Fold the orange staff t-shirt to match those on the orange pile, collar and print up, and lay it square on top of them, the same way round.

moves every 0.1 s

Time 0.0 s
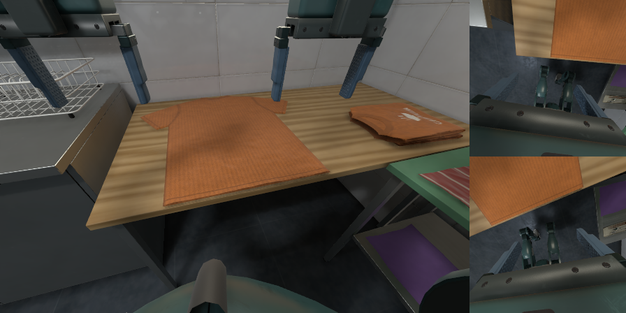C540 R534527322501600500599499511110e595485283 L452525313500600500599500511110e400484261 E494540

hold
E490507
E465525
E431549
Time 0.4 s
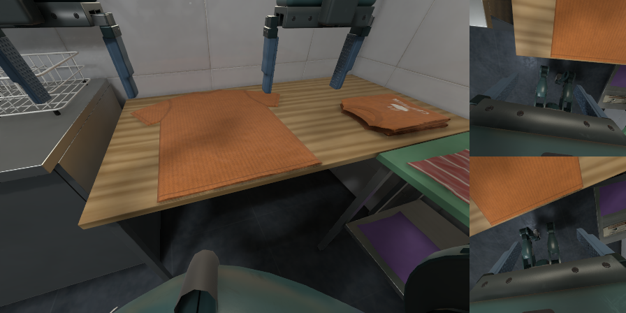C543 R527526325501600500598499519110e591484290 L446524310500600500598500518110e397483254 E489543

E401572
E384584
E387582
E407567
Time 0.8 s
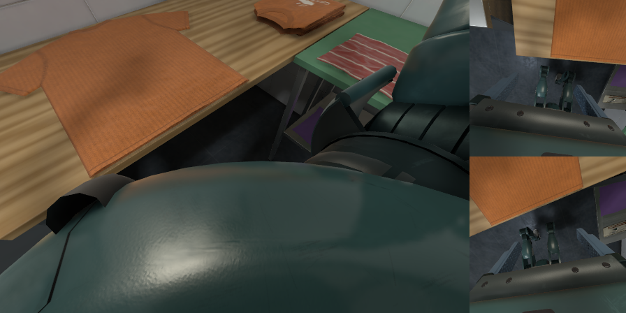C562 R482520331501600500579499561110e555478330 L416518282500600500580500560110e398477210 E463563

E442542
hold
hold
hold
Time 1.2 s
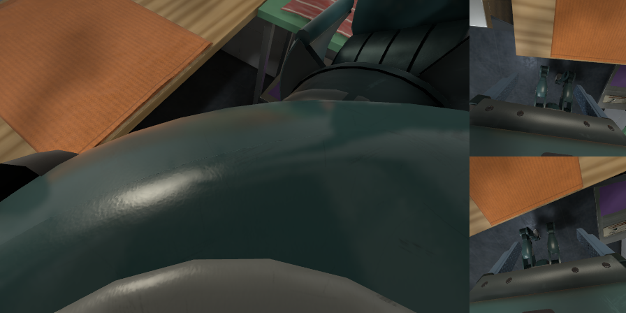C568 R468518329501600500569499572110e540477339 L411516271500600500570500571110e403476197 E454569

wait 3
E501499
E516493
E543481
E577466
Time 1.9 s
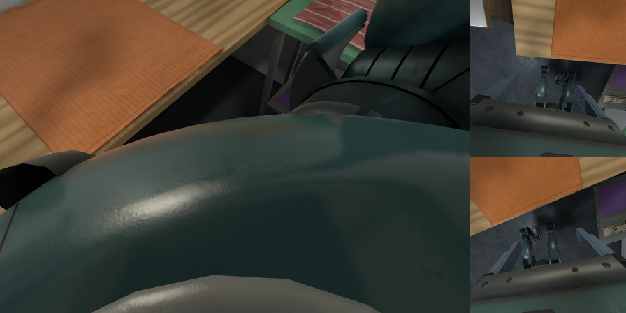C566 R477519331501600500576499565110e550477333 L414517278500600500577500564110e399476206 E460566

E609452
E632442
E644437
E643438
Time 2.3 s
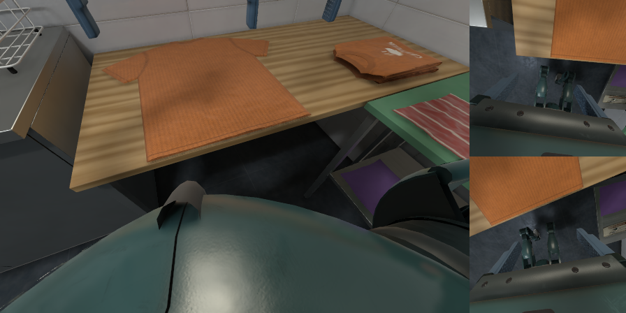C552 R530523326501600500599499515110e593481289 L449521314500600501599500515110e398480260 E492552

E628445
E602456
E566471
hold
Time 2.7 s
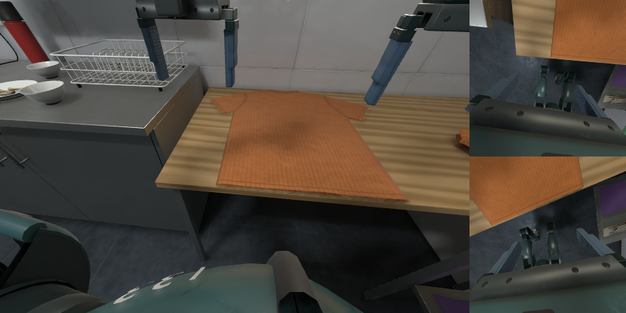C541 R566526303500600499596499474110e608484244 L487524326500600500596500473110e419483297 E516542

hold
hold
hold
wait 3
B504502494
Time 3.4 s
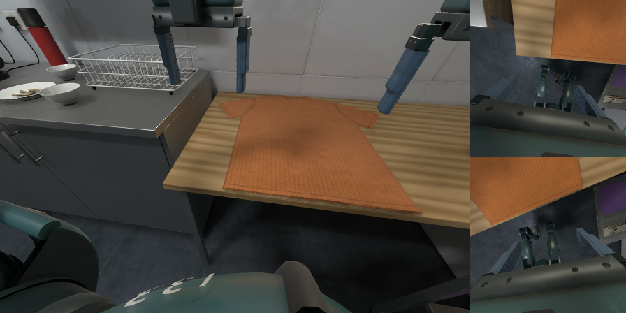C541 R568526302500600499596499471110e609485241 L489524326500600500595500470110e420484299 E517541

B514508481
B527515464
B539521449
B548524438
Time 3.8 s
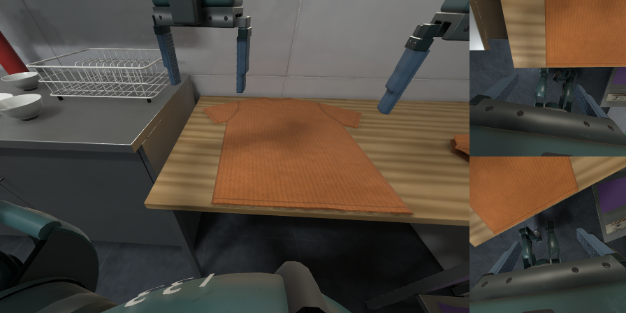C541 R568526302500600500596499471110e609485241 L489524326500600501595500470110e420484295 E517541

B552526433
B552526432
B549524435
B541520445
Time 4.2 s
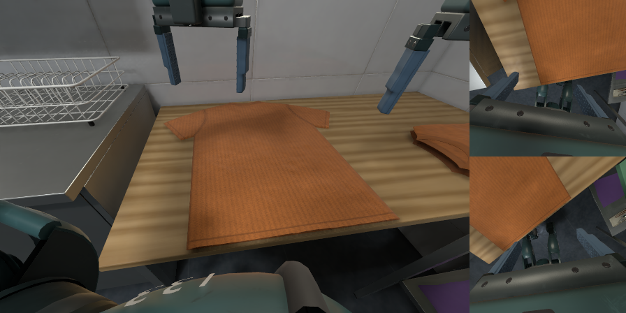C541 R568526302500600499596499471110e609485241 L489524326500600500595500470110e420484295 E517541

B531516458
B518510475
B507504490
hold
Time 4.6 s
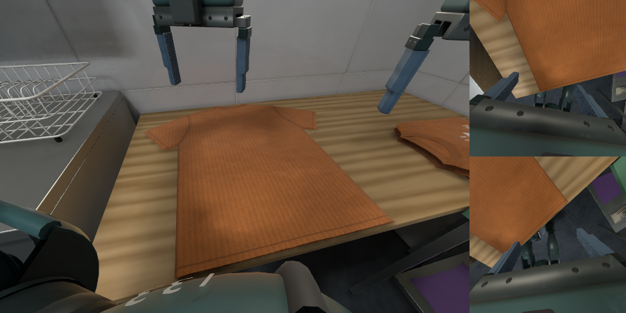C541 R568526302500600499596499471110e609485241 L489524326500600500595500470110e421484299 E517541

hold
hold
hold
hold
R492501499499499500497 L492500507501499500500
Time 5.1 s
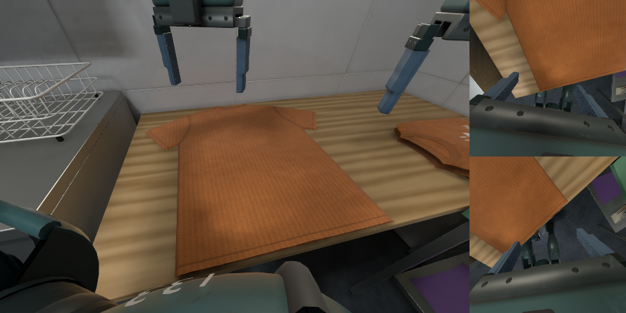C541 R568526302500600499596499471110e609485241 L489524326500600500595500470110e420484299 E517541

R483501499498498500500 L484501516501498500494
R476502499498497500497 L479502521501497500500
R475503499498496500492 L477502523502496500494
R473504498497496500500e486493511 L475503525502495500500e488507499
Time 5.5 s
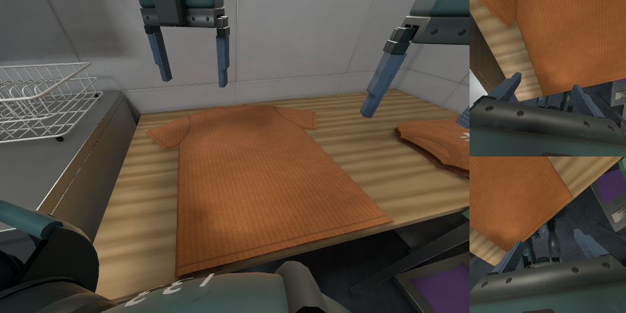C541 R559527301501600497597499475099e605483245 L481525334500600503597500474101e416487300 E517541

R470506497497496500495e483493512 L473505527502495500495
R469507497497495501500e483494513 L472506528503495500500
R468509497496494501495 L471507529503495500495
R466510496496494501500 L471509530503495500500
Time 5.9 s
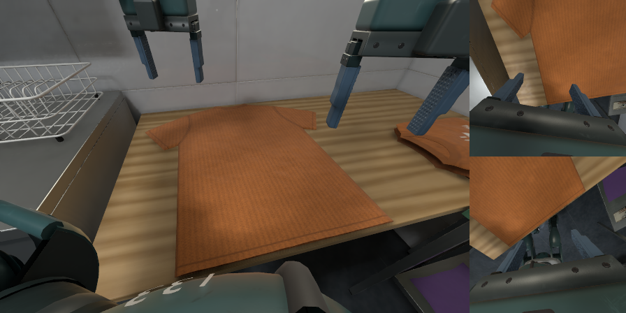C541 R546530300501600492598498483089e597480251 L470527346501600506598501482091e410491300 E517541

R465513496496495500494 L470512530503495501495
R465515495496495500500 L469514531503494501500
R465516495496494500494e477499517 L470515530503494500495e491510501
R465518495496493501500e476500518 L471517529504494500500
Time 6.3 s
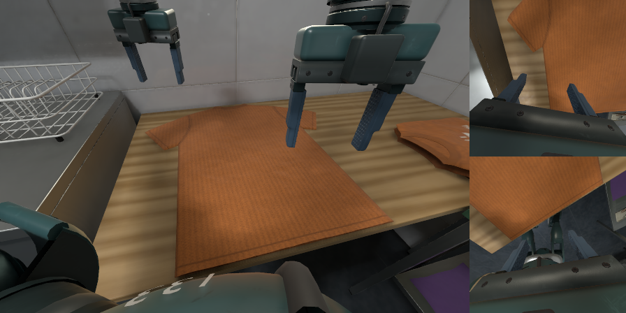C541 R531536298502599486600497491077e588480259 L457533359500600510599501490081e406496301 E517541

R465520495496494501494e476503519 L471518529504494500494
R466522494496494501500e476505520 L472521528503493500500
R466524494495494501493e474507520 L473523527503493500494e492519507
R467524494495493501500 L475524525504494500500e492520507
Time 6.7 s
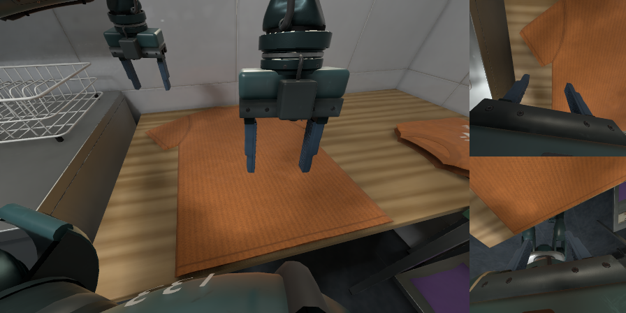C541 R516545295503598479600497501064e577482268 L445541371499599514600501500069e403502303 E517541

R467525494496493500494 L476525524504494500495e493517505
R469526493496494500500 L479525522504494501500e494517505
R471527494496494501495 L480526520504493501495e495518506
R472527494496494501500 L481527519503493500500
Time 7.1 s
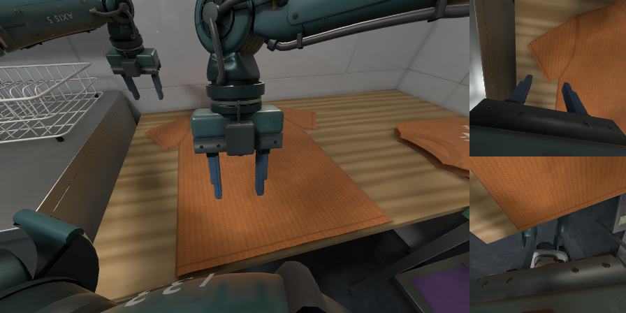C541 R503557293505596473599498511053e565487276 L435553381497598520600502510059e400510306 E517541

R473526494496494501494 L482527518503494500495
R474526494496494500500 L484527516503495500500
R476526495496495500497 L486527515503494500496
R478525494497496501500 L487526513503495500500
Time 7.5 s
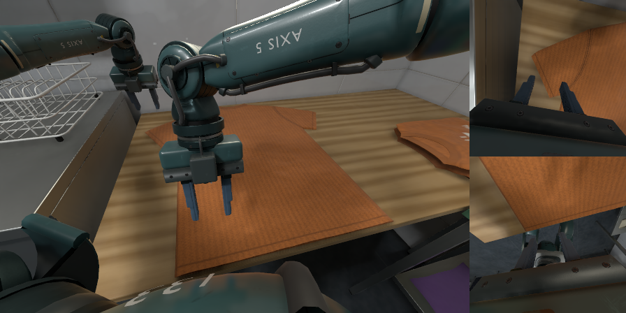C541 R491568290507594468598499519044e554495282 L428564388495597523598501519050e400515308 E517541

R480525493498497501500e479513507 L489526511503496500500
R482526490 L490528509e498516505
R484528487500499500500 L492531508
R488527486 L493533507
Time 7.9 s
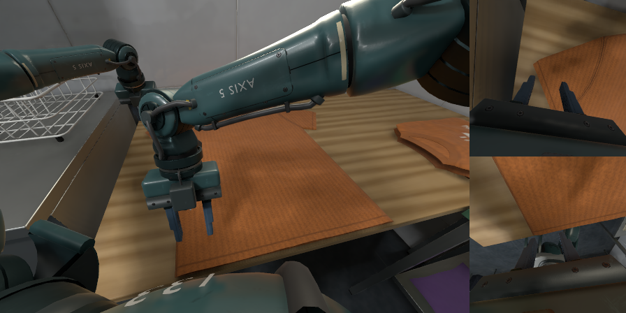C541 R483579286508594466597500522044e546500285 L424577392494597525597500522050e399521309 E517541

R491526485e493517508 L495532506
R492523486e496519509 L495529504
R493520488e496517507 L496525503
R495511493e497510504 L498514502
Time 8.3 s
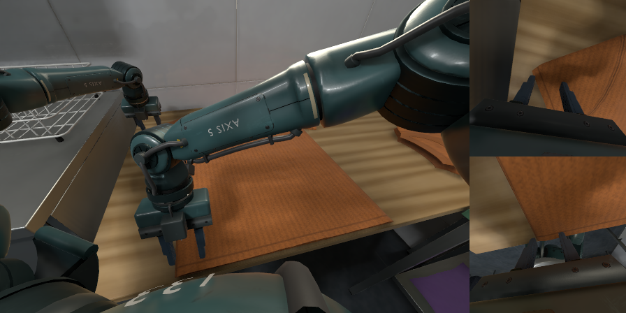C541 R480589280508594467597500523044e543507288 L422589394494597525597500522050e400526311 E517541

R498504498 L500505501
hold
hold
hold
R501501500 L502501501
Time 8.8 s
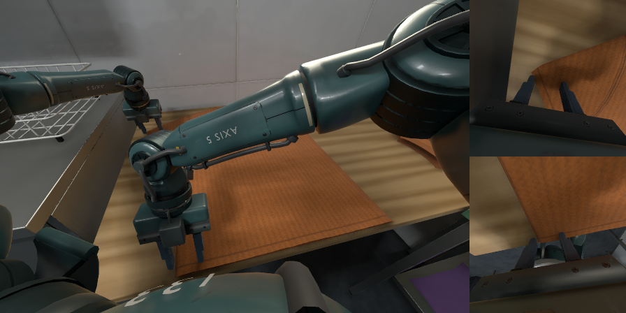C541 R479591280508594467597500523044e543509288 L422591395494597525597500522050e400526311 E517541

R502503501 L504503502
R503504501 L505504503
R503504501 L506504503
R503504501 L505505503
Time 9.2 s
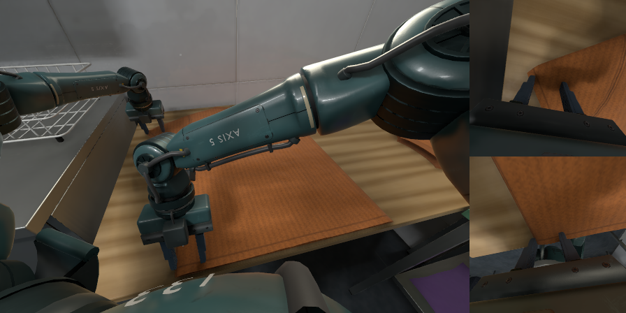C541 R480592280508594467597500523044e543509289 L424592396494597525598500522050e401527312 E517541

R502504501 L504505503
R501504500 L503504502
R500504500 L502505501
R500504500
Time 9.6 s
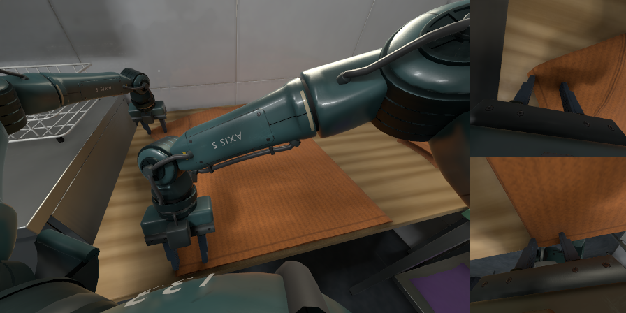C541 R481593280508594467597500523044e543510289 L425593397494597526597500522050e402527314 E517541

R500504500 L500504500
hold
hold
hold
R500503500
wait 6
L500505500
hold
L500504500
hold
hold
R501503500500500501496 L500504500500500500495
R502503501 L501505500
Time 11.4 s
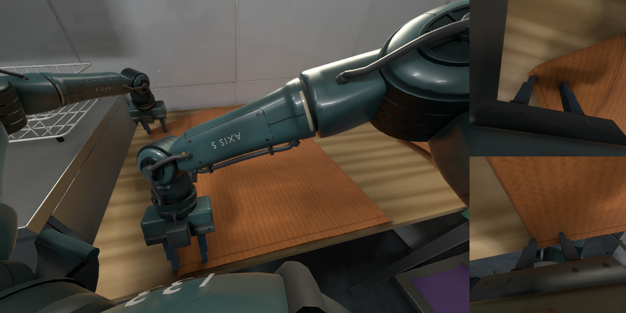C541 R481593280508594467597500523042e543510289 L425593397495596526597499522047e402527314 E517541

R502503501500500500494 L502504500499500501493
R502503501 L503504500
R502503501500500500496 L502505500499500500496
L502505500
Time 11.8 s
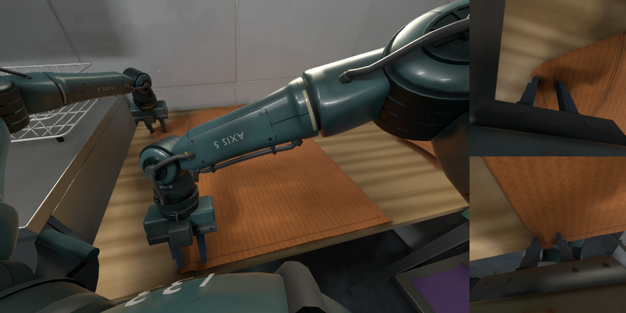C541 R482593281508594467597499522032e544510289 L426593397494597525597500522036e403527314 E517541

R502503501500500501496 L502505500500500500496
R503503501 L503505501
R503503501500500500497 L502505500499500500495
R503503501 L502505500
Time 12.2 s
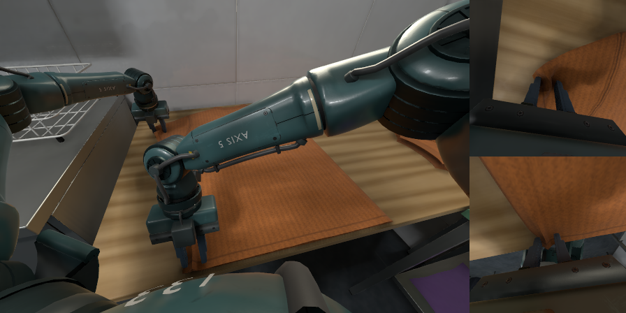C541 R483593281507594467597500522025e545510289 L427593397494596526597500523027e404527315 E517541

R503503501500500500496 L502505500499500500495
R503503501
R502503501500500500496 L502505500500500500496
R503503501 L503505501
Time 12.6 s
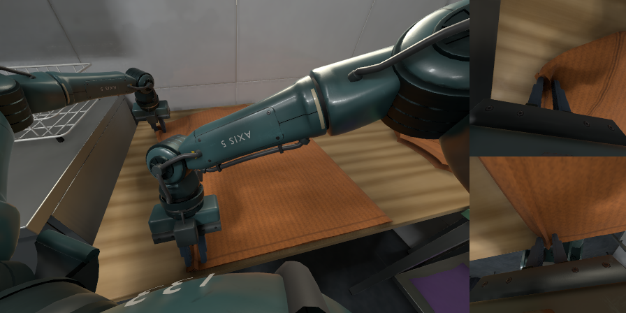C541 R484593281507594467598500522018e546509290 L428593398494596526597500523018e404527315 E517541

R503503501499500500496 L503505501499500500495
R503503501 L503505500
R503503501500500500493 L502505500500500500493
R505503501500500500493 L504505501500500500493
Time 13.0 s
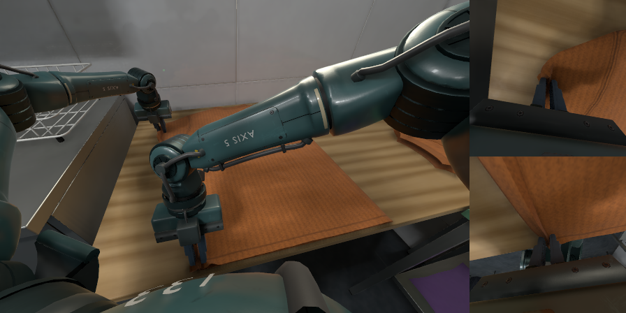C541 R485593281507594467598500522006e547510290 L430593398494596526597500523006e405527315 E517541

R504503501 L503505501
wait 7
L500504499
hold
hold
hold
hold
L500503500
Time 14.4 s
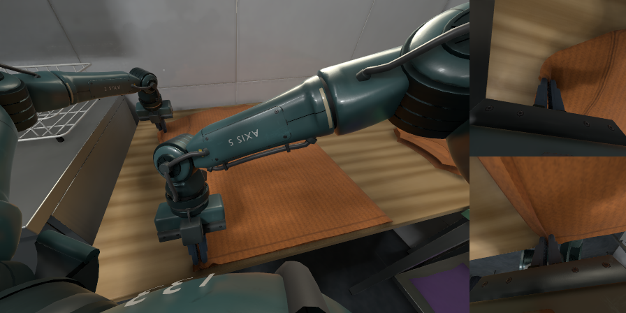C541 R485593282507594466598501522005e548510290 L430593398494596526597500523005e406527316 E517541

R502500500500499501500 L501495500500500501500
R502497501500499503500 L502486500501500502500
R502494501500500504500 L504478501503500502500
R502492500500500505500 L506476501503500502500
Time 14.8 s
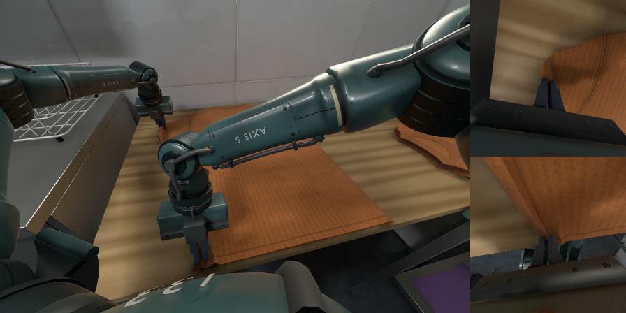C541 R486592282504594466597504523005e551509290 L431587398492596528597502523004e405524315 E517541

R503492500500500505500 L508478502503500502500
R504492501499500505500 L511479503503500502500
R504492501499500505500 L513479503503501502500
R504493501499500505500 L516479503503501502500
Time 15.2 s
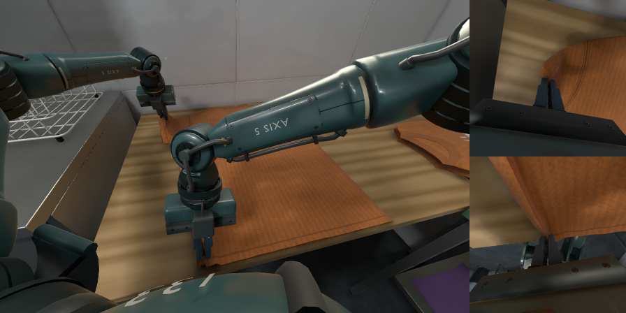C541 R487589282496594466597512523005e557508290 L436578399489594532597503522004e407521315 E517541

R505493501500500505500 L517480504503500502500
R506493502500500506500 L519481505504500502500
R507494502499500506500 L521483505503500502500
R507494502499500505500 L523484505503500502500
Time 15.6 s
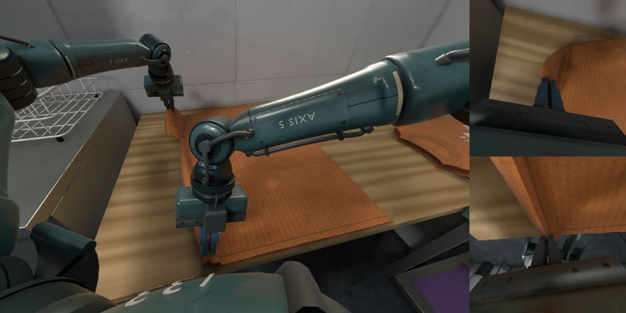C541 R490586283489593465595520522005e565509289 L444570401487592536597505522004e412517317 E517541

R507494501499500505500 L524485506503500502500
R507495501499500505500 L525486506504500502500
R509496502499500505500 L526488506504500502500
R509496503500500505500 L527490506503501502500
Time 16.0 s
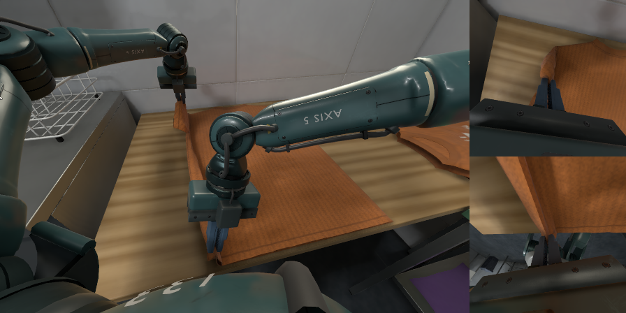C541 R493583283482591464594528522005e573510289 L454564403484590541597507523004e419514320 E517541

R509496502500500505500 L528491506503501502500e524493506
R509496502499500505500e517502496 L530493507503500502500e527493505
R509497502499500505500 L529494507503500501500
R508498502499500505500 L527496506503501501500
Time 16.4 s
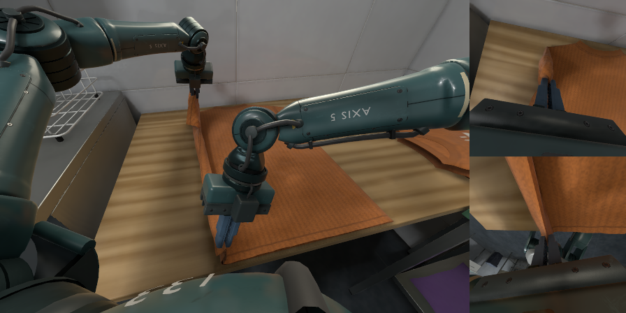C541 R497582284475590463591535522005e580511287 L467560406482588545597508523004e430511322 E517541

R505499501 L517498504
L507499501501500501500
L500500500
hold
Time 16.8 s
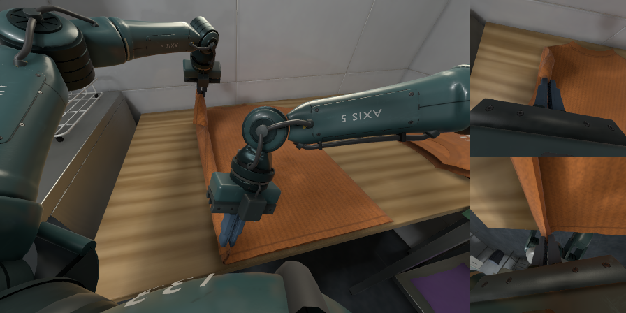C541 R498581284472589463590537522005e583512287 L471560407481587546597509523004e434511323 E517541

hold
hold
hold
hold
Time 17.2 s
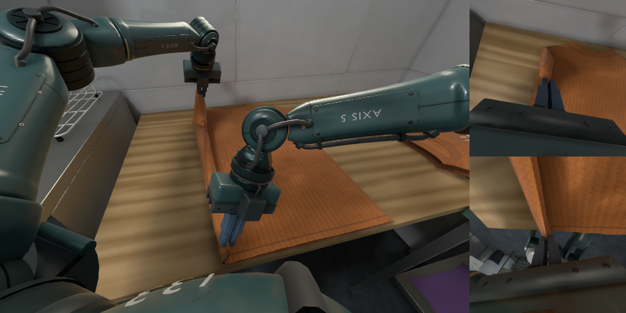C541 R498581284473589463590537522005e583512287 L471560407481587546597509522004e434511323 E517541

hold
hold
hold
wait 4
R501500500500501501500 L502500501
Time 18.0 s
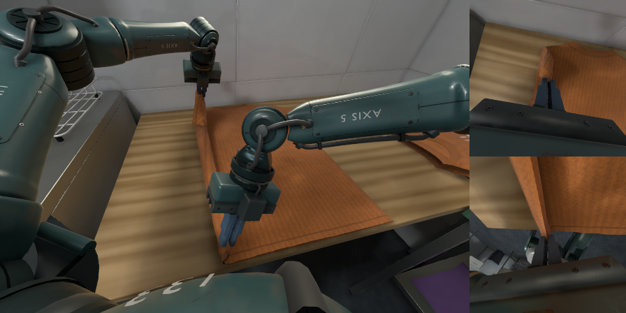C541 R498581284472589463590537522005e583512287 L471560407481587546597509522004e434511323 E517541

R504498501500501503500 L512498503502500500500
R507497502499501505500 L524496506503501501500
R508498502499500506500 L531498507504501502500
R508499502499500506500 L530502507504500502500
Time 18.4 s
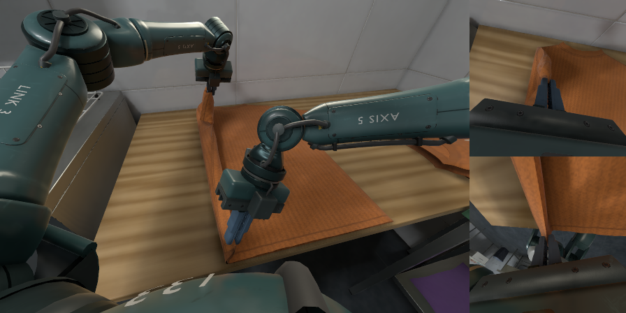C541 R501580285466586462588544520005e588514285 L481559409480584550597510522004e442512324 E517541

R508500502499500506500 L528505506504500502500
R509501502499500505500 L528506506504501502500
R509502502499501505500 L528508506503501502500
R508503502500501505500 L526509506503500502500
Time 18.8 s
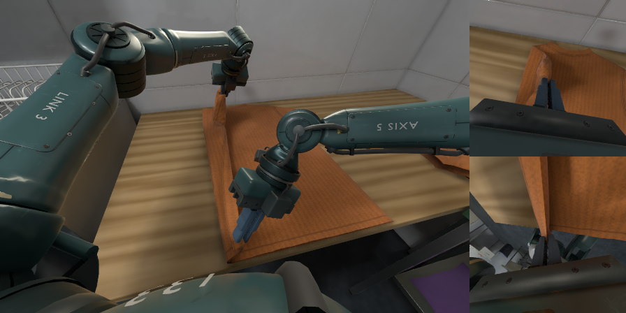C541 R505581286459582462584551519005e595518283 L493562412478581554597512522004e454515325 E517541

R507504502500500505500 L524511506503500502500
R507504502499500505500 L523513505504501502500
R507504502499500505500 L521514505504501502500
R507504501499500505500 L520515504504501502500
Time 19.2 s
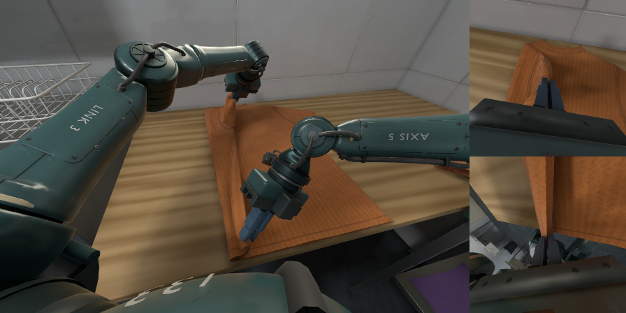C541 R508583287452579461580557518005e601523281 L502568414476578558597513522004e466521325 E517541

R506505501499500505500 L519516504503501502500
R504506501500501505500 L517518504503501502500
R504506501500501506500 L514519503504501502500
R504506501499500505500e509510495 L511518502
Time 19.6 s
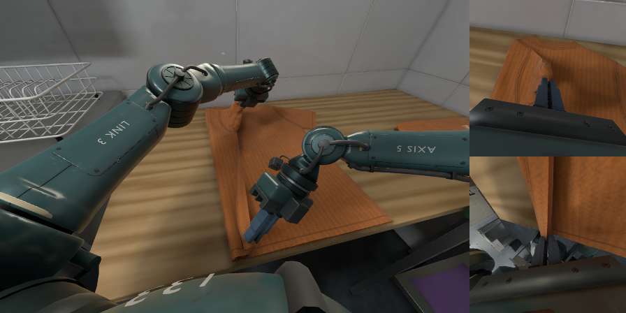C541 R509585287446574461575564517005e605528279 L509576415474574562596515522004e475528324 E517541

R502504501499500503500e503503498 L507511502502500501500
Re502501499
hold
hold
hold
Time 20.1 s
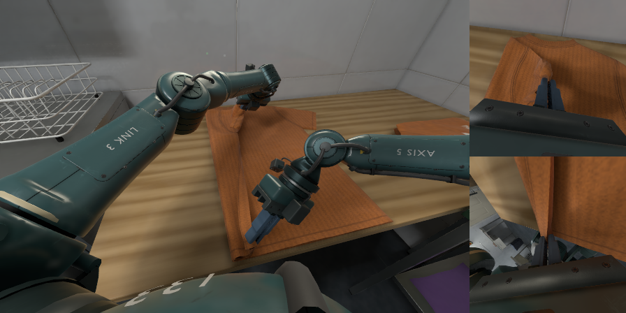C541 R510586287445573460574565517005e606530278 L510578416474573563596516522004e478531323 E517541

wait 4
R500501500500500502500 L500504500
R500502500499500504500 L500508500499500501500
R500504500499500505500 L500511500499500502500
R500505500499500506500 L500512499500500502500
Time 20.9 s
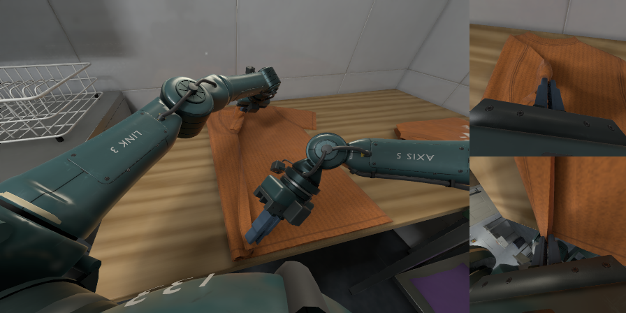C541 R510587287441570460571569516005e608533277 L510581416473573562596517522004e479533323 E517541

R500505500499500506500 L499513499500500502500
R500505500499500506500 L499513499499500502500
R500505500499500506500 L500511500
R499503500499500505503 L500509500500500501504
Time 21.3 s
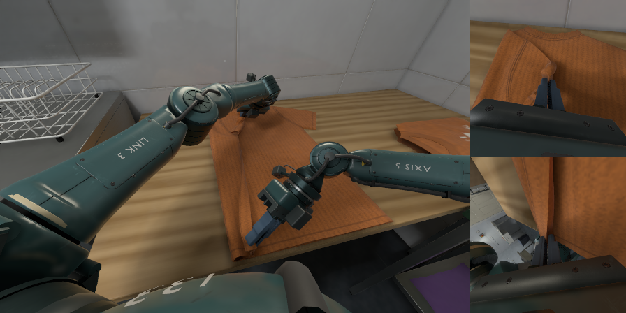C541 R510589287435564458564575515005e610539276 L510586415471573562596520522004e481537322 E517541

R499501500 L500505500500500501500
R500500500500500500506 L501502500500500501508
hold
R501499500500500500508 L501500500500500500510
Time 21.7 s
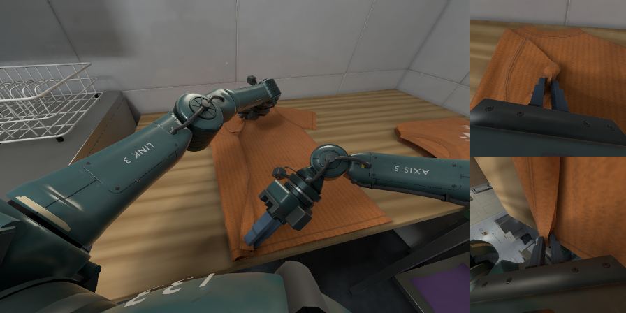C541 R509589287434562458563576515012e610540275 L510588415470573562595521522014e483539321 E517541

R502498500 L501499500
R503497501500500500506 L502499500500500500509
R504496501 L502499500
R505495501500500500504 L503498499500500500504
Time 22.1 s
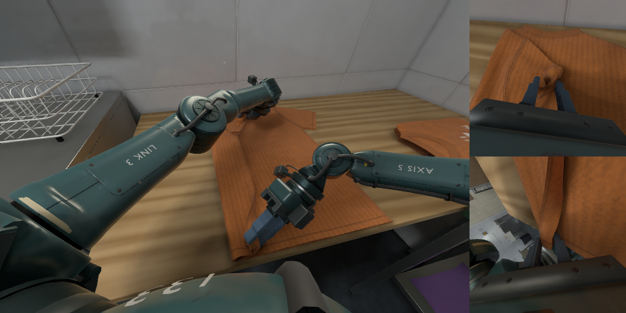C541 R511588287434562458563576515026e611539275 L511587415470573562595521522032e485540320 E517541

R508493503 L503495498
R512491505500500500505 L504492495500500500504
R516489506 L504489493
R519487507500500499500e508490491 L504487491
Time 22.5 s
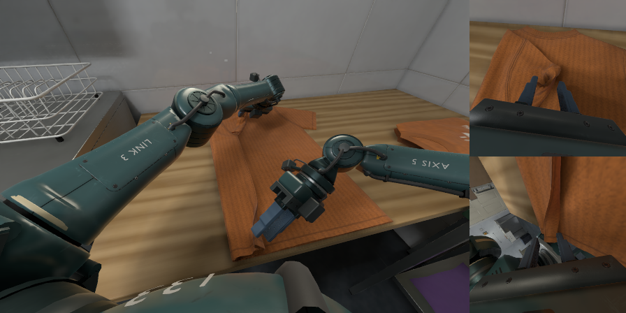C541 R516584289434562458563576515035e614538272 L512584413470573562595521522040e482536321 E517541

R519485507501500494500e505482494 L505486490499500498500
R519484507502500489504e500473497 L505484489498500496504
R519481507503500486500e498471498 L504482489497499496500
R520480507503500486500e497472497 L505482488497499496500
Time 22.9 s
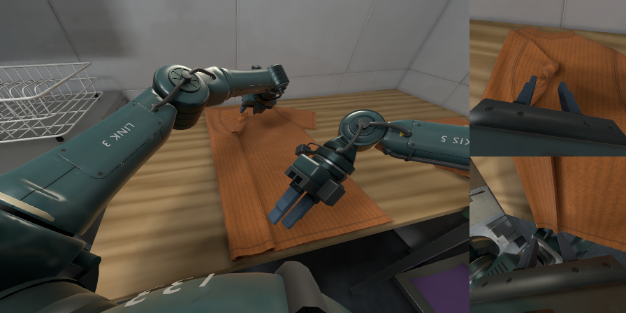C541 R524577292443572460573567516039e615528270 L515577409473575560596517522044e477528323 E517541

R520479508503499486500 L506479487497499496500
R520478508503499487503 L505478486497500496500
R520477507503500488500 L504478487498500496500
R519478507503500489500 L505479487498499497503
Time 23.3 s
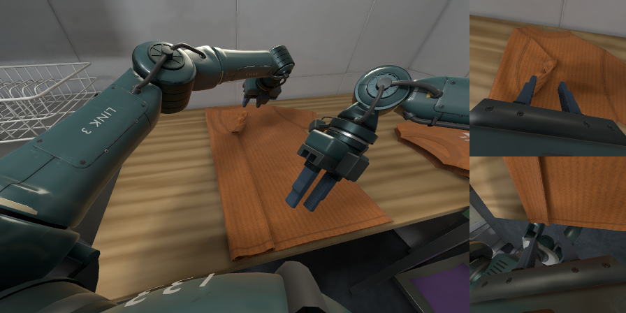C541 R533568295458583464584551520042e613517268 L517567403477579557597512522044e473520323 E517541

R518479507502500489500 L505479488498499497500
R517480507502500490503 L505480488498500497500
R515482506502500492500e495483496 L503482489498500498500
R512485505501500493500 L503486491498500498500
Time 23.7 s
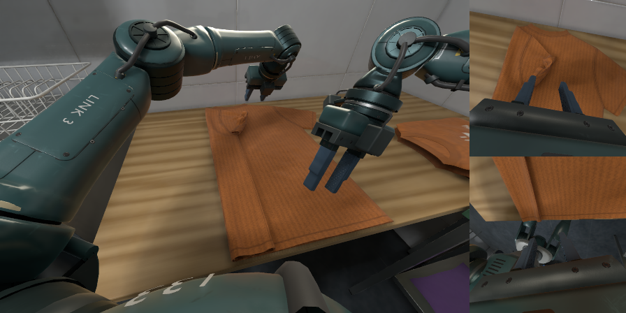C541 R540559298470590467590538521045e611510266 L519559398480581555597509522047e471514322 E517541

R507491503 L502492495
hold
R501500500
hold
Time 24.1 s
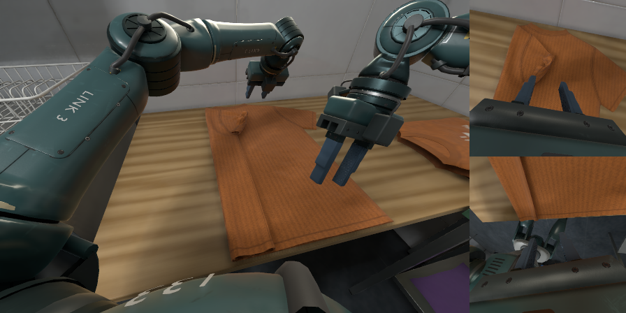C541 R542556299474591467592534521045e611508266 L519557397481582554597508522047e470513321 E517541

hold
hold
L495503502500500499500
L489507503500500497496
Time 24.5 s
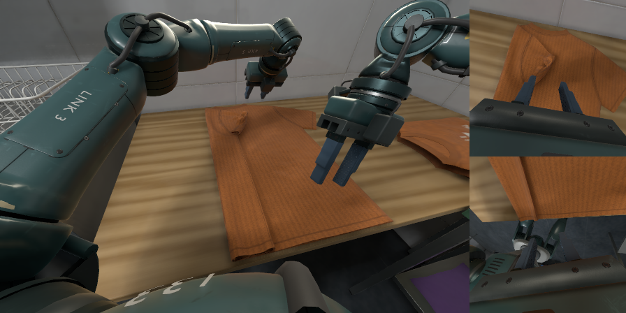C541 R542557299474591467592534521045e611508266 L518558397482582554597507522047e469513322 E517541

L485509504500500495500
L484510504501499495494
L484510504501500495500
L483511505500500495496
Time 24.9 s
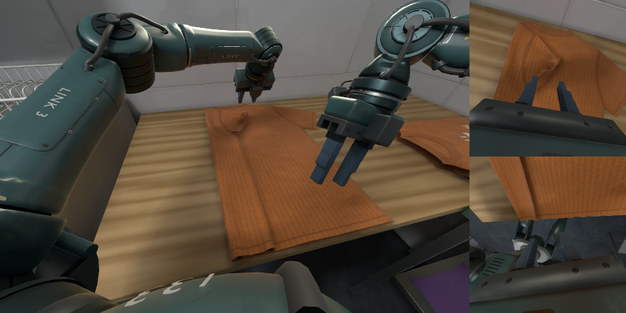C541 R542557299473591467592534521045e611508266 L511562399488583555598500522036e459512324 E517541

L482512505500500494500
L483514505500500494496e476501502
L484515505500500493500
L485514505500500493495
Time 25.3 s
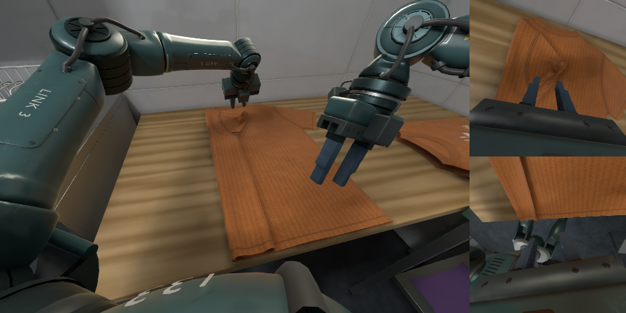C541 R542557299473591467592534521045e611508266 L504568401496583555597490522028e449514325 E517541

L485515505500500493500
L486516505501500493494
L489517506501500494500
L491518506500500495494
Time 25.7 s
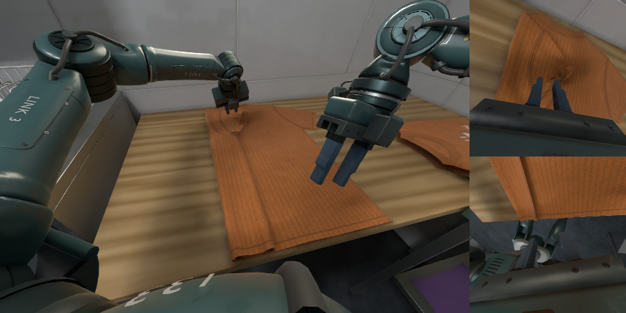C541 R542557299474591467592534521045e611508266 L499575404504583556596481522017e440517326 E517541

L492519506
L492521506500500499494
L493521507
L494521506500500500493
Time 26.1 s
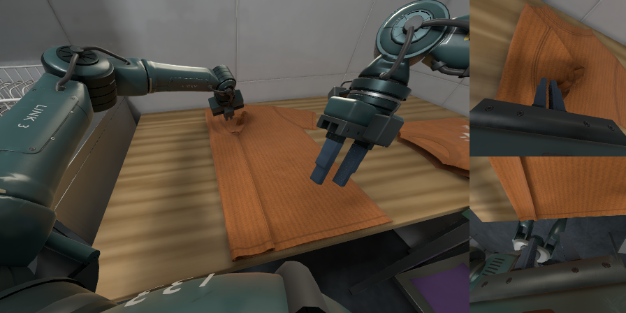C541 R542557299474591467592534521045e611508266 L496583406505583556595479522003e438522327 E517541

L495517505
L497514504
L502509503
L508506501
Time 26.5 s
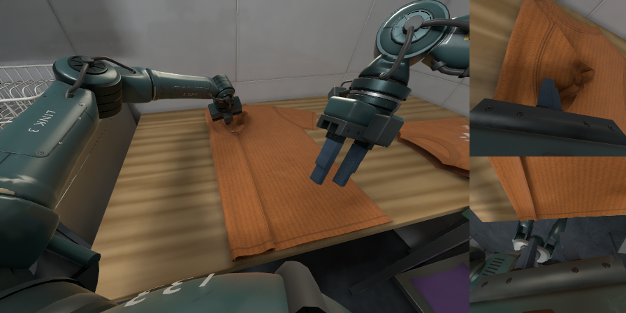C541 R542557299474591467592534521045e611508266 L495589408505583556595479522000e438526328 E517541

L514503502
L518502503
L518501504501500499500
L517500503502500497500
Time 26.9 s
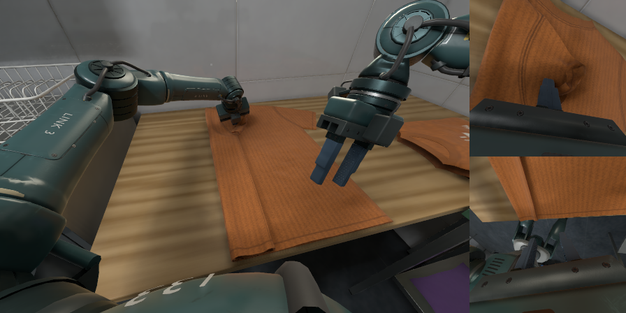C541 R542557299474591467592534521045e611508266 L502590409506582556595478522000e445527328 E517541

L517500503503499496500
L518500503503499496500
L518500503502500496500
L517500503503500496500
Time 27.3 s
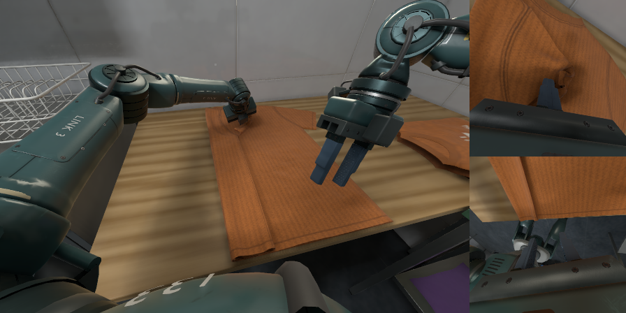C541 R542557299474591467592534521045e611508266 L510590410510580559593471522000e449529329 E517541

L517500503503500495500
L517500503503499495500
L518499503503499495500
L518500503502500496500
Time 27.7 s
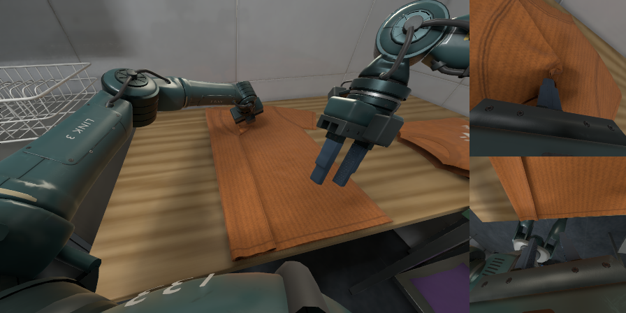C541 R542557299474591467592534521045e611508266 L517590412515576563591464522000e454531329 E517541

L517500503502500496500
L517500503502500496500
L518499503502500498500
L519499503501500499500
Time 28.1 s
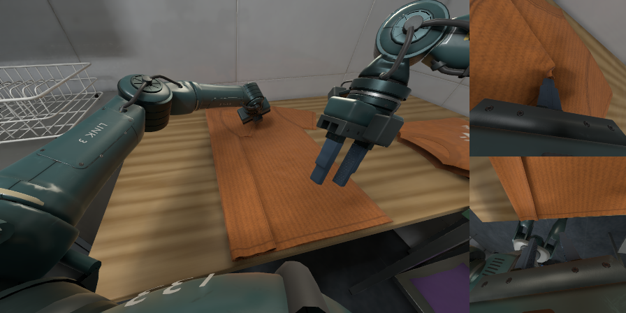C541 R542557299474591467592534521045e611508266 L525590413518574565589460521000e459533328 E517541

L519499502
L516498502
L513497501
L510496499
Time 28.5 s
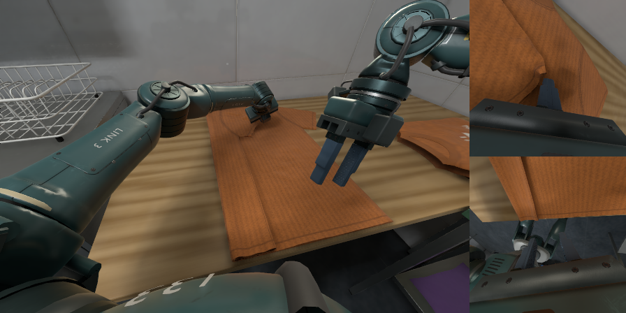C541 R542557299474591467592534521045e611508266 L531589414519574564589459521000e468535327 E517541

L507493497
L507490495
L506487492
L506485491
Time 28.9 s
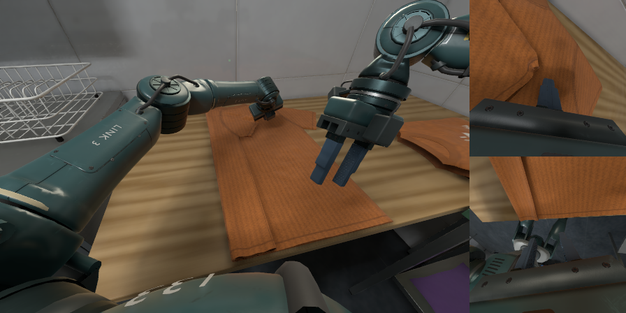C541 R542557299474591467592534521045e611508266 L534584411519574565589459521000e469533326 E517541

L505483491
L505483489
L504482489
L503484490
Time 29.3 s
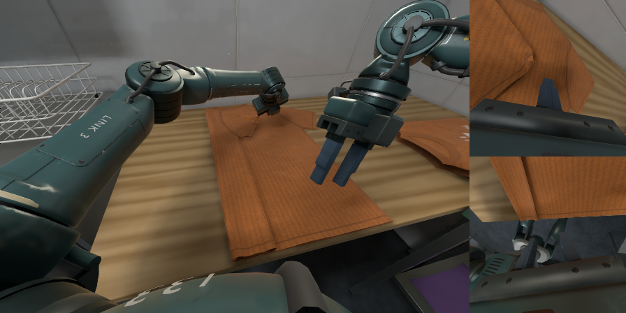C541 R542557299474591467592534521045e611508266 L536577406519574565589459521000e467527326 E517541

L503484491
L502486491
L502491494
hold
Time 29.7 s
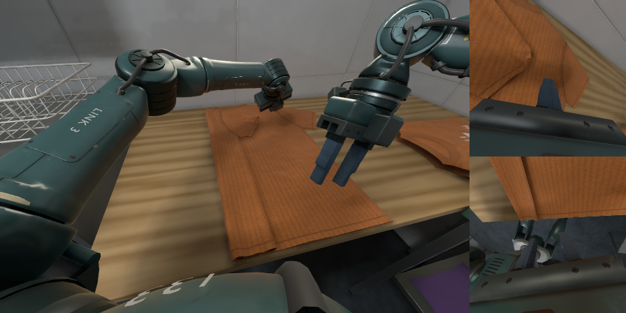C541 R542557299474591467592534521045e611508266 L537572403519574565589459521000e465523326 E517541

hold
L500501500
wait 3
L500501499
hold
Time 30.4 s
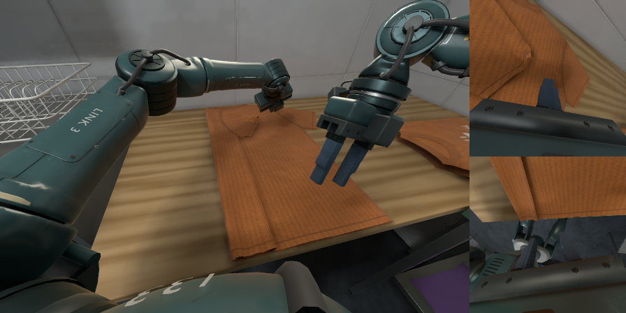C541 R542557299474591467592534521045e611508266 L537572403519574565589459521000e465523326 E517541

L500500500
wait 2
L500500500 B500499501
B500496505
B500493511
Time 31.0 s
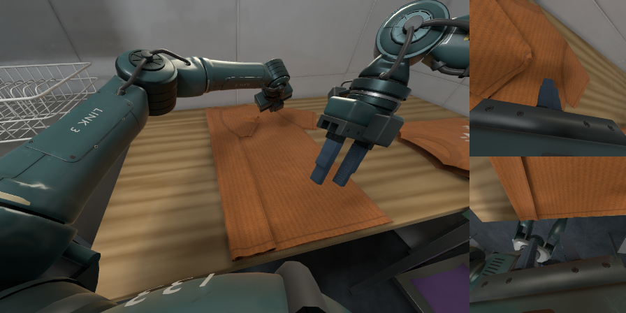C541 R542557299474591467592534521045e611508266 L537572403519574565589459521000e465523326 E517541

B500489517
B501486522
B501482527
B502479531
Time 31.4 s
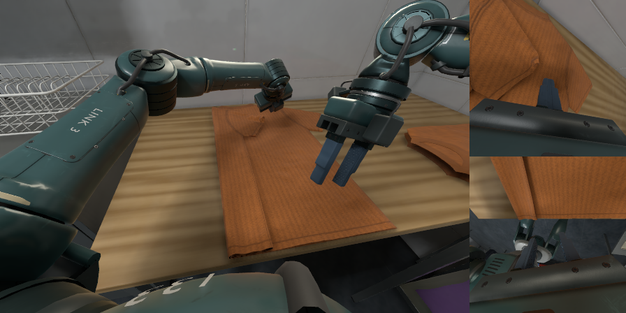C541 R542557299474591467592534521045e611508266 L537572403519574565589459521000e465523326 E517541

B502476536
B502473541
B502471545
B503468548
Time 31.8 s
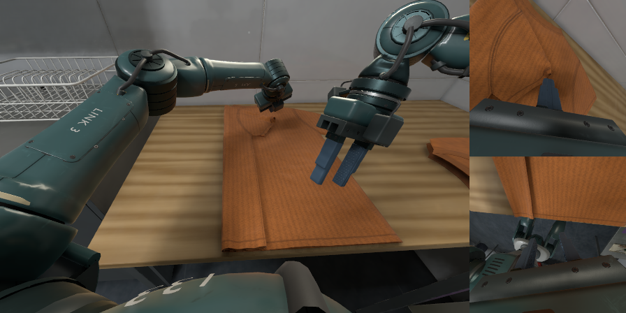C541 R542557299474591467592534521045e611508266 L537572403519574565589459521000e465523326 E517541

B503466551
B504464554
B504463557
B504462559
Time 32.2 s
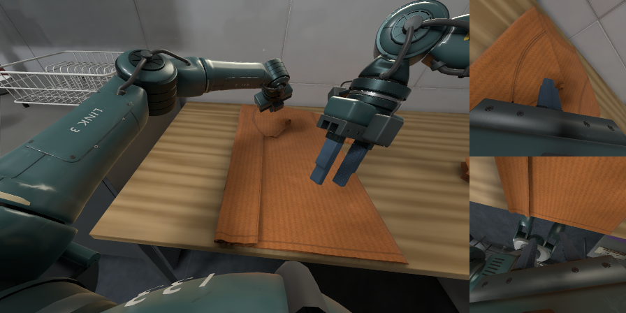C541 R542557299474591467592534521045e611508266 L537572403519574565589459521000e465523326 E517541

B504462559
B504461560
B504461560
B504461559
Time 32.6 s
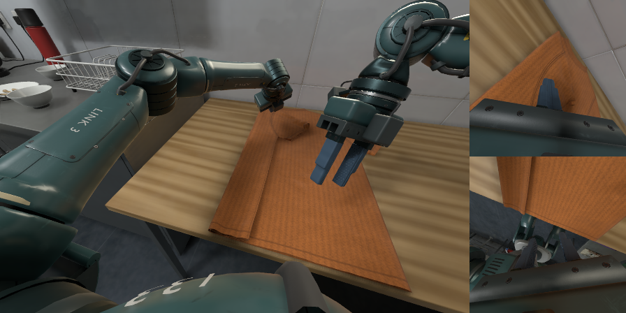C541 R542557299474591467592534521045e611508266 L537572403519574565589459521000e465523326 E517541

B504462558
B503463557
B503464555
B503466552
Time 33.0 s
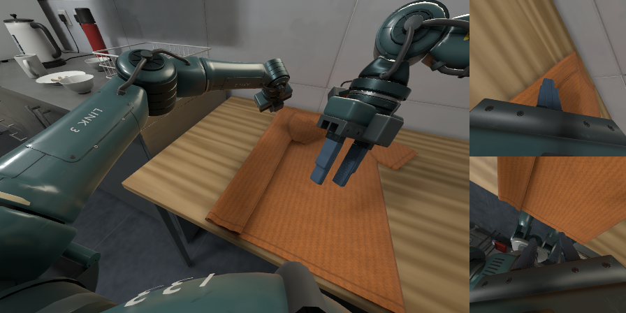C541 R542557299474591467592534521045e611508266 L537572403519574565589459521000e465523326 E517541

B503468549
B503470546
B503473542
B502475538
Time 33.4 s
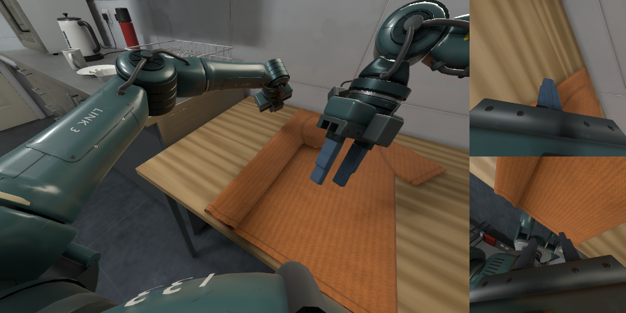C541 R542557299474591467592534521045e611508266 L537572403519574565589459521000e465523326 E517541

B501479532
B501482527
B501485523
B501488518
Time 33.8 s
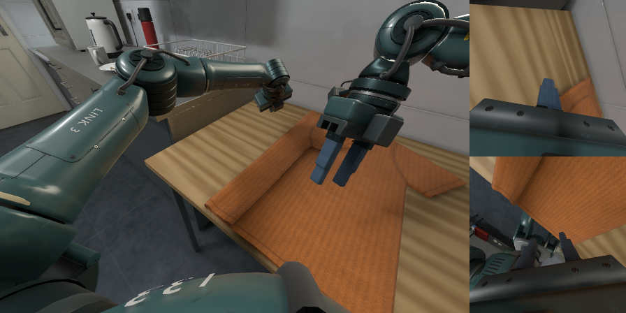C541 R542557299474591467592534521045e611508266 L537572403519574565589459521000e465523326 E517541

B500492512
B500496506
hold
hold
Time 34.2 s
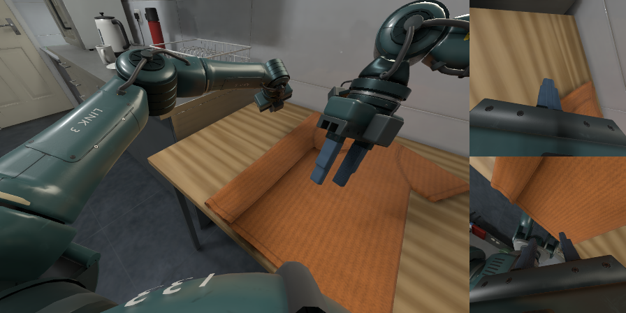C541 R542557299474591467592534521045e611508266 L537572403519574565589459521000e465523326 E517541

hold
hold
E492500
E470501
E437502
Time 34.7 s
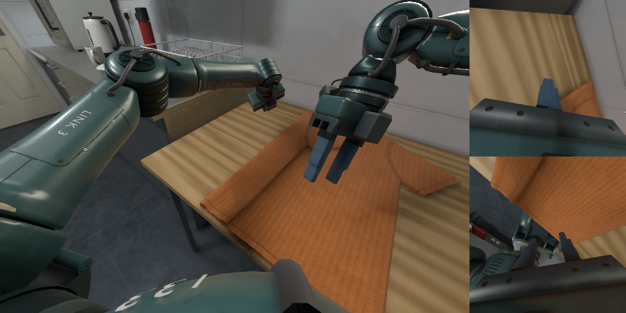C541 R537557302476591465590534527045e608508273 L526572405514574566587459527000e459523323 E513541

E403503
E378504
E366505
E370505
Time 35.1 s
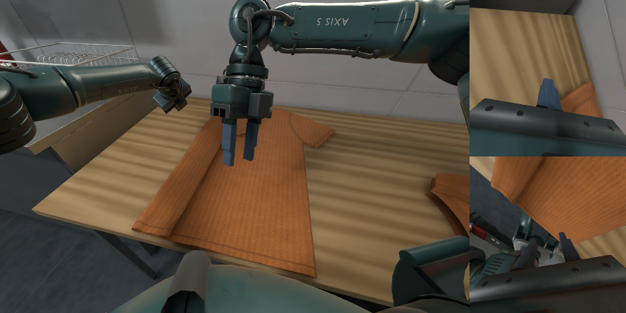C542 R498556310496591458566534567045e574508320 L438572395481574564564459566000e419523291 E484542

E389504
E420502
hold
hold
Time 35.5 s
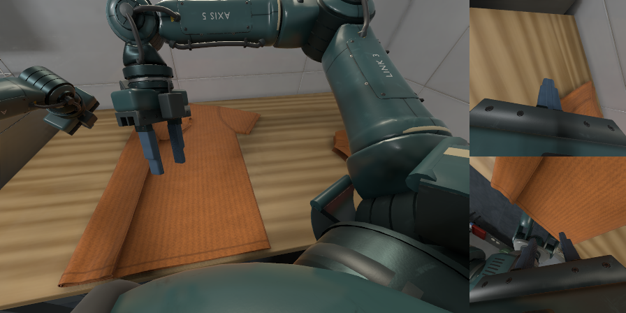C542 R472556305510591459540534585045e540507339 L387572365461574554538459583000e403523261 E465543

hold
hold
hold
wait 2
R503500506501502500500 L504498495498502500510
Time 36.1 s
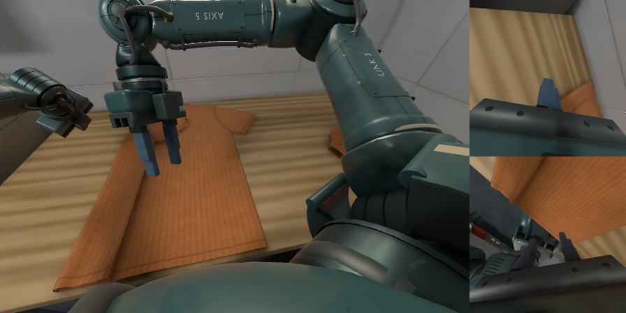C542 R471556305510591459539534585045e539507339 L385572363460574554538460583000e403523260 E464543

R507500512502503500500 L507496491496504500507
R510500516503504500500 L510494488496505499500
R510500517503505500500 L511495487495505499505
R510500518503505500500 L512494486494506499500
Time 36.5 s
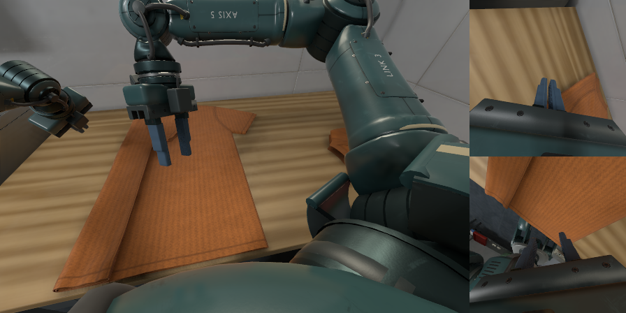C542 R475556312507592462545531584045e544508340 L390569358464578551544465583009e400519256 E464543

R511500520503505500500 L513494485494507499507
R512500521503506500500e517499499 L515494484494507499500
R512500522504506500500 L516495483493507499504
R512500524504506500500 L517494482492508499500
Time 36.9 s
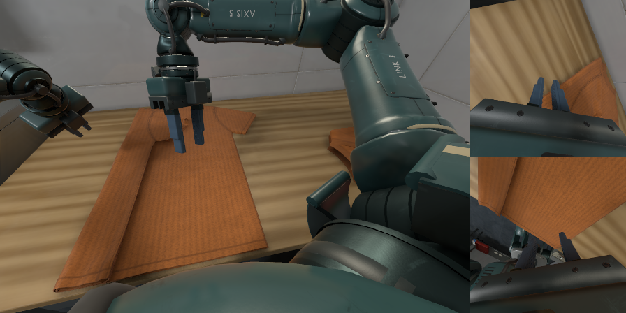C542 R480556321504594466551527581045e551508339 L396567351471583547552473581017e398516252 E464543

R513501525504507500500 L518494481492509499504
R514501525505508500500 L520495481492509499500
R514500526505508500500 L521495481491509499505
R514500527505507500500e515500497 L523495481491509499500
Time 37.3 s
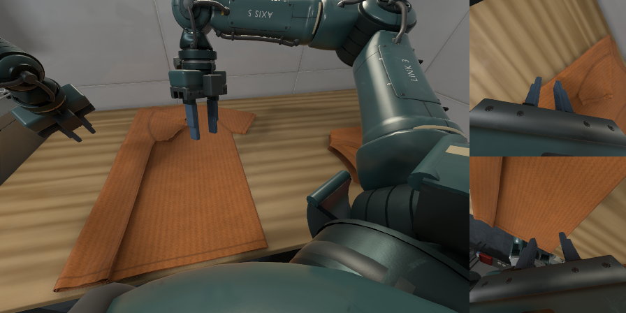C542 R486557332501596472561522577045e559510339 L405564343478589540563481576026e396513249 E464543

R514501527505507500500e515501497 L524496480491510499505
R513501527505508500500e514502497 L524496479491510499500
R513502528505509500500e513502497 L525496479490510499505
R514502529506509500500 L527496480490510499500
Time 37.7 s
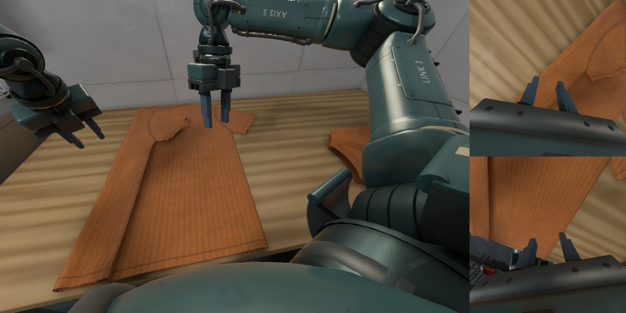C542 R492557344497598479569517570045e565510338 L416562334484594531574491567036e396509247 E464543

R514502529506509500500 L528497480490511498505
R513501529505509500500 L529498479490511498500
R512501529505509500500 L530499479490511499504
R513502529506509500500 L530500480490510499500e507493504
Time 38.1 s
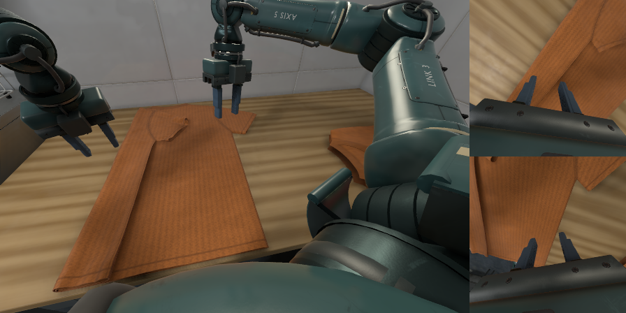C542 R497558356495599488578511561045e569512337 L428561325490598519584498555045e398508248 E464543

R513503529506509500500 L531500480490509498500
R512503528506509500500 L533500480491507497500
R511503528506509500500 L535501481492506497500
R511503528506509500500 L536502481492506497500
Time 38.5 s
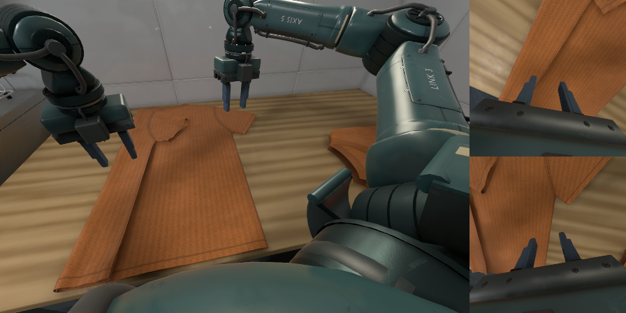C542 R502559368494600497586507551045e572514337 L442562316495600507589501546045e401506251 E464543

R511503528506509500500 L538503482492506497500
R510504527505509500500 L538504482492505497500
R509504527505509500500e501499499 L540505483492505497500e516500513
R509504526506509500500 L540506483492505497500e518500514
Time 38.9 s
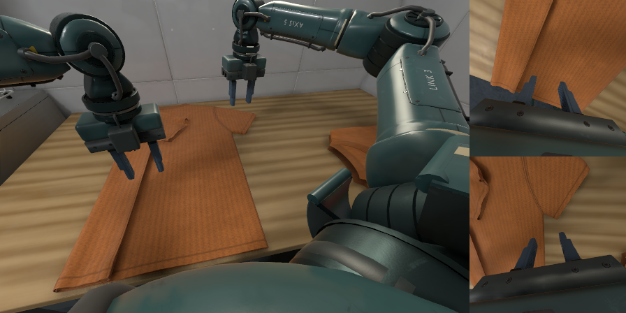C542 R507561380494600506592503539045e572514337 L459564309499600496593503538045e407506256 E464543

R508503525506509501500 L540506484492505497500e519502515
R508503525506509501500 L539506485492505496500
R507504525505508500500 L538507485492505496500
R506505524505508500500 L537508485493505497500
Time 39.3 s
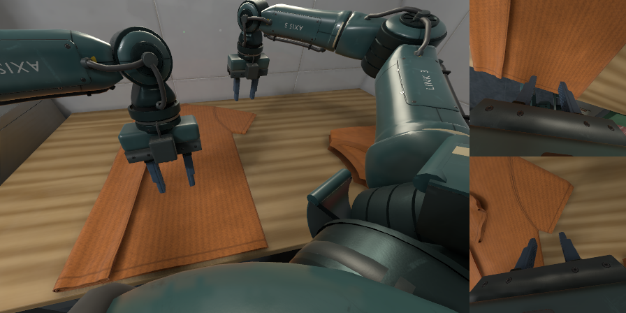C542 R510562391495599514596501527045e572515337 L476566302503599484595502530045e415508263 E464543

R506505522505508500500 L536508486493505497500
R506505522505507500500 L534509487493505497500
R505506521504505500500 L532510487494504497500
R504511520503503500500 L530510487494504498500e521506511
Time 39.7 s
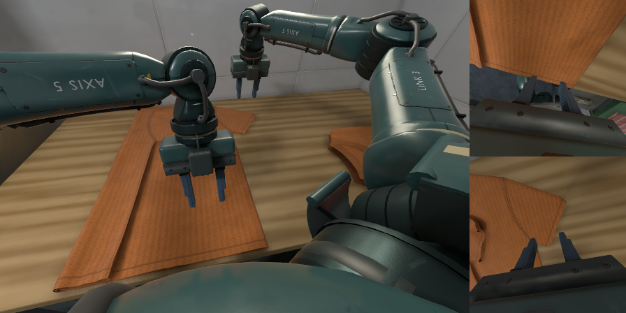C542 R512565400496598521598500518045e570516338 L490570296505596474597501524045e424512269 E464543

R505516519502501500500 L528509488494504498500
R504522518502500501500 L525510489495504498500
R503526517 L524511489496503498500
R502527515502500500500 L521515490
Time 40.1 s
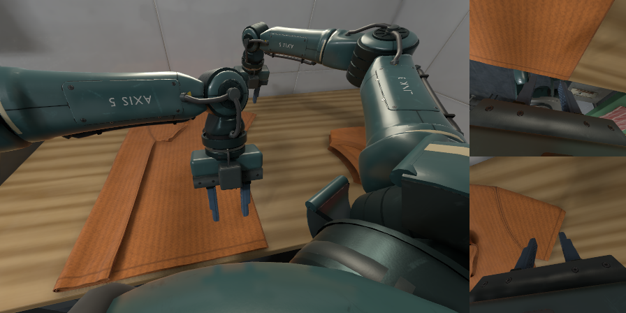C542 R514575408496597523598500518045e567520340 L501575291506594467598500518045e432515273 E464543

R502527514 L519521491499501499500
R502526512501500500500 L517525491
R502524512501500501500 L515526492
R501521511 L513524493
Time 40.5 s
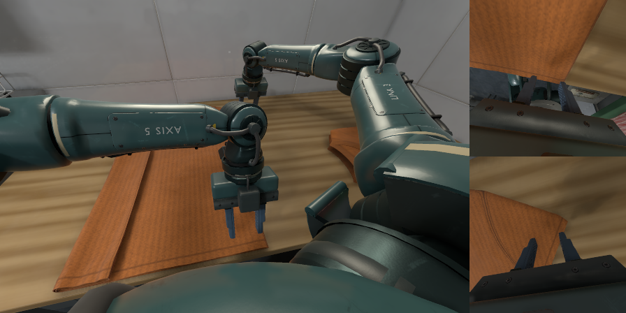C542 R515586413495597524598500518045e565524342 L508585287506594466598500518045e437521275 E464543

R501518509501500500500 L511521494
R501510505 L506513497
R500503502501500500500
hold
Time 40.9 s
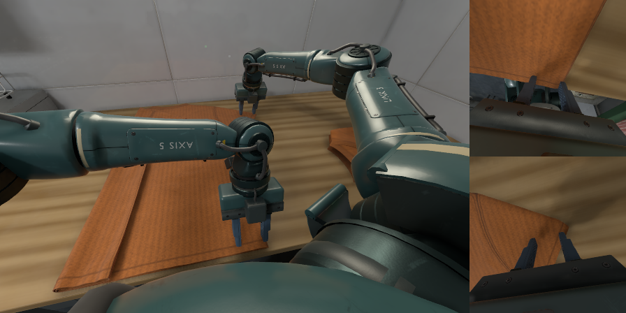C542 R515589415495597525598500518045e563527343 L510590286506594466598500518045e439524276 E464543

L500500500
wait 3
L499499500
hold
hold
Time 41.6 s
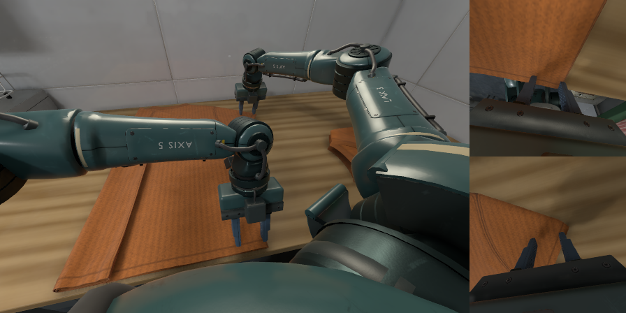C542 R515589415495597525598500518045e563527343 L510590286506594466598500518045e439523276 E464543

hold
R501502500 L501502500
R502504500 L501504500
R502506501 L501506500
R502507502 L501506500500499501500
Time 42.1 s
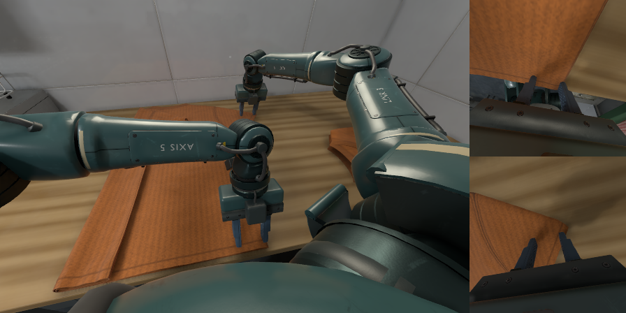C542 R515591415495597525598500518045e563527343 L510591286506594466598500518045e439524276 E464543

R501506501 L501505500
R501505500 L501504500500500500500
R501504500
R500504501 L500503500
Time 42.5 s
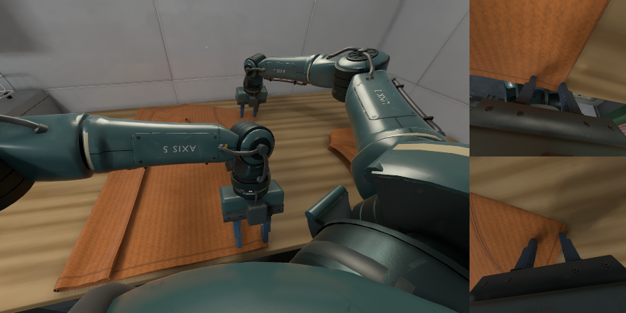C542 R516593415495597525598500518045e564528343 L511592286506594466598501518045e440525277 E464543

R500504501
R500504500 L501502500
R500505500
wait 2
L500503500
hold
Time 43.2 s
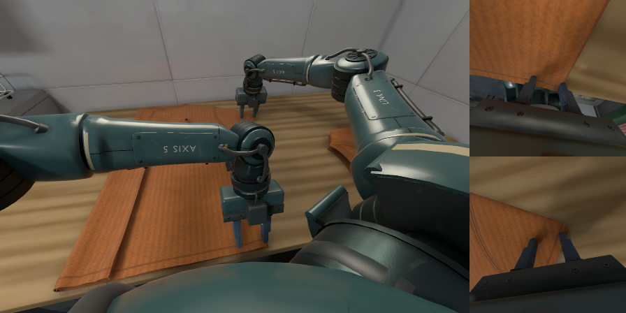C542 R516593416496596526598500518045e563529343 L511592287506594467598500519045e440525277 E464543

hold
R500504500 L500502500
hold
hold
R500505500
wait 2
R500505500499500500494 L500503500500500500494
R499505500 L499503500
R498505500500500500495 L498502500499500500494
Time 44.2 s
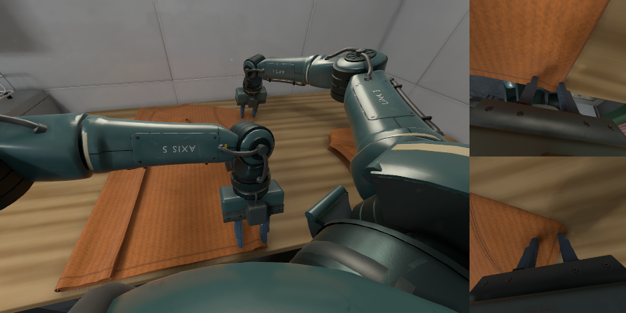C542 R516593416496597526598499518039e563529343 L511592286506594467598500519039e440524277 E464543

R497504499 L497503500
R497505499499500501496 L497503500500500500496
L497502500
R498505499499499500495 L497503500500500500495
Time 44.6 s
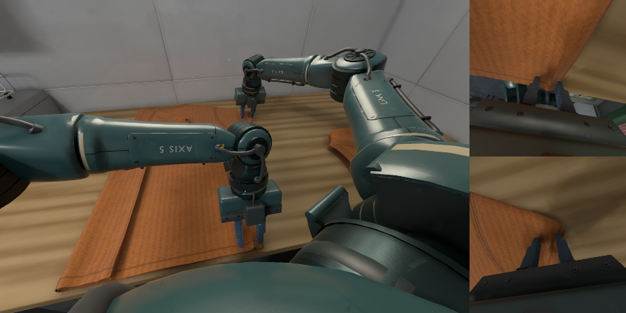C542 R515593415495597526598500518031e562529343 L510592286506594466598500519031e439525277 E464543

R497504499 L497503500
R497505499500500500496 L497503500500500500496
R497505500 L496503499
R497504500499500500495 L497503500500500500495
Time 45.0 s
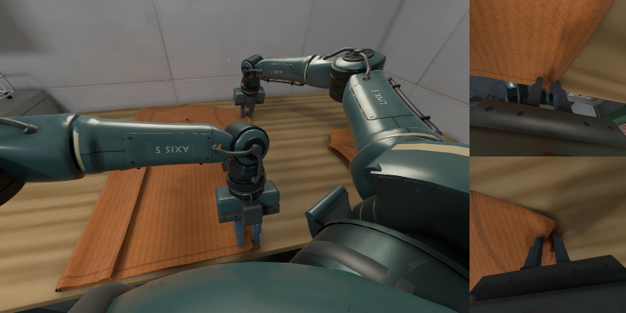C542 R514593415496596526598500518023e562528343 L509592286506594466598500519022e437524277 E464543

R497505499 L497502500
R498505499500500500495 L497503500500500500496
R498505499 L497503500
R497505500499500500493 L496503500500500500493
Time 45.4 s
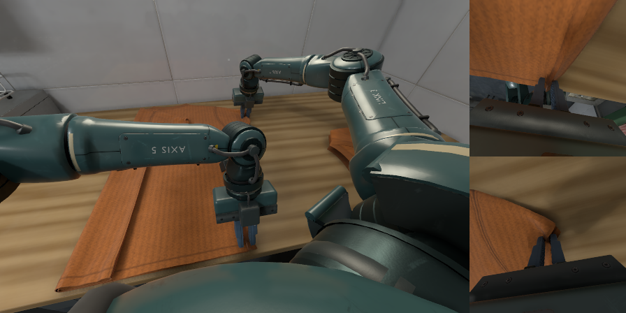C542 R513593415496596526598499518013e561528343 L508592286506594467598500519014e436524276 E464543

R496505499499500500494 L495503499500500500493
R496505499 L496503499
R498505499500500500495
hold
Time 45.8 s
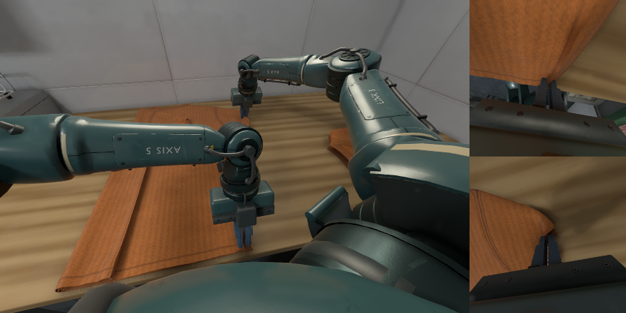C542 R511593415496596526598499518004e560528344 L506592286507594467598500519006e435524276 E464543

R500504500 L498502500499500501490
hold
R499505500 L499503500500501500500
hold
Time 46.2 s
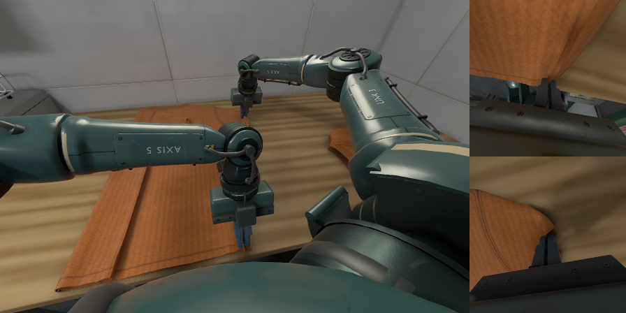C542 R511593415496596526598499518003e560528344 L506592286506594466598500519004e435524276 E464543

L500503500500500500500
R500505500
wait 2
R499496500500500500500 L499500501500500497500
R498486499501500499500 L499497501501501495500
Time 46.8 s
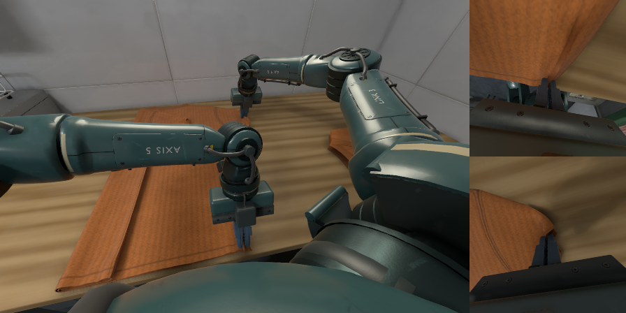C542 R511593415496596526598499518003e560528343 L506591286507594466598499519004e434524276 E464543

R496479499503499499500 L499495500502501494500
R494476498503499499500 L499493499502500494500
R491478499503500498500 L497493500501500494500
R488479498503500498500 L497493499501500494500
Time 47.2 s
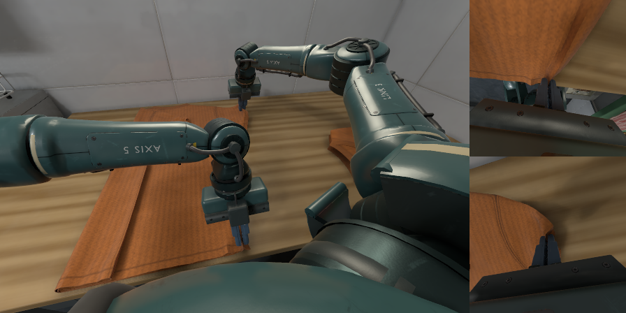C542 R508584414498595530598497519003e560524343 L505589286515594469598490518004e429525274 E464543

R487479497503500498500 L497493499501500494500
R486479497503500498500 L496494499502500494500
R483481497504500498500 L495494499502500494500
R481482496504500498500 L495494499502500494500
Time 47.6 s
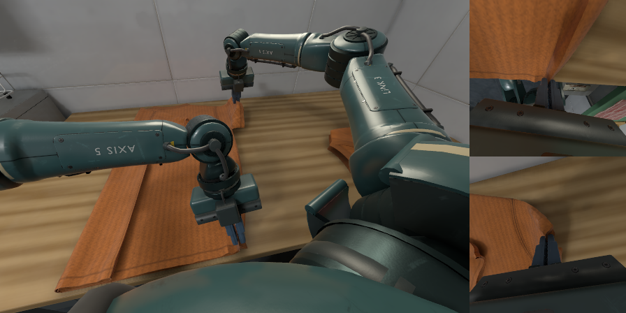C542 R502575413500594535598493518003e557520343 L504586285523593471597481518004e422525272 E464543

R480483495503500498500 L495494499501500495500
R478484495503499499500 L494495499501500495500
R477485495503499499500 L494495499501500494500
R475486495503500498500 L493496499502500494500
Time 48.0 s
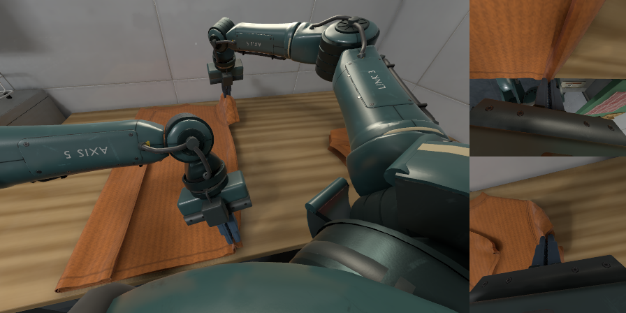C542 R493568411502592539598490519003e550517342 L501584285531591473595473517004e416526269 E464543

R474488495503500498500 L493496499502500494500
R473490495504500498500 L493496498501499494500
R473491495504500498500 L493497498501499494500
R472492494503499498500 L492497498501500494500
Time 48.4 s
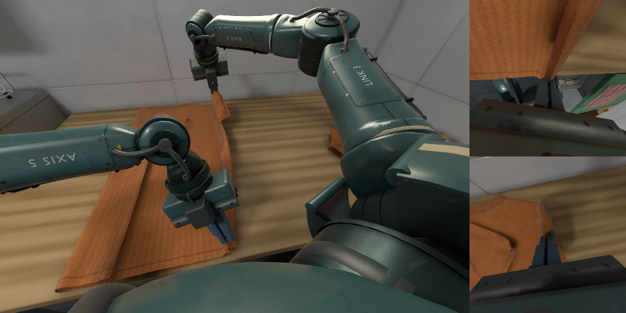C542 R482563409505590544597486518003e540514342 L498582284539589476592464517004e409529265 E464543

R471495494503499498500 L492498499502500495500
R471497494503500499500 L492498499502500495500
R471498494504500499500 L492499498501500494500
R471499494504499498500 L492499498501500494500
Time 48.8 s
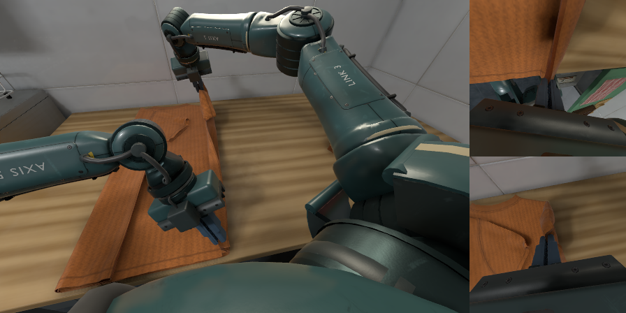C542 R469561406506587548597483518003e529514340 L494581284546586478589457516004e403532261 E464543

R471501494503499498500 L492500498502500494500
R472503494503499498500 L492500499502500494500
R472505494503499498500 L493501499501500494500
R473507494504499498500 L493501499501499495500
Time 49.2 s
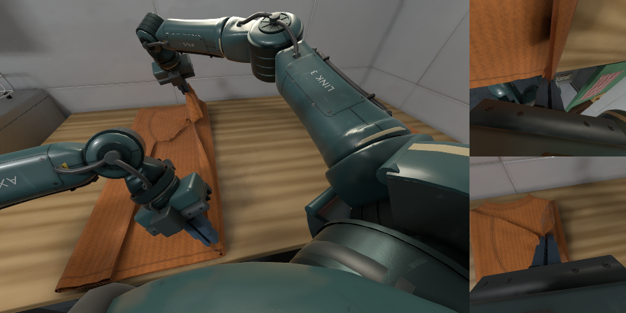C542 R457562404509585552596479518003e517516337 L491581283553582480584449515004e397536256 E464543

R474508495504499498500 L493502498501499495500
R475509495503499498500 L493502498502500494500
R476511495503499499500 L494503499502500494500
R478513495504499499500 L494504499501500494500
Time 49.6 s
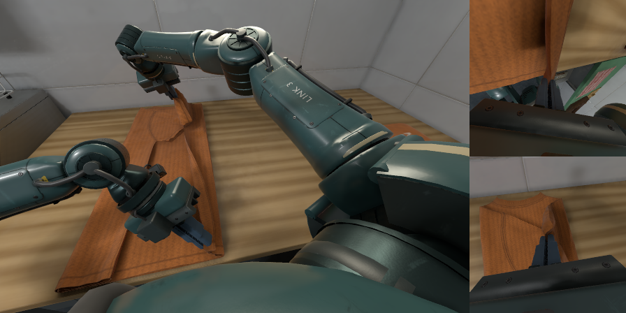C542 R446566401510582556595476519003e505520332 L488582282560578482580442514004e392540251 E464543

R479514496504500498500 L494505499501500494500
R480515496503500498500 L494504499502499494500
R482517496503499498500 L495504499502499494500
R485517497503499498500 L496505499501500495500
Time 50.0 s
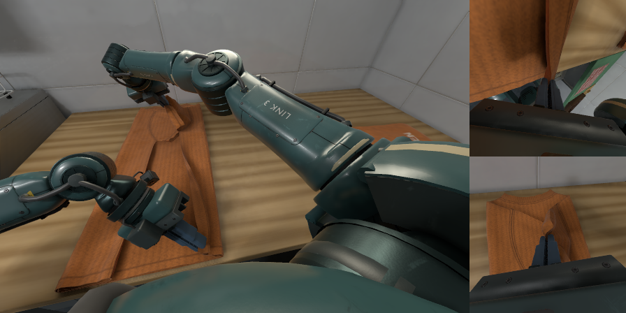C542 R438572400512579561594472518003e495527326 L486584282567573485574434514004e389545246 E464543

R487519498503499498500 L497506499501500495500e495509491
R489518498503499498500 L497506499501499494500e495509490
R493511499503499499500 L498504499501500496500
hold
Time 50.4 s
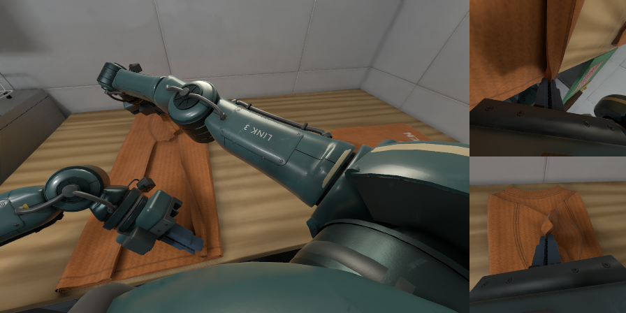C542 R433579399513576564593469518003e486536319 L484586282572568486569429513004e387549242 E464543

R501500501
hold
hold
hold
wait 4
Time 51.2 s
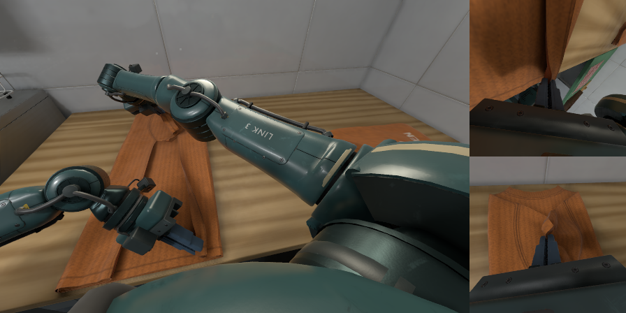C542 R433579399512576564593469518003e487535320 L484586282572568486570429513004e387549242 E464543

R499502500500500501500 L499500500500500499500
R498504499501500503500 L497501500501499498500
R496506499501500504500 L496502499501499497500
R496506499502499504500 L495502499501500496500
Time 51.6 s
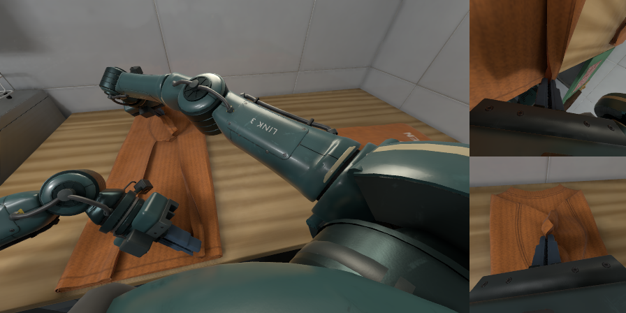C542 R432581399509575565595473518003e490534322 L483586281574566487567427512004e386550240 E464543

R495508499502499504500 L494502499501500496500
R496508499502500505500 L494502499501500496500
R495508498502500505500 L495502498501500496500
R495507499502499505500 L495502499500499496500
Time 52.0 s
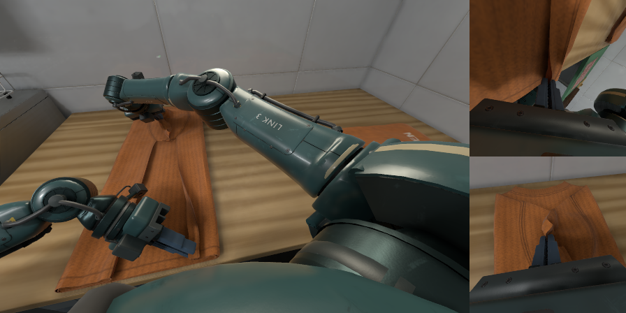C542 R430585398503573568596479518003e493533326 L481587281578562488563423511004e384554236 E464543

R496506499502499504500 L495501499500499497500
R498505499501500503500 L496501499501500498500
R498503499500500502500
L500501500500500499500
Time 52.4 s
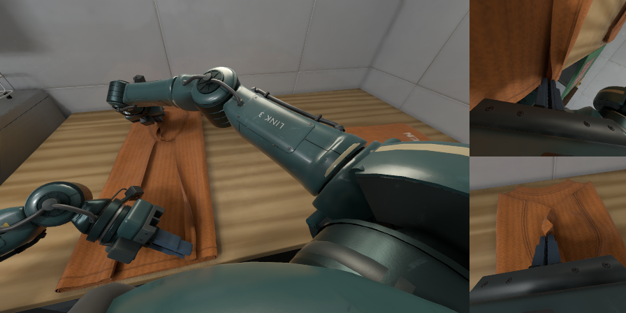C542 R429586398500573569597483518003e495533327 L479588281579560489561421511004e383555233 E464543

hold
L500500500
hold
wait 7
R500500500501500500510 L500500500500500500510
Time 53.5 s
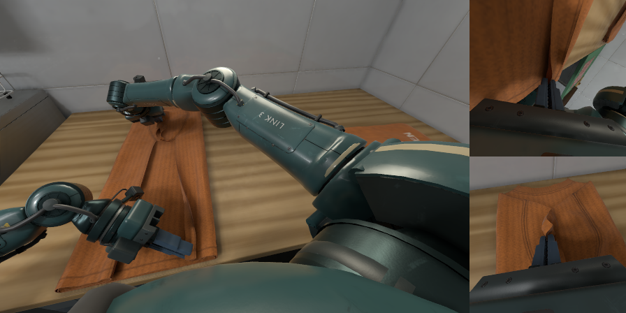C542 R429586397500573569597483518003e495533327 L479588281580559489560421511004e383556233 E464543

L500500500500500500508
L499499500
R499499501500500500511 L499498500500500500507
R498499500 L498498500
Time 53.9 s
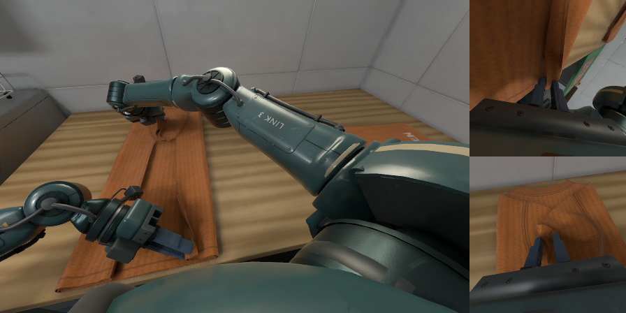C542 R429586398500572569597483518024e495533327 L479587281580560489561421511018e383555233 E464543

R498500499501499500510 L498497499500500500512
R498500499 L496496499
R498498499500500500504 L495495500500500500504
R498495496500500500500 L491494500
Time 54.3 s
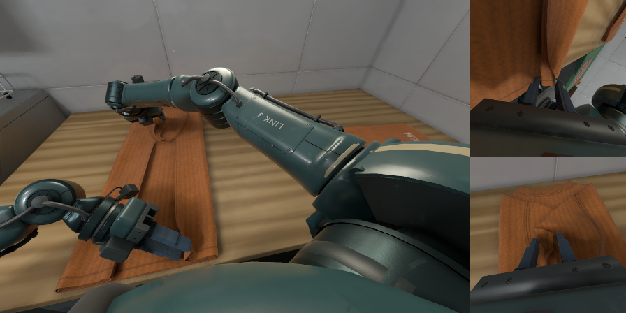C542 R428586397500572570597483518036e494533326 L477585280580559489561421511030e383555232 E464543

R498492493500500500504 L486492499500500500504
R499488492 L482489499
R499486490e503484500 L479487499500500501500
R502486490498500502500 L477486499500500506500
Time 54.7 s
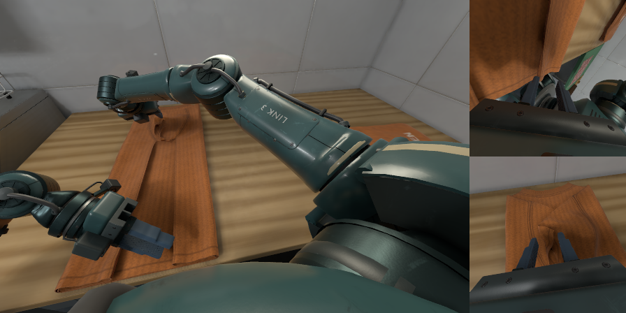C542 R427581393500572570597483518040e495528327 L469581280579561489562422511034e380552227 E464543

R506485490495500503500 L475484499499499512504
R510483489493501504500 L473482499499499516500
R512482488494501503500 L471481499499499516500e497468498
R515481487494500503500 L469479500499499515500e498470495
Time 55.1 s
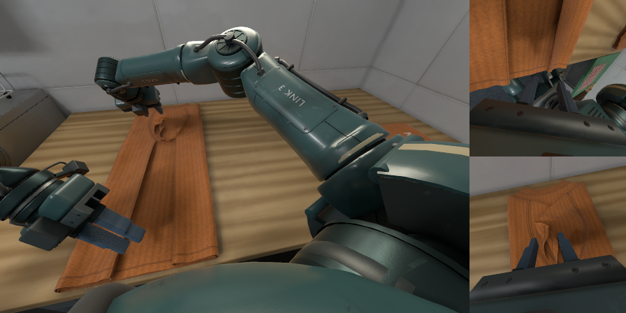C542 R432573388496577563598490519040e503519331 L457573279563577489577438513038e378540225 E464543

R518481487494500503500 L467478500499499514504e498474494
R519480488495501503500 L467478500499499513500e499477494
R519482487495501503500 L466478500499499513500e500477494
R519483488495500503500 L468479500499499512500
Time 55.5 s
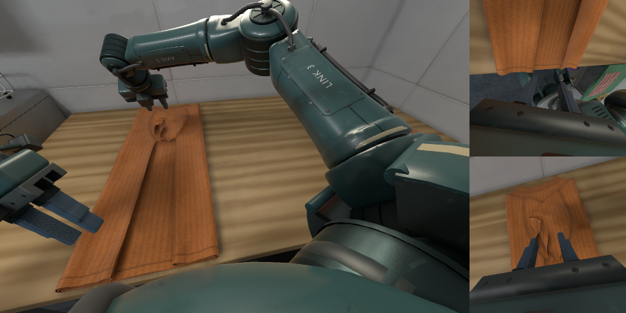C542 R440565383493582557598496519040e515511334 L443563279548587489588454516042e378530223 E464543

R519483489495500503500 L471481500499499510500
R517484490496501502500 L474483500499499509500
R515487492497501501500 L478485500499500508503
R509492495 L487491500500500505500
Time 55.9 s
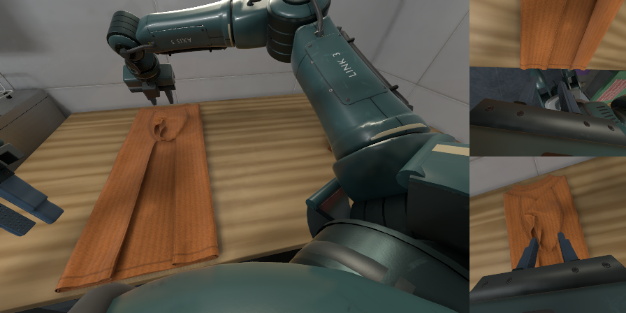C542 R447559379490584553598500518040e524506336 L432556279536592489592466517045e378524221 E464543

hold
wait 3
L500500500
hold
hold
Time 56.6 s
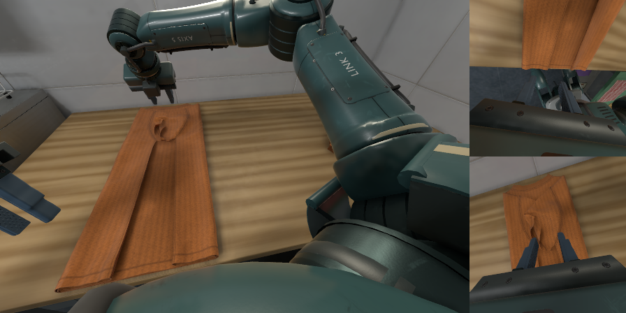C542 R447559379491584553598500518040e525506336 L432556279536593489593466517045e378524221 E464543

R500504505499500502500
R500508509499500503496
R500511512499500504500
R499512513500500504497
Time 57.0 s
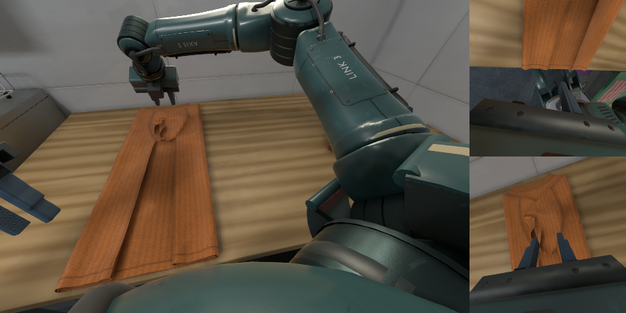C542 R447562382487585552598504518033e526508337 L432556279536593489593466517045e378524221 E464543

R499513514499500504500
R500513514499500505497
R500514514499500506500
R500515514499500506496
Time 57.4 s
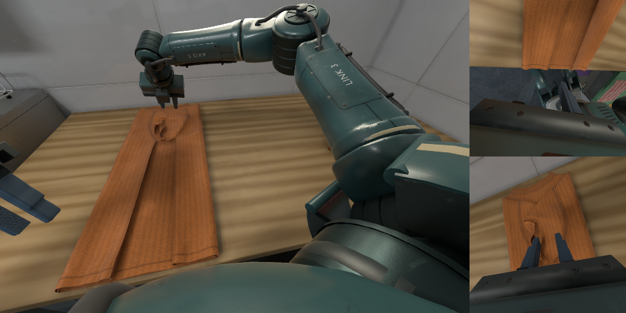C542 R447568388480584550598512518026e528513340 L432556279536593489593466517045e378524221 E464543

R499515513499499505500
R498516513499499506495
R498516512499500505500
R499517511499500504493
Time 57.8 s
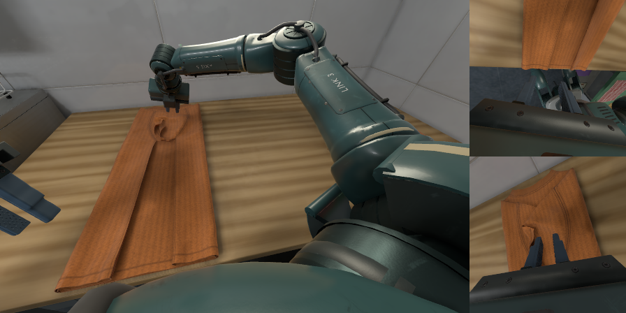C542 R446575394474583549596519518017e530518341 L432556279536593489593466517045e378524221 E464543

R498519509
R498520510500500501495
R497520509
R498520508500500500493
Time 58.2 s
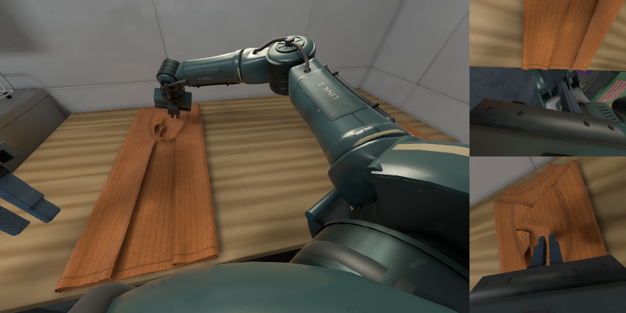C542 R445584398473583548596521518004e528524342 L432556279536593489593466517045e378524221 E464543

R499516506
R497512503
R493507501
R488505498
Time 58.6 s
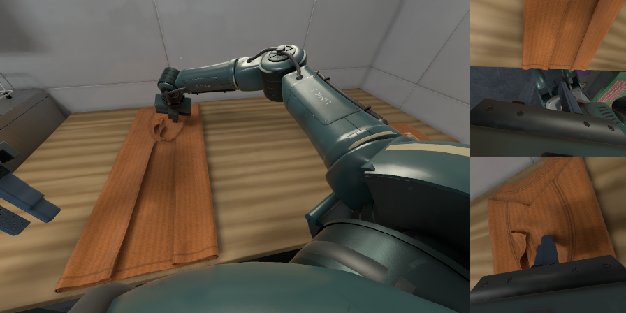C542 R443588399473583548596521518000e525527342 L432556279536593489593466517045e378524221 E464543

R484502497500500501500
R482502497500500502500
R482501497501501503500
R482501497501501505500
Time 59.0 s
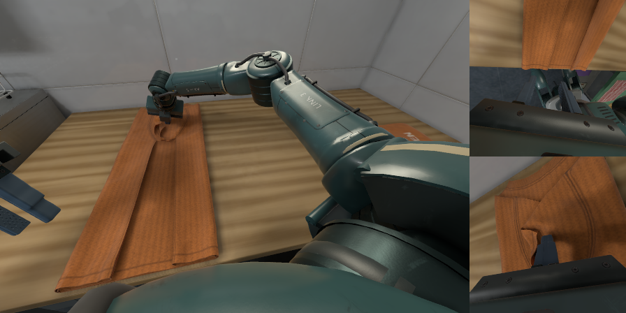C542 R435589397470582549595524518000e519529341 L432556279536593489593466517045e378524221 E464543

R483500497501501506500
R484500497501501505500
R483500496501500505500
R482501496501500505500
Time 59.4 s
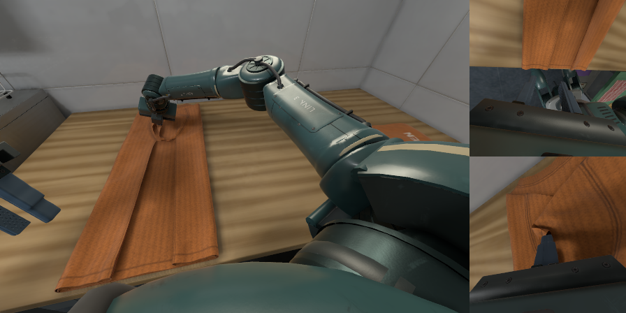C542 R428589396464579550593531517000e515531339 L432556279536593489593466517045e378524221 E464543

R483501497501501505500
R482500497502501505500
R483500497502501505500
R483501496501500505500
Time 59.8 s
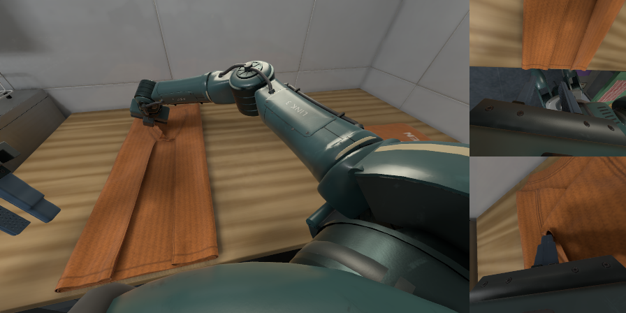C542 R421589395459575553591537517000e511533337 L432556279536593489593466517045e378524221 E464543

R482500497501500504500
R481499496500500503500
R481498496
R482498496
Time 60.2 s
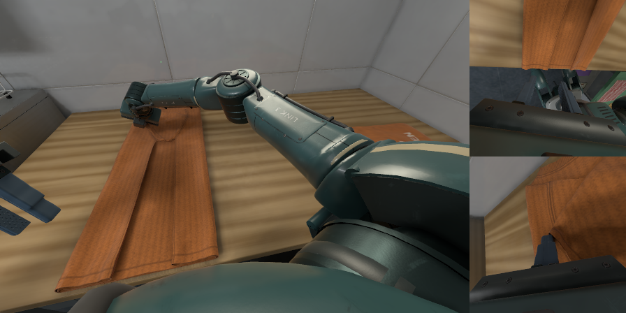C542 R412589393457573553590541517000e504535334 L432556279536593489593466517045e378524221 E464543

R485497496
R490495496
R495492495
R497488493
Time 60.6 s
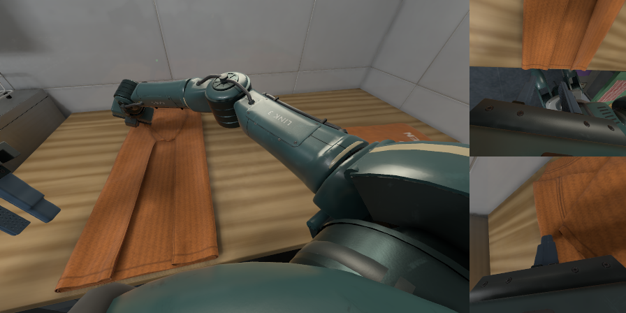C542 R409586391457573553590541517000e500535331 L432556279536593489593466517045e378524221 E464543

R499485491
R500483489
R501481487
R502480486e508479502
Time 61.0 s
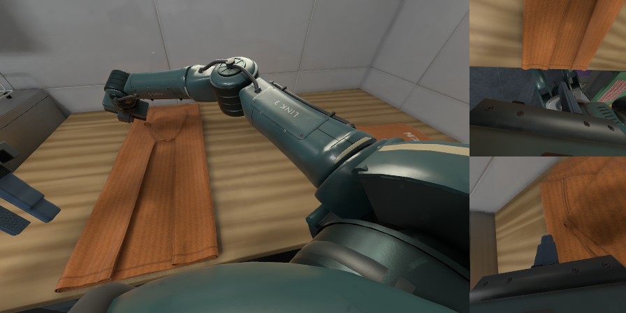C542 R409579386457573553590541517000e502530332 L432556279536593489592466517045e378524221 E464543

R502480486
R502481487
R502482488
R502483489
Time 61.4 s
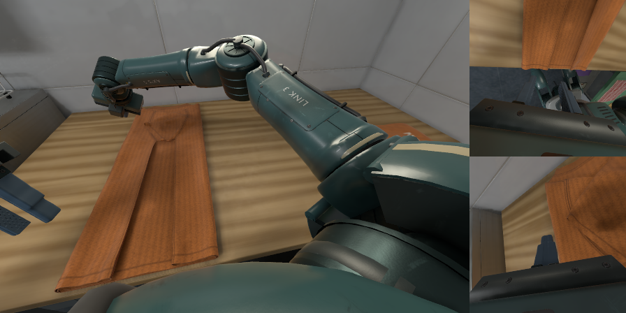C542 R410571381457573553590541517000e505522333 L432556279536593489592466517045e378524221 E464543

R501490493
hold
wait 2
E502500
E519500
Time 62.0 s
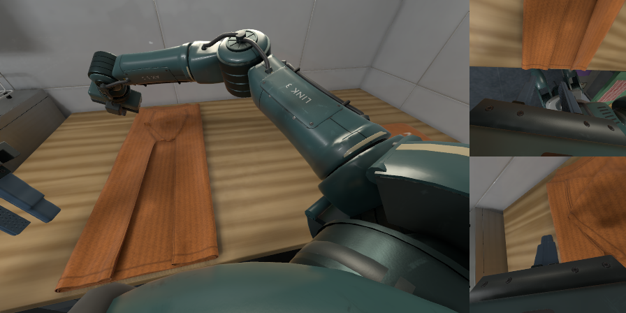C542 R410569380457573553590541517000e506520333 L432556279536593489593466517045e378524221 E465543

E549500
E582500
E605500
E610500
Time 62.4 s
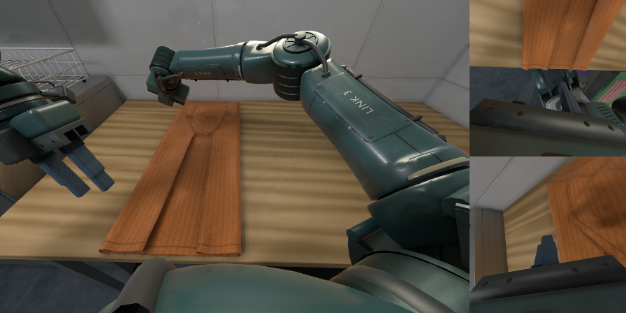C542 R455569399473573563591541491000e534520327 L448556296532593480594466491045e380524255 E481543

E594500
E562500
hold
hold
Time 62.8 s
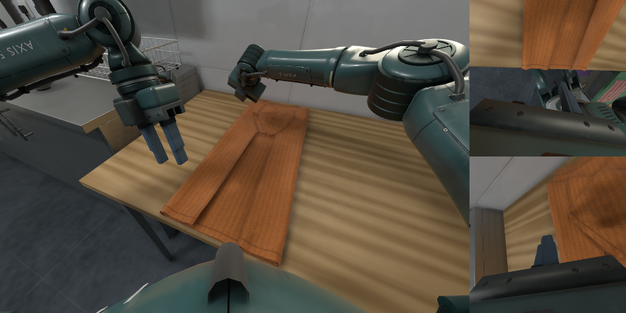C542 R511569405495573568583541463000e563520312 L472556310523593471586466461045e395524293 E499543

hold
hold
hold
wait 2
B502503494
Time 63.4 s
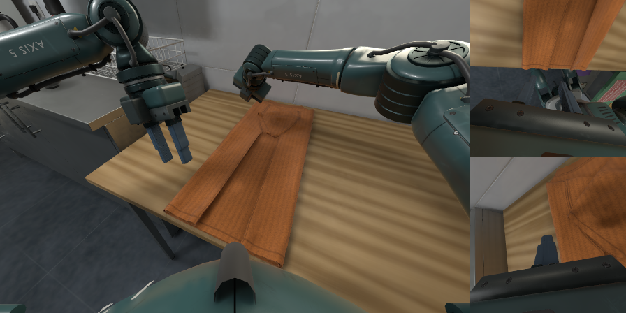C542 R514569405496573568583541462000e564520311 L473556310523593470585466460045e396524294 E500543

B506509484
B512516472
B517522461
B521527451
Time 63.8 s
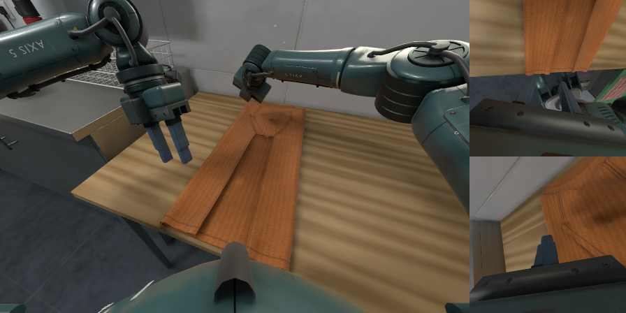C542 R514569405496573568583541462000e564520311 L473556310523593470585466460045e396524291 E500543

R500500500 B523530444
B525532440
B526533439
B525533440
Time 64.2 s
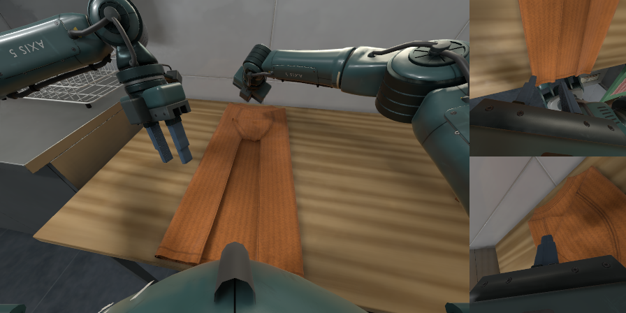C542 R514569405496573568583541462000e564520311 L474556310523593470585466460045e396524291 E500543

B523530444
B521526450
B517522460
B512517470
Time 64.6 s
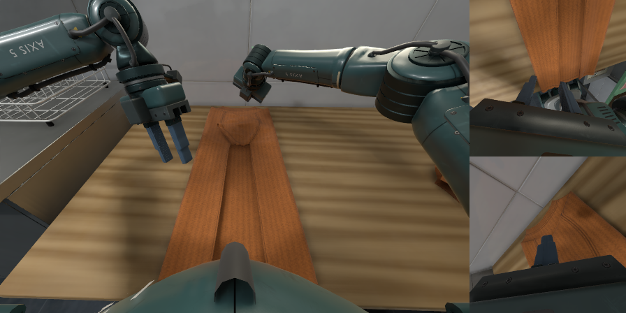C542 R514569405495573568583541462000e565520311 L473556310523593470585466460045e396524292 E500543

B507510482
hold
hold
hold
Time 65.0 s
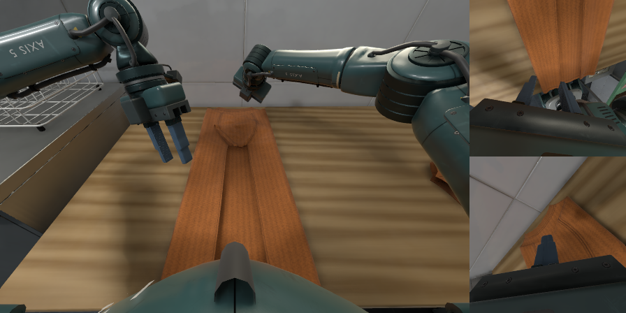C542 R514569405495573568583541462000e564520311 L473556310523593470585466460045e396524295 E500543

hold
hold
R502498493498498499500 L500500498500499501500
R505496486496496497510 L500500496500498502500
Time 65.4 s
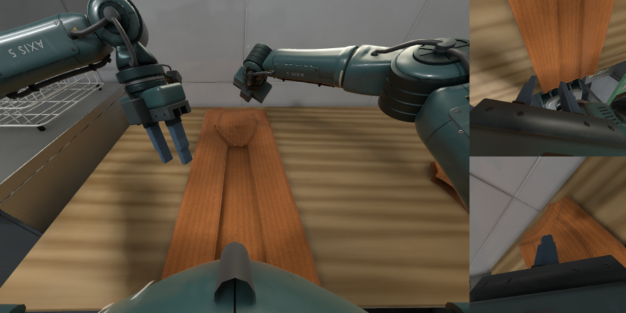C542 R514569403495575566584539462000e565520311 L474556310522593470586467461045e396524294 E500543

R507494482495494496507 L500501495499497502500
R507495479494493496507 L500501495499497503497
R507495476493492495500 L500502494499497503500
R508495474492492494503 L501503493499497503500
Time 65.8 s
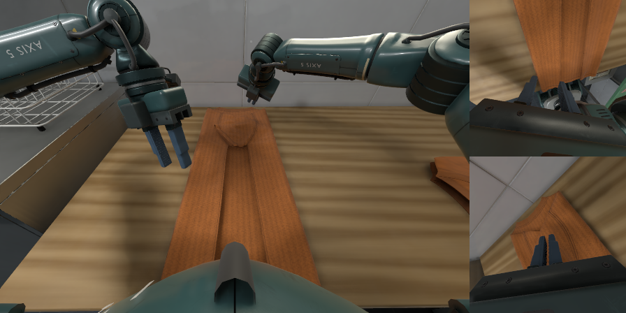C542 R517566393494581559590530469009e572516309 L474557307520593470589470465042e396523294 E500543

R508495472491491494500 L500504493499496503500
R509496470491490494504 L500504493499496504500
R509497467491490494500 L501505493499496504500
R509498465490490493503 L501506492499496504500
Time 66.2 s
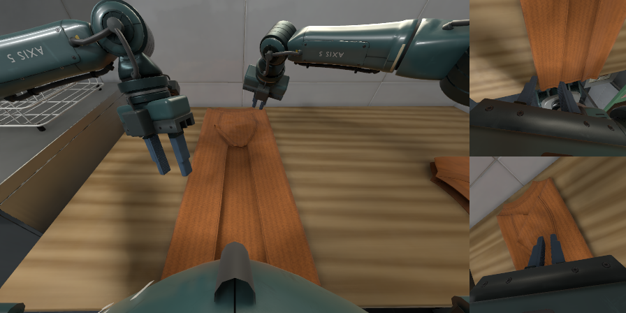C542 R521565380494588547596518479016e580512306 L474559304517594470592474471042e396522294 E500543

R509498464490489492500 L501507492499496505500
R508498462489489492504 L500508492499495505497
R508499461489489493500 L501509492499495505500
R507500459489489493500e510491492 L500510492499495504500
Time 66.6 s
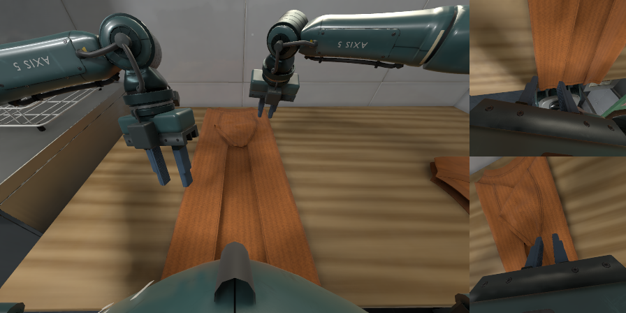C542 R525564363497595532600505494020e586509302 L474563301512594470596481478039e397522295 E500543

R506501458488492494500 L501511492499495504500
R506501457487495497505 L501511492499495505500
R506503456486498499500 L501512492498495505500
R506504455486500500503 L501513492498495505500
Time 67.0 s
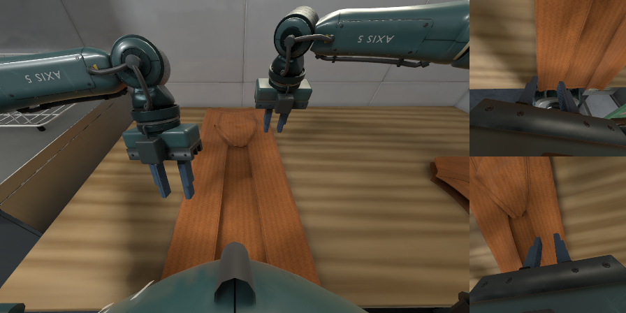C542 R527565345500599514600500500028e591507299 L474568297508594468598487486039e398523296 E500543

R504506454486500500500e511500494 L501513493499495505500e504499502
R504508454486500500500e511500494 L502513493499495505497e504498503
R505510454486501500500e511503495 L501513493499496504497
R504511455486501500505e510505496 L501514493499496504500
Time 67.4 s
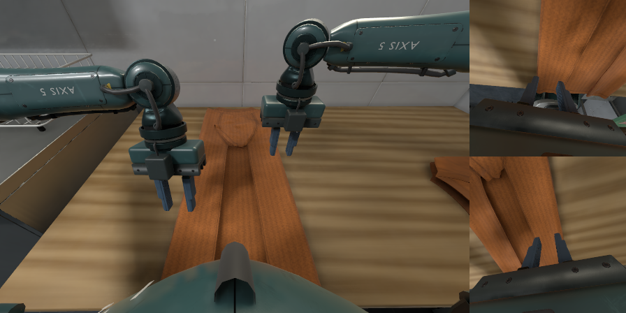C542 R529568325500600494600500500032e596507296 L475573294504594467600494493036e399523297 E500543

R503512457486500500500 L501514494499495504500
R503513459487500500500 L501513494499495504500
R502514461488500500500 L501512494499497504500
R501514464489500500503 L501512495499498503500
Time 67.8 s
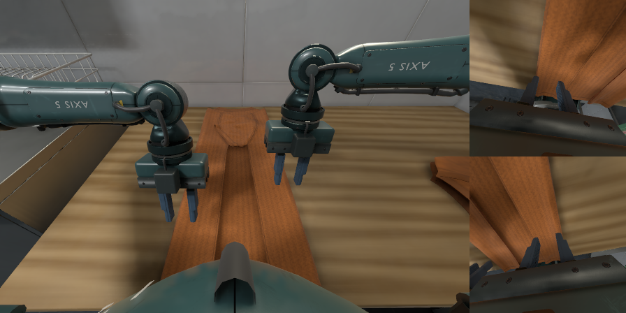C542 R530573307500597476600500500036e600511296 L476579292500594466600500499036e401524299 E500543

R501514467489500500500e503507501 L501513496
R501515471491500500500e502506501 L501514496
R500520474495500500500 L501514496
R500525477 L501514497
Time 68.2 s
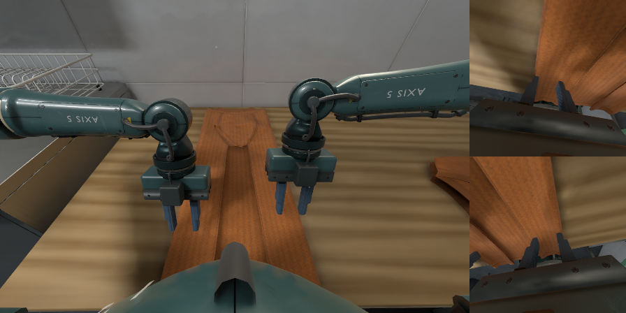C542 R531581295500594466600500500036e602514296 L476585290500594465600500500036e402527300 E500543

R500527480 L501512497
R500525484 L501510498
R500516491 L501506499
L500502500
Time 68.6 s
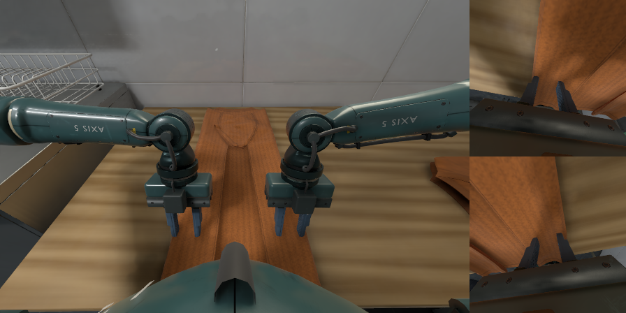C542 R531590289500594466600500500036e602519297 L476589290500594465600500500036e402529300 E500543

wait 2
R500500500 L500500500
R500502500 L500501500
R500503500 L500503500
R500504499499500500500 L500504499501500500500
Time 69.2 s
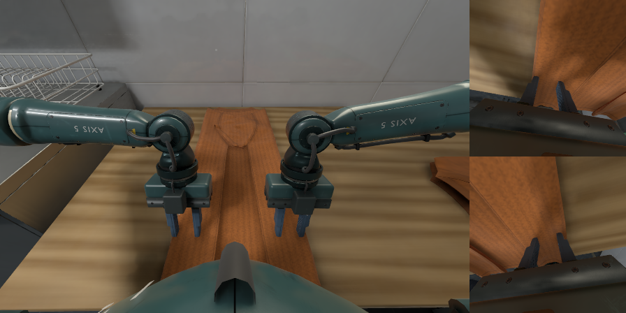C542 R531590289500594466600500500036e602519297 L476589290500594466600500500036e402530300 E500543

R500505499 L500504499
L500503500
R500502500 L500503500
hold
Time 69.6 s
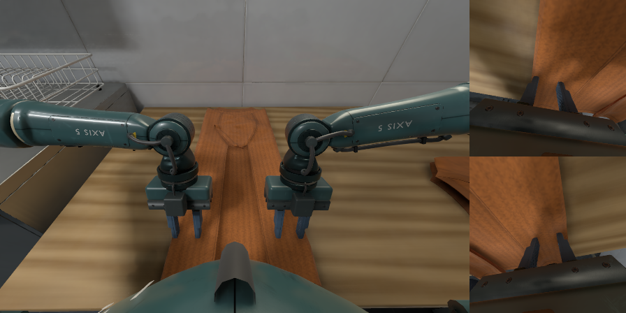C542 R531592289500594465600500500036e602520298 L476590289500594466600500500036e402530300 E500543

R500502500 L500501500
hold
L500501500
hold
L500501500
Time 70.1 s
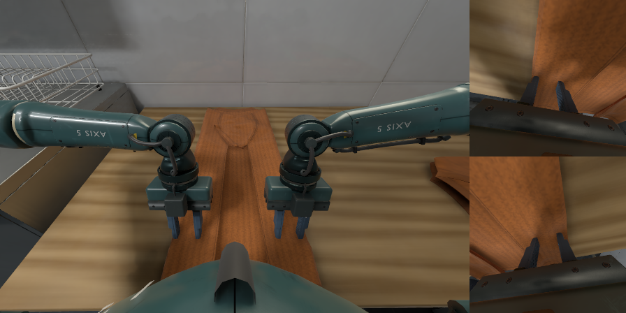C542 R531592289500594465600500500036e602520298 L476591289500594466600500500036e402530300 E500543

L500501500
hold
R500501500 L500501500
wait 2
R500502500 L500501500
hold
R500501500
L500502500
R500501499 L500501499
R500501498 L500501497
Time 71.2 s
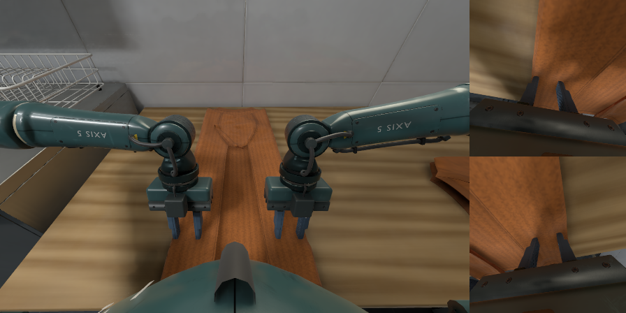C542 R531592289500594465600500500036e602520298 L476591289500594466600500500036e402531300 E500543

R500502496 L500501496
R500501494 L500501494
R500501493 L500501493
R500502492 L500501492
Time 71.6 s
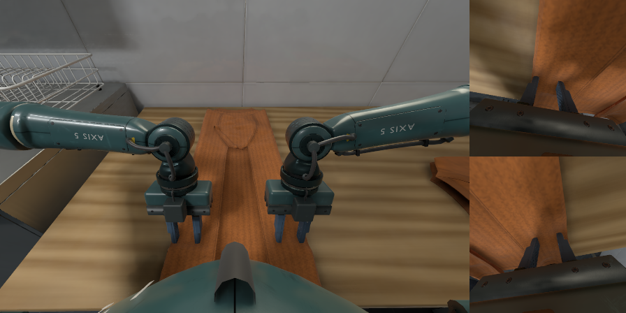C542 R531592287500594466600500500036e602520298 L476591287500594467600500500036e402531300 E500543

R500501491 L500501492
R500501491 L500501491
R500502491 L500501491
R500501491 L500501491
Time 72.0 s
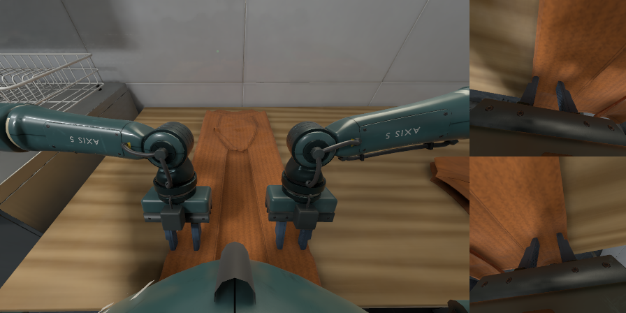C542 R530592284500594466600500500036e602520297 L476591283500594467600500500036e402531300 E500543

R500501490 L500501491
R500502490 L500501491
R500501490 L499501491
R500501491 L500501491
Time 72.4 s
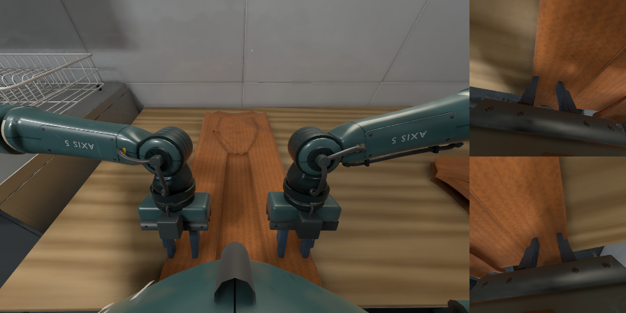C542 R530592280500594466600500500036e602520297 L476591280500594467600500500036e402531300 E500543

R500502492 L500501492
R500501492 L500501492
R500501493 L500501493
R500502494 L500501494
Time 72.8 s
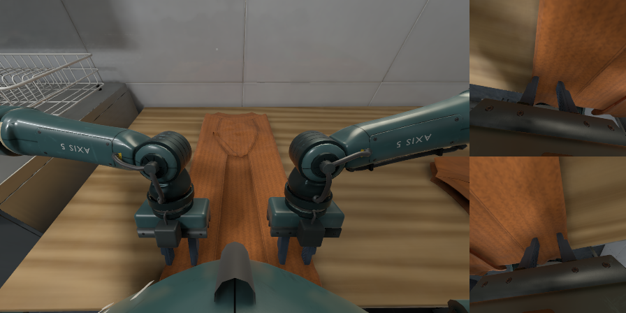C542 R530592277500594466600500500036e602520297 L476591277500594467600500500036e402531300 E500543

hold
L500502498
R501501498
L500501499
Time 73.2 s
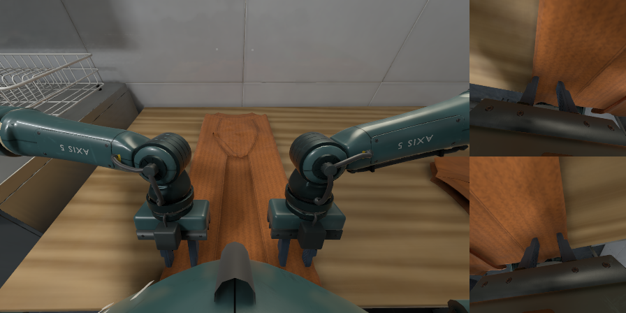C542 R531592276500594466600500500036e603520297 L476591277500594467600500500036e402531300 E500543

hold
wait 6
R500493500502500499500 L500493500501500500500
R500484501504500499503 L500484501503500500503
R500479502505500500500 L500478502504500500503
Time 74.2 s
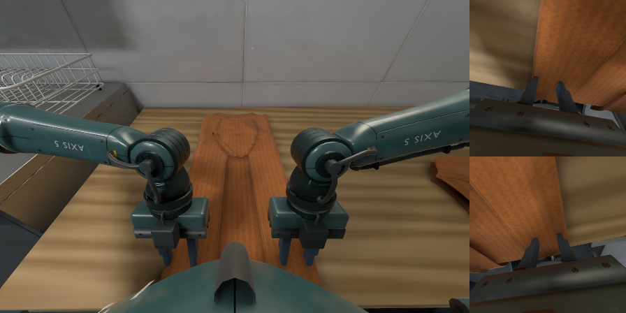C542 R531589277501595468600499500039e603518296 L476588277500595469600500500039e402529300 E500543

R501479503505500500500 L500478504505500500500
R501483505505500500500 L500483506505500500500
R500486507506500500500 L500487508506500500500
R500489511506500500500 L500489511506500500500
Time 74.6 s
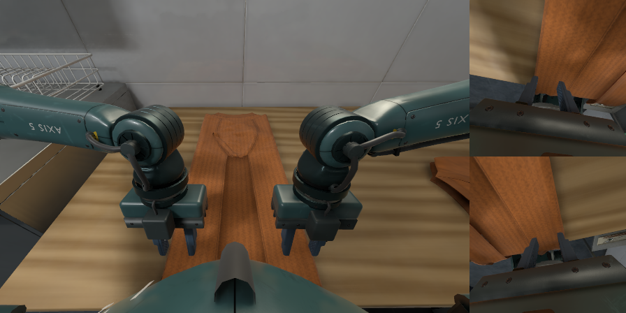C542 R531581279500597476600500500039e604513294 L476580279500597476600500500039e402524299 E500543

R500489515506500500500e500490495 L499489515506500500500
R500490521506500500500e500490495 L499490521506500500500
R499490525507500500500 L499490525507500500500
R499490530508500500500 L499490530508500500500e498490496
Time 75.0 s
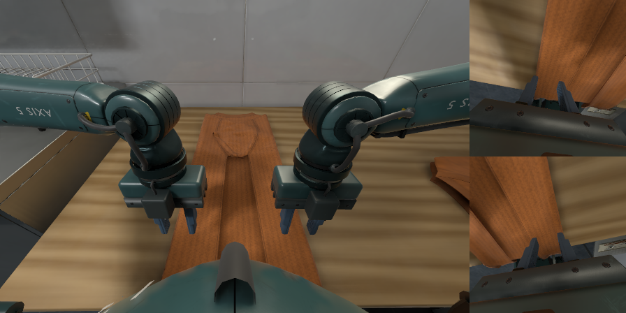C542 R531577287500599486600500500039e604509292 L476576287500599485600500500039e401521298 E500543

R500490534508500500500 L498491535508500500500
R500491539508500500500 L498492540508500500500
R500492543508500500500 L498492543508500500500
R499492547508500500500e494497503 L498492547508500500500
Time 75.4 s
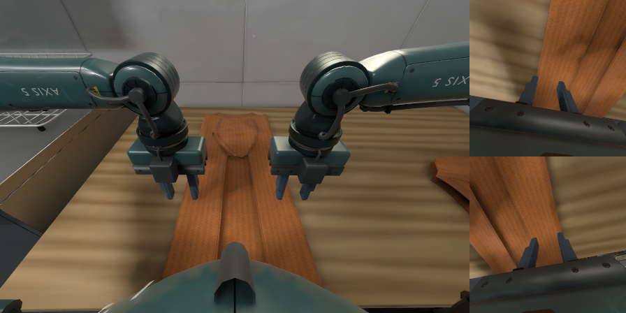C542 R530573303500600497600500500039e603509292 L475572304500600497600500500039e401519297 E500543

R499492550509500500500 L497493550509500500500
R500494551509500500500 L497495551509500500500
R500495552509500500500 L498496552509500500500e507497504
R500495553509500500500 L499497553509500500500
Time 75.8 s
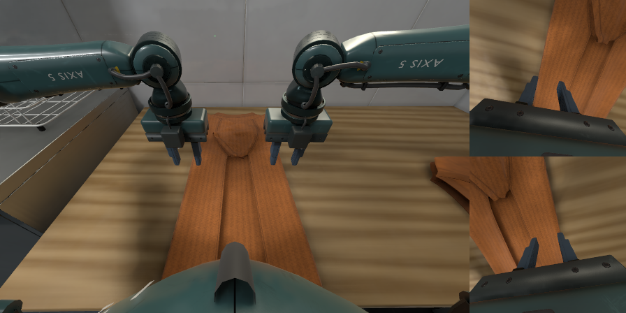C542 R530570325500600510600500500039e600509294 L474569326500600509600500500039e403518298 E500543

R499496553510500500500 L499496553510500500500
R499498552510500500500e486501509 L498498552510500500500
R498499549509500500500e487501508 L499499549510500500500
R499500547509500500500e486503509 L500500547509501500500
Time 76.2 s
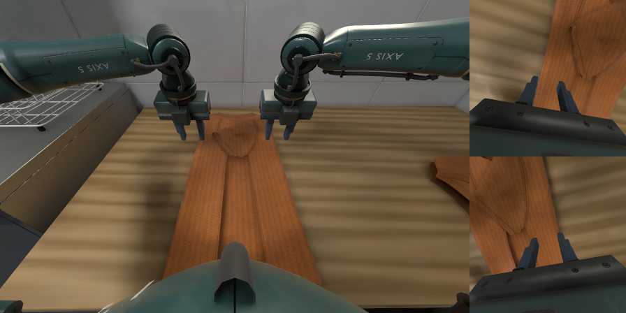C542 R530569347500597523600500500039e594509298 L473568348500597522600500500039e407519301 E500543

R499501545509499500500 L501501545508501501500
R498502544508498500500 L501503544508501501500
R498503544508498499500 L502504544508502500500
R497505544508499499500 L502506543508502500500
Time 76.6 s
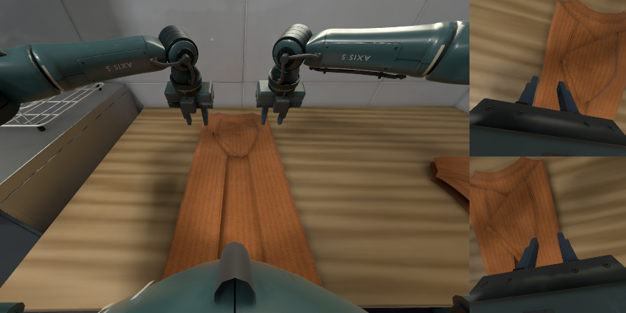C542 R529569367501594534600499502039e588512303 L474568367500594533600501498039e413521305 E500543

R497507543508499500500 L502506542508502500500
R498508541507498500500 L503507541508502500500
R498508540507498500500 L503508540507502501500
R497509538507499500500 L503509538507501501500
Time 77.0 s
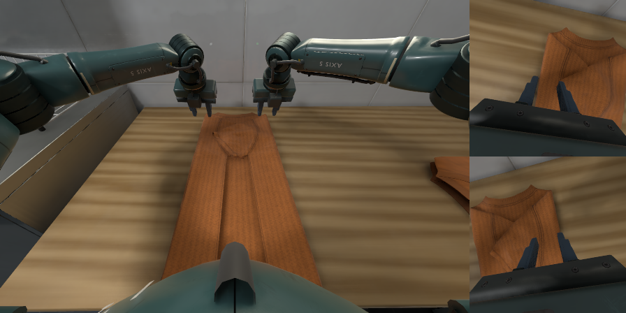C542 R529572385500590543600498504039e580518307 L474571385500590543600502496039e421524308 E500543

R497510536507499500500 L503510536507501500500
R498511534507498500500 L502510534507502500500
R499511532506498500500 L502510531506502500500
R499511528506499500500 L502510529506501500500
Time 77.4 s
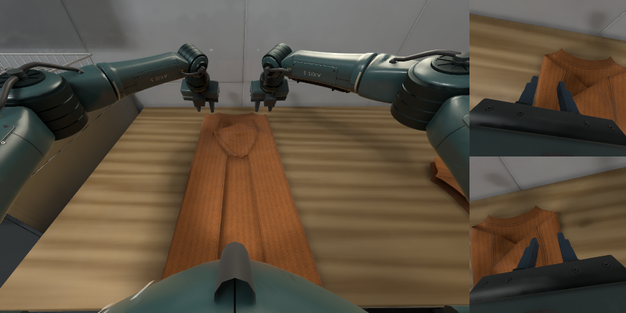C542 R528577400500586551600497506039e571524311 L475576400501586550600503494039e430529311 E500543

R498511525505499500500 L502511526505501500500
R499513523504499500500 L501512523504501500500
R499515521 L501514520503501500500
R500517517 L501516517
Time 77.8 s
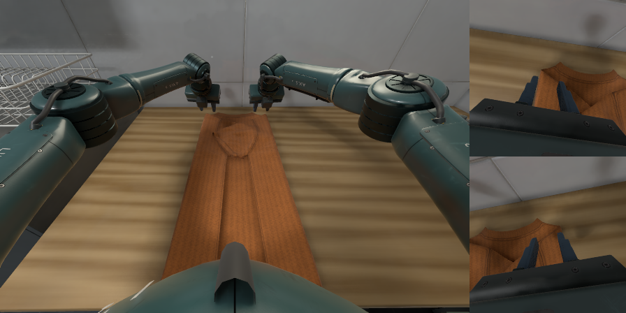C542 R528582410499583555600497507039e562531313 L475581410501583555600503493039e440534313 E500543

R500518513501500500500 L501517514
R500512508 L500512508
R500505503
hold
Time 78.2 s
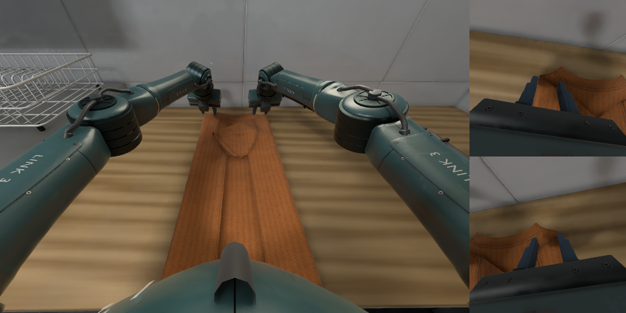C542 R528587414499583556600497507039e555536313 L475586414501583555600503493039e448538313 E500543

hold
R500501500
R500503500 L501503500
R501506501 L503506500
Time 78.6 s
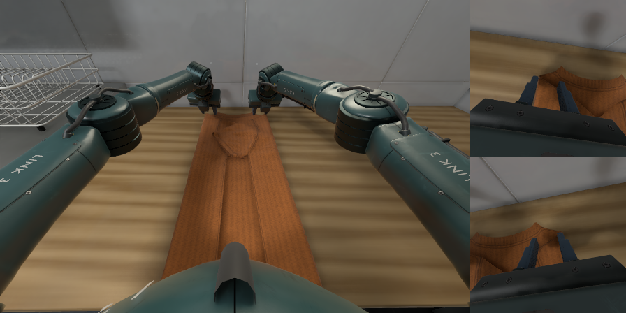C542 R528588414499583556600497507039e556537313 L476586414501583556600503493039e448538313 E500543

R501508502 L504508500
R501508501 L504508501
R502507501 L504508501501500500500
R502507501 L503507500501500500497
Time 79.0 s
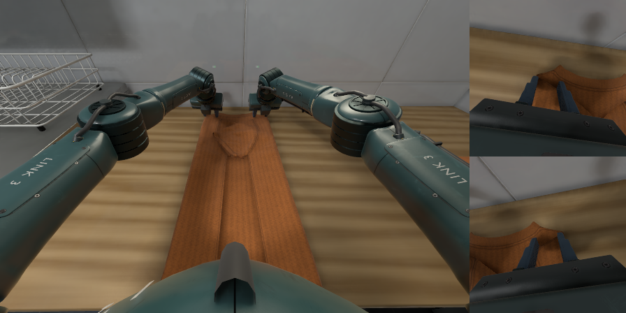C542 R528591414499583556600496507039e554539313 L477590414501583556600503493039e451540313 E500543

R500506501 L501506500500500500496
R500504500500500500497 L500504500
R500504500 L501504500500500500503
R500504500500500500490
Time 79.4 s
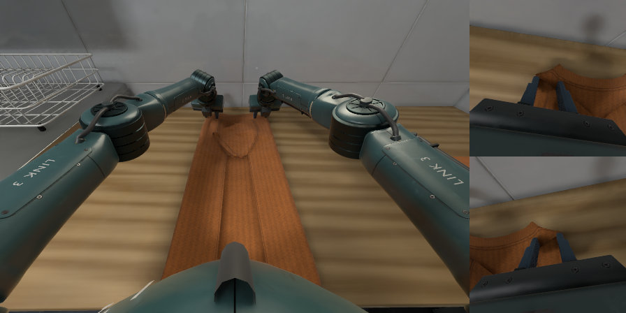C542 R529592415499583556600496507036e554539313 L478591414501583556600504493036e451541313 E500543

hold
R499504500499500500509 L500504500
hold
R500505500
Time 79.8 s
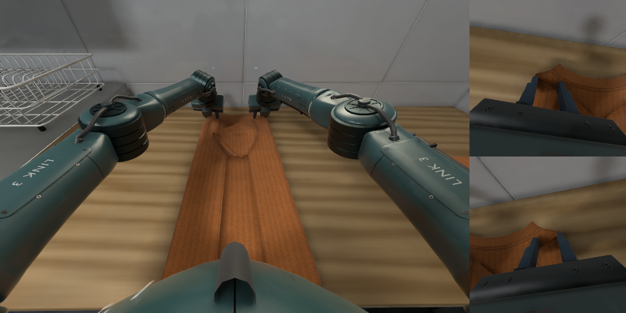C542 R528592415500582557600496507037e553540313 L478591414501582557600503493038e451541313 E500543

hold
L500505500
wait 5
R501504500499500500497 L501504500499500500496
R500505500
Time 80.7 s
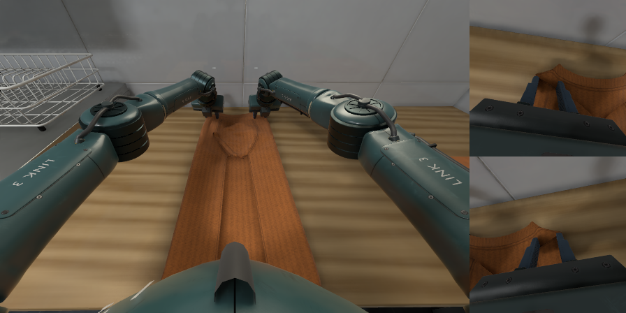C542 R529592415500582557600496507034e553540313 L478591414501582557600504493034e451541313 E500543

R498505500499500500494 L502505500499500500493
R497504500 L503505500
R496505500499500501496 L503504500499500500497
R497505500 L504505500
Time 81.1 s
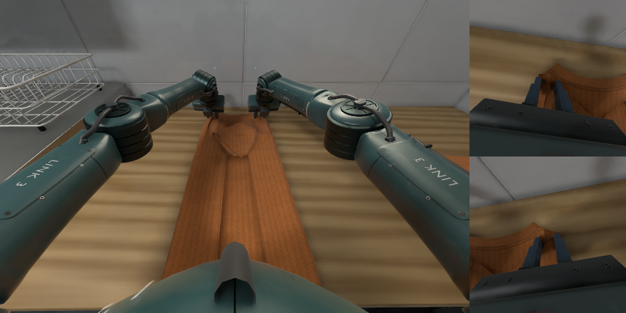C542 R528592415500583556600496506026e552540313 L478591414501583556600504493027e453541313 E500543

R496505499499500500496 L503505500499500500495
R496505499 L504504500
R496505500499500501495 L503505500500500500495
R496505500 L504505500
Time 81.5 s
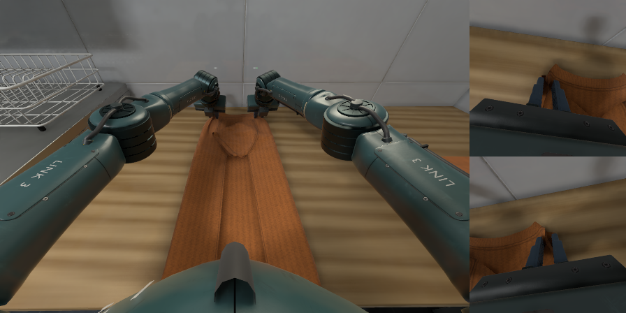C542 R527592415500583556600496506018e550540313 L480591414500582557600504493018e454541313 E500543

R495505500500500501495 L503505500499500499496
L504505500
R496505499499500500493 L504505500499500500493
R495505499499500500493 L505505500499500500493
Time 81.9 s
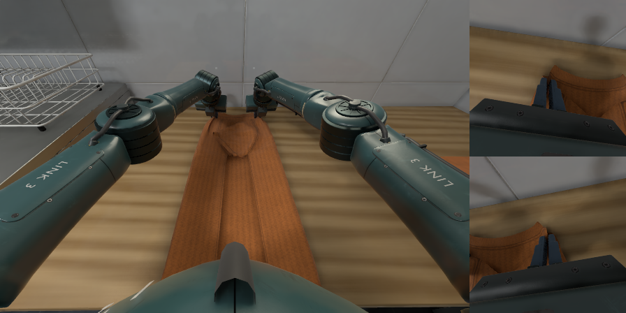C542 R525592415500582557600496506006e550540313 L481591414500582557600504493007e457542312 E500543

R495505500 L505505499
L504505499
hold
R499504500499499501490
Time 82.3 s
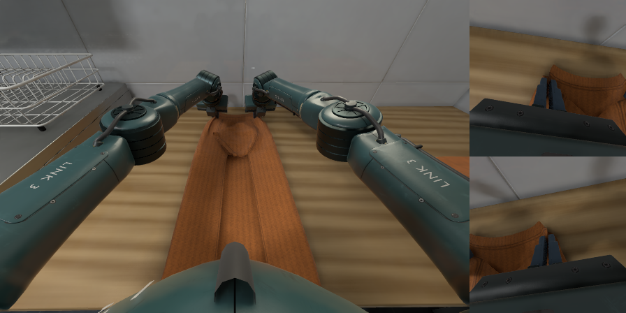C542 R525592415500582557600496506005e548540313 L481591414500583556600504493007e459542312 E500543

hold
R499505500499500500500
hold
hold
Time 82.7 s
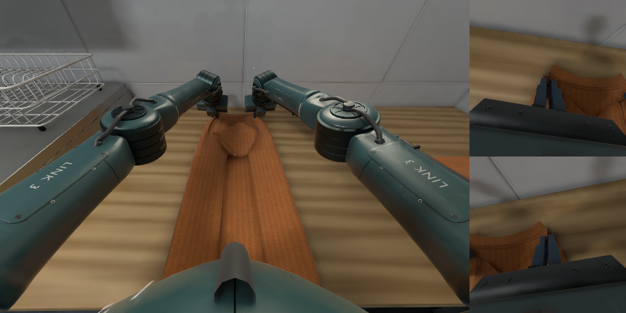C542 R525592415500582557600495506004e548541313 L481591414500583556600504493007e459542312 E500543

hold
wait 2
R499499498499499501500 L501500498499501499500
R499493496499498501500 L501494496499502499500
R500486494499498501500 L500487494499502499500
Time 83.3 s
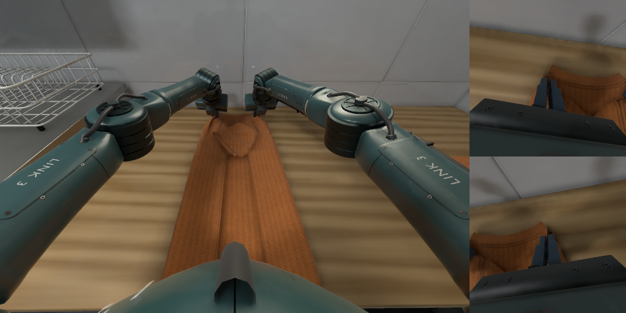C542 R524590413499583556600496508004e552539313 L482589413502583556600503492006e454540312 E500543

R500480492500498501500 L500481492500502499500
R500477490500498501500 L500478490500502500500
R500476487 L499477488500502500500
R500474484501499500500 L500474485501501499500
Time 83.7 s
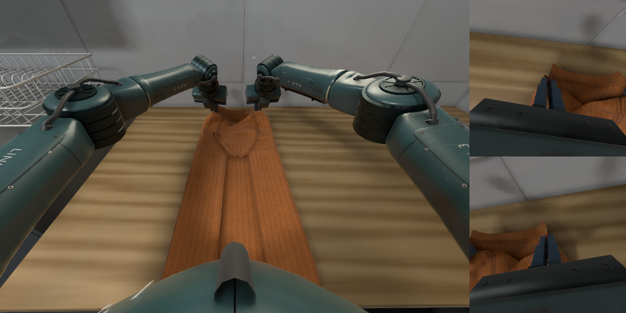C542 R524580408497583556599497510004e562531313 L482579408504583556599503489006e443534313 E500543

R500473482 L499473482
R500472479501500500500 L500473479501500500500
R500474477 L500475477501500500500
R500477476501500501500 L500478476501500500500
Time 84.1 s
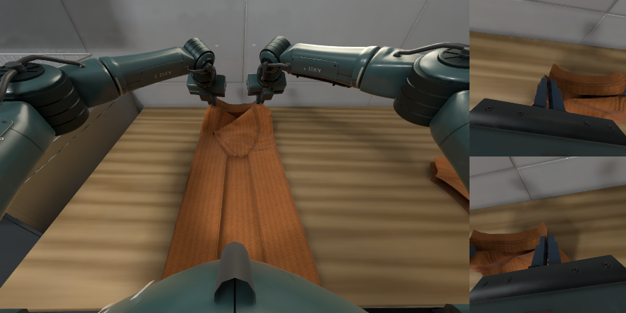C542 R525569399497582558599497510004e573521310 L482568399504581558599503489006e431526311 E500543

R500481476502500501500 L500481476501500500500
R500484475502500500500 L501484475502500500500
R500486474502500500500 L500487474502500499500
R500489474502500500500 L500489475502500499500
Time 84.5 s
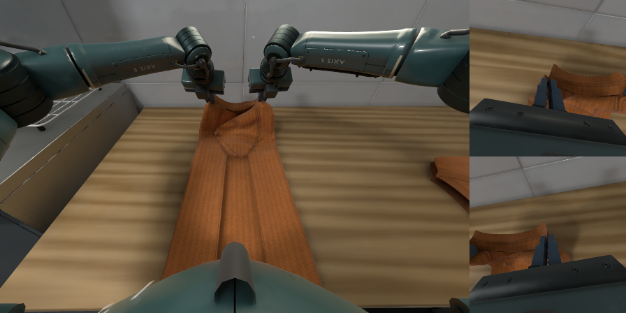C542 R525562388496579561599497510004e582514306 L481561388504579561599503489006e422521308 E500543

R500491475502499500500 L500491475502500500500
R500493476502499500500 L500493476502500500500
R500494478 L500495478
R500496480501500500500 L500496480501500500500
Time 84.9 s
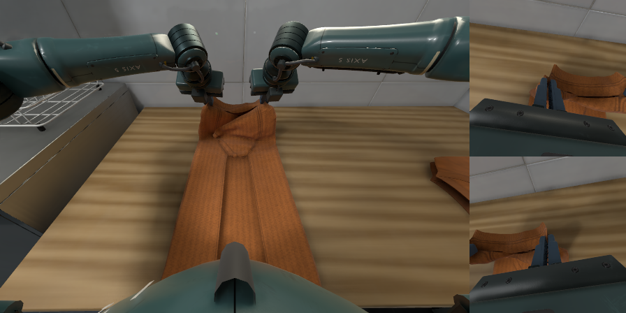C542 R524559378496578563599497511004e588511302 L481558378504577563599503489006e415518305 E500543

R500498484501500500500 L501497483501500500500
R500500491 L500499491
R500500497
hold
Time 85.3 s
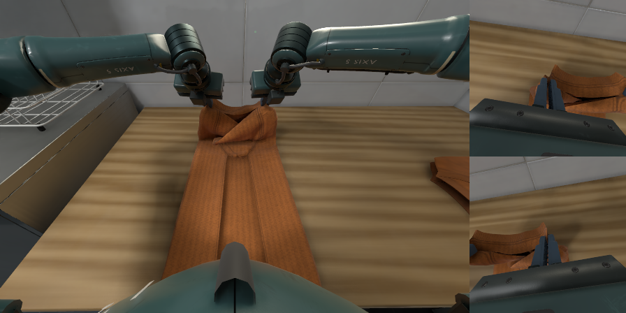C542 R525559375496577563599497511004e590510301 L481557374504577564599503490006e413517303 E500543

hold
hold
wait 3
R500493496501500501500 L500493495501501500500
R500485491502500501500 L500485490502501500500
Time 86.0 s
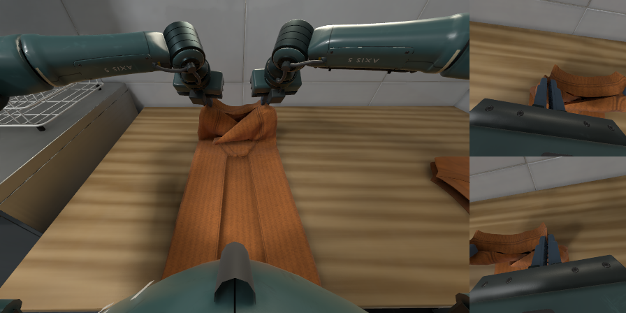C542 R525557374495577564599497511004e591509300 L481556373505576564599503489006e413517303 E500543

R500478485503500500500 L500478485503500500500
R500478482503500500500e506485489 L500478482503500499500
R500478480504500500500 L499479480504500499500
R500480478504500500500 L500481478504500500500
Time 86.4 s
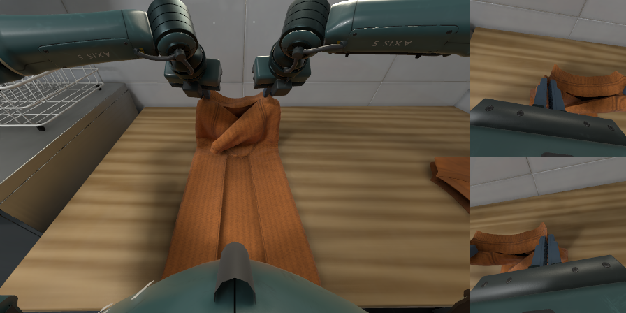C542 R525547366495573568599497511004e594504296 L481546365505573569599503489006e409512300 E500543

R500484477504500500500 L500483478504500500500
R500487477504500501500 L500487478504500500500
R500491480504500501500 L500491480503500500500
R500494483503500500500 L500494483503500500500
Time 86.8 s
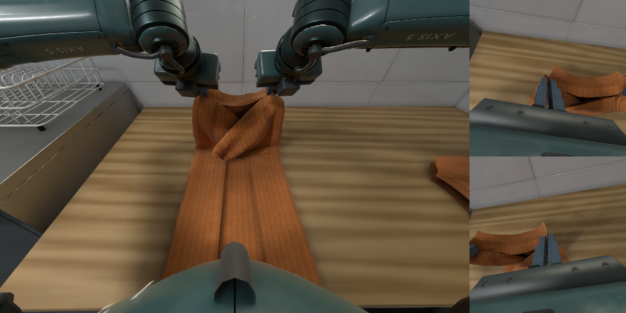C542 R525542357494568573599497510004e597500292 L481541356505569572599504489006e406509297 E500543

R500497490 L500497490
hold
hold
hold
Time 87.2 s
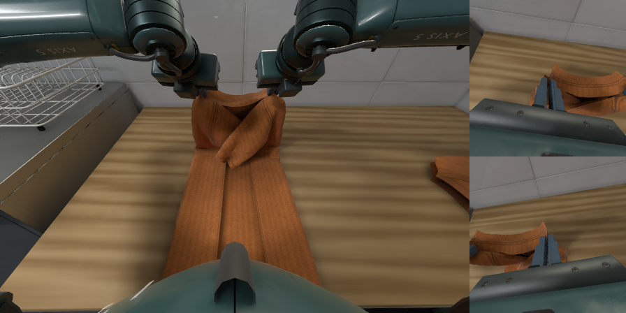C542 R525541355495568573599497510004e598500291 L481541354505568573599504489006e406508296 E500543

hold
hold
hold
hold
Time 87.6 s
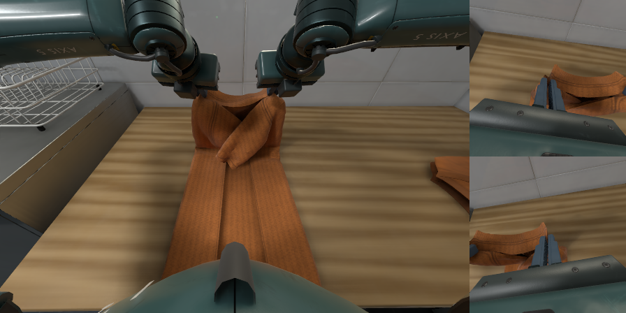C542 R525542355495568573599497510004e598500291 L481541354505568573599504489006e406509296 E500543

hold
hold
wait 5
R500500501 L500500501 B499500500
R500500503 L500500503 B497500500
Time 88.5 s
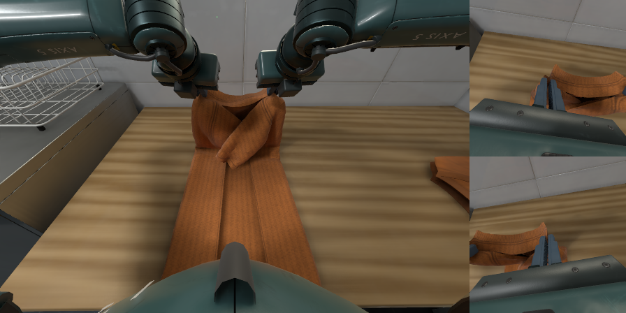C542 R525542355495568573599497510004e598500291 L481541355505568573599504489006e406509296 E500543

R500500506 L500500505 B495500500
R500500508 L500500507 B493500500
R500500509 L500500509 B490500500
R500500510 L500500511 B488500500
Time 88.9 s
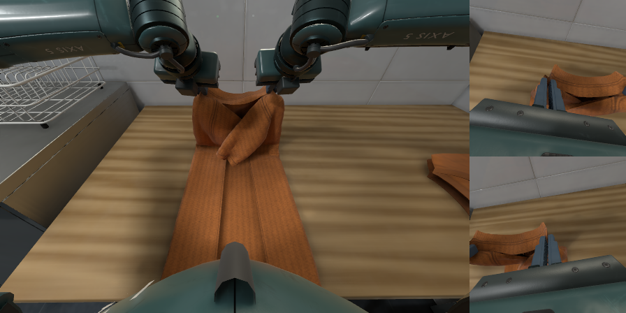C542 R524542359495568573599497510004e597500292 L481541358505568573599504489006e406509297 E500543

R500499512 L500499512 B487500500
R500500514 L500500514 B487500500
R500500515 L500500515 B485500500
R500500515 L500499515 B484500500
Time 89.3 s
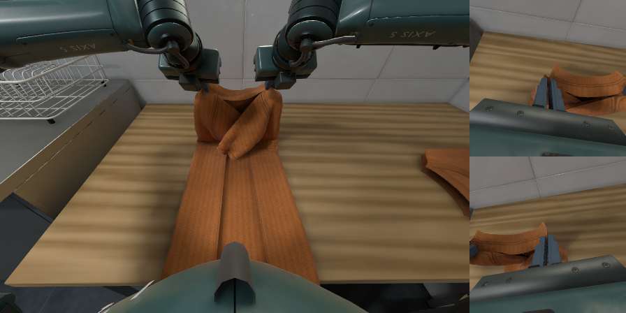C542 R524542365495568573599497510004e595501294 L481541364505568573599504489006e408510299 E500543

R500499515 L500499515 B484500501
R500500516 L500500516 B485500501
R500500516 L500501516 B485500500
R500500515 L500500515 B485500500
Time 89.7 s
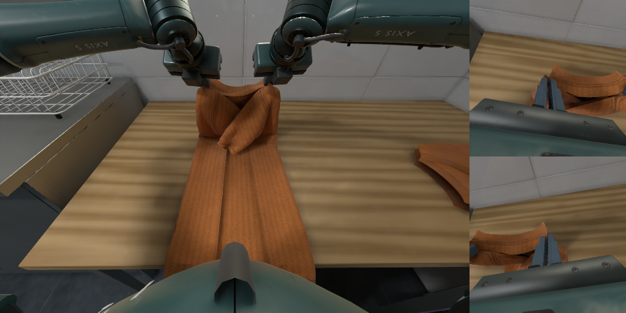C542 R525542372495568573599497510004e593503296 L481541371505568573599504489006e410511301 E500543

R500500513 L500499513 B486500500
R500500512 L500499512 B487500500
R500500511 L500501511 B489500500
R500499509 L500500509 B491500500
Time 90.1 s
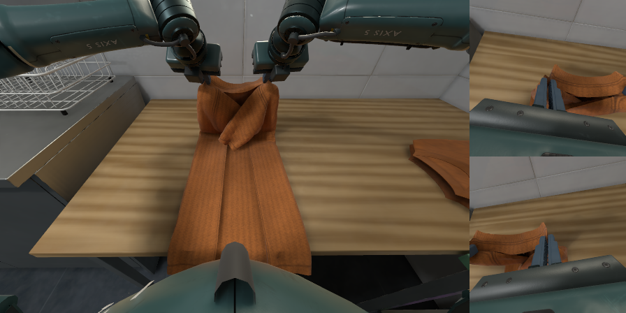C542 R524542377495568573599497510004e591504298 L481541376506568573599504489006e412512302 E500543

R500499507 L500500507 B493500500
R500501505 L500500506 B494500500
R500500503 L500500503
hold
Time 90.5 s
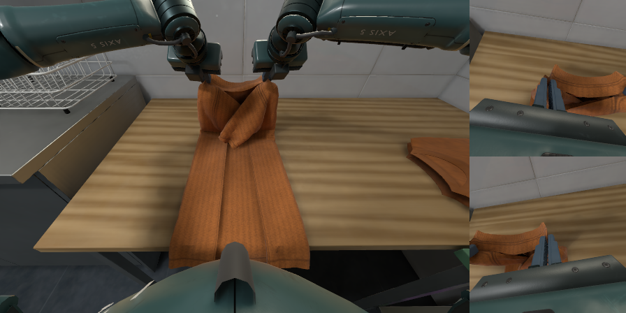C542 R524541379495568573599497510004e590504298 L481541378506568573599504489006e413512302 E500543

hold
hold
R500500500
hold
hold
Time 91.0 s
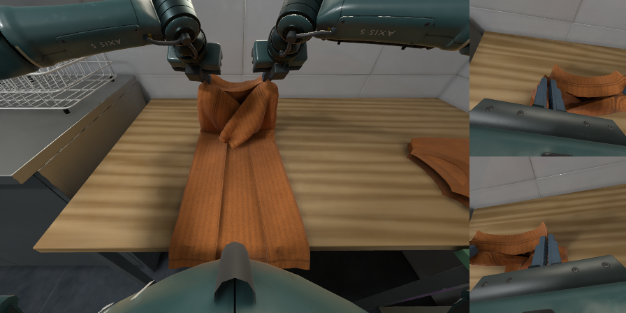C542 R524542379495568573599497510004e590504298 L481541378506568573599504489006e413512302 E500543

hold
hold
B498500500
B490500500
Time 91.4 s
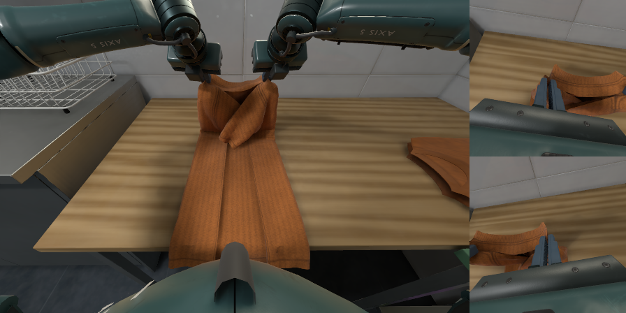C542 R524542379495568573599497510004e590504298 L481541378506568573599504489006e413512302 E500543

B479500500
B466500501
B455500501
B447500501
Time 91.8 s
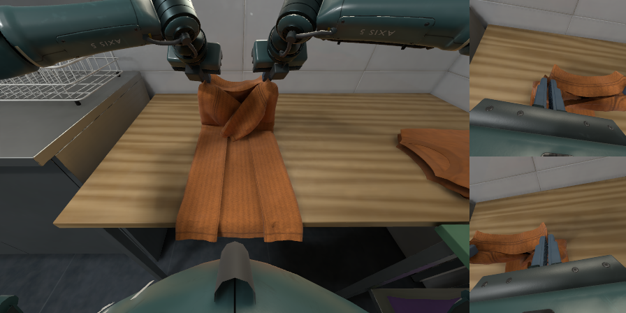C542 R524542379495568573599497510004e590504301 L481541378506568573599504489006e413512304 E500543

B441500500
B436500501
B434500501
B435500501
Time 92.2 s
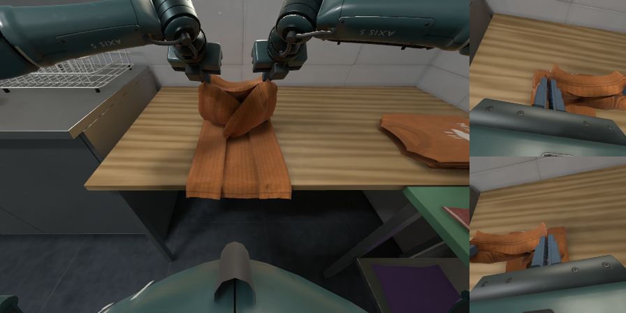C542 R524541379495568573599497510004e590504302 L481541378506568573599504489006e413512305 E500543

B438500501
B443500501
B450500501
B458500500
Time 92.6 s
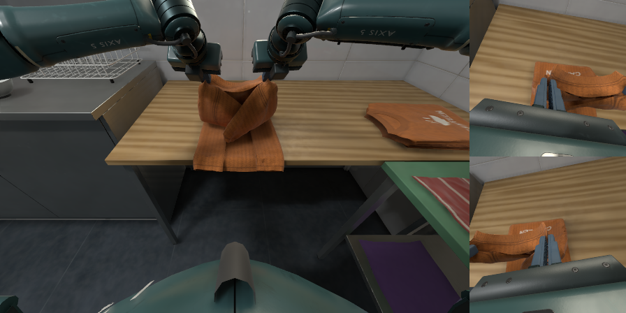C542 R524541379495568573599497510004e590504301 L481541378506568573599504489006e413512304 E500543

B468500500
B480500500
hold
hold
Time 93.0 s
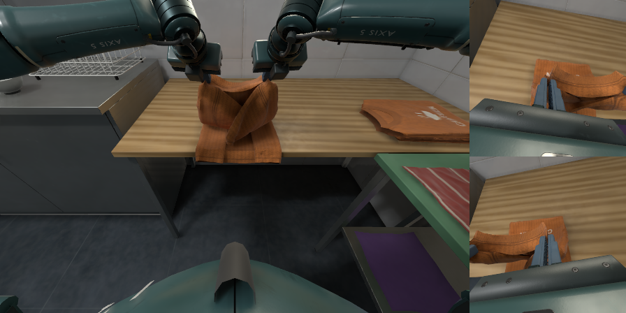C542 R524541379495568573599497510004e590505298 L481541378506568573599504489006e413512302 E500543

hold
hold
hold
hold
hold
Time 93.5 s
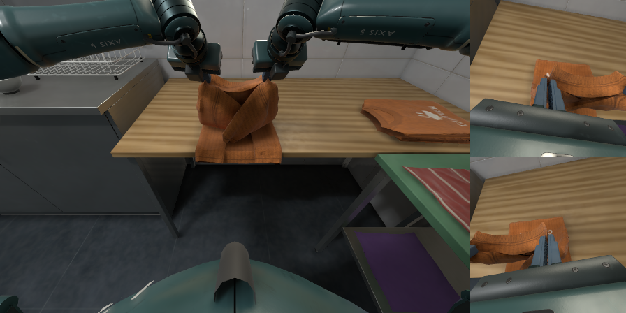C542 R524542379495568573599497510004e590504298 L481541378506568573599504489006e413512302 E500543

hold
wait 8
R500504496 L500504496
R501509491501500500500 L500509491501500500500
R501512487502500500500 L500513487502500500500
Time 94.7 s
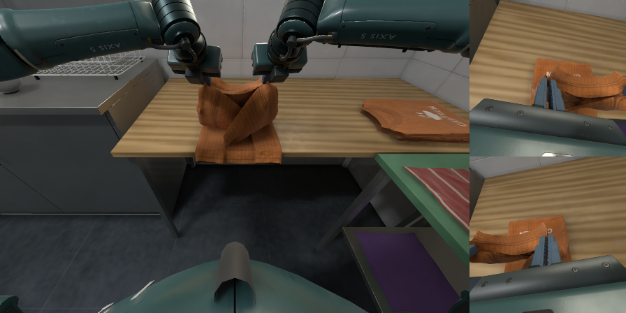C542 R525543377495568573599496510004e591505298 L481543376506568573599504489006e412513301 E500543

R501514486502500500500 L501514486503500500500
R501517485502500500500 L501516485502500499500
R501519484503500501500 L501519484502501499500
R501520484503500501500 L500520484503501500500
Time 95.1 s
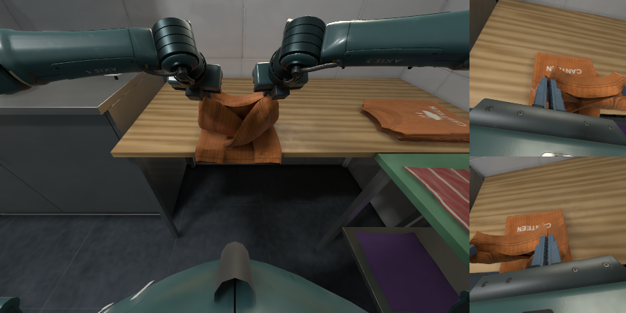C542 R525550370494565576599497510004e595507297 L482549370507565576599503489006e408515301 E500543

R501521484503500500500 L500521483503500500500
R500522484503500500500 L500522484503500500500
R501523485503500500500 L501524485503500499500
R501523487503500500500 L501523487503500499500
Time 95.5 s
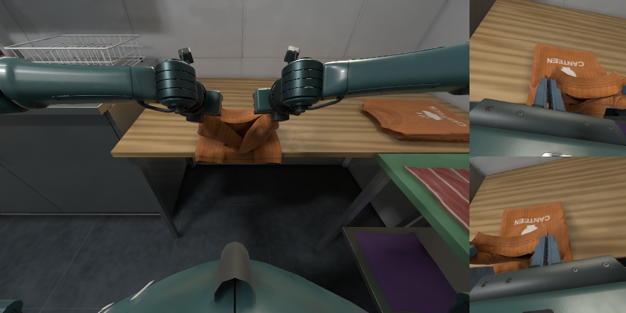C542 R525560364494561579599496510004e598511297 L482559363507561579599503489006e406520300 E500543

R500524488504500501500 L500524488503500500500
R500523488504500501500 L500523489504500500500
R500522489503500500500 L500522489504500500500
R500521491503500500500 L500520491503500500500
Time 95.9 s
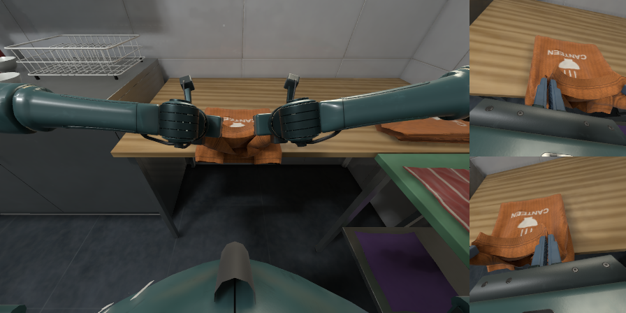C542 R525569358494556582599497510004e599516299 L482569358507556582599503489006e405525301 E500543

R500519493503500500500 L500519493502500500500
R500517495502500500500e497507504 L501516494502501500500
R500514496502500500500 L500513494502501500500
R500507497 L499507497
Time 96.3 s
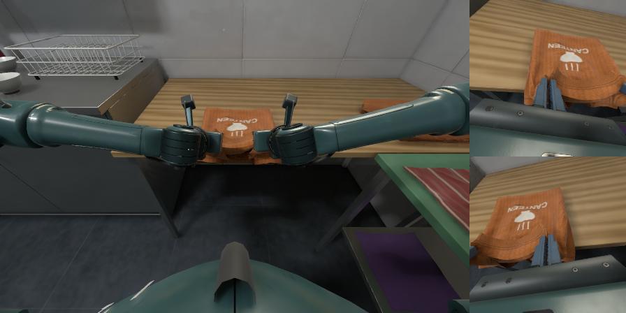C542 R525577356494553584599496510004e598520300 L482576355508553584599504488006e405530302 E500543

hold
hold
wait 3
L500500501
hold
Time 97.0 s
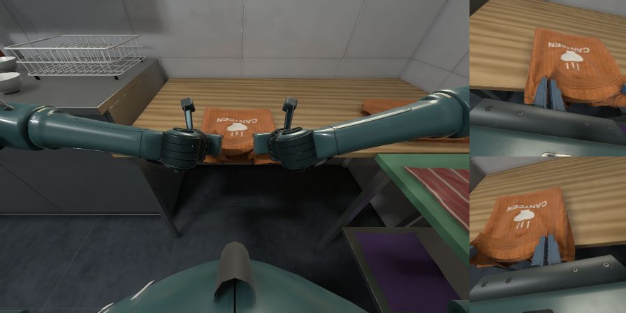C542 R525577356494553585599496510004e598521300 L482576355508553584599504488006e405530302 E500543

hold
hold
R500503497 L500503497
R500506493499500500500 L500507493
R501509490498500500500 L499510490499499500500
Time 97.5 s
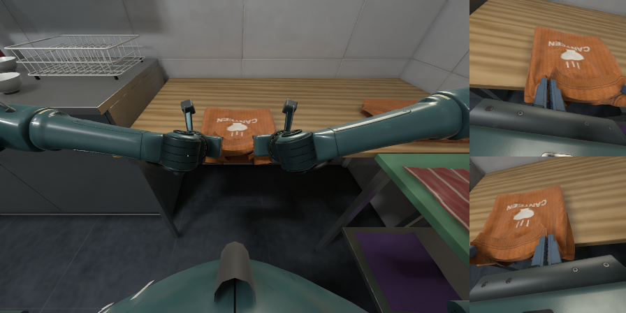C542 R525578354494553584599496510004e598521301 L482578354508553584599504488006e405531302 E500543

R501511489498500500500 L499511489498499500500
R501513489497500500500 L500512489497500500500
R500514488497500500500 L500513488497500500500
R500514488497500500500 L499514488497499500500
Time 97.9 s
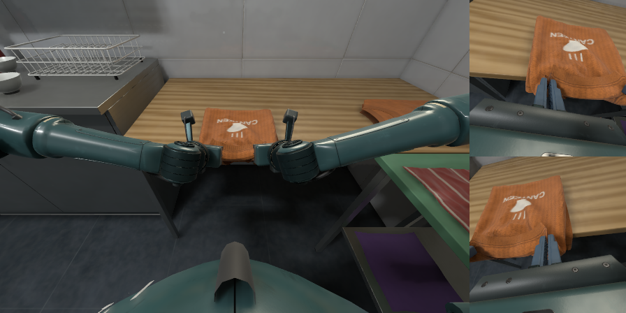C542 R526584349494557582599497510004e598524301 L482583349507556582599503489006e405533302 E500543

R500514489497500500500 L499515489497500501500
R501514490497500500500 L499514490497500501500
R501513491497500499500 L499513491497500500500
R500511493497500499500 L500510493498500500500
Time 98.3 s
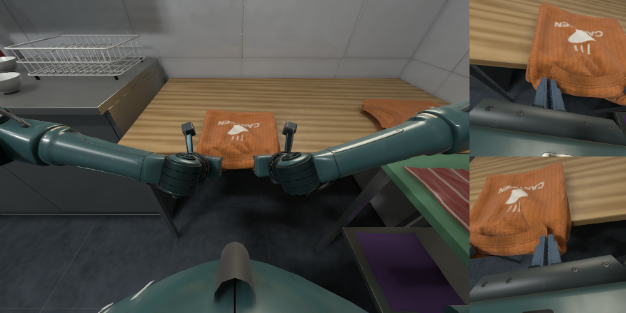C542 R526589345494560580599497510004e598526302 L481589345507560580599503489006e405536303 E500543

R500508495498500500500 L499508495498500500500
R500505498 L500505497
hold
R500500500
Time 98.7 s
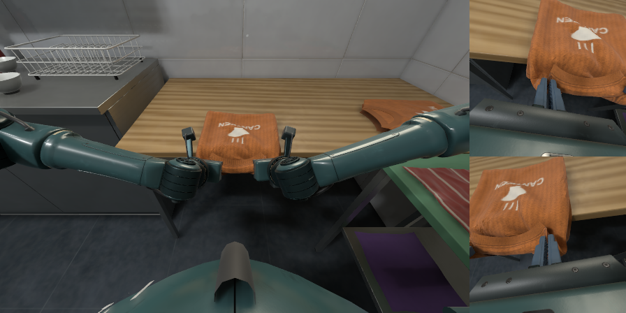C542 R526592344494561579599497510004e597527302 L481591344507561579599503489006e405537303 E500543

hold
hold
hold
hold
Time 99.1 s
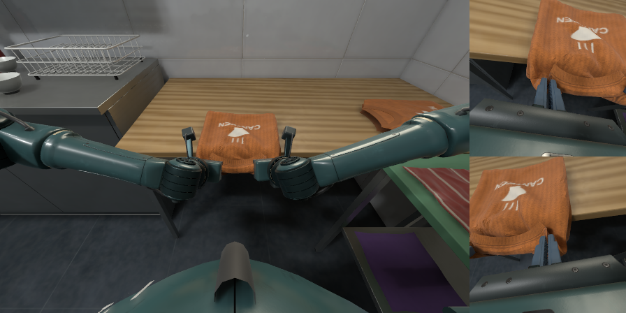C542 R526592344494561579599497510004e597527302 L481591344507561579599503489006e405537303 E500543

hold
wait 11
R500500500500500500510
R500500500500500500503
R500500500500500500505
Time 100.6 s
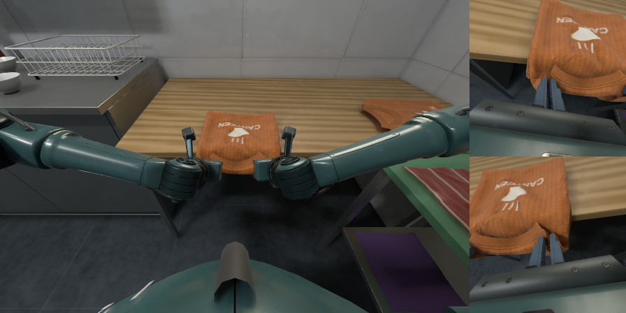C542 R526592344494561579599497510008e597527302 L481591344507561579599503489006e405537303 E500543

hold
hold
hold
R500500500500500500508
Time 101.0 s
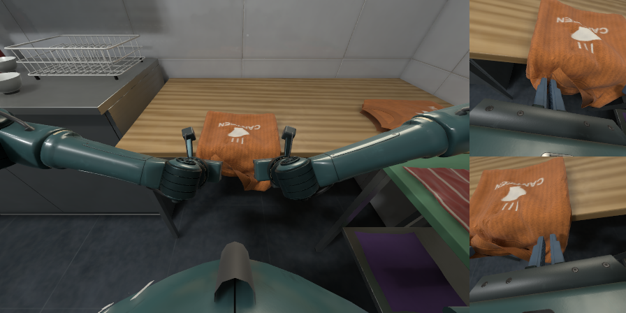C542 R526592344494561579599497510011e597527302 L481591344507561579599503489006e405537303 E500543

hold
R500500499499500500508
hold
R500499499500500500503
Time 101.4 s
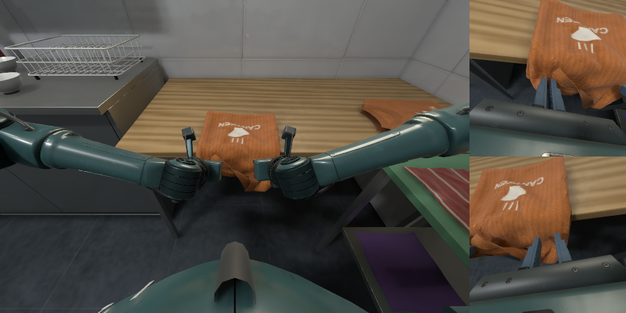C542 R526592344494562578599497510027e598527302 L481591344507561579599503489006e405537303 E500543

R501499497
R501497495499500500500
R501495492
R502492489499500500505
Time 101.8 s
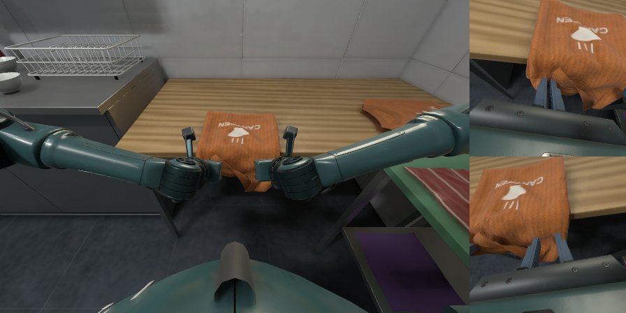C542 R526590341494563578599497510030e598526301 L481591344507561579599503489006e405537303 E500543

R502489489499500500500
R502488489498500499500
R503487493497501500500
R503485498497502500500
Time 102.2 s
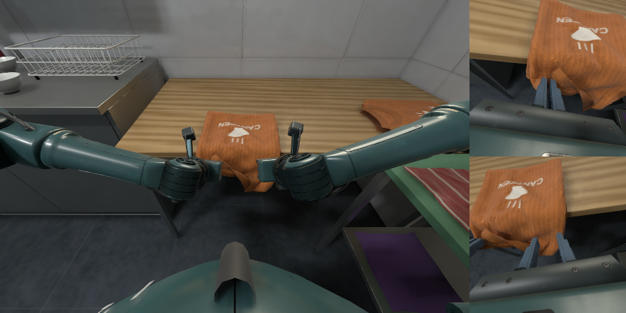C542 R528585337495565576599497510035e600523300 L481591344507561579599503489006e405537303 E500543

R503483504496503500500
R503480509495503501500
R503478514494503501500
R503477517494503501500
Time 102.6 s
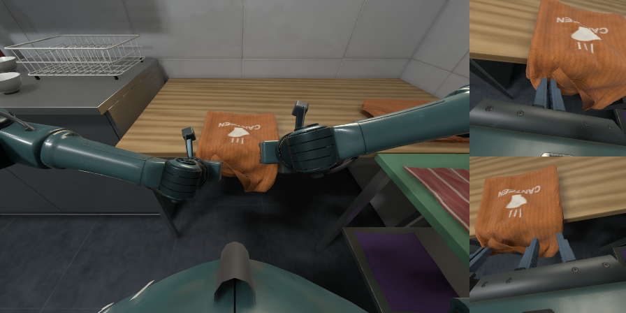C542 R529577341497570571600498505035e602517297 L481591344507561579599503489006e405537303 E500543

R503478519495504501500e500485495
R503481520495503501500
R502487521494503501500
R501494521494502501500
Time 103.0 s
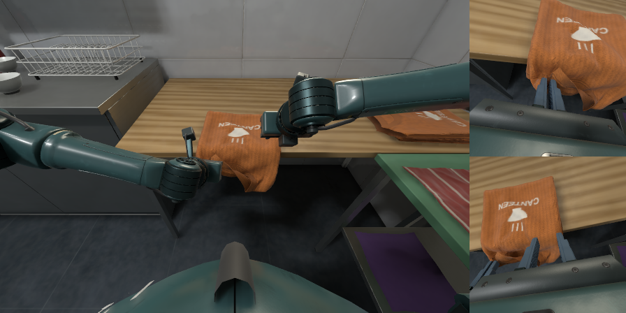C542 R530569349500576565600500501035e601513296 L481591344507561579599503489006e405537303 E500543

R501499523494501500500
R501502526494501500500
R501505529494500500500
R501506529494500500500
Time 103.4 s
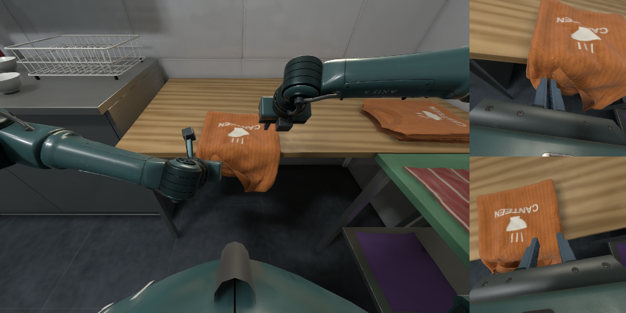C542 R531570360501581558600500499035e598514298 L481591344507561579599503489006e405537303 E500543

R501507527494500500500
R501508524494500500500
R501509519494500500500
R500509513494500501500
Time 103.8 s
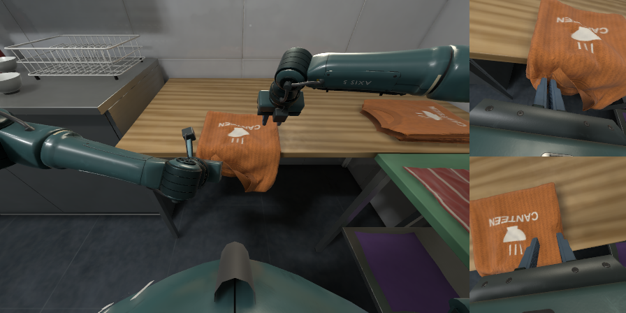C542 R531573371501587550600500499035e592517302 L481591344507561579599503489006e405537303 E500543

R500509508496500501500
R500510504
R500511502
R500512501
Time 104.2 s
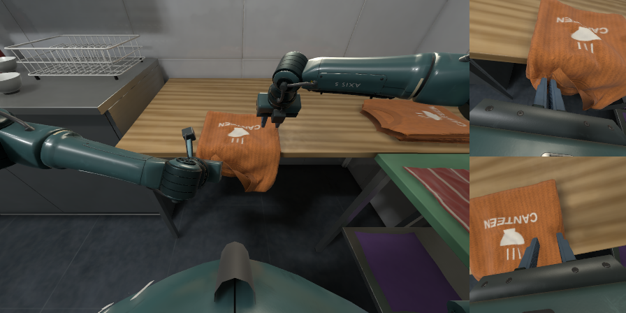C542 R531578373500588547600500499035e591520304 L481591344507561579599503489006e405537303 E500543

R500513501
R500513501
R500512501
R500511500
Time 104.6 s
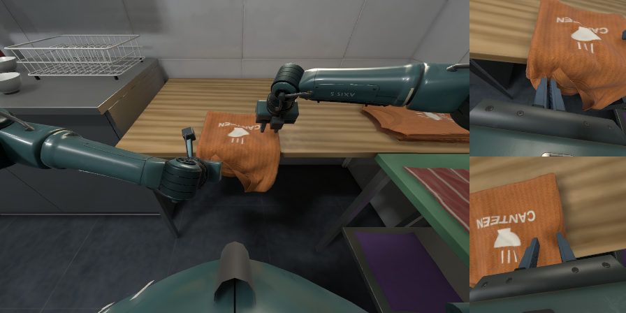C542 R531583373500588547600500499035e591522305 L481591344507561579599503489006e405537303 E500543

R500507500
R500503500
hold
hold
hold
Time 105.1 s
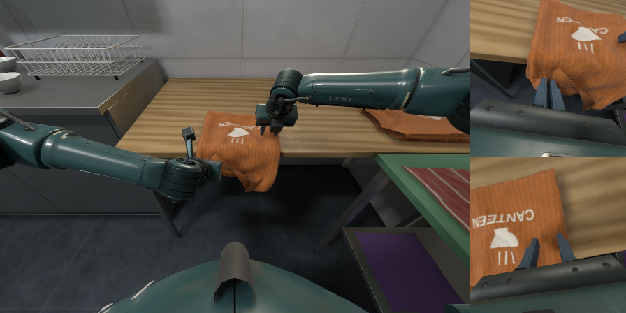C542 R531585373500588547600500499035e591523305 L481591344507561579599503489006e405537303 E500543

R500503500500500499500
R500506500
R500508500
R500507500
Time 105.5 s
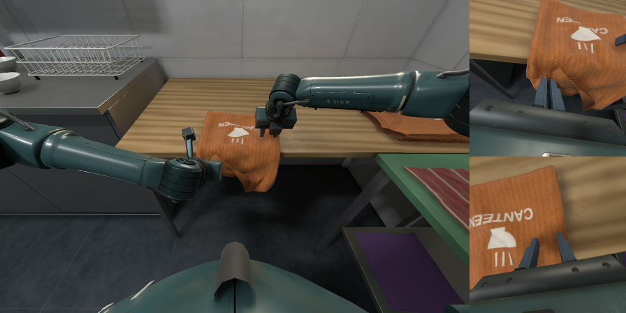C542 R531587373501588547600500499035e590524305 L481591344507561579599503489006e405537303 E500543

R500505500
R500503500
R500503500
R500503500
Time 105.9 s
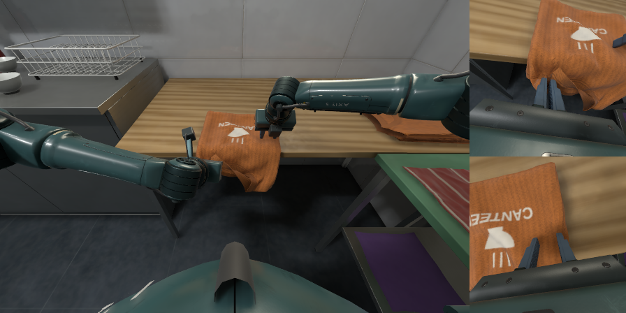C542 R531589373501588547600500499035e590525305 L481591344507561579599503489006e405537303 E500543

R500502500
R500502500
R500502500
R500502500
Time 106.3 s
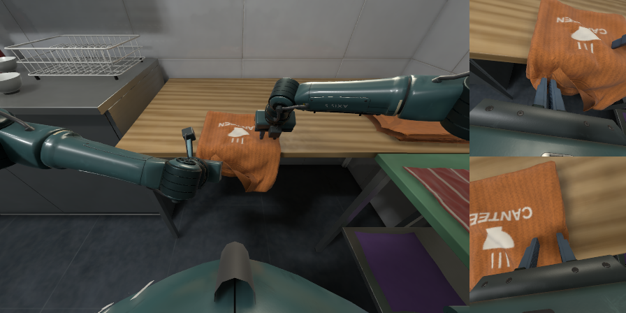C542 R531590373501588547600500499035e590525305 L481591344507561579599503489006e405537303 E500543

R500502500
hold
hold
R500502500
hold
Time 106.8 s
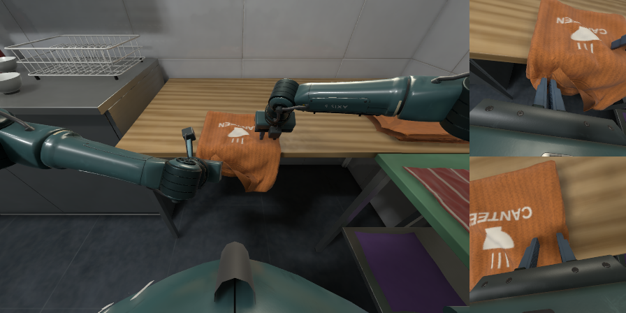C542 R531590373501588547600500499035e590525306 L481591344507561579599503489006e405537303 E500543

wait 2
R500501500
hold
R500502500
L500500500500500500506
R500502500
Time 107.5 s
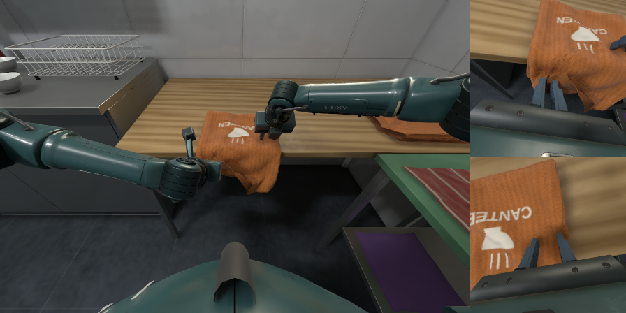C542 R531591373501588547600499499035e590526306 L481591344507561579599503489012e405537303 E500543

L500500500500500500509
R500502500
L499500500500500501509
R500502500 L499500499
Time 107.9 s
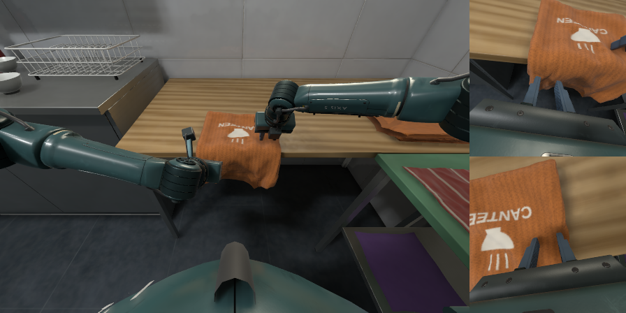C542 R531591373501588547600499499035e590526306 L481591344506561579599504489029e405537303 E500543

L500500498499500500503
R500503500 L500498496
L499495493499500500500
R500502500 L498493490499500500500
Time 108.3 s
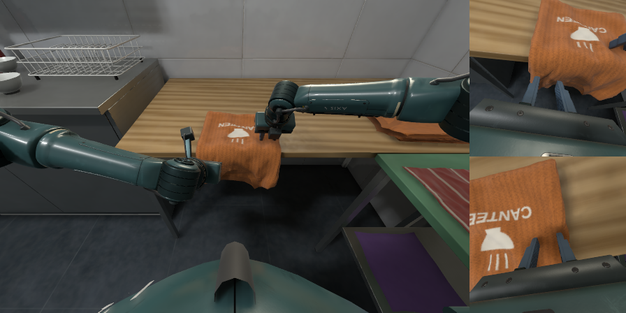C542 R531591373501588547600499499035e590526306 L481589341507562578599504489032e405536302 E500543

L497490489498500500504
L497488489
L498487492498499500500
L498486498497498500500
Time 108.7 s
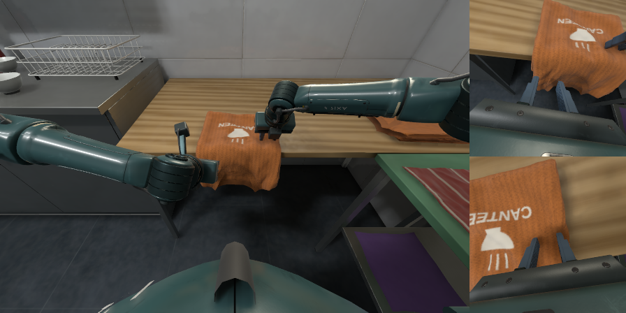C542 R531591373501588547600499499035e590526306 L480584337506564576599503490036e403533301 E500543

L497483504496498500500
L497481509495497500500
L498479514494496499500
L498478518494496499500
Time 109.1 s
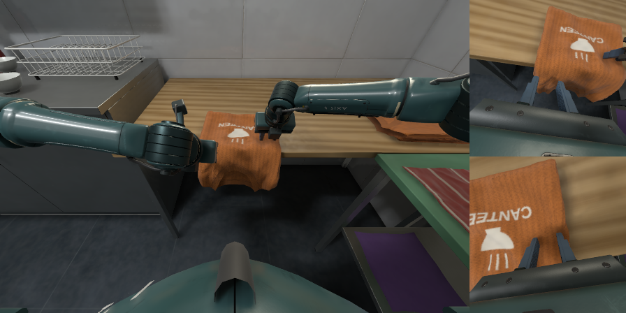C542 R531591373501588547600499499035e590526306 L478576341503570571600502494036e403528300 E500543

L498478520495497499500
L498481521495497499500e504486499
L499486522494497499500
L499492522494497500500
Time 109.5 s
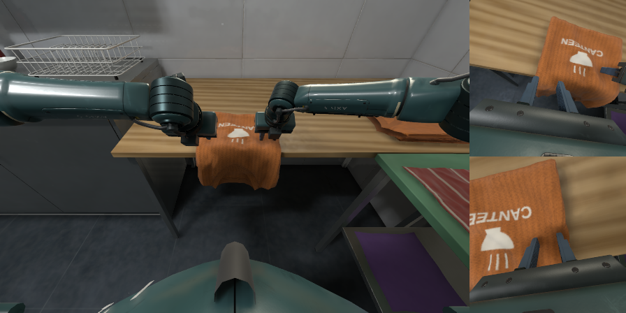C542 R531591373501588547600499499035e590526306 L478568350501576565600500498036e403522300 E500543

L499498524494498500500
L499502527494499500500
L499505529494500500500
L500507529494500500500
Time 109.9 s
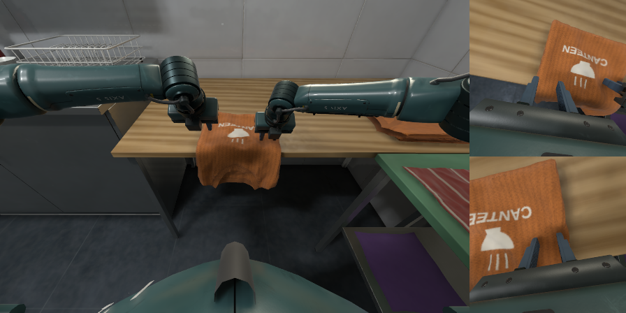C542 R531591373501588547600499499035e590526306 L477569362500582558600501500036e407523302 E500543

L500509528494500500500
L500510525494500500500
L500510520494500500500
L500510514495500500500
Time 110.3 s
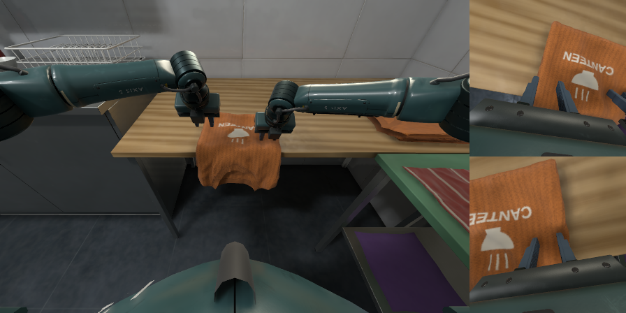C542 R531591373501588547600499499035e590526306 L477574372500587549600501500036e413525305 E500543

L500510509496500500500
L500511504
L500513502
L500514501
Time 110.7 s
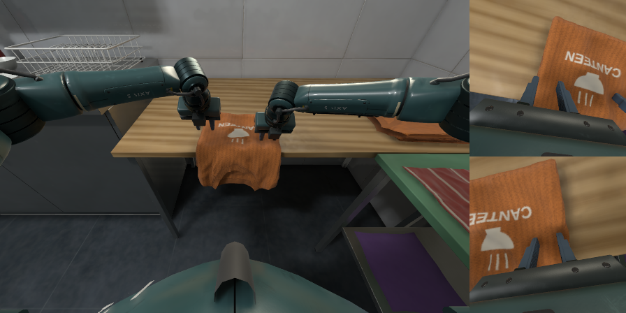C542 R531591373501588547600499499035e590526306 L477579373500588547600501500036e415528307 E500543

L500514501
L500514501
L500514501
L500512500
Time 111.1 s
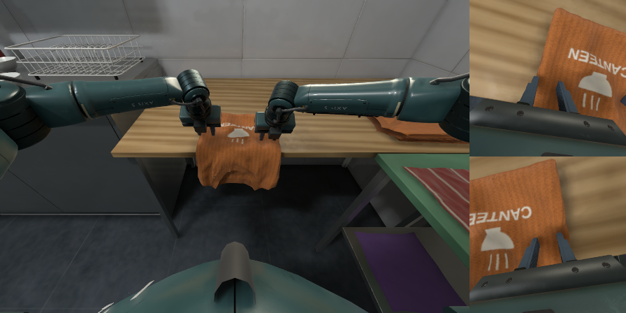C542 R531591373501588547600499499035e590526306 L477585374500588547600501500036e415531307 E500543

L500509500
L500505500
hold
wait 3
L500502500
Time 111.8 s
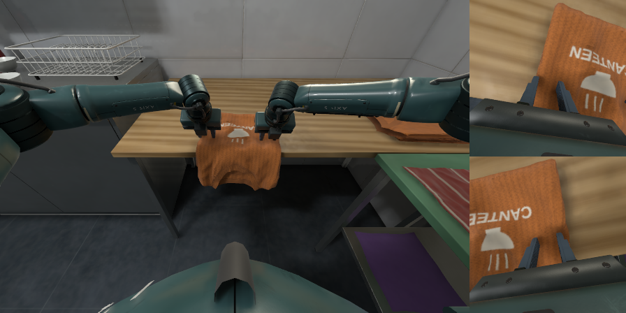C542 R531591373501588547600499499035e590526306 L478586374500588547600500500036e415532307 E500543

L500505500
L500508500
L500508500499501499500
L500506500
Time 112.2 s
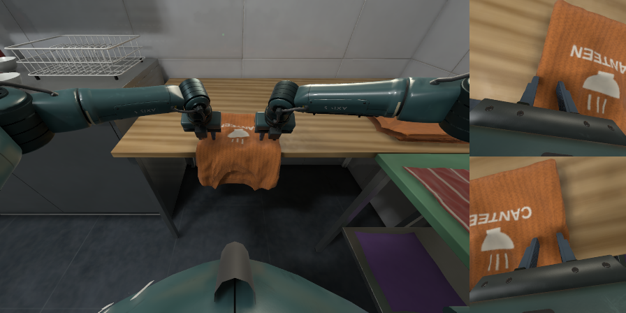C542 R531591373501588547600499499035e590526306 L478589374500588547600500499036e415533307 E500543

L500504501
hold
R500503500 L500502500
hold
L500503500
hold
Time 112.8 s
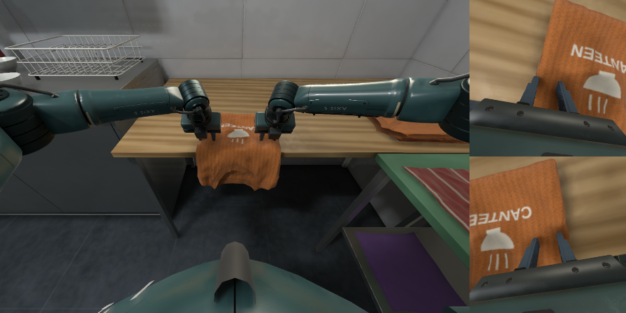C542 R531591373501588547600499499035e590526306 L478589374501588547600499499036e415533307 E500543

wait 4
L500503500
hold
hold
hold
L500503501
R500502502 L500503502
R500502504 L500503503
R500503506 L500503505
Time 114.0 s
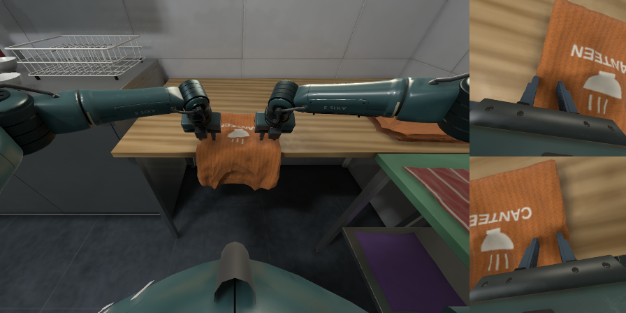C542 R531591374501588547600499499035e590526306 L478589374501588547600499499036e415534307 E500543

R500503507 L500503506
R500502508 L500503507
R500502509 L500503508
R500502510 L499503509
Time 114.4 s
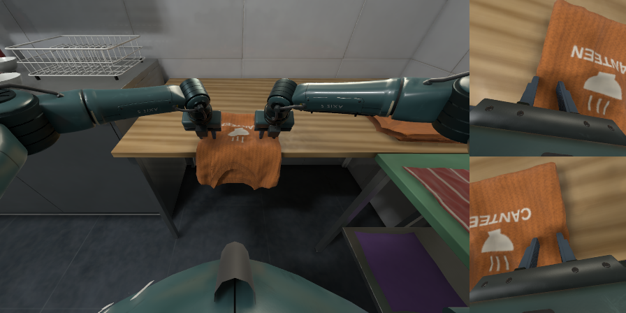C542 R531591377501588547600499499035e588527307 L478589377501589547600499499036e416534308 E500543

R500502510 L499503508
R501502511 L499502509
R500502511 L500502509
R500502510 L500503509
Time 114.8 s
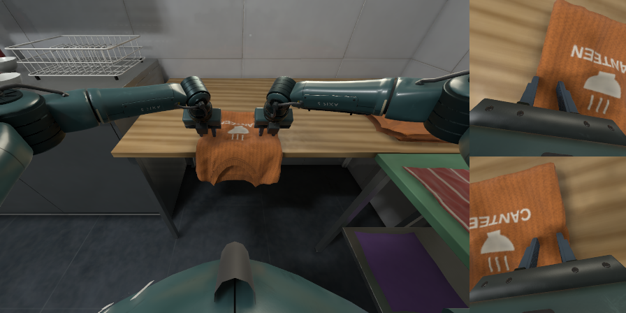C542 R531591381501588547600499499035e586527308 L478589380501589546600499499036e418534309 E500543

R500502509 L500503508
R500502509 L500503508
R500502510 L500503508
R500502509 L500503507
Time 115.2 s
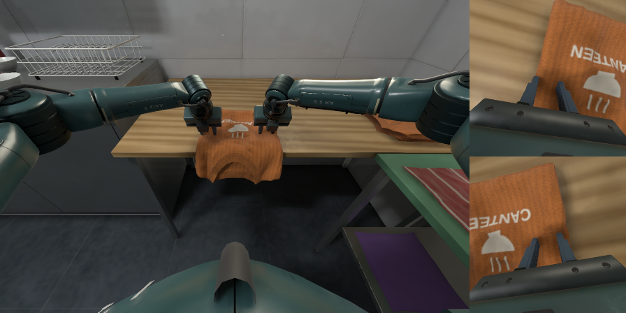C542 R531591384501588547600499499035e584528309 L478589383501589546600499499036e420535309 E500543

R501502508 L500502507
R501502507 L499502506
R500502505 L499503505
R500502503
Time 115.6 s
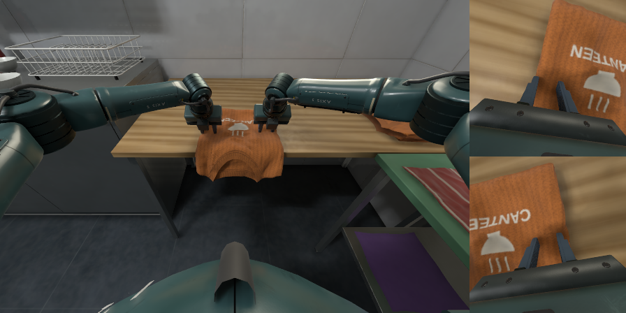C542 R531591386501588547600499499035e583529309 L478589385501589546600499499036e421535310 E500543

hold
hold
hold
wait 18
R500498502e500497500 L500499501e501497500
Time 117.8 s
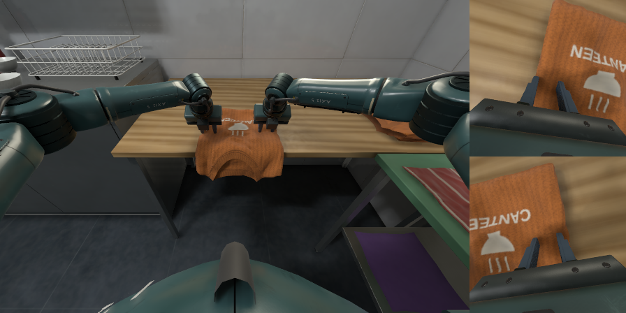C542 R531591386501588547600499499035e583529309 L478589385501589546600499499036e421535310 E500543

R500491502e500489500 L500491501e501489500
R500482501e500481500 L500482501e501481500
R500475500e500477500 L500475500e500477500
R499472500e500475500 L500473500e500475500
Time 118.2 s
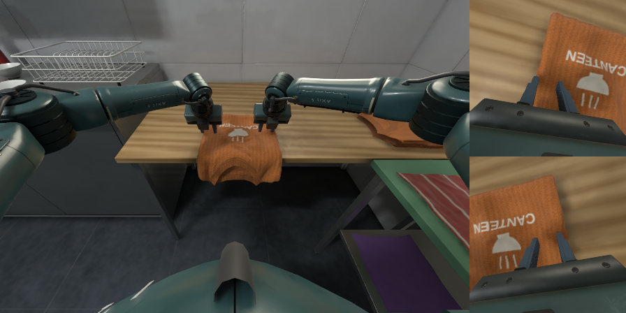C542 R531591386501588547600499499035e583530309 L478589385501589546600499499036e422536310 E500543

R500472500e500475500 L500473500e500475500
R500475500e500477500 L499476500e500477500
R500480500e500479500 L500480500e500479500
R500480500e500479500 L500480500e500479500
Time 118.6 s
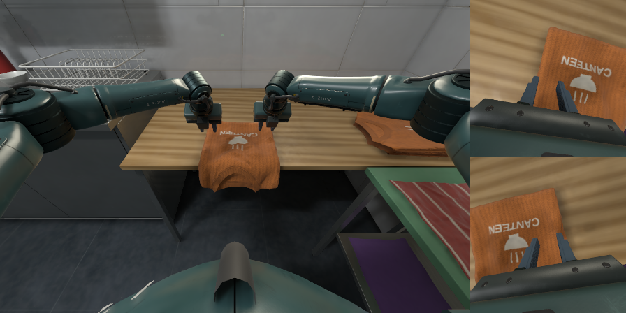C542 R531590386501588547600500499035e583529309 L478588385501589546600500499036e421535310 E500543

R500480500e500479500 L500480500e500479500
R500483500e500481500 L500483500e500481500
R500491500e499487501 L500491500e501487500
L500498500e500495500
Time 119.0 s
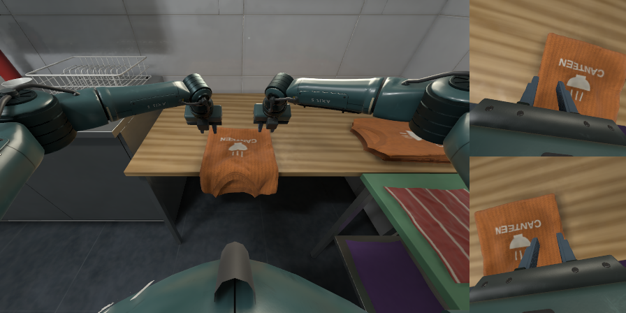C542 R531591386501588547600499499035e583529309 L478590385501589546600500499036e422535310 E500543

hold
hold
hold
hold
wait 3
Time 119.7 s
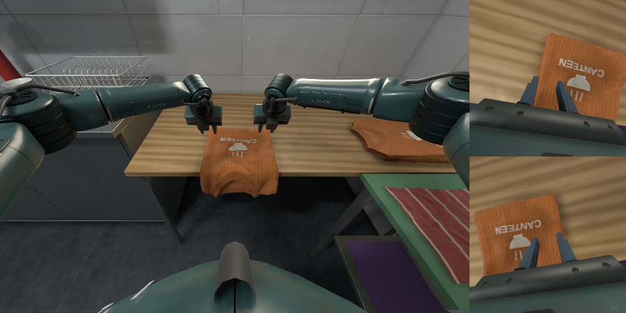C542 R531591386501588547600499499035e583529309 L478590385501589546600499499036e421535310 E500543

R505498498502497500500 L496499498502503500500
R509497496504494500500 L491497496505506500500
R513495493506492500500 L487496494506508500500
R514494492507490500500 L485495493506510500500
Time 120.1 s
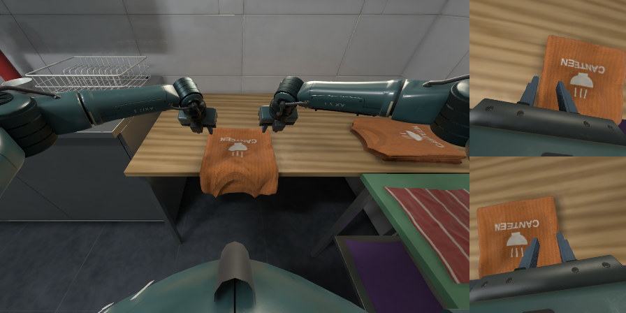C542 R535590384496585553600499509035e589528306 L474589383506585552599500489036e415535307 E500543

R516494491508489500500 L483495493507511500500
R518493490508488500500 L482494492508512500500
R519492490509487500500 L481494491509513500500
R519492490509487500500 L481494490509513500500
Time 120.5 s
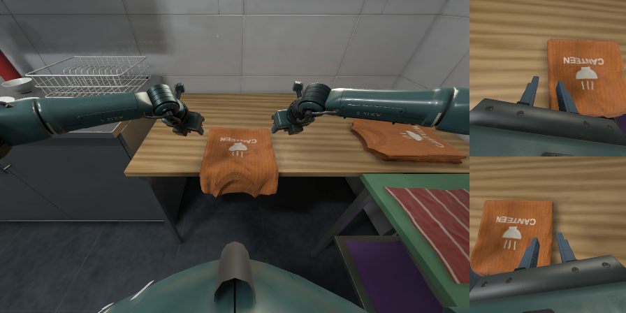C542 R542587380485578561596497527035e603528299 L466586380516578561596503472036e401535300 E500543

R520493489509486500500 L480495490509513500500
R520493489509486500500 L480494491509514500500
R519493489509487500500 L480494491509513500500
R517493490509488499500 L482494491508512500500
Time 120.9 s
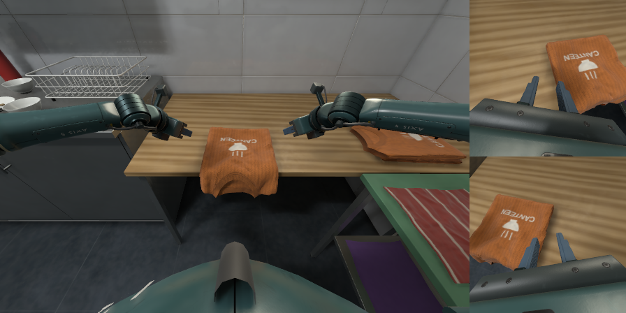C542 R550584375473569567589492544035e616529288 L457583375528569567589508455036e388536290 E500543

R517493491508489499500 L483495492508512499500
R516494492507489500500 L484495493507511499500
R513495493506491500500 L487496494506509500500
R510496495504493500500 L490497495505507500500
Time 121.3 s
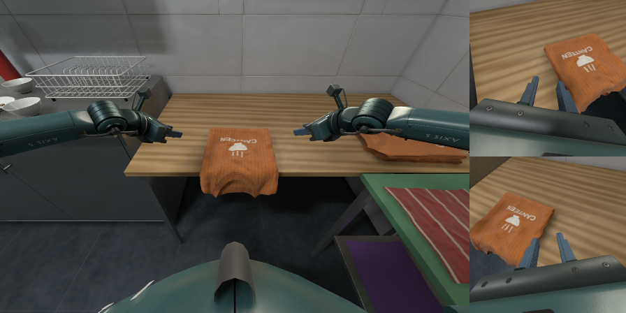C542 R557581372463562569582487556035e623531278 L451581373538562569581513443036e381537280 E500543

R506498497502496500500 L494499497
hold
hold
hold
R493502497498501505500 L506502497498499495500
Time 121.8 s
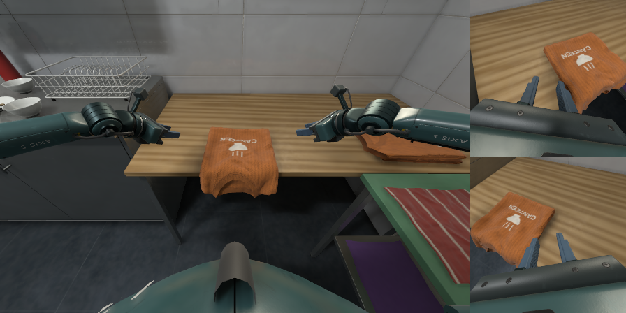C542 R558581371461562568580486558035e624531276 L450581372540561569580514441036e379537278 E500543

R487504495496502510500 L513503495496498491500
R484505494495502512500 L515504494495498489500
R484505494495502512500 L515503494495498488500
R484503494495503512500 L515504493494498488500
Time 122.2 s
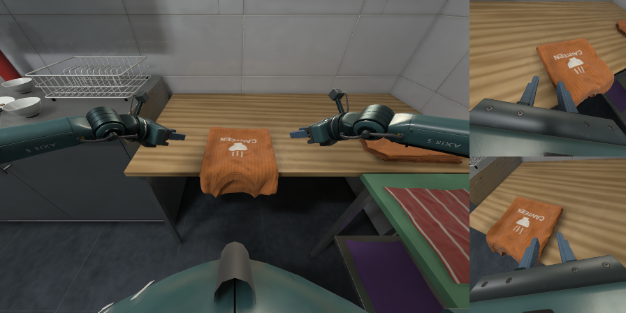C542 R551583369454559566583503556035e624533277 L456583370547559566582498443036e380539279 E500543

R485503494495503512500 L515503493494498488500
R485503494495502512500 L514503493494497488500
R485503493494502512500 L514502493494497488500
R485503493493503512500 L514502493494497488500
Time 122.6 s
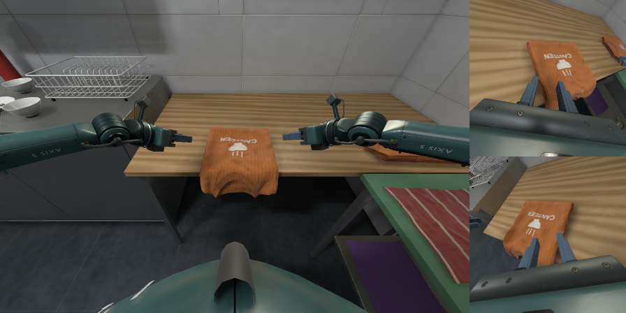C542 R545584366446556563583523551035e624535278 L462584367555556562582478448036e380541279 E500543

R486503493493503512500e498502503 L514502492494497487500
R486502493494503513500 L514502492494497487500
R487501493494503513500 L513501493493498488500
R487502493493503513500 L513501493493498488500
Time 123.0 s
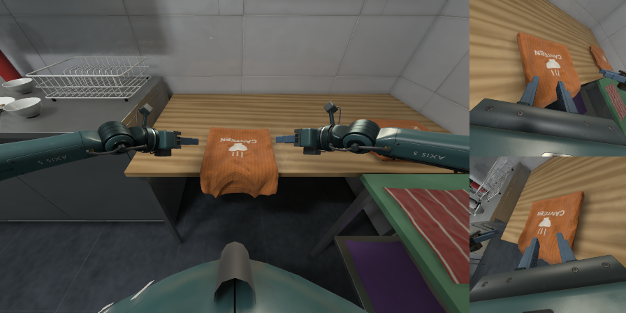C542 R539585363439551561579543544035e623538279 L468585363562551559578458454036e380544279 E500543

R487501494493503513500 L512500493493497487500
R487501493493503512500 L512500492492497487500
R488500493492503512500 L511499493492497488500
R488499493492503513500 L511500493492497488500
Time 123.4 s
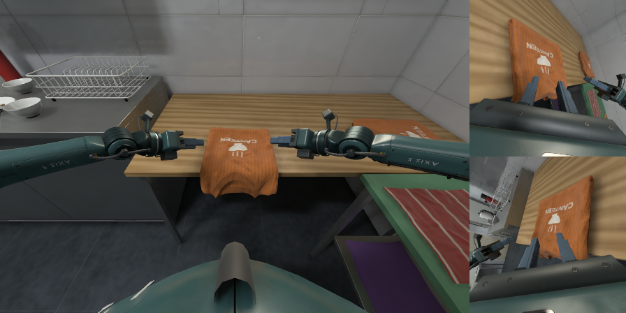C542 R534586360433546558571561535035e623540279 L473585360569545557570439463036e381547279 E500543

R489500493492503513500 L511500493492497487500
R489499493492503513500 L511499493492497487500
R489499494492503513500 L511498493492497487500
R489499494492503513500 L510498493492497487500
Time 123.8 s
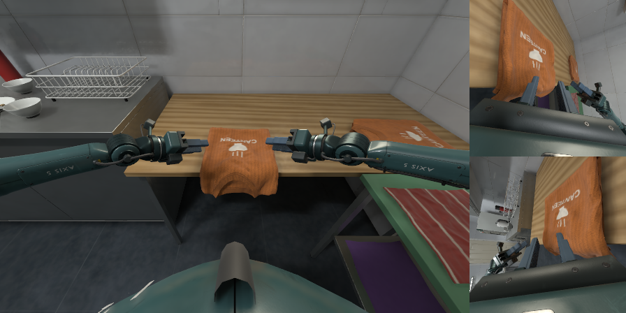C542 R529585357427539556559577523035e623544279 L477584357574538555558423475036e381550279 E500543

R490498493492503513500 L509499493491497487500
R491498493491503513500 L509498493491497487500
R492498494491503513500 L509497494491497487500
R492498495491503513500 L508497494491497488500
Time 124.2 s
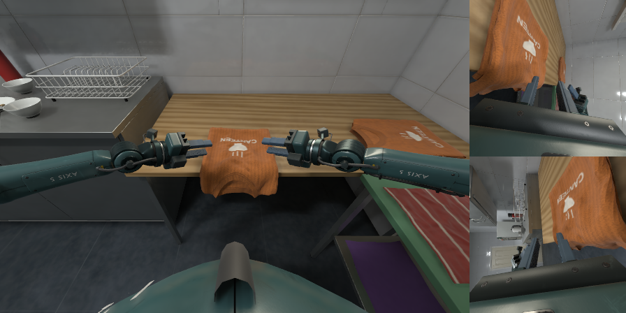C542 R525584355423532555544589509035e623547278 L481584355579530554543410488036e381552278 E500543

R492498494491503513500 L507497494491497488500e499502501
R493498494491503513500 L507497494491497487500e500500502
R493498495491503513500e500515496 L506496495491497487500e500500501
R494497495490503513500e499518495 L506496495490497487500e502508497
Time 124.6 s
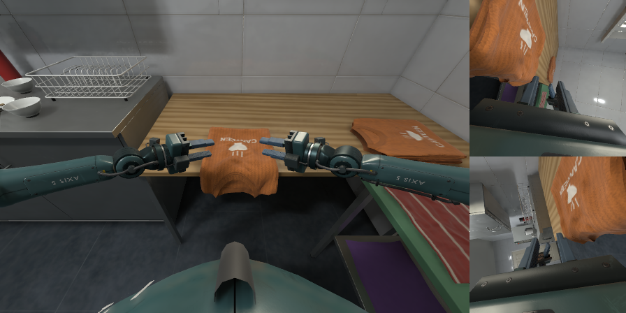C542 R522583353420524555526597495035e623552277 L484582352581522554525403502036e381552278 E500543

R494497495490503513500e499520493 L506497495490497487500e501515495
R495497495490503513500e499518493 L505497495490497487500e501520493
R496497495491503513500e499517493 L505496495490497487500e501524491
R497496496491503513500e498518492 L504497496490497487500e503525489
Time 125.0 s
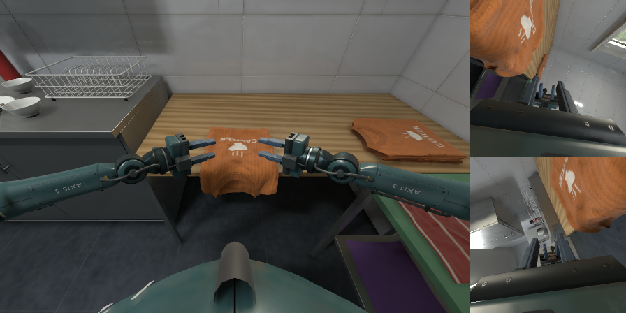C542 R520582350419517556506598480035e622560274 L486580350583515554506402518036e382560275 E500543

R497496496490503513500e497521491 L503496496490497487500e503522490
R497497497490503514500e496521491 L502496496490497487500e503519491
R498497497490503514500e496522490 L502496496490497487500e502515493
R499497497490503513500e496521491 L502497497490497487500e502515493
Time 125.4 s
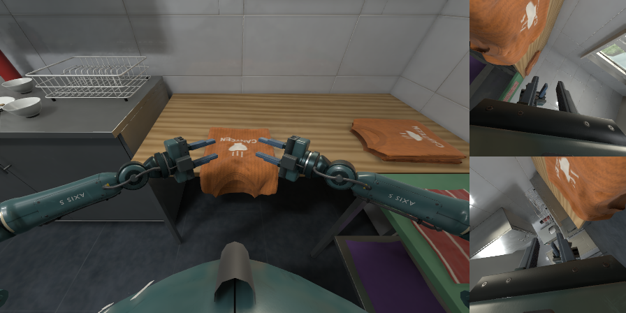C542 R518580349419509557486593466035e621569270 L487579349583507556486407533036e383569271 E500543

R499497497490503513500e495521489 L501496497490497486500
R500497497490503513500e494521489 L500496498490497486500
R500497497489503514500e493522487 L499497498489498487500e504518490
R501497498490503514500e492522487 L499497498490498487500
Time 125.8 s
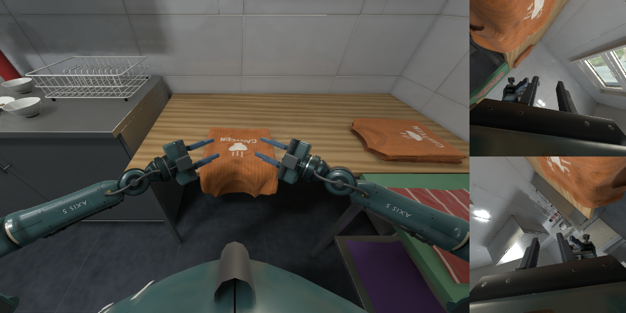C542 R518579348420502560467582453035e618578265 L487577348581500559467418546036e384575268 E500543

R501497498490504513500e490523487 L499497498490497486500
R502498498490504513500 L499497498490497486500
R502498498490503514500 L499497498490497487500
R503499499490503514500 L497498499490497487500
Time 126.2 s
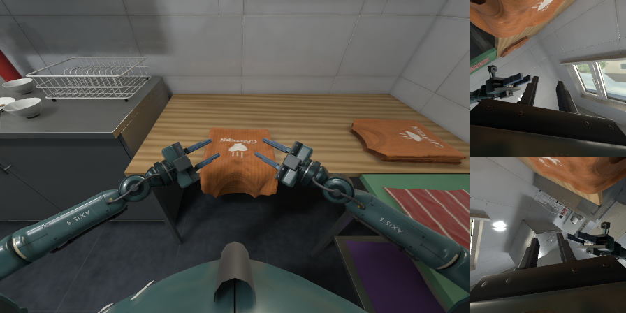C542 R519578347423495564450565444035e614587259 L486576347578493562450434555036e387582263 E500543

R504498500490503514500 L496497500490497486500
R504498499490503514500 L496498499489498486500
R505498499490503514500 L495498499490498487500
R506500499490503513500 L495499499490497487500
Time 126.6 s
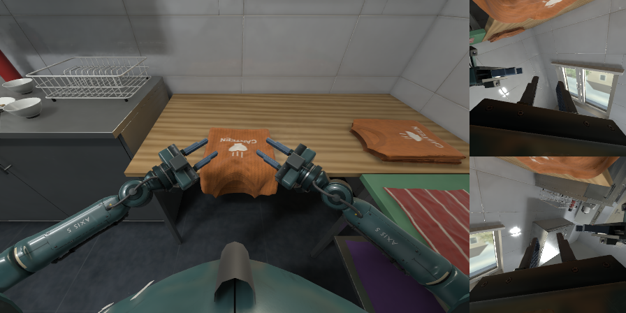C542 R521577347427490568435544438035e608595252 L484576347574488566436455562036e389587259 E500543

R506500499490503513506 L495499499490497486505e506513490
R506500500490503514500e484517486 L494499500490497486500e508516488
R507500500491503514506e486514487 L493500500490497486509e508514488
R507500500491503514500e483513485 L493499500491497487500e506510489
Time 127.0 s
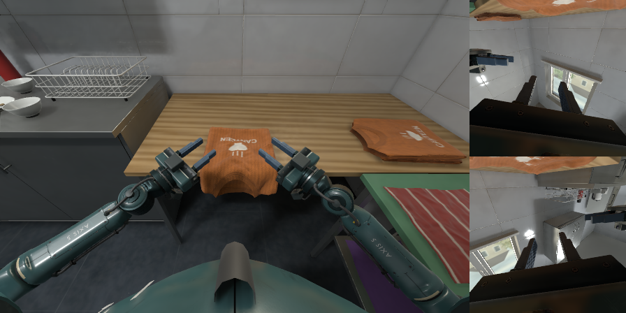C542 R523576346433486573426521436045e601602246 L481574346568483572426479564046e391591254 E500543

R507501499490503514505e479515484 L493500500491497486504e507510489
R508501500491503514500e479513484 L492501500491497486500e507510488
R509502500491503514505e478512484 L492502500490497486505e508510488
R510502500491504514500e478511484 L492501500490497486500e508510488
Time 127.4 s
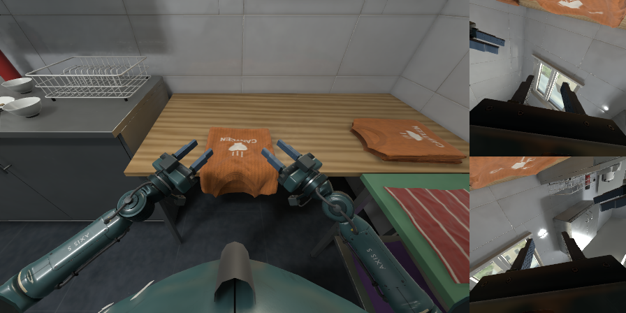C542 R527577346439483578422496438055e592608239 L478575346561480577422504563055e394596249 E500543

R510502499491504514505e477510485 L491502500491497486505e508509488
R509502499492503514500e476510485 L491502500491497486500e508509488
R509503500493503513500e477508487 L491502500492497487500e508508489
R506502500495502508500e485505492 L494502500495498492500e505505493
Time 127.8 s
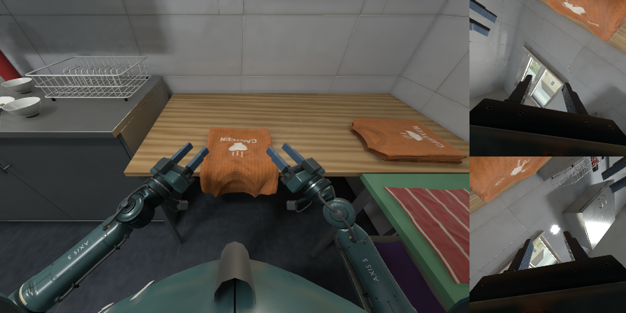C542 R531578346447482583422472444060e582612233 L474576346553479582423528557060e397599244 E500543

R502501500498501503500e494501497
hold
R500500500
R500500500500500500500
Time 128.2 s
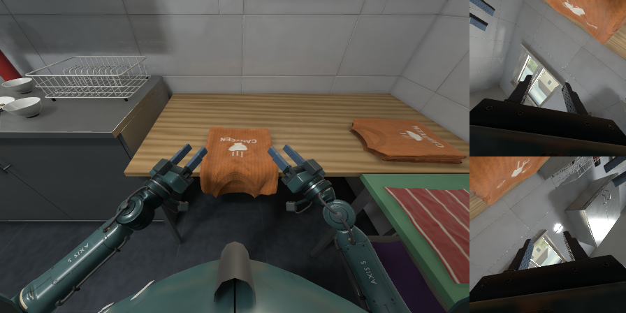C542 R532578346448482584422469445060e581612232 L474576346552479583423530556060e398600243 E500543

R499500500500500502500
R497500499499500505500e502500500
R494500497498500510500
R492500496497499515500e505498498
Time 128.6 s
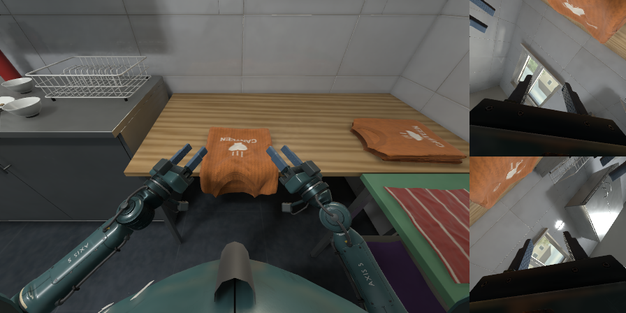C542 R530578345450478584427459446060e581612232 L474576346552479583423530556060e398600243 E500543

R491503495496500520500e510497499
R493508495494501523500e510497498
R494513493492501526500e508497496
R497519491489503529500e510496496
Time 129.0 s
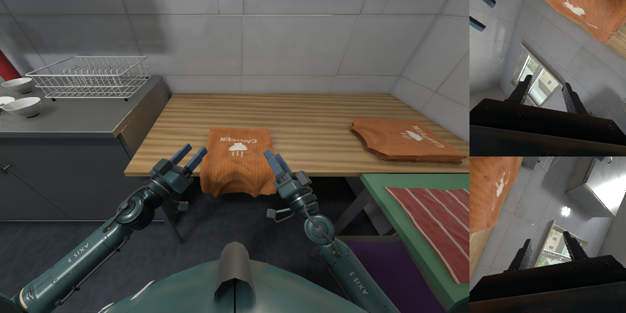C542 R527582343460471587446431452060e585611231 L474576346552479583423530556060e398600243 E500543

R500527490487505529500e511496496
R504534488486506528500e510496496
R506540486485508526500e510495496
R509544483484509524500e509495496
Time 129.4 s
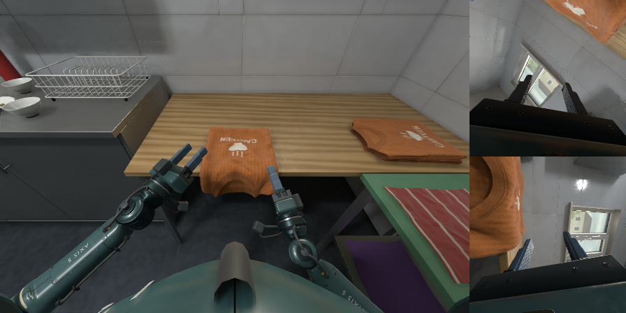C542 R529597337480479596476406475060e589609229 L474576346552479583423530556060e398600243 E500543

R511543481485510520500e509496496
R511541480486510516500e507497496
R510535481488509512500e506497497
R509528484491508509500e505497498
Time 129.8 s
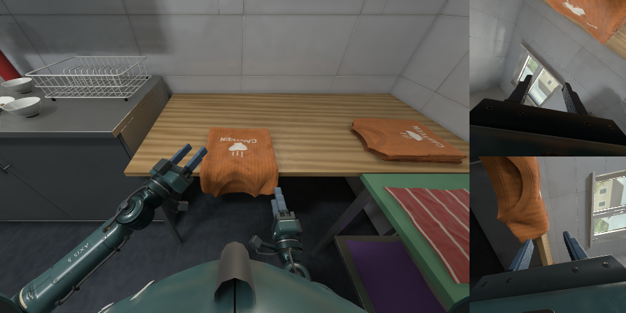C542 R533613329497496600496400495060e593607227 L474576346552479583423530556060e398600243 E500543

R507519489494506505500e503498499
R503510494496503503500e501499499
R501504498
R500500500500500500500
hold
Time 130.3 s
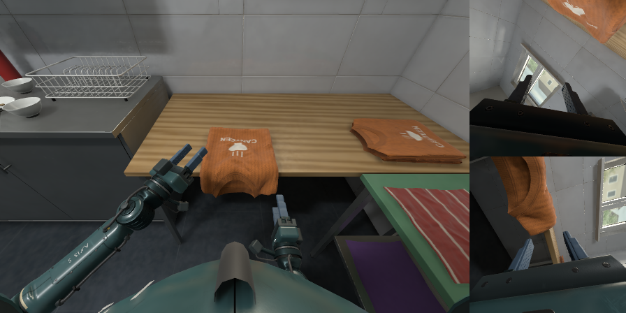C542 R535618327501500600500400500060e593607227 L474576346552479583423530556060e398600243 E500543

hold
hold
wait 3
R500500501500500500503 L498501498498499497503
R500501501500500500505 L496502495497498494507
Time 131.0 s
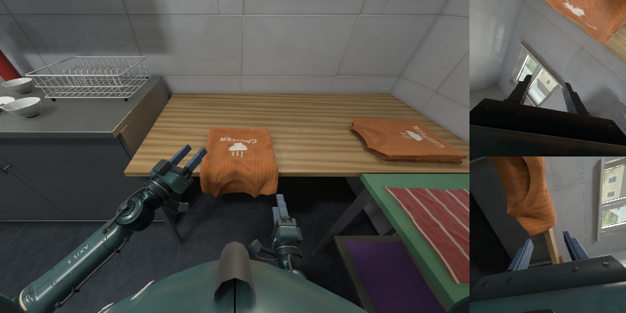C542 R535617327501500600500400500065e593607227 L473576346551479583424533555066e398600243 E500543

R499501501 L496502493496498492500
R499501501 L496503493495498491504
R499501501 L495505492494497490500
R500502501500500500506 L494506492494497490505
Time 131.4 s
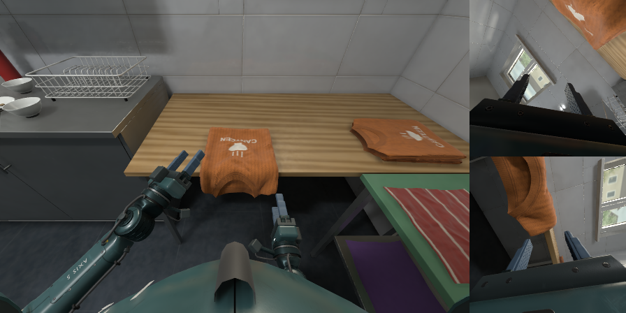C542 R534618327501500600500400500070e593607227 L471578342545479587427548549076e402603236 E500543

R500502501 L495507491494497489500
R500502501500500500504 L496508491494497488505
R499502501 L497510491493496487500
R499502501500500500504 L496511491492496486506
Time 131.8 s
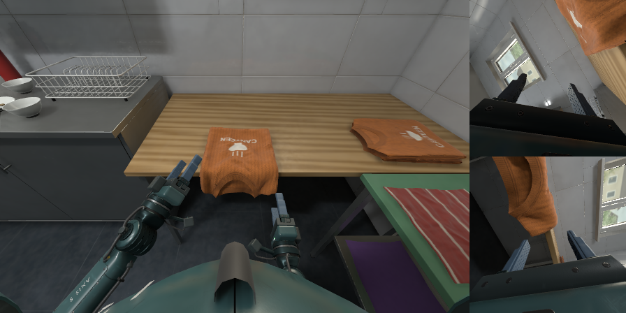C542 R534619328501500600500400500079e592607228 L469582339537480591435565540086e410607227 E500543

R500502501 L497512491492496485500
R500502502500500500504 L498513492492496485506
R500503502 L499515492492496485500
R499503501500500500504 L498516493492496485506
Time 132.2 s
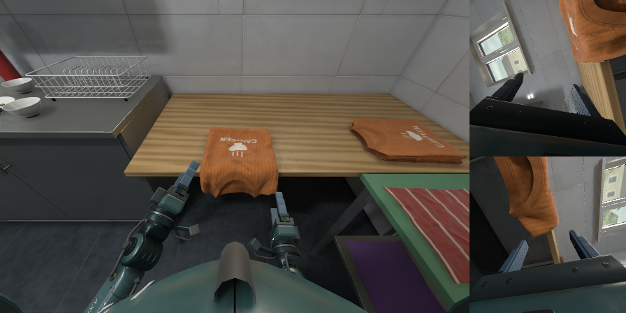C542 R534620328501500600500400500087e592607228 L468588335528484595450582528098e421609216 E500543

R499502501 L499517493491496485500
R500502502500500500504 L500517494491496485505
R500502502 L500518495492496485500
R500502501 L500517496492496486500
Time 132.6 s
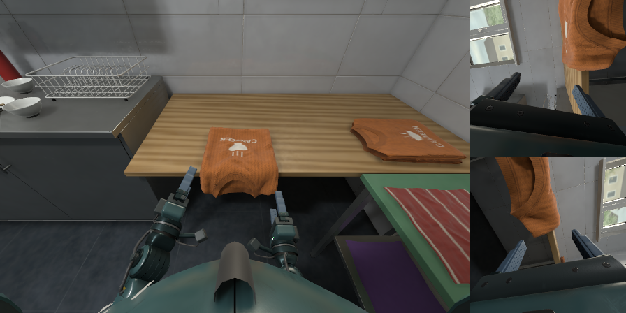C542 R534621329501500600500400500091e591608229 L467596333519491598469594515105e433610209 E500543

L500510497495498491500
L500504499e498500499
R499500500500500500504 L500502500499500499506e493500502
R499501501 L500508499497498495500e502500499
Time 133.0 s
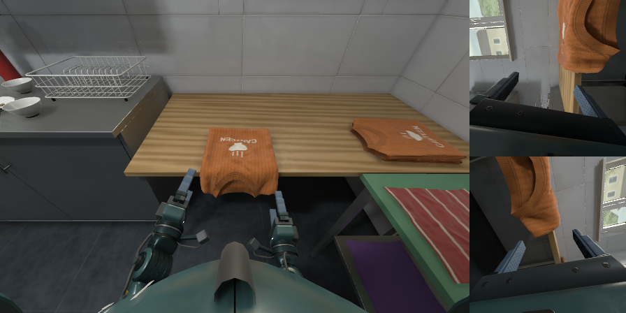C542 R534621329501500600500400500095e591608229 L467598332517494598475596511110e434610207 E500543

R500502501 L500513498495497490500e510499495
L500511499496498492500e501500498
Le487500505
Le478500509
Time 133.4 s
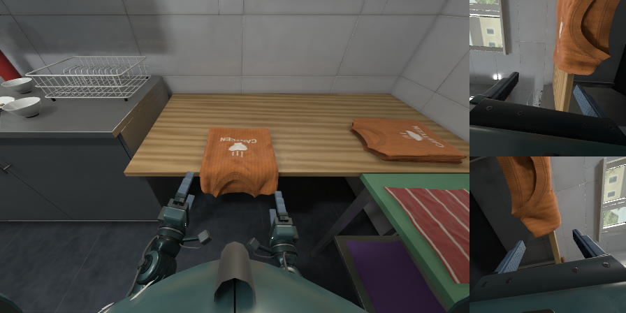C542 R534621329501500600500400500095e591608229 L467601332514496599484598506110e434609207 E500543

L500500499e474499511
R500500500500500500504 Le471498513
R500501501 L500505500499499499500e485499508
L502513500499497496500e510501497
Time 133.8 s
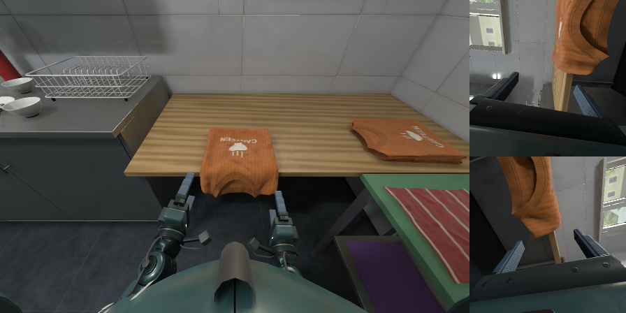C542 R534622330501500600500400500099e591608229 L468603332513497599485599505110e425609211 E500543

R500501501 L503514499499496496500e514502495
Le498501502
L500502499e484499508
R499500500500500500504 L501504499499500499500e487499508
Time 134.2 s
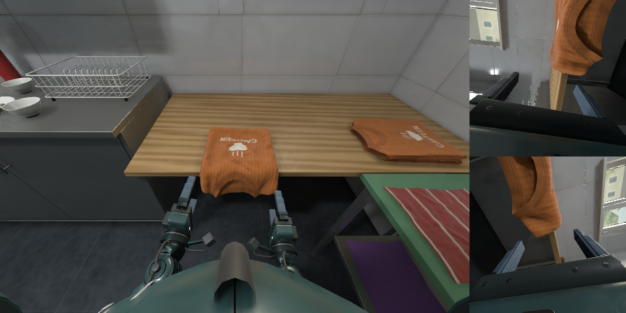C542 R534622330501500600500400500099e591608229 L468606331510497599488599504110e425609211 E500543

R500501501 L503512499499498497500e502501502
R500502501 L505516500499497496500e508502501
L503511500e498501505
L501503500e486500511
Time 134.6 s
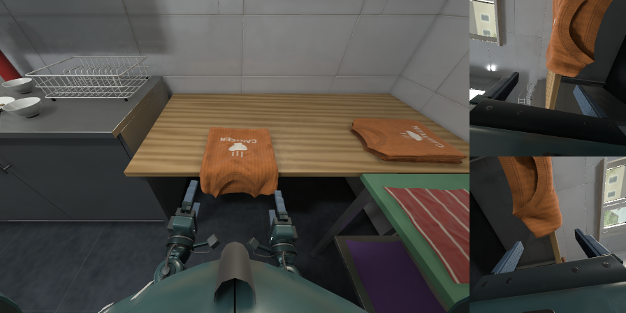C542 R534622330501500600500400500103e591608230 L469611331507498600492600503110e425610213 E500543

L500502499e484499511
R500500501 L503509499499498498500e496501507
R500501501500500500505 L506517499499497497500e506503504
R500502501 L508520500499497496500e506503507
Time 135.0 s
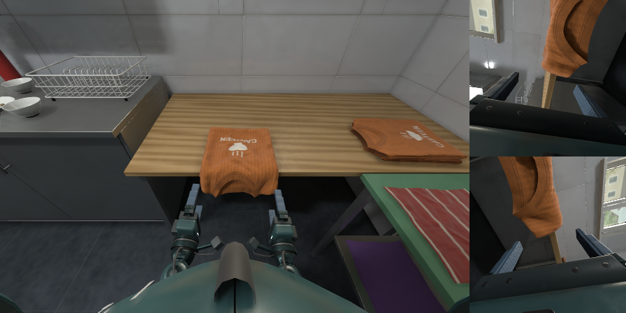C542 R534622330501500600500400500108e591608230 L471615331505499600495600502110e423610216 E500543

R499502501500500500503 L507519499499497496500e500502512
L506517499499497497500e497502514
L505514500499498498500e496502513
R500501500 L503508500499499498500e498501508
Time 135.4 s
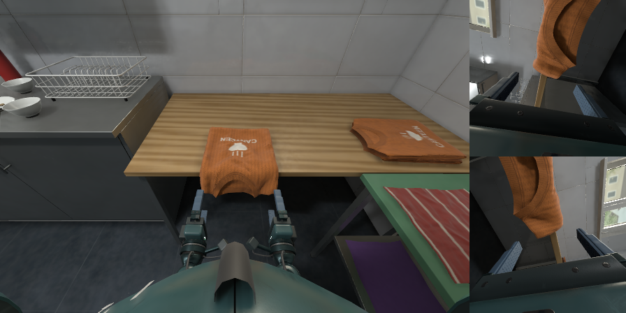C542 R533623331501500600500400500110e590608230 L474622331501500600500600500110e422611222 E500543

hold
hold
L499500501
R501501503 L499501504
R501502507 L499502507
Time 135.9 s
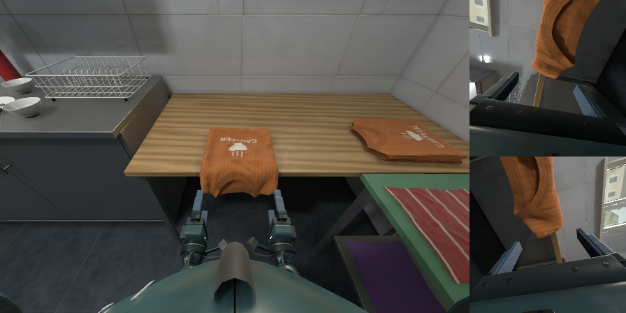C542 R533623331501500600500400500110e590609230 L474623332501500600500600500110e422611223 E500543

R501502510 L499503509
R501502510 L499504510
R501503511 L499504511500500501500
R501503511 L499503512
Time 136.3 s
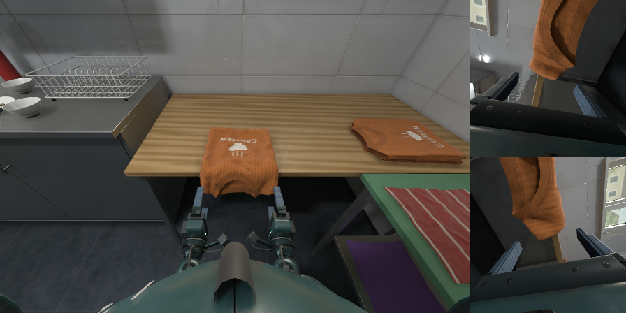C542 R534624335501500600500400500110e589609233 L473624336501500600500600500110e423612226 E500543

R501502512 L499504512
R502502513 L499503513
R501502514 L500502514
R500501514 L500500515
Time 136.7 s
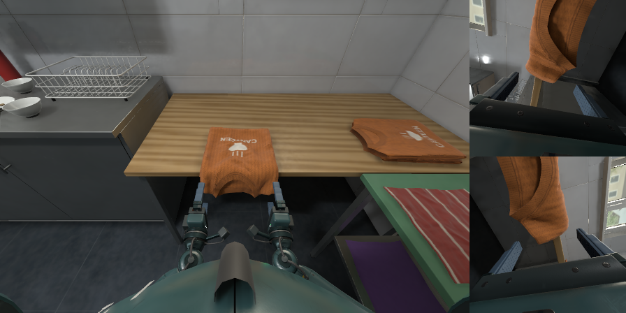C542 R534625341501500600500400500110e588610237 L473625341501500600500600500110e424613230 E500543

R500500516 L500500516
R500500517 L500500517
R500499517 L500500517
R500500516 L500500516
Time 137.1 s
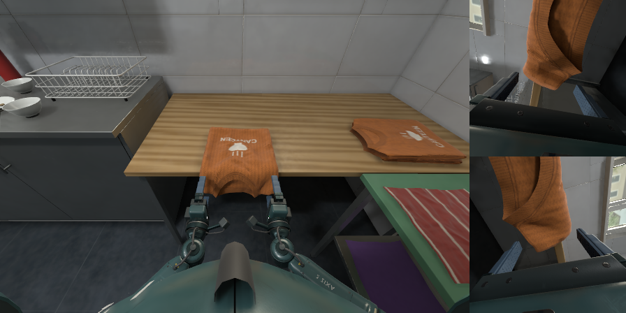C542 R534625348501500600500400500110e586610241 L473625349501500600500600500110e426613235 E500543

R500499513 L500500513
R500499509499500500492 L500499509500500500492
R501498505 L500498505
R501497502500500500484 L500497502500500500485
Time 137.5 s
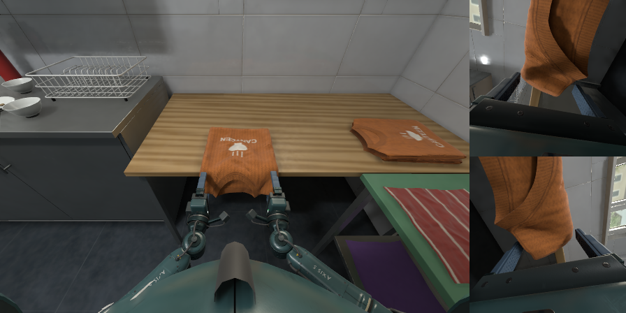C542 R534625352501500600500400500102e585610244 L473625353501500600500600500102e427613239 E500543

R500495500 L500495501
R500494500500500500492 L500494500500500500492
R500495500 L501494500
R500495499500500500494 L501495499500500500494
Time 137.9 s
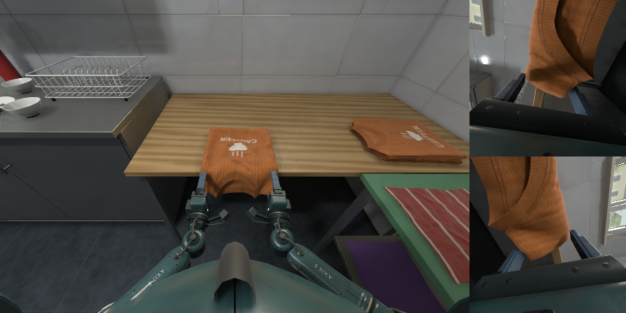C542 R534623353501500600500400500086e585610244 L473623353501500600499600500086e427614239 E500543

R500496496 L500495496
R500496493500500500495 L499496492500500500495
R500497490 L500497490
R500497489500500500494 L500497489500500500494
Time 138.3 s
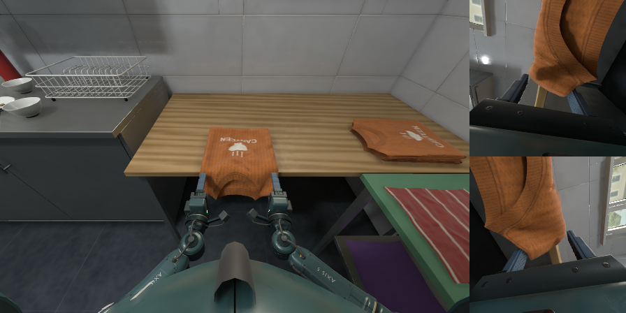C542 R535621350501500600500400500075e586610242 L473621350501500600500600500075e427613236 E500543

R500497489 L500497489
R499496490500500500492 L500497490500500500492
R500496492 L500496492
R500496493500500500493 L500495493500500500492
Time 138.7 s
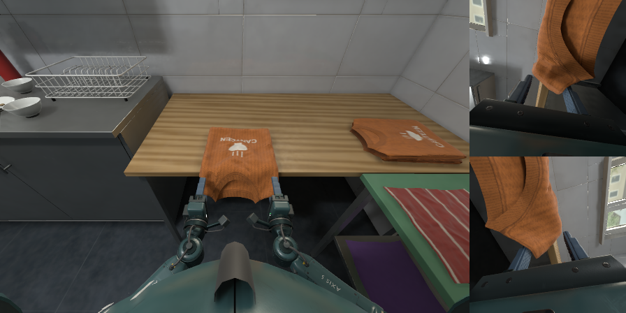C542 R534619346501500600500400500061e587610239 L473619346501500600500600500061e426613233 E500543

R500496494 L500495494
R500495494500500500493 L500495495500500500494
R500495495e505498499 L499496495
R500495496500500500494 L500496495500500500494
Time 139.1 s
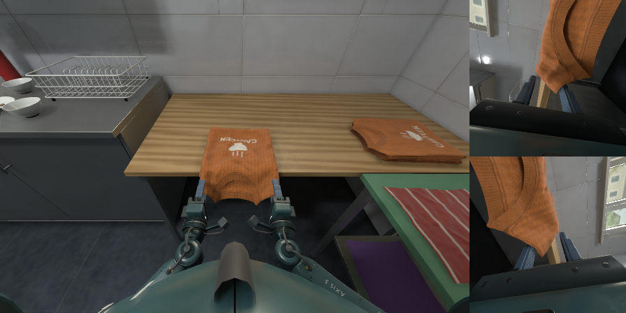C542 R534617343501501600500400501047e589609238 L473617344501500600500600500047e425613230 E500543

R500496497 L500496496
R500497497500500500495 L500496497500500500494
R500496497 L500496498
R500496497500500500495 L500496498500500500496
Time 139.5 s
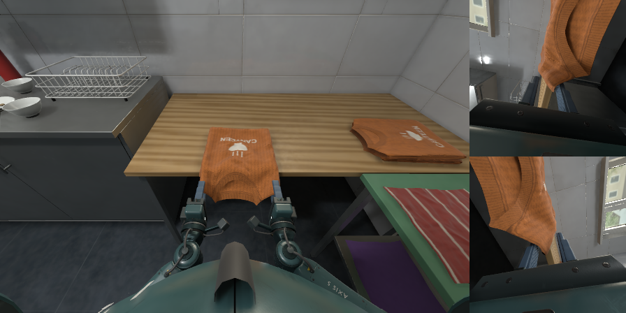C542 R534616342501501600500400501036e589609237 L473616342501500600499600500035e424613229 E500543

R500497498 L500497498
R500497499501500500496 L500497498500500500496
R500497499 L500497499
R500498499500500500497 L500498499500500500497
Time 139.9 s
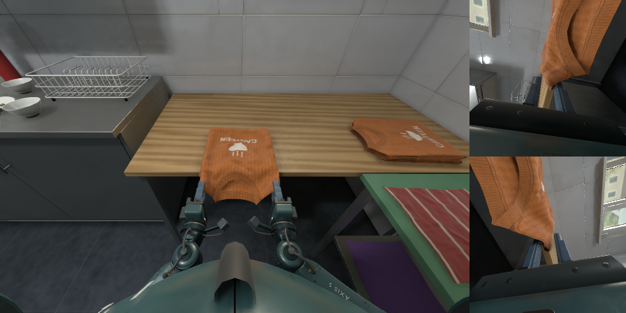C542 R534614341501500600500400500027e590609236 L473614341501501600499600499027e424613229 E500543

R500498499 L499498499
R500498499 L500498499
L500499500
hold
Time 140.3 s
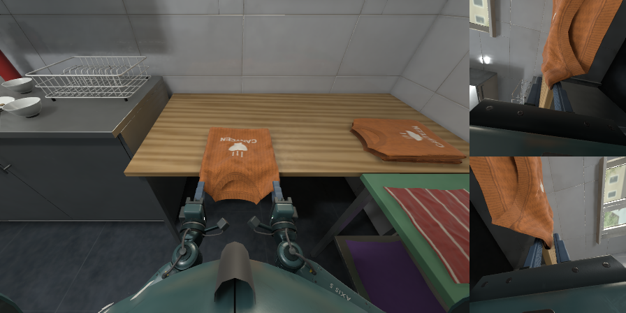C542 R534614340501500600500400500024e590609236 L473614341501501600500600499024e424612228 E500543

hold
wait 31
R500501501500500500503 L500501501501500500503
R500502502500500500507 L500502501501500500507
R500502504 L501502502
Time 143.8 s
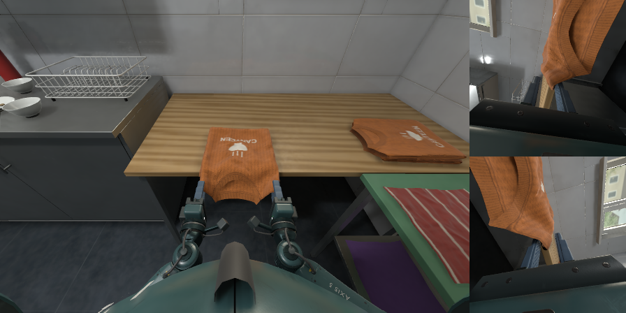C542 R534614341501500600500400500031e590609236 L473614341501500600500600500031e424613229 E500543

R500501504 L501502503
R500501504 L501502504
R500501504 L500501505
R500500504 L500500505
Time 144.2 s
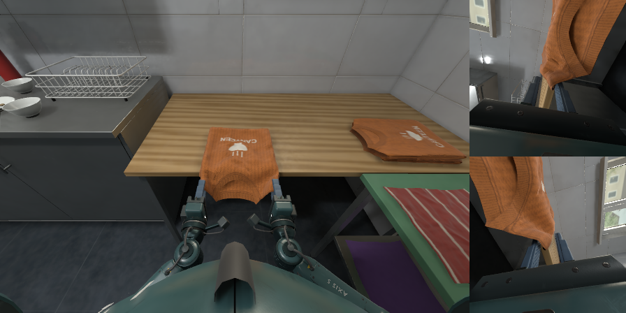C542 R534615343501500600500400500031e589609238 L473615343501500600500600500031e425613230 E500543

R500500504500500500493 L500500504500500499493
R500501502
R500501501500500500492 L500501500500500500494
R500501500
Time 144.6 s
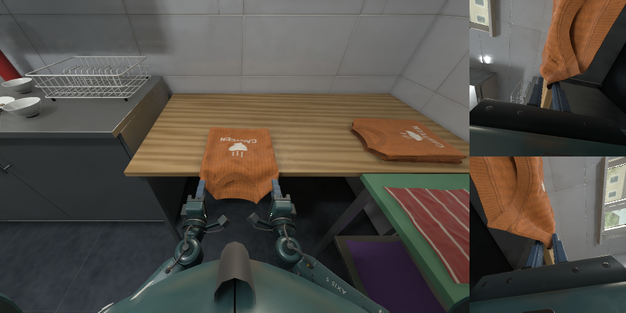C542 R534615344501500600500400500019e589609238 L473615344501500600500600500019e425613231 E500543

R500501500500500500494 L500502500500500500495
hold
R500501500 L500501500
hold
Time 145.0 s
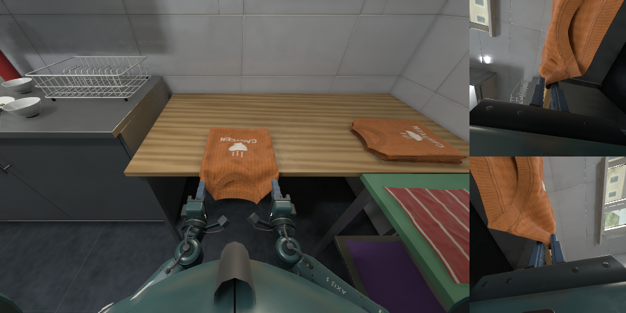C542 R534615344501500600500400500013e589609238 L473615344501500600500600500014e425613231 E500543

R500501500500500500494 L500500500500500500486
R500500500500500500494 L500500500
hold
hold
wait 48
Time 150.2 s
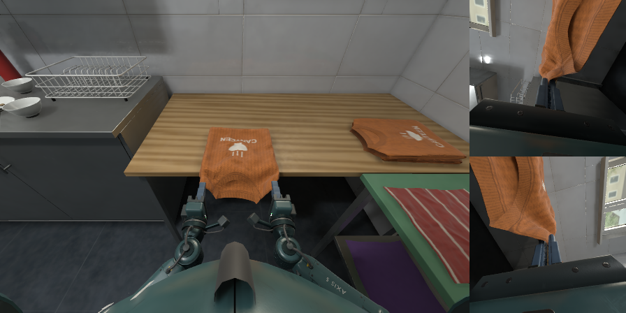C542 R534615344501500600500400500005e589609238 L473615344501499600500600501003e425613231 E500543

R500494500 L500494501499500500500
R500487501499500500500 L500487502
R500482503 L501483503498500501500
R500481504498500500500 L500482504
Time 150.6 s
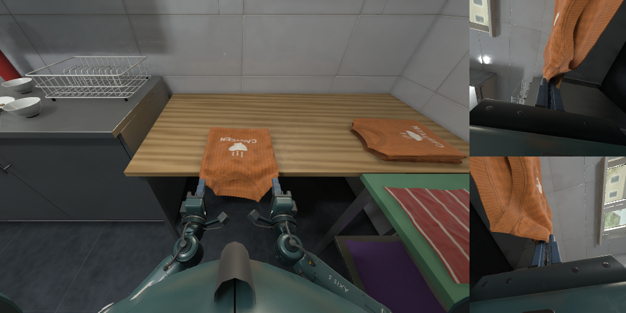C542 R534611344501501600500400501005e589609239 L473611345501501600500600499003e425613231 E500543

R500480505 L500480506498500500500
R500480506498500500500 L500480507498500500500
R500480508497500500500 L499480509497499500500
R500479510497500500500 L499479510497499500500
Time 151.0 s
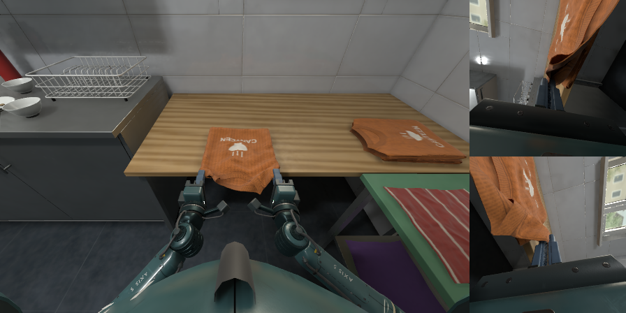C542 R534602347501505600500400505005e589609243 L473602348500504600500600496003e426613236 E500543

R500479513496500500500 L500479513496500500500e497498524
R500478515496500500500 L500479515495500500500
R500478517495500500500 L500479517495500500500
R500479519495500500500e500493529 L501479519495500500500
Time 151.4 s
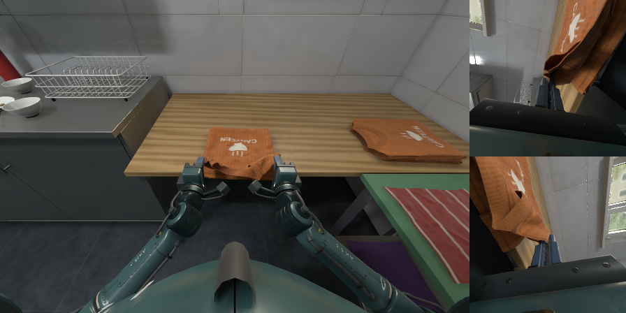C542 R534593353501511599500401511005e588608252 L473593354500511599500599489003e425612246 E500543

R500477521495499500500e499492531 L501477521495500500500
R500477521495500500500e497491531 L500477521495500501500
R500476520496500501500e495491530 L500477521496500501500
R500475521496500501500 L500476521496500500500
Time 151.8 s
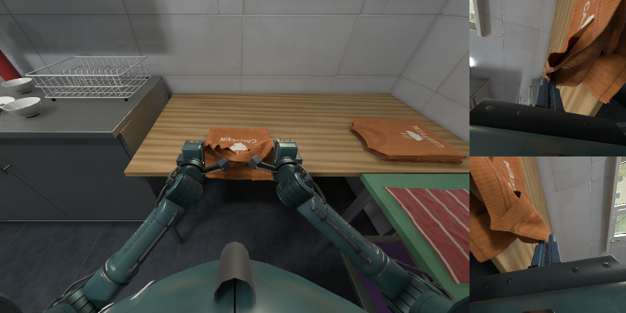C542 R534583362501517598500402517005e587604265 L473583363500518598499598482003e427609261 E500543

R500476521495500500500 L500475521496500500500
R500474522496500500500 L500474522496500500500
R500474522496500500500 L500474523495500500500
R500475523496500500500 L500474523495500500500
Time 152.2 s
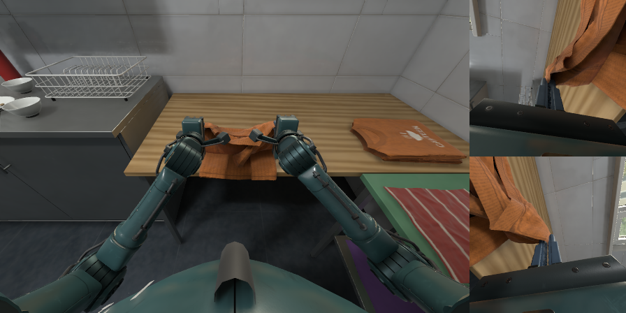C542 R534572371501524597500403524005e584598278 L473572372500524597499597476003e431603275 E500543

R500474523496500500500 L500474523496500500500
R501474523496500500500 L500475523496500500500
R500475523496499500500 L500475524496500500500
R500476523496499500500 L500476524496500500500
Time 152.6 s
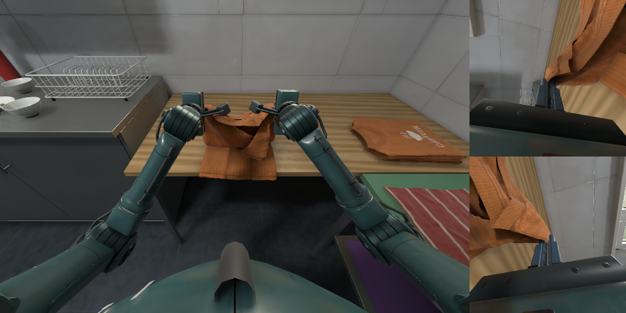C542 R535561382501530595500405530005e580589290 L473561382500530595500595470003e435594288 E500543

R500476523496500500500 L500476523496500500500
R500476522496500500500 L499476523496500500500
R500476521496500500500 L500475522496500500500
R500475521496500501500 L500475521496500500500
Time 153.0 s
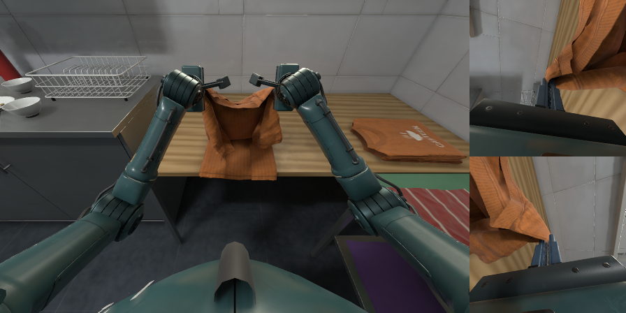C542 R535551391501536593500407536005e575579299 L473551392501536593500593464003e439583298 E500543

R500474521496500501500 L500474520496500500500
R500475520496500500500 L500475520496500500500
R500478519496500500500 L500477520496500501500
R500481519496500500500 L500481520496500501500
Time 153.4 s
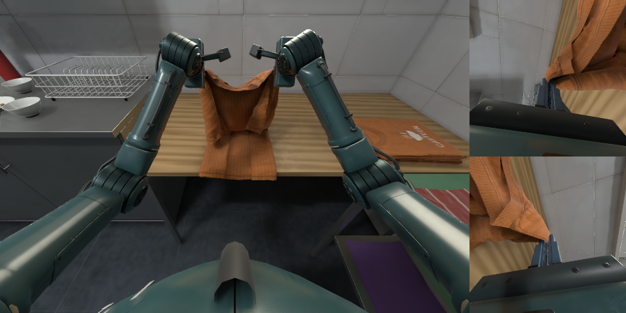C542 R535541400501542591500409542005e570567307 L473541401501542591499591458003e443570306 E500543

R500485520496500500500 L499485520496500500500
R500489520497500500500 L500489520497500500500
R499494520498499500500 L500494520498499500500
R500498520499500500500 L500498520
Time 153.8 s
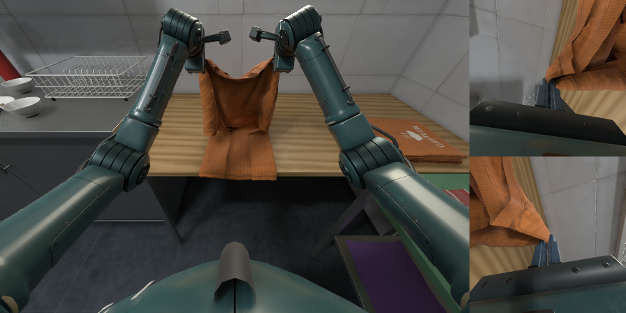C542 R535536409500546589500411546005e566557311 L473536410500546589499589454003e446558310 E500543

R500501521499500500500 L500500521499500500500
R500502520 L499502521
R500503519 L499503520
R500504517 L500503516
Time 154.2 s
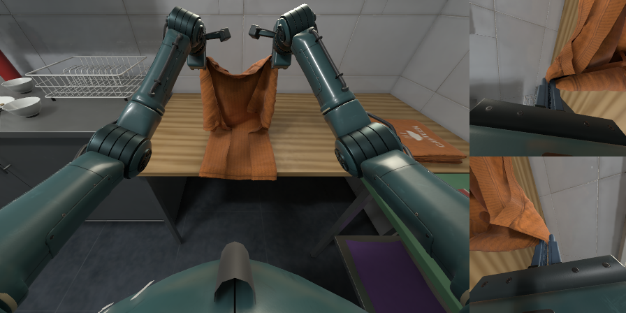C542 R535536418500547588500412547005e562550312 L473537419500547588499588453003e449551312 E500543

R500502510 L500502509
L500501503
hold
hold
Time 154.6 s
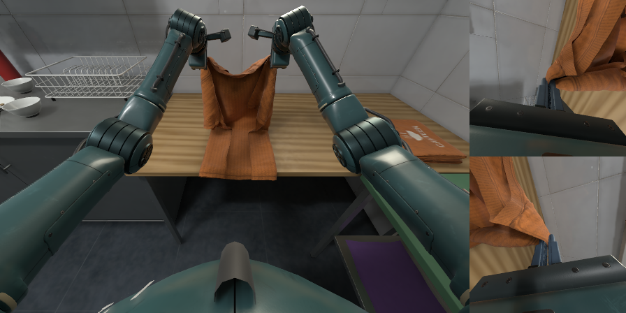C542 R535537421500547588500412547005e560549312 L474537421500547588499588453003e450549312 E500543

hold
hold
R500500500
hold
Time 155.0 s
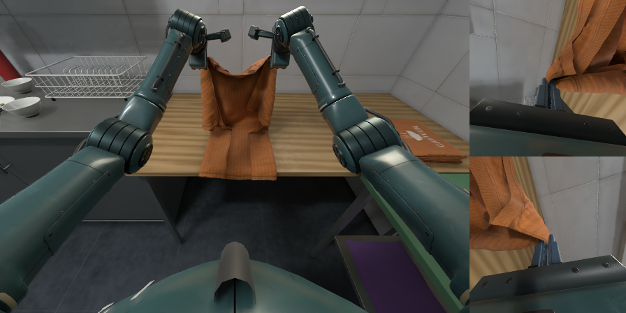C542 R535537421500547588500412547005e560549312 L474537421500547588499588453003e450549312 E500543

hold
hold
hold
hold
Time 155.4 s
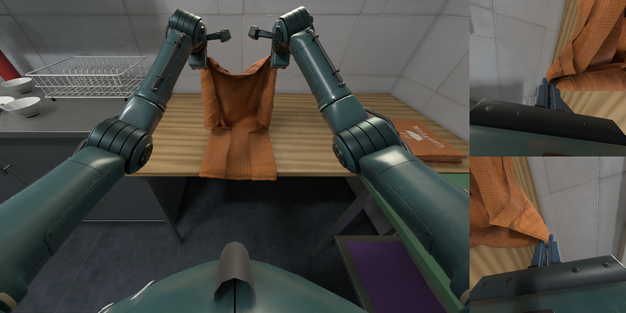C542 R535537421500547588500412547005e560549312 L474537421500547588499588453003e450549312 E500543

hold
hold
hold
hold
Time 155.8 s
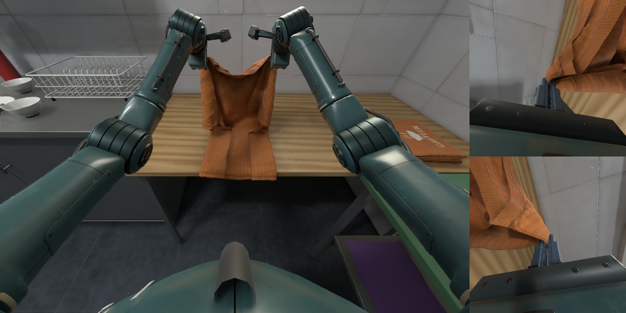C542 R535537421500547588500412547005e560549312 L474537421500547588499588453003e450549312 E500543

hold
hold
hold
hold
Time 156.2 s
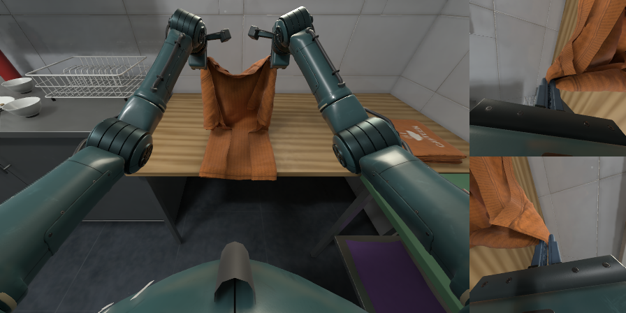C542 R535537421500547588500412547005e560549312 L474537421500547588499588453003e450549312 E500543

hold
hold
hold
R498500500 L502500499
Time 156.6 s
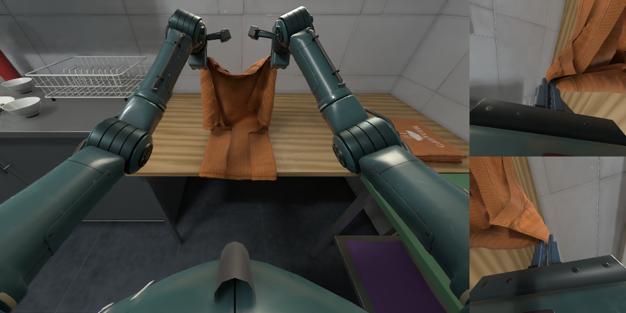C542 R535537421500547588500412547005e560549312 L474537421500547588499588453003e450549312 E500543

R496501499500499500500 L504501499500501500500
R494501498501498500500 L506502498501502500500
R494502498501498500500 L507502498501502500500
R493502498501498500500 L508502498501503500500
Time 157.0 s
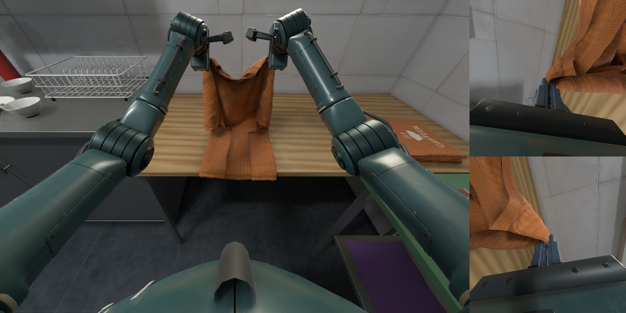C542 R532538420498546589499411546005e560550312 L476538420502546589498589454003e450550312 E500543

R491503497500497500500 L509502497
R490503497500497500500 L509502497500503499500
R491502498501497500500 L509502497500503499500
R491502498501497500500 L509503497501503500500
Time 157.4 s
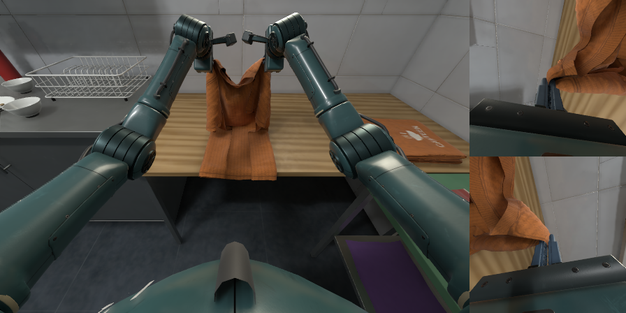C542 R528539419494545589497411545005e560552312 L480539419507546589497589455003e450552311 E500543

R491503497501497500500 L510503497501503500500
R491502497501497500500 L509502497501503500500
R492502498 L508502497501503500500
R492502498501498500500 L508502497500503500500
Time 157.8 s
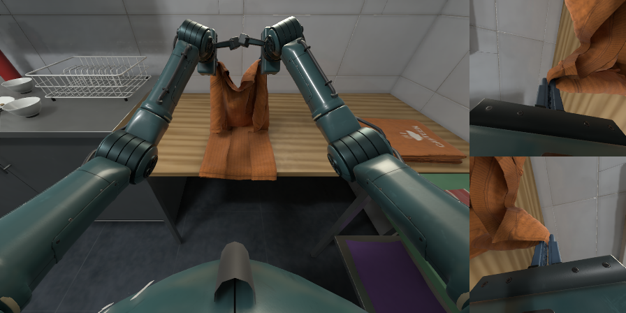C542 R525540418491544589495410544005e559553312 L484540418510544589495590456003e451555311 E500543

R493502498501497500500 L507502497500502500500
R495502498 L506502498500502500500
R496501499500499500500 L505502499
R497501499 L503500499
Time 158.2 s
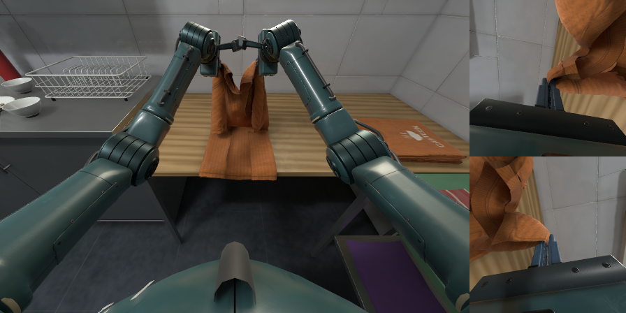C542 R522541417489544589494410543005e559555311 L486541417513544589494590456003e451556311 E500543

hold
hold
R500500500
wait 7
R500504496 L500504496501501500500
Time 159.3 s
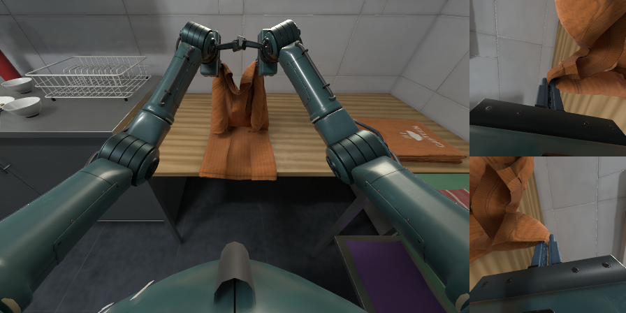C542 R522541417489544589494410543005e559555311 L486540417513544589494590457003e451556311 E500543

R500508491501500501500 L500508491
R500510488 L500511488501500499500
R500511487502499500500 L501511487502500499500
R500513485 L500513485
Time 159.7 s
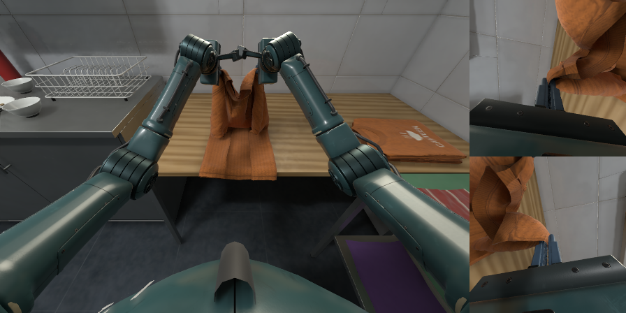C542 R522545411488542590494409541005e562562309 L486545412513541590494591459003e449564308 E500543

R501515485502500500500 L500515484501500500500
R500515484 L500516483502500500500
R500516483502500501500 L500517483502501499500
R500517482502500501500 L500517482502501499500
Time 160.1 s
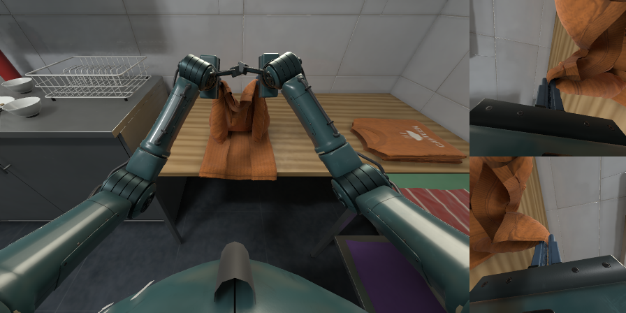C542 R522552404487539591495408539005e566571305 L486552404514539591495592461003e446574304 E500543

R500518481502500501500 L500518481502500500500
R501519481503501500500 L500519481502499500500
R501520481503501500500 L499520482503499499500
R502520482503501500500 L498520482504500499500
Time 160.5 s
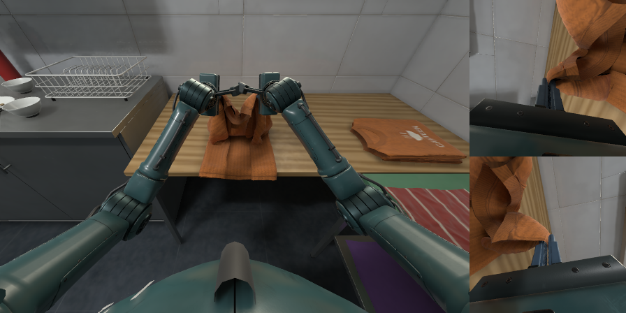C542 R522560396488535593496406535005e570581299 L486560396514535593496594465003e443584297 E500543

R504519482504501501500 L496520482504499500500e494525479
R505519482504501501500 L495519482504499500500e495523478
R507520483504501500500 L494519482504499499500
R507520484504502500500 L493519483504499499500
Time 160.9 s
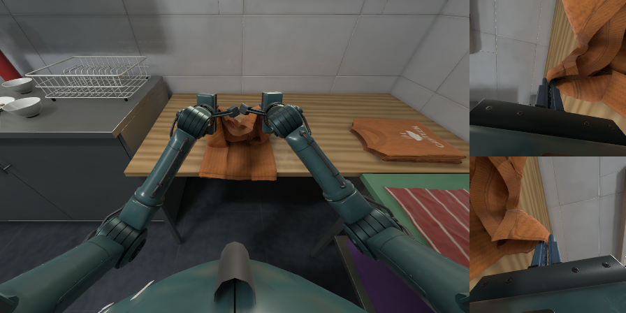C542 R525569388489530595497405530005e574590291 L483569388512529595497596471003e440595288 E500543

R507519484504502500500 L493520484503498499500
R507518484503502500500 L494519484503498500500
R507518484503502500500 L493518484504498500500
R507518486503502500500 L493517485504498500500
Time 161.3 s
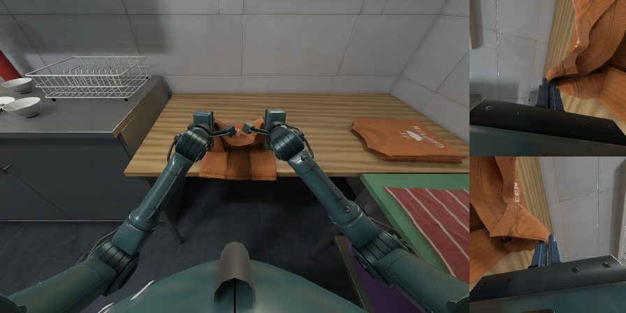C542 R527577381492525596498403525005e578597282 L480577382510524597498597476003e436602278 E500543

R507517487504502500500 L493516487503498500500
R507516487503503500500 L493516488503498499500
R507514488503502500500 L493515488503498499500
R507513490503502500500 L493513489503498500500
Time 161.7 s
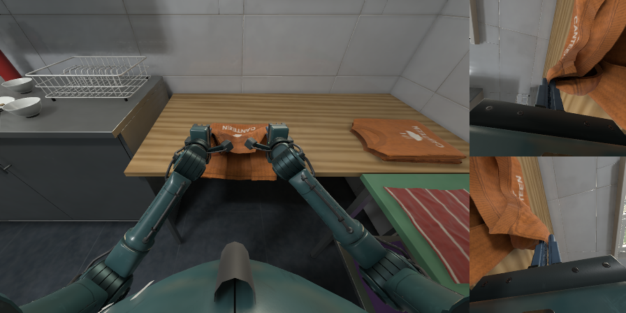C542 R531583376495520598499402520005e580602273 L477583376507520598499598480003e434607269 E500543

R507512491503502501500 L494511491502498500500
R505510492502502500500 L494510492502498500500
R504508493 L495509493
R503505496501501500500
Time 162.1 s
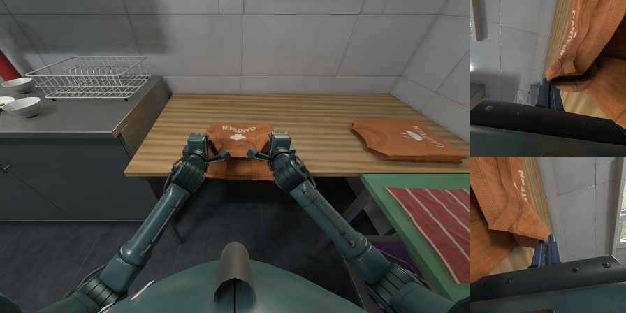C542 R533587373497518598499402518005e581605267 L475587373505517598499598483003e433609263 E500543

hold
R500501500500500500500
R500500500 L500500500
hold
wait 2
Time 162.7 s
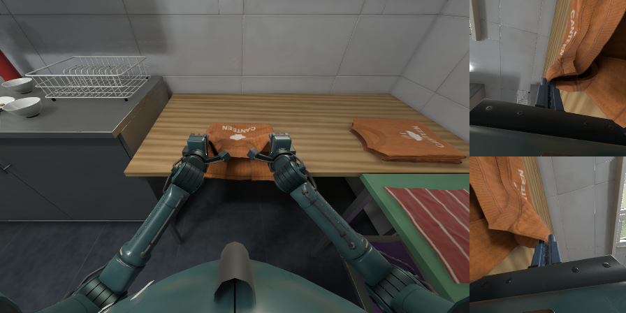C542 R533588372497518598500402518005e581605267 L475587373505517598499598483003e433610263 E500543

R500503498501500500500 L500503498501500500500
R501506496 L499506496502499500500
R502508495502501500500 L498508495502499500500
R502509494 L498510494502499500500
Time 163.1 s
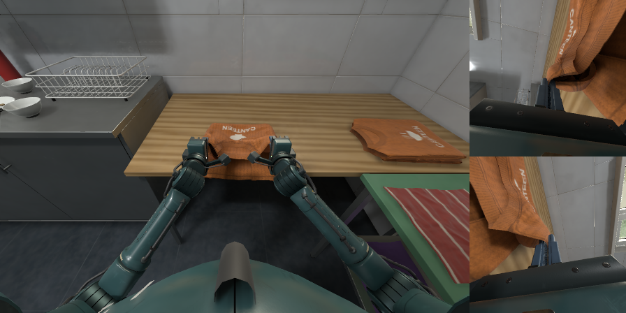C542 R533589371498516599500401516005e581606264 L474589372504515599499599485003e433611260 E500543

R501512493502501500500 L498511493502499499500
R502512492503501500500 L499512492503499499500
R502513491503501500500 L499513491503499500500
R502514491503501500500 L498514491503499500500
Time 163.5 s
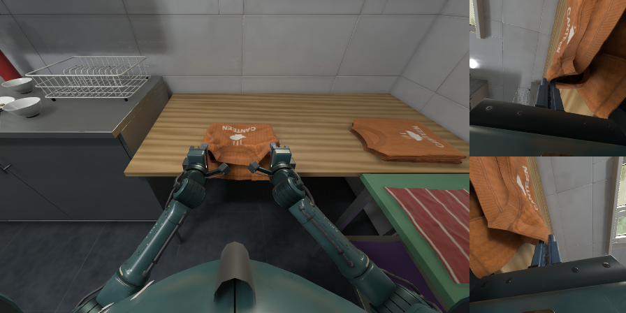C542 R534595368499512599500401512005e581609258 L474595368503512599500599488003e434613253 E500543

R502515491504501500500 L498515491503499500500
R501515490503501500500 L499515490503499500500
R501515490503501500500 L500515489503499500500
R501515490503501500500 L499515490503499500500
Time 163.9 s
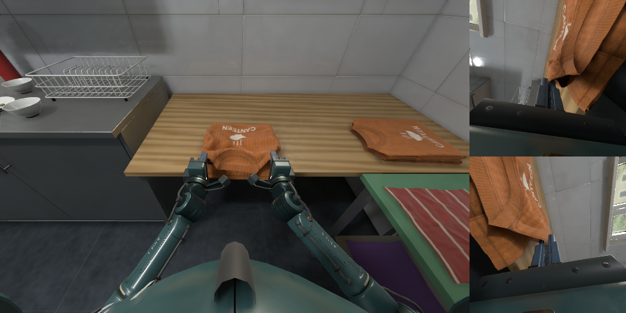C542 R534601364500507600500400507005e579611251 L473601364501507600500600493003e437614245 E500543

R500515490 L499515491
R500514491501500500500 L499514491502500499500
R501513492502500500500 L500512491
R501512492 L500511492501500500500
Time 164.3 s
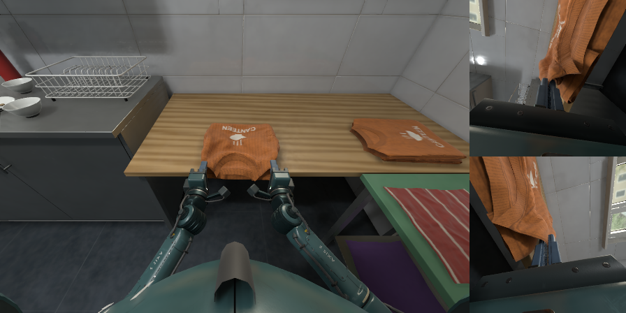C542 R535607360500505600500400505005e578612245 L473607360501505600501600495003e440615238 E500543

R500510493501500500500 L499510493e509501487
R500509494 L500509494501500500500e509501488
Re495502493 L501505496
hold
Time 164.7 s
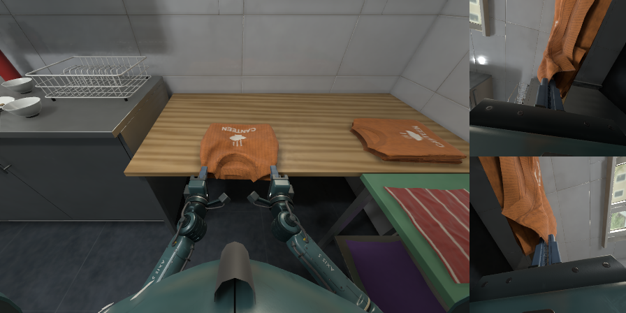C542 R535611357500504600500400504005e577613241 L473611358501504600500600496003e443615234 E500543

hold
hold
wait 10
R500499500 L500499501
R500494503 L500494504
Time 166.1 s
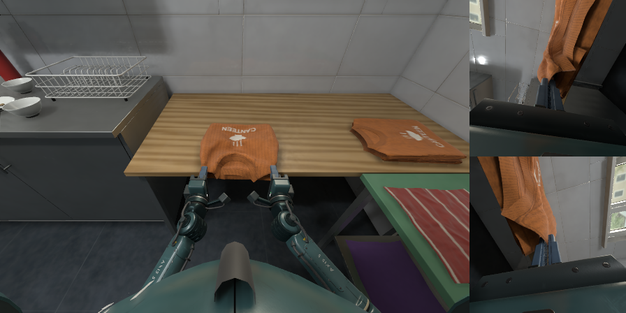C542 R535610357500504600500400504005e577613241 L473610358501504600500600496003e443615234 E500543

R499488506499500500500 L500488507499500500500
R499483509497500500500 L500483509497500500500
R499481510497500500500 L501481510497500500500
R499478512497500500500 L501478512497500500500
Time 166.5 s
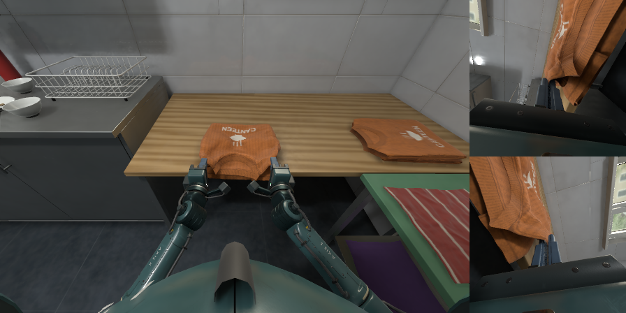C542 R534603361501507600500400507005e578612246 L473603362501507600500600493003e439615241 E500543

R499477513496500500500 L501477513496500501500
R498475515496500500500 L502476514496500501500
R498474516496500500500 L502475516496500500500
R498472517496500500500 L502473517496500500500
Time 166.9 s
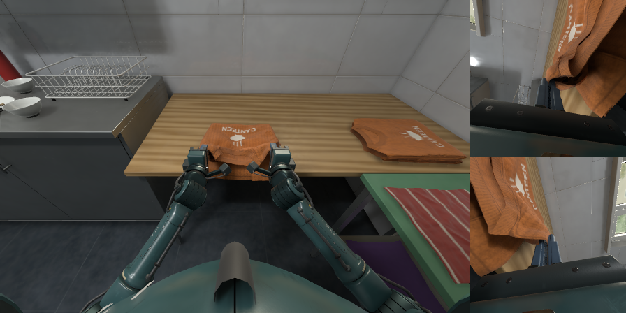C542 R534592368501513599500401513005e578610257 L474592368501513599500599487003e437613252 E500543

R498472518496500500500 L502472518496500500500
R498472519495499500500 L502472520495501500500
R498472520495499500500 L502472521495501500500
R498472522495499500500 L502472522495502501500
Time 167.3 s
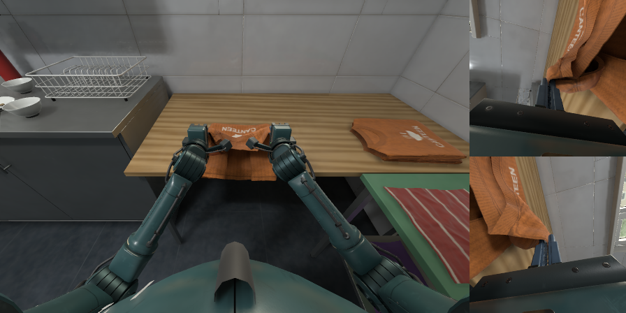C542 R533580376500520598500402520005e577605271 L475580377502520598500598480003e438608267 E500543

R498472523494498501500 L502472523494502501500
R498472524494498500500 L502472525494502500500
R497472525494498500500 L503472525494502500500
R496473525494498500500 L503473525494502500500
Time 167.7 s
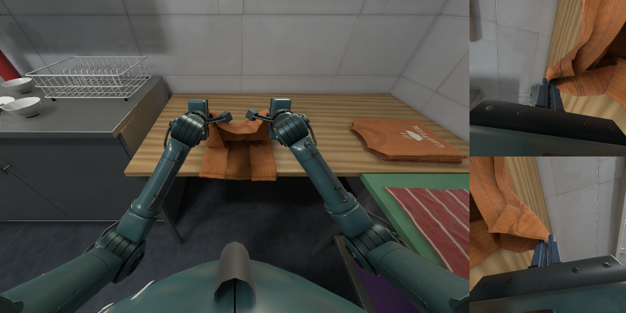C542 R532568387497529596499404529005e574595285 L476568387505529596498596471003e439599283 E500543

R497472525495498500500 L504473526494502500500
R497474526495498500500 L504474526495501500500
R496474526494497500500 L503474525495501501500
R496474525494498500500 L503474525495502501500
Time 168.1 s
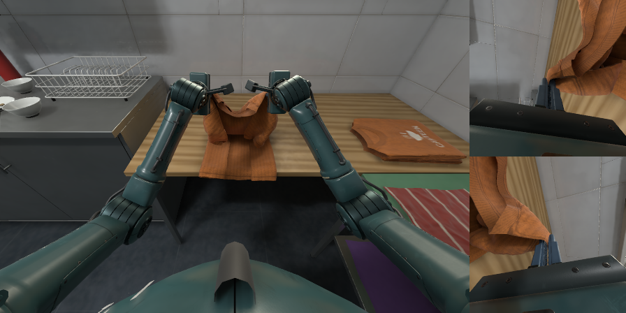C542 R530557398495537593498407537005e570583298 L477557398507536593497593464003e443586296 E500543

R495474524495498500500 L504474525495502500500
R495474524496498500500 L505474525495501500500
R495474524496499500500 L504474524495501501500
R495476523495499500500 L504475523495501501500
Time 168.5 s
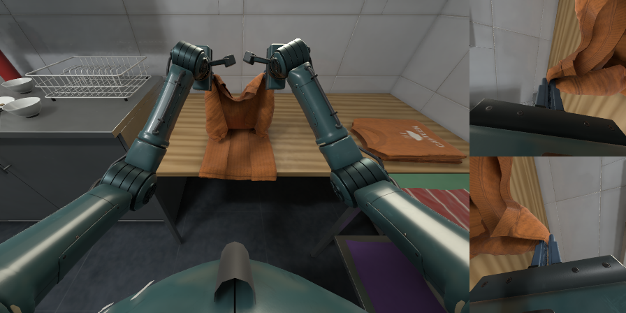C542 R528546409493543590497410543005e564568307 L479546409509544590496590457003e447570306 E500543

R495479522495499499500 L504479523496501500500
R496483522496499499500 L504483523496501500500
R497487522497499500500 L503487522496501500500
R497492520497499500500 L502491520497500501500
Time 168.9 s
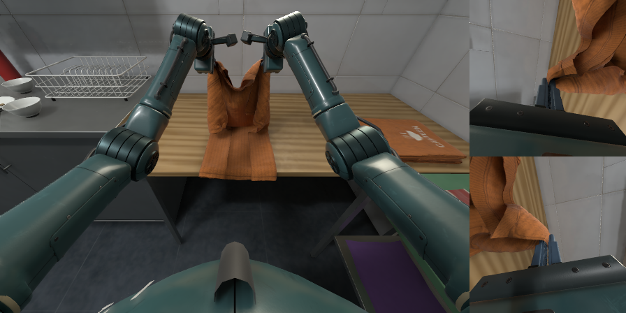C542 R527539419492549587496413549005e558553312 L481539419510549586495587451003e452553311 E500543

R497495519497499500500 L502495519497500501500
R498498517497500500500 L501497518497500500500
R499499515498500499500 L500498515498500500500
R499500509 L500499509
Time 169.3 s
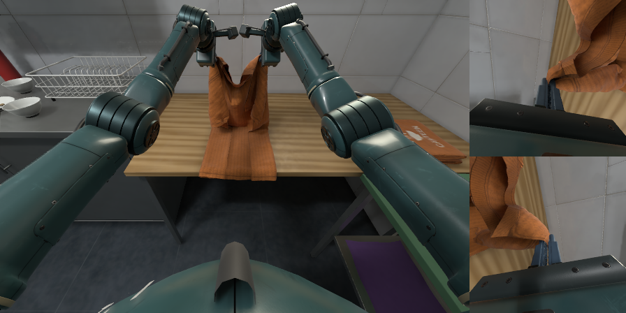C542 R526538426492552585495415552005e552539313 L482538426510552585494585448003e457537312 E500543

R500500503499500500500
hold
hold
hold
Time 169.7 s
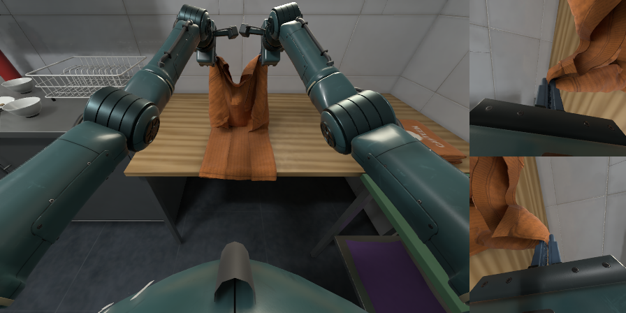C542 R526538426492553584495415553005e551537313 L482538426510552585494585448003e457535312 E500543

hold
R501500499
L500501500499500500500
hold
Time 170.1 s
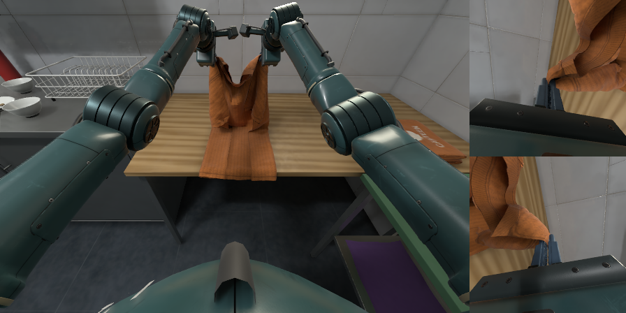C542 R526538426492553584495415553005e551538313 L482538426510553584494585447003e457535312 E500543

hold
hold
hold
L500499499 B501500500
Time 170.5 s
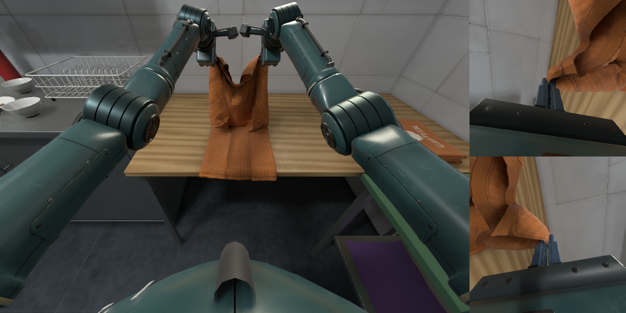C542 R526538426492553584495415553005e551538313 L482538426510553584494585447003e457534312 E500543

R500500499 L500499498
R500500498 L499500498 B502500500
R500500496 L500501497 B503500500
R500500496 L500500496 B505500500
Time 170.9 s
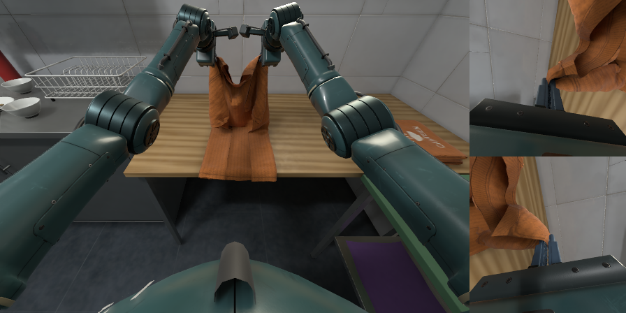C542 R526538424492553584495415553005e552539313 L482538425510553584494585447003e457537312 E500543

R500501495 L500500495 B506500500
R500500494 L500501494 B506500500
R501500493 L500500493 B507500500
R500499491 L500500491 B508500500
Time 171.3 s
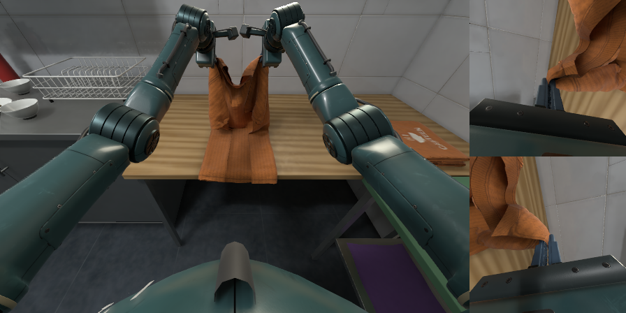C542 R526538422492553584495415553005e554543313 L482538422510553584494585448003e455542312 E500543

R500500491 L501500490 B509500500
R500500491 L500501490 B510500500
R501500489 L500499489 B511500500
R500500488 L500500489 B512500500
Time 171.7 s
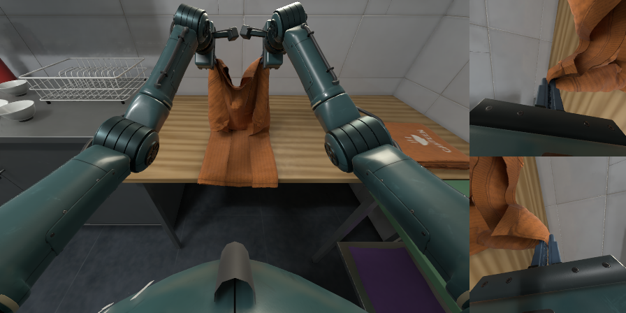C542 R526538417492553584495415553005e556548312 L482538418510553584494585448003e453548311 E500543

R500500487 L501501488 B513500500
R500500487 L500500487 B513499500
R500500487 L500500486 B514499500
R500499486 L500500485 B515500500
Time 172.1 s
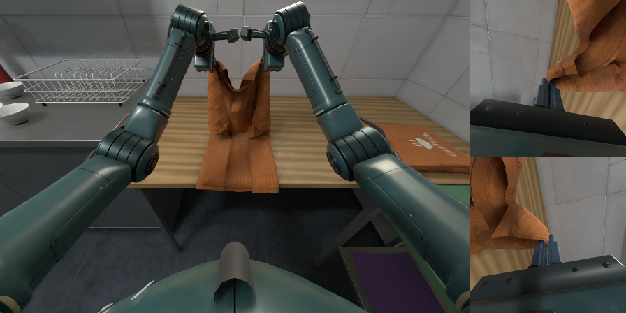C542 R526538411492553585495415553005e559553311 L482538412510553584494585448003e451554310 E500543

R500500485 L500500485 B515500500
R500500485 L500501485 B515500500
R501500484 L501499484 B516500500
R500500484 L500500484 B516500500
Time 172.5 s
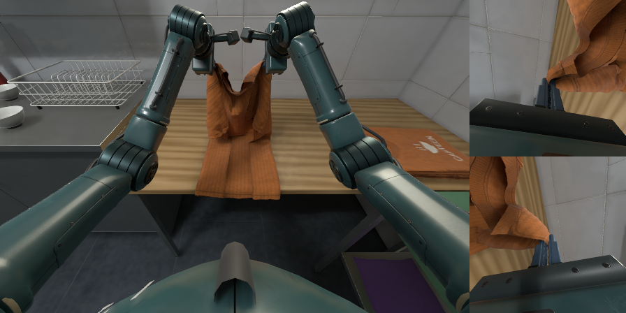C542 R526538404492553584495415553005e561558310 L482538405510553585494585448003e450559309 E500543

R499500483 L499501483 B517500500
R500499483 L500500483 B517500500
R500500483 L501499483 B518500499
R500501483 L500500483 B517500499
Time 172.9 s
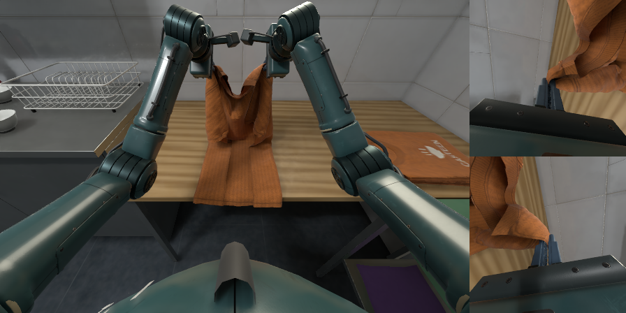C542 R526538397492553584495415553005e563562308 L482538398510553584494585448003e448563307 E500543

R500500483 L500500483 B517500500
R500499483 L500500482e501510496 B517499500
R500499483 L500500482 B518499500
R501501483 L501501483 B518500500
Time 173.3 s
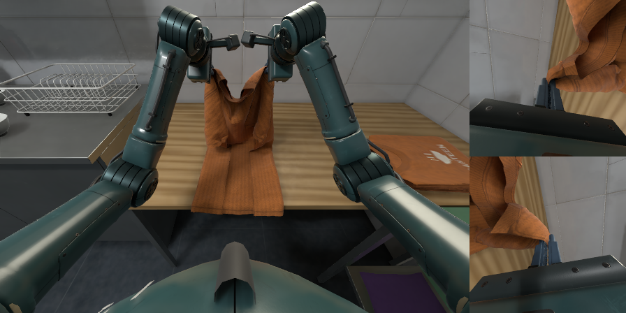C542 R526538389492553584495415553005e565565307 L482538390509553585494585448003e448568306 E500543

R500500483 L500500484 B517500500
R499499483 L499500484 B516500500
R500500483 L500499483 B516500500
R500500484 L500500484 B516500500
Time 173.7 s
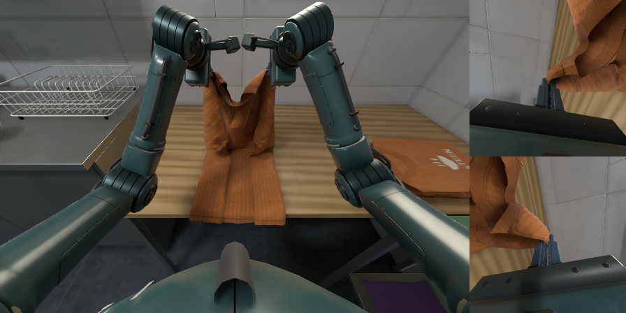C542 R526538382492553584495415553005e567568306 L482538383509553585494585448003e447571305 E500543

R499500485 L500501485 B516500500
R500500485 L500500485 B515500500
R500500486 L500499485 B515500500
R500500487 L500500486 B514500500
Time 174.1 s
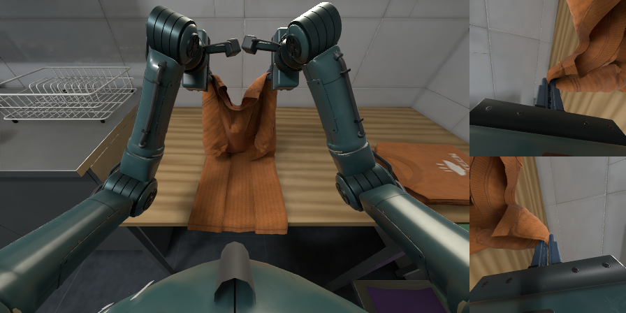C542 R526538376492553584495415553005e568570305 L482538376509553584494585448003e447573304 E500543

R500500487 L500500487 B513500500
R500500487 L499500488 B512499500
R500500488 L499499489 B512499500
R500500489 L500500489 B511500500
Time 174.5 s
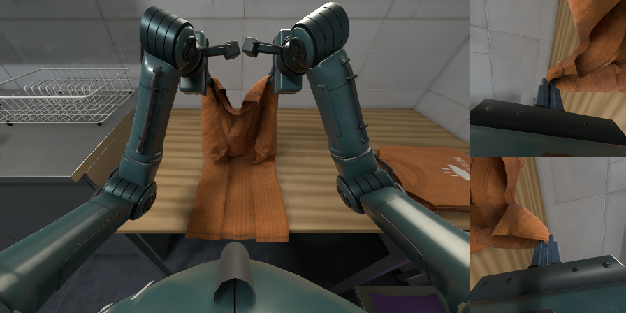C542 R526538371492553584495415553005e568571304 L482538371509553584494585448003e446575303 E500543

R499500491 L500500490 B510500500
R499499491 L500500491 B509500500
R500499492 L501500492 B508500500
R500500493 L501500493 B507500500
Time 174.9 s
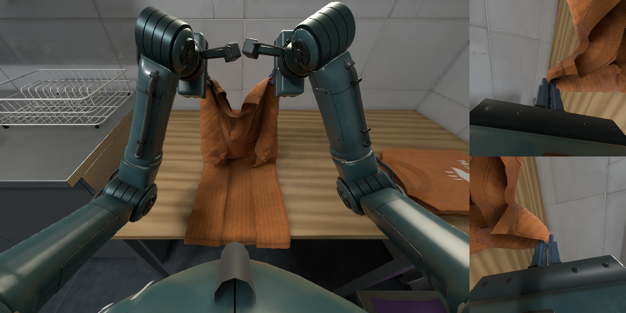C542 R526538367492553584495415553005e568572304 L482538367509553584494585448003e446576303 E500543

R500500494 L500500493 B506500500
R500500494 L500500494 B505500500
R500500495 L500500496 B504500500
R500500497 L499499497 B503500500
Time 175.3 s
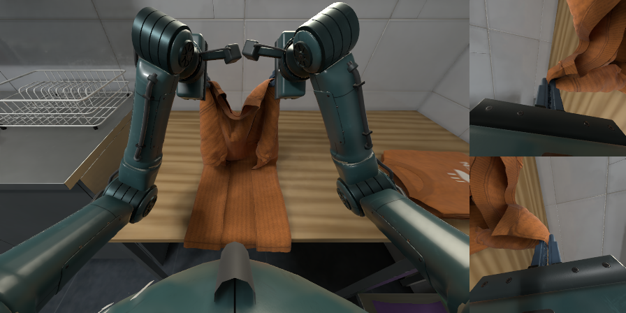C542 R526538365492553584495415553005e569572304 L482538365509553584494585448003e447576303 E500543

R500500498 B502500500
L500500499
hold
hold
hold
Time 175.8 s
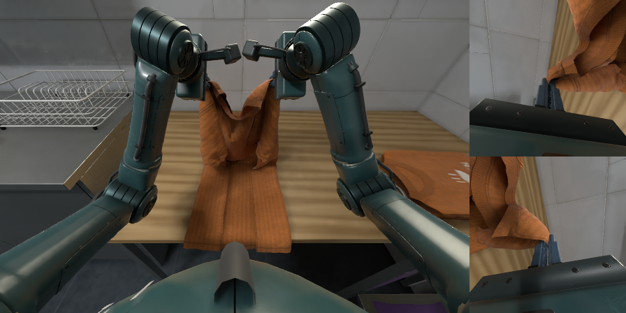C542 R526538364492553584495415553005e569572304 L482538365509553584494585448003e446576303 E500543

hold
R499503506498500500500 L501503506498500500500
R498506513497499500500 L501506513497500500500
R497509519496499499500 L502509519496501501500
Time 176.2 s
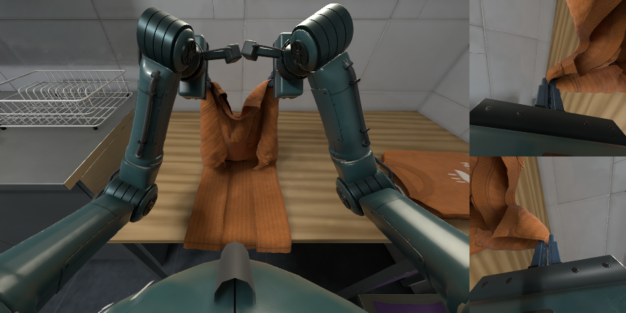C542 R525540368491556583494417555005e568572305 L482540369509555583494583445003e447576303 E500543

R497510522495499499500 L502511521495501501500
R496512524494499499500 L502513523494501501500
R497515526494499500500 L502515525493501501500
R497518528493499500500 L502517528493501500500
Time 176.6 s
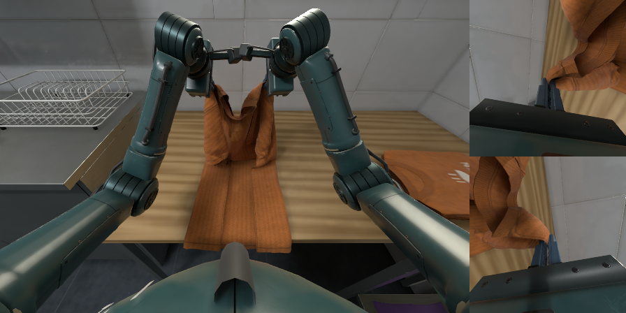C542 R524546379491563577493422563005e566569306 L483546379510563577492577437003e448573305 E500543

R498519529493499499500 L502520529493501500500
R498520529493498499500 L501521529493501501500
R499521530494499499500 L501522529494501501500
R500523529495500500500 L500523529495501501500
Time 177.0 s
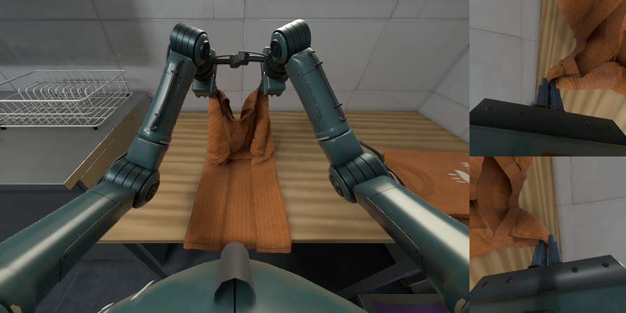C542 R524555392491571570491429570005e563565308 L484555392510571570490571430003e449568307 E500543

R500525529496500500500 L499525529496500501500
R500525528497499499500 L500525528497500500500
R500525526497500499500 L500525526497500500500
R500524523497500500500 L500523523497500501500
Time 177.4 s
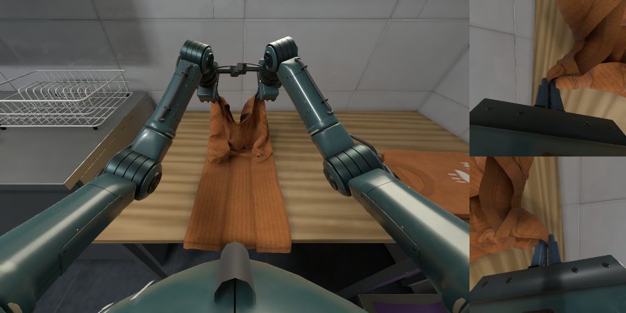C542 R524566404491575566490434574005e559562309 L483566404510575566490567426003e451564308 E500543

R500522521498500500500 L500521521498500501500
R500519518499500500500 L500519518498500500500
R500516514499500500500 L499516514498500500500
R500509508499500500500 L500509508
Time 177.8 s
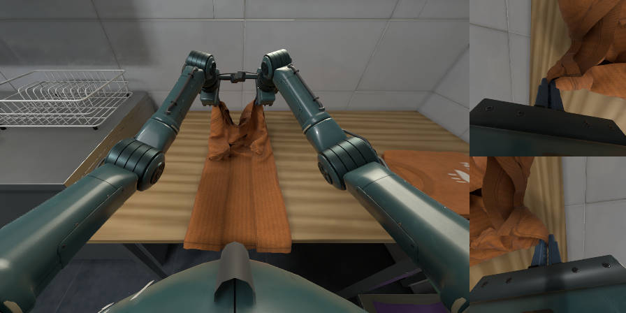C542 R524574411491576564490436576005e556558310 L484574411509577563489564424003e454558310 E500543

hold
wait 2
L499500500
hold
hold
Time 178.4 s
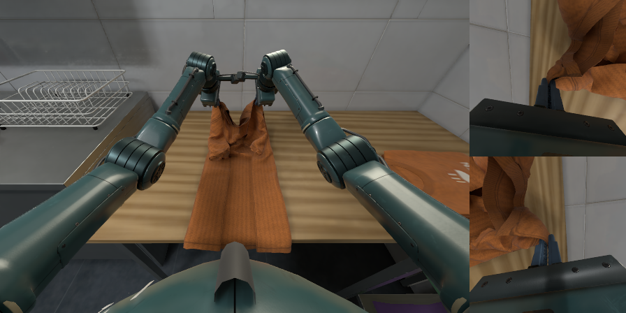C542 R524574411491576564490436576005e555557311 L484574411509577564489564424003e454558310 E500543

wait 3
R500500499 L500499499
R500500498 L500500497 B502500500
R500500496 L500500496 B504500500
R500501495 L500501495 B505500500
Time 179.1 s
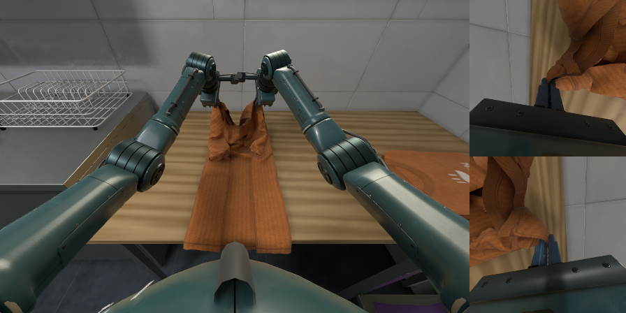C542 R524574410491577564490436576005e556558310 L483573410509576564489564424003e454559310 E500543

R500500494 L500501494 B507500500
R500499492 L500500491 B508500500
R500500491 L500500491 B510500500
R500501489 L500501489 B511500500
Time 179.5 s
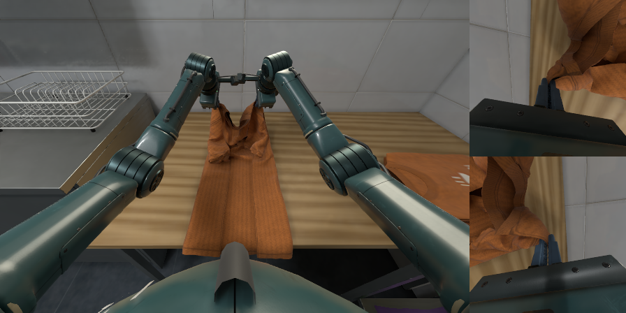C542 R524574407491576564490436576005e557562309 L483574407509577564489564424003e452563308 E500543

R500500488 L500499488 B512500500
R500500487 L500501487 B513500500
R500500486 L500500486 B514499500
R500501485 L500500485 B515499500
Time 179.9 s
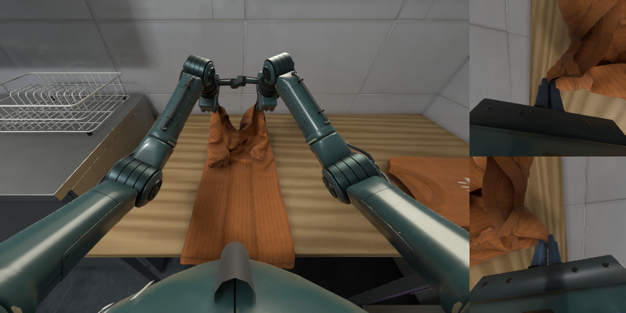C542 R524573401491576564490435576005e560567308 L483574401509576564489565424003e450568306 E500543

R500500485 L500500485 B515500500
R499499485 L500500484 B516500500
R499500483 L500500483 B517500500
R501501484 L501501484e500513493 B517500500
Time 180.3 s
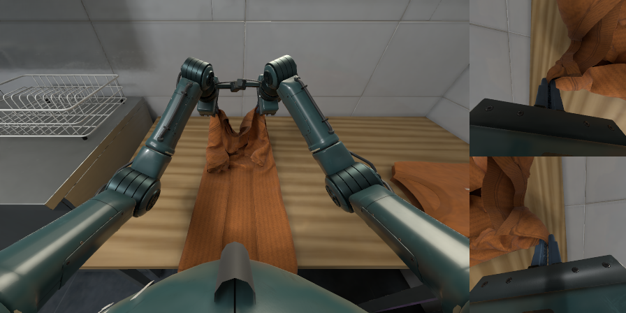C542 R523573394491576564490435576005e563571306 L483573394509576564489565424003e449574304 E500543

R501501484 L500501484 B517500500
R499499483 L500500483 B516500500
R499500484 L500499484 B516500500
R500500484 L500500484 B516500500
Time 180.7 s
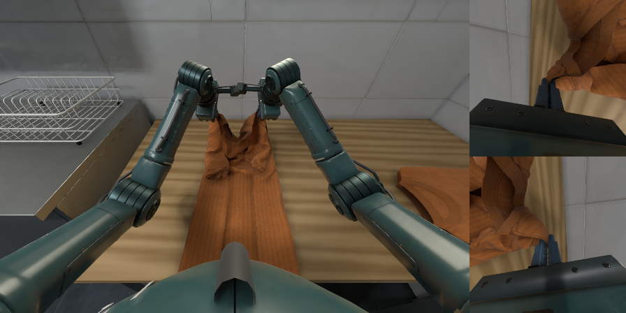C542 R523574387491576564490435576005e565575303 L483574387509576564489564424003e448578301 E500543

R501500485 L500500485 B516499500
R500500486 L500501485 B515499500
R500500486e499508495 L500500486 B514500500
R500500487 L500500487 B513500500
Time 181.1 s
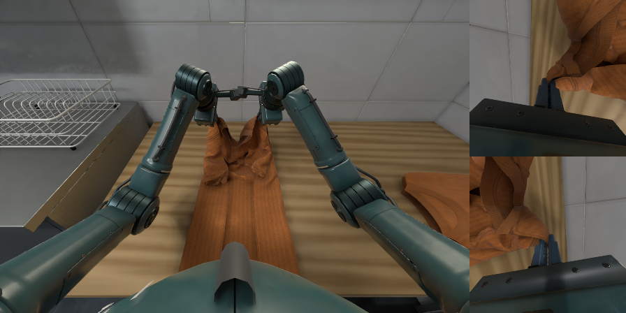C542 R523574380491576564490436576005e566579301 L483574380509576564489564424003e447582299 E500543

R499500488 L499500488 B512500500
R500500490 L500500490 B510500500
R500500491 L500500491 B509500500
R500499492 L500499492 B508500500
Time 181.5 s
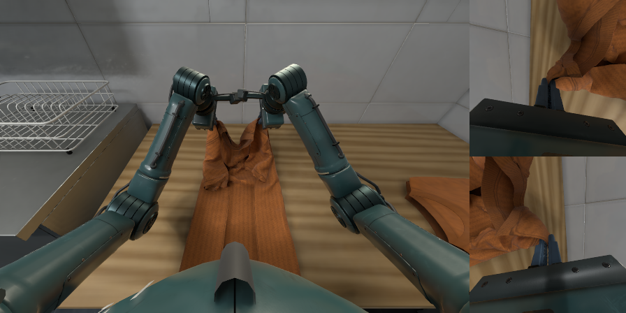C542 R523574376491576564490436576005e567581300 L483574376509577564489564424003e446584298 E500543

R500500494 L500500494 B506500500
R500501496 L500501495 B505500500
R500500496 L500500496
B502500500
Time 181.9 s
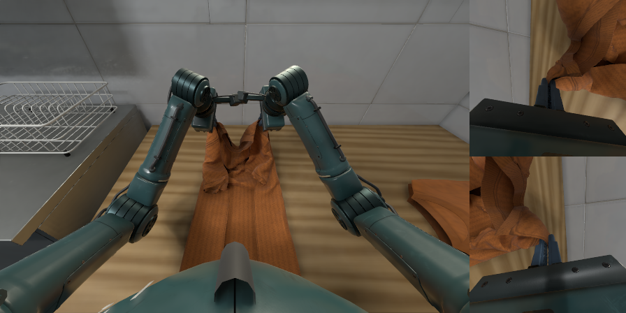C542 R523574374491577564490436576005e567582299 L483574374509577564489564424003e446585297 E500543

hold
hold
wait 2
R500500500
R501502502 L499502502
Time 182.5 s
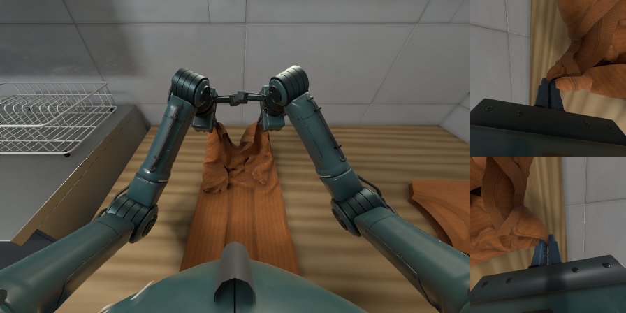C542 R523574374491577564490436576005e567582299 L483574374509577564489564424003e446585297 E500543

R502505505 L498505505
R503509509499501500500 L497509509499499500500
R503511512 L496511511
R503511513499502500500 L495511513499498500500
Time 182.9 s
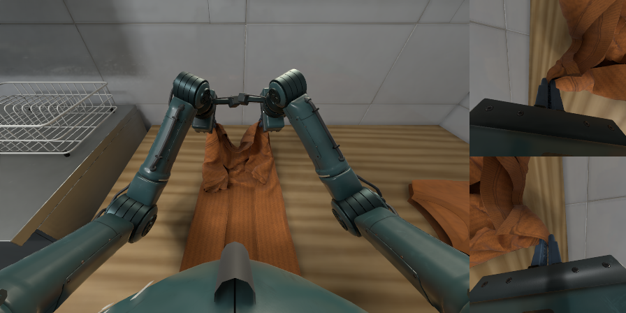C542 R524577377492577563490436576005e567582299 L482577377509577563490564424003e445585297 E500543

R504513514 L495513514
R505515515499501500500 L495515515499498500500
R506517516499502499500 L494516516
R506517516499502500500 L493517517499498500500
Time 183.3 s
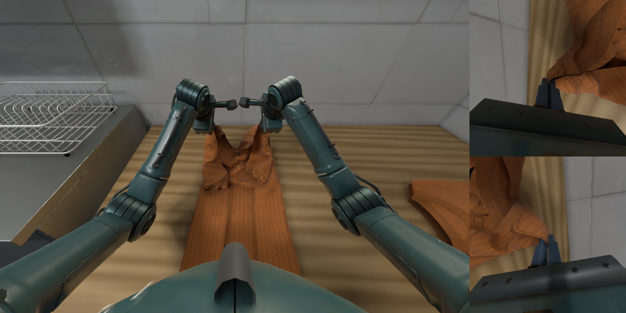C542 R526583384494578562492438578005e567582299 L480583384507578562492563422003e445585297 E500543

R506517516499502500500 L493517517499498500500
R507518517499502500500 L493518516499498500500
R507518517499502500500 L492518516499498501500
R508518516499502500500 L491519516499498501500
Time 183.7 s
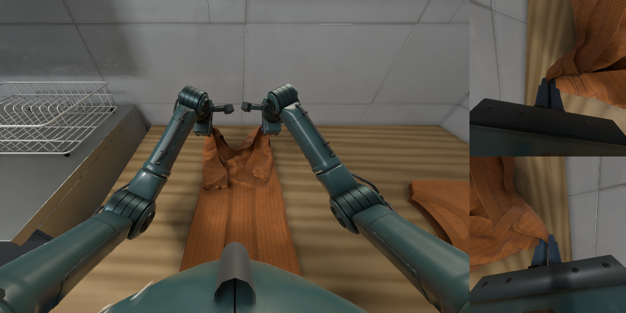C542 R529591391495579561494439579005e566581300 L476591391505579561494561421003e445584298 E500543

R508518515499502500500 L492519515499498500500
R508519515499502500500 L492519515498498500500
R506518514499502500500 L493518515498498500500
R505518514 L495518515
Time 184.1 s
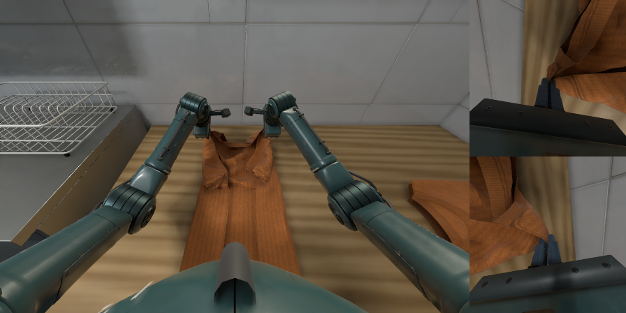C542 R533599397497580559497441580005e565579301 L473599398503581559496559419003e445581300 E500543

R503518514499501500500 L497518514500499500500
R502517514 L498516513500499500500
R501515513 L499515513
R501515511 L499514511
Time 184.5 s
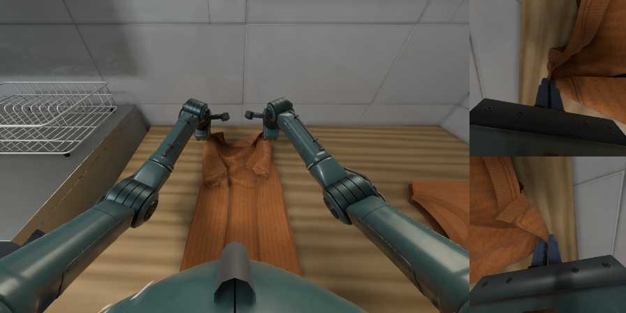C542 R534606403498581558497442581005e562576303 L472606404502581559497559419003e447578302 E500543

R501513510 L499512510
R500508507 L499509507
hold
hold
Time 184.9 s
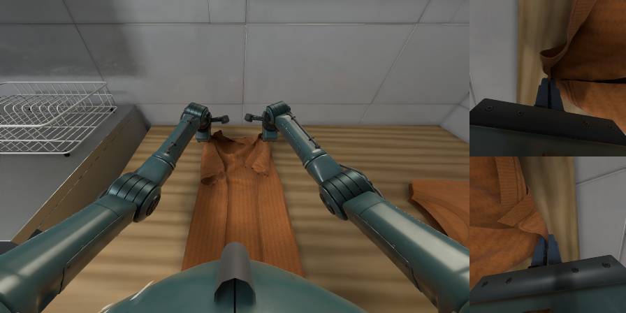C542 R534610406498581558497441581005e560575304 L472610407502581559497559419003e449576303 E500543

R500500500
hold
hold
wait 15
R501501501 L500501501
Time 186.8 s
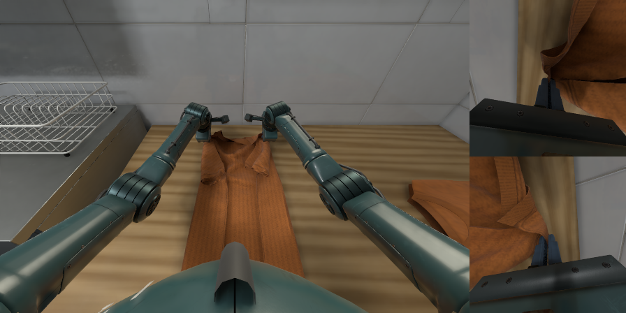C542 R534610406498581559497441581005e560575304 L472610407502581559497559419003e449576303 E500543

R501503502 L500503502
R501503503 L500503503
R500503503 L499503503
R500503503 L499503503
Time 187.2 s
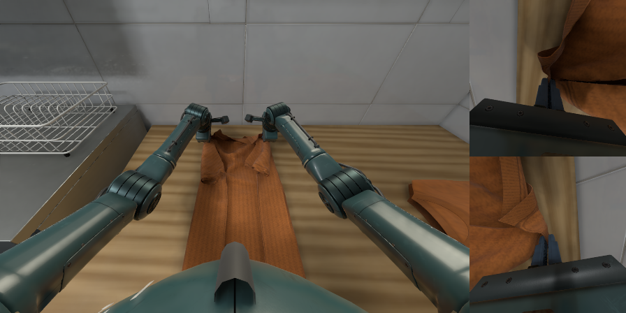C542 R534612408498581559498441581005e559574304 L472611408502581559497559419003e449575304 E500543

R500503503 L499503503
R501502503 L499502503
R501501503501500499504 L500501504500500500510
R500500504 L500500504500500500506
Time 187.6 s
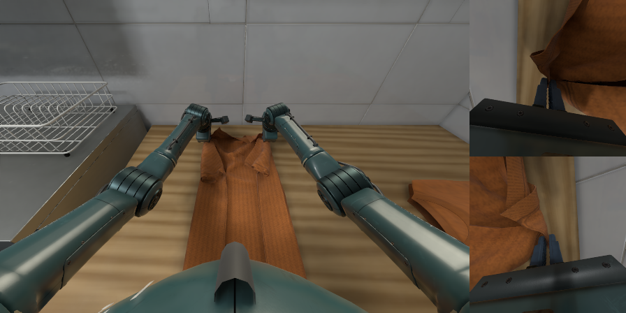C542 R535612409499581559497441581008e558573305 L472612409502581559497559419010e450573304 E500543

R500499504501500500508 L500499504501500500510
R500497504502500500500 L500498504502500500500
R500497504502500500508 L500497504502500500511
R500497505502500500500 L500496504502500500500
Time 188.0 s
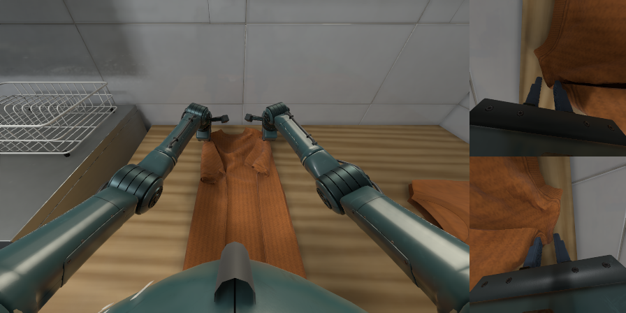C542 R535611411498579561497439579024e557572305 L472611411502579561497561421025e450571305 E500543

R500496505502500500506 L500495505502500500506
R500496505502500500500 L500496506502500500500
R500496506503500500500 L500496507503500500500
R500497508504500500500 L500497507504500500500
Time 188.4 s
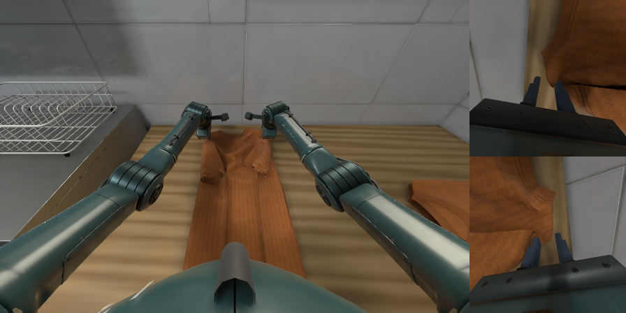C542 R535610413498577564497436577030e557570306 L471610414502577564497564423030e451570306 E500543

R500498509504500500500 L500497509504500500500
R500497508504500501500 L500497508504500500500
R500496506504500501503 L500496506504500500503
R501493502502500500500 L499494502
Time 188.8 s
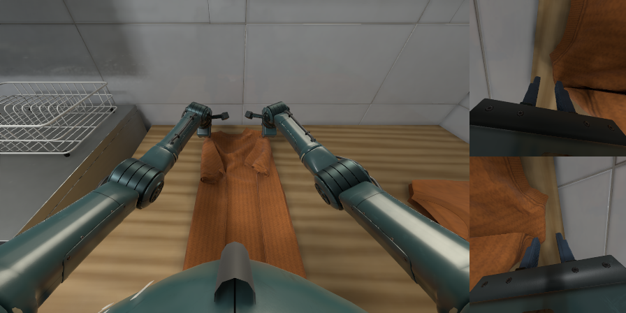C542 R535608416498573568498432573033e556569307 L472608416502573568497568427030e451568306 E500543

R502488499 L498489499500500500504
R503482496 L497483496500500500500
R504479494500500500503 L497479494500500500505
R505478492 L496478492
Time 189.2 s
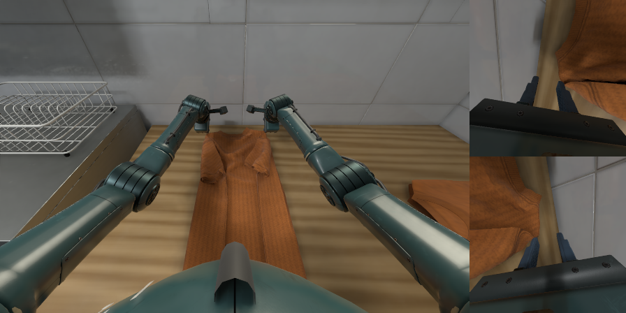C542 R536600414498573568497432573036e559570306 L470600415502573568497568427037e449570306 E500543

R505478491 L495478491
R505480489498500500500 L495479489498500500500
R505480487497500500500 L495479488497500500500
R506480485496500500500 L495480485497500500500
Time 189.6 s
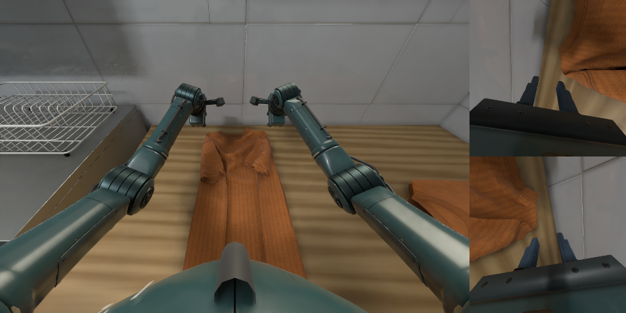C542 R538591409498575566497434575036e564571305 L468591409502575566497566425037e445572305 E500543

R506481482496500500503 L494481481496500500500
R506481480497500500500 L493482479496500500500
R506482478497500500500 L494482478497500500503
R507482477497500500500 L494483477497500500500
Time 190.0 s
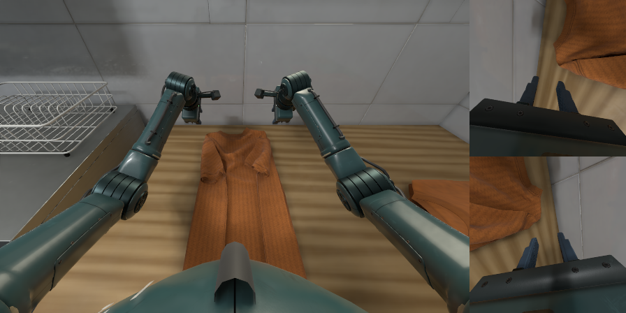C542 R541583400498578563497437578039e568573304 L465583400502578563497563422037e441575304 E500543

R507483476497500500500 L494483476497500500500
R506484476497500500500 L494484477497500500500
R506484476497500500500 L494484477497500500500e496505497
R506486478 L494486478
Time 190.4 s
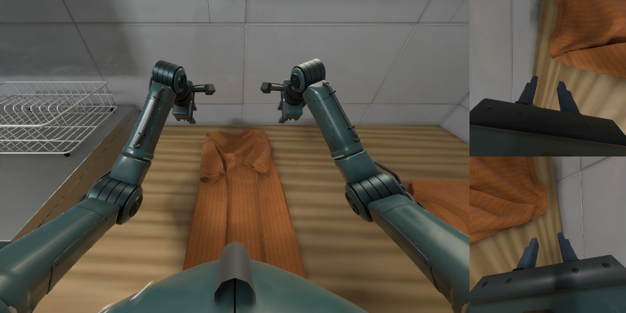C542 R544576390498580560497440580039e573574303 L463576390502580560497560420040e438577302 E500543

R505487479498500500500 L495487479498500500500
R505488480498500500500 L495488481498500500500
R504490483498500500500 L495490483498500500500
R503495490 L497494490
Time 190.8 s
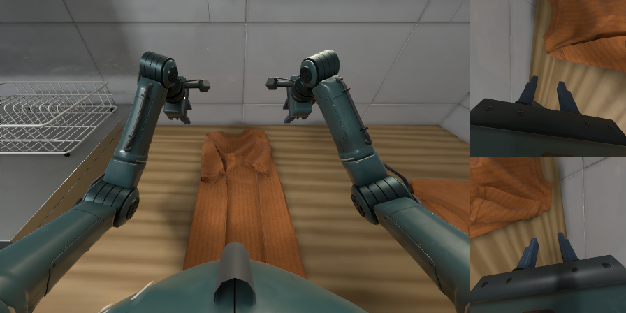C542 R545571382498581558497442581039e576575301 L460571382502582558497558419040e436578301 E500543

R501498497
hold
hold
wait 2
L501500500
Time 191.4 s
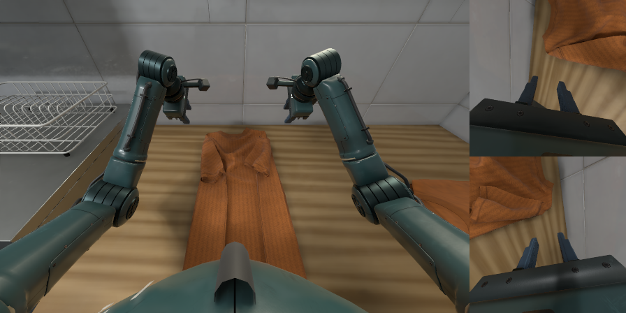C542 R545571381498582558497442582039e577575301 L460571382502582557497558418040e436578301 E500543

hold
hold
hold
R498501498499502501500 L500501498499497499500
R495502495499505502500 L499502497499495498500
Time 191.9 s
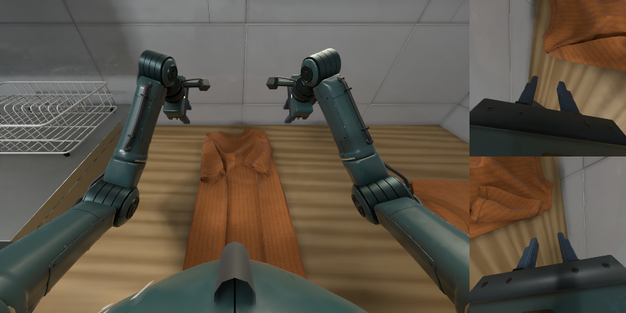C542 R545571381498582557499443582039e576575301 L461571382502582557499557418040e437578301 E500543

R493503493499507503500 L498503496499494497500
R492503492498508504500 L497503495499493497500
R492504491498508505500 L497503495498491496500
R492504491498509505500 L497503495498491496500
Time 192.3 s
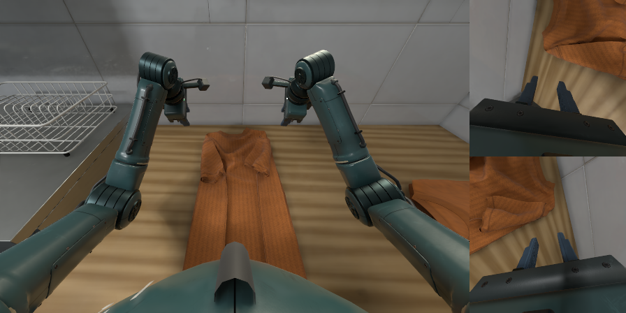C542 R542572378500583556511445582039e573577301 L460572380500583556510555417040e438580300 E500543

R490506491498510505500 L497503494498490496500
R489506492498511505500 L497503494498490495500
R490507491497511505500 L497504494498489495500
R490507491497511506497 L497504493498489495500
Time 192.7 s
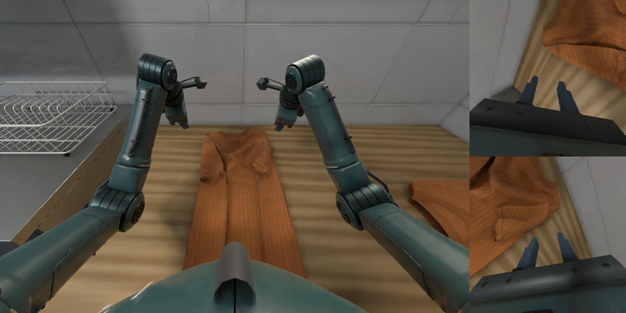C542 R538575374502585553528449581039e569579300 L458574377498585553527552419040e439581300 E500543

R489508491498512507500e484509496 L497504493498488495500
R489509492498513507500 L496504493498488494500
R489510492497513506500 L496505492498487494500
R489510493497513506500 L496505492498487494500
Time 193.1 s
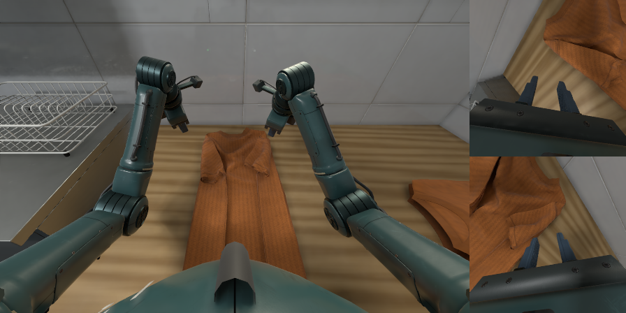C542 R533579370503587550548455576036e562583299 L457576374496587550545546424040e441583298 E500543

R488511493497513507500 L496505492498487494500
R489512493497514507500 L496504493498487494500e500503498
R489512494497514507500 L496504492498487494500e472495501
R489512495498514507497 L495505491497486494500e460491501
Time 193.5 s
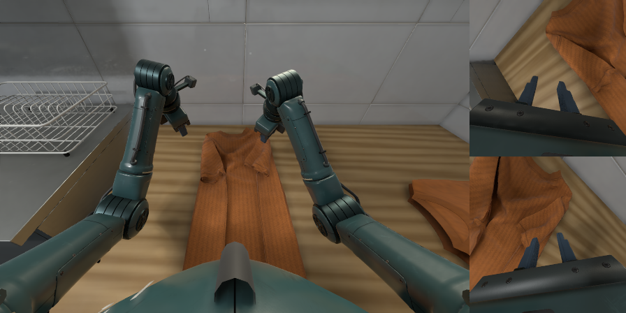C542 R528584368503589545567464566036e556586296 L455578371495588547563539433040e438584297 E500543

R488513496498514507497 L493506491497486493500e465491500
R489514496497514507500 L495506492497486493497e474493499
R490514497497514507500 L496506492497487494497e478494499
R490513498497514507500 L496505492498487494500e481495498
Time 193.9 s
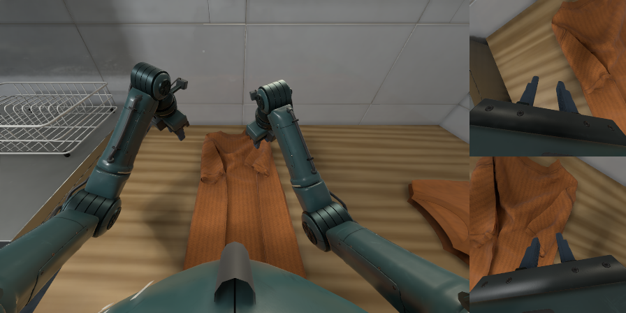C542 R524590366502591541582475551033e550589294 L453580367495591542579529446037e426581297 E500543

R490513498497513507500 L495504492498487493500e484496498
R490513498498513507500 L496504492498487493500e486496498
R491514499498513507500 L496505492497487494500e488497497
R491514500498512506500 L496505493498487494500e489498497
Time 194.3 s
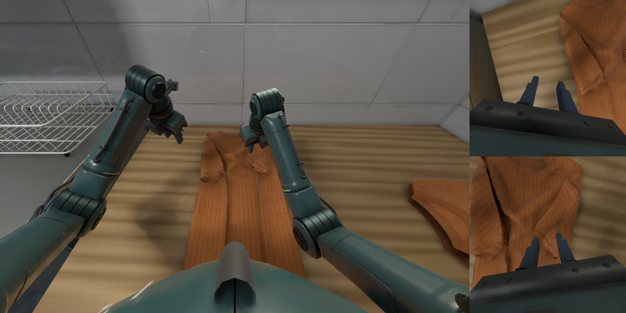C542 R520595365500593538593486534033e545590291 L451582363496592538590520462037e419579296 E500543

R491514501498511505500 L496504493498488494500e490499497
R492514501498510504500 L496504493498489495500e491499497
R493514502498509503500 L497504493498489495500e492498497
R493515503498509503500 L497504494498489495500e493500496
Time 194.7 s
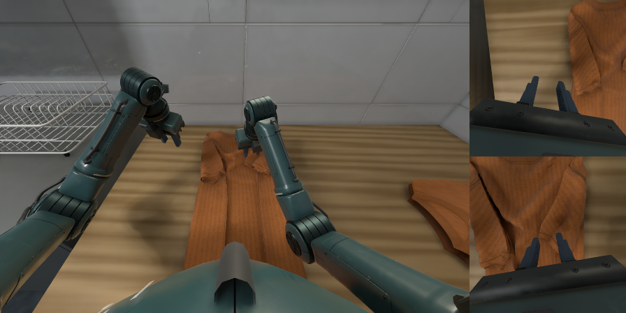C542 R516601366500594535598493519033e541591289 L450584360497594535597511478037e415579295 E500543

R493514503498509503500e497499500 L497504494498490495500e494501496
R494513503498508503500e503499502 L497503495498491495500e494501497
R496512504499507503500 L497503495498492496500e495501497
R496512503498507502500 L497503495499493497500e496501497
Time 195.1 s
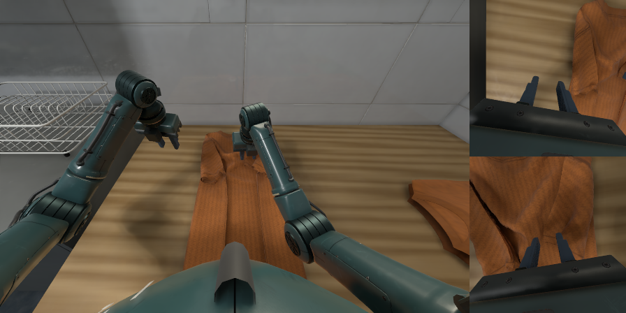C542 R514607368500595532600498507033e540591289 L449585358499595532600504492037e413579293 E500543

R496511503498506502500 L498502496499493497500e496501497
R496508503499505502500e502499501 L498502497499494497500e497501498
R498505502
hold
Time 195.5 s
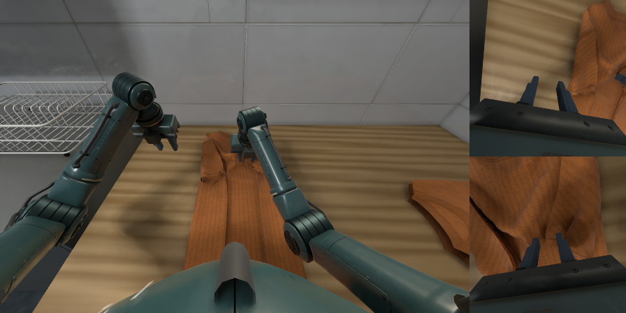C542 R512611369500595531600500500033e540590290 L448586357500595531600500499037e412579292 E500543

hold
hold
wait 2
R500503500
R500505500
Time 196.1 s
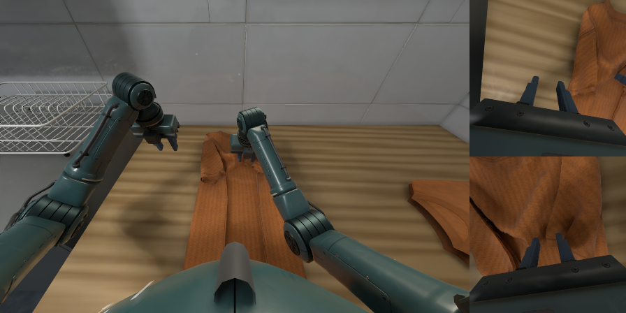C542 R512612369500595531600500500033e540590290 L448586357500595531600500499037e412579292 E500543

R501507501
R501508502 L500500499
R501509502
R500508502500501500497
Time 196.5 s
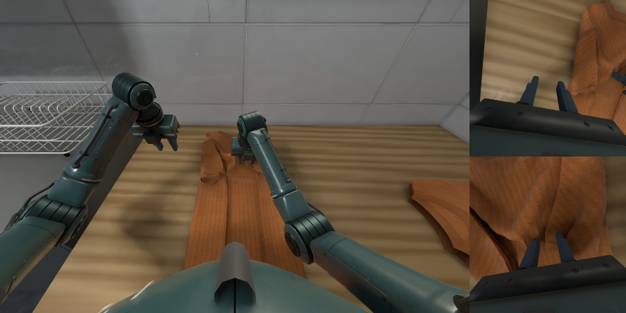C542 R513615370500595531600500500032e541591289 L448586357500595531600500499037e412579292 E500543

R500507501500501500496
R500506501
R501504501501500500503
hold
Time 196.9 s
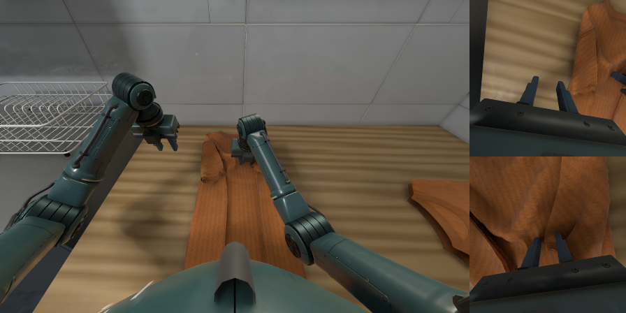C542 R512617370500595532600500500032e541591289 L448586357500595531600500499037e412580292 E500543

hold
R501502500
hold
hold
R501501500
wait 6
R500499500
R501499500500500500494
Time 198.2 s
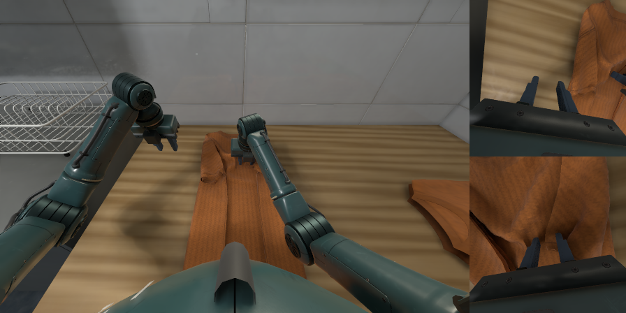C542 R512616370500595531600500499032e541591289 L448586357500595531600500499037e412579292 E500543

hold
R502500500499500500490
hold
R502500500500500500497
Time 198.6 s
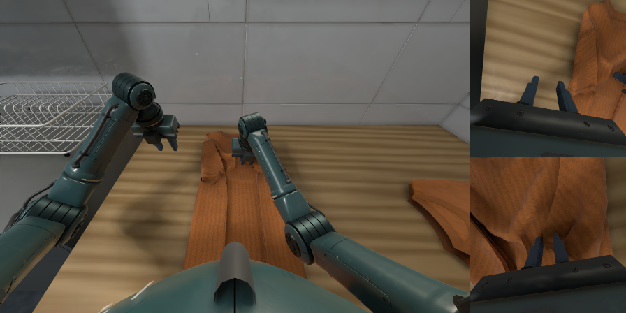C542 R513616370500595531600500500018e541591289 L448586357500595531600500499037e412579292 E500543

R502500500
R502500500500500500495
hold
R501500500500500500494
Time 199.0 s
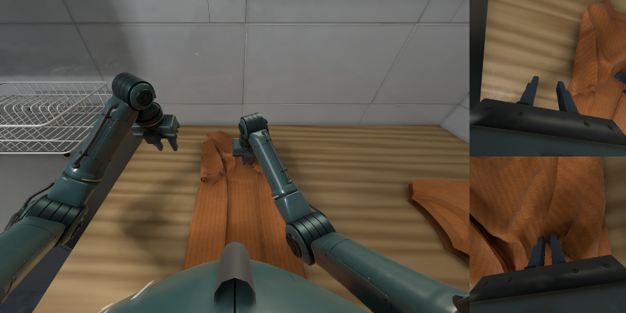C542 R514616370500595531600500500009e541591289 L448586357500595531600500499037e412579292 E500543

R502500500500500500494
R503500500500500500495
hold
hold
hold
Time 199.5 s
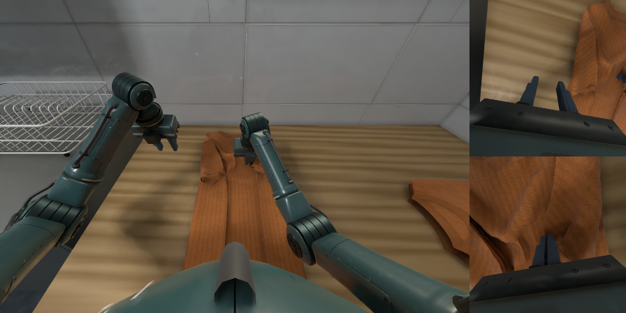C542 R515616370500595531600500499003e542592289 L448586357500595531600500499037e412579292 E500543

R501495501501500501500 L504500501e498497501
R502490502501501501500 L507500501501499500500e498495502
R503486502501502502500 L509500501e499496502
R502484502501502502500 L511501500501500500500e500496503
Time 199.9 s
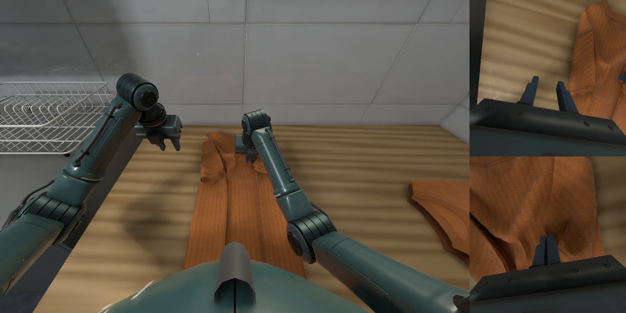C542 R515612370499595532600502498003e542591290 L450586357500595531600500500037e411578293 E500543

R504483503501502502500 L512501501e501497503
R505481503501503502500 L513501501502500500500e501496503
R507481503501503503500 L514503501e500495503
R507482503501503503500 L514503501501500500500e498493504
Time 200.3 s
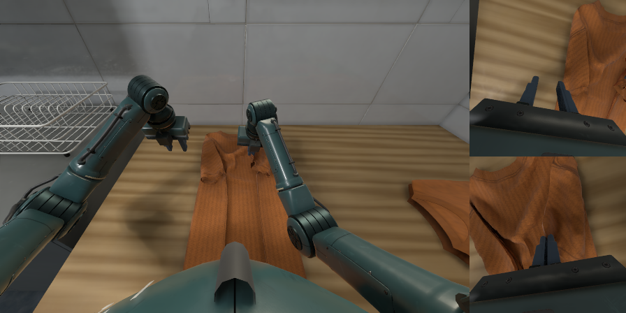C542 R517605372497594534600505494003e542589292 L456587357500594533600500500037e412576294 E500543

R509482504501503503500 L515503501502500500500e498491505
R509482505501503503500 L516503501e499491505
R511484504501503503500 L516504501502500499500e501492505
R513485504502503503500 L516505501502500499500e504497504
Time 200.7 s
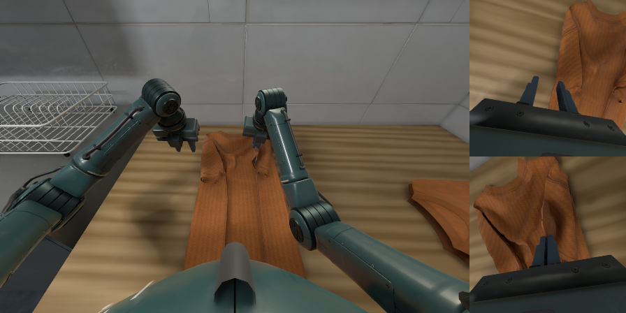C542 R522597373494593535599510490003e544587294 L463588358500593536600500500037e411572297 E500543

R514485505502503504500 L516505501e508501504
R516485505502503504500 L518505500501500500500
R517485504502503503500 L517506500
R518486504502504503500 L517508500
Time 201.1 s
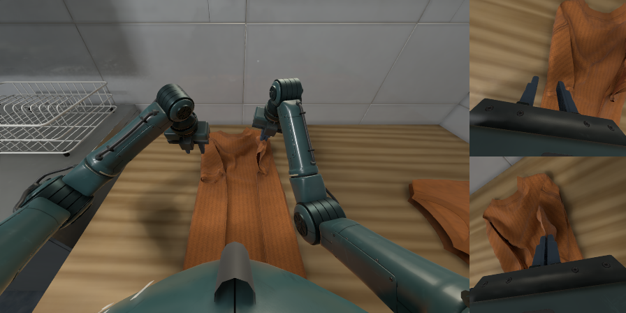C542 R528590375491592539598516486003e546585296 L470590358500593537600500500037e415573298 E500543

R520487505502504504500 L516509500
R521488505502503504500 L516510500
R522488504502503504500 L515511500
R522490504502503503500 L515511500501500500500
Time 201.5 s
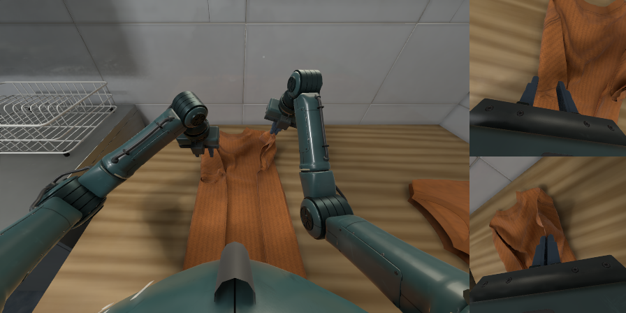C542 R537585377488590542596522482003e550584297 L477595358500593537600500500037e420575299 E500543

R523491504502503503500 L514512500
R522492504501503503500 L514512500
R521494504501503503500 L512512500
R521495504501503503500 L512511500
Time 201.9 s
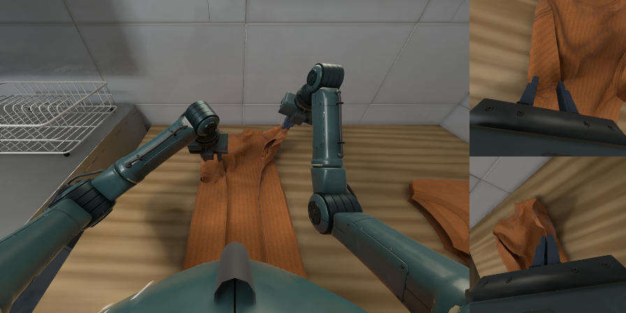C542 R547581379485589544594526478003e555583299 L483600358500593538600500500037e424577299 E500543

R520496503502502502500 L511511500
R518497503502502502500 L509510500
R516498502501502502500 L508509500
R514498502500502502500 L507508500
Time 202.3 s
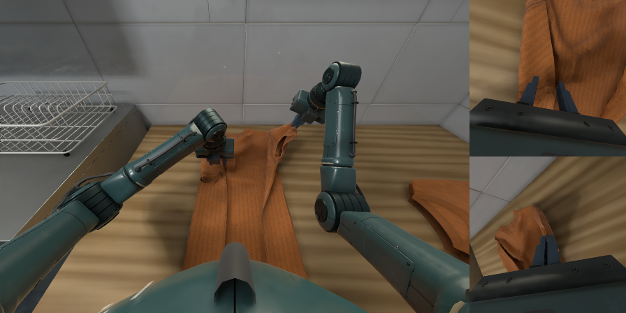C542 R555580380484587547592530476003e558583299 L487604358500593537600500500037e428579299 E500543

R508499501
hold
R500500500
L500500500
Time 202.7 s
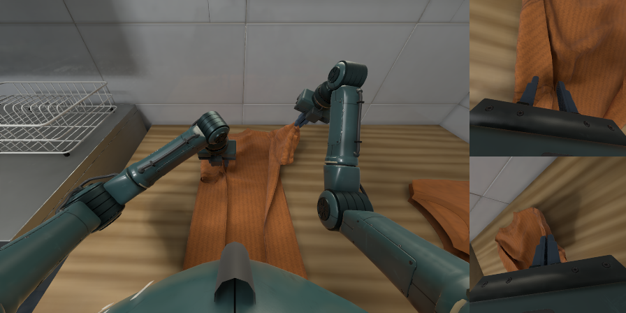C542 R557580380484587547592531475003e559582299 L488605358500593537600500500037e428579299 E500543

hold
hold
hold
hold
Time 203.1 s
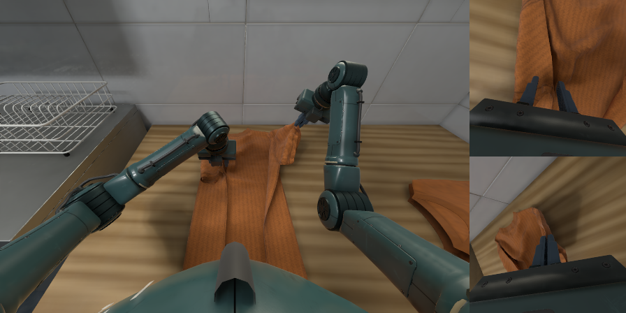C542 R557580380484587547592531475003e559582299 L488605358500593537600500500037e428579299 E500543

hold
hold
hold
hold
L500502499
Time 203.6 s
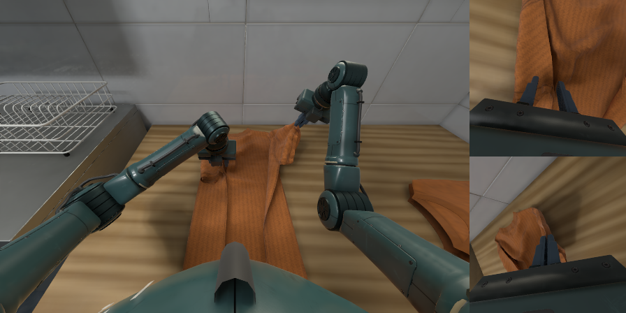C542 R557580380484587547592531475003e559582299 L488605358500593537600500500037e428579299 E500543

L500504499
L501506499
L501507499
L501507498
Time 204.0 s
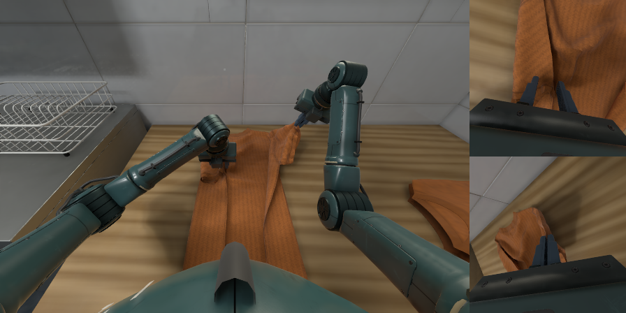C542 R557580380484587547592531475003e559582299 L488608358500593537600500500037e428580298 E500543

L500508498
L500508498
L501507498
L501506499
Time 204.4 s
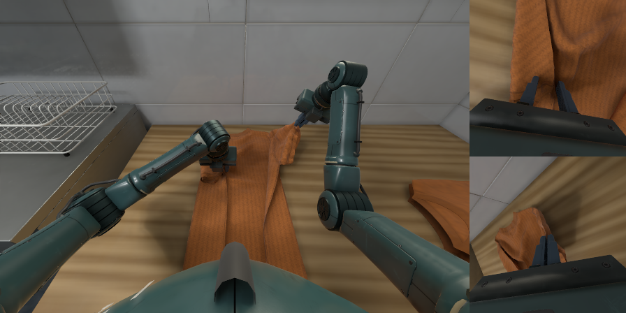C542 R557580380484587547592531475003e559582299 L488611357500593537600500500037e428582297 E500543

L501505499500501500500
hold
hold
L500500500500500500492
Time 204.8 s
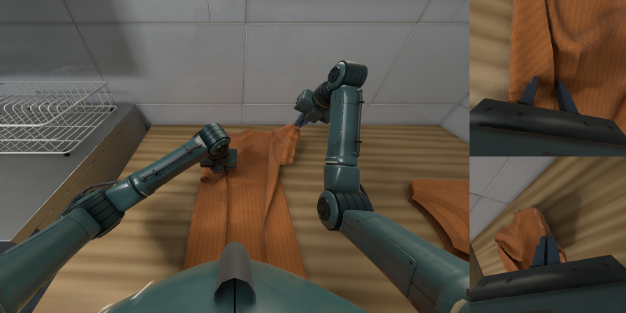C542 R557580380484587547592531475003e559582299 L489612357501593537600500499037e428582297 E500543

hold
hold
hold
L500500500500500500494
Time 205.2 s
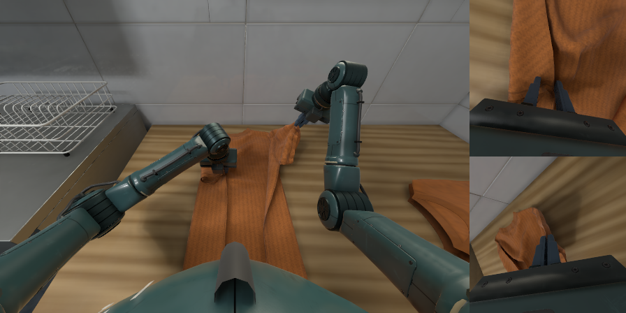C542 R557580380484587547592531475003e559582299 L489612357501593537600500499029e428582297 E500543

hold
hold
hold
L500500500500500500496
hold
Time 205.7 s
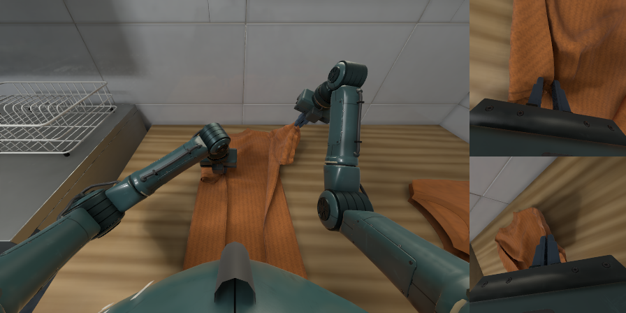C542 R557580380484587547592531475003e559582299 L489612357501593537600500499019e428582297 E500543

hold
hold
L500500500500500500494
hold
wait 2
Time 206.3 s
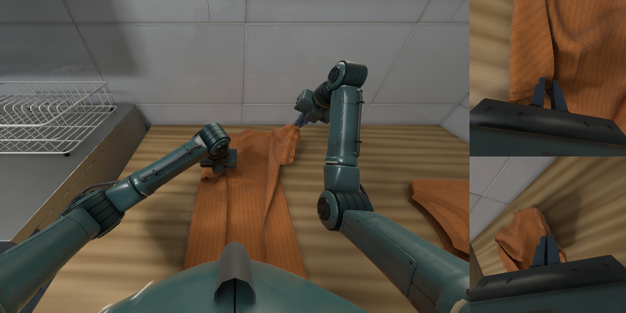C542 R557580380484587547592531475003e559582299 L489612357501593537600500499013e428582297 E500543

L500500500500500500494
L500500500500500500494
hold
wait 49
L500497501500499500500
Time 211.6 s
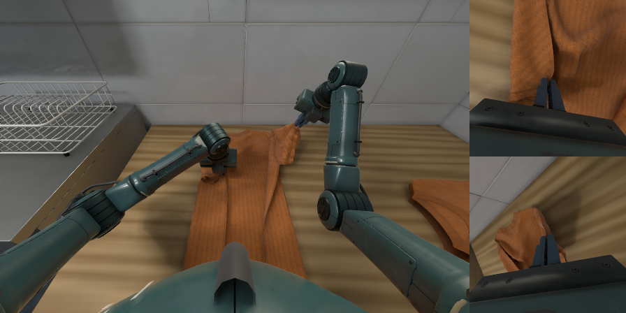C542 R557580380484587547592531475003e559582299 L489612357501593537600500499005e428582297 E500543

L501494502500498500500
L503492503500498500500
L503491503501498499500
L503489503501498499500
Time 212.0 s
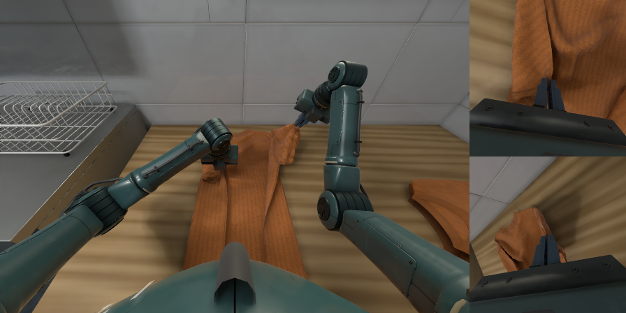C542 R557580380484587547592531475003e559582299 L490609358500593538600499502005e429581298 E500543

L503488503500497499500
L504487504500497499500
L504488504501497499500
L504489503501497499500e503492505
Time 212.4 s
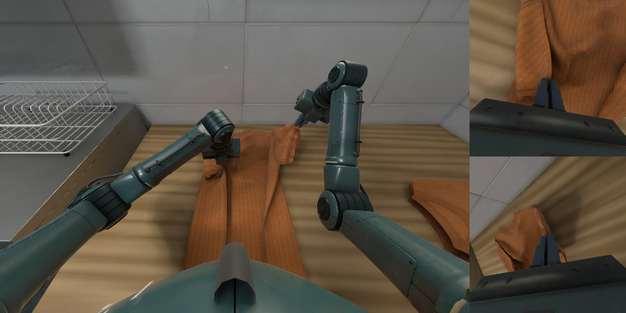C542 R557580380484587547592531475003e559582299 L491604359500592538600497506005e432579300 E500543

L503490503e503492505
L502491503500498499500
L502493502
hold
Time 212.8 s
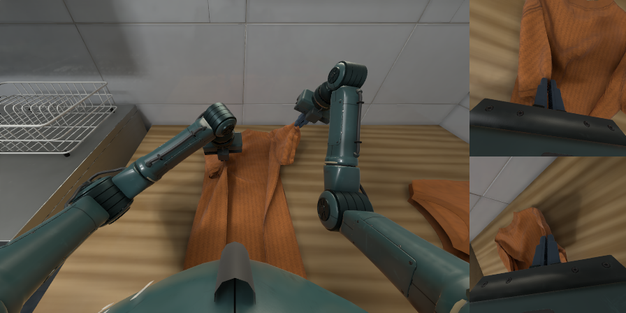C542 R557580380484587547592531475003e559582299 L492600360500592539599496509005e433577301 E500543

hold
L500500500
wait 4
L500504499
L499508498500501501500
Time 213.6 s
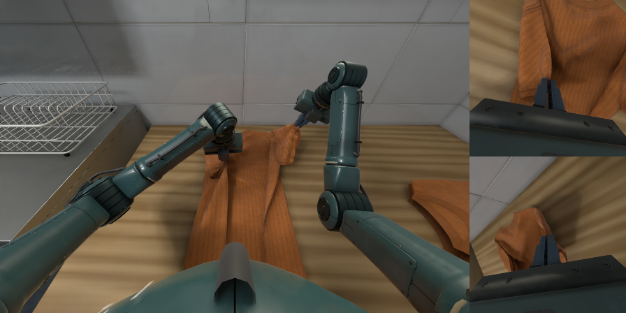C542 R557580380484587547592531475003e559582299 L492601360500592539600496509005e433577301 E500543

L498511497
L498511496500502501500
L499512496
L498513496500502501500
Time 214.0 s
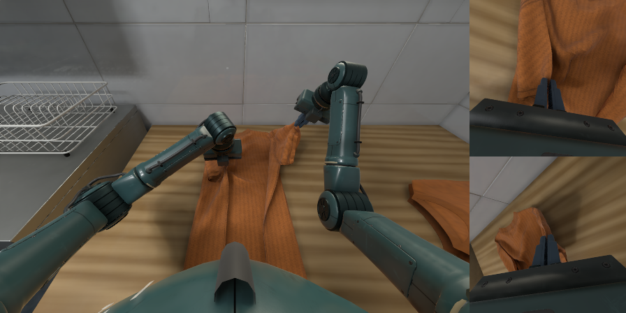C542 R557580380484587547592531475003e559582299 L492606358499592539600498507005e432579300 E500543

L498513496500503501500
L498512497500503501500
L499510497499503501500
L499507498499503501503
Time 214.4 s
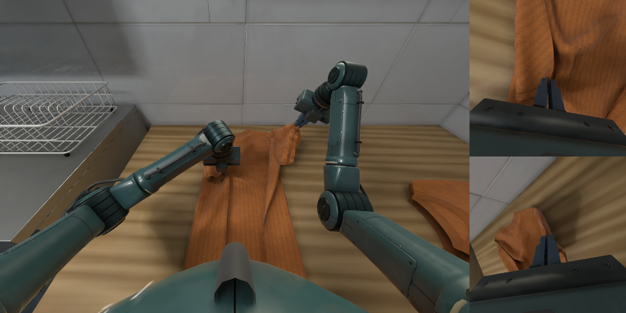C542 R557580380484587547592531475003e559582299 L491611357500593538600499502005e430581298 E500543

L499504499
L500502500500501500510
L500501500500501500500
L500500500
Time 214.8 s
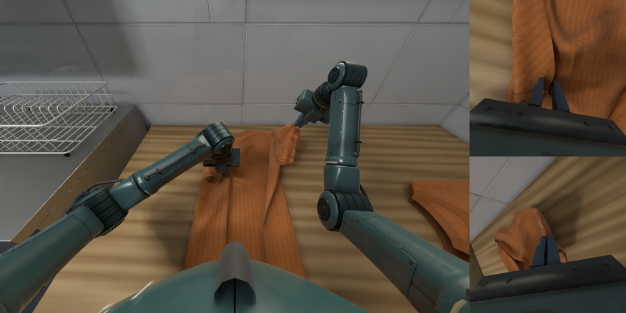C542 R557580380484587547592531475003e559582299 L491612357500593538600500500017e430582298 E500543

hold
L500499500500500500511
L500499501
L500499501500500500509
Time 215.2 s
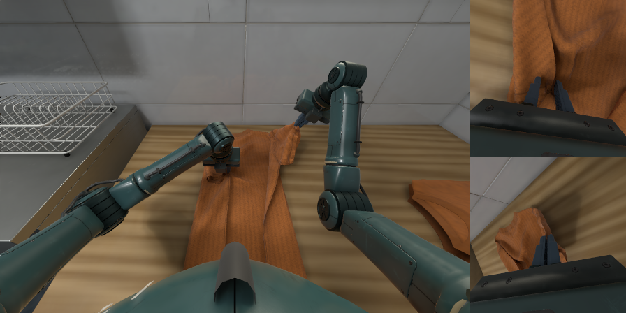C542 R557580380484587547592531475003e559582299 L491611357500593538600500500032e430582298 E500543

L500499501
L500498502
L499496503
L499493504
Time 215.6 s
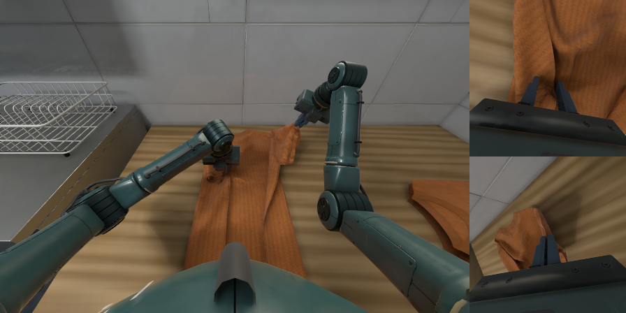C542 R557580380484587547592531475003e559582299 L491610358500593538600500500034e430581298 E500543

L498491505
L498490505
L498490505
L498490505
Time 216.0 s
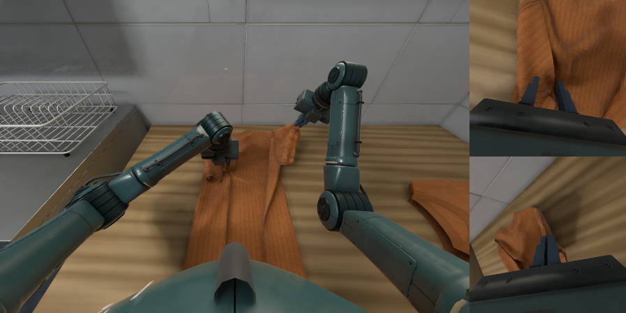C542 R557580380484587547592531475003e559582299 L490606360500593538600500500034e430579300 E500543

L498491505
L498492504
L499495503
L500498501
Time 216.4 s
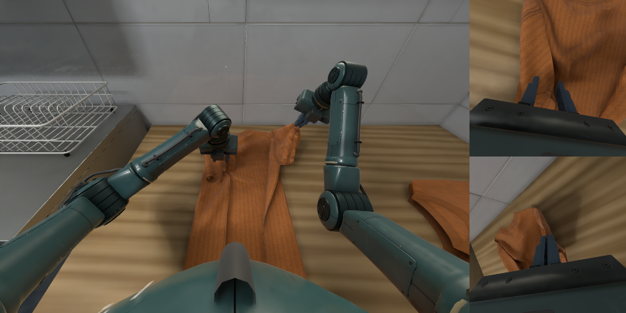C542 R557580380484587547592531475003e559582299 L489603362500593538600500500034e430577301 E500543

hold
hold
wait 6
L501503501
L501506502
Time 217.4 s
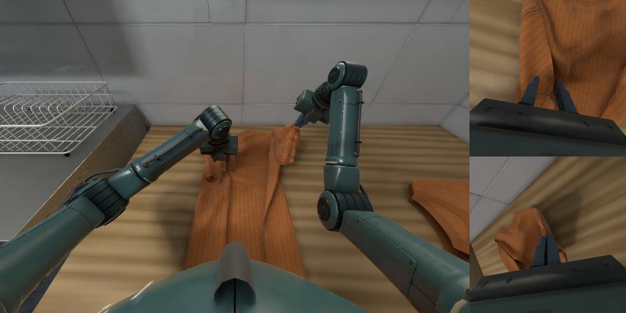C542 R557580380484587547592531475003e559582299 L489604362500593538600500500034e431577301 E500543

L502508502
L502509503
L502510503
L503510503
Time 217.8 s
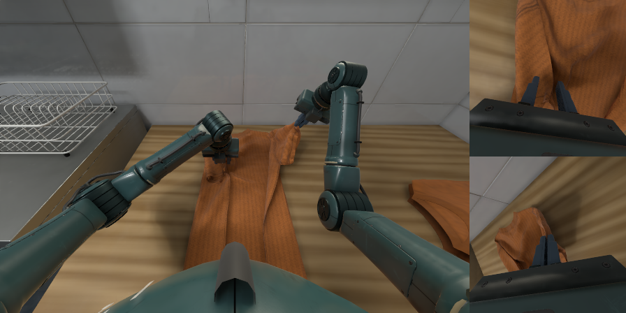C542 R557580380484587547592531475003e559582299 L490608363500593538600500500034e432578300 E500543

L503510503500500501500
L502510503
L502508503
L502507502500500500495
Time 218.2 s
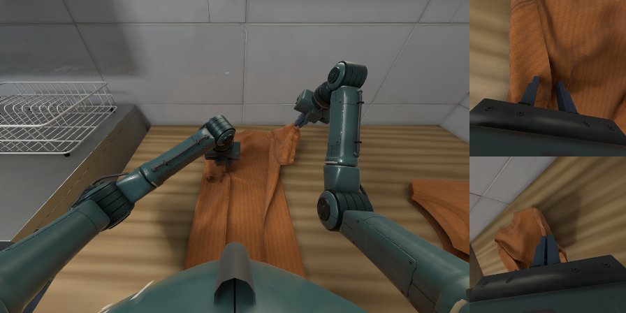C542 R557580380484587547592531475003e559582299 L491612365499593538600501500034e433579300 E500543

L502503501
L503501500500500500494
L503500500
L503500500500500500495
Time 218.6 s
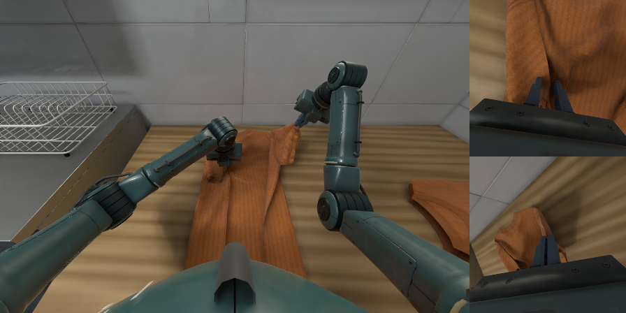C542 R557580380484587547592531475003e559582299 L492612365499593538600501500020e434579300 E500543

L503499501
L503499501500500500495
L503500500
L503500499500500500493
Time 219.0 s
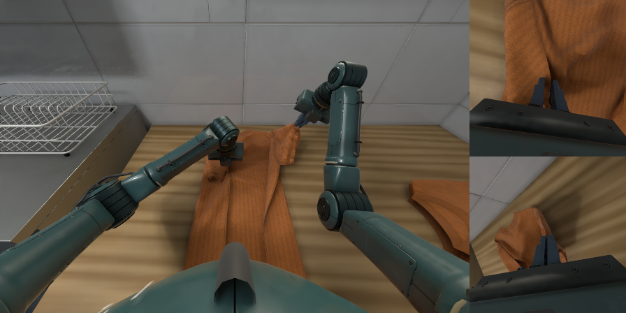C542 R557580380484587547592531475003e559582299 L494612365499593538600501500010e435579300 E500543

L504500500500500500493
L504500500
L503500500500500500495
hold
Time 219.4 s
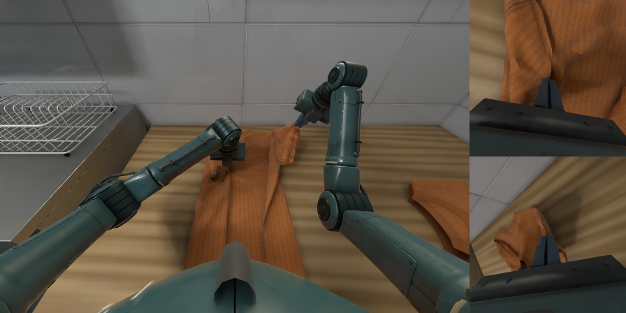C542 R557580380484587547592531475003e559582299 L495612365499593538600501500003e437579301 E500543

hold
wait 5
L499501500
hold
hold
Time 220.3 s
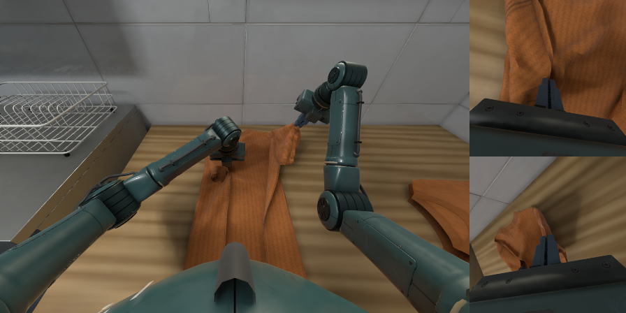C542 R557580380484587547592531475003e559582299 L495612365499593538600501500003e437579301 E500543

hold
L501497500500500499500
L503494501500499499500
L504492502500498499500
L505492503500497499500
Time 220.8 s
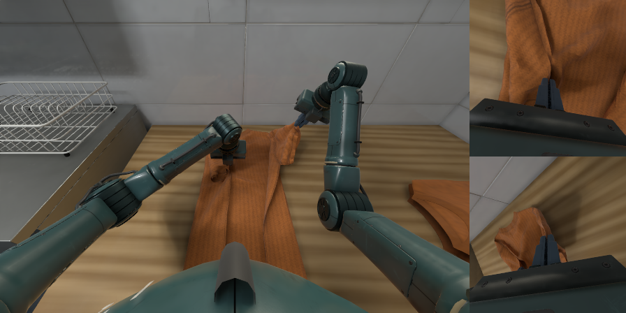C542 R557580380484587547592531475003e559582299 L496610365500593538600499502003e437578301 E500543

L505491503501497498500
L505490503501497498500e503493504
L506489503501496498500
L506489503500496499500
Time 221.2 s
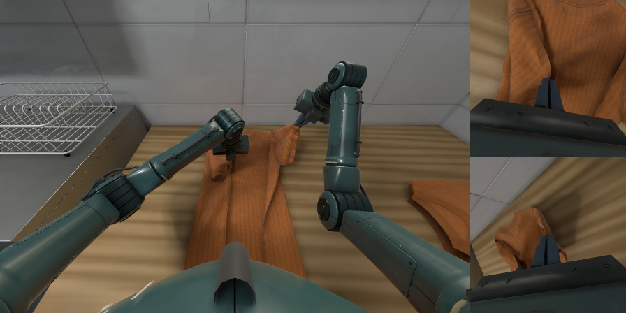C542 R557580380484587547592531475003e559583299 L498606366501592539600497507003e439576303 E500543

L505491503500497499500
L504491503501497499500
L504492502501498499500
L503494502500498499500
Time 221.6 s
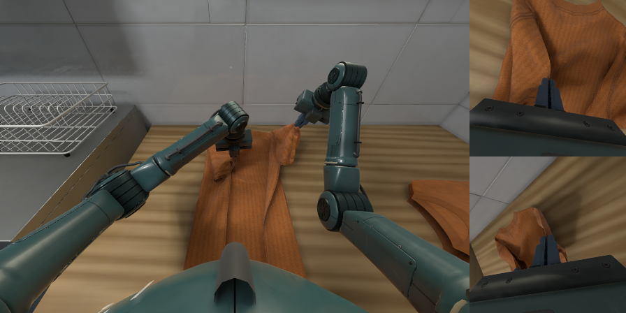C542 R557580380484587547592531475003e559583299 L500603367500592539599495511003e442574304 E500543

L502497501
hold
hold
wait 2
L503497501500498499500
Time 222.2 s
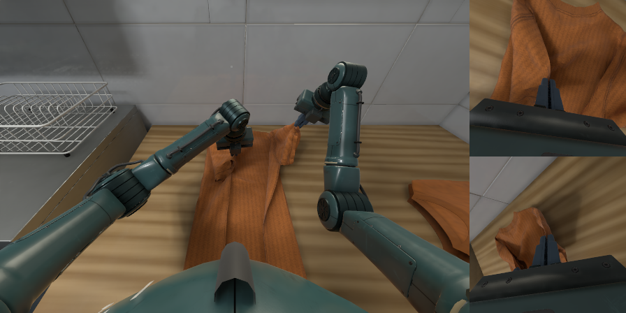C542 R557580380484587547592531475003e559583299 L501602368500592539599495512003e443574304 E500543

L506495503500495498500
L509493504500494497500
L510493505501493497500
L511494507501491497500
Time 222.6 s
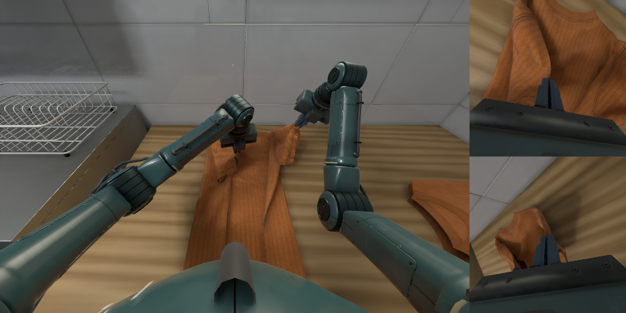C542 R557580380484587547592531475003e559583299 L504599369501592539597491520003e447572305 E500543

L511495507501491496500
L512496508500491496500
L512498509500490496500
L514501510501490496500
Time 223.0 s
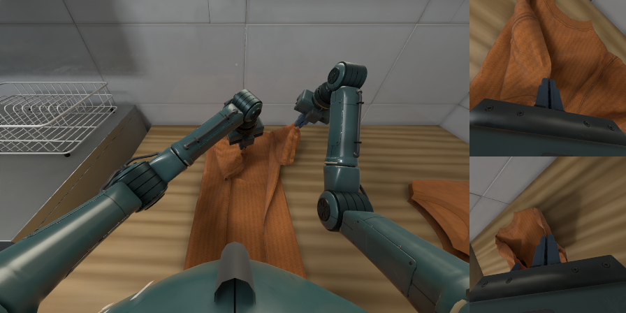C542 R557580380484587547592531475003e559583299 L509598373500592539593485534002e454569306 E500543

L514504510501490496500
L514506511500490496500
L514508513500490496500
L512510512501490496500
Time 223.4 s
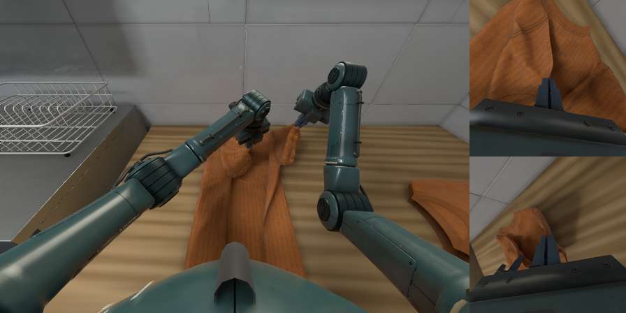C542 R557580380484587547592531475003e559583299 L515600378500592539586480547002e462566305 E500543

L510511511501491496500
L508511510501492496500
L506512509501492496500
L504513508500493497500
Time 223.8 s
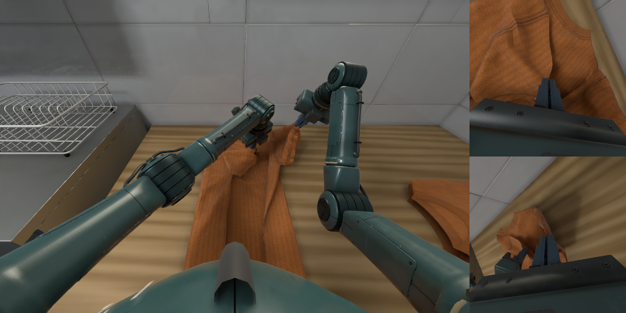C542 R557580380484587547592531475003e559583299 L519605382500592540578475558002e469563304 E500543

L503513507500494497500
L503512506500495498500
L502510504500496498500
L500506502
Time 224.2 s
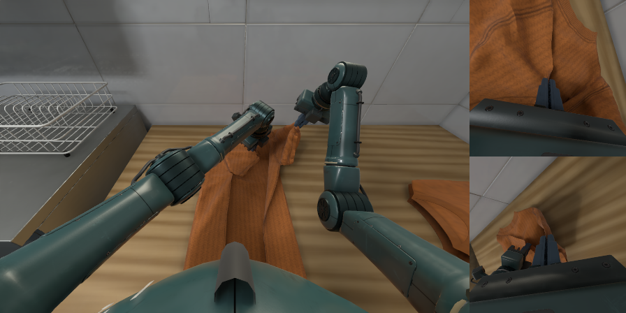C542 R557580380484587547592531475003e559583299 L520611385500592539572473564002e474560303 E500543

hold
hold
L500500500
hold
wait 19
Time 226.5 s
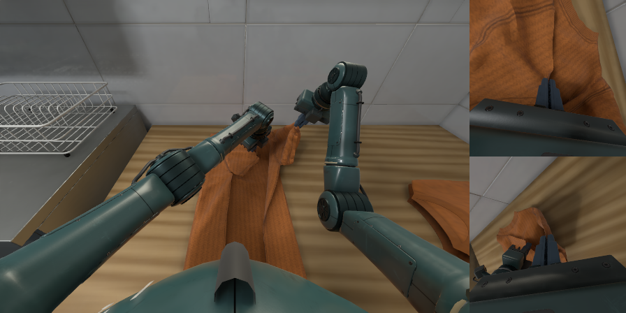C542 R557580380484587547592531475003e559583299 L520611385500592539572473564002e474560303 E500543

L502502499
L504504499
L504505498
L504505499500500500540
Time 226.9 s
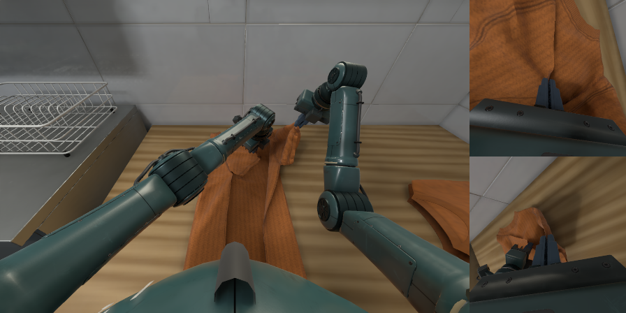C542 R557580380484587547592531475003e559583299 L521613384500592539572473564003e475560303 E500543

hold
hold
hold
hold
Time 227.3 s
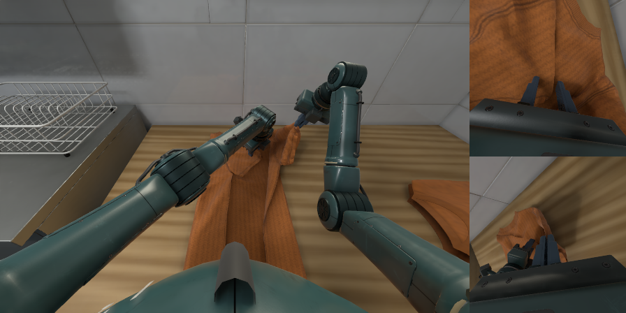C542 R557580380484587547592531475003e559583299 L522614384500592539572473564039e477560302 E500543

hold
hold
hold
L500499499
L499493499500501501500
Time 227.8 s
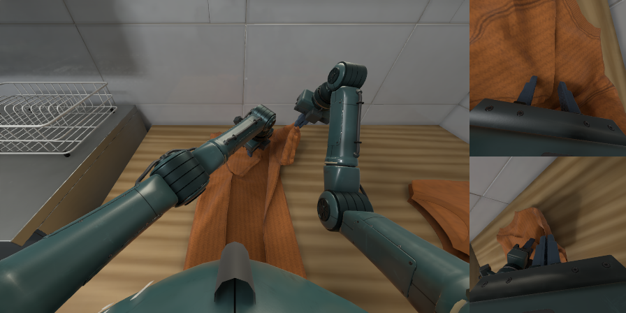C542 R557580380484587547592531475003e559583299 L521613384500592539572473564042e476560302 E500543

L498486498500502501500
L498481497500503501500
L496480496500504502500
L493481495500506503500
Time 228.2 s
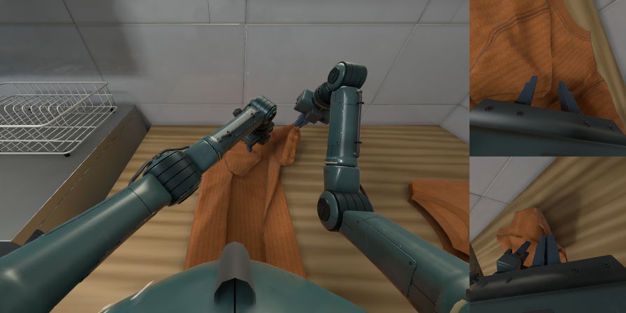C542 R557580380484587547592531475003e559583299 L520605383500592539576474560042e472561304 E500543

L490482494500507503503
L487485494500507503500
L486487494500507503500e479505505
L486492495499506503500
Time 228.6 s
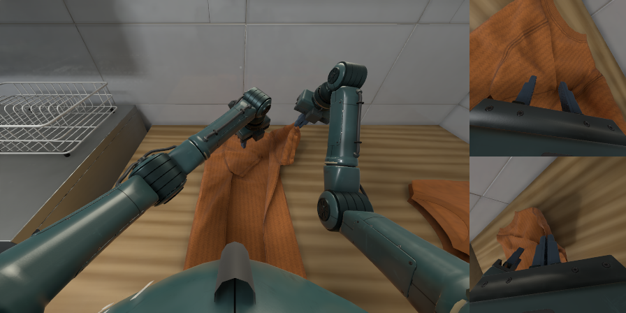C542 R557580380484587547592531475003e559582299 L514598380500592540583478551045e464564306 E500543

L488494496499505502500
L493498497
hold
hold
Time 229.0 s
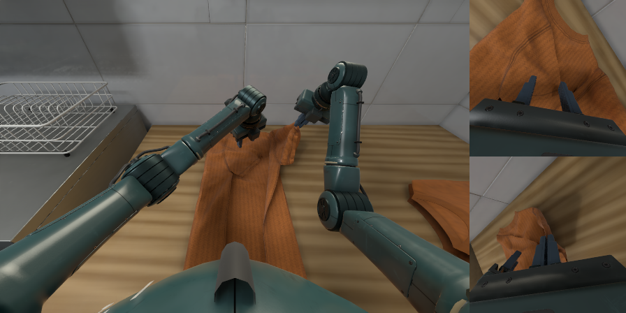C542 R557580380484587547592531475003e559582299 L512598379500592539585479549045e460565306 E500543

L501499500
hold
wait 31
R499500500 L499499500
R494498500 L494496500500502501500
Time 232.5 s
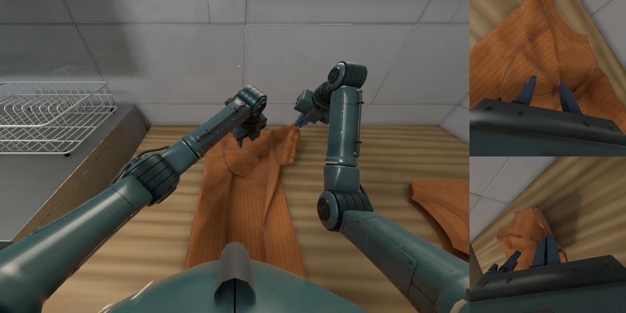C542 R557580380484587547592531475003e559582299 L512597379500592539585479549045e460565306 E500543

R489495499 L487493501500504502503
R485493498 L481490501501505502500
R484493498499501499500 L477489502501505502500
R482494498498501499500 L474488502500506503500
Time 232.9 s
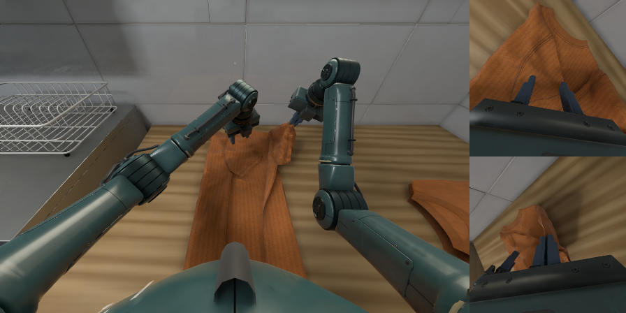C542 R551578380484587546592530474003e556581300 L504593379500592540588481543048e453566307 E500543

R480495498 L472488502500507503504
R478495498499501499500 L469487502500507503500
R477495497499501499500 L466488503500508503500
R476496497498501499500 L464489504500508503500
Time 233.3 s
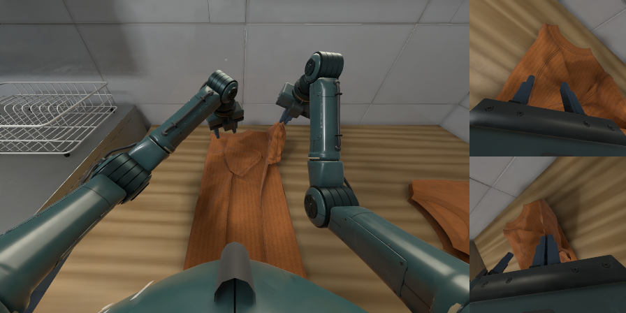C542 R542575379486588545592528473003e551580301 L491588380500591541593485533052e443566308 E500543

R475498497498501500500 L463491504500508504504
R473500497498502500500 L462493504500508503500e470497498
R473503497499502501500 L461495504501508502500e467498496
R472505497499502501500 L460496504501507501500
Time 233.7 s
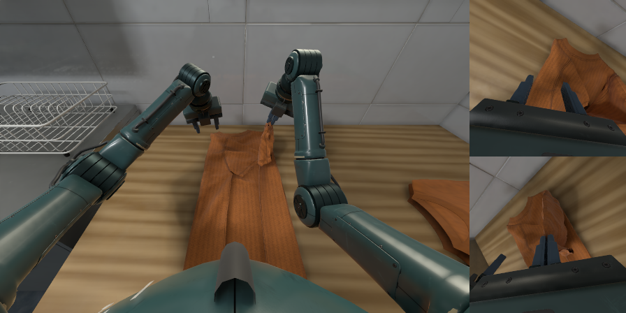C542 R530575377487589543591528470003e545578300 L475584382501591542597489521056e430565307 E500543

R471507496499502501500e489502496 L461497504501507500500
R471508496499503501500e497502498 L461497505501507500500
R472510497499503501500e502502499 L461497505501506500503
R473511498499503501500e502500500 L464498505501506500500
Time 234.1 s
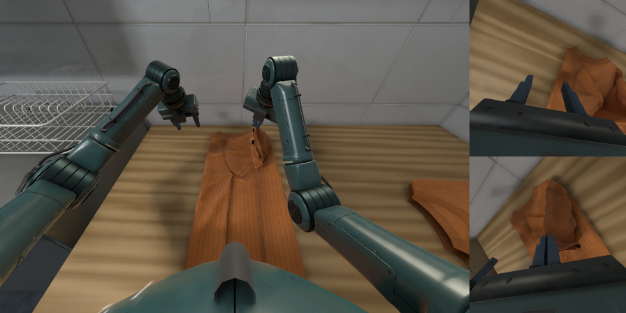C542 R518579376488590542590528466003e542579299 L458583384505590543599489511059e418565303 E500543

R474512498499503502500e500500500 L466499505501506500500
R475513499499503501500e499499501 L468500504501505500500
R477514501499504501500e497499501 L470500504501504500500
R479514502499505501500e494498500 L475499504501504500500
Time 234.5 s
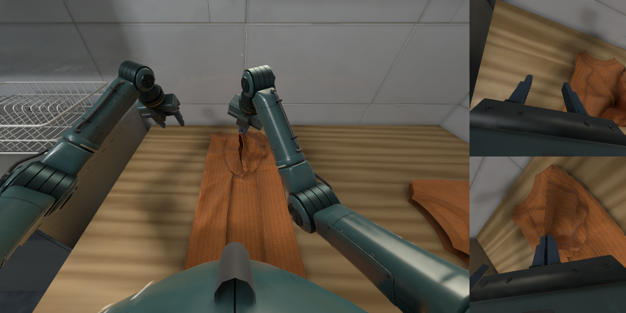C542 R507584376489590541587529461003e542579299 L444582386508589544599489503059e410564300 E500543

R479516503499505500500e494498499 L479499503500503500500
R481518504500505500500e496498500 L488500502500502500500
R482519504500505500500e495498500
R484518504500505500500e496496501
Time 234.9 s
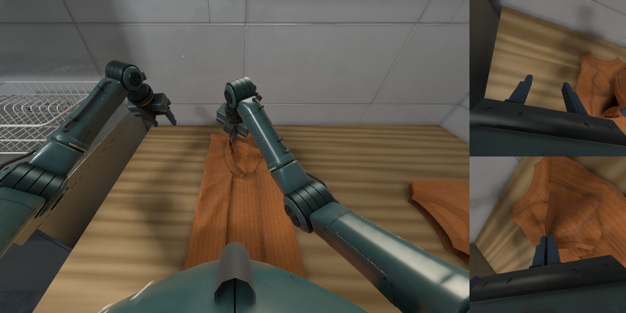C542 R499592377492591541584529454003e539578299 L438582387510589544599489499059e407564299 E500543

R485516504500505500500e496495502
R487515505500505500500e494494502
R487515505500504500500e491495501
R489514506500504499500e493492503
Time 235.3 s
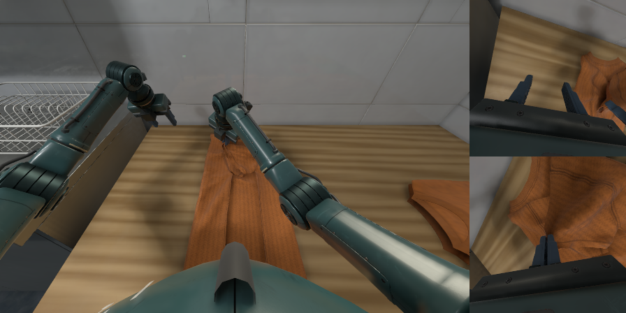C542 R493599379495591541581528448003e537575300 L438583387510589544599489499059e407564299 E500543

R490513506500504499500e495490505
R491511507500504499500 L500499500
R492511506500503499500
R493510506500503500500
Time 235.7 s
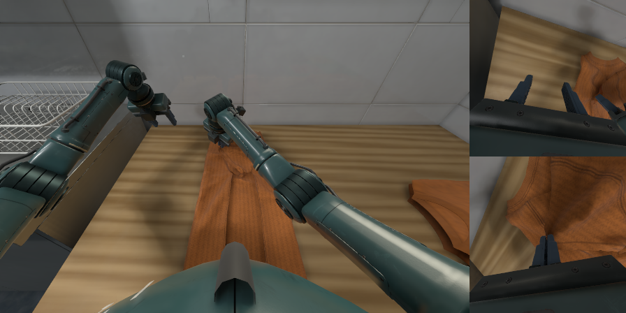C542 R489604382499591541578527443003e533571301 L438582387510589544599489499059e407564299 E500543

R494509505500503500500
hold
R499501501
hold
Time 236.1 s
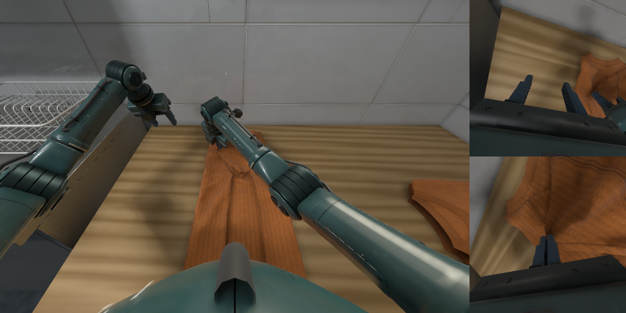C542 R487607384500591541577527441003e531569301 L438582387510589544599489499059e407564299 E500543

hold
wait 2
R499505500
R498510500499500500500
R498513499
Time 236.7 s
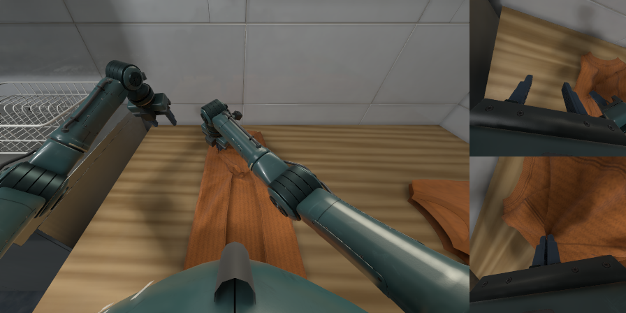C542 R487609384500591541577526441003e531569301 L438582387510589544599489499059e407564299 E500543

R498511500500500500538
R499507500
R499502500
hold
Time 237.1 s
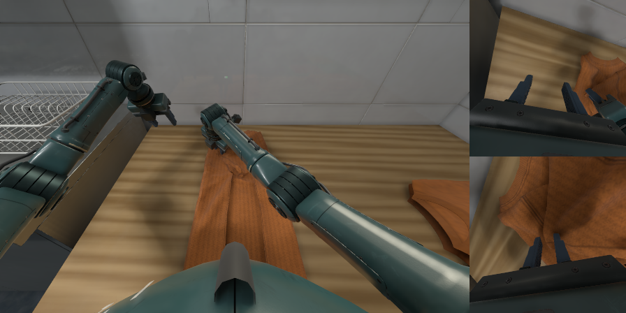C542 R486612384500591541577526441029e530569301 L438582387510589544599489499059e407564299 E500543

hold
hold
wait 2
R500499500
R501491500500499499500
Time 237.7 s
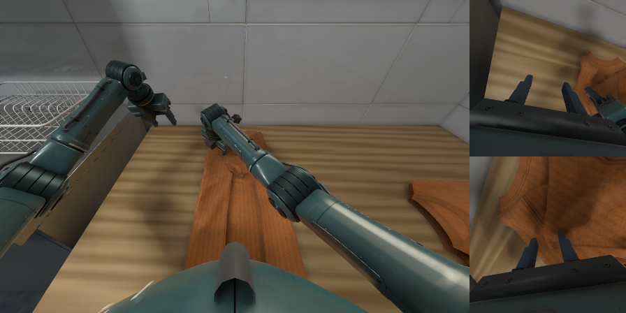C542 R486612384500591541577526441041e530569301 L438582387510589544599489499059e407564299 E500543

R502483500500498499503
R504479500500497499503
R507480501500496498500
R510482502501494497500
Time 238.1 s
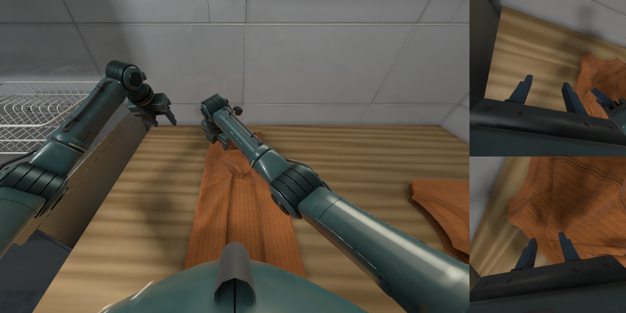C542 R488604384500591541580525445044e532568302 L438582387510589544599489499059e407564299 E500543

R513484503501492497500 L501500500
R518486504501490497500 L506502502
R523486507502489496500 L512504504501500501497
R527488509502489496500 L517505505
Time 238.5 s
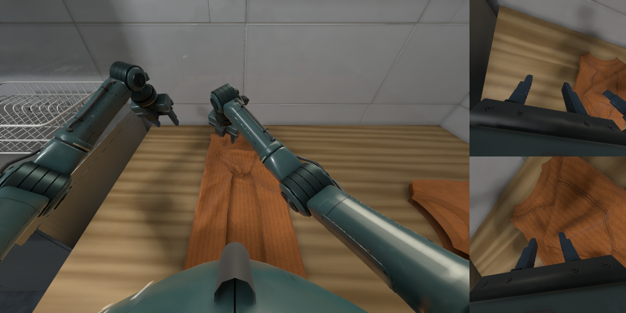C542 R496597385499590543588521457044e538569304 L441583388509589545599490499057e409564299 E500543

R529490509502489496500 L520506506501500502497
R529492510502488496500 L523507507502500502500
R529495510502488495500 L526508508502500502497
R527497510502489495500 L526509508502500502500
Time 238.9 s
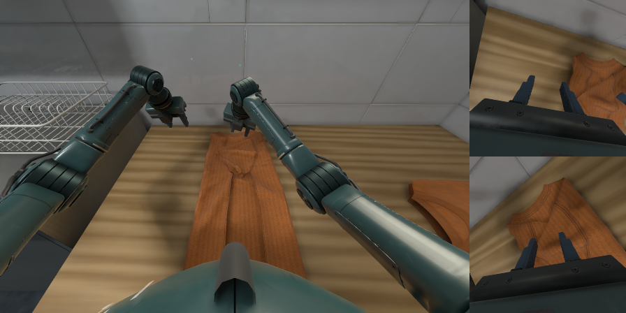C542 R508594389497589545595516474044e547570305 L450586390507588546600492499051e415565302 E500543

R525499509502490495500 L527509508
R523500509502490495500e519499502 L526508508502500501500
R522502509503490495500 L525507508502500502496
R520502509503491495500 L524507507502500502500
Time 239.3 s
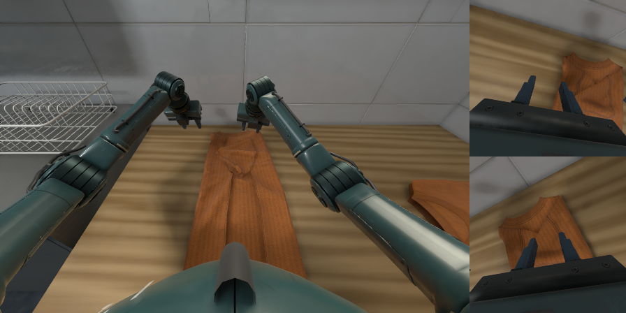C542 R518594393497588548599509489044e555570306 L461590394505587548600495499047e424565305 E500543

R518503507502493496500 L522506506
R515502507502494496500 L518506505501500501500
R513502506501495497500 L515504505
R507501503 L509503503501500501500
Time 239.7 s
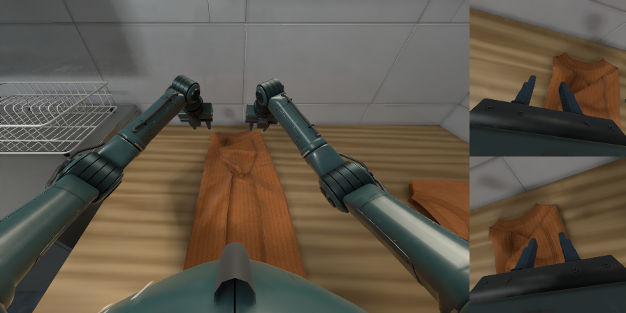C542 R525595396498587550600503499044e559570306 L470592396503587550600496499047e431565307 E500543

R503500501500499500500 L503501501501500500497
hold
hold
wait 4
R499500500
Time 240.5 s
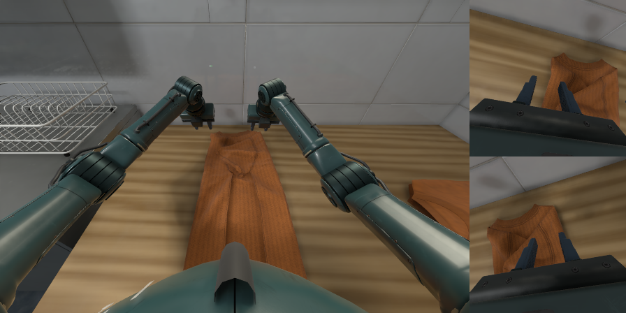C542 R526595396497587550600503500044e560570306 L470592397503586550600496499044e431565307 E500543

hold
R499500500
hold
hold
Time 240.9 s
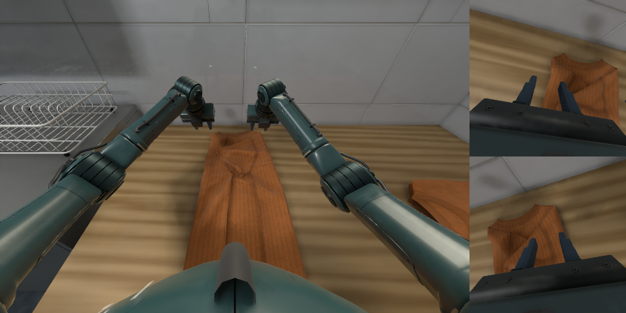C542 R525595396497587550600503500044e560570306 L470592397503586550600496499044e431565307 E500543

R499501501500498499500 L503500501500502501500
R497502503501495499500 L508501502500504501500
R496503504501493499500 L512504503500506501500
R496506505500492499500 L513507504500507501500
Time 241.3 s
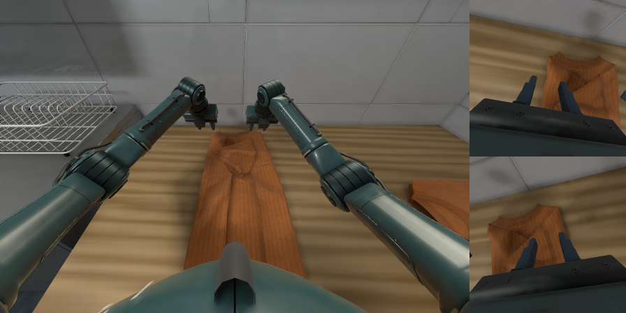C542 R524596398495586550600502507044e559570306 L474594398505586550600498493044e433564308 E500543

R495508507500491499500 L514509505500508501500
R495511508500491499500 L514512506500509501500
R494513508501491499500 L513515506500509501500
R494515509501491499500 L513516506500509501500
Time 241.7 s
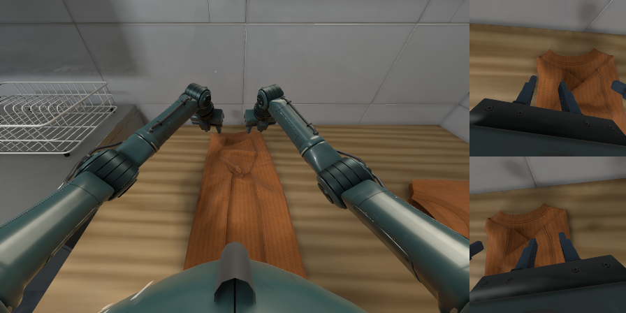C542 R522601401489586549598500521044e557568307 L480599400510587549598500480044e438564308 E500543

R495516509500493499500 L512517507500507501500
R496516509500496500500 L510517507500504501500
R496516508 L509518506500502500500
R497514507 L507516505
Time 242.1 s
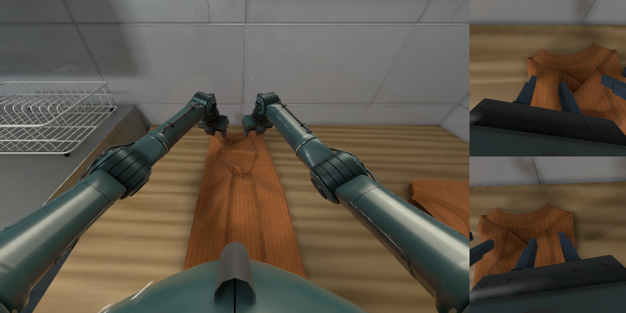C542 R520608405487586549597500526044e553566308 L484607403513587548597500474044e445563309 E500543

R498508504 L503510503
L501503501
hold
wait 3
R501501500 L500501500
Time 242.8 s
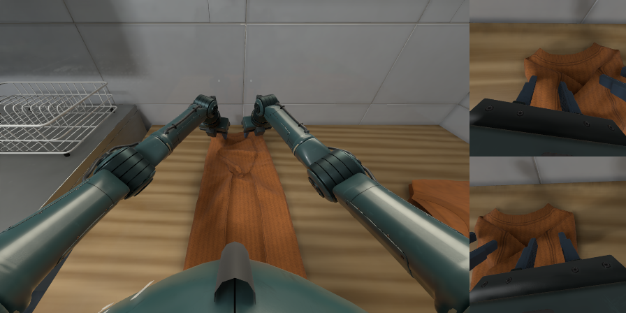C542 R520609406487586549597500526044e552564308 L485609404513587548597500474044e447563309 E500543

R502503499 L501503500
R503505499 L503505499
R503505499 L503505499
R503504499 L503505500
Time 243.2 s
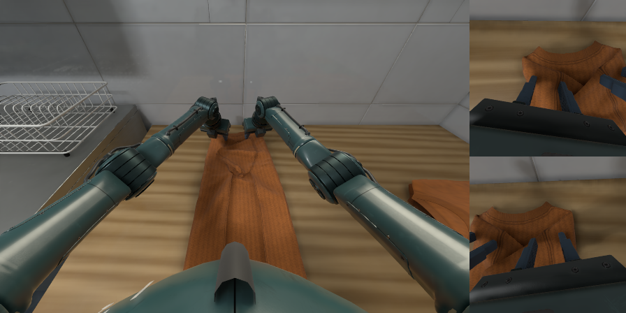C542 R521611405487586549597500526044e552566308 L486610403513587548597500474044e448564308 E500543

R503504499 L503505500
R503505499 L503505499
R503505499499500500500 L502505499
R503505498 L502504500501501500500
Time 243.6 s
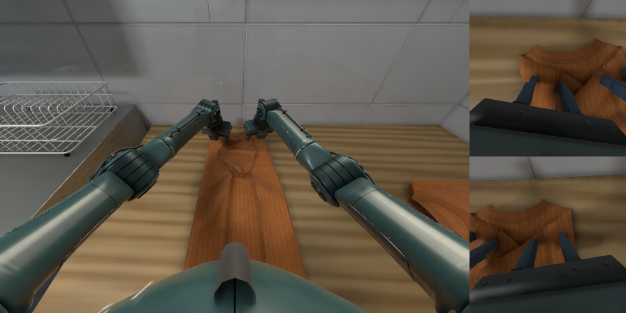C542 R522613405487587548597500526044e553567307 L487612403513587548597500474044e449564308 E500543

L502503500
L501501500500500500500
hold
hold
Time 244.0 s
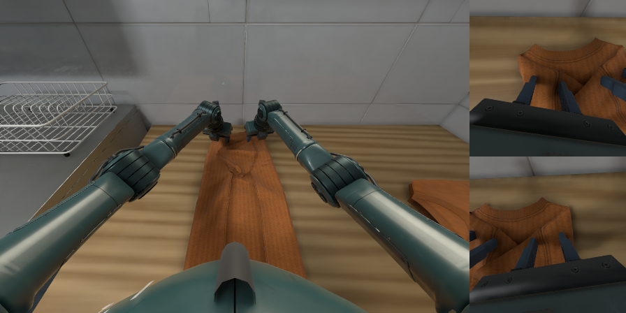C542 R523614404487587548597500526044e554568307 L487613403513587548597500474044e449564308 E500543

hold
L500500500
R500501500 L500501500
L500502500
hold
R500501500 L500502500
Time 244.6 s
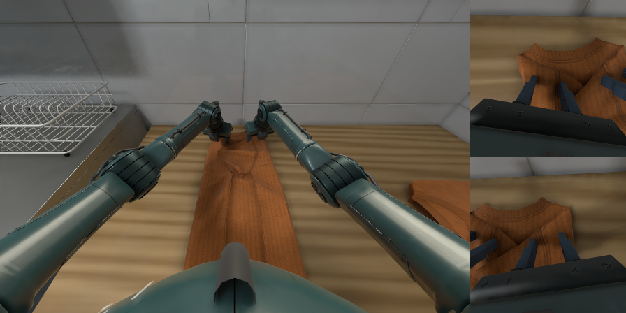C542 R523614404487587548597500526044e554568307 L487614403513587548597500474044e449565308 E500543

L500502500
R500502500 L500502500
L500502500
L500503500
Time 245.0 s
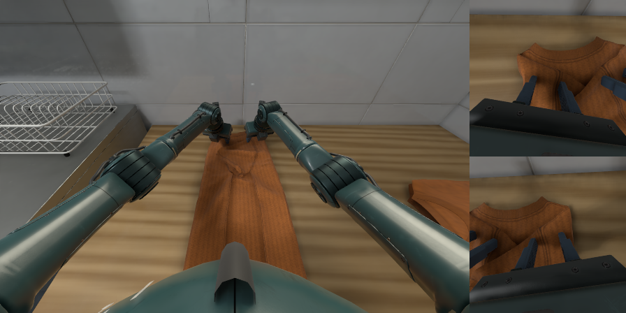C542 R523614404487587548597500526044e554568307 L487614403513587548597500474044e450565308 E500543

hold
R500501500 L500502499
L500502499
hold
R500501500 L498502500
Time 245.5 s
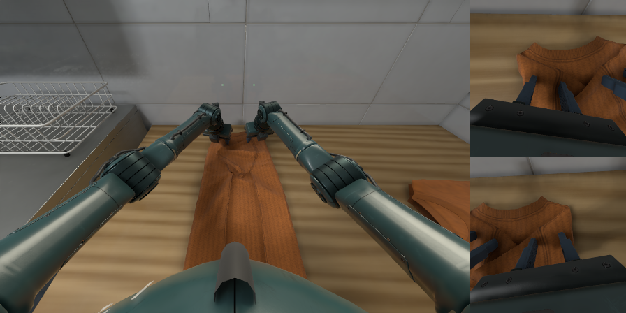C542 R523615404487587548597500526044e554568307 L487615403513586549597500474044e450565308 E500543

L497503500
R501501500 L495502500
R502501501 L494502500
R502502501 L493503500
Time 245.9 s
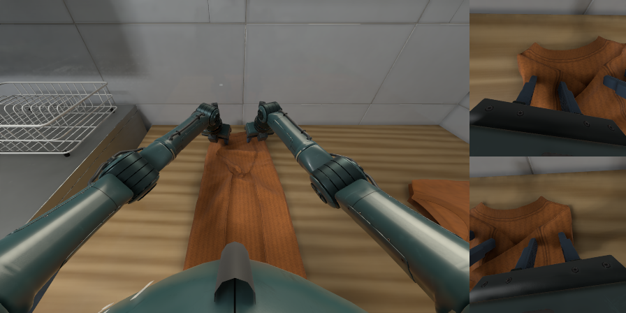C542 R523615405487587548597500526044e554568307 L486615403513586549596500474044e448566308 E500543

R502501500 L492502500
L491502500
R502501500 L492503500
R503502500 L492502500
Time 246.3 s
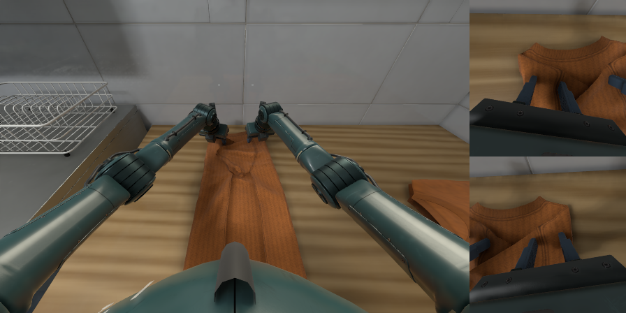C542 R524615405487587548597500526043e554568307 L484615403513586549596500474044e446566308 E500543

L490502500
R502501500 L490503500
R502501500 L491503500
R502502501 L492502501
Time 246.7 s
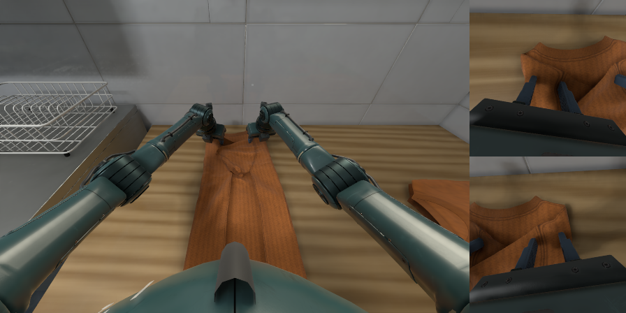C542 R525615404487587548597500526043e555569307 L481615403513586549596500474044e444567307 E500543

R502502501 L491502501
L491503500
R502501500 L493503500
L494502500
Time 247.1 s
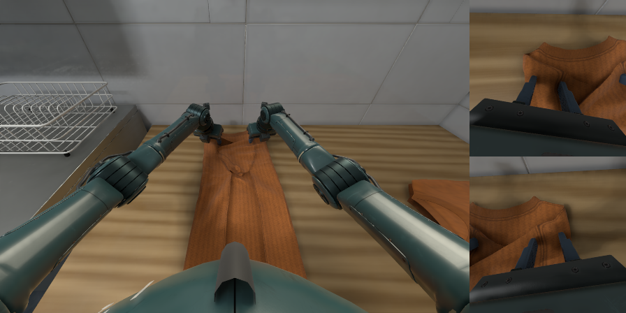C542 R525616405487587548597500526043e555569307 L478615403513586549596500474044e442568307 E500543

R501502500 L494502500
hold
hold
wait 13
R501502500 L498503501
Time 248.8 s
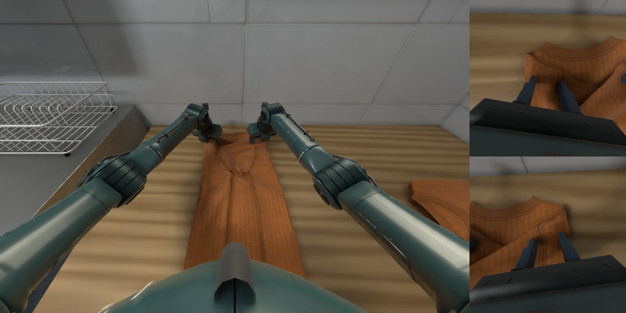C542 R525616405487587548597500526043e555569307 L477615403513586549596500474044e441568307 E500543

R501503500
hold
R500503500 L497504501
R500504500
hold
hold
L498505501
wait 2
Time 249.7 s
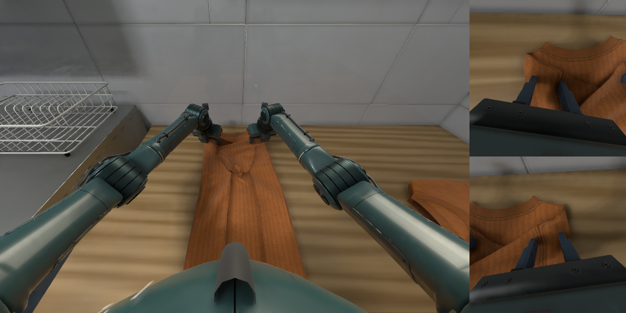C542 R525616405487586549597500526043e555569307 L477615403514586549596500474044e442568307 E500543

R500504500499500500495 L498505500499500501495
hold
R498504500500500500493 L499505500500500501492
R497504499 L500504500
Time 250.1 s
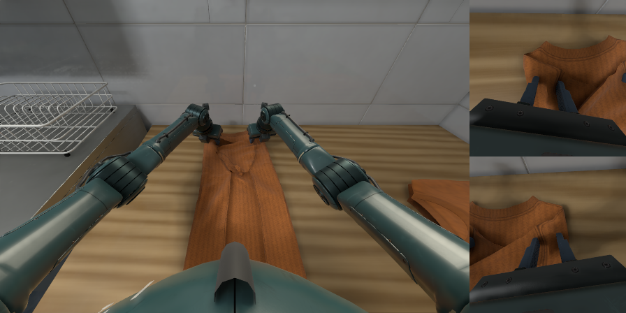C542 R525616405487586549597499526035e555569307 L478615403514586549596500473036e442568307 E500543

R497504499499500500497 L500505500499499501497
L501505500
R497504499499500500496 L500505500499500500495
R497504499 L501505500500500500500
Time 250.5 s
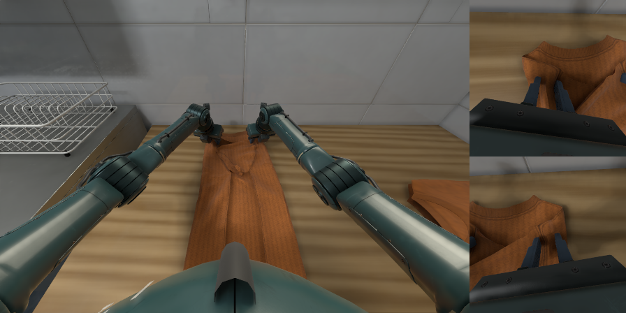C542 R524616404488586549597499526029e555569307 L479615403514586549596500474029e442568307 E500543

R497504499499500501496 L500505500500500501496
R497504500 L501504500
R497504500500500500495 L501505500499500501496
R496504499 L502505499
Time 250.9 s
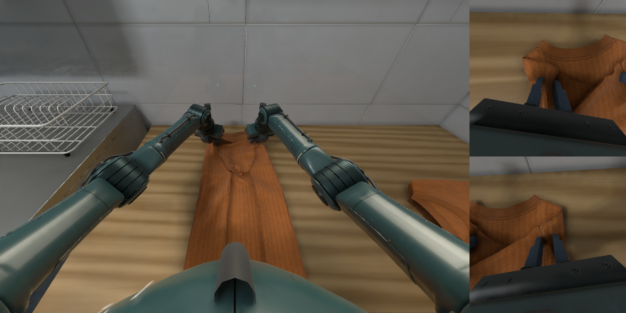C542 R523616404487586549597500526021e554569307 L479615403513586549596500474022e443568307 E500543

R497504499499500500496 L501505499499500500495
L502505500
R498504500499500500496 L501505500500500500496
R497504499 L502504499
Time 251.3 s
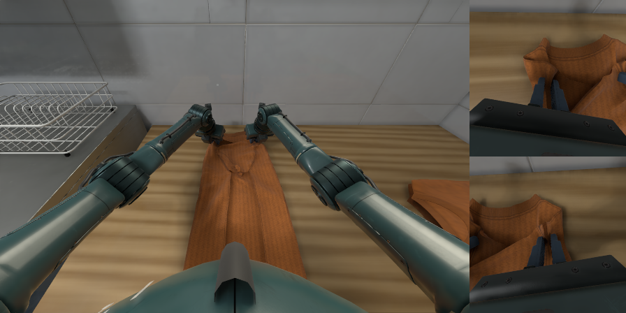C542 R523616404488586549597500526014e554569307 L480615403514586549596500473015e443568307 E500543

R496504499499500500493 L502505499499499501493
R495504499499500500493 L503505499499499501493
R496504499 L503505499499500500500
hold
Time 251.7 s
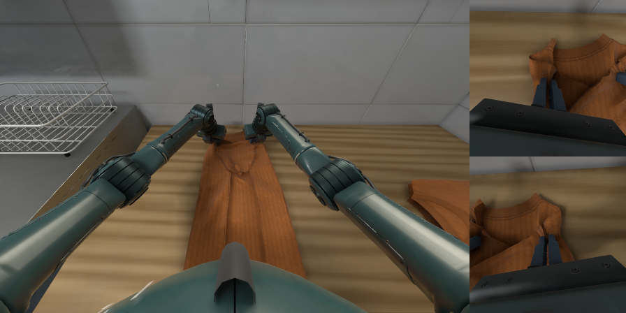C542 R521616404488587548597499525006e553569307 L481615402513586549597500474008e444568307 E500543

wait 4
R498503500
hold
L500504500
hold
hold
R499498497500500501500 L500499497500500500500
R499492495501500501500 L500494494
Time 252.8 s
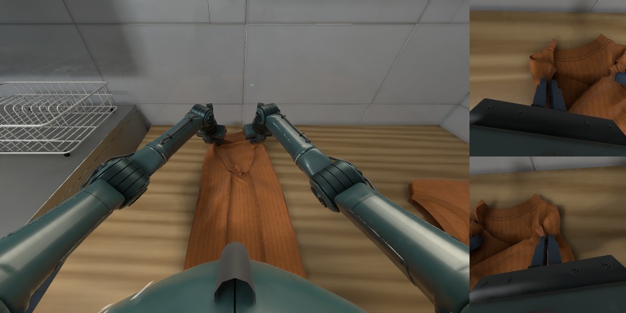C542 R521615402487587548597500525005e554570306 L481615401513586549596500474008e443569307 E500543

R500486493502500501500 L499488492501500500500
R500482492502499501495 L499483491502500499500
R501481491502500501500 L500481490502500499500
R501480490503500501500 L500480489502499499500
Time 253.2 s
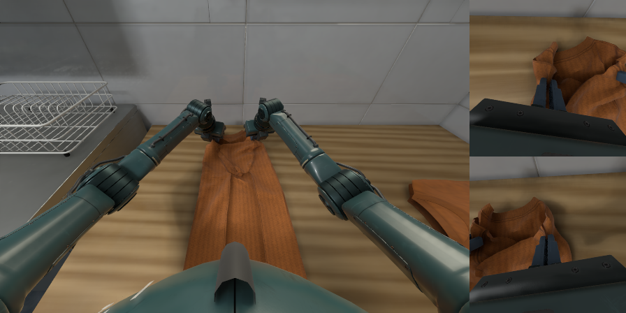C542 R521608399486585551597500526004e559574304 L481607397514585551597500474008e437571305 E500543

R501479489504501501500 L501480488503499499500
R501479488504502501500 L500480488504498499500
R501478488504502501500 L500479488505498499500
R500479487505502501500 L501479488505498498500
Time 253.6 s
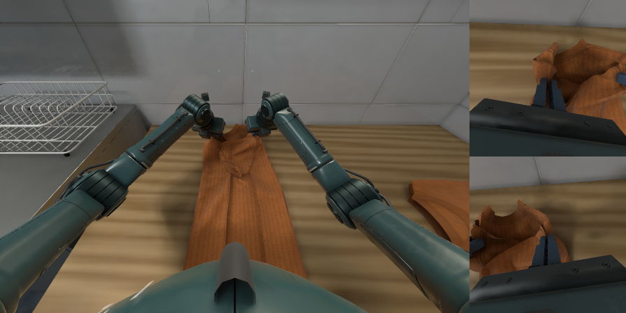C542 R522598393486581557597500524004e564579301 L481598392514581557597500477008e431573303 E500543

R501479487505502501500 L501480487505498498500
R501479487505502502500 L501480487505498499500
R501480487506502502500 L501481487506498499500
R501481487507502501500 L501481487506499499500
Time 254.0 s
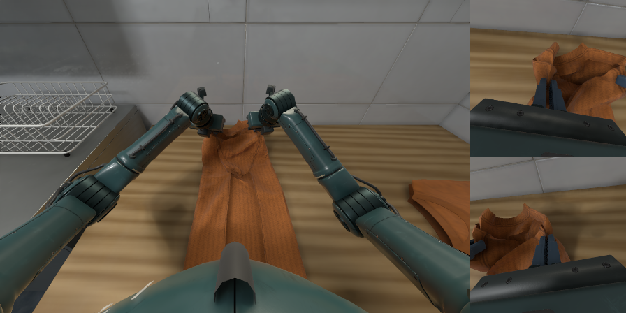C542 R522590387486575564598501521004e568582299 L482590386513576564598500480008e426575301 E500543

R500482487507502501500 L501482487507499499500
R500482488507501501500 L501482488507499498500
R501484488506501501500 L501485489506499498500
R501485489506501501500 L501485489506499499500
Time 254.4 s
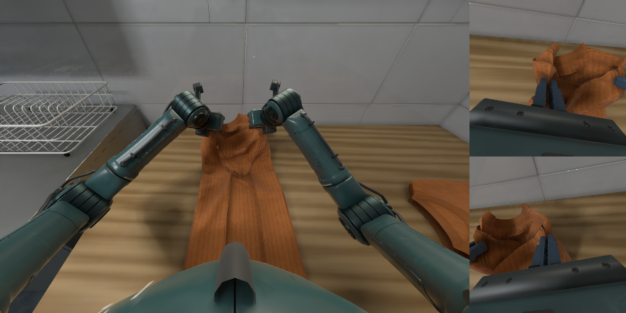C542 R522582382486568572598500519003e571585296 L482582381514569571598500481008e422577299 E500543

R500487490506501501500 L500487490506499499500e492500497
R500488491505501501500 L500489491505499499500
R500490493504501501500 L501490493504499499500
R501493494504501501500 L501492494503499499500
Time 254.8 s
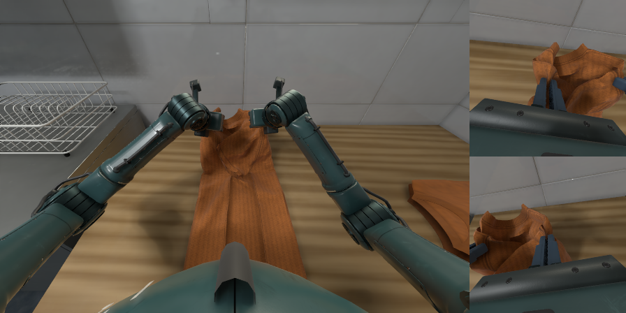C542 R522577378486563577598501518003e573587294 L482577377514563576598500482008e420578297 E500543

R501496496 L500496496502500500500
hold
L500500500500500500500
hold
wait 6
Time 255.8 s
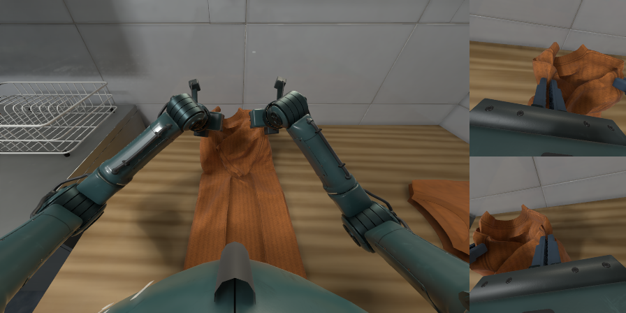C542 R522577378486562577598501518003e573588293 L482577376514562577598500482008e419578297 E500543

B498500500
B491500500
B480499500
B467499500
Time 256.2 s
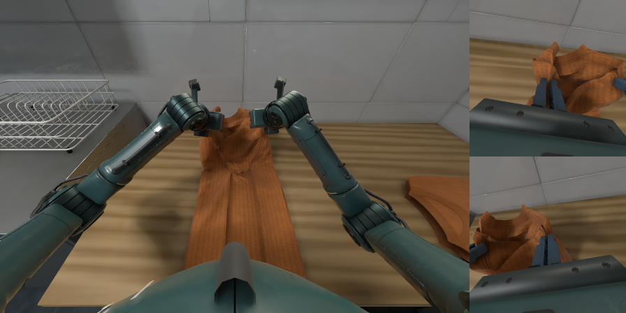C542 R522577378486562577598501518003e573587295 L482577376514562577598500482008e419578298 E500543

B456498500
B447498500
R500499499 B441498500
B436498500
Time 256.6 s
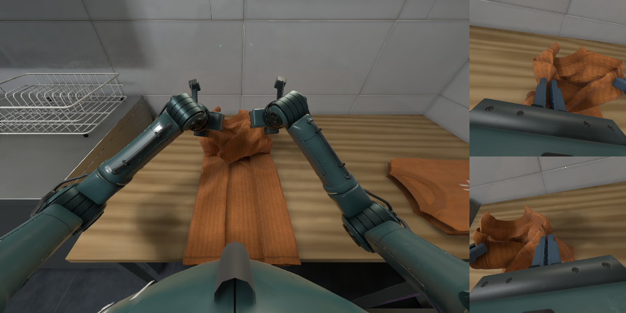C542 R522577378486562577598501518003e573588297 L482577376514562577598500482008e419578300 E500543

B435498499
B435498499
B437498500
B442498500
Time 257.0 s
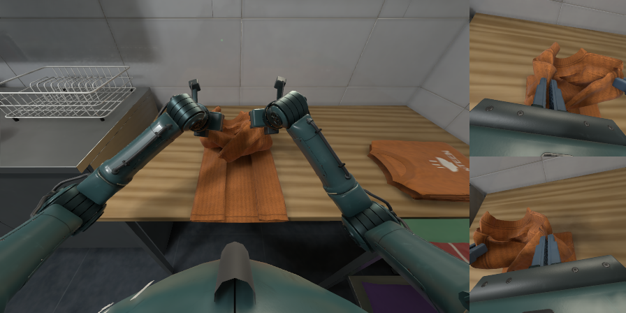C542 R522576378486562578598501518003e573588297 L482577376514562577598500482008e419578300 E500543

B449498500
B459499500
B470499500
B482499500
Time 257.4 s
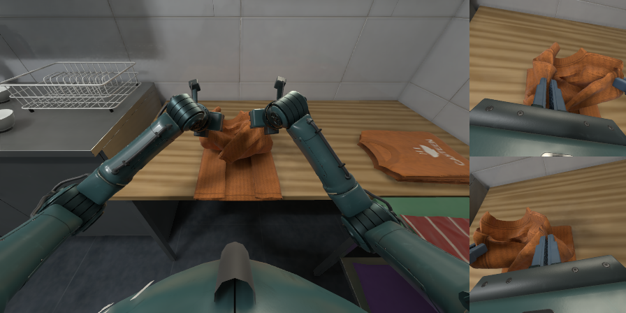C542 R522576378486561578598501518003e573588295 L482576376514562577598500482008e419578298 E500543

B493500500
hold
hold
L500500500
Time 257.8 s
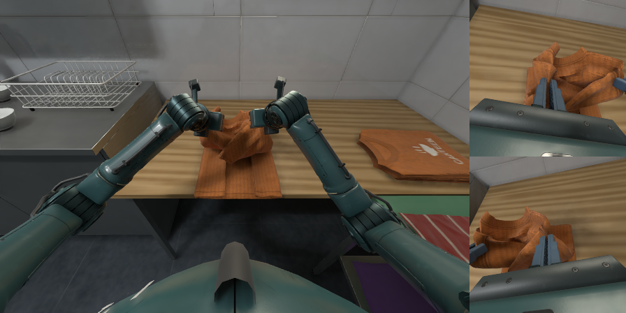C542 R522577378486562577598501518003e573588293 L482577376514562577598500482008e419578297 E500543

hold
hold
hold
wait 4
R500503497501500500500 L500503497501500500500
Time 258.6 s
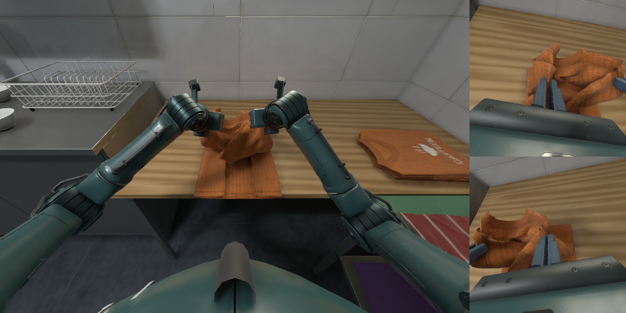C542 R522577378486561578598501518003e573588293 L482577376514562577598500482008e419578297 E500543

R500506493503500500500 L500506493503500499500
R501509491504500501500 L500508490504500499500
R501509490505501501500 L500509489505500499500
R501511489505501501500 L500510489505500499500
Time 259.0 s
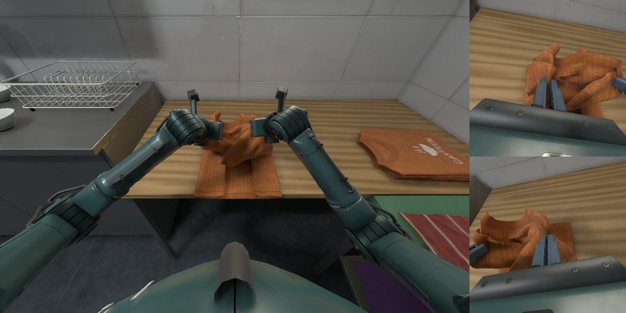C542 R522580373485556581598501517003e575592289 L482581372515557581598500482008e417582293 E500543

R500511488505500500500 L500511488505500499500
R501512487506500500500 L500512486506500499500
R501513486507500501500 L500513486507500499500
R501514486507500501500 L500513485507500499500
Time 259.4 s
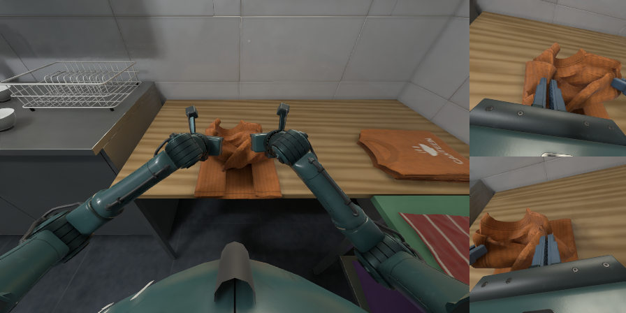C542 R523586368484549586598500518003e579598280 L482586366515549586598500482008e413587287 E500543

R501514486507501501500 L500514485507500499500
R501514485507501501500 L500514484507500499500
R501514484508501501500 L501514484508500498500
R501515484509500501500 L501514484509500498500
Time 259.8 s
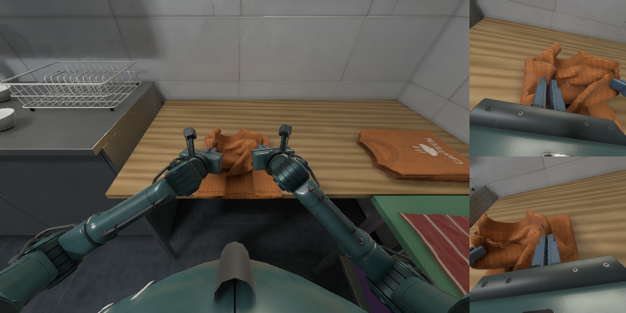C542 R523592361484538591599500517003e582603270 L482592360516538591598500482008e410593278 E500543

R500515484510500502500 L501515483509500498500
R501515484510500502500 L500514484510500498500
R501514484510500502500 L500514484510500498500e495510477
R501513485510500501500 L501514484510500498500
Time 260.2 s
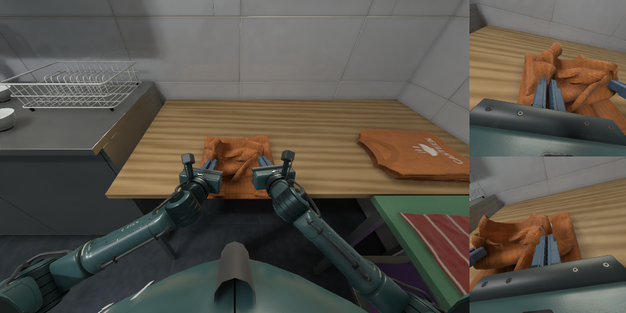C542 R523598354483524596598500517003e585608256 L482598353517524595598500483008e408598267 E500543

R501512486509501501500 L501512486510500498500
R501512487510501502500 L501511487510500498500
R501510489511500502500 L500509489511500498500
R501509491513500502500e490506470 L501508490512500498500
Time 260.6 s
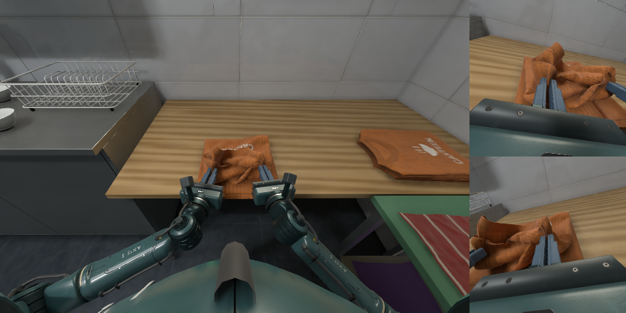C542 R523602349483509598598500517003e583611242 L483602348517509598598500483008e408602258 E500543

R501508491514501502500 L501508491513500498500
R501507492513501502500 L501507492513500498500
R500506493512500502500 L500506492512500498500
R500505494511500502500 L500504494511500498500
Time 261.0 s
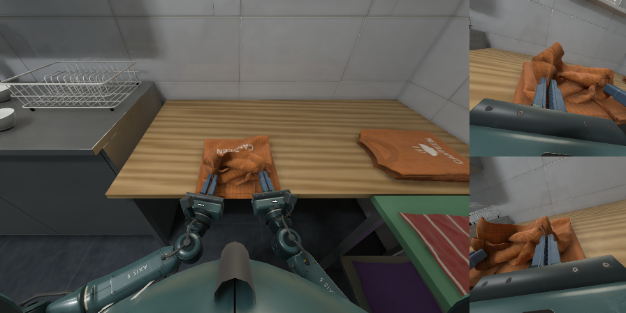C542 R523605346483490598599500517003e575613230 L483605344517490598598500483008e409605251 E500543

R500505495510500501500 L500504495510500498500
R500503496509500501500 L500504496509500498500
R500501497508500501500 L501503497508500499500
L501501498
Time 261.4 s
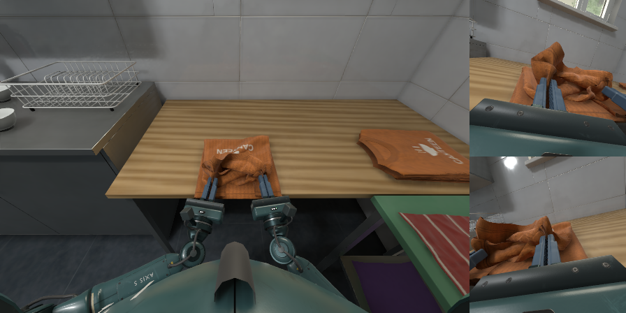C542 R523607344483478596598500517003e578613232 L483607343517478596598500483008e411606251 E500543

hold
hold
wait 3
R501500500
hold
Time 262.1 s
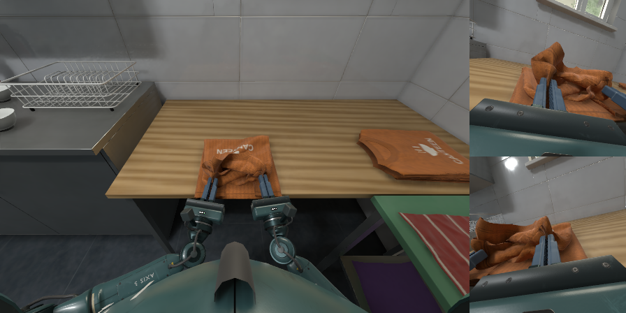C542 R524607344483478596599500517003e579613233 L483607343517478596599500483008e411606251 E500543

hold
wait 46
R500495504 L500496504
R500490509 L500491508
R500486512 L500486511499500500500
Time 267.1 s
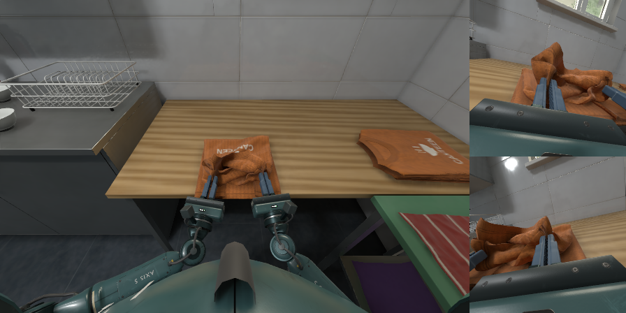C542 R524605346483478596599500517003e578613233 L483605344517478596599500483008e411606252 E500543

R500485512499501500500 L500485513498500500500e500497510
R500483514498501500500e480504501 L500483515
R500483516e477504502 L500482516499499500500
R500481518498500500500e478503506 L500480517499499500500
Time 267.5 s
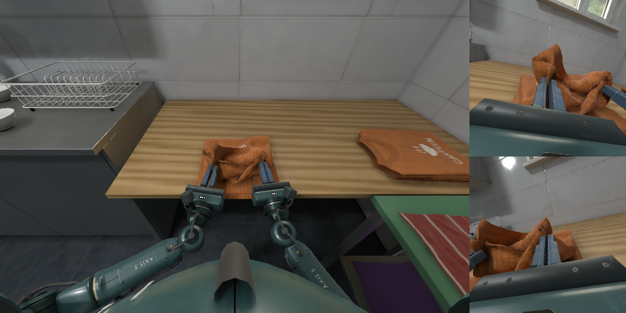C542 R524598352484480597599500516003e571614235 L483598350516480597599500483008e412605256 E500543

R500479519 L500479519498500500500
R500478520498501500500 L500478521498500500500
R501478521 L500478522498499500500
R500477522 L500477523
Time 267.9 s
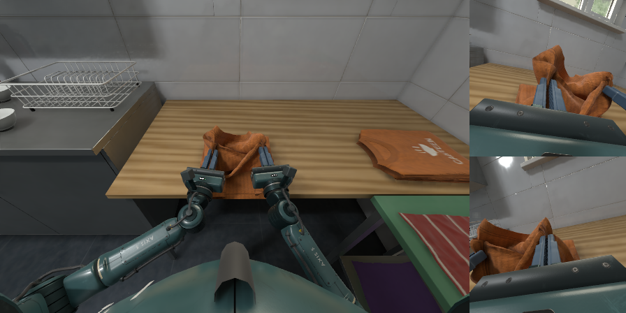C542 R524588361485482597599500515003e567615243 L483588359516482597599499484008e413604262 E500543

R500476523499500500500 L500476524
R499474525498500500500 L500474525499500501500e502489525
R500473526 L500473525e502487526
R500473526499501500500 L499473526499499500500e504487525
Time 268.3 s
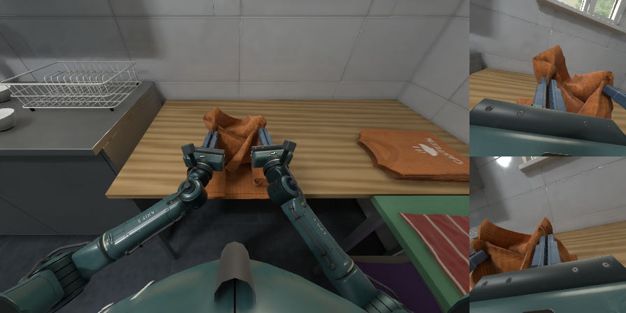C542 R523577371485484597599501515003e572611259 L483577369515484597599500484008e415600272 E500543

R499473526 L499473526499499500500
R499474527499500500500 L499475527
R500477527499500500500 L499477527499500500500
R500480527499501499500 L499480528
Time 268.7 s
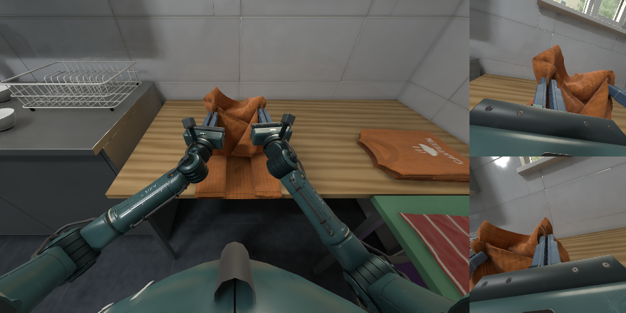C542 R523566383486485598599501514003e572604273 L483567381515485598599499485008e418594282 E500543

R499483527e499482528 L499483528499499500500
R499486527499500500500e499482526 L500486528
R500488528 L500488528499500501500
R499490527498500500500 L499491528498500501500e506483517
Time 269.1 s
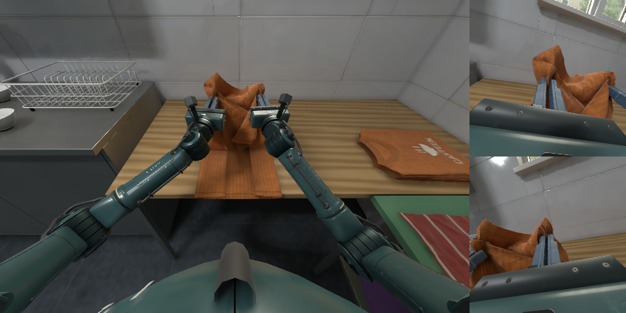C542 R523560395486486598599500514003e571597285 L482560393514486598599500486008e421588290 E500543

R499491526 L499492527e507484516
R499493525499500500500 L500493525499500500500e509486514
R500495525499500500500 L499494524e509488513
R500495523499500500500 L499495523499500500500
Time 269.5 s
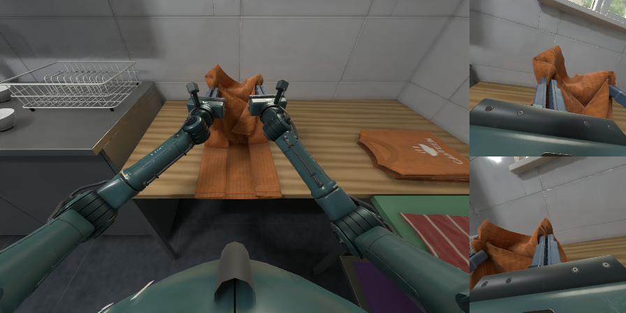C542 R523557406487488598599500514003e567590293 L482557404514488598599500486008e425581297 E500543

R499496521499500500500 L499497522
R500498519499500500500 L500497519499500500500
R499499516 L500498515
L500499509
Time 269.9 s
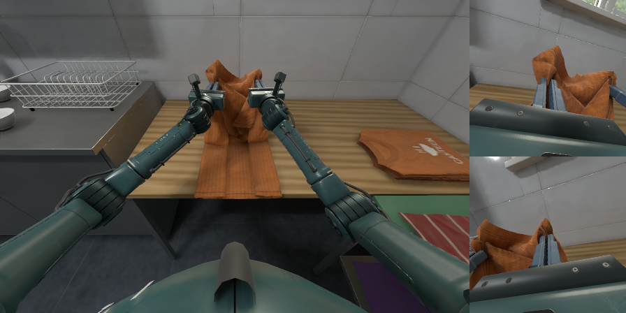C542 R523556414486489598599500514003e564584297 L482556413514489598599499486008e429577300 E500543

R500499502
hold
hold
hold
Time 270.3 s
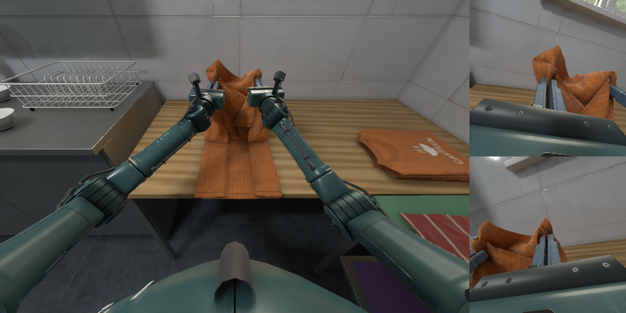C542 R523555415486489598599500514003e564584298 L482556413514489598599499486008e430577301 E500543

hold
hold
L499500500
hold
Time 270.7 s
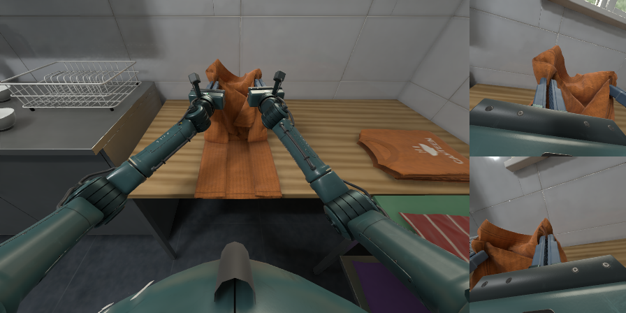C542 R523555415486489598599500514003e564584298 L482556413514489598599499486008e430577301 E500543

hold
hold
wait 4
R500498503 L500498504
R500496507 L500495507
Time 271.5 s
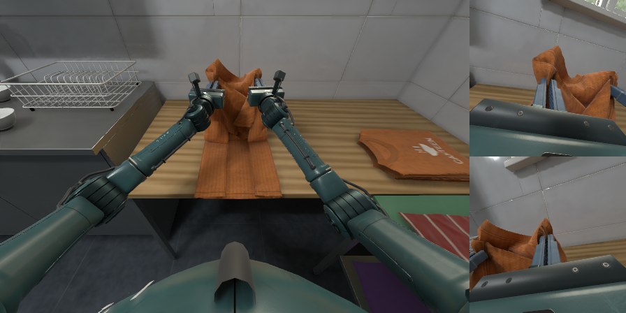C542 R523555416486489598599500514003e563584298 L482555415514489598599499486008e430577301 E500543

R500493510 L501493510
R500492511 L501492511
R500491512 L500492512
R500492512499500499500 L500491512
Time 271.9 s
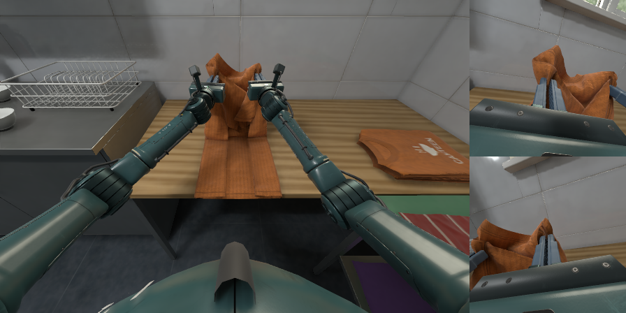C542 R523552421486489598599500514003e561579301 L482552419514489598599499486008e433573304 E500543

R500493510 L500493510500499501500
R500494507 L501493508
R500497504
L500498501
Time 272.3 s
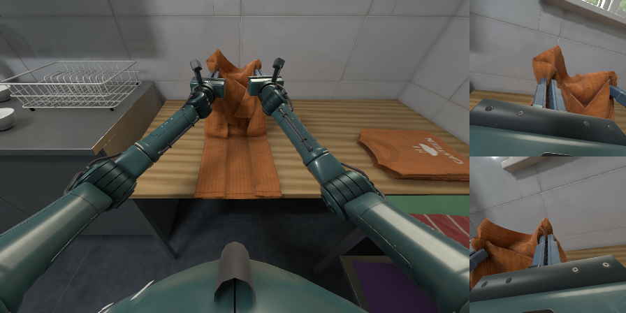C542 R523550424486490599599500514003e560575304 L482550422514489599599500486008e436570306 E500543

R500500500
hold
hold
hold
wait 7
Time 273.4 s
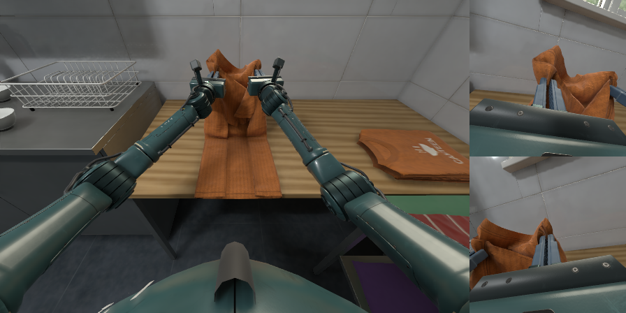C542 R523550424486490599599500514003e560575304 L482550422514490599599500486008e435570305 E500543

R500501495 L500502495
R500503489 L500504490499500500500
R500506486 L500506486e487506495
R500506485499500500500 L499506484
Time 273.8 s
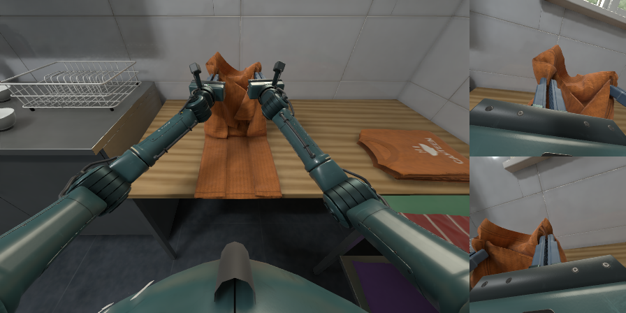C542 R523552419486490599599500514003e562578302 L482552418514490599599500486008e432572304 E500543

R500507483 L500508483499501500500
R500507482 L500508483
R501508482499500500500e511512490 L500509482499500500500
R500509482e511511490 L500509481499500500500
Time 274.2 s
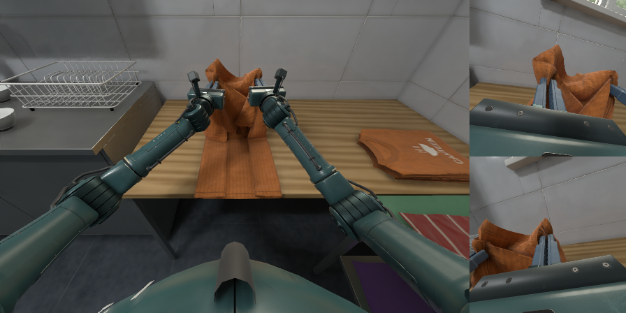C542 R523555411486492599599500514003e567584297 L482555410514492599599500486008e427576301 E500543

R500511481498500500500 L500510481498500500500
R500511481498500500500 L500512481497500500500
R500512482497500500500 L500513482497500500500
R500514482496500499500 L500514482496500501500
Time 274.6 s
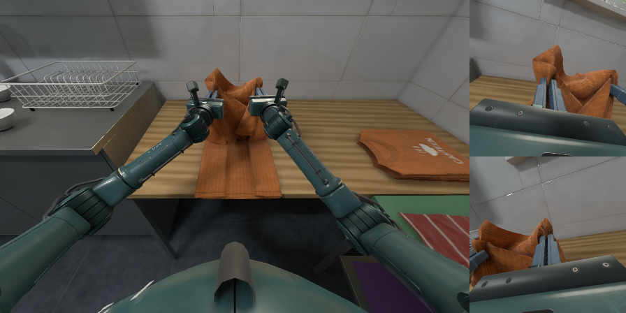C542 R523560403486496599599500514003e571589293 L482560402514496599599500486008e423581297 E500543

R500515482496500499500 L500515482496501501500
R500516482496500499500 L500516482496501501500
R500518482495500500500 L500518482495500500500e490505492
R500518483495500500500 L500518482495500500500
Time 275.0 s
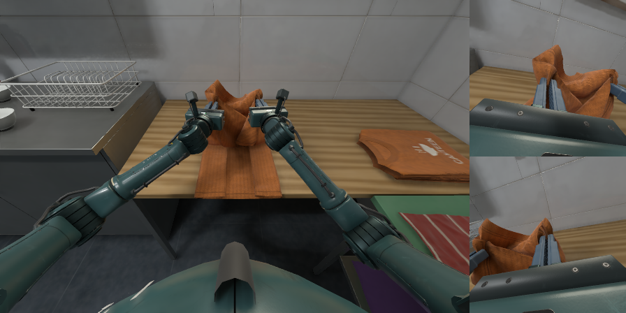C542 R523567395486503599599501514003e574593288 L482568394515503599599500485008e419583293 E500543

R501518483496499499500 L500519482495500501500
R500519483496499499500 L499519483495500501500
R500520483495500499500e509506489 L500519483496500501500
R500519483495500499500 L500520482496500501500
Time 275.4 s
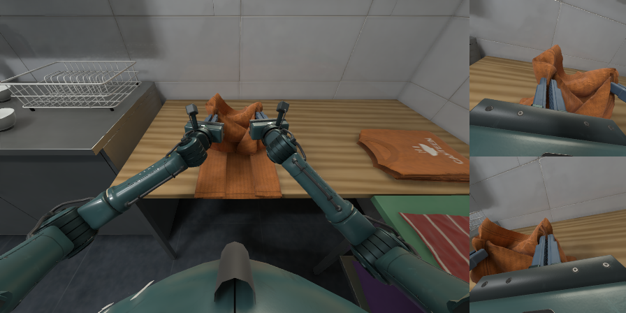C542 R523576388485510598599500515003e577597282 L482576386515510598599500485008e416587289 E500543

R500519483495500499500 L500519482495501501500
R501520482495500500500 L500518482495501500500
R500518482495500500500 L501518482495500500500
R500517482495500499500 L500518482495500501500
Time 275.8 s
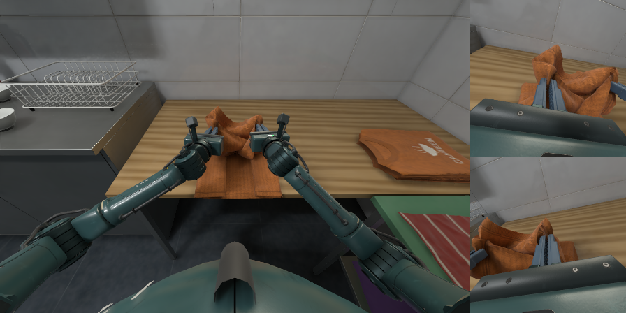C542 R523584380485517597599501516003e580600277 L482584378516517597599499484008e413590284 E500543

R500517482495499499500 L500518482495500501500e493502493
R501518483495499499500 L500517483495500501500e494502493
R501517483495500499500 L501516483495501501500
R500516483495500499500 L500516483495501501500
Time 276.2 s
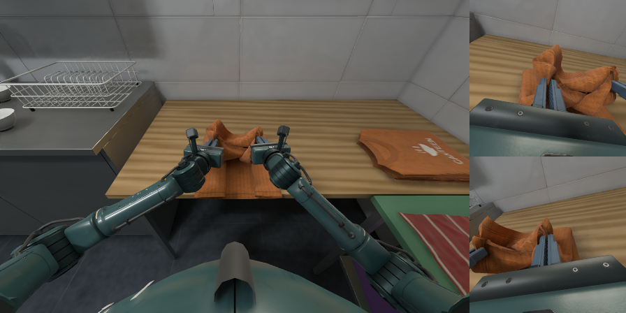C542 R523591372484524596599500516003e583602272 L482591371517525596599500483008e410591281 E500543

R500515484495500499500 L500516483495500501500
R501515484495500499500 L501515483495500501500
R501514484496499499500 L501514484495500501500
R500514484496499500500 L500513484496500500500
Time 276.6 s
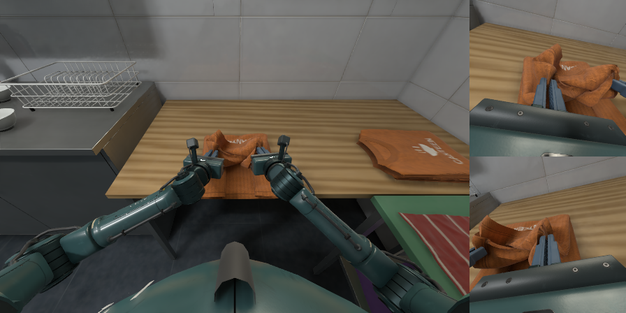C542 R523597365483531594598500517003e585604267 L483598364516532593599500483008e409593277 E500543

R500513485497500500500 L500513485497501500500
R500512485e505503488 L500513485
R501511486501500500500 L501511486501500500500
R501510487503500500500 L501510486503500499500e497505489
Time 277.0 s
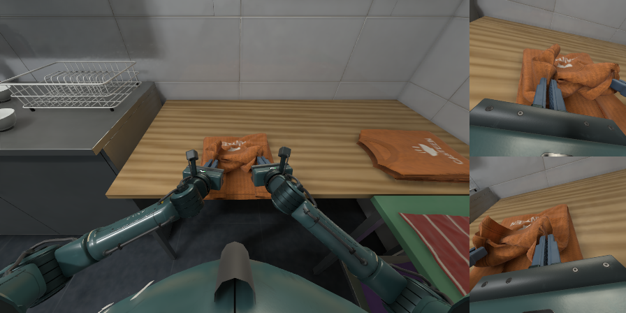C542 R523603359483532593598500518003e587605261 L483603358517532593598500482008e408596272 E500543

R500509487503500500500 L501509486503500499500
R500508488503500500500 L500508487503500500500
R501507489 L500507489502500500500
R501506491502500501500 L500506491
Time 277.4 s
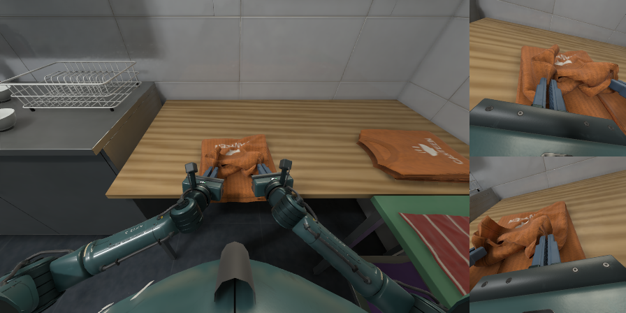C542 R523606354483528594598500518003e587607255 L483606353517528594598500482008e407598268 E500543

R500504495 L501504494501500500500
hold
L500501500
R500500500
hold
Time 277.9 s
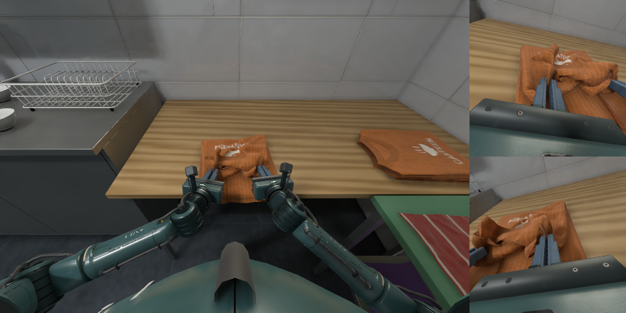C542 R523607353483527595598500518003e588608253 L483607352517527595598500482008e407598266 E500543

hold
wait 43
R500500497502500500500 L500500497501500499500
R501500495503500500500 L500500494503500499500
R501500493505501501500 L500500492505500499500
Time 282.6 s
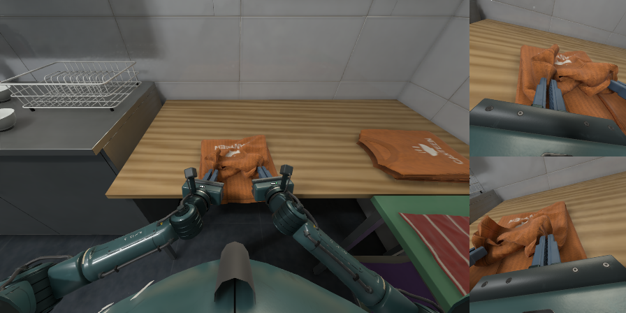C542 R524607352483525595598500518003e588608251 L483607351517525595598500482008e406599265 E500543

R501500492506501501500 L501501492506500499500
R501501490507501501500 L501501491506500499500
R501500490507500501500 L501500490507500499500
R501500490508500501500 L501500490508500498500
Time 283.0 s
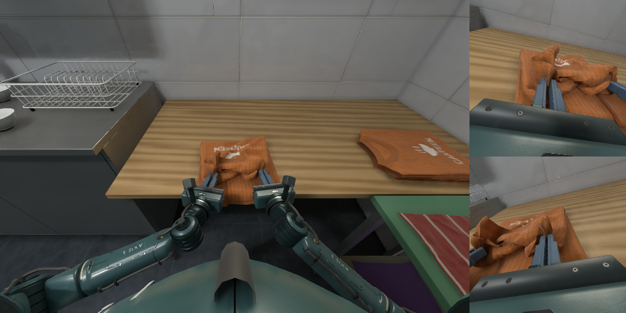C542 R524607348483516597599500517003e586610243 L483607347517516597598500482008e406601260 E500543

R501500491509500501500 L501501490508500498500
R501501491509500501500e493504480 L501500490509500498500
R501501491510501502500e492503480 L501500491510500498500
R501501492510501502500e490503481 L501501492510500498500
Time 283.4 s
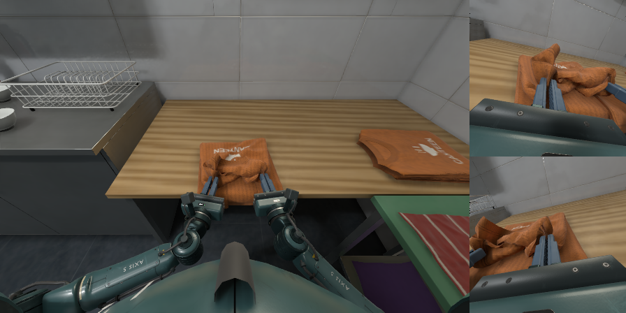C542 R524607344483502599599500517003e584611235 L484607343517502598598499483008e407603255 E500543

R501502493510500502500 L501501493510500498500
R501501494509500501500 L501502494509500499500
R500501495509500501500 L501501495508500499500
R500501496507500501500e501500499 L500501495506500499500
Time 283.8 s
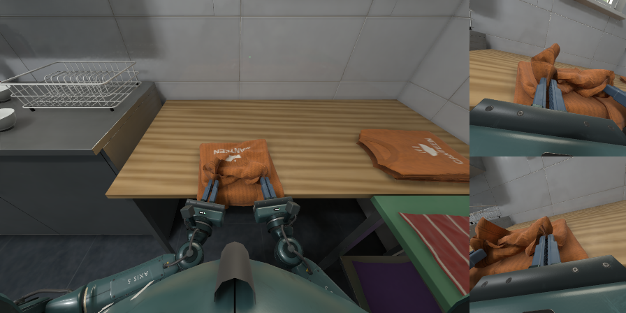C542 R525607342483488598599500517003e582612230 L484607340517488598598500483008e408604253 E500543

R500500497506500501500e502500501 L500502496505500499500
L500501498503500499500
hold
hold
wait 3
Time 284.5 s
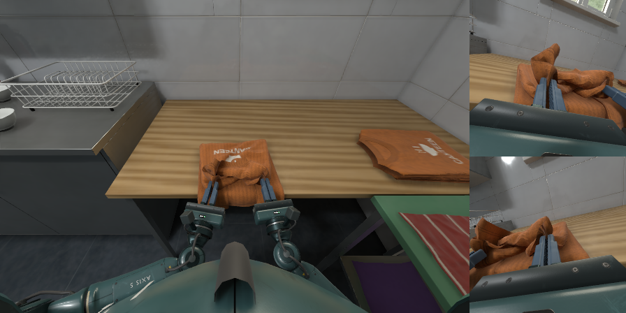C542 R525607341483483597599500517003e582612230 L484607339517483597598500483008e408605252 E500543

hold
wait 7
R500500500500500500537
hold
hold
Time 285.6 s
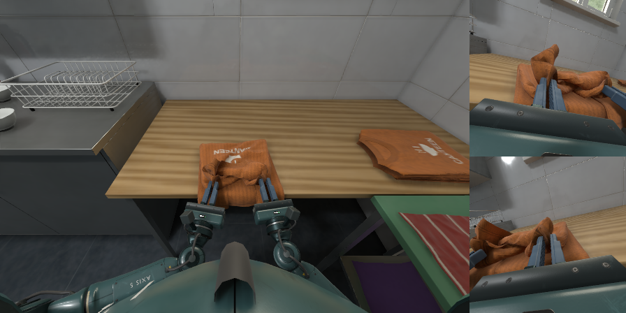C542 R525607341483483597599500517017e582612230 L484607339517483597598500483008e408605252 E500543

hold
hold
hold
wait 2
R500499499
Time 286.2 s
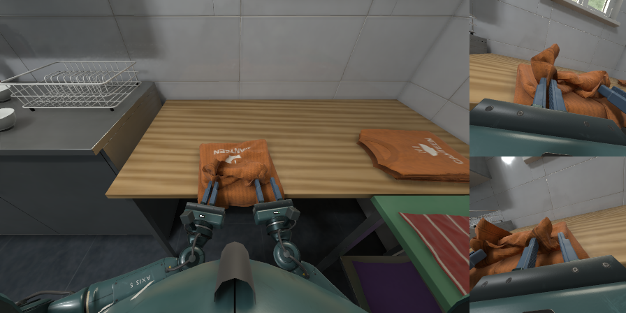C542 R525607341483483597599500517040e582612230 L484607339517483597598500483008e408605252 E500543

R500496495499500500500
R501492492497500500503
R501488490495500499500
R500487491494500499500
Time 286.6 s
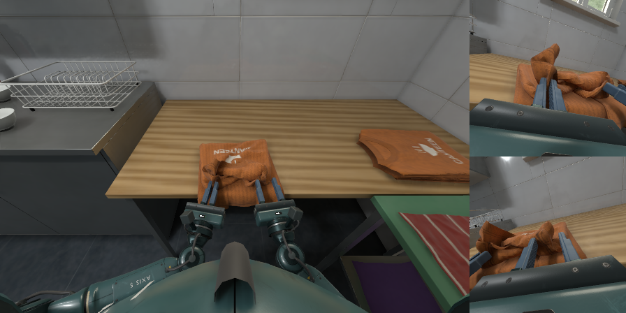C542 R525604338483487598599500517043e581611226 L484607339517483597598500483008e408605252 E500543

R500487494494500499500
R500485497493500499500
R501484501491500498500
R500482505489500498500
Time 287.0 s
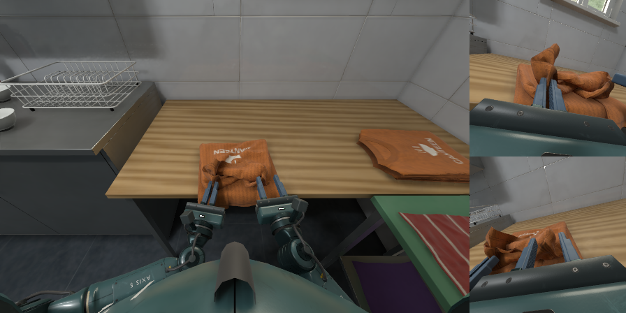C542 R525598336483498599599500517043e582611226 L484607339517483597598500483008e408605252 E500543

R498482509488500498500
R498482511487499498500
R498483513486499498500
R497486514486500498500
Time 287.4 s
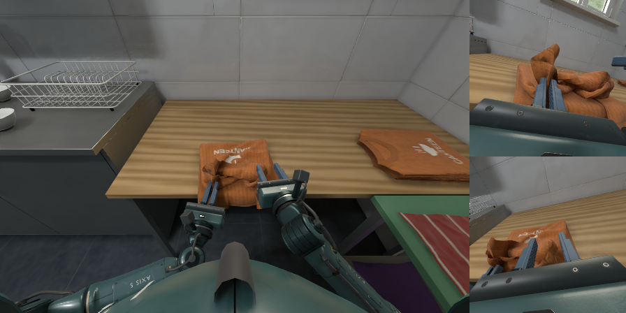C542 R525590341483517597599500517043e585610242 L484607339517483597598500483008e408605252 E500543

R497490516487500498500
R497495517487499498500
R498499520488499498500
R498500523489500498500
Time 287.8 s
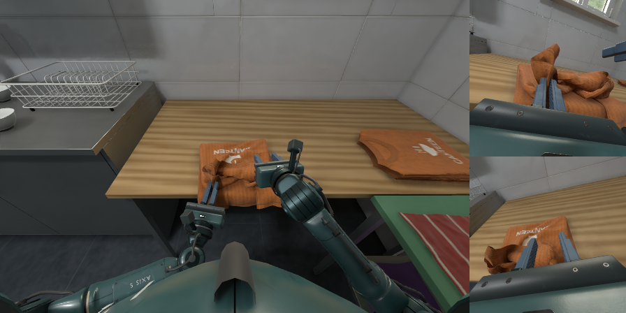C542 R524587348484535592598500518043e581609258 L484607339517483597598500483008e408605252 E500543

R498500525489500498500
R497500527489500499500
R497501528490500499500e490486533
R497502528490500498500
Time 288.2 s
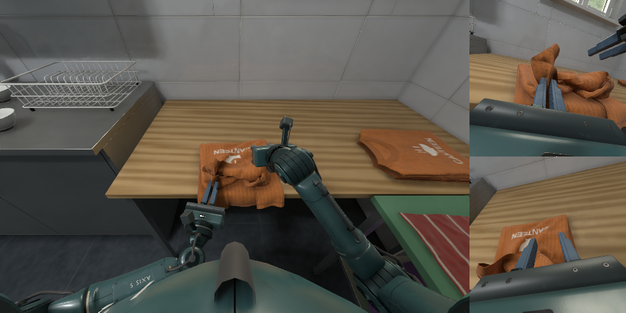C542 R522588360485550585598500517043e576604272 L484607339517483597598500483008e409605252 E500543

R498502527490500498500
R498502525490500499500
R498503522492500499500
R497506520493500499500
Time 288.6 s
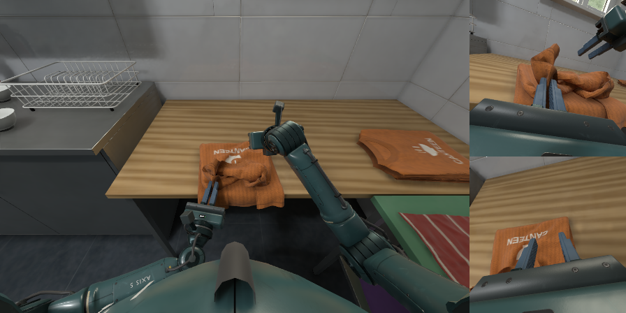C542 R522589371486561578599500517043e571598283 L484607339517483597598500483008e409605252 E500543

R497511519493500499500
R498514517494500499500
R498517516495500499500
R498518514495500499500
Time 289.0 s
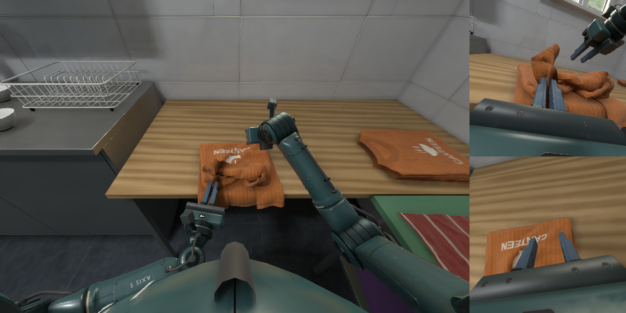C542 R521595379488569572599500517043e568594288 L484607339517483597598500483008e409605252 E500543

R498518513496499499500
R499517511496499499500
R499516509496500500500
R499513508497500500500
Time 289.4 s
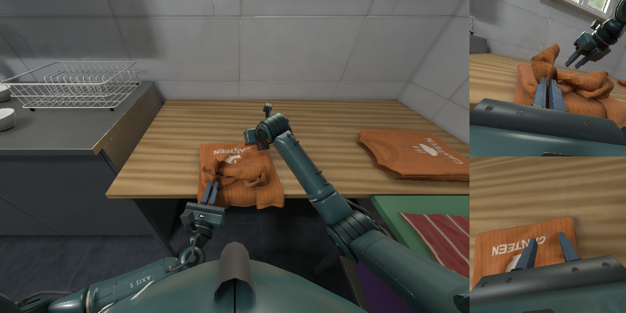C542 R520602384488573567598500518043e565592290 L484607339517483597598500483008e409605252 E500543

R499508505
hold
hold
hold
R501501499499500500500
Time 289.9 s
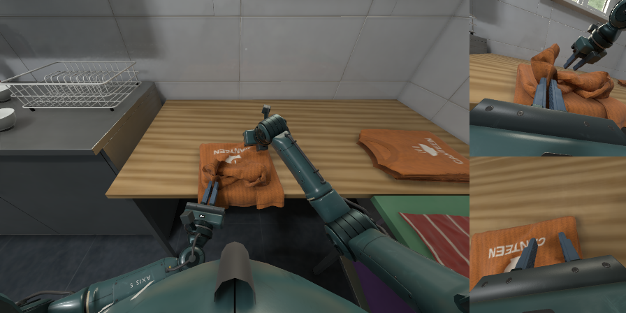C542 R520604385488574566598500518043e564592291 L484607339517483597598500483008e408605252 E500543

R501503498497500499500
R500505498496501499500
R499506498496500499500
R500507497495500499500
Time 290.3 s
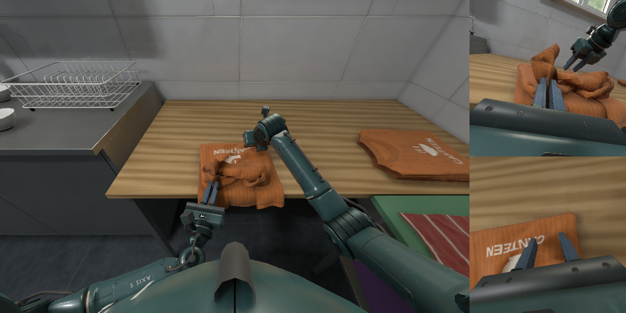C542 R520606384489577562598500517043e564591292 L484607339517483597598500483008e409605252 E500543

R500506497495500499500
R500506497495500499500
R500506497496500499500
R500506497496500499500
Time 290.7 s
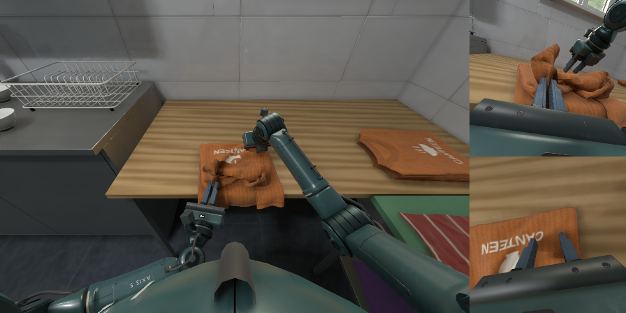C542 R520609383490582557599500517043e563590292 L484607339517483597598500483008e409605252 E500543

R500506497495500499500
R500506498495500500500
R500506498496500500500
R500506498496500499500
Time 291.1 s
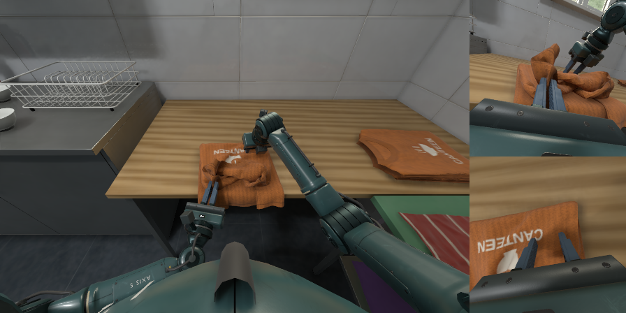C542 R520611382491585551599500517043e562590293 L484607339517483597598500483008e408605252 E500543

hold
hold
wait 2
R500501500
hold
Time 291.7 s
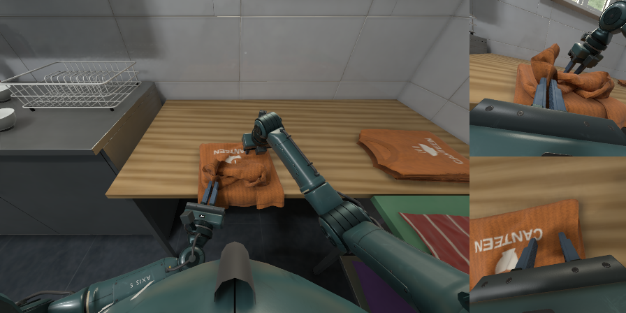C542 R520612382492587549599500517043e561589294 L484607339517483597598500483008e409605252 E500543

hold
R500501500
R500502500
hold
hold
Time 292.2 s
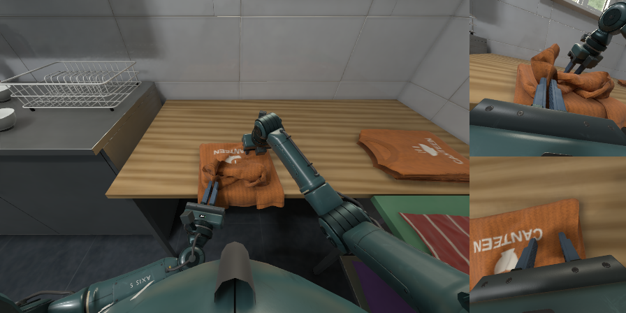C542 R520613382492586549599500517043e561589294 L484607339517483597598500483008e408605252 E500543

hold
R500501500
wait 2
L500500500500500500532
hold
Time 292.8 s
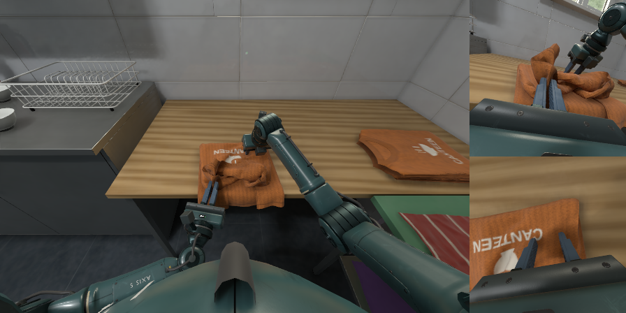C542 R520613382492586549599500517043e561589294 L484607339517483597598500483012e408605252 E500543

R500501500
hold
L500500500
R500501500
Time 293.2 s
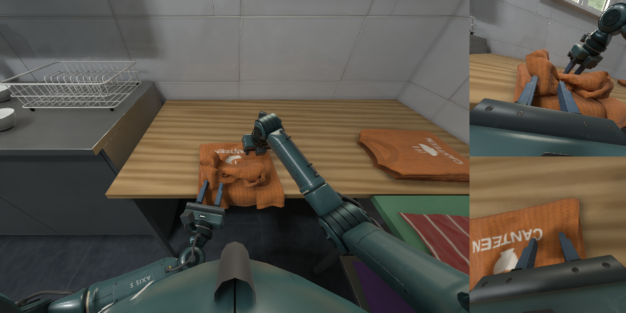C542 R520613382492586549599500517043e561589294 L484607339517483597598500483040e408605252 E500543

hold
R500501500
R500501500
L500498496499500500500
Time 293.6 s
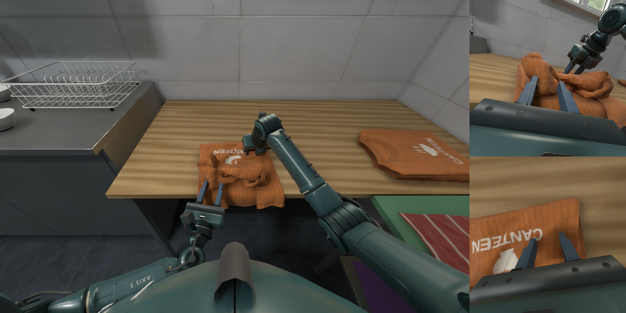C542 R520613382492586549599500517043e561590293 L484607339517483597598500483040e409605252 E500543

R500501500 L500495491498500500505
R500501499 L499493487497500501500
L498491487496500501500
R500501500 L498489491495500501500e492496498
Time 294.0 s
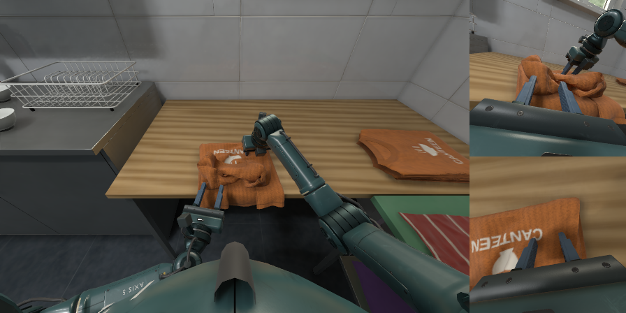C542 R520614381492587549599500517043e561590293 L484605334517487598598500483045e406604249 E500543

L498487497493500502500
R500501500 L498484501491500502500
R500501500 L498481502490500502500
L499478504490500502500
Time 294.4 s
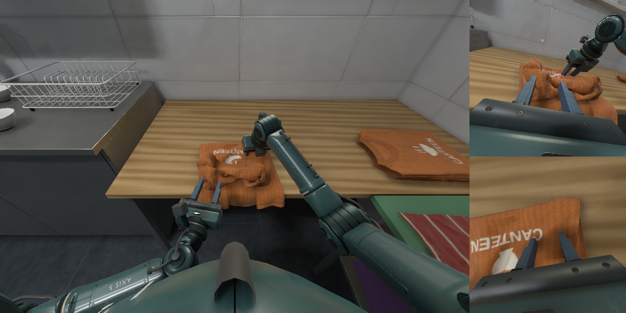C542 R520614382492586550599500517043e561590293 L483598334517500598598500483045e404602251 E500543

L499476505490500502500
R500501500 L498477506489500502500
L498479507488500502500e503493524
L498484507487500502500e505493526
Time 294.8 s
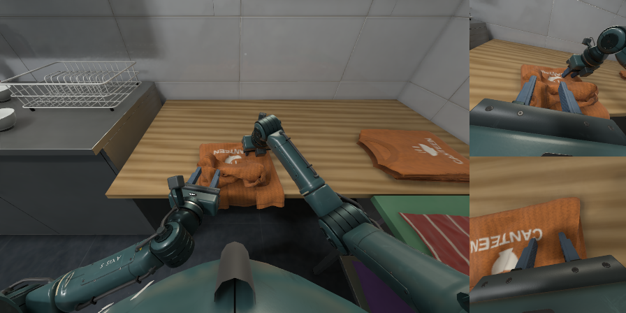C542 R520614382492586550599500517043e561590293 L482588336518516597598500482045e405600259 E500543

R500501500 L498490508487500502500e506493524
R500501500 L498496511488500502500e507494522
R500501500 L499498515488500502500e508493523
L499500519487500502500e509491524
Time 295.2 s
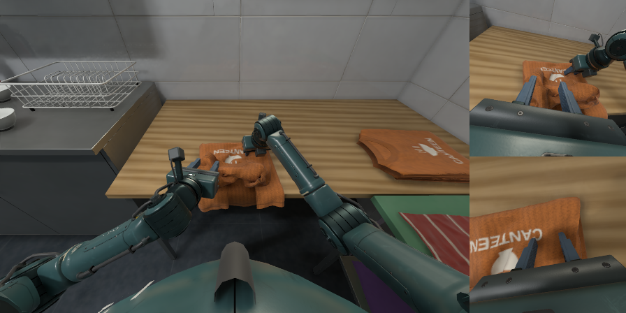C542 R520614382492586550599500517043e561590293 L481585341517534592598500482045e407597269 E500543

L498500523487500503500e509489525
L498500526488500502500e510488526
R500502500 L498500528488499502500e511488526
L499500529487500502500
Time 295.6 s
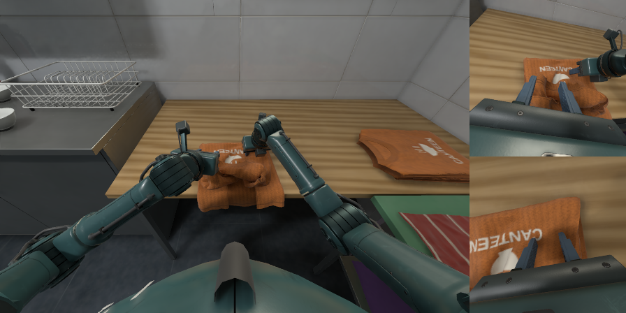C542 R520614382492586550599500517043e561590293 L481585352515551584598500482045e411593280 E500543

L499500529487500502500
R500501500 L498501527488500502500
L498500525488500503500
L498502522489500502500
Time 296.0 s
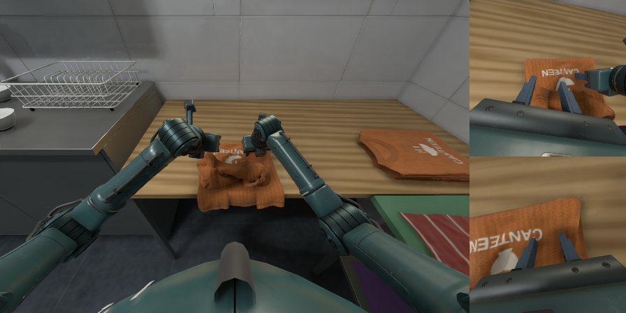C542 R520614382492586550599500517043e561590293 L480585363513567573598500482045e417586290 E500543

L499504519491500502500
L499509516492500502500
L499512515493500501500
L499517514493500501500
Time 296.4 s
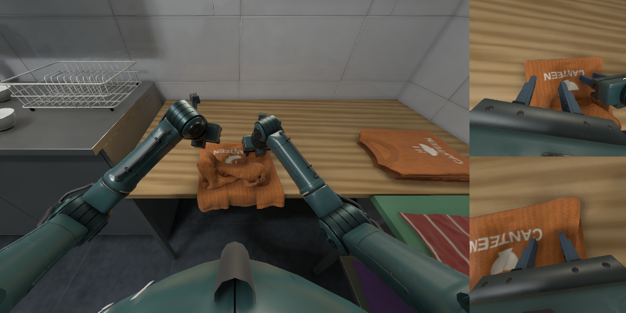C542 R520614382492586550599500517043e561590293 L480589371512576564598500482045e422583294 E500543

L499519513493500501500
L499521512494499501500
L499521511494500501500
L499521509495500502500
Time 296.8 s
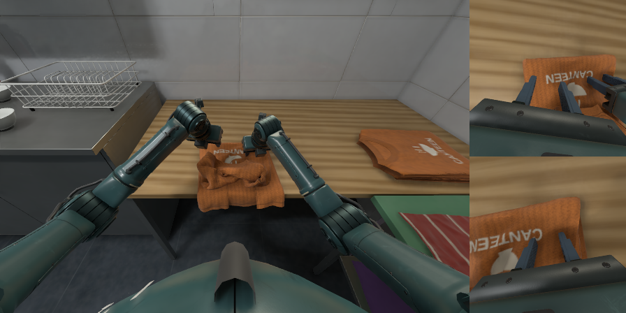C542 R520614382492586550599500517043e561590293 L479597376511582556598499482045e425582296 E500543

L499519508495500501500
L500518507495500501500
L499516507496500501500
L500511504
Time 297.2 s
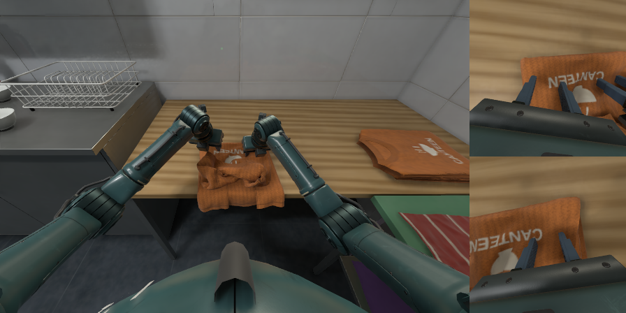C542 R520614382492586550599500517043e561590293 L479605380509586550598500482045e428582297 E500543

L500504502499500500500
L500501500
hold
hold
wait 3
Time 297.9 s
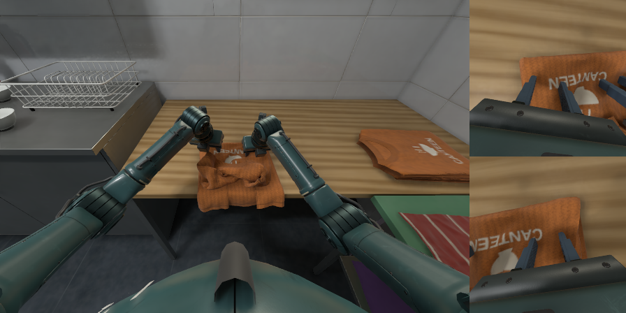C542 R520614382492586550599500517043e561590293 L479606380509587549598500482045e429582298 E500543

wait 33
L500501500
L500503501498500500500
L500505501
L500505502498500501500
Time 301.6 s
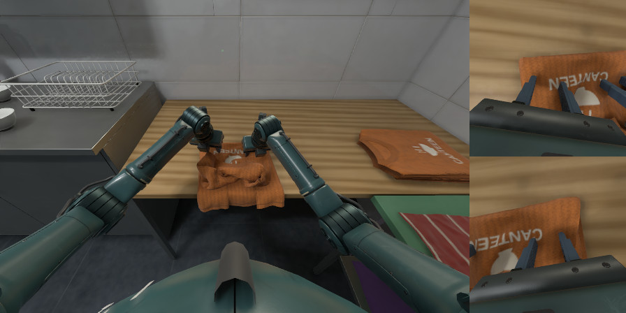C542 R520614382492586550599500517043e561590293 L479608380509588548598500482045e429581298 E500543

L499506501497500501500
L500506501497500501500
L500506501497500500500
L500506502497500500500
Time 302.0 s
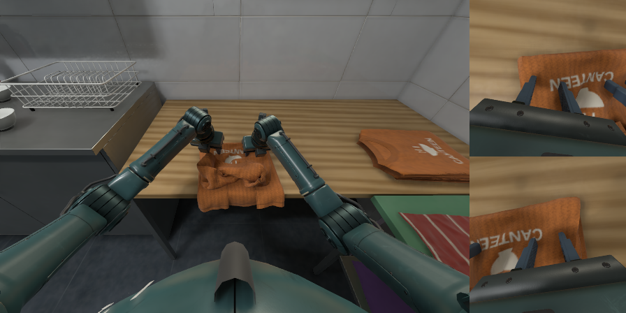C542 R520614382492586550599500517043e561590293 L479610381508590543598500482045e431581299 E500543

L500505502497499501500
L500505501497500501500
L500505501498500501500
L499506502498500500500
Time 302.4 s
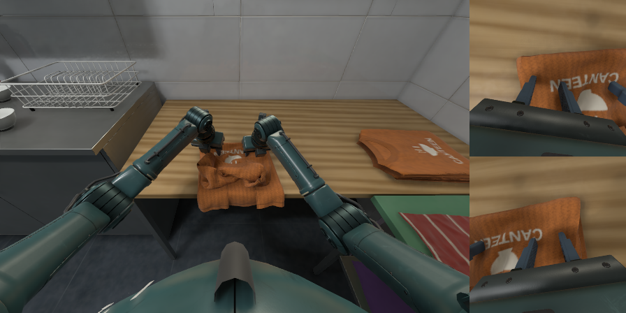C542 R520614382492586550599500517043e561590293 L479612381507591540598500483045e433580300 E500543

L500504501498500500500
L500502501
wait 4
L500501500
L500502500
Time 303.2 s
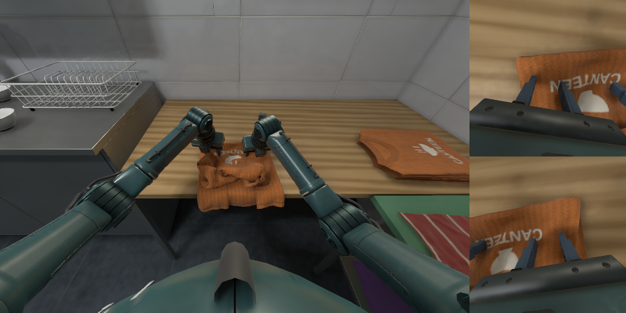C542 R520614382492586550599500517043e561590293 L479613382507592539598500483045e434579300 E500543

hold
R500502500 L500502500
hold
L500502500
hold
L500502501
hold
L500502500
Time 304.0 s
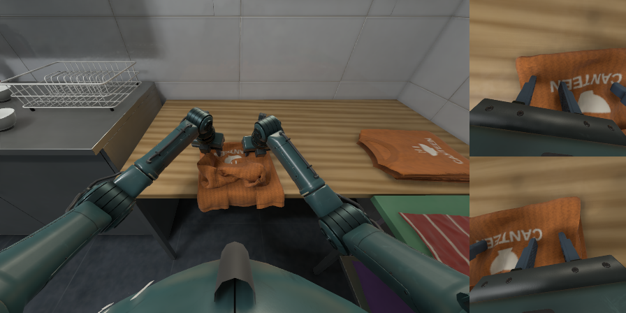C542 R520615382492586550598500517043e561590293 L479614382507592539598500483045e434580300 E500543

hold
hold
R500502501 L500503502
R500502502 L500503503
R501501503 L501502504
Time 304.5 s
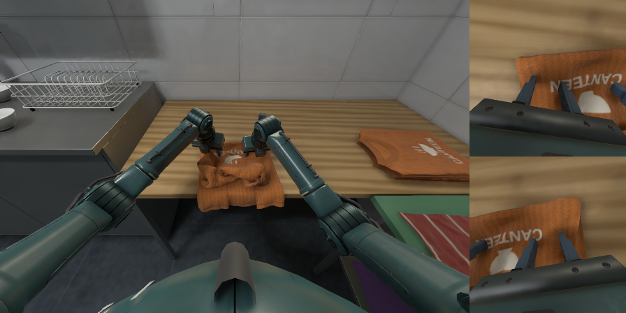C542 R520615382492586550598499517043e561590293 L479614382507592539598500483045e434579300 E500543

R501501504 L501502506
R501502505500500500503 L500502507
R501502506500500500503 L500502507
R501501506 L501502507
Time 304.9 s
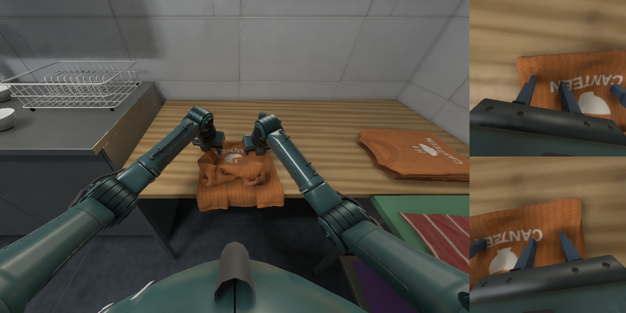C542 R521615384492586550598499517046e561589294 L479614385507592539598500483045e435578301 E500543

R501501506500500500497 L501502508
R501502506 L501502508
R501502506 L501502509
R501501507 L501502509
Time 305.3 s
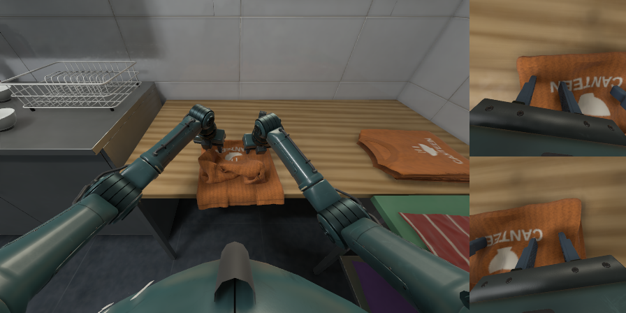C542 R521615386492586550598499517043e560588295 L480614388507592539598500483045e438576303 E500543

R501501507 L501502509
R501502506 L501502508
R501502506500500500503 L501503508
R501501506 L501502508
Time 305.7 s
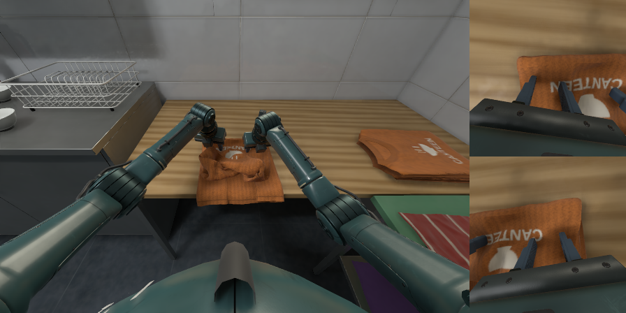C542 R521615388492587550598499517046e559586297 L480614391507592539598500482045e440574304 E500543

R501501506500500501497 L501502508
R501502506 L500502507
R501502505 L500502506
R501502504 L501503505
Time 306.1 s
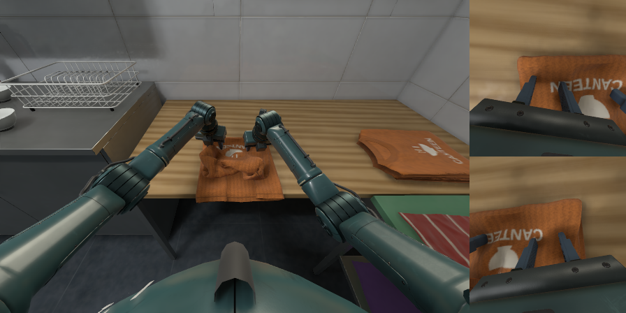C542 R522615390491586550598500517043e559585298 L480614393507592539598500482045e442572305 E500543

R501502504 L501502505
hold
R501501502500500500503
hold
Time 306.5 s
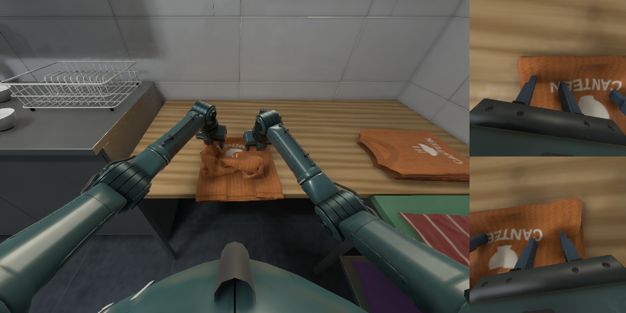C542 R522615390491586550598500517046e559584298 L481614394507592539598500482045e444571306 E500543

hold
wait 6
R500499500498500499495 L499499500499500501494
R500496499497500499490 L498496498499500501490
R499494498497500500500 L497494496498500500490
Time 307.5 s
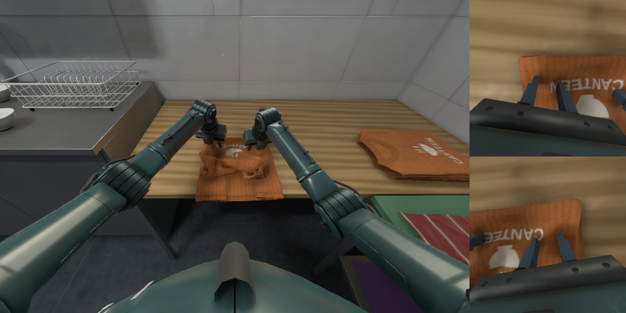C542 R522614390492588547599499517036e558583298 L480613393506592538598500482034e443570306 E500543

R499493496497500500495 L496493494498499500492
R499493495496500499500 L498494491498500501500
R499496494496500499497 L499498489498500501497
R498499491497500500500 L499501486
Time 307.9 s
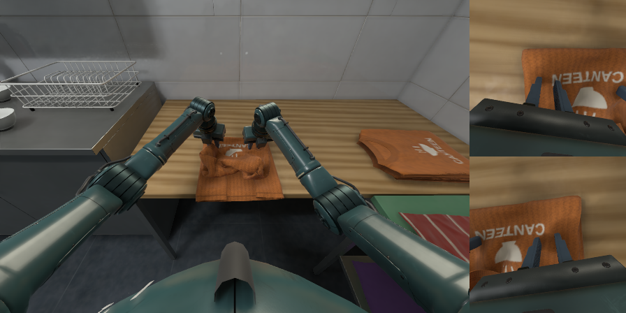C542 R521611387493590542599500517028e557582300 L479611389506594535599501483024e441571305 E500543

R499501487497500500500 L499502483
R499501485497500499500 L499501480
R499501483497500499497 L499501479499500500497
R499502482497500499500 L500502479
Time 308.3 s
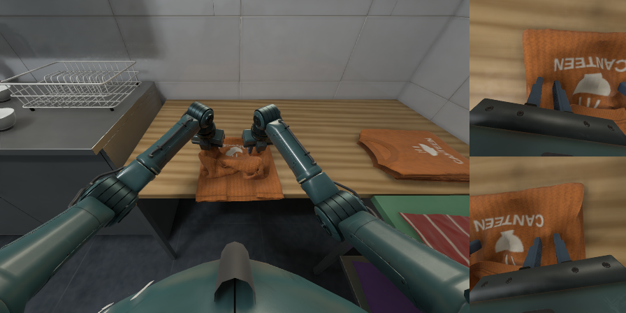C542 R521612381494592539599499517025e558584298 L479611381505594534599501483021e436577302 E500543

R500502481497500500500 L500502479
R500501481 L501501479
R500501481 L501501480
R501501481 L502501480501500500500
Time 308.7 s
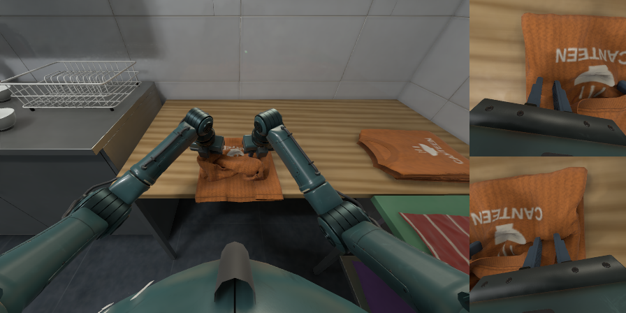C542 R521612372494593537599500517025e560589294 L479612372505594535599501483021e431582298 E500543

R501500482 L501501480
R501500482 L501500481
R501501482 L502500482
R502501482 L502501483500500499500
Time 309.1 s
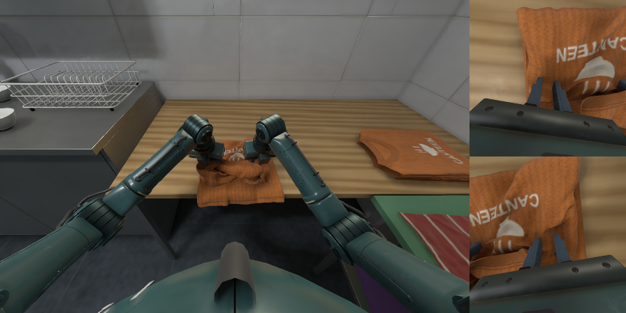C542 R521612364494593537599500517025e563593289 L480612364505593536599501483021e428586294 E500543

R502500483 L502500484501501499500
R501500484 L502500485
R501500486 L502501487
R502501488 L502501489
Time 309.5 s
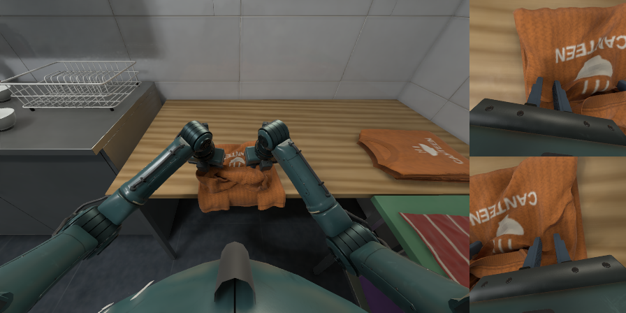C542 R522612358493593537598500517025e565597286 L480612358506593537598500482021e426589291 E500543

R502500490 L502500491
R501500494 L501500494
hold
hold
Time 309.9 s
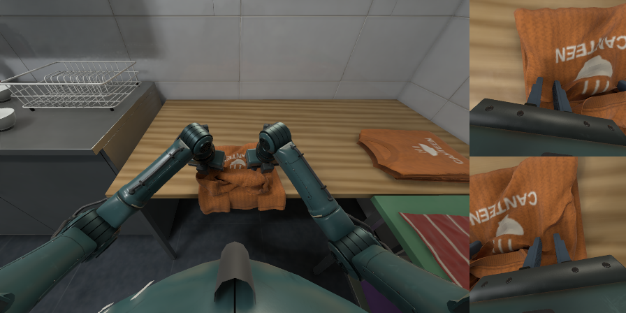C542 R522612356494593537598500517025e566598284 L481612356506593536598500483021e425590290 E500543

hold
L500500501501500500500
hold
hold
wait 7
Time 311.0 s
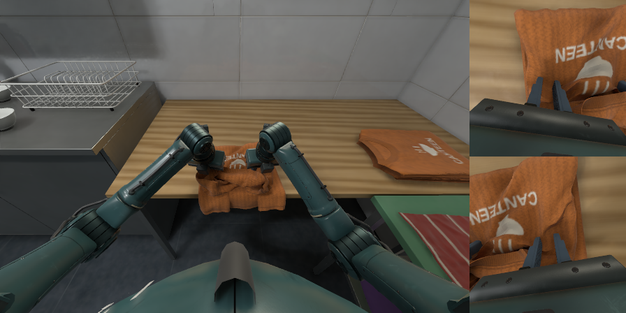C542 R522612356493593537598500517025e566598284 L481612356506593537598500483021e425590289 E500543

R500498502500501500503
R499497504500502500508
R499496507500503500500
R499495508500503499505
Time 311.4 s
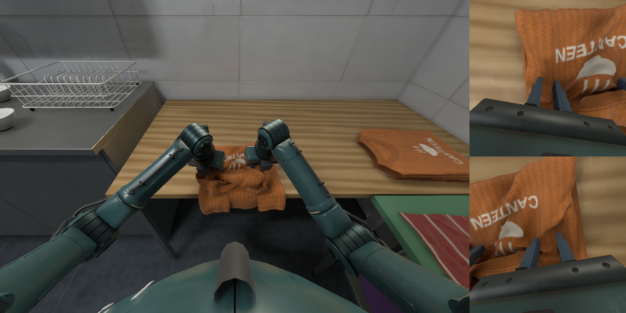C542 R522611358495593537599500514037e565597285 L481612356506593537598500483021e425590289 E500543

R499495509500503499500
R499496509500503500518
R498498509500503500500
R497499510500504500535
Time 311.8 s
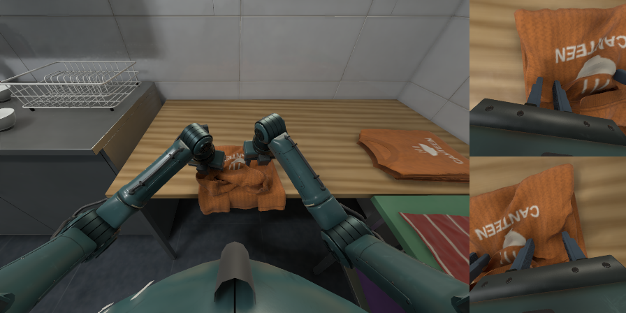C542 R521610362497593537600499510060e562595288 L481612356506593537598500483021e425590289 E500543

R495501510500504500500
R495502509500504500531
R496503506500503500500
R498505503500503500500
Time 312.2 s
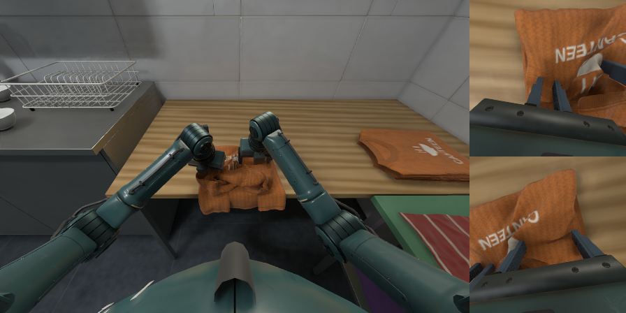C542 R519611365499593537600500504095e559593290 L481612356506593537598500483021e425590289 E500543

R499507501
R500509500
R500506500
hold
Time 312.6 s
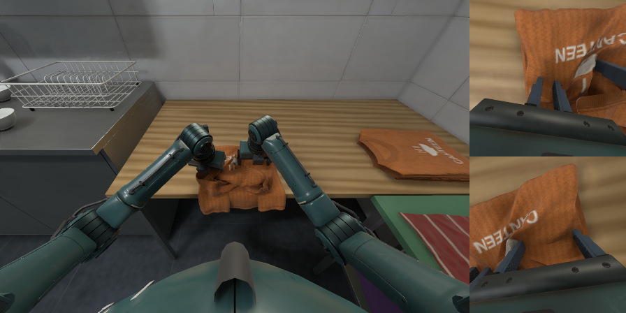C542 R519613365499593537600499503095e559594290 L481612356506593537598500483021e425590290 E500543

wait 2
R500501500
R500502500
R500503500
hold
R500502500
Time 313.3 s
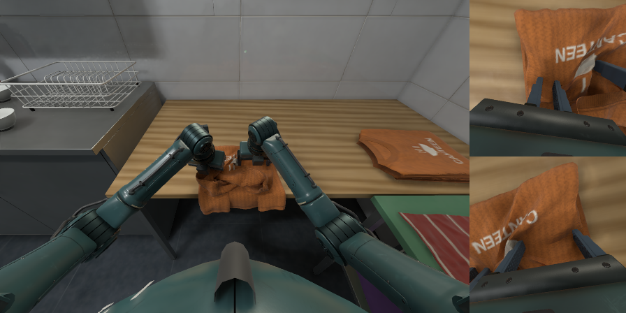C542 R519614365499593537600499503095e559594289 L481612356506593537598500483021e425590290 E500543

R500502500
R500502500
R500502500
R500502500
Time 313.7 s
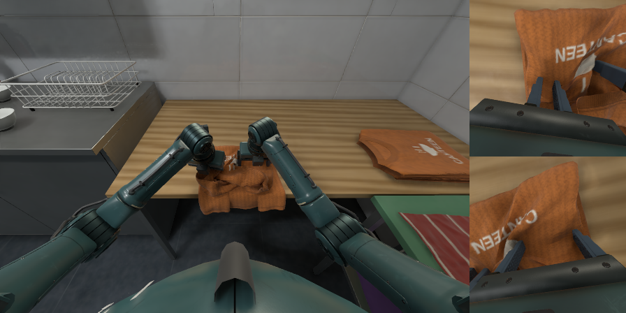C542 R519614365499593537600499503095e559594289 L481612356506593537598500483021e425590290 E500543

R500503500
hold
hold
R500502500
R500503500
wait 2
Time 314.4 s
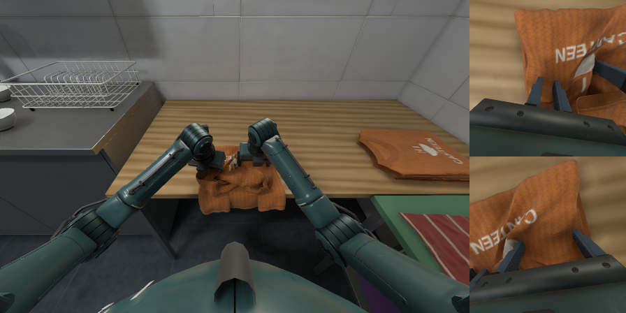C542 R519615365499593537600499503095e559594289 L481612356506593537598500483021e425590290 E500543

L500500500
R500503500 L500500498
L500499496
L500499494
R500503500 L501499494e496499499
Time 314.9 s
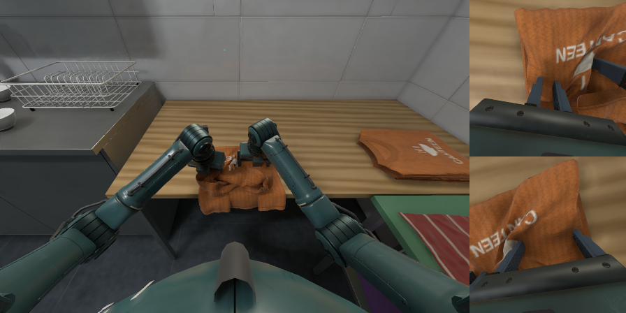C542 R519615365499593537600499503095e559594289 L481612354506593537598500483021e425591289 E500543

L501499495
L500498495501500500500
R500504500 L500499494
L500500494
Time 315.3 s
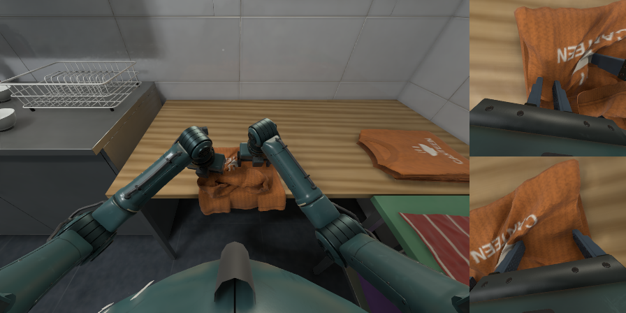C542 R519615365499593537600499503095e559594289 L481611352506592538598501483021e423591288 E500543

L501499495
L501499495500500500500
L501499495
L500500494
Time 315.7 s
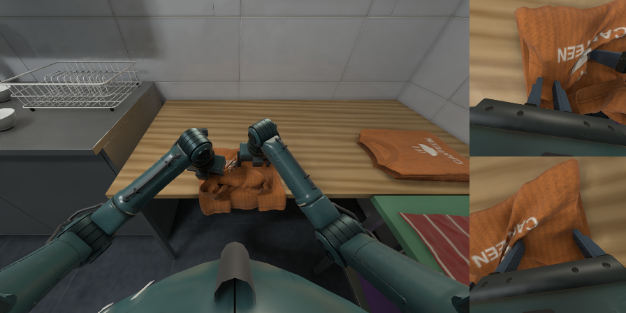C542 R519615365499593537600499503095e559594289 L481611350506592539598501483021e423591288 E500543

L500500494500500499500
L500499495501500499500
L500499495
L500500495
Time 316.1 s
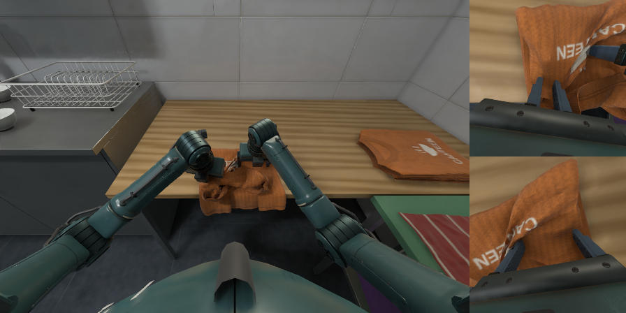C542 R519615365499593537600499503095e559594289 L481610347507592540598500483021e422592286 E500543

L501500494500500500500
L501500494501500500500
L500500495
L500500495
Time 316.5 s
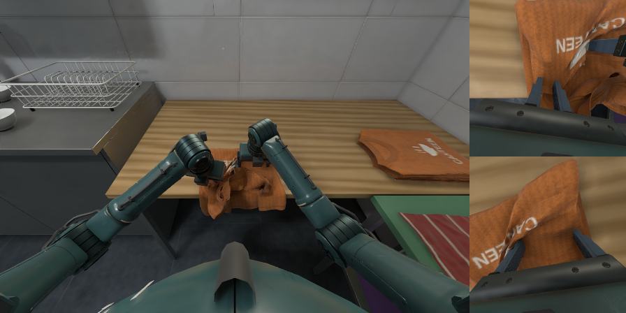C542 R519615365499593537600499503095e559594289 L482610345507591541598500483021e421593285 E500543

L500499495501500500500
L501499495
L501500495501500500500
L501500495
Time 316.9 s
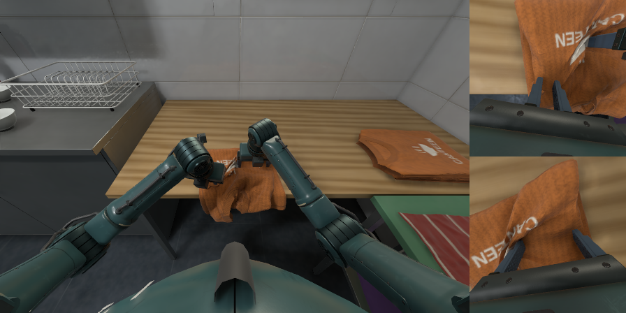C542 R519615365499593537600499503095e559594289 L482610342507591542599500483021e421594284 E500543

L500500494501500500500
L500500495501500499500
L500500495501500499500
L500499495501500500500
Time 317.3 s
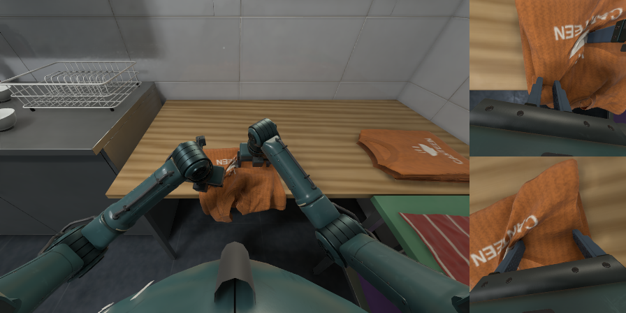C542 R519615365499593537600499503095e559594289 L482610340508590543598500483021e420595282 E500543

L500500495501500500500
L501500495501500500500
L501500495501500500500
L501500495501500500500
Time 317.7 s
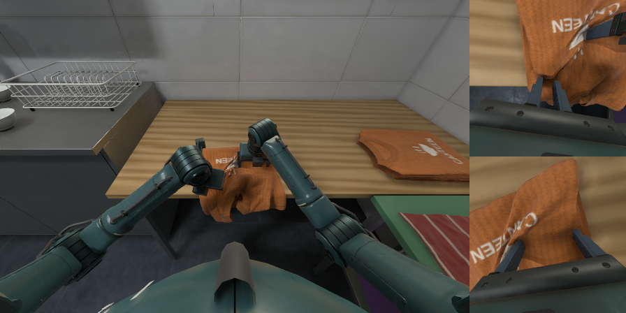C542 R519615365499593537600499503095e559594289 L482609338508589545599500483021e419595281 E500543

L500500495501500500500
L500500495501500500500
L500500495501500500500
L501500494501500499500
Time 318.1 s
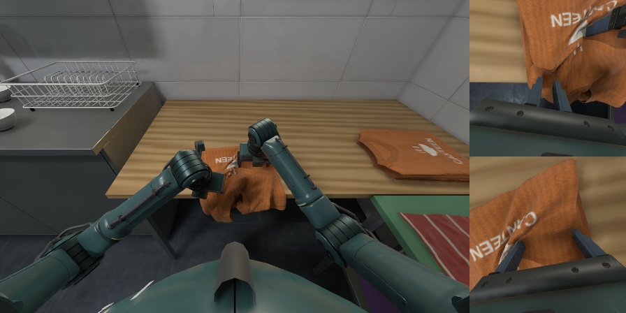C542 R519615365499593537600499503095e559594289 L482609335508588546599500483021e419596280 E500543

L501500494501500499500
L500500495501500500500
L500500495502500500500
L500500495
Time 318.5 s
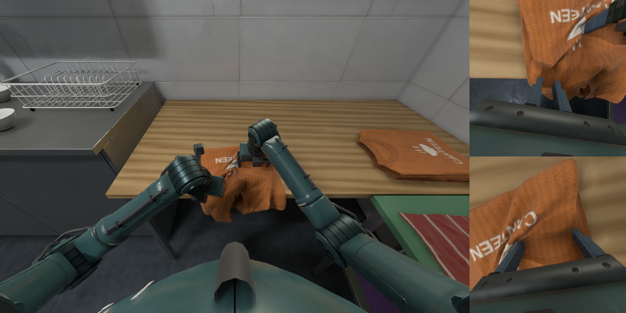C542 R519615365499593537600499503095e559594289 L482609333509587548599500483021e418597278 E500543

L501501495501500500500
L501501495501500500500
L500501495501500500500
L500501495502500500500
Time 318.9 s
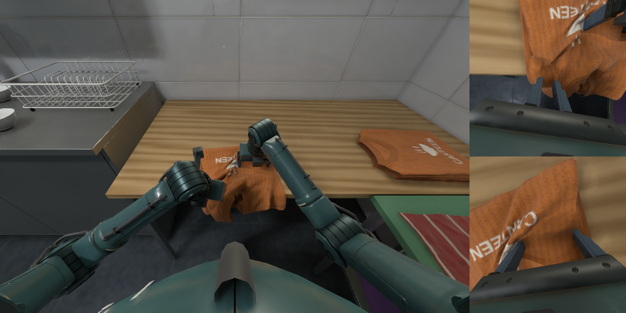C542 R519615365499593537600499503095e559594289 L483609330509586550599500483021e417598277 E500543

L501500495
L501500495501500499500
L500501495501500499500
L500502495502500500500
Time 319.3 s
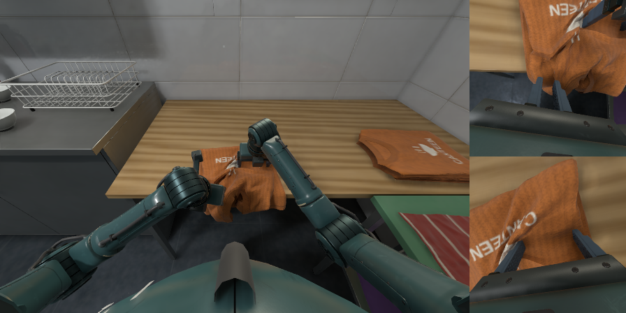C542 R519615365499593537600499503095e559594289 L483609328509585552599500483021e416599275 E500543

L501502495502500500500
L501501495502500500500
L500501495
L500502496501500500500
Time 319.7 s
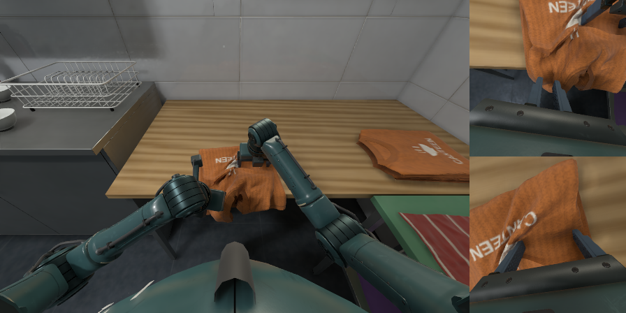C542 R519615365499593537600499503095e559594289 L483610326509584554599500483021e416599273 E500543

L500502496502500499500
L501502495
L500502495501500500500
L501502495501500500500
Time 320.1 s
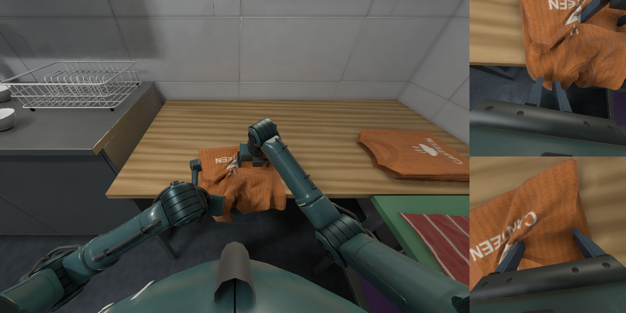C542 R519615365499593537600499503095e559594289 L483611324510582556599500483021e415600271 E500543

L500502495502500500500
L500502495502500500500
L501502495502500499500
L501502495
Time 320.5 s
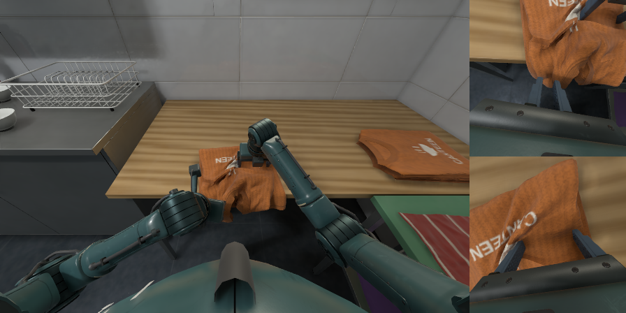C542 R519615365499593537600499503095e559594289 L483611321510580558599500483021e414601269 E500543

L500503495501500500500
L500503496502500500500
L500502496
hold
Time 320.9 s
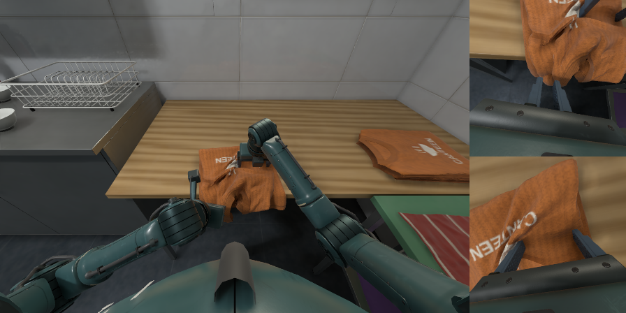C542 R519615365499593537600499503095e559594289 L483612319511579560599500483021e413601267 E500543

hold
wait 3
L501501501
hold
hold
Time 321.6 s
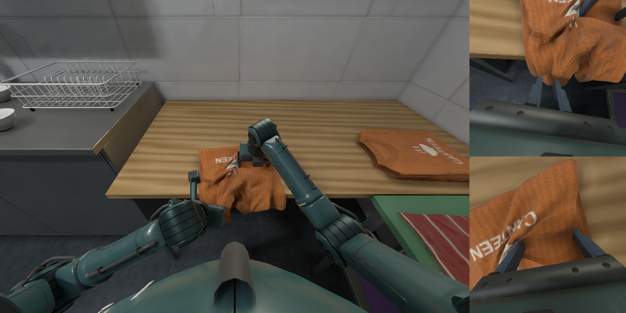C542 R519615365499593537600499503095e559594289 L484612319511579560599500483021e413601267 E500543

hold
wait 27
L499494502500500500504
L498487503500499500508
L498482504499499500500
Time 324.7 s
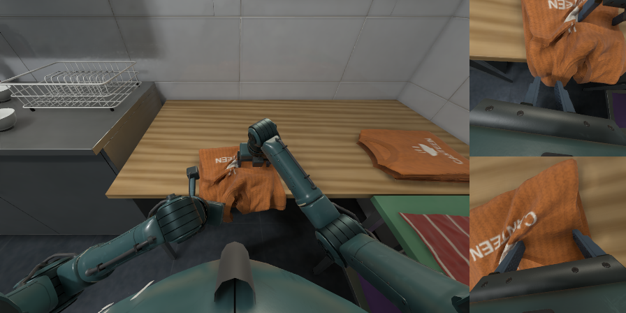C542 R519615365499593537600499503095e559594289 L483609320510579560599500484029e413601268 E500543

L498481505498499501505e507495515
L498481506499498501500e507494516
L498484508499498500500
L497488510498499500500
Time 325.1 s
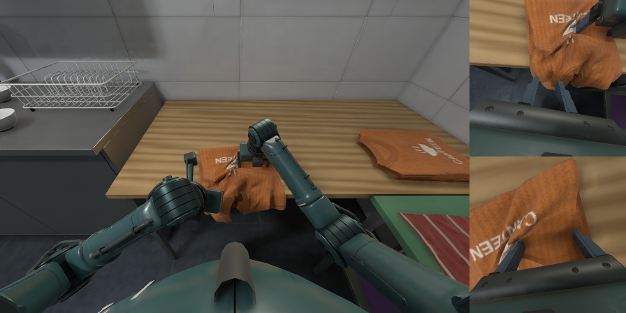C542 R519615365499593537600499503095e559594289 L482601323509581559599500486034e416599275 E500543

L497492512497499500504
L497495516497499500500
L496496520497499501500
L496497524497499501500
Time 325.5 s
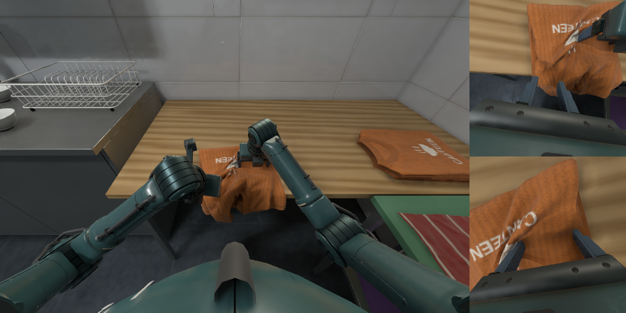C542 R519615365499593537600499503095e559594289 L480599330507583555599500487038e418597279 E500543

L496497527497499501504
L496497530496499500500
L496498532496499500500
L496499533497499500500
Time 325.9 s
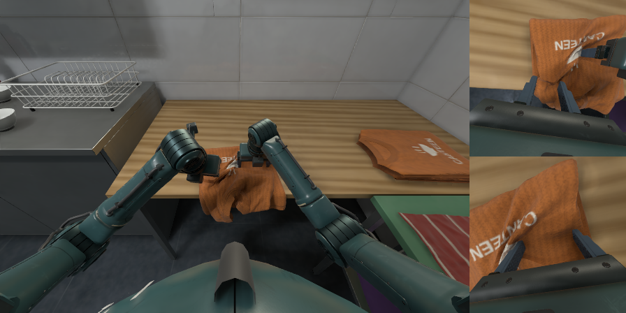C542 R519615365499593537600499503095e559594289 L479598343506586550599500488042e420593285 E500543

L497499532497499501503
L498499531497499501500
L498500530497499500500
L498503529498499500500
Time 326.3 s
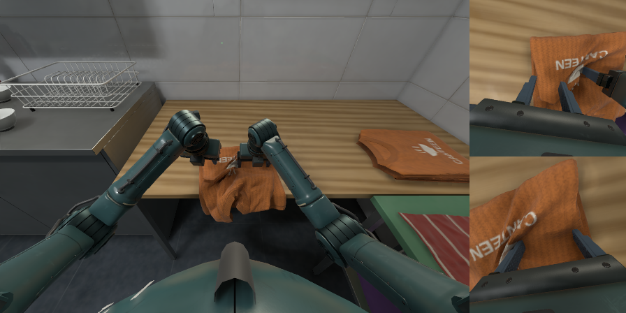C542 R519615365499593537600499503095e559594289 L478598356505589546599500490045e424589291 E500543

L498506531498499500500
L499509531498499501500
L499510529498499500500
L499511525498499500500
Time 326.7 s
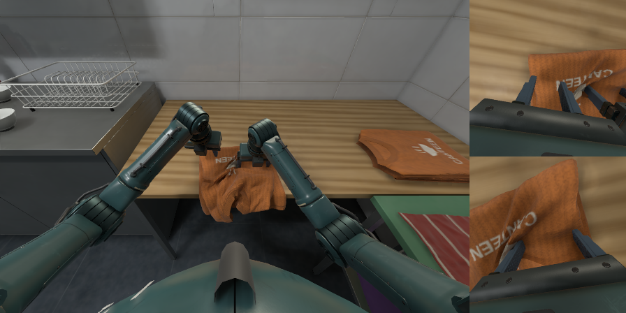C542 R519615365499593537600499503095e559594289 L477601369504590543600500491045e428585295 E500543

L499512523499499500500
L499513518499499501500
L499514514499499500500
L500514509499499500500
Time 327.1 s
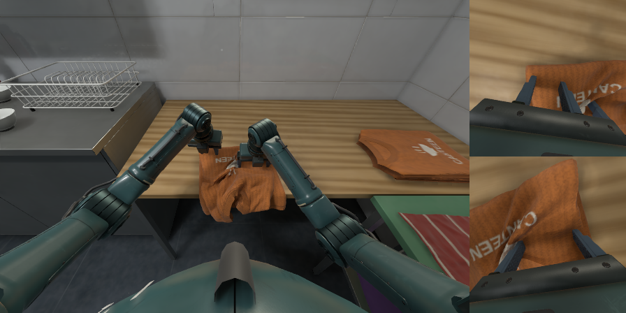C542 R519615365499593537600499503095e559594289 L477607376503591541600500493045e431583298 E500543

L500515506
L500515503
L500515502
L500510501
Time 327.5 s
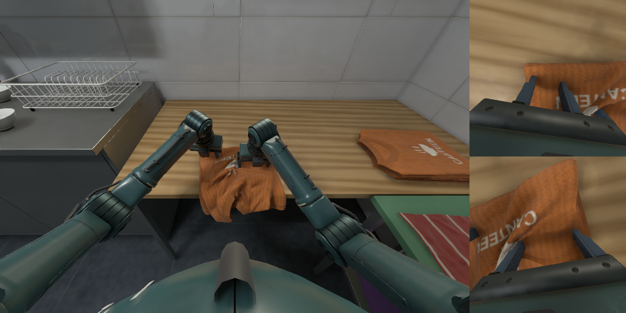C542 R519615365499593537600499503095e559594289 L477613377503591541600500493045e432584297 E500543

hold
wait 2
R500503500 L500502500
hold
hold
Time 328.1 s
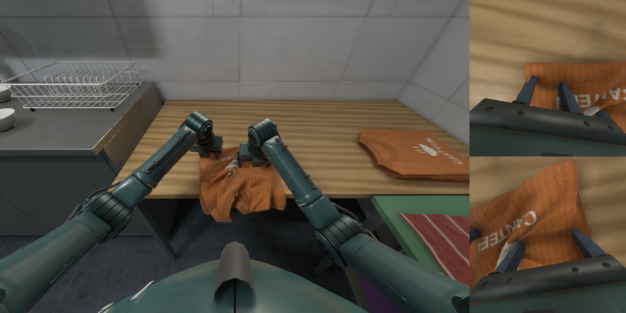C542 R519615365499593537600499503095e559594289 L477613377503591541600500493045e433584297 E500543

R500502500 L500502501
hold
hold
L500502500
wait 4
R500502500
L500503501
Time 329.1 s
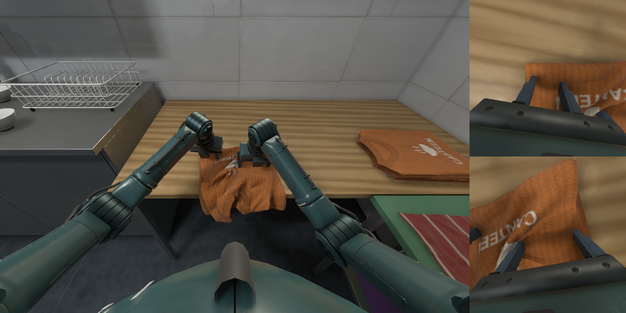C542 R519615365499593537600499503095e559594289 L477614377503591541600500493045e432584296 E500543

R500502501 L500503502
R500502502500501500500 L501502504500501500500
R500502503 L501502505500502500500
R500502504500502500500 L501502506
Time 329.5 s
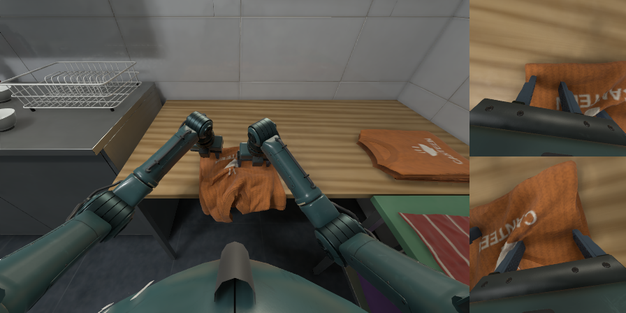C542 R519615366500593537600499502095e559594289 L477614378503591541600500491045e433584297 E500543

R500502504 L501502507499502500500
R500502504500502501500 L501502507499502500500
R500502505500502501500 L501503507500502500500
R500502505500503500500 L501502508500502500500
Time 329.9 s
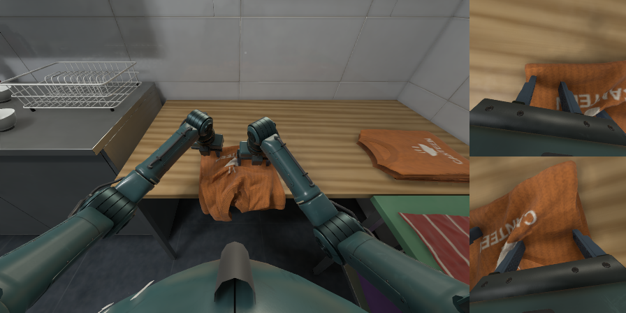C542 R519615368500593537600500499095e558593290 L478614381504591540599500488045e434582298 E500543

R500502505 L501502509500502500500
R500502505500502500500 L501503509500503500500
R500502505500503500500 L501503508
R500502505500503500500 L501502508500502500500
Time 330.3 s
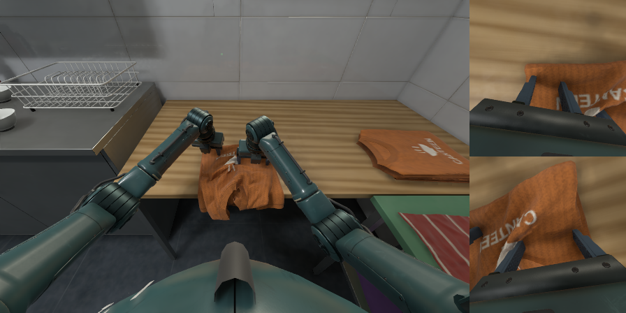C542 R519615369502593537600500495095e557592291 L478614384506591540599500485045e436580300 E500543

R500502505500502500500 L501502508500502500500
R500502505500502501500 L501503508500502500500
R500502505500502501500 L501503508500502499500
R500502504500502500500 L500502508500502499500
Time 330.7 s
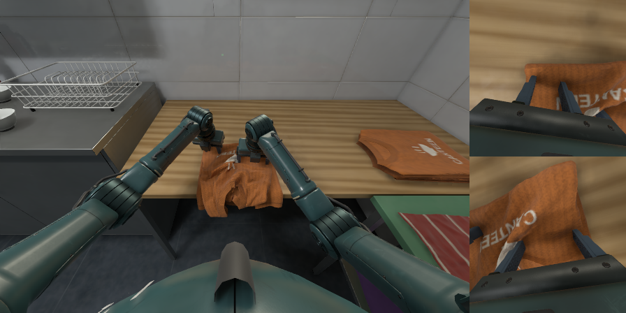C542 R519615371503593537600500492095e556592292 L479614387508591540598500482045e437579301 E500543

R500502504500502500500 L500502507500502500500
R500502504500502500500 L501502506
R500502504 L501503505500501500500
R500503503500501500500 L500503504500501500500
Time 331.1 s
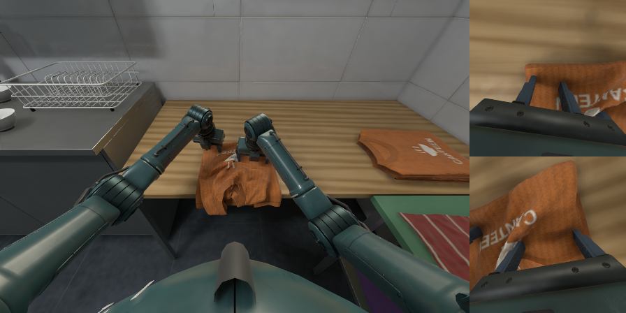C542 R519615372504593537600500490095e555591293 L479614389508591540598500480045e439577302 E500543

hold
hold
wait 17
R501497500501498500496
R501493499502495499490
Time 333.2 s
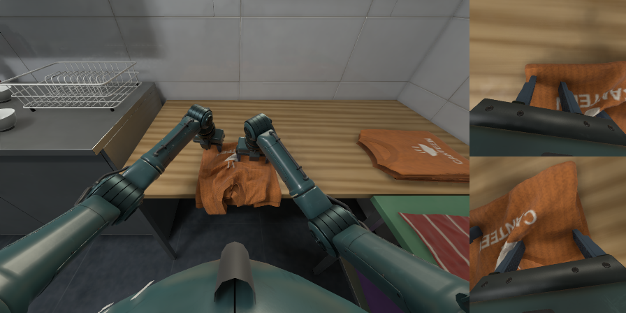C542 R519614372504593538600500491093e555591293 L479614389509591540598500479045e439577302 E500543

R502491499502493498494
R502488498503492498497
R502486496503492498500
R503487495503491498495
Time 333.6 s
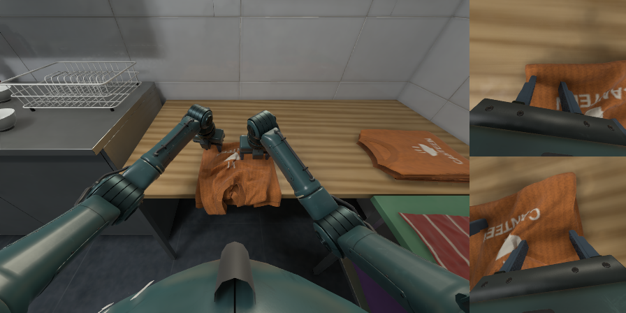C542 R520609370502591542600497502082e558591292 L479614389509591540598500479045e439577302 E500543

R503487495503490498500
R503488494504490497496
R503489493505489497500
R504491492505489496497
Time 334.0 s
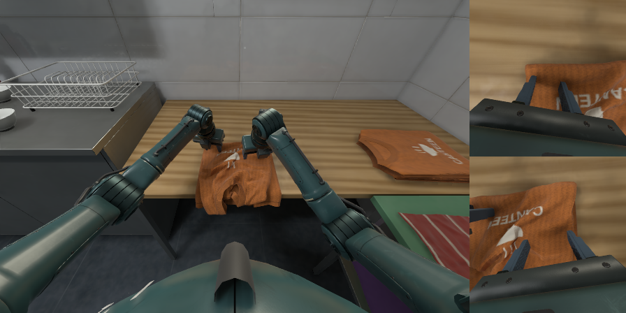C542 R521604367499588547598492517075e564592291 L479614389509591540598500479045e439577302 E500543

R505492491506489495500
R505493489507488495500
R506493488508487495500
R507493488509487494496
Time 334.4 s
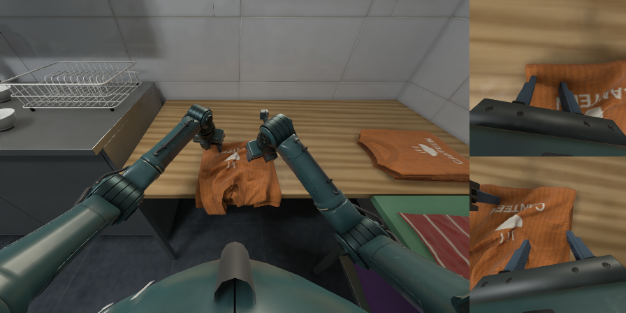C542 R524600363496583556593482533072e571594287 L479614389509591540598500479045e439577302 E500543

R507493486509487494500
R507493484509487494497
R508494483509486494500
R508495483509486493497
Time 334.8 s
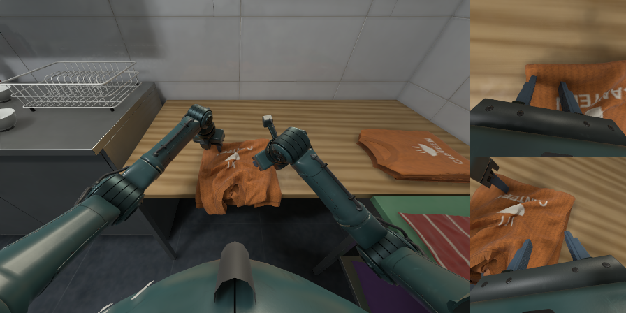C542 R527597355491575565582469548065e582596281 L479614389509591540598500479045e439577302 E500543

R508495482509486493500
R508495481509486494500
R508496481509485494500 L500502501
R508497481509485493495
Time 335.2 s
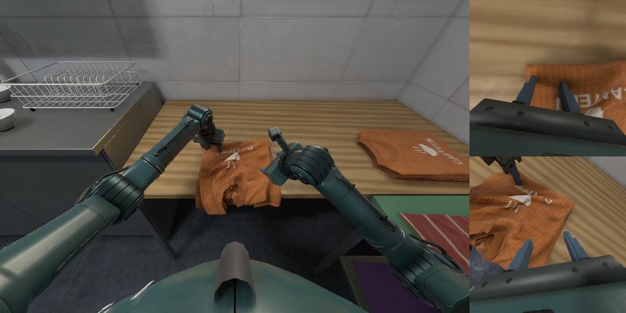C542 R530595347483567572567454558062e595596273 L479614389509591540598500479045e439577302 E500543

R507498482510486493500
R506498483510486493500
R505499484510486493500
R505501484511486493496
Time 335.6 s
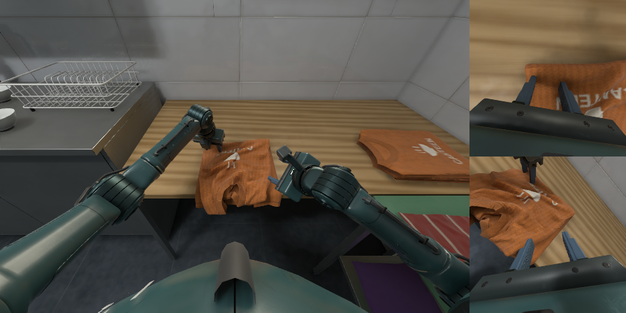C542 R533594339474558577548438563057e607592263 L479614389508591540598500479045e439577302 E500543

R505503484512487493500
R505504484513488493500
R505505485513489493500
R504507485513489493497
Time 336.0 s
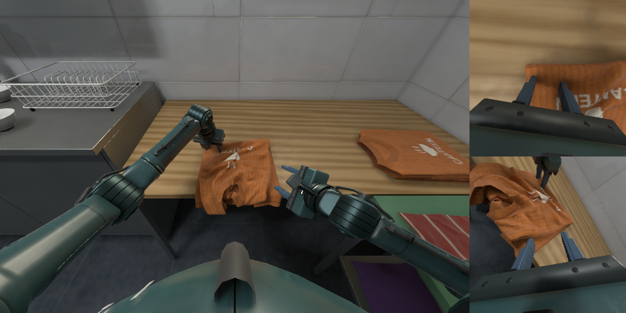C542 R535596332464546581529423557053e618585251 L479614389508591540598500479045e439577303 E500543

R504508486513489493500
R504509486512489493500
R503509487512489493500
R503510488512489493497
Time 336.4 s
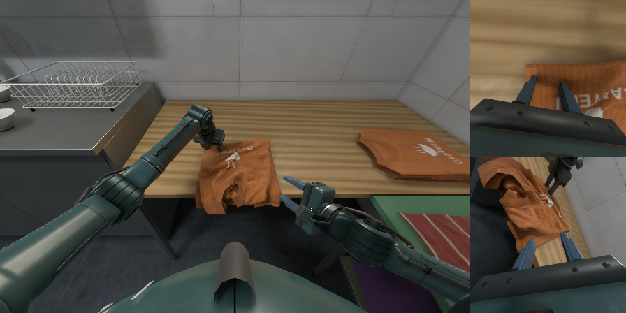C542 R536599326455535582512411545050e624579241 L479614389508591540598500479045e439577302 E500543

R502511489511490494500
R501510489510491494500
R501510490510491494500
R501510492510492495500
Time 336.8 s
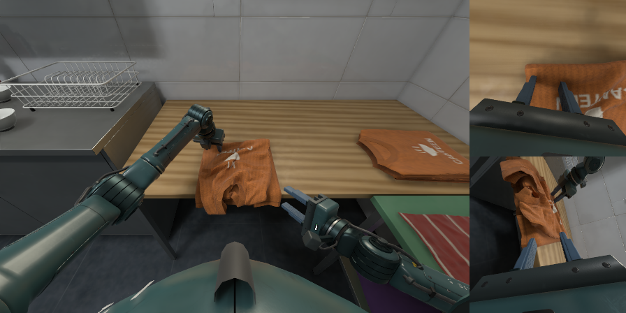C542 R537603321446527580498405530047e626576233 L479614389508591540598500479045e439577302 E500543

R500512493509493497500
R499513494507495499496
R499513495506496499500
R498513495506496499500
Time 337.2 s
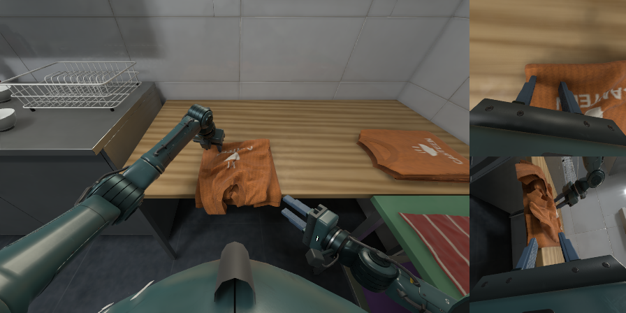C542 R536608318440519577493402519043e621582223 L479614389508591540598500479045e439577302 E500543

R498513496506496499500
R498512497505497499500
R499507498
hold
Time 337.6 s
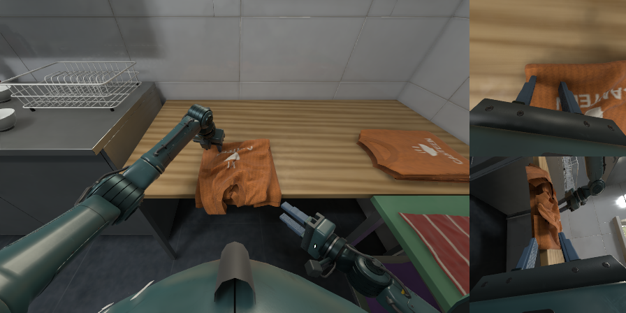C542 R535613316436515576491401511043e613589215 L479614389508591540598500479045e439577303 E500543

hold
hold
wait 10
R500501501
R498501502
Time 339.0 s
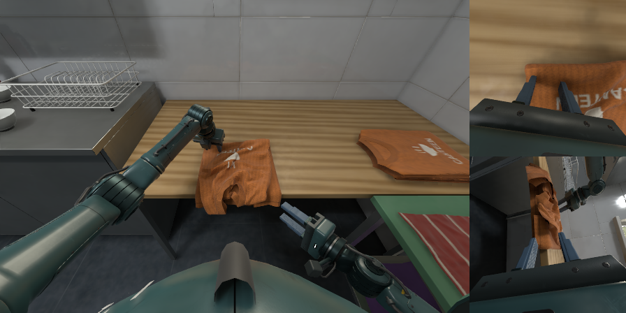C542 R535613317436515576491401511043e613589215 L479614389508591540598500479045e439577303 E500543

R496500504501500501500
R496499505
R496499504
R496500504
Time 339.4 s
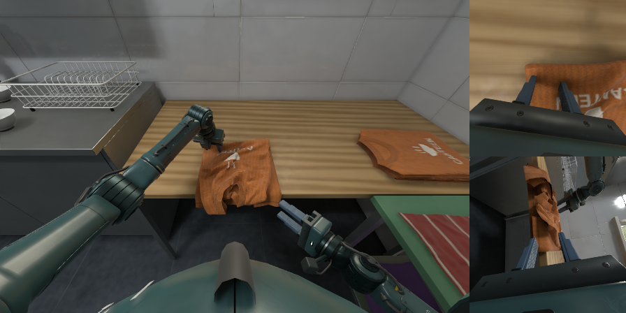C542 R534613318436513576492401511043e612591217 L479614389508591540598500479045e439577302 E500543

R495501504
R496500505
R496500504
R496500504
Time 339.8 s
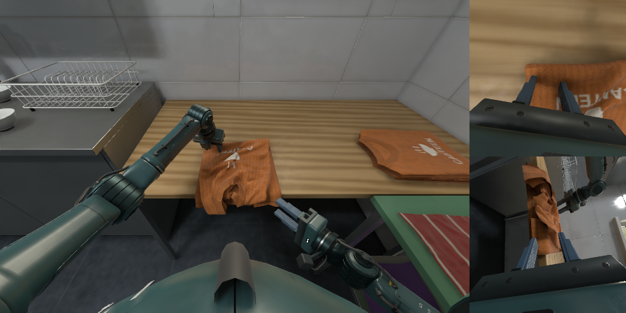C542 R532613320436513576492401511043e613591220 L479614389508591540598500480045e439577302 E500543

R495501504
R496500505501500500500
R496500504
R496499504
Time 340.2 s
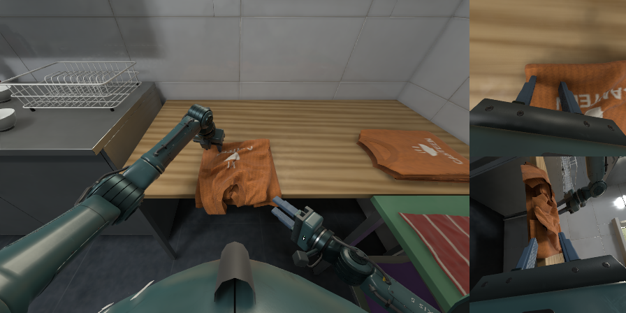C542 R530613322436513576492401510043e612593223 L479614389508591540598500480045e439577303 E500543

R495500504500500501500
R495500504
R496500505
R496500505
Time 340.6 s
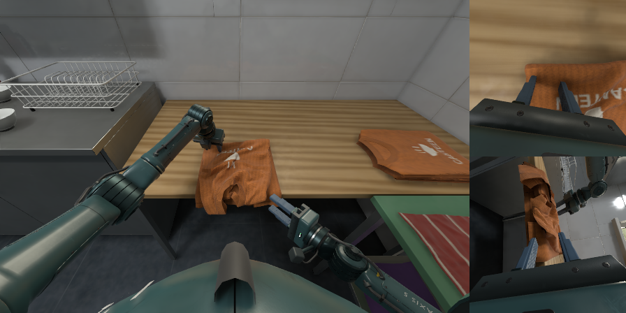C542 R528613323436512576493401510043e612594225 L479614389508591540598500479045e439577302 E500543

R496500504
R496500504
R495501504501500500500
R495501504
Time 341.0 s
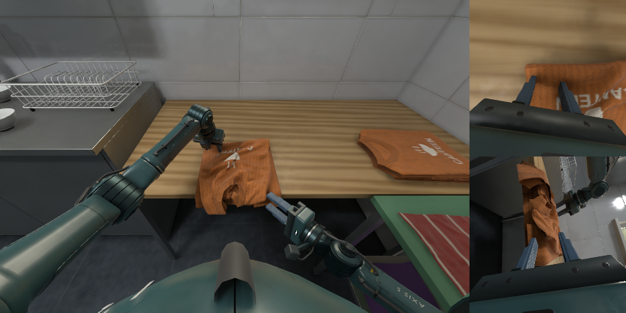C542 R526613325436511576493401509043e611595228 L479614389508591540598500480045e439577302 E500543

R496500504
R496499505
R496500505
R496500504500500501500
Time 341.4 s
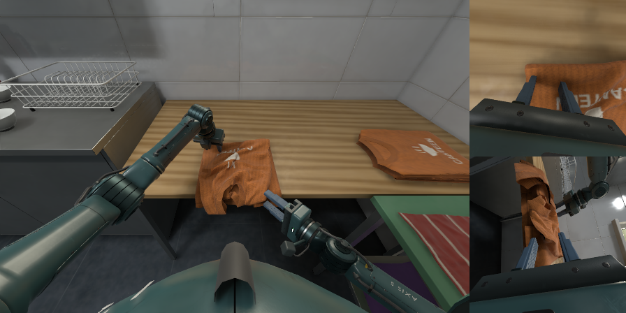C542 R524612327436511576493401509043e610595231 L479614389508591540598500480045e439577302 E500543

R496500504
R496500504
R495500504
R495500504501500500500
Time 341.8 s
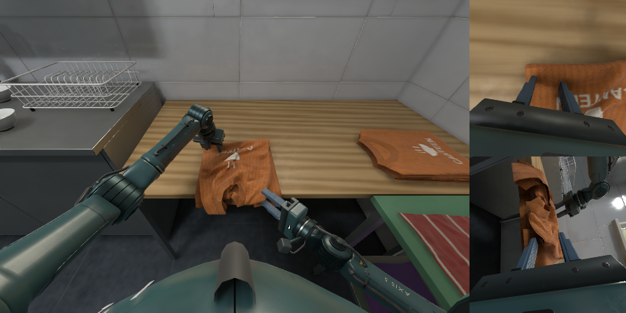C542 R522612328436511576494401508043e609596233 L479614389508591540598500480045e439577302 E500543

R496500504
R498500503
hold
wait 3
R500501500500500500494
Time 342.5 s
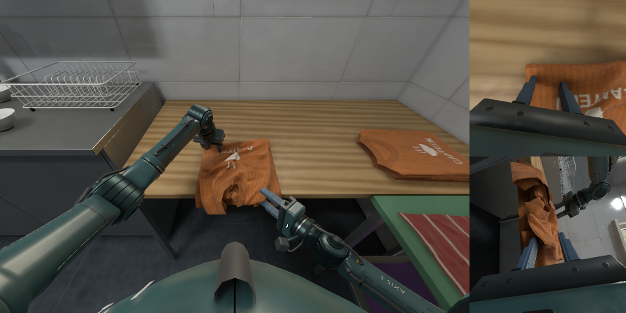C542 R522612329436510576494400508043e608597234 L479614389508591540598500479045e439577302 E500543

R500502501500500500486
R499502501
R499502502499500500488
R499502502
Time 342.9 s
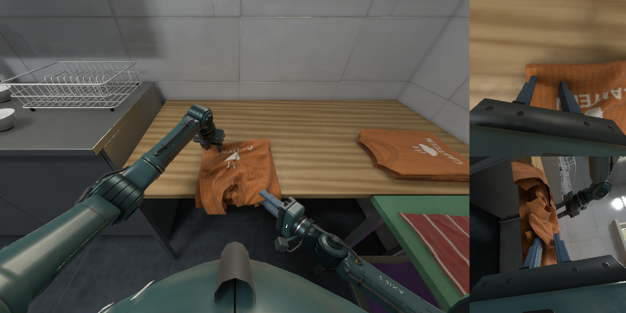C542 R521613330436510576494401508020e608598234 L479614389508591540598500479045e439577303 E500543

R500503502500500500492
hold
R499502501
hold
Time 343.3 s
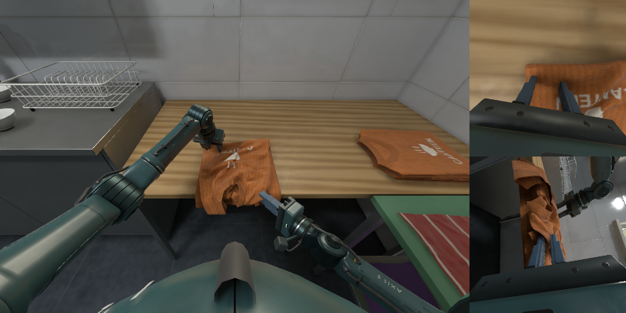C542 R521614330436510576494401508012e607598234 L479614389508591540598500479045e439577303 E500543

R499500500500500500494
R500500500500500500494
hold
hold
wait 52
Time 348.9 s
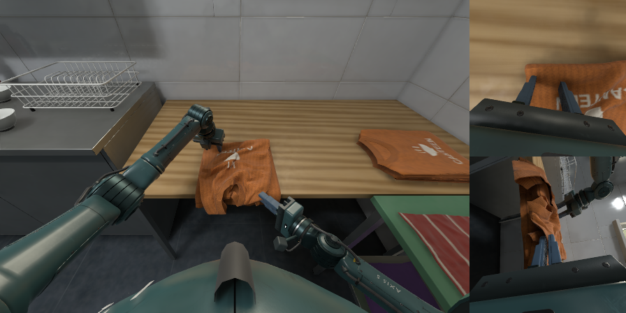C542 R521614330436510576494401508005e607598234 L479614389508591540598500479045e439577302 E500543

R502499499500499500500
R504498498
R506498498500498500500
R507498497
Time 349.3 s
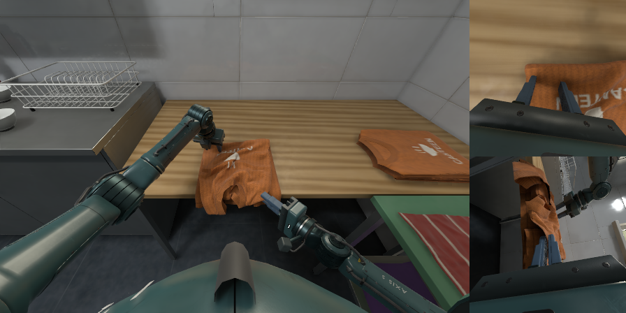C542 R523613329435510575493401508005e609597233 L479614389508591540598500479045e439577302 E500543

R509498497500498499500
R509498496500498499500
R510499496499498500500
R510500496499498500500
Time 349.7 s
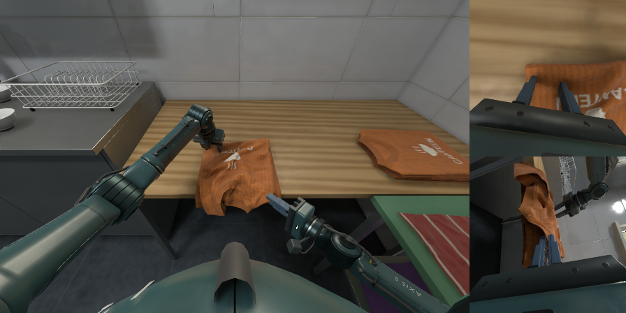C542 R527612327433511573492401508005e612594231 L479614389508591540598500479045e439577303 E500543

R510501496500498500500
R510501496500498500500
R510502496500498500500
R510502497500498500500
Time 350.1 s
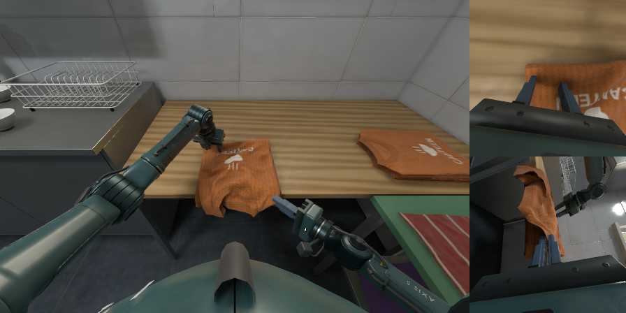C542 R531613325430511571492401508005e613593228 L479614389508591540598500479045e439577302 E500543

R509503497500498500500e495502488
R508504497e495503489
R506504497500499501500e497502492
R505503498500499501500e499500495
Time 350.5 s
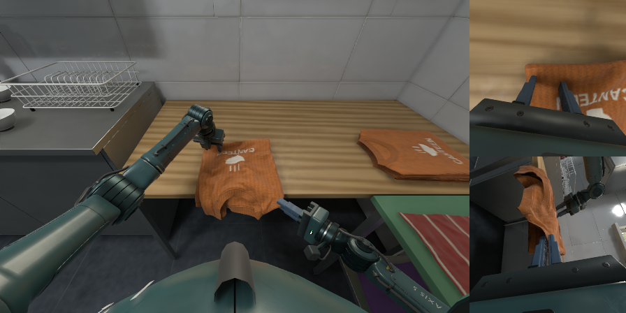C542 R534614324429511569493401508005e612593224 L479614389508591540598500479045e439577302 E500543

Re499500497
hold
hold
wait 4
L499496499501501500500
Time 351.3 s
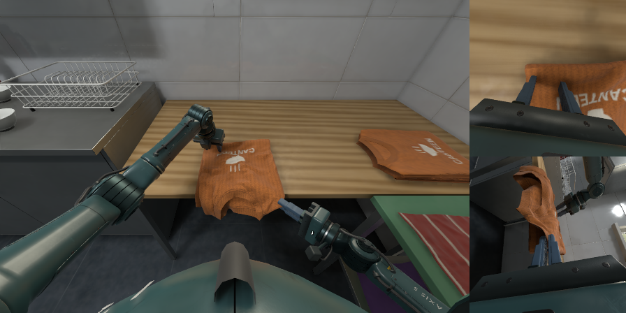C542 R535614324429511569492401508005e611593223 L479614389508591540598500479045e439577302 E500543

L498492497501503501500
L498489495502504501500
L499486495502504501503
L499484494502504502500
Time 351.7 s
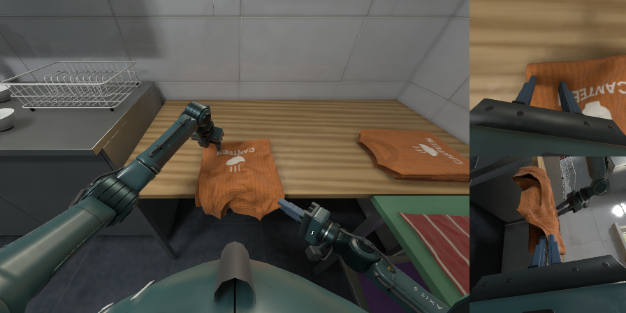C542 R535614324429511569492401508005e611593223 L478610387509590542597502475048e436577302 E500543

L498484494503504502500
L498486492503505502500
L498488491503505501500
L498490490504506502500
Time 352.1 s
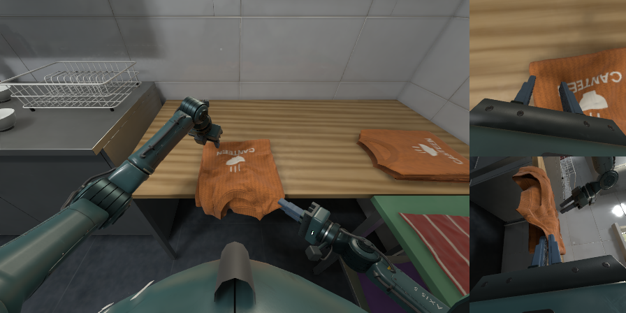C542 R535614324429511569492401508005e611593223 L478603384510589545595506468048e432578300 E500543

L497492489505507503500
L497494488506508504500
L497494487507509504503
L497494486507509503500
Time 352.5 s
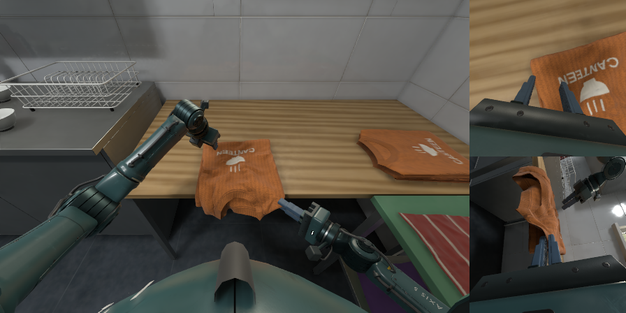C542 R535614324429511569492401508005e611593223 L476600379510585552590514459051e425581297 E500543

L497494484507509503500
L496494483508509504500
L496494482508510505500
L496495481508510505500
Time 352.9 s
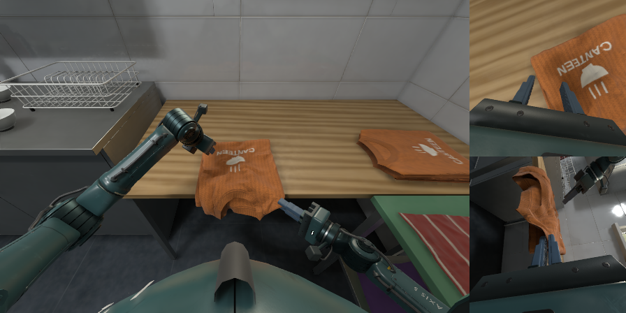C542 R535614324429511569492401508005e611593223 L475597371513579560582525449051e417584292 E500543

L496495481508510504500
L495495480508510504500
L495495480508511504503
L495496480508511504500
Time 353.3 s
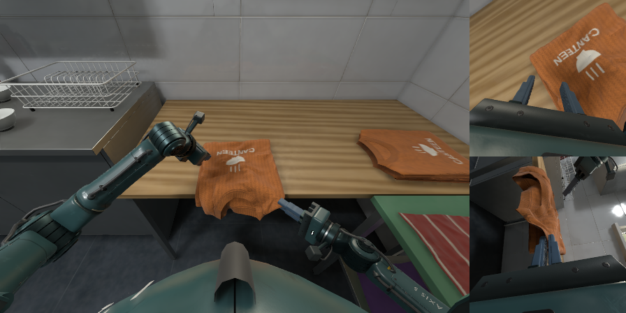C542 R535614324429511569492401508005e611593223 L473595363518572567572537441052e407585285 E500543

L495497479508511505500
L495497478508510505500
L495498478509511505500
L495499479509511504500
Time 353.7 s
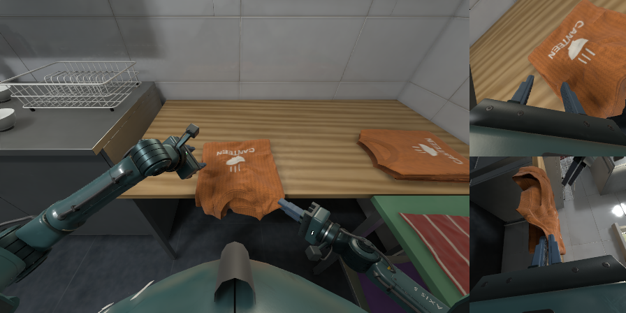C542 R535614324429511569492401508005e611593223 L471594353524565573559550436054e398585276 E500543

L495499480509511505500
L496499480509510505500
L496500481509510505503
L495501481510510506500
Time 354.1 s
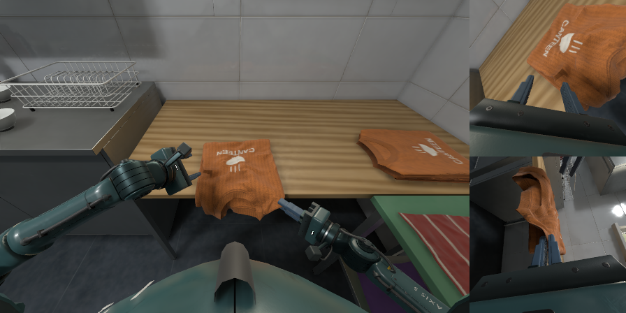C542 R535614324429511569492401508005e611593223 L469593345531556577544563436057e389582267 E500543

L495503480511509506500
L495504480511509506500
L495505480511509506500
L495505481511509506500
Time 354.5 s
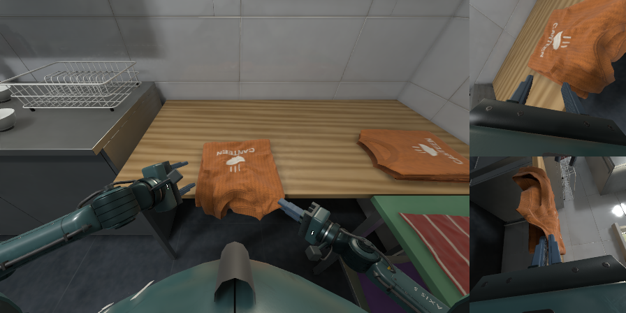C542 R535614324429511569492401508005e611593223 L467595336536546581529577443057e381578256 E500543

L495506481511509506503
L495507482511508506500
L495508482510508506500
L496509483510508506500
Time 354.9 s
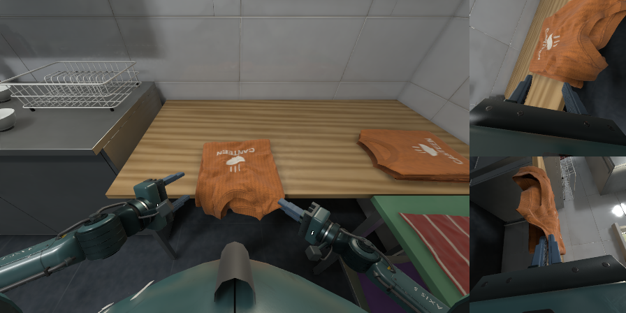C542 R535614324429511569492401508005e611593223 L465598328543537582515587453060e376573246 E500543

L497509484510508506500
L497509485510508505500
L498509487510508505500
L498510487509507505503
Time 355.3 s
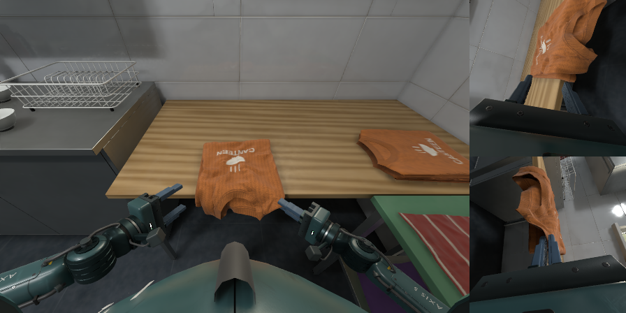C542 R535614324429511569492401508005e611593223 L464602322550529582502594466060e374570238 E500543

L499510488509506505500
L500510490508505503500
L500511491508504501500e505509483
L501512491507503500500e509514480
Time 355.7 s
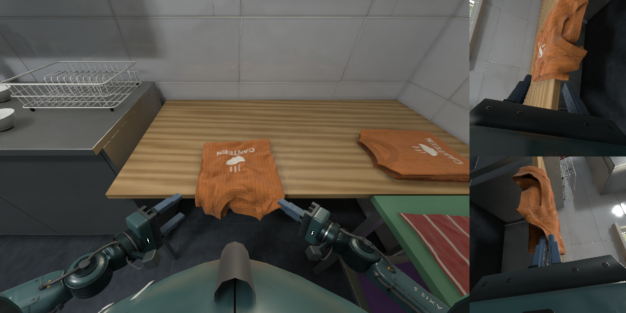C542 R535614324429511569492401508005e611593223 L463606317555521581495597478063e375572231 E500543

L501514492507502500500e513518477
L501516493507501500500
L501517494506501500503
L501516494505501500500
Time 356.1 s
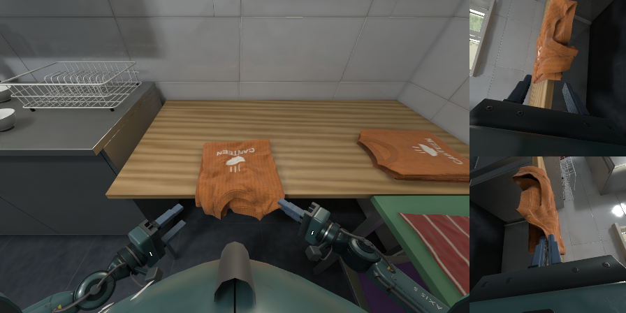C542 R535614324429511569492401508005e611593223 L464613314557514581495599487064e380580222 E500543

L501515495505501499500
L501513496505501499500
L501511496504502500500
L501507498
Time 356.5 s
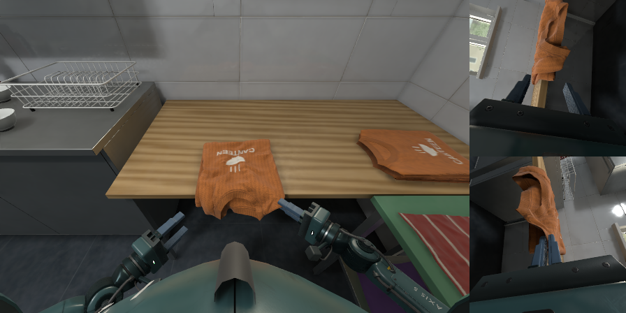C542 R535615324429511569492401508005e611593223 L464619312558508581496600494066e380581225 E500543

L501503499501500500500
L501500500
hold
hold
hold
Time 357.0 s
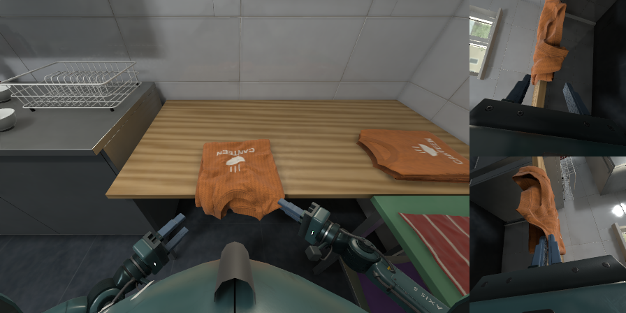C542 R535615324429511569492401508005e611593223 L464620312558507581496600494066e381581225 E500543

L499499499
hold
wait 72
L501500500500500500507
L503500501
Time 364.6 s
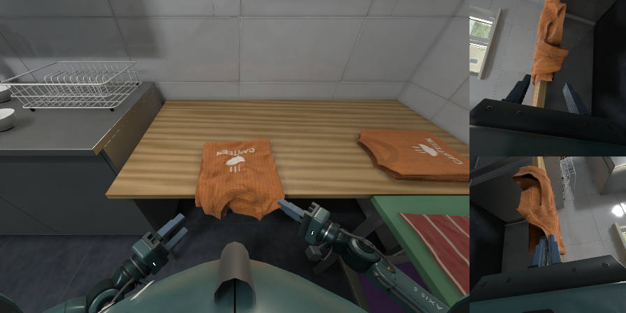C542 R535615324429511569492401508005e611593223 L464619312558507581496600494068e381581225 E500543

L504500503501501500500
L504501504501501499510
L505501503501500499500
L505501503
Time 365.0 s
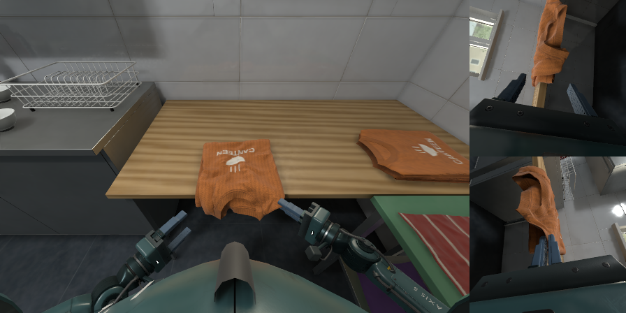C542 R535615324429511569492401508005e611593223 L466620313559505581497600496083e382583226 E500543

L504501504
L504501504501500499500
L505500503501500499513
L505500503
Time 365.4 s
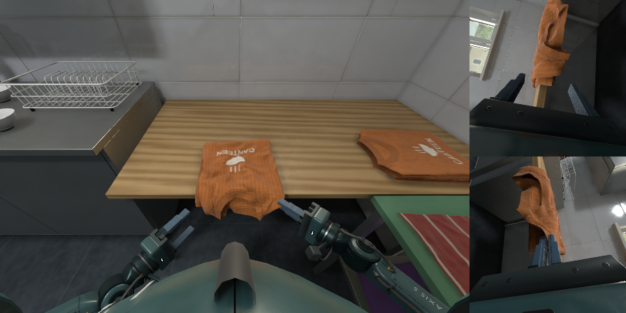C542 R535615324429511569492401508005e611593223 L468620314559504581498600497092e384586226 E500543

L504500504501500500500
L504501504
L504501504501500499500
L505500504
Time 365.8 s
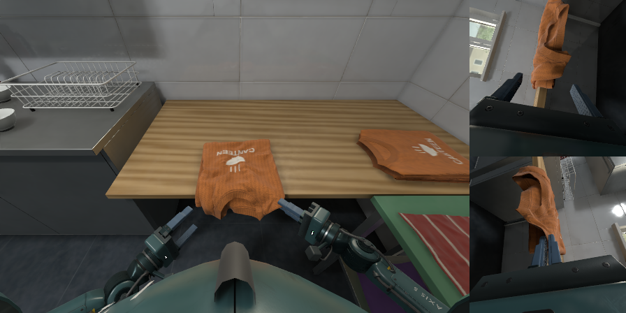C542 R535615324429511569492401508005e611593223 L470620316559503581498600498096e385588227 E500543

L505500504
L504500503501501499507
L504500503
L504500504
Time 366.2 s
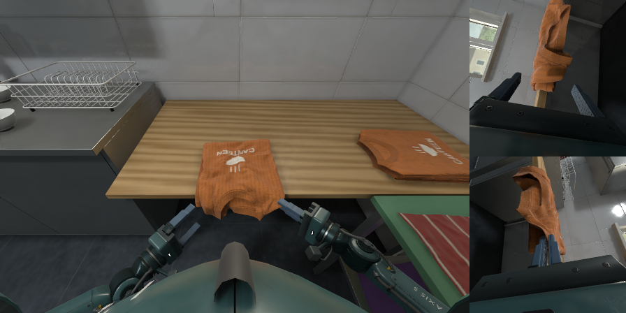C542 R535615324429511569492401508005e611593223 L472620318559501581499600499103e387590229 E500543

L504500504
L504500504
L504500504
L505500504
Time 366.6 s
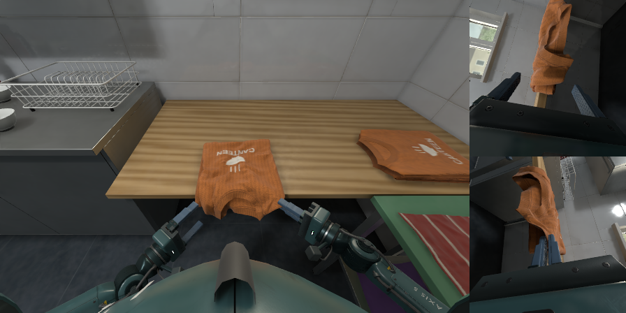C542 R535615324429511569492401508005e611593223 L473620320559501581499600499103e388591229 E500543

L505500504501500500500
L504500504
L504500504
L504500504
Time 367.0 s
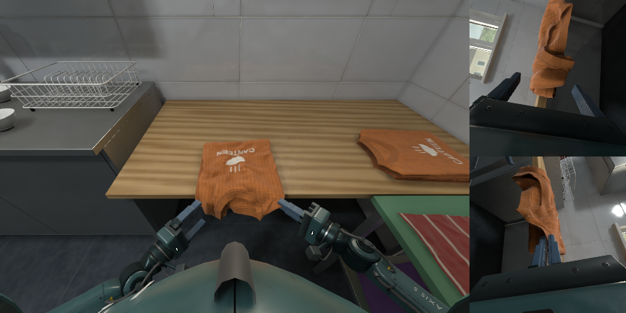C542 R535615324429511569492401508005e611593223 L475620321559500581499600500103e390593230 E500543

L504500504
L504500504
L504500504
L504500504
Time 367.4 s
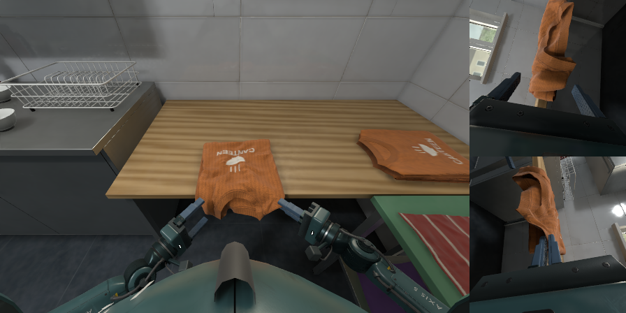C542 R535615324429511569492401508005e611593223 L477620323559500581499600500103e392595231 E500543

L504500504
L504500504
L504500504
L504500504
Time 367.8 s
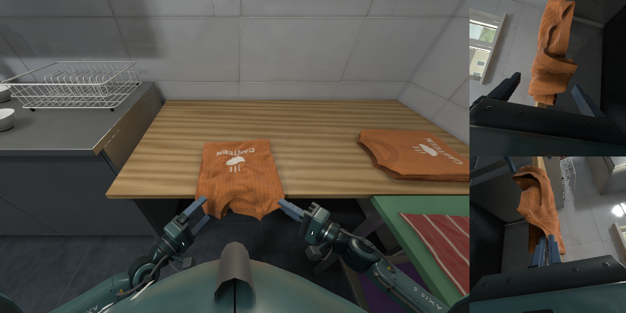C542 R535615324429511569492401508005e611593223 L479620325559500581500600500103e394597232 E500543

L504500504e507506499
L504500504
L504500504
L504499504
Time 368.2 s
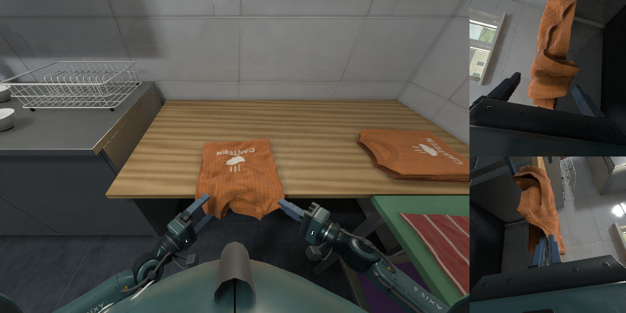C542 R535614324429511569492401508005e611593223 L480620327559500581499600500103e396599232 E500543

L504500504
L504500504
L504499504
L503499503500500500497
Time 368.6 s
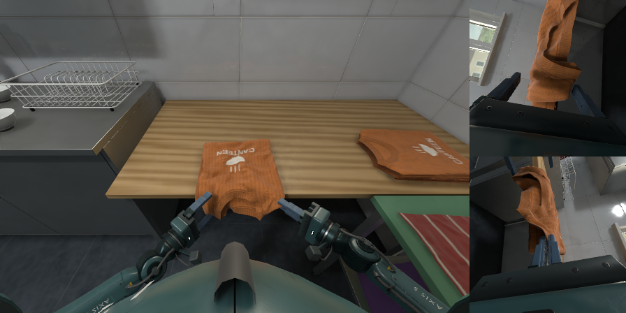C542 R535614324429511569492401508005e611593223 L482620328559500581500600500103e398600232 E500543

L501499501500500500497
L500498500500500500495
L499497498
L498496497500500500495
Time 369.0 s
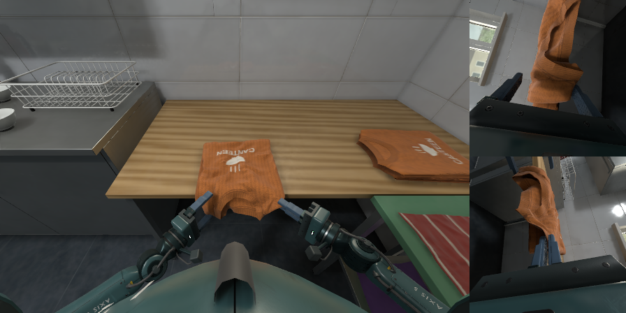C542 R535614324429511569492401508005e611593223 L482619328559500581499600500097e399601232 E500543

L498496497
L498497497500500500496
L497497496
L497496496500500499495
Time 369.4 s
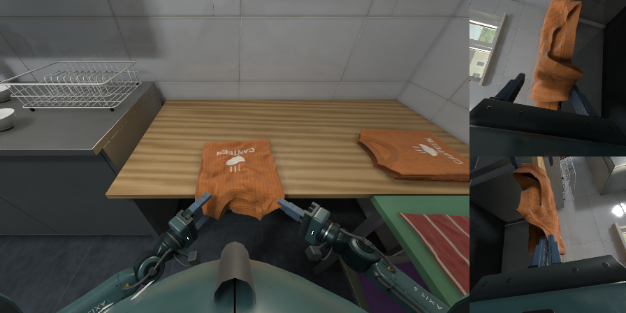C542 R535614324429511569492401508005e611593223 L481617327559500581499600500088e398600230 E500543

L497497496
L497498496500500500496
L497497496
L497497496500500500492
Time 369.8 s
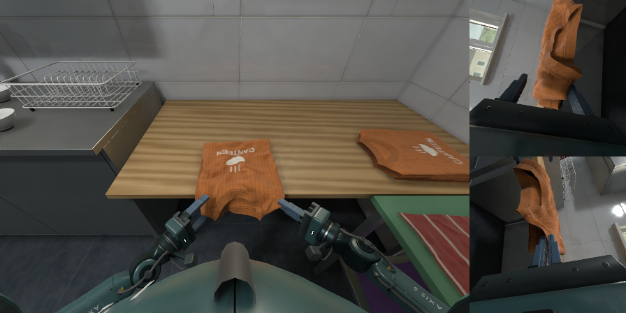C542 R535614324429511569492401508005e611593223 L480616325559500581500600500079e396598229 E500543

L497497497
L497496497
L497496497500500500493
L498496497
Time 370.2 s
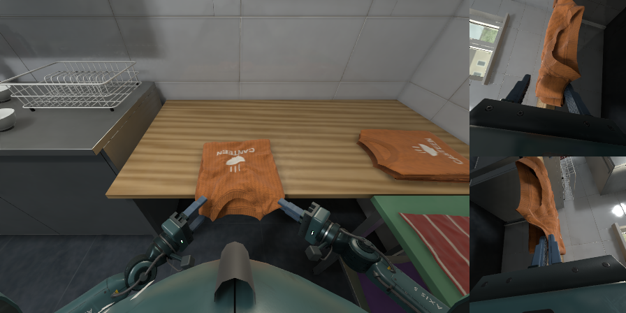C542 R535614324429511569492401508005e611593223 L479615324559500581500600500064e395597227 E500543

L498495498500500500493
L498495499
L498495499500500500494
L499496500
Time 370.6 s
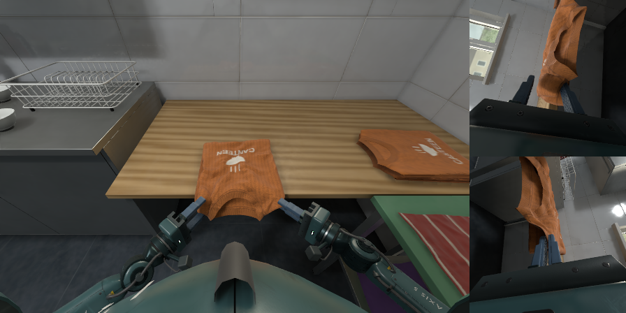C542 R535614324429511569492401508005e611593223 L478613323559500580500600500051e394597226 E500543

L499496502500500500495
L500497503
L500497502
hold
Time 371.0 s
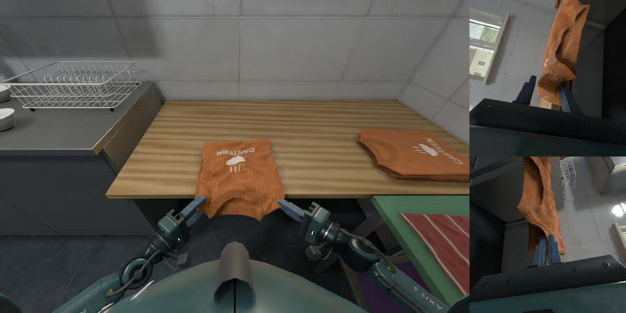C542 R535614324429511569492401508005e611593223 L478611324559500580500600500046e395597225 E500543

hold
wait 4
L500501500500500500496
L499502499500500500488
L499503499
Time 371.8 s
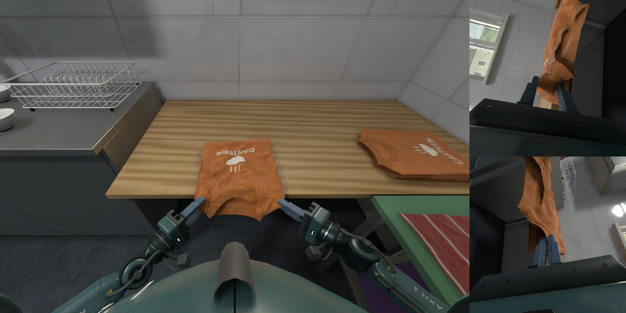C542 R535614324429511569492401508005e611593223 L477612323559500580500600500034e394597225 E500543

L499504498500499500489
L499504498
L499505498500500500490
L499504498500500500490
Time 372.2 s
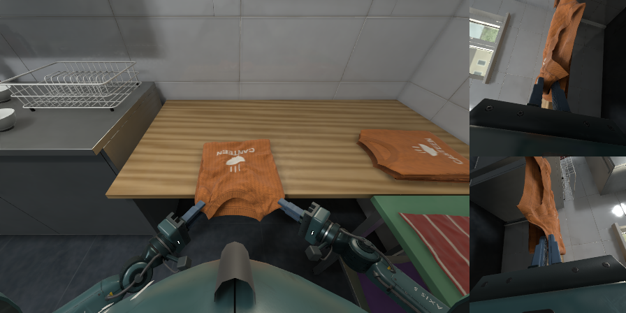C542 R535614324429511569492401508005e611593223 L477613323559500581500600500016e394596226 E500543

L499504498500500500496
L499503498
L499502499501500500493
L500502499500500500493
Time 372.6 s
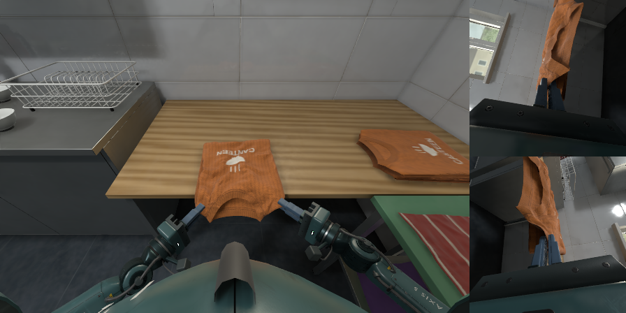C542 R535614324429511569492401508005e611593223 L477615322559500581500600501004e392595227 E500543

L500502500500500500500
L500501500
hold
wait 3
L498500500
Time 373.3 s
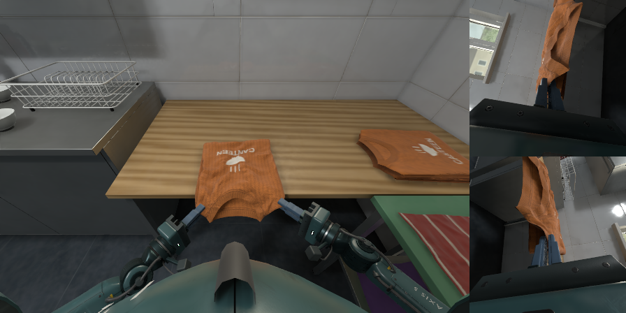C542 R535614324429511569492401508005e611593223 L477615322559500581500600500004e392595227 E500543

L496499500499502500500
L495499500499503501500
L494498500499503501500
L494498500499503501500
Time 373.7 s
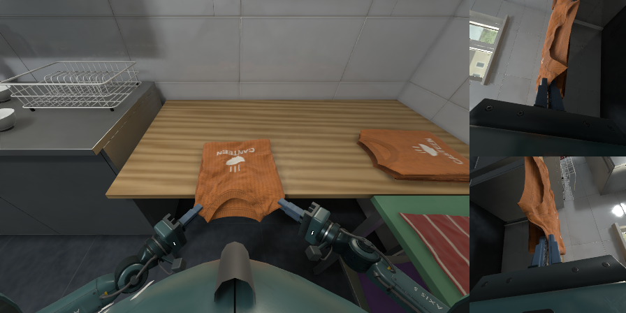C542 R535614324429511569492401508005e611593223 L475615322561501579499600499004e389592229 E500543

L494498500499503501500
L494499500499503500500
L493499500499503500500
L494499500499503501500
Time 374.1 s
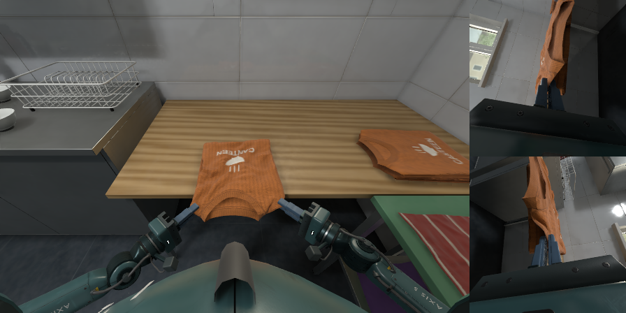C542 R535614324429511569492401508005e611593223 L472614322565503576498600498004e384587233 E500543

L496499500499503501500
L498499500
hold
hold
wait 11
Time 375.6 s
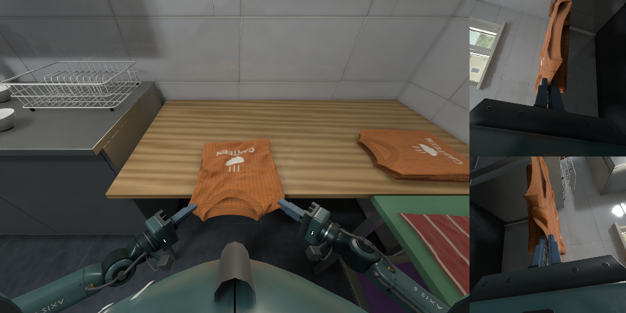C542 R535614324429511569492401508005e611593223 L471614322567504574497600497004e382584235 E500543

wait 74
R500500500500500500503
R501499499
R501498499501500500508 L501500500
R500497499501501500500 L502500500
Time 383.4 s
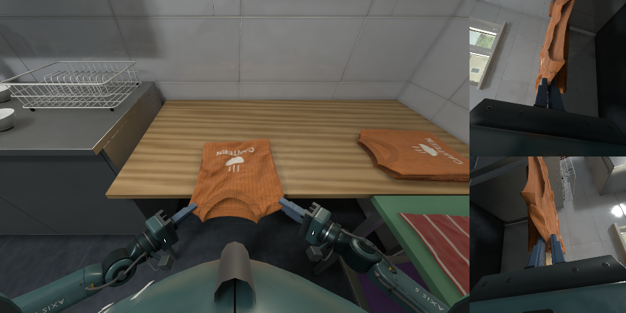C542 R535614324429510569492401507013e611593222 L471614322567504574497600497004e382584235 E500543

R500497500501501501509 L503500500
R500498500501501501500 L503500501501500500500
R500498499501501501510 L503500501
R500498499501502501500
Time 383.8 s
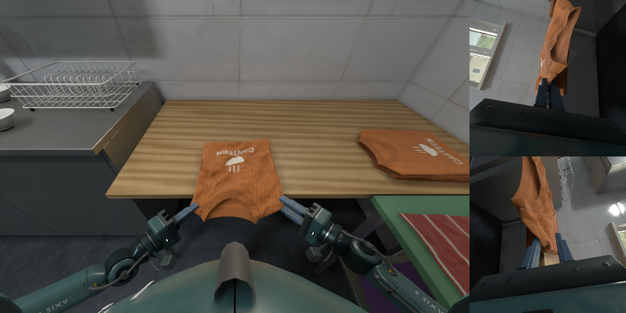C542 R535613323430508571494400506032e610594221 L473614322567503574497600498004e383585235 E500543

R500499498501502501513 L501500500
R500501498501503501500
R500502498501504501517
R500503498501505501500
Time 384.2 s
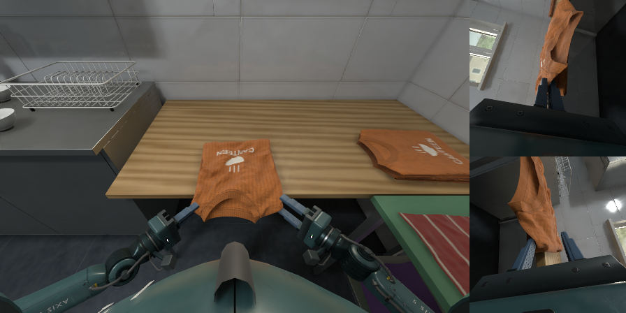C542 R535613323433506574496400505057e606596217 L473614322567503574497600498004e383586235 E500543

R499504498501505501518
R499505498501505501500
R499505498501505501517
R500505498501506500500
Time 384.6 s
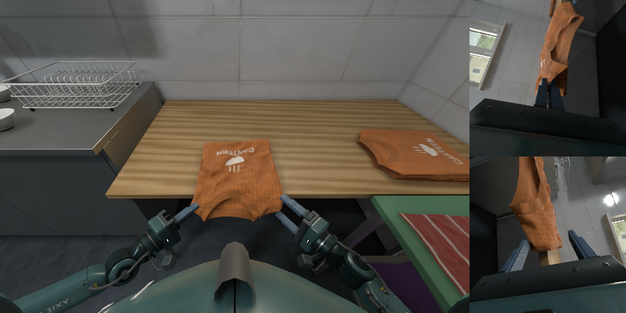C542 R535615322439504579497400503083e599599212 L473614322567503574497600498004e383586235 E500543

R500505499501506500515
R499504500501505501500
R498505501501505501500
R497504502501505501512
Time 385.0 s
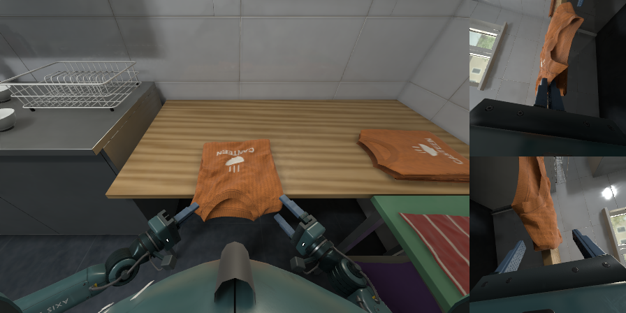C542 R534617322446502584498400502098e591602207 L473614322567503574497600498004e383586235 E500543

R497503503501505501500
R497503503501505501507
R497502504501504500500
R497500504501503500500
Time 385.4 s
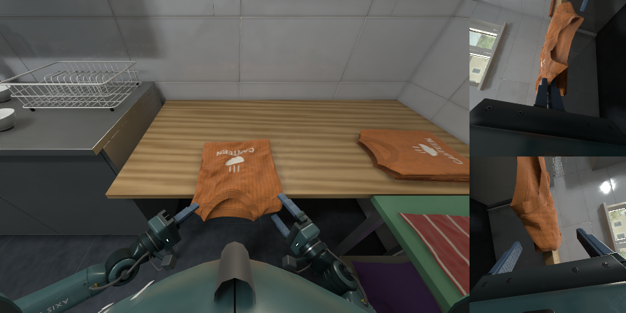C542 R533618324451500587499400500110e582605205 L473614322567503574497600498004e383586235 E500543

R497500505500502500500
R497500505500502500500
R497500506
R497500506500501500500
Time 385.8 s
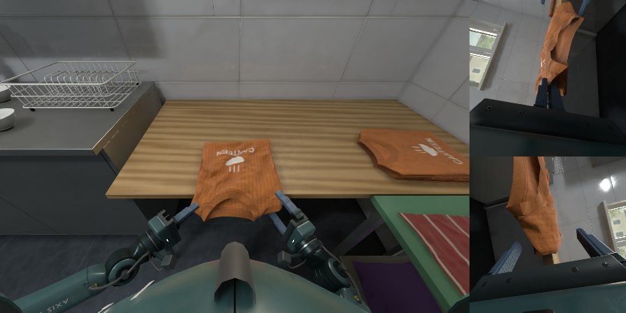C542 R532618326453500588499400500110e580607207 L473614322567503574497600498004e383586235 E500543

R498500505
R498500505
R498500505500501500500
R497500505
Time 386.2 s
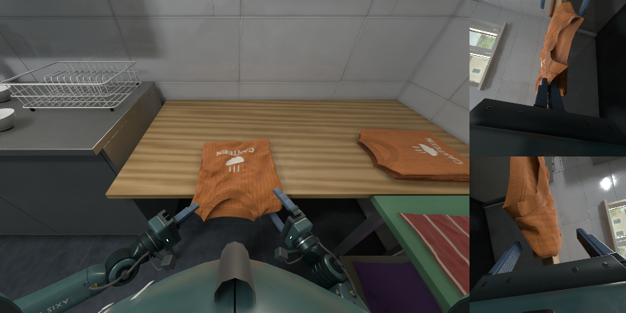C542 R531618328455500589500400500110e580608209 L473614322567503574497600498004e383586235 E500543

R497500505
R498500506500501500500
R498500506
R498500505
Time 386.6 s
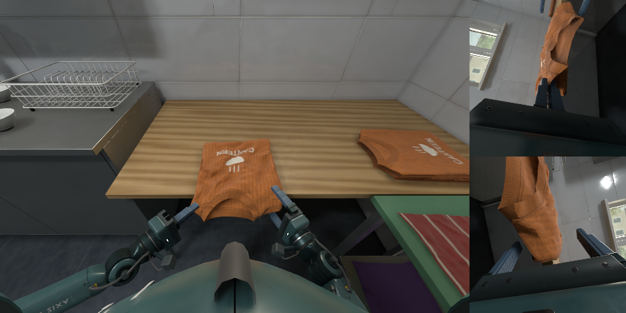C542 R530618331455500590499400500110e579609211 L473614322567503574497600498004e383586235 E500543

R498500505
R498500505500501500500
R498500505
R498500505
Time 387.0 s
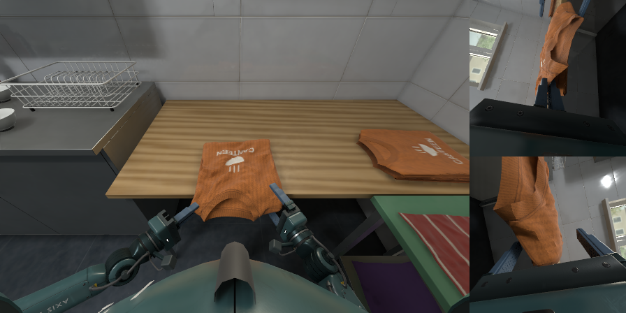C542 R529618333456500590499400500110e579609213 L473614322567503574497600498004e383586235 E500543

R498500506
R497500506500501500500
R497500505
R498500505
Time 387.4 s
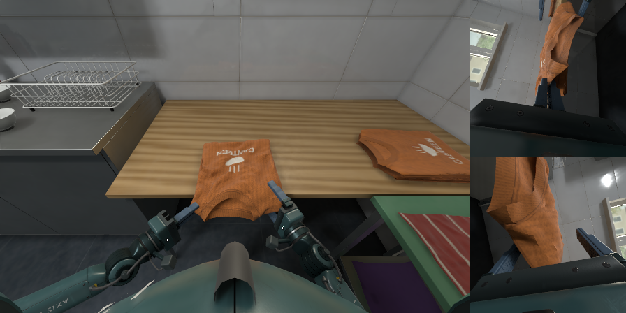C542 R528618335457500590499400500110e578610216 L473614322567503574497600498004e383586235 E500543

R499500505
hold
hold
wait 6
R499499499
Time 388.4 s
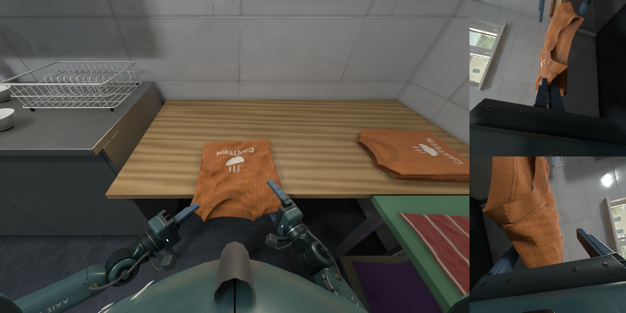C542 R528618336457500590499400500110e578611217 L473614322567503574497600498004e383586235 E500543

R499498499500501500494
R500497500
R500497500500500501493
R500497500
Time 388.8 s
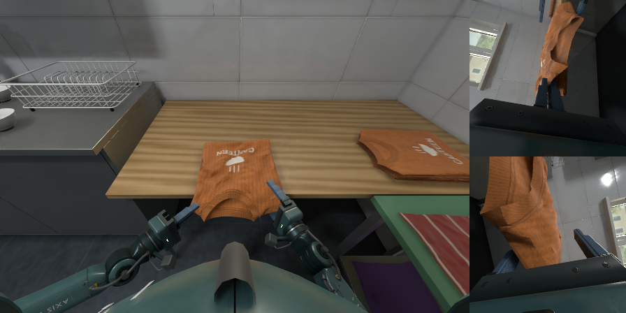C542 R527617336458500591500400500099e578610217 L473614322567503574497600498004e383586235 E500543

R499498500500500500497
R499498500500501500500
R500498499
R500498497
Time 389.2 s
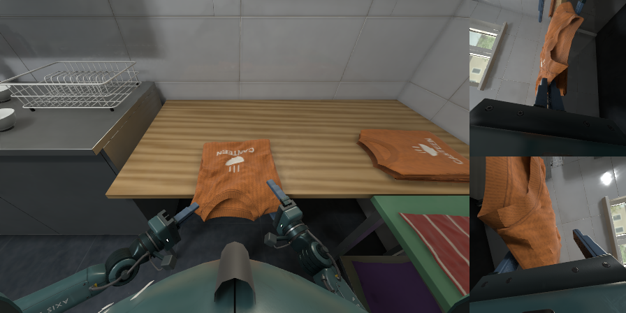C542 R527616336458500591500400500096e579610217 L473614322567503574497600498004e383586235 E500543

R500499496500500500496
R500499495
R500499494500500500496
R500499494
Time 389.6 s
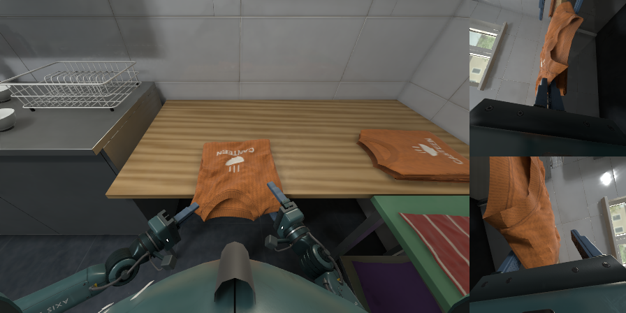C542 R527615334458500591500400500088e579610215 L473614322567503574497600498004e383586235 E500543

R500498495500500500495
R500498495
R500498495500500500496
R500498495
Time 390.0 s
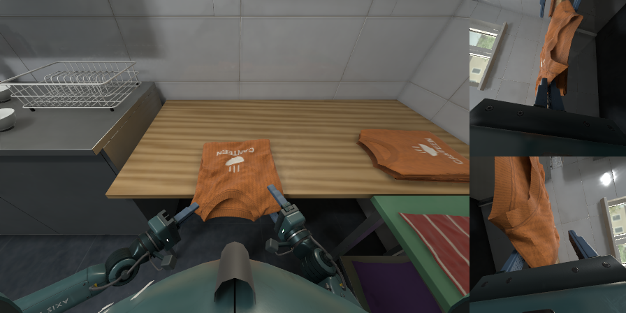C542 R527615331458500591500400500079e579609212 L473614322567503574497600498004e383586235 E500543

R500498496500500500494
R500498496
R500498496500500500492
R500498497
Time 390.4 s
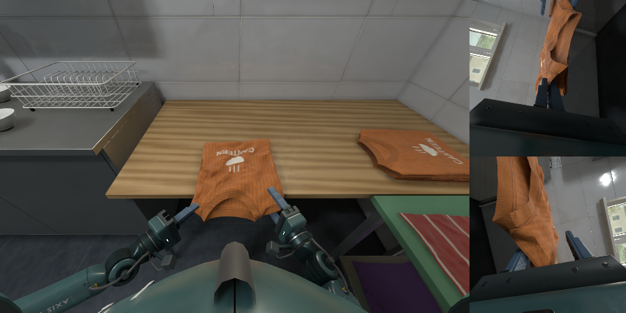C542 R527614330458500591500400500066e579608211 L473614322567503574497600498004e383586235 E500543

R500497497500500500493
R500496498
R500496499500500500493
R500497500
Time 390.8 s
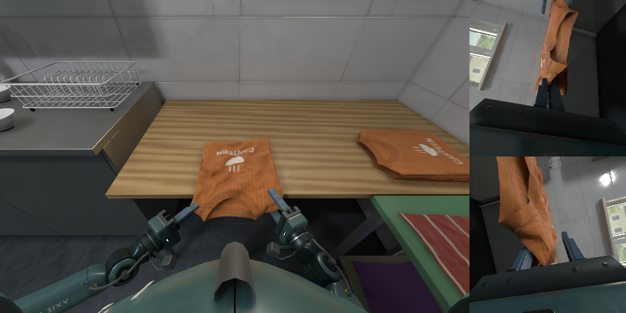C542 R527612329458500591500400500052e581608211 L473614322567503574497600498004e383586235 E500543

R500497500500500500495
R500497500
R500498500
R500499500
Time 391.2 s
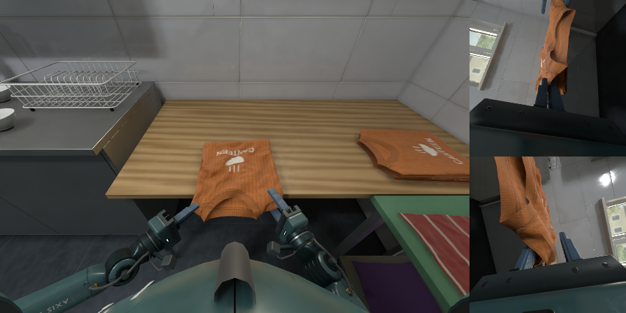C542 R527611329459500591500400500047e582608211 L473614322567503574497600498004e383586235 E500543

hold
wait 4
R500501500500500500495
R500502501500500500488
R500504501
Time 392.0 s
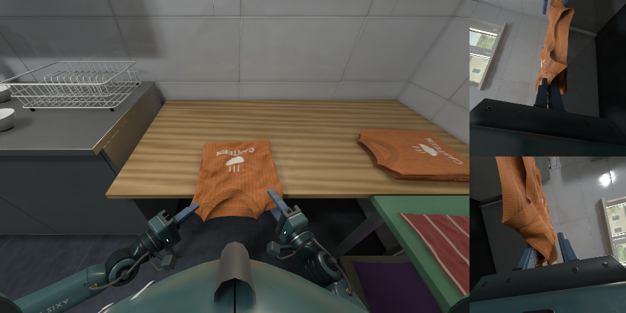C542 R527611329458500591500400500035e582608211 L473614322567503574497600498004e383586235 E500543

R500505501500499500491
R500505501
R499505502500500500490
R499505501500500500490
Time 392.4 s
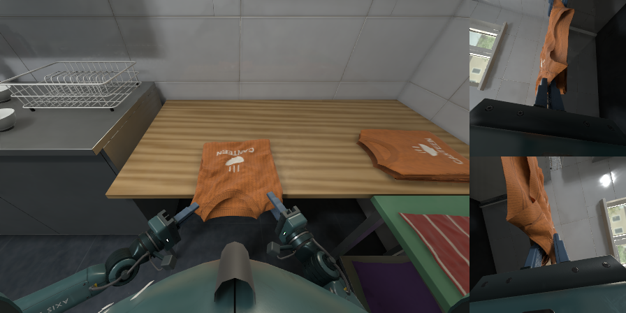C542 R527614329458500591500400500018e580608211 L473614322567503574497600498004e383586235 E500543

R500505501500500500496
R500504501
R499503501500500500493
R500503501500500500493
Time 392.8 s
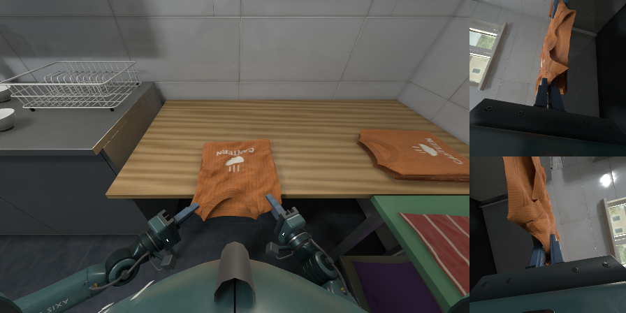C542 R527615330458500591500400500008e578609211 L473614322567503574497600498004e383586235 E500543

hold
R500501500
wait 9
L500500500500500500504
L500499500
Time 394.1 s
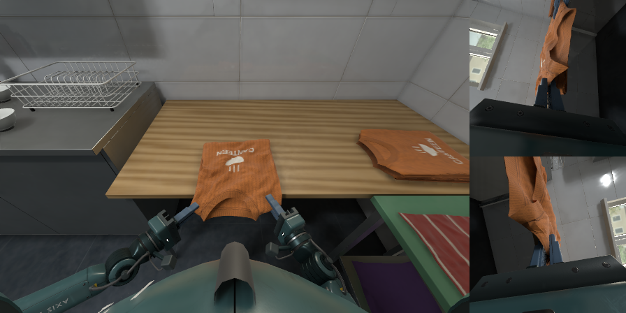C542 R527616330458500591500400500008e577609211 L473614322567503574497600498006e383586235 E500543

L500498500500499499506
L500498500
L500498500500499499509
L500498500500499500500
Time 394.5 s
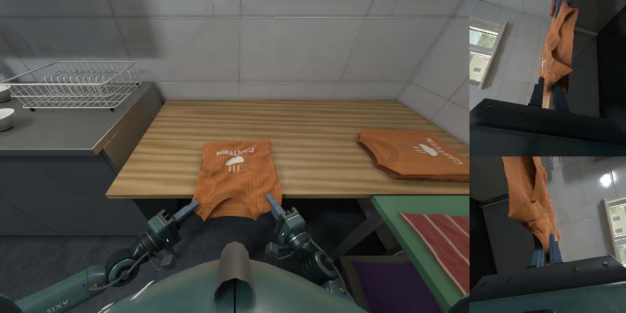C542 R527616330458500591500400500008e577609211 L473613322566503575498600498020e383586234 E500543

L500498499500498500510
L500498499
L500499499501499499512
L500500499501497499500
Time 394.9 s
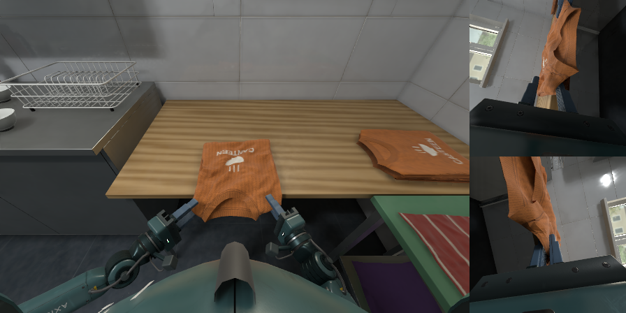C542 R527616330458500591500400500008e577609211 L473612322565502576499600498039e384587232 E500543

L500501499501495499514
L501502498501494500500e516515479
L501503498500494500516
L501504497500494500500
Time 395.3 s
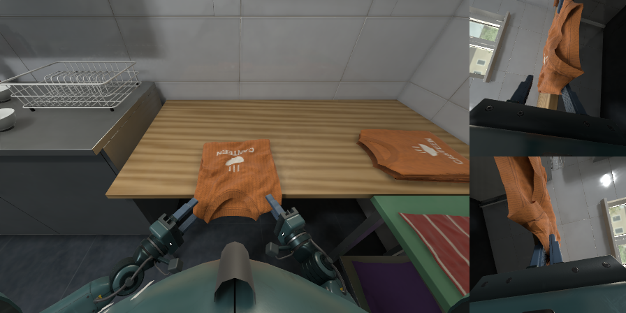C542 R527616330458500591500400500008e577609211 L473613321558501581500600499062e390592225 E500543

L501504497501494500517
L501505498501493499500
L501505499500493499515
L501505500500493500500
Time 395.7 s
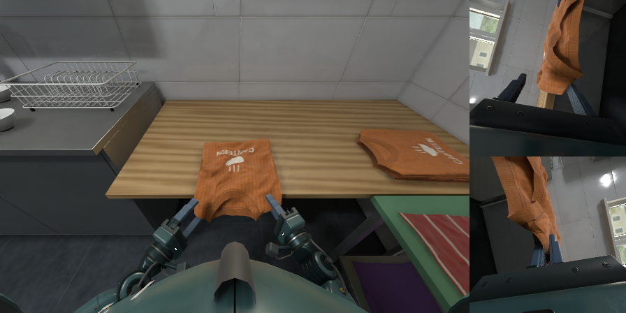C542 R527616330458500591500400500008e577609211 L473615320550500587501600500087e397597218 E500543

L501505501500493500500
L501505502500494500511
L502505503500494500500
L502504503500494500511
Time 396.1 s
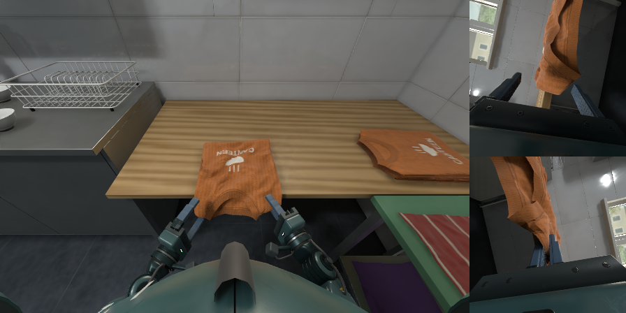C542 R527616330458500591500400500008e577609211 L473617321541500591500600500101e406601213 E500543

L503503503500494500500
L503502504500494500500
L502501505500495500500
L502500505500496500500
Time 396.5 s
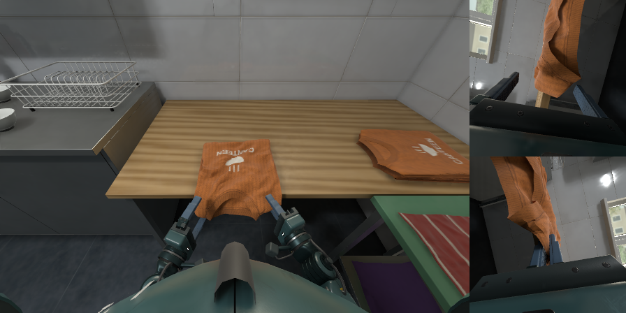C542 R527616330458500591500400500008e577609211 L474618323533500594500600500110e414605210 E500543

L502500505
L503500506500498500500
L502499506
L502499506500499500500
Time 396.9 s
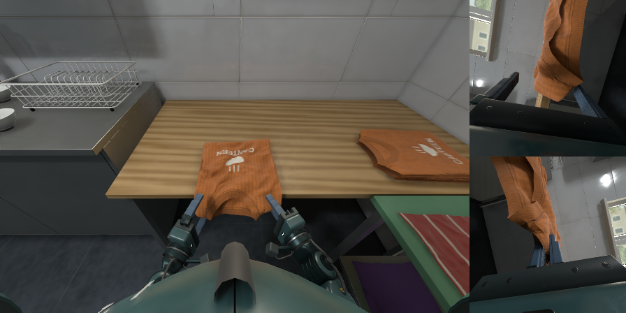C542 R527616330458500591500400500008e577609211 L475618325530500595500600500110e420607209 E500543

L502500506500499500500
L502500505500498500500
L502500505
L502500505500499500500
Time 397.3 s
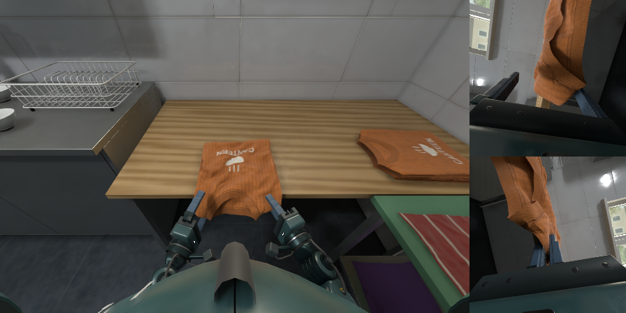C542 R527616330458500591500400500008e577609211 L476618328529500596500600500110e424608210 E500543

L502499506500499500500
L502499506
L502500505500499500500
L502500505
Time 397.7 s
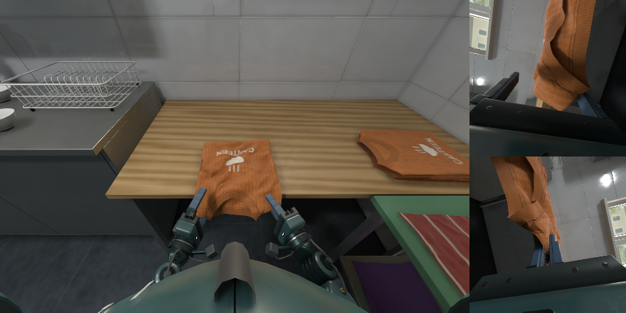C542 R527616330458500591500400500008e577609211 L477618330527500596500600500110e428609211 E500543

L501499506500498500500
L501499506
L502500505500499500500
L502500506500499500500
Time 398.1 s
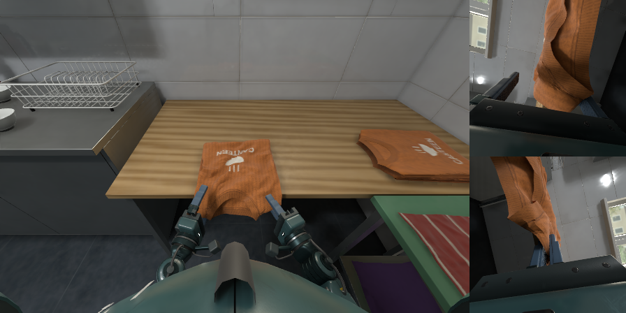C542 R527616330458500591500400500008e577609211 L477618332525500597500600500110e432611211 E500543

L502499506
L501499504e505502503
Le500501502
R500500500
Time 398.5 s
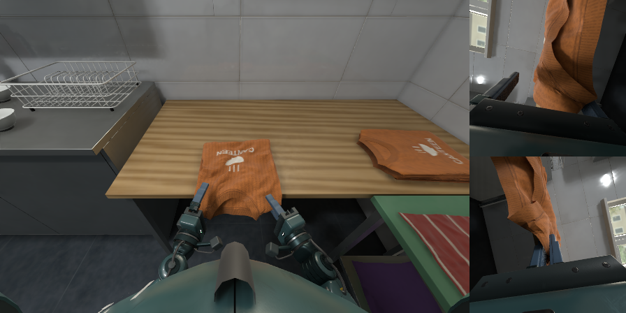C542 R527616330458500591500400500008e577609211 L478617334525500597500600500110e434611212 E500543

hold
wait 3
L500500501
L499499501500499500496
L498499501e501500500
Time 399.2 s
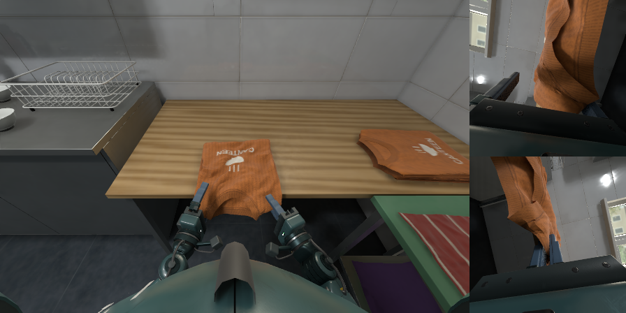C542 R527616330458500591500400500008e577609211 L478617334524500597500600500106e435611212 E500543

L498498501500500500495e496500502
L498498501e494500503
L499498501500500500495e495500502
L500497500e498499500
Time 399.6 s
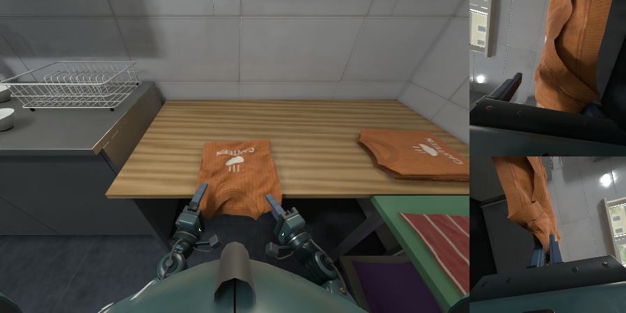C542 R527616330458500591500400500008e577609211 L477616335524500597500600500098e433611213 E500543

L500496499500500500494e500499499
L500496498e500499497
L500497497500500500496e499499497
L500498496
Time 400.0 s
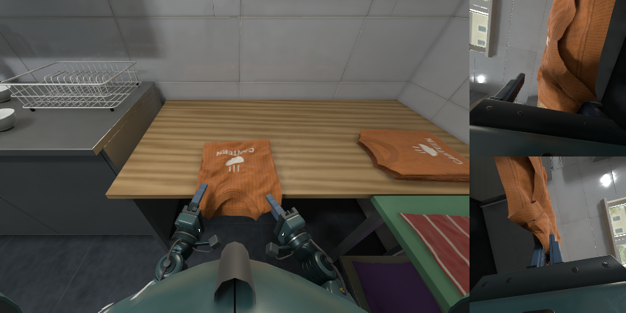C542 R527616330458500591500400500008e577609210 L477615334524500597500600500088e433611212 E500543

L500498496500500500497
L500498496
L500498496500500500496
L500498496
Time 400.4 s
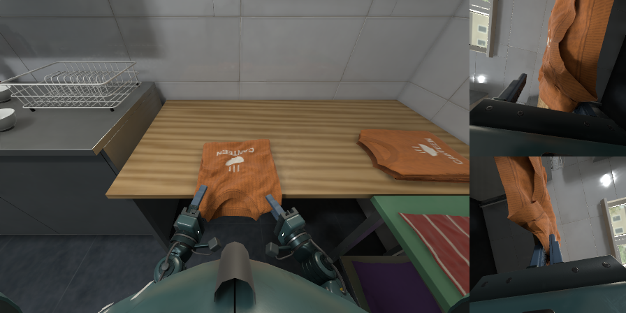C542 R527616330458500591500400500008e577609210 L477614332524500597500600500081e432610211 E500543

L500498496500500500494
L500498496e495499498
L500498496500500500495e492499500
L500498496e493499499
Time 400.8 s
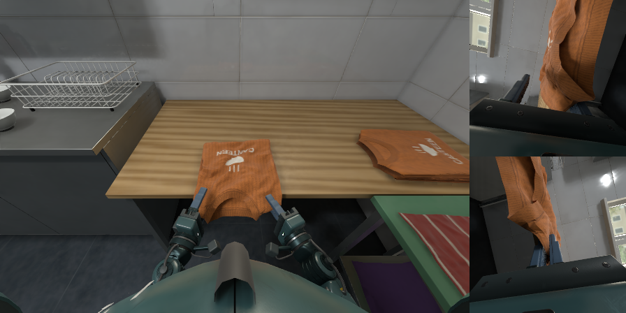C542 R527616330458500591500400500008e577609210 L477613330524500597500600500070e430610210 E500543

L500498496500500500493
L500498497
L500497497500500500493
L500497498
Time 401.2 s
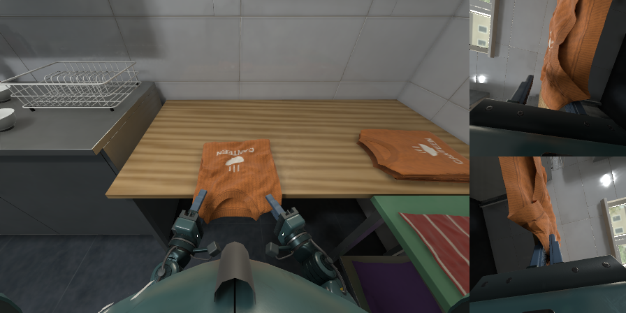C542 R527616330458500591500400500008e577609211 L477612329524500597500600500056e429609209 E500543

L500497498500500500495
L500497499
L500497500500500500495
L500497501
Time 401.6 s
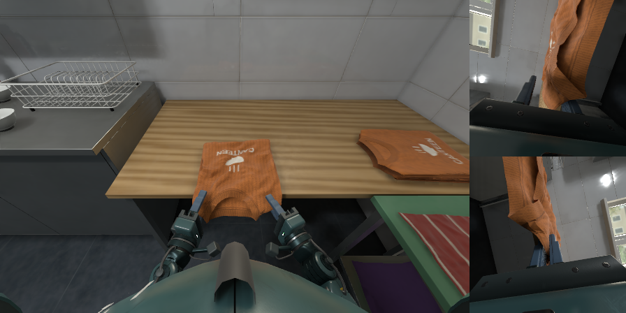C542 R527616330458500591500400500008e577609211 L477611328524500597500600500046e429609209 E500543

hold
L500499500
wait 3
L500500501
L500500503
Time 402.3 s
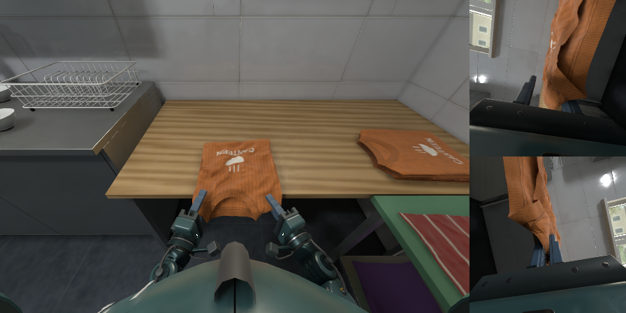C542 R527616330458500591500400500008e577609211 L477610329524500597500600500046e428609209 E500543

L500501504
L500501504500500501497
L500502504
L501502503499500500491
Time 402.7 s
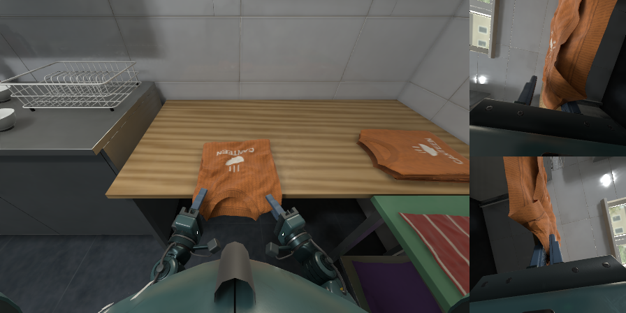C542 R527616330458500591500400500008e577609211 L477611330524500597499600500043e428610211 E500543

L501503502
L500503500500500500491
L500504500
L500504500500500500493
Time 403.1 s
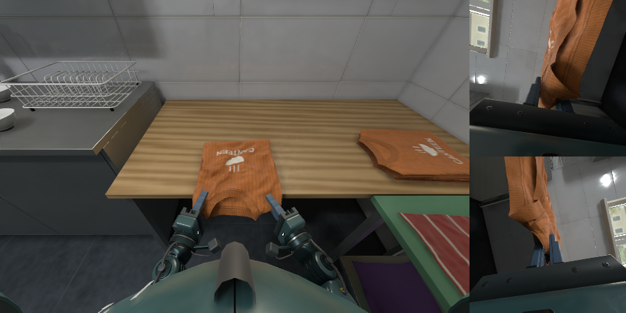C542 R527616330458500591500400500008e577609211 L477612331524501597500600499026e429610211 E500543

L500504500
L500505500500500500494
L500505500
L500504500500500500493
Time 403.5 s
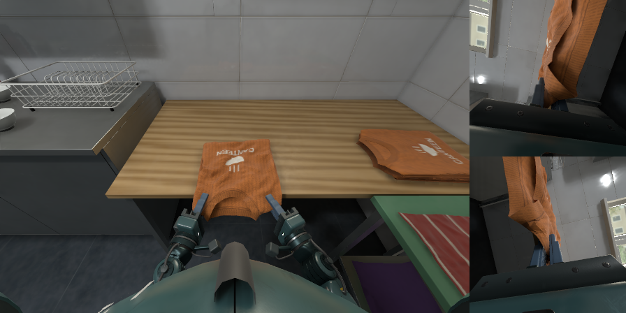C542 R527616330458500591500400500008e577609211 L477614331524501597500600500013e431610210 E500543

L500503500500500500493
L500502500
hold
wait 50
R500499500
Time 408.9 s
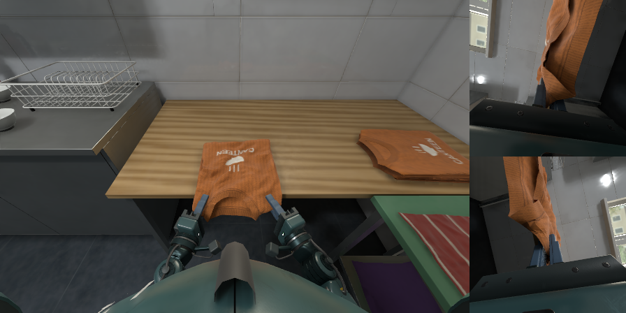C542 R527616330458500591500400500008e577609211 L477615331524501597500600500008e431610210 E500543

R500495501499500500500 L500496500499500500500
R500490501498500500500 L500491501498500500500
R500487502497500500500 L500487502498500500500
R500486503497500500500 L499486502497500500500
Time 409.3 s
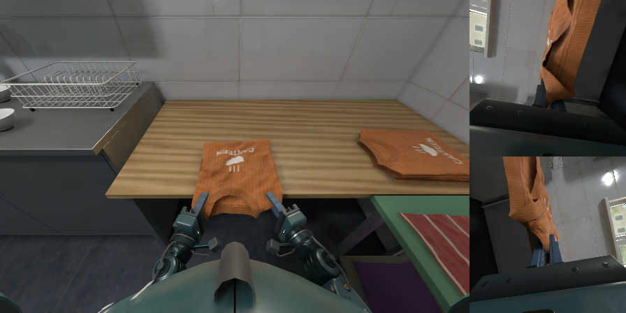C542 R527612330458502591500400503008e586607215 L477612331524503597500600497008e427610212 E500543

R500484503497500500500 L499484503497500500500
R499482503497500500500 L499483503496500500500
R500481504496500500500 L500482504496500500500
R500480505495500500500 L500481505496500500500
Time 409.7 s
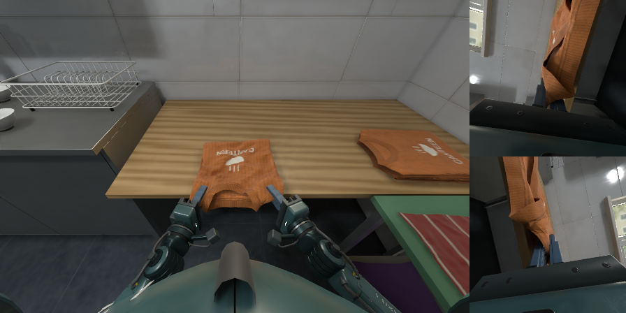C542 R527605332458507590500400508008e599603225 L477604332524508597500600492008e417609221 E500543

R500480505495500500500 L500480505495500500500
R500479506495499500500 L500479506495500500500
R500478507495499500500 L499478507495500500500
R500477508495500500500 L500478508494500500500
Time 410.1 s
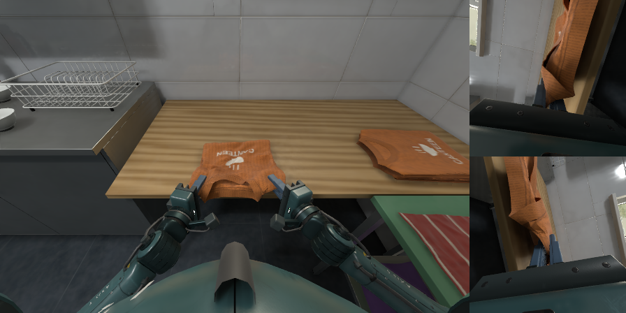C542 R527596334457514589500401516008e608598238 L477595335524515596500599485008e412608232 E500543

R499477509495500500500 L500478509494500500500
R499476509494500500500 L500477510494500500500
R500475510494500501500 L500476510494500500500
R500475510494500501500 L500475511495500500500
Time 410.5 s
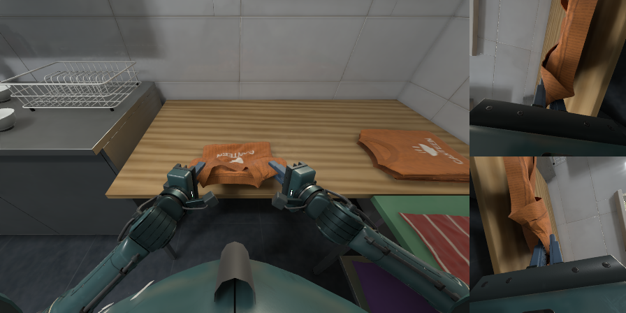C542 R527586338458522588500403524008e611593251 L477586339524523594500597476008e412608246 E500543

R500476511495500500500 L500475511495500500500
R500475511495500500500 L499475512495500500500
R500474512495500500500 L500475512495500500500
R500474513496499500500 L500475513495500500500
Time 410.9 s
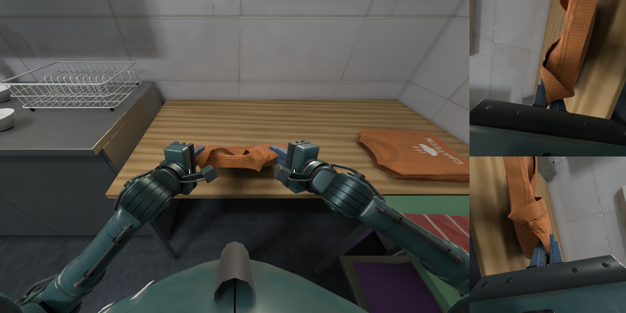C542 R527576343458528586500405531008e612588263 L477575344524530592500595469008e415605260 E500543

R500475514496499500500 L500475514496500500500
R500475514496500500500 L500475515496500500500e503482536
R500476514495500500500 L500476515496500500500e502479536
R500477515495500500500 L499477516496500500500e506481532
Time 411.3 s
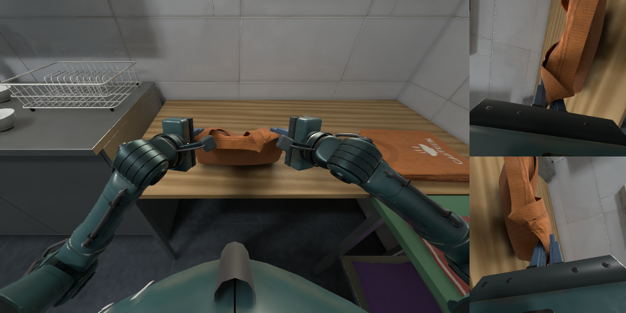C542 R527565349457534584500407537008e610581274 L477564350524536590500593463008e417598276 E500543

R500477515496500500500 L500478516496500500500
R499477515497500501500 L500478515496500500500
R500479515497500501500 L500479515497500500500
R500480515497500500500 L500480516498500500500
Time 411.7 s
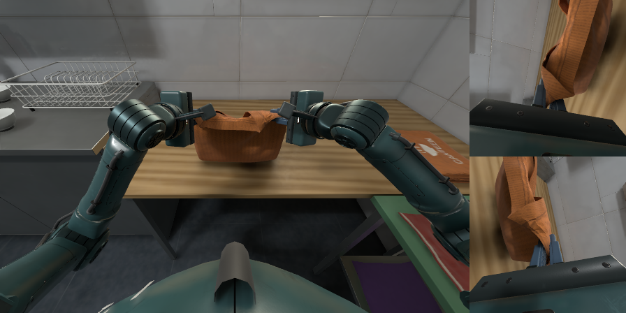C542 R527556356457538582500409542008e607575283 L477555356524541588500591458008e421591287 E500543

R500481516498500500500 L500482516498500500500
R500483516499500500500 L500482516498500500500
R500484515499500500500 L500483516
R500485515499500500500 L500485515499500500500
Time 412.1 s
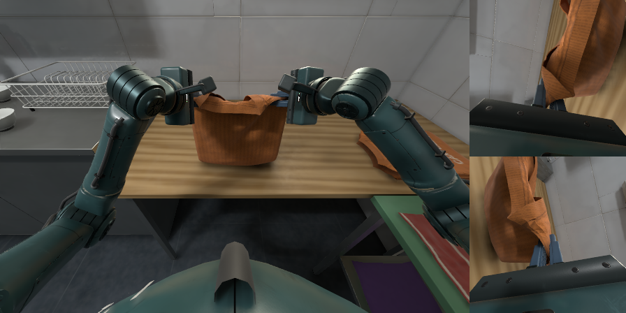C542 R527548362458541581500411545008e604570290 L477548363525543587500590455008e424584294 E500543

R500486514499500500500 L500487514499500500500
R500488513498500500500 L500488513499500500500
R500489512 L500489512499500500500
R500491510 L500490510499500500500
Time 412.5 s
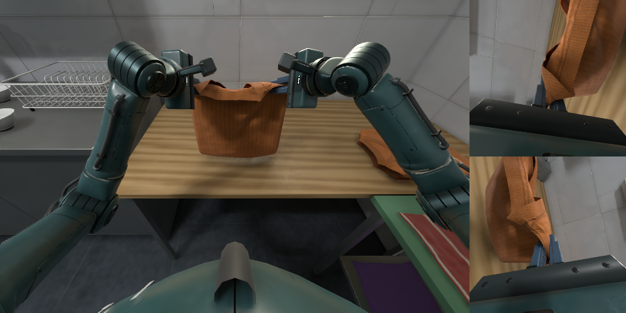C542 R527543368458542580500412547008e601566294 L477542369525545586500589454008e426578299 E500543

R500495506 L500494506
R500498502
hold
hold
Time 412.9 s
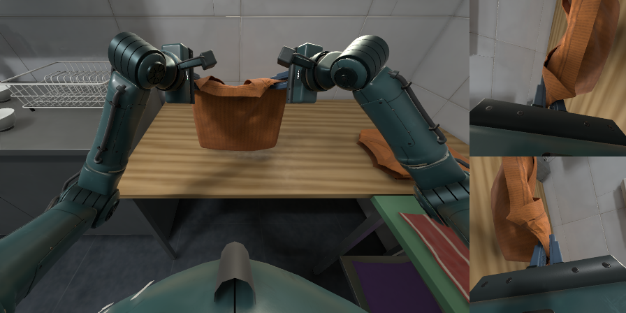C542 R527542370458542580500412547008e600565295 L477541371525545586500588453008e426577300 E500543

R500499500 L500499500
R500494500e500493500 L500494500e502495500
R500486500e501485500 L500486500e502486500
R500478499e500478501 L500478499e501479501
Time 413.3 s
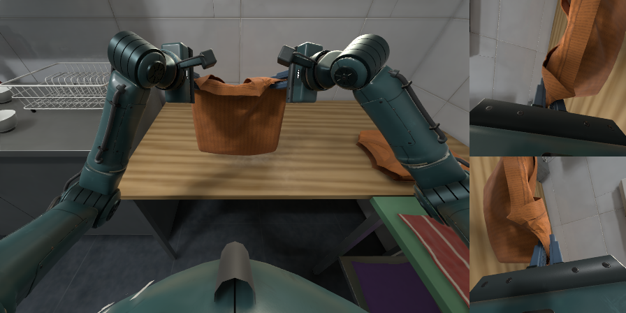C542 R527541370458542580500412547008e600565295 L477541371525545586500589453008e427577300 E500543

R500475499e499477502 L500475499e501476502
R500475500e499477502 L500476500e501476502
R501479500e500479501 L500479500e501479501
R500485500e501483499 L500485500e500484498
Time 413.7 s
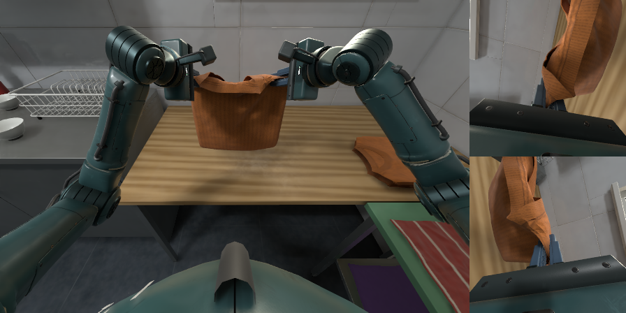C542 R527540370458542580500411547008e600564296 L477539371525545586500588453008e427576301 E500543

R500493500e501489497 Le499490497
Re500497498
hold
L500499500
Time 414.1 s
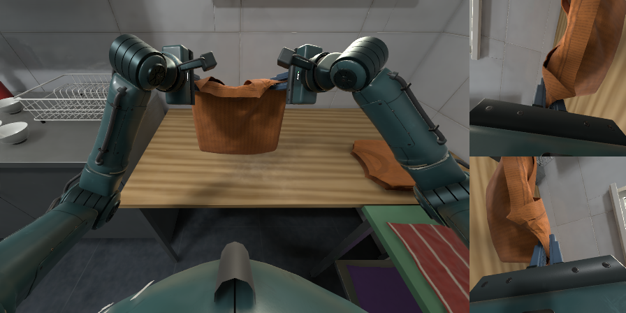C542 R527542370458542580500412547008e600565295 L477541371525545586500588453008e427578300 E500543

hold
hold
hold
hold
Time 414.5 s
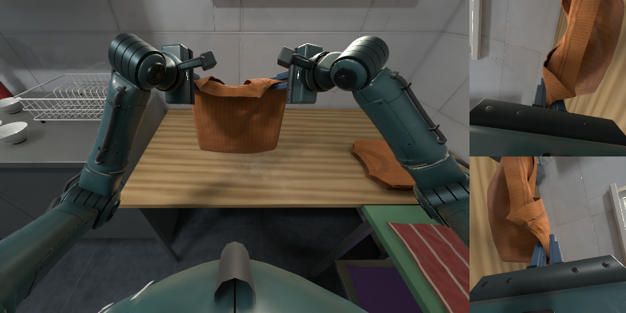C542 R527542370458542580500411547008e600565295 L477541371525545586500589453008e427577300 E500543

hold
hold
B501500498
B506498490
B513496478
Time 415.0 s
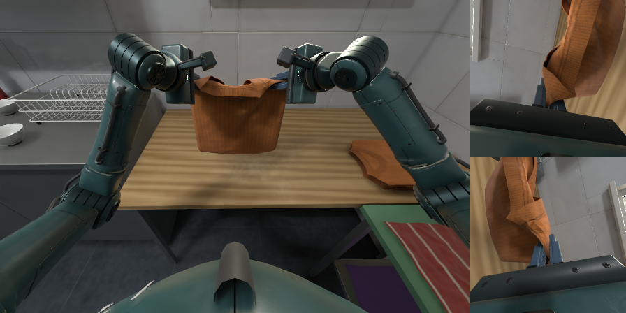C542 R527542370458542580500411546008e600565296 L477541371525545586500589454008e426577299 E500543

B521493464
B527491451
B533488441
B538486433
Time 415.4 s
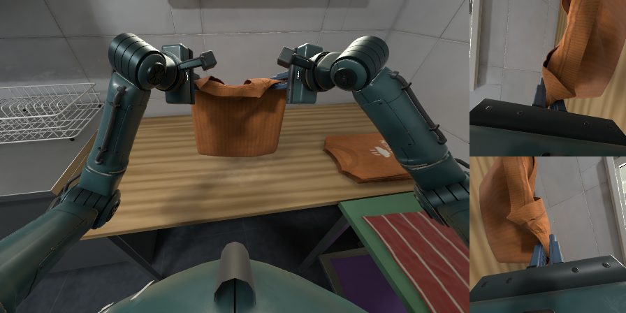C542 R527542370458542580500411546008e598565296 L477541371525545586500589454008e424577296 E500543

B541485428
B542485425
B542484424
B541484425
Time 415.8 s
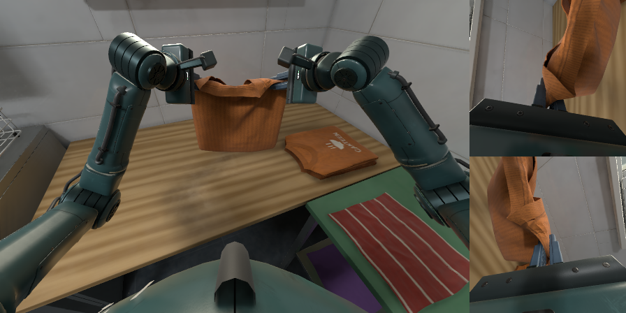C542 R527542370458542580500412547008e597565296 L477541371525545586500588453008e424577295 E500543

B539485429
B535487436
B530490447
B524492458
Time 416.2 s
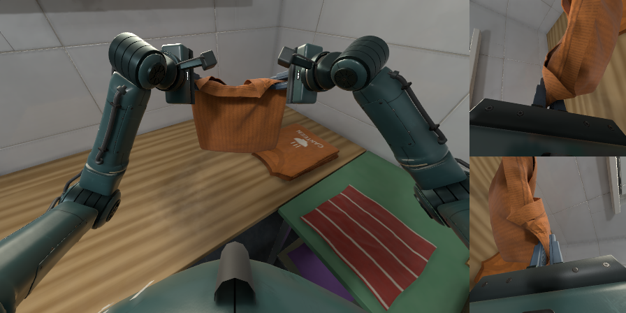C542 R527542370457542580500412547008e598565295 L477541371524545586500588453008e425577297 E500543

L499499498500500500500 B517495470
B509497483
hold
B500500499
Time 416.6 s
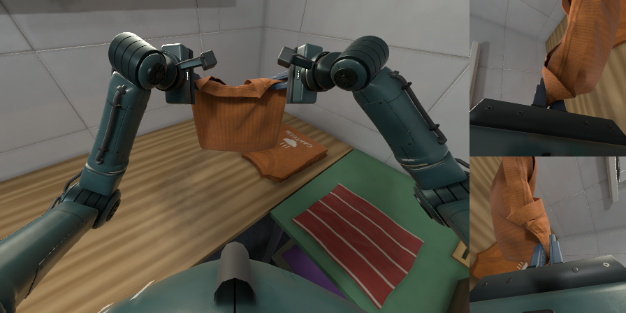C542 R527542370457542580500412547008e600565295 L477541371524545586500588453008e427577300 E500543

B501500498
B503499495
B504499494
B505499493
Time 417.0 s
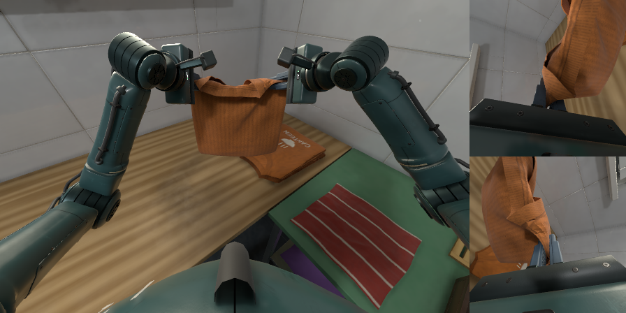C542 R527542370458542580500412547008e600565295 L477541371524545586500588453008e426577299 E500543

B505498491
B506498489
B507498488
B507498488
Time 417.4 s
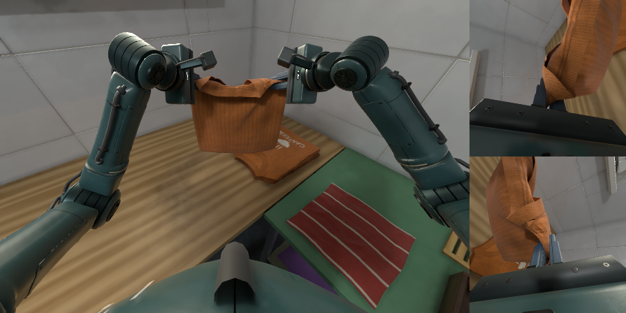C542 R527542370458542580500412547008e600565295 L477541371524545586500588453008e426577299 E500543

B508498487
B508497485
B509497484
B509497484
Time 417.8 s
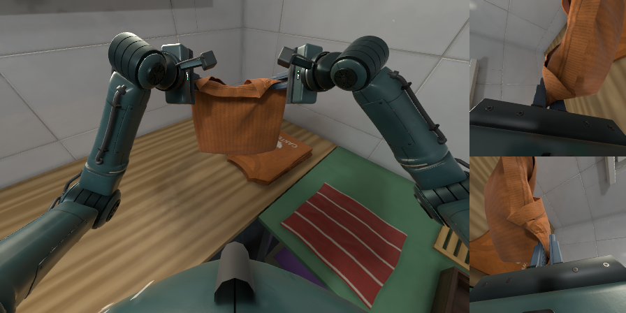C542 R527542370458542580500412547008e599565295 L477541371524545586500588453008e426577299 E500543

B510497483
B510497483
B510497483
B510497482
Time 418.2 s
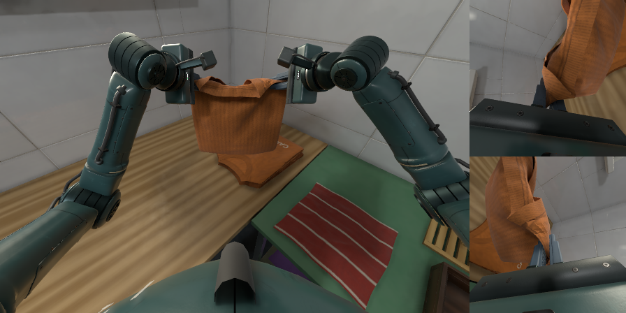C542 R527542370458542580500412547008e599565295 L477541371524545586500588453008e426577299 E500543

B510497482
B510497482
B510497482
B510497483
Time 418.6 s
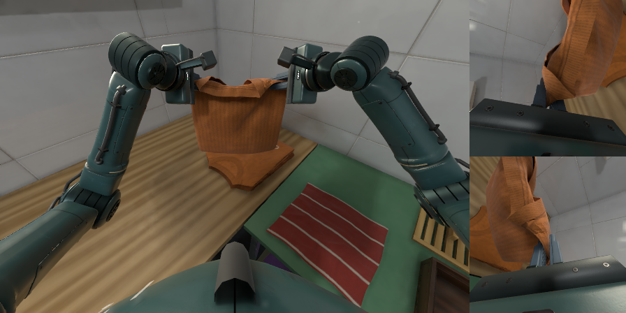C542 R527542370458542580500412547008e599565295 L477541371524545586500588453008e426577299 E500543

B509497484
B509497484
B509497484
B509497485
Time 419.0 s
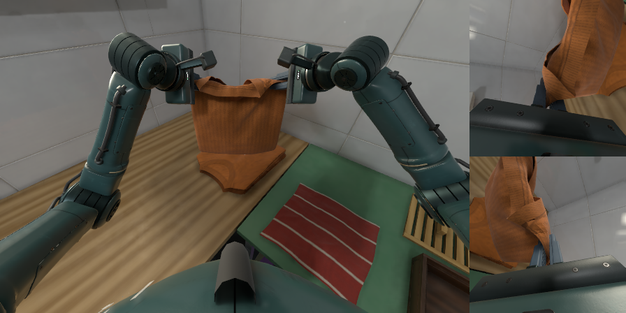C542 R527542370458542580500412547008e599565295 L477541371524545586500588453008e426577299 E500543

B508498486
B507498488
B506498489
B505498490
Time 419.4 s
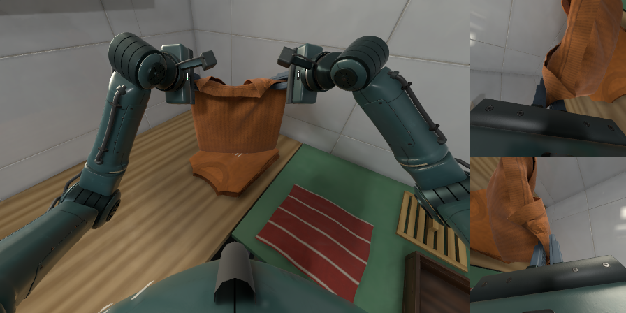C542 R527542370458542580500412547008e600565295 L477541371524545586500588453008e426577299 E500543

B505499491
B504499492
B504499494
B503499496
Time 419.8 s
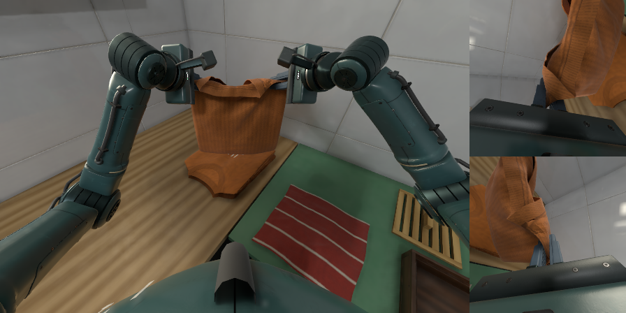C542 R527542370458542580500412547008e600565295 L477541371524545586500588453008e427577300 E500543

B502499497
hold
hold
hold
hold
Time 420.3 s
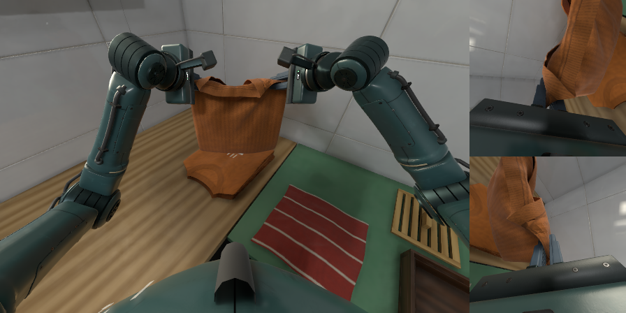C542 R527542370458542580500412547008e600565295 L477541371524545586500588453008e427577300 E500543

hold
hold
hold
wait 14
R498500500 L498500500 B500500499
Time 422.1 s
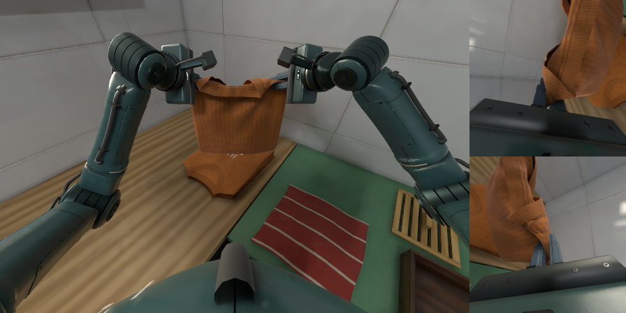C542 R527542370458542580500412547008e600565295 L477541371524545586500588453008e427577300 E500543

R496500501500499500500 L496500499500499500500 B500500497
R493500501 L493500499 B500500494
R491499501500498500500 L491500498500498500500 B500500491
R488499501500498500500 L488500498500498500500 B500500488
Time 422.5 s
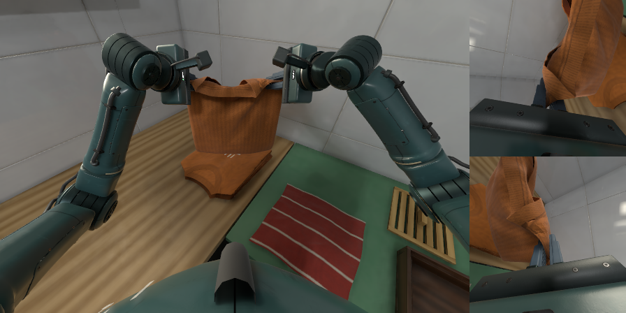C542 R523542370456542579498412547008e598565297 L474541370523545586501588453008e425578299 E500543

R486500502500497500500 L486500497500497500500 B500500486
R484500502500497500500 L484500497500497500500 B500500484
R482500502500496500500 L482500496500496500500 B500500482
R480500502500496501500 L480500496500496501500 B500500480
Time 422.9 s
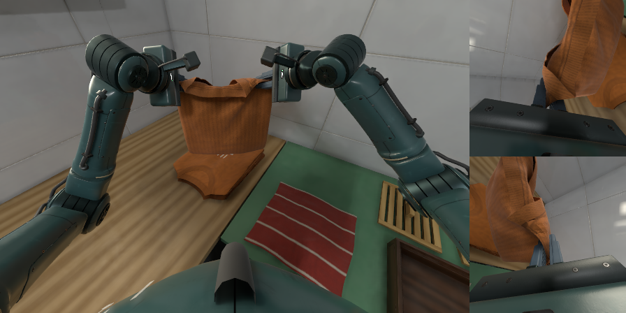C542 R516542371452543577496412547008e594564300 L467541368518545587504589454008e421578297 E500543

R478500502500496501500 L479499495500496501500 B500500479
R477499501500496500500 L477500494500496500500 B500500478
R476499501500496500500 L477500493500495500500 B500500477
R476500501500495500500 L477500493499495500500 B500500477
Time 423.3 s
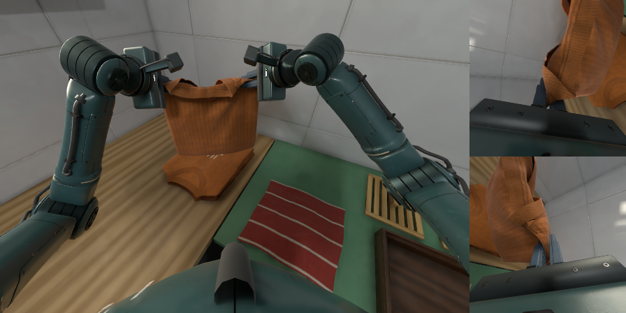C542 R506542372447542574494412546008e588564303 L457541366512545588506589454008e416579294 E500543

R477500501500495500500 L477499493500496500500 B500500477
R477500500500496500500 L477500493500496500500e491504493 B500500477
R476499499501496500500 L478500492500495500500 B500500477
R478500499500496500500 L480500492500495500500 B500500478
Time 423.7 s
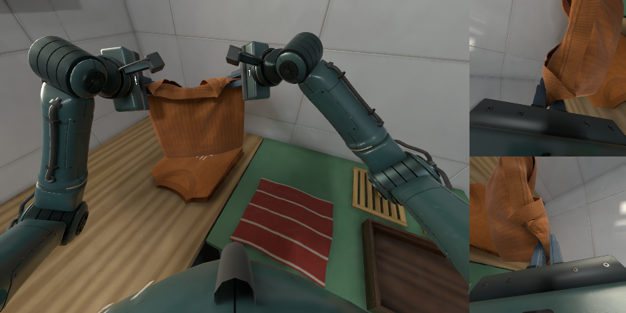C542 R496542372442542570490411545008e581563306 L448541362506545589510589455008e411580291 E500543

R480500499500496500500 L481500493500496500500 B500500480
R481500498500496501500 L482500493500497500500 B500500481
R482499498500496501500 L484499493499497500500 B500500483
R485500499500497500500 L486499494499497501500 B500500485
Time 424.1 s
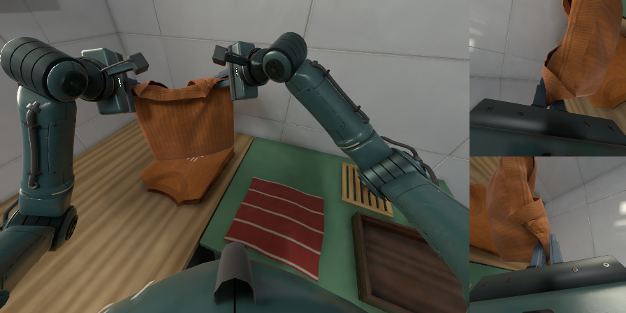C542 R488541372438542566488412545008e576562307 L440541359502546589512588454008e408581289 E500543

R488500499500498500500 L488500495500497501500 B500500487
R490500498500498500500 L490501496500498500500 B500500490
R493500499 L493500497 B500500492
R495500499 L496499498500499500500 B500500495
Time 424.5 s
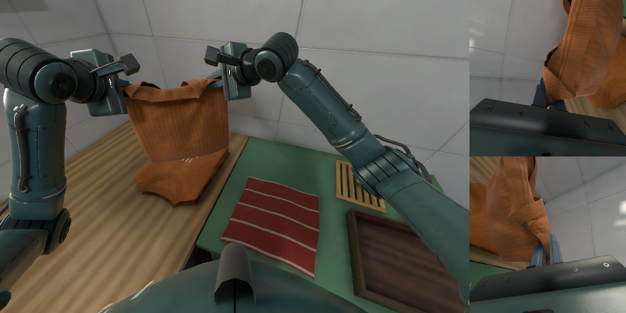C542 R484542371437542565487412545008e574561308 L437541358500546589513588455008e405581287 E500543

hold
L500500499
R500499500
hold
hold
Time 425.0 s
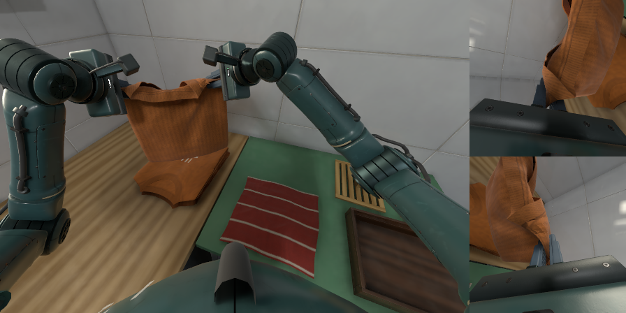C542 R484542371437542565487412545008e573561308 L436541358499545589513588455008e405581287 E500543

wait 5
R499500502500501500500 L499500504500501500500
R499500504501503500500 L498500508501503500500
R498500505501504500500 L496500511501504500500
R498500506501504500500 L496500512501504500500
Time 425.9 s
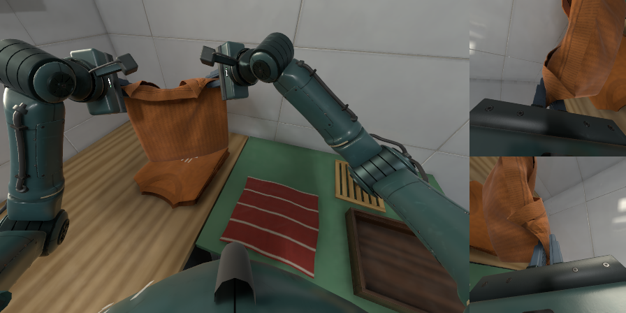C542 R483542372439542567488411544008e572561308 L435541361502545589512589455008e405581287 E500543

R498500507501504500500 L496500514501504500500
R498500507501505500500 L496501516501504500500
R498501508501505501500 L496501517501505500500
R498501508501505501500 L496500517501506500500
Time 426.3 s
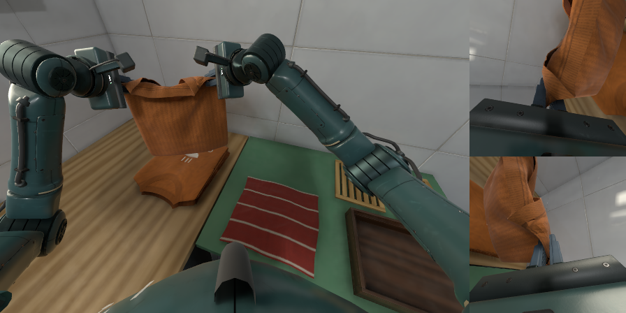C542 R483542376444540572491410544008e570561309 L434541367508544590509589456008e404581286 E500543

R498501509501506500500 L496500518501506501500
R498500509501507500500 L496501519502506501500
R498501510501507500500 L497501520502506500500
R498501510502507500500 L497501520501506500500
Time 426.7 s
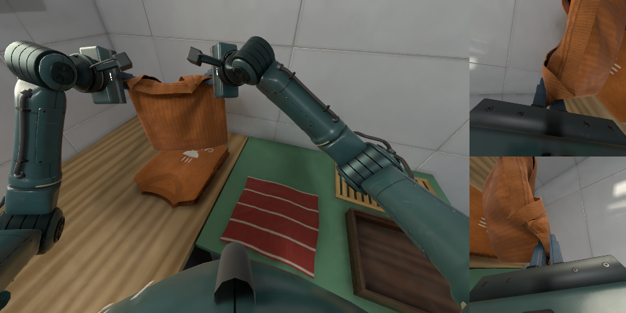C542 R482542380450539577496410543008e566560310 L432541375516542589505590457008e404579287 E500543

R498501510502507500500 L498501521501507500500
R499501511501507501500 L498501522502507500500
R499501511501507501500 L498501522502507500500
R499501511502507500500 L499501521502507500500e506495508
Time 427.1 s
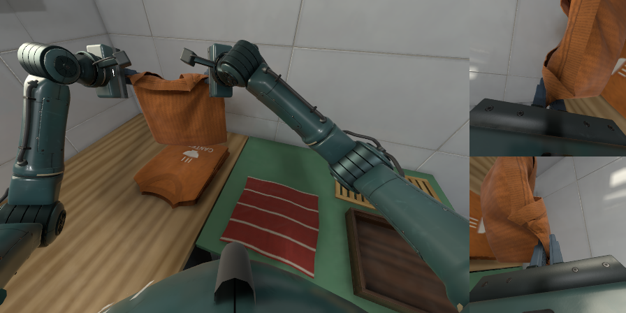C542 R481543384458537583501409541008e561560310 L431542385525540588500591459008e404577289 E500543

R498501510502506500500 L500501521502506500500
R499502511502506500500 L500502522502506500500
R499502511503507500500 L500503522502507500500
R499502510503507499500 L500502521502507500500
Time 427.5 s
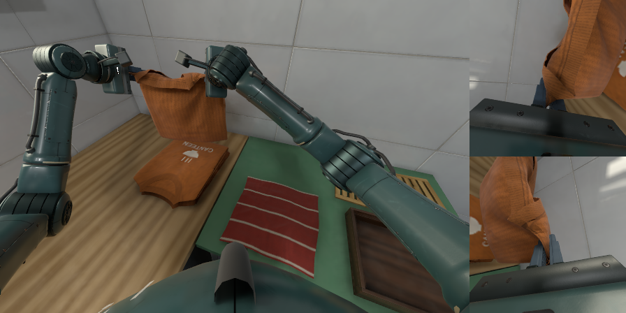C542 R480543389467535588504408538008e557559310 L431543394533538586496592461008e407574293 E500543

R499502510502506499500 L501502521503506500500
R500503510502506500500 L502503520503506499500
R500504510502506500500 L502503520502506499500
R500504509502506500500 L501503519502505500500
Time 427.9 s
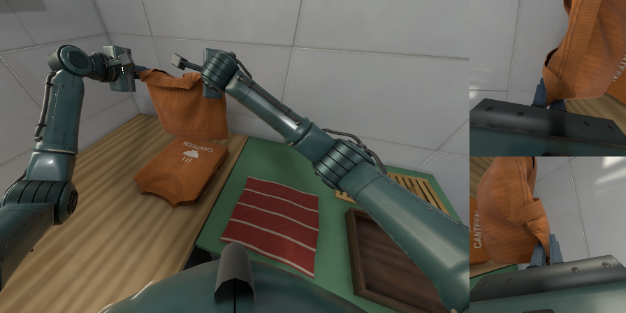C542 R480545394475532591507406535008e553559310 L432544403542535584494593465008e410570297 E500543

R500503509502506500500 L502503519502505500500
R500503509502505500500 L502503518502505500500
R500503508502505499500 L502503517502505500500
R500503508501505499500 L502503515501505500500
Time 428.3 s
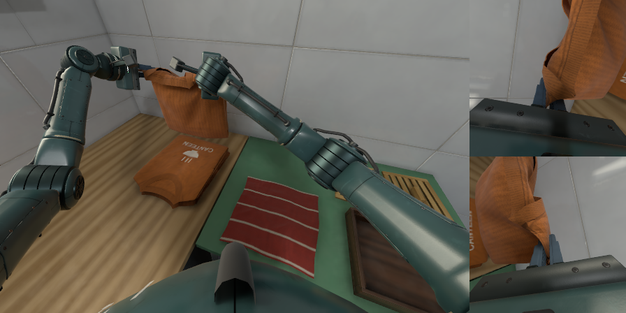C542 R480546398483530594509406532008e549558310 L432546411548532581491594468008e413564301 E500543

R500502507501504500500 L501503514501504500500
R501502506501504500500 L502502513502503500500
R500502505502503500500 L502502511502503500500
R500502504501503500500 L502501509501503500500
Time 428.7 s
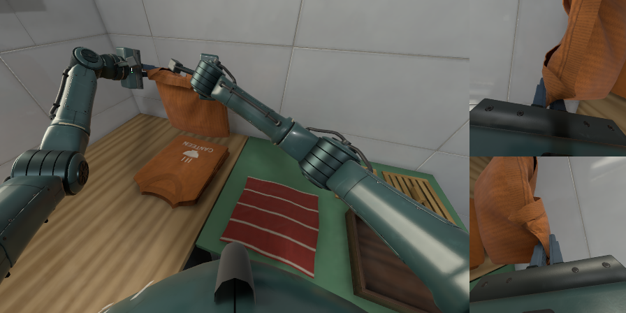C542 R480547400488528595510405530008e546557310 L433547417553530579490595470008e417558305 E500543

R500501503 L500501505
R500500501
hold
hold
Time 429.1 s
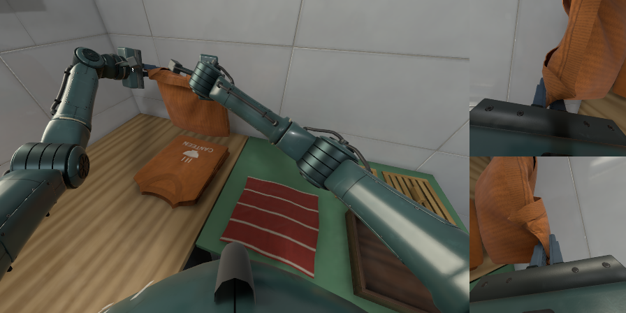C542 R480548401490528595510405529008e545557310 L433547419554530579489595471008e418556306 E500543

hold
hold
hold
hold
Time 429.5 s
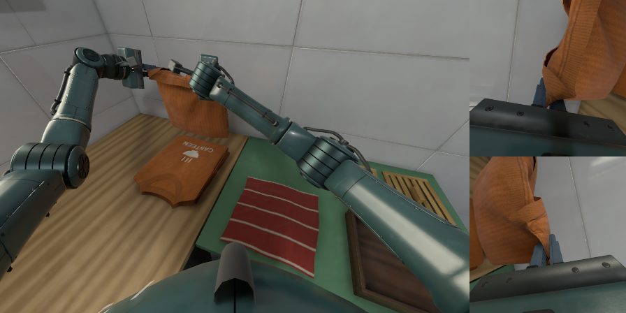C542 R480548401490528595510405529008e545557310 L433547419554530579489595471008e418556306 E500543

hold
hold
hold
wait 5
R501500500 L501500500
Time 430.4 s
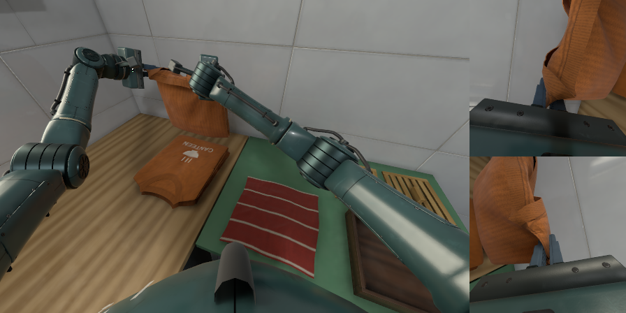C542 R480548401490528595510405529008e545557310 L433547419554530579489595470008e418556306 E500543

R503503502 L503503502
R505506505 L506506505
R507508506501500500500 L507508506
R508509505 L507509505501500500500
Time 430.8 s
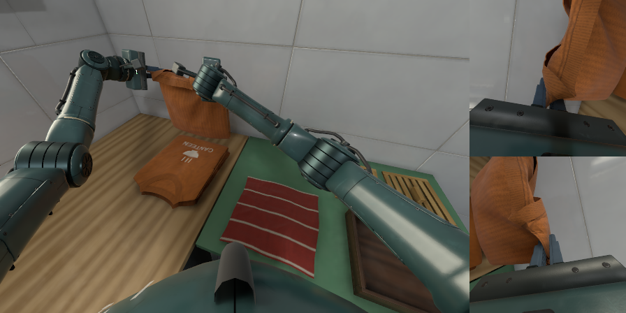C542 R482550403490528595510405529008e546558309 L435549420554530579489595471008e419556307 E500543

R507511504 L506511504
R505512503 L505512503
R503513502 L504512502
R502513500 L502514500
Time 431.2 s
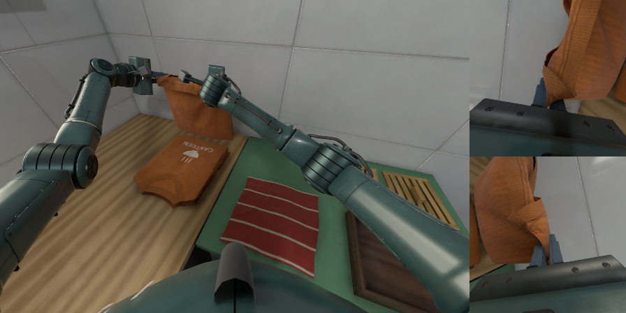C542 R484555404489528596510405529008e548561309 L438554422554530579490595471008e421557307 E500543

R500515497 L500515497
R498517494 L498517494
R497516493500500501500 L497516492
R497516492 L497516491
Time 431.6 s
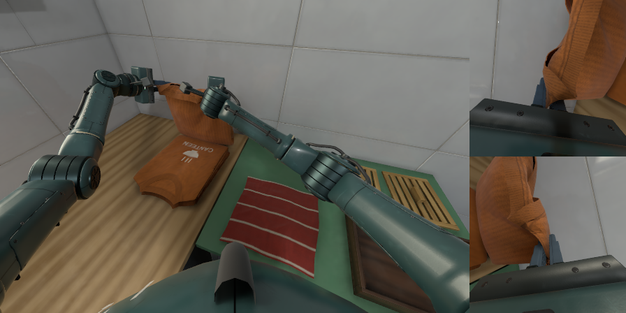C542 R484562402489528595511405529008e549565308 L437561420554530579490595471008e420564305 E500543

R497515490 L497515490500501500500
R496516489499500500500 L496515489499501500500
R496515488 L495515488
R495515487 L495515487
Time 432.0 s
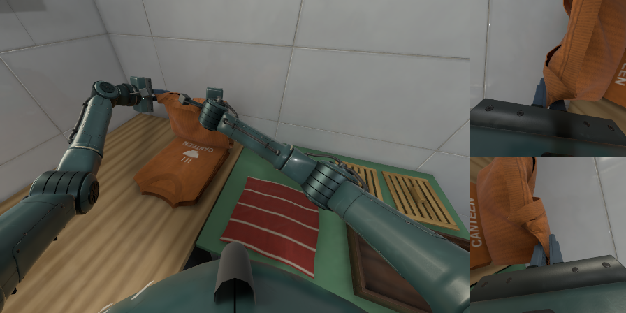C542 R482569398489529595511405530008e549570306 L435568415554531578489595470008e418571301 E500543

R495514486 L495515485499500500500
R495514485499500500500 L495515485
R494514484 L495515485
R494514485499500501500 L495515484
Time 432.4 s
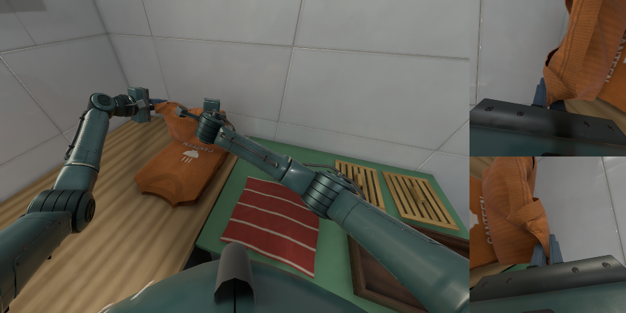C542 R480575391489529595511405531008e550575303 L433574409554531578489595469008e415578295 E500543

R494515484 L494515484499500501500
R494514484 L494514485
R495515485499501500500 L495514485
R495514486 L495515485499501500500
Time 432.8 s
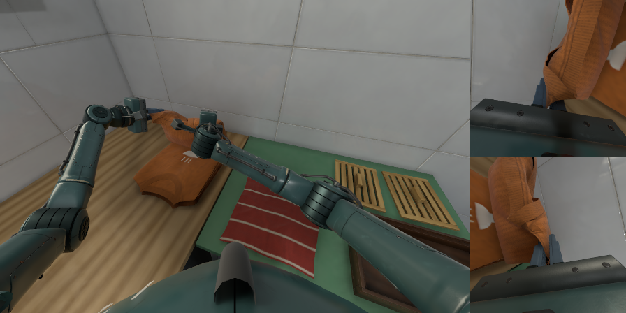C542 R477581385489530595512406531008e549579300 L431580402553532578489594469008e412585288 E500543

R495515486 L495515486
R495515487 L495515486
R495515487499500501500 L496515487499500500500
R495514487e501506496 L495514487
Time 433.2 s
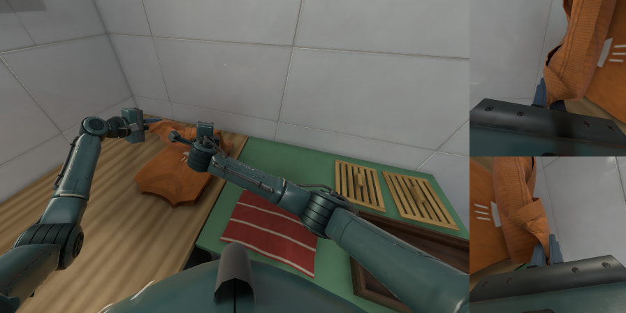C542 R475588379489531594512406532008e549583298 L429587396554533577488594467008e410589282 E500543

R495513487 L495513487
R496513488499500500500 L495513487499500501500
R495513488 L496513488
R495512488 L496513489
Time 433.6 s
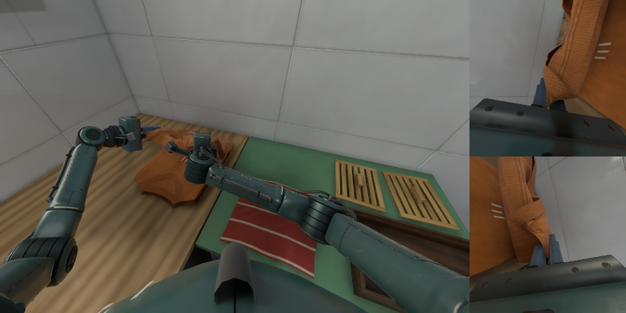C542 R473593373489532594512407533008e549586296 L427592391553535577488593466008e408593277 E500543

R496512489 L496512489
R496511490499500500500 L496510489
R497511490 L496510490499500500500
R497509491 L496510491
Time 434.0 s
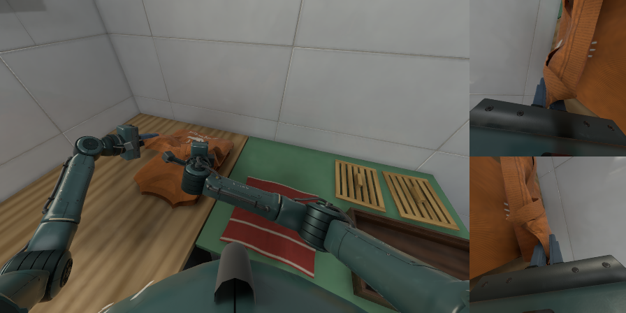C542 R471598369489533594512407534008e548589293 L425597386553535577488593466008e407596272 E500543

R497509492 L497509492
R497508492 L497509492
R497508493 L497507493
R498506494499500501500 L498506494
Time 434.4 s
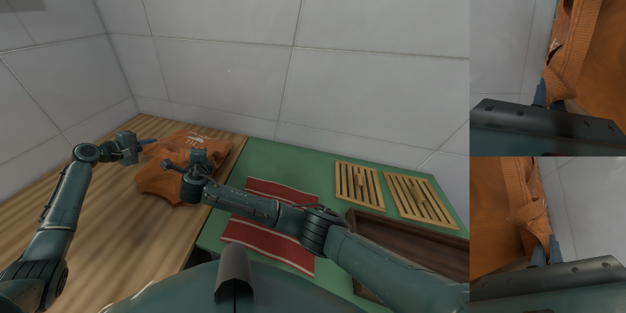C542 R470602365489533594512407534008e547591291 L423601383553535577488593465008e407597268 E500543

R499504497
R500501499 L500502499499500501500
hold
L500500500
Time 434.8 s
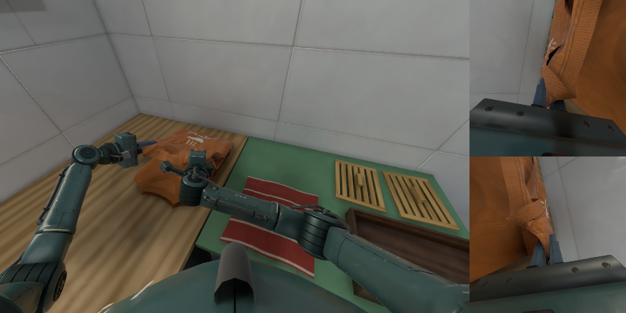C542 R470603364488534593513407535008e547591291 L423602382553536577487593465008e406598267 E500543

hold
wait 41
R500501500 L500501499
R499503498 L499503498
R498504497 L499504497
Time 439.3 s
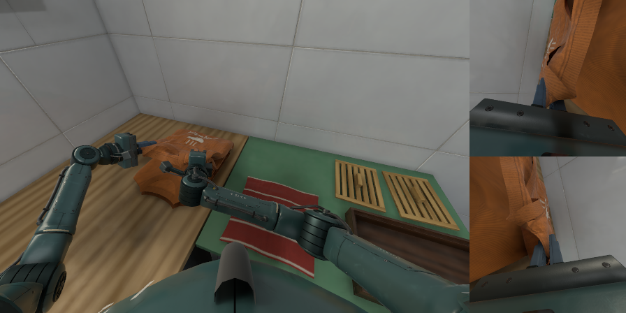C542 R470603364488534593513407535008e547591290 L423602382553536577487593465008e406598267 E500543

R498505497 L499505497
R499505497499500500500 L499505497499500500500
R499505496 L498505497
R498504496 L498504496
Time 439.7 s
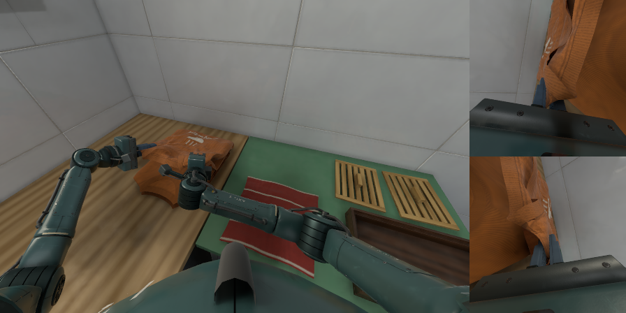C542 R469605363488535593513408536008e547592290 L422604380553537576488592464008e406598266 E500543

R498505496 L498504496
R499505497499500501500 L499505496499501501500
R499505497 L499505497
R499504496 L499504497
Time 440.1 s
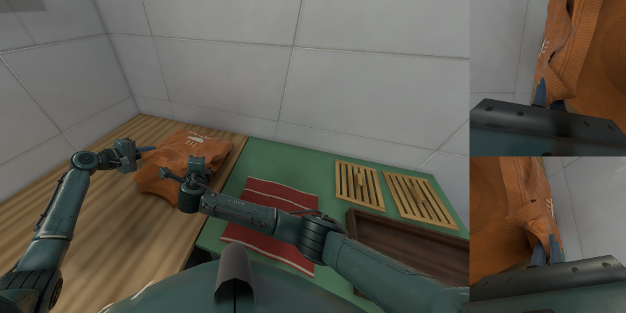C542 R468607361488535593514408537008e546593289 L422606379553538575486592463008e406599264 E500543

R498504496499500500500 L498504496
R498504496 L498504496499500500500
R498505497 L498505496
R499505497 L499505496
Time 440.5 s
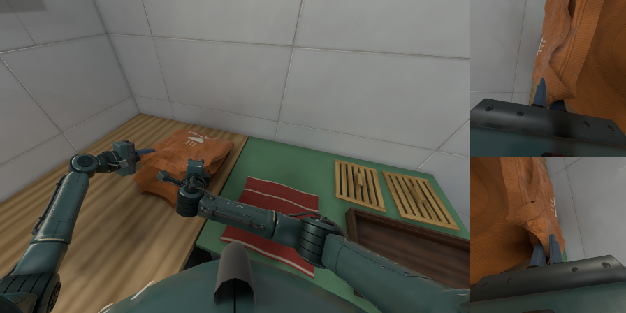C542 R468609360488536592514408538008e546594288 L421608377553539575487592462008e405599263 E500543

R499504496499500500500 L499504496
R499504496 L499504496499500501500
R498504496 L498504496
R498504496 L498504496
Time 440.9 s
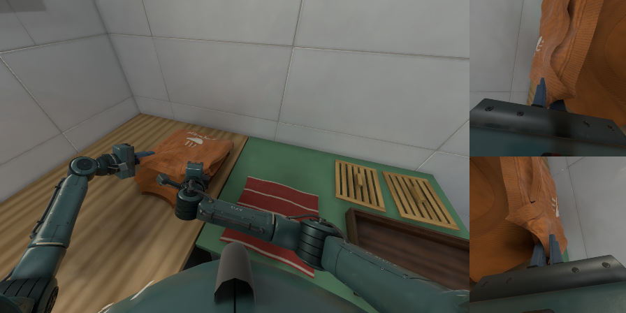C542 R467611358488537592513409538008e545595287 L421610375553540575486591462008e405600261 E500543

R498504496499501501500 L498504496
R499504496 L499504496499500500500
R499504496 L499504496
R498504496 L498504496
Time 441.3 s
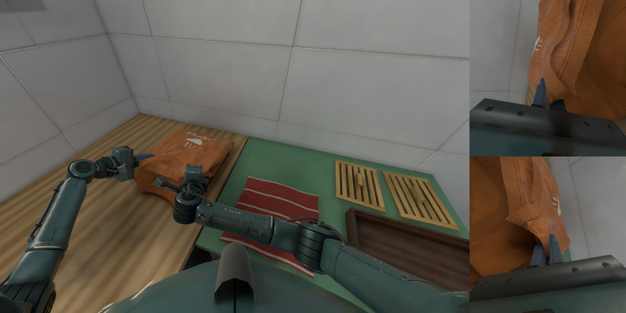C542 R467613356489538592514409539008e545595286 L420612374553540575486591461008e405600259 E500543

R498504496499500500500 L498504496499500501500
R498504496 L498504496
R498504495 L499504496
R498504495 L499504496
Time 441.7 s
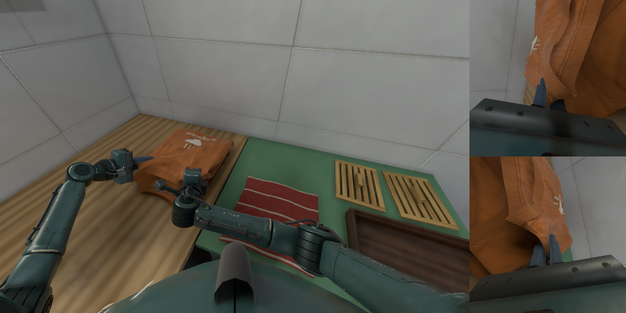C542 R466614354489538592514409540008e544596285 L419614372553541574486590460008e404601258 E500543

R499504496499500501500 L498504495
R499504496 L498504495499500500500
R498503496 L499504495
R498503495 L499503496
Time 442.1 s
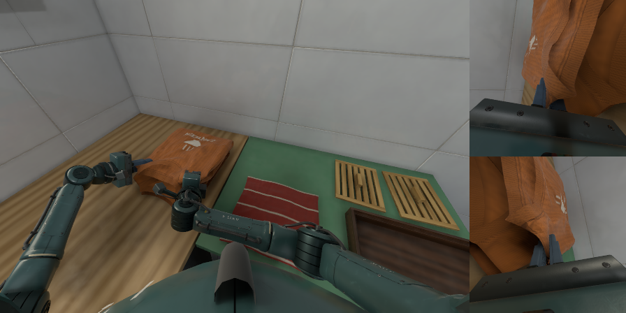C542 R465616353488539591515410540008e544597284 L419615370553542574486590459008e404601256 E500543

R499504496499500500500 L498503496
R499504496 L498504495499500501500
R498504495 L499504495
R498503495 L499504495
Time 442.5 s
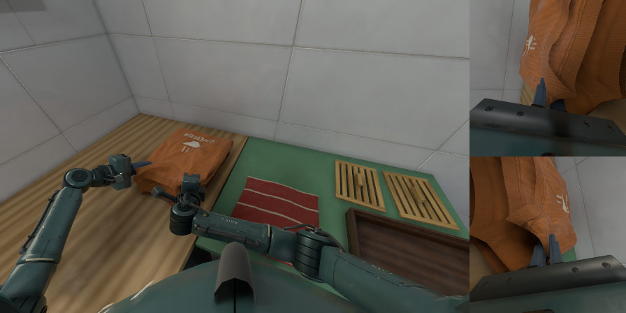C542 R464618351488540591515410541008e543598282 L418617368552543574485590459008e404601254 E500543

R498503496499500500500 L498503495
R498503496 L498503495499501500500
R499504495 L498503495e502501498
R499504495499500501500 L498504495499500500500
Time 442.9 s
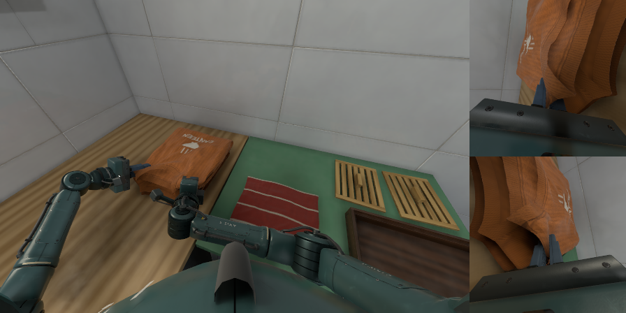C542 R464619349488541591515410542008e543598282 L417618366553543573485590458008e404602253 E500543

R499503496 L499504496
R499502497
hold
hold
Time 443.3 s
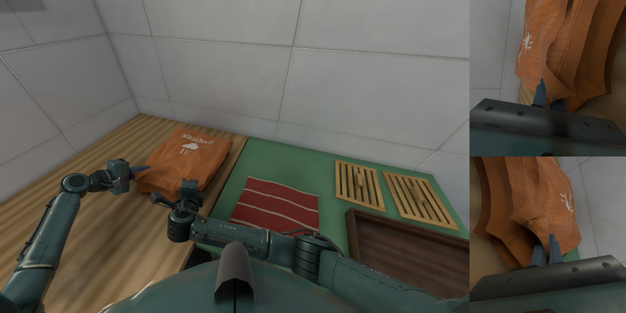C542 R463620348488541590515411543008e543599281 L417619365552543573485589458008e404602252 E500543

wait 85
L500500499
R499500499 L499500498
R499500498 L498501497
R498501496 L498501496499500501500
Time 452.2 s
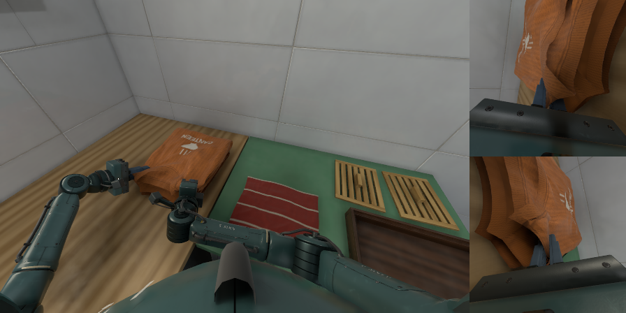C542 R463620347488541590515411543008e543599281 L417619364552544573485589458008e404602251 E500543

R498501495 L498502495
R498501495 L498502495
R498501496 L498502495
R498501496 L498501496
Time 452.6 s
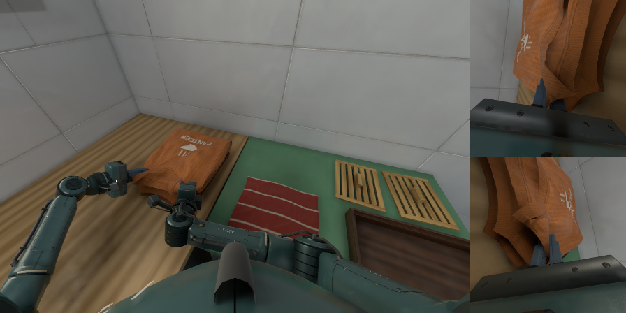C542 R462621345488541590515411543008e542599280 L416620363552544573485589457008e403602249 E500543

R498501496 L498501496
hold
hold
hold
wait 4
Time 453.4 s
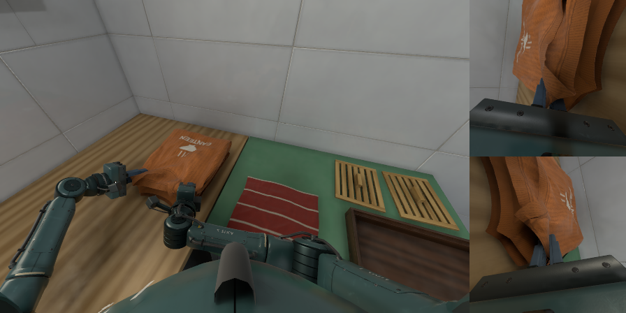C542 R462621344488541590515411543008e542600279 L415620362552544573485589457008e403602249 E500543

R501497501500499500518e502497505 L500497501500500500518
R501494503 L501494502
R501496503500500500500 L501495502
R501499500
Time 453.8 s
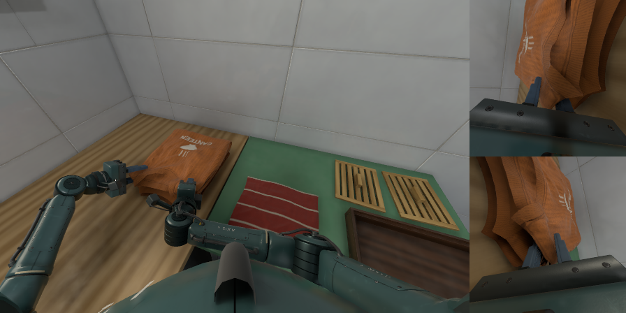C542 R462619345487541590515411543026e542599281 L416619363552544573485589457026e403602249 E500543

R500500496 L498500498
R500500493 L497500495
R500500491 L496500493
R501499490 L496500493
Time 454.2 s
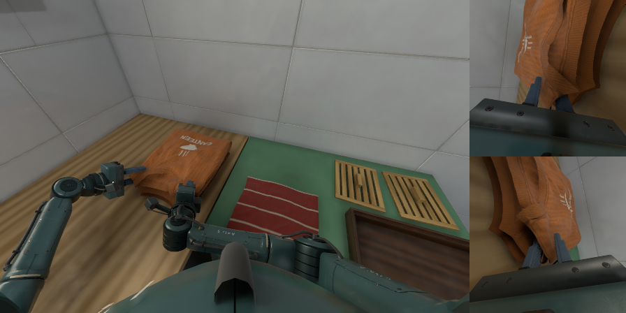C542 R462619342487541590515411543026e543599280 L414619360552544573485589457026e402602248 E500543

R501499490 L496499493
R501500489 L495498492
R500499487 L494498491
R500498487 L494498491
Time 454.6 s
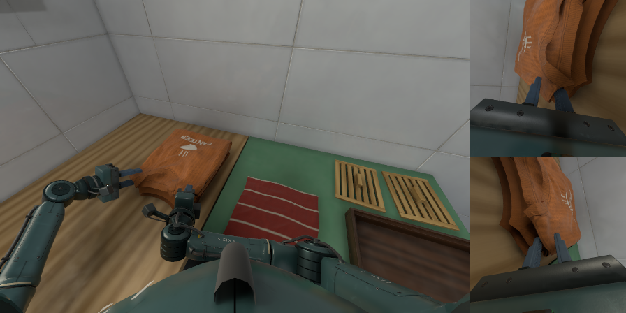C542 R463619337487541590515411543026e543601278 L412618357552544573485589457026e401602244 E500543

R500497487 L494498491
R501498487 L494497491
R501497486 L494496490
R501496487 L493495490
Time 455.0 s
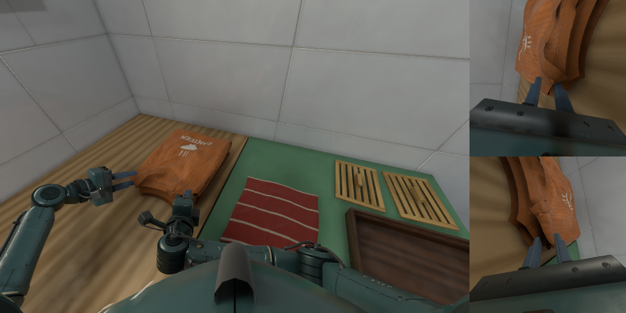C542 R463618331487541590515411543026e544602276 L410616353552544573484589457026e400601241 E500543

R501495487 L493496490
R501496487 L493495491
R501495488 L493494491
R502495489 L493494491
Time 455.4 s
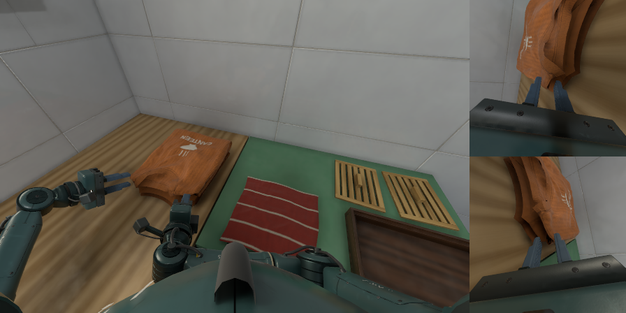C542 R463615326487541590515411543026e544604274 L407614349552544573484589457026e398600237 E500543

R502494490 L492494491
R502493491 L492493491
R503493492 L492492492
R504493493 L493493492
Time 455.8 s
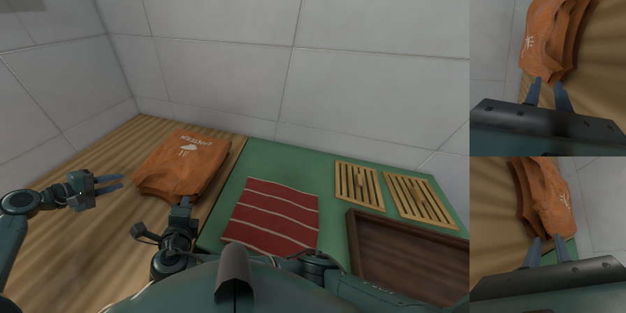C542 R465613322487541590515411543026e545604273 L403611345552544573484589457026e396599234 E500543

R504493495e502499503 L493492492
R503492496500500500506 L493491493500500500506
R503491497 L493490493
R504489497500500500507 L493489494500500500507
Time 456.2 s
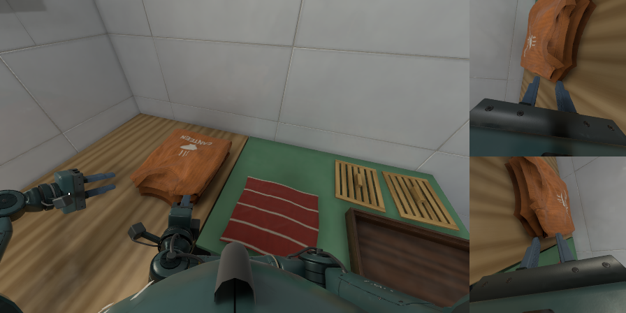C542 R466609320487541590515411543035e546604274 L400607342552544573484589457036e395598231 E500543

R504486497 L493488494
R503484497500500500504 L493486495500500500504
R503482498 L493484495
R503482498500500500503 L493484496500500500503
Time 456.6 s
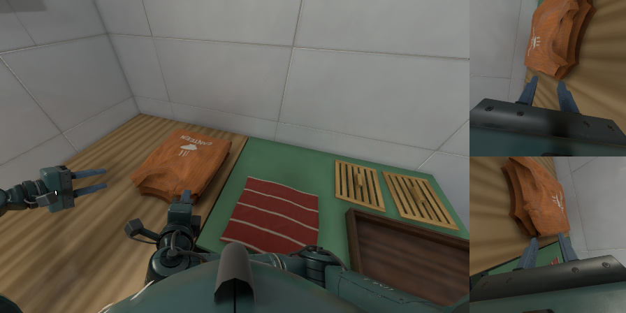C542 R468602319487541590515411543042e545603275 L397601339552545573484589457043e392595230 E500543

R503482498 L493484496
R502482498500500500503 L494484497500500500503
R502482499 L494485497
R502483499500500500503 L495486497500500500503
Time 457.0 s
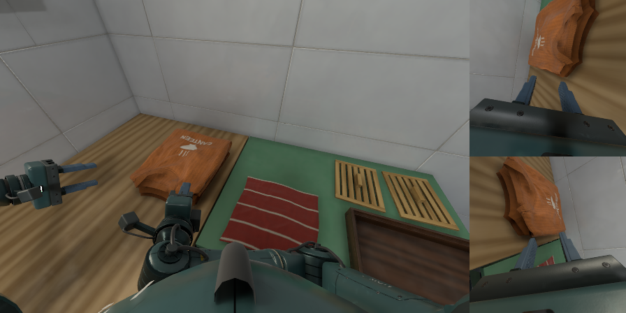C542 R469594318487541590515411543048e544602276 L395594338552545573484589457049e390593230 E500543

R502484499 L495486497
R502485499 L496487498
R502487499 L496488499
R502489499 L497490499
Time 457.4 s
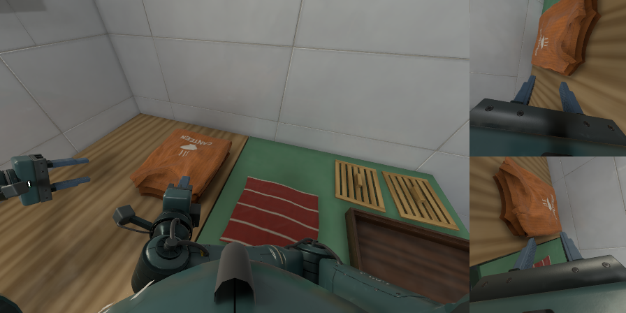C542 R470588318487541590515411543048e542601277 L393589337552545573484589457049e388591230 E500543

R501493500 L498494499
hold
hold
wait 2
B499500500
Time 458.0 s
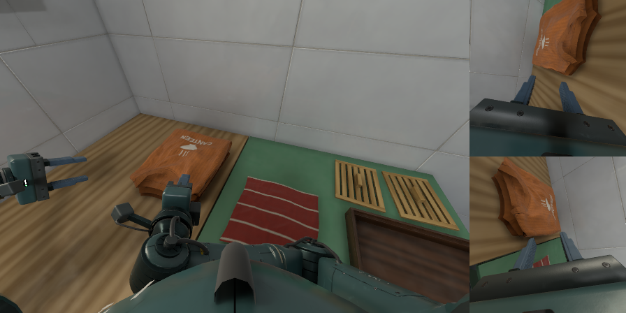C542 R470587318487541590515411543048e541601278 L393588337552545573484589457049e387590230 E500543

B491500500
B477500500
B462500500
B450500499
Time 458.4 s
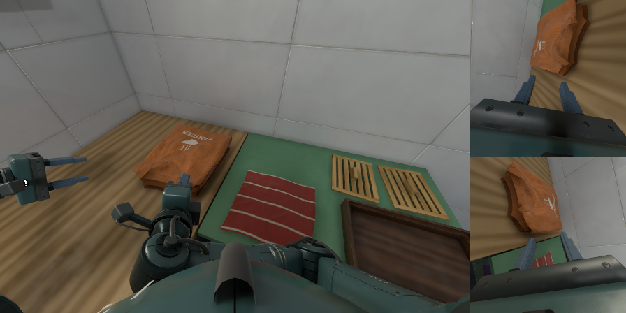C542 R470587318487541590515411543048e541601280 L393588337552545573484589457049e387590233 E500543

B444500499
B445500499
B452500500
B464500500
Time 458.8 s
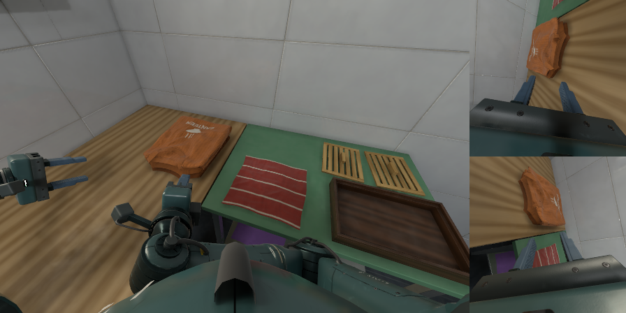C542 R470587318487541590515411543048e541601280 L393588337552544573484589457049e387591233 E500543

B479500500
hold
hold
hold
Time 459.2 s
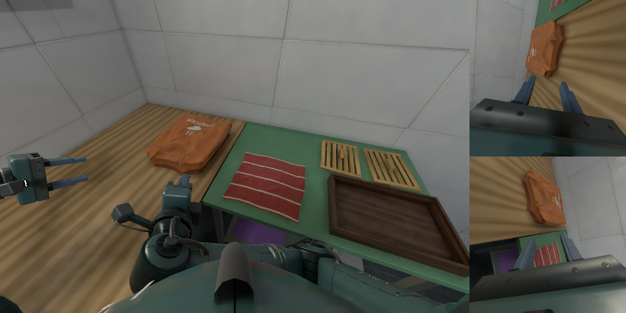C542 R470587318487541590515411543048e541601277 L393588337552545573484589457049e387590230 E500543

hold
hold
hold
hold
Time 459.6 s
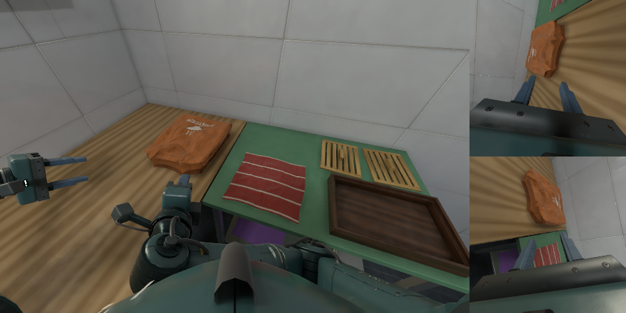C542 R470587318487541590515411543048e541601278 L393588337552545573484589457049e387590230 E500543

hold
hold
hold
hold
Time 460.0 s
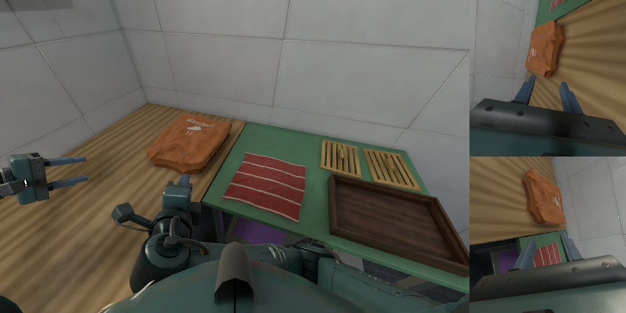C542 R470587318487541590515411543048e541601278 L393588337552545573484589457049e387590230 E500543

hold
hold
hold
hold
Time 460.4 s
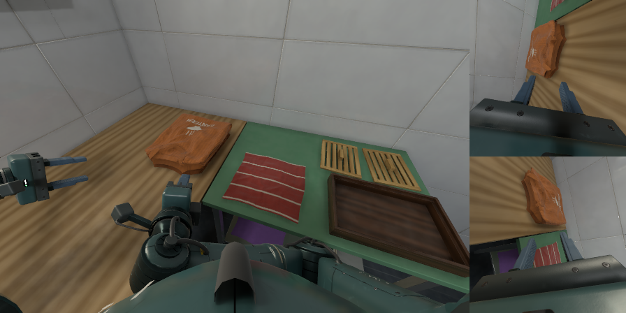C542 R470587318487541590515411543048e541601278 L393588337552545573484589457049e387590230 E500543

done
